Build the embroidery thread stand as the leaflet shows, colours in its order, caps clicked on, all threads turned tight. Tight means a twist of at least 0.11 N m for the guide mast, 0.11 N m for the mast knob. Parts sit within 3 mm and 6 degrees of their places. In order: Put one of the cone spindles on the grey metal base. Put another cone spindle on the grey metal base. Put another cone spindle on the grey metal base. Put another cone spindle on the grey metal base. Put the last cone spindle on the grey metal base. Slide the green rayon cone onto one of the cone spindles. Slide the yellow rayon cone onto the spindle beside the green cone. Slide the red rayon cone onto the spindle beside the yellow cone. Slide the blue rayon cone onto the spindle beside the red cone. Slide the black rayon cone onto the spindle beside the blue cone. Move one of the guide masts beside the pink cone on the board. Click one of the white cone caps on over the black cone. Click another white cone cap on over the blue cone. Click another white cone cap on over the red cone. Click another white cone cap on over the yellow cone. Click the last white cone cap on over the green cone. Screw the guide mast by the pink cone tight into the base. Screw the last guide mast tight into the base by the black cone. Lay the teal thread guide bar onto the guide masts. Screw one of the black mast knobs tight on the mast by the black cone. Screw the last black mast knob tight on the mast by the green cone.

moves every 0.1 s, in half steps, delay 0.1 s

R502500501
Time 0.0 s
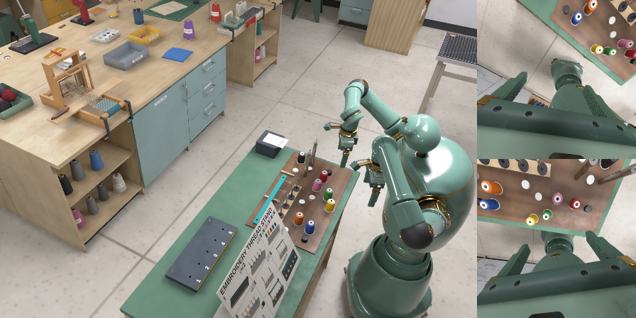C542 R614787571500600501511499599110e638741638 L621765499501600500511500599110e637744436

R505500524500504500500
R508498558500508500500 L503498499
R516498585500510500500 L503498502
R522498594500512500500
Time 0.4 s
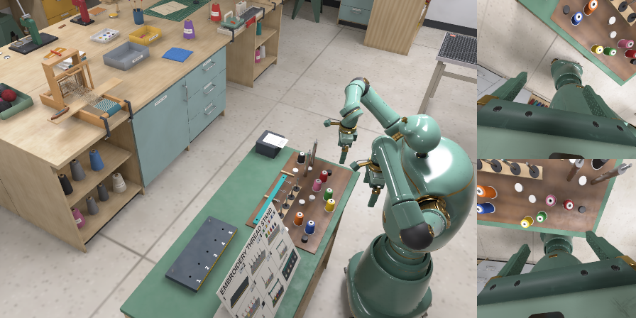C542 R615787582500600501516500599110e643743648 L621765499501600500511500599110e637744436

R530498593500514500500
R536500590500514500500
R544498588500514500500
R550498586501514498500
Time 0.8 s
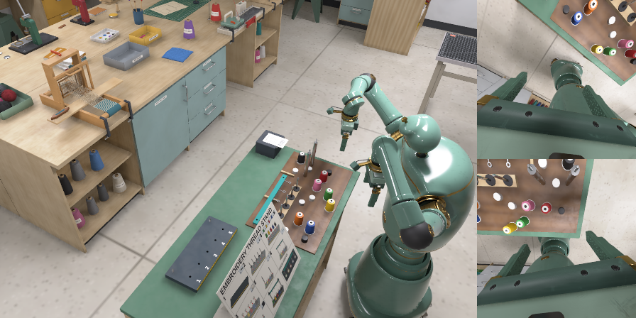C542 R622787600499600499525501597110e653746661 L621765499501600500511499599110e637744436

R554500582503514499500
R558500575503512499500
R558498563501510498500
R551498552501510498500
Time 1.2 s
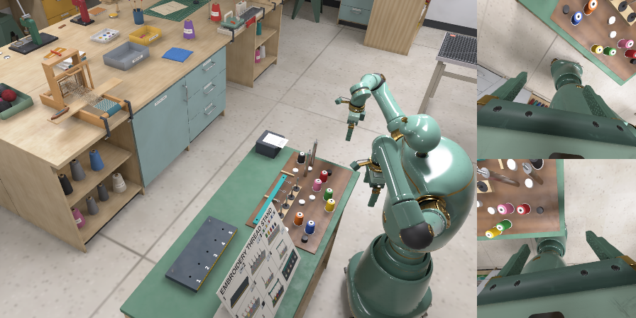C542 R635787619499600499535501594110e674755676 L621765499501600500511500599110e637744436

R534500533
R514500512
hold
hold
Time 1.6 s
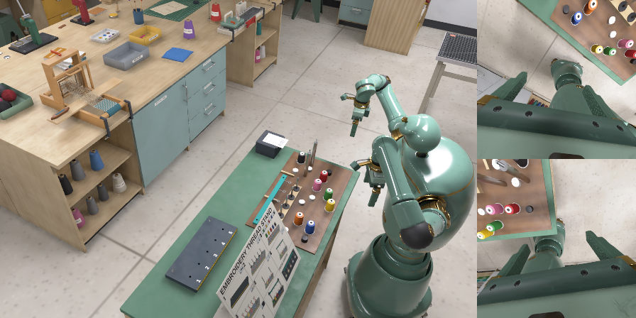C542 R640787623500600500537500593110e679757678 L621765499501600500511500599110e637744436

hold
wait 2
R502498501
hold
hold
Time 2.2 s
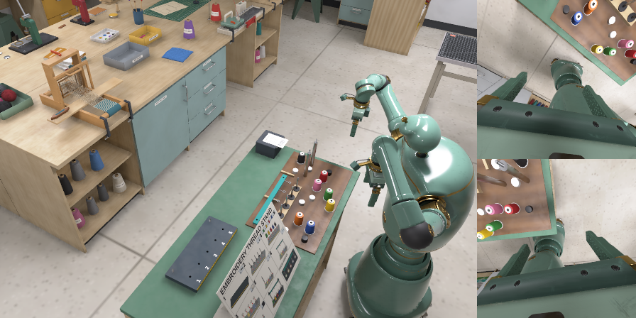C542 R640787623500600500537500593110e679757678 L621765499501600500511500599110e637744436

hold
R501496498
R503490499e501492498 L503492499e507490500
R504480500e500486500 L504480500e514474499
R504470500e500478500 L504468500e517462498
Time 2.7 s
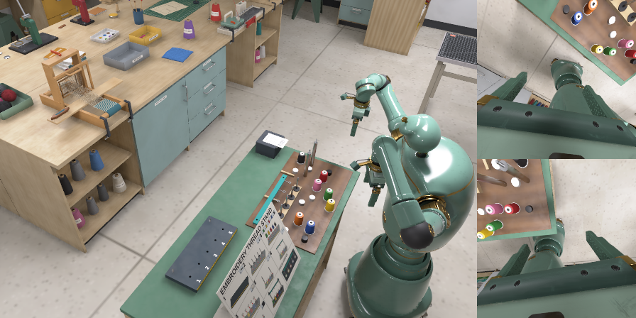C542 R640785623500600500537500593110e679756678 L622764499501600500511500599110e638741436

R504462500e502466497 L505458499e519454499
R503452499501502503500e505460496 L503452499501500503500e520450502
R501446498e503456495 L500448500e520446505
R501450498500500500500e503456495 L501450498500500500500e519448504
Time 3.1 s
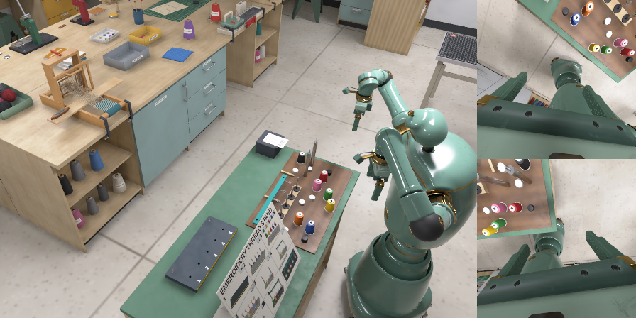C542 R640777623499600500538500593110e680749677 L622755499500600500511499599110e642733436

R500456500e505456496 L501456498e516452504
R500464500e506462497 L500464500e512458503
R500462500e506462497 L500462500e512458503
R500462500e506462497 L502462501e511458502
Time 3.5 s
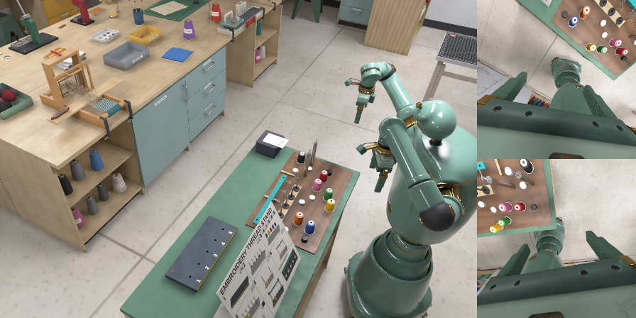C542 R640766623499600500538500593110e681738676 L622745499500600500511499599110e646720437

R502460501e506460497 L503460499e511458502
R502462501e505462499 L501460498e511458502
R500462500e504462498 L500462500e510458503
R498460499e505460496 L500462500e510458503
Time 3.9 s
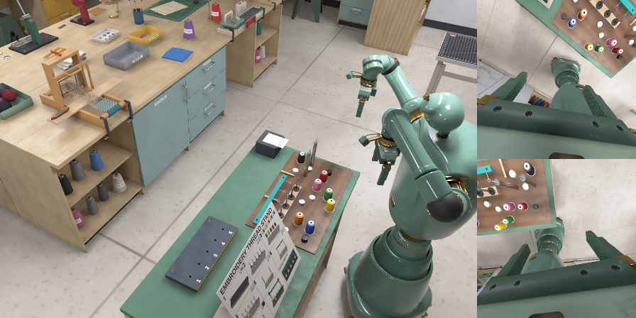C542 R641757623499600500538500593110e682729675 L622736499500600501511499599110e648710438

R500460500e505460496 L500462500e510458503
R500464500e504462498 L500462500e508458502
R500460500e504458498 L500460500e508456502
R500458500e505456496 L498458499e510454503
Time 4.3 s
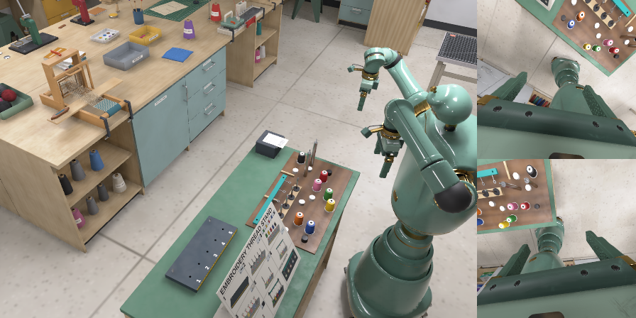C542 R640749623499600500538500593110e683720675 L622727499501600500511499599110e650700438

R500460500e504460498 L498460499e510456503
R500466500e504462498 L500466500500500500500e506460501
R500474500e503466499 L500474500e503464499
R500486500e500480500 L498486499e503478499
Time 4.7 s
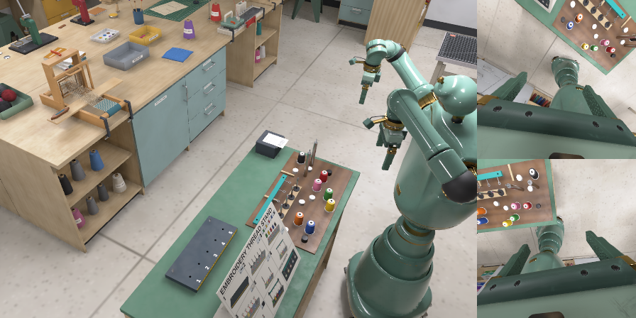C542 R640741623499600500538500593110e684711674 L622719499501600500511499599110e652691438

R500496500498500499500
hold
R500496500500500500500 L500496500500500500500
hold
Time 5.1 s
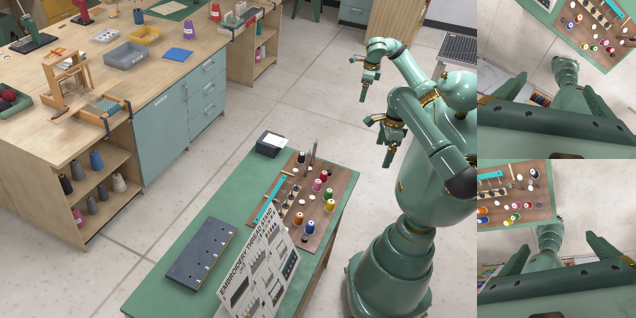C542 R640740623500600500538500593110e684711674 L621718499501600500511499599110e652690438

hold
hold
L501500503
L502500504501498498500
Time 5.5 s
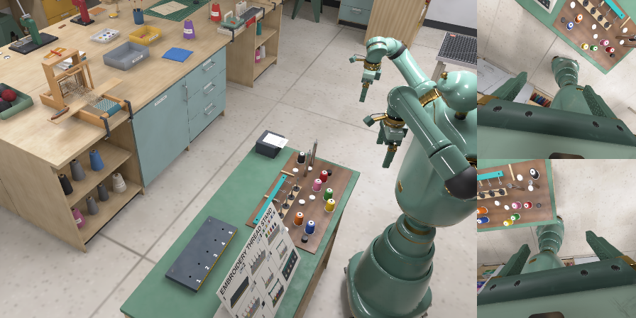C542 R640740623500600500538500593110e684711674 L621718499501600500511500599110e652690438

L503500506503494499500
L502502508505492499500e501500498
L504504509508490498500
L506504513509488496500e502502497
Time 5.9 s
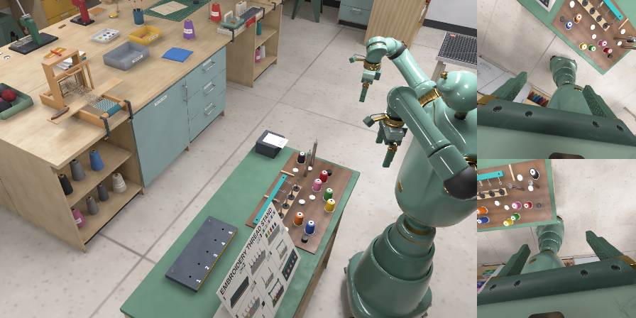C542 R640739623500600500538500593110e684711674 L622719500502600503507497600110e652691438

L506504517509484496500e503500499
L506502522512482495500e501502498
L509504524514480492500e500504496
L510504527515476490500e501504494
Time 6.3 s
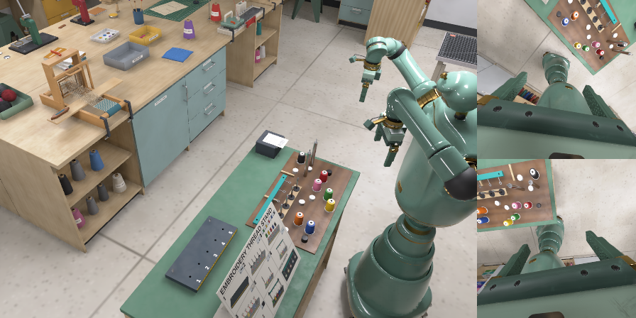C542 R640740623500600500538500593110e684711674 L623720504504599510496490599110e652691438

L512502532519472488500e501504494
L514500536521470484500e501506494
R500500500 L517498539522468482500e501506494
L519494543522464478500e501506494
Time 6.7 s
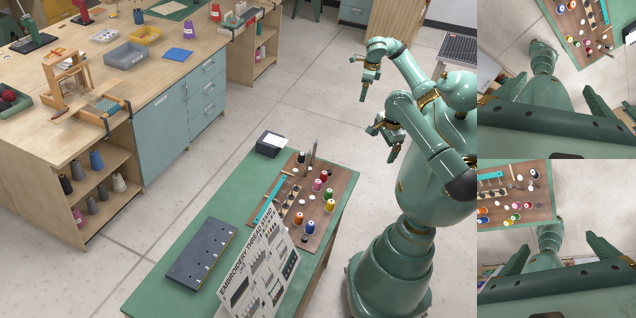C542 R640740623500600500538500593110e684711674 L626720512511596526470478593110e652692437

L520490546523460472500e501506494
L520486549525456468500e501508491
L521480551526454462500e502510489
L520472553528450456500e501510491
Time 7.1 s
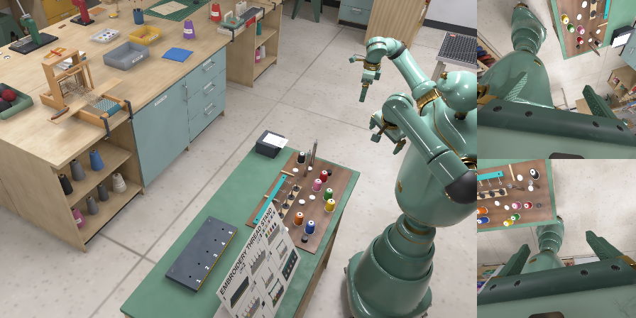C542 R640740623500600500538500593110e684711674 L629718521519588544442474577110e652693436

L518466554527448449500e501510491
L516460553527448442500e502508492
L512452551526448434500e502508492
L505446547526446427500
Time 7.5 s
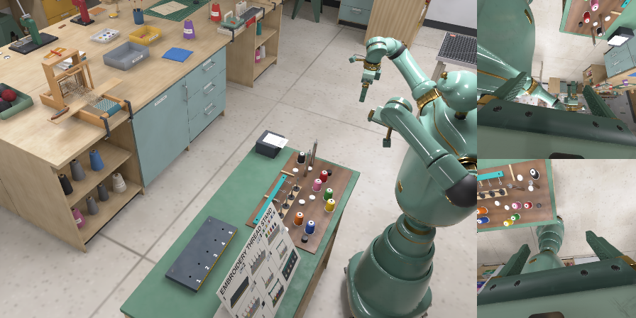C542 R640740623500600500538500593110e684711674 L634710534528565571408497539110e653695434

L497442542525446420500
L488438537525448413500
L479436532523452407500
L469436526523452400500
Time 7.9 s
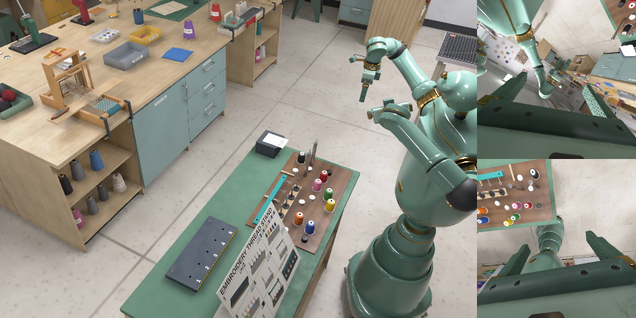C542 R640740623500600500538500593110e684711674 L633699542527538588411544509110e653697432

L458440517523454396500
L447446509525458392500
L437454501528460387500
L429466491529462385500
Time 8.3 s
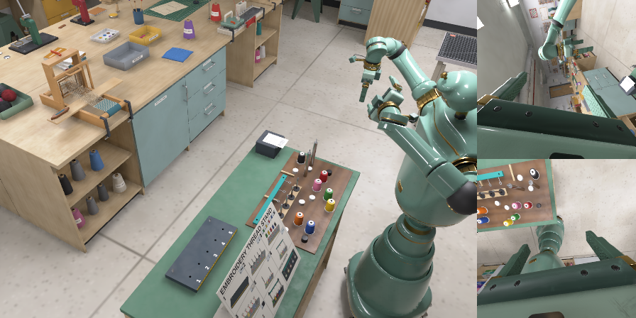C542 R640740623500600500538500593110e684711674 L622684547509503600481598499110e653698430

L421478485530464383500
L407492474535462382500
L385510455538454381500
L369532434538444390500
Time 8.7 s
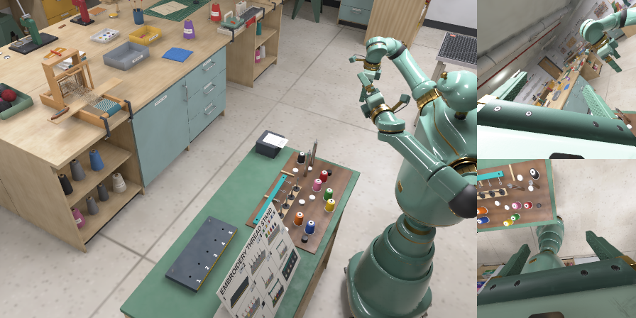C542 R640740623500600500538500593110e684711674 L602681543474487596562573527110e654700429

L368554417530438407500
L378576403520436421500
L398592393512436426500
L427604391507440428500
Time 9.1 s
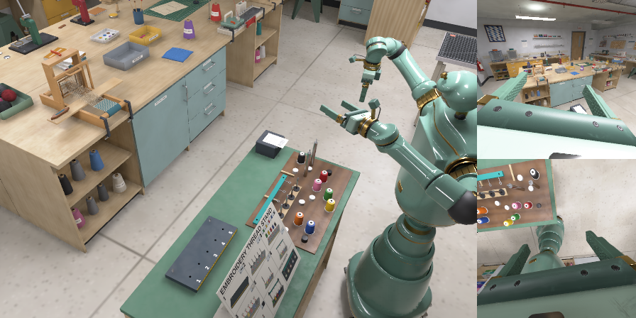C542 R640740623500600500538500593110e684711674 L577692527434500575574519565110e654703427

L453614392501444429500e506504494
L478618398498448432500e501508494
L497614404496454435500e502504497
L517606410495460437500e504502498
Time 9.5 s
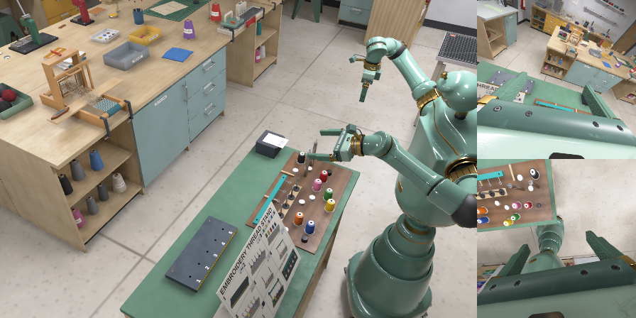C542 R640739623500600500538500593110e684711674 L565720502420545540535482592110e656705425

L536600417492464438500e505502496
L547586426491468444500e502504497
L554574434489474447500e502504497
L559564442489480450500e501502498
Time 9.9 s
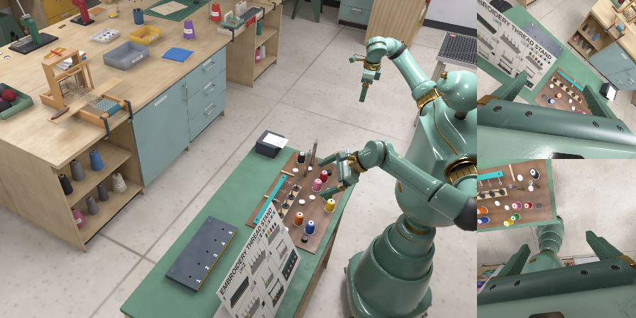C542 R640739623500600500538500593110e684711674 L571738486437575520505478597110e657706424

L559552449490484453500e501502498
L560542456491488456500e501502498
L556534463492492461500e500502500
L551526467492494466500e500500500
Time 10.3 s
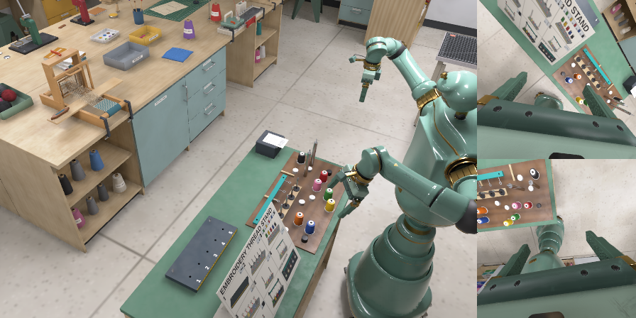C542 R640740623500600500538500593110e684711674 L584751475465593508486486598110e657707423

L546518471494496471500e497502501
L542514476494496474500e498504499
L534510480495498476500
L528506484497500482500
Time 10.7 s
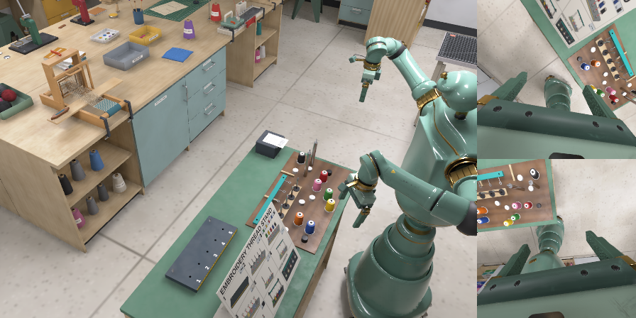C542 R640740623500600500538500593110e684711674 L595756468489599502479496598110e658708422

L523504488496500486500
L517504491497500489500
L510502494500500493500
L506500497
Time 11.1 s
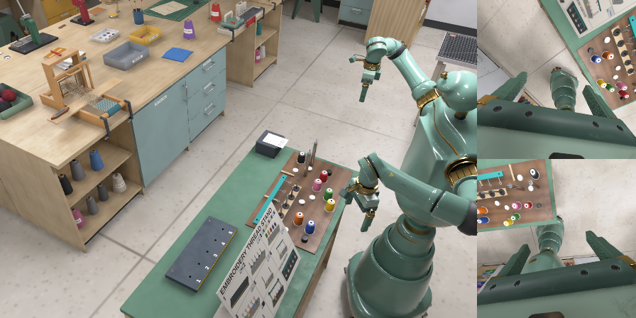C542 R640740623500600500538500593110e684711674 L599757465499600500479500598110e658708422

hold
hold
hold
B500499501
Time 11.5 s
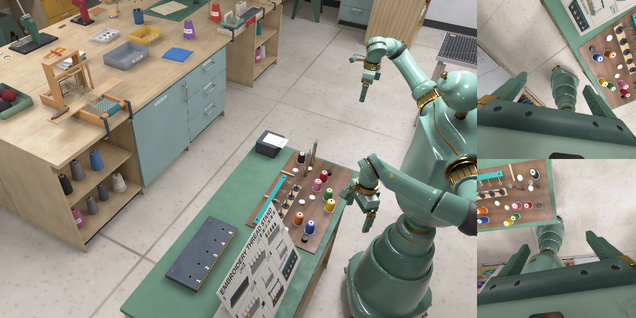C542 R640740623500600500538500593110e684711674 L600757465500600500479500598110e658708422

B498495503
B496490506
B495485510
B493479513
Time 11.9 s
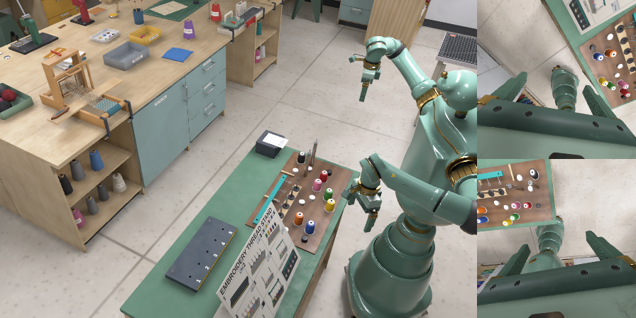C542 R640739625500600500536500593110e683711678 L603757467500600500477500597110e663708425

B491474516
B490470519
B489466521
B488462524
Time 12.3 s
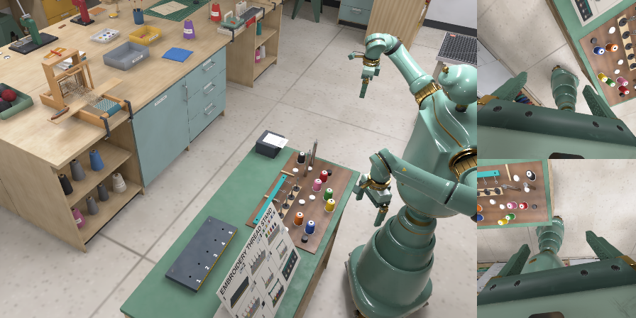C542 R641739632500600500531500595110e682711685 L612757472500600500472500596110e671708432

B487459526
B486456527
B486455528
B485454529
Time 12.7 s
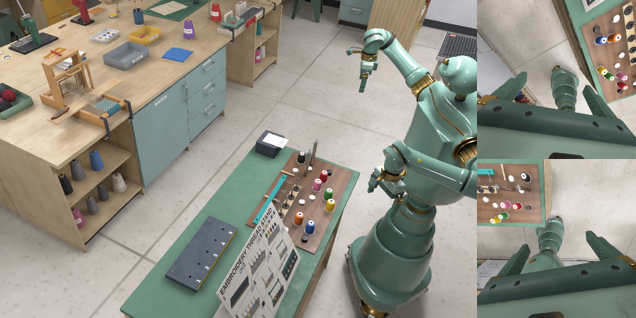C542 R642739646500600500522500597110e677711704 L627757484500600500463500593110e692708450

B485453529
B485454529
B486455528
B487457526
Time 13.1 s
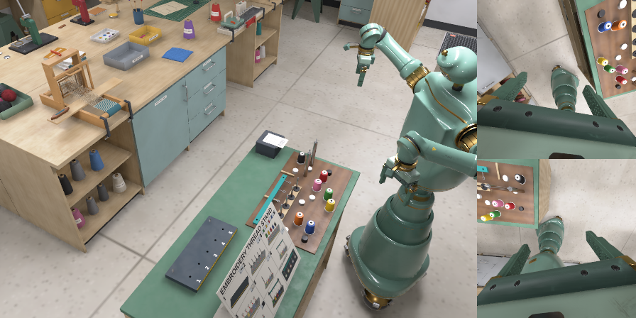C542 R642739659500600500514500599110e671711720 L642757496500600500455500589110e709708468

B487459526
B488463524
B489467521
B490471518
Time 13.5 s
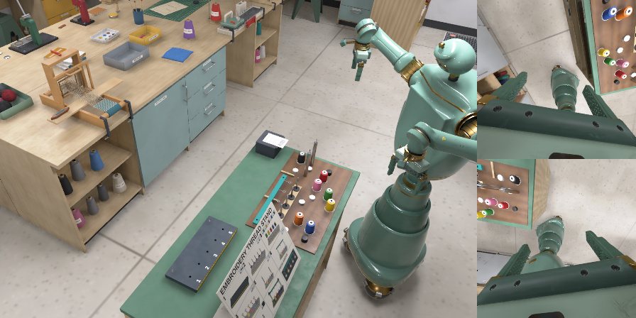C542 R640740670500600500506500600110e666711732 L652757507500600500449500586110e722708485

B492475515
B493480512
B495485509
B497491506
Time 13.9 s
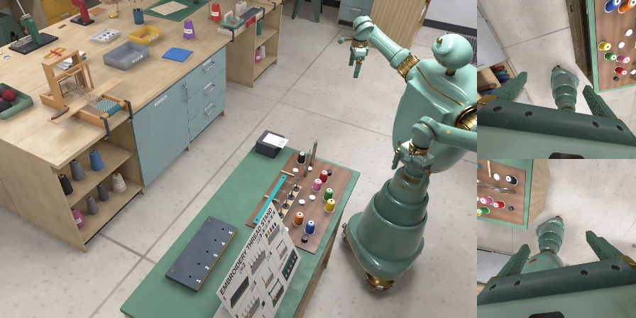C542 R639740676500600500503500600110e663711738 L657757513500600500446500584110e727708492

hold
B500498501
B502495503
B503491505
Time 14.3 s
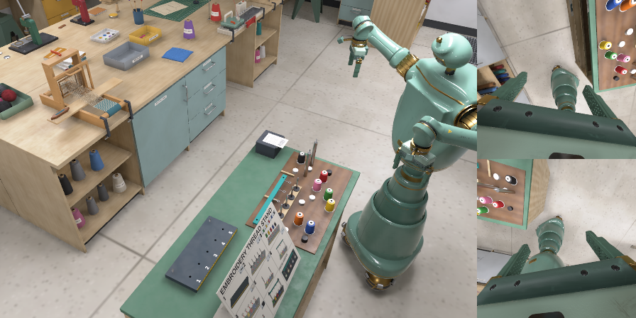C542 R638739676500600500501500600110e661711740 L658757514500600500445499583110e729708496

B505487507
B506483509
B507480511
B508476513
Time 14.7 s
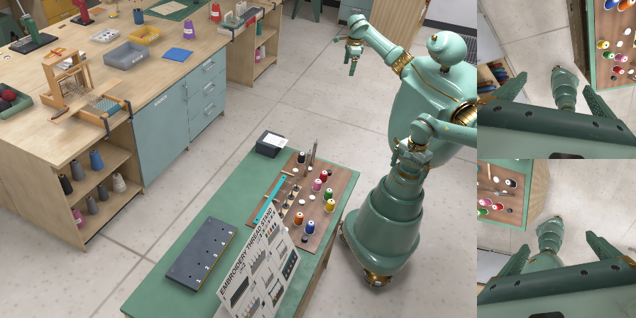C542 R633739680500600500499500600110e653711745 L657757519500600500442500582110e728708502

B509473515
B511469518
B513465520
B513462521
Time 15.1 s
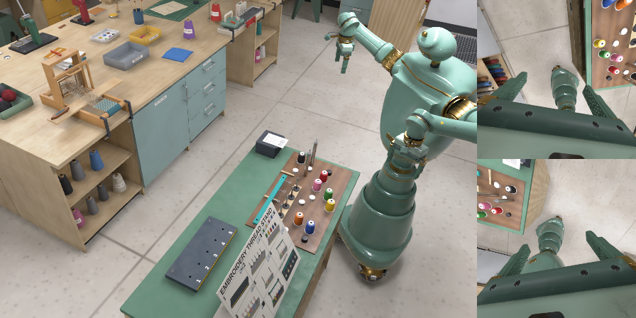C542 R622739686500600500493500600110e639711752 L655757527499600500438500579110e726708514

B514459522
B516456524
B517454526
B518451528
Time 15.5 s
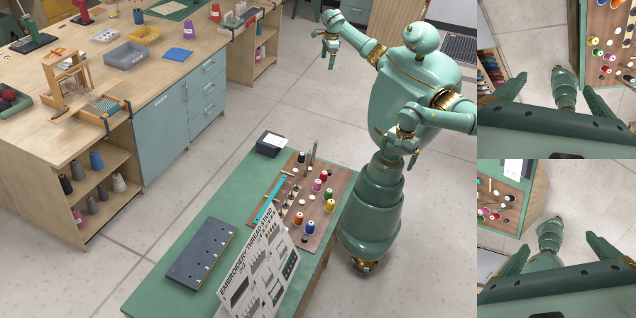C542 R606739695500600500486500599110e618711761 L651757538499600500432500574110e723708530

B519448529
B519446530
B520443531
B522441533
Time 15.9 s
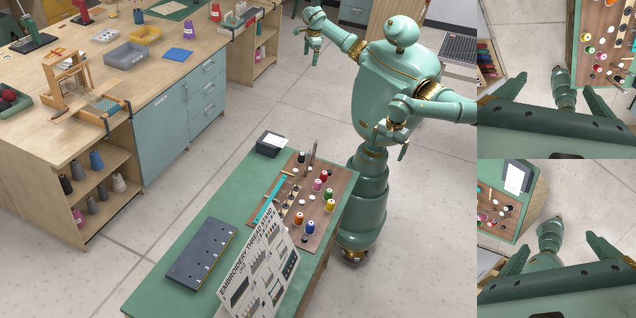C542 R585739703500600500477500597110e591711771 L645757551499600500426500567110e717708550

B523439534
B523438534
B523436536
B524435537
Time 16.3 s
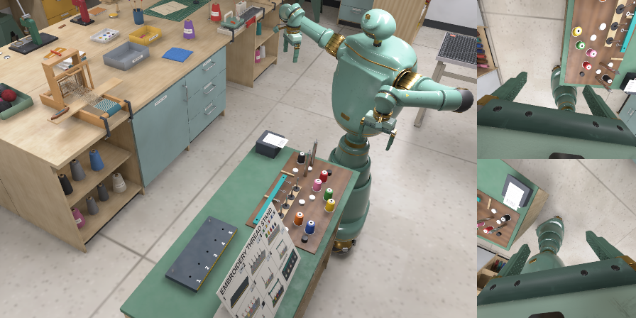C542 R564740710500600500468500595110e567711776 L637757564500600500420500560110e711708567

B525433537
B525433537
B525432538
B526430539
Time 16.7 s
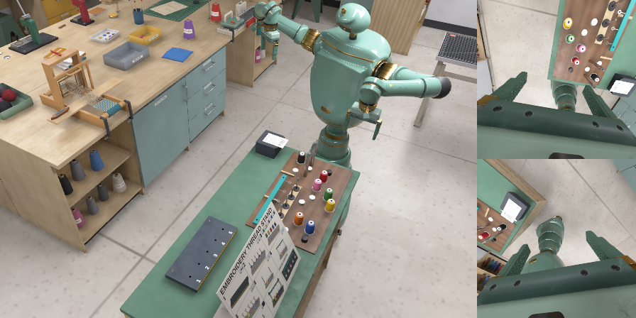C542 R533740715500600500456500590110e524711782 L625757580499600500413500549110e696708596

B526431539
B526431539
B526430539
B525431538
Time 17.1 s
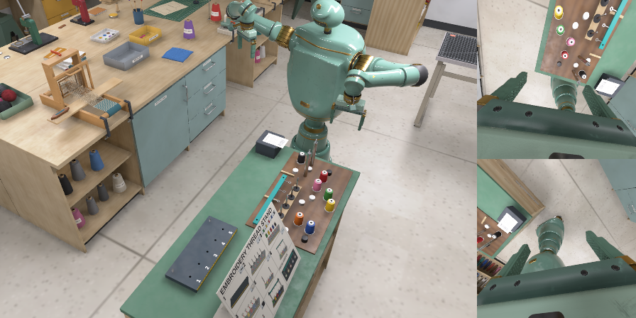C542 R504739716500600500445500583110e487711782 L612757594499600500407500538110e681708618

B525432538
B525432538
B525433538
B524434537
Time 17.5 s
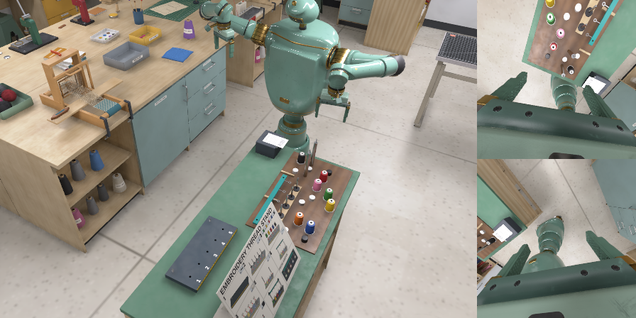C542 R476740715500600500435500576110e451711777 L597757606500600500404500526110e663708638

B524435536
B523437535
B523439534
B522440533
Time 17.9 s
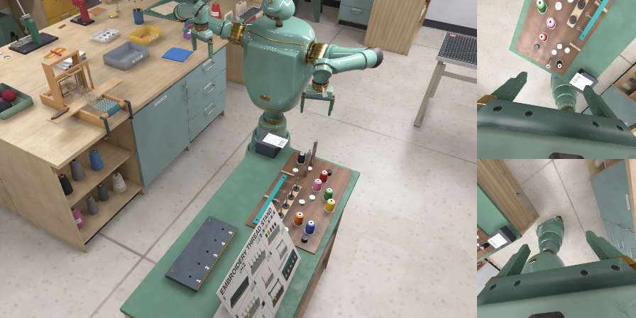C542 R450740710500600500427500569110e419711769 L583757615500600500401500516110e645708654

B521442532
B520445531
B519447530
B518449528
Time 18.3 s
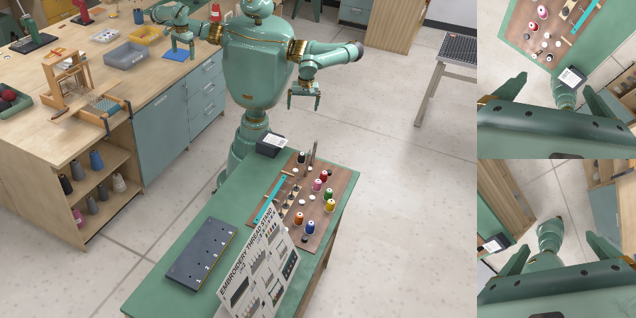C542 R431740704500600500422500562110e397711762 L571757621500600500400500507110e631708664

B518452527
B517454525
B515457523
B514461522
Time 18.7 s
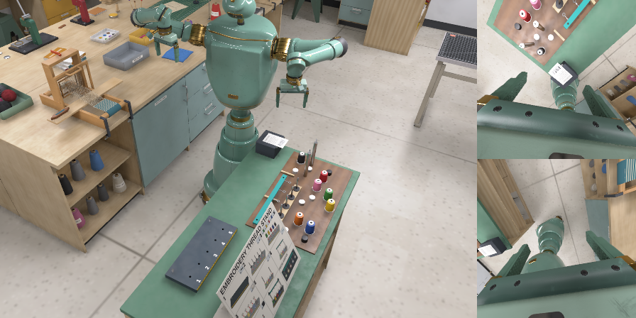C542 R410740696500600500416500555110e369711750 L557757626500600500400500498110e612708675

B513464520
B511467518
B510471517
B509475515
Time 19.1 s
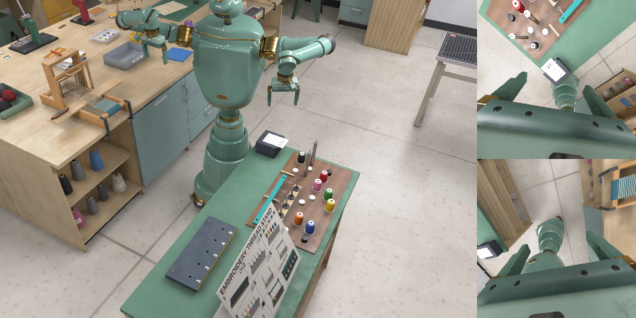C542 R398740690500600500413500550110e354711741 L549757629500600500400500492110e600708681

B508478512
B506481510
B505485508
B504489506
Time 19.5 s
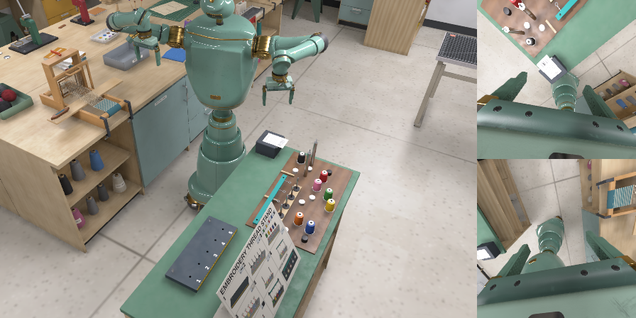C542 R391740687500600500412500547110e345711736 L544757630500600500401500489110e594708684

B502493504
hold
B501499500
B502499501
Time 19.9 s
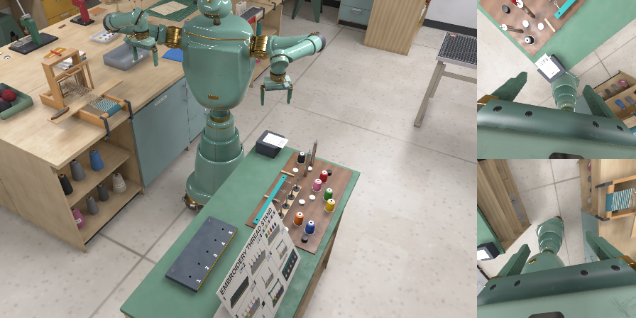C542 R390740686500600500411500547110e343711735 L543757631500600500401500488110e592708685

B503499501
B504498501
B506498502
B508497502
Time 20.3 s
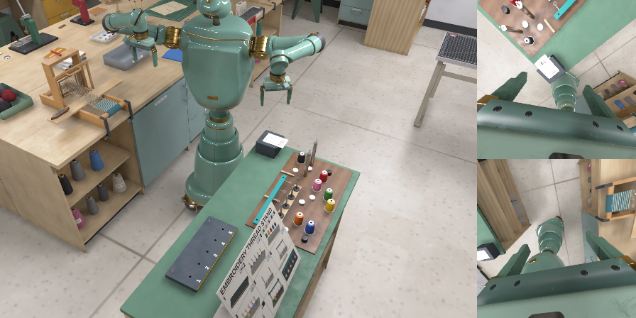C542 R389740684500600500411500546110e342711732 L542757629500600500401500488110e591708684

B509497502
B510497503
B511496503
B513495503
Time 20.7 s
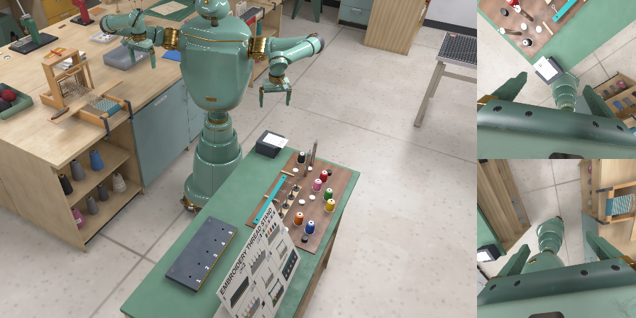C542 R387740679500600500411500545110e340711727 L541757626500600500401500487110e589708680

B514494504
B516494504
B517494505
B518493505
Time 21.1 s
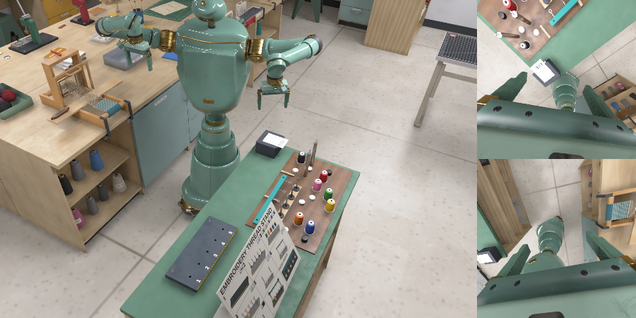C542 R384740672500600500410500544110e336711719 L539757620500600500401500486110e586708676

B519493505
B520493506
B522492506
B523491506
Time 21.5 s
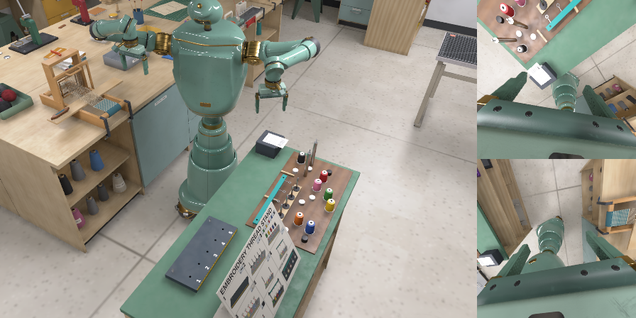C542 R381739663500600500410500543110e333711712 L536757614500600500401500484110e583708671

B523491506
B524491506
B526490507
B526490507
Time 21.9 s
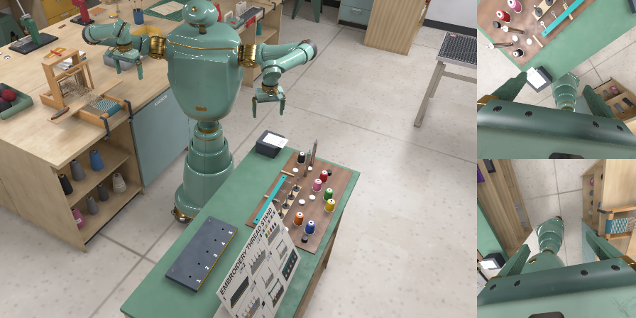C542 R376739650500600500409500541110e326711696 L532757605500600500402500482110e578708662

B527490508
B528490508
B529490507
B529489508
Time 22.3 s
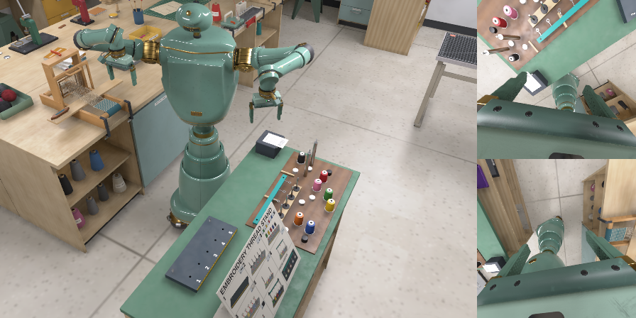C542 R371739637500600500408500539110e320711681 L529757595500600500402500480110e573708653

B529489508
B530489508
B531489508
B531488509
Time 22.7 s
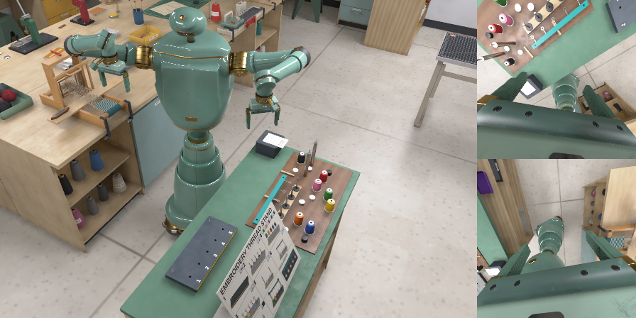C542 R366739622500600500407500536110e315711665 L525757584500600500403500477110e568708643

B531488509
B532488508
B532488508
B532489509
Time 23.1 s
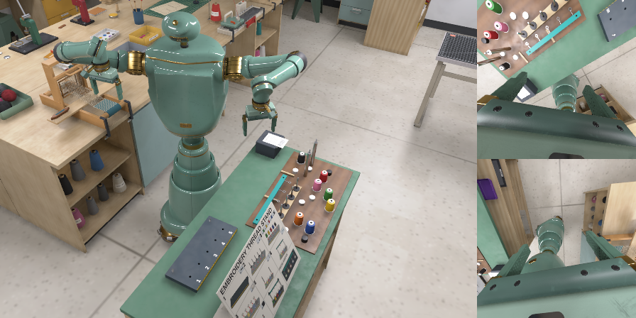C542 R362739608500600500406500534110e310711652 L522757574500600500403500475110e563708636

B532489509
B532488509
B532488509
B531488508
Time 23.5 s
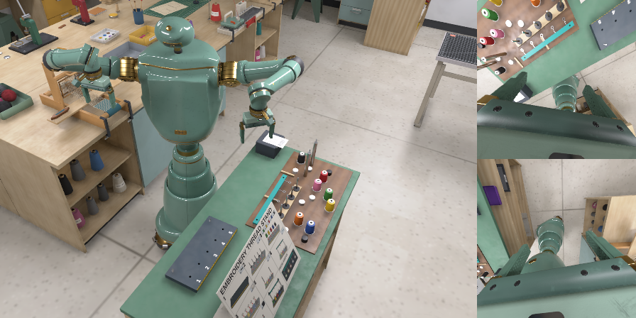C542 R359739592500600500405500531110e305711635 L519757562500600500404500472110e559708625

B531488508
B531489508
B531489508
B530489508
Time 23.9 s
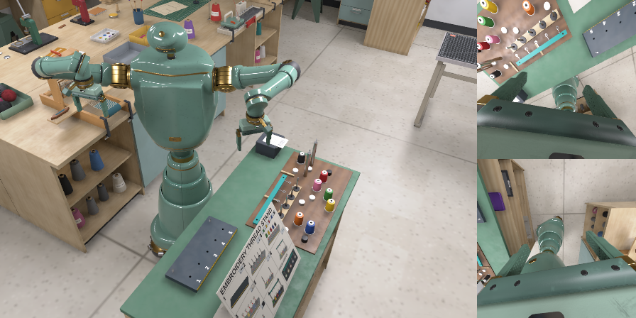C542 R354739575500600500404500529110e299711614 L515757549500600500405500470110e553708612

B529489508
B529489508
B529490508
B528490508
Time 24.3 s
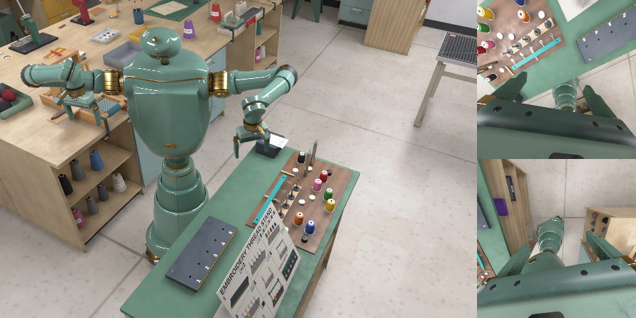C542 R351740560500600500404500526110e295711597 L513757539500600500406500467110e549708602

B527490508
B526490507
L499498502 B526490507
B524491506
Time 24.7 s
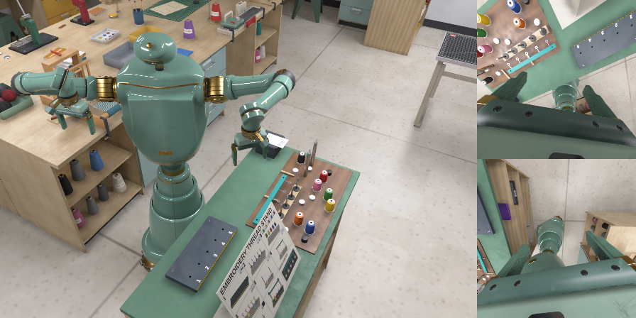C542 R349740548500600500403500524110e293711586 L511757530500600500406500465110e546708595

B523491506
B523492506
B522492506
B520492506
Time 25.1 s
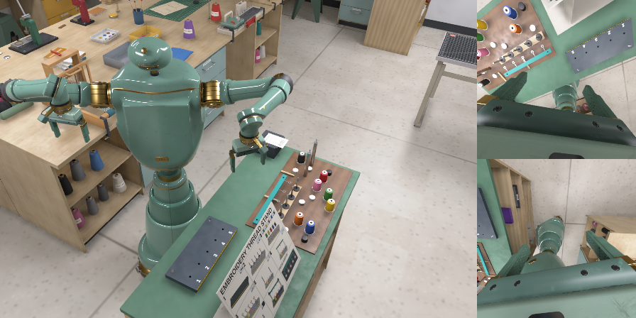C542 R347739535500600500403500522110e289711570 L509757520500600500407500463110e543708585

B519493505
B518494505
B516494505
B515494504
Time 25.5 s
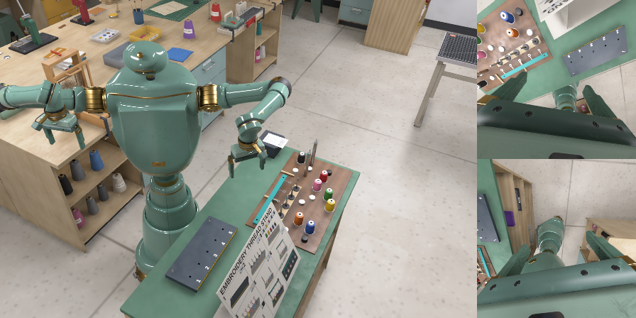C542 R346740526500600500402500521110e288711562 L509757514500600500408500462110e541708580

B514494503
B513495503
B512496503
B510496503
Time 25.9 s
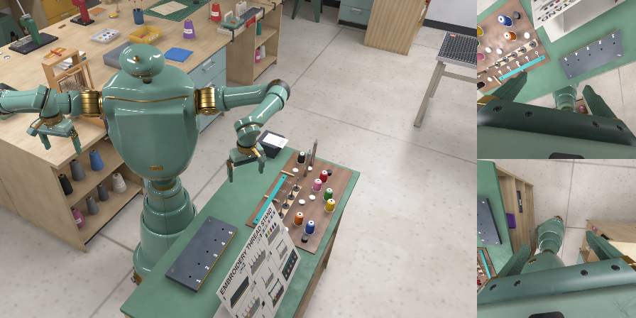C542 R345740519500600500402500520110e286711553 L507757509500600500408500461110e539708574

B509497503
B507498502
B506498501
B505498501
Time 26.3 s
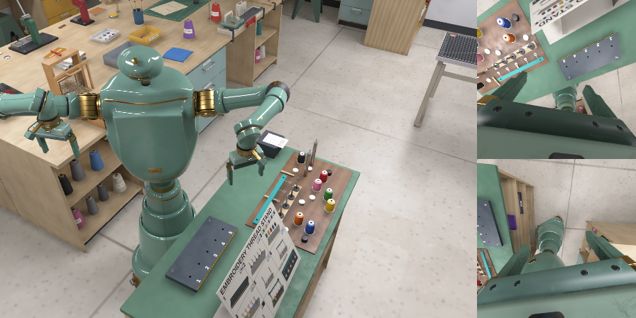C542 R345740515500600500402500519110e286711548 L507757506500600500408500460110e538708572

hold
B501499501
hold
hold
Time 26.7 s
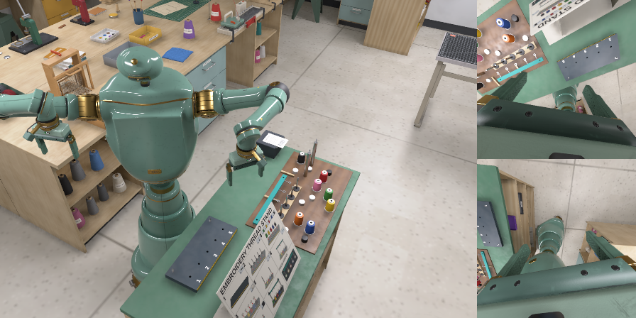C542 R344739514500600500402500519110e286711547 L507757505500600500408500460110e538708571

hold
hold
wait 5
B500506498
B500513496
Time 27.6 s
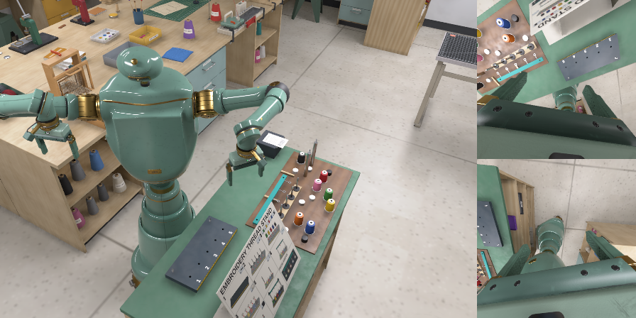C542 R344740514500600500402500519110e286711548 L507757505500600500408500460110e539708571

B500514496
B500509498
hold
hold
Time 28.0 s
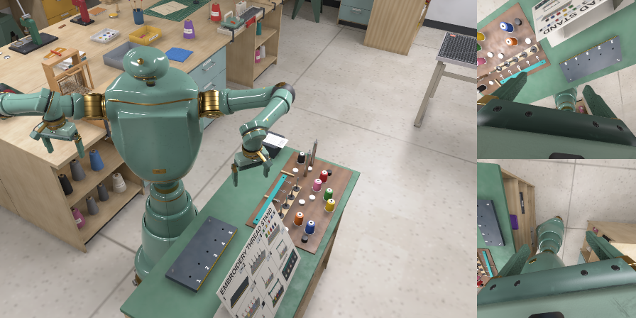C542 R350739515500600500402500520110e290711549 L512758505499600500408499461110e543708571

hold
hold
hold
hold
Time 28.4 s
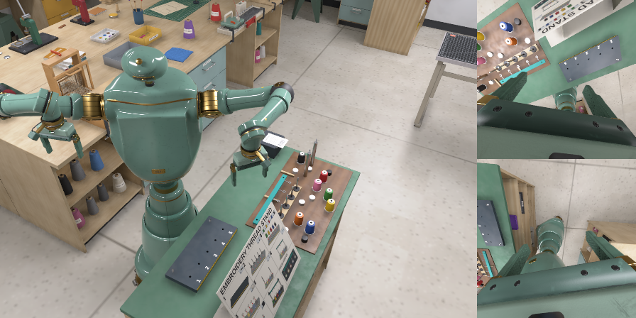C542 R349739515500600500402500520110e290711549 L511757505500600500408500461110e543708570

hold
hold
hold
hold
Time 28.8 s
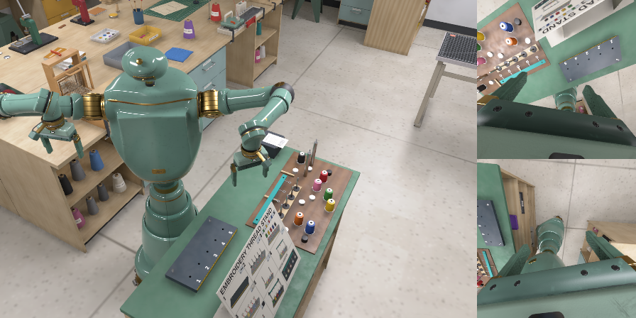C542 R348740515500600500402500520110e290711549 L511757505500600500408500461110e543708570

hold
hold
hold
hold
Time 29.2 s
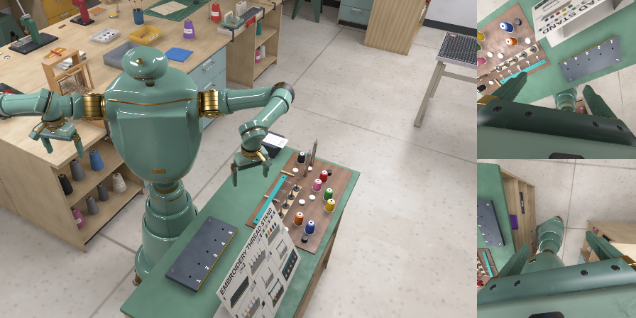C542 R348740515500600500402500520110e290711549 L511757505500600500408500461110e543708570

L513480517e510512515
L528464535500500500483e519522532
L546474556e529544549
L560496572500500500476e534560566
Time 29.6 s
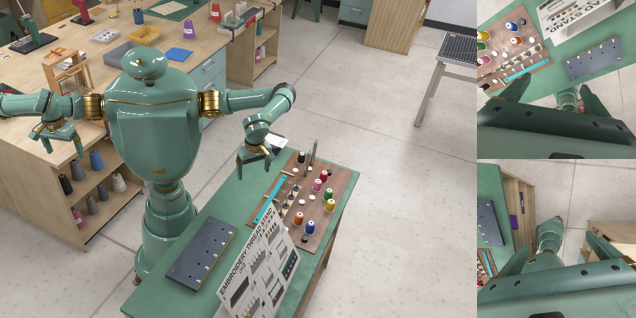C542 R348740515500600500402500520110e290711549 L517752512500600499408499461093e547713577

L564522574500502500500e531572571
L560540572502502501481e524584567
L557552570
L554560566503500499486
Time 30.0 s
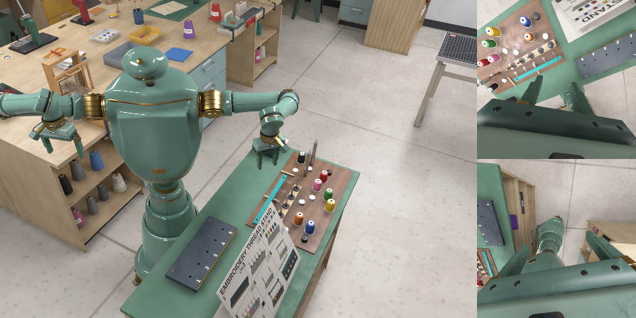C542 R349740515500600500402500520110e290711549 L531760528499600499408499461053e552732593

L553564565e499576571
L553564565500500500493e490560573
L553568565e484550576
L550570561503500499500e481542574
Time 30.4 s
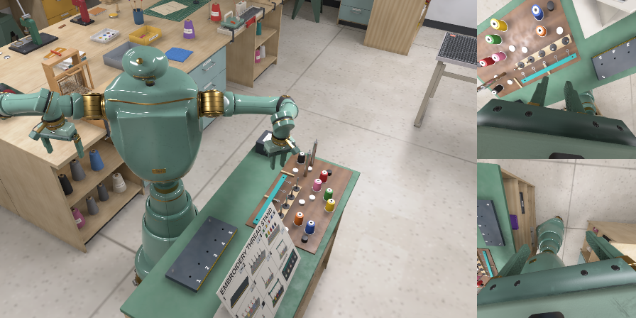C542 R348740515500600500402500520110e290711549 L544775542499600499408498461032e551747610

L549568560e477528572
L551568564500502500500e472530569
L549568563
L549570560500500500500
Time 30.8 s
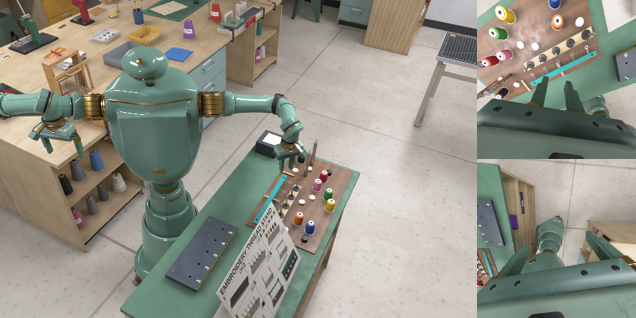C542 R348739515500600500402500520110e290711549 L555790555499600499407499462032e544755625

L549570558e462560538
L548570557500500500500e461562528
L542566552e461560519
L537560544500500500500e470540515
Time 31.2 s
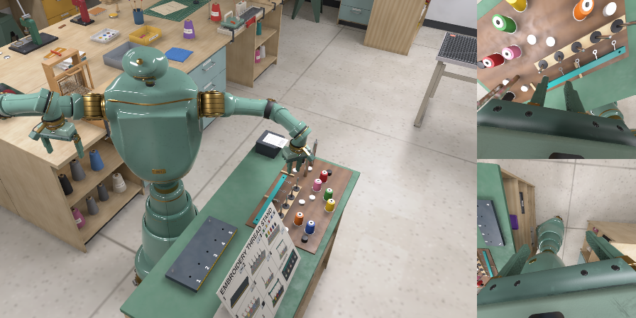C542 R349739515500600500402500520110e290711549 L566806568499600499407498462032e536768632

L526550531
L514538515
L504524505
L502510501
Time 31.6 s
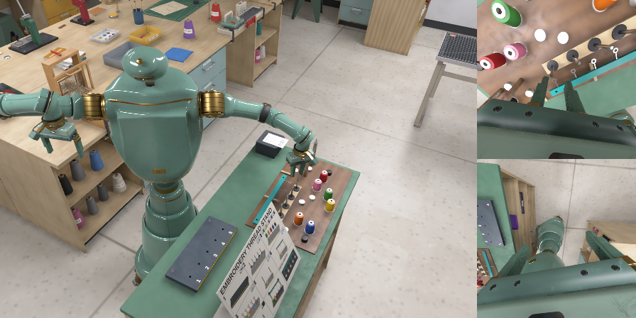C542 R349740515500600500402500520110e290711549 L570814572498600499407498462032e533773633

L500504500
L498502499
L498502499
L500500500
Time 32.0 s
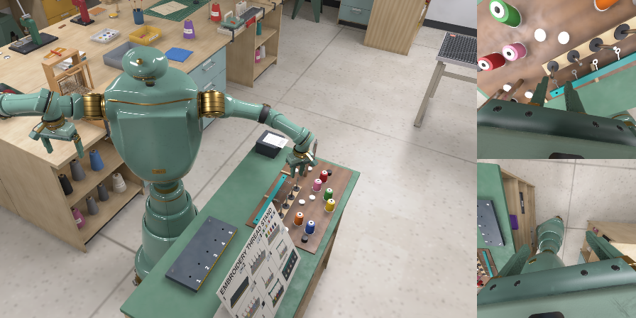C542 R349739515500600500402500520110e290711549 L570815572499600499407499462032e532774633

hold
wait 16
L509520501
L518540501502502501500
L515550502e495514493
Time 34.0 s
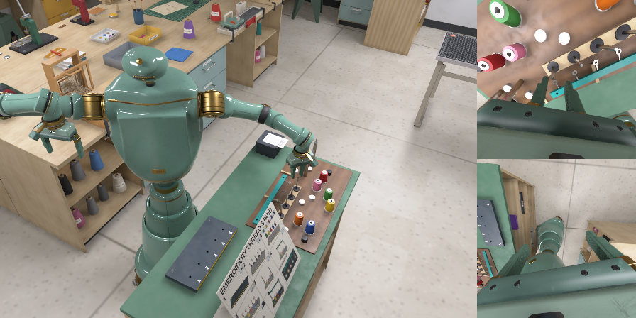C542 R348740515500600500402500520110e290711549 L572819573499600499407498462032e532776631

L504552500e490516497
L499544502e492510502
L499530502e499496506
L500516500498500499500e500494504
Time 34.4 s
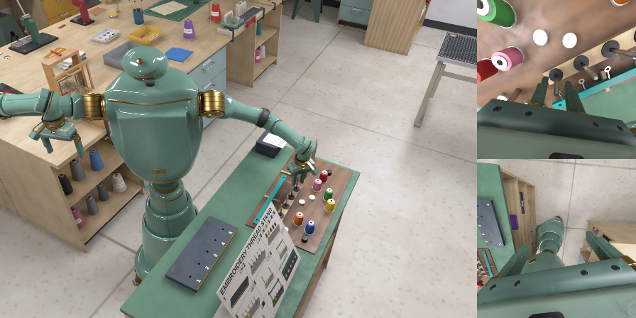C542 R348740515500600500402500520110e290711549 L573829573498600500407498463032e531777631

hold
L499500502
hold
L500500500500500500468
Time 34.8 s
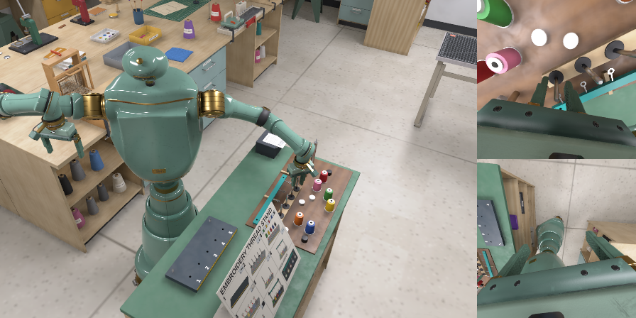C542 R349740515500600500402500520110e290711549 L573830573499600499407498463032e531777632

hold
hold
hold
L500490500
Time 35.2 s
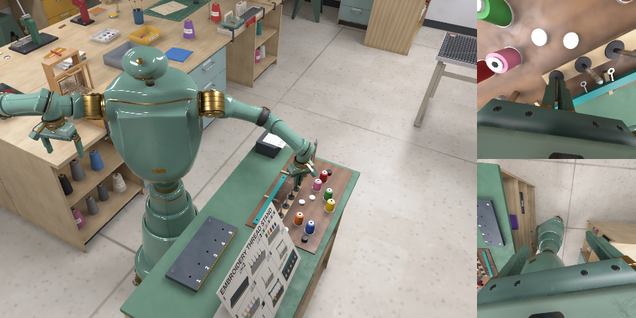C542 R349740515500600500402500520110e290711549 L573830573499600499407499463007e531777631

L500472500
L500456500e512478507
L501446503e512476507
L501456503
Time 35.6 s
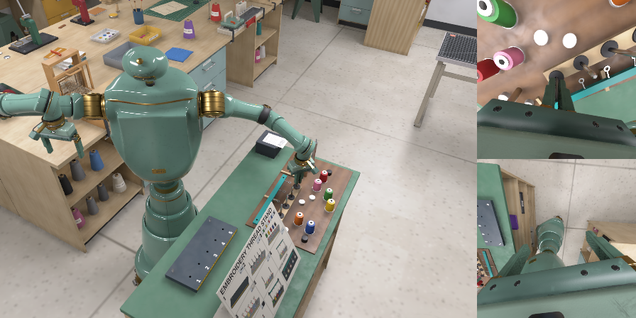C542 R349740515500600500402500520110e290711549 L573825572499600499407499463007e532774633

L500478500
hold
hold
hold
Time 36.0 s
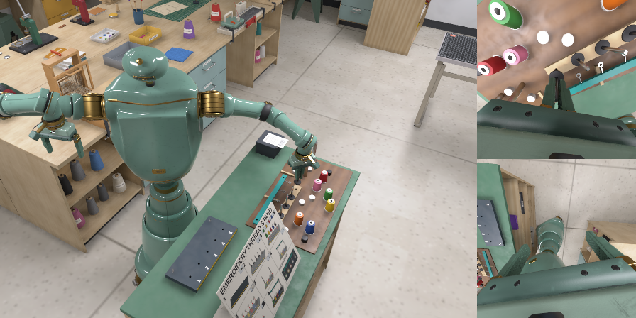C542 R349740515500600500402500520110e290711549 L573819573499600499407498463007e534770633

L474490492
L445482483e497490512
L423482474500498500500e498488511
L409484466e504486505
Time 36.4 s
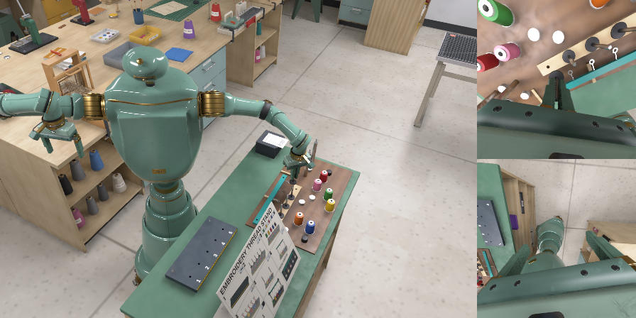C542 R349739515500600500402500520110e290711549 L562816569499600499407499462007e533769635

L404486463e512480500
L406490460e519480488
L406492455e527478474
L408492452500500500500e537472456
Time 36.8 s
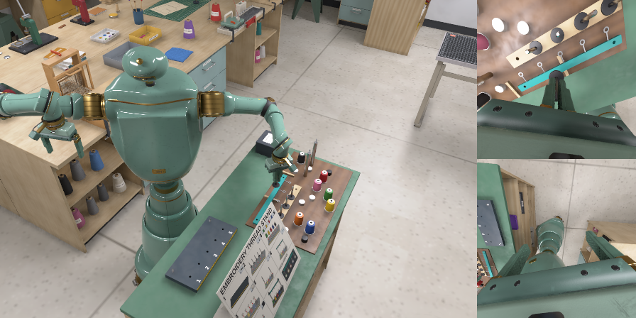C542 R349739515500600500402500520110e290711549 L541814560499600499407499462007e537764632

L413492447e550450441
L417494443e558424418
L421496436499500502500e556412394
L425498429e544414371
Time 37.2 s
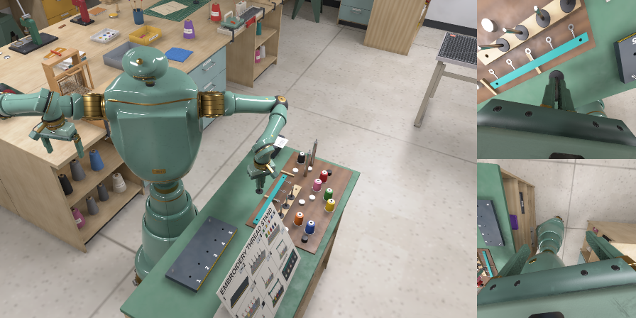C542 R349739515500600500402500520110e290711549 L523813547500600500407499462007e549749614

L432500422
L439502417498498499500e505448362
Re500500500 L441502413e492470366
L441502413
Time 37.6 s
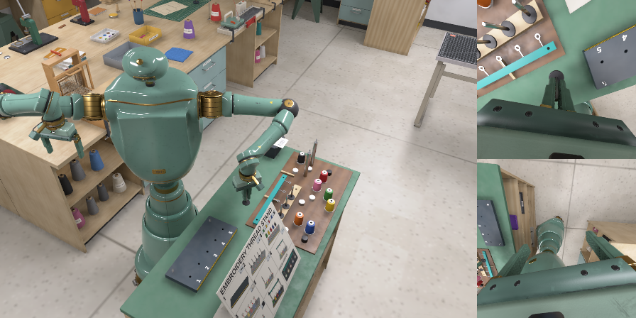C542 R349740515500600500402500520110e290711549 L510814531500600500408500462007e552738590

L440504412
L442504412
L442504412
L442502412
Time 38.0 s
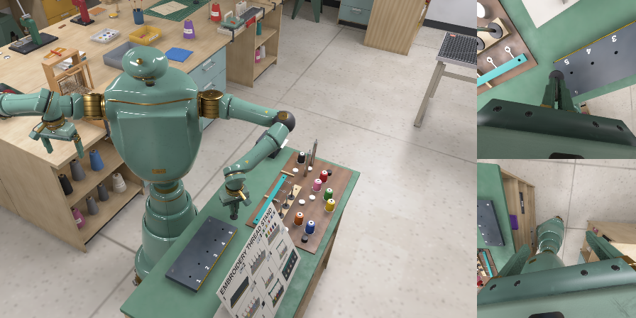C542 R349740515500600500402500520110e290711549 L496815512499600500408499462007e546735564

L442502412
L442504412
L441504411
L443504410497500498500
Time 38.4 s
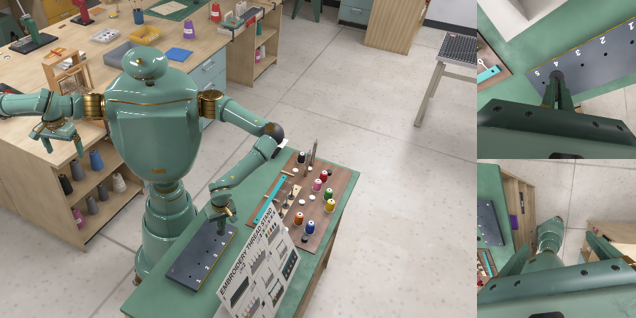C542 R349740515500600500402500520110e290711549 L481817491498600501408499462007e529735539

L443504410
L442504412
L441504411
L442506412
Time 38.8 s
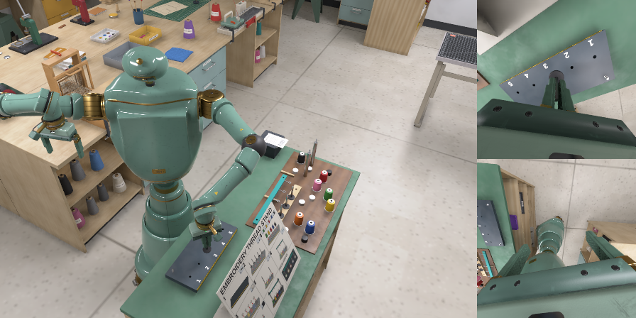C542 R348740515500600500402500520110e290711549 L468818472499600500408499461007e511739526

L446506418
L454508427
L467512449
L480518470
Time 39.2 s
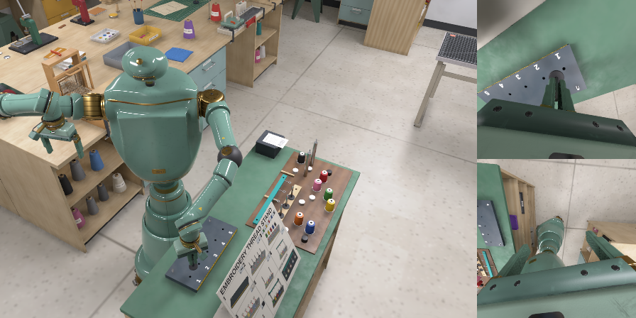C542 R348740515500600500402500520110e290711549 L457821457498600501408499461007e490746519

L492516486
L500508496
L503504499
hold
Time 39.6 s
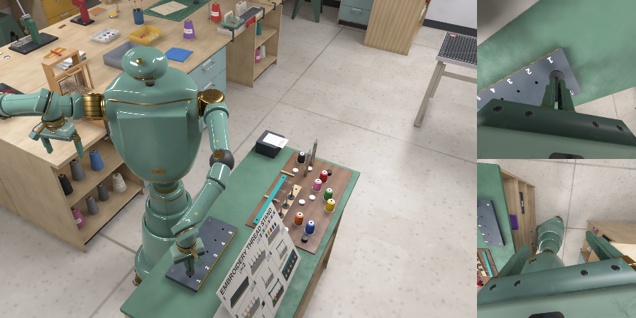C542 R349740515500600500402500520110e290711549 L457824455499600500408498461007e487748519

L500500500
L500500500
hold
hold
hold
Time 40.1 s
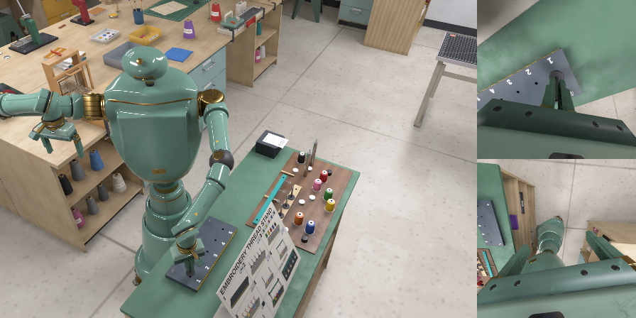C542 R348740515500600500402500520110e290711549 L457824455499600499408499461007e486748519

hold
hold
L501496503
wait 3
L497502501
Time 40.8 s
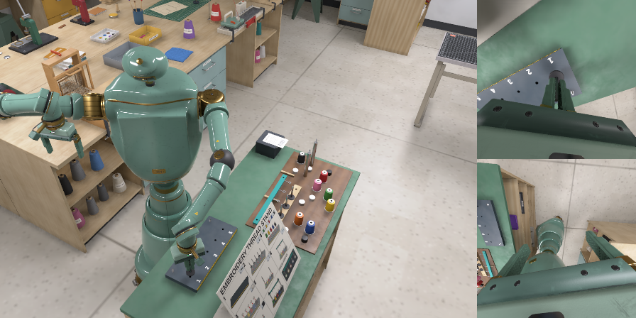C542 R348740515500600500402500520110e290711549 L457824455499600499408498461007e487748519

L496506502
L497508505
L498508503
L499508502
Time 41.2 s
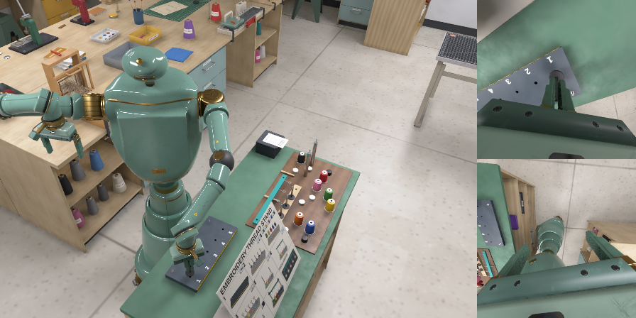C542 R348740515500600500402500520110e290711549 L456825456499600499408499461007e487749519

L499510502
L499510502
L499510502
L500510500
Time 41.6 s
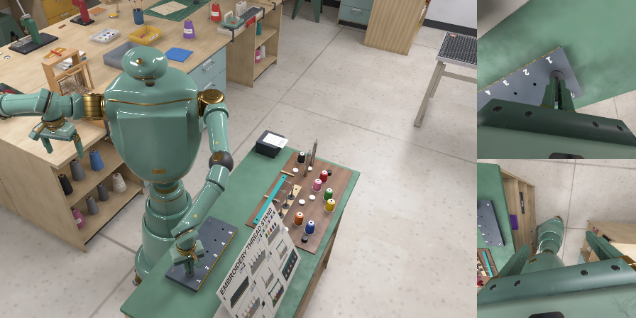C542 R348740515500600500402500520110e290711549 L456828456499600499408499461007e486750519

L499510502
L499512502
L501510503
L501508503
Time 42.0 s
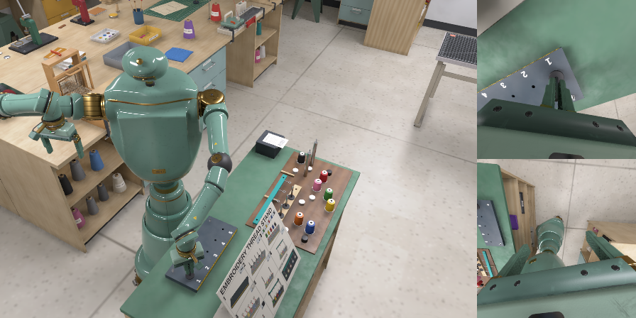C542 R348740515500600500402500520110e290711549 L456830456499600499408498461007e485752519

L501506503
hold
hold
L499498502500500500525
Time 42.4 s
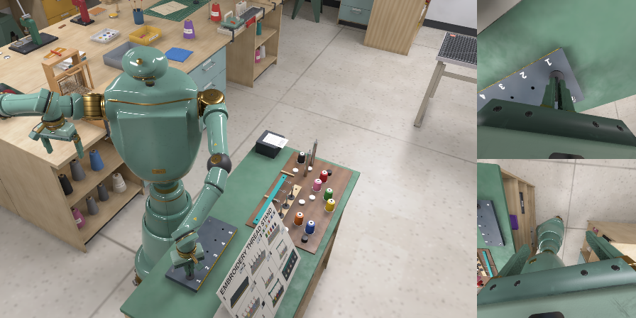C542 R348740515500600500402500520110e290711549 L456831456499600499408498461007e484753519

hold
hold
hold
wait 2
L501464503e515470495
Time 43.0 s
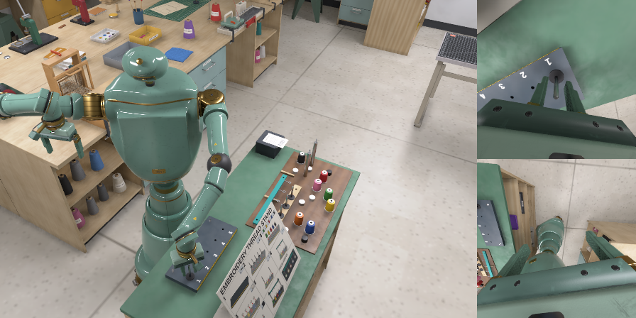C542 R348740515500600500402500520110e290711549 L456831456499600499408498461032e484753519

L504430505
L519420520
L537428540
L556446560
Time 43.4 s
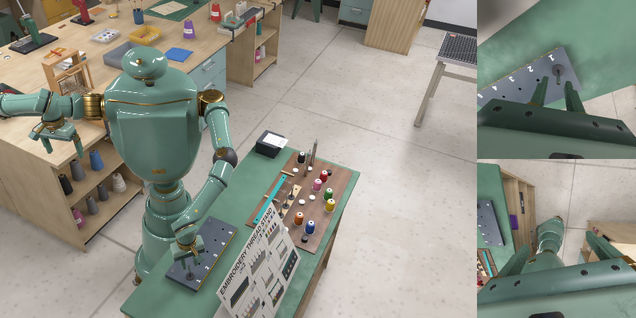C542 R348740515500600500402500520110e290711549 L458817459499600498408498462032e497740521

L566464575
L572478580
L573488581
L573494581e582480561
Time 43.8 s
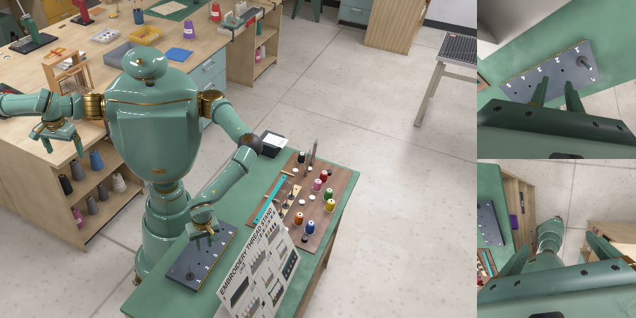C542 R348740515500600500402500520110e290711549 L473810474499600498408498462032e520734532

L573494581
L573496581504500500500
L573496581
L574496580502500501500
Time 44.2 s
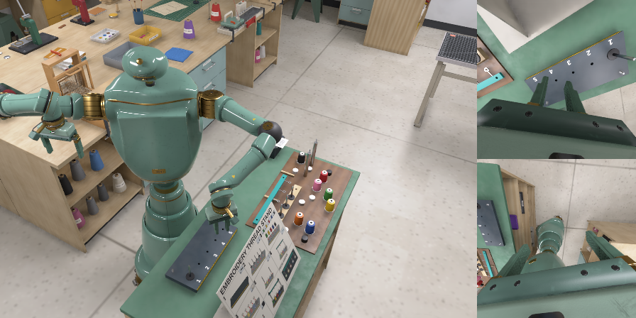C542 R348740515500600500402500520110e290711549 L490809491499600499408499462032e537731548

L575496578
L577500579
L578500577
L579500575502500501500
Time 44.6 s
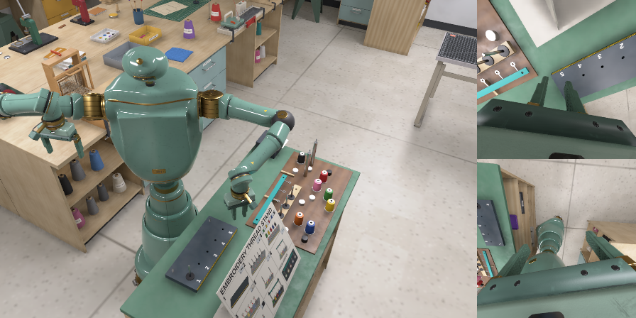C542 R349740515500600500402500520110e290711549 L507809508499600498408498462032e548734570

L578502573
L579504571
L581504572503500499500
L580502574
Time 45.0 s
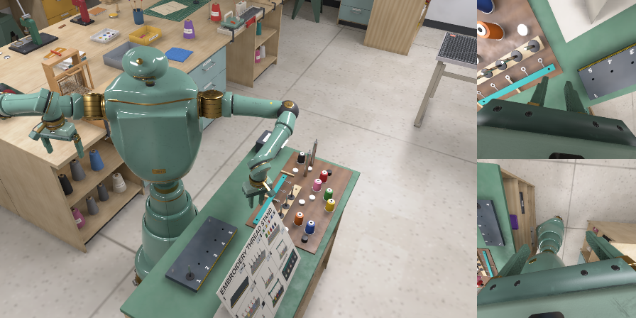C542 R349740515500600500402500520110e290711549 L525809524499600498408498462032e553738593

L578502573
L581504572502500501500e487524592
L581504572
L579504571
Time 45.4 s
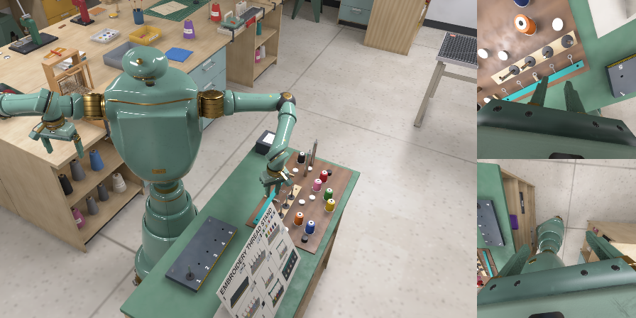C542 R348740515500600500402500520110e290711549 L543810539498600499407498462032e550743614

L579504571
L573506565e478520554
L566510558500502500500
L546516540
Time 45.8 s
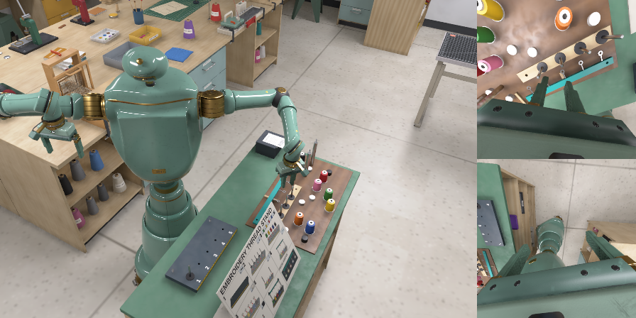C542 R348739515500600500402500520110e290711549 L560811554498600499407498462032e546746626

L526520524
L513516510
L503510502
hold
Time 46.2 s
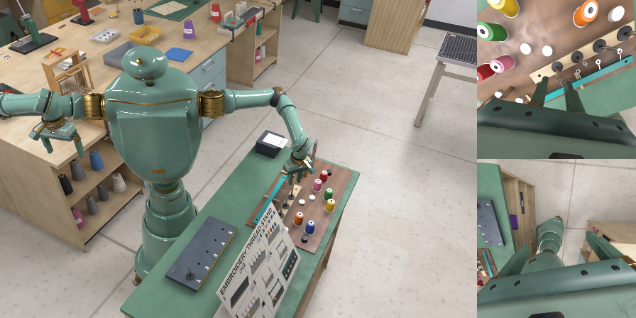C542 R349740515500600500402500520110e290711549 L566814559498600499407498463032e545747628

L500502500
hold
hold
hold
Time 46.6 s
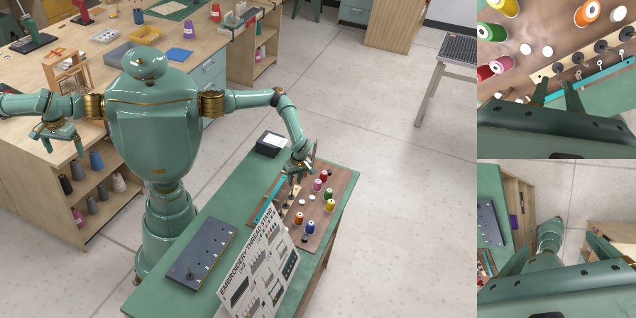C542 R349740515500600500402500520110e290711549 L566815559499600499407498463032e545747628

L497522498
L496544495e503508490
L498552496e504514484
L498552499e504512484
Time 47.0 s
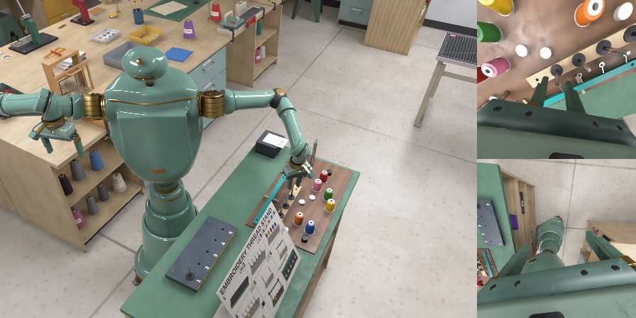C542 R349740515500600500402500520110e290711549 L565823558499600499407498463032e546749625

L500542500
L499530502
L499514502
L500504500
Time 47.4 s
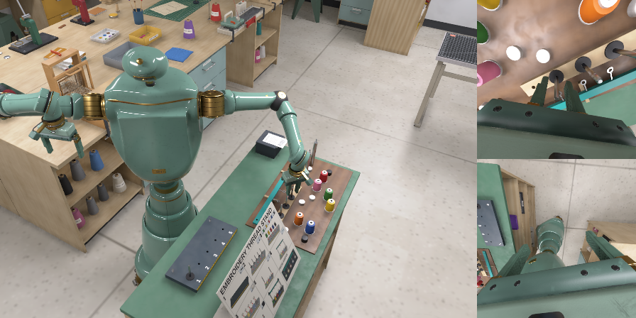C542 R349739515500600500402500520110e290711549 L565830558499600499407499463032e546749624

hold
hold
L500500500500500500468
hold
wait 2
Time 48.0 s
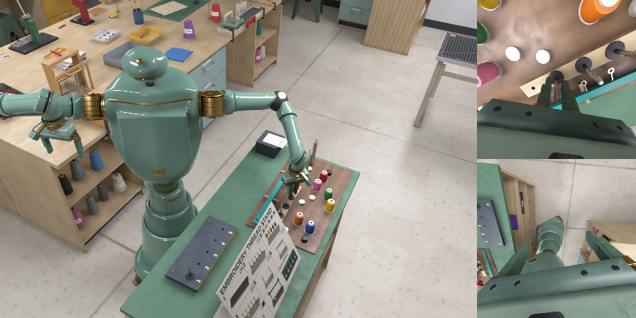C542 R349740515500600500402500520110e290711549 L565831558499600499407499463007e546749623

L499496502
L499480502
L500462500
L500450500e496496511
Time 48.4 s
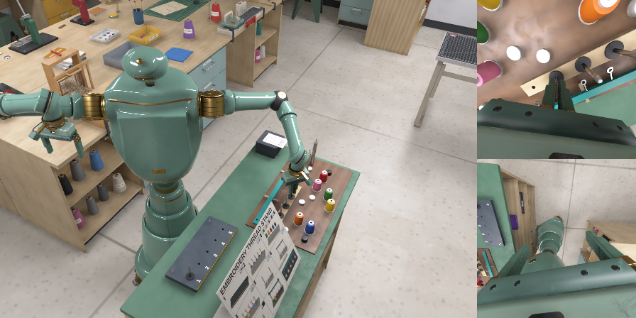C542 R349740515500600500402500520110e290711549 L565829558499600499407499463007e546749624

L502448501e495498513
L502468501
L500490500
hold
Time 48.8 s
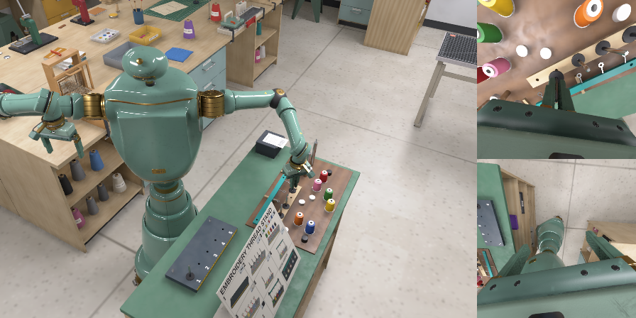C542 R348740515500600500402500520110e290711549 L565819558499600499407498463007e545748627

hold
hold
hold
L482478495
L460456486
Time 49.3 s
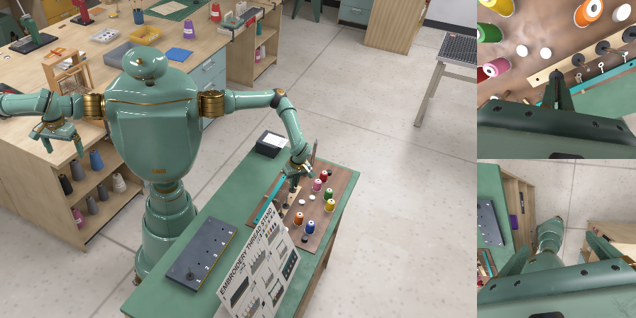C542 R349740515500600500402500520110e290711549 L565819558499600499407498463007e545748627

L436452475e505488491
L421460461e511490476
L413474450500498500500e518482460
L414486441e523480440
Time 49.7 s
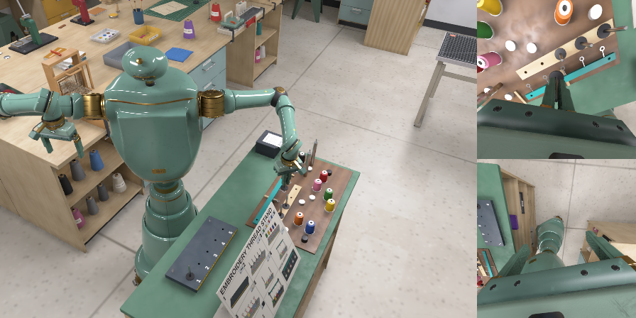C542 R348740515500600500402500520110e290711549 L550809551499600499407499463007e548744622

L415494435500500500500e524484422
L417500432
L421504429
L424508427
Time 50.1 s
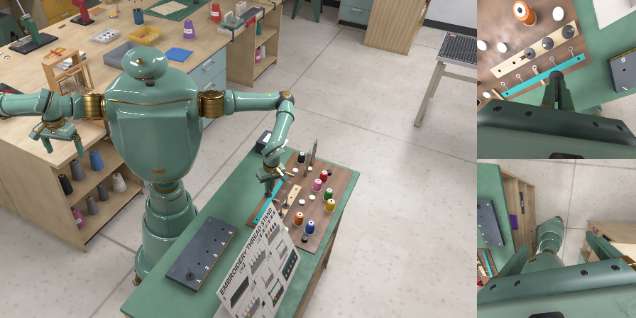C542 R349740515500600500402500520110e290711549 L531809536499600499407499462007e552740602

L425510425
L425510425
L425510425498500499500
L426512423e472482387
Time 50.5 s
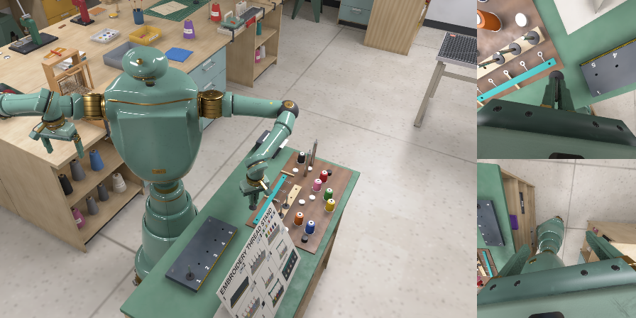C542 R349740515500600500402500520110e290711549 L516811522499600500407499462007e552737583

L427512421
L427510421
L426512423498498499500
L426512423
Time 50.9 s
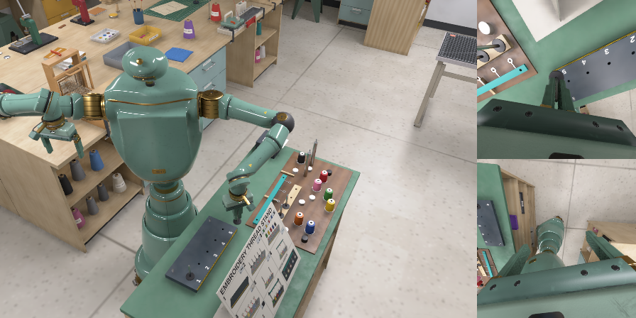C542 R349740515500600500402500520110e290711549 L497814503499600500408499462007e540734553

L426512423
L426512423
L426512423
L426514423
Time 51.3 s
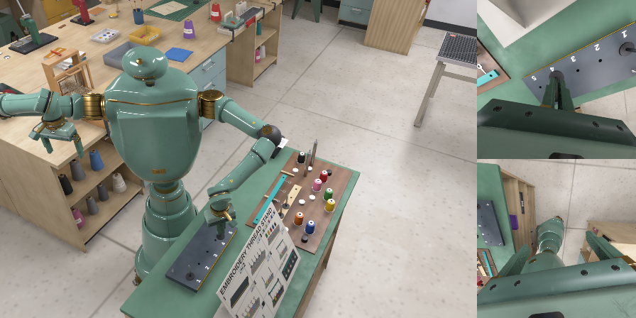C542 R349740515500600500402500520110e290711549 L482817489499600501408499461007e529736539

L432514426496500500500
L440516436
L459520456
L476520473
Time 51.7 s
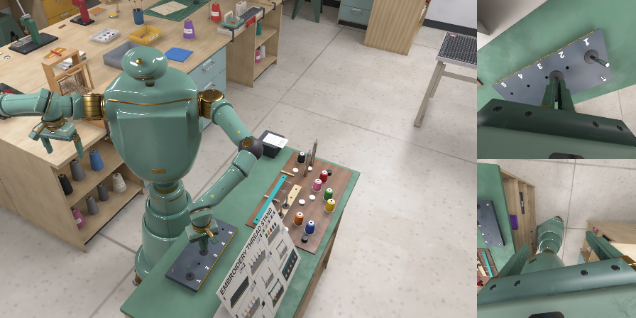C542 R348740515500600500402500520110e290711549 L465821473499600500408499461007e508742525

L491516488
L498510496
L501506498
hold
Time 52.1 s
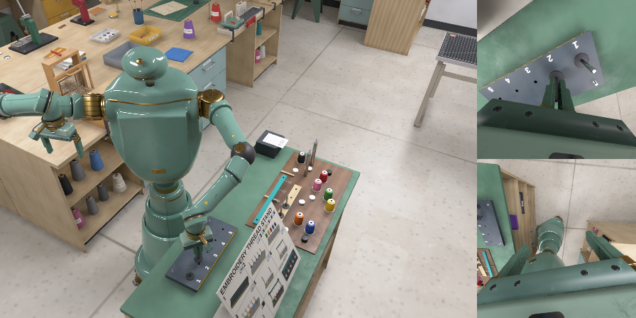C542 R349740515500600500402500520110e290711549 L463825470499600499408498461007e506743524

L502500501
hold
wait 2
L500500500
L500504500
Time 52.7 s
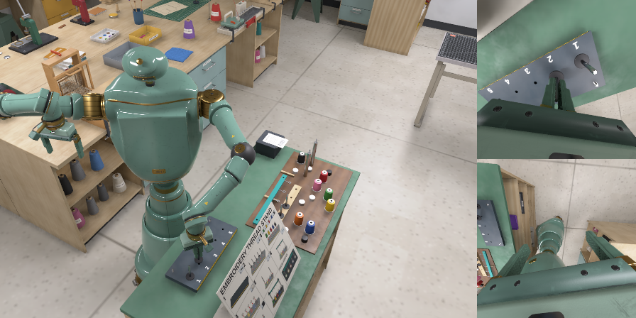C542 R348740515500600500402500520110e290711549 L463825470499600499408498461007e506744524

L500508500
L500510500
L499510502
L501510503
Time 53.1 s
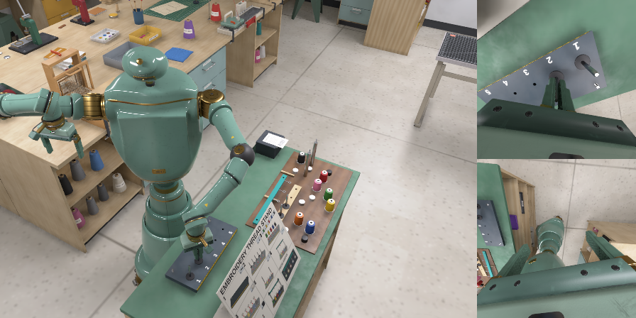C542 R348740515500600500402500520110e290711549 L463827470499600499408498461007e505745524

L502510501
L501514503
L501514503
L501510503
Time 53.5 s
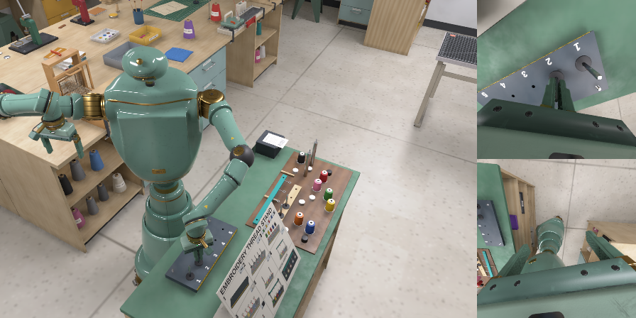C542 R348740515500600500402500520110e290711549 L463830470499600499408498461007e505747524

L501510503
L500508504
hold
L500504504
hold
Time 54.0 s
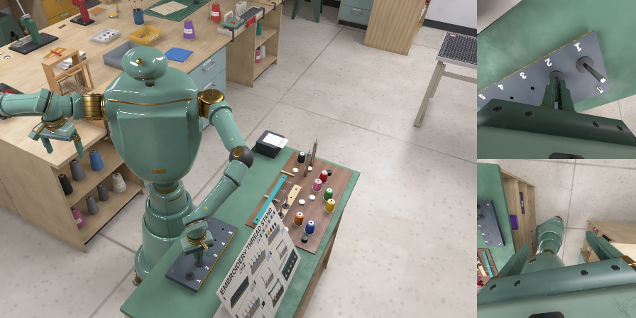C542 R348740515500600500402500520110e290711549 L463831470499600498408498461007e505748524

hold
L501502503503502499525
hold
L501500503500500500500
L499498502
hold
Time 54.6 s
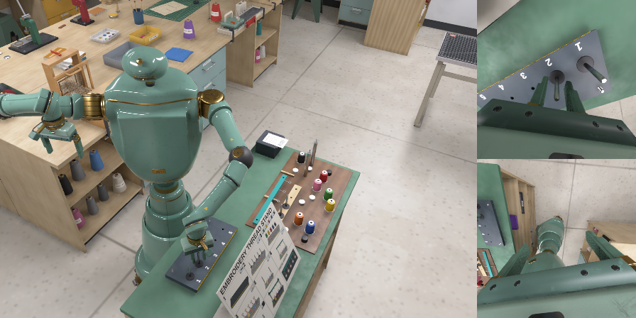C542 R348740515500600500402500520110e290711549 L463832470499600499408498462032e504748524

hold
hold
hold
L499464502e505472499
L502430504
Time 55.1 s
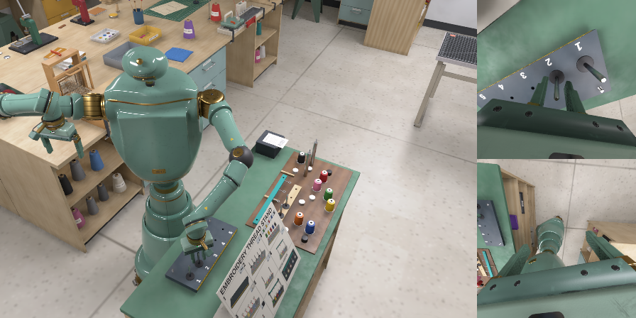C542 R349740515500600500402500520110e290711549 L463829470499600499408498462032e505745524

L516420516
L534426533
L552444553
L565466567
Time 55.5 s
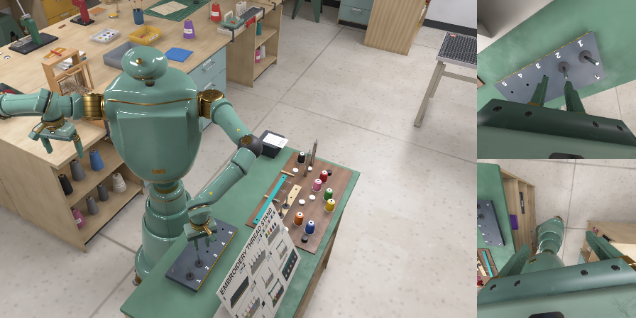C542 R348740515500600500402500520110e290711549 L468814475499600498408498462032e512737527

L574480572
L576488573
L576492573
L576494573
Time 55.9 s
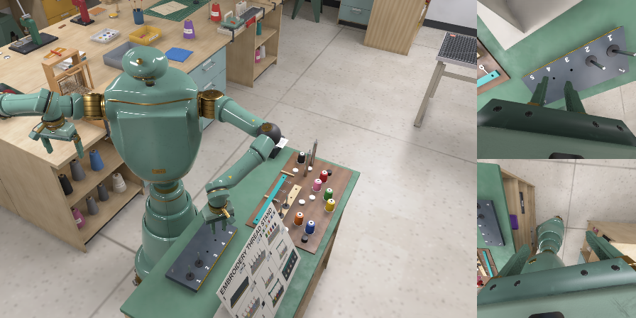C542 R348740515500600500402500520110e290711549 L487810492499600498408498462032e534732544

L577496572503500502500
L579498568
L582500566
L583500564
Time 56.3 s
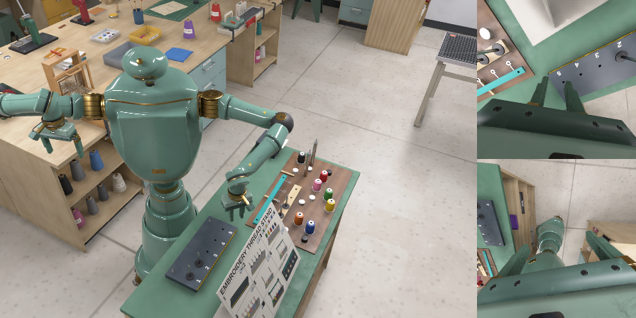C542 R349740515500600500402500520110e290711549 L504810507498600499408498462032e546734564

L584500562
L582500561
L582502561
L582502561502502501500
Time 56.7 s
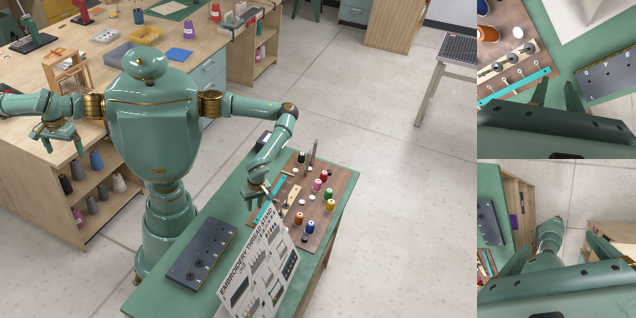C542 R349740515500600500402500520110e290711549 L523810520499600498408498462032e552737585

L582502561
L582502561
L582504561e492518578
L581504560e490520570
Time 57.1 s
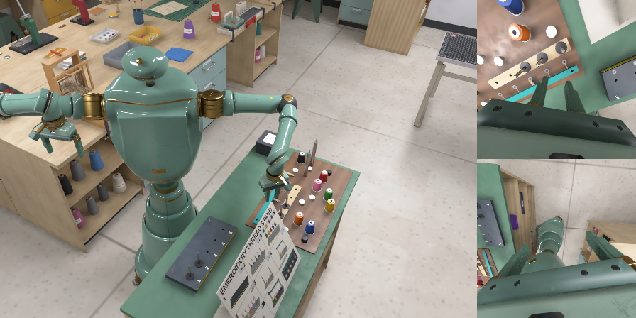C542 R349740515500600500402500520110e290711549 L542810533498600499407498463032e552740605

L575506554e489514559
L564508549e489512542
L545514535
L526518519
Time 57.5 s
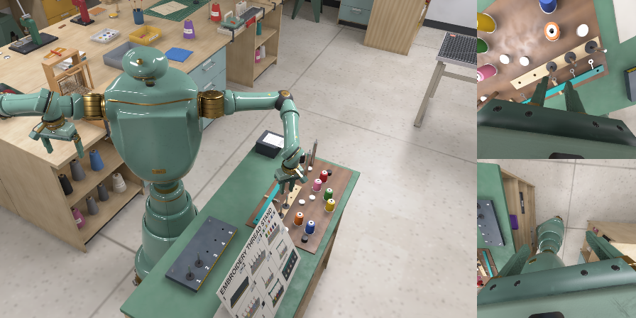C542 R349739515500600500402500520110e290711549 L556812543499600499407498463032e550743615

L511518509
L502510501
L500504500
L500502500
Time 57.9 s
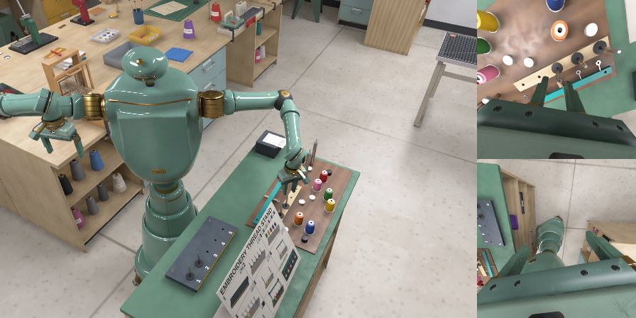C542 R349740515500600500402500520110e290711549 L558815544499600499407499463032e550743615

L500502500
hold
hold
hold
L498520499
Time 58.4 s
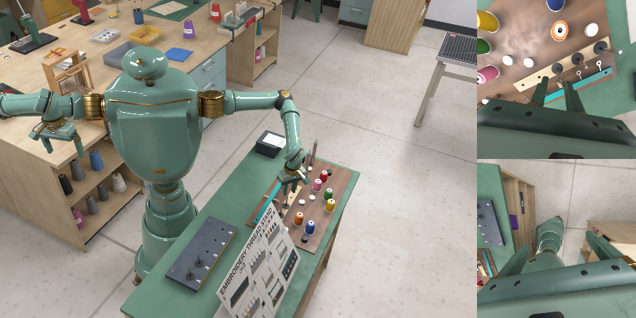C542 R349740515500600500402500520110e290711549 L558815544499600499407499462032e550743615

L496544500
L498552499
L500550500500500500500
L499542502
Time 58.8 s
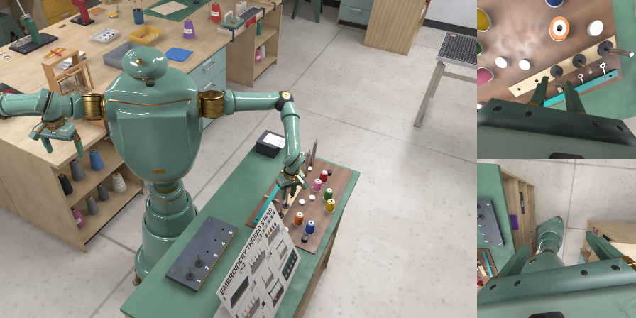C542 R349740515500600500402500520110e290711549 L558825544499600499407499462032e551742611

L499528502e505488482
L501514503
L500504500
L500500500
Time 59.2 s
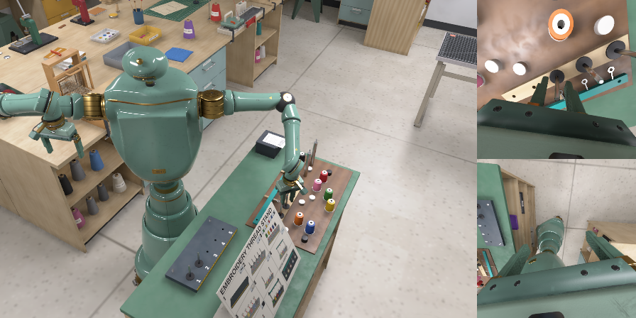C542 R349740515500600500402500520110e290711549 L558831544499600499407499463032e551741608

hold
L499500502500500500468
hold
hold
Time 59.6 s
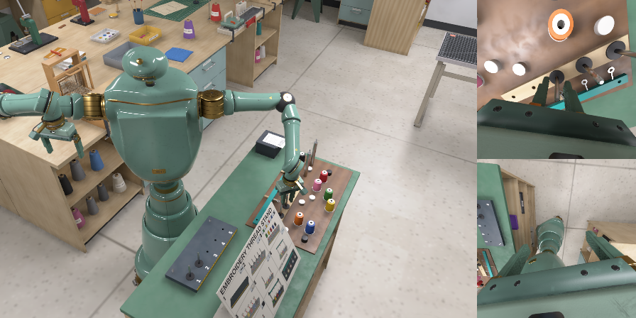C542 R349740515500600500402500520110e290711549 L558831544499600499407499463007e551741608

hold
L500496500
L500480500
L500462500
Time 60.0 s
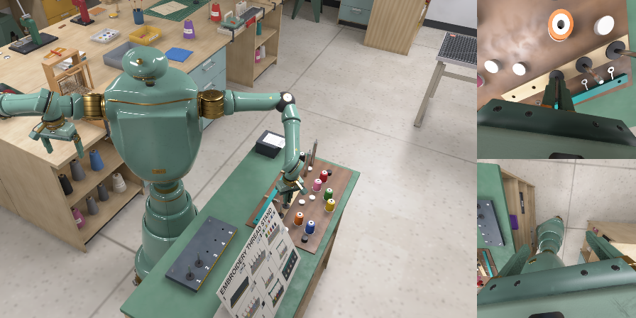C542 R349740515500600500402500520110e290711549 L558829544499600499407499463007e551741609

L500452500
L500450500
L500468500
L500488500
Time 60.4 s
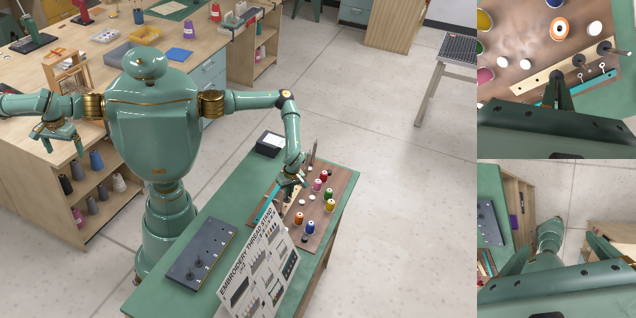C542 R348740515500600500402500520110e290711549 L558819544499600499407499463007e551740613

hold
hold
L475486491
L451472481
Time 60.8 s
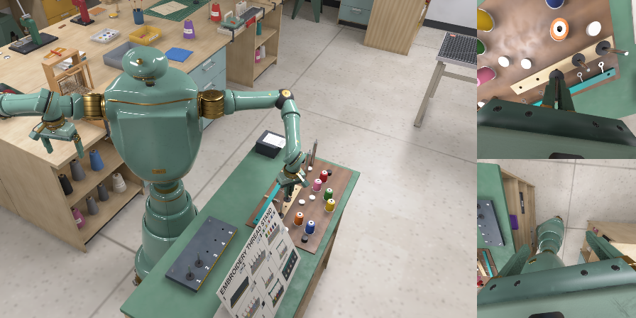C542 R349739515500600500402500520110e290711549 L555818543499600499407499463007e551740613

L430470474
L416472466
L412474461
L410476460
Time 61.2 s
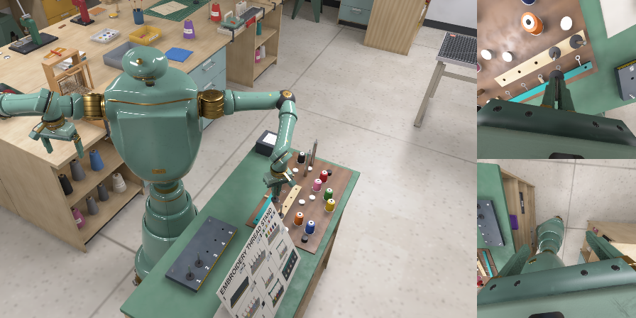C542 R349740515500600500402500520110e290711549 L538812536499600499407499462007e552739606

L411482458500500500500
L413486455
L415494447
L421502441e493492404
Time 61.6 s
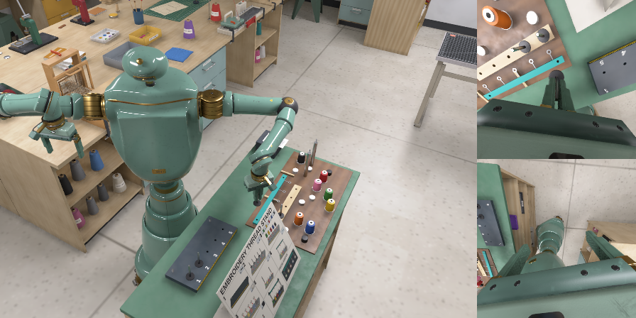C542 R349739515500600500402500520110e290711549 L518809526499600500407499462007e552738588

L424510436498498499500e484490399
L428514433e475494398
L428516433e467500400
L429516431e460504405
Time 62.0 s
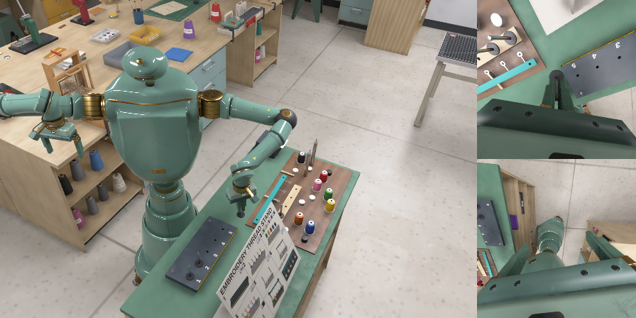C542 R349740515500600500402500520110e290711549 L503812513499600500408499462007e549737570

L430518432e454504411
L429518431497500501500
L429518431
L430518432
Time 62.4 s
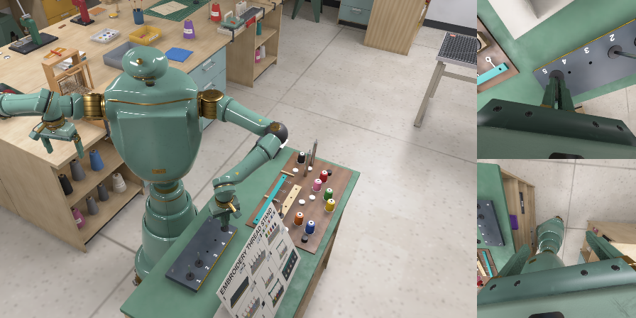C542 R349740515500600500402500520110e290711549 L484817497499600500408499461007e534739545

L435520437
L444520445
L464522463
L481522480
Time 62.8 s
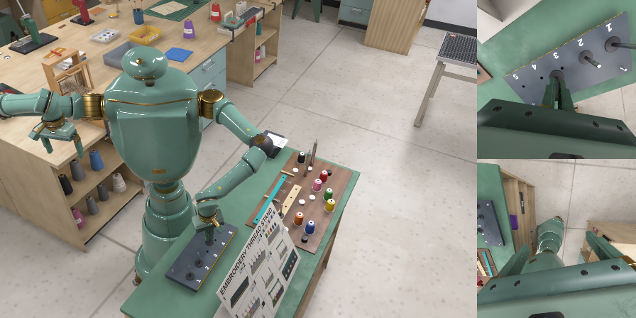C542 R348740515500600500402500520110e290711549 L471822485499600500408499461007e522742533

L493518492
L499510497498500499500
L503506499
hold
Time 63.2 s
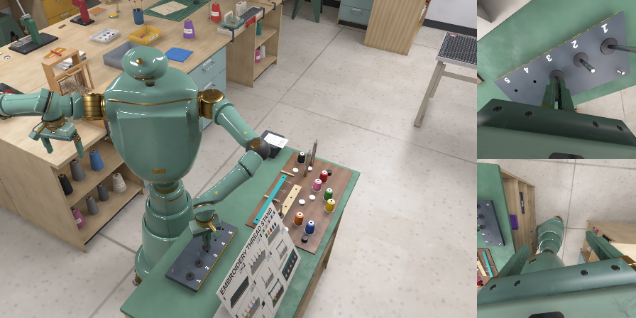C542 R348740515500600500402500520110e290711549 L470825484499600499408499461007e520744532

hold
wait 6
L500502500
L500506500
L500508500
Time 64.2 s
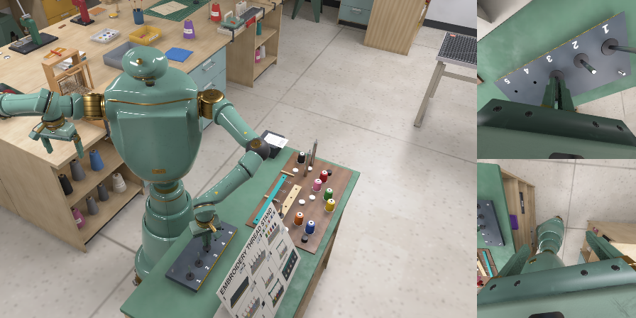C542 R348740515500600500402500520110e290711549 L470825484499600499408499461007e520745532

L502508501
L502510501
L500510500
L500510500
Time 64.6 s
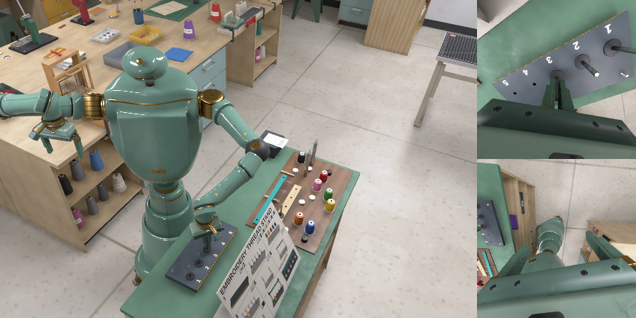C542 R348740515500600500402500520110e290711549 L471827484499600499408499461007e520746532

L499510502
L499510502
L499510502
L499510502
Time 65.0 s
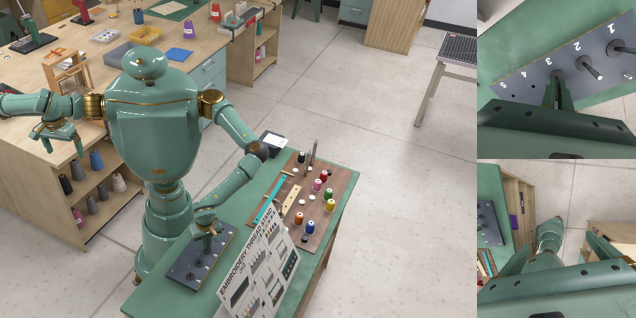C542 R349740515500600500402500520110e290711549 L471830484499600499408499461007e519748532

L499508502
hold
hold
L499504502500500500525
hold
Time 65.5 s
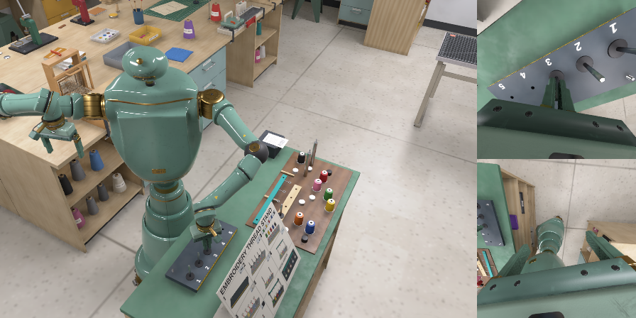C542 R349740515500600500402500520110e290711549 L471831484499600499408499461007e519748532

L499502502
hold
hold
hold
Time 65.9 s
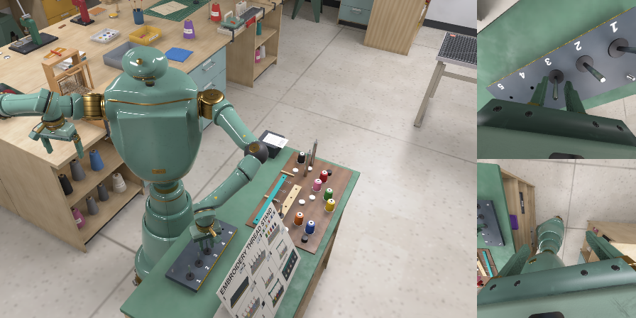C542 R348740515500600500402500520110e290711549 L470831484499600499408499461032e519748532

hold
hold
L500464500
L503430502
L515420513
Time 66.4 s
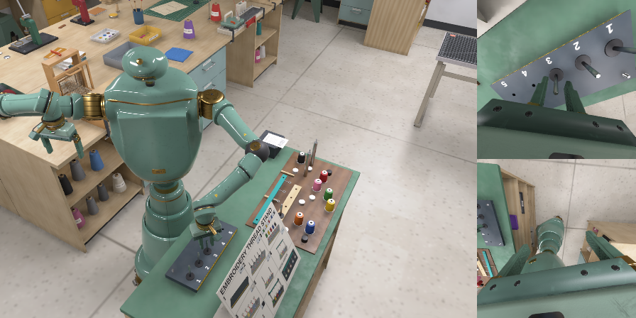C542 R348740515500600500402500520110e290711549 L471824484499600499408499461032e521744533

L530424529
L549440544502500501500
L565460556
L573474562
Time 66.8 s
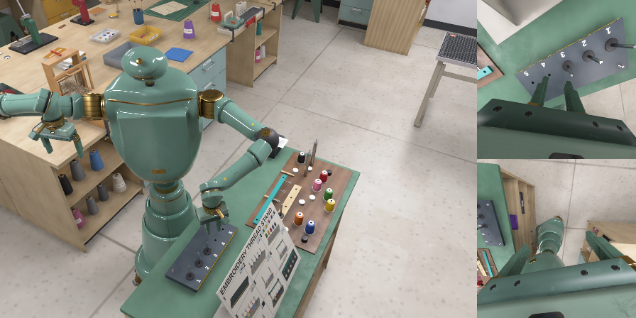C542 R348740515500600500402500520110e290711549 L481811493499600498408498462032e532736543

L576480564
L578486561
L582492558
L586500552502502501500
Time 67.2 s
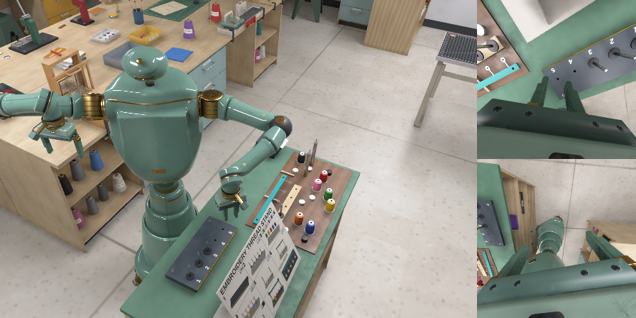C542 R348740515500600500402500520110e290711549 L499807506499600498408498462032e545736561

L588504548
L590506547
L589506546503500499500
L587506545
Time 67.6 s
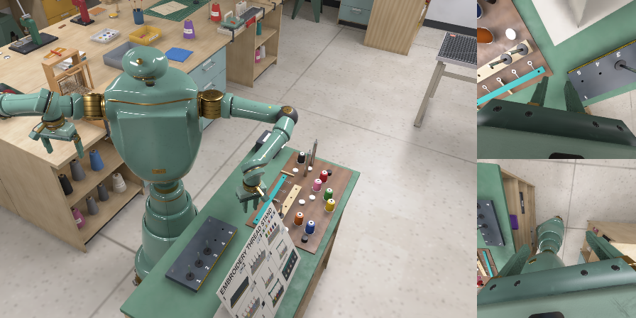C542 R349740515500600500402500520110e290711549 L519808515499600499407498462032e551737580

L587506545
L589506546502500501500
L585508544
L579508539
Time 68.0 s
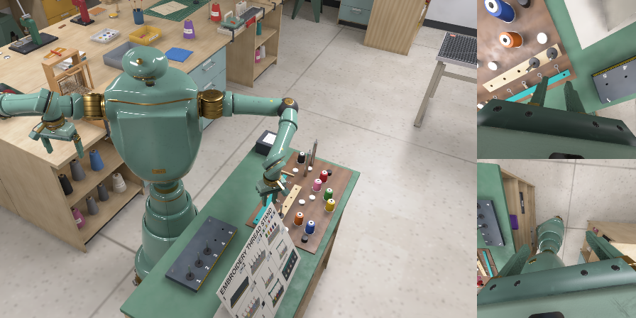C542 R349740515500600500402500520110e290711549 L536810524498600499407498463032e553738592

L570510535
L548516525
L527522513
L511516504
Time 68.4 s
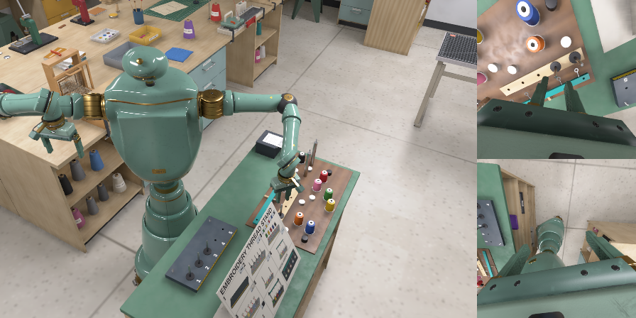C542 R349739515500600500402500520110e290711549 L550814531499600499407498463032e552738601

L502510501
L499506502
hold
hold
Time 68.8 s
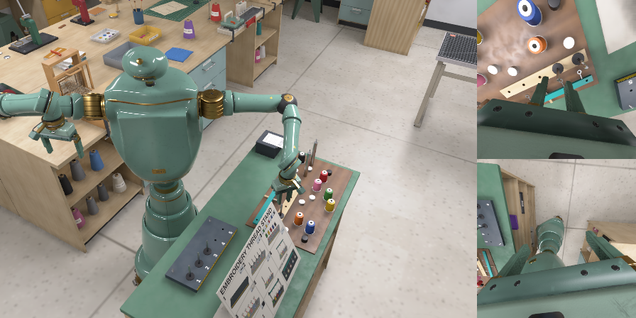C542 R349740515500600500402500520110e290711549 L551815531499600499407499462032e552738601

hold
L496522500
L493544500
L494554499
L497554501
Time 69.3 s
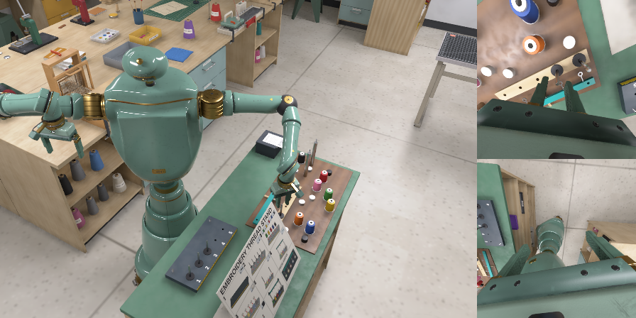C542 R349740515500600500402500520110e290711549 L550822531499600499407499462032e553739599

L499542502
L499530502
L500516500
L500504500
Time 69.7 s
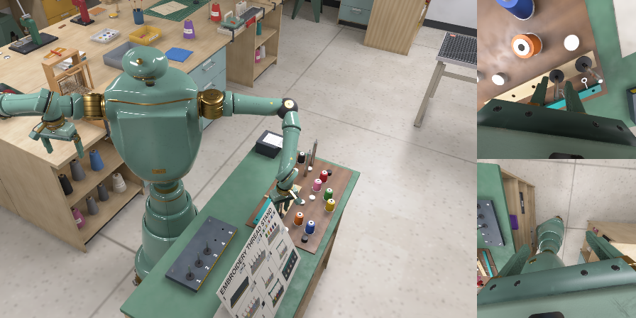C542 R349740515500600500402500520110e290711549 L549831531499600499407499462032e553740595

hold
L501500503500500500468
hold
hold
L500498500
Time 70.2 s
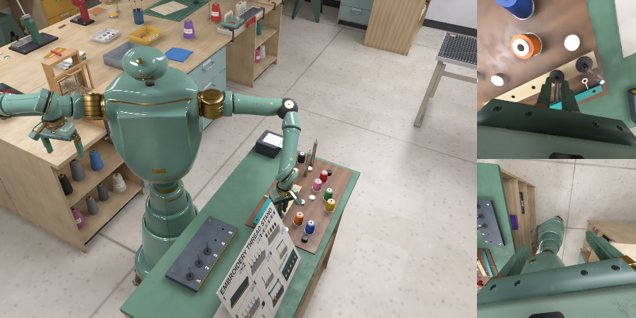C542 R349740515500600500402500520110e290711549 L550831531499600499407499462007e553740594

L500496500
L500480500
L498462499
L498450499
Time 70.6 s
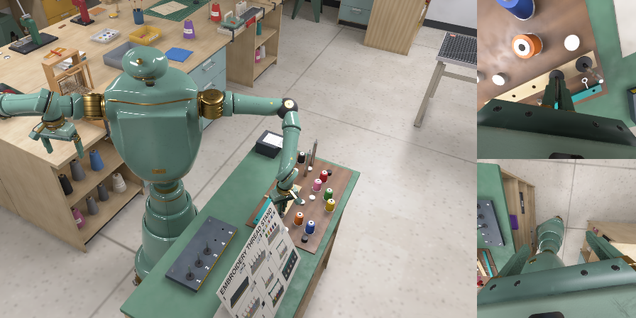C542 R349740515500600500402500520110e290711549 L550828531499600499407499462007e553739596

L500450500
L500468500
L500488500
L500498500
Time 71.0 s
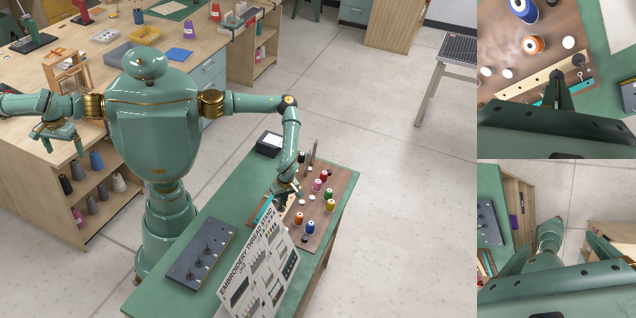C542 R348740515500600500402500520110e290711549 L549820531499600499407499462007e553738599

hold
L497496501
L486478496
L471458490
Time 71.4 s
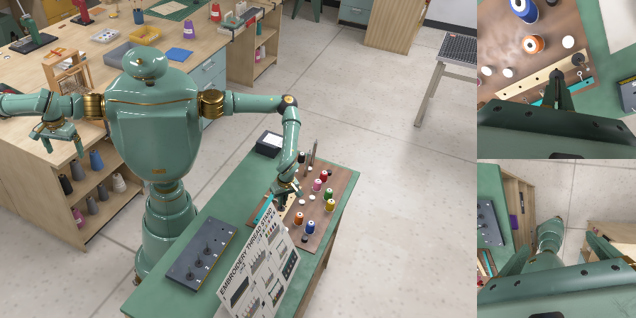C542 R349740515500600500402500520110e290711549 L549819531499600499407499462007e553738599

L445458483
L423468474500500500500
L411478470
L408488468500500500500
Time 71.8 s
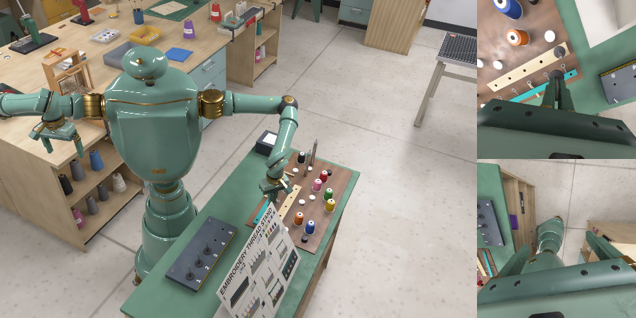C542 R349740515500600500402500520110e290711549 L535811526499600499407499462007e553738596

L410496464
L412504461
L414512457
L416516454e478506414
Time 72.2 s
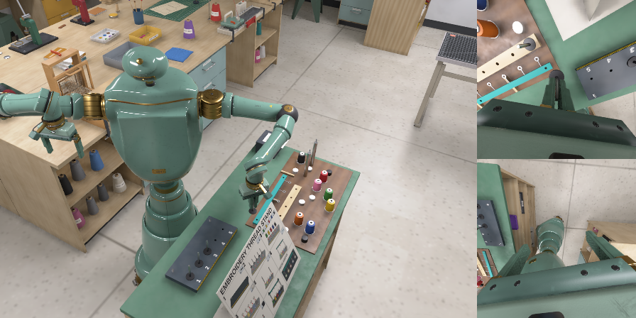C542 R349740515500600500402500520110e290711549 L512811517499600500407499462007e550740577

L416520454498498499500e474502413
L416520454
L416520454
L420520454
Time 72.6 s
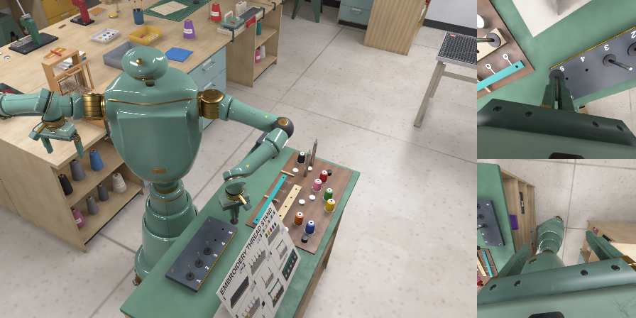C542 R348740515500600500402500520110e290711549 L495815508499600500408499461007e545741562

L427522458497500501500
L437524466
L458524476
L477524487
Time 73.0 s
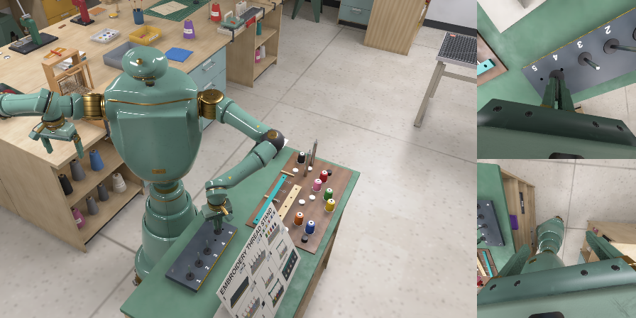C542 R348740515500600500402500520110e290711549 L479821499499600500408499461007e533745544

L491518495
L498510499
L502506501
hold
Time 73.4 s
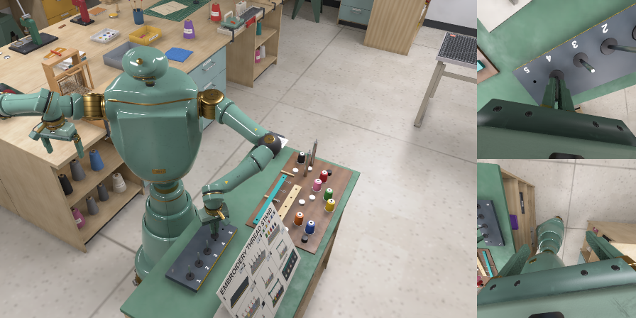C542 R349740515500600500402500520110e290711549 L478824498499600499408498461007e532747543

hold
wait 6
L499502502
L500506500
L502508501
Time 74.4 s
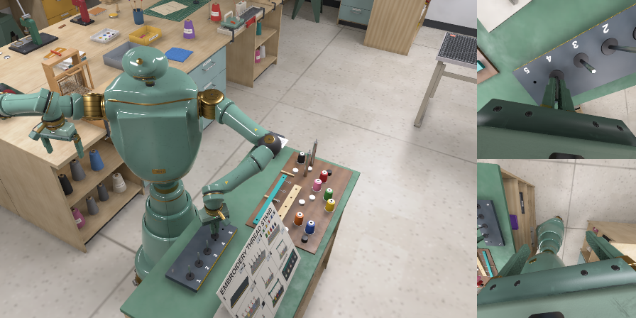C542 R348740515500600500402500520110e290711549 L478825498499600499408498461007e532748543

L502508501
L502510501
L500510500
L499510502
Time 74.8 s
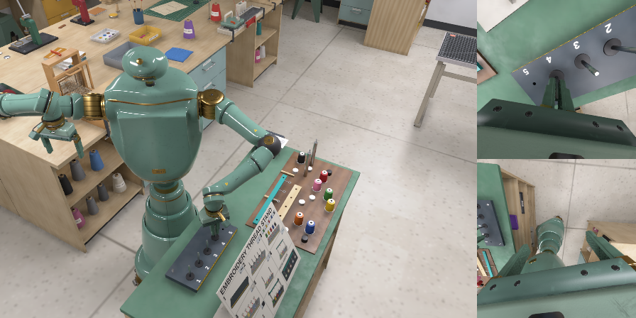C542 R349740515500600500402500520110e290711549 L478827498499600499408498461007e531749543

L499512502
L499510502
L499510502
L499510502
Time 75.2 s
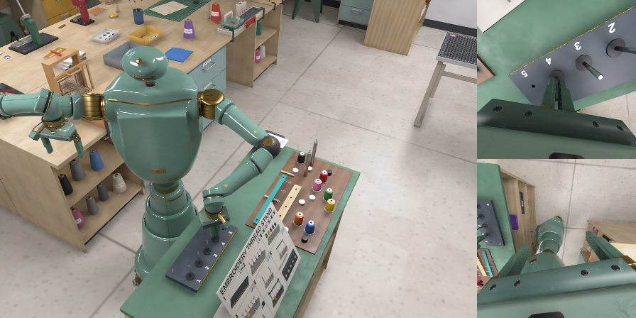C542 R349740515500600500402500520110e290711549 L478830498499600499408499461007e531750543

L499508502
L499504502
hold
hold
L499502502500500500525
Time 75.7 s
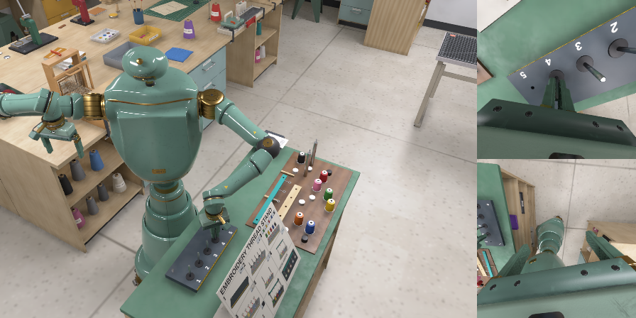C542 R349740515500600500402500520110e290711549 L478831498499600499408498461007e531751543

L499500502
hold
hold
hold
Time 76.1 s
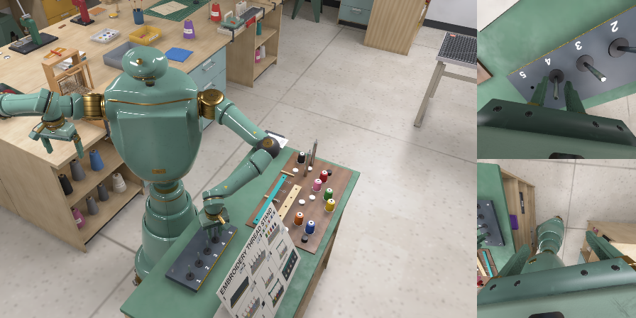C542 R348740515500600500402500520110e290711549 L478831498499600499408498461032e531751543

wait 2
L499464502
L502430504
L517418510500502500500
L536420518502506501500
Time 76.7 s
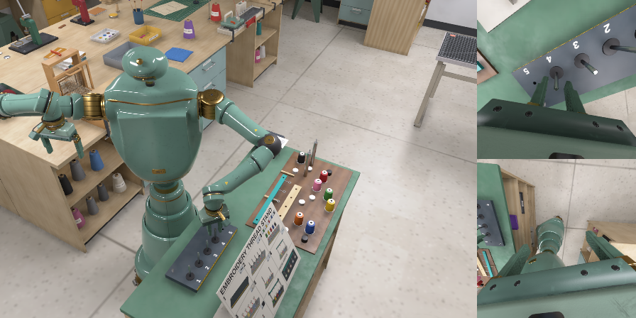C542 R348740515500600500402500520110e290711549 L478824498499600499408498461032e532747544

L558434531502510501500
L576452541502512501500
L583464545503514499500
L587468545501516498500
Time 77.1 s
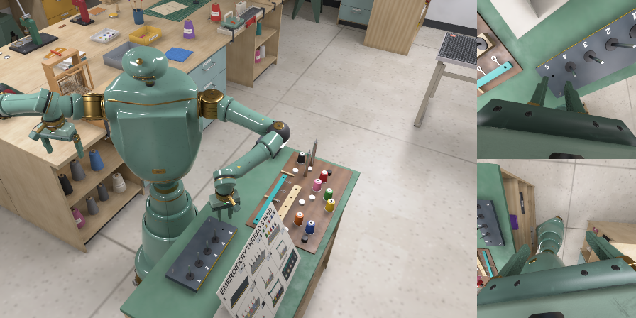C542 R348740515500600500402500520110e290711549 L490809504498600499405498468032e542740556

L589472546500518500500
L591476546502520501500
L593482542503518499500
L596492534503518499500
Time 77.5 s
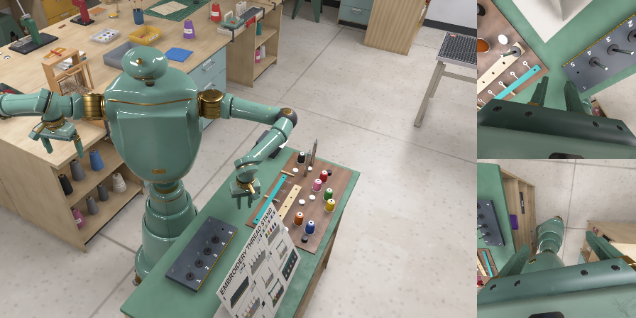C542 R348740515500600500402500520110e290711549 L513803515498600499402498482032e551738580

L598508522503518499500
L595522511500516500500
L582534498500512500500
L565544491501508498500
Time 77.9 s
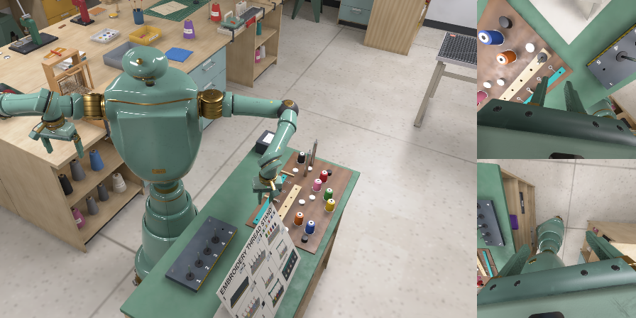C542 R348740515500600500402500520110e290711549 L532804519498600499400498494032e552738589

L540544491
L519536495498502499500
L506522497
L501512498
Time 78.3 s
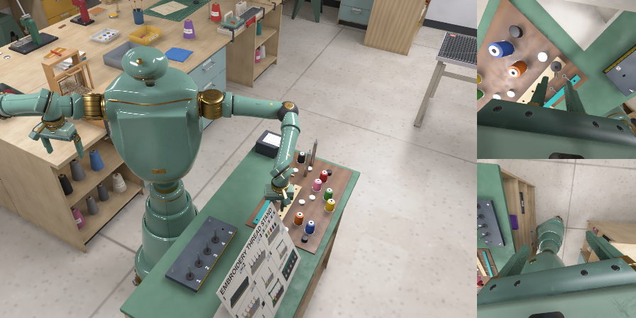C542 R349740515500600500402500520110e290711549 L542814517498600499400498498032e552739587

hold
L499502502
hold
L500500500
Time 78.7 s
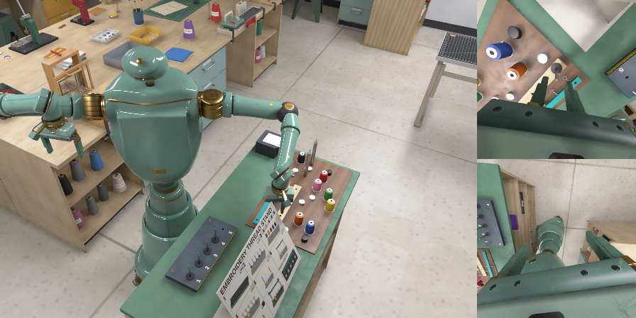C542 R349740515500600500402500520110e290711549 L542815517499600499400499498032e552740587

L500500500
hold
L500504500
L499522502
L497540501
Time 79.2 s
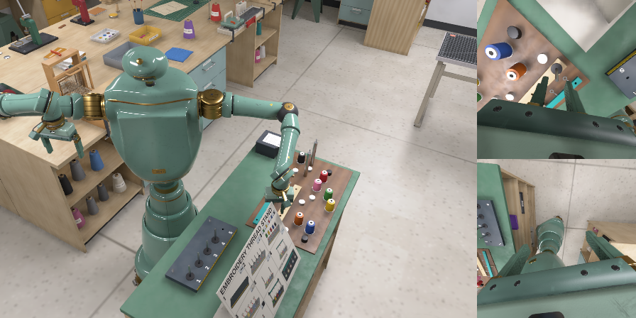C542 R348740515500600500402500520110e290711549 L542817517499600499400499498032e552740587

L498550499
L500552500
L499544502500500500500
L501530503e498502487
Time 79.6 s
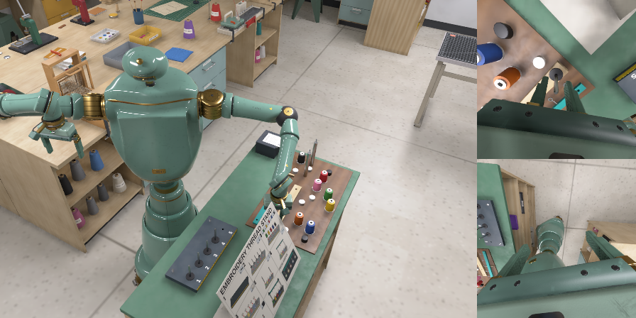C542 R349740515500600500402500520110e290711549 L542829517499600499400499498032e551743582

L499516502
hold
hold
L502498501500500500468
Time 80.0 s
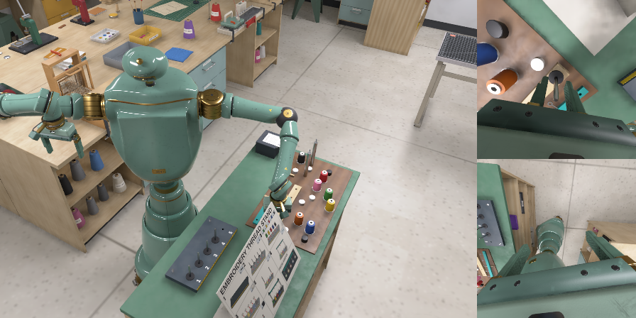C542 R349740515500600500402500520110e290711549 L542831517499600499400499498032e551743581

hold
L500500500
hold
L500496500
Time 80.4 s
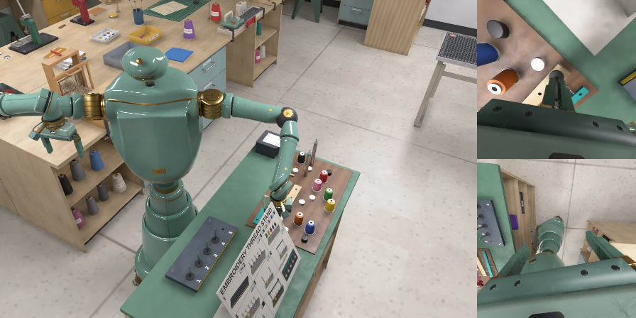C542 R348740515500600500402500520110e290711549 L542831517499600499400499498007e551743581

L500482500
L500464500
L499450502
L497448501
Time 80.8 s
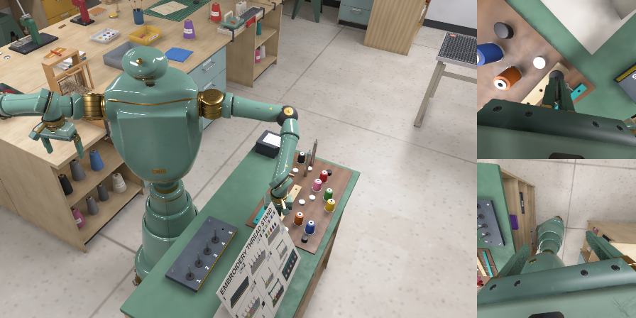C542 R349740515500600500402500520110e290711549 L542824517499600499400499498007e552741584

L500466500
hold
hold
hold
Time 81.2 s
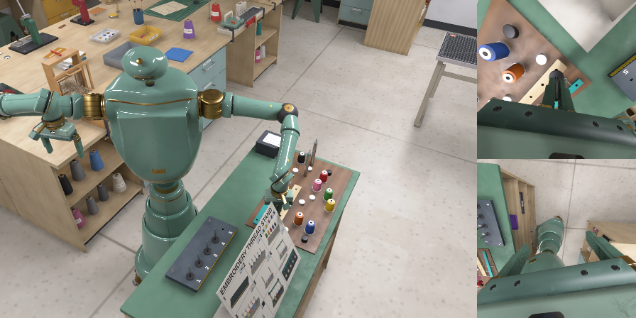C542 R349740515500600500402500520110e290711549 L542820517499600499400499498007e552740585

L483476506500498500500
L464454511500494500500
L437450513500490500500
L416458510500486500500
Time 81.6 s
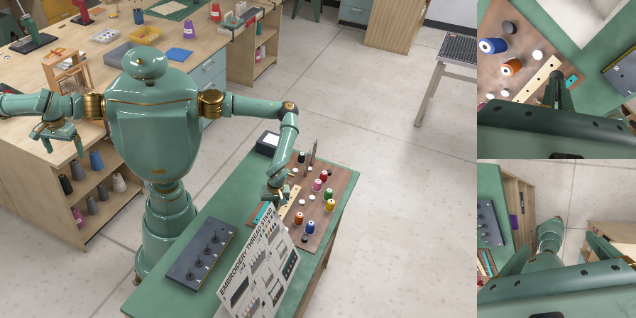C542 R349739515500600500402500520110e290711549 L534812519499600499400499494007e552739588

L404472498500480500500
L398490490500478500500
L399502483500478500500e488498433
L401510480500478500500
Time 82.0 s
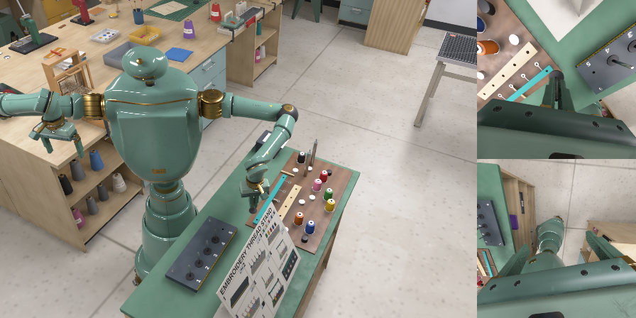C542 R349740515500600500402500520110e290711549 L515809518499600499402499480007e551739582

L402518478500478500500
L404526482499480502500
L417538484499486502500
L436546486499490502500
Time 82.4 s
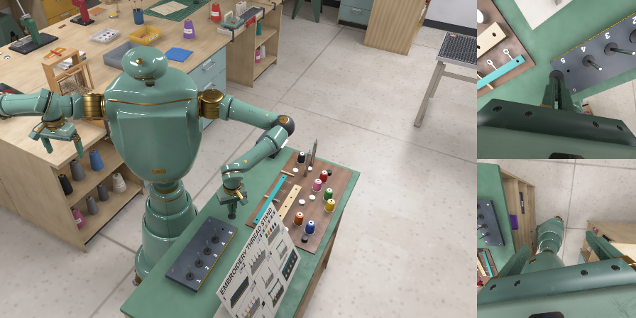C542 R348740515500600500402500520110e290711549 L493814514499600499406499465007e546740564

L463546492
L485538498
L496526500
L500512500
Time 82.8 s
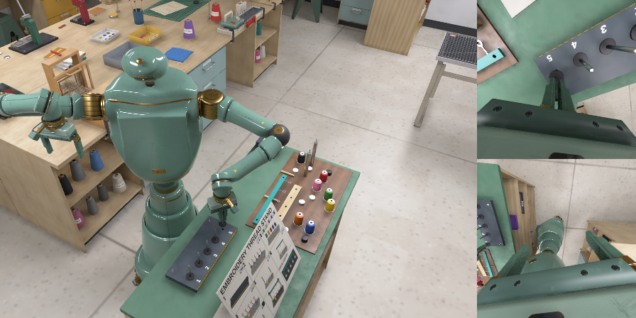C542 R349739515500600500402500520110e290711549 L486824512498600500408498462007e541745555

L502504501
L502502501
hold
L500500500
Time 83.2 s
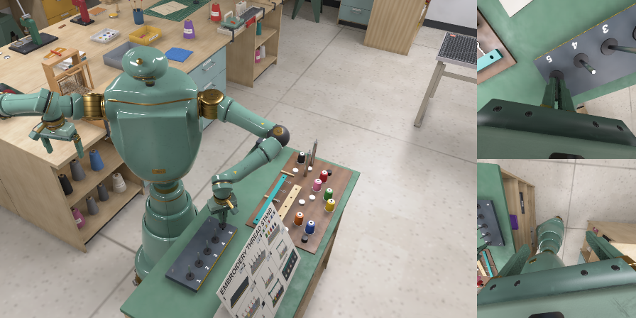C542 R348740515500600500402500520110e290711549 L486825512498600499408498462007e541746555

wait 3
L500502500
L502508501
L502510501
L500510500498498499500
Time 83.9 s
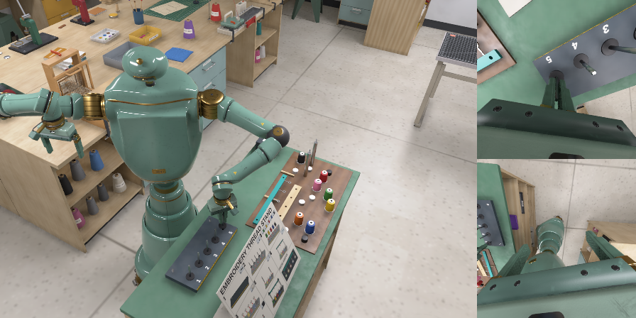C542 R348740515500600500402500520110e290711549 L486826512498600499408498462007e541747555

L500510500
L499510502500500500500
L499510502
L499510502
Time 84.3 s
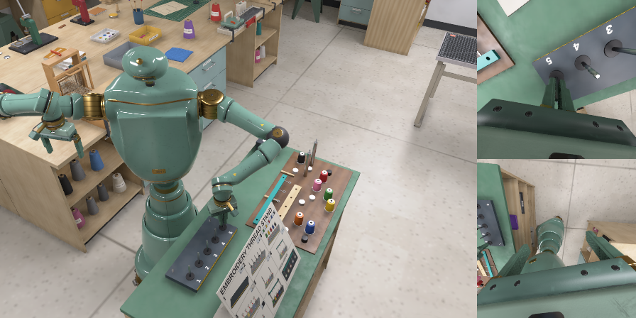C542 R349740515500600500402500520110e290711549 L486829512499600499408499461007e540748554

L499510502
L499510502
L499510502
L499506502
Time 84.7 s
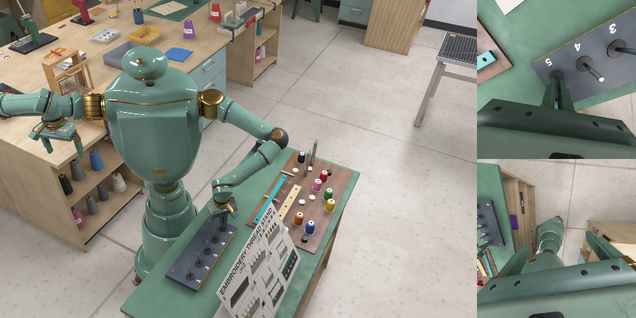C542 R349740515500600500402500520110e290711549 L486831512499600499408499461007e540749554

hold
hold
L499504502500500500525
L499502502
hold
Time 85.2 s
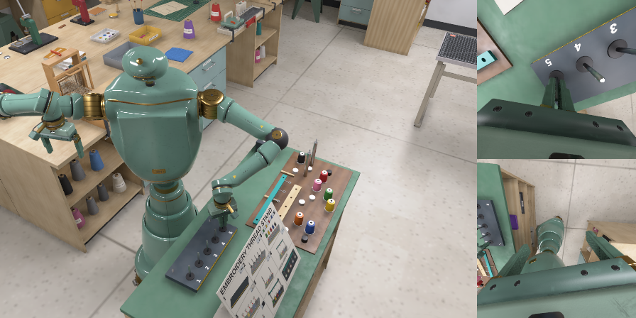C542 R348740515500600500402500520110e290711549 L486831512499600499408499461011e540749554

hold
L500498500
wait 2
L500464500
L503430502
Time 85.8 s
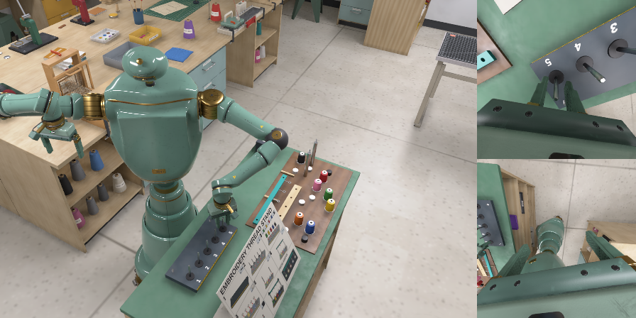C542 R349740515500600500402500520110e290711549 L486828512499600499408498461032e540748555

L520420509
L540424518502500501503
L565444528
L583468536502500501503
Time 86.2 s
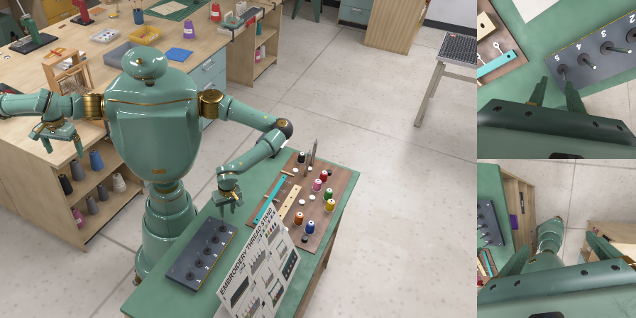C542 R348740515500600500402500520110e290711549 L495813515498600499408498462035e547740565

L592484541
L593494542501500498504
L593500542
L594502540502500501505
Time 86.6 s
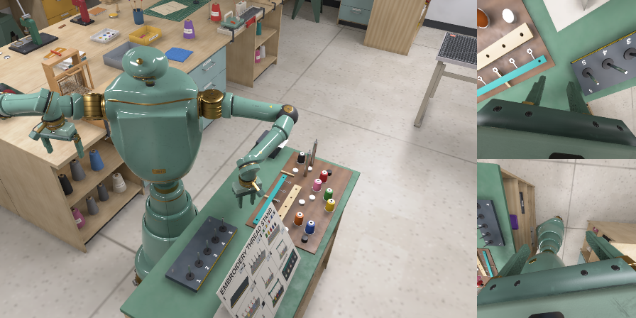C542 R349740515500600500402500520110e290711549 L513811523499600499408498462042e551739581

L594502540
L593504542501500498504
L593506542501500498500
L593508539
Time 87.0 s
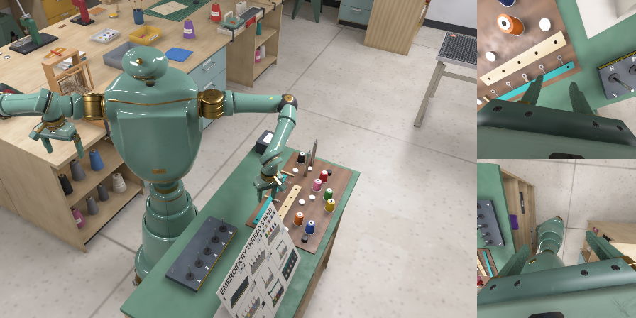C542 R349740515500600500402500520110e290711549 L537812533498600499408498462051e552737602

Re500500500 L593510539502500501500e495504545
L593510539502500501503
L593510539
L593510539500500500500
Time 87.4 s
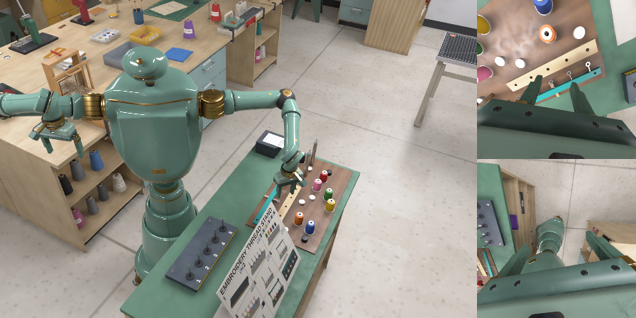C542 R349740515500600500402500520110e290711549 L558814541498600499407498462054e551738611

L593508539
L593510539500500500500e499504509
L593510539e502506501
L593510539e503504490
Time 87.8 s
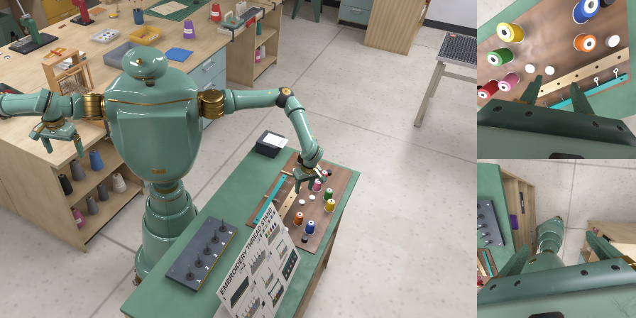C542 R349739515500600500402500520110e290711549 L580816550497600499407497462054e551738613

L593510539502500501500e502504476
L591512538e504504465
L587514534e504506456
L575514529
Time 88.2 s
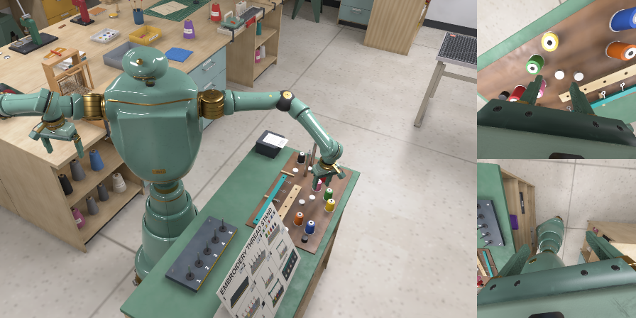C542 R349739515500600500402500520110e290711549 L600819559496600500407496462054e552739605

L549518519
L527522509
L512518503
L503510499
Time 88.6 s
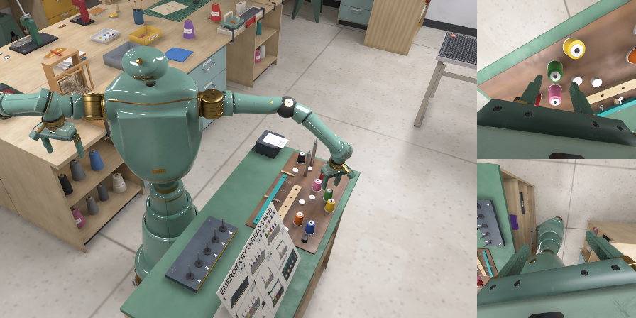C542 R349740515500600500402500520110e290711549 L607823561497600500407497462054e553740597

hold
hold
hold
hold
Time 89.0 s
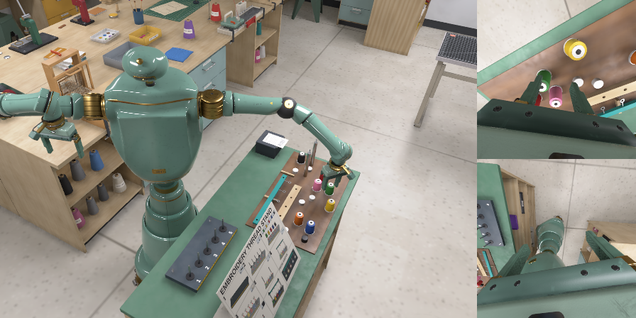C542 R349740515500600500402500520110e290711549 L607824561497600500407497462054e553740597

hold
hold
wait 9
L503478511500496500500
L506460522500490500500
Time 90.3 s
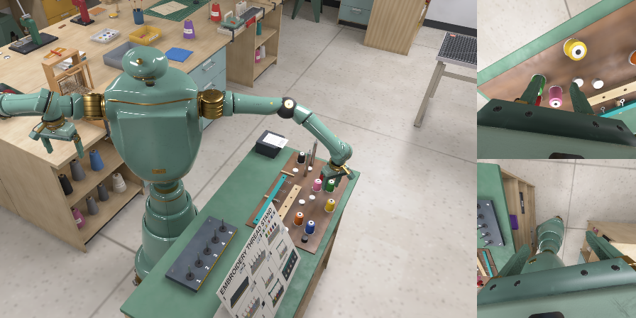C542 R349740515500600500402500520110e290711549 L607823561497600500408497462054e553740597

L511466536500482500500
L515480546500474500500
L515500546500472500500
L511520541502478501500
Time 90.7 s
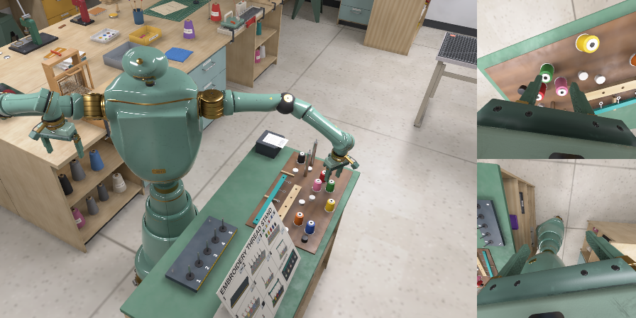C542 R348739515500600500402500520110e290711549 L610817570497600499415497448054e552739604

L509528528502486501500
L505528515500492500500
L502520508
L501510503
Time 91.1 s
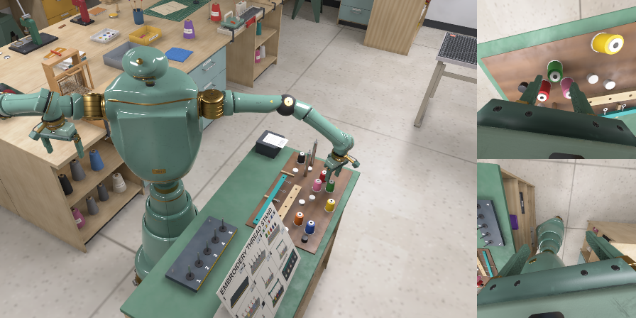C542 R349740515500600500402500520110e290711549 L612824575497600500420497440054e552740602

hold
L500500500
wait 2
L503524499
L506544497
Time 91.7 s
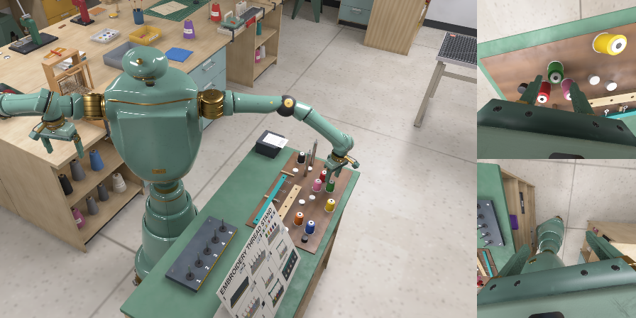C542 R349739515500600500402500520110e290711549 L612825575497600499420497440054e552741599

L510538494
Re499500497 L506526497499500497500
L500522500
L497520505
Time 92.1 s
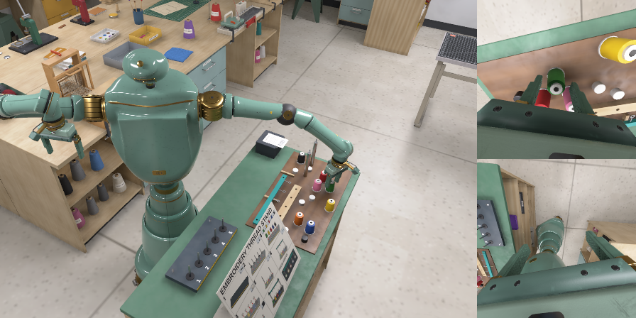C542 R349739515500600500402500520110e290711549 L614832574498600499420498440054e552746592

L501510503
hold
L500500500
hold
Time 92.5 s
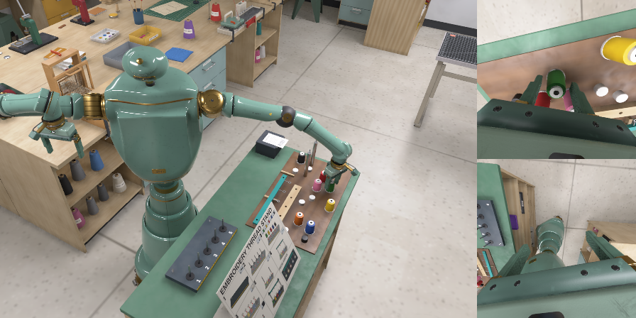C542 R349740515500600500402500520110e290711549 L613835574497600499420498440054e552748591

L501498503500500500460
L499498502500500500460
L500500500500500500460
L500500500
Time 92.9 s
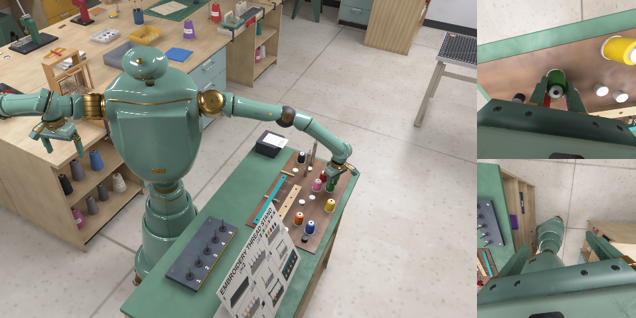C542 R349740515500600500402500520110e290711549 L613835575498600499420498440034e552748592

hold
hold
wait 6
L499472502
L497442501
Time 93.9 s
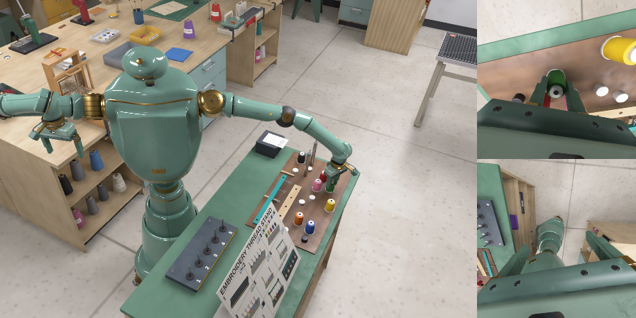C542 R349740515500600500402500520110e290711549 L613834575497600500420498440034e552745593

L487424495
L472418484
L454424467502502501500
L437438450e490452541
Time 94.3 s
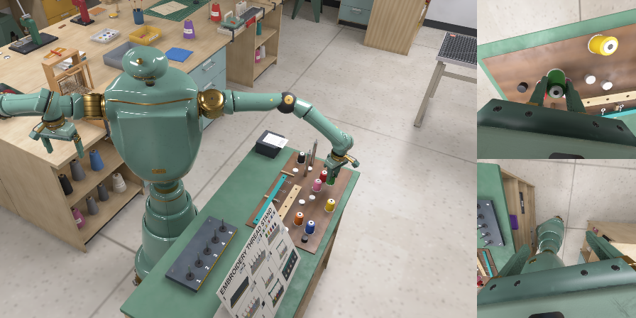C542 R349739515500600500402500520110e290711549 L609817572498600499420498440034e552733607

L424454440499502502500e493462528
L417468436499504502500
L415476435
L414480437501504503500
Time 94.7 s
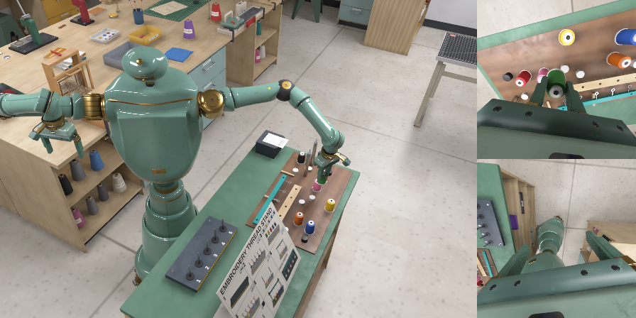C542 R348740515500600500402500520110e290711549 L595808560499600499419499442034e550727612

L412482436501504503500
L411482435499504502500
L410482437499504502500
L411482438501504503500
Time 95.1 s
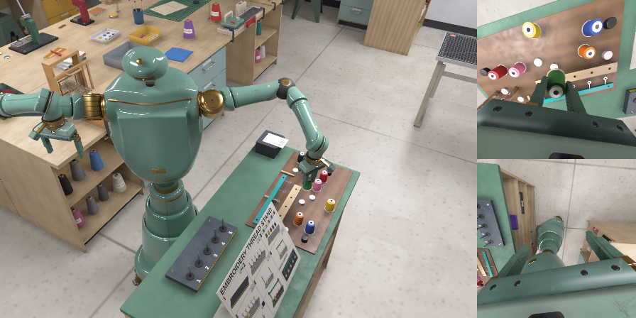C542 R349740515500600500402500520110e290711549 L573803544498600499417498444034e551726610

L411482438502504501500
L411480438500504500500
L410480439499506502500
L410480439499506502500
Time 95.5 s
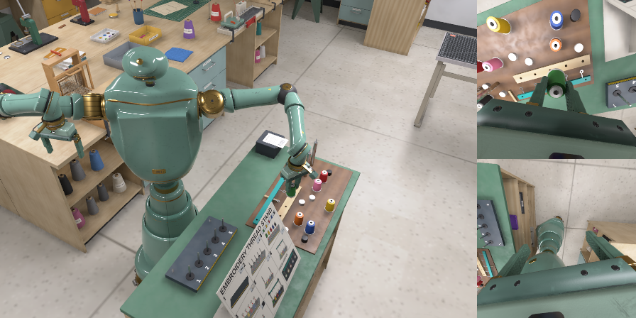C542 R349740515500600500402500520110e290711549 L553798531498600500415498447034e552731601

L412478440500504500500
L412480440500504500500
L412486436500506500500e494548423
L413492434498506499500e485542413
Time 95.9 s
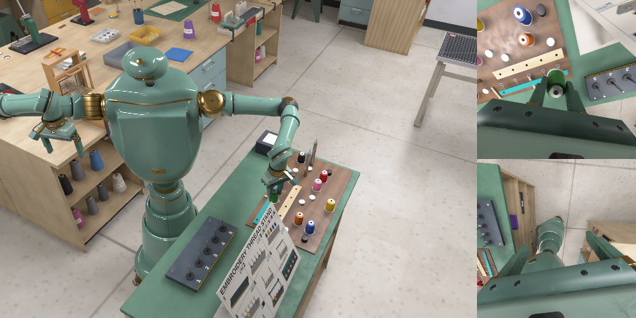C542 R349739515500600500402500520110e290711549 L533794518497600500413498450034e552742586

L414496432498504499500e478536409
L414504432499504502500
L416506429497504501500
L416506429498506499500
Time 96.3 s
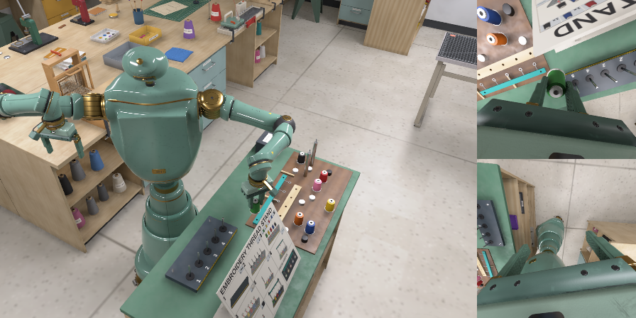C542 R349740515500600500402500520110e290711549 L516794505497600500412498453034e548748570

L417508432
L417510432497504501500
L417510432497506501500
L417510432
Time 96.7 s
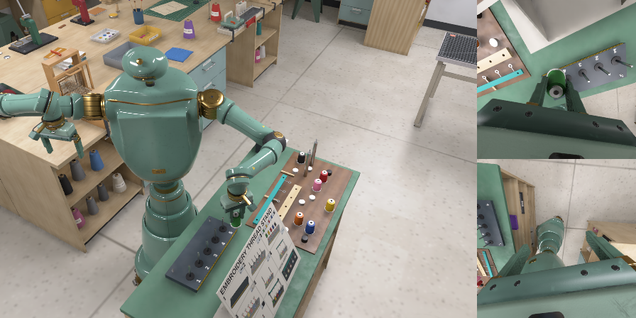C542 R348740515500600500402500520110e290711549 L495796487497600500410498457034e532753546

L418510430498504499500e422516430
L418512430
L417514432497504501500
L420512431
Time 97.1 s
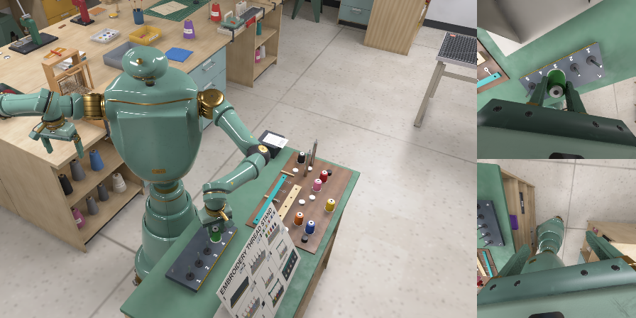C542 R348740515500600500402500520110e290711549 L476799472498600501409498459034e513755530

L425512434497502501500
L430514441497502501500
L445516455496502500500
L465518468
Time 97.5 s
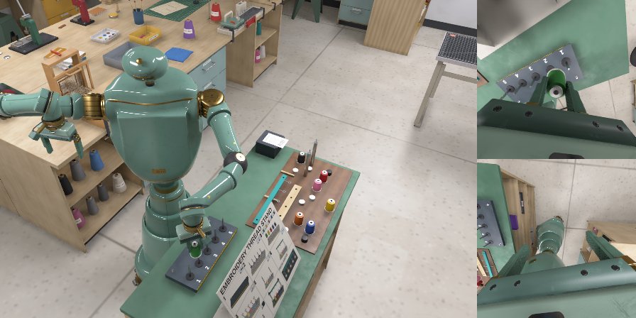C542 R348740515500600500402500520110e290711549 L461802460497600501408498461034e497754523

L484514484
L499508495
L504506500
L502504501
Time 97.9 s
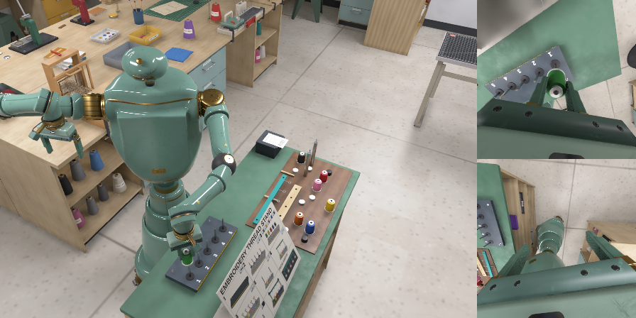C542 R348740515500600500402500520110e290711549 L456805455498600499408498461034e489754521

hold
hold
hold
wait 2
L502498501
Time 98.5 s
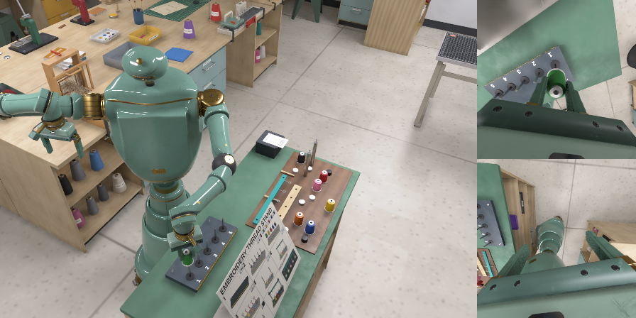C542 R348740515500600500402500520110e290711549 L456805455498600499408498461034e489755521

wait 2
L502510501
L502522501
L501526503
L499526502
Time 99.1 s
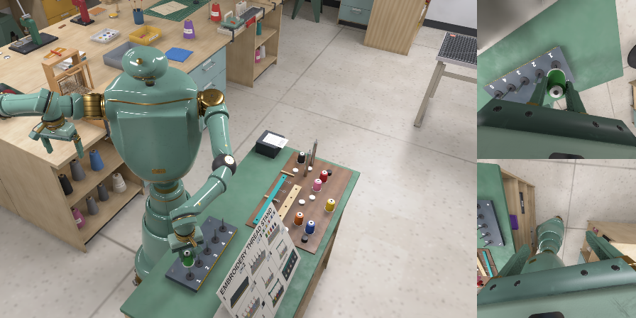C542 R348740515500600500402500520110e290711549 L456808455498600500408498461034e489757521

L500522500500502500500
L500522500
L500528500
L499538502
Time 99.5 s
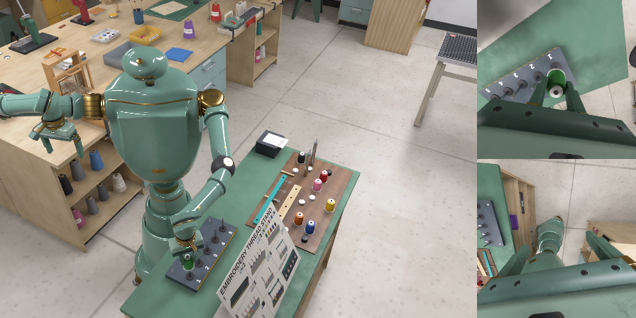C542 R348740515500600500402500520110e290711549 L456814455498600500408498462034e487759522

L501548503
L500552500
L500544500
L500534500
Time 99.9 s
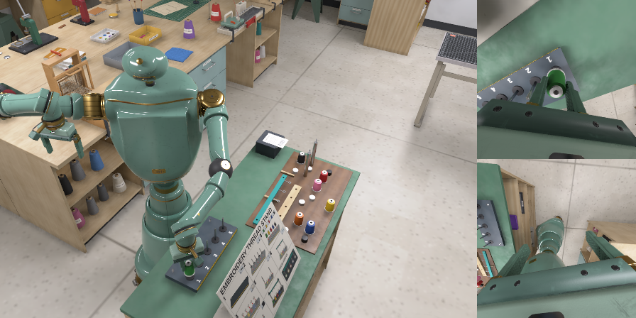C542 R349740515500600500402500520110e290711549 L456825455498600500408498462034e484763522

L502522501
L499514502
hold
hold
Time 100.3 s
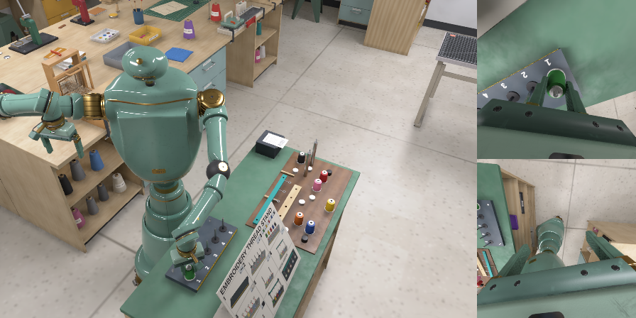C542 R349739515500600500402500520110e290711549 L456830455498600500408498462034e483764523

L500500500500500500516
hold
L500498500
hold
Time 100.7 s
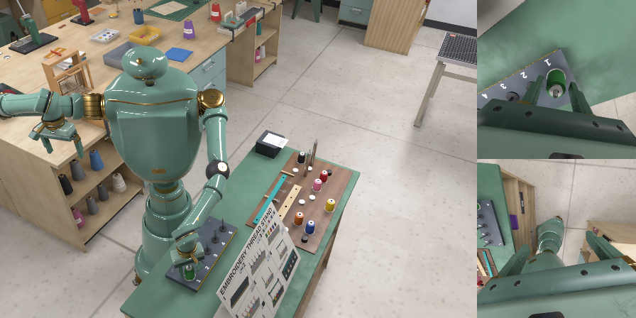C542 R348740515500600500402500520110e290711549 L456830455498600500408498462050e482764523

hold
hold
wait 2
L500470500
L504442505
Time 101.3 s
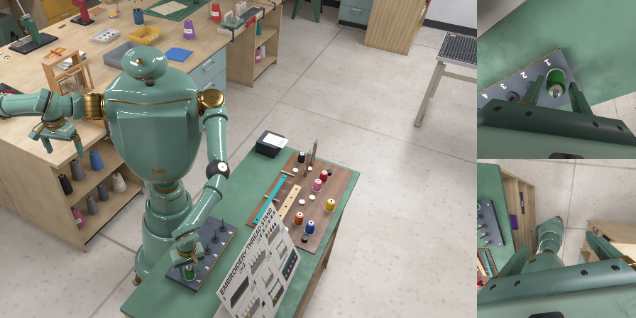C542 R348740515500600500402500520110e290711549 L456827455498600500408498462050e484764523

L522436522
L543440538
L560446553
L568452562
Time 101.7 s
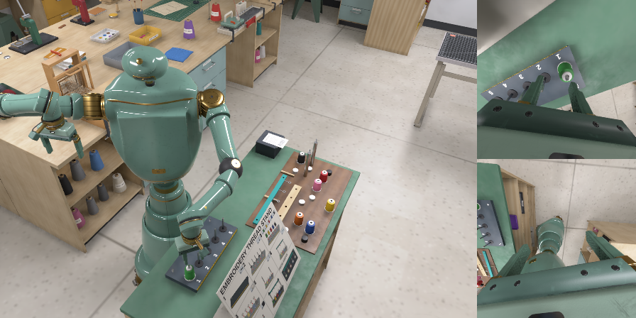C542 R348740515500600500402500520110e290711549 L465813462498600499408497462050e501762526

L571456566
L572460564
L573464565
L575464566
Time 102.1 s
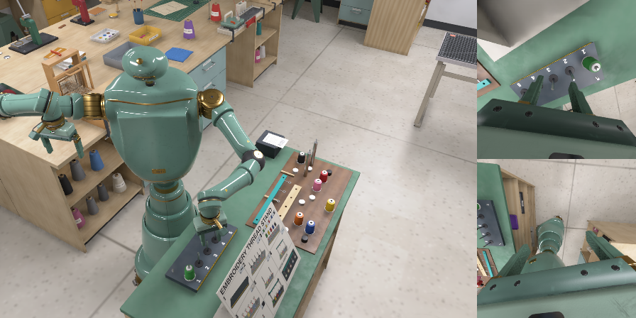C542 R348740515500600500402500520110e290711549 L480804476498600498408497462050e521759537

L577466567503500502500
L577468567503500502503
L577474567
L578476565
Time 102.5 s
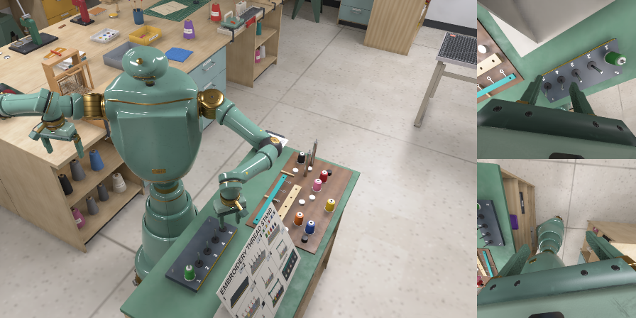C542 R349740515500600500402500520110e290711549 L495797488497600498408497462053e534755548

L579480566
L582486566504500500500
L583494564
L585498560
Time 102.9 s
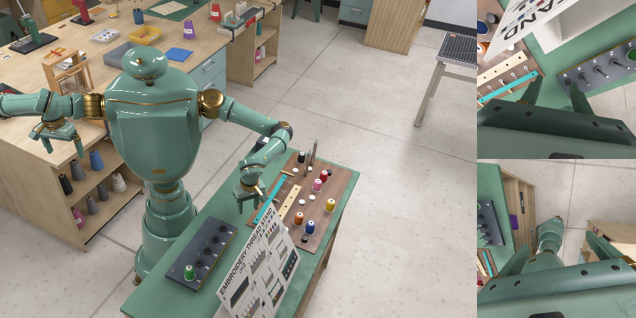C542 R349740515500600500402500520110e290711549 L516794504497600499407497462053e547748570

L589498558
L590498552502500501500
L592502548
L592508544
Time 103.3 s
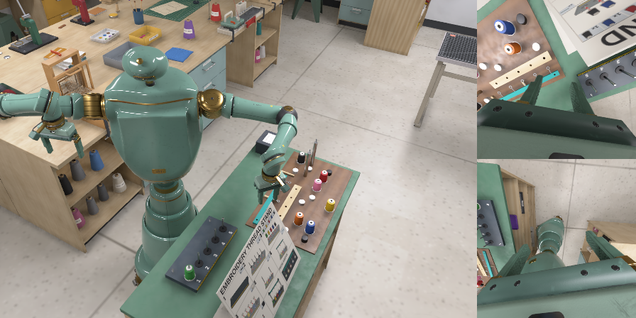C542 R349740515500600500402500520110e290711549 L536794515497600499407497462053e552741587

L594512540
L594514540502500501500
L594518540
L593520539
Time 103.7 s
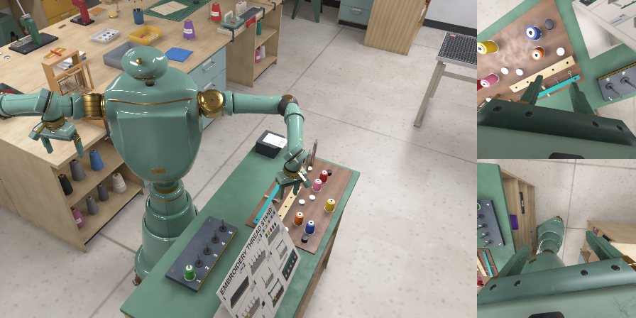C542 R349740515500600500402500520110e290711549 L557797524497600500407497463053e553735596

L593520539
L592520541
L591520538
L591522538500500500500
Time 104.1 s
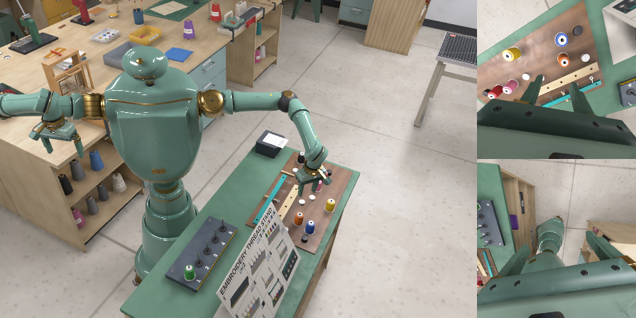C542 R348740515500600500402500520110e290711549 L578802532497600500407497463053e553734599

L591524538
L590524536
L584524534
L575524529
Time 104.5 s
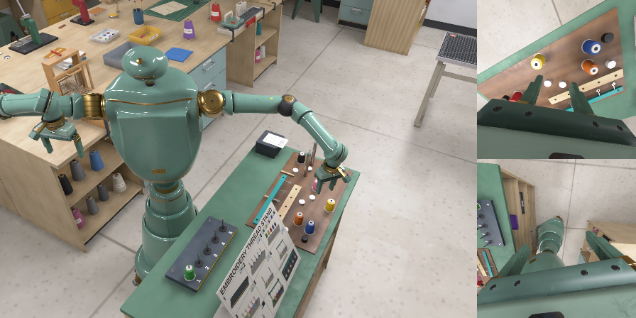C542 R349739515500600500402500520110e290711549 L598808541497600499407497463053e553738594

L559522522
L539520513
L518512505
L504504500
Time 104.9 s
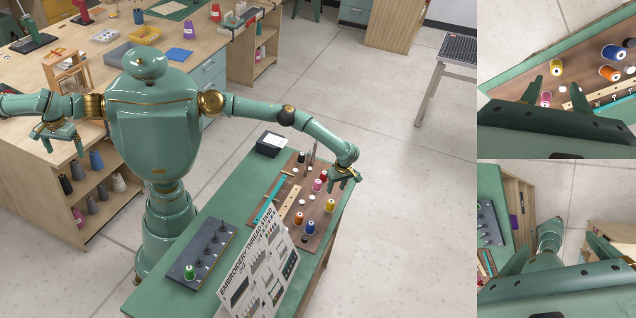C542 R349740515500600500402500520110e290711549 L608812544497600500407497462053e552744587

hold
hold
hold
L498500499
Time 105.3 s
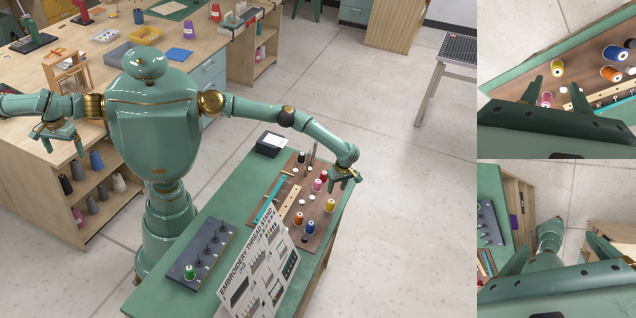C542 R349740515500600500402500520110e290711549 L608812544497600500407498462053e552744587

hold
L500502500
R500510500e501512498 L500510500e501514498
R501528498e500530496 L498526499e500532500
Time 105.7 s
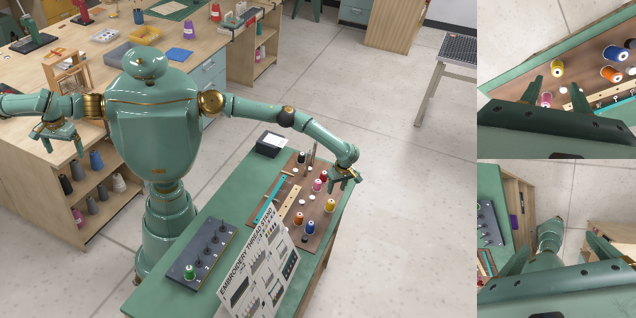C542 R349740515500600500402500520110e290712549 L608813544497600500407498462053e552745586

R499542497e497542494 L498540499e502546501
R498544499e497544494 L500544500e501544498
R499538502e497540494 L500538500e501538498
R500524504e500532496 L500524500e502530504
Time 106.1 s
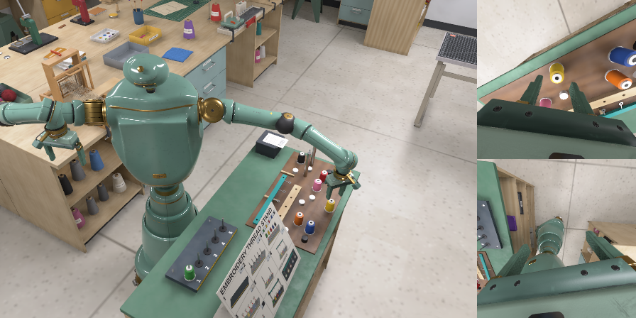C542 R349750515500600500402500520110e289721547 L608823544497600500407497462053e552755586

Re502520497 Le503518506
hold
hold
hold
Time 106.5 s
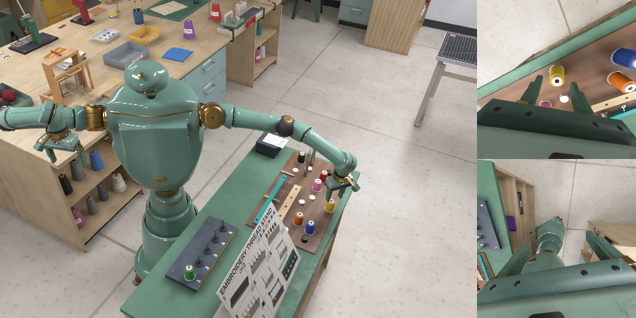C542 R349751515500600500402500520110e289724547 L608824544497600500407497462053e552757587

R499502502
hold
hold
hold
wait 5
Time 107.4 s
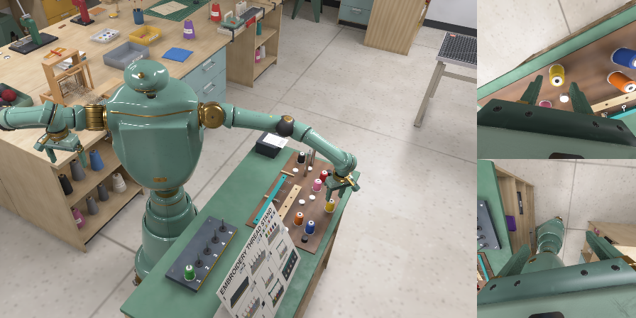C542 R349751515500600500402500520110e289724547 L608824544497600500407497462053e552757587

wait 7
L495516504
L492534507
L494540506
L499540502
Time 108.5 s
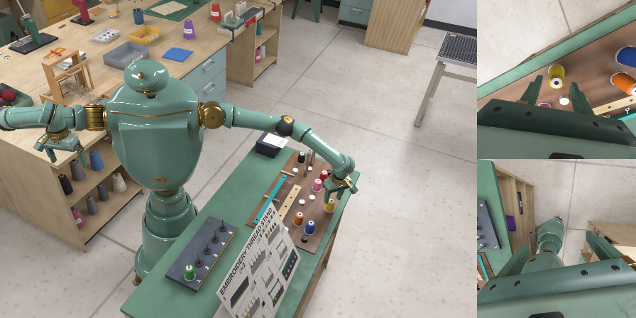C542 R349751515500600500402500520110e289724547 L607830545497600500407498462053e552758588

L500532500
L498522499
L500512500
L500504500
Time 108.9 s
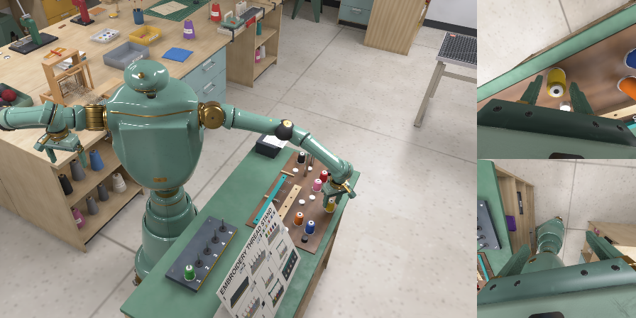C542 R349751515500600500402500520110e289724547 L607836545497600500408497462053e551762586

hold
hold
hold
L500500500500502500460
L500500500500502500460
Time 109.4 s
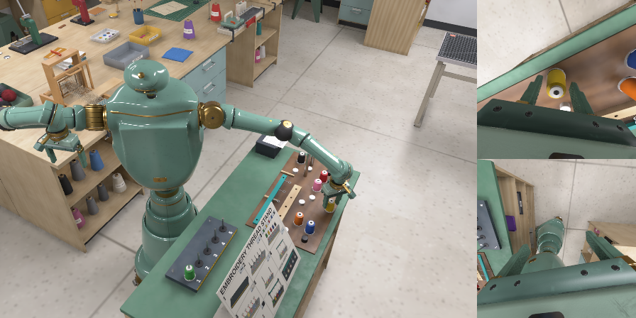C542 R349751515500600500402500520110e289724547 L607836545497600500407498462051e551762586

L500500500500500500464
hold
hold
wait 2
L499500502e503490499
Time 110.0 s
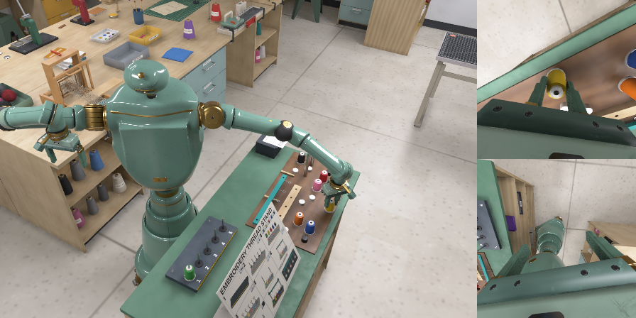C542 R349751515500600500402500520110e289724547 L607836545497600500407498463036e551762586

Le503486499
L501500503
Le500488496
L499500502
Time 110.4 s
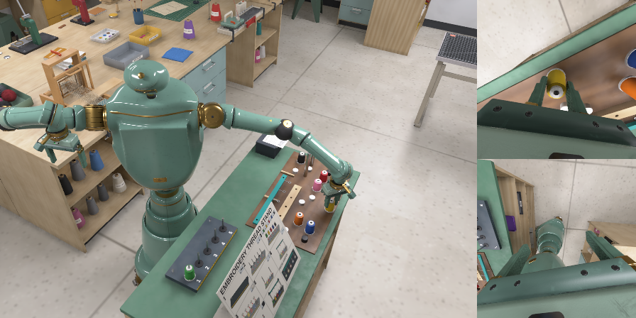C542 R348751515500600500402500520110e289724547 L607836545498600500407498463036e552760585

hold
L501496503e501490498
L501472503
L496446500
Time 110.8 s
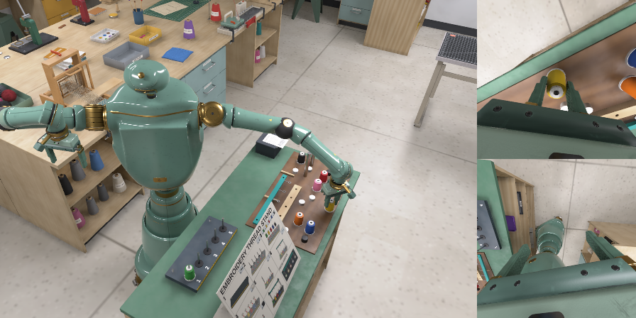C542 R349751515500600500402500520110e289724547 L607833545498600500407498463036e552757586

L463446492
L428456484
L408466479499498502500
L401470475
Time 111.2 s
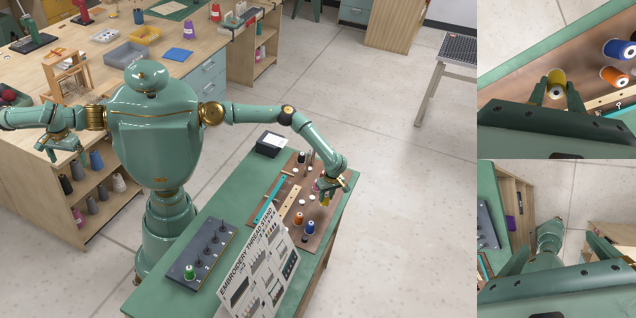C542 R349751515500600500402500520110e289724547 L594823542499600499407498463036e553745597

L402472474
L400472473
L400472473
L400470470
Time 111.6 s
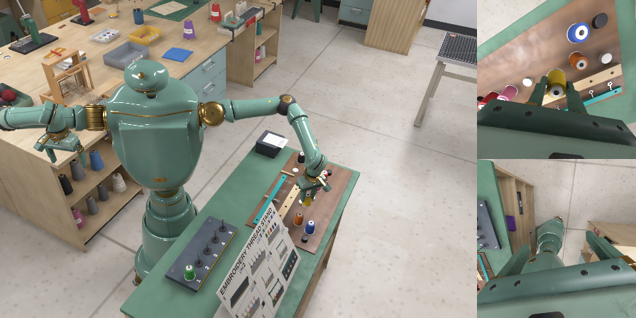C542 R349751515500600500402500520110e289724547 L571817536498600499407498462036e552739602

L400472470500500500500e500502500
L400474470e502512492
L401474468
L400474466
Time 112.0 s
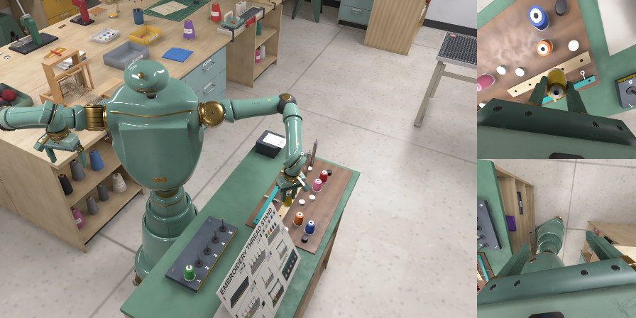C542 R349751515500600500402500520110e289724547 L549810530498600499407498462036e552740601

L401476464
L403478460500500500500
L405484457
L403488451
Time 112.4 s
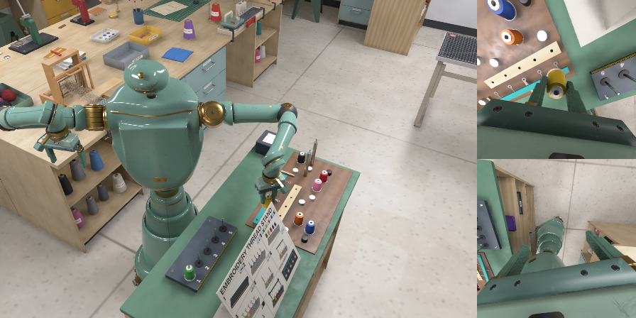C542 R349751515500600500402500520110e289724547 L527806521498600500408498462036e553749590

L408490443498500499500
L414492437e475552398
L416492433e467536396
L418492430
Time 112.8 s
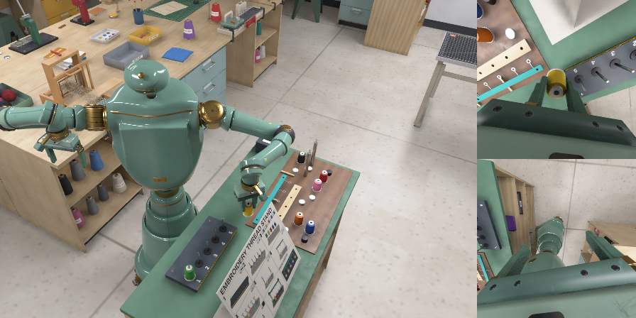C542 R349751515500600500402500520110e289724547 L510804510498600500408498462036e550760574

L418494430497500501500
L420496431
L421496429
L421496429
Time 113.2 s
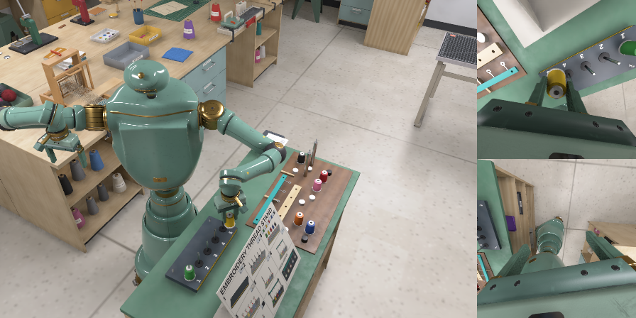C542 R349751515500600500402500520110e289724547 L491803495497600500408498462036e539765552

L421496429
L423498428e425506429
L428500433e424510440
L434502439496498500500
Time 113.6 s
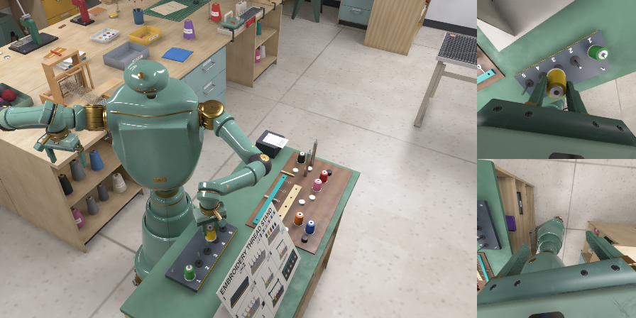C542 R348751515500600500402500520110e289724547 L473803479497600501408498462036e523765534

L449506452
L465510468
L484510484
L498508496
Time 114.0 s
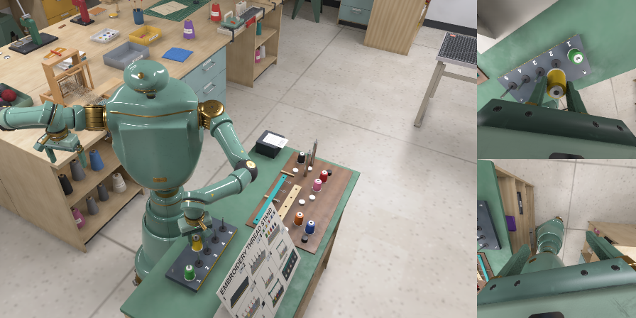C542 R348751515500600500402500520110e289724547 L463804470498600500408498461036e509766525

L502506501
hold
hold
hold
L504514505
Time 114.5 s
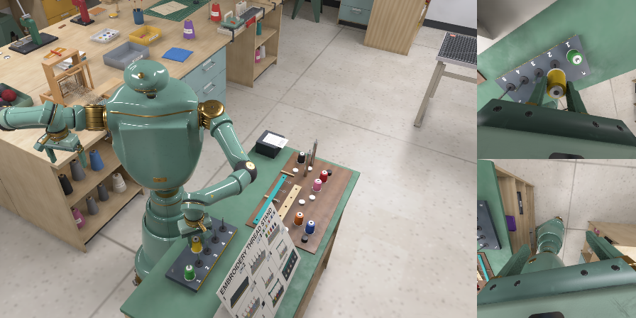C542 R348751515500600500402500520110e289724547 L463805469497600499408497461036e509767525

L508526507
L507528504502500501500
L503526502
L499524502
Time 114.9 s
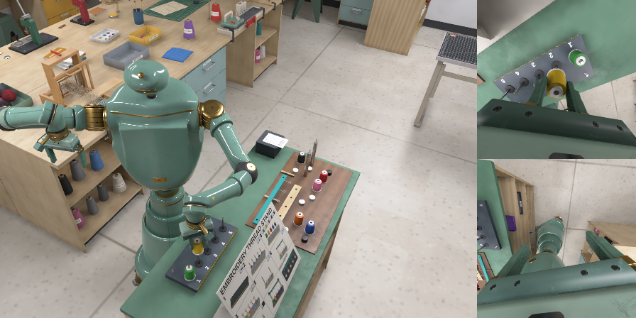C542 R349751515500600500402500520110e289724547 L464811470497600500408497461036e510770526

L499522502
L499528502
L500538500e492530507
L500546500e490536510
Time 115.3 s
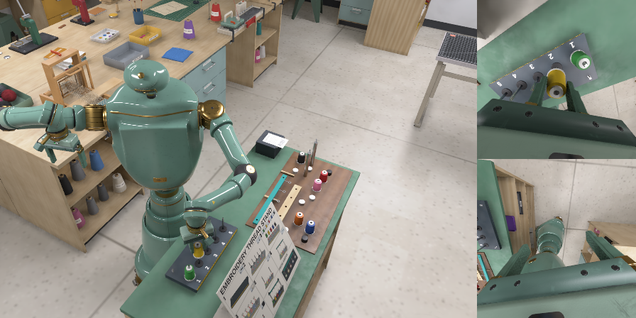C542 R348751515500600500402500520110e289724547 L464817470497600500408497461036e508775527

L502552501
L501546503498502499500
L499534502
L499522502
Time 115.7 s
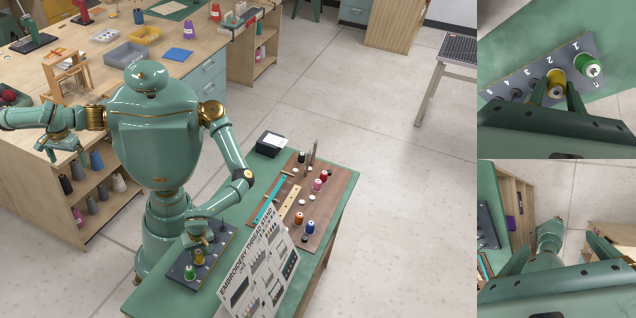C542 R349751515500600500402500520110e289724547 L464828470497600500408497462036e507781530

L500514500
L500508500
hold
hold
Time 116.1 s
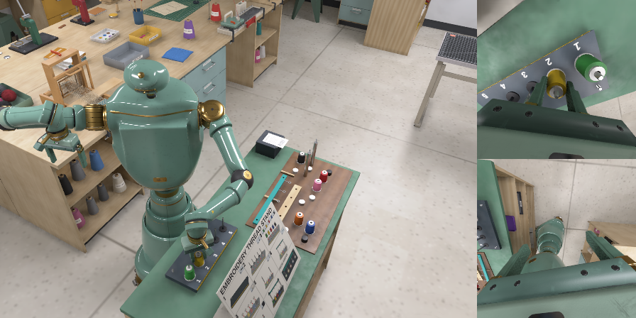C542 R348751515500600500402500520110e289724547 L464830470497600500408497462036e506782530

L500504500500500500514
hold
hold
hold
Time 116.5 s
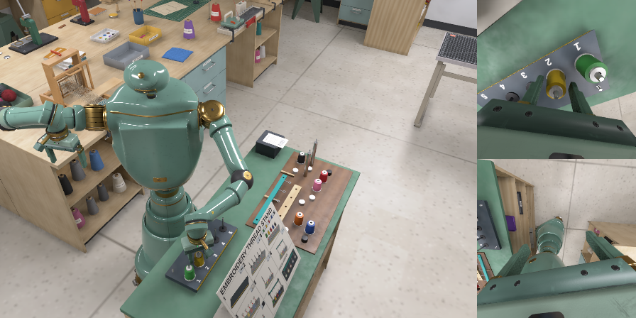C542 R348751515500600500402500520110e289724547 L464831470497600500408497462050e506782530

hold
L501498503
hold
hold
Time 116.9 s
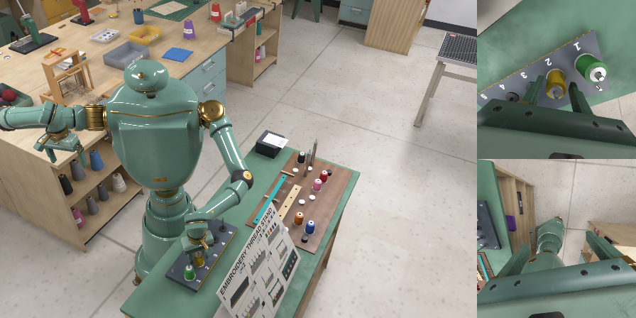C542 R348751515500600500402500520110e289724547 L464830470497600500408497462050e507782530

hold
L500470500
L503442502
L520432518
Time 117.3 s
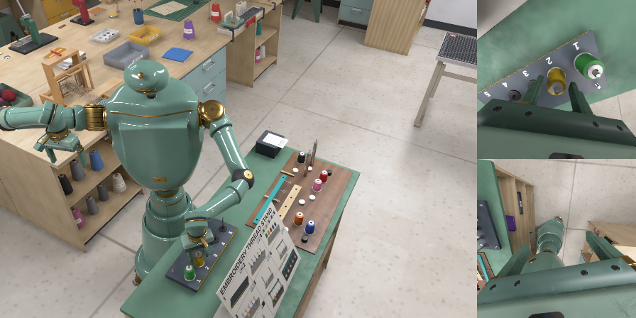C542 R348751515500600500402500520110e289724547 L464824470497600500408497462050e508779529

L541436537
L560454555
L572474567
L578488573e578492565
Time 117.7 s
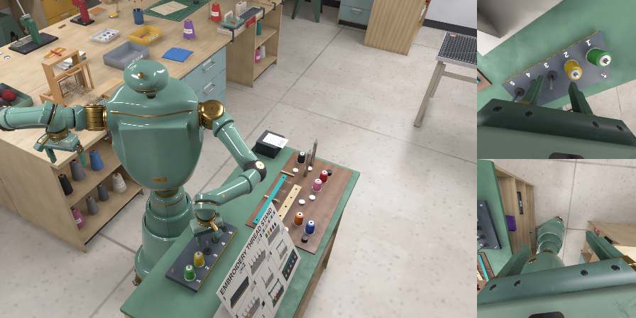C542 R349751515500600500402500520110e289724547 L477814481497600499408497462050e523773537

L581492576e575494575
L581498576e569490581
L581500576504500500500e564486585
L582502575
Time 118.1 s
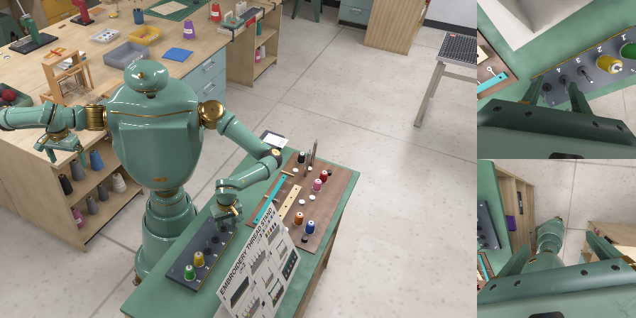C542 R348751515500600500402500520110e289724547 L494812497497600499408497462050e539771555

L582504575502500501503
L580504574502500501500
L582502575
L582502575
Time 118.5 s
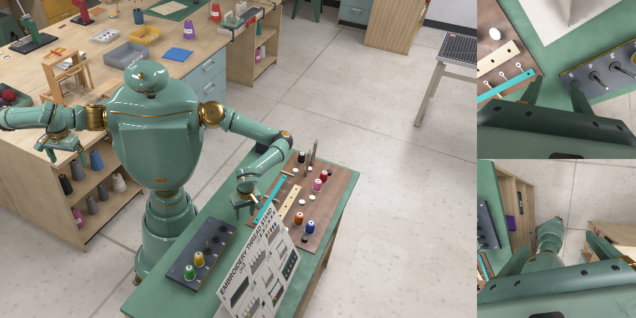C542 R349751515500600500402500520110e289724547 L513813513497600499407497462053e550762577

L582504575503498502500
L583504573
L582502570
L582502570
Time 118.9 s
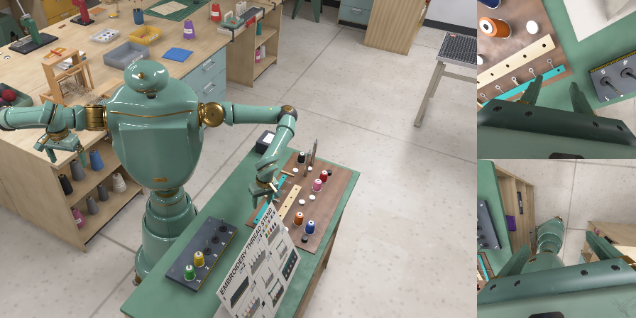C542 R349751515500600500402500520110e289724547 L529814527497600500408497462053e553748593

L582504570
L582504570502500501500
L582504570
L580504569
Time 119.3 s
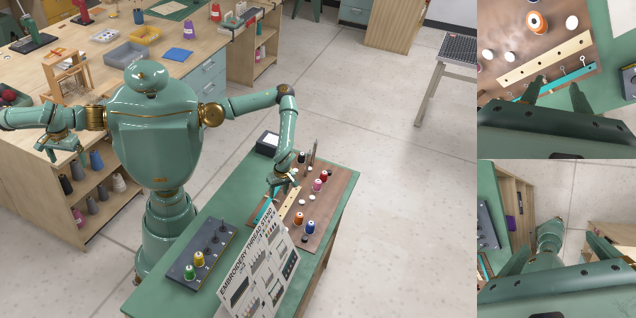C542 R348751515500600500402500520110e289724547 L548815542497600500408497462053e550730607

L582504570e484482539
L582504570500500500500e487494539
L580504569
L581504567
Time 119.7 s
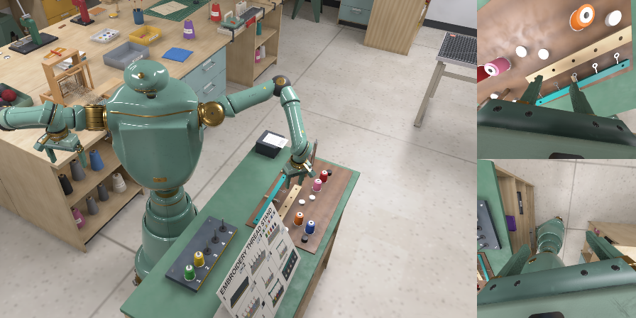C542 R349751515500600500402500520110e289724547 L569816559497600499408497462053e545725617

L581506567502502501500
L580506569
L580506569500500500500
L581506567
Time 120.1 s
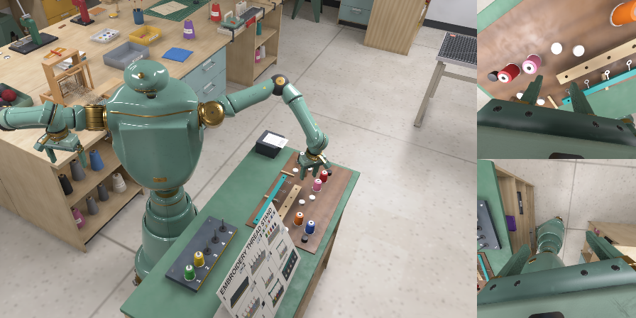C542 R349751515500600500402500520110e289724547 L585818572497600500407497463053e545726619

L580506565
L575508562
L566510554
L546518536
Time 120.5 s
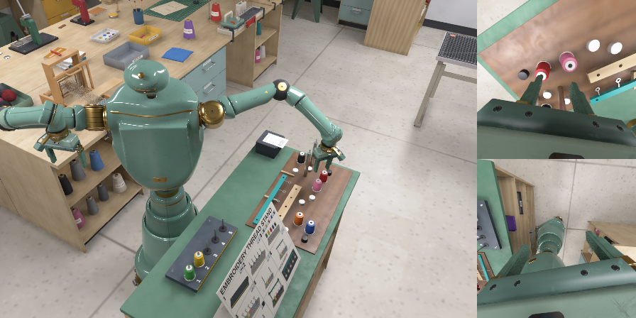C542 R349751515500600500402500520110e289724547 L604820588497600499407497462053e547734618

L526524519
L510518506
L502508501
hold
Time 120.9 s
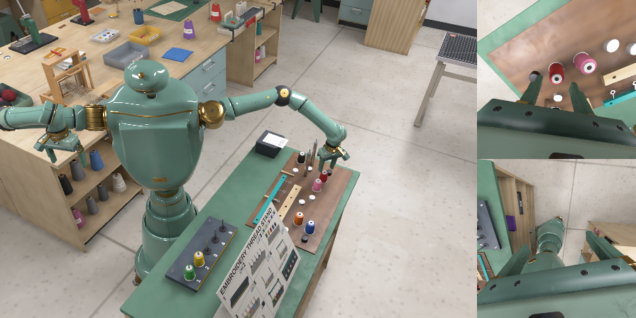C542 R349751515500600500402500520110e289724547 L608824590497600500407497462053e549737616

hold
L500500500
hold
L500504500
L498526499
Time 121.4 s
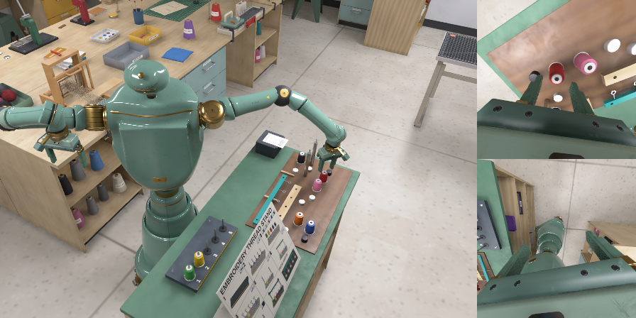C542 R349751515500600500402500520110e289724547 L608824590498600500407498462053e549737616

L498548499
L500550500
L500538500
L499520502
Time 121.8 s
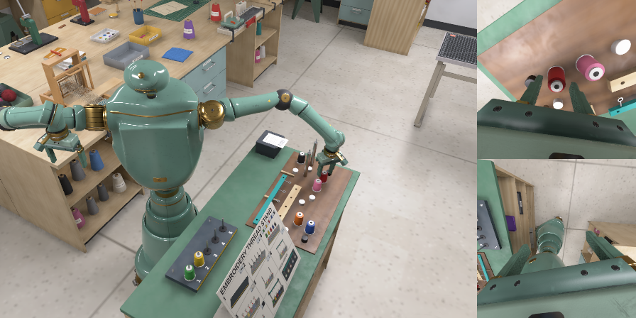C542 R349751515500600500402500520110e289724547 L608833590497600500407497462053e550742612

L499506502
hold
hold
L500498500500500500460
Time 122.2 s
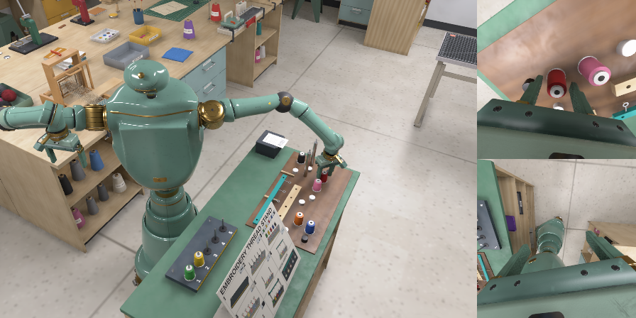C542 R349751515500600500402500520110e289724547 L608835590498600500407498462053e550743611

L499498502500500500460
L499500502500500500463
hold
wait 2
L500470500
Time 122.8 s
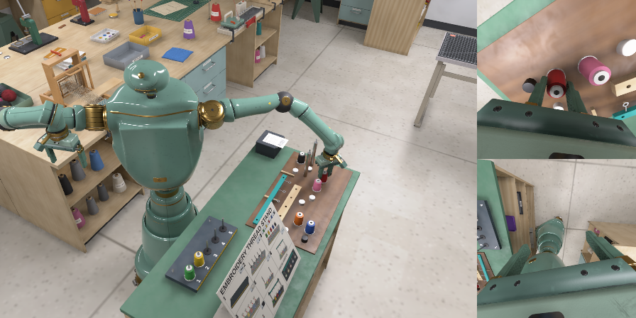C542 R349751515500600500402500520110e289724547 L608835590498600500407498462037e550743611

L498440499
L488424493
L472420481
L449432464
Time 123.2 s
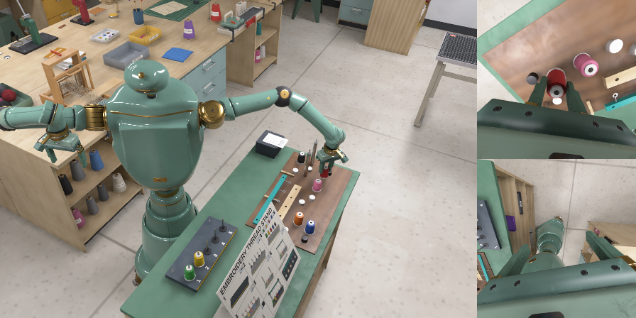C542 R349751515500600500402500520110e289724547 L607824590498600500407498462037e548737616

L430450449e479458529
L419466440
L415480440
L414490437
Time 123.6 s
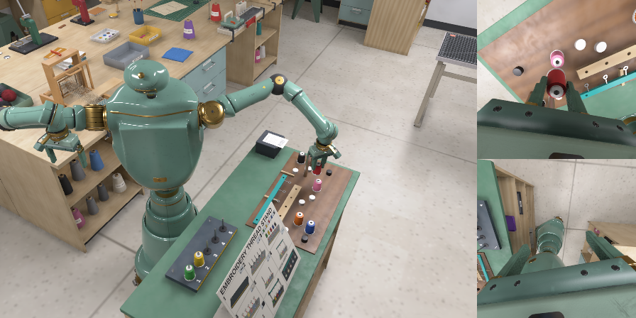C542 R348751515500600500402500520110e289724547 L590812578498600500407498463036e543724623

L414492437499500502500
L412494436
L413494434
L413494434
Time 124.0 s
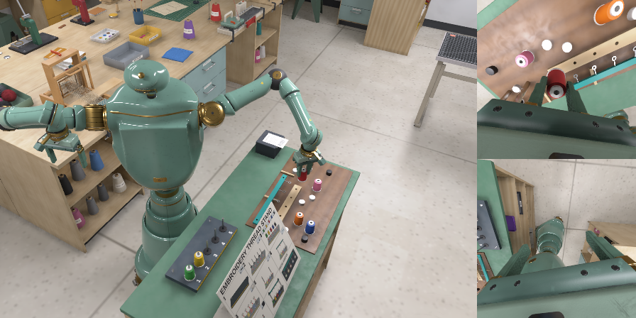C542 R349751515500600500402500520110e289724547 L571810564498600500407498462036e542720620

L413496434500500500500e510502474
L416494433e515510470
L417494432e519518463
L417494432
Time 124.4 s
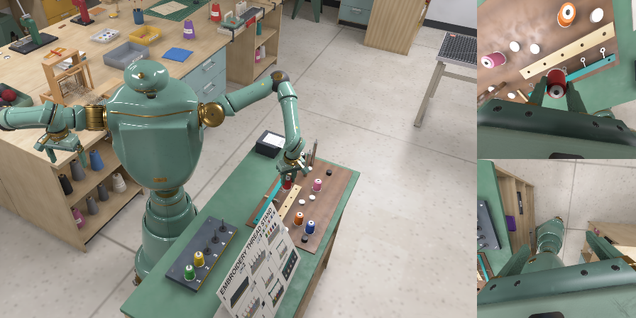C542 R349751515500600500402500520110e289724547 L552808549498600500407498462036e546721612

L417492432498500499500
L420492431
L420494431
L418494430
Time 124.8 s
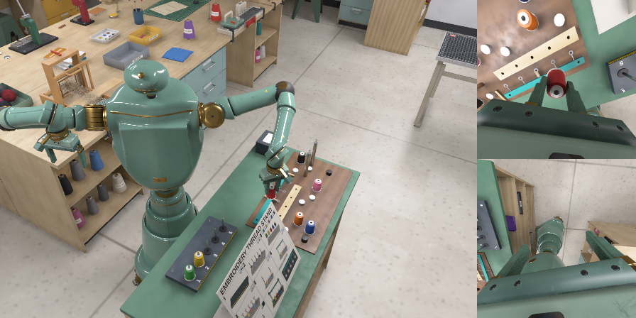C542 R348751515500600500402500520110e289724547 L533807534498600500407498462036e551732599

L418494430
L418494430498500499500e494674406
L419492428
L416490426497500498500
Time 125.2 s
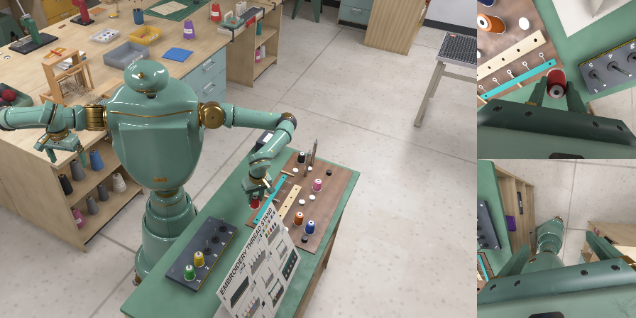C542 R349751515500600500402500520110e290724547 L515806519497600500408497461036e550765579

L415490428
L417492432498500499500
L419492433
L417494432
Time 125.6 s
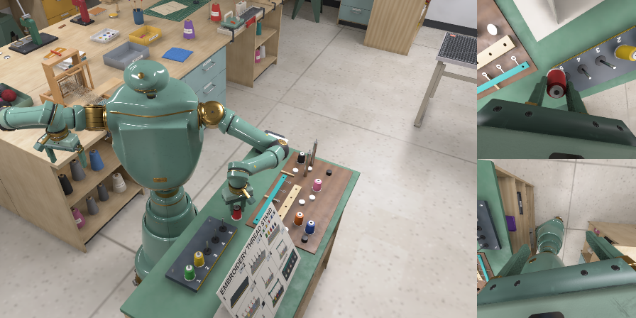C542 R349751515500600500402500520110e289724547 L496804504497600500408498462036e539771555

L419494433
L423496437
L431498444497500501500
L447504456
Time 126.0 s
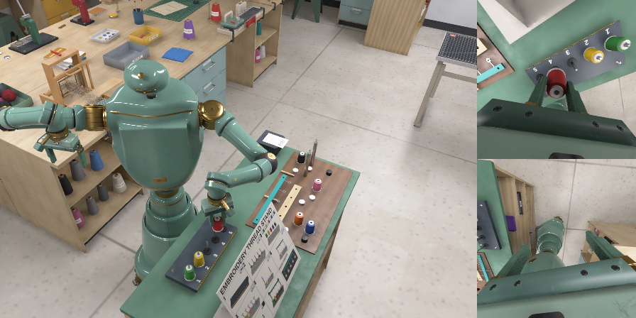C542 R348751515500600500402500520110e289724547 L480803491498600501408498462036e529771541

L464508470
L483510486
L497508498
L502504501
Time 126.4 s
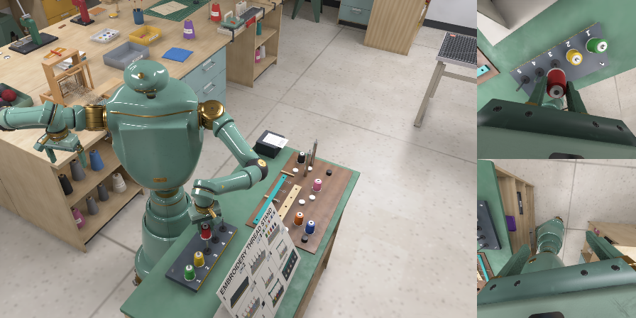C542 R348751515500600500402500520110e289724547 L471804483497600500408498462036e520771533

L502502501
hold
hold
hold
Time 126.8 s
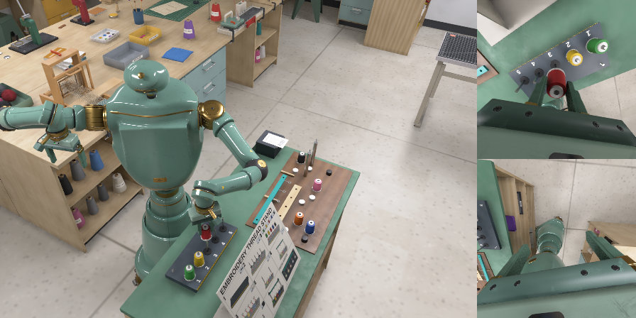C542 R348751515500600500402500520110e289724547 L471805483497600500408497462036e520772534

L504512505
L505524507
L504528505
L502526501
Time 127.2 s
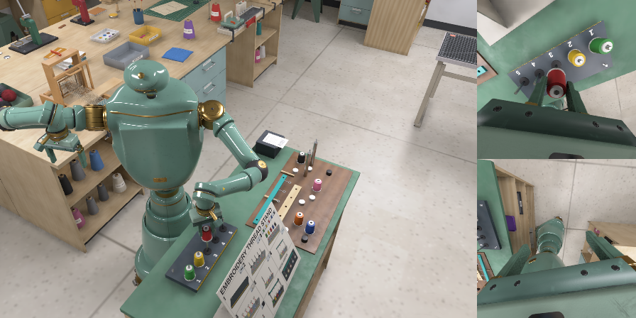C542 R349751515500600500402500520110e289724547 L472810484497600500408497462036e521775535

L499522502
L499522502e492522507
L500528500e491528508
L502538501e491532511
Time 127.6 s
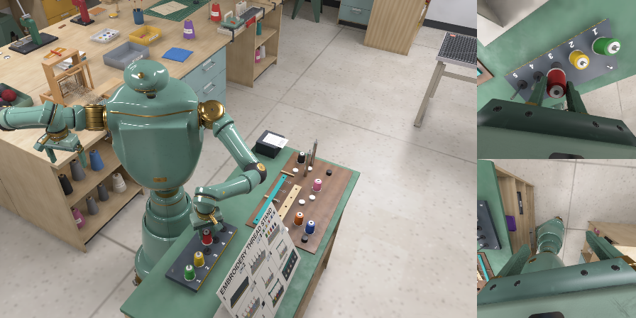C542 R348751515500600500402500520110e289724547 L472814484497600500408497462036e520779537

L501548503e489536515
L499552502e487538515
L499546502e488534514
L500534500
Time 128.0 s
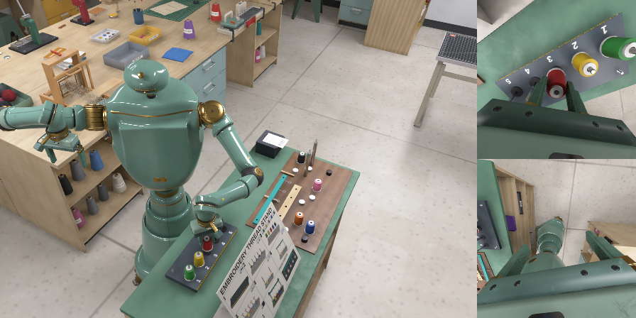C542 R348751515500600500402500520110e289724547 L472826484497600500408497461036e517788540

L500524500
L499514502
L499506502
hold
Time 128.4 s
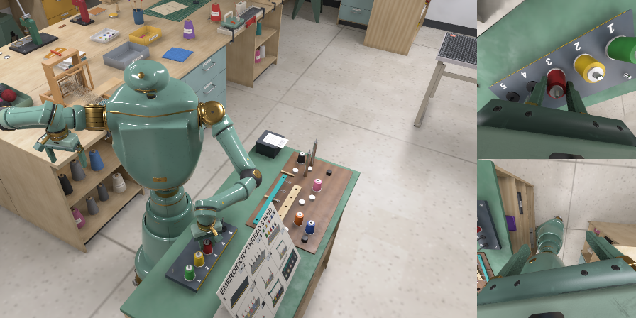C542 R348751515500600500402500520110e289724547 L472830484497600500408497461036e516790541

hold
L499502502500500500514
hold
L500500500
hold
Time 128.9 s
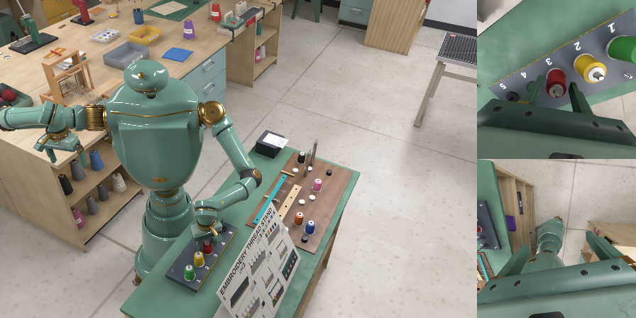C542 R348751515500600500402500520110e289724547 L472830484497600500408497461050e516790541

hold
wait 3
L501470503
L505440503
L524432511
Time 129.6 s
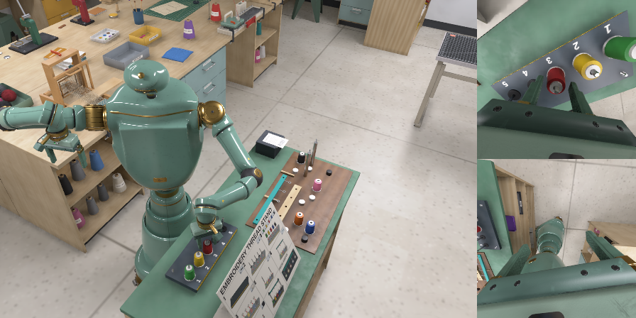C542 R348751515500600500402500520110e289724547 L472823484497600499408497461050e518786540

L543434525
L562434533e557454526
L570438538e558454536
L574442540e558452543
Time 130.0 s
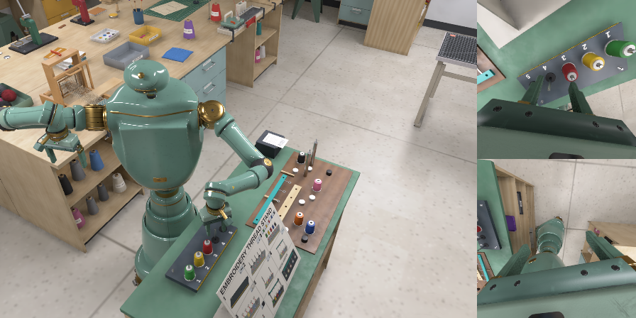C542 R349751515500600500402500520110e289724547 L484809491497600499408497462050e530776545

L578444540e557452549
L580450541503500499500e552456553
L582454542503500499503e548460557
L586462543e542466563
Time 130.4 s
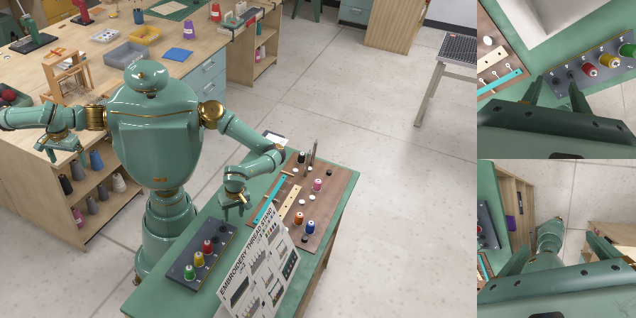C542 R348751515500600500402500520110e289724547 L502798499497600499408497462050e542766557

L591472543e538470570
L592482544e533474574
L593490542503500499500
L595492539
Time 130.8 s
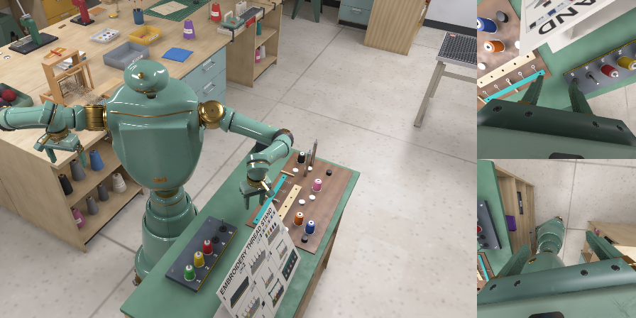C542 R349751515500600500402500520110e289724547 L519794507497600499408497462052e548762569

L597492535502500501500
L597498532
L595508527
L594522517501500498500
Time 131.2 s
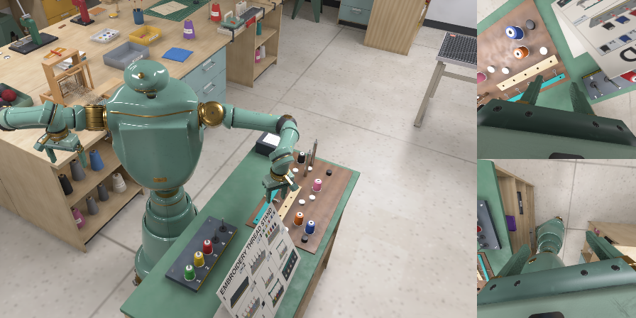C542 R349751515500600500402500520110e289724547 L544793515497600499408497462053e552752586

L592536509
L589548502
L584556498
L576562493500502500500
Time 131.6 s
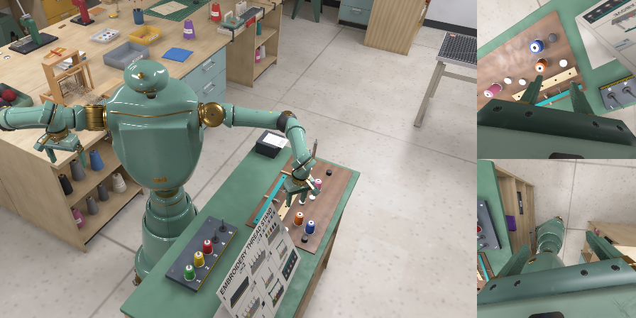C542 R349751515500600500402500520110e289724547 L564804515497600500407497462053e552753587

L573566489
L564564488
L553560489
L532550493
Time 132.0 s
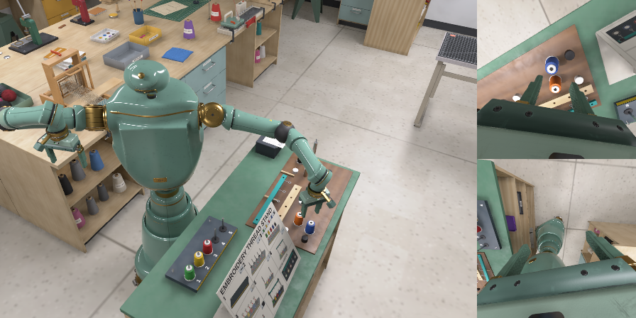C542 R349751515500600500402500520110e289724547 L579818513496600500407496463053e550763580

L513538494
L504522498
L498512499
L498504499
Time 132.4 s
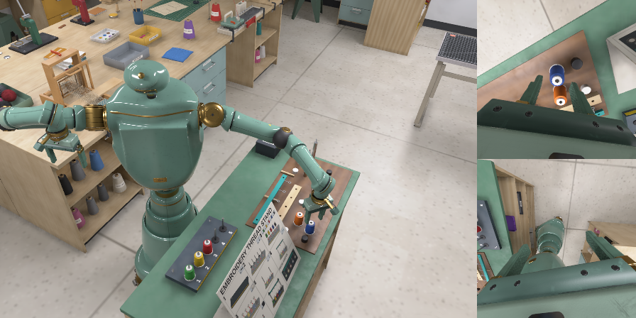C542 R349751515500600500402500520110e289724547 L581824513497600500407497463053e549766578

hold
hold
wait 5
L494526506e498516503
L491550508
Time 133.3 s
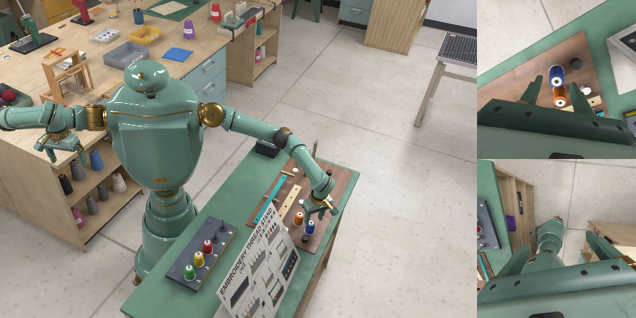C542 R348751515500600500402500520110e289724547 L580825513497600499407497463053e549767578

L494552506
L499540502
L500522500
hold
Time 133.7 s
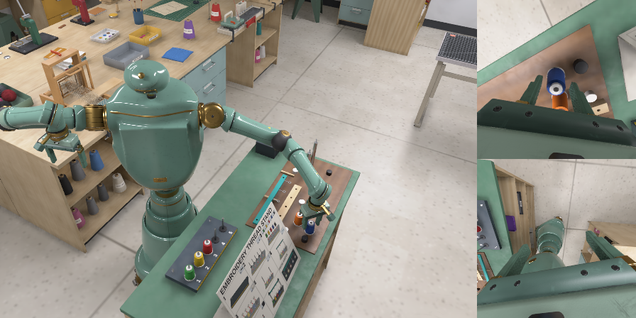C542 R349751515500600500402500520110e289724547 L579835514497600500407497463053e548771578

L497500501
L497500501500500500460
L500500500500500500460
L500500500500500500460
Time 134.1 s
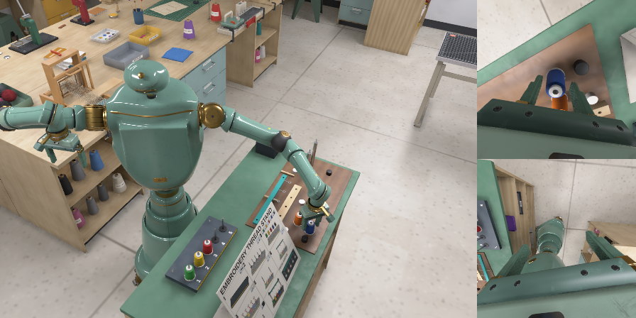C542 R349751515500600500402500520110e289724547 L579836514497600500407497463036e548771578

L500498500500500500490
L499498502500500500490
L499500502500500500490
hold
hold
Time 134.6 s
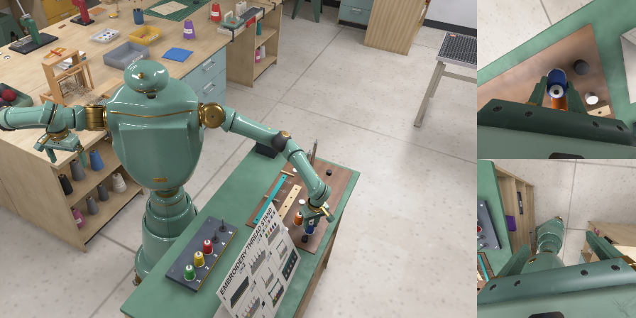C542 R349751515500600500402500520110e289724547 L579836514497600500407498463036e548771578

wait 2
L500470500
L500440500
L494422503
L484416504
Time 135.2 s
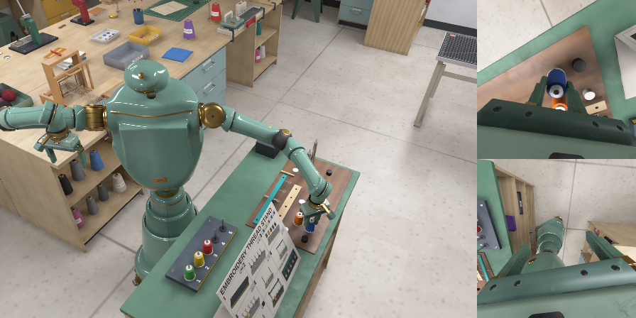C542 R349751515500600500402500520110e289724547 L579829514498600500407498463036e549768579

L467414509
L450418511
L433426512
L422434511
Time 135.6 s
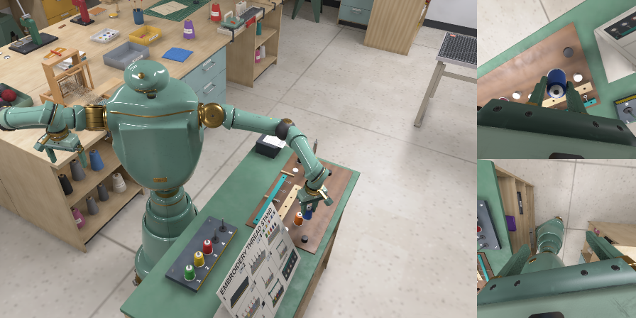C542 R349751515500600500402500520110e289724547 L572811515498600499407498463036e552758585

L416444510
L413452508501498503500
L408460500
L405466494500500500500
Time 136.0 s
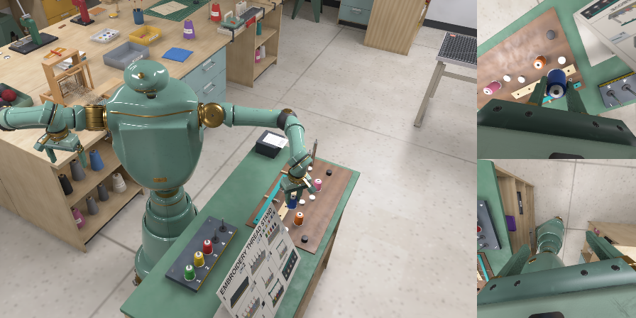C542 R349751515500600500402500520110e289724547 L551796517498600499407498462036e553750589

L402476485
L402486478
L401494471499500502500
L402496467
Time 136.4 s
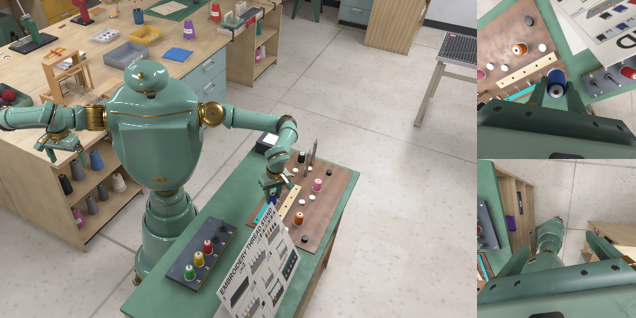C542 R349751515500600500402500520110e289724547 L530792514498600500407498462036e551758579

L403494465
L404492466e477502427
L403496468e477490431
L404504470497498501500e472498433
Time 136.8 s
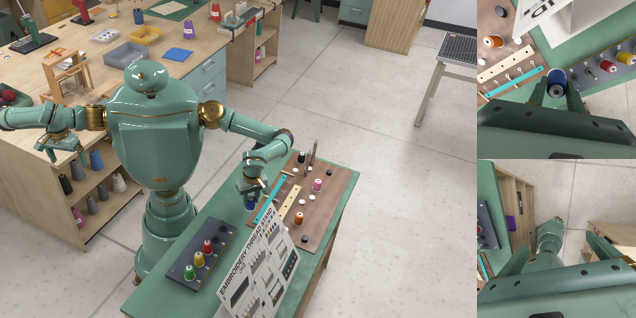C542 R349751515500600500402500520110e289724547 L508791506498600500407498462036e546759562

L406518471e463516432
L411530474e458526437
L419538477e457532446
L430542481
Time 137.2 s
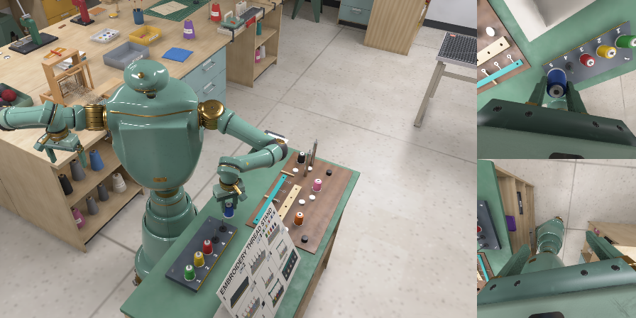C542 R348751515500600500402500520110e289724547 L488796500498600500408498461036e537764548

L450540487
L472534493
L488524497
L498512499
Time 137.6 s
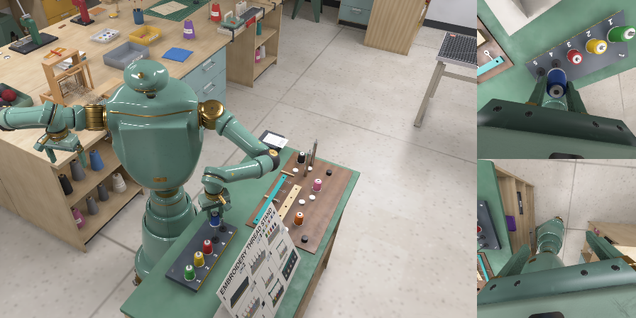C542 R348751515500600500402500520110e289724547 L478803498497600500408498461036e532768544

L502504501
L502502501
hold
hold
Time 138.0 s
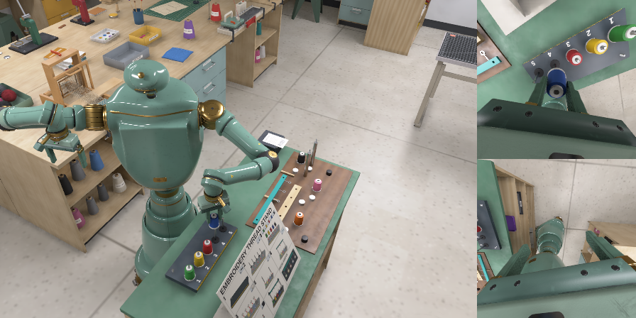C542 R348751515500600500402500520110e289724547 L478805498497600500408497461036e532770544

L502512504
L505524507
L503526506
L502524504
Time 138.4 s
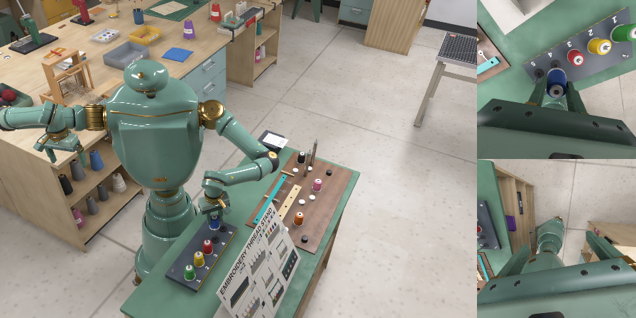C542 R348751515500600500402500520110e289724547 L479809498497600500408497461036e532773546

L500522500
L500522500e494522506
L499528502e493528508
L499538502
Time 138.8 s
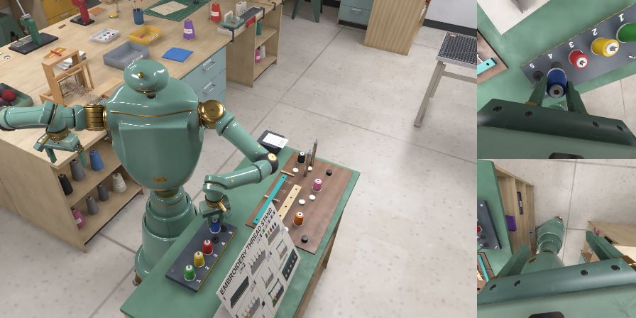C542 R348751515500600500402500520110e289724547 L479814498497600500408497461036e531777548

L500546500
L500552500
L499546502498502499500
L501534503
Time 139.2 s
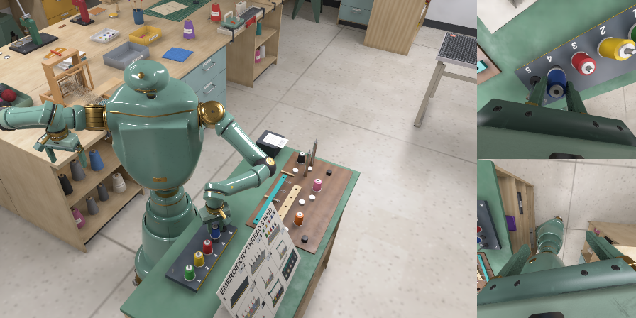C542 R348751515500600500402500520110e289724547 L479825498497600500408497461036e530784550

L501522503500500500500
L499514502
L500506500
L500502500
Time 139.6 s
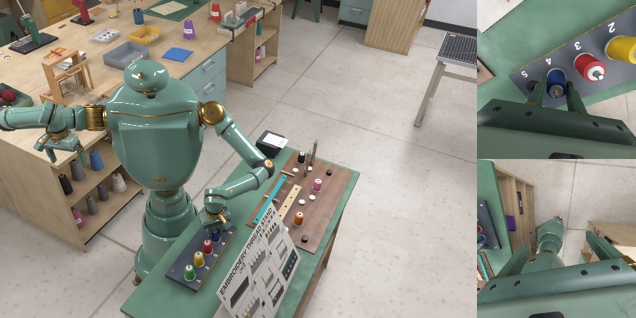C542 R348751515500600500402500520110e289724547 L479830499497600500408498461036e529786551

hold
hold
L500502500500500500514
L500500500
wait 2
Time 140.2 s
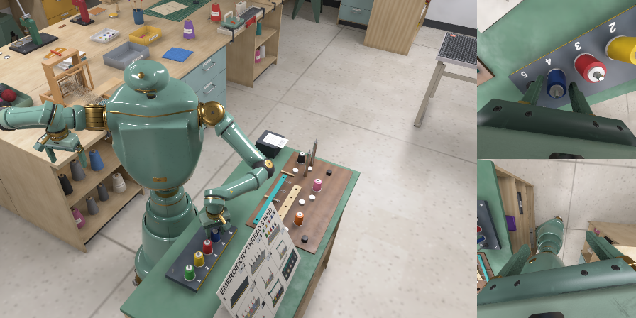C542 R348751515500600500402500520110e289724547 L479830498497600500408498461050e529786551

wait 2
R500498500
R499490502e501490503 L499490502e507476500
R501474503e501474505 L501474503e515440495
R500460504e503460506 L502458501e516420496
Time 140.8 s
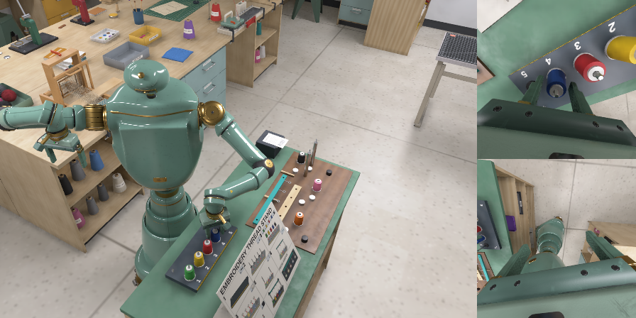C542 R348750515500600500402500520110e289723547 L479829498497600500408498461050e530784551

R500450504e503454506 L502448501e512416495
R499450502e503452506 L502448501e508424498
R500454500e503454506 L501456503e504434500
R500458500e501458505 L499460502e502442501
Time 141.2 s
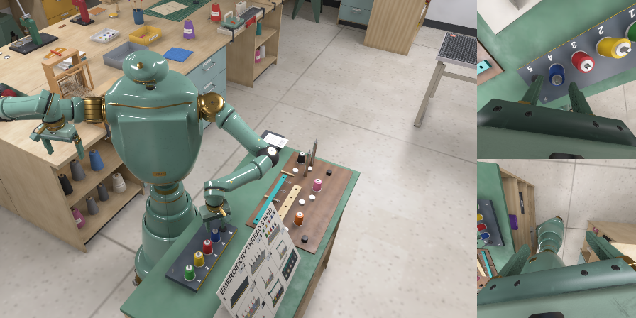C542 R348739516500600500402500520110e290710549 L479817498498600500408498462050e532763550

R500462500e501458505 L500462500e502444501
R500464500e501460505 L500462500e502446501
R501466498e501462503 L502466501e502448501
R501474498e499468502 L502476501e499452502
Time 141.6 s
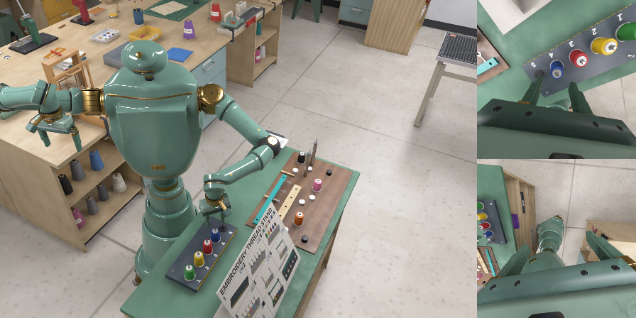C542 R348730515500600500402500520110e291701550 L479809498497600500408497462050e532750550

Re499484502 Le499470502
hold
hold
hold
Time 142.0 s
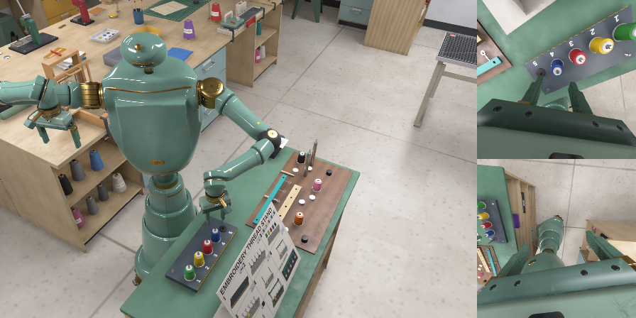C542 R348728515500600500402500520110e290699550 L479807499497600500408498462050e532747550

hold
hold
L499498502e503478495
R500500500 Le504458489
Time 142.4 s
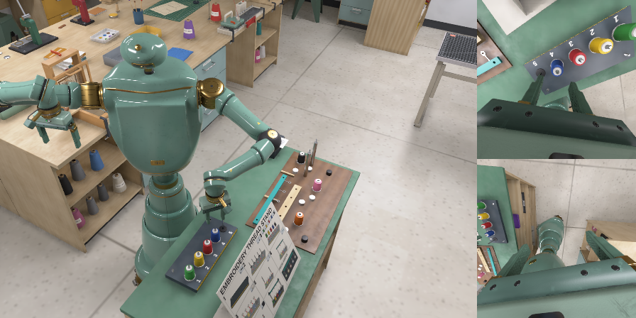C542 R348728515500600500402500520110e291699550 L479807499497600500408497462050e532745549

Le504454489
Le503454488
L502498501e500454488
L502498501502498501500e499456490
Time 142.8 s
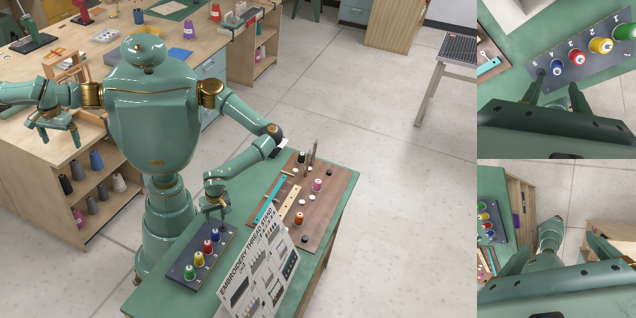C542 R348728515500600500402500520110e291699550 L479807498498600499408498462050e533737547

L502498501e498462492
L502498501500500500500e497478494
hold
L499500502
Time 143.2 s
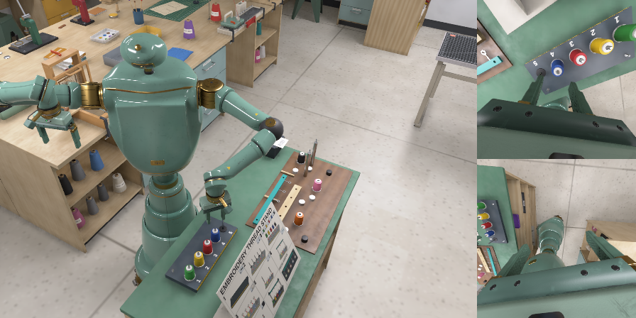C542 R348728515500600500402500520110e291699550 L479807498497600500408498461050e532729545

hold
hold
L521496524
L544494548500498500500
L561498567497496501500
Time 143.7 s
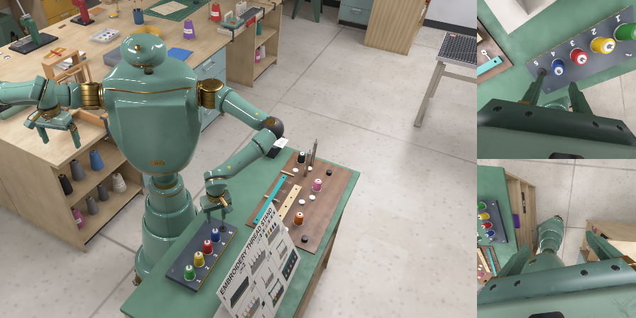C542 R348728515500600500402500520110e291699550 L482806502498600500408498461050e537729551

L571502578497496498500
L573504579497498498500
L574506580495498497500
L573508579493496496500
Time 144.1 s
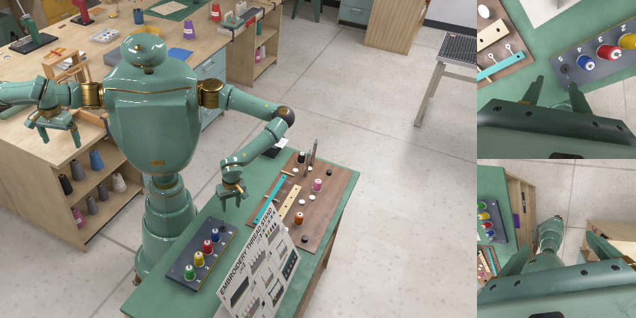C542 R349728515500600500402500520110e291699550 L496807516498600497409497460050e546729567

L573510579495494497503
L575508578493496496500
L574508577493496496500
L573508579493496496500
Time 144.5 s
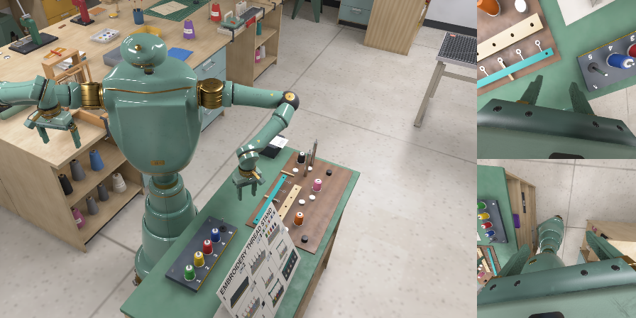C542 R349728515500600500402500520110e291699550 L515809535502599490410497457053e552728600

L573510579493494496500
L574510577493494496500e474488617
L573508579495496497500e465490614
L572508580495496497500e458486601
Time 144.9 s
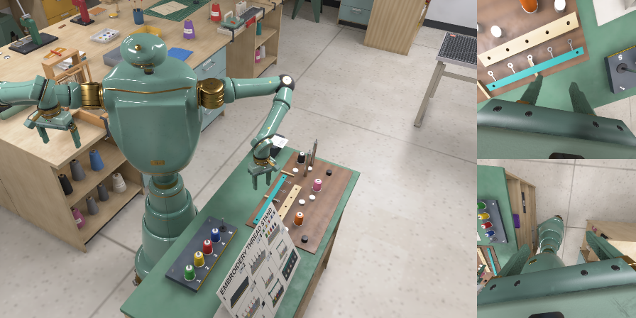C542 R349728515500600500402500520110e291699550 L532811552505599484412497453053e547725627

L568510583497494498500e455484590
L561510586498494499500e453486577
L559510589498496499500e452484567
L558510591500496500500e453484561
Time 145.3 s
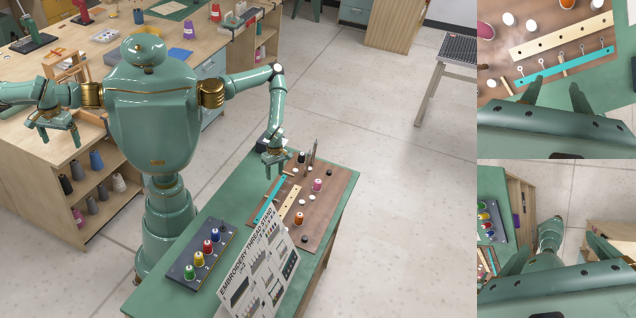C542 R349728515500600500402500520110e291699550 L546813569507598482413497450053e539722641

L557510590500496500500e458488550
L556510592500496500500e461488540
L555510594499496502500e477472519
L554510591500496500500e491462504
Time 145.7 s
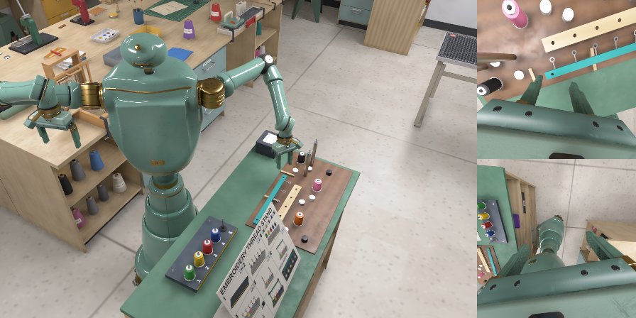C542 R349728515500600500402500520110e291699550 L560815589508598482415497448053e530719652

L556510592500496500500e489480507
L554512591502496501500e491502508
L554512591e487518515
L552512585500498500500e486530517
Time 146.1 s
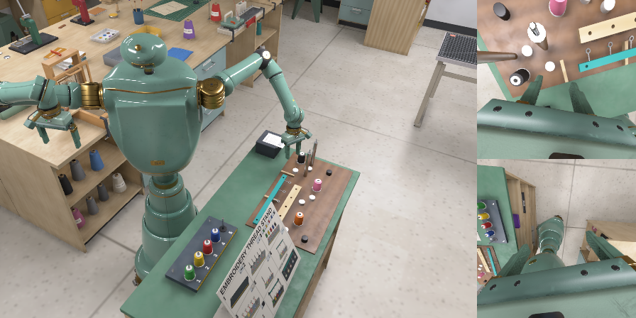C542 R348728515500600500402500520110e290699550 L574818612508598482417497445053e526716656

L545516574e487540515
L529522549
L517526526
L506520510
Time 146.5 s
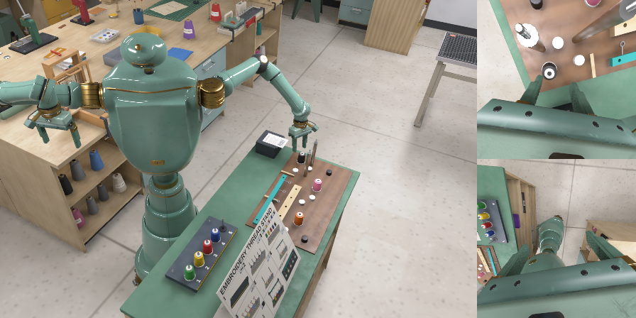C542 R349728515500600500402500520110e290699550 L583822626509598482417497444053e525725657

L501510503
hold
hold
hold
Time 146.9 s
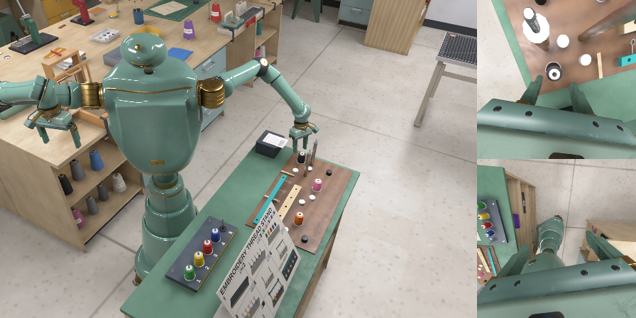C542 R348728515500600500402500520110e291699550 L583824627509598482417497444053e525726657

L510522494
L519544490
L518544489
L508536493
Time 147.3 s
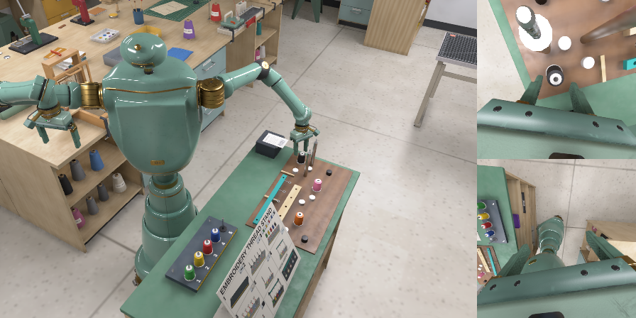C542 R349728515500600500402500520110e290699550 L586830626509598482417497444053e528732654

L502520497
hold
hold
L500500500
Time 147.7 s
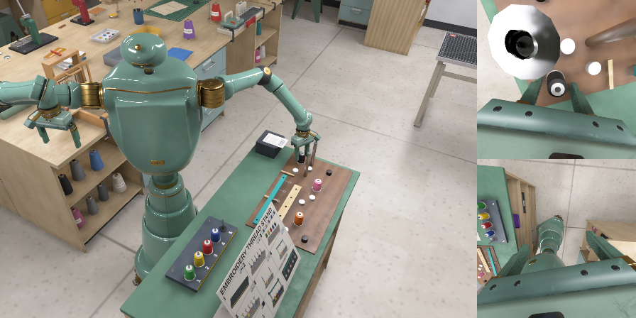C542 R348728515500600500402500520110e291699550 L586834625509598482417497444053e528734653

hold
L500500500500500500460
L500498500500500500460
L500498500500500500460
L500500500500500500490
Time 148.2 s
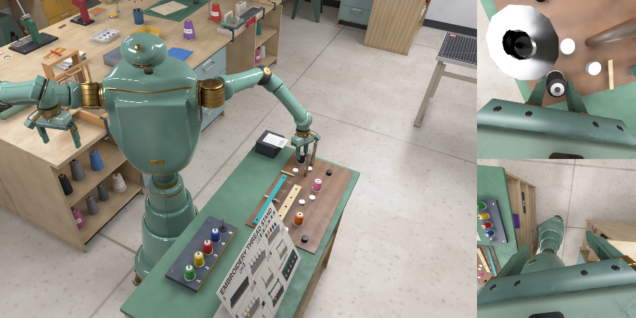C542 R349728515500600500402500520110e291699550 L586834625509598482417497444037e528734653

L500500500500500500490
L500498500500500500490
hold
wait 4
L499470502
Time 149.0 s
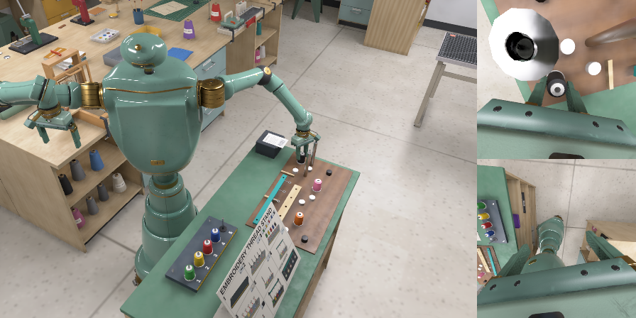C542 R349728515500600500402500520110e291699550 L586834625509598482417497444037e528734653

L500440500
L500424488
L497422473
L486432448
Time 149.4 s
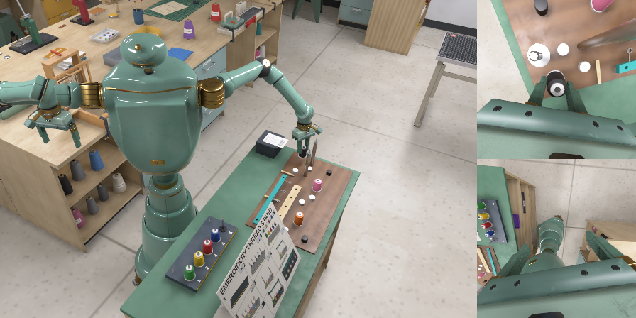C542 R348728515500600500402500520110e291699550 L586819622509598483417498444037e527722655

L476444426500502500500
L460458417
L448470417498504499500e508458482
L442478421498504499500e509464480
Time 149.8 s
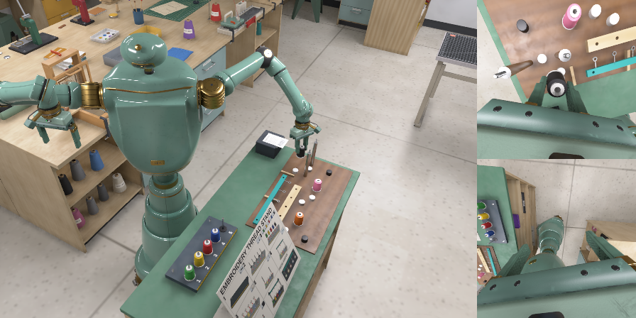C542 R349728515500600500402500520110e291699550 L577809605509598482416498446037e529709651

L438482423500504500500e515470474
L435486424500504500500
L433490424500504500500
L432492426499504502500
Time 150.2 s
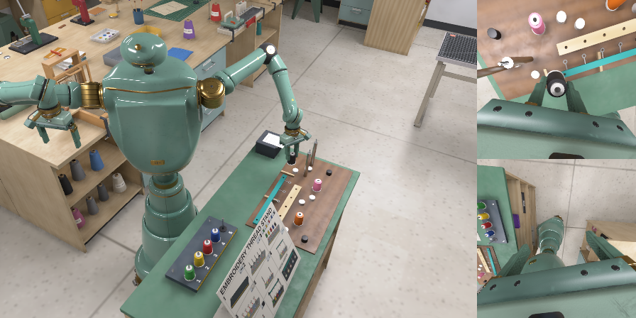C542 R349728515500600500402500520110e291699550 L564807590509598482415498448037e532704646

L432492426497504501500e520502473
L431492428498504499500e522514474
L428494429500504500500e528520468
L428496429500504500500e533526459
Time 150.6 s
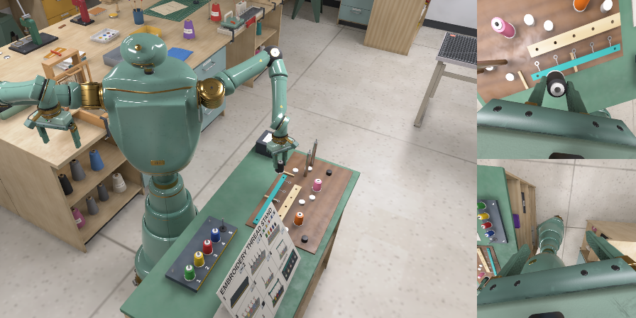C542 R349728515500600500402500520110e291699550 L548805573508598482413498451037e537703639

L431494428498506499500e534530453
L432494426e537534443
L431494428500504500500e538540430
L429494427500506500500e536544421
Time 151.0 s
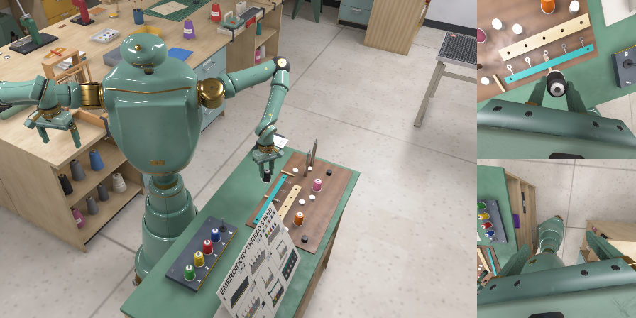C542 R349728515500600500402500520110e291699550 L532804557507598481411498454037e545710628

L429496427498506499500e531548414
L429496427498504499500e524554406
L429494427500504500500
L429494427500504500500
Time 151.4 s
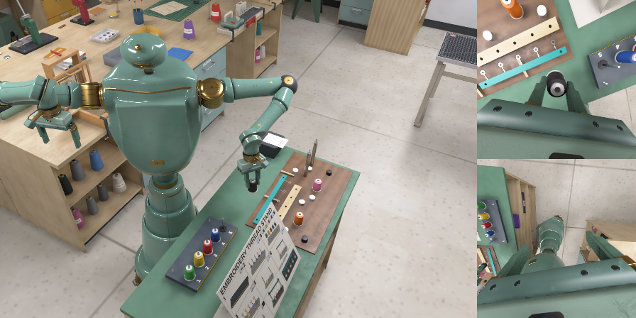C542 R349728515500600500402500520110e291699550 L514803539506598481410498457037e552724603

L429496427497504501500
L430496425497504501500
L429496427498504499500
L432498433498504499500
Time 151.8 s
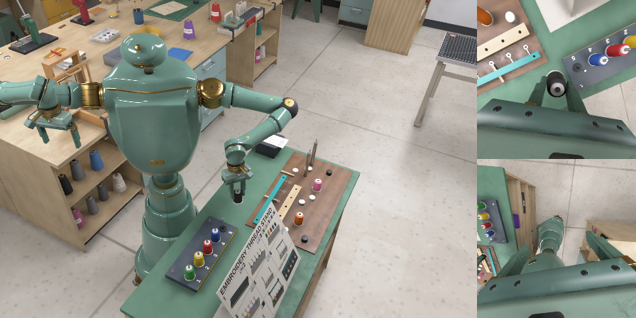C542 R349728515500600500402500520110e291699550 L497802523506598480408497460037e550736579

L440500440
L453504453500502500500e472516433
L469508470
L486508485
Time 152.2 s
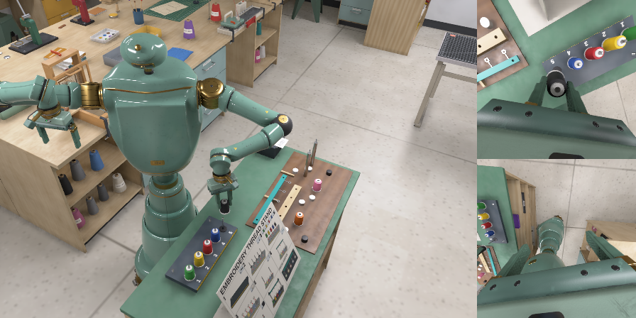C542 R348728515500600500402500520110e291699550 L487803513505598481408498461037e544740566

L495508497
hold
L501502503
hold
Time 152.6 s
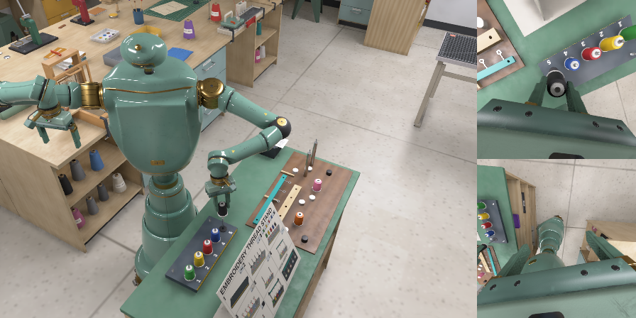C542 R349728515500600500402500520110e291699550 L486805512505598480408497461037e543741563

hold
hold
L502510501
L502522501
L502528501
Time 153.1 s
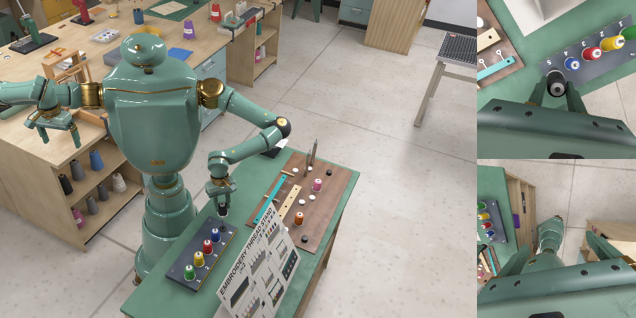C542 R348728515500600500402500520110e291699550 L486806512505598481408497461037e543742563

L502526501
L500522500
L500522500
L499528502
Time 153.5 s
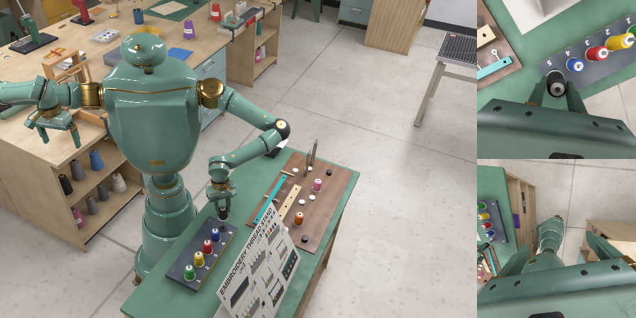C542 R349728515500600500402500520110e291699550 L486812512505598481408497461037e542745563

L499536502
L500548500
L502552501
L501544503
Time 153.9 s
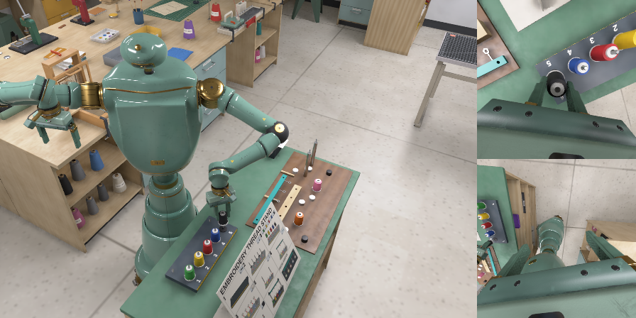C542 R348728515500600500402500520110e291699550 L486822511505598481408497461037e540750563

L499534502
L500524500
L500514500
L500506500
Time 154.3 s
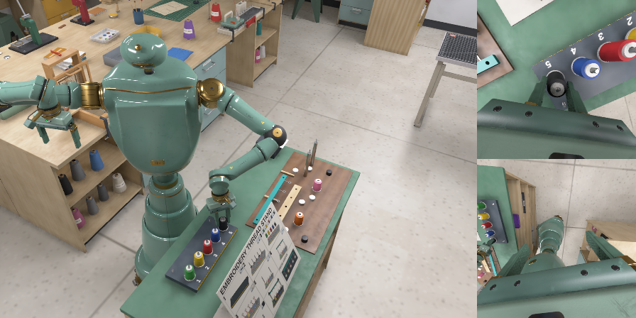C542 R348728515500600500402500520110e291699550 L486829512505598481408497461037e539753563

hold
hold
L500498500500500500514
hold
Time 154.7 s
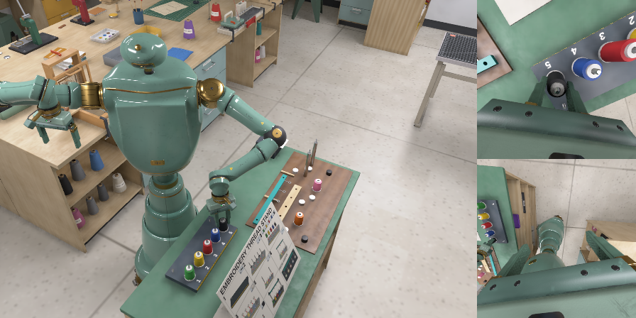C542 R348728515500600500402500520110e291699550 L486830512505598481408497461037e539753563

hold
hold
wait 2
L499470502
L502440504
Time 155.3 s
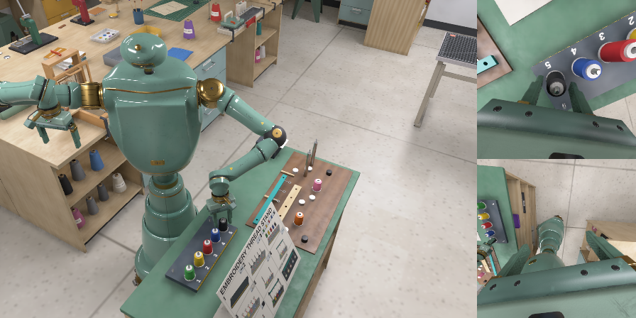C542 R349728515500600500402500520110e291699550 L486827512505598481408497461051e539752564

L521432516
L538434534
L556444551
L569458560500500500497
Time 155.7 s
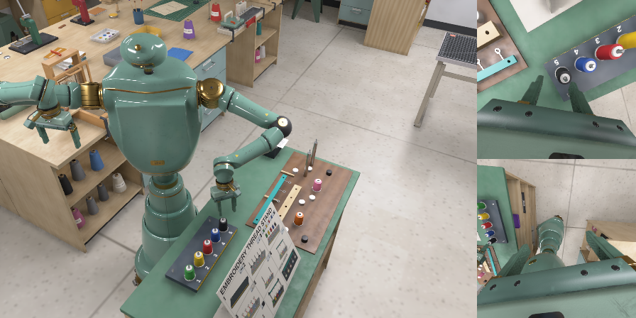C542 R348728515500600500402500520110e291699550 L494813518505598480408497461051e547742573

L575466566
L578470570503500499500
L578474570
L578476570502500501497
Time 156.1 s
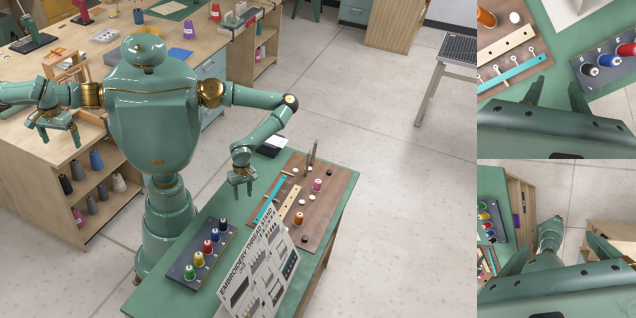C542 R349728515500600500402500520110e291699550 L509806531506598480408497462048e552732590

L579478568
L578478570502500501500e480444604
L576480569503500502500e473450595
L576482569503500502500e467450585
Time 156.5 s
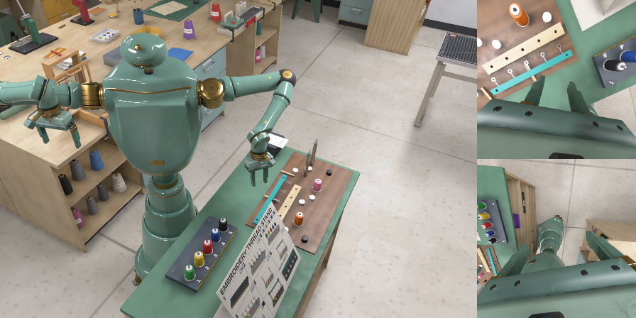C542 R348728515500600500402500520110e291699550 L529801548505598481408497462045e549714619

L578486570505500503500e465454572
L578486570507500504497e466464559
L578486570510500503500e470472545
L578486570511500504500e474480538
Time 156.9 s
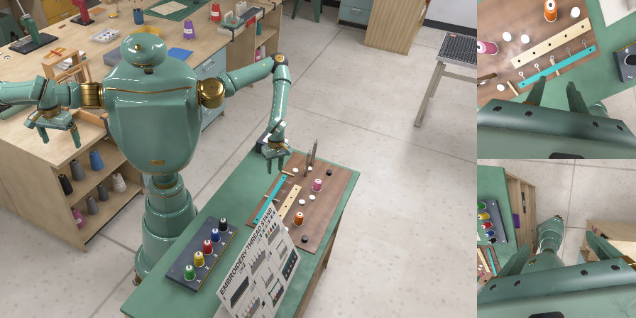C542 R348728515500600500402500520110e290699550 L545798561503599484408497462042e543707631

L578486570511502504500e478486531
L578486570511502504500e483488522
L577486572511500504500e487494518
L578486570510500503500e492502514
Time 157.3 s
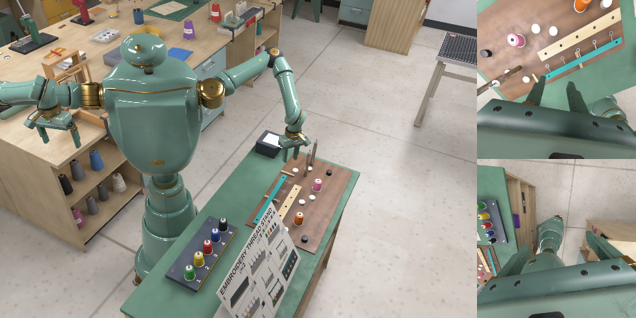C542 R348728515500600500402500520110e291699550 L563795577500600492407497462042e538704638

L576488569508502502500
L576488569508502502500
L573490565506500501500
L565496556504500500500
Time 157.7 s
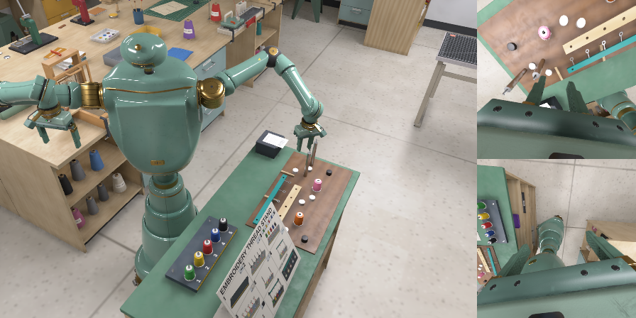C542 R349728515500600500402500520110e290699550 L582792594497600498407497463042e536705641

L547506539
L526514522503500499500
L511514509
L503510502
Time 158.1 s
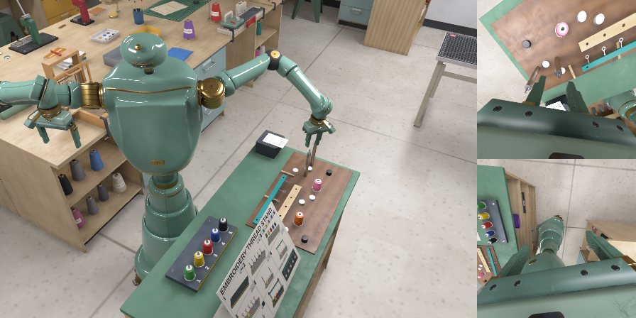C542 R349728515500600500402500520110e290699550 L589794600497600500407497463042e538708639

L500504500
L498502499
hold
hold
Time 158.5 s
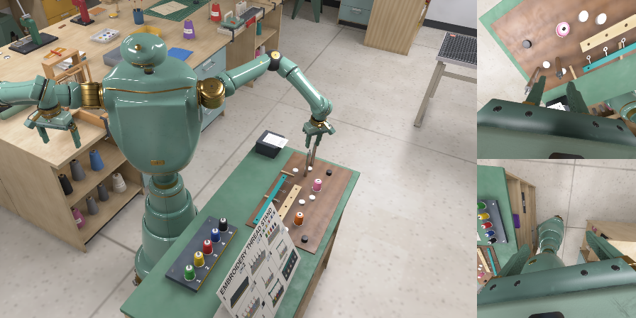C542 R349728515500600500402500520110e291699550 L589795599498600500407498463042e538708639

hold
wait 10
L493520496498500496500e499512506
L487540490498500492500e499514506
L491550492e505520499
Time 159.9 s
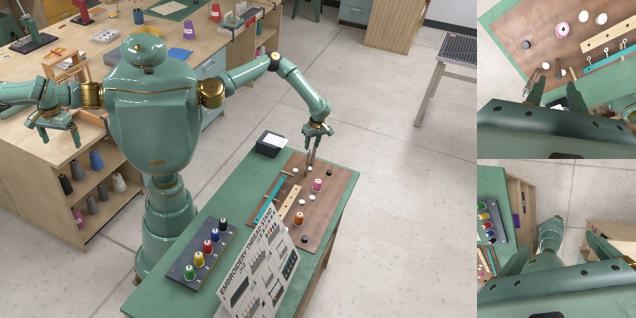C542 R349728515500600500402500520110e291699550 L588799598501600499407500463042e538710640

L497554498
L500556500
L500552500
L498540499
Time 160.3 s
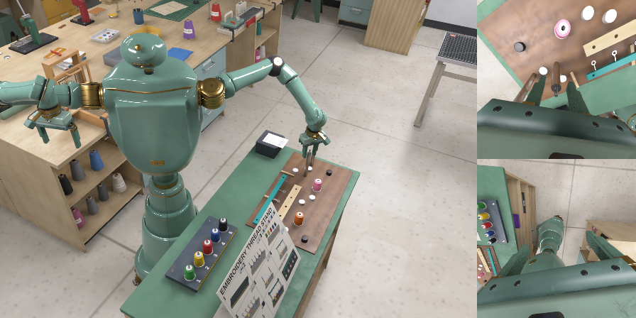C542 R349728515500600500402500520110e291699550 L587812598501600499407500463042e541715637

L499528502
L499514502
L500504500
L500500500
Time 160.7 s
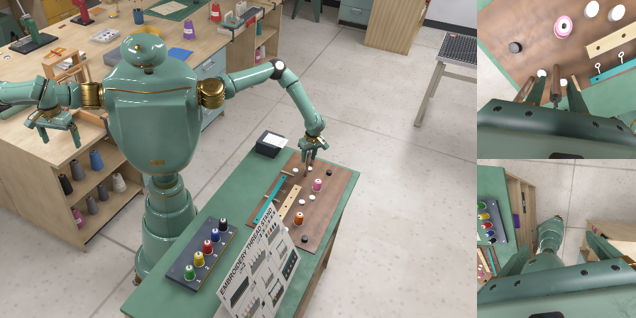C542 R349728515500600500402500520110e291699550 L587816598501600499407501463042e542717636

hold
L500500500500500500460
L500500500500500500460
L500500500500500500462
hold
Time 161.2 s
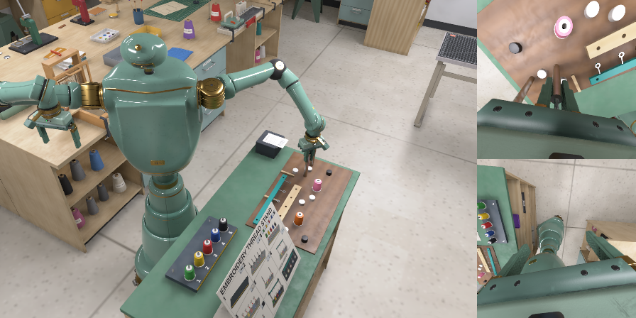C542 R349728515500600500402500520110e291699550 L587816598501600499407501463018e542717636

L500496500
L500480500
L500462500
L499450502
L499448502
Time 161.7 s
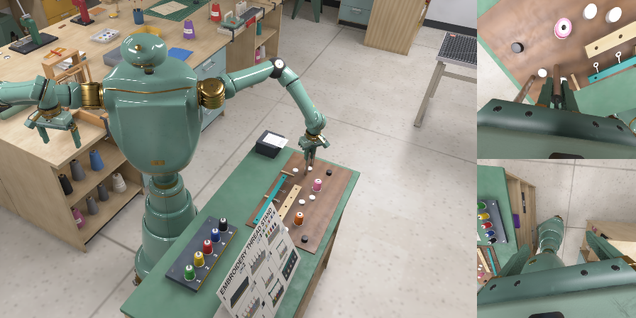C542 R349728515500600500402500520110e291699550 L587812598501600499407501463017e541715637

L500468500
L500490500
L500498500
hold
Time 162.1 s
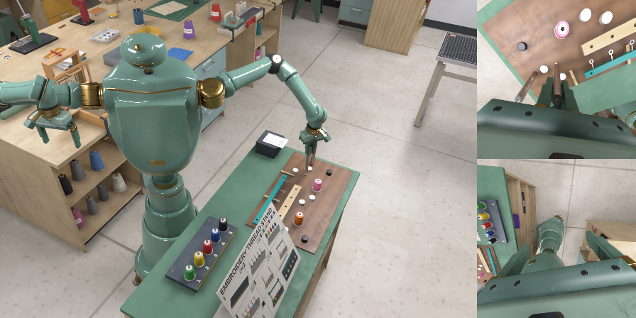C542 R348728515500600500402500520110e291699550 L587805598501600499407501463017e539711639

L503496499
L511478493
L525462484e504500493
L551468472
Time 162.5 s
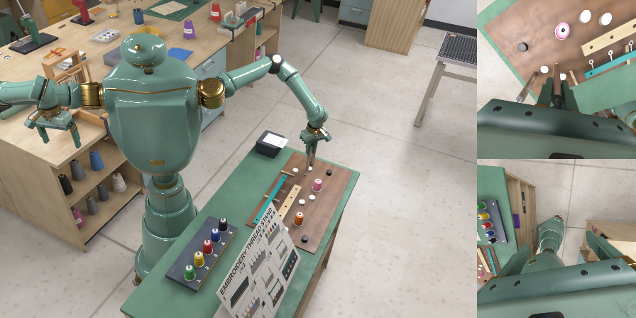C542 R349728515500600500402500520110e291699550 L588802597501600499407501463017e540711638

L570484459
L575510453
L572534456499500497500
L557548466
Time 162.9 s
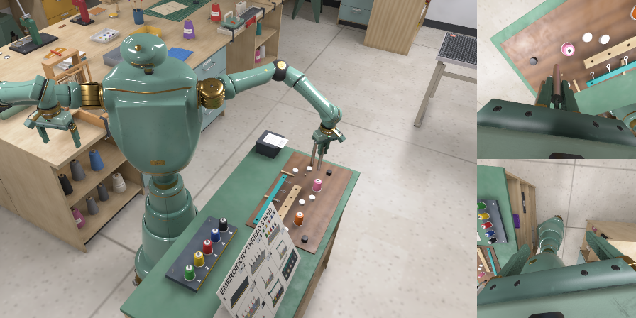C542 R349728515500600500402500520110e291699550 L604801588500600498407499463017e548719623

L540550479
L523544488
L512534495
L504522500
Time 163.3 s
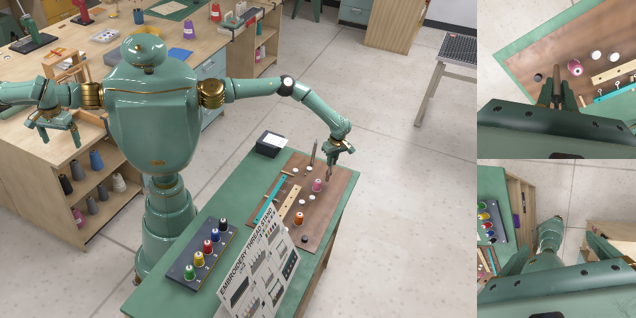C542 R349728515500600500402500520110e291699550 L611811583501600498407500462017e551725611

L500508500
L499502502
hold
L500500500
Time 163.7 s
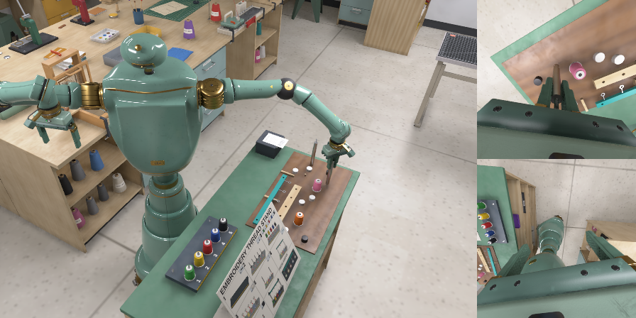C542 R349728515500600500402500520110e291699550 L612813583502600498407501462017e551725611

hold
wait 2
L499502502
L499506502
L500508500
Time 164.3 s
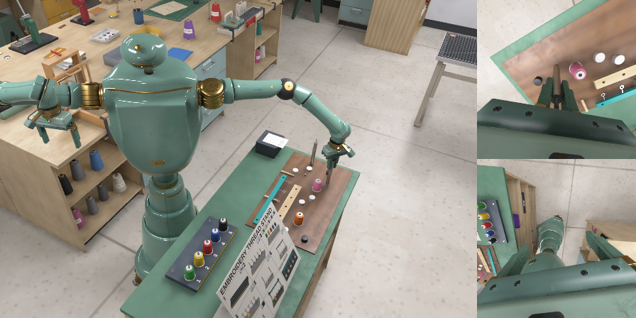C542 R349728515500600500402500520110e291699550 L612814583502600498407501462017e551726610

L500508500
L500506500
L499504502
L499504502
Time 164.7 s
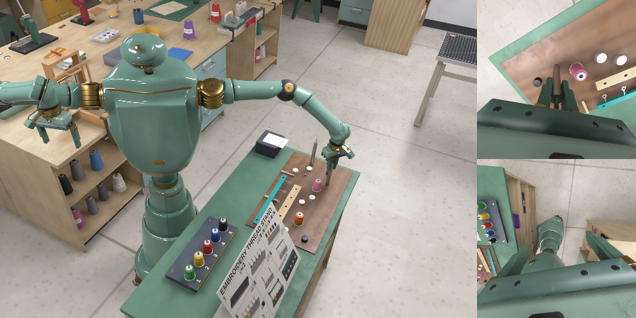C542 R349728515500600500402500520110e291699550 L612816583502600498407501462017e552726609

hold
hold
hold
L500502500500500500525
L498500499
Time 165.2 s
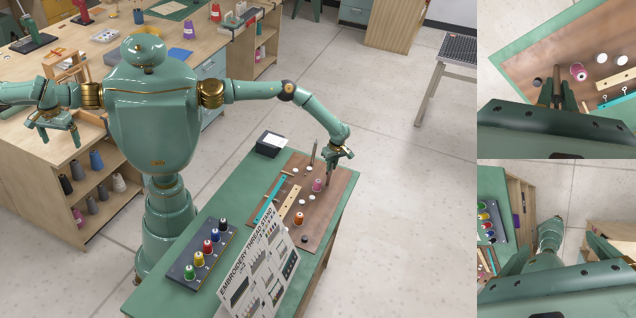C542 R348728515500600500402500520110e291699550 L612816583502600498407501462017e552727609

hold
hold
hold
hold
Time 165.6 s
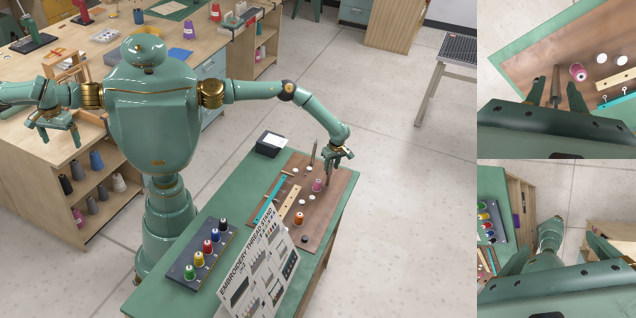C542 R349728515500600500402500520110e291699550 L611816583502600498407501462042e552726609

hold
hold
hold
hold
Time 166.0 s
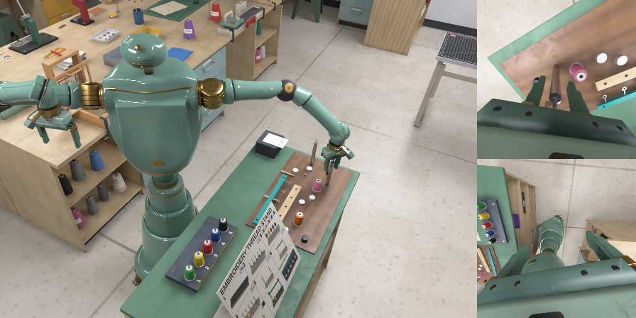C542 R349728515500600500402500520110e291699550 L611816583502600498407501462042e552726609

hold
hold
hold
hold
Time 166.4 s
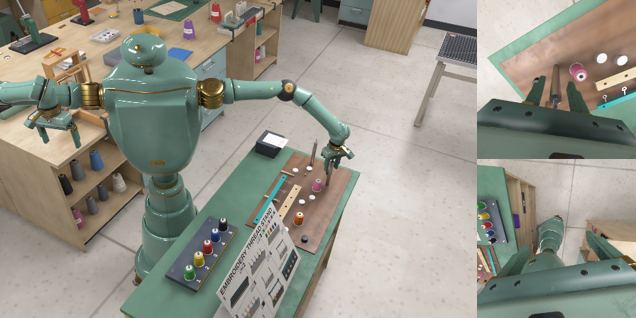C542 R349728515500600500402500520110e291699550 L611816583502600498407501462042e552726609

hold
hold
L500482500
L500464500
L499450502
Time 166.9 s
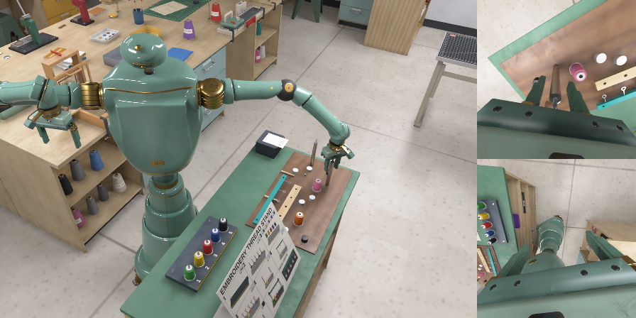C542 R349728515500600500402500520110e291699550 L612813583502600498407501462042e551725611

L497444505502500501500
L486448520506502501500
L474460538511504504500
L462484554521506507500
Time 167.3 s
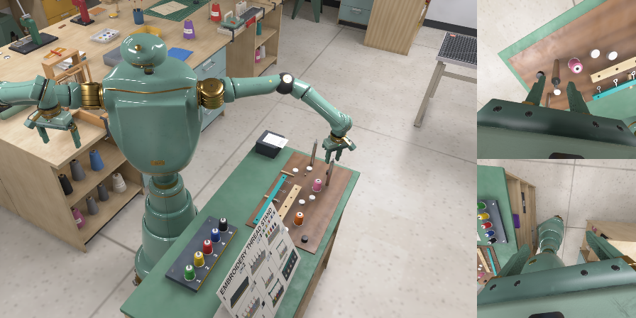C542 R349728515500600500402500520110e291699550 L610803585502600500407501463042e550721617

L457514563526508510500e495492518
L456544560520508509500
L460566553511508504500
L464578546506506501500
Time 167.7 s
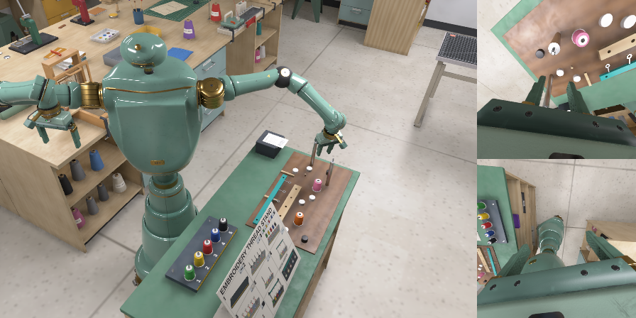C542 R348728515500600500402500520110e290699550 L601806598497599516405502468042e548718623

L470582536502504501500
L479580525
L488572516
L493556508
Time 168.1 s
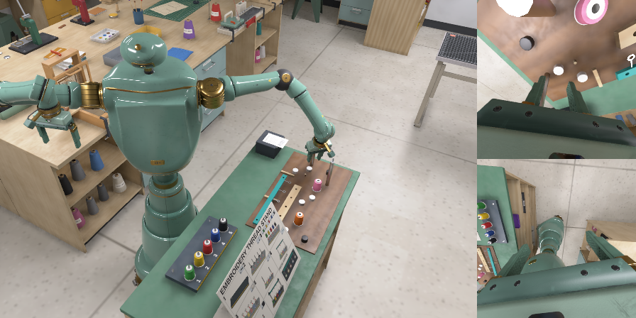C542 R348728515500600500402500520110e290699550 L595826606496598519404502472042e550724619

L498540503500502500500
L499520502
L500508500
hold
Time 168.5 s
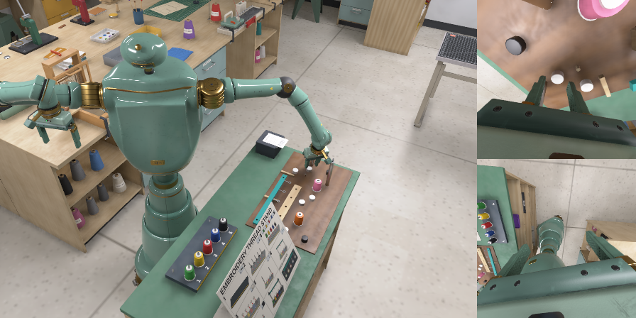C542 R349728515500600500402500520110e290699550 L594834607497598519404502473042e551727614

hold
hold
L495516504
L492530507
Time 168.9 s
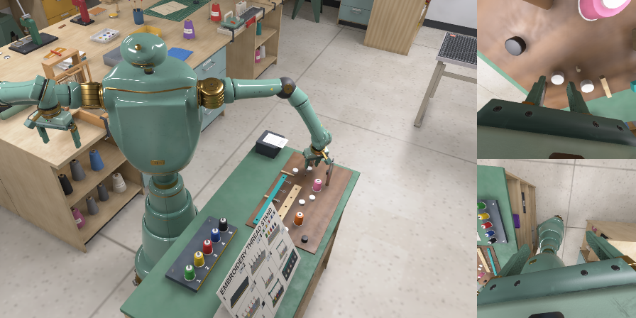C542 R348728515500600500402500520110e291699550 L594836608497598519404502472042e551727613

L495526504
L500518504
L501512503
L501506503
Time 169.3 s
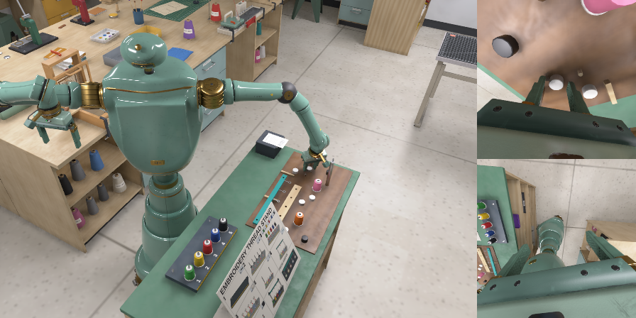C542 R349728515500600500402500520110e290699550 L594841608497598519404502473042e552730608

L499504502
L499504502
L500504500
hold
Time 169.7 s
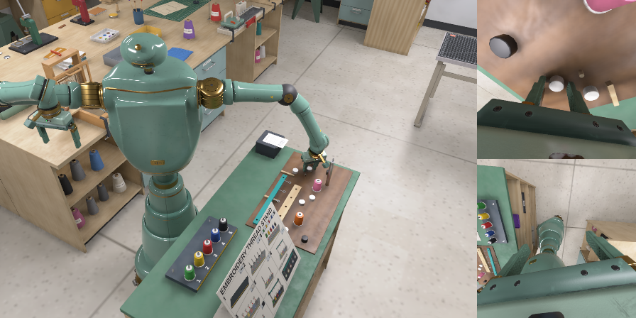C542 R349728515500600500402500520110e290699550 L593842609497598519404502473042e552730606

hold
L499498502500500500460
L499498502500500500460
L500500500500500500471
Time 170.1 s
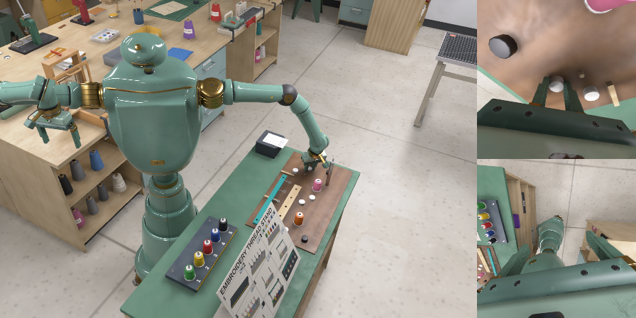C542 R349728515500600500402500520110e290699550 L593842609497598519404502473027e552730606

L500500500
hold
hold
L497482501
Re499500502 L495464497e495470541
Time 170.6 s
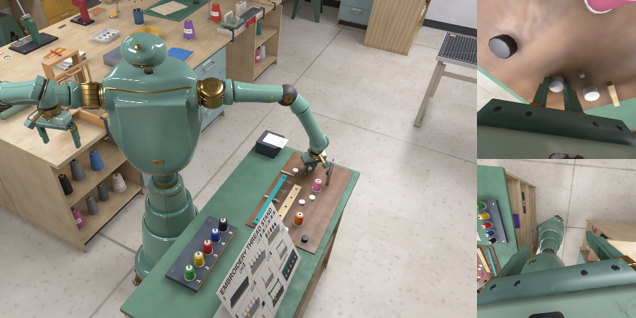C542 R349728515500600500402500520110e290699550 L593842609497598519404502473027e552730606

L478460483500498500500
L456464463
L442468444
L433470436500498500500
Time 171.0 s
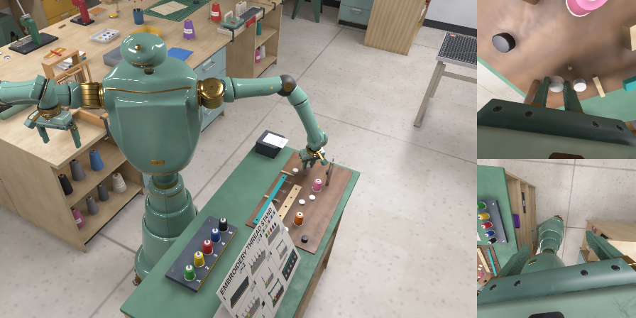C542 R349728515500600500402500520110e291699550 L587833603497598519404502472027e550721616

L429472434
L428472433
L426474432499498502500
L426474432500496500500
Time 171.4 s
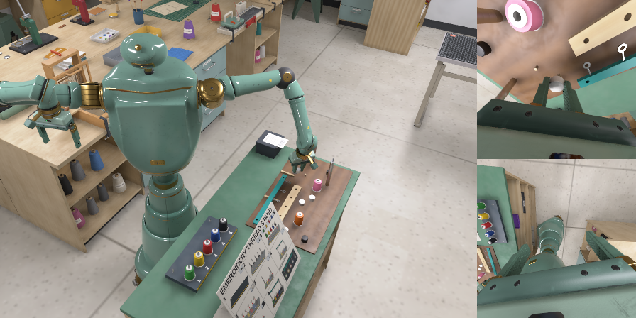C542 R349728515500600500402500520110e291699550 L573827590497598519404502471027e549716618

L426474432
L427474435
L429474434499498502500e504514489
L428476433499496502500
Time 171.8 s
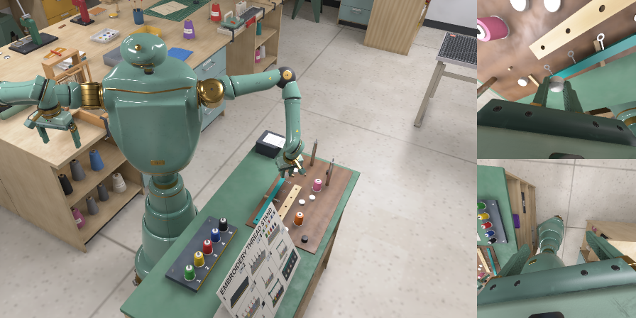C542 R349728515500600500402500520110e291699550 L554820573496598519405502469027e550716615

L426476432
L428478433500498500500
L426480432
L426482432501496503500
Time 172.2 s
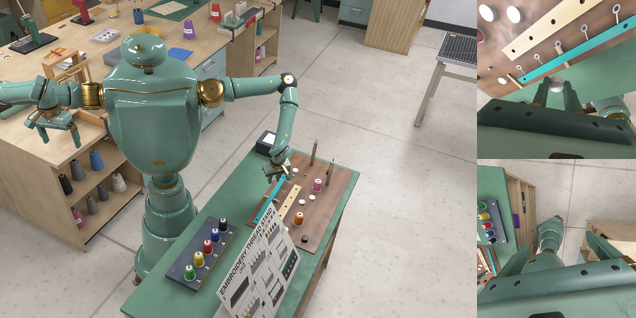C542 R349728515500600500402500520110e291699550 L538815558496598518406502467027e552722606

L429484431
L427484430499498502500
L424484431499498502500
L426484432499498502500
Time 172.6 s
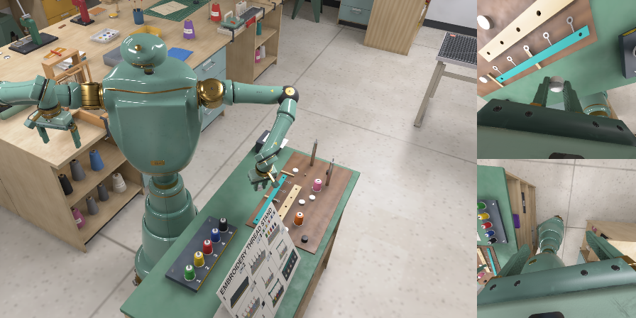C542 R349728515500600500402500520110e291699550 L521811543493598519406500465027e552731592

L427484430499496502500
L427484430e481528417
L426484432499498502500
L426486432
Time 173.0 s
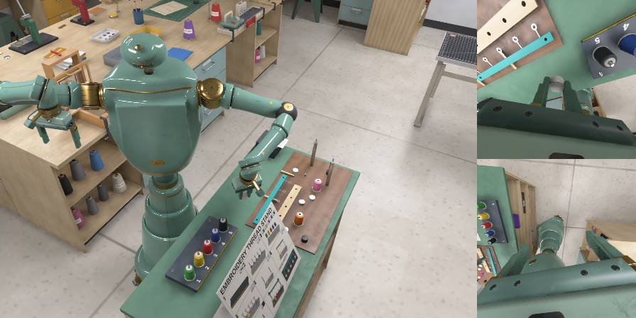C542 R349728515500600500402500520110e291699550 L506808530492598519407499463027e549737579

L432488438
L439490442499498502500
L451498456
L468506472
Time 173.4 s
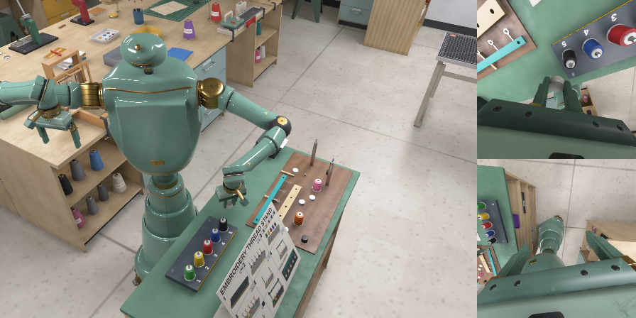C542 R348728515500600500402500520110e291699550 L491806516490598519408498462027e542741561

L483506486498500499500
L496506495
hold
hold
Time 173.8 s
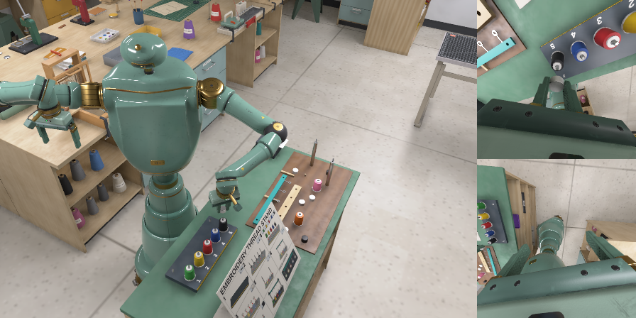C542 R348728515500600500402500520110e291699550 L486807512490598519408498461027e538743556

hold
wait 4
L500500500
L500508500
L501522503
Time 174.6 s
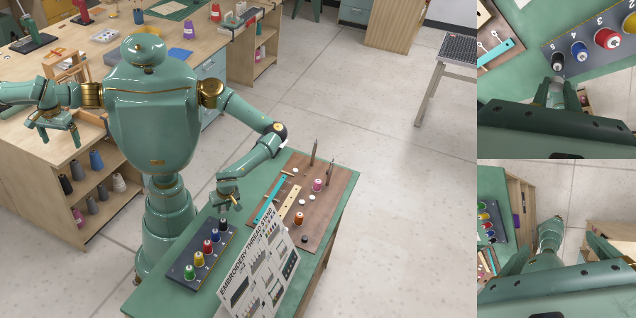C542 R348728515500600500402500520110e290699550 L486808512490598519408498462027e538743556

L501534503
L500540500
L500538500
L499528502
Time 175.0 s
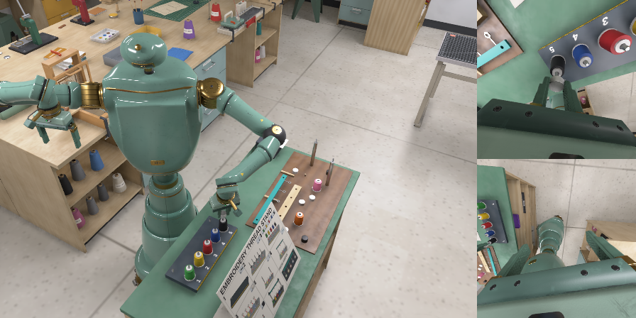C542 R349728515500600500402500520110e290699550 L486816512490598519408498461027e537747556

L501520503
L502516501
L500516500
L500516500
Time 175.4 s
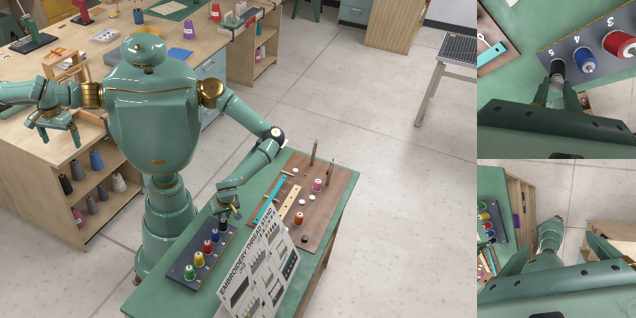C542 R349728515500600500402500520110e290699550 L486821512490598519408498461027e536749556

L500514500
L500516500
L500518500
hold
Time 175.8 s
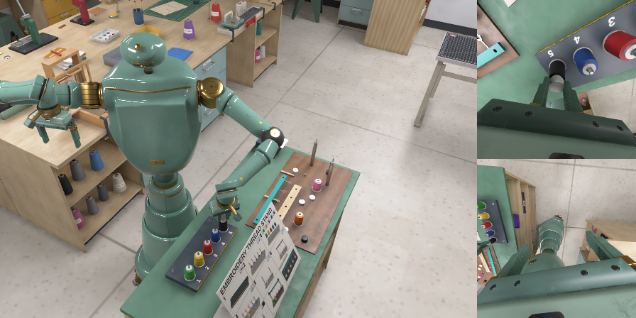C542 R348728515500600500402500520110e290699550 L486821512490598519408498462027e536750556

hold
L501514503
hold
L501510503500500500517
L501504503
L500500500
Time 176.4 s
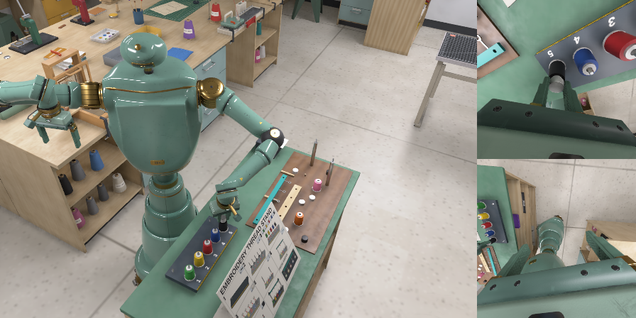C542 R348728515500600500402500520110e290699550 L486822512490598519408498462044e536750556

L500492500
hold
hold
L500500500
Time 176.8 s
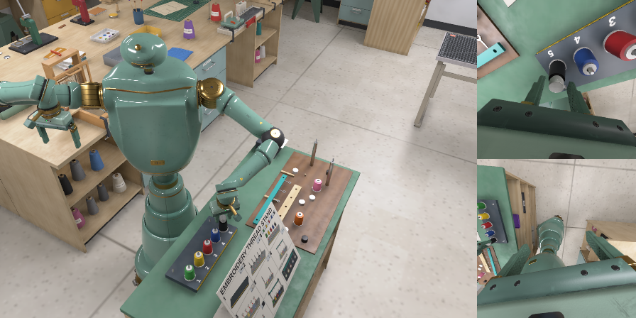C542 R348728515500600500402500520110e290699550 L486821512490598519408498462044e536750556

hold
hold
hold
L500484500
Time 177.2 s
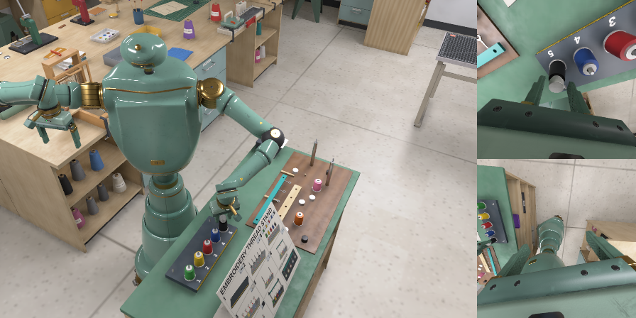C542 R348728515500600500402500520110e290699550 L486822512490598518408498462044e536750556

L502468504
L518464517500502500500
L536464537500504500500
L554464554502506501500
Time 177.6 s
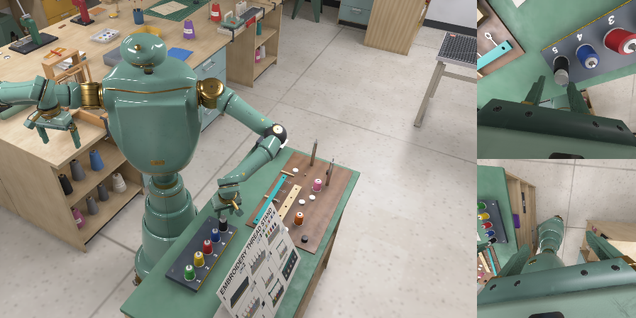C542 R348728515500600500402500520110e290699550 L489815514491598518407498463044e538747558

L565466567502508501500
L571472573502512501500
L570476575503512499500
L572482576503512499500
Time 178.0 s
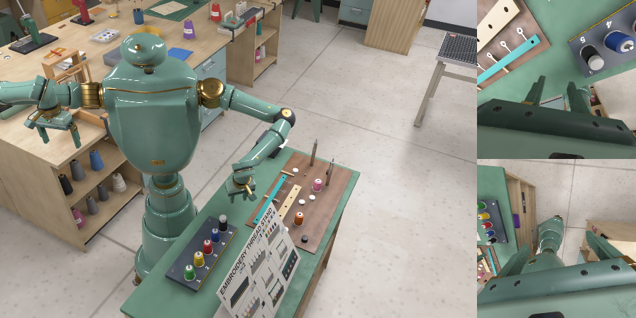C542 R349728515500600500402500520110e290699550 L506808531492598519405498470044e549736579

L574490577502514501500
L573498579502516501500
L572504580503516499500
L569512577500516500500
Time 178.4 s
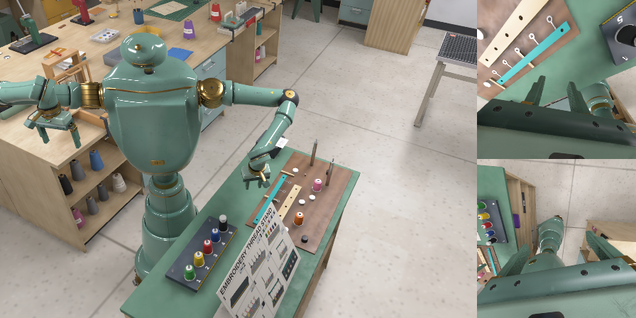C542 R349728515500600500402500520110e290699550 L522807548495598520402498482044e552726599

L567520576498514499500
L567526576497514498500
L567528576494516499500e485466565
L567530573489516498500
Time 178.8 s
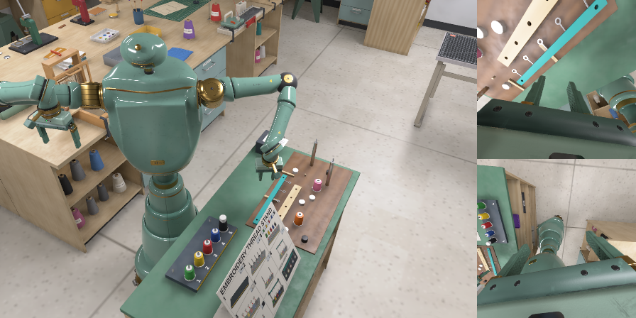C542 R348728515500600500402500520110e290699550 L538813564498599517400499494044e550717614

L565530572489516498500
L565528572489514498500
L565530572488514497500
L565530572489514498500
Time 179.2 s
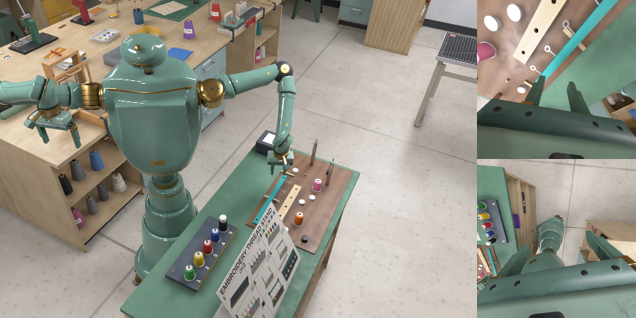C542 R349728515500600500402500520110e291699550 L553820580501600508400501505044e546711625

L565530572488514500500e486498533
L563530571490512501500e488508532
L563530571491510499500e490518529
L557532565494510499500
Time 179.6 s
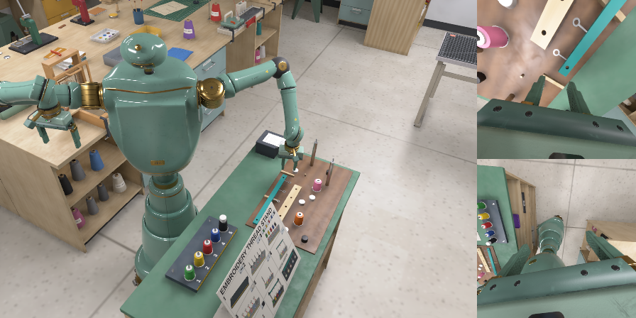C542 R349728515500600500402500520110e291699550 L566826594501600501401501513044e544711630

L549530556497508501500
L534530538500506500500
L517528519
L508520507
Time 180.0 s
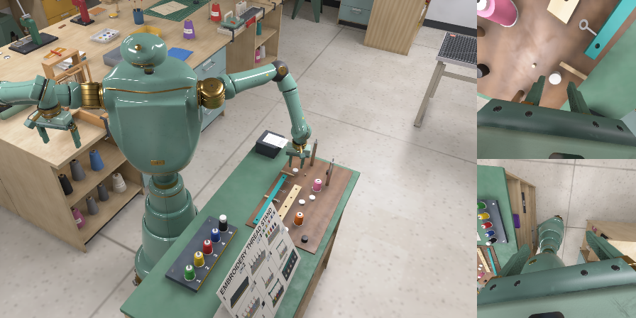C542 R349728515500600500402500520110e290699550 L576834605502600499402502519044e544718632

L501510503
hold
hold
hold
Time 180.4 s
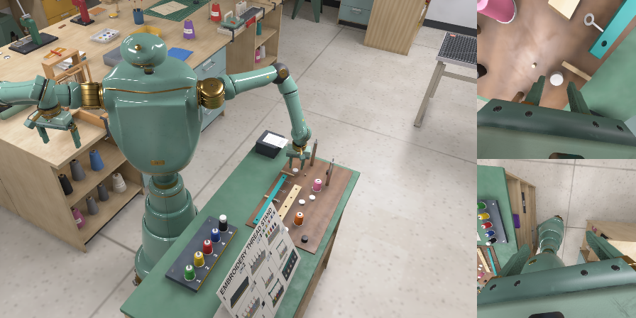C542 R349728515500600500402500520110e291699550 L576835605502600499402502519044e545719631

L499516502
L498530503
L499528502
L500518500
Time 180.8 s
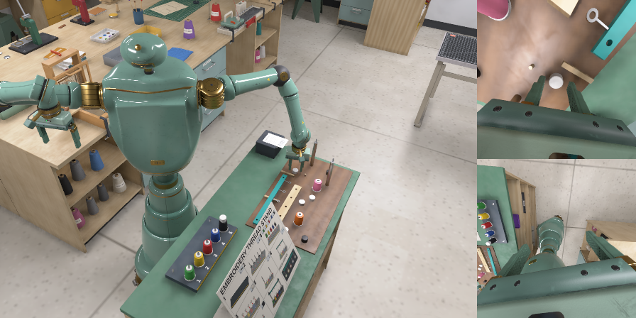C542 R349728515500600500402500520110e290699550 L576839605502600499402502519044e546721629

L499512502
L497508501
L500506500
L500506500
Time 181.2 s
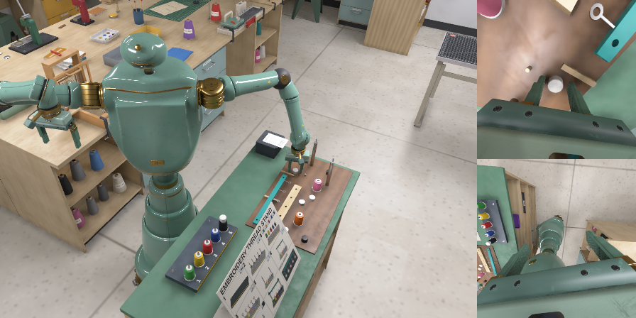C542 R348728515500600500402500520110e291699550 L576842605502600499402502519044e547724627

hold
hold
hold
L500504500498502499460
L500504500498502499460
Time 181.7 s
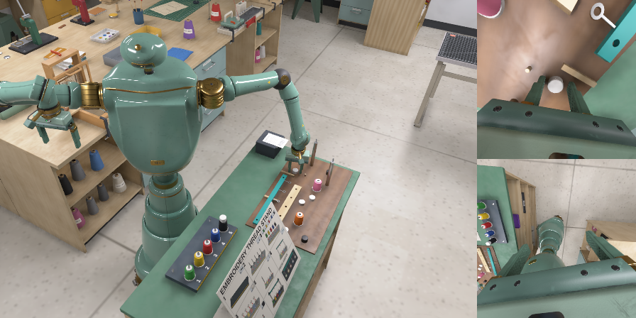C542 R348728515500600500402500520110e291699550 L576842605502600499402502519044e547724627

L503504502500500500473
hold
L502502501
hold
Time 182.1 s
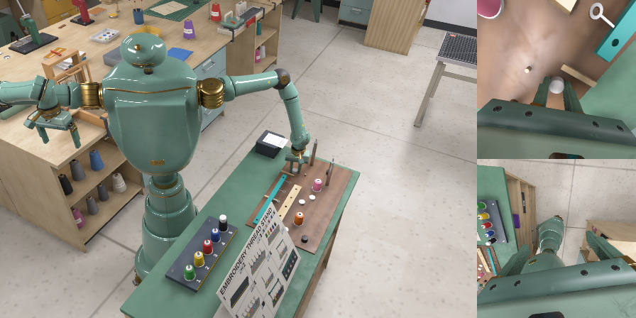C542 R348728515500600500402500520110e290699550 L576842605502600498402502519027e546724628

hold
hold
hold
L500484500
L498466496
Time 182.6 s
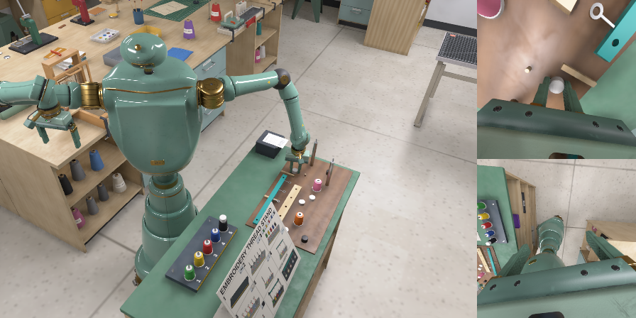C542 R348728515500600500402500520110e291699550 L576842605502600498402502519027e546724628

L481460480500498500500
L464462458501496498500e497468501
L450466439501492498500e501470491
L443468430500490500500
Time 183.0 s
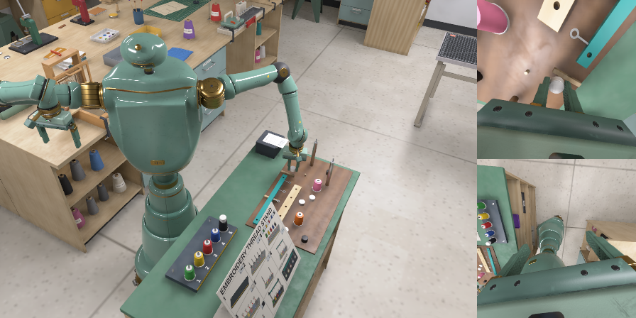C542 R348728515500600500402500520110e291699550 L570833599503600499401503517027e545717629

L437470425500490500500
L435470424500490500500
L437472425500490500500e507504483
L437472425500488500500e508512482
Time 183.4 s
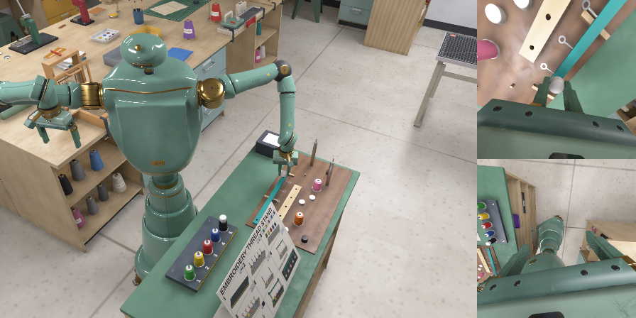C542 R348728515500600500402500520110e291699550 L554826580503600499400503508027e547714625

L435474424500488500500e511518476
L437474425500488500500
L435476424500486500500
L434478425500486500500
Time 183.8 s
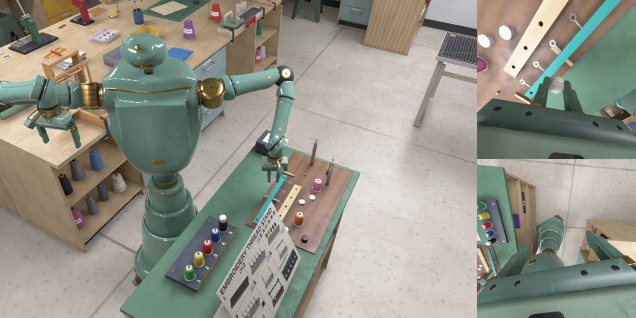C542 R349728515500600500402500520110e291699550 L539820564503600500400503498027e550718618

L434480425500486500500
L434482425499486502500
L433482424499486502500
L433482424499486502500
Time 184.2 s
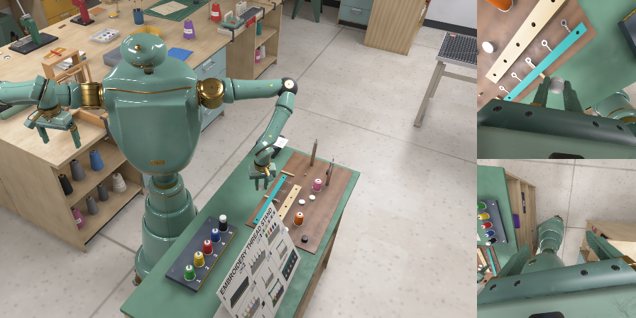C542 R349728515500600500402500520110e291699550 L526816549502600500401502488027e552723607

L433484424499486502500
L433484424499486502500
L433482424499488502500
L433482424497488501500
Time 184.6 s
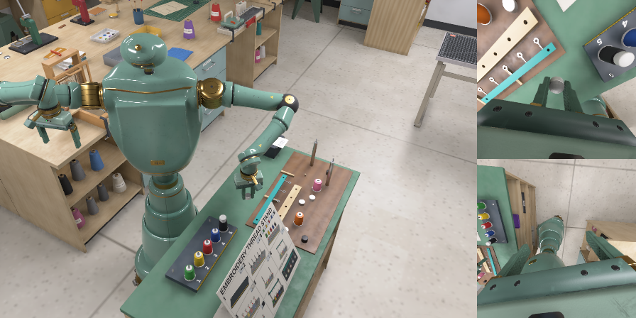C542 R349728515500600500402500520110e291699550 L508812530500600500403500477027e551734585

L433482424497488501500e476520410
L434484425499488502500e469512409
L434484425499490502500
L432484426497490501500
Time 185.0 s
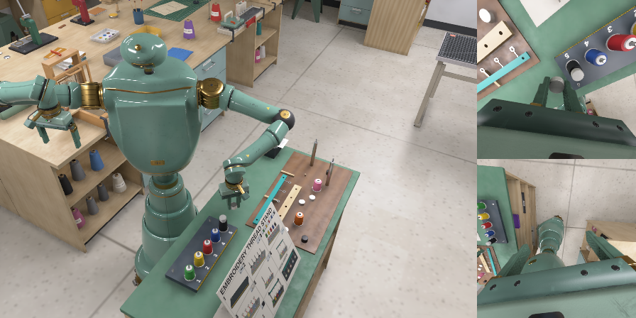C542 R349728515500600500402500520110e291699550 L493809514498600500405499468027e544737564

L437486429497490501500
L442490437497492501500
L456496452
L471502467499498502500
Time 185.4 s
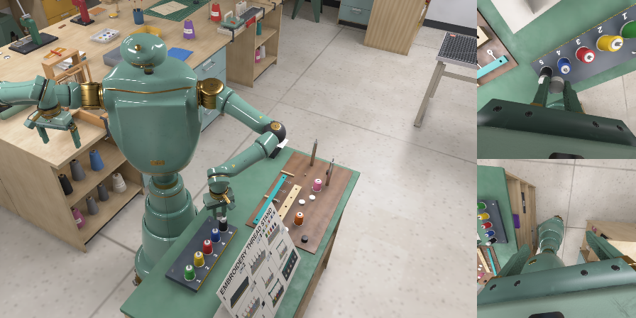C542 R348728515500600500402500520110e291699550 L480807500498600499407498462027e534739549

L486506485499498502500
L495506497
L502504501
L502502501
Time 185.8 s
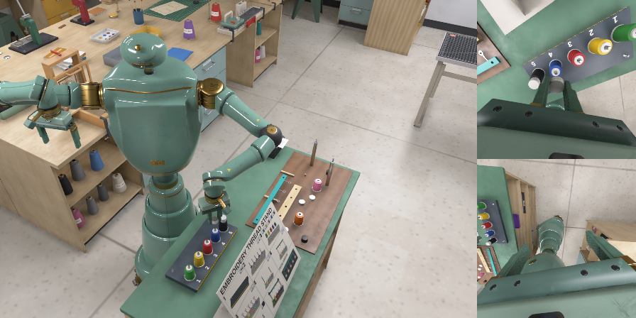C542 R349728515500600500402500520110e291699550 L478808498497600499408497461027e532740547

hold
hold
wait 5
L499516502
L501534503
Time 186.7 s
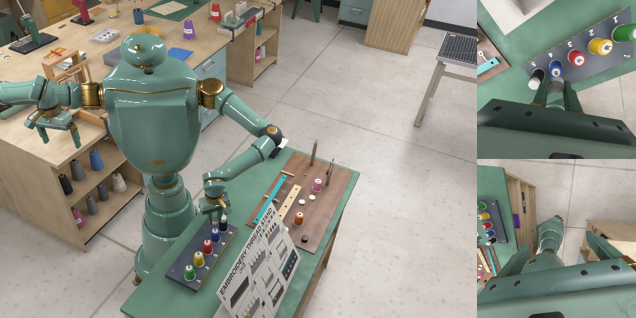C542 R348728515500600500402500520110e291699550 L478809498497600499408497461027e532741547

L501542503
L500540500
L500532500
L500520500
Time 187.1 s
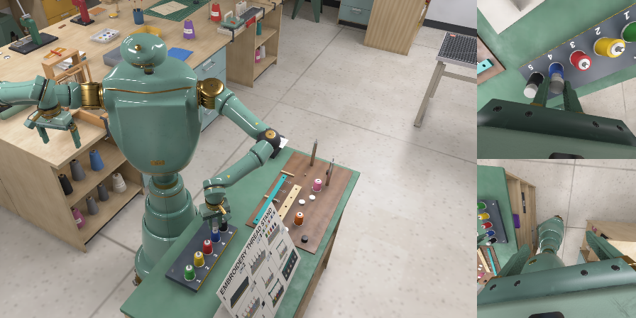C542 R349728515500600500402500520110e291699550 L479818498497600499408497461027e531745547

L499518502
L499518502
L500516500
L500514500
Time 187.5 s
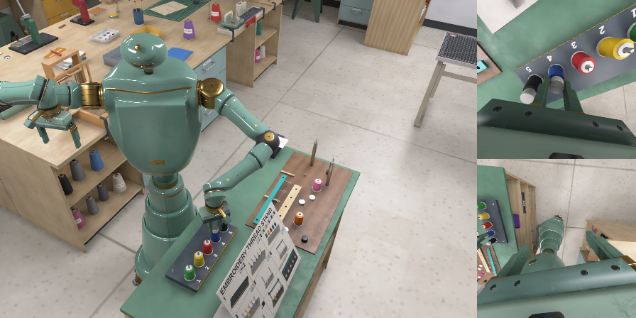C542 R349728515500600500402500520110e291699550 L478822498497600499408497461027e530747547

L502514501
L502518501
hold
hold
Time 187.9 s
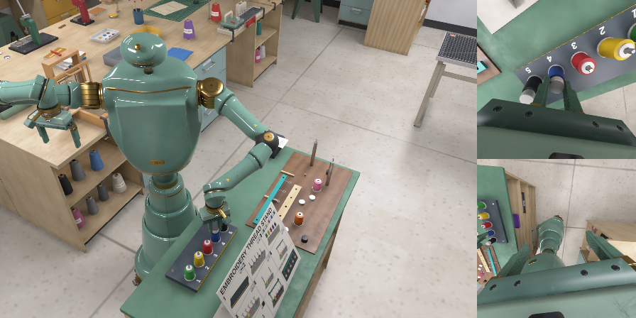C542 R348728516500600500402500520110e291699550 L479822498498600499408497461027e530747547

L499508502502500501517
L499502502
L500498500500500500500
hold
hold
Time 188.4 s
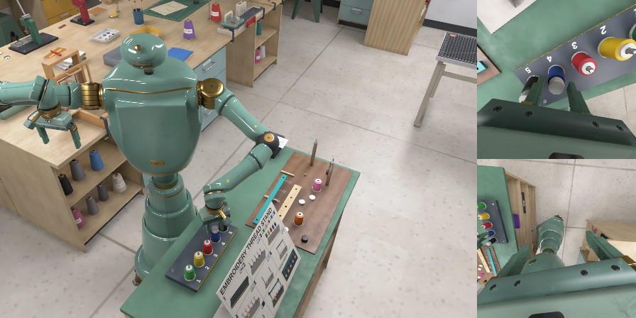C542 R349728515500600500402500520110e291699550 L479822498498600499408498461044e530747547

hold
L500500500
hold
hold
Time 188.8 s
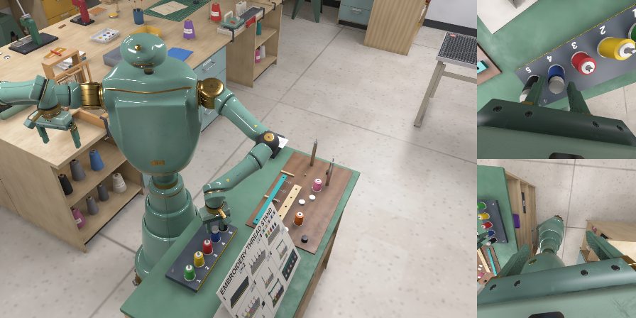C542 R349728515500600500402500520110e291699550 L479822498498600499408498461044e530747547

hold
L500484500
L503468502
L521464512500502500500
L541464526
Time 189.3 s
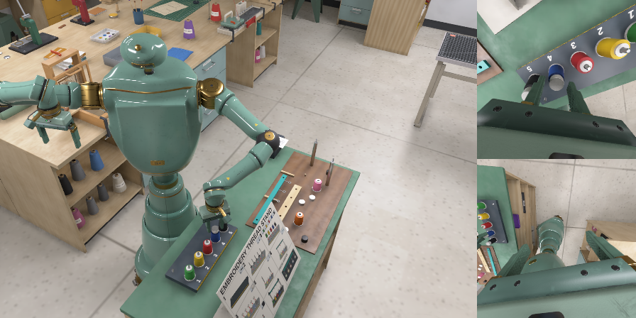C542 R348728515500600500402500520110e291699550 L479818498498600499408497462044e533744549

L563464539502504501500
L579466548502508501500
L584472551502510501500
L586476552503508499500
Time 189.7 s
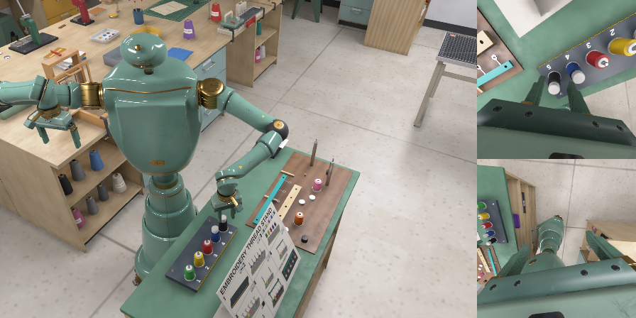C542 R349728515500600500402500520110e291699550 L494810507497600499406497466044e544738564

L587482550503508499500
L588490551503510499500
L587498553502512501500
L587504553500512500500
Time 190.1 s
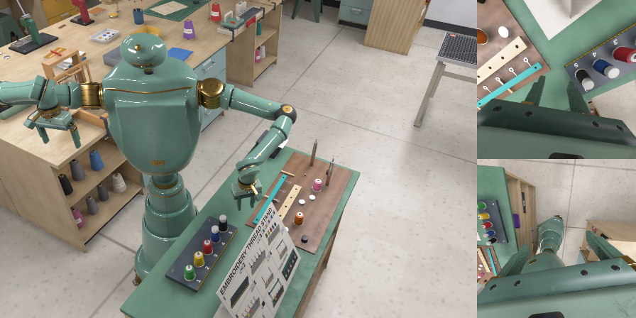C542 R348728515500600500402500520110e290699550 L514807518498600500404498473044e550733582

L587512553501510498500
L587520550501510498500
L585526549500512500500
L583528548500512500500
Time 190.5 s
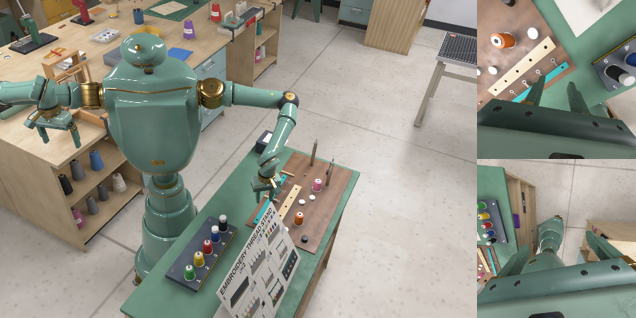C542 R348728515500600500402500520110e290699550 L534810528498600499402498482044e552728596

L585528549501510498500
L584530551501510498500
L582530550498512499500
L583528548498512499500
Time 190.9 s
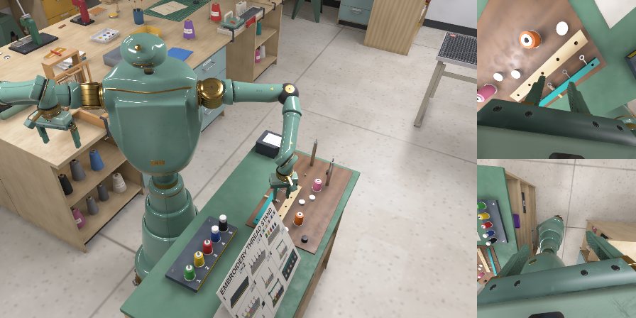C542 R349728515500600500402500520110e290699550 L553817539499600499400499490044e552725603

L583528548499510497500
L583530548499508497500
L583530548499508497500
L583530548498508499500
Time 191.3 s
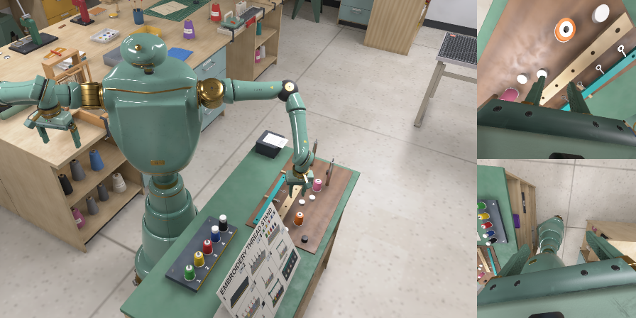C542 R349728515500600500402500520110e290699550 L572824550500600499400500498044e552725604

L576528544498508499500
L564528537
L543530525501504498500
L521528512
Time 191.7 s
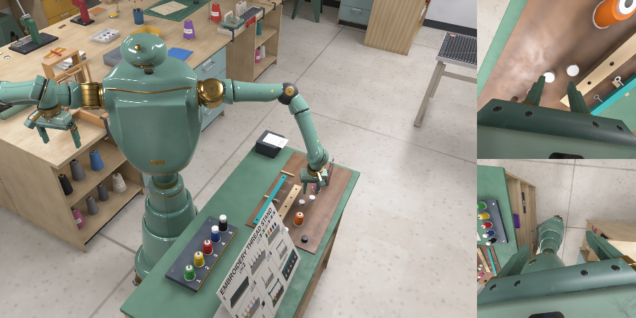C542 R349728515500600500402500520110e290699550 L587830558501600498400501502044e552727602

L509520505
L502510501
hold
hold
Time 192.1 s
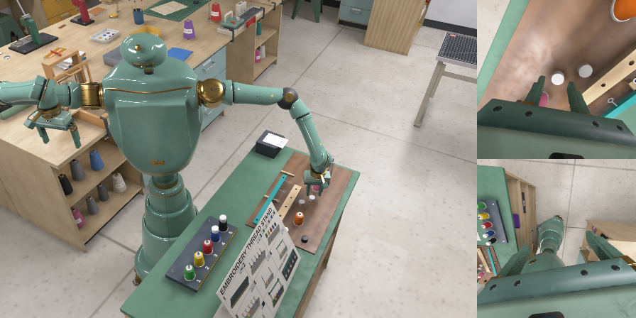C542 R349728515500600500402500520110e291699550 L590835559501600498400502503044e552730599

hold
L497516501
L495532501
L496530502
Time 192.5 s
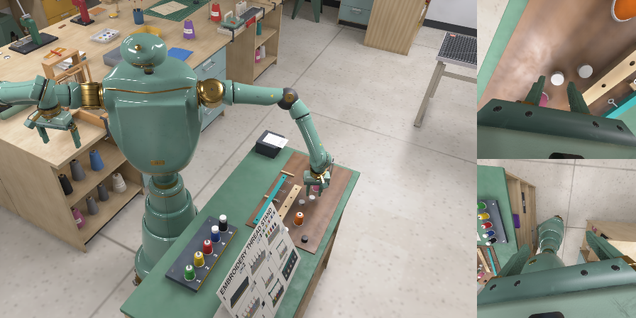C542 R348728515500600500402500520110e291699550 L589837560502600498400502503044e552732597

L499520502
L499512502
L498508499
L500506500
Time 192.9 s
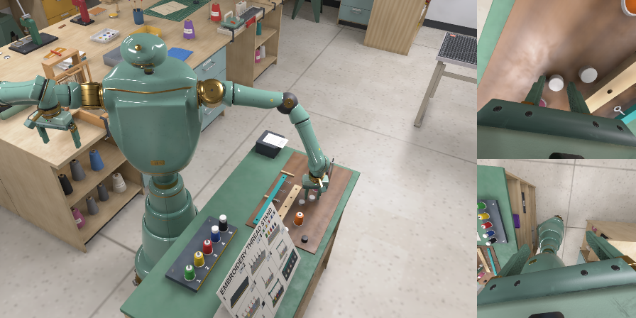C542 R349728515500600500402500520110e291699550 L589842560502600498400502503044e552734595

L500504500
L500502500
hold
L500500500499500502460
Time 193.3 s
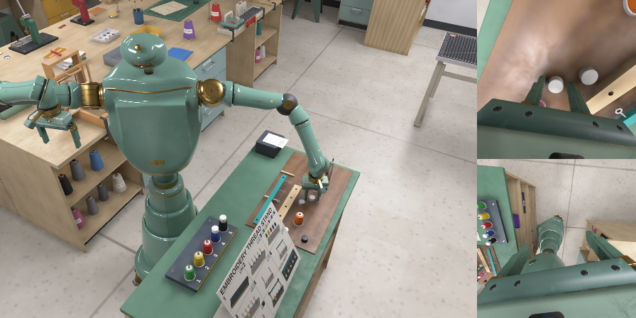C542 R348728515500600500402500520110e291699550 L589843560502600498400502503044e552735595

L500500500499500502460
L500500500500500500467
hold
hold
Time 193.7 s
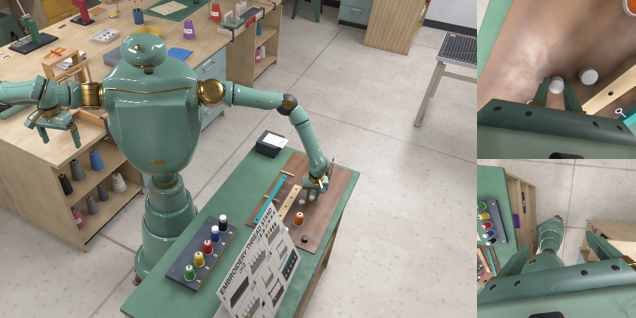C542 R349728515500600500402500520110e291699550 L589843560501600498400501503027e552735595

hold
L499480502
L496460500
L478452490
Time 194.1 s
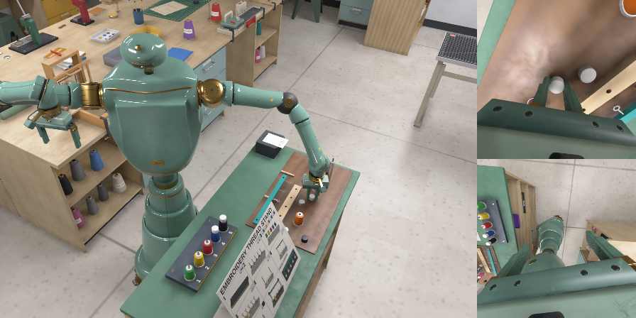C542 R349728515500600500402500520110e291699550 L589840560501600498400501503027e552734596

L456452477500498500500
L433456464500494500500
L417462455500492500500
L412468449500492500500
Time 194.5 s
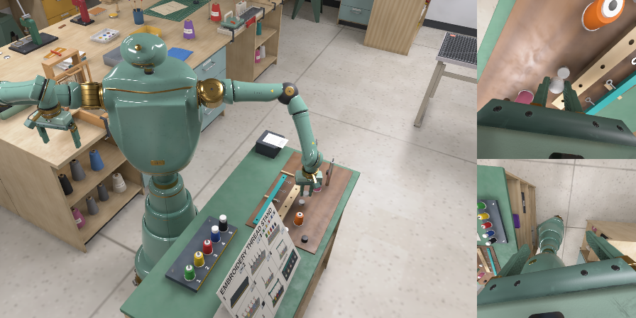C542 R349728515500600500402500520110e291699550 L575828552502600498400502499027e552725603

L410472448500492500500
L408474447502492501500
L408476447502490501500
L408478447500490500500
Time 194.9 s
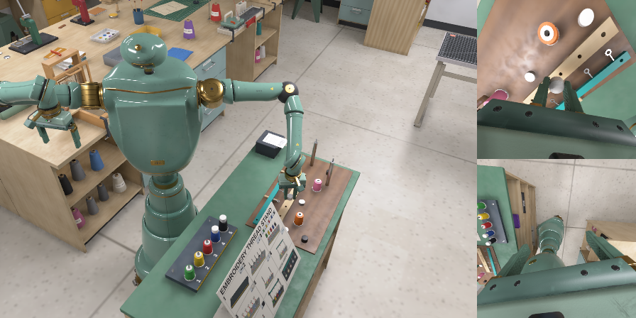C542 R349728515500600500402500520110e291699550 L554822541502600499400502493027e552726601

L409478445500490500500
L412478445500488500500
L410478444500488500500
L411480442499490502500
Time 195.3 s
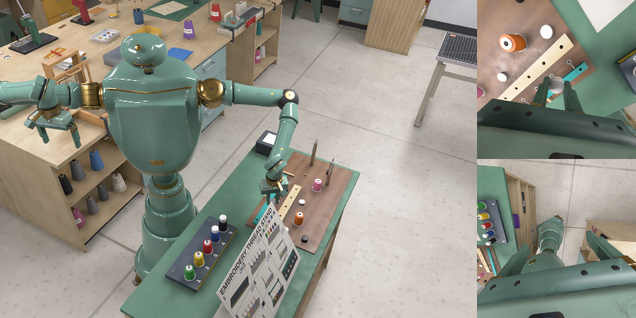C542 R349728515500600500402500520110e291699550 L534818529502600499401502484027e552731592

L413482439499490502500e489526431
L414482437499488502500
L413480434499488502500
L414482437501490503500
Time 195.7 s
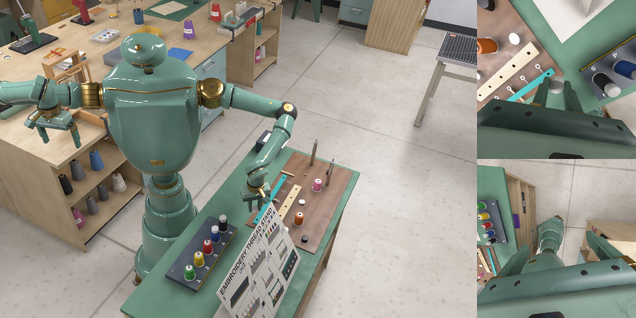C542 R349728515500600500402500520110e291699550 L514813515500600499403500476027e548737576

L414482437499490502500
L414482437499490502500
L414482437499490502500
L414484437499490502500
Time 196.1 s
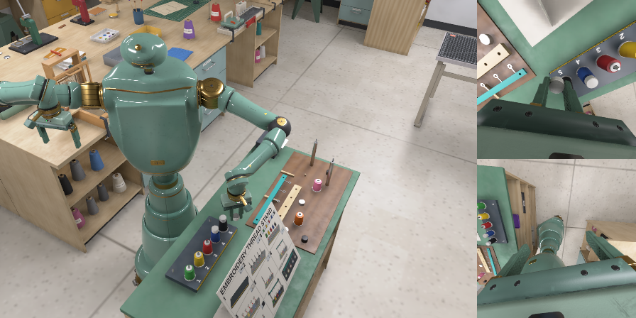C542 R349728515500600500402500520110e291699550 L495809501499600500405498468027e539741557

L416484438499492502500
L419486440497494501500
L428488445497494501500
L443496458
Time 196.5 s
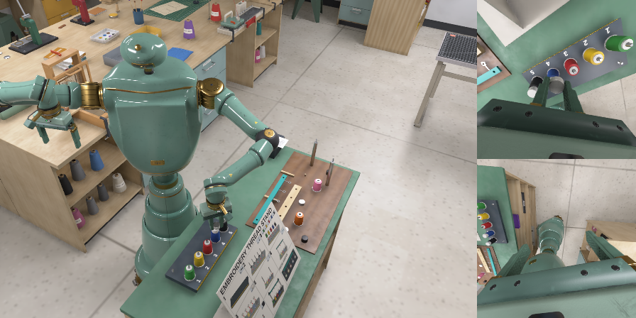C542 R348728515500600500402500520110e291699550 L476807488498600500407498463027e526742542

L460504473497498501500
L480506486
L495506497
L500504500
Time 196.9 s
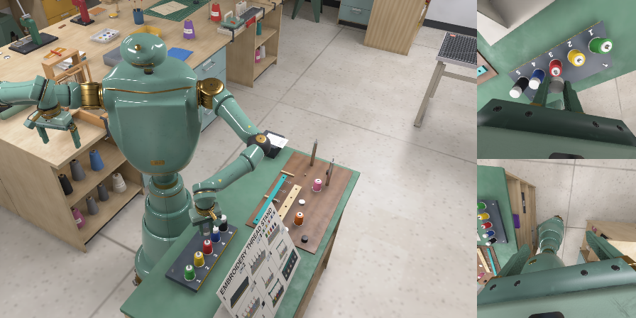C542 R348728515500600500402500520110e291699550 L471808484497600499408497462027e521744538

L502502501500500500500
hold
hold
hold
L502514501
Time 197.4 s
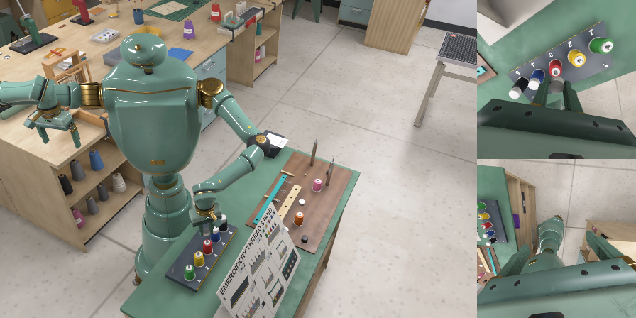C542 R348728515500600500402500520110e290699550 L471808484497600499408497462027e521744538

L502532501
L499540502
L499540502
L502532501
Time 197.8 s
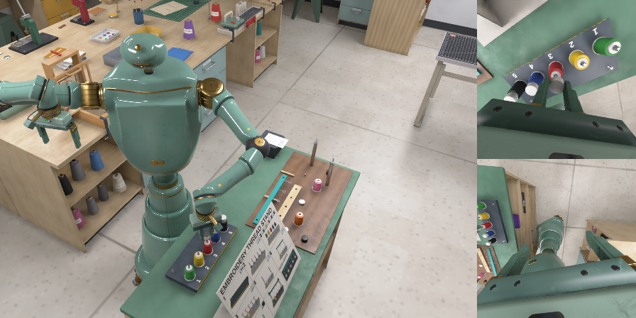C542 R348728515500600500402500520110e290699550 L471816484497600499408497462027e520748538

L500522500
L499518502
L499518502
L500516500
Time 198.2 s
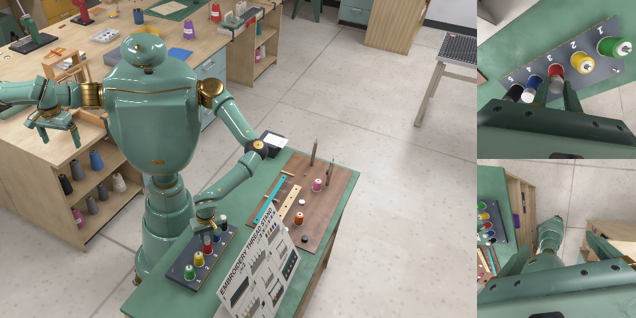C542 R348728515500600500402500520110e290699550 L471821484497600499408497462027e519750538

L500514500
L502514501
L502518501
hold
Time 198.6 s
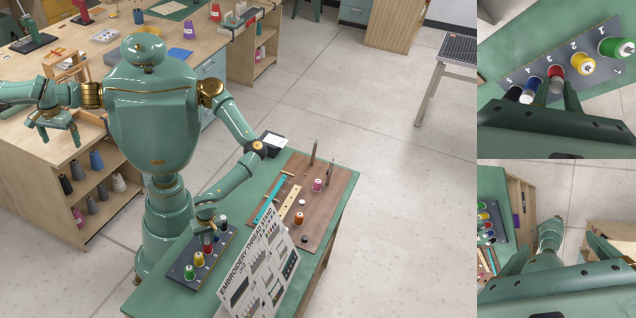C542 R348728516500600500402500520110e291699550 L471822484497600498408497462027e518751538

hold
L499508502502500501517
L501500503
hold
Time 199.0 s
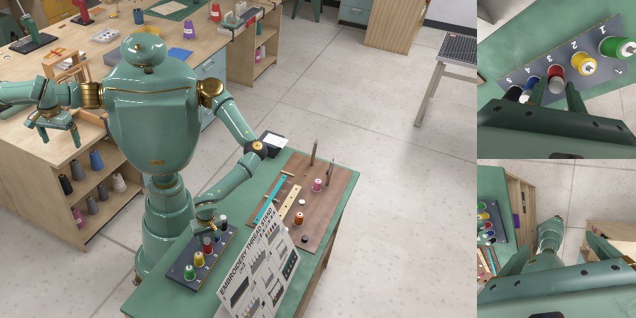C542 R348728515500600500402500520110e290699550 L471823484497600499408497462045e518751538

L500494500
hold
hold
hold
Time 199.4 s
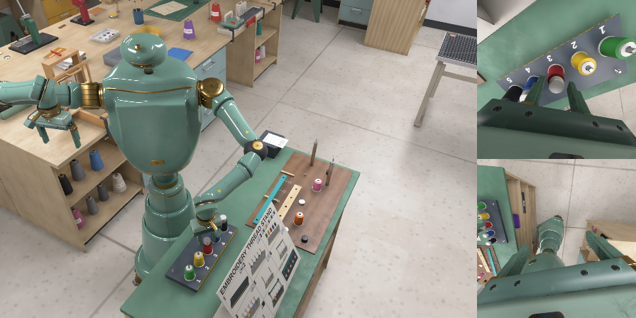C542 R348728515500600500402500520110e291699550 L471822484497600499408497462044e518751538

hold
hold
L499484502
L502470504
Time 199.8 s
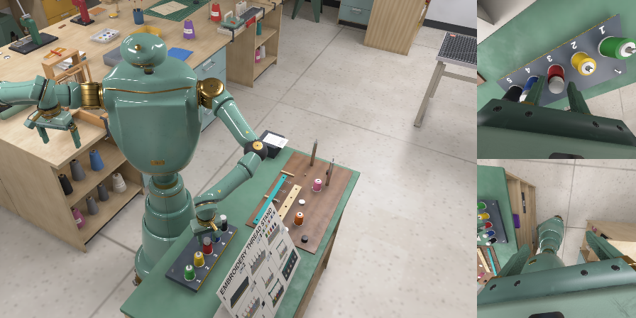C542 R348728515500600500402500520110e291699550 L471821484497600499408497462044e519750538

L522464515500498500500
L541466528500496500500
L560468544500496500500
L573470553502496501500
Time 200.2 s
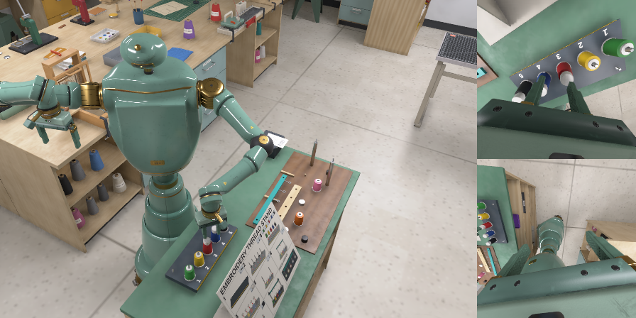C542 R348728515500600500402500520110e290699550 L479813490497600499409497460044e528746545

L579472555502494501500
L581474556503492499500
L582478558503492499500
L582482558502494501500
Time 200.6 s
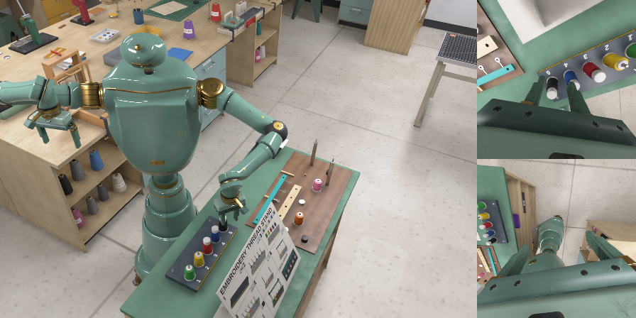C542 R348728515500600500402500520110e290699550 L497808501497600499411497455044e541740560

L583488559502492501500
L583494559502492501500
L583504559500492500500
L583514557501492498500
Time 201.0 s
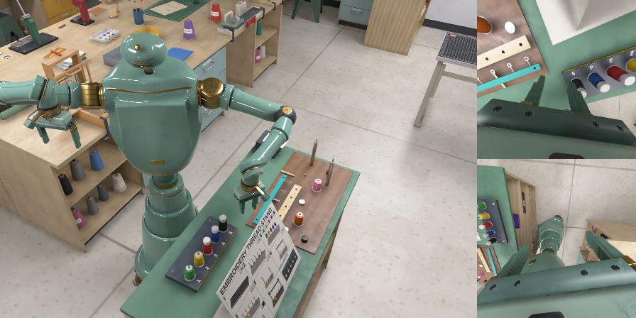C542 R349728515500600500402500520110e290699550 L516806514497600498413497450044e550734579

L581522556503492499500
L582530554500492500500
L580532553498492499500
L580532553501492498500
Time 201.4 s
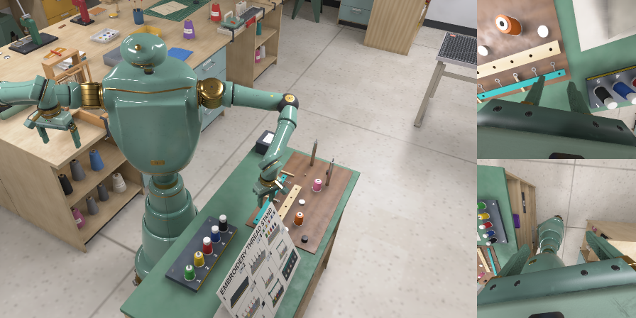C542 R349728515500600500402500520110e290699550 L535813526498600498417497445044e552730593

L579532552501492498500
L579532552499492497500
L580532553499492497500
L580534553500492500500
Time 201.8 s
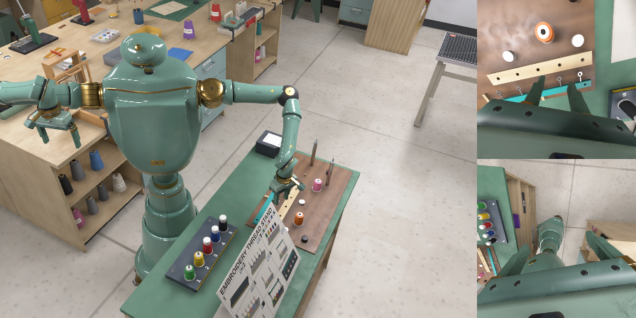C542 R348728515500600500402500520110e290699550 L553820537500600498420498440044e552726600

L579534552500494500500
L577534551498494499500
L572534548
L561530542501496498500
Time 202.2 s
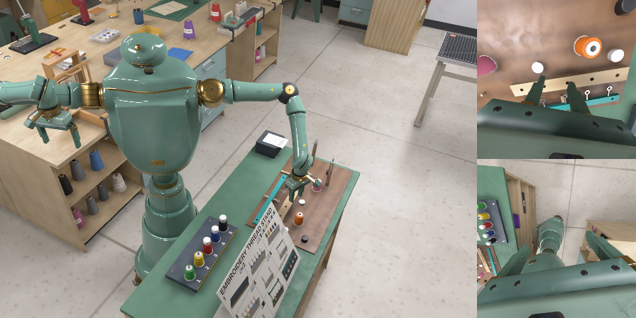C542 R349728515500600500402500520110e290699550 L570828548500600497423498437044e552726602

L540530527
L518530513
L507520504
L502510501
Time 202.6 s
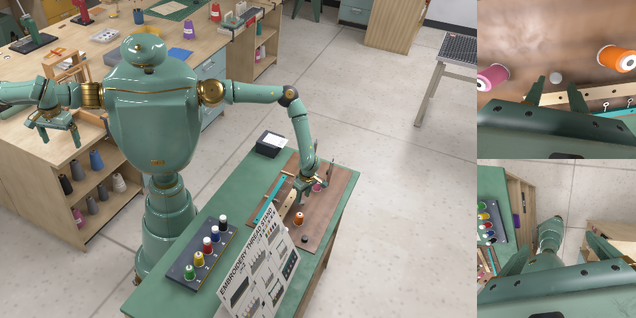C542 R349728515500600500402500520110e290699550 L576834552500600498423499436044e552729600

hold
hold
hold
L499516502
L498532503
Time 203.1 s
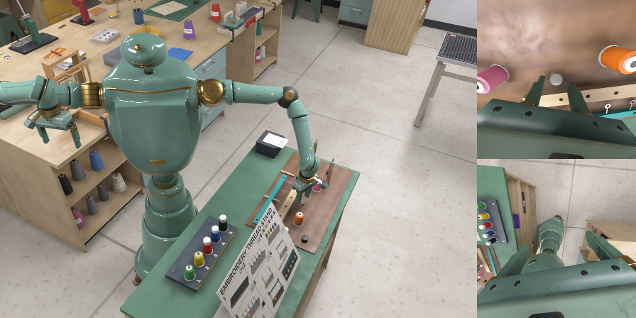C542 R349728515500600500402500520110e291699550 L576835552501600498423499436044e552730599

L499530502
L500520500
L497512501
L499508502
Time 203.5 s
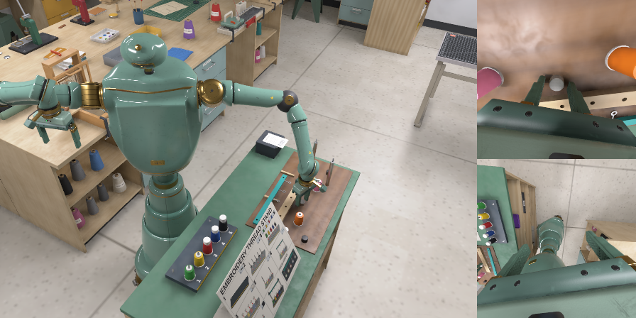C542 R349728515500600500402500520110e291699550 L576842552500600498423499436044e552733596

L500506500
L500504500
L500502500
hold
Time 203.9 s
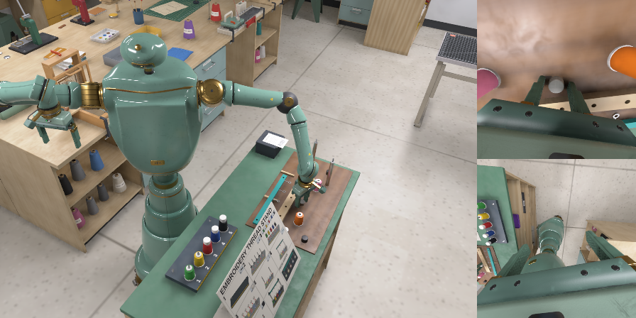C542 R348728515500600500402500520110e291699550 L576843552500600498423499436044e552733596

hold
L500502500500500500460
L500502500500500500460
L500502500500500500460
L499502502500500500490
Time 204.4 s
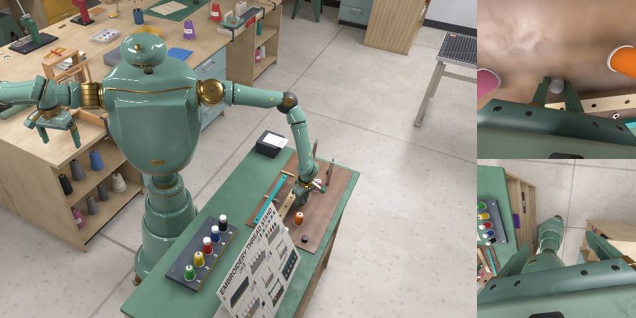C542 R348728515500600500402500520110e291699550 L576843552500600498424499436027e552733596

L499502502500500500490
L499502502500500500490
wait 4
L499482502
L496464500
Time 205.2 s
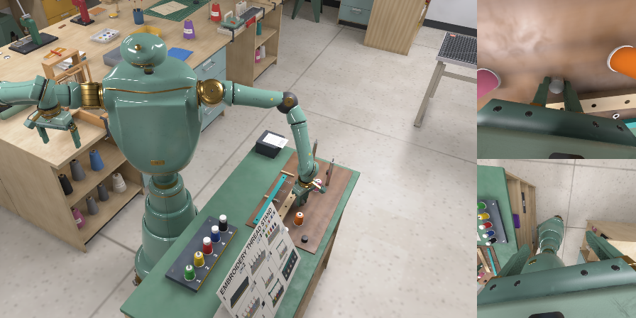C542 R348728515500600500402500520110e290699550 L576843552500600498424499436027e552733596

L477456484
L451456469500502500500
L432460458500504500500
L422462451500506500500
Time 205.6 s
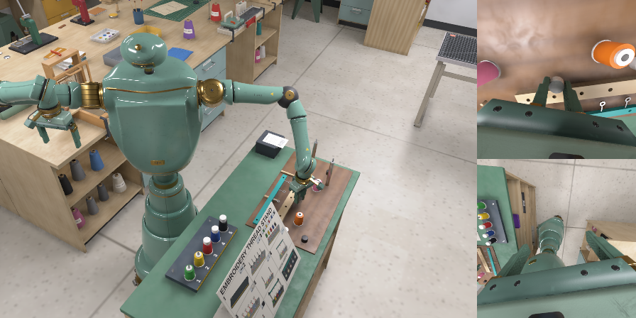C542 R349728515500600500402500520110e291699550 L568833548501600497423499436027e552727600

L415462447500506500500
L415464444500506500500
L415466444500506500500
L415466444500506500500
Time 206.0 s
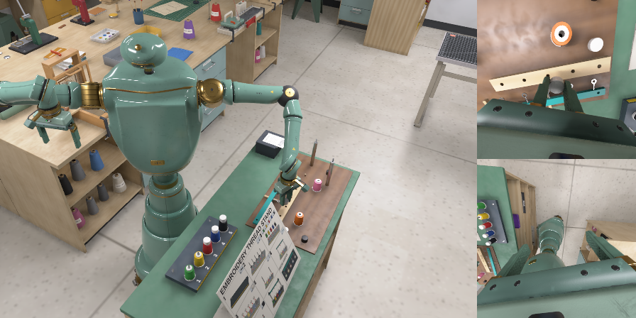C542 R349728515500600500402500520110e291699550 L549824536501600497420499440027e552729597

L415468444500508500500
L415468444500508500500e497516450
L416470442499508502500e493514440
L418470439499508502500e488518436
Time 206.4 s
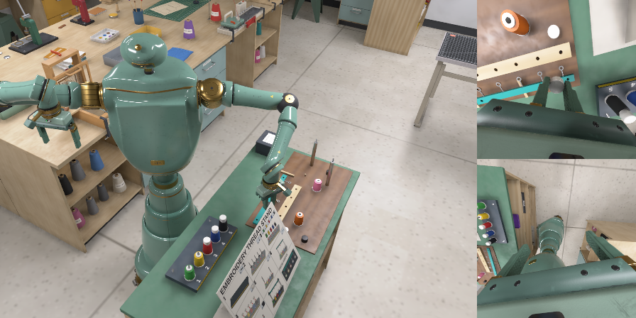C542 R349728515500600500402500520110e291699550 L532818526501600498417499444027e552732590

L416476438500508500500e482526427
L417480436500508500500e476524422
L419484433499508502500
L418486430499508502500
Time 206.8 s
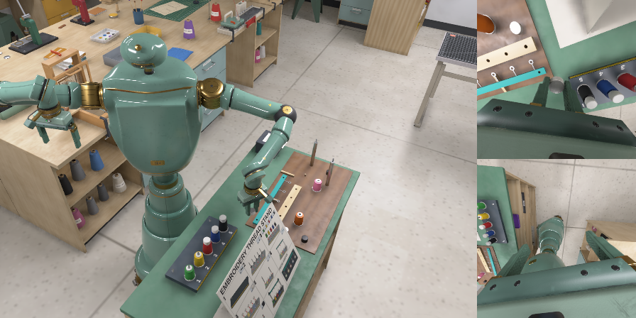C542 R349728515500600500402500520110e291699550 L511812510500600498414498450027e546738569

L418488430500508500500
L418488430500506500500
L418486430501506503500
L420486431499508502500
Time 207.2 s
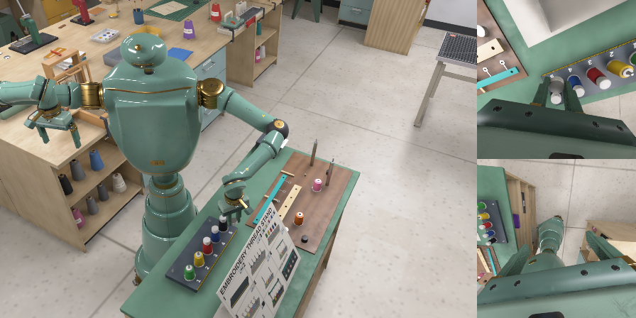C542 R349728515500600500402500520110e291699550 L492809494499600499411498455027e534741550

L420488431499508502500
L421488432499506502500
L424490436500504500500
L431494440498504499500
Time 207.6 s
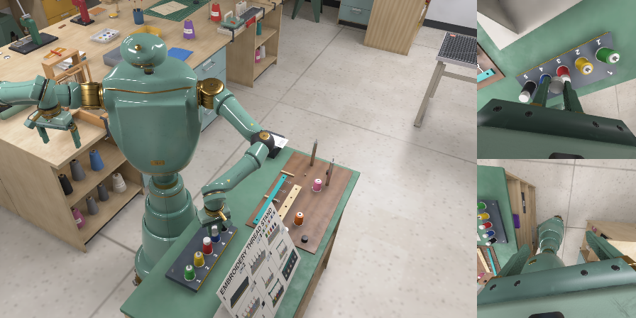C542 R349728515500600500402500520110e291699550 L477807481497600500409497459027e522742538

L446500453497504501500
L465506468
L483508486
L497508498
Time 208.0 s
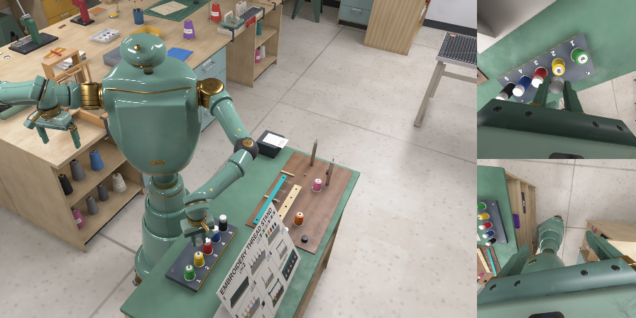C542 R348728515500600500402500520110e291699550 L463807470497600500408497461027e507743529

hold
L502502501
hold
hold
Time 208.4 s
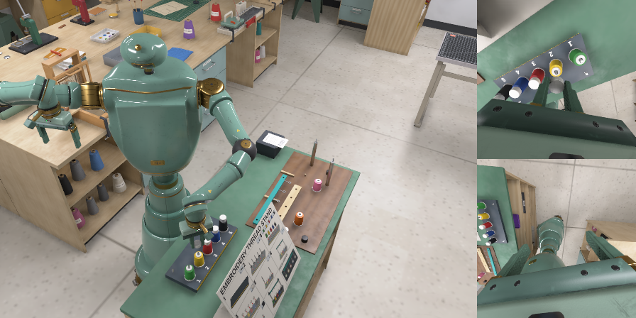C542 R348728515500600500402500520110e291699550 L463808470497600499408497461027e507743529

L502500501
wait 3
L500514500
L500530500
L500540500
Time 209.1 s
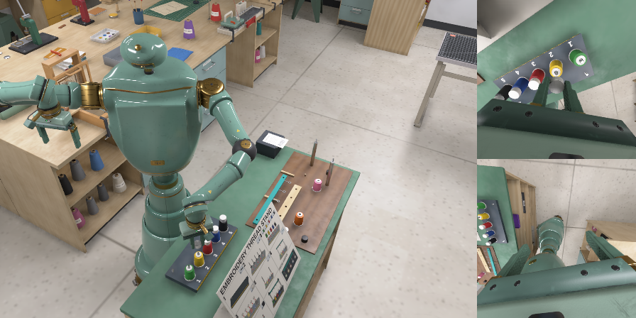C542 R348728515500600500402500520110e291699550 L464810470497600500408497461027e507744529

L502540501
L499530502
L500522500
L500518500
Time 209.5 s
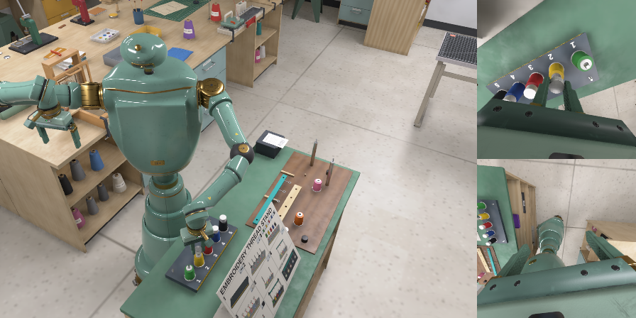C542 R348728515500600500402500520110e291699550 L464818470497600500408497461027e505748529

L502518501
L502518501
L499514502500502500500
L499514502
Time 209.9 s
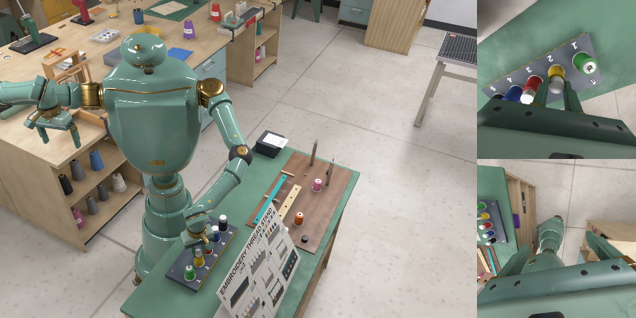C542 R348728515500600500402500520110e291699550 L464822470497600499408497461027e504750530

L500516500
L501518503
L502516501
hold
hold
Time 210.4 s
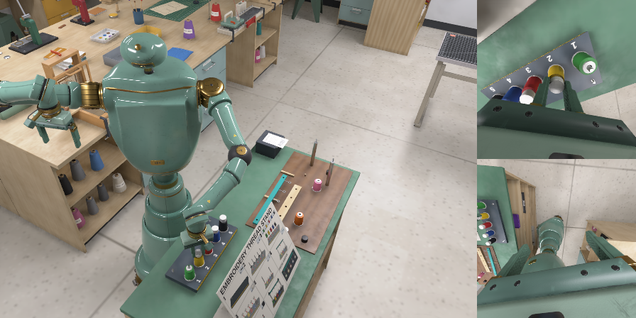C542 R348728516500600500402500520110e290699550 L464822470497600499408497462027e503751530

L502508501501500498517
L502500501
hold
L499494502
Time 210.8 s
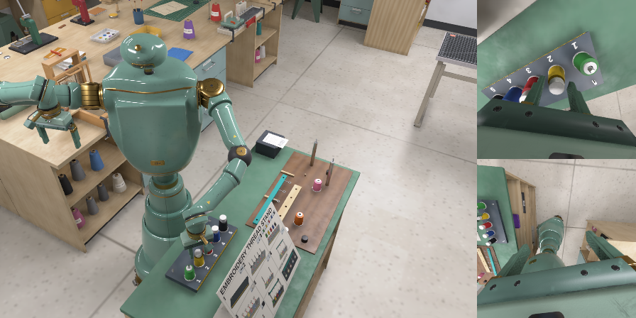C542 R349728515500600500402500520110e290699550 L464823470498600500408498462044e503751529

hold
hold
hold
hold
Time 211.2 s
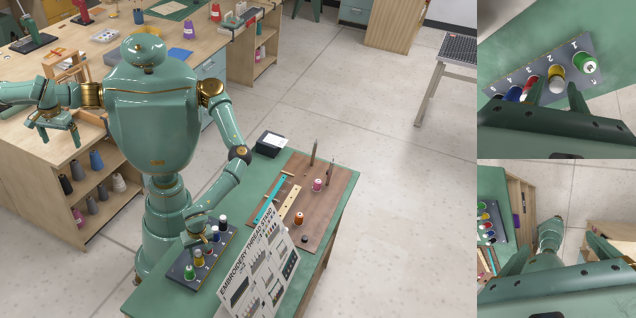C542 R348728515500600500402500520110e291699550 L464822470498600500408498462044e503751529

hold
L500484500
L503468502
L521462516499498502500
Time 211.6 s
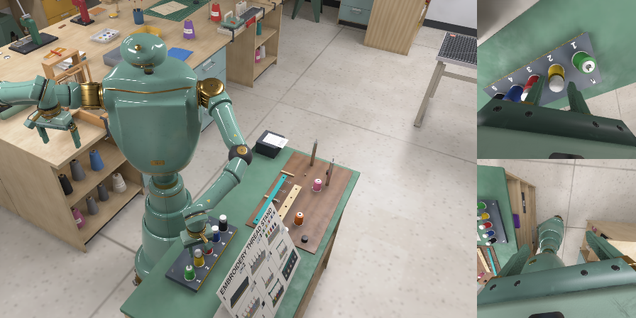C542 R348728515500600500402500520110e291699550 L464819470498600500408498462044e505749529

L542462531500496500500
L562460545502494501500
L574458552502494501500
L578458556502492501500
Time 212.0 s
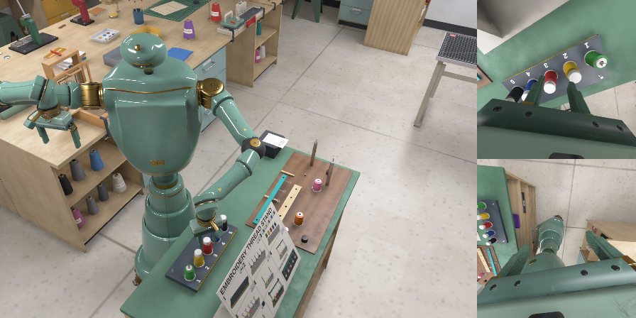C542 R348728515500600500402500520110e291699550 L474811477497600499409497459044e516745534

L580458557502492501500
L580460557502490501500
L580460557503490499500
L580460557503490499500
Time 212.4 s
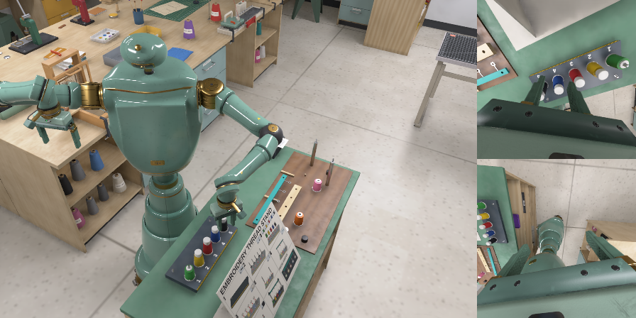C542 R349728515500600500402500520110e290699550 L494801491497600499412497452044e536737551

L582462558502490501500
L584468558502490501500
L584474558501490498500
L587478557501490498500
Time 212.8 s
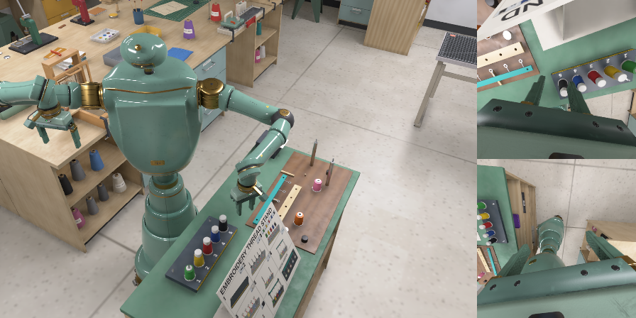C542 R349728515500600500402500520110e290699550 L513794503498600498416497446044e547732569

L589480554501490498500
L595486548501490498500
L597494540500490500500
L599506525500490500500
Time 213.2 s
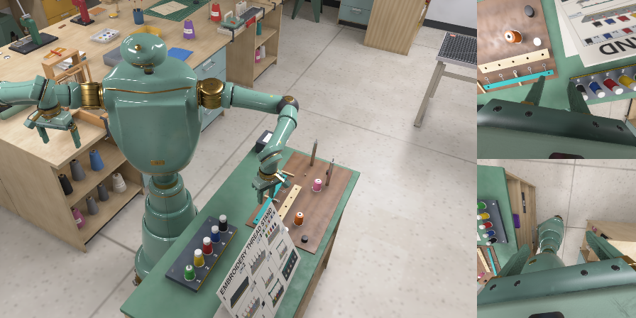C542 R348728515500600500402500520110e290699550 L534791513498600497420497440044e551728585

L596522509501492498500
L578544496501494498500
L554560490
L530558492
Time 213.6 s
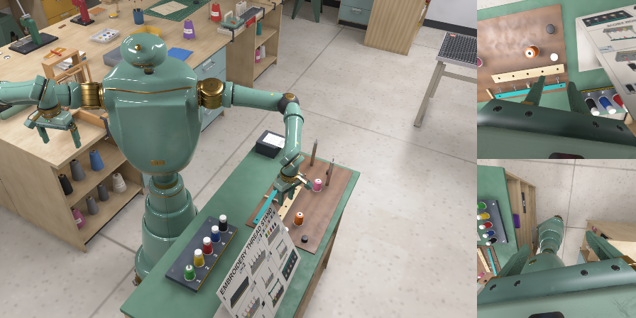C542 R349728515500600500402500520110e290699550 L551800513499600498423498436044e551730585

L511546497
L501526498
L500508500
L500502500
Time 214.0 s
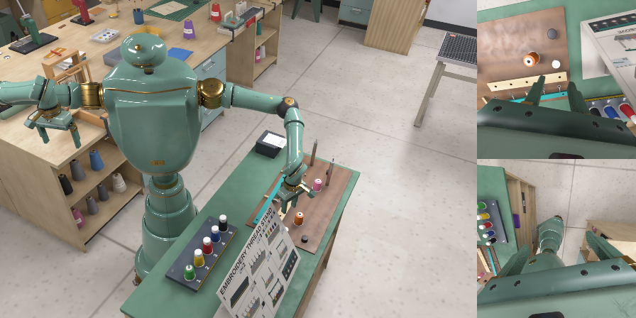C542 R349728515500600500402500520110e291699550 L553806512499600498423498436044e551732584

hold
hold
hold
R500502500 L500502500
R500514500e499514497 L500512500e501514498
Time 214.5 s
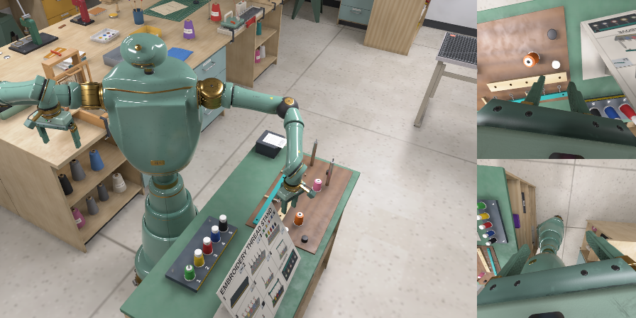C542 R349728515500600500402500520110e291699550 L553807512499600498423498436044e551732584

R500530500e499530497 L500528500e501534498
R500542500e498542496 L500542500e501548498
R500548500e498546496 L500548500e501548498
R500548500e497546494 L499550502e501548498
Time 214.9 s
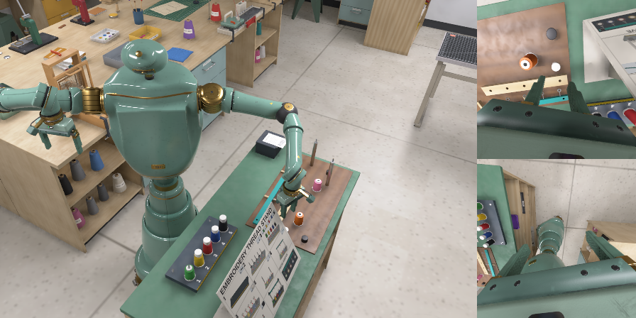C542 R349737515500600500402500520110e290708549 L553816512499600498423498436044e551741584

R500536500e499540495 L499538502500500500500e501540498
R500536500e499538495 L500534500e501538498
R499536502e499538495 L500534500e501538498
R499532502e499534495 L499532502e504534498
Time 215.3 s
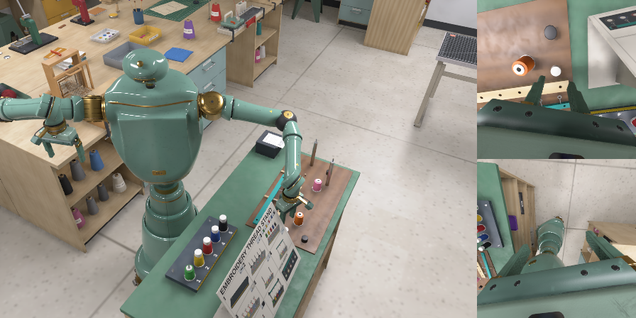C542 R349746515500600500402500520110e289717548 L553824512499600498423498436044e551750584

R499530502e500534496 L500530500e503534499
R499536502e500540493 L500534500e503538499
R500538500e500542493 L500538500e503538499
R500532500e500540493 L499534502e503538499
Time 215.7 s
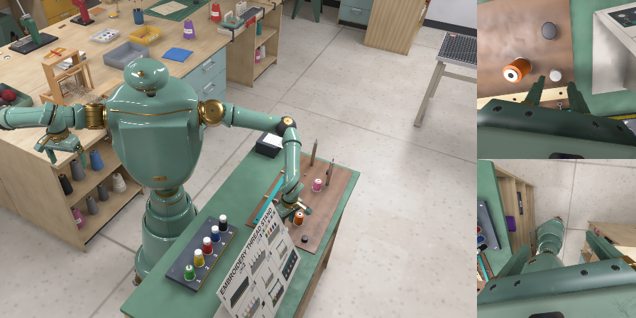C542 R349754515500600500402500520110e289726547 L553832512499600498423498436044e552758583

R499520502e501532494 L499520502e502530504
R500508504 Le502514501
hold
hold
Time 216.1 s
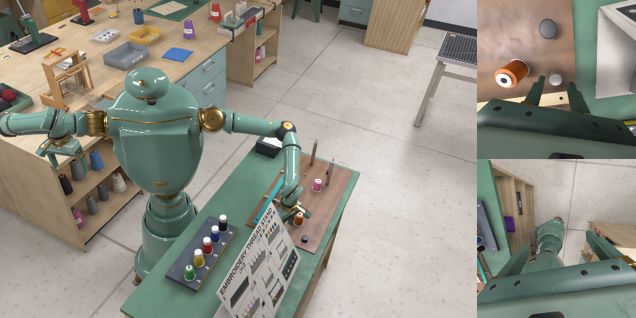C542 R349757515500600500402500520110e289730546 L553835512499600498423498436044e552762584

hold
hold
L500502500
L502504501
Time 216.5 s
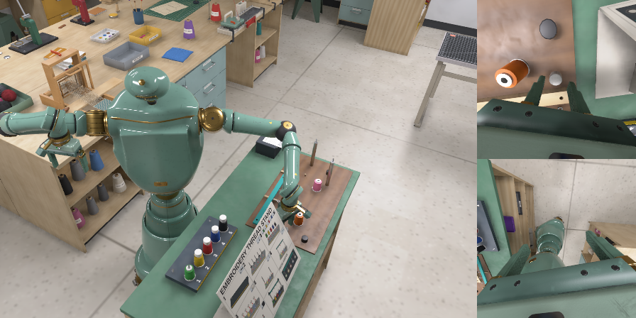C542 R349757515500600500402500520110e289730546 L553835512499600498423498436044e552762584

L501508503
L501510503
L501512503
L499512502
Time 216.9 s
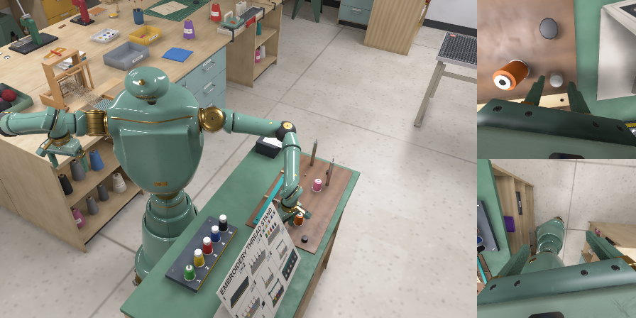C542 R349757515500600500402500520110e289730546 L553837513499600498423498436044e552762584

L500510500
L500510500
L499510502
L499510502
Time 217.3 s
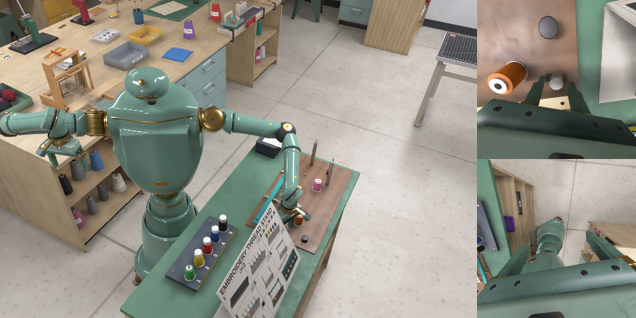C542 R349757515500600500402500520110e289730546 L553840513499600498423498436044e552763583

L500510500
L500510500
L500508500
L500504500
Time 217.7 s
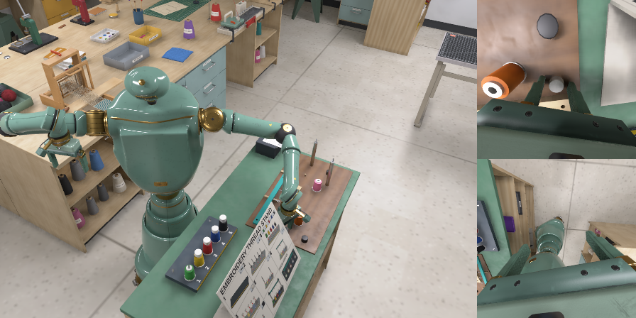C542 R349757515500600500402500520110e289730546 L553842513499600498423498436044e552764583

hold
hold
L499502502
L499506502500500500460
L500504500500500500460
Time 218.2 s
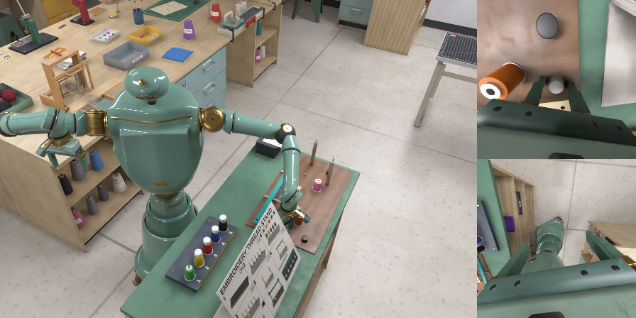C542 R349757515500600500402500520110e289730546 L553842513499600498423498436044e552764583

L500504500500500500460
L501500498
hold
hold
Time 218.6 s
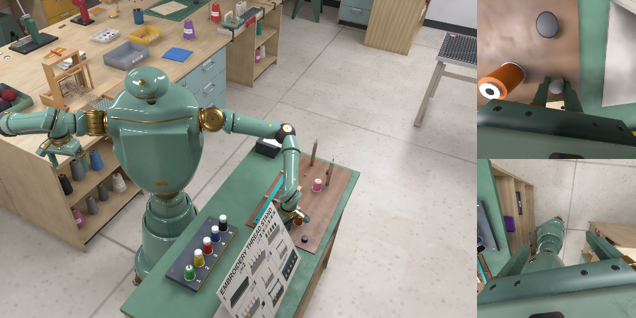C542 R349757515500600500402500520110e289730546 L553842513499600498423498436027e552764583

L500500500500500500510
hold
L500500500500500500497
L502496501
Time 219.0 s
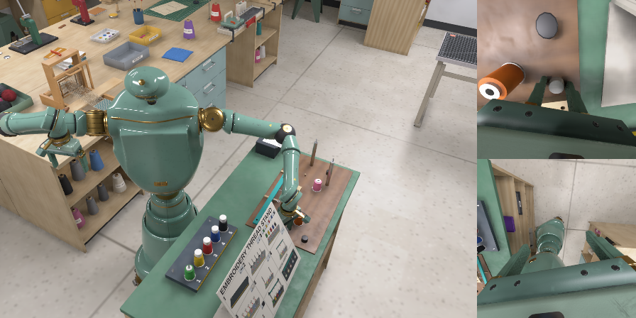C542 R349757515500600500402500520110e289730546 L553842513499600498423498436037e552764583

L502494501500500500514
hold
L499498502
hold
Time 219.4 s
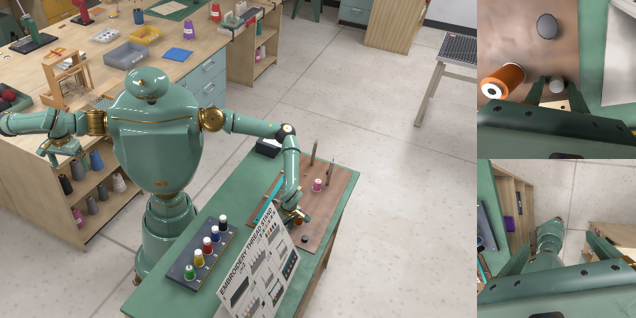C542 R349757515500600500402500520110e289730546 L553842513499600498423498436044e552764583

L500498500
L500492500
L499482502
L499474502
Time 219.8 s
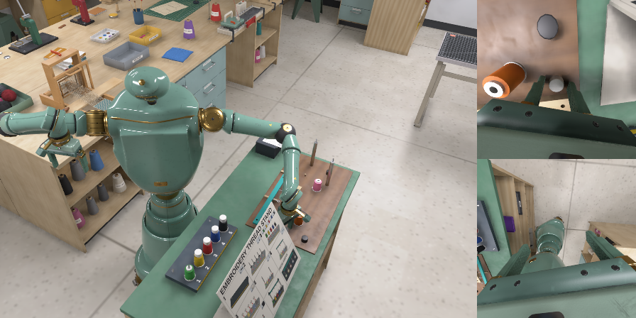C542 R349757515500600500402500520110e289730546 L553841513499600498423498436044e552764583

L500472500
L500478500
L500486500
L500492500
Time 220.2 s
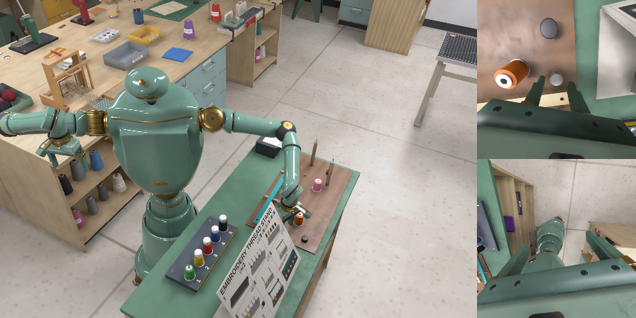C542 R349757515500600500402500520110e289730546 L553835513499600498423498436044e552762584

hold
hold
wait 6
L500514500
L500528500
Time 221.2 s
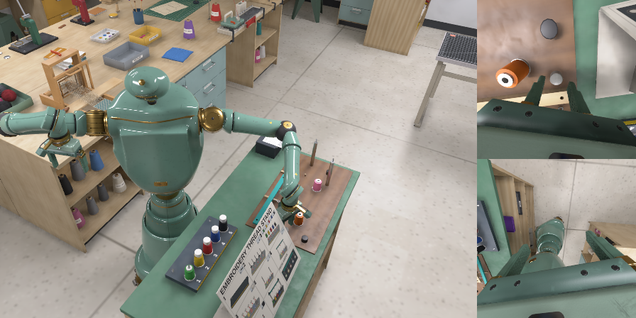C542 R349757515500600500402500520110e289730546 L553835513499600498423498436044e552762584

L502526501
L499520502
L499514502
L500508500
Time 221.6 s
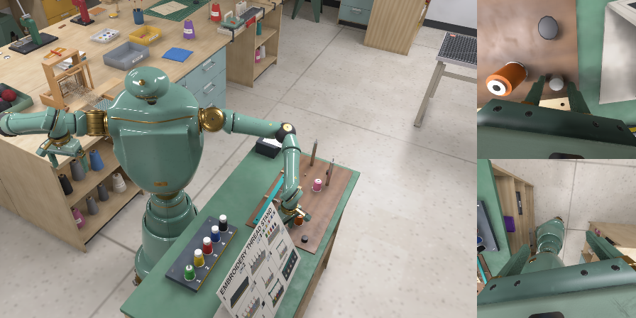C542 R349757515500600500402500520110e289730546 L553841513499600498423498436044e552764583

L500504500
L499504502
hold
hold
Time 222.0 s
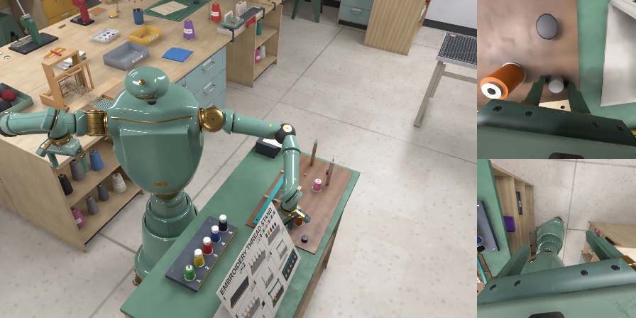C542 R349757515500600500402500520110e289730546 L553842513499600498423498436044e552764583

L502500501500500500460
L502500501500500500460
L500500500500500500460
L500498500500500500490
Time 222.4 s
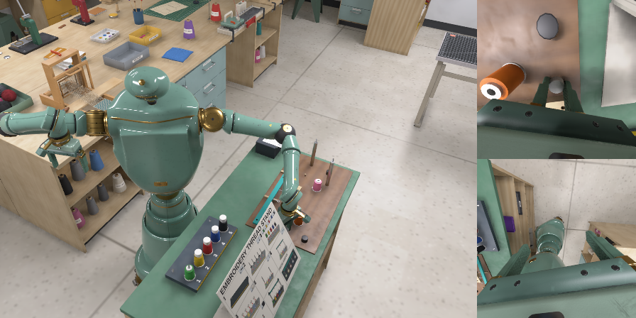C542 R349757515500600500402500520110e289730546 L553842513499600498423498436027e552764583

L500498500500500500490
L499500502500500500490
L499500502
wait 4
L500480500
L500458500
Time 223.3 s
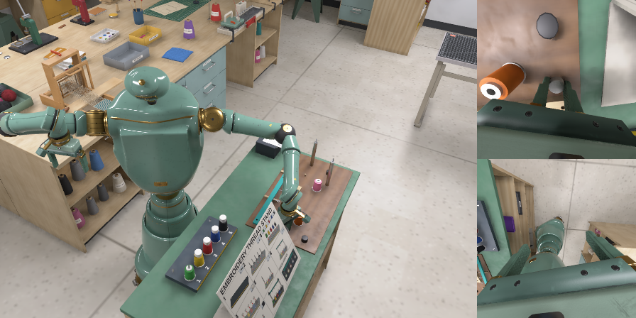C542 R349757515500600500402500520110e289730546 L553842513499600498423498436027e552764583

L499438502
L497426501
L496410500500500500500
L493398500
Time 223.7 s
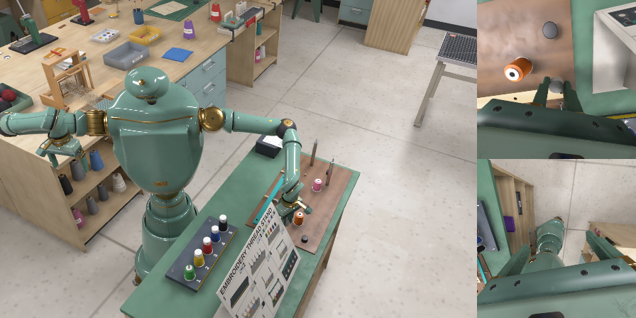C542 R349757515500600500402500520110e289730546 L553824513499600497423498436027e553758586

L490394501
L486396501
L473400503500502500500
L458408501501504498500
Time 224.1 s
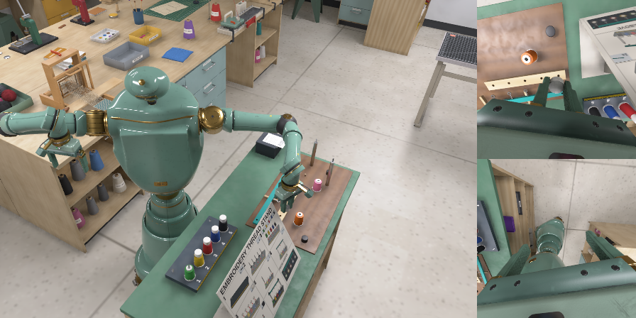C542 R349757515500600500402500520110e289730546 L550804513499600497423498436027e553755587

L433434496501504498500
L409464489500506500500
L402490478502508501500
L400502466501508503500
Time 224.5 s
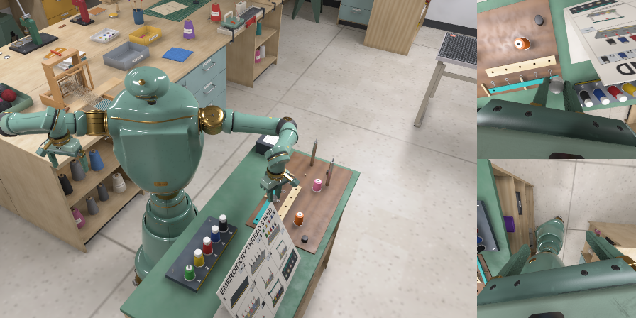C542 R349757515500600500402500520110e289730546 L534791512500600497420498439027e552756582

L401508455499508502500
L406512446498508499500
L412514440500510500500
L417514436499510502500
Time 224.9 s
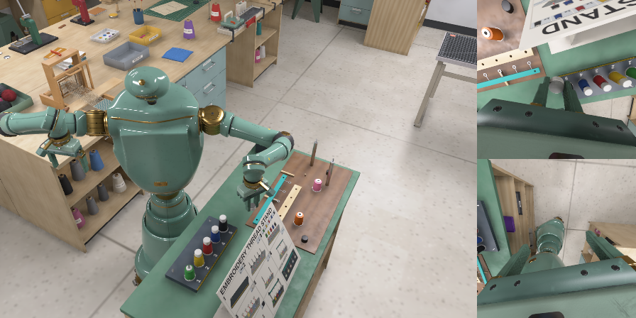C542 R349757515500600500402500520110e289730546 L510794500500600499416499446027e546763560

L419516433499508502500
L419516433499508502500
L419516433497510501500
L419516433497510501500
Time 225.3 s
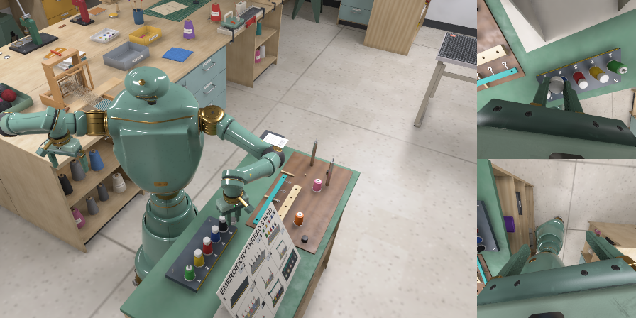C542 R349757515500600500402500520110e289730546 L492798485499600499413498451027e534766541

L419516433499508502500e425520429
L419516433499508502500e418520434
L419518433499508502500e412518440
L421516434499508502500e408514447
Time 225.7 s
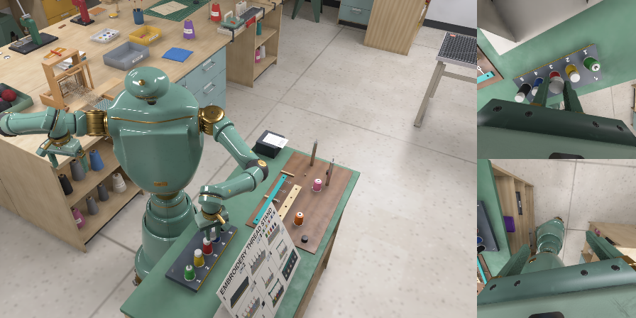C542 R349757515500600500402500520110e289730546 L473802470498600501410498457027e515769526

L425518438499508502500e406514455
L433518443497506501500
L450520458
L466520471498502499500
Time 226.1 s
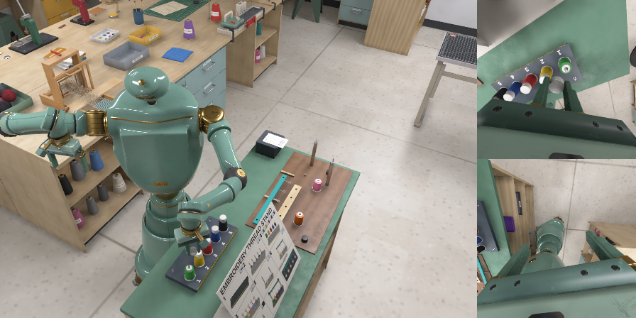C542 R348757515500600500402500520110e289730546 L458806458497600501408498461027e496771518

L485516487
L498508496
L503504499
L503504499499500502500
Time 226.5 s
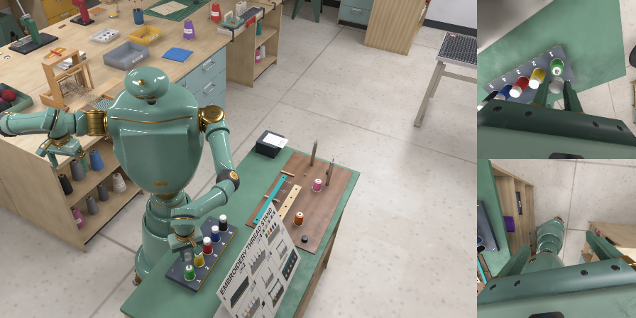C542 R349757515500600500402500520110e289730546 L456808456498600501408498461027e492772517

L500502500
hold
hold
L502514501
L500530500
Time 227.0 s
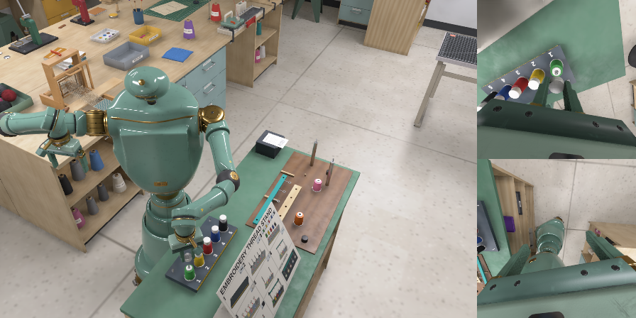C542 R349757515500600500402500520110e289730546 L456809456497600500408497461027e492772517

L500540500
L500540500
L499532502
L499520502
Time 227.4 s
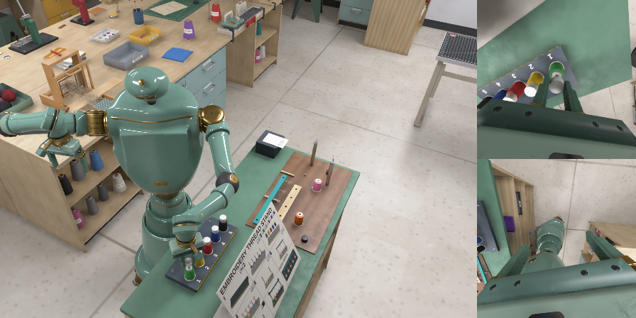C542 R349757515500600500402500520110e289730546 L456818456497600500408497461027e492777518

L499518502
L499518502
L502516501
L500514500
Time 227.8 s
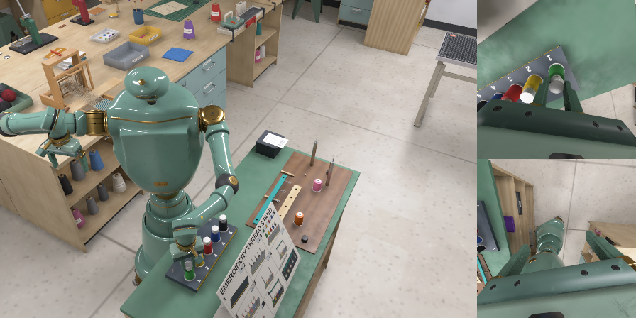C542 R349757515500600500402500520110e289730546 L456822456497600500408497461027e491779519

L499516502
L501518503
hold
L499518502
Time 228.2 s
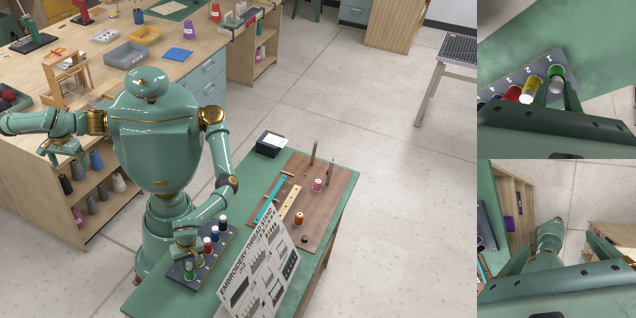C542 R349757515500600500402500520110e289730546 L456822456497600499408497461027e491780519

hold
hold
L499508502502500501517
L499502502
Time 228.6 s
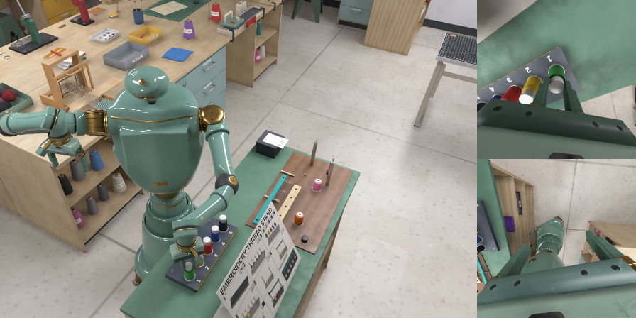C542 R349757515500600500402500520110e289730546 L456823456497600500408497461029e491780519

L500494500
hold
hold
hold
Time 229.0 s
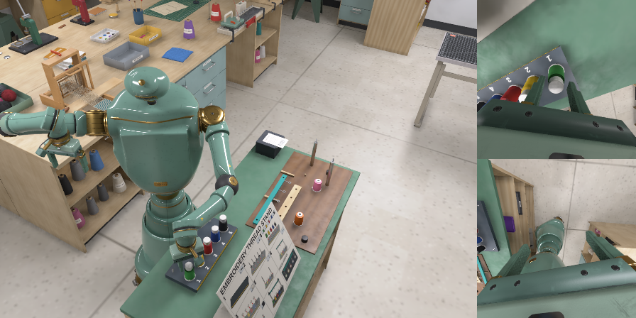C542 R348757515500600500402500520110e289730546 L456822456497600500408497461044e491780519

hold
hold
hold
hold
Le512480495
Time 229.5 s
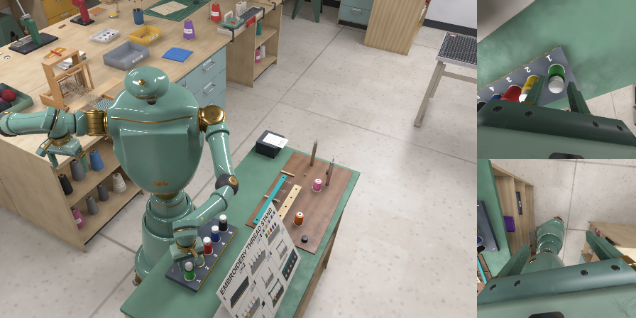C542 R349757515500600500402500520110e289730546 L456822456497600500408497461044e491780519

L502500501e523462492
Le521458491
Le517458494
L502500504502500501500e515456495
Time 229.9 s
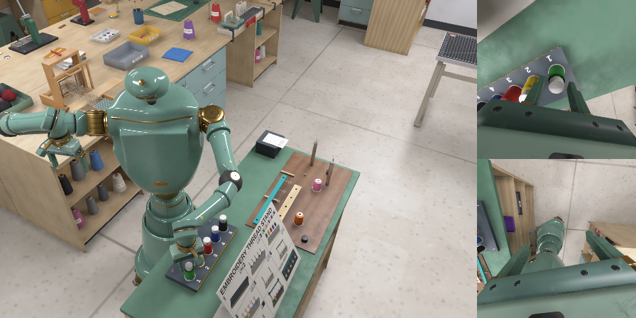C542 R349757515500600500402500520110e289730546 L456822456497600500408497461044e496771518

Le510456494
Le507456495
L502498501e502456492
L502498501e500462496
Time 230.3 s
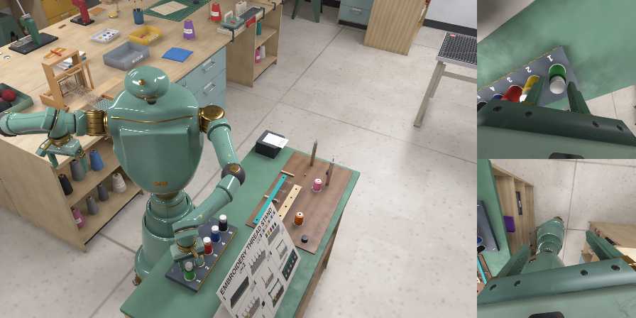C542 R349757515500600500402500520110e289730546 L456823456497600500408497461044e497763517

Le499478497
hold
hold
hold
L500484500
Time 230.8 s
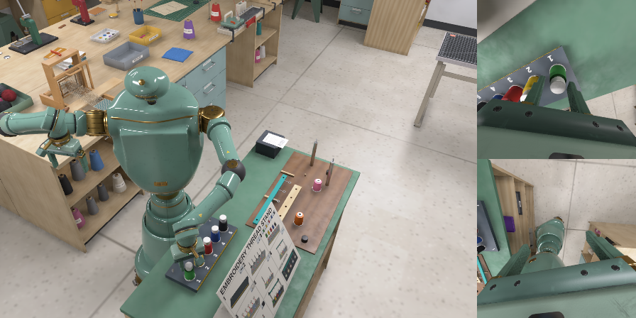C542 R349757515500600500402500520110e289730546 L456822456497600500408497461044e497758516

L504468505
L520464521500498500500
L540464539
L560464555500496500500
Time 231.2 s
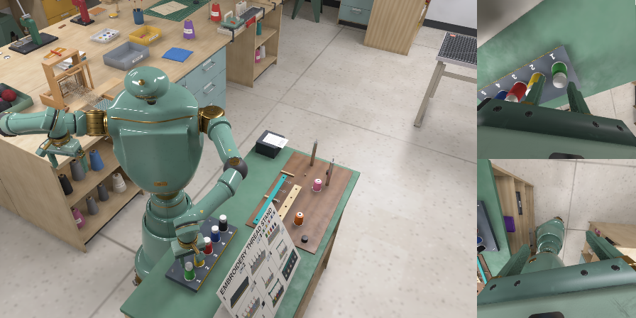C542 R348757515500600500402500520110e289730546 L459816459497600500408497461044e505754519

L572462567
L578462573502496501500
L578464573503494499500
L577466572503494499500
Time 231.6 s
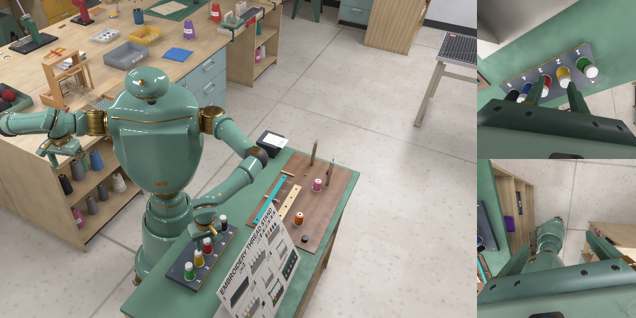C542 R349757515500600500402500520110e289730546 L475808473497600499409497458044e525748532

L578466573503494502500
L580468574503494502500
L578468573503494499500
L578468573503494499500
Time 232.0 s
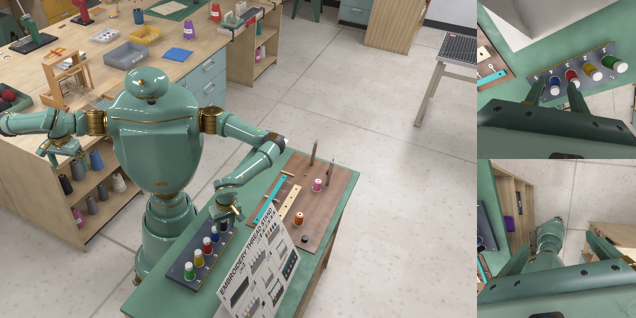C542 R349757515500600500402500520110e289730546 L493800488496600499411496454044e540745549

L578470573503494499500
L580474574502492501500
L580476574502492501500
L581478572503492499500
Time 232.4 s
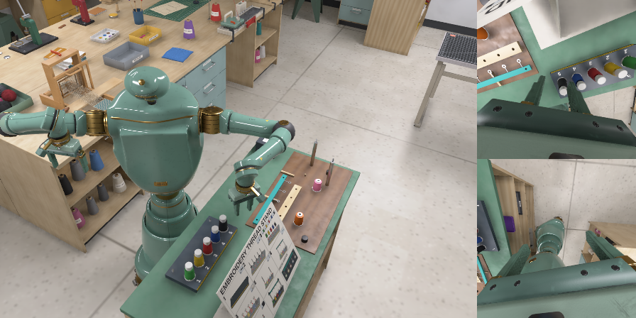C542 R349757515500600500402500520110e289730546 L511794504496600499414496449044e550747570

L582482570503492499500
L584490571503494499500
L586496570501494498500
L586498570501492498500
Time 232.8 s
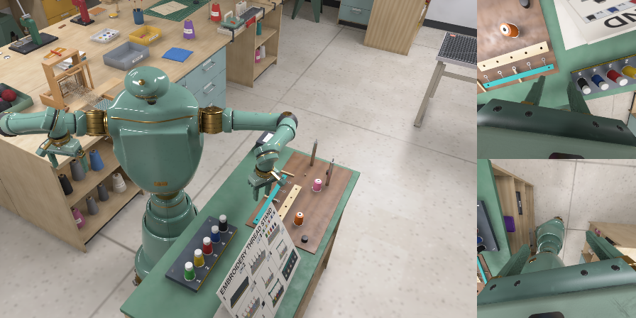C542 R349757515500600500402500520110e289730546 L529791519497600499417496445044e553752590

L586498570501492498500
L586500570501492498500
L587500569501492498500e487528562
L587500569502492497500e488524558
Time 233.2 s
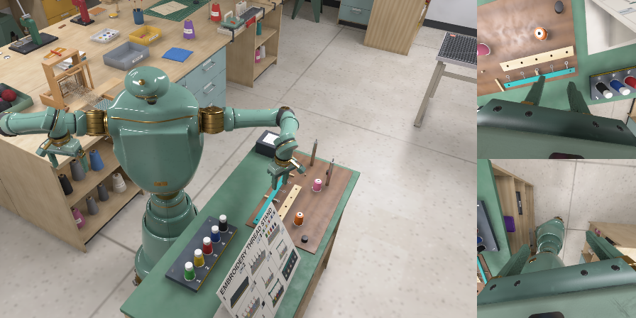C542 R349757515500600500402500520110e289730546 L548790535497600498420497440044e551758607

L588502571502492497500e487508555
Re499498502 L587500573501492498500e485492554
L587500573501494498500e484494548
L588500571502494497500e487494534
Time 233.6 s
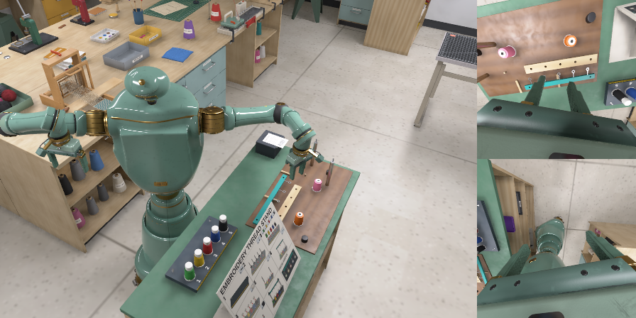C542 R349757515500600500402500520110e289730546 L568790550498600498424497435044e548759618

L589500570502492497500e490494526
L588500571501492498500e491502520
L588500571501494498500e495510509
L588500571502494497500e502510497
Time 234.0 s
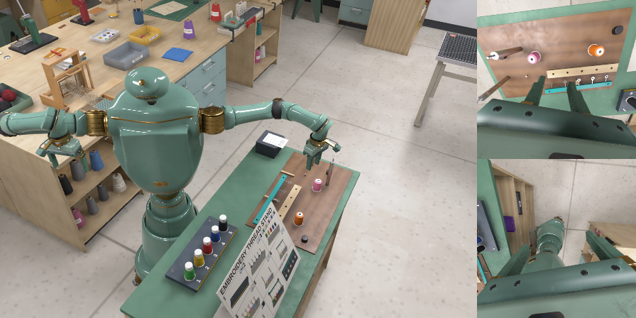C542 R349757515500600500402500520110e289730546 L587791565499600498427498431044e547759622

L586502570e503500490
L579504566501496498500e505494487
L572506560501496498500
L552512542
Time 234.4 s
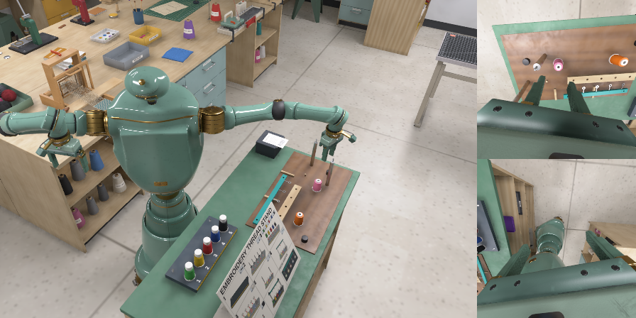C542 R349757515500600500402500520110e289729546 L605791579500600498430498429044e548758618

L532518525502498497500
L514514512
L504510505
L501506503
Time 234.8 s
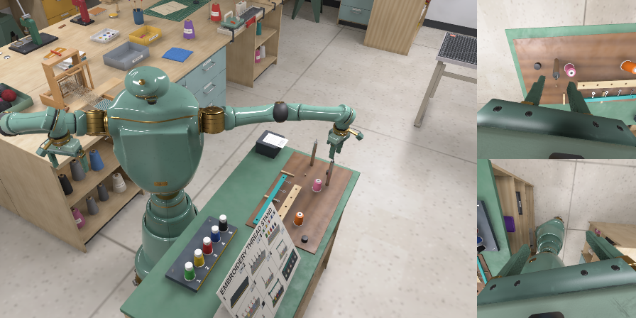C542 R349757515500600500402500520110e289729546 L612794584501600498430499428044e549759616

hold
L500500500
L500500500
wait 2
L498520499
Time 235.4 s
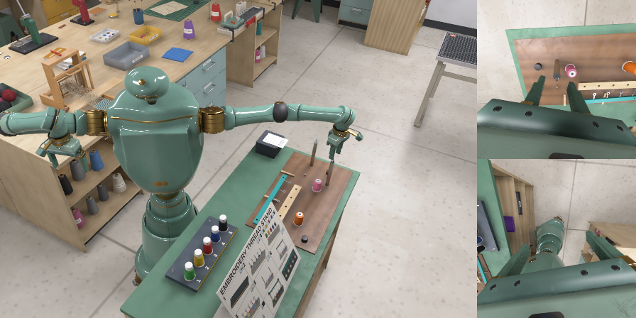C542 R349757515500600500402500520110e289729546 L612795584501600498431500428044e548760617

L497542498
L498552499
L498554499e494524506
L497552501497500501500e495528504
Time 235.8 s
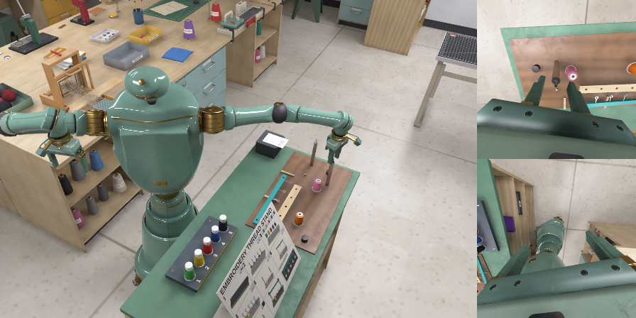C542 R349757515500600500402500520110e289730546 L611805584501600499431500428044e547763618

L499548502
L500540500
L500528500
L499514502
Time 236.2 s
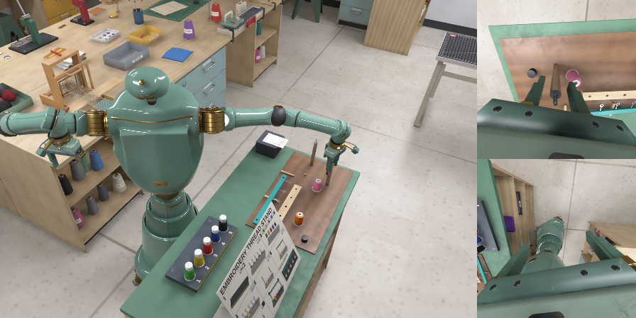C542 R349757515500600500402500520110e289730546 L611814584501600498431499428044e547766619

hold
hold
L500500500500500500460
L500500500500500500460
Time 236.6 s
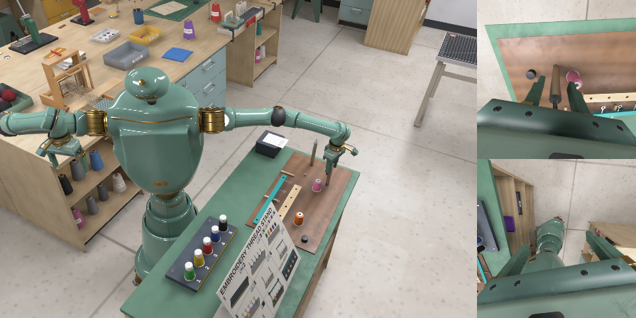C542 R349757515500600500402500520110e289730546 L611816584501600498431499428044e547767619

L500498500500500500467
hold
L500496500
L500480500
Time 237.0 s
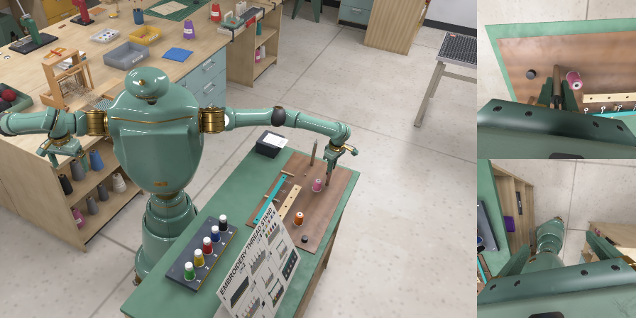C542 R349757515500600500402500520110e289730546 L611816584501600498431499428017e547767619

L500462500
L499450502
L499446502
L500466500
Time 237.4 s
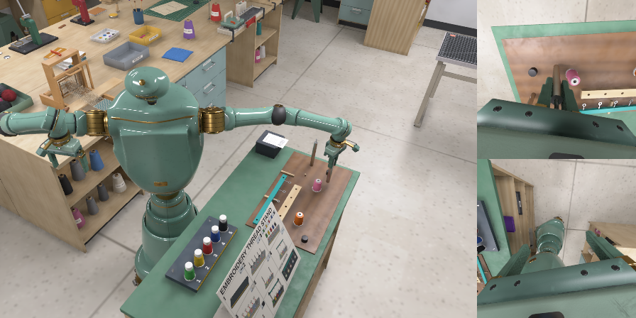C542 R349757515500600500402500520110e289730546 L611809584501600498431499428017e547764619

hold
hold
hold
L484474491e497502505
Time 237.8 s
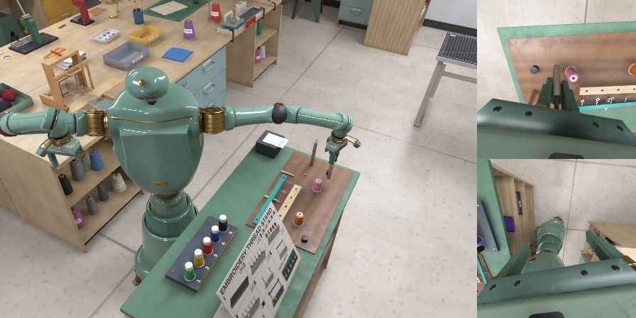C542 R349757515500600500402500520110e289730546 L611805584501600498431499428017e548763618

L468452479500498500500
L445452466
L426458453500496500500
L417466448500494500500e491482525
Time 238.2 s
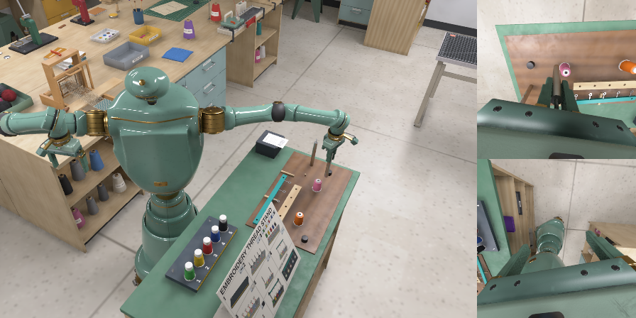C542 R349757515500600500402500520110e289730546 L602796578502600498431500427017e546760623

L414474446e492484518
L412478445499496502500e498478508
L410482444501494503500e500480500
L411484442499494502500
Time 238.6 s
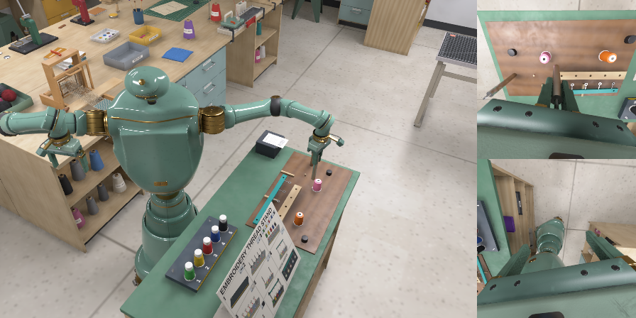C542 R349757515500600500402500520110e289730546 L583791566502600498434500425017e545756626

L411486442499494502500
L413486443499494502500
L411488442500494500500e514486471
L412490440500492500500e517490462
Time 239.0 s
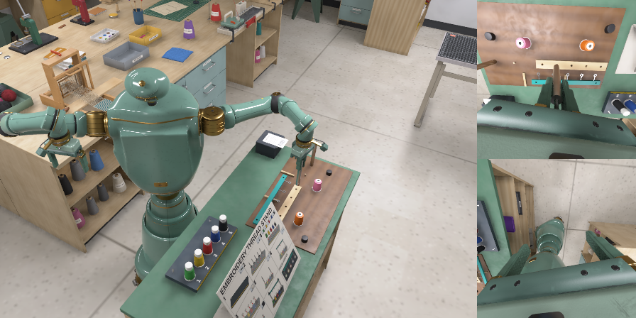C542 R349757515500600500402500520110e289730546 L563788553502600499438500422017e547751622

L412492440499492502500e518490453
L414496441499494502500
L415496440500494500500
L411498438500492500500
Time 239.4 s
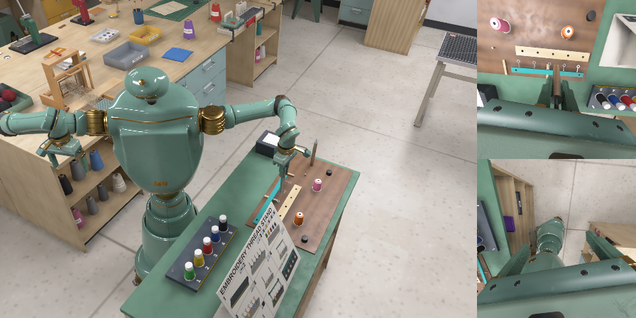C542 R349757515500600500402500520110e289730546 L547787542502600499442500419017e550750613

L412500440499492502500
L411500442499494502500
L412496445497494501500
L409492445497492501500
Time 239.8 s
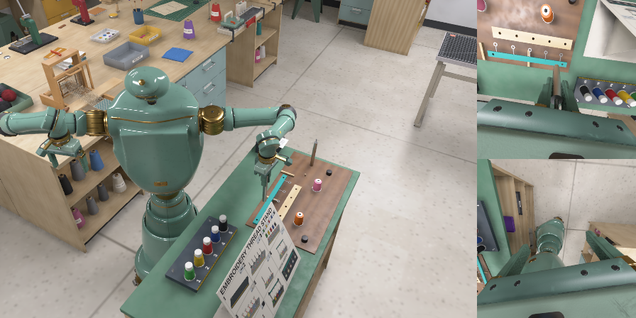C542 R349757515500600500402500520110e289729546 L524787527501600500447500415017e553752589

L408488447499492502500e489508395
L407486449499494502500e482492399
L406486451499494502500e472476401
L409488450499492502500e467464409
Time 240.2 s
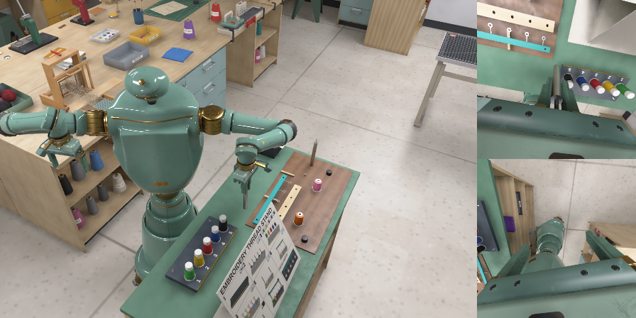C542 R349757515500600500402500520110e289729546 L506785517501600500451500413017e550752571

L411490446499492502500e461458415
L413496443498494503500e454454420
L417500441500494504500e448454426
Re498498503 L420506438499494502500e441460429
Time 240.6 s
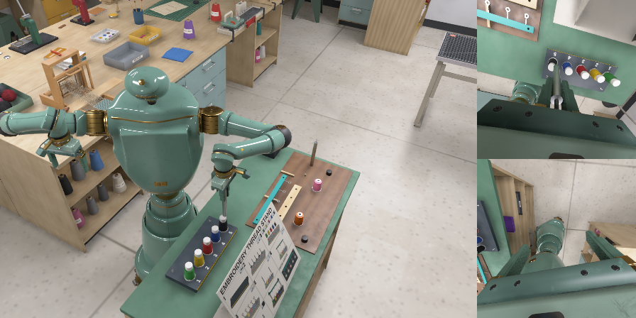C542 R349757515500600500402500520110e289729546 L483784504499600501457500410017e538741546

L422512435497494501500e438474432
L425518429498494503500e434494434
L429522427498494503500e431510435
L434530425496494502500
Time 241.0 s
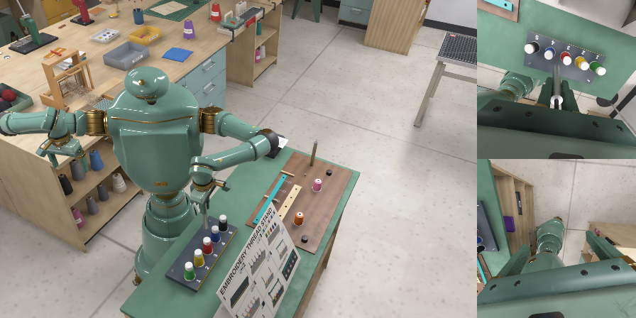C542 R348757515500600500402500520110e289729546 L466787489498600501461500408017e522738531

L437534425496494502500
L440538424
L443540423497496501500
L449542429497496501500
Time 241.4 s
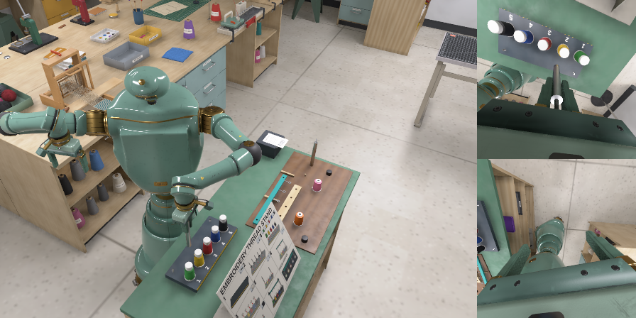C542 R349757515500600500402500520110e289729546 L451795473497600501464500407017e505744520

L457540438497496501500
L474536457
L488532477
L497522489
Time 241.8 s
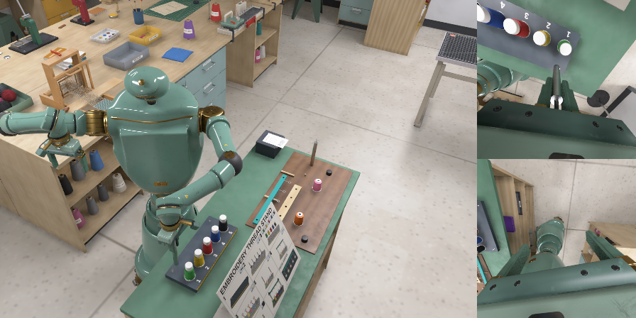C542 R348757515500600500402500520110e289729546 L442804461497600501467500406017e493750515

L502510497
L503506499
hold
L502500501
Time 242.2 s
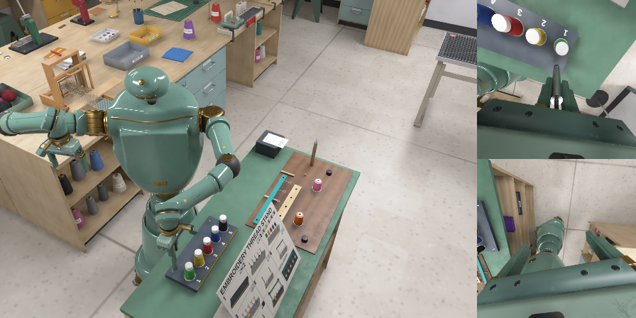C542 R349757515500600500402500520110e289729546 L442806461497600500467499406017e492751515

hold
hold
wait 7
L496500502
L491500504
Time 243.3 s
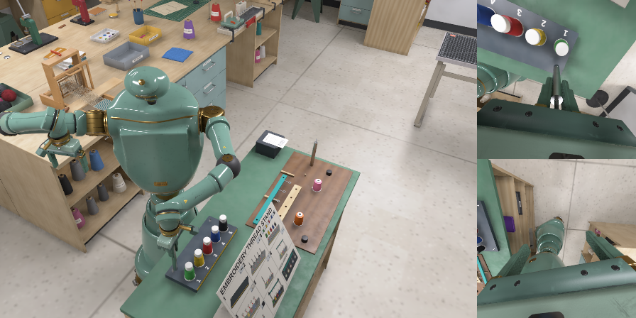C542 R349757515500600500402500520110e289729546 L442807461497600500467499406017e492751515

L488500505
L489500503
L491500504
L494504503
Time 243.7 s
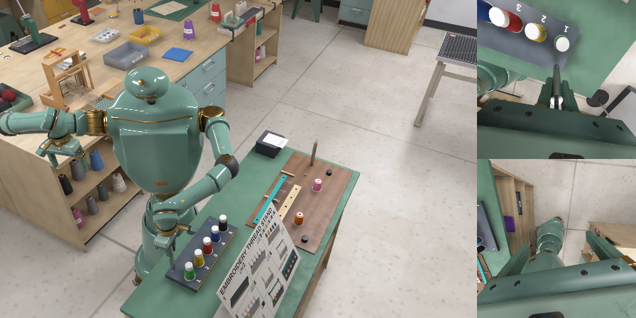C542 R348757515500600500402500520110e289729546 L440807461497600500467499406017e491751515

L497508501
L500510500
L500510500
L501508503
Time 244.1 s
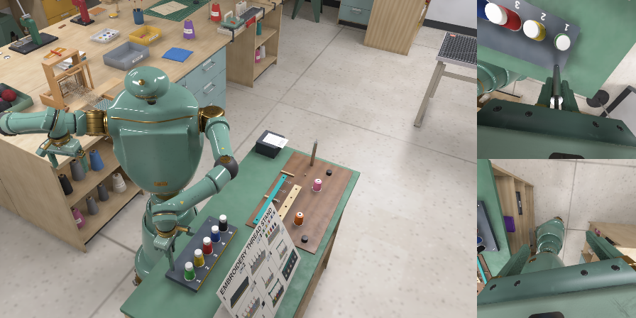C542 R349757515500600500402500520110e289729546 L439809461497600500467499406017e491752515

L501508503
L499510502
L500510500
hold
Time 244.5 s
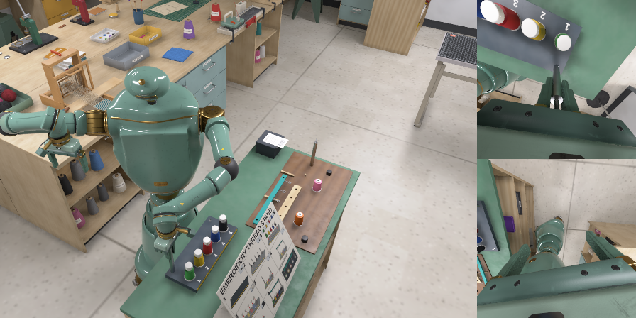C542 R348757515500600500402500520110e289729546 L439811461497600500467499406018e490753514

L502504501
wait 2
L502502501500546500500
L501502503500592500500
L501502503500606500500
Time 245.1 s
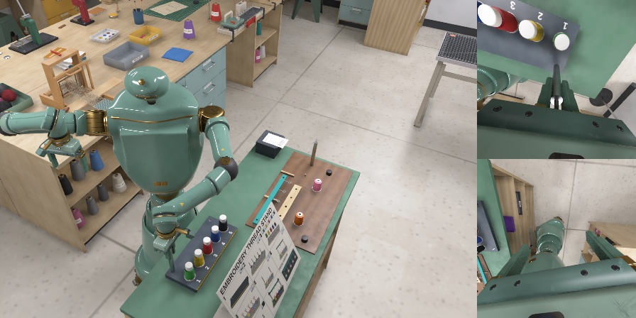C542 R348757515500600500402500520110e289729546 L439811461497600500454499411017e491754515

L501500503500606500500
L502500504500606500500
L503500502500608500500
L503500502498608499500
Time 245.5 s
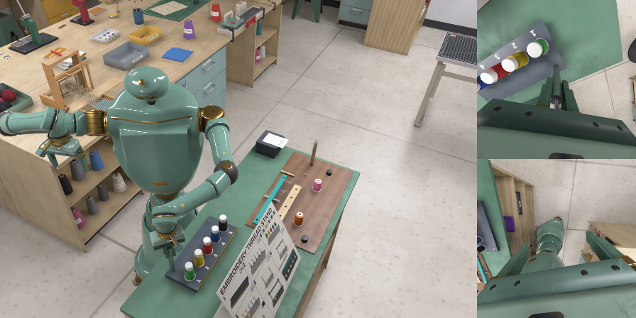C542 R348757515500600500402500520110e289729546 L439812461497600500402497482017e490760515

L503500502497606501500
L503500502499606502500
L504500500500608500500
L504500500498606499500
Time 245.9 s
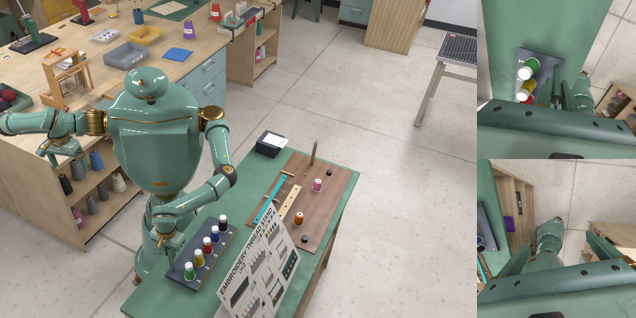C542 R348757515500600500402500520110e289729546 L439812461497600501420497560017e489764515

L504500500497606501500
L505500499499606502500
L504500498498608499500
L504500498498606499500e491526504
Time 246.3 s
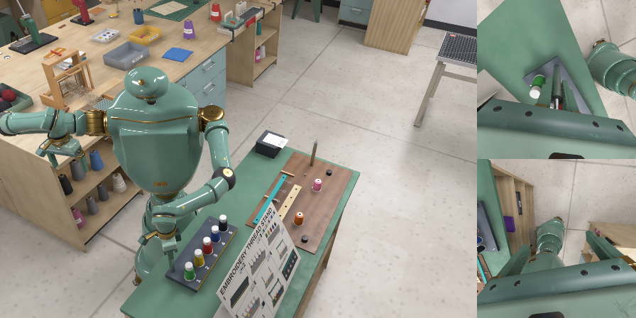C542 R348757515500600500402500520110e289729546 L439812461497600501488499599017e488768515

L504500498498608499500
L503500495497608501500
L503498495497606501500
L503498495497606501500
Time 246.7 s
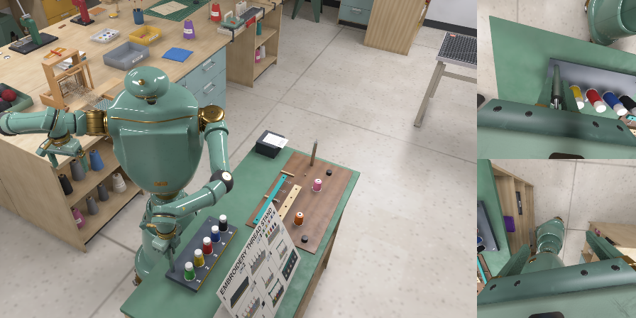C542 R348757515500600500402500520110e289729546 L439812462497600501557501582017e486772516

L501498494497606501500
L501498494497608501500
L499498495497608501500
L499498495497606501500
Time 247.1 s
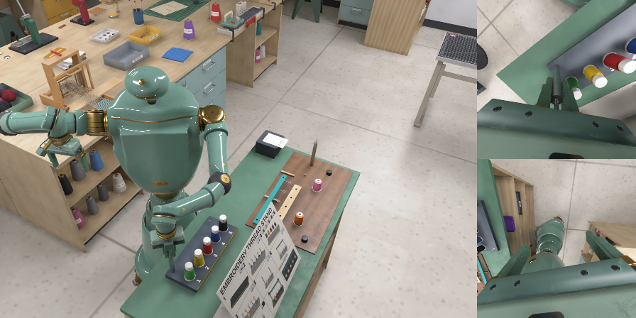C542 R349757515500600500402500520110e289729546 L440812462497600501599503516017e484775516

L499498495497606501500
L499498495497606501500
L496498495497606501500
L496498495497608501500
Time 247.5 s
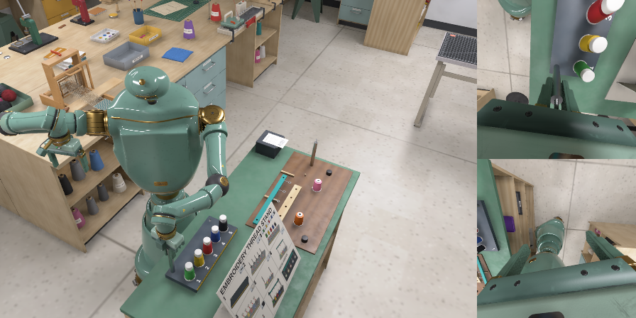C542 R349757515500600500402500520110e289729546 L440812462497600501579503439017e482778517

L496498495497600501511
L495498497497562501500
hold
hold
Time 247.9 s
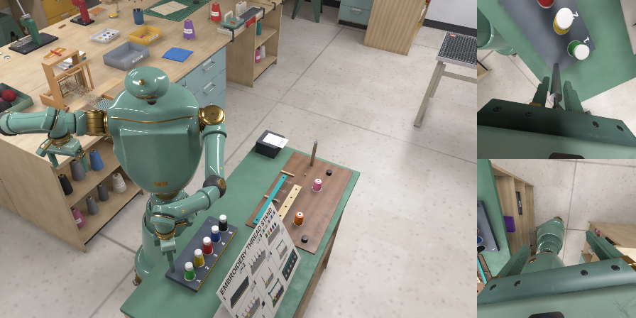C542 R348757515500600500402500520110e289729546 L439812461497600501523501403028e479781518

L503498502500492500500
L502498501500454500500
L501500498500412500500
L501500498499394502500
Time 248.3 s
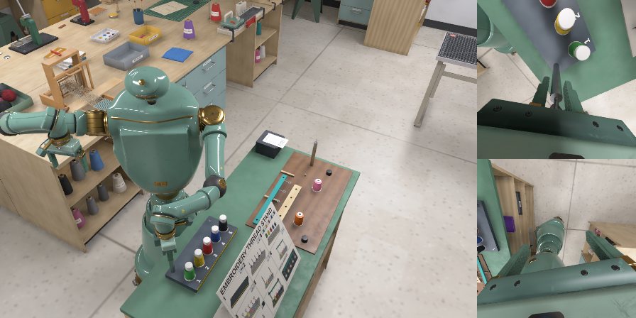C542 R348757515500600500402500520110e289729546 L439812461497600500546501411028e481779517

L502498501499392502500
L502498501501392503500
L502500501502392501500
L502498501502392501500
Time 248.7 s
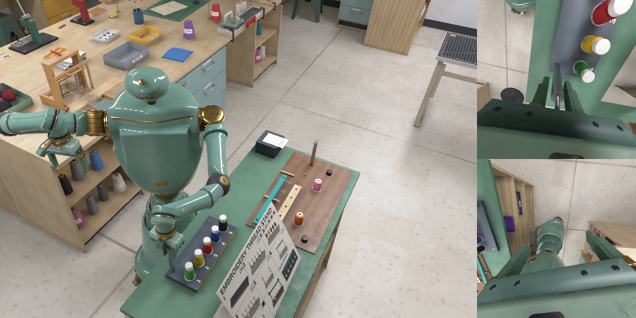C542 R349757515500600500402500520110e289729546 L439812461497600500593503464028e483776517

L501498503500392500500
L503498502500392500500
L502500501501392503500
L501498503501392503500
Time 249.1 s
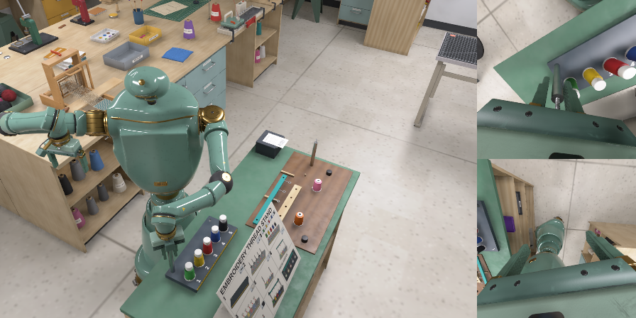C542 R349757515500600500402500520110e289729546 L440812461497600500589502545028e486772516

L501498503500392500500
L502498501500392500500
L501500503502394501500e504488498
L501498503502394501500
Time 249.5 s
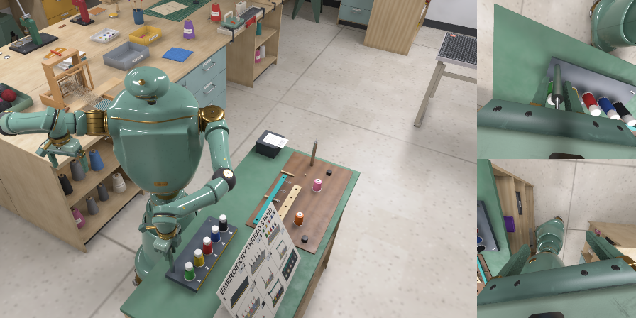C542 R348757515500600500402500520110e289729546 L440812461497600500516501599028e489767515

L501498503502392501500
L500498500500392500500
L500500500500392500500
L501498503502392501500
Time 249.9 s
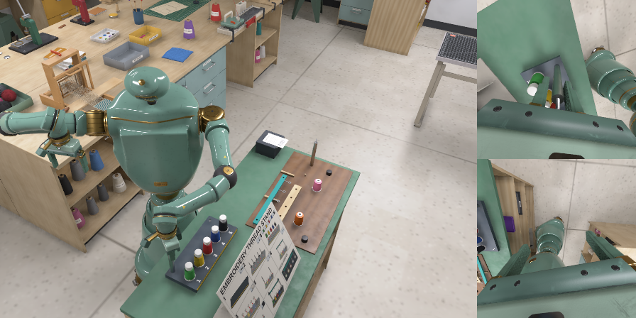C542 R349757515500600500402500520110e289729546 L440812461497600500438498578028e490763515

L501498503502392501500
L499498502500392500500
L500500500500392500500
L500498500500392500500
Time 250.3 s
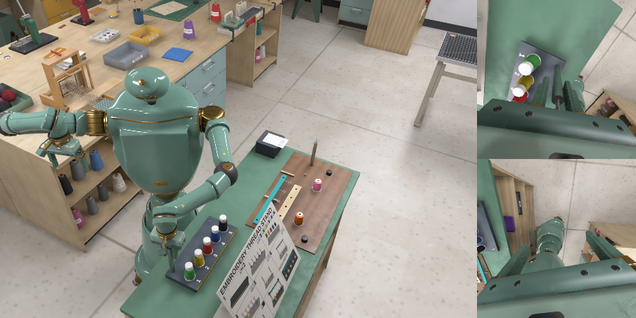C542 R349757515500600500402500520110e289729546 L440812461497600500401497517028e490759515

L502498501500394500500
L501498503501392503500
L500498500499392502500
L500498500500394500500
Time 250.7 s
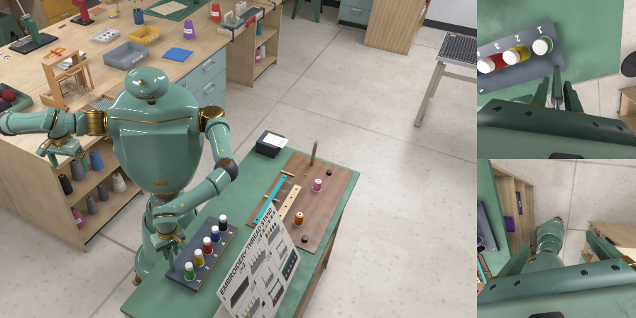C542 R349757515500600500402500520110e289729546 L440812461497600500429498430028e491753515

L502498501500400500500
L501498503500438500500
L501500503500480500500
hold
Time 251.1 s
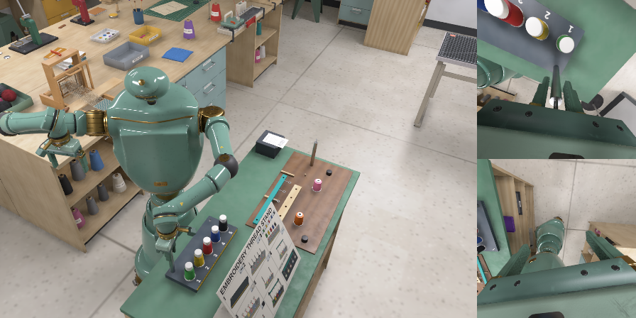C542 R349757515500600500402500520110e289729546 L440812461497600500479499402028e491750515

L500498500500500500472
hold
hold
hold
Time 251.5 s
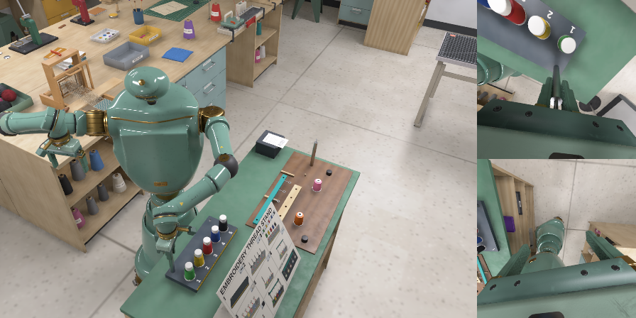C542 R349757515500600500402500520110e289729546 L440812461497600500480499402017e490750515

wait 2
L499498502500548500500
L499498502500594500500
L499498502500606500500
L499498502500606500500
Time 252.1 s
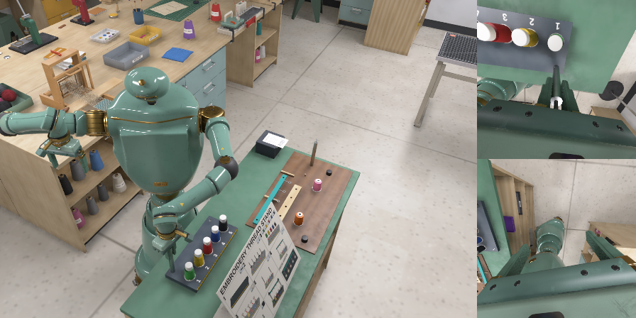C542 R349757515500600500402500520110e289729546 L440812461497600500431498428017e491753514

L499498502500608500500
L499498502500608500500
L501498503500608500500
L501498503500608500500
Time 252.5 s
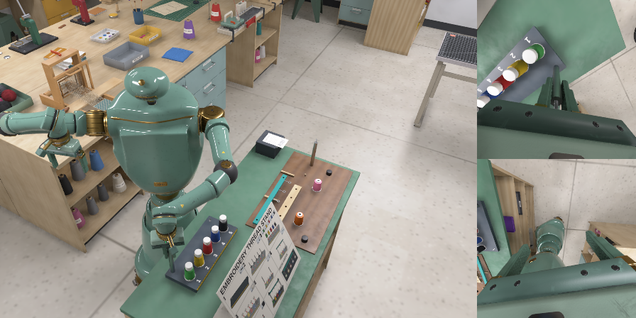C542 R348757515500600500402500520110e289729546 L439812461497600500400497503017e490758514

L501498503500608500500
L502498504500608500500
L502498504500606500500
L503498502500606500500
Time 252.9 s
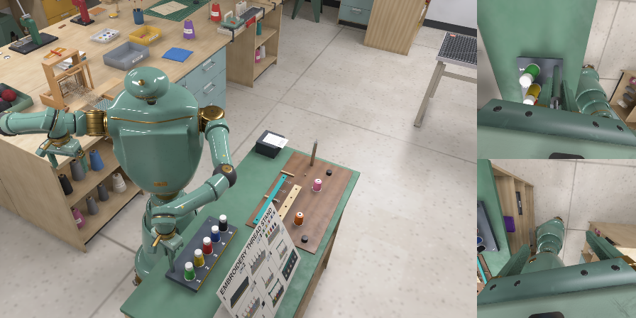C542 R348757515500600500402500520110e289729546 L439812461497600500435498576017e489763515

L503498502500608500500
L503498502499608502500
L504498500499608502500
L504498500498606499500
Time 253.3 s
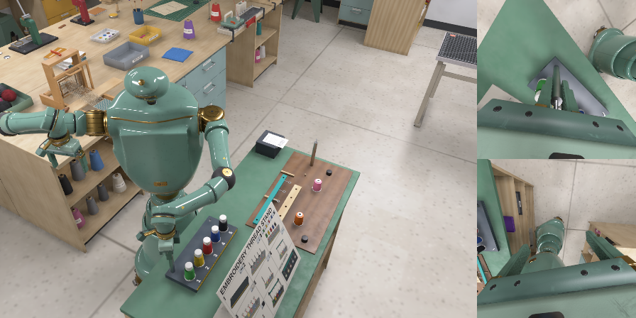C542 R348757515500600500402500520110e289729546 L439812461497600501501499600017e488766515

L505498499498606499500
L504498498498608499500
L504496498497608501500
L505496496497606501500
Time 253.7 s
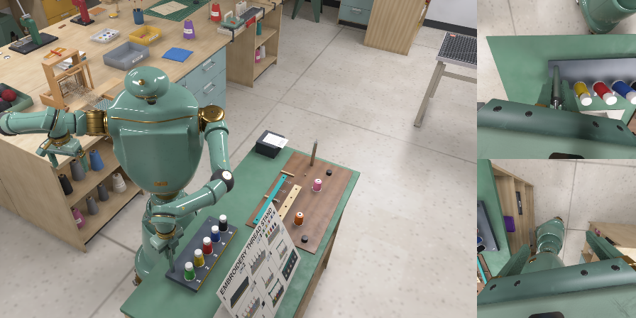C542 R349757515500600500402500520110e289729546 L439812462497600501581502558017e487771516

L503496495497606501500
L501496494497608501500
L501496494497608501500e485522503
L500496493497606501500
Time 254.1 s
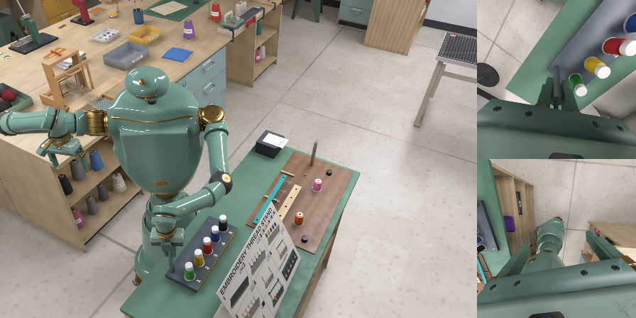C542 R349757515500600500402500520110e289729546 L440812462497600501598503479017e485776517

L499496495497606501500
L499496495497606501500
L497496494497608501500
L496496495497600501511
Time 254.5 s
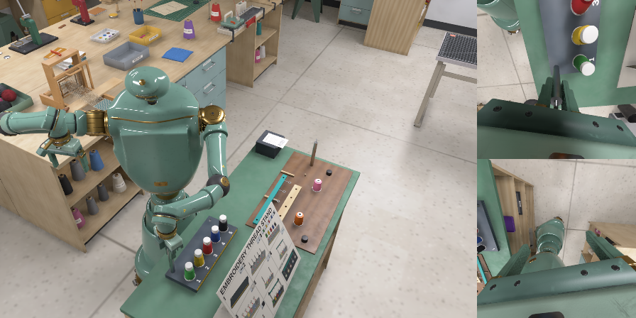C542 R349757515500600500402500520110e289729546 L440812462497600501551502414017e482779517

L496496495497560501500
L497498498497520501500
hold
L502498501500492500500
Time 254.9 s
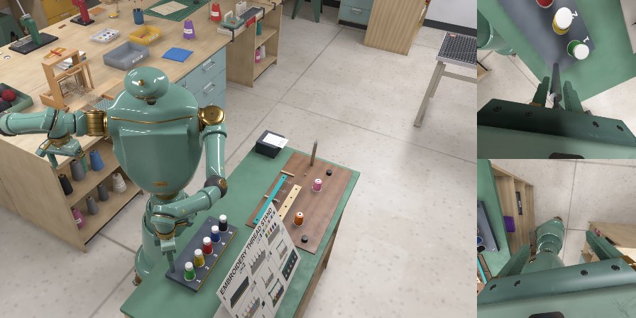C542 R348757515500600500402500520110e289729546 L439812461497600500526501403028e481780518

L502500501502454501500
L499500502502412501500
L499498502500394500500e510488499
L501498503500392500500
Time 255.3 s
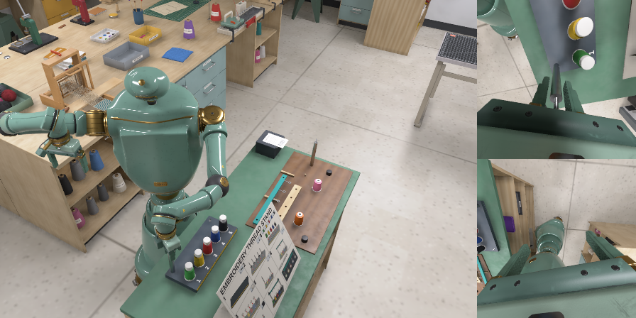C542 R349757515500600500402500520110e289729546 L439812461497600500573502432028e482778517

L501500503500392500500
L500500500500392500500
L500498500499392502500
L502498501501392503500
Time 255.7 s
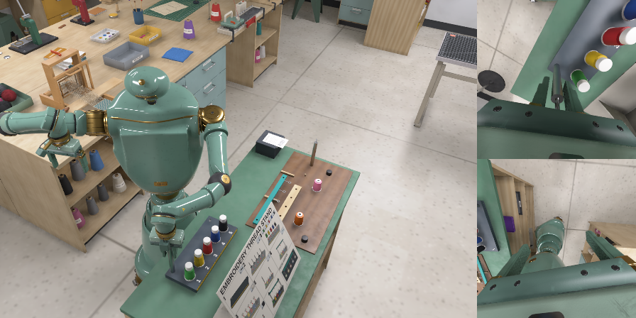C542 R348757515500600500402500520110e289729546 L439812461497600500600503509028e485774516

L502498501502392501500
L499500502502392501500
L500498500500394500500e505488499
L502498501500394500500
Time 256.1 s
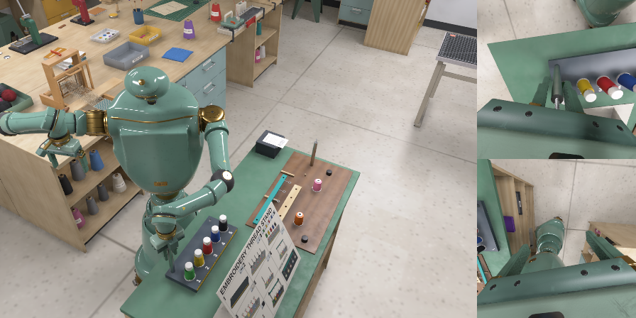C542 R349757515500600500402500520110e289729546 L439812461497600500568502573028e487771516

L502498501500392500500
L500500500502390501500
L499500502502392501500
L501498503500394500500
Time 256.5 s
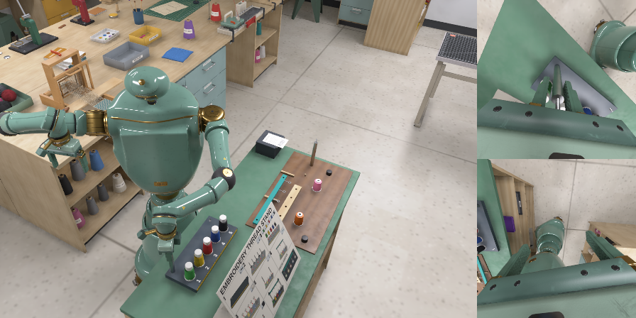C542 R349757515500600500402500520110e289729546 L439812461497600501481499598028e489766515

L502498501500392500500
L502498501501392503500
L502498501499392502500
L499500502500392500500
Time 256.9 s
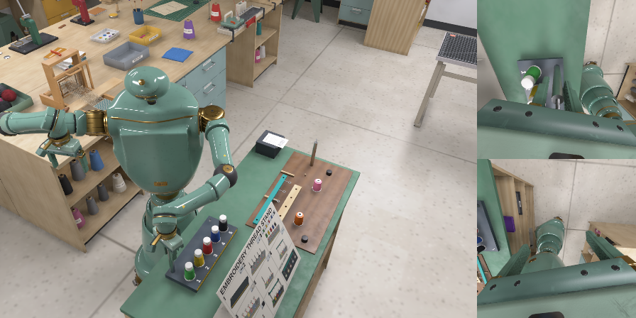C542 R349757515500600500402500520110e289729546 L440812461497600500415497552028e490761515

L499498502502392501500
L502498501502392501500
L502498501500392500500
L502498501500392500500
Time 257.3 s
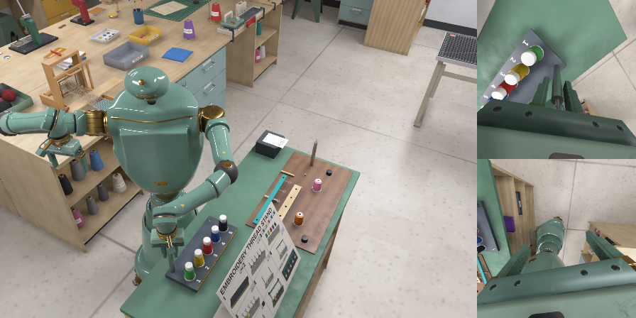C542 R349757515500600500402500520110e289729546 L440812461497600500404497472028e491756515

L499498502502392501500
L500498500500392500500
L501500503500394500500
L501498503500400500500
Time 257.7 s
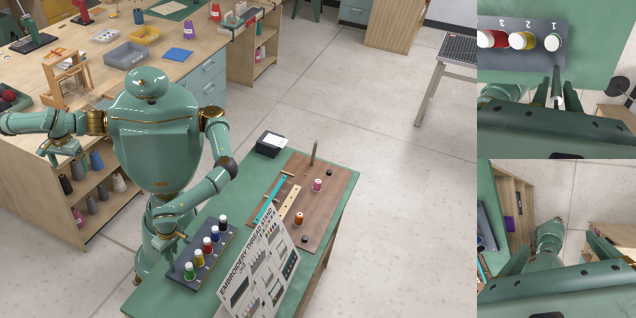C542 R348757515500600500402500520110e289729546 L439812461497600500448499415028e490753514

L500498500500438500500
hold
L499498502499498502500
L501498503499500502472
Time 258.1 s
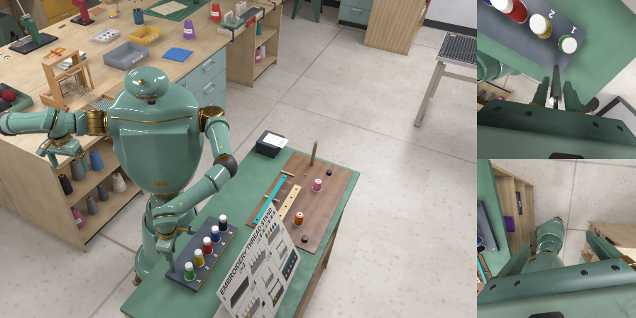C542 R348757515500600500402500520110e289729546 L439812461497600500483499401028e490750515

hold
hold
hold
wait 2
L500500500500548500500
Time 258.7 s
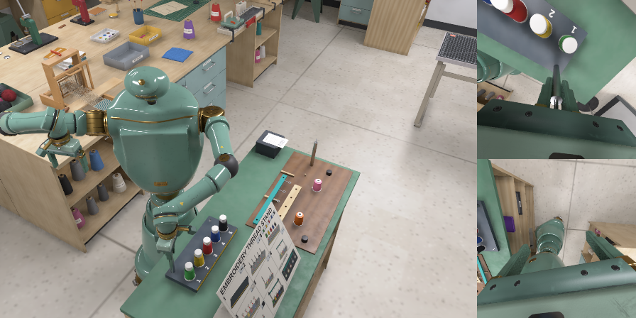C542 R348757515500600500402500520110e289729546 L439812461497600500483499401018e491750515

L500500500500594500500
L499500502500606500500
L499500502500606500500
L499500502498608499500
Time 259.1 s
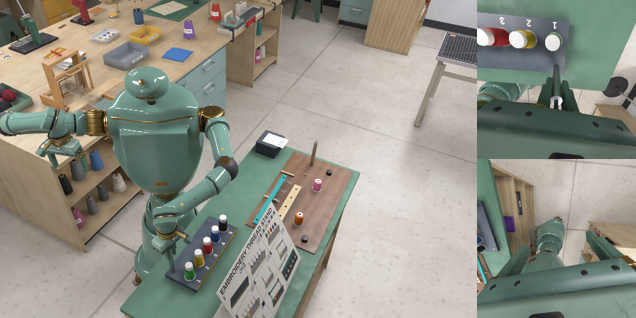C542 R349757515500600500402500520110e289729546 L439812461497600500426498433018e491755514

L501500503498608499500
L501500503498608499500
L501500503497610501500
L501500503497608501500
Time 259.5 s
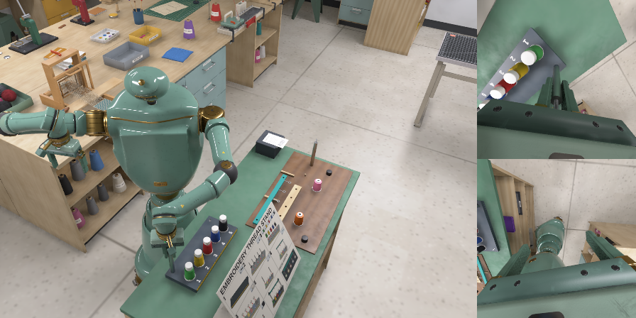C542 R348757515500600500402500520110e289729546 L439812461497600501401497510018e490760515

L501498503499608502500
L501498503499608502500
L502498501499608502500
L502498501499608502500
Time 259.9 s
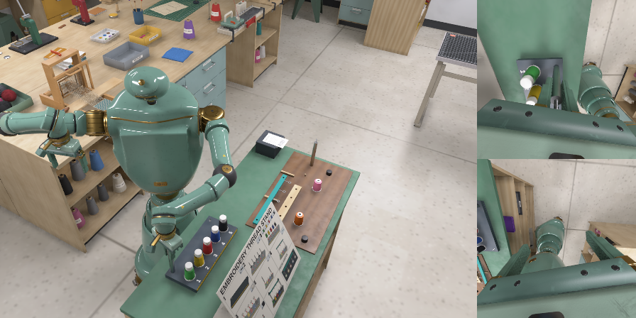C542 R348757515500600500402500520110e289729546 L439812461497600501433498574018e489763515

L503498502497608501500
L502498501499608502500
L503498499499608502500
L503498499497608501500
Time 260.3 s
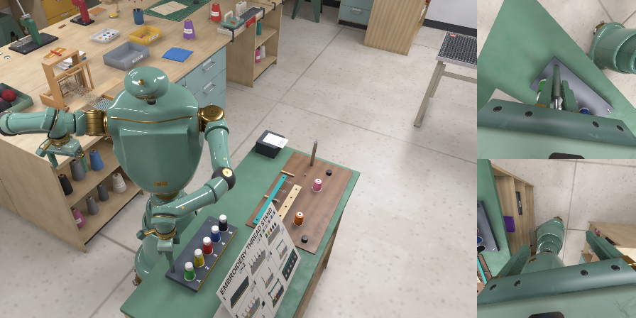C542 R348757515500600500402500520110e289729546 L439812462497600501520500598018e488768515

L503498499497606501500
L502498497497608501500
L502498497498608499500
L502498497497608501500e489524503
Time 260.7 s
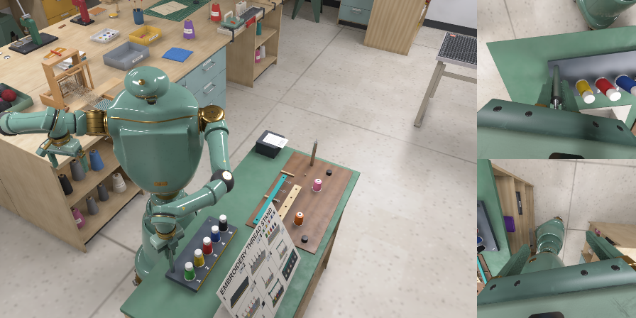C542 R349757515500600500402500520110e289729546 L439812462497600501586502551018e486772516

L500498496497608501500
L500498496497606501500
L499496495497602501500
L499496495497578501500
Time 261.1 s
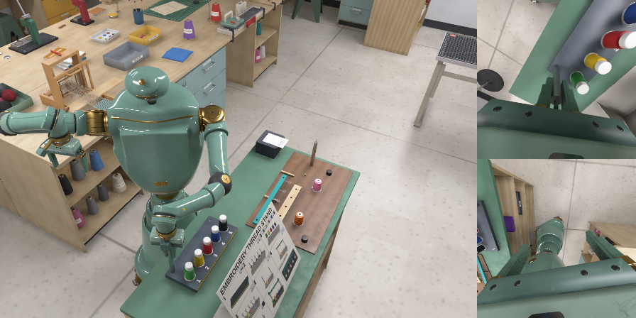C542 R349757515500600500402500520110e289729546 L440812462497600501596503471018e484776517

L498496496497550501500
L498496496497538501500
L498496496497536501500
L496496495497534501500
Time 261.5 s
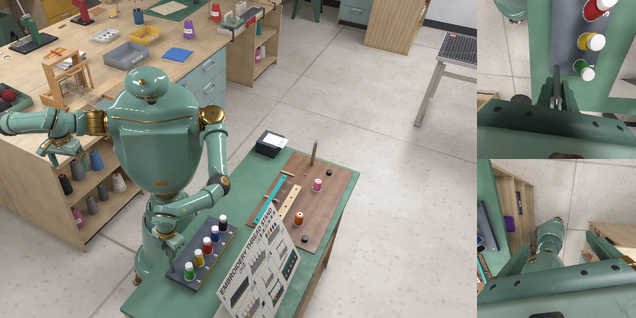C542 R349757515500600500402500520110e289729546 L440812462497600501579503439018e483777517

L496496495497540501500
L496496495497566501500
L496496495497586501511e484516504
L495496497497558501500
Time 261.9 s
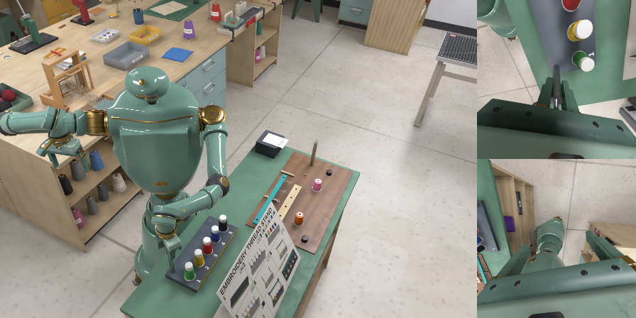C542 R349757515500600500402500520110e289729546 L440812462497600501543502410018e481780518

L495496497497520501500
hold
L501500503500494500500
L502500501500458500500
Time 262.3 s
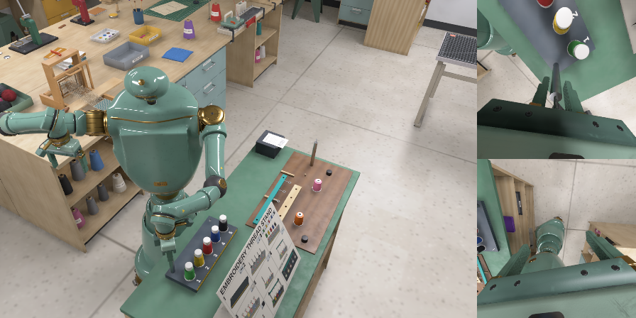C542 R348757515500600500402500520110e289729546 L439812461497600500527501404029e480780518

L500498500500422500500
L500498500499406502500
L501500503501404503500
L501498503502404501500
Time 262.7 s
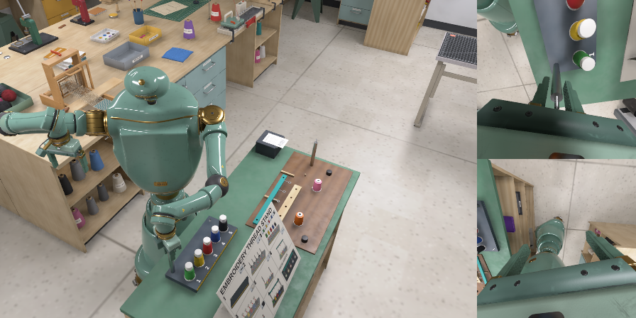C542 R348757515500600500402500520110e289729546 L439812461497600500576502434029e483777517

L502498501500402500500
L500498500499404502500e508492498
L499500502501404503500
L501500503502404501500
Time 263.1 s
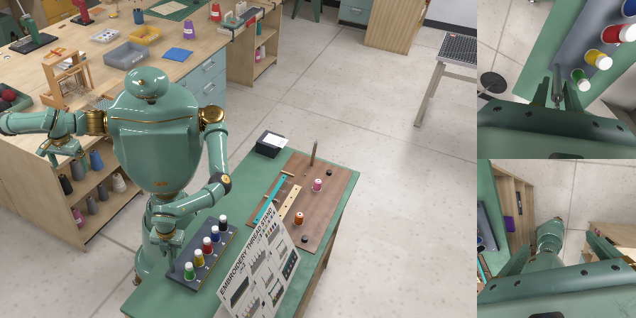C542 R348757515500600500402500520110e289729546 L439812461496600500600504504029e485774516

L502498501500404500500
L500498500500404500500
L500498500502404501500
L502498501502404501500
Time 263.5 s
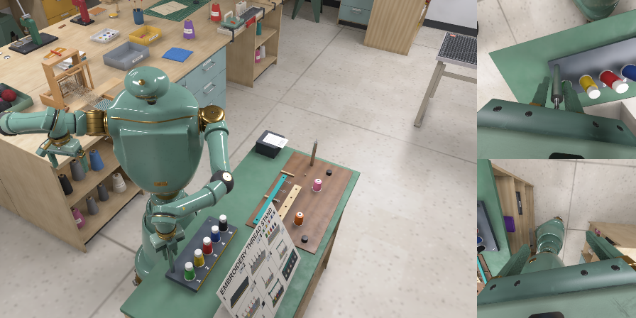C542 R349757515500600500402500520110e289729546 L439812461497600500571502570029e487770516

L501500503500410500500
L501500503500444500500
hold
L500498500
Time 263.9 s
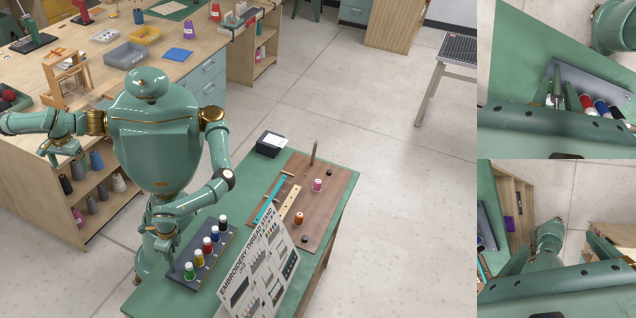C542 R349757515500600500402500520110e289729546 L439812461497600500526501597029e488768515

L500498500500500500472
hold
hold
hold
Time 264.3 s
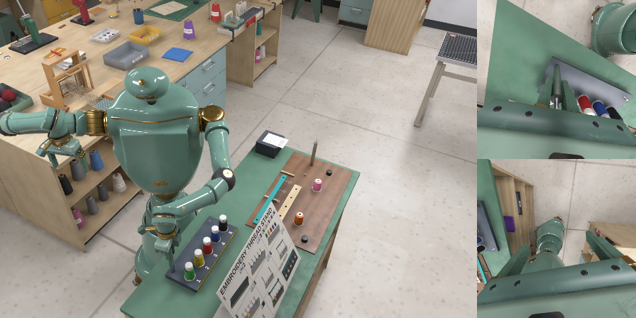C542 R349757515500600500402500520110e289729546 L439812461497600500526500597018e488768515

hold
hold
L500498500500540500500
L500498500500578500500
L500498500500588500500
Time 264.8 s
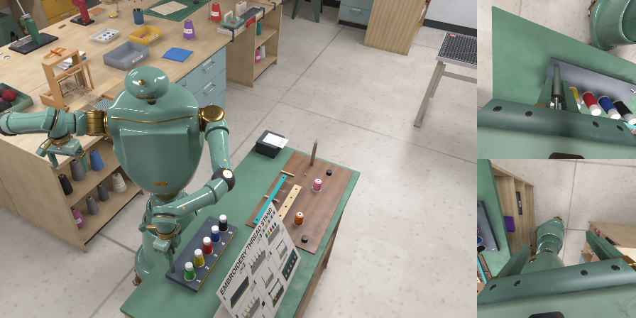C542 R349757515500600500402500520110e289729546 L439812461497600501553501585018e488769516

L500498500497590501500
L500498500497590501500
L498498499498588499500
L498498499498590499500e489518503
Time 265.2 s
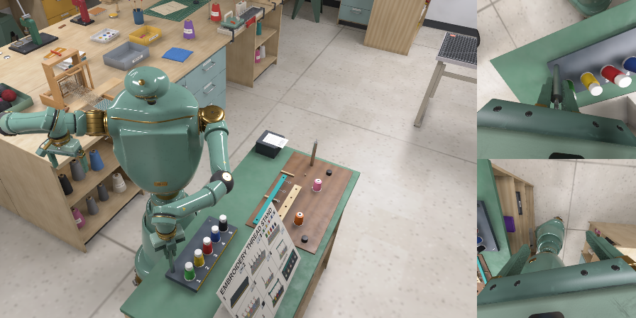C542 R349757515500600500402500520110e289729546 L440812461497600501595503531018e486772516

L498498499497590501500
L498498499497590501500
L498498499497588501500
L498498499497574501500
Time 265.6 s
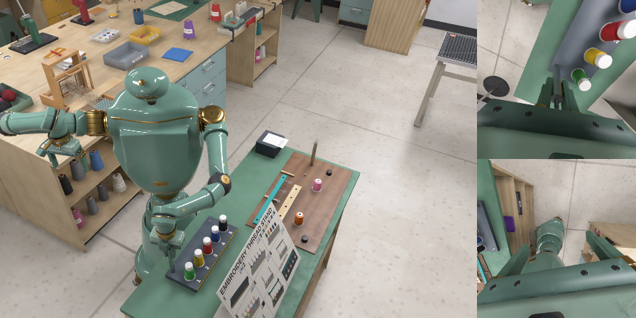C542 R349757515500600500402500520110e289729546 L440812462497600501593503464018e484776517

L498496499497556501500
L498496499499534502500
hold
hold
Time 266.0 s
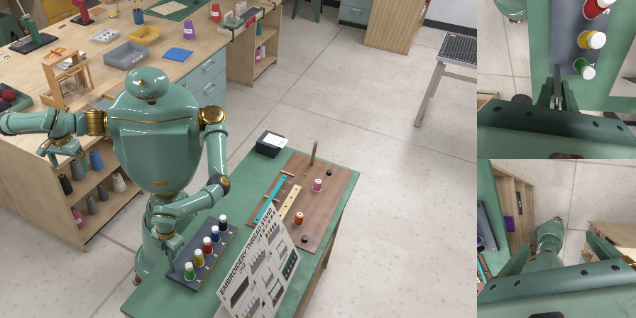C542 R349757515500600500402500520110e289729546 L440812461497600501580503440018e483777517

L498496499500500500525
L498494499
hold
hold
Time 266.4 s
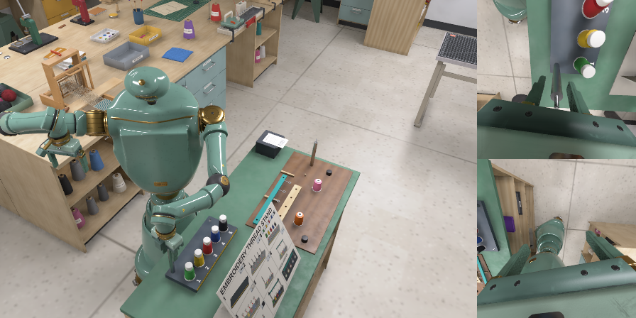C542 R348757515500600500402500520110e289729546 L439812461497600501580503440043e483777517

L501500503
hold
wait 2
L500494500
L504486505498498499500
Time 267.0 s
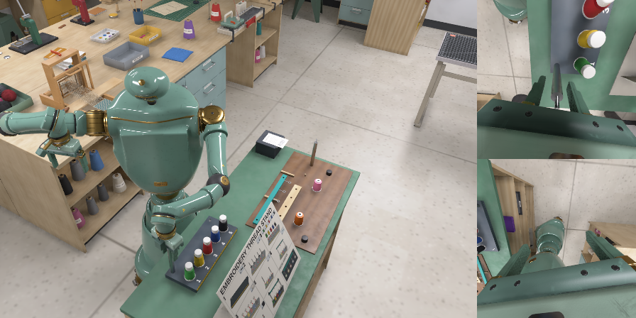C542 R348757515500600500402500520110e289729546 L439812461497600501580503440043e483776517

L522482522497488501500
L543482541499476502500e578490513
L562486561499464502500e603484522
L574488572499454502500e614484535
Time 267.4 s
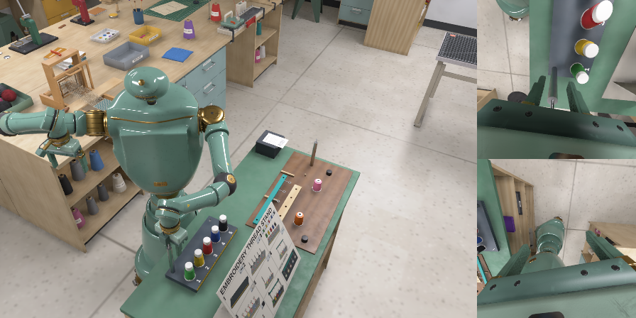C542 R348757515500600500402500520110e289729546 L446808467497600498587502451043e499774519

L578490577502446501500e610482545
L577490579502444501500
L577490579501440503500
L580490578501436503500
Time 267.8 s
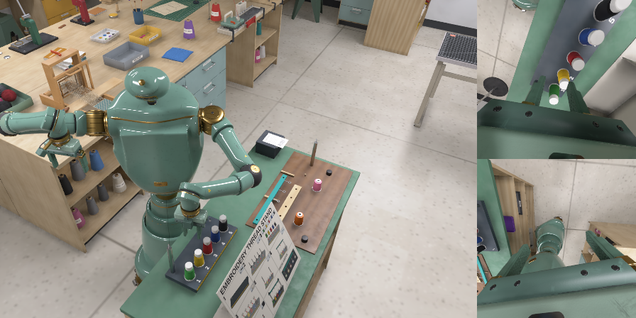C542 R348757515500600500402500520110e289729546 L463806484497600496599503490043e522770531

L580490578502434501500
L580490578500432500500
L580490578499430502500
L579490575499428502500
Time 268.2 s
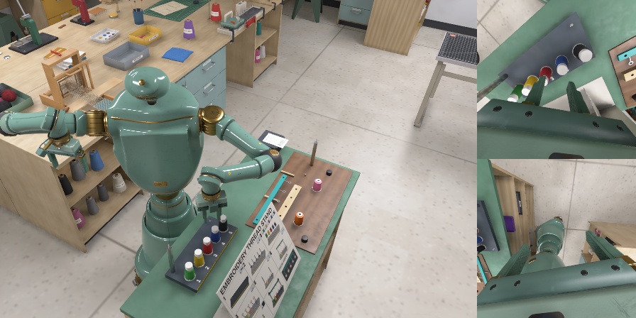C542 R349757515500600500402500520110e289729546 L478804498498600494594504533043e536765544

L581490576499424502500e554478603
L581490576499422502500e546478609
L582490575502422501500
L583490573502422501500
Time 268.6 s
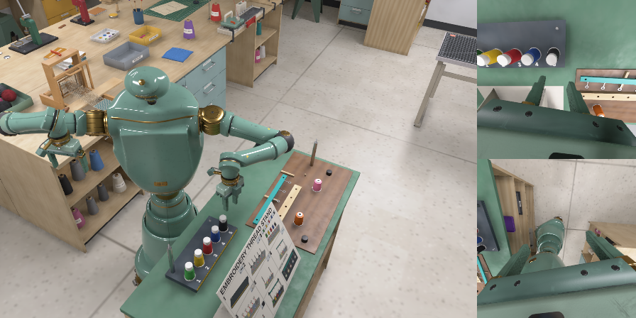C542 R349757515500600500402500520110e289729546 L498801517501600492555506583043e551757573

L584490571499420502500
L587490569499420502500
L590490563500418500500
L593490558500418500500
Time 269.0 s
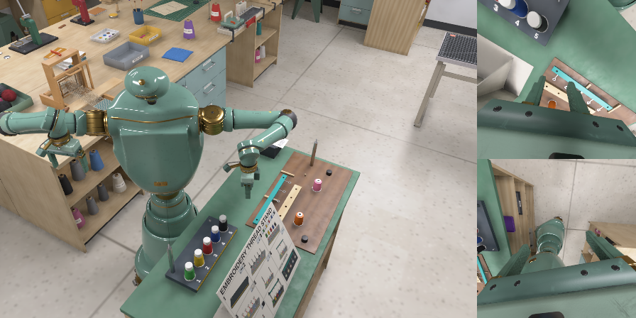C542 R349757515500600500402500520110e289729546 L518799532504600493497507600043e552749601

L593490556500420500500e479474592
L593490556502420501500e478480579
L591490559501420503500e474480570
L588490564499420502500
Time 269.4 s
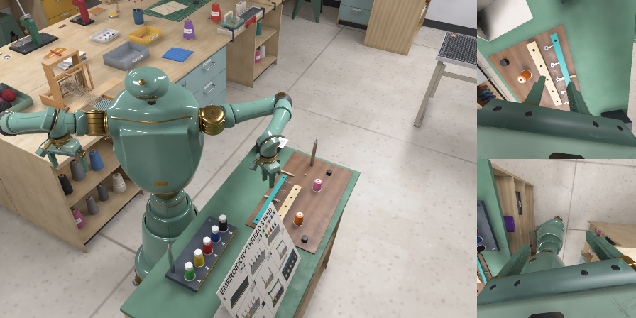C542 R349757515500600500402500520110e289729546 L539797544505600496439506579043e547744619

L582492570500422500500
L579492575500424500500e464476558
L575490578499424502500e465480554
L570490579499426502500e466482547
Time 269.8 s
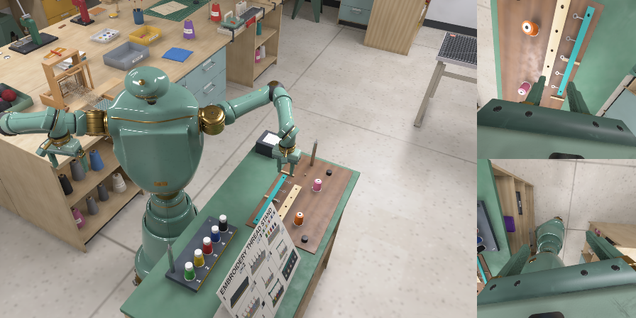C542 R349757515500600500402500520110e289729546 L557795559505600499405505530043e539739633

L567492584499428502500e467484541
L564494585499430502500e469492538
L561494586497432501500e470492531
L559494587500436500500e473488526
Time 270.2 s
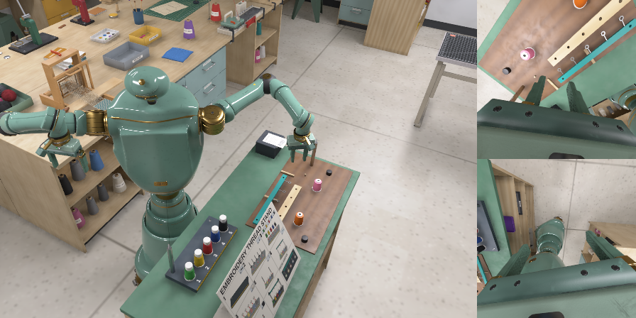C542 R349757515500600500402500520110e289729546 L573794578503600499403502474043e532736641

L558492591500438500500e477486519
L556492592500440500500e482488515
L554494591500444500500
L555496589498448499500
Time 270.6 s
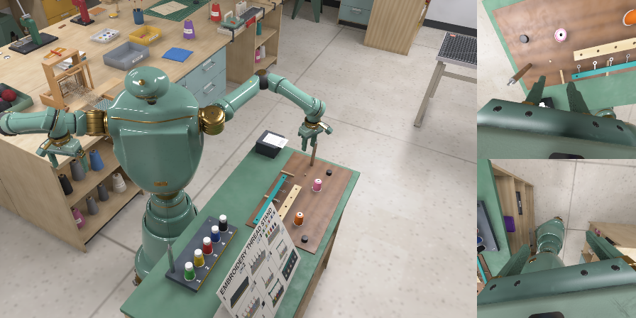C542 R349757515500600500402500520110e289729546 L586792598502600499426501432043e528733645

L552498585498454499500
L544502576500462500500
L530510552500474500500
L518518529501486498500
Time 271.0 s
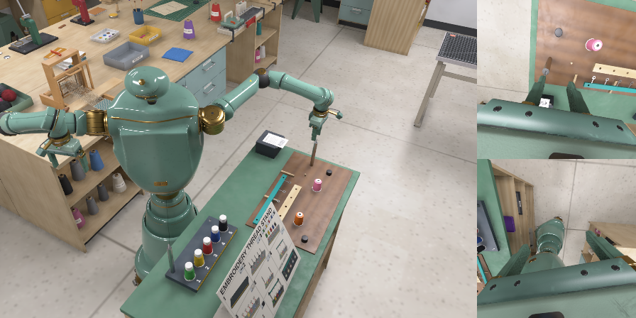C542 R349757515500600500402500520110e289729546 L596792614502600498450499413043e528733645

L509516512
L501510503
L500506500502500501500e502510501
hold
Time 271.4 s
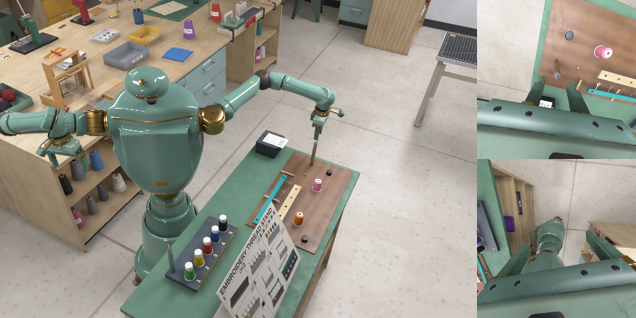C542 R349757515500600500402500520110e289729546 L598795619502600499456500410043e529736645

hold
hold
L498500499
hold
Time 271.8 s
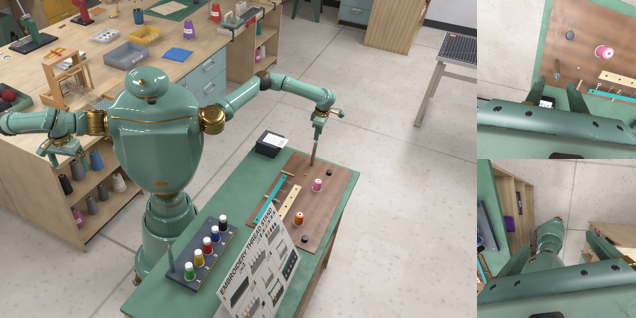C542 R349757515500600500402500520110e289729546 L598795618502600499456500410043e529736645

L500504500
L498520499
L498538496
L499548497
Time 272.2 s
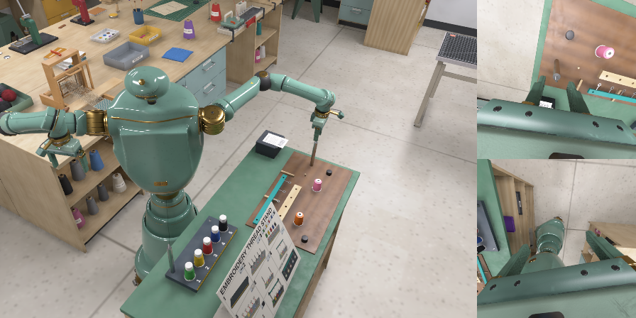C542 R349757515500600500402500520110e289729546 L598797618502600499456500410043e529737645

L498552499
L498552499498500499500
L499550502
L499540502
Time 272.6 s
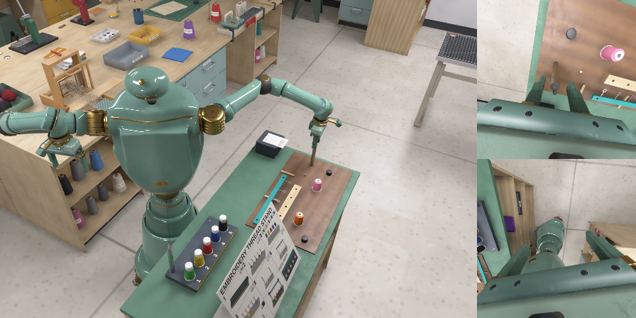C542 R349757515500600500402500520110e289729546 L598810618502600498456500410043e530744645

L500526500
L500514500
hold
hold
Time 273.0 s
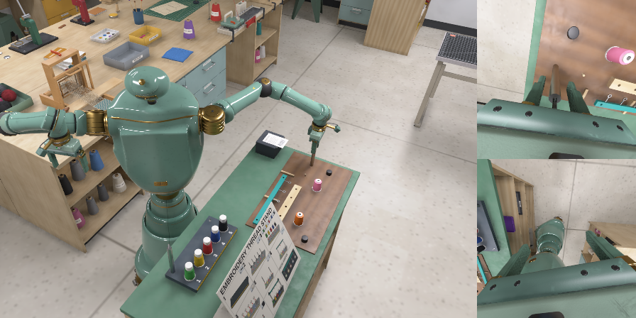C542 R349757515500600500402500520110e289729546 L598816618502600498456500410043e531746645

L500498500500500500460
L500500500500500500460
L500500500500500500474
hold
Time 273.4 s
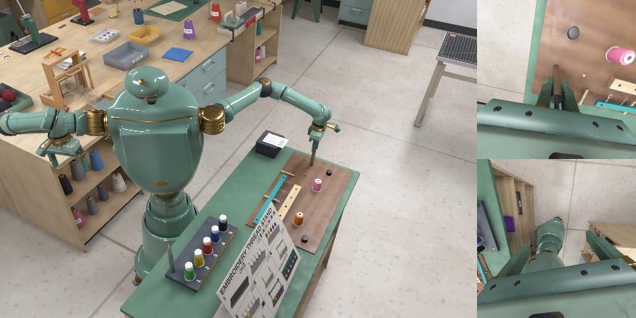C542 R349757515500600500402500520110e289729546 L598816618502600499456500410018e531745645

L498496499
L498482499
L500462500e497488501
L500448500e495482501
L499446502e496478500
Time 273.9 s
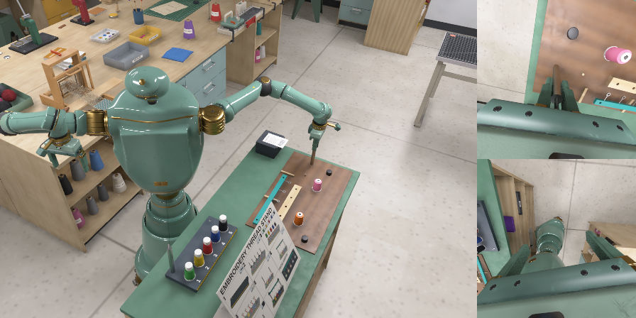C542 R349757515500600500402500520110e289729546 L598812618502600499456500410017e530744645

L499466502
hold
hold
hold
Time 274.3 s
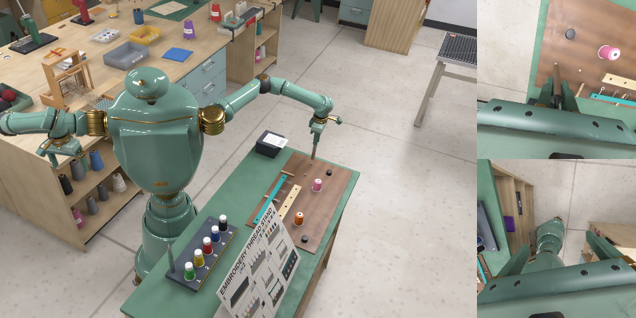C542 R349757515500600500402500520110e289729546 L598804618502600498456499410017e530741645

L486490476
L470482448500498500500
L457480427
L449482416500496500500
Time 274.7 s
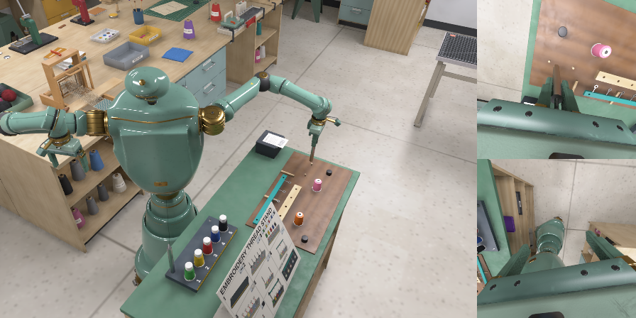C542 R349757515500600500402500520110e289729546 L594802610502600499457500410017e529738645

L447486412500496500500e502474489
L445488411500496500500e507478483
L443488410500496500500e510476478
L442490412499496502500e515476474
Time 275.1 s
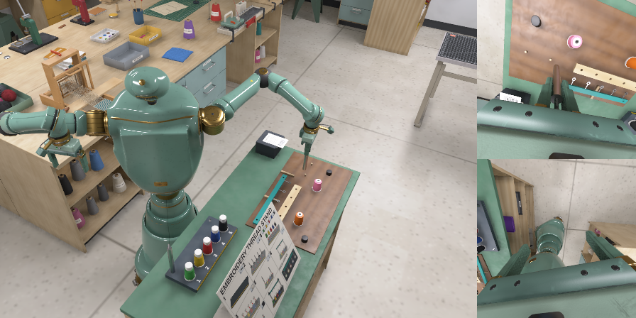C542 R349757515500600500402500520110e289729546 L581799591503600500460501408017e529731642

L440490412499494502500e517478471
L436490415498494499500
L429494422498496499500
L423494428499494502500
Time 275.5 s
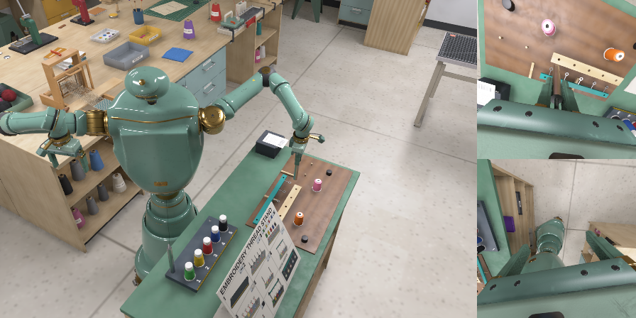C542 R349757515500600500402500520110e289729546 L567797572503600499463501407017e533726636

L420494431499494502500e519488463
L420494431499494502500e523494460
L420494431499496502500e525496452
L420494431499496502500e527498444
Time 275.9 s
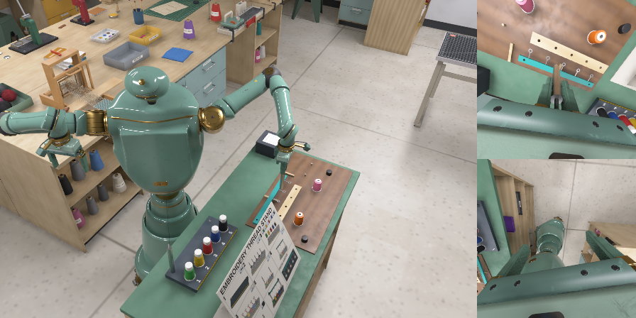C542 R349757515500600500402500520110e289729546 L547796554502600500468500405017e538722624

L416496433499494502500e529502438
L414498437499494502500e530510432
L410500444499496502500e531518430
L407502449498496503500e529528425
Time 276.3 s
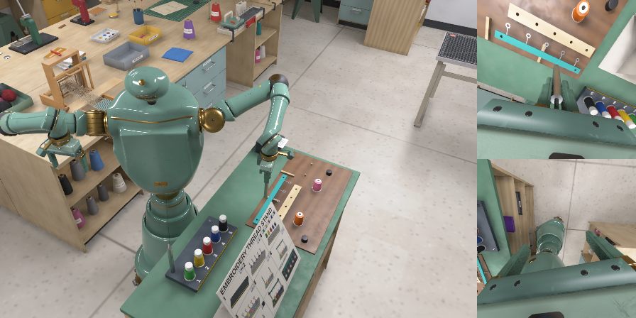C542 R349757515500600500402500520110e289729546 L527796541501600500472500404017e545724609

L412504456498496503500e528536426
L418506462499496502500
L424506468499496502500e514526423
L430506474499496502500e492476429
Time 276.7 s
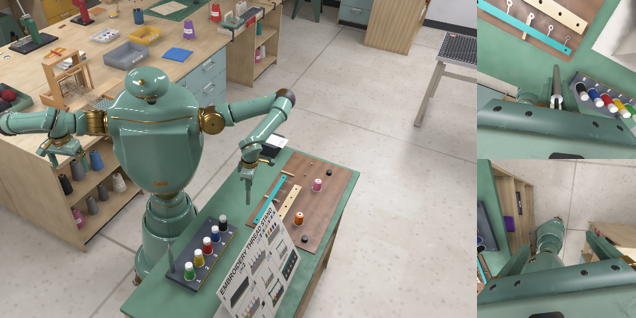C542 R349757515500600500402500520110e289729546 L509798533499600501475500403017e549730592

L431504476498496503500e477446431
L423504474e463440419
L411508470496496502500e449436404
L407512470e439444401
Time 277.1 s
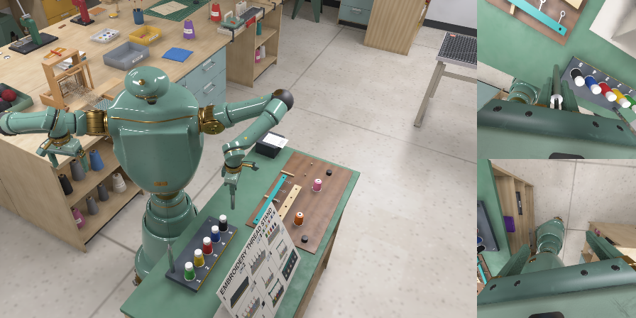C542 R349757515500600500402500520110e289729546 L491800528499600500478500402017e541716573

L409514473498498503500e435456408
L429516480e451484425
L454520488e473504447
L478520494e486510469
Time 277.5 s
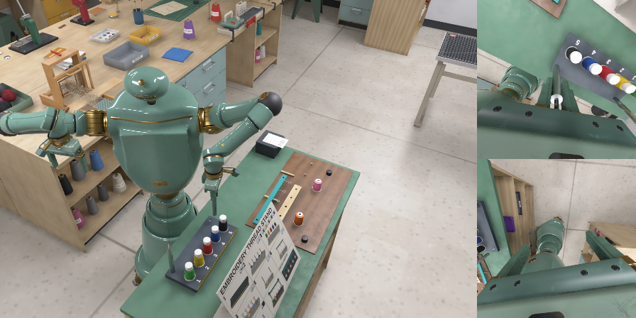C542 R348757515500600500402500520110e289729546 L475804523498600500479500402017e530711555

L493514496e495508485
L499506497e499504495
L500502500e499502497
Le498500499
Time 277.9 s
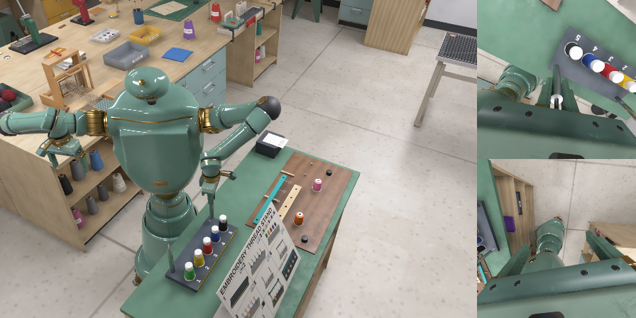C542 R349757515500600500402500520110e289729546 L474806523497600500479499402017e529712553

L500500500
hold
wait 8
L495500501
L488502500
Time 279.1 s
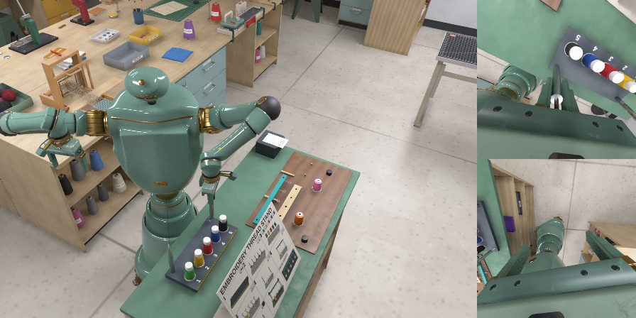C542 R349757515500600500402500520110e289729546 L474806523497600500479499402017e528712553

L488502500
L491502499
L497506501
L500510500
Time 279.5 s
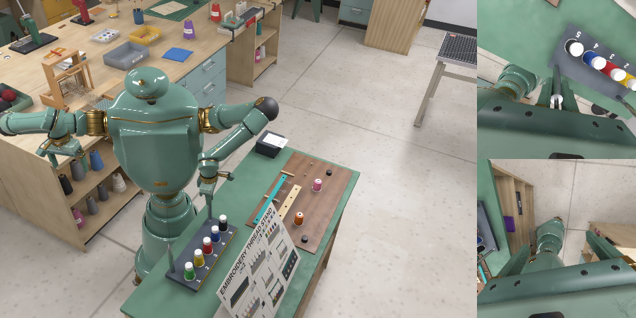C542 R349757515500600500402500520110e289729546 L472807523497600500479499402017e526711551

L502510501
L500508500
L499510502
L499510502
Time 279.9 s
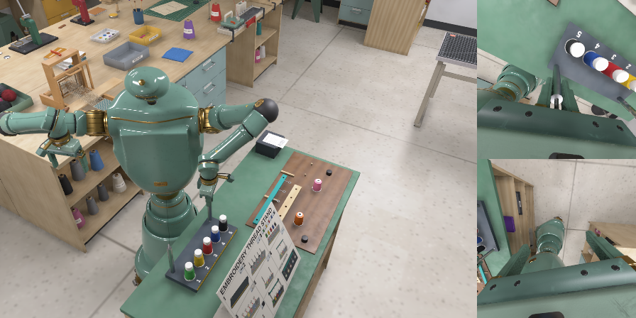C542 R349757515500600500402500520110e289729546 L472810523497600500479499402017e526712549

L500510500
hold
hold
hold
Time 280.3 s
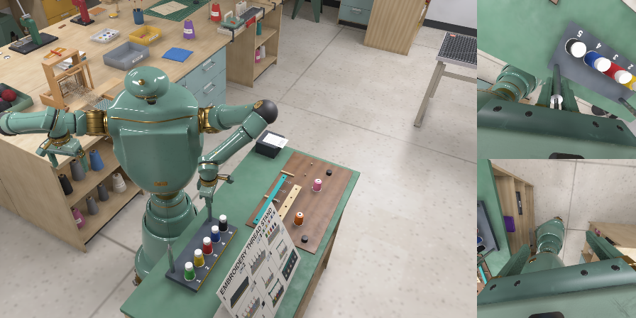C542 R348757515500600500402500520110e289729546 L472811523497600500479499402017e526713548

L502502501500546500500e514520499
L502502501500592500500
L502502501500606500500e523534500
L502502501499610502500
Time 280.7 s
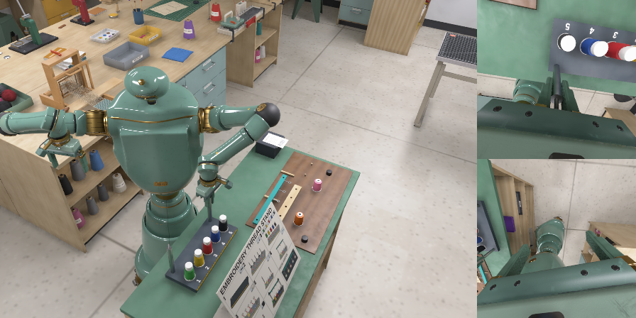C542 R348757515500600500402500520110e289729546 L472811523497600500431498427017e530718548

L502502501499610502500e521534503
L502502501499610502500
L502502501499608502500e517530503
L503502502499610502500e519534504
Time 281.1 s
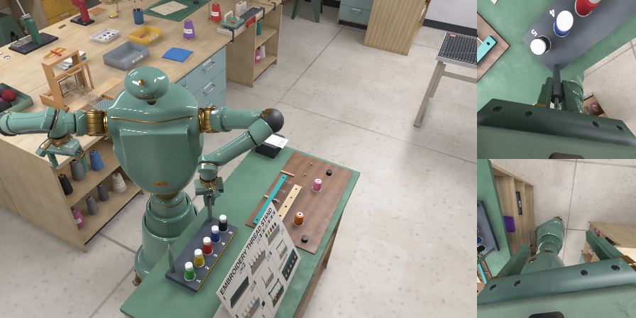C542 R348757515500600500402500520110e289729546 L472811523497600500400497503017e533724549

L504502500499610502500
L504502500499610502500e514530504
L504502500499608502500e510518503
L505502499499608502500
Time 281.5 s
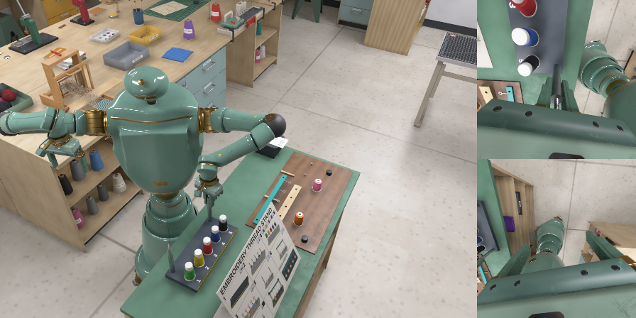C542 R348757515500600500402500520110e289729546 L472811523498600500435498576017e535728549

L505502499499608502500e502502504
L504502498499610502500
L505502496499610502500e501500503
L505502496499610502500
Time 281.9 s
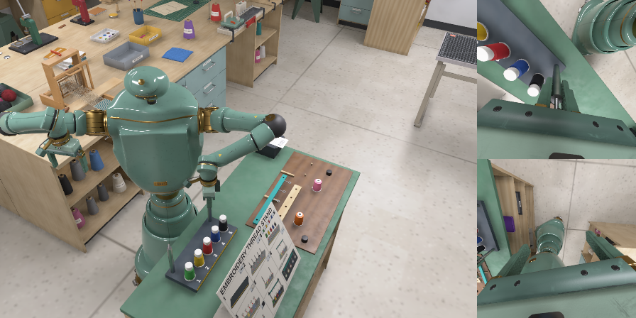C542 R348757515500600500402500520110e289729546 L472811523498600500502500600017e535729549

L505502496499608502500e503508502
L505502496499610502500
L503502495499610502500e500502500
L503502495499608502500
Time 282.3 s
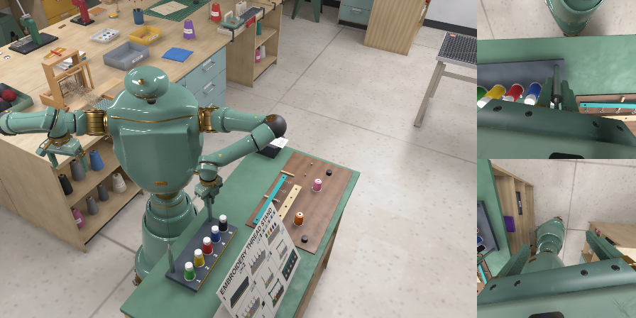C542 R348757515500600500402500520110e289729546 L472811523497600500582502557017e535729549

L501502494499608502500e498500499
L501502494499610502500
L500502496499608502500e500504500
L500502496499610502500e497496501
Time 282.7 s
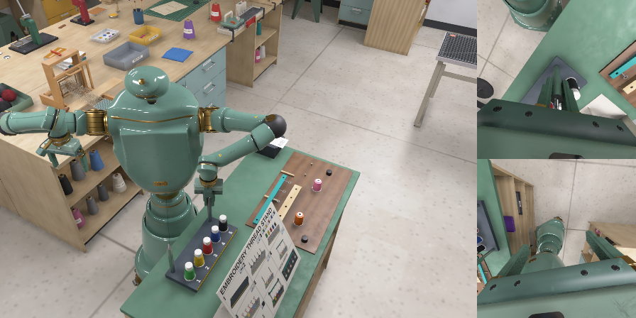C542 R349757515500600500402500520110e289729546 L472811523498600500598502478017e535729548

L500502496499610502500
L498502496499610502500e501504498
L498502496499608502500
L498502496499602502511
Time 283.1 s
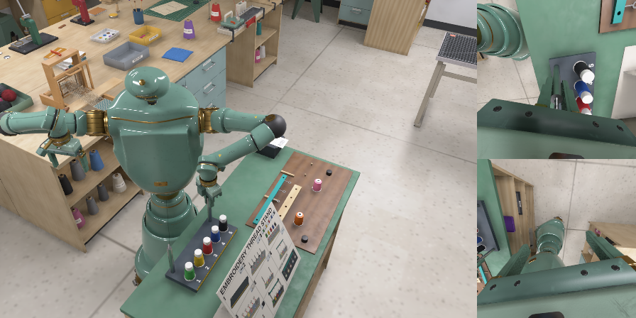C542 R349757515500600500402500520110e289729546 L472811523498600500549501413017e535729548

L497502498499564502500
hold
L501500503
L502500501499492502500
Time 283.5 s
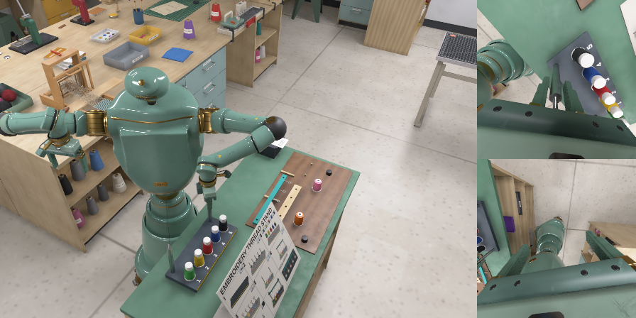C542 R348757515500600500402500520110e289729546 L472812522498600500523500403028e536730548

L502500501500454500500
L501498498500412500500e491482499
L501498498500394500500
L502498501500392500500e490476501
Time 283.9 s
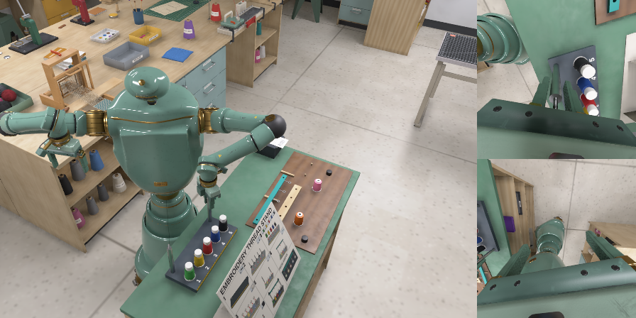C542 R348757515500600500402500520110e289729546 L472812522497600500571502430028e534727548

L502498501500392500500
L502500501500392500500e488476500
L502500501501392498500
L502498501503392499500
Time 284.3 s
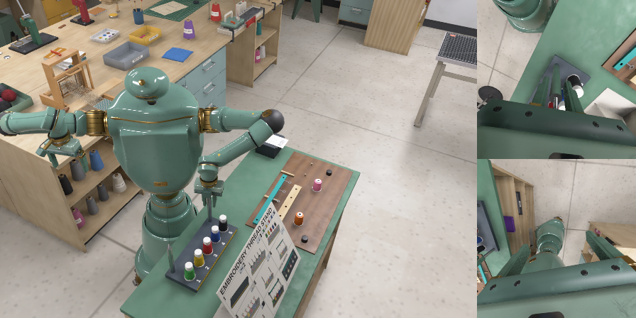C542 R349757515500600500402500520110e289729546 L472812522497600500600503505028e531721548

L502498501500392500500e486474501
L502498501500392500500e490482501
L502498501500392500500e495490501
L500500500500394500500e500500500
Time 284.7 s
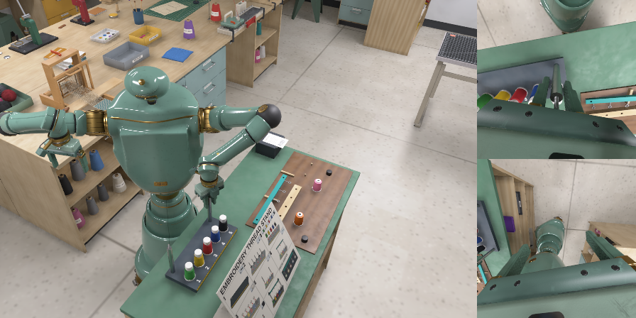C542 R349757515500600500402500520110e289729546 L473811522497600499563502578028e529717549

L499500502500392500500e500500500
L501498503501392498500e503504499
L501498503503392499500e500500500
L499500502500392500500e500500500
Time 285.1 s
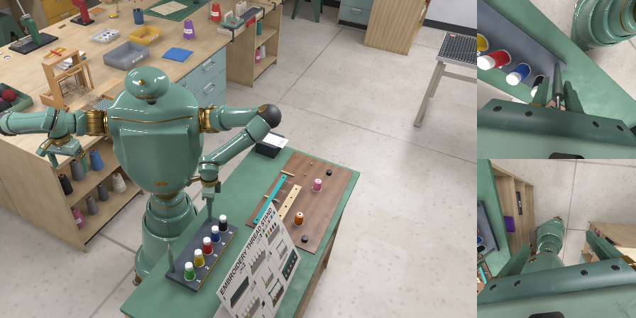C542 R349757515500600500402500520110e289729546 L473811523497600500485500599028e529717549

L499500502500392500500e502502501
L499500502500392500500e500498500
L500498500500392500500e500500500
L500498500500392500500e500500500
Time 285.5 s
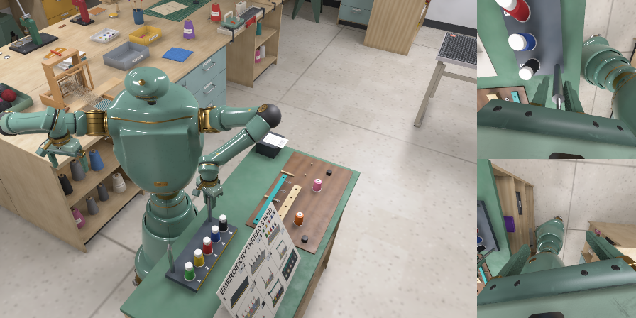C542 R349757515500600500402500520110e289729546 L472811523497600499423498563028e529717549

L500500500500392500500e503504499
L499500502500392500500e503504499
L499500502502392501500e498498499
L500498500502392501500e500502500
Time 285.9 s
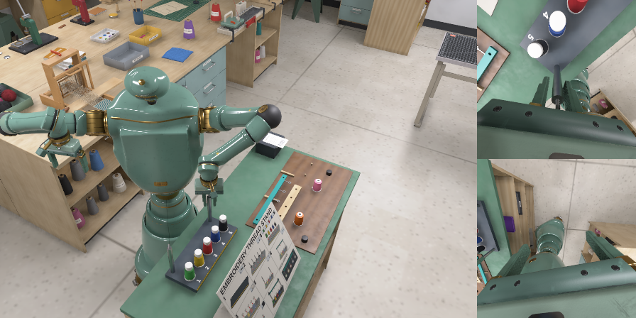C542 R349757515500600500402500520110e289729546 L472811523497600500403497475028e529717548

L500498500500392500500e497496501
L500500500500392500500
L500498500500392500500e477468500
L501498503500400500500
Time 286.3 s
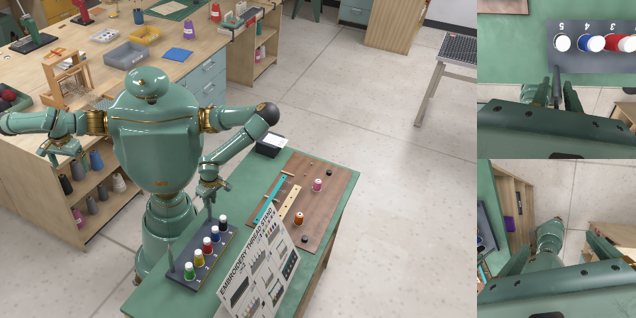C542 R349757515500600500402500520110e289729546 L472811522497600500445498417028e528715548

L501498503500438500500e486484501
hold
L500500500500498500500
L500500500500500500472
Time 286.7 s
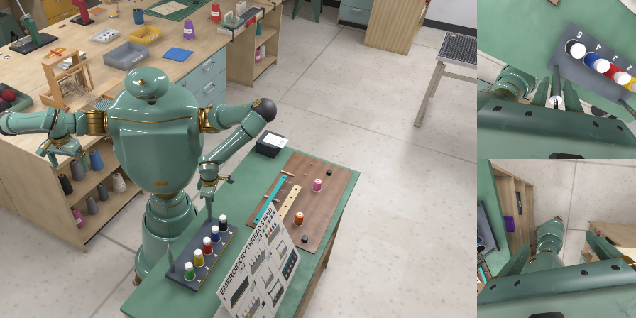C542 R349757515500600500402500520110e289729546 L472811523497600499479499402028e525711549

hold
hold
hold
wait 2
L500500500500546500500
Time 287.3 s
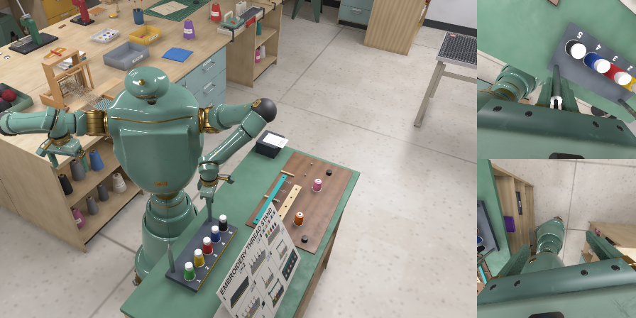C542 R349757515500600500402500520110e289729546 L472811523497600500480499402017e525711549

L500500500500594500500e525530501
L500500500500608500500
L500500500499608502500e522532501
L499500502500608500500e525534501
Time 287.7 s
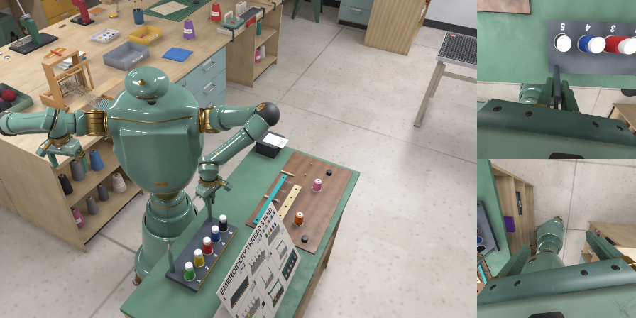C542 R349757515500600500402500520110e289729546 L472811522497600500423498436018e529717548

L499500502500608500500
L499500502499608502500
L501500503499608502500e517530503
L501500503499608502500
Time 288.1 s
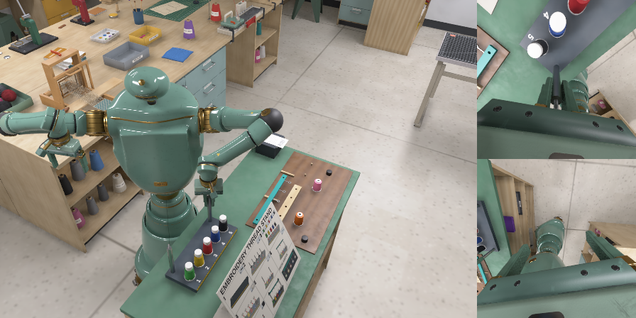C542 R348757515500600500402500520110e289729546 L472811522498600500401498514018e533724548

L501500503499608502500e515532502
L502500501499608502500
L503500502499608502500
L503500502499608502500
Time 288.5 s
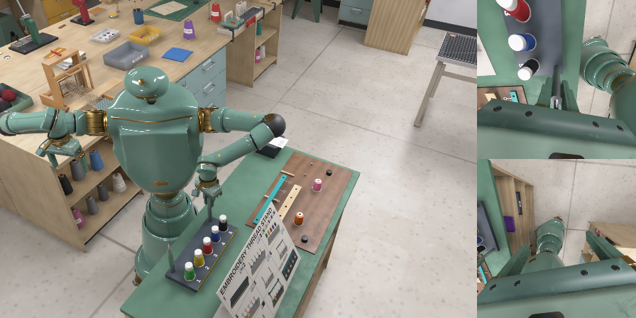C542 R348757515500600500402500520110e289729546 L472811522498600500443499582018e535729548

L504500500500608500500e502498504
L504500500499608502500
L505500499499608502500e501496505
L505500499500608500500
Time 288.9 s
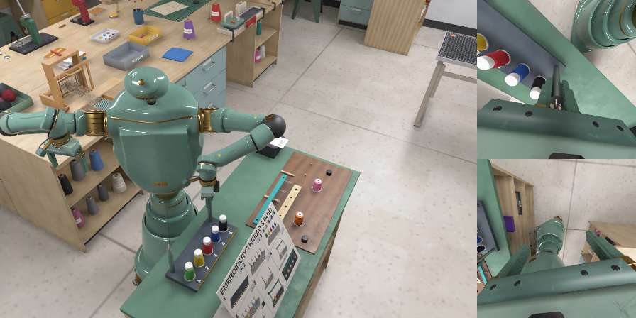C542 R348757515500600500402500520110e289729546 L471811523497600500513501599018e535729548

L505500499500608500500e502500501
L505500496500608500500
L505500496500608500500e503502502
L505500496499608502500e501500503
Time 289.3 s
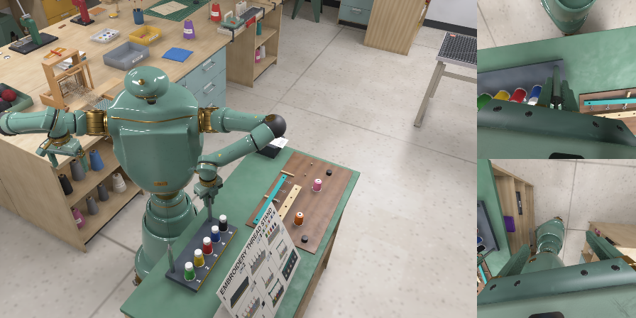C542 R348757515500600500402500520110e289729546 L472811523497600500588502548018e535729548

L503500495499608502500
L503500495499606502500e499498502
L501500494499606502500
L501500494499608502500e499498502
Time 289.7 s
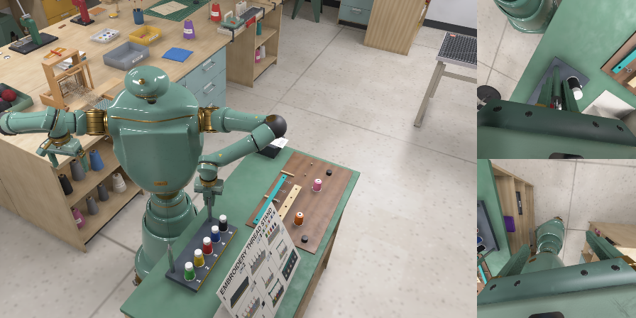C542 R349757515500600500402500520110e289729546 L472811523498600500594502467018e536729549

L500500496499608502500
L499500495499608502500
L498500496499600502511
L498500496499562502500e506516501
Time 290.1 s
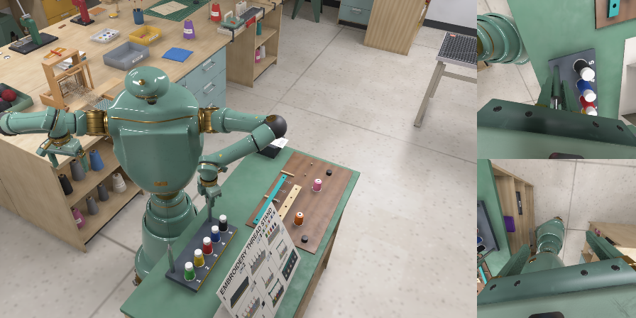C542 R349757515500600500402500520110e289729546 L473811523498600500548501412018e536730549

hold
hold
L499498502500492500500
L499500502500454500500
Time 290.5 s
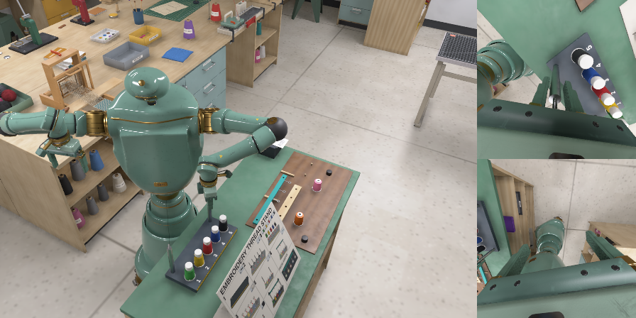C542 R348757515500600500402500520110e289729546 L472811522497600500523500403029e537732549

L500500500500412500500e496486500
L499500502500394500500
L501498503500392500500
L502498501500392500500e490476501
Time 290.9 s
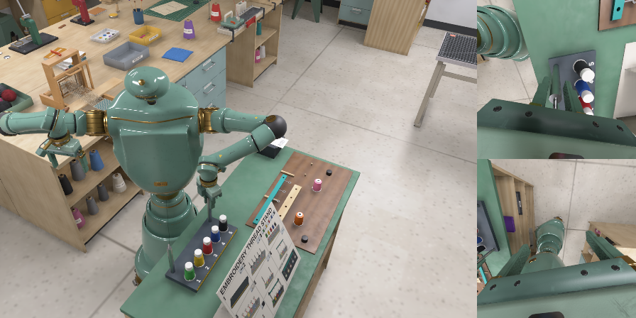C542 R349757515500600500402500520110e289729546 L472812523497600500578502437029e535727549

L500498500500392500500
L500500500500392500500e485474498
L500500500500392500500
L499498502500392500500e487476499
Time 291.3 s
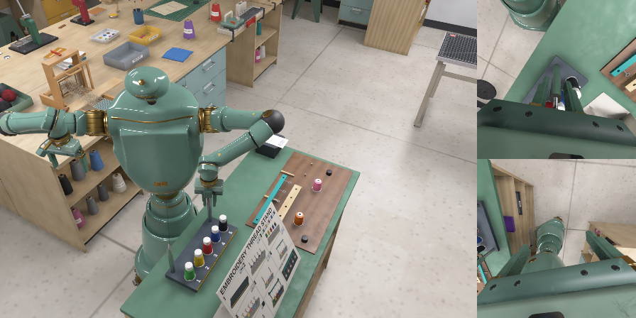C542 R349757515500600500402500520110e289729546 L472811523497600499600503505029e533723549

L501498503503392499500
L502500501503392499500e488482497
L501498498500392500500e493492500
L500498500500392500500e502502501
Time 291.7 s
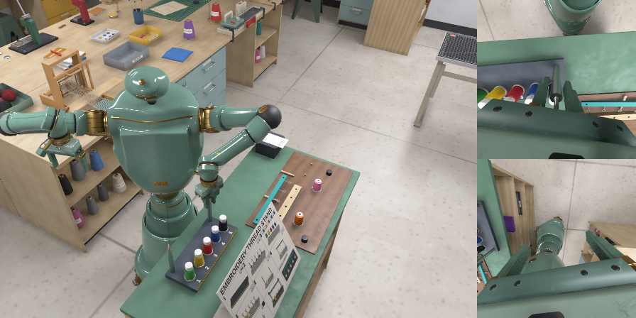C542 R349757515500600500402500520110e289729546 L472811523497600500563502577029e529718548

L499500502500392500500e496494500
L500500500501392498500e495496497
L500498500501392498500e498498499
L500498500500392500500e502502501
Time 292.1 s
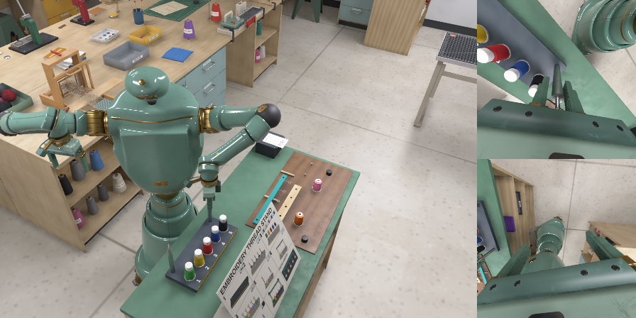C542 R348757515500600500402500520110e289729546 L472811522497600500475500597029e529717548

L499500502500392500500e504504500
L501500503500392500500e500500500
L502500501500394500500e502502501
L500500500500392500500e500500500
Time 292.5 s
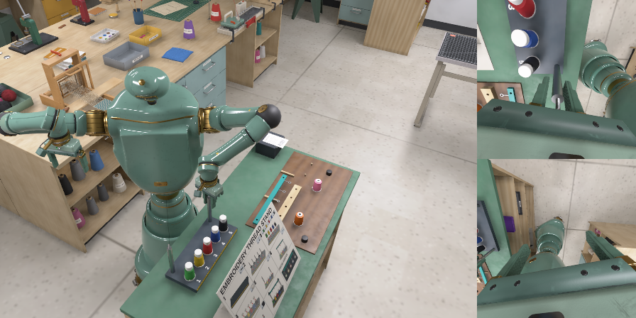C542 R349757515500600500402500520110e289729546 L472811523498600499411498546029e529717548

L500500500500392500500e498500499
L500498500500392500500e504504500
L499498502502392501500e502502501
L499500502500392500500e503504499
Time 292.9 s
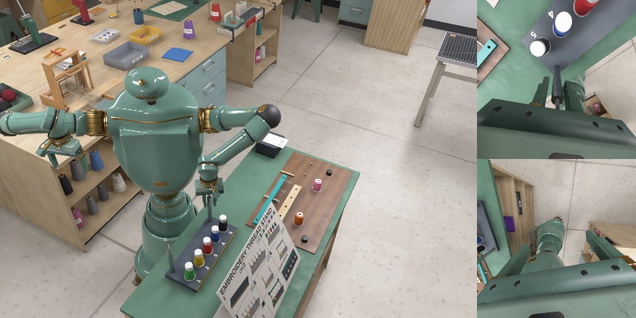C542 R349757515500600500402500520110e289729546 L472811522498600499403497475029e529717548

L500500500500392500500
L502498501500392500500e486478501
L501498503500400500500
L499498502500438500500
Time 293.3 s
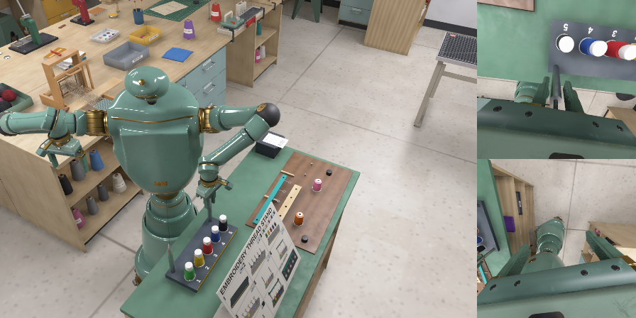C542 R349757515500600500402500520110e289729546 L472811523497600500462499407029e527714548

L500500500500480500500
hold
L500500500500500500472
hold
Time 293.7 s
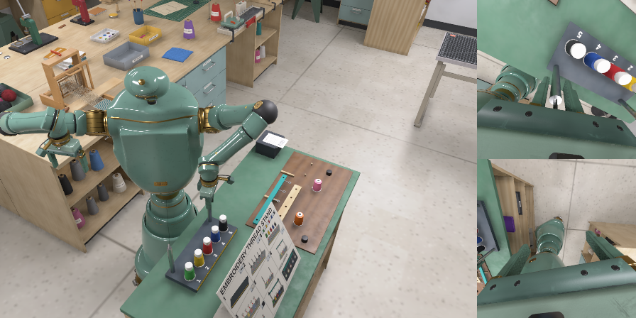C542 R349757515500600500402500520110e289729546 L472811522497600500479499402029e526713548

L499498502
hold
L500498500
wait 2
L500498500500546500500e515520502
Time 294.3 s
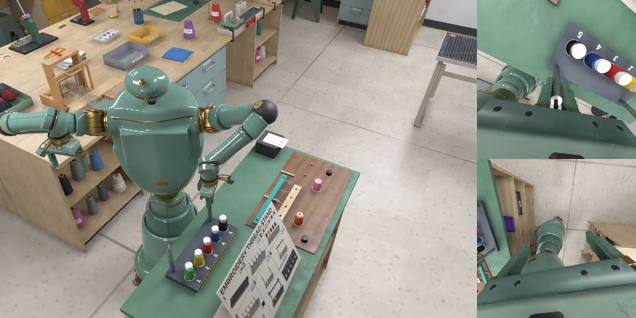C542 R349757515500600500402500520110e289729546 L472811523497600500479499402018e526713548

L500498500500594500500
L500498500499608502500
L499498502499608502500e524534502
L499500502500608500500
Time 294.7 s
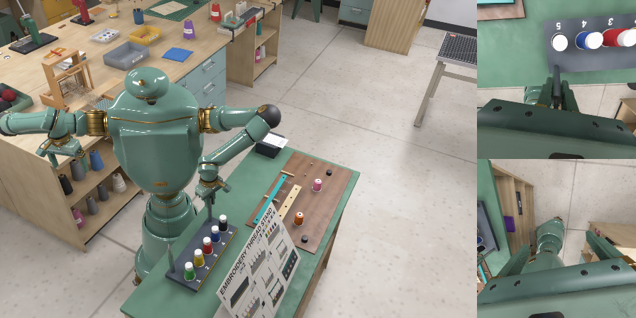C542 R348757515500600500402500520110e289729546 L472811522498600500417498444018e530719548

L499500502500608500500e519532499
L499500502499608502500
L501500503499610502500
L501500503500608500500e515528502
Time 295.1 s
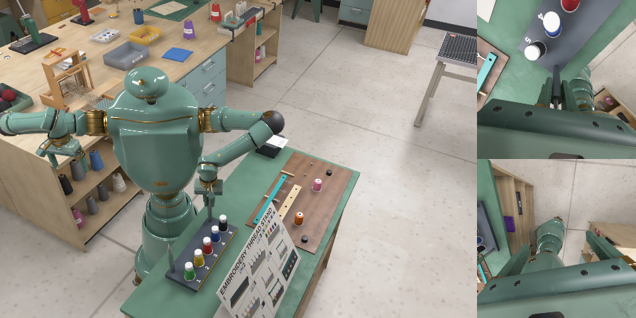C542 R348757515500600500402500520110e289729546 L472811522498600500403498524018e533725548

L501500503500608500500
L503500502499608502500
L503500502499608502500e506506506
L503500502500608500500
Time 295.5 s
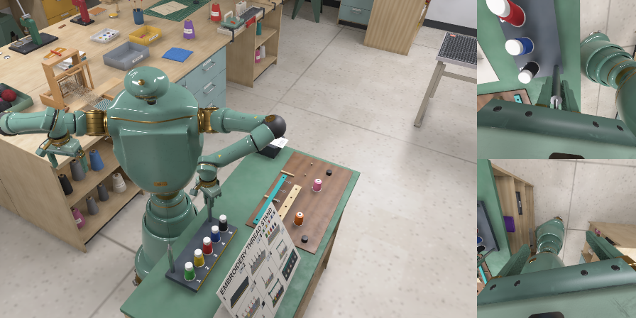C542 R348757515500600500402500520110e289729546 L472811523497600500452499588018e535729548

L504500500500608500500e502502501
L504500500500608500500e499494502
L505500499500608500500
L505500499500608500500
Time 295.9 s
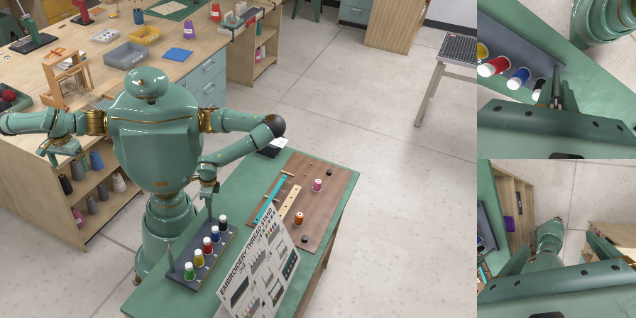C542 R348757515500600500402500520110e289729546 L472812523497600500523501597018e535729548

L505500499499608502500e502500504
L504500498499608502500
L505500496500608500500e497494501
L505500496500608500500
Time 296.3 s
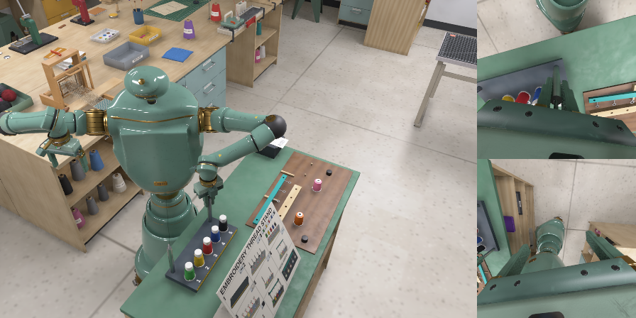C542 R348757515500600500402500520110e289729546 L472812523497600500592502538018e535729548

L503500495499608502500e501498503
L503500495499608502500
L501500494499606502500e500500500
L500500496499608502500
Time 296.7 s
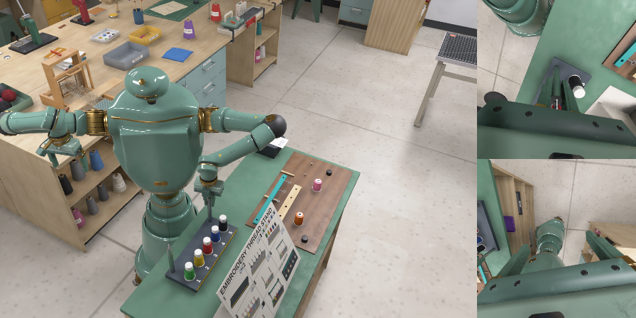C542 R349757515500600500402500520110e289729546 L472812523498600500594502467018e535729548

L500500496499608502500e501498503
L499500495499606502500
L498500496499600502511
L498500496499562502500
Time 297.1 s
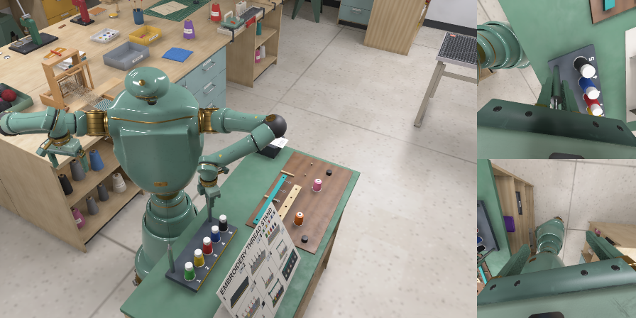C542 R349757515500600500402500520110e289729546 L473812523498600500540501408018e535729549

L498500499
hold
L499498502500492500500
L500500500500454500500
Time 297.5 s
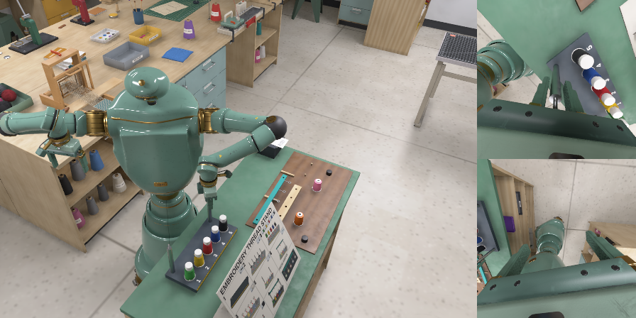C542 R348757515500600500402500520110e289729546 L472812523498600500523500403029e536730548

L500500500500412500500e497486501
L501498503500396500500
L501498503500394500500
L500498500500392500500e488476500
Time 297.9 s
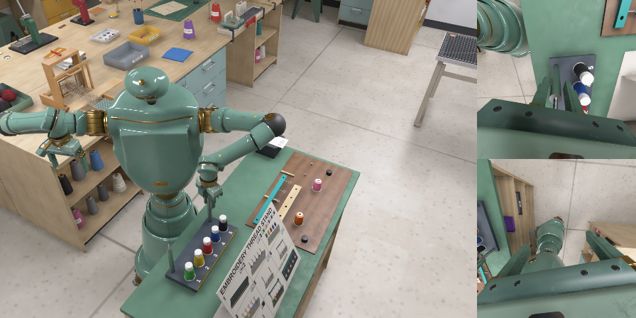C542 R349757515500600500402500520110e289729546 L472812523497600500584502445029e534725548

L500498500500392500500
L500500500500394500500
L502500501500394500500e485476498
L502498501501392498500
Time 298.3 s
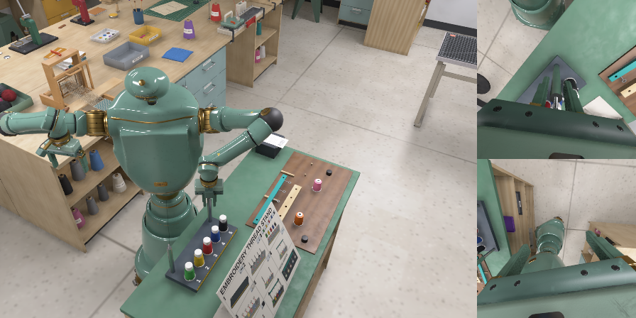C542 R349757515500600500402500520110e289729546 L472812523497600499597503525029e531720549

L500498500503392499500e488482497
L499500502500392500500e496494500
L502500501500400500500e503504502
L500498500500440500500e506508501
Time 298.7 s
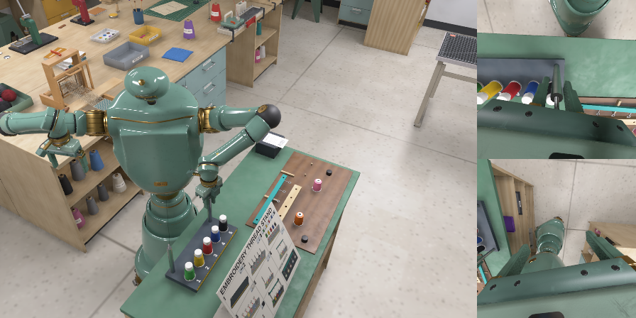C542 R349757515500600500402500520110e289729546 L472812523497600500548502588029e529718548

L499498502500480500500
hold
L500500500500502500472
hold
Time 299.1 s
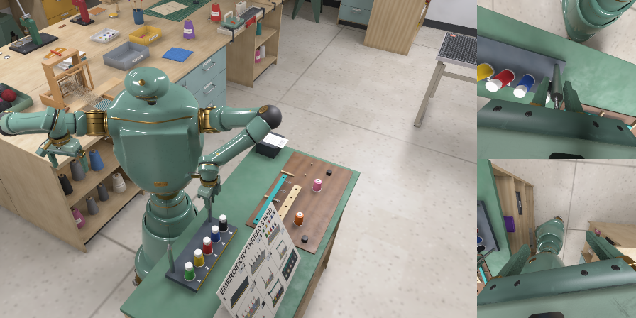C542 R349757515500600500402500520110e289729546 L472812523497600500540502591017e530718549

L500500500500500500500
hold
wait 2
L500500500500546500500
L500500500500590500500
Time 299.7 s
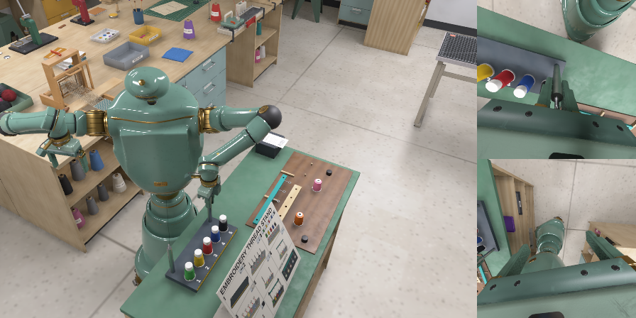C542 R348757515500600500402500520110e289729546 L472812523497600500553502585017e530719548

L500500500500604500500e517530498
L500500500500604500500
L499500502499604502500
L499500502499604502500e514526504
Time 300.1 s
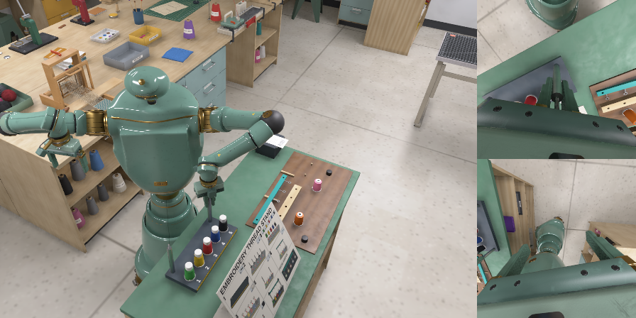C542 R348757515500600500402500520110e289729546 L472812522497600500598502520017e533725548

L499500502499604502500
L499500502499602502500
L499500502499584502500
L500500500499562502500e502502501
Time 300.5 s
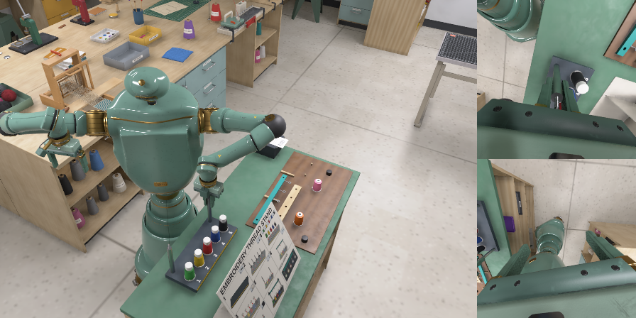C542 R348757515500600500402500520110e289729546 L472812523498600500586502449018e535729548

L502500501499534502500
hold
hold
hold
L500500500500520500500
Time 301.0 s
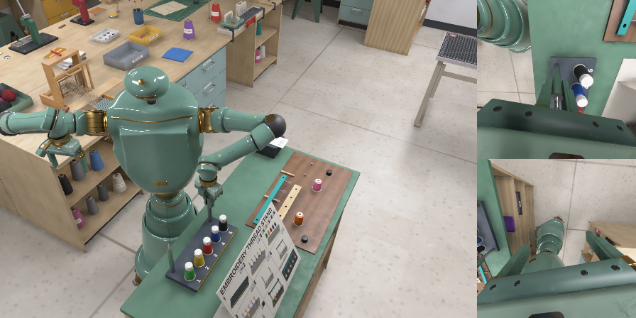C542 R348757515500600500402500520110e289729546 L472812523497600499578502437018e535728548

L500500500500538500500
L502500501500528500500
hold
hold
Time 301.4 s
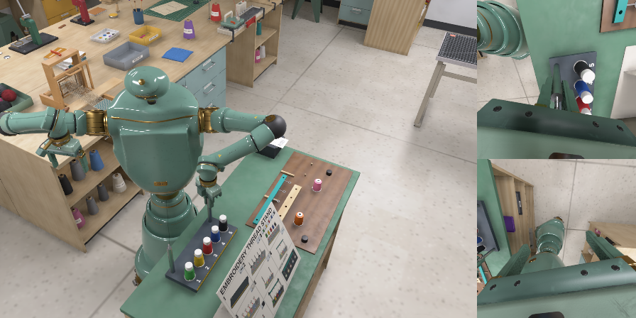C542 R348757515500600500402500520110e289729546 L472812523497600499565501424018e535729548

L502498501500500500525
hold
hold
hold
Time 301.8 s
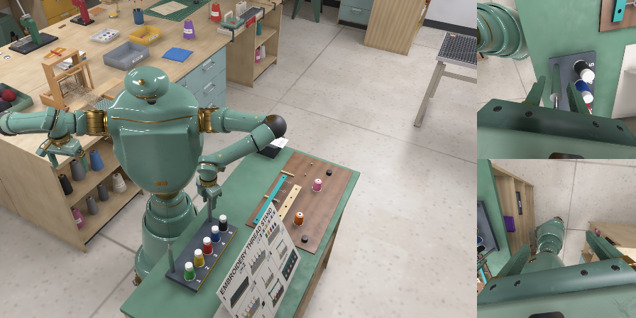C542 R349757515500600500402500520110e289729546 L472811523497600499565501424043e535729548

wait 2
L500470500
L500438500500500500497
L499424502e503470527
L499424502502500501497e500468528
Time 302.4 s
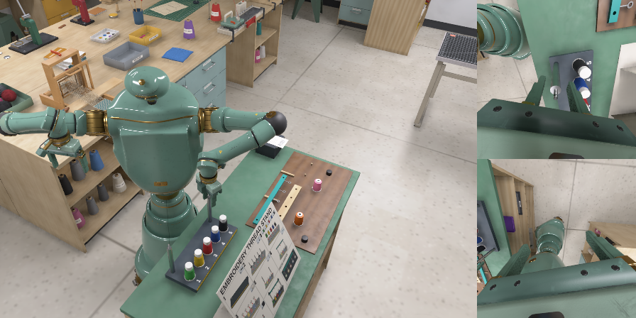C542 R349757515500600500402500520110e289729546 L472803523497600499565501424040e536724553

L500432500e496468523
L500446500e496478516
L499470502501500498500
hold
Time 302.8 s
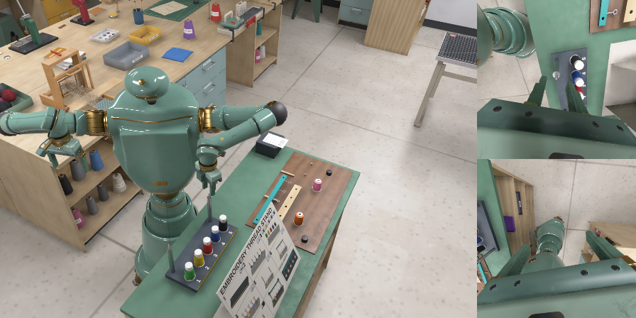C542 R349757515500600500402500520110e289729546 L472790523497600499565502424039e536719557

hold
hold
hold
L503500499500498500500
L508498498498494499500
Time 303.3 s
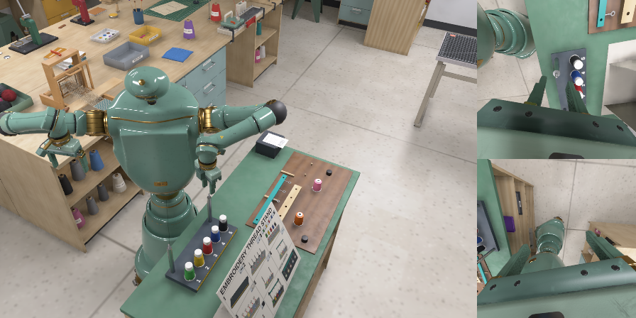C542 R349757515500600500402500520110e289729546 L472789523497600500565502424039e536718557

L515496497498488496500
L524496498497482494500e498486515
L533496496496476491500e500482521
L541492496494468490500e501482526
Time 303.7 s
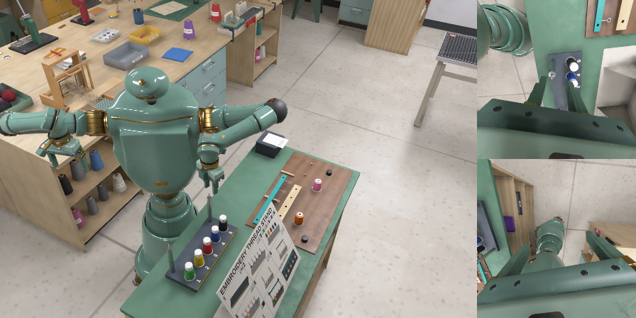C542 R349757515500600500402500520110e289729546 L476788522501600498573498432039e536716560

L550490497494462490500e503480532
L557488498493458489500e502480536
L563486499491452488500e502480540
L569484500489446487500e502480545
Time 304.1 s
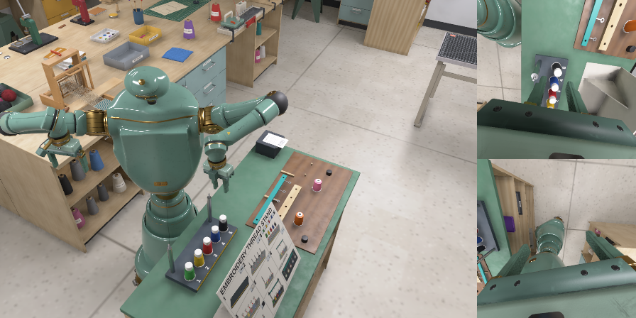C542 R349757515500600500402500520110e289729546 L488786521509599495590489457039e537712569

L576482504487440486500e503482550
L581482512486434488500e504484558
L582480517484430488500e504488562
L583480524482428492500e502492565
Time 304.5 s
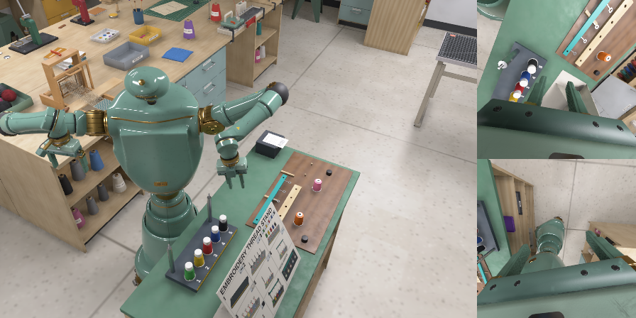C542 R349757515500600500402500520110e289729546 L505783522520598493598480504039e539710581

L583484529481424494500e505498567
L580488534482424495500e504504565
L576494541481422496500e503510566
L571500545480422498500e505518567
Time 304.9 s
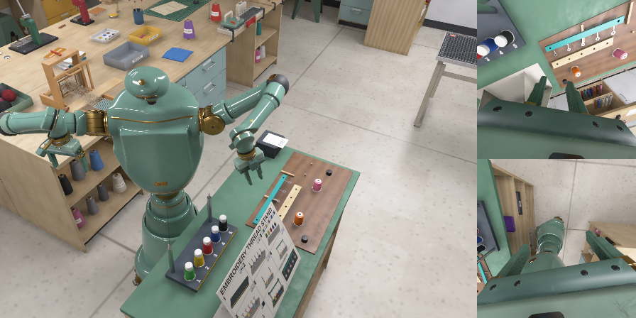C542 R349757515500600500402500520110e289729546 L521780527526596493582481553039e540711593

L564506549481422501500e506524566
L557512549482422503500e506532561
L548518548483424506500e506538559
L539526545484426507500e506544550
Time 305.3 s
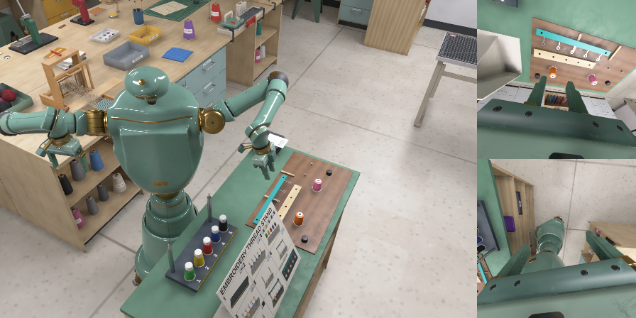C542 R349757515500600500402500520110e289729546 L537782539526596496531496595039e542719612

L532532541486430508500e507548543
L525536537488432509500e508552539
L516540532490436510500e507554532
L507542527491440511500e507554525
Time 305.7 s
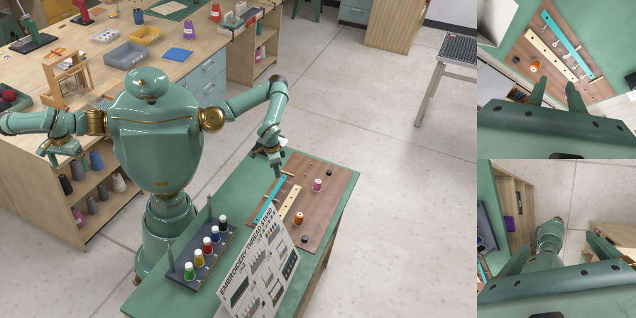C542 R349757515500600500402500520110e289729546 L543789547520598498477507597039e543731621

L501542522493446512500e507552520
L496540516494450510500e506554513
L494538510496456511500e505548512
L492536507497460510500e504546505
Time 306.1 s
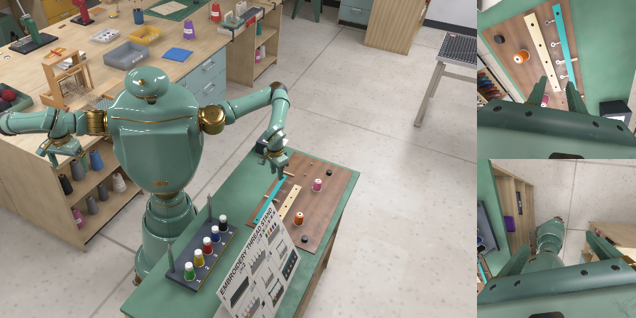C542 R349757515500600500402500520110e289729546 L544798551512599499443508582039e544740624

L488534505498464508500e503542502
L486530501498468508500e504540498
L487526499500474507500e505532496
L489522498499478506500e502526497
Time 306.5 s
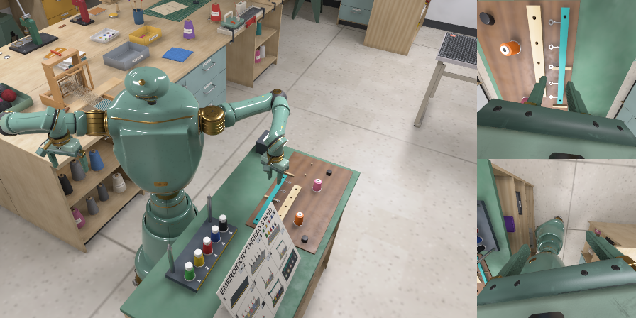C542 R349757515500600500402500520110e289729546 L541806552504600500420504560039e546751624

L491518499500482504500e501522498
L491512499500486504500e501516498
L494508499501490503500e501514498
L497506498499494502500
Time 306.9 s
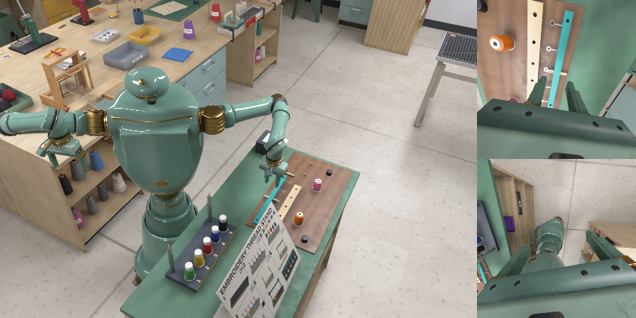C542 R349757515500600500402500520110e289729546 L539810552500600500413500550039e546755624

L498502499
L499500502500498500500
hold
L500498500
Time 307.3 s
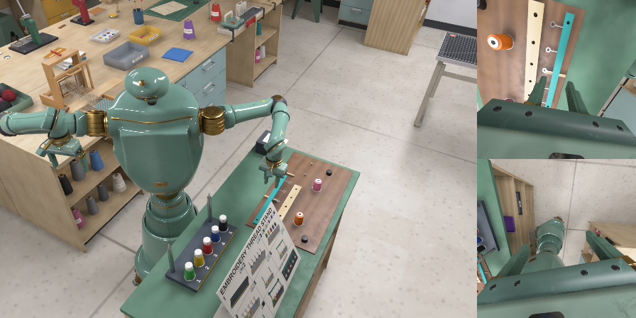C542 R349757515500600500402500520110e289729546 L539810552500600500412500547039e546755624

hold
L499520502503502499500
L496554502505502496500
L496576502506500494500e508510482
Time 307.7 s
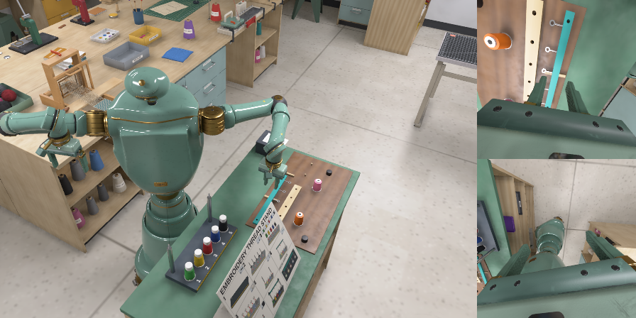C542 R349757515500600500402500520110e289729546 L539814552501600501412500548039e546755623

L496578502506500494500e509510475
L499566502e507506479
L499550502501500498500e505506487
L499530502e502506492
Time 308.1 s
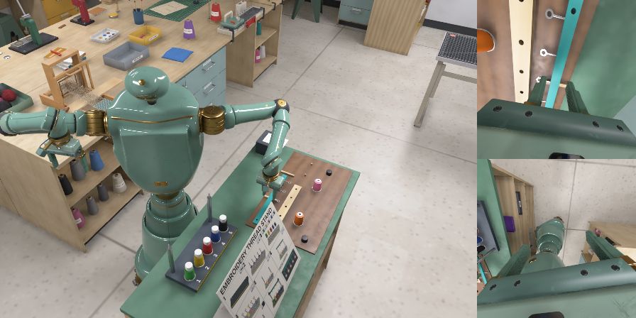C542 R349757515500600500402500520110e289729546 L538831552504600505412501548039e548757618

L499516502
L500508500
hold
hold
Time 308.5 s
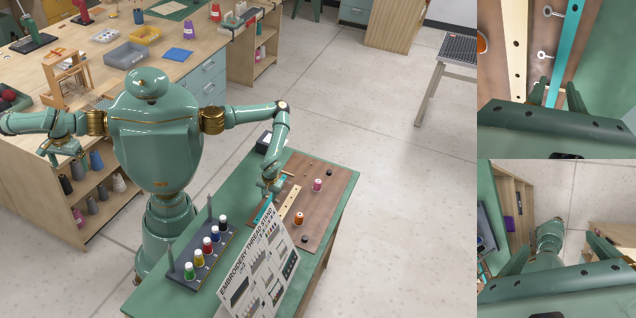C542 R349757515500600500402500520110e289729546 L538834552504600505412501548039e548758617

L499502502
L501516503
L501530505
L502532504
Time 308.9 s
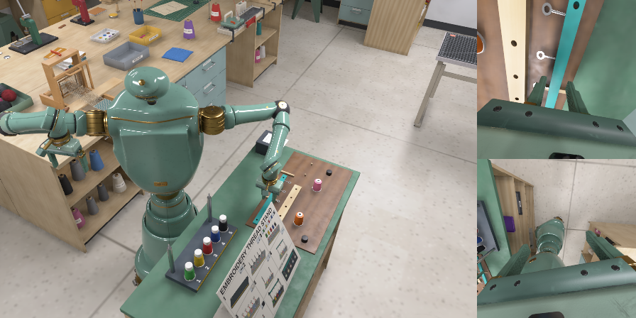C542 R349757515500600500402500520110e289729546 L538838552504600505412501548039e549758617

L501524503499502502500
L501512503
L501504503500500500500
hold
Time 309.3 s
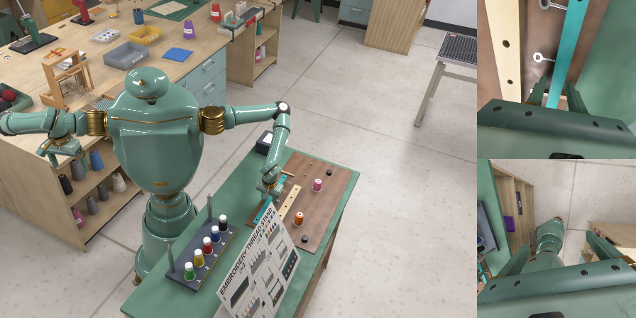C542 R349757515500600500402500520110e289729546 L539841553504600505413501549039e549758616

hold
L498498499500500500462
hold
L500500500
hold
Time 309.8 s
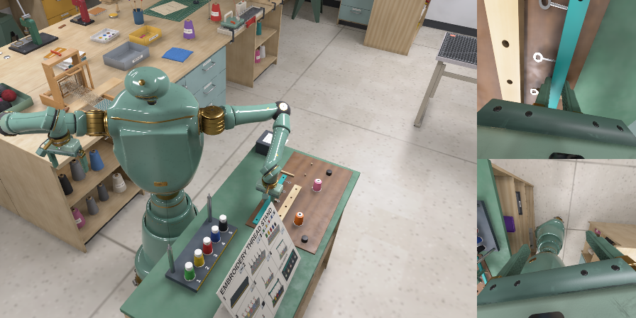C542 R349757515500600500402500520110e289729546 L539841552504600505413501549021e549758616

L500498500
L500488500
L500476500
L500470500
L501472503e495504509
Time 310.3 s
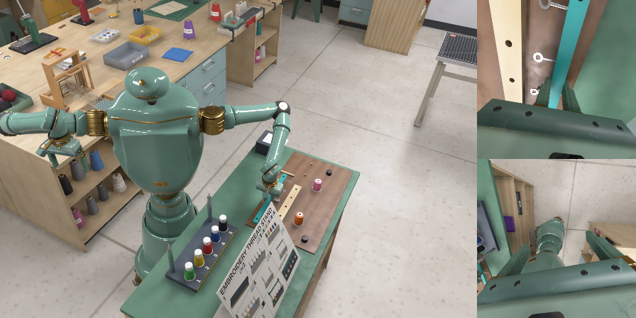C542 R349757515500600500402500520110e289729546 L539838553504600505413501549021e548757617

L499484502
L500494500
hold
hold
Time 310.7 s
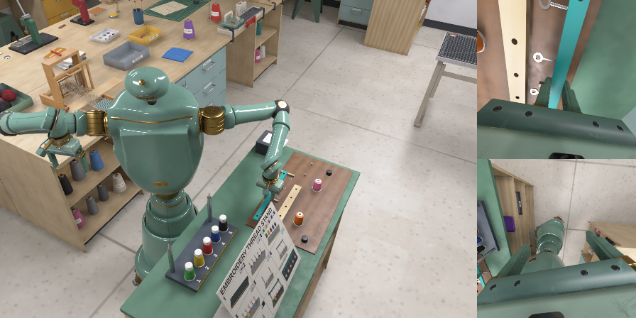C542 R349757515500600500402500520110e289729546 L539835553504600505413501549021e548758618

L485478489499500502500
L468456475498500503500
L455444462498500503500
L444436454496500502500
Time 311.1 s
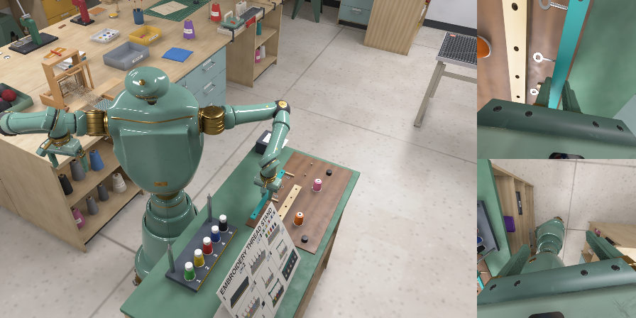C542 R349757515500600500402500520110e289729546 L532827548502600504413500548021e549756614

L438434451495498504500
L438434451497498505500
L438436451497500505500
L439436449
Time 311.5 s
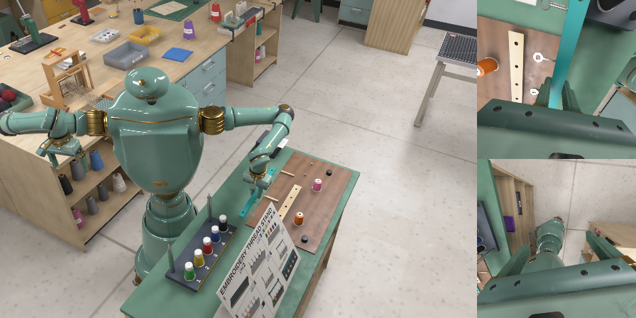C542 R349757515500600500402500520110e289729546 L520814538499600501412499548021e552755605

L439436449499500502500
L438436448
L435442449e494478402
L431450447e486470400
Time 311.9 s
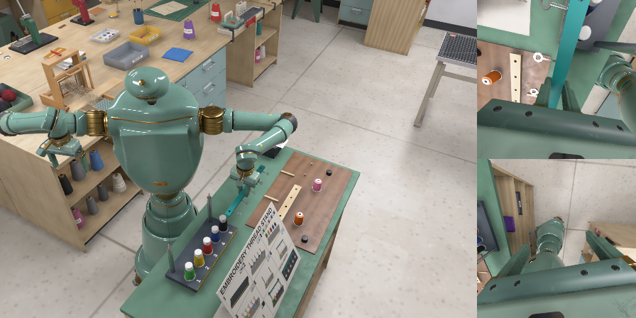C542 R349757515500600500402500520110e289729546 L506800527498600501412498548021e553753586

L428460445498498499500e475468398
L423470442e466470398
L419478440
L421484441
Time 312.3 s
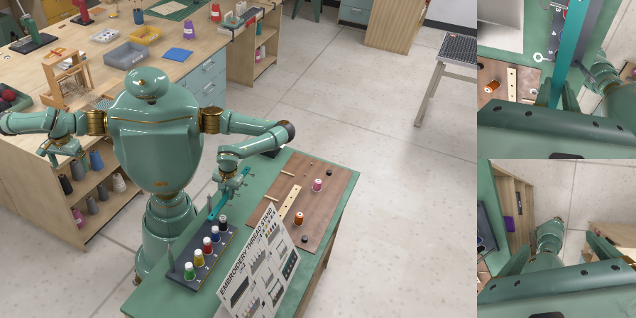C542 R349757515500600500402500520110e289729546 L486791513498600501412498547021e544744557

L421488441
L419492440
L420494438497498501500
L422496439
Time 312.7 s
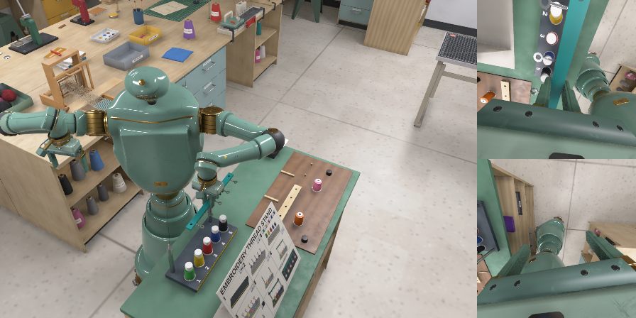C542 R349757515500600500402500520110e289729546 L470789501498600502412498547021e534741542

L425500446
L436506451
L455514465
L476520482
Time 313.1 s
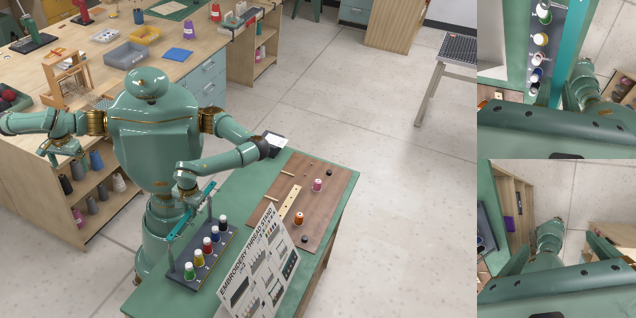C542 R348757515500600500402500520110e289729546 L454790489498600501411498546021e517740527

L492518493
L501510498
L500504500
L500502500
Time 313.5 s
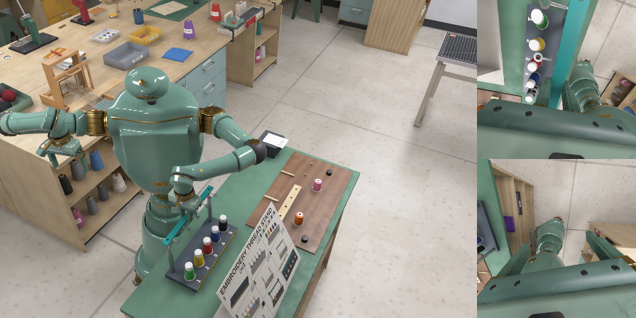C542 R349757515500600500402500520110e289729546 L453793488497600501411497546021e516742526

hold
L502500501
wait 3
L500504500
L502508501
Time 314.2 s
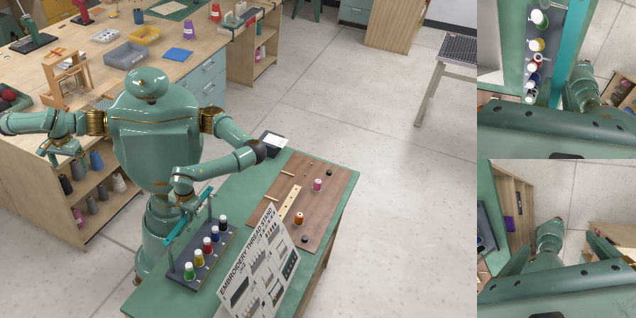C542 R349757515500600500402500520110e289729546 L453793488497600501411497546021e516742526

L502510501500502500500
L500510500
L500510500
L500510500
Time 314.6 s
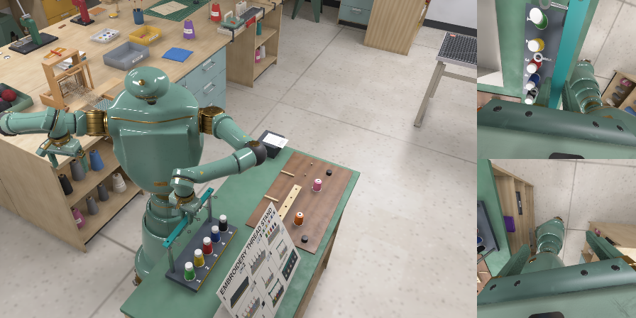C542 R349757515500600500402500520110e289729546 L453796488497600501412497547021e517743526

L502508501
L501512503501500498500
L499514502
L499512502
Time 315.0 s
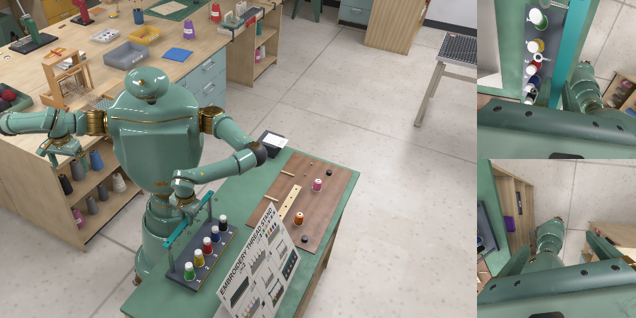C542 R349757515500600500402500520110e289729546 L453798488497600499412498547022e517745526

L501512503
L501516503
L500500500500500500500
hold
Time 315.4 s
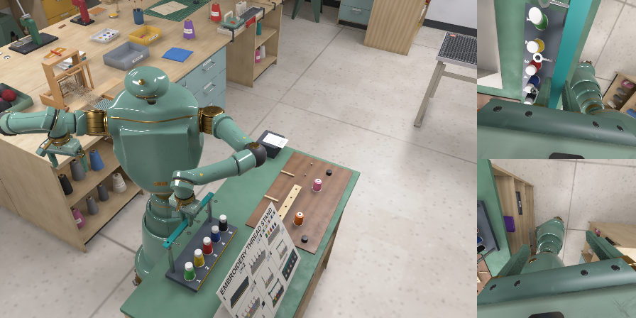C542 R348757515500600500402500520110e289729546 L453799488498600499412498547021e517745526

L500500500502500501500
hold
hold
hold
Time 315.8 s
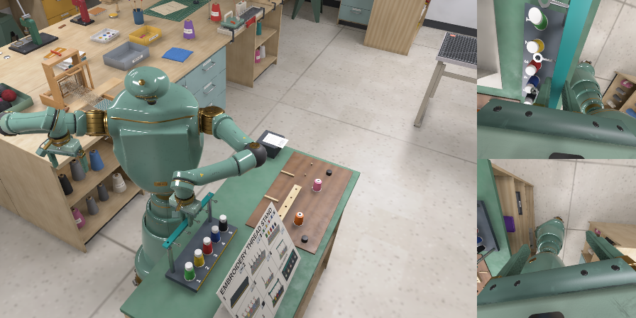C542 R349757515500600500402500520110e289729546 L453799488497600500412498547021e517745526

L501498503
L502496501500498500500
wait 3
L499500502
L500502500503500499500
L500506500504500498500
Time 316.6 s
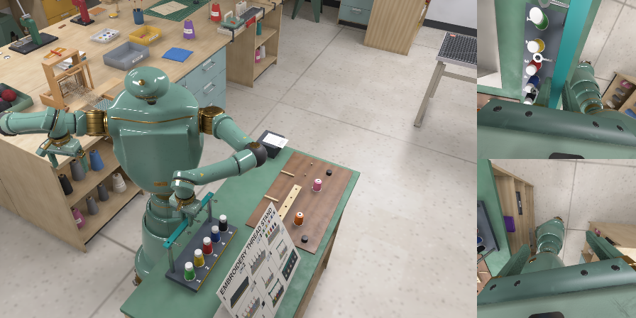C542 R349757515500600500402500520110e289729546 L453798488497600500411497546021e517745526

L500506500505500496500
L501506503505500496500
L501508503504500498500
L502510501504500498500
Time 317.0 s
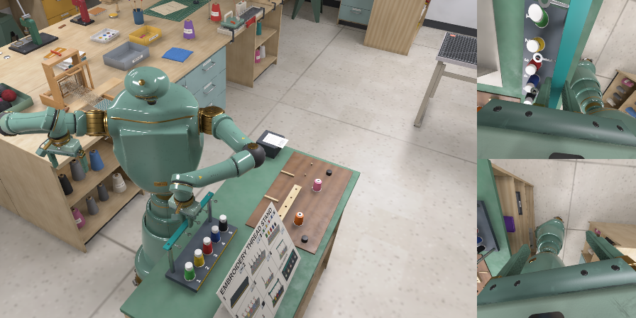C542 R348757515500600500402500520110e289729546 L453800488500600504411498546021e515745525

L500508500
L499504502502500501500
L499502502
hold
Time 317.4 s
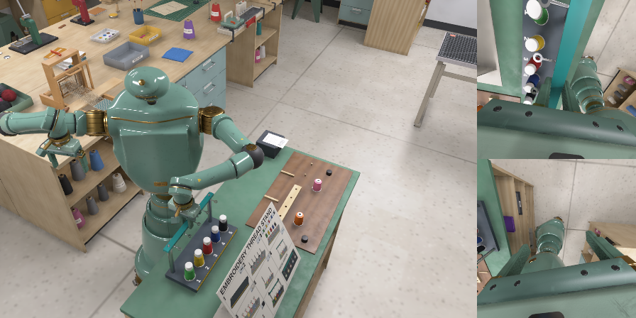C542 R348757515500600500402500520110e289729546 L453802488500600506411498546021e514746524

hold
L500500500500500500515
L500498500
hold
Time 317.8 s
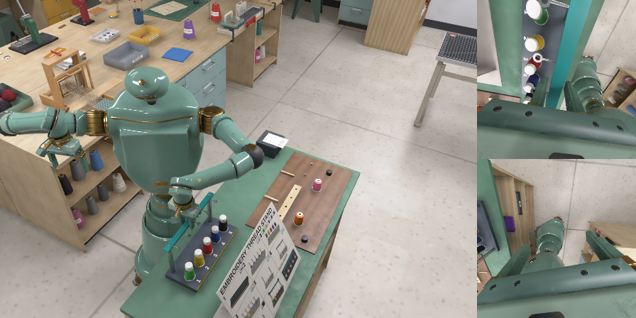C542 R349757515500600500402500520110e289729546 L453802488501600506411498546037e514746524

hold
hold
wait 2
L500478500
L505458503
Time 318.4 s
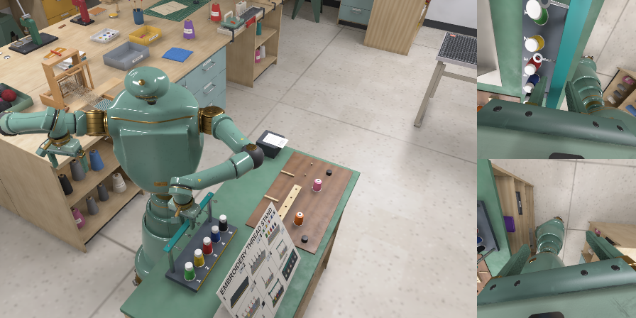C542 R349757515500600500402500520110e289729546 L453800488500600506411498546036e514744524

L530460512500498500500
L560472523500494500500
L582480531500490500500
L591482534500488500503
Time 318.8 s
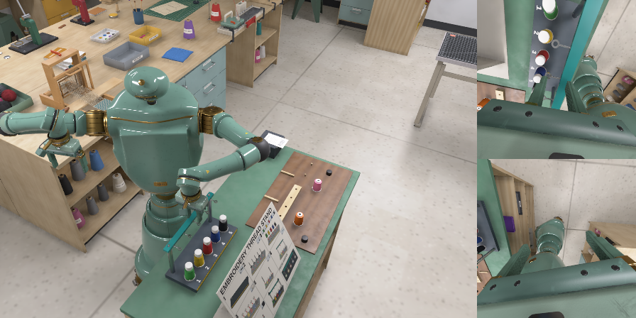C542 R349757515500600500402500520110e289729546 L465793492500600505409498542036e524740532

L595484536502488501500
L596486537502488501500
L597486535500486500500
L597488535501486498503
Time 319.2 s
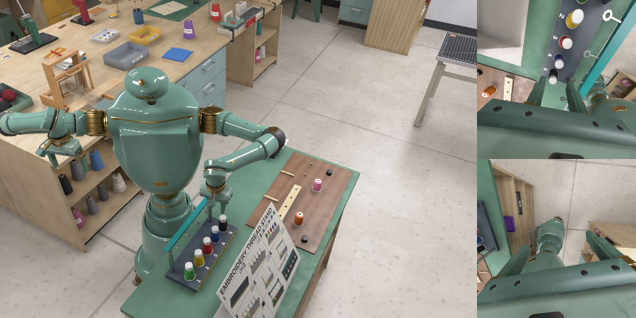C542 R348757515500600500402500520110e289729546 L483790498499600505406497534039e535740544

L596488537503484499500
L596490537503484499500
L596490534500484500500
L597494532498484499500
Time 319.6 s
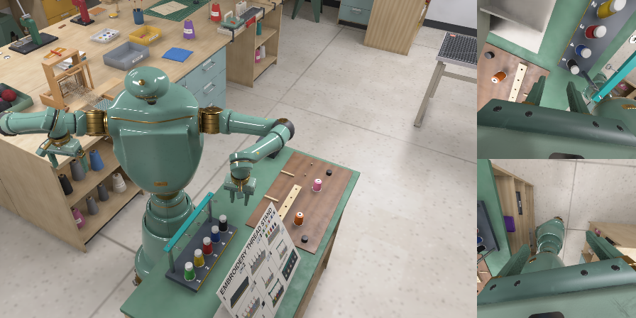C542 R349757515500600500402500520110e289729546 L508787506498600504402497521042e548743565

L599500532498484499500
L599508529499484497500
L599514525499484497500
L600518518498484499500
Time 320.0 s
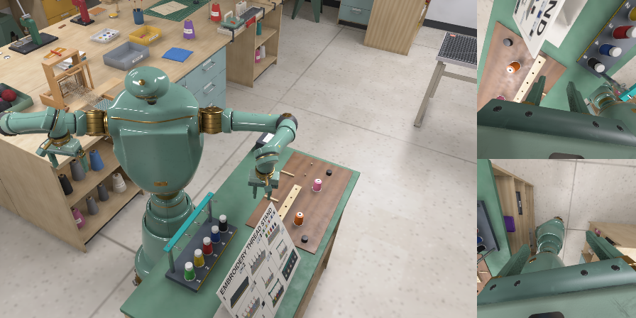C542 R349757515500600500402500520110e289729546 L530788512498600502400498509042e552748579

L597528512497484498500
L592542504498486496500
L585554496498488496500
L580562489497490498500
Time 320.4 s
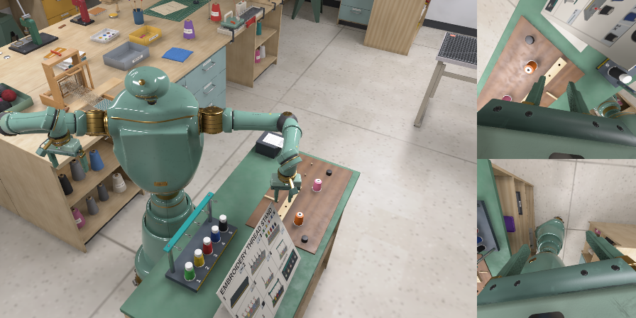C542 R349757515500600500402500520110e289729546 L550797513498600500400498498042e553752585

L571570481498490499500
L563578474499492497500
L555582469498494496500
L547584467497494498500
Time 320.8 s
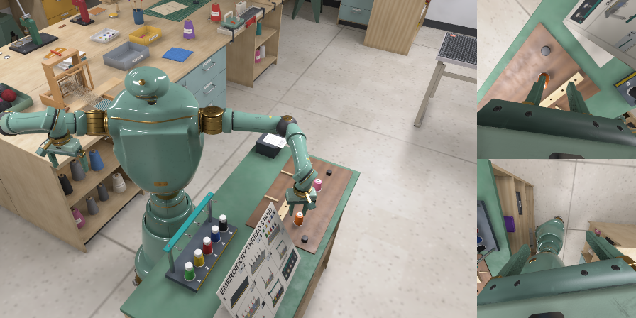C542 R349757515500600500402500520110e289729546 L565814507499600499400499492042e552754579

L541580468497494498500
L534572473
L520556481499498497500
L509542489
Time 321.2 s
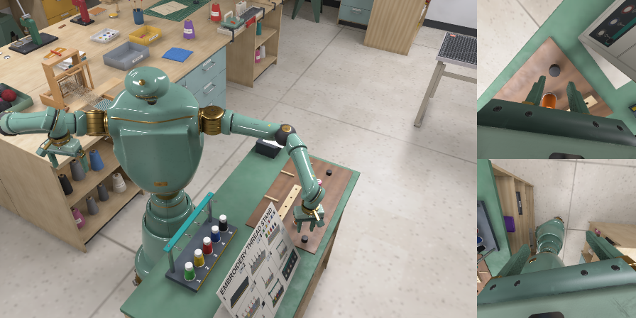C542 R349757515500600500402500520110e289729546 L572830501499600499401499488042e550757569

L503526495498500499500
L501512498
L500506500
hold
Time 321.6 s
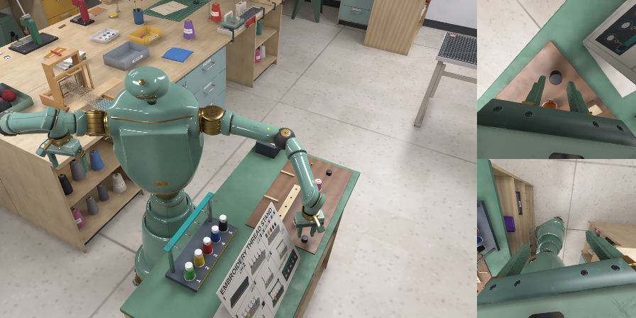C542 R349757515500600500402500520110e289729546 L572834501499600498401499488042e549759568

hold
hold
L501520503
L501538503e496506486
L502534501
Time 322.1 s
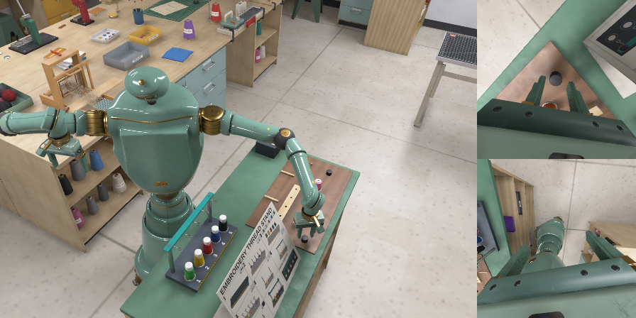C542 R349757515500600500402500520110e289729546 L572836501500600498401499488042e549759567

L500520500
L499512502
L499508502
L500506500
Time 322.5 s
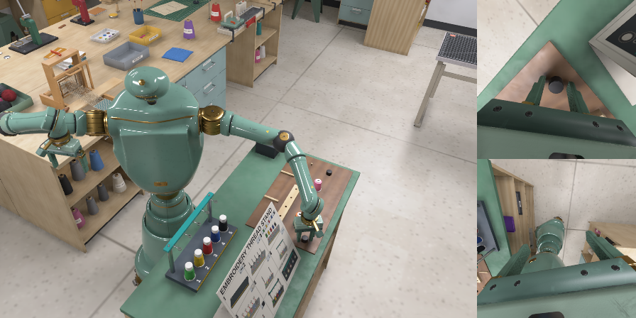C542 R349757515500600500402500520110e289729546 L572842501500600498401499488042e548761565

L500504500
hold
L500502500500500500460
L500502500500500500460
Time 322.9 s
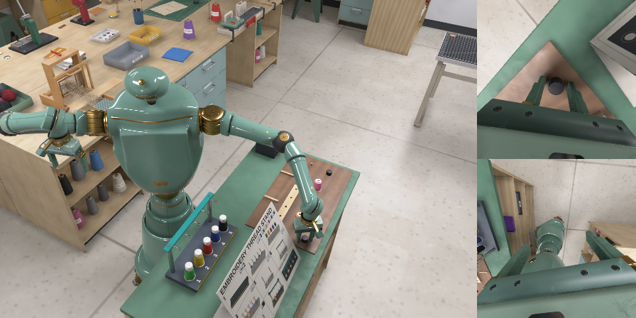C542 R349757515500600500402500520110e289729546 L572842501499600498401499488041e548761565

L502502501500500500473
hold
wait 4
L500482500
L498462503
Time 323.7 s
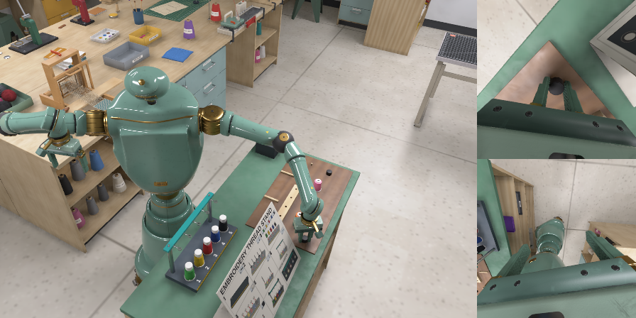C542 R349757515500600500402500520110e289729546 L572841501499600498401499488027e548760566

L486446517500496500500
L471438530500492500500
L459432543500488500500
L449426549502486501500
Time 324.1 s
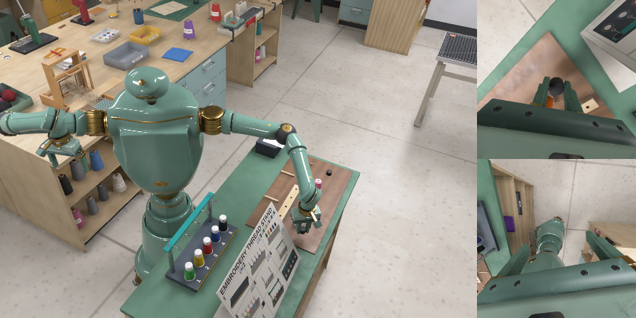C542 R349757515500600500402500520110e289729546 L568830505500600497401500484027e551757573

L442426549502482501500
L435428548502480501500
L428432542502478501500
L420438535503476502500
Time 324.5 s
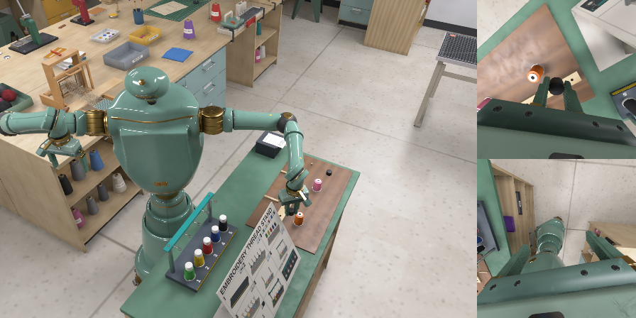C542 R349757515500600500402500520110e289729546 L553811517501600497405500468027e553754592

L412446525503474502500
L405452517502472501500
L401462508501470503500
L396470500501468503500
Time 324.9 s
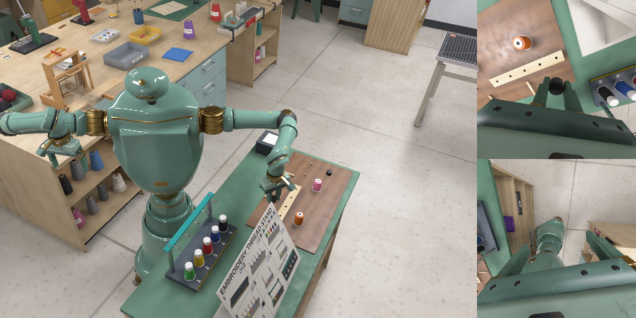C542 R349757515500600500402500520110e289729546 L535802521501600498413500451027e553754593

L395474498501468503500
L394474497501470503500
Re499500502 L394474497501470503500e491478435
L394476497501470503500
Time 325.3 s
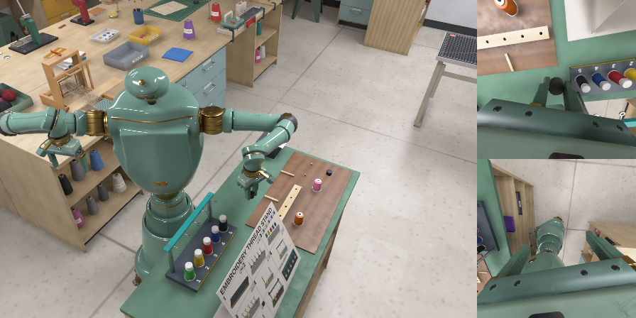C542 R349757515500600500402500520110e289729546 L509795521499600499429499430027e552750580

L392476496499472502500
L393476498501474503500
L400480498501478503500
L411486498499482502500
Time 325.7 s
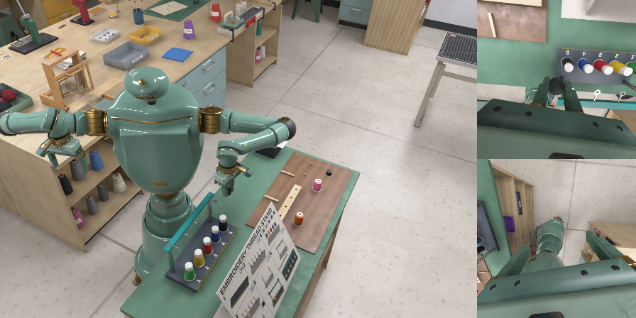C542 R349757515500600500402500520110e289729546 L486791521499600500444499417027e546743562

L436498498499488502500
L461510500499492502500
L481514501
L495510501
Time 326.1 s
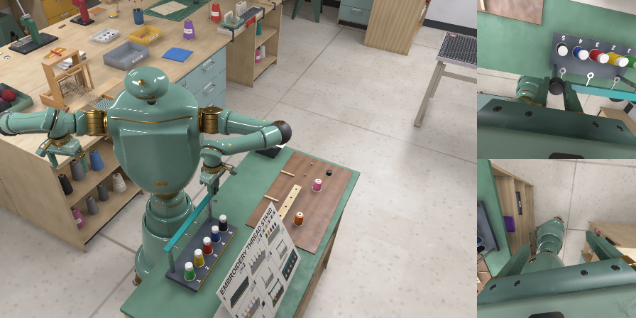C542 R348757515500600500402500520110e289729546 L476791520499600499449498414027e542740554

L499506502
hold
L500500500
hold
hold
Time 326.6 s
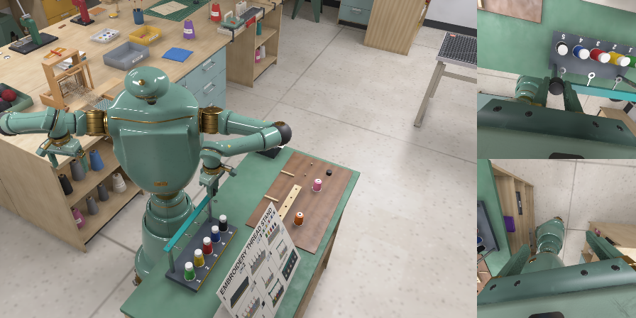C542 R349757515500600500402500520110e289729546 L476793520498600499449498414027e542741553

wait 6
L496500502
L493500505
L492500507
L491500508
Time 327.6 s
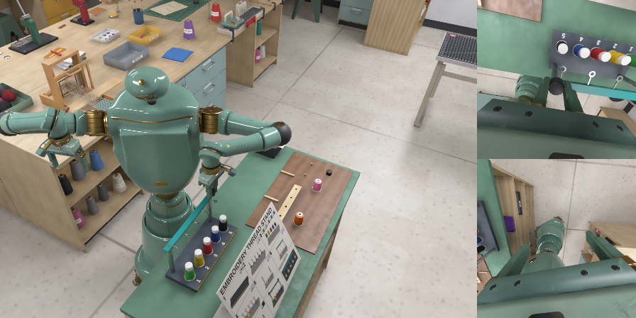C542 R349757515500600500402500520110e289729546 L475793521498600499449498414027e542741553

L491500508
L490500506
L490500506
L492502507
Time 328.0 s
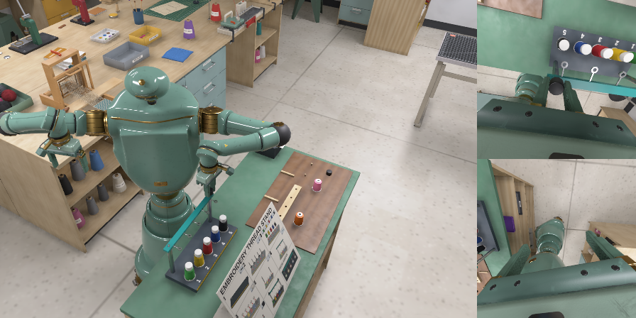C542 R349757515500600500402500520110e289729546 L473793523498600499449498414027e541740551

L495506504
L499510502
L502510501
L502510501
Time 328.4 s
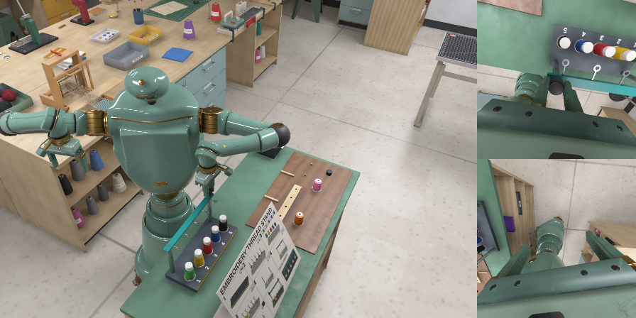C542 R349757515500600500402500520110e289729546 L472795523498600499449498414027e540741551

L500510500
L499510502
L499506502
hold
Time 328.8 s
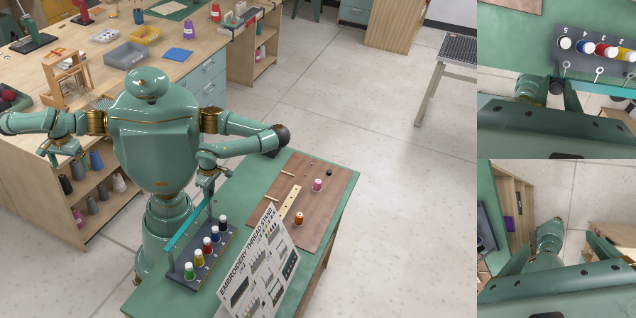C542 R349757515500600500402500520110e289729546 L472797523498600499449499414027e541742551

L500502500499500502500
hold
L500502500500502500500
L500502500500534500500
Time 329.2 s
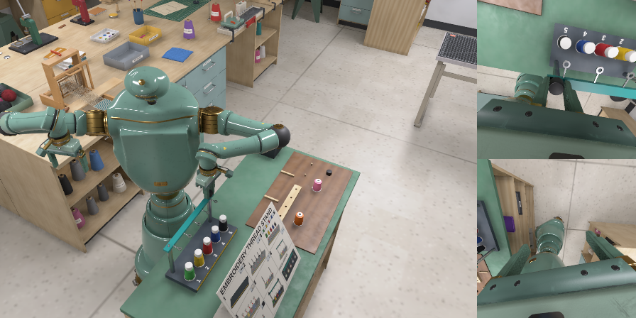C542 R349757515500600500402500520110e289729546 L472797523498600499449499414027e541742551

L500502500499578502500
L500502500500602500500
L500502500498608499500
L502502501498610499500
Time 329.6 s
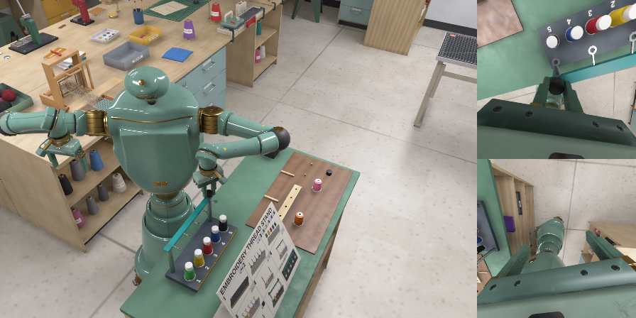C542 R348757515500600500402500520110e289729546 L472797523498600499406498467027e541746550

L502502501498610499500
L502502501498608499500
L503502499498608499500
L503502499499610497500
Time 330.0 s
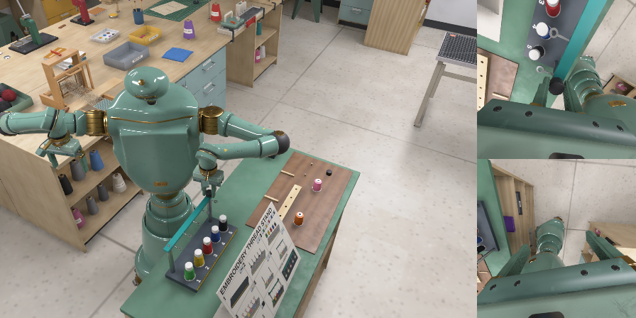C542 R348757515500600500402500520110e289729546 L472797523497600499408498538027e541750550

L503502499499610497500e497530494
L502502497498608499500
L502502497498610499500
L502502497497610498500
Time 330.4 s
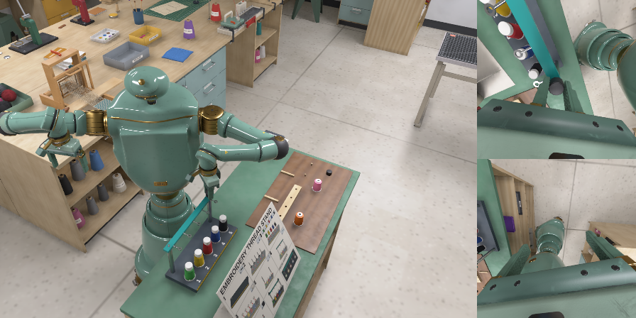C542 R348757515500600500402500520110e289729546 L472797523497600500476499597027e540756548

L502502497497610498500
L502502497497610498500e492534493
L501502494497610498500
L501502494497610498500
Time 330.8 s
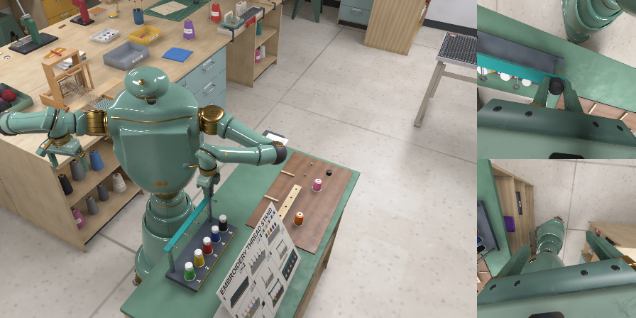C542 R348757515500600500402500520110e289729546 L472797523498600501557501582027e539763547

L501502494496608500500e497510501
L501502494496608500500e501502503
L499502495496608500500e500504500
L499502495498610499500e498504499
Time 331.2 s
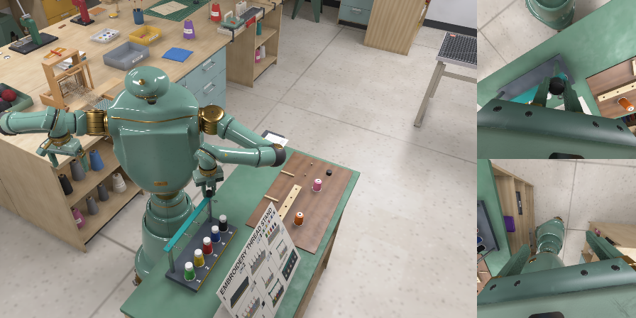C542 R349757515500600500402500520110e289729546 L472797524498600500599502514027e539764547

L499502495498610499500e500502500
L499502495497610501500e499502502
L499502495498610499500
L498502496498610499500e498504499
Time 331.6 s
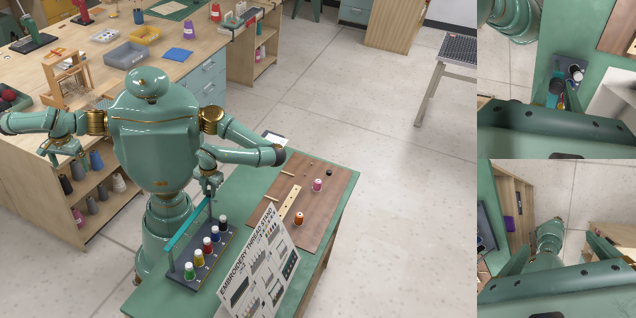C542 R349757515500600500402500520110e289729546 L472797524498600500577502436027e538765547

L498502496498608499500e500498500
L498502496498610499500e500500500
L498502496498608499511
L498502496498576499500
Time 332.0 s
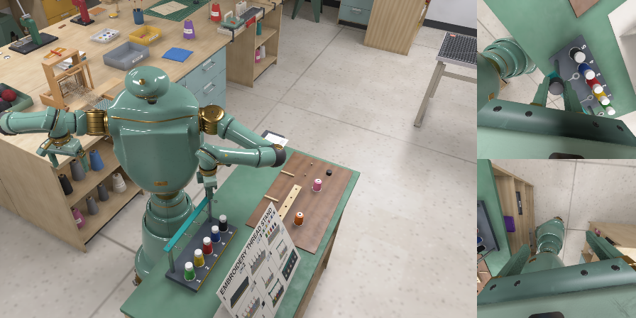C542 R349757515500600500402500520110e289729546 L472797523498600500504500400031e538765547

L497502498497532501500
hold
L501498503498498499500
L502498501500466500500
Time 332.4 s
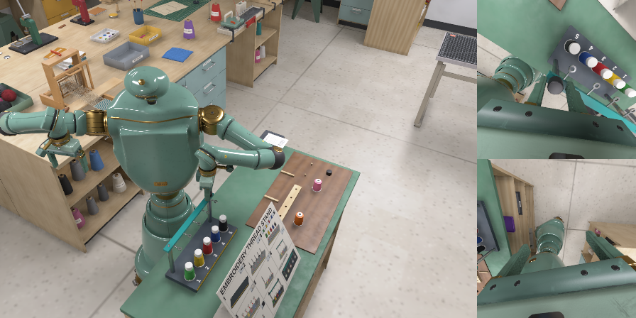C542 R348757515500600500402500520110e289729546 L472798523498600499490499400038e538767547

L500500500500422500500
L500500500500398500500
L500498500501392503500
L500498500501390503500
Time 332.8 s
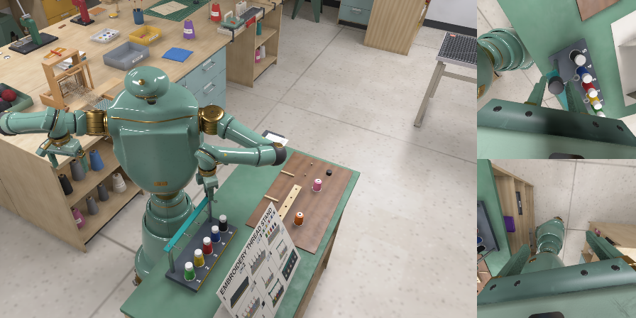C542 R349757515500600500402500520110e289729546 L472798523498600499557501418038e539760547

L502498501499392502500
L502498501500394500500
L500498500500394500500
L500498500499392502500
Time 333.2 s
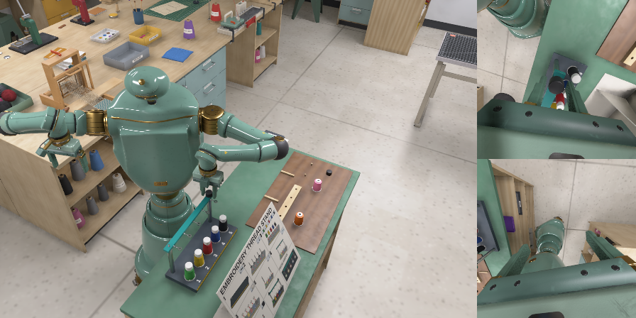C542 R349757515500600500402500520110e289729546 L472797523498600499599502487038e540754548

L502500501499392502500
L501500503502392501500
L501498503502392501500
L500498500500394500500
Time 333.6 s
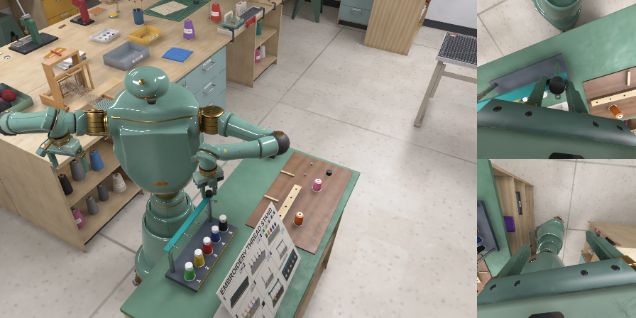C542 R349757515500600500402500520110e289729546 L472797523498600499576502565038e541748550

L500498500500394500500
L501498503501392503500
L501498503501390503500
L502498501500392500500
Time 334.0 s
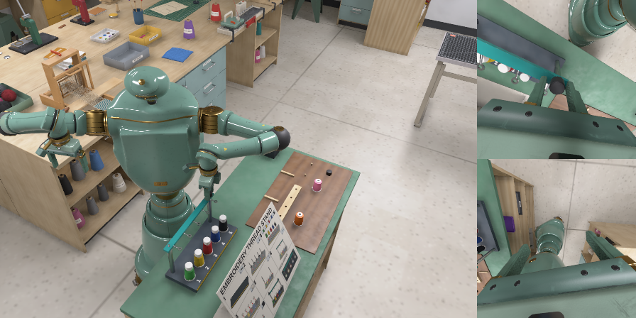C542 R349757515500600500402500520110e289729546 L472797523497600499513501599038e541745551

L500500500500394500500
L499500502502392501500
L499498502502392501500
L500498500500392500500
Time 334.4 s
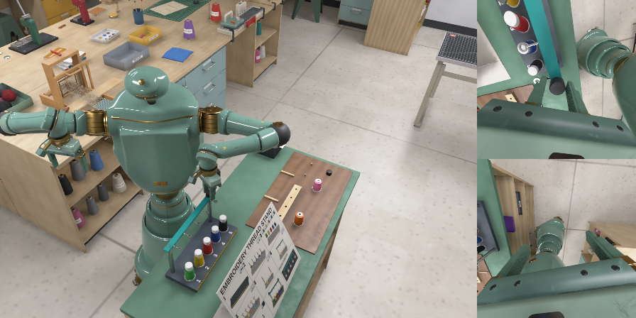C542 R349757515500600500402500520110e289729546 L472797523498600499428499569038e540739551

L500498500500392500500
L499498502501392503500
L499498502501394503500
L502498501500392500500
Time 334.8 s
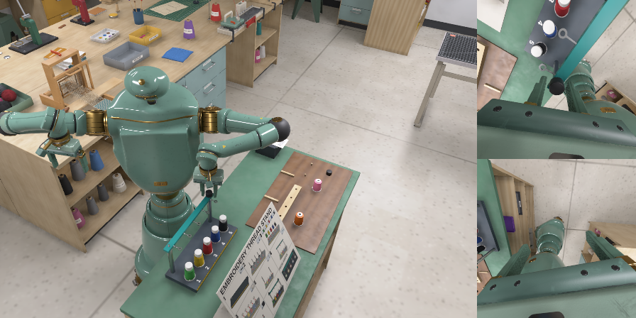C542 R349757515500600500402500520110e289729546 L472797523497600499400497493038e540734552

L502498501500392500500
L499498502502392501500
L499500502502394501500
L500500500500426500500
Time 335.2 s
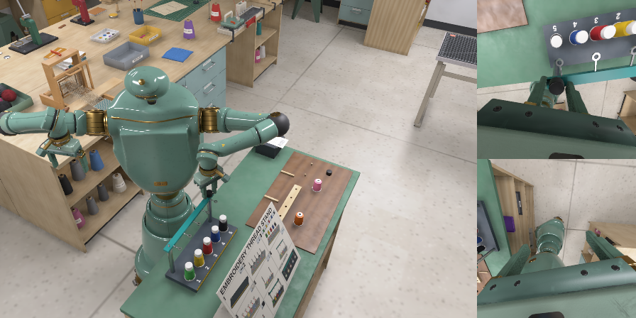C542 R349757515500600500402500520110e289729546 L472797523498600500438498421038e538728553

L500498500500470500500
hold
L499500502500500500462
hold
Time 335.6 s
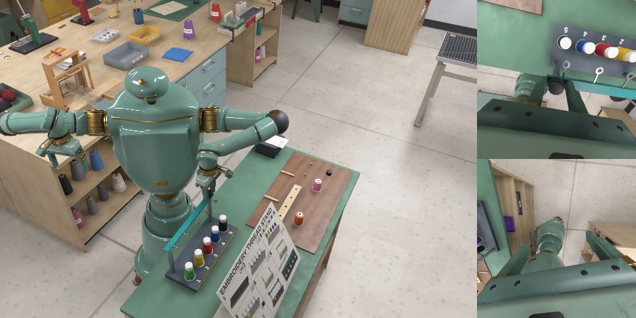C542 R349757515500600500402500520110e289729546 L472797523498600500450498414037e538727553

hold
L502498501
hold
hold
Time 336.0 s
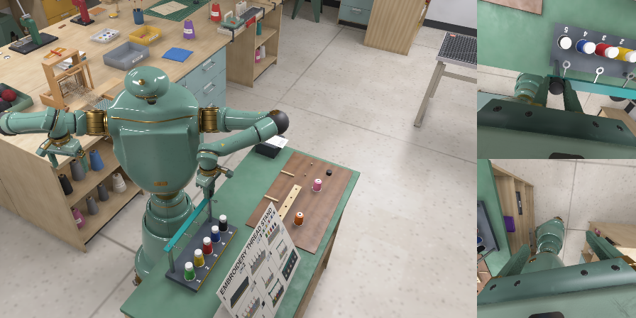C542 R348757515500600500402500520110e289729546 L472797523498600499450498414027e538727553

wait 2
L500498500498548499500
L500498500498594499500
L500498500500606500500
L502498501500606500500
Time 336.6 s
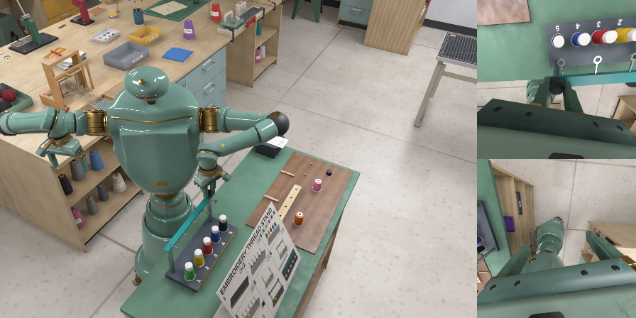C542 R349757515500600500402500520110e289729546 L472797523498600499416498445027e539731553

L502498501498606499500
L502498501498608499500
L502498501498608499500
L502498501498606499500
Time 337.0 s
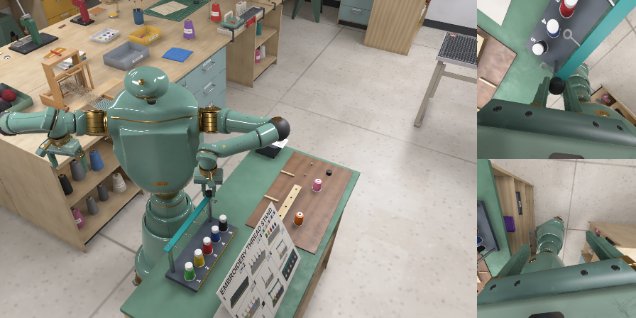C542 R348757515500600500402500520110e289729546 L472797523497600499403498524027e540737552

L503498499498606499500
L503500499499608497500
L503500499499608497500
L503500499498608499500
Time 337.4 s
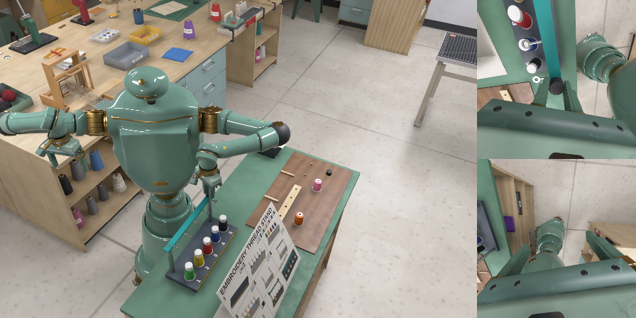C542 R348757515500600500402500520110e289729546 L472797523497600500453499588027e541741551

L504500498498606499500
L504500498498606499500
L504500498498608499500
L502500497497608498500
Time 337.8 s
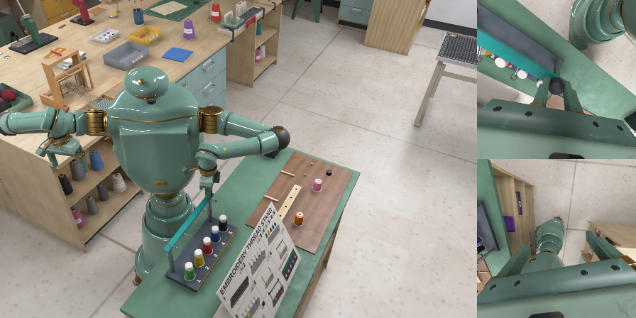C542 R348757515500600500402500520110e289729546 L472797523498600500523500597027e541745550

L502500497496606500500
L502500497497608501500
L502500497498608499500
L500500496497608501500
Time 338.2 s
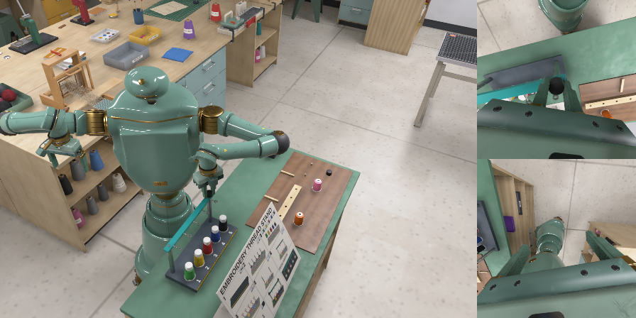C542 R348757515500600500402500520110e289729546 L472797523498600500587502549027e541750549

L500500496497608501500
L500500496498608499500
L500500496498606499500
L500498496498608499500
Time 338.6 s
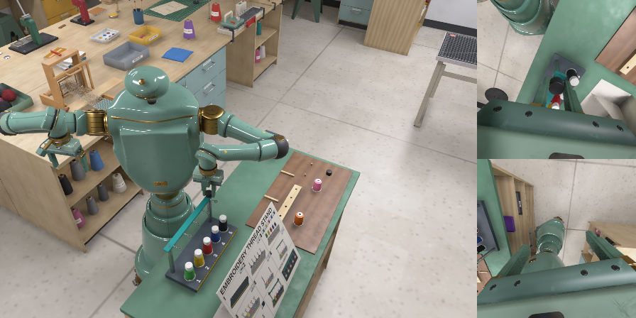C542 R349757515500600500402500520110e289729546 L472797523498600500595502469027e540755548

L499498495498608499500
L498498496498606499500
L498498496498606499500e492536493
L498498496498600499511
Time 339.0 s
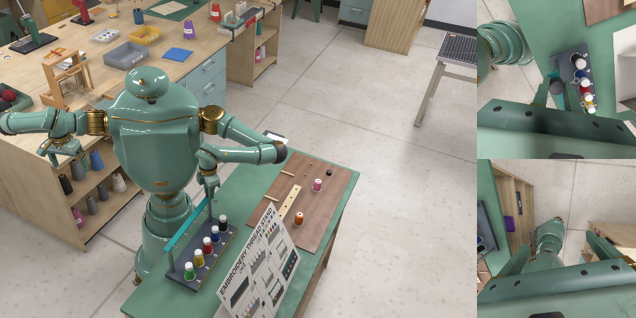C542 R349757515500600500402500520110e289729546 L472797523498600500531501405027e539763547

L498498496497562501500
hold
L499500502500502500500
L501500503500492500500
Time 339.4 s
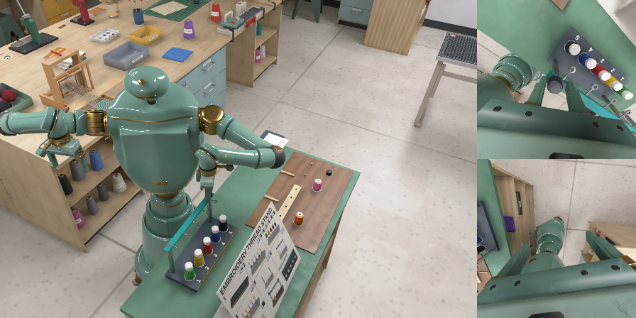C542 R348757515500600500402500520110e289729546 L472797523497600499494499400038e538766547

L500500500500454500500
L500500500500412500500
L502498501500394500500
L501498503499392502500
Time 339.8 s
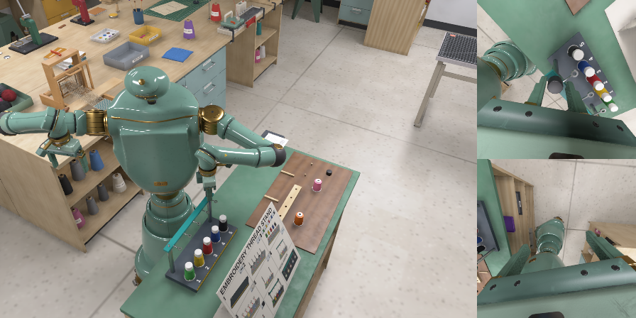C542 R349757515500600500402500520110e289729546 L472797523498600499539500408038e539760547

L499498502501392503500
L500498500501392503500
L502500501500392500500
L502500501500394500500
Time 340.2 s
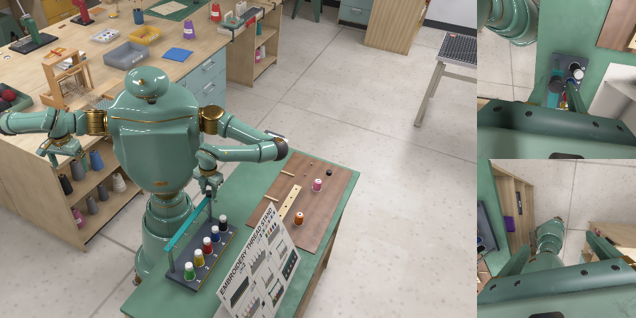C542 R349757515500600500402500520110e289729546 L472797523498600499594502467038e540754549

L499498502499392502500
L499498502499392502500
L502498501502392501500
L502498501502394501500
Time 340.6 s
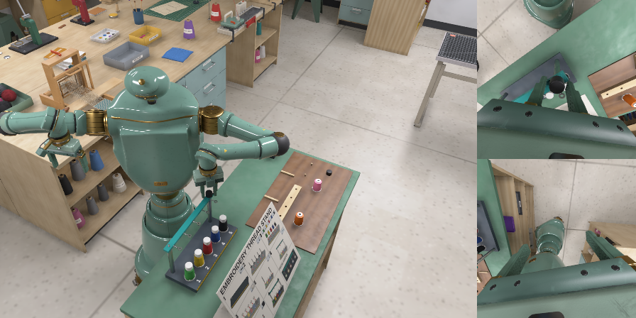C542 R349757515500600500402500520110e289729546 L472797523498600499588502548038e541749550

L499498502500394500500
L499500502500392500500
L500500500501392503500
L502498501501392503500
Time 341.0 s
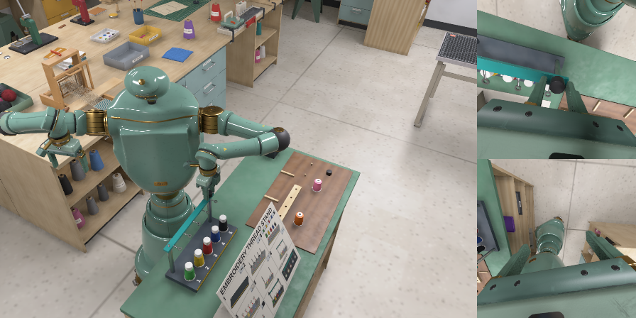C542 R349757515500600500402500520110e289729546 L472797523498600499534501594038e541745550

L501498503500392500500
L499498502500392500500
L499498502502392501500
L502500501502392501500
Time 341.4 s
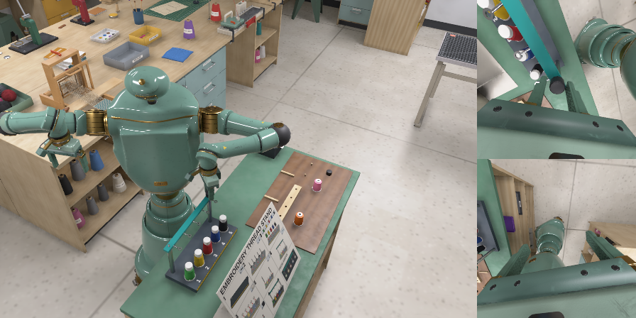C542 R349757515500600500402500520110e289729546 L472797523498600499453500588038e541740551

L502500501502392501500
L499498502500394500500
L499498502500394500500
L500498500500392500500
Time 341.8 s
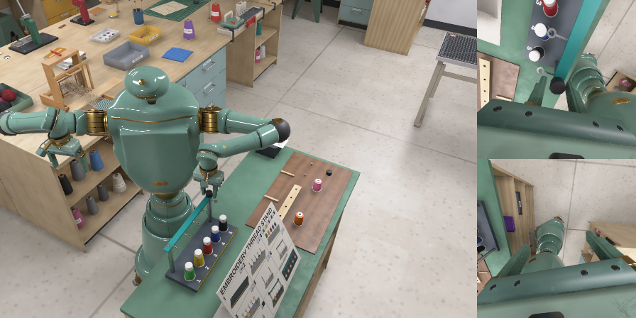C542 R349757515500600500402500520110e289729546 L472797523498600499401498514038e540734552

L500498500499392502500
L499500502501392503500
L499500502502392501500
L500498500500400500500
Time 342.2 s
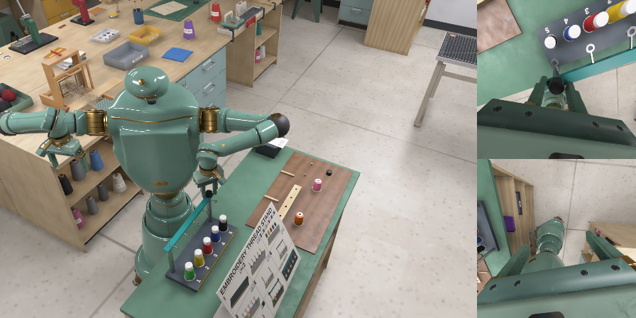C542 R349757515500600500402500520110e289729546 L472797523498600499423498436038e538729553

L500498500500438500500
hold
hold
L502500501500500500462
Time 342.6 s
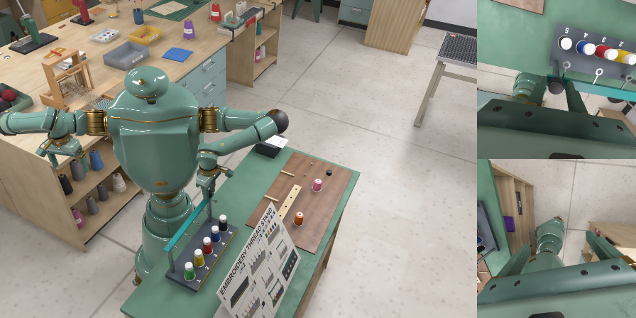C542 R349757515500600500402500520110e289729546 L472797523498600499453498412038e538727553

hold
L499498502
hold
hold
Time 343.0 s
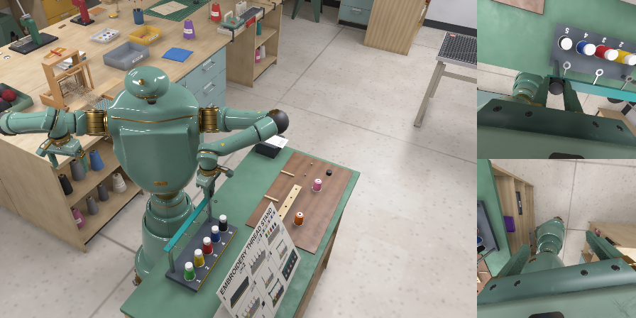C542 R349757515500600500402500520110e289729546 L472797523498600499453498412027e538727553

hold
L500498500500548500500
L500498500500594500500
L500498500500606500500
L499498502498608499500
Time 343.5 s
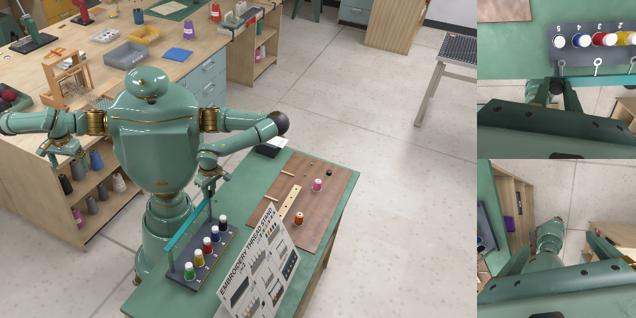C542 R349757515500600500402500520110e289729546 L472797523498600499418498442027e539731553

L499498502498608499500
L502498501498608499500
L502498501498608499500
L502498501498608499500
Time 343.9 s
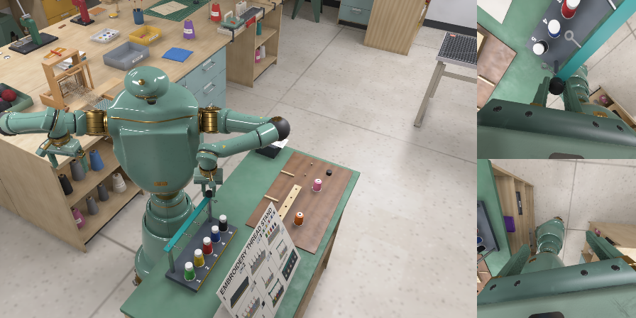C542 R348757515500600500402500520110e289729546 L472797523497600499402498522027e540736552

L502498501498608499500
L502498501498608499500
L504500500498606499500
L504500500498608499500
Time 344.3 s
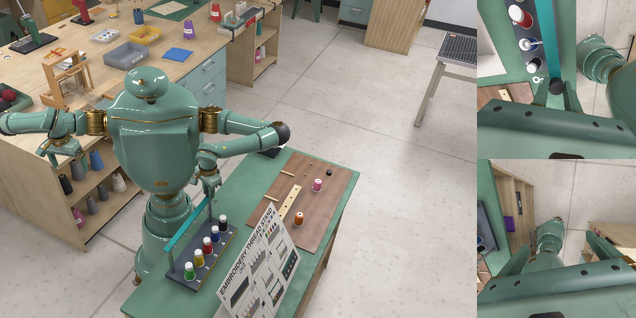C542 R348757515500600500402500520110e289729546 L472797523497600500451499587027e541741551

L504500500497608498500
L504500498497608498500
L504500498497608498500
L504500498497608498500
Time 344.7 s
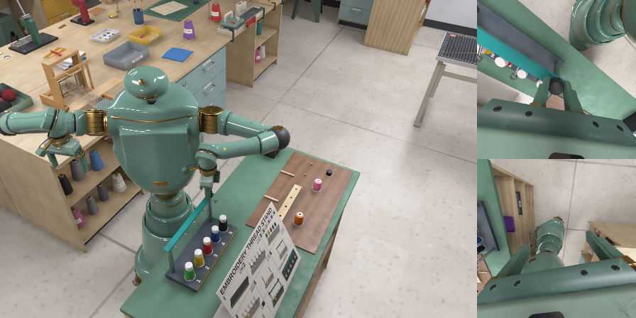C542 R348757515500600500402500520110e289729546 L472797523497600500531501595027e541746550

L505500496497608498500
L503500495497608498500
L503500495496606500500
L503500495497608501500
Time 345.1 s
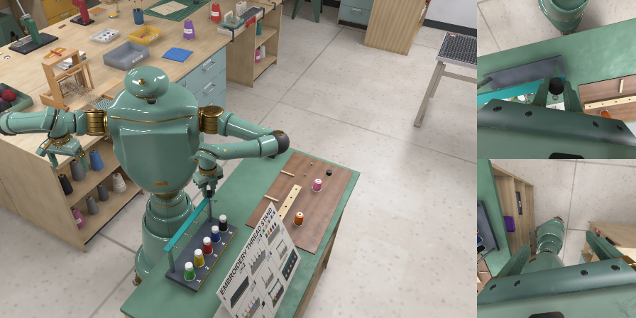C542 R349757515500600500402500520110e289729546 L472797524498600500591502541027e541751549

L501500494498608499500
L501500494497608501500
L501500494497608501500
L499500495498608499500
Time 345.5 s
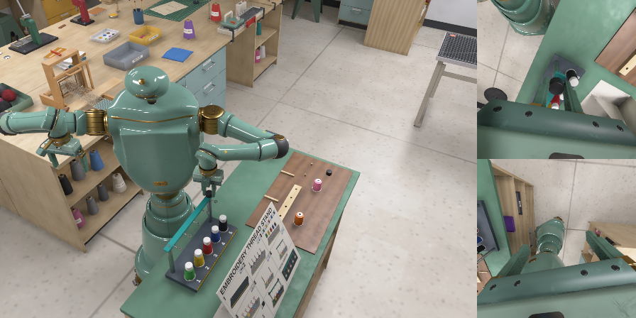C542 R349757515500600500402500520110e289729546 L472797524498600500591502459027e540756548

L499498495497608501500
L499498495497608501500e494536494
L497498494498608499500
L497498494498600499511
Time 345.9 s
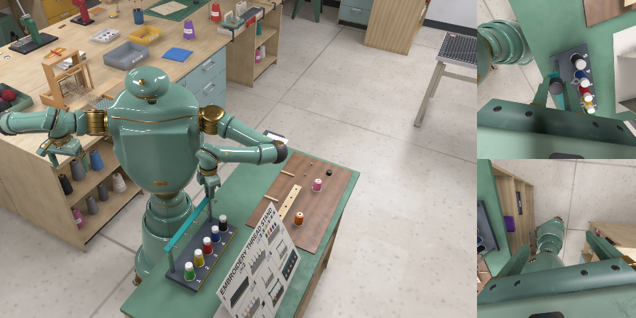C542 R349757515500600500402500520110e289729546 L473797524498600500541501409027e539761548

L498498496497560501500
L498500496497520501500
hold
L499500502500492500500
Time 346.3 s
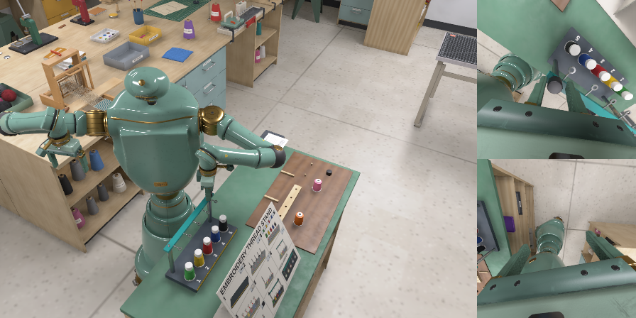C542 R348757515500600500402500520110e289729546 L472797523497600499494499400038e538765547

L501498503500456500500
L499498502500416500500
L499498502500398500500
L499498502501396503500
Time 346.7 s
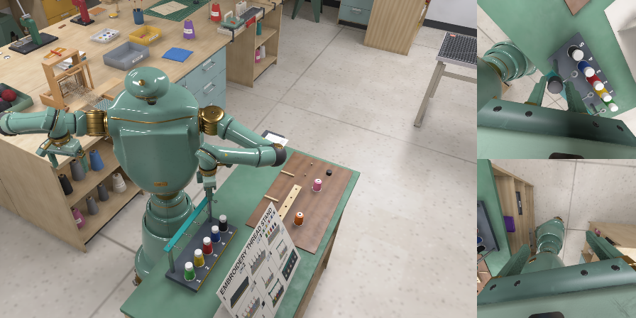C542 R349757515500600500402500520110e289729546 L472797523498600499537500407038e539760547

L502498501501396503500
L502498501500398500500
L500498500500396500500
L499498502499396502500
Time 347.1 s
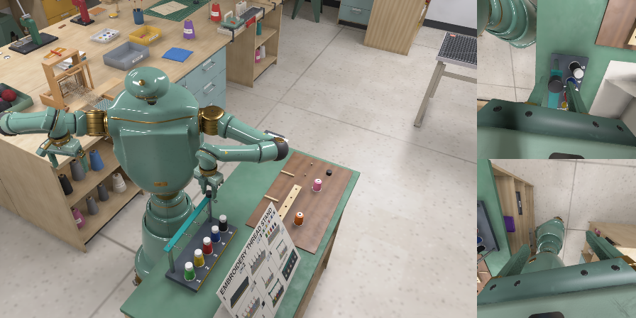C542 R349757515500600500402500520110e289729546 L472797523498600499588501453038e540756548

L499500502499396502500
L501500503502396501500
L502498501502398501500
L500498500500396500500
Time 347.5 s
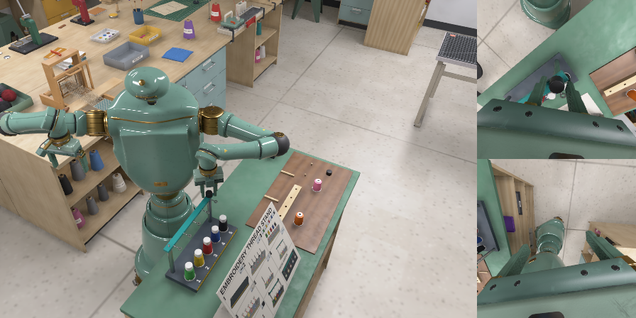C542 R349757515500600500402500520110e289729546 L472797523498600499595502531038e541750549

L500498500500396500500
L499498502499404502500
L500498500499440502500
hold
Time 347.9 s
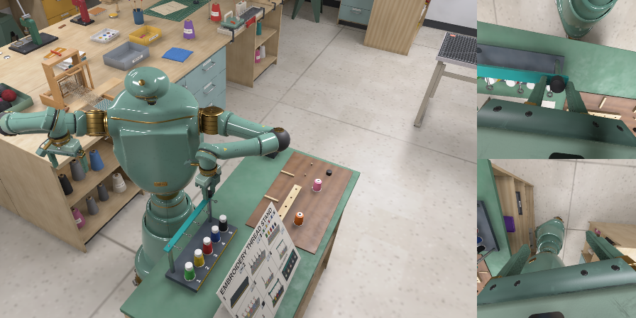C542 R349757515500600500402500520110e289729546 L472797523498600499541502591038e541745550

hold
L501500503501500498462
hold
hold
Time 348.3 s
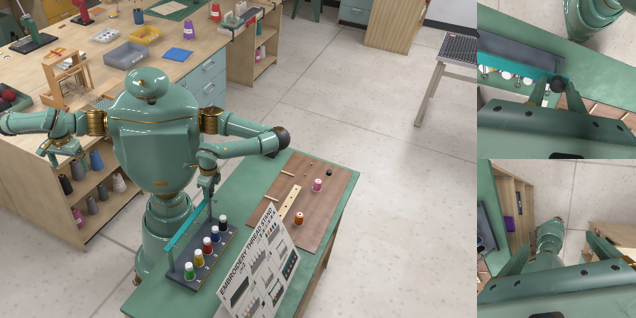C542 R349757515500600500402500520110e289729546 L472797523498600499537502593027e541745550

hold
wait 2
L498500499500544500500
L500500500500588500500
L500500500500600500500
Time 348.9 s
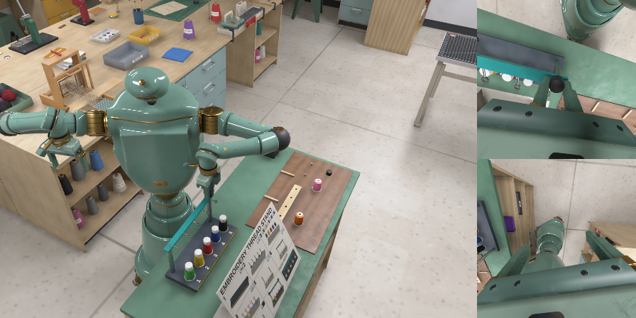C542 R349757515500600500402500520110e289729546 L472797523498600499558502582027e541747550

L498500499500600500500
L498500499498600499500
L500500500498600499500
L500500500498600499500
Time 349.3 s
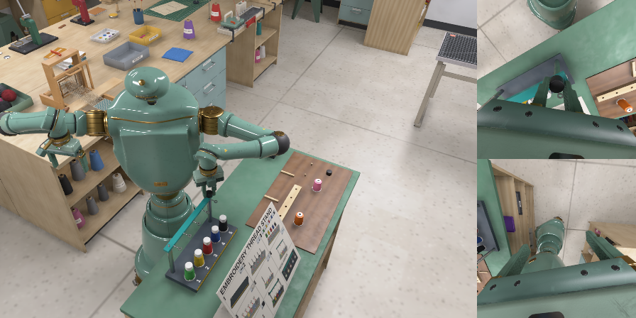C542 R349757515500600500402500520110e289729546 L472797523497600499598503517027e541752549

L500500500498600499500
L500500500499600497500e493530492
L500500500499598497500
L500500500498580499500
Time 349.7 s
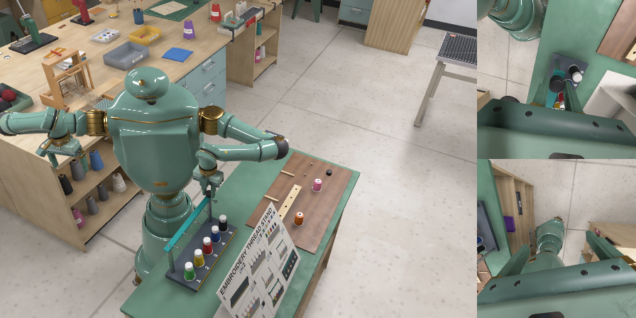C542 R349757515500600500402500520110e289729546 L472797523497600500583502444027e540758548

L500500500498560499500
L500500500498534499500
hold
hold
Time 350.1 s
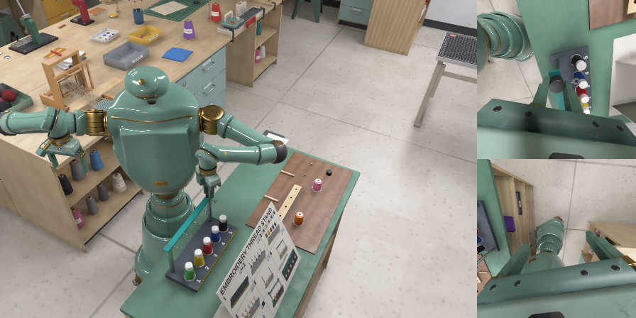C542 R348757515500600500402500520110e289729546 L472797523498600500558501418027e539760548

L501498498498502499517
hold
hold
hold
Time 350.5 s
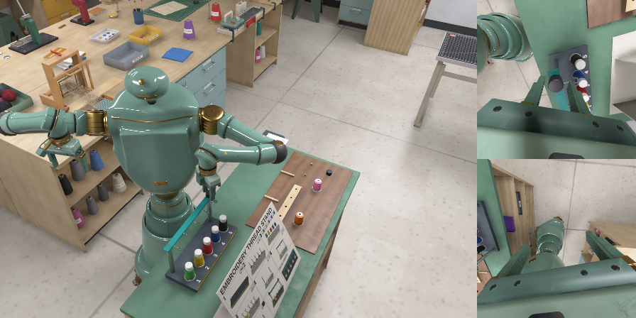C542 R349757515500600500402500520110e289729546 L472797523498600499557500418044e539759547

hold
hold
L499480502
L505462503500496500500
L530464512500480500500
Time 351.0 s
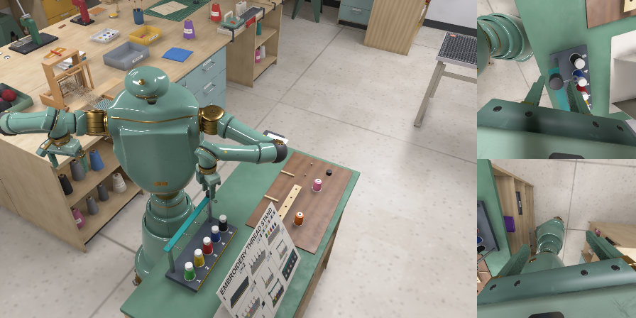C542 R349757515500600500402500520110e289729546 L472792523498600499558500418044e540756547

L560474523499462502500
L585482533499444502500
L596486537499430502500
L599490541499422502500
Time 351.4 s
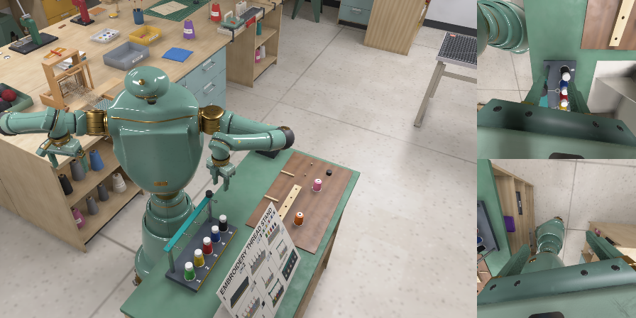C542 R349757515500600500402500520110e289729546 L487788528497600497581501442044e547753561

L598494542500416500500
L596498541500412500500
L594502540498410499500
L590504540498410499500
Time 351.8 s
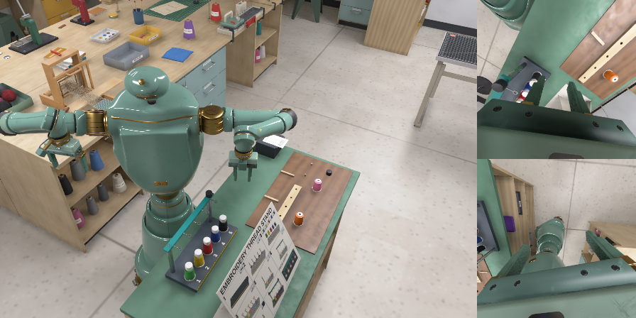C542 R349757515500600500402500520110e289729546 L511787538499600495599502511044e553751598

L586508540498412499500e484498597
L583512541498412499500e479498589
L580514541500412500500e477498577
L577518542500410500500
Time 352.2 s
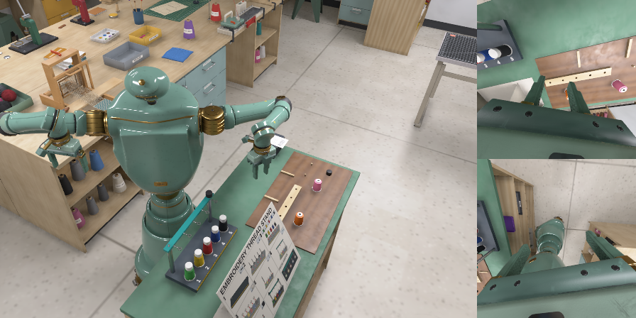C542 R349757515500600500402500520110e289729546 L530790546501600494570503572044e548750618

L575522543498412499500
L573526546498412499500e471490555
L572530548500412500500e474494545
L570534547500412500500e476494542
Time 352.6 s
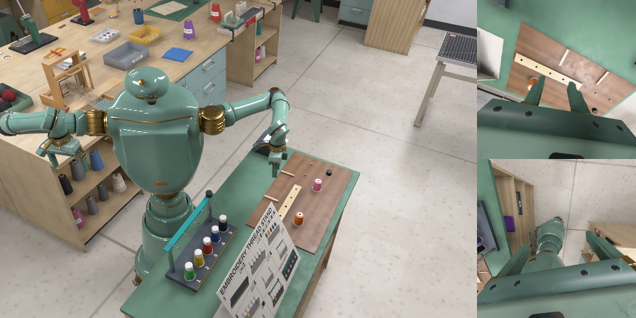C542 R348757515500600500402500520110e289729546 L546796556504600496508504600044e542748631

L569534549500412500500e478492534
L569532549500412500500e481492528
L570532547500412500500e485492522
L570532547500414500500e490492513
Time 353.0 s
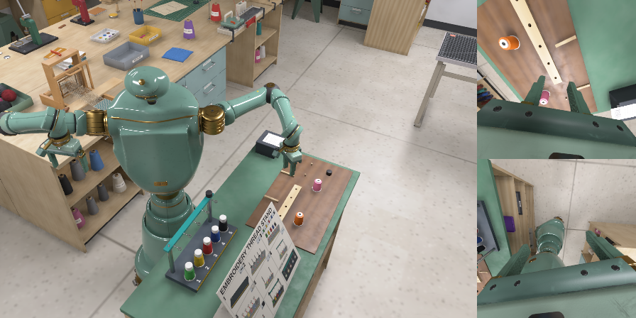C542 R349757515500600500402500520110e289729546 L562803566504600498443504582044e538747637

L571532550499412502500e492492509
L572532551497412501500e495494504
L574534552498412499500e502498497
L577534551500412500500e508502491
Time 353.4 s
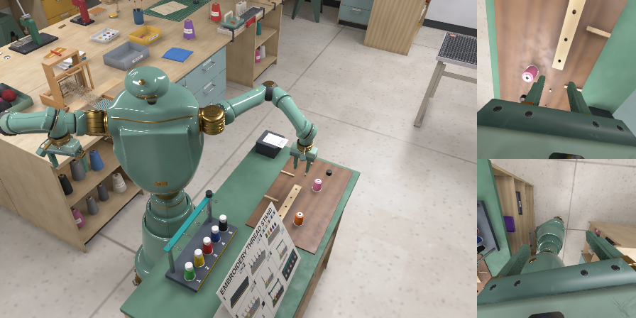C542 R349757515500600500402500520110e289729546 L577810576503600499406503535044e537745638

L579536552499414502500
L580538553497416501500
L580538553498420499500
L580540553499422497500
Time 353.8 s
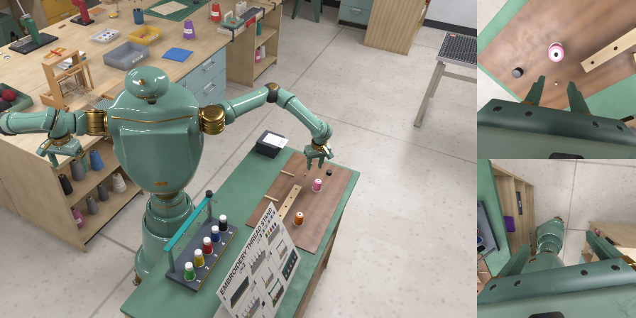C542 R349757515500600500402500520110e289729546 L597819590501600499407501462044e541746633

L581540551499428497500e526528459
L577538547498440499500
L567538541498450499500
L547534527501466498500
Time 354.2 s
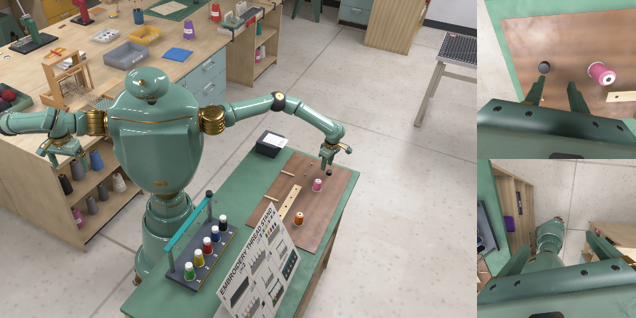C542 R349757515500600500402500520110e289729546 L612827600501600498433499426044e545751625

L527528513501482498500
L512520503
L503510499
L501504498
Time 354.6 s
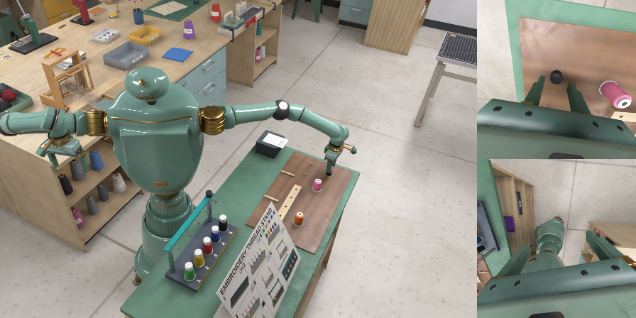C542 R349757515500600500402500520110e289729546 L618833603501600499443500418044e549757616

L500504500
hold
hold
hold
L498518499
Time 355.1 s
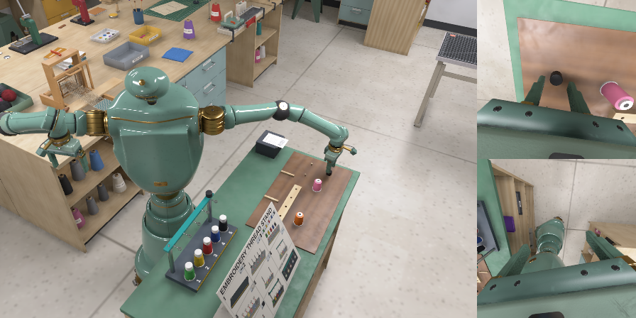C542 R349757515500600500402500520110e289729546 L618834603502600499443500418044e549757616

L498536499
L501532498
L501520498
L500512500
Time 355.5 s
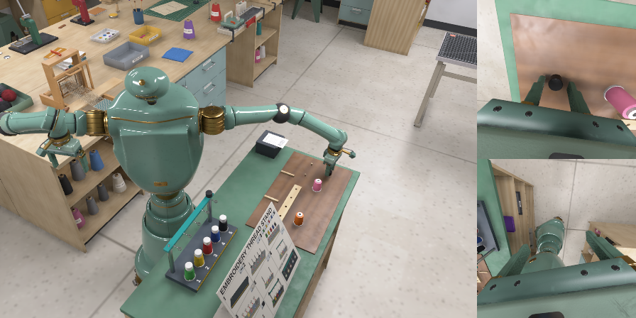C542 R349757515500600500402500520110e289729546 L618839602502600499442500418044e549760614

L499508502
L500506500e496512502
L500504500
hold
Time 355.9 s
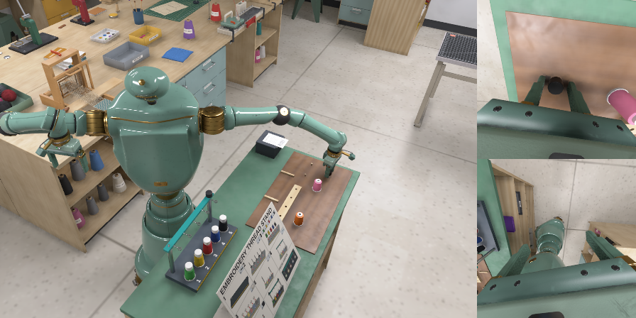C542 R349757515500600500402500520110e289729546 L618842602502600499442500418044e549762613

L499502502
L500502500500500500460
L500502500500500500460
L500502500500500500504
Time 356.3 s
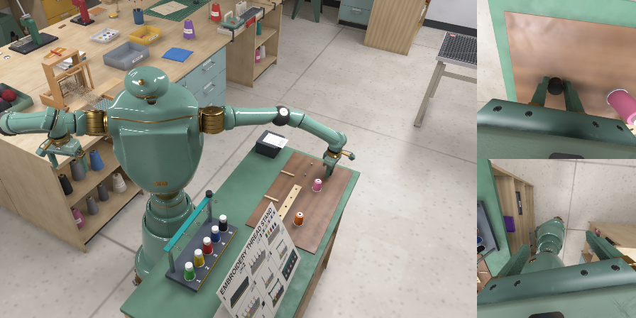C542 R348757515500600500402500520110e289729546 L618842602502600498442500418027e549762613

L500502500
hold
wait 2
L502496501
L502494501500500500510
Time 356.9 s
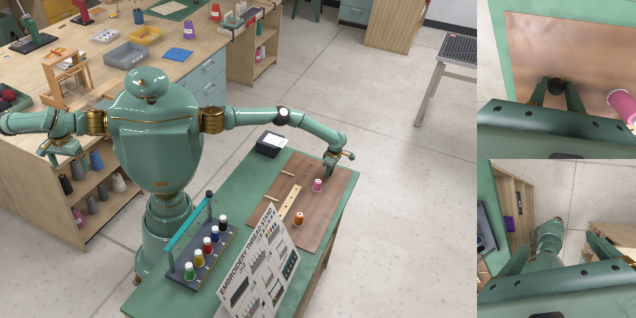C542 R349757515500600500402500520110e289729546 L618842602502600498442500418035e549762613

hold
hold
hold
L499498502
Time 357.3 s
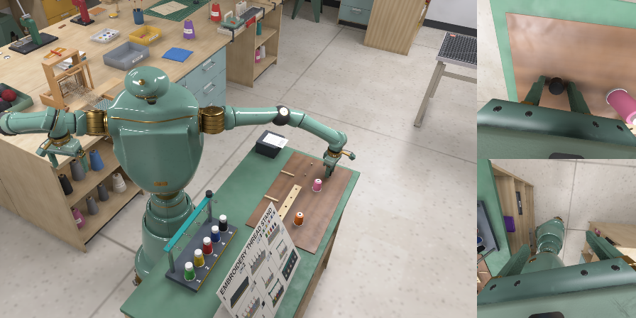C542 R349757515500600500402500520110e289729546 L618841602502600499442500418045e549762613

L499490502
L500482500
L500474500
L500470500
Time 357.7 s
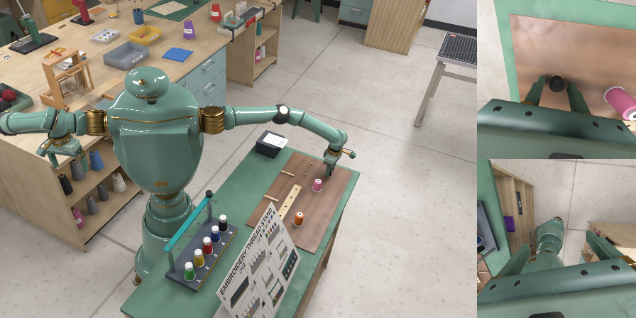C542 R349757515500600500402500520110e289729546 L618838602502600498442500418045e549761614

L500474500
L499484502
L499492502
hold
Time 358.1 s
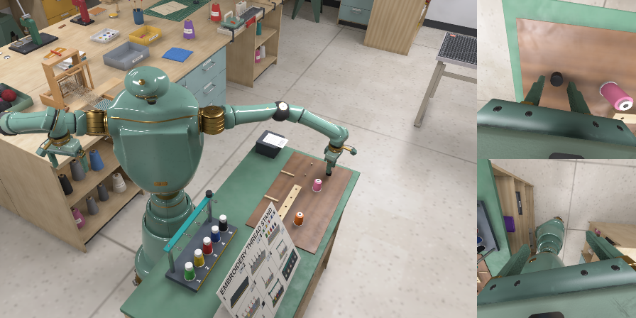C542 R349757515500600500402500520110e289729546 L618834602502600498442500418045e549758617

hold
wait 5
L498516499
L496530500
L497528501
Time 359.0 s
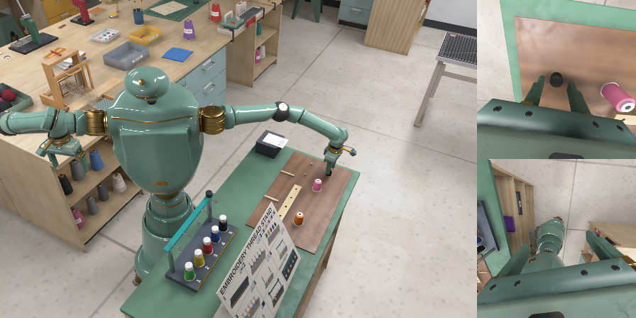C542 R349757515500600500402500520110e289729546 L617837602502600498442500418045e549759616

L499518502
L500512500
L498508499
L500506500
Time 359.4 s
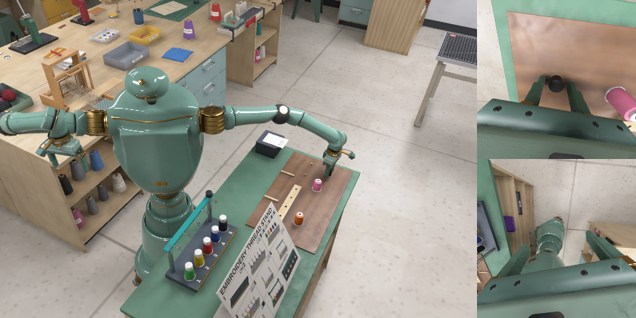C542 R349757515500600500402500520110e289729546 L617840602502600498442500418045e549761615

L499504502
L500502500
hold
hold
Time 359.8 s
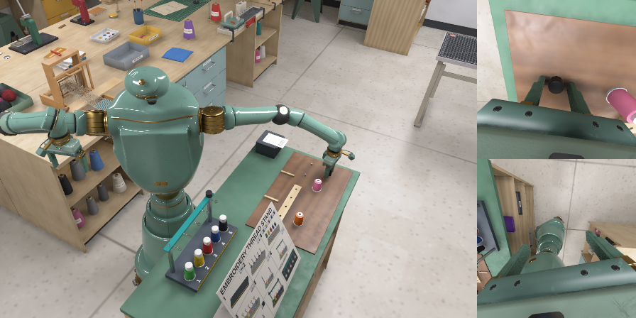C542 R349757515500600500402500520110e289729546 L617841602502600498442500418045e549761615

L500500500500500500460
L500500500500500500460
L500498500500500500466
hold
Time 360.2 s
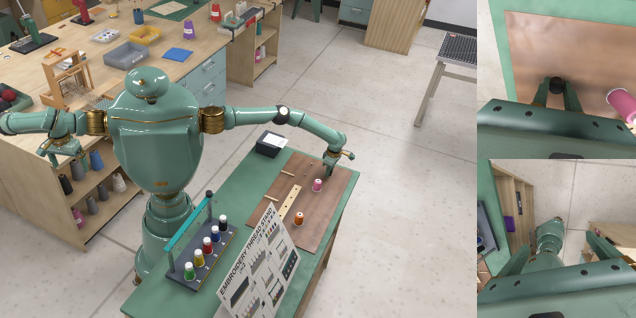C542 R349757515500600500402500520110e289729546 L617841602502600499442500418027e549762614

hold
L499500502
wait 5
L500480500
L495462497
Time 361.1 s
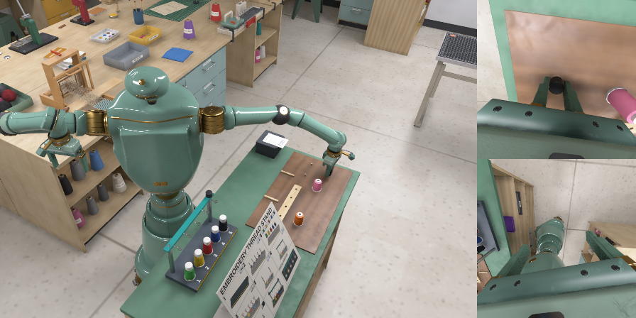C542 R349757515500600500402500520110e289729546 L617841602502600499442500418027e549762614

L473460487
L451462472500498500500
L433460459
L422458451500498500500
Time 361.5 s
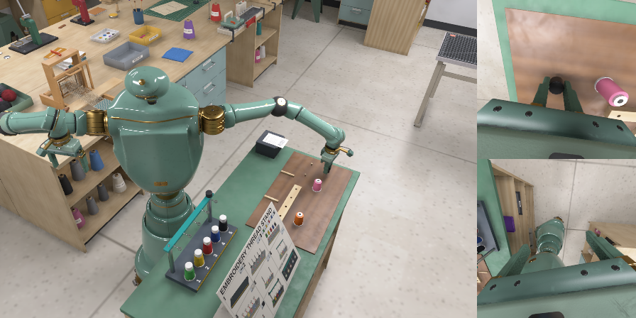C542 R349757515500600500402500520110e289729546 L612833599502600499443500418027e546754623

L417458448e473460542
L417462448499498502500e478468531
L417464448e481466521
L415464447499498502500e485466514
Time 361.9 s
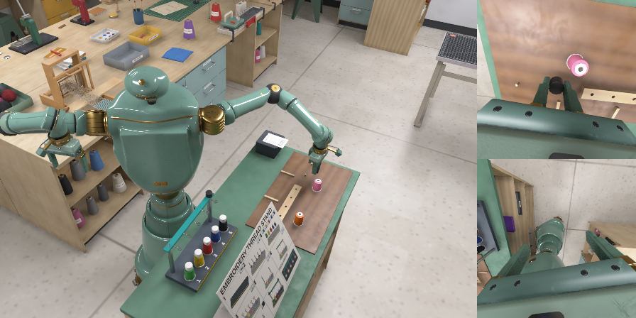C542 R349757515500600500402500520110e289729546 L592823586503600499444501417027e539742634

L415464447e489468507
L416464445499498502500e493472500
L416466445501496503500e496474495
L417466443e502476489
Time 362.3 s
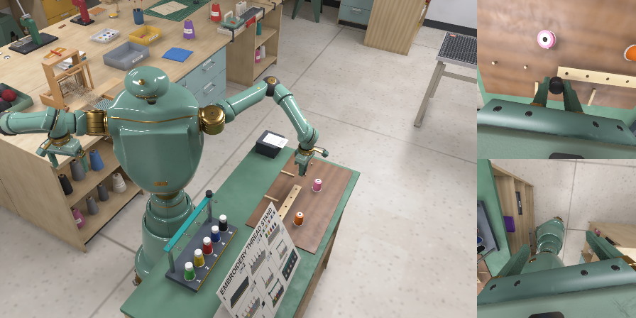C542 R349757515500600500402500520110e289729546 L576816576503600499445501416027e537737635

L417466443499498502500e504480484
L417468443e508482477
L418470442500498500500e514484467
L419470440500496500500e519490463
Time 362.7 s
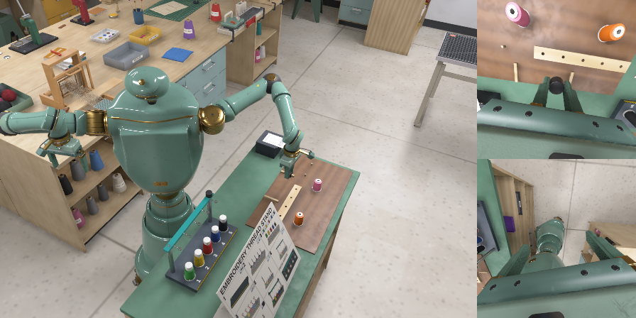C542 R349757515500600500402500520110e289729546 L555808562503600499447501415027e539731629

L418472439e523496456
L420472438499498502500e526502446
L421476436499496502500e531512435
L421480432e535522423
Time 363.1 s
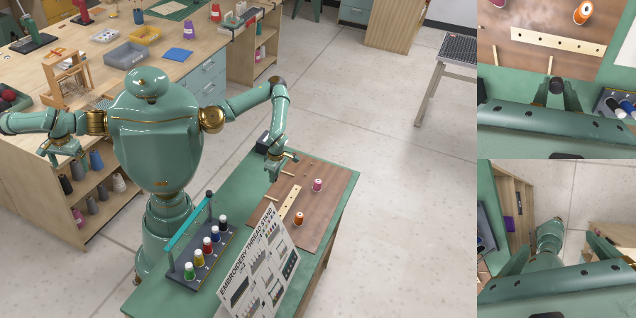C542 R349757515500600500402500520110e289729546 L537801548503600499449501414027e545731617

L423484428500498500500e538542406
L424488427500498500500e537572395
L425490425e530618379
L429490427499496502500e511650368
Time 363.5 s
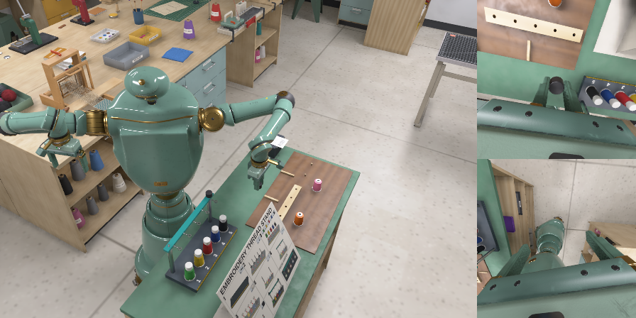C542 R349757515500600500402500520110e289729546 L521798535502600500451501413027e551740600

L430492425e488626364
L425490422497498501500e471566366
L422486423e466514379
L422486427500498500500e464488394
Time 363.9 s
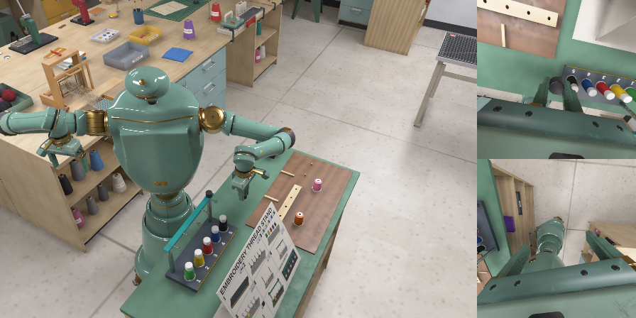C542 R349757515500600500402500520110e289729546 L503796517500600500453500412027e548765565

L423488428499496502500e460476405
L426490428e457470415
L426490428499498502500e450466418
L426490428499498502500e446462425
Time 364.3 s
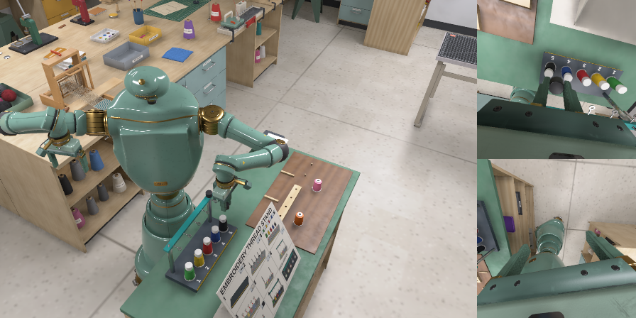C542 R349757515500600500402500520110e289729546 L486794501500600501454501411027e537758544

L426490428498496503500e440456431
L426488428498496503500e436456438
L427488426e428466440
L427490426499498502500e422486444
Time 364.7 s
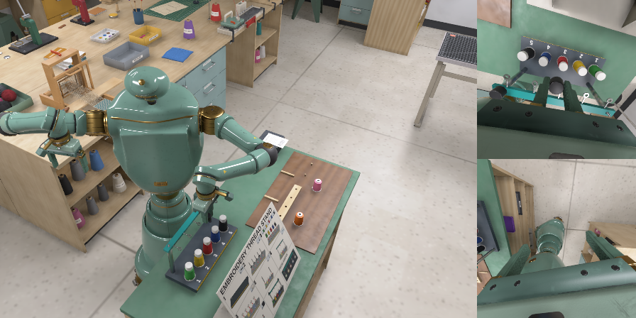C542 R349757515500600500402500520110e289729546 L470792487498600502456501410027e526750532

L427492426
L427492426497498501500
L431492431
L441496438496498502500
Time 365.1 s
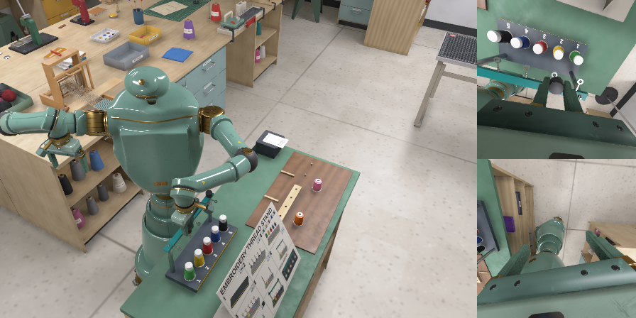C542 R349757515500600500402500520110e289729546 L454790471498600503457502410027e506747520

L457504455
L475514472
L492516486
L500510496
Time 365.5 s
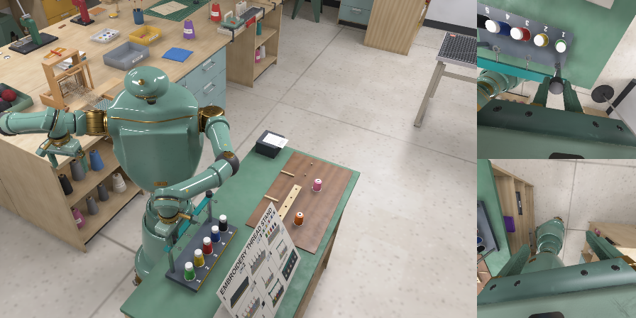C542 R348757515500600500402500520110e289729546 L443791460497600502458501409027e490748515

L502506501
L502504501
hold
hold
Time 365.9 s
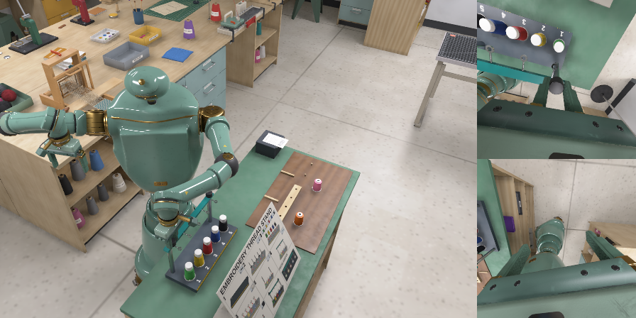C542 R349757515500600500402500520110e289729546 L443793460497600501458500409027e491749515

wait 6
L497500501
L494500503
L491500504
L489500503
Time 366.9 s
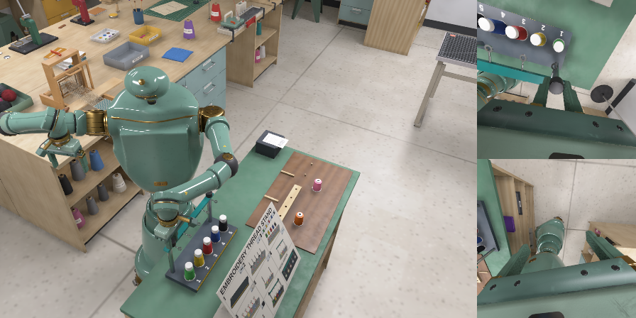C542 R349757515500600500402500520110e289729546 L442793460497600502458500409027e490749515

L488500505
L490500506498500499500
L491500504
L494504503
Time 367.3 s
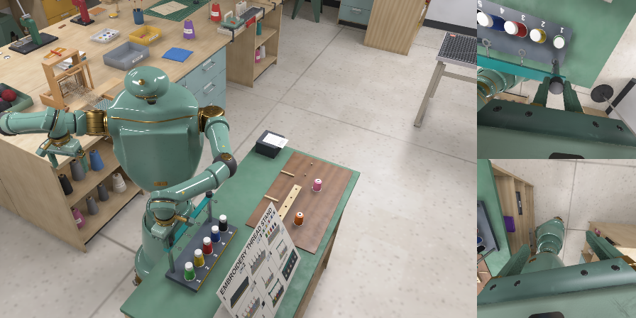C542 R349757515500600500402500520110e289729546 L440793461497600501458500409027e489749514

L497508501
L500510500
L502510501
L501510503
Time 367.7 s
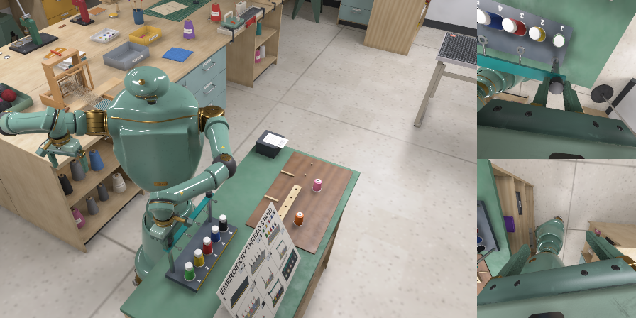C542 R349757515500600500402500520110e289729546 L439795461497600501458500409027e489750514

L499512502
L500508500
L500504500
hold
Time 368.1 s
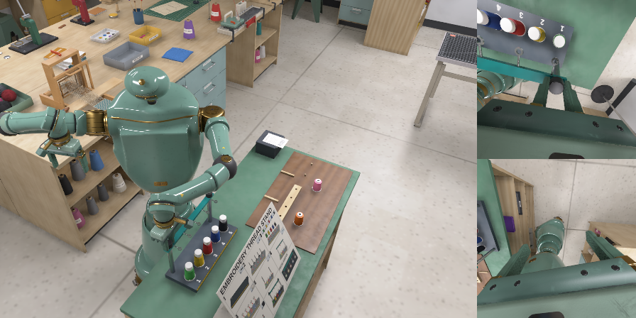C542 R349757515500600500402500520110e289729546 L439797461497600501458499409027e489751514

hold
hold
L500502500500544500500
L500502500500590500500e494530499
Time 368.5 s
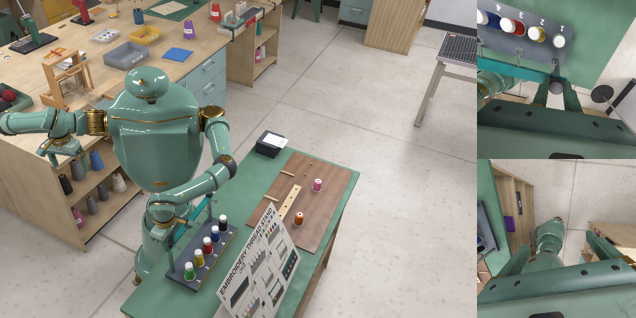C542 R349757515500600500402500520110e289729546 L439797461497600501446499416027e489752514

L500502500500606500500
L500502500500608500500
L500502500500608500500
L498502499500608500500
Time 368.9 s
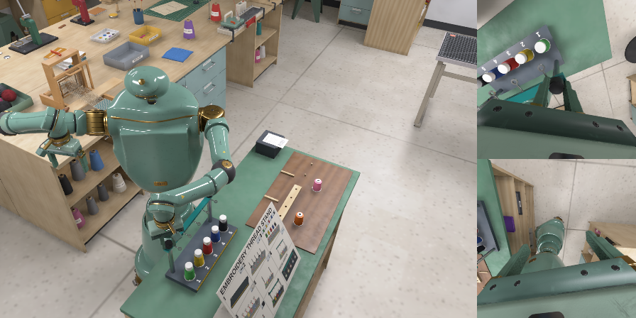C542 R348757515500600500402500520110e289729546 L439797461497600501402497481027e488758514

L498502499500608500500
L499502497499608502500e487532499
L499502497499608502500
L499502497500608500500e492516502
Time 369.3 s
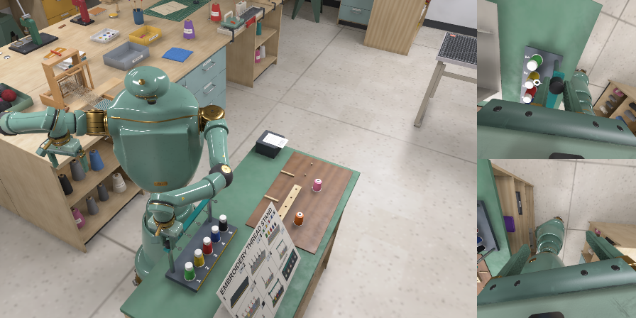C542 R349757515500600500402500520110e289729546 L439797461497600501420497560027e485764514

L499502497500608500500e495506501
L499502497500606500500e497502501
L499502497500606500500e500500500
L499502497500608500500e500498500
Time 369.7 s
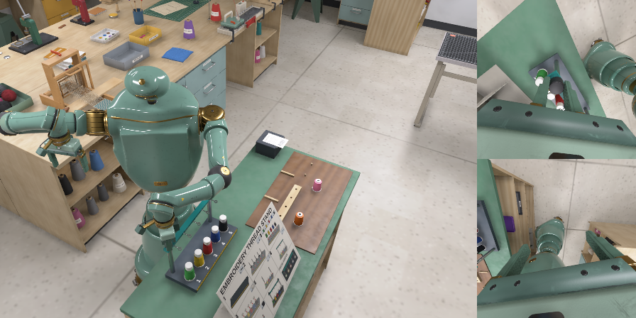C542 R349757515500600500402500520110e289729546 L439797462497600501489498599027e485764514

L499502497500608500500
L500502496500608500500e496504500
L499502495500608500500e500496500
L498502496499608502500e501496498
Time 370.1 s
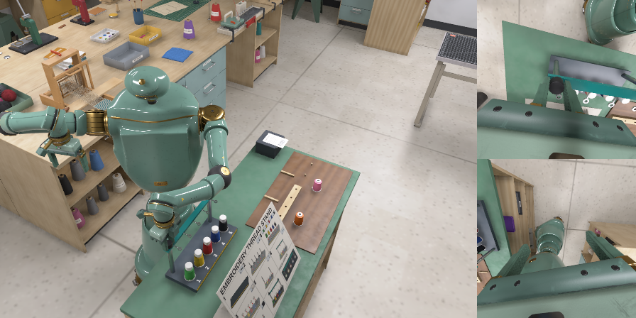C542 R349757516500600500402500520110e289729546 L439797462497600501557500582027e484764514

L498502496499606502500
L498502496500608500500e496504500
L498502496500608500500e500498500
L498502496499602502500
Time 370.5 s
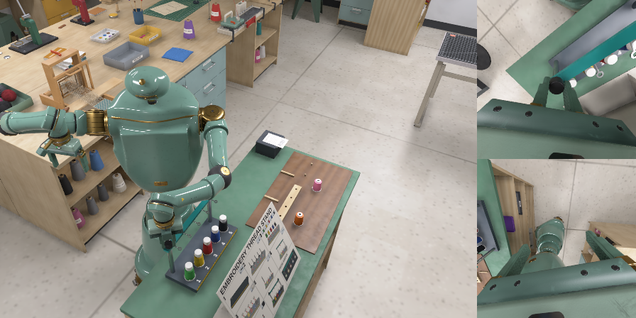C542 R349757515500600500402500520110e289729546 L439797462497600502600503504027e485764514

L498502496499578502500e500502500
L496502495499550502500
L496502495499538502500
L496502495499536502500
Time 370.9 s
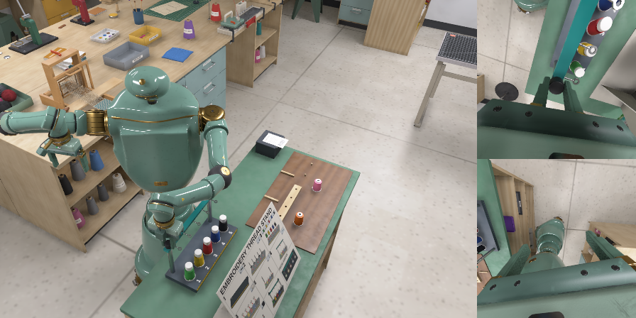C542 R349757516500600500402500520110e289729546 L440797462497600501593503463027e484764514

L495502497499536502500e498502499
L495502497499542502500e503496499
L495502497499568502500e500498500
L497502498500594500500e497502501
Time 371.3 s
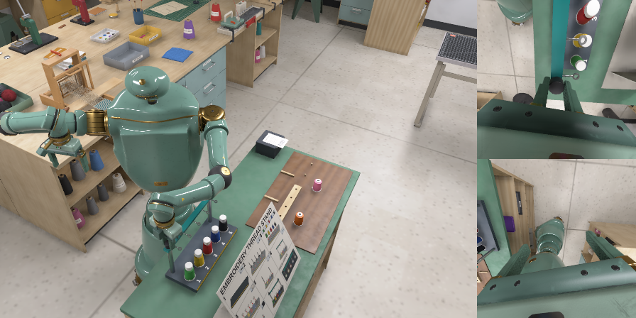C542 R349757515500600500402500520110e289729546 L440797462497600501576503435027e485764514

L497502498499606502500
L495502497499600502511
L495502497500562500500
hold
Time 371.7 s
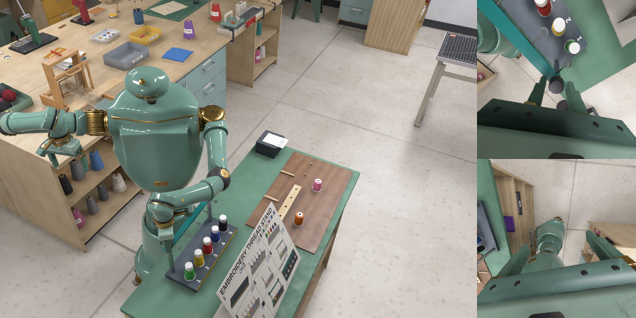C542 R348757515500600500402500520110e289729546 L439798461497600501511502401038e482767514

L501498503
L502498504499492502500
L502498501500454500500
L500500500500412500500
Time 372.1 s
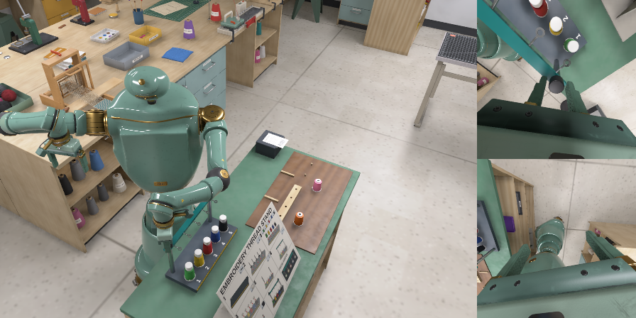C542 R349757515500600500402500520110e289729546 L439798461497600501525502403038e483766514

L500498500500396500500
L500498500500394500500
L502498501500392500500
L502498501500392500500
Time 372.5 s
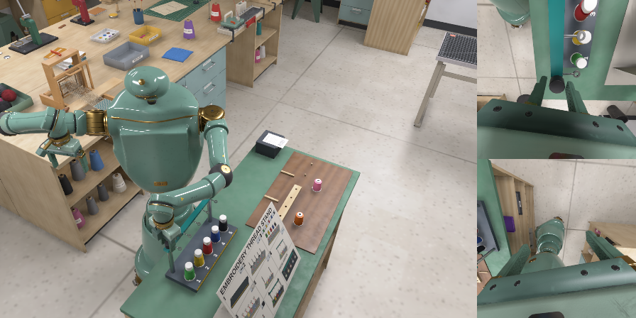C542 R349757515500600500402500520110e289729546 L439797461497600501588503452038e486760514

L500498500500392500500
L502498501500392500500
L502498501500392500500
L501498503500392500500
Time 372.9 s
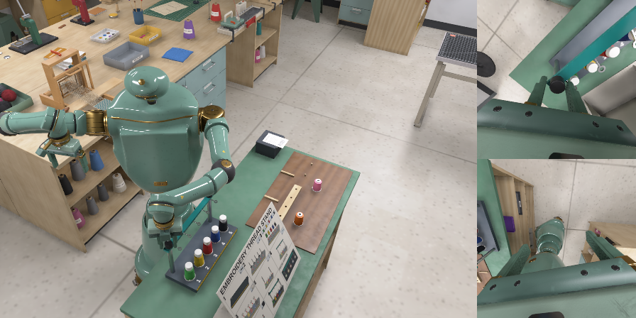C542 R349757515500600500402500520110e289729546 L439797461497600501594502533038e488755514

L501500503500392500500
L502498501500392500500
L502498501502390501500
L502498501503392499500
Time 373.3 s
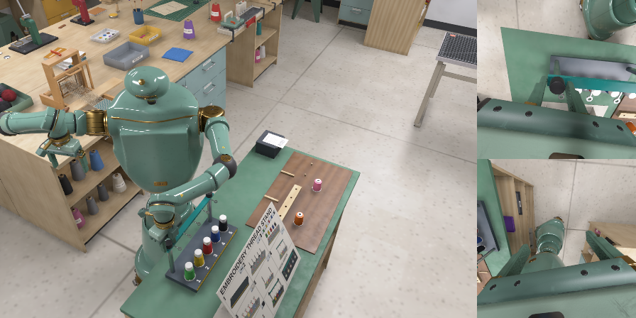C542 R349757515500600500402500520110e289729546 L439797461497600501538500592038e489749514

L502498501501394498500
L502498501501394498500
L501498503500392500500
L501498503500392500500
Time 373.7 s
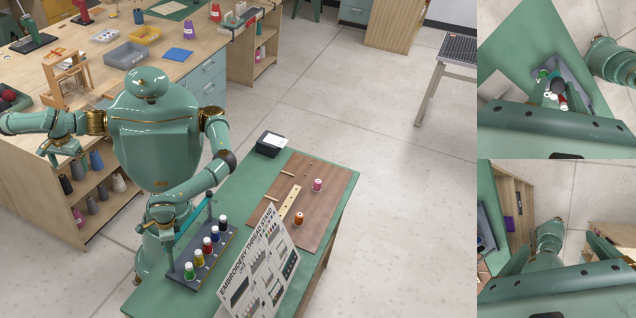C542 R349757515500600500402500520110e289729546 L439797461497600501458498591038e489744515

L502498501501392498500
L501498503501392498500
L501498503501392498500
L500498500500392500500
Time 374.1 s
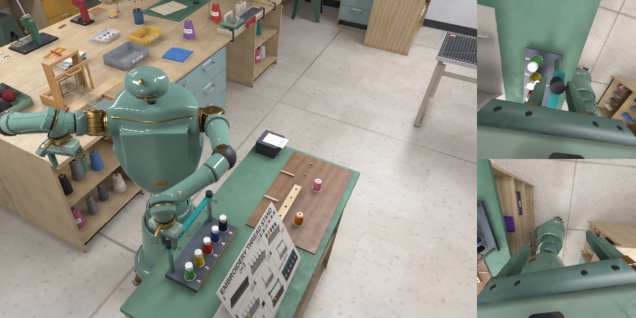C542 R348757515500600500402500520110e289729546 L439797461497600501404497529038e488738516

L500498500500392500500
L501498503501392498500e490468506
L501498503501392498500
L500498500500392500500e498488503
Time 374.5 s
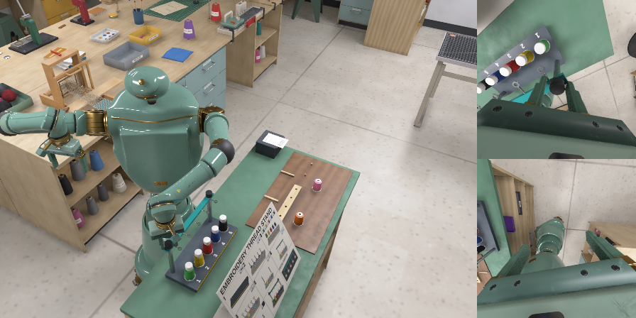C542 R349757515500600500402500520110e289729546 L439797461497600501414498448038e486732517

L500498500500394500500e503502499
L502498501501402498500
L502498501501438498500
L499498502498478499500
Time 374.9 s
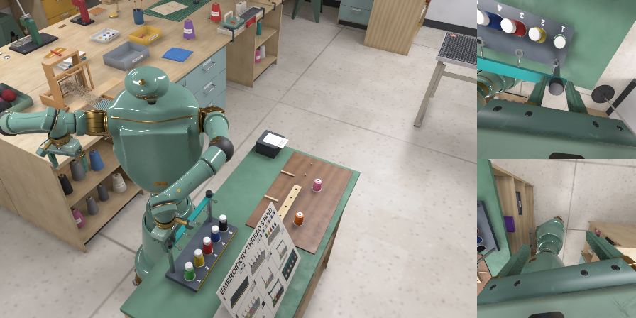C542 R349757515500600500402500520110e289729546 L439797461497600502465500406038e486731517

hold
L502500501500502500462
hold
hold
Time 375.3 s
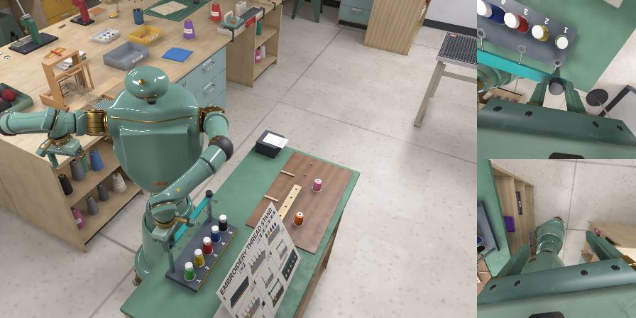C542 R349757515500600500402500520110e289729546 L439797461497600501467500406027e486731517

hold
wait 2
L499500502500544500500
L499500502499588502500
L499500502501602503500
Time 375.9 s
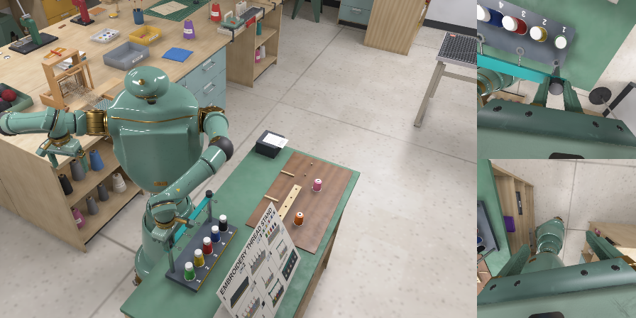C542 R348757515500600500402500520110e289729546 L439797461497600501446499416027e487733517

L499500502501602503500
L499500502499602502500
L498500503499602502500
L500500504499604502500
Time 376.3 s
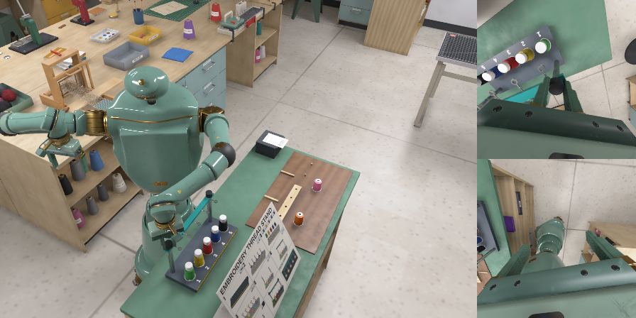C542 R348757515500600500402500520110e289729546 L439797461497600501405498469027e488738516

L501500503501602503500
L501500503501604503500
L502500504499604502500
L502500504501602503500
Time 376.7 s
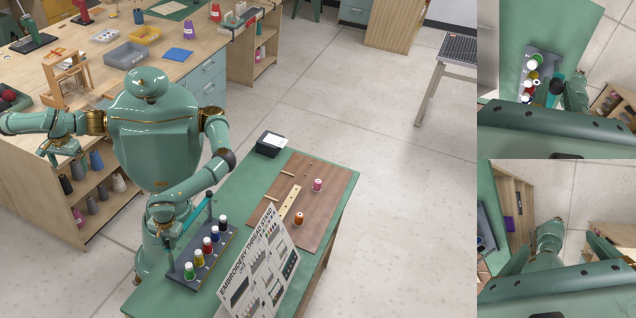C542 R348757515500600500402500520110e289729546 L439797461497600501416497555027e489745515

L503500502502602501500
L503500502500602500500e499518497
L504500500500604500500
L504500500502604501500
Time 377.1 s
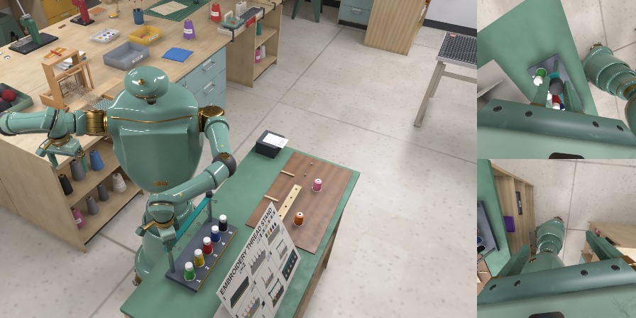C542 R348757515500600500402500520110e289729546 L439797461497600501479499598027e489750514

L505500499500602500500
L505500499500602500500
L504500498500602500500
L505500496499604502500
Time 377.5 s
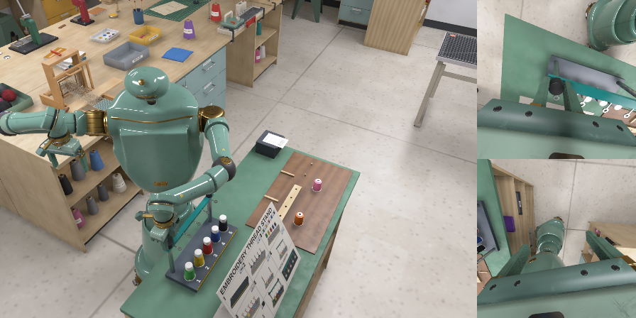C542 R348757515500600500402500520110e289729546 L439797462497600501555500584027e488755514

L503498495499604502500
L503498495498602499500
L501498494497602501500
L500498493499604502500
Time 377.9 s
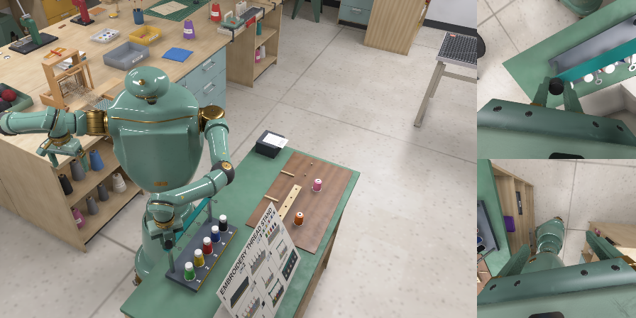C542 R349757515500600500402500520110e289729546 L439797462497600502596502529027e487759514

L500498493497602501500
L498498492497602501500
L498498492499604502500e490510501
L497498494499604502500e497500501
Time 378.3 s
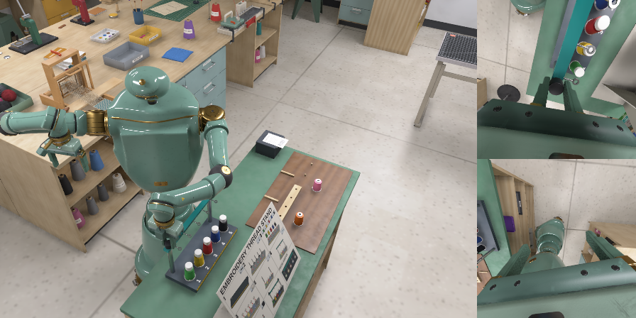C542 R349757515500600500402500520110e289729546 L440797462498600502583503444027e485764514

L494498494499596502511
L494498494499558502500
L495500497499520502500
hold
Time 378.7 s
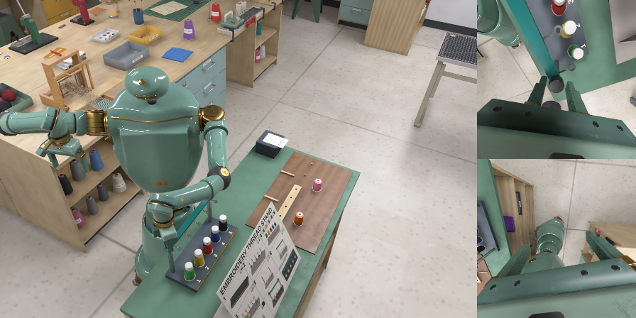C542 R348757515500600500402500520110e289729546 L439797461498600501541502409038e484765514

L502498504500492500500
L502498501500452500500
L500500500500412500500
L502498501500394500500
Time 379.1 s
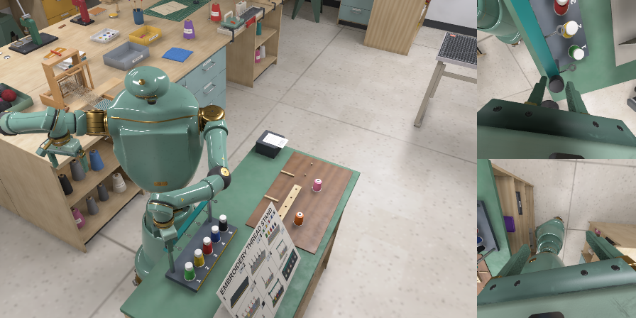C542 R349757515500600500402500520110e289729546 L439797461497600501554502416038e484764514

L503498502500392500500
L502498501500394500500
L499500502500392500500
L502500501500392500500
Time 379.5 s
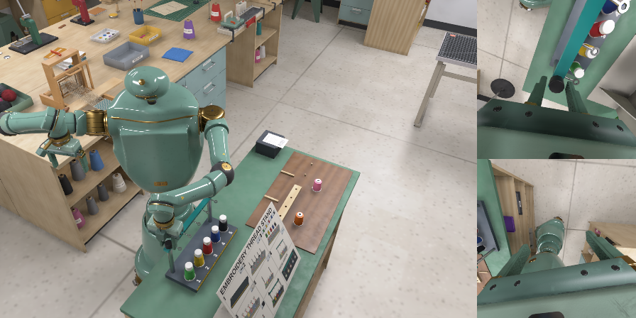C542 R349757515500600500402500520110e289729546 L439797461497600501598503482038e487759514

L502498501500392500500
L501496503500392500500
L501498503500392500500
L500498500500392500500
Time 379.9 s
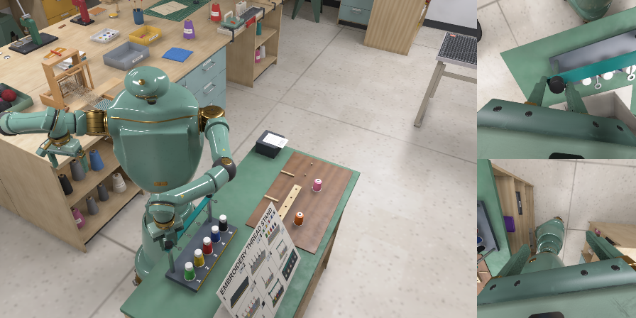C542 R349757515500600500402500520110e289729546 L439797461497600501572502569038e489752514

L500498500501392498500
L502498501503392499500
L502498501500392500500
L502498501500392500500
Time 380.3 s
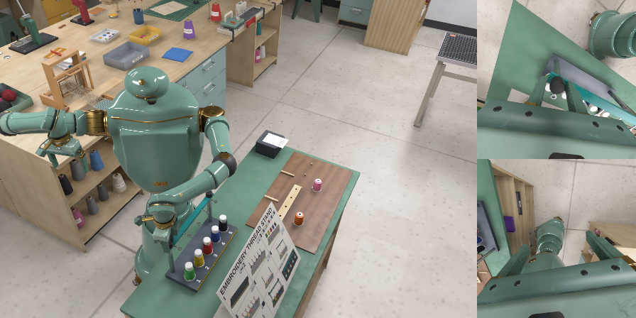C542 R348757515500600500402500520110e289729546 L439797461497600501497499600038e489746515

L501498503500392500500
L501498503501392498500
L502498501501392498500
L500498500500392500500
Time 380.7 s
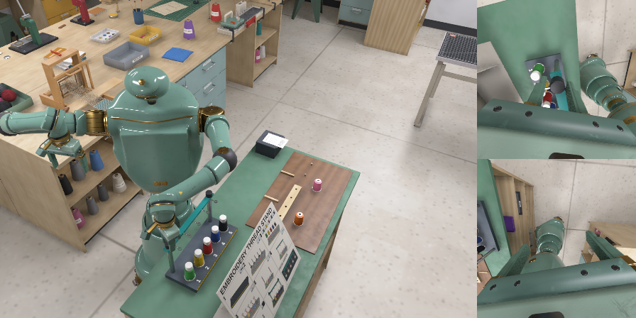C542 R349757515500600500402500520110e289729546 L439797461497600501431497573038e489742515

L501500503500394500500e494470503
L501498503501394498500
L500496500501392498500
L500498500500392500500
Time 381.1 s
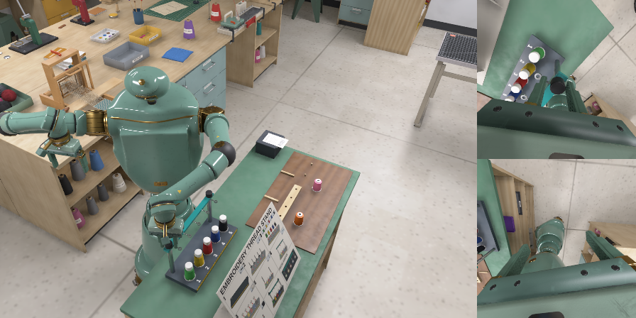C542 R349757515500600500402500520110e289729546 L439797461498600501401498487038e487734516

L502500501500392500500e498486503
L501498503500392500500e503498499
L499498502501392498500
L500498500501392498500
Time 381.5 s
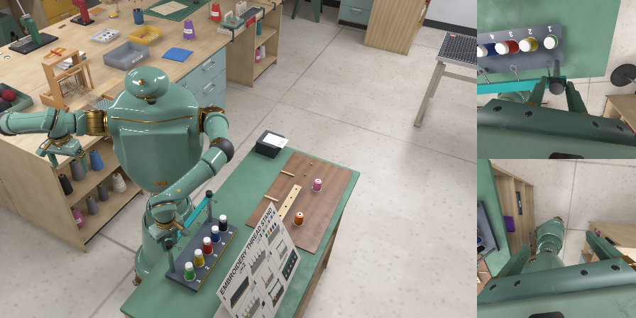C542 R349757515500600500402500520110e289729546 L439797461497600501443499418038e486732517

L500498500499400497500
L501498503500438500500
L501498503500480500500
hold
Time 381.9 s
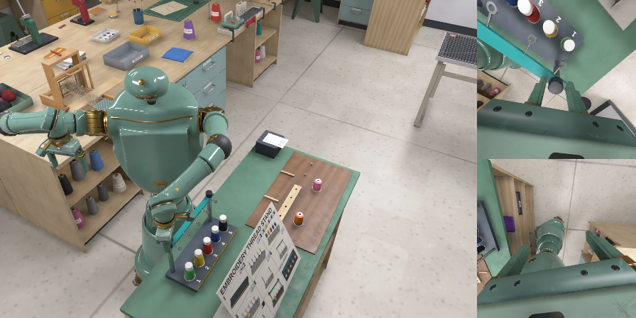C542 R348757515500600500402500520110e289729546 L439797461497600501497501400038e485729518

L500500500500502500462
hold
hold
hold
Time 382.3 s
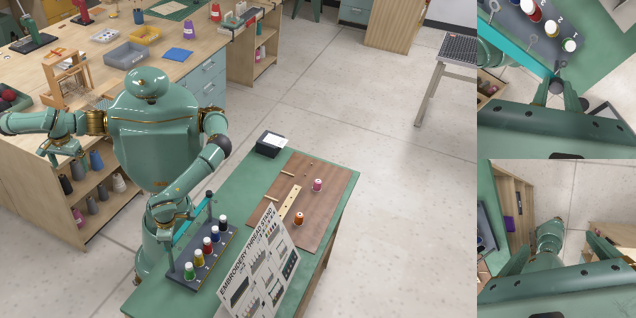C542 R349757515500600500402500520110e289729546 L439797461497600501498501400027e484729518

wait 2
L500498500500546500500
L500500500499592502500
L500500500499606502500
L500500500499608502500
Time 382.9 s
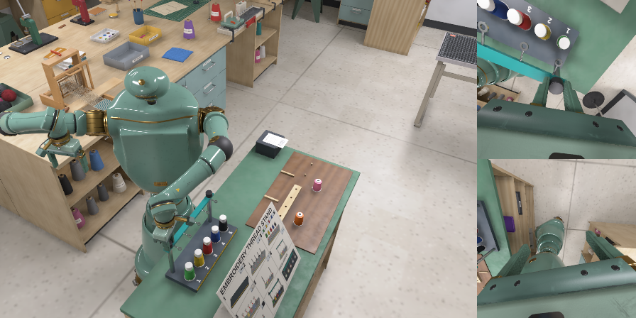C542 R349757515500600500402500520110e289729546 L439797461497600501454500411027e487733517

L500500500499608502500
L499500502501606503500
L499500502501606503500e505522496
L499500502499608502500
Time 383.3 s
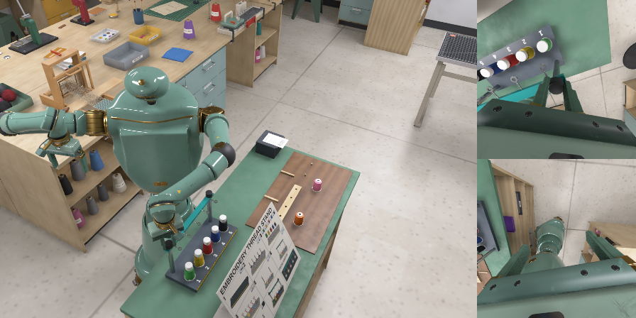C542 R348757515500600500402500520110e289729546 L439797461497600501404498474027e488739515

L499500502499608502500
L499500502501606503500
L501500503501606503500
L501500503501608503500
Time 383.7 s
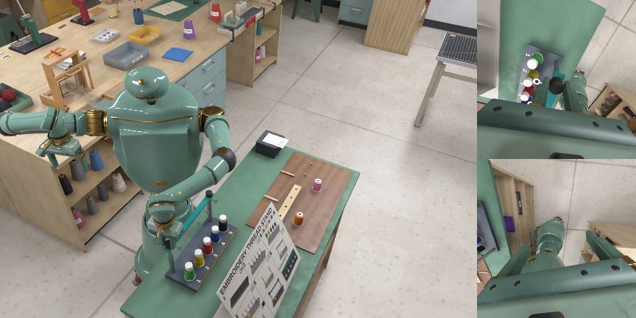C542 R348757515500600500402500520110e289729546 L439797461498600501416497553027e489745515

L502500501501608503500
L502500501501608503500
L502500501499606502500
L502500501500608500500
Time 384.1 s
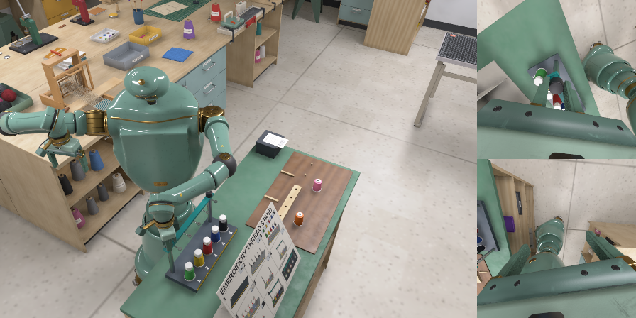C542 R348757515500600500402500520110e289729546 L439797461497600501473498596027e489749514

L501500498500608500500
L501500498500606500500
L501498498499606502500
L501498498499602502500
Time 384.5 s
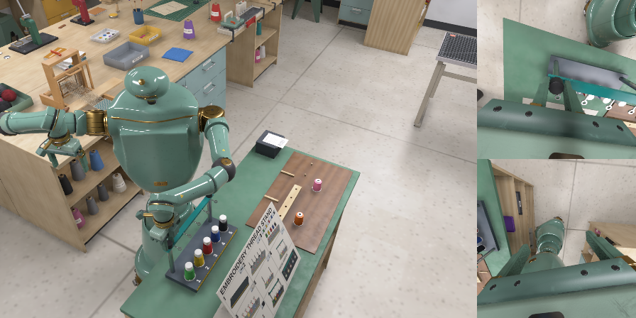C542 R348757515500600500402500520110e289729546 L439797462497600501561501579027e488757514

L500498496500576500500
L500498496500548500500
L500498496499538502500
L500498496497536501500
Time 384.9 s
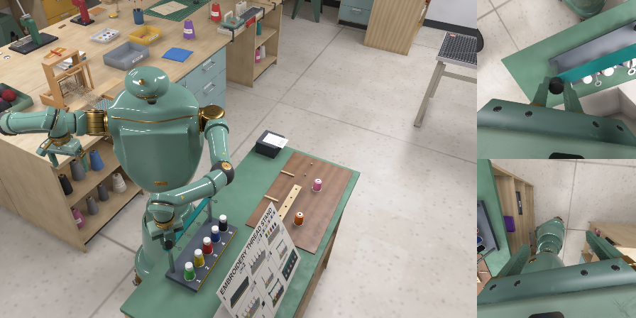C542 R349757515500600500402500520110e289729546 L439797462497600502593502537027e487759514

L499498495497536501500
L499498495497540501500
L499498495497566501500
L499498495499592502500
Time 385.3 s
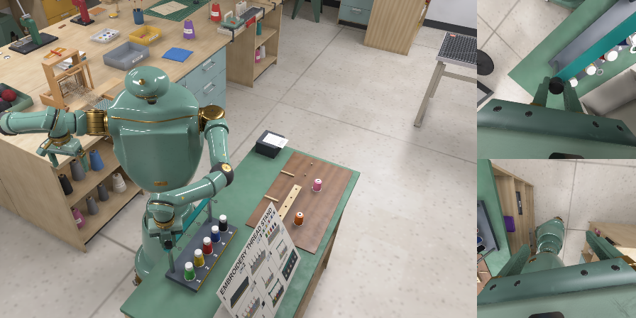C542 R349757515500600500402500520110e289729546 L439797462497600502600503505027e486762514

L496498495499604502500
L496498495499606502500e495508501
L496498495499608502500e500498500
L496498495499600502511
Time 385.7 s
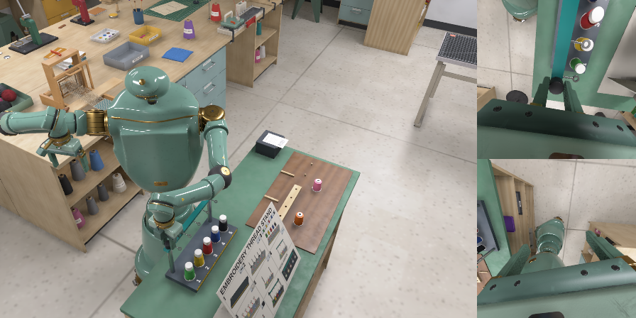C542 R349757515500600500402500520110e289729546 L440797462498600502573503432027e485764514

L496498495499562502500
hold
hold
L500498504499492502500
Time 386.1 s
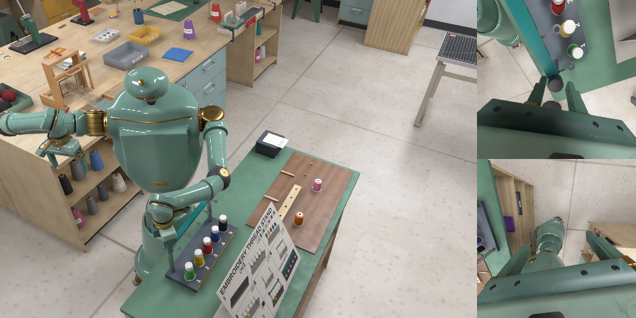C542 R348757515500600500402500520110e289729546 L439797461498600501543502410038e484765514

L499500502500458500500
L499500502500422500500
L499498502500406500500
L502498501500402500500
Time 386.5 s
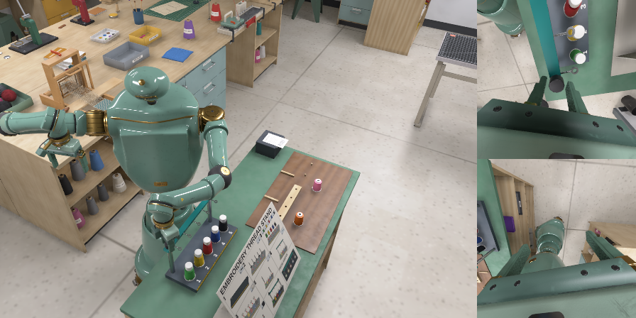C542 R348757515500600500402500520110e289729546 L439797461497600501575503434038e486762514

L502498501500402500500
L500498500500402500500
L500498500500402500500
L501498503500402500500
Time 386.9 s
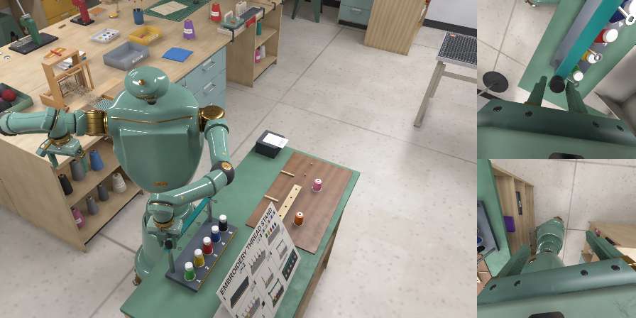C542 R349757515500600500402500520110e289729546 L439797461497600501600503504038e488756514

L501498503500404500500
L502498501500404500500
L502498501500402500500
L502498501500404500500
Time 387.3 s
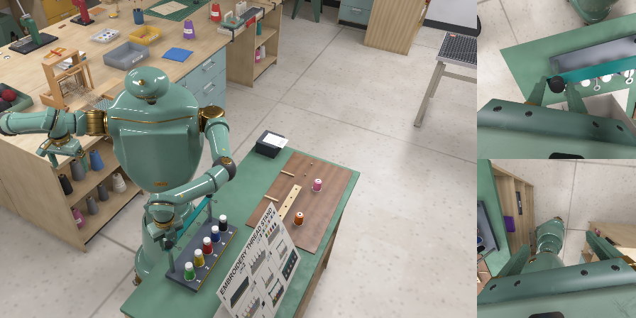C542 R349757515500600500402500520110e289729546 L439797461497600501570501572038e489751514

L502498501501404498500
L501498503503402499500
L499498502500402500500
L500498500500410500500
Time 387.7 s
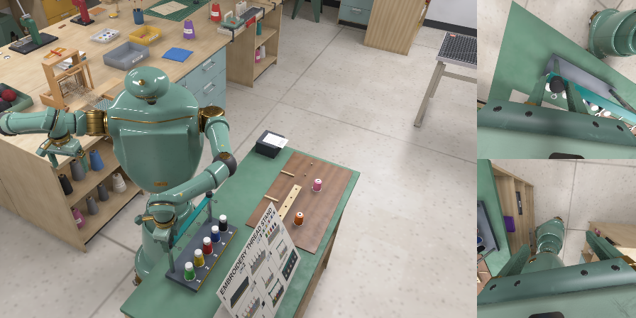C542 R349757515500600500402500520110e289729546 L439797461497600501511499599038e489747514

L502498501500446500500
L502500501500484500500
L502500501500498500500
L499498502500500500462
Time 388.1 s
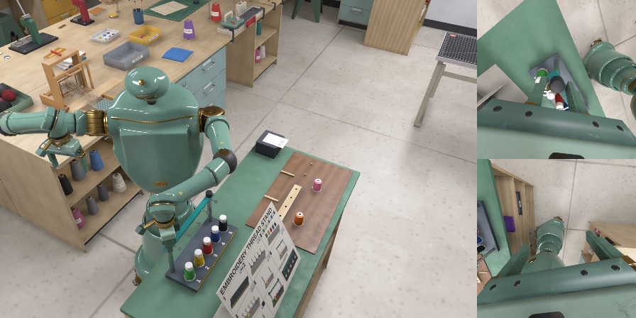C542 R349757515500600500402500520110e289729546 L439797461497600501468498595038e489745515

L499498502
hold
hold
hold
hold
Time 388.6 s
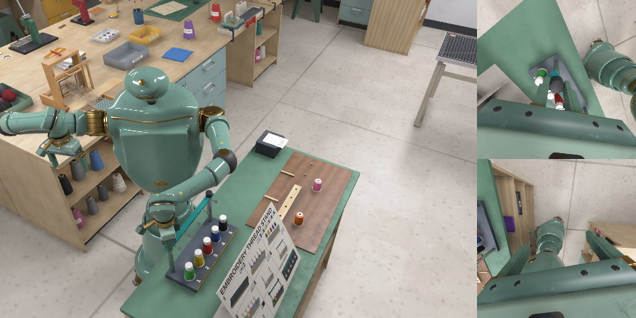C542 R349757515500600500402500520110e289729546 L439797461497600501468498595027e489745515

L500498500500540500500
L500498500500580500500
L500498500499592502500
L500498500499594502500
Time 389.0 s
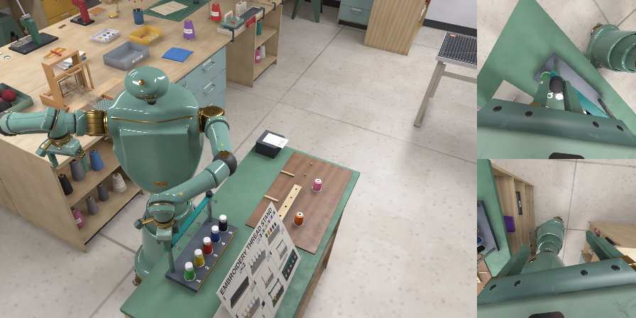C542 R349757515500600500402500520110e289729546 L439797461497600501515499599027e489748514

L500498500500594500500
L498498499500592500500
L498498499499592502500
L498498499499592502500
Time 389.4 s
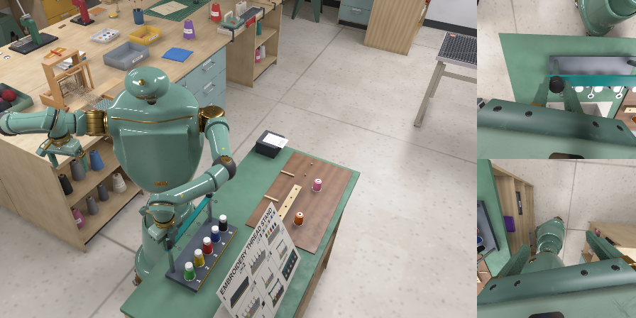C542 R349757515500600500402500520110e289729546 L439797461497600502571501571027e489752514

L498498499499592502500
L498498499499592502500
L498498499499592502500
L498498499499590502500
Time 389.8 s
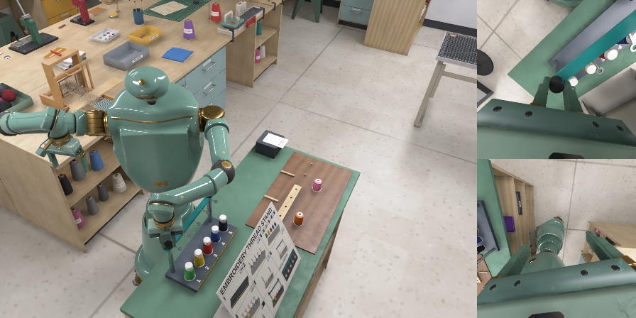C542 R349757515500600500402500520110e289729546 L439797462498600501600502499027e487758514

L498498499499578502500
L498498499501558503500
L498498499501532503500
hold
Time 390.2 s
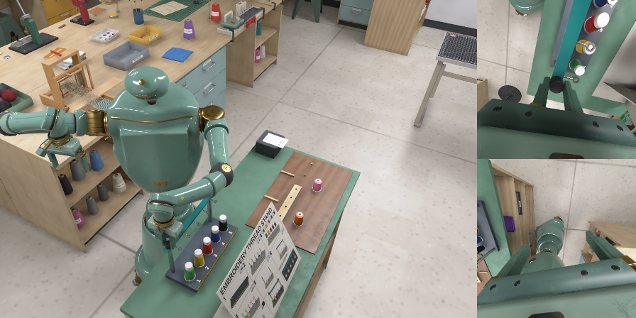C542 R349757515500600500402500520110e289729546 L440797462498600501590502456027e486761514

hold
L497496498499500502517
hold
hold
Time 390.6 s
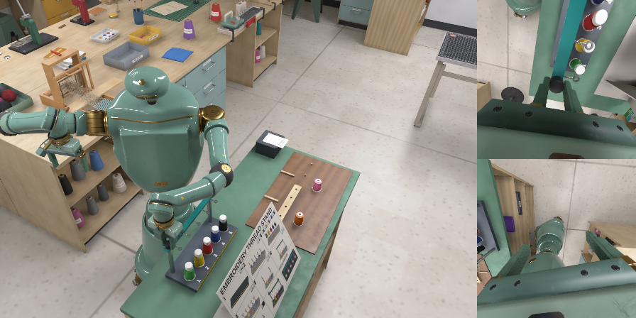C542 R349757515500600500402500520110e289729546 L439797461498600501589502455044e486761514

L499498502
hold
hold
hold
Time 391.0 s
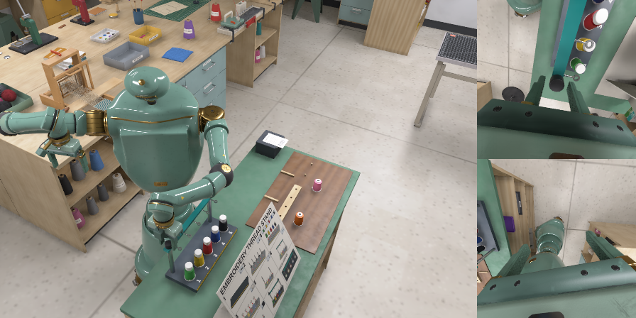C542 R349757515500600500402500520110e289729546 L439796461497600501589503455044e486761514

hold
L499470502
L501440503500500500503
L511430509500494500500
L524430518500488500512
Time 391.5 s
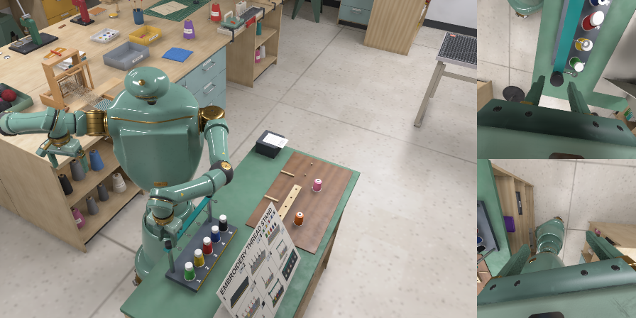C542 R348757515500600500402500520110e289729546 L439788462497600501590503456047e487753514

L539430529502480501500
L548434537502474501510
L550448538500470500500
L550460538503468499500
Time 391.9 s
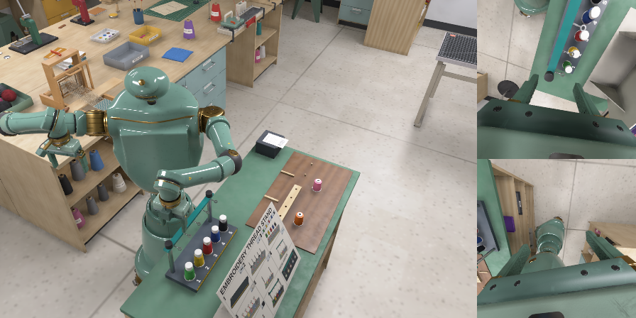C542 R349757515500600500402500520110e289729546 L448773468497600500596503471069e499742518

L550472538503468499500
L550484538502468501500
L548500537502470501500
L545516535503474499500
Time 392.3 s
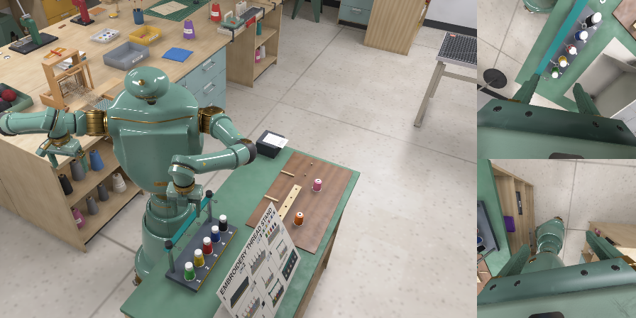C542 R348757515500600500402500520110e289729546 L458768475497600500600503492069e509737523

L533526526503484499500
L519530515502492501500
L508520507
L502504504
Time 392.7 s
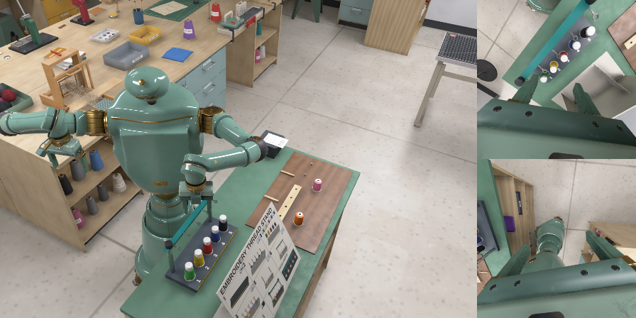C542 R349757515500600500402500520110e289729546 L465774480496600501600503506069e518740527

L501498503501500498500
hold
L500500500
hold
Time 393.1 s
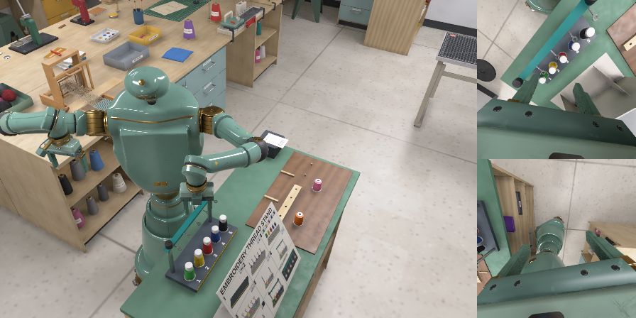C542 R349757515500600500402500520110e289729546 L465774481497600501600503506069e518740527

hold
hold
hold
hold
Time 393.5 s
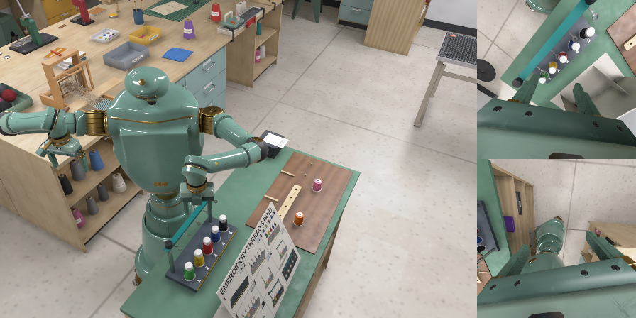C542 R349757515500600500402500520110e289729546 L465774481497600501600503506069e518740527

hold
hold
hold
hold
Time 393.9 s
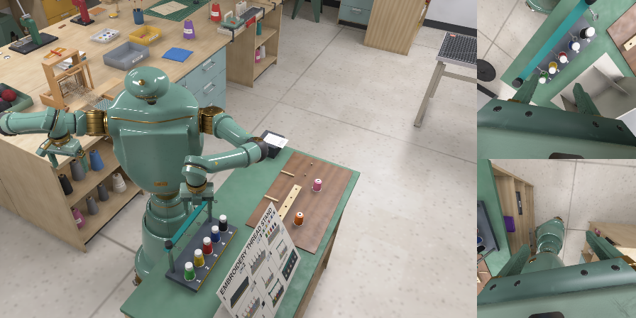C542 R349757515500600500402500520110e289729546 L465774481497600501600503506069e518740527

done
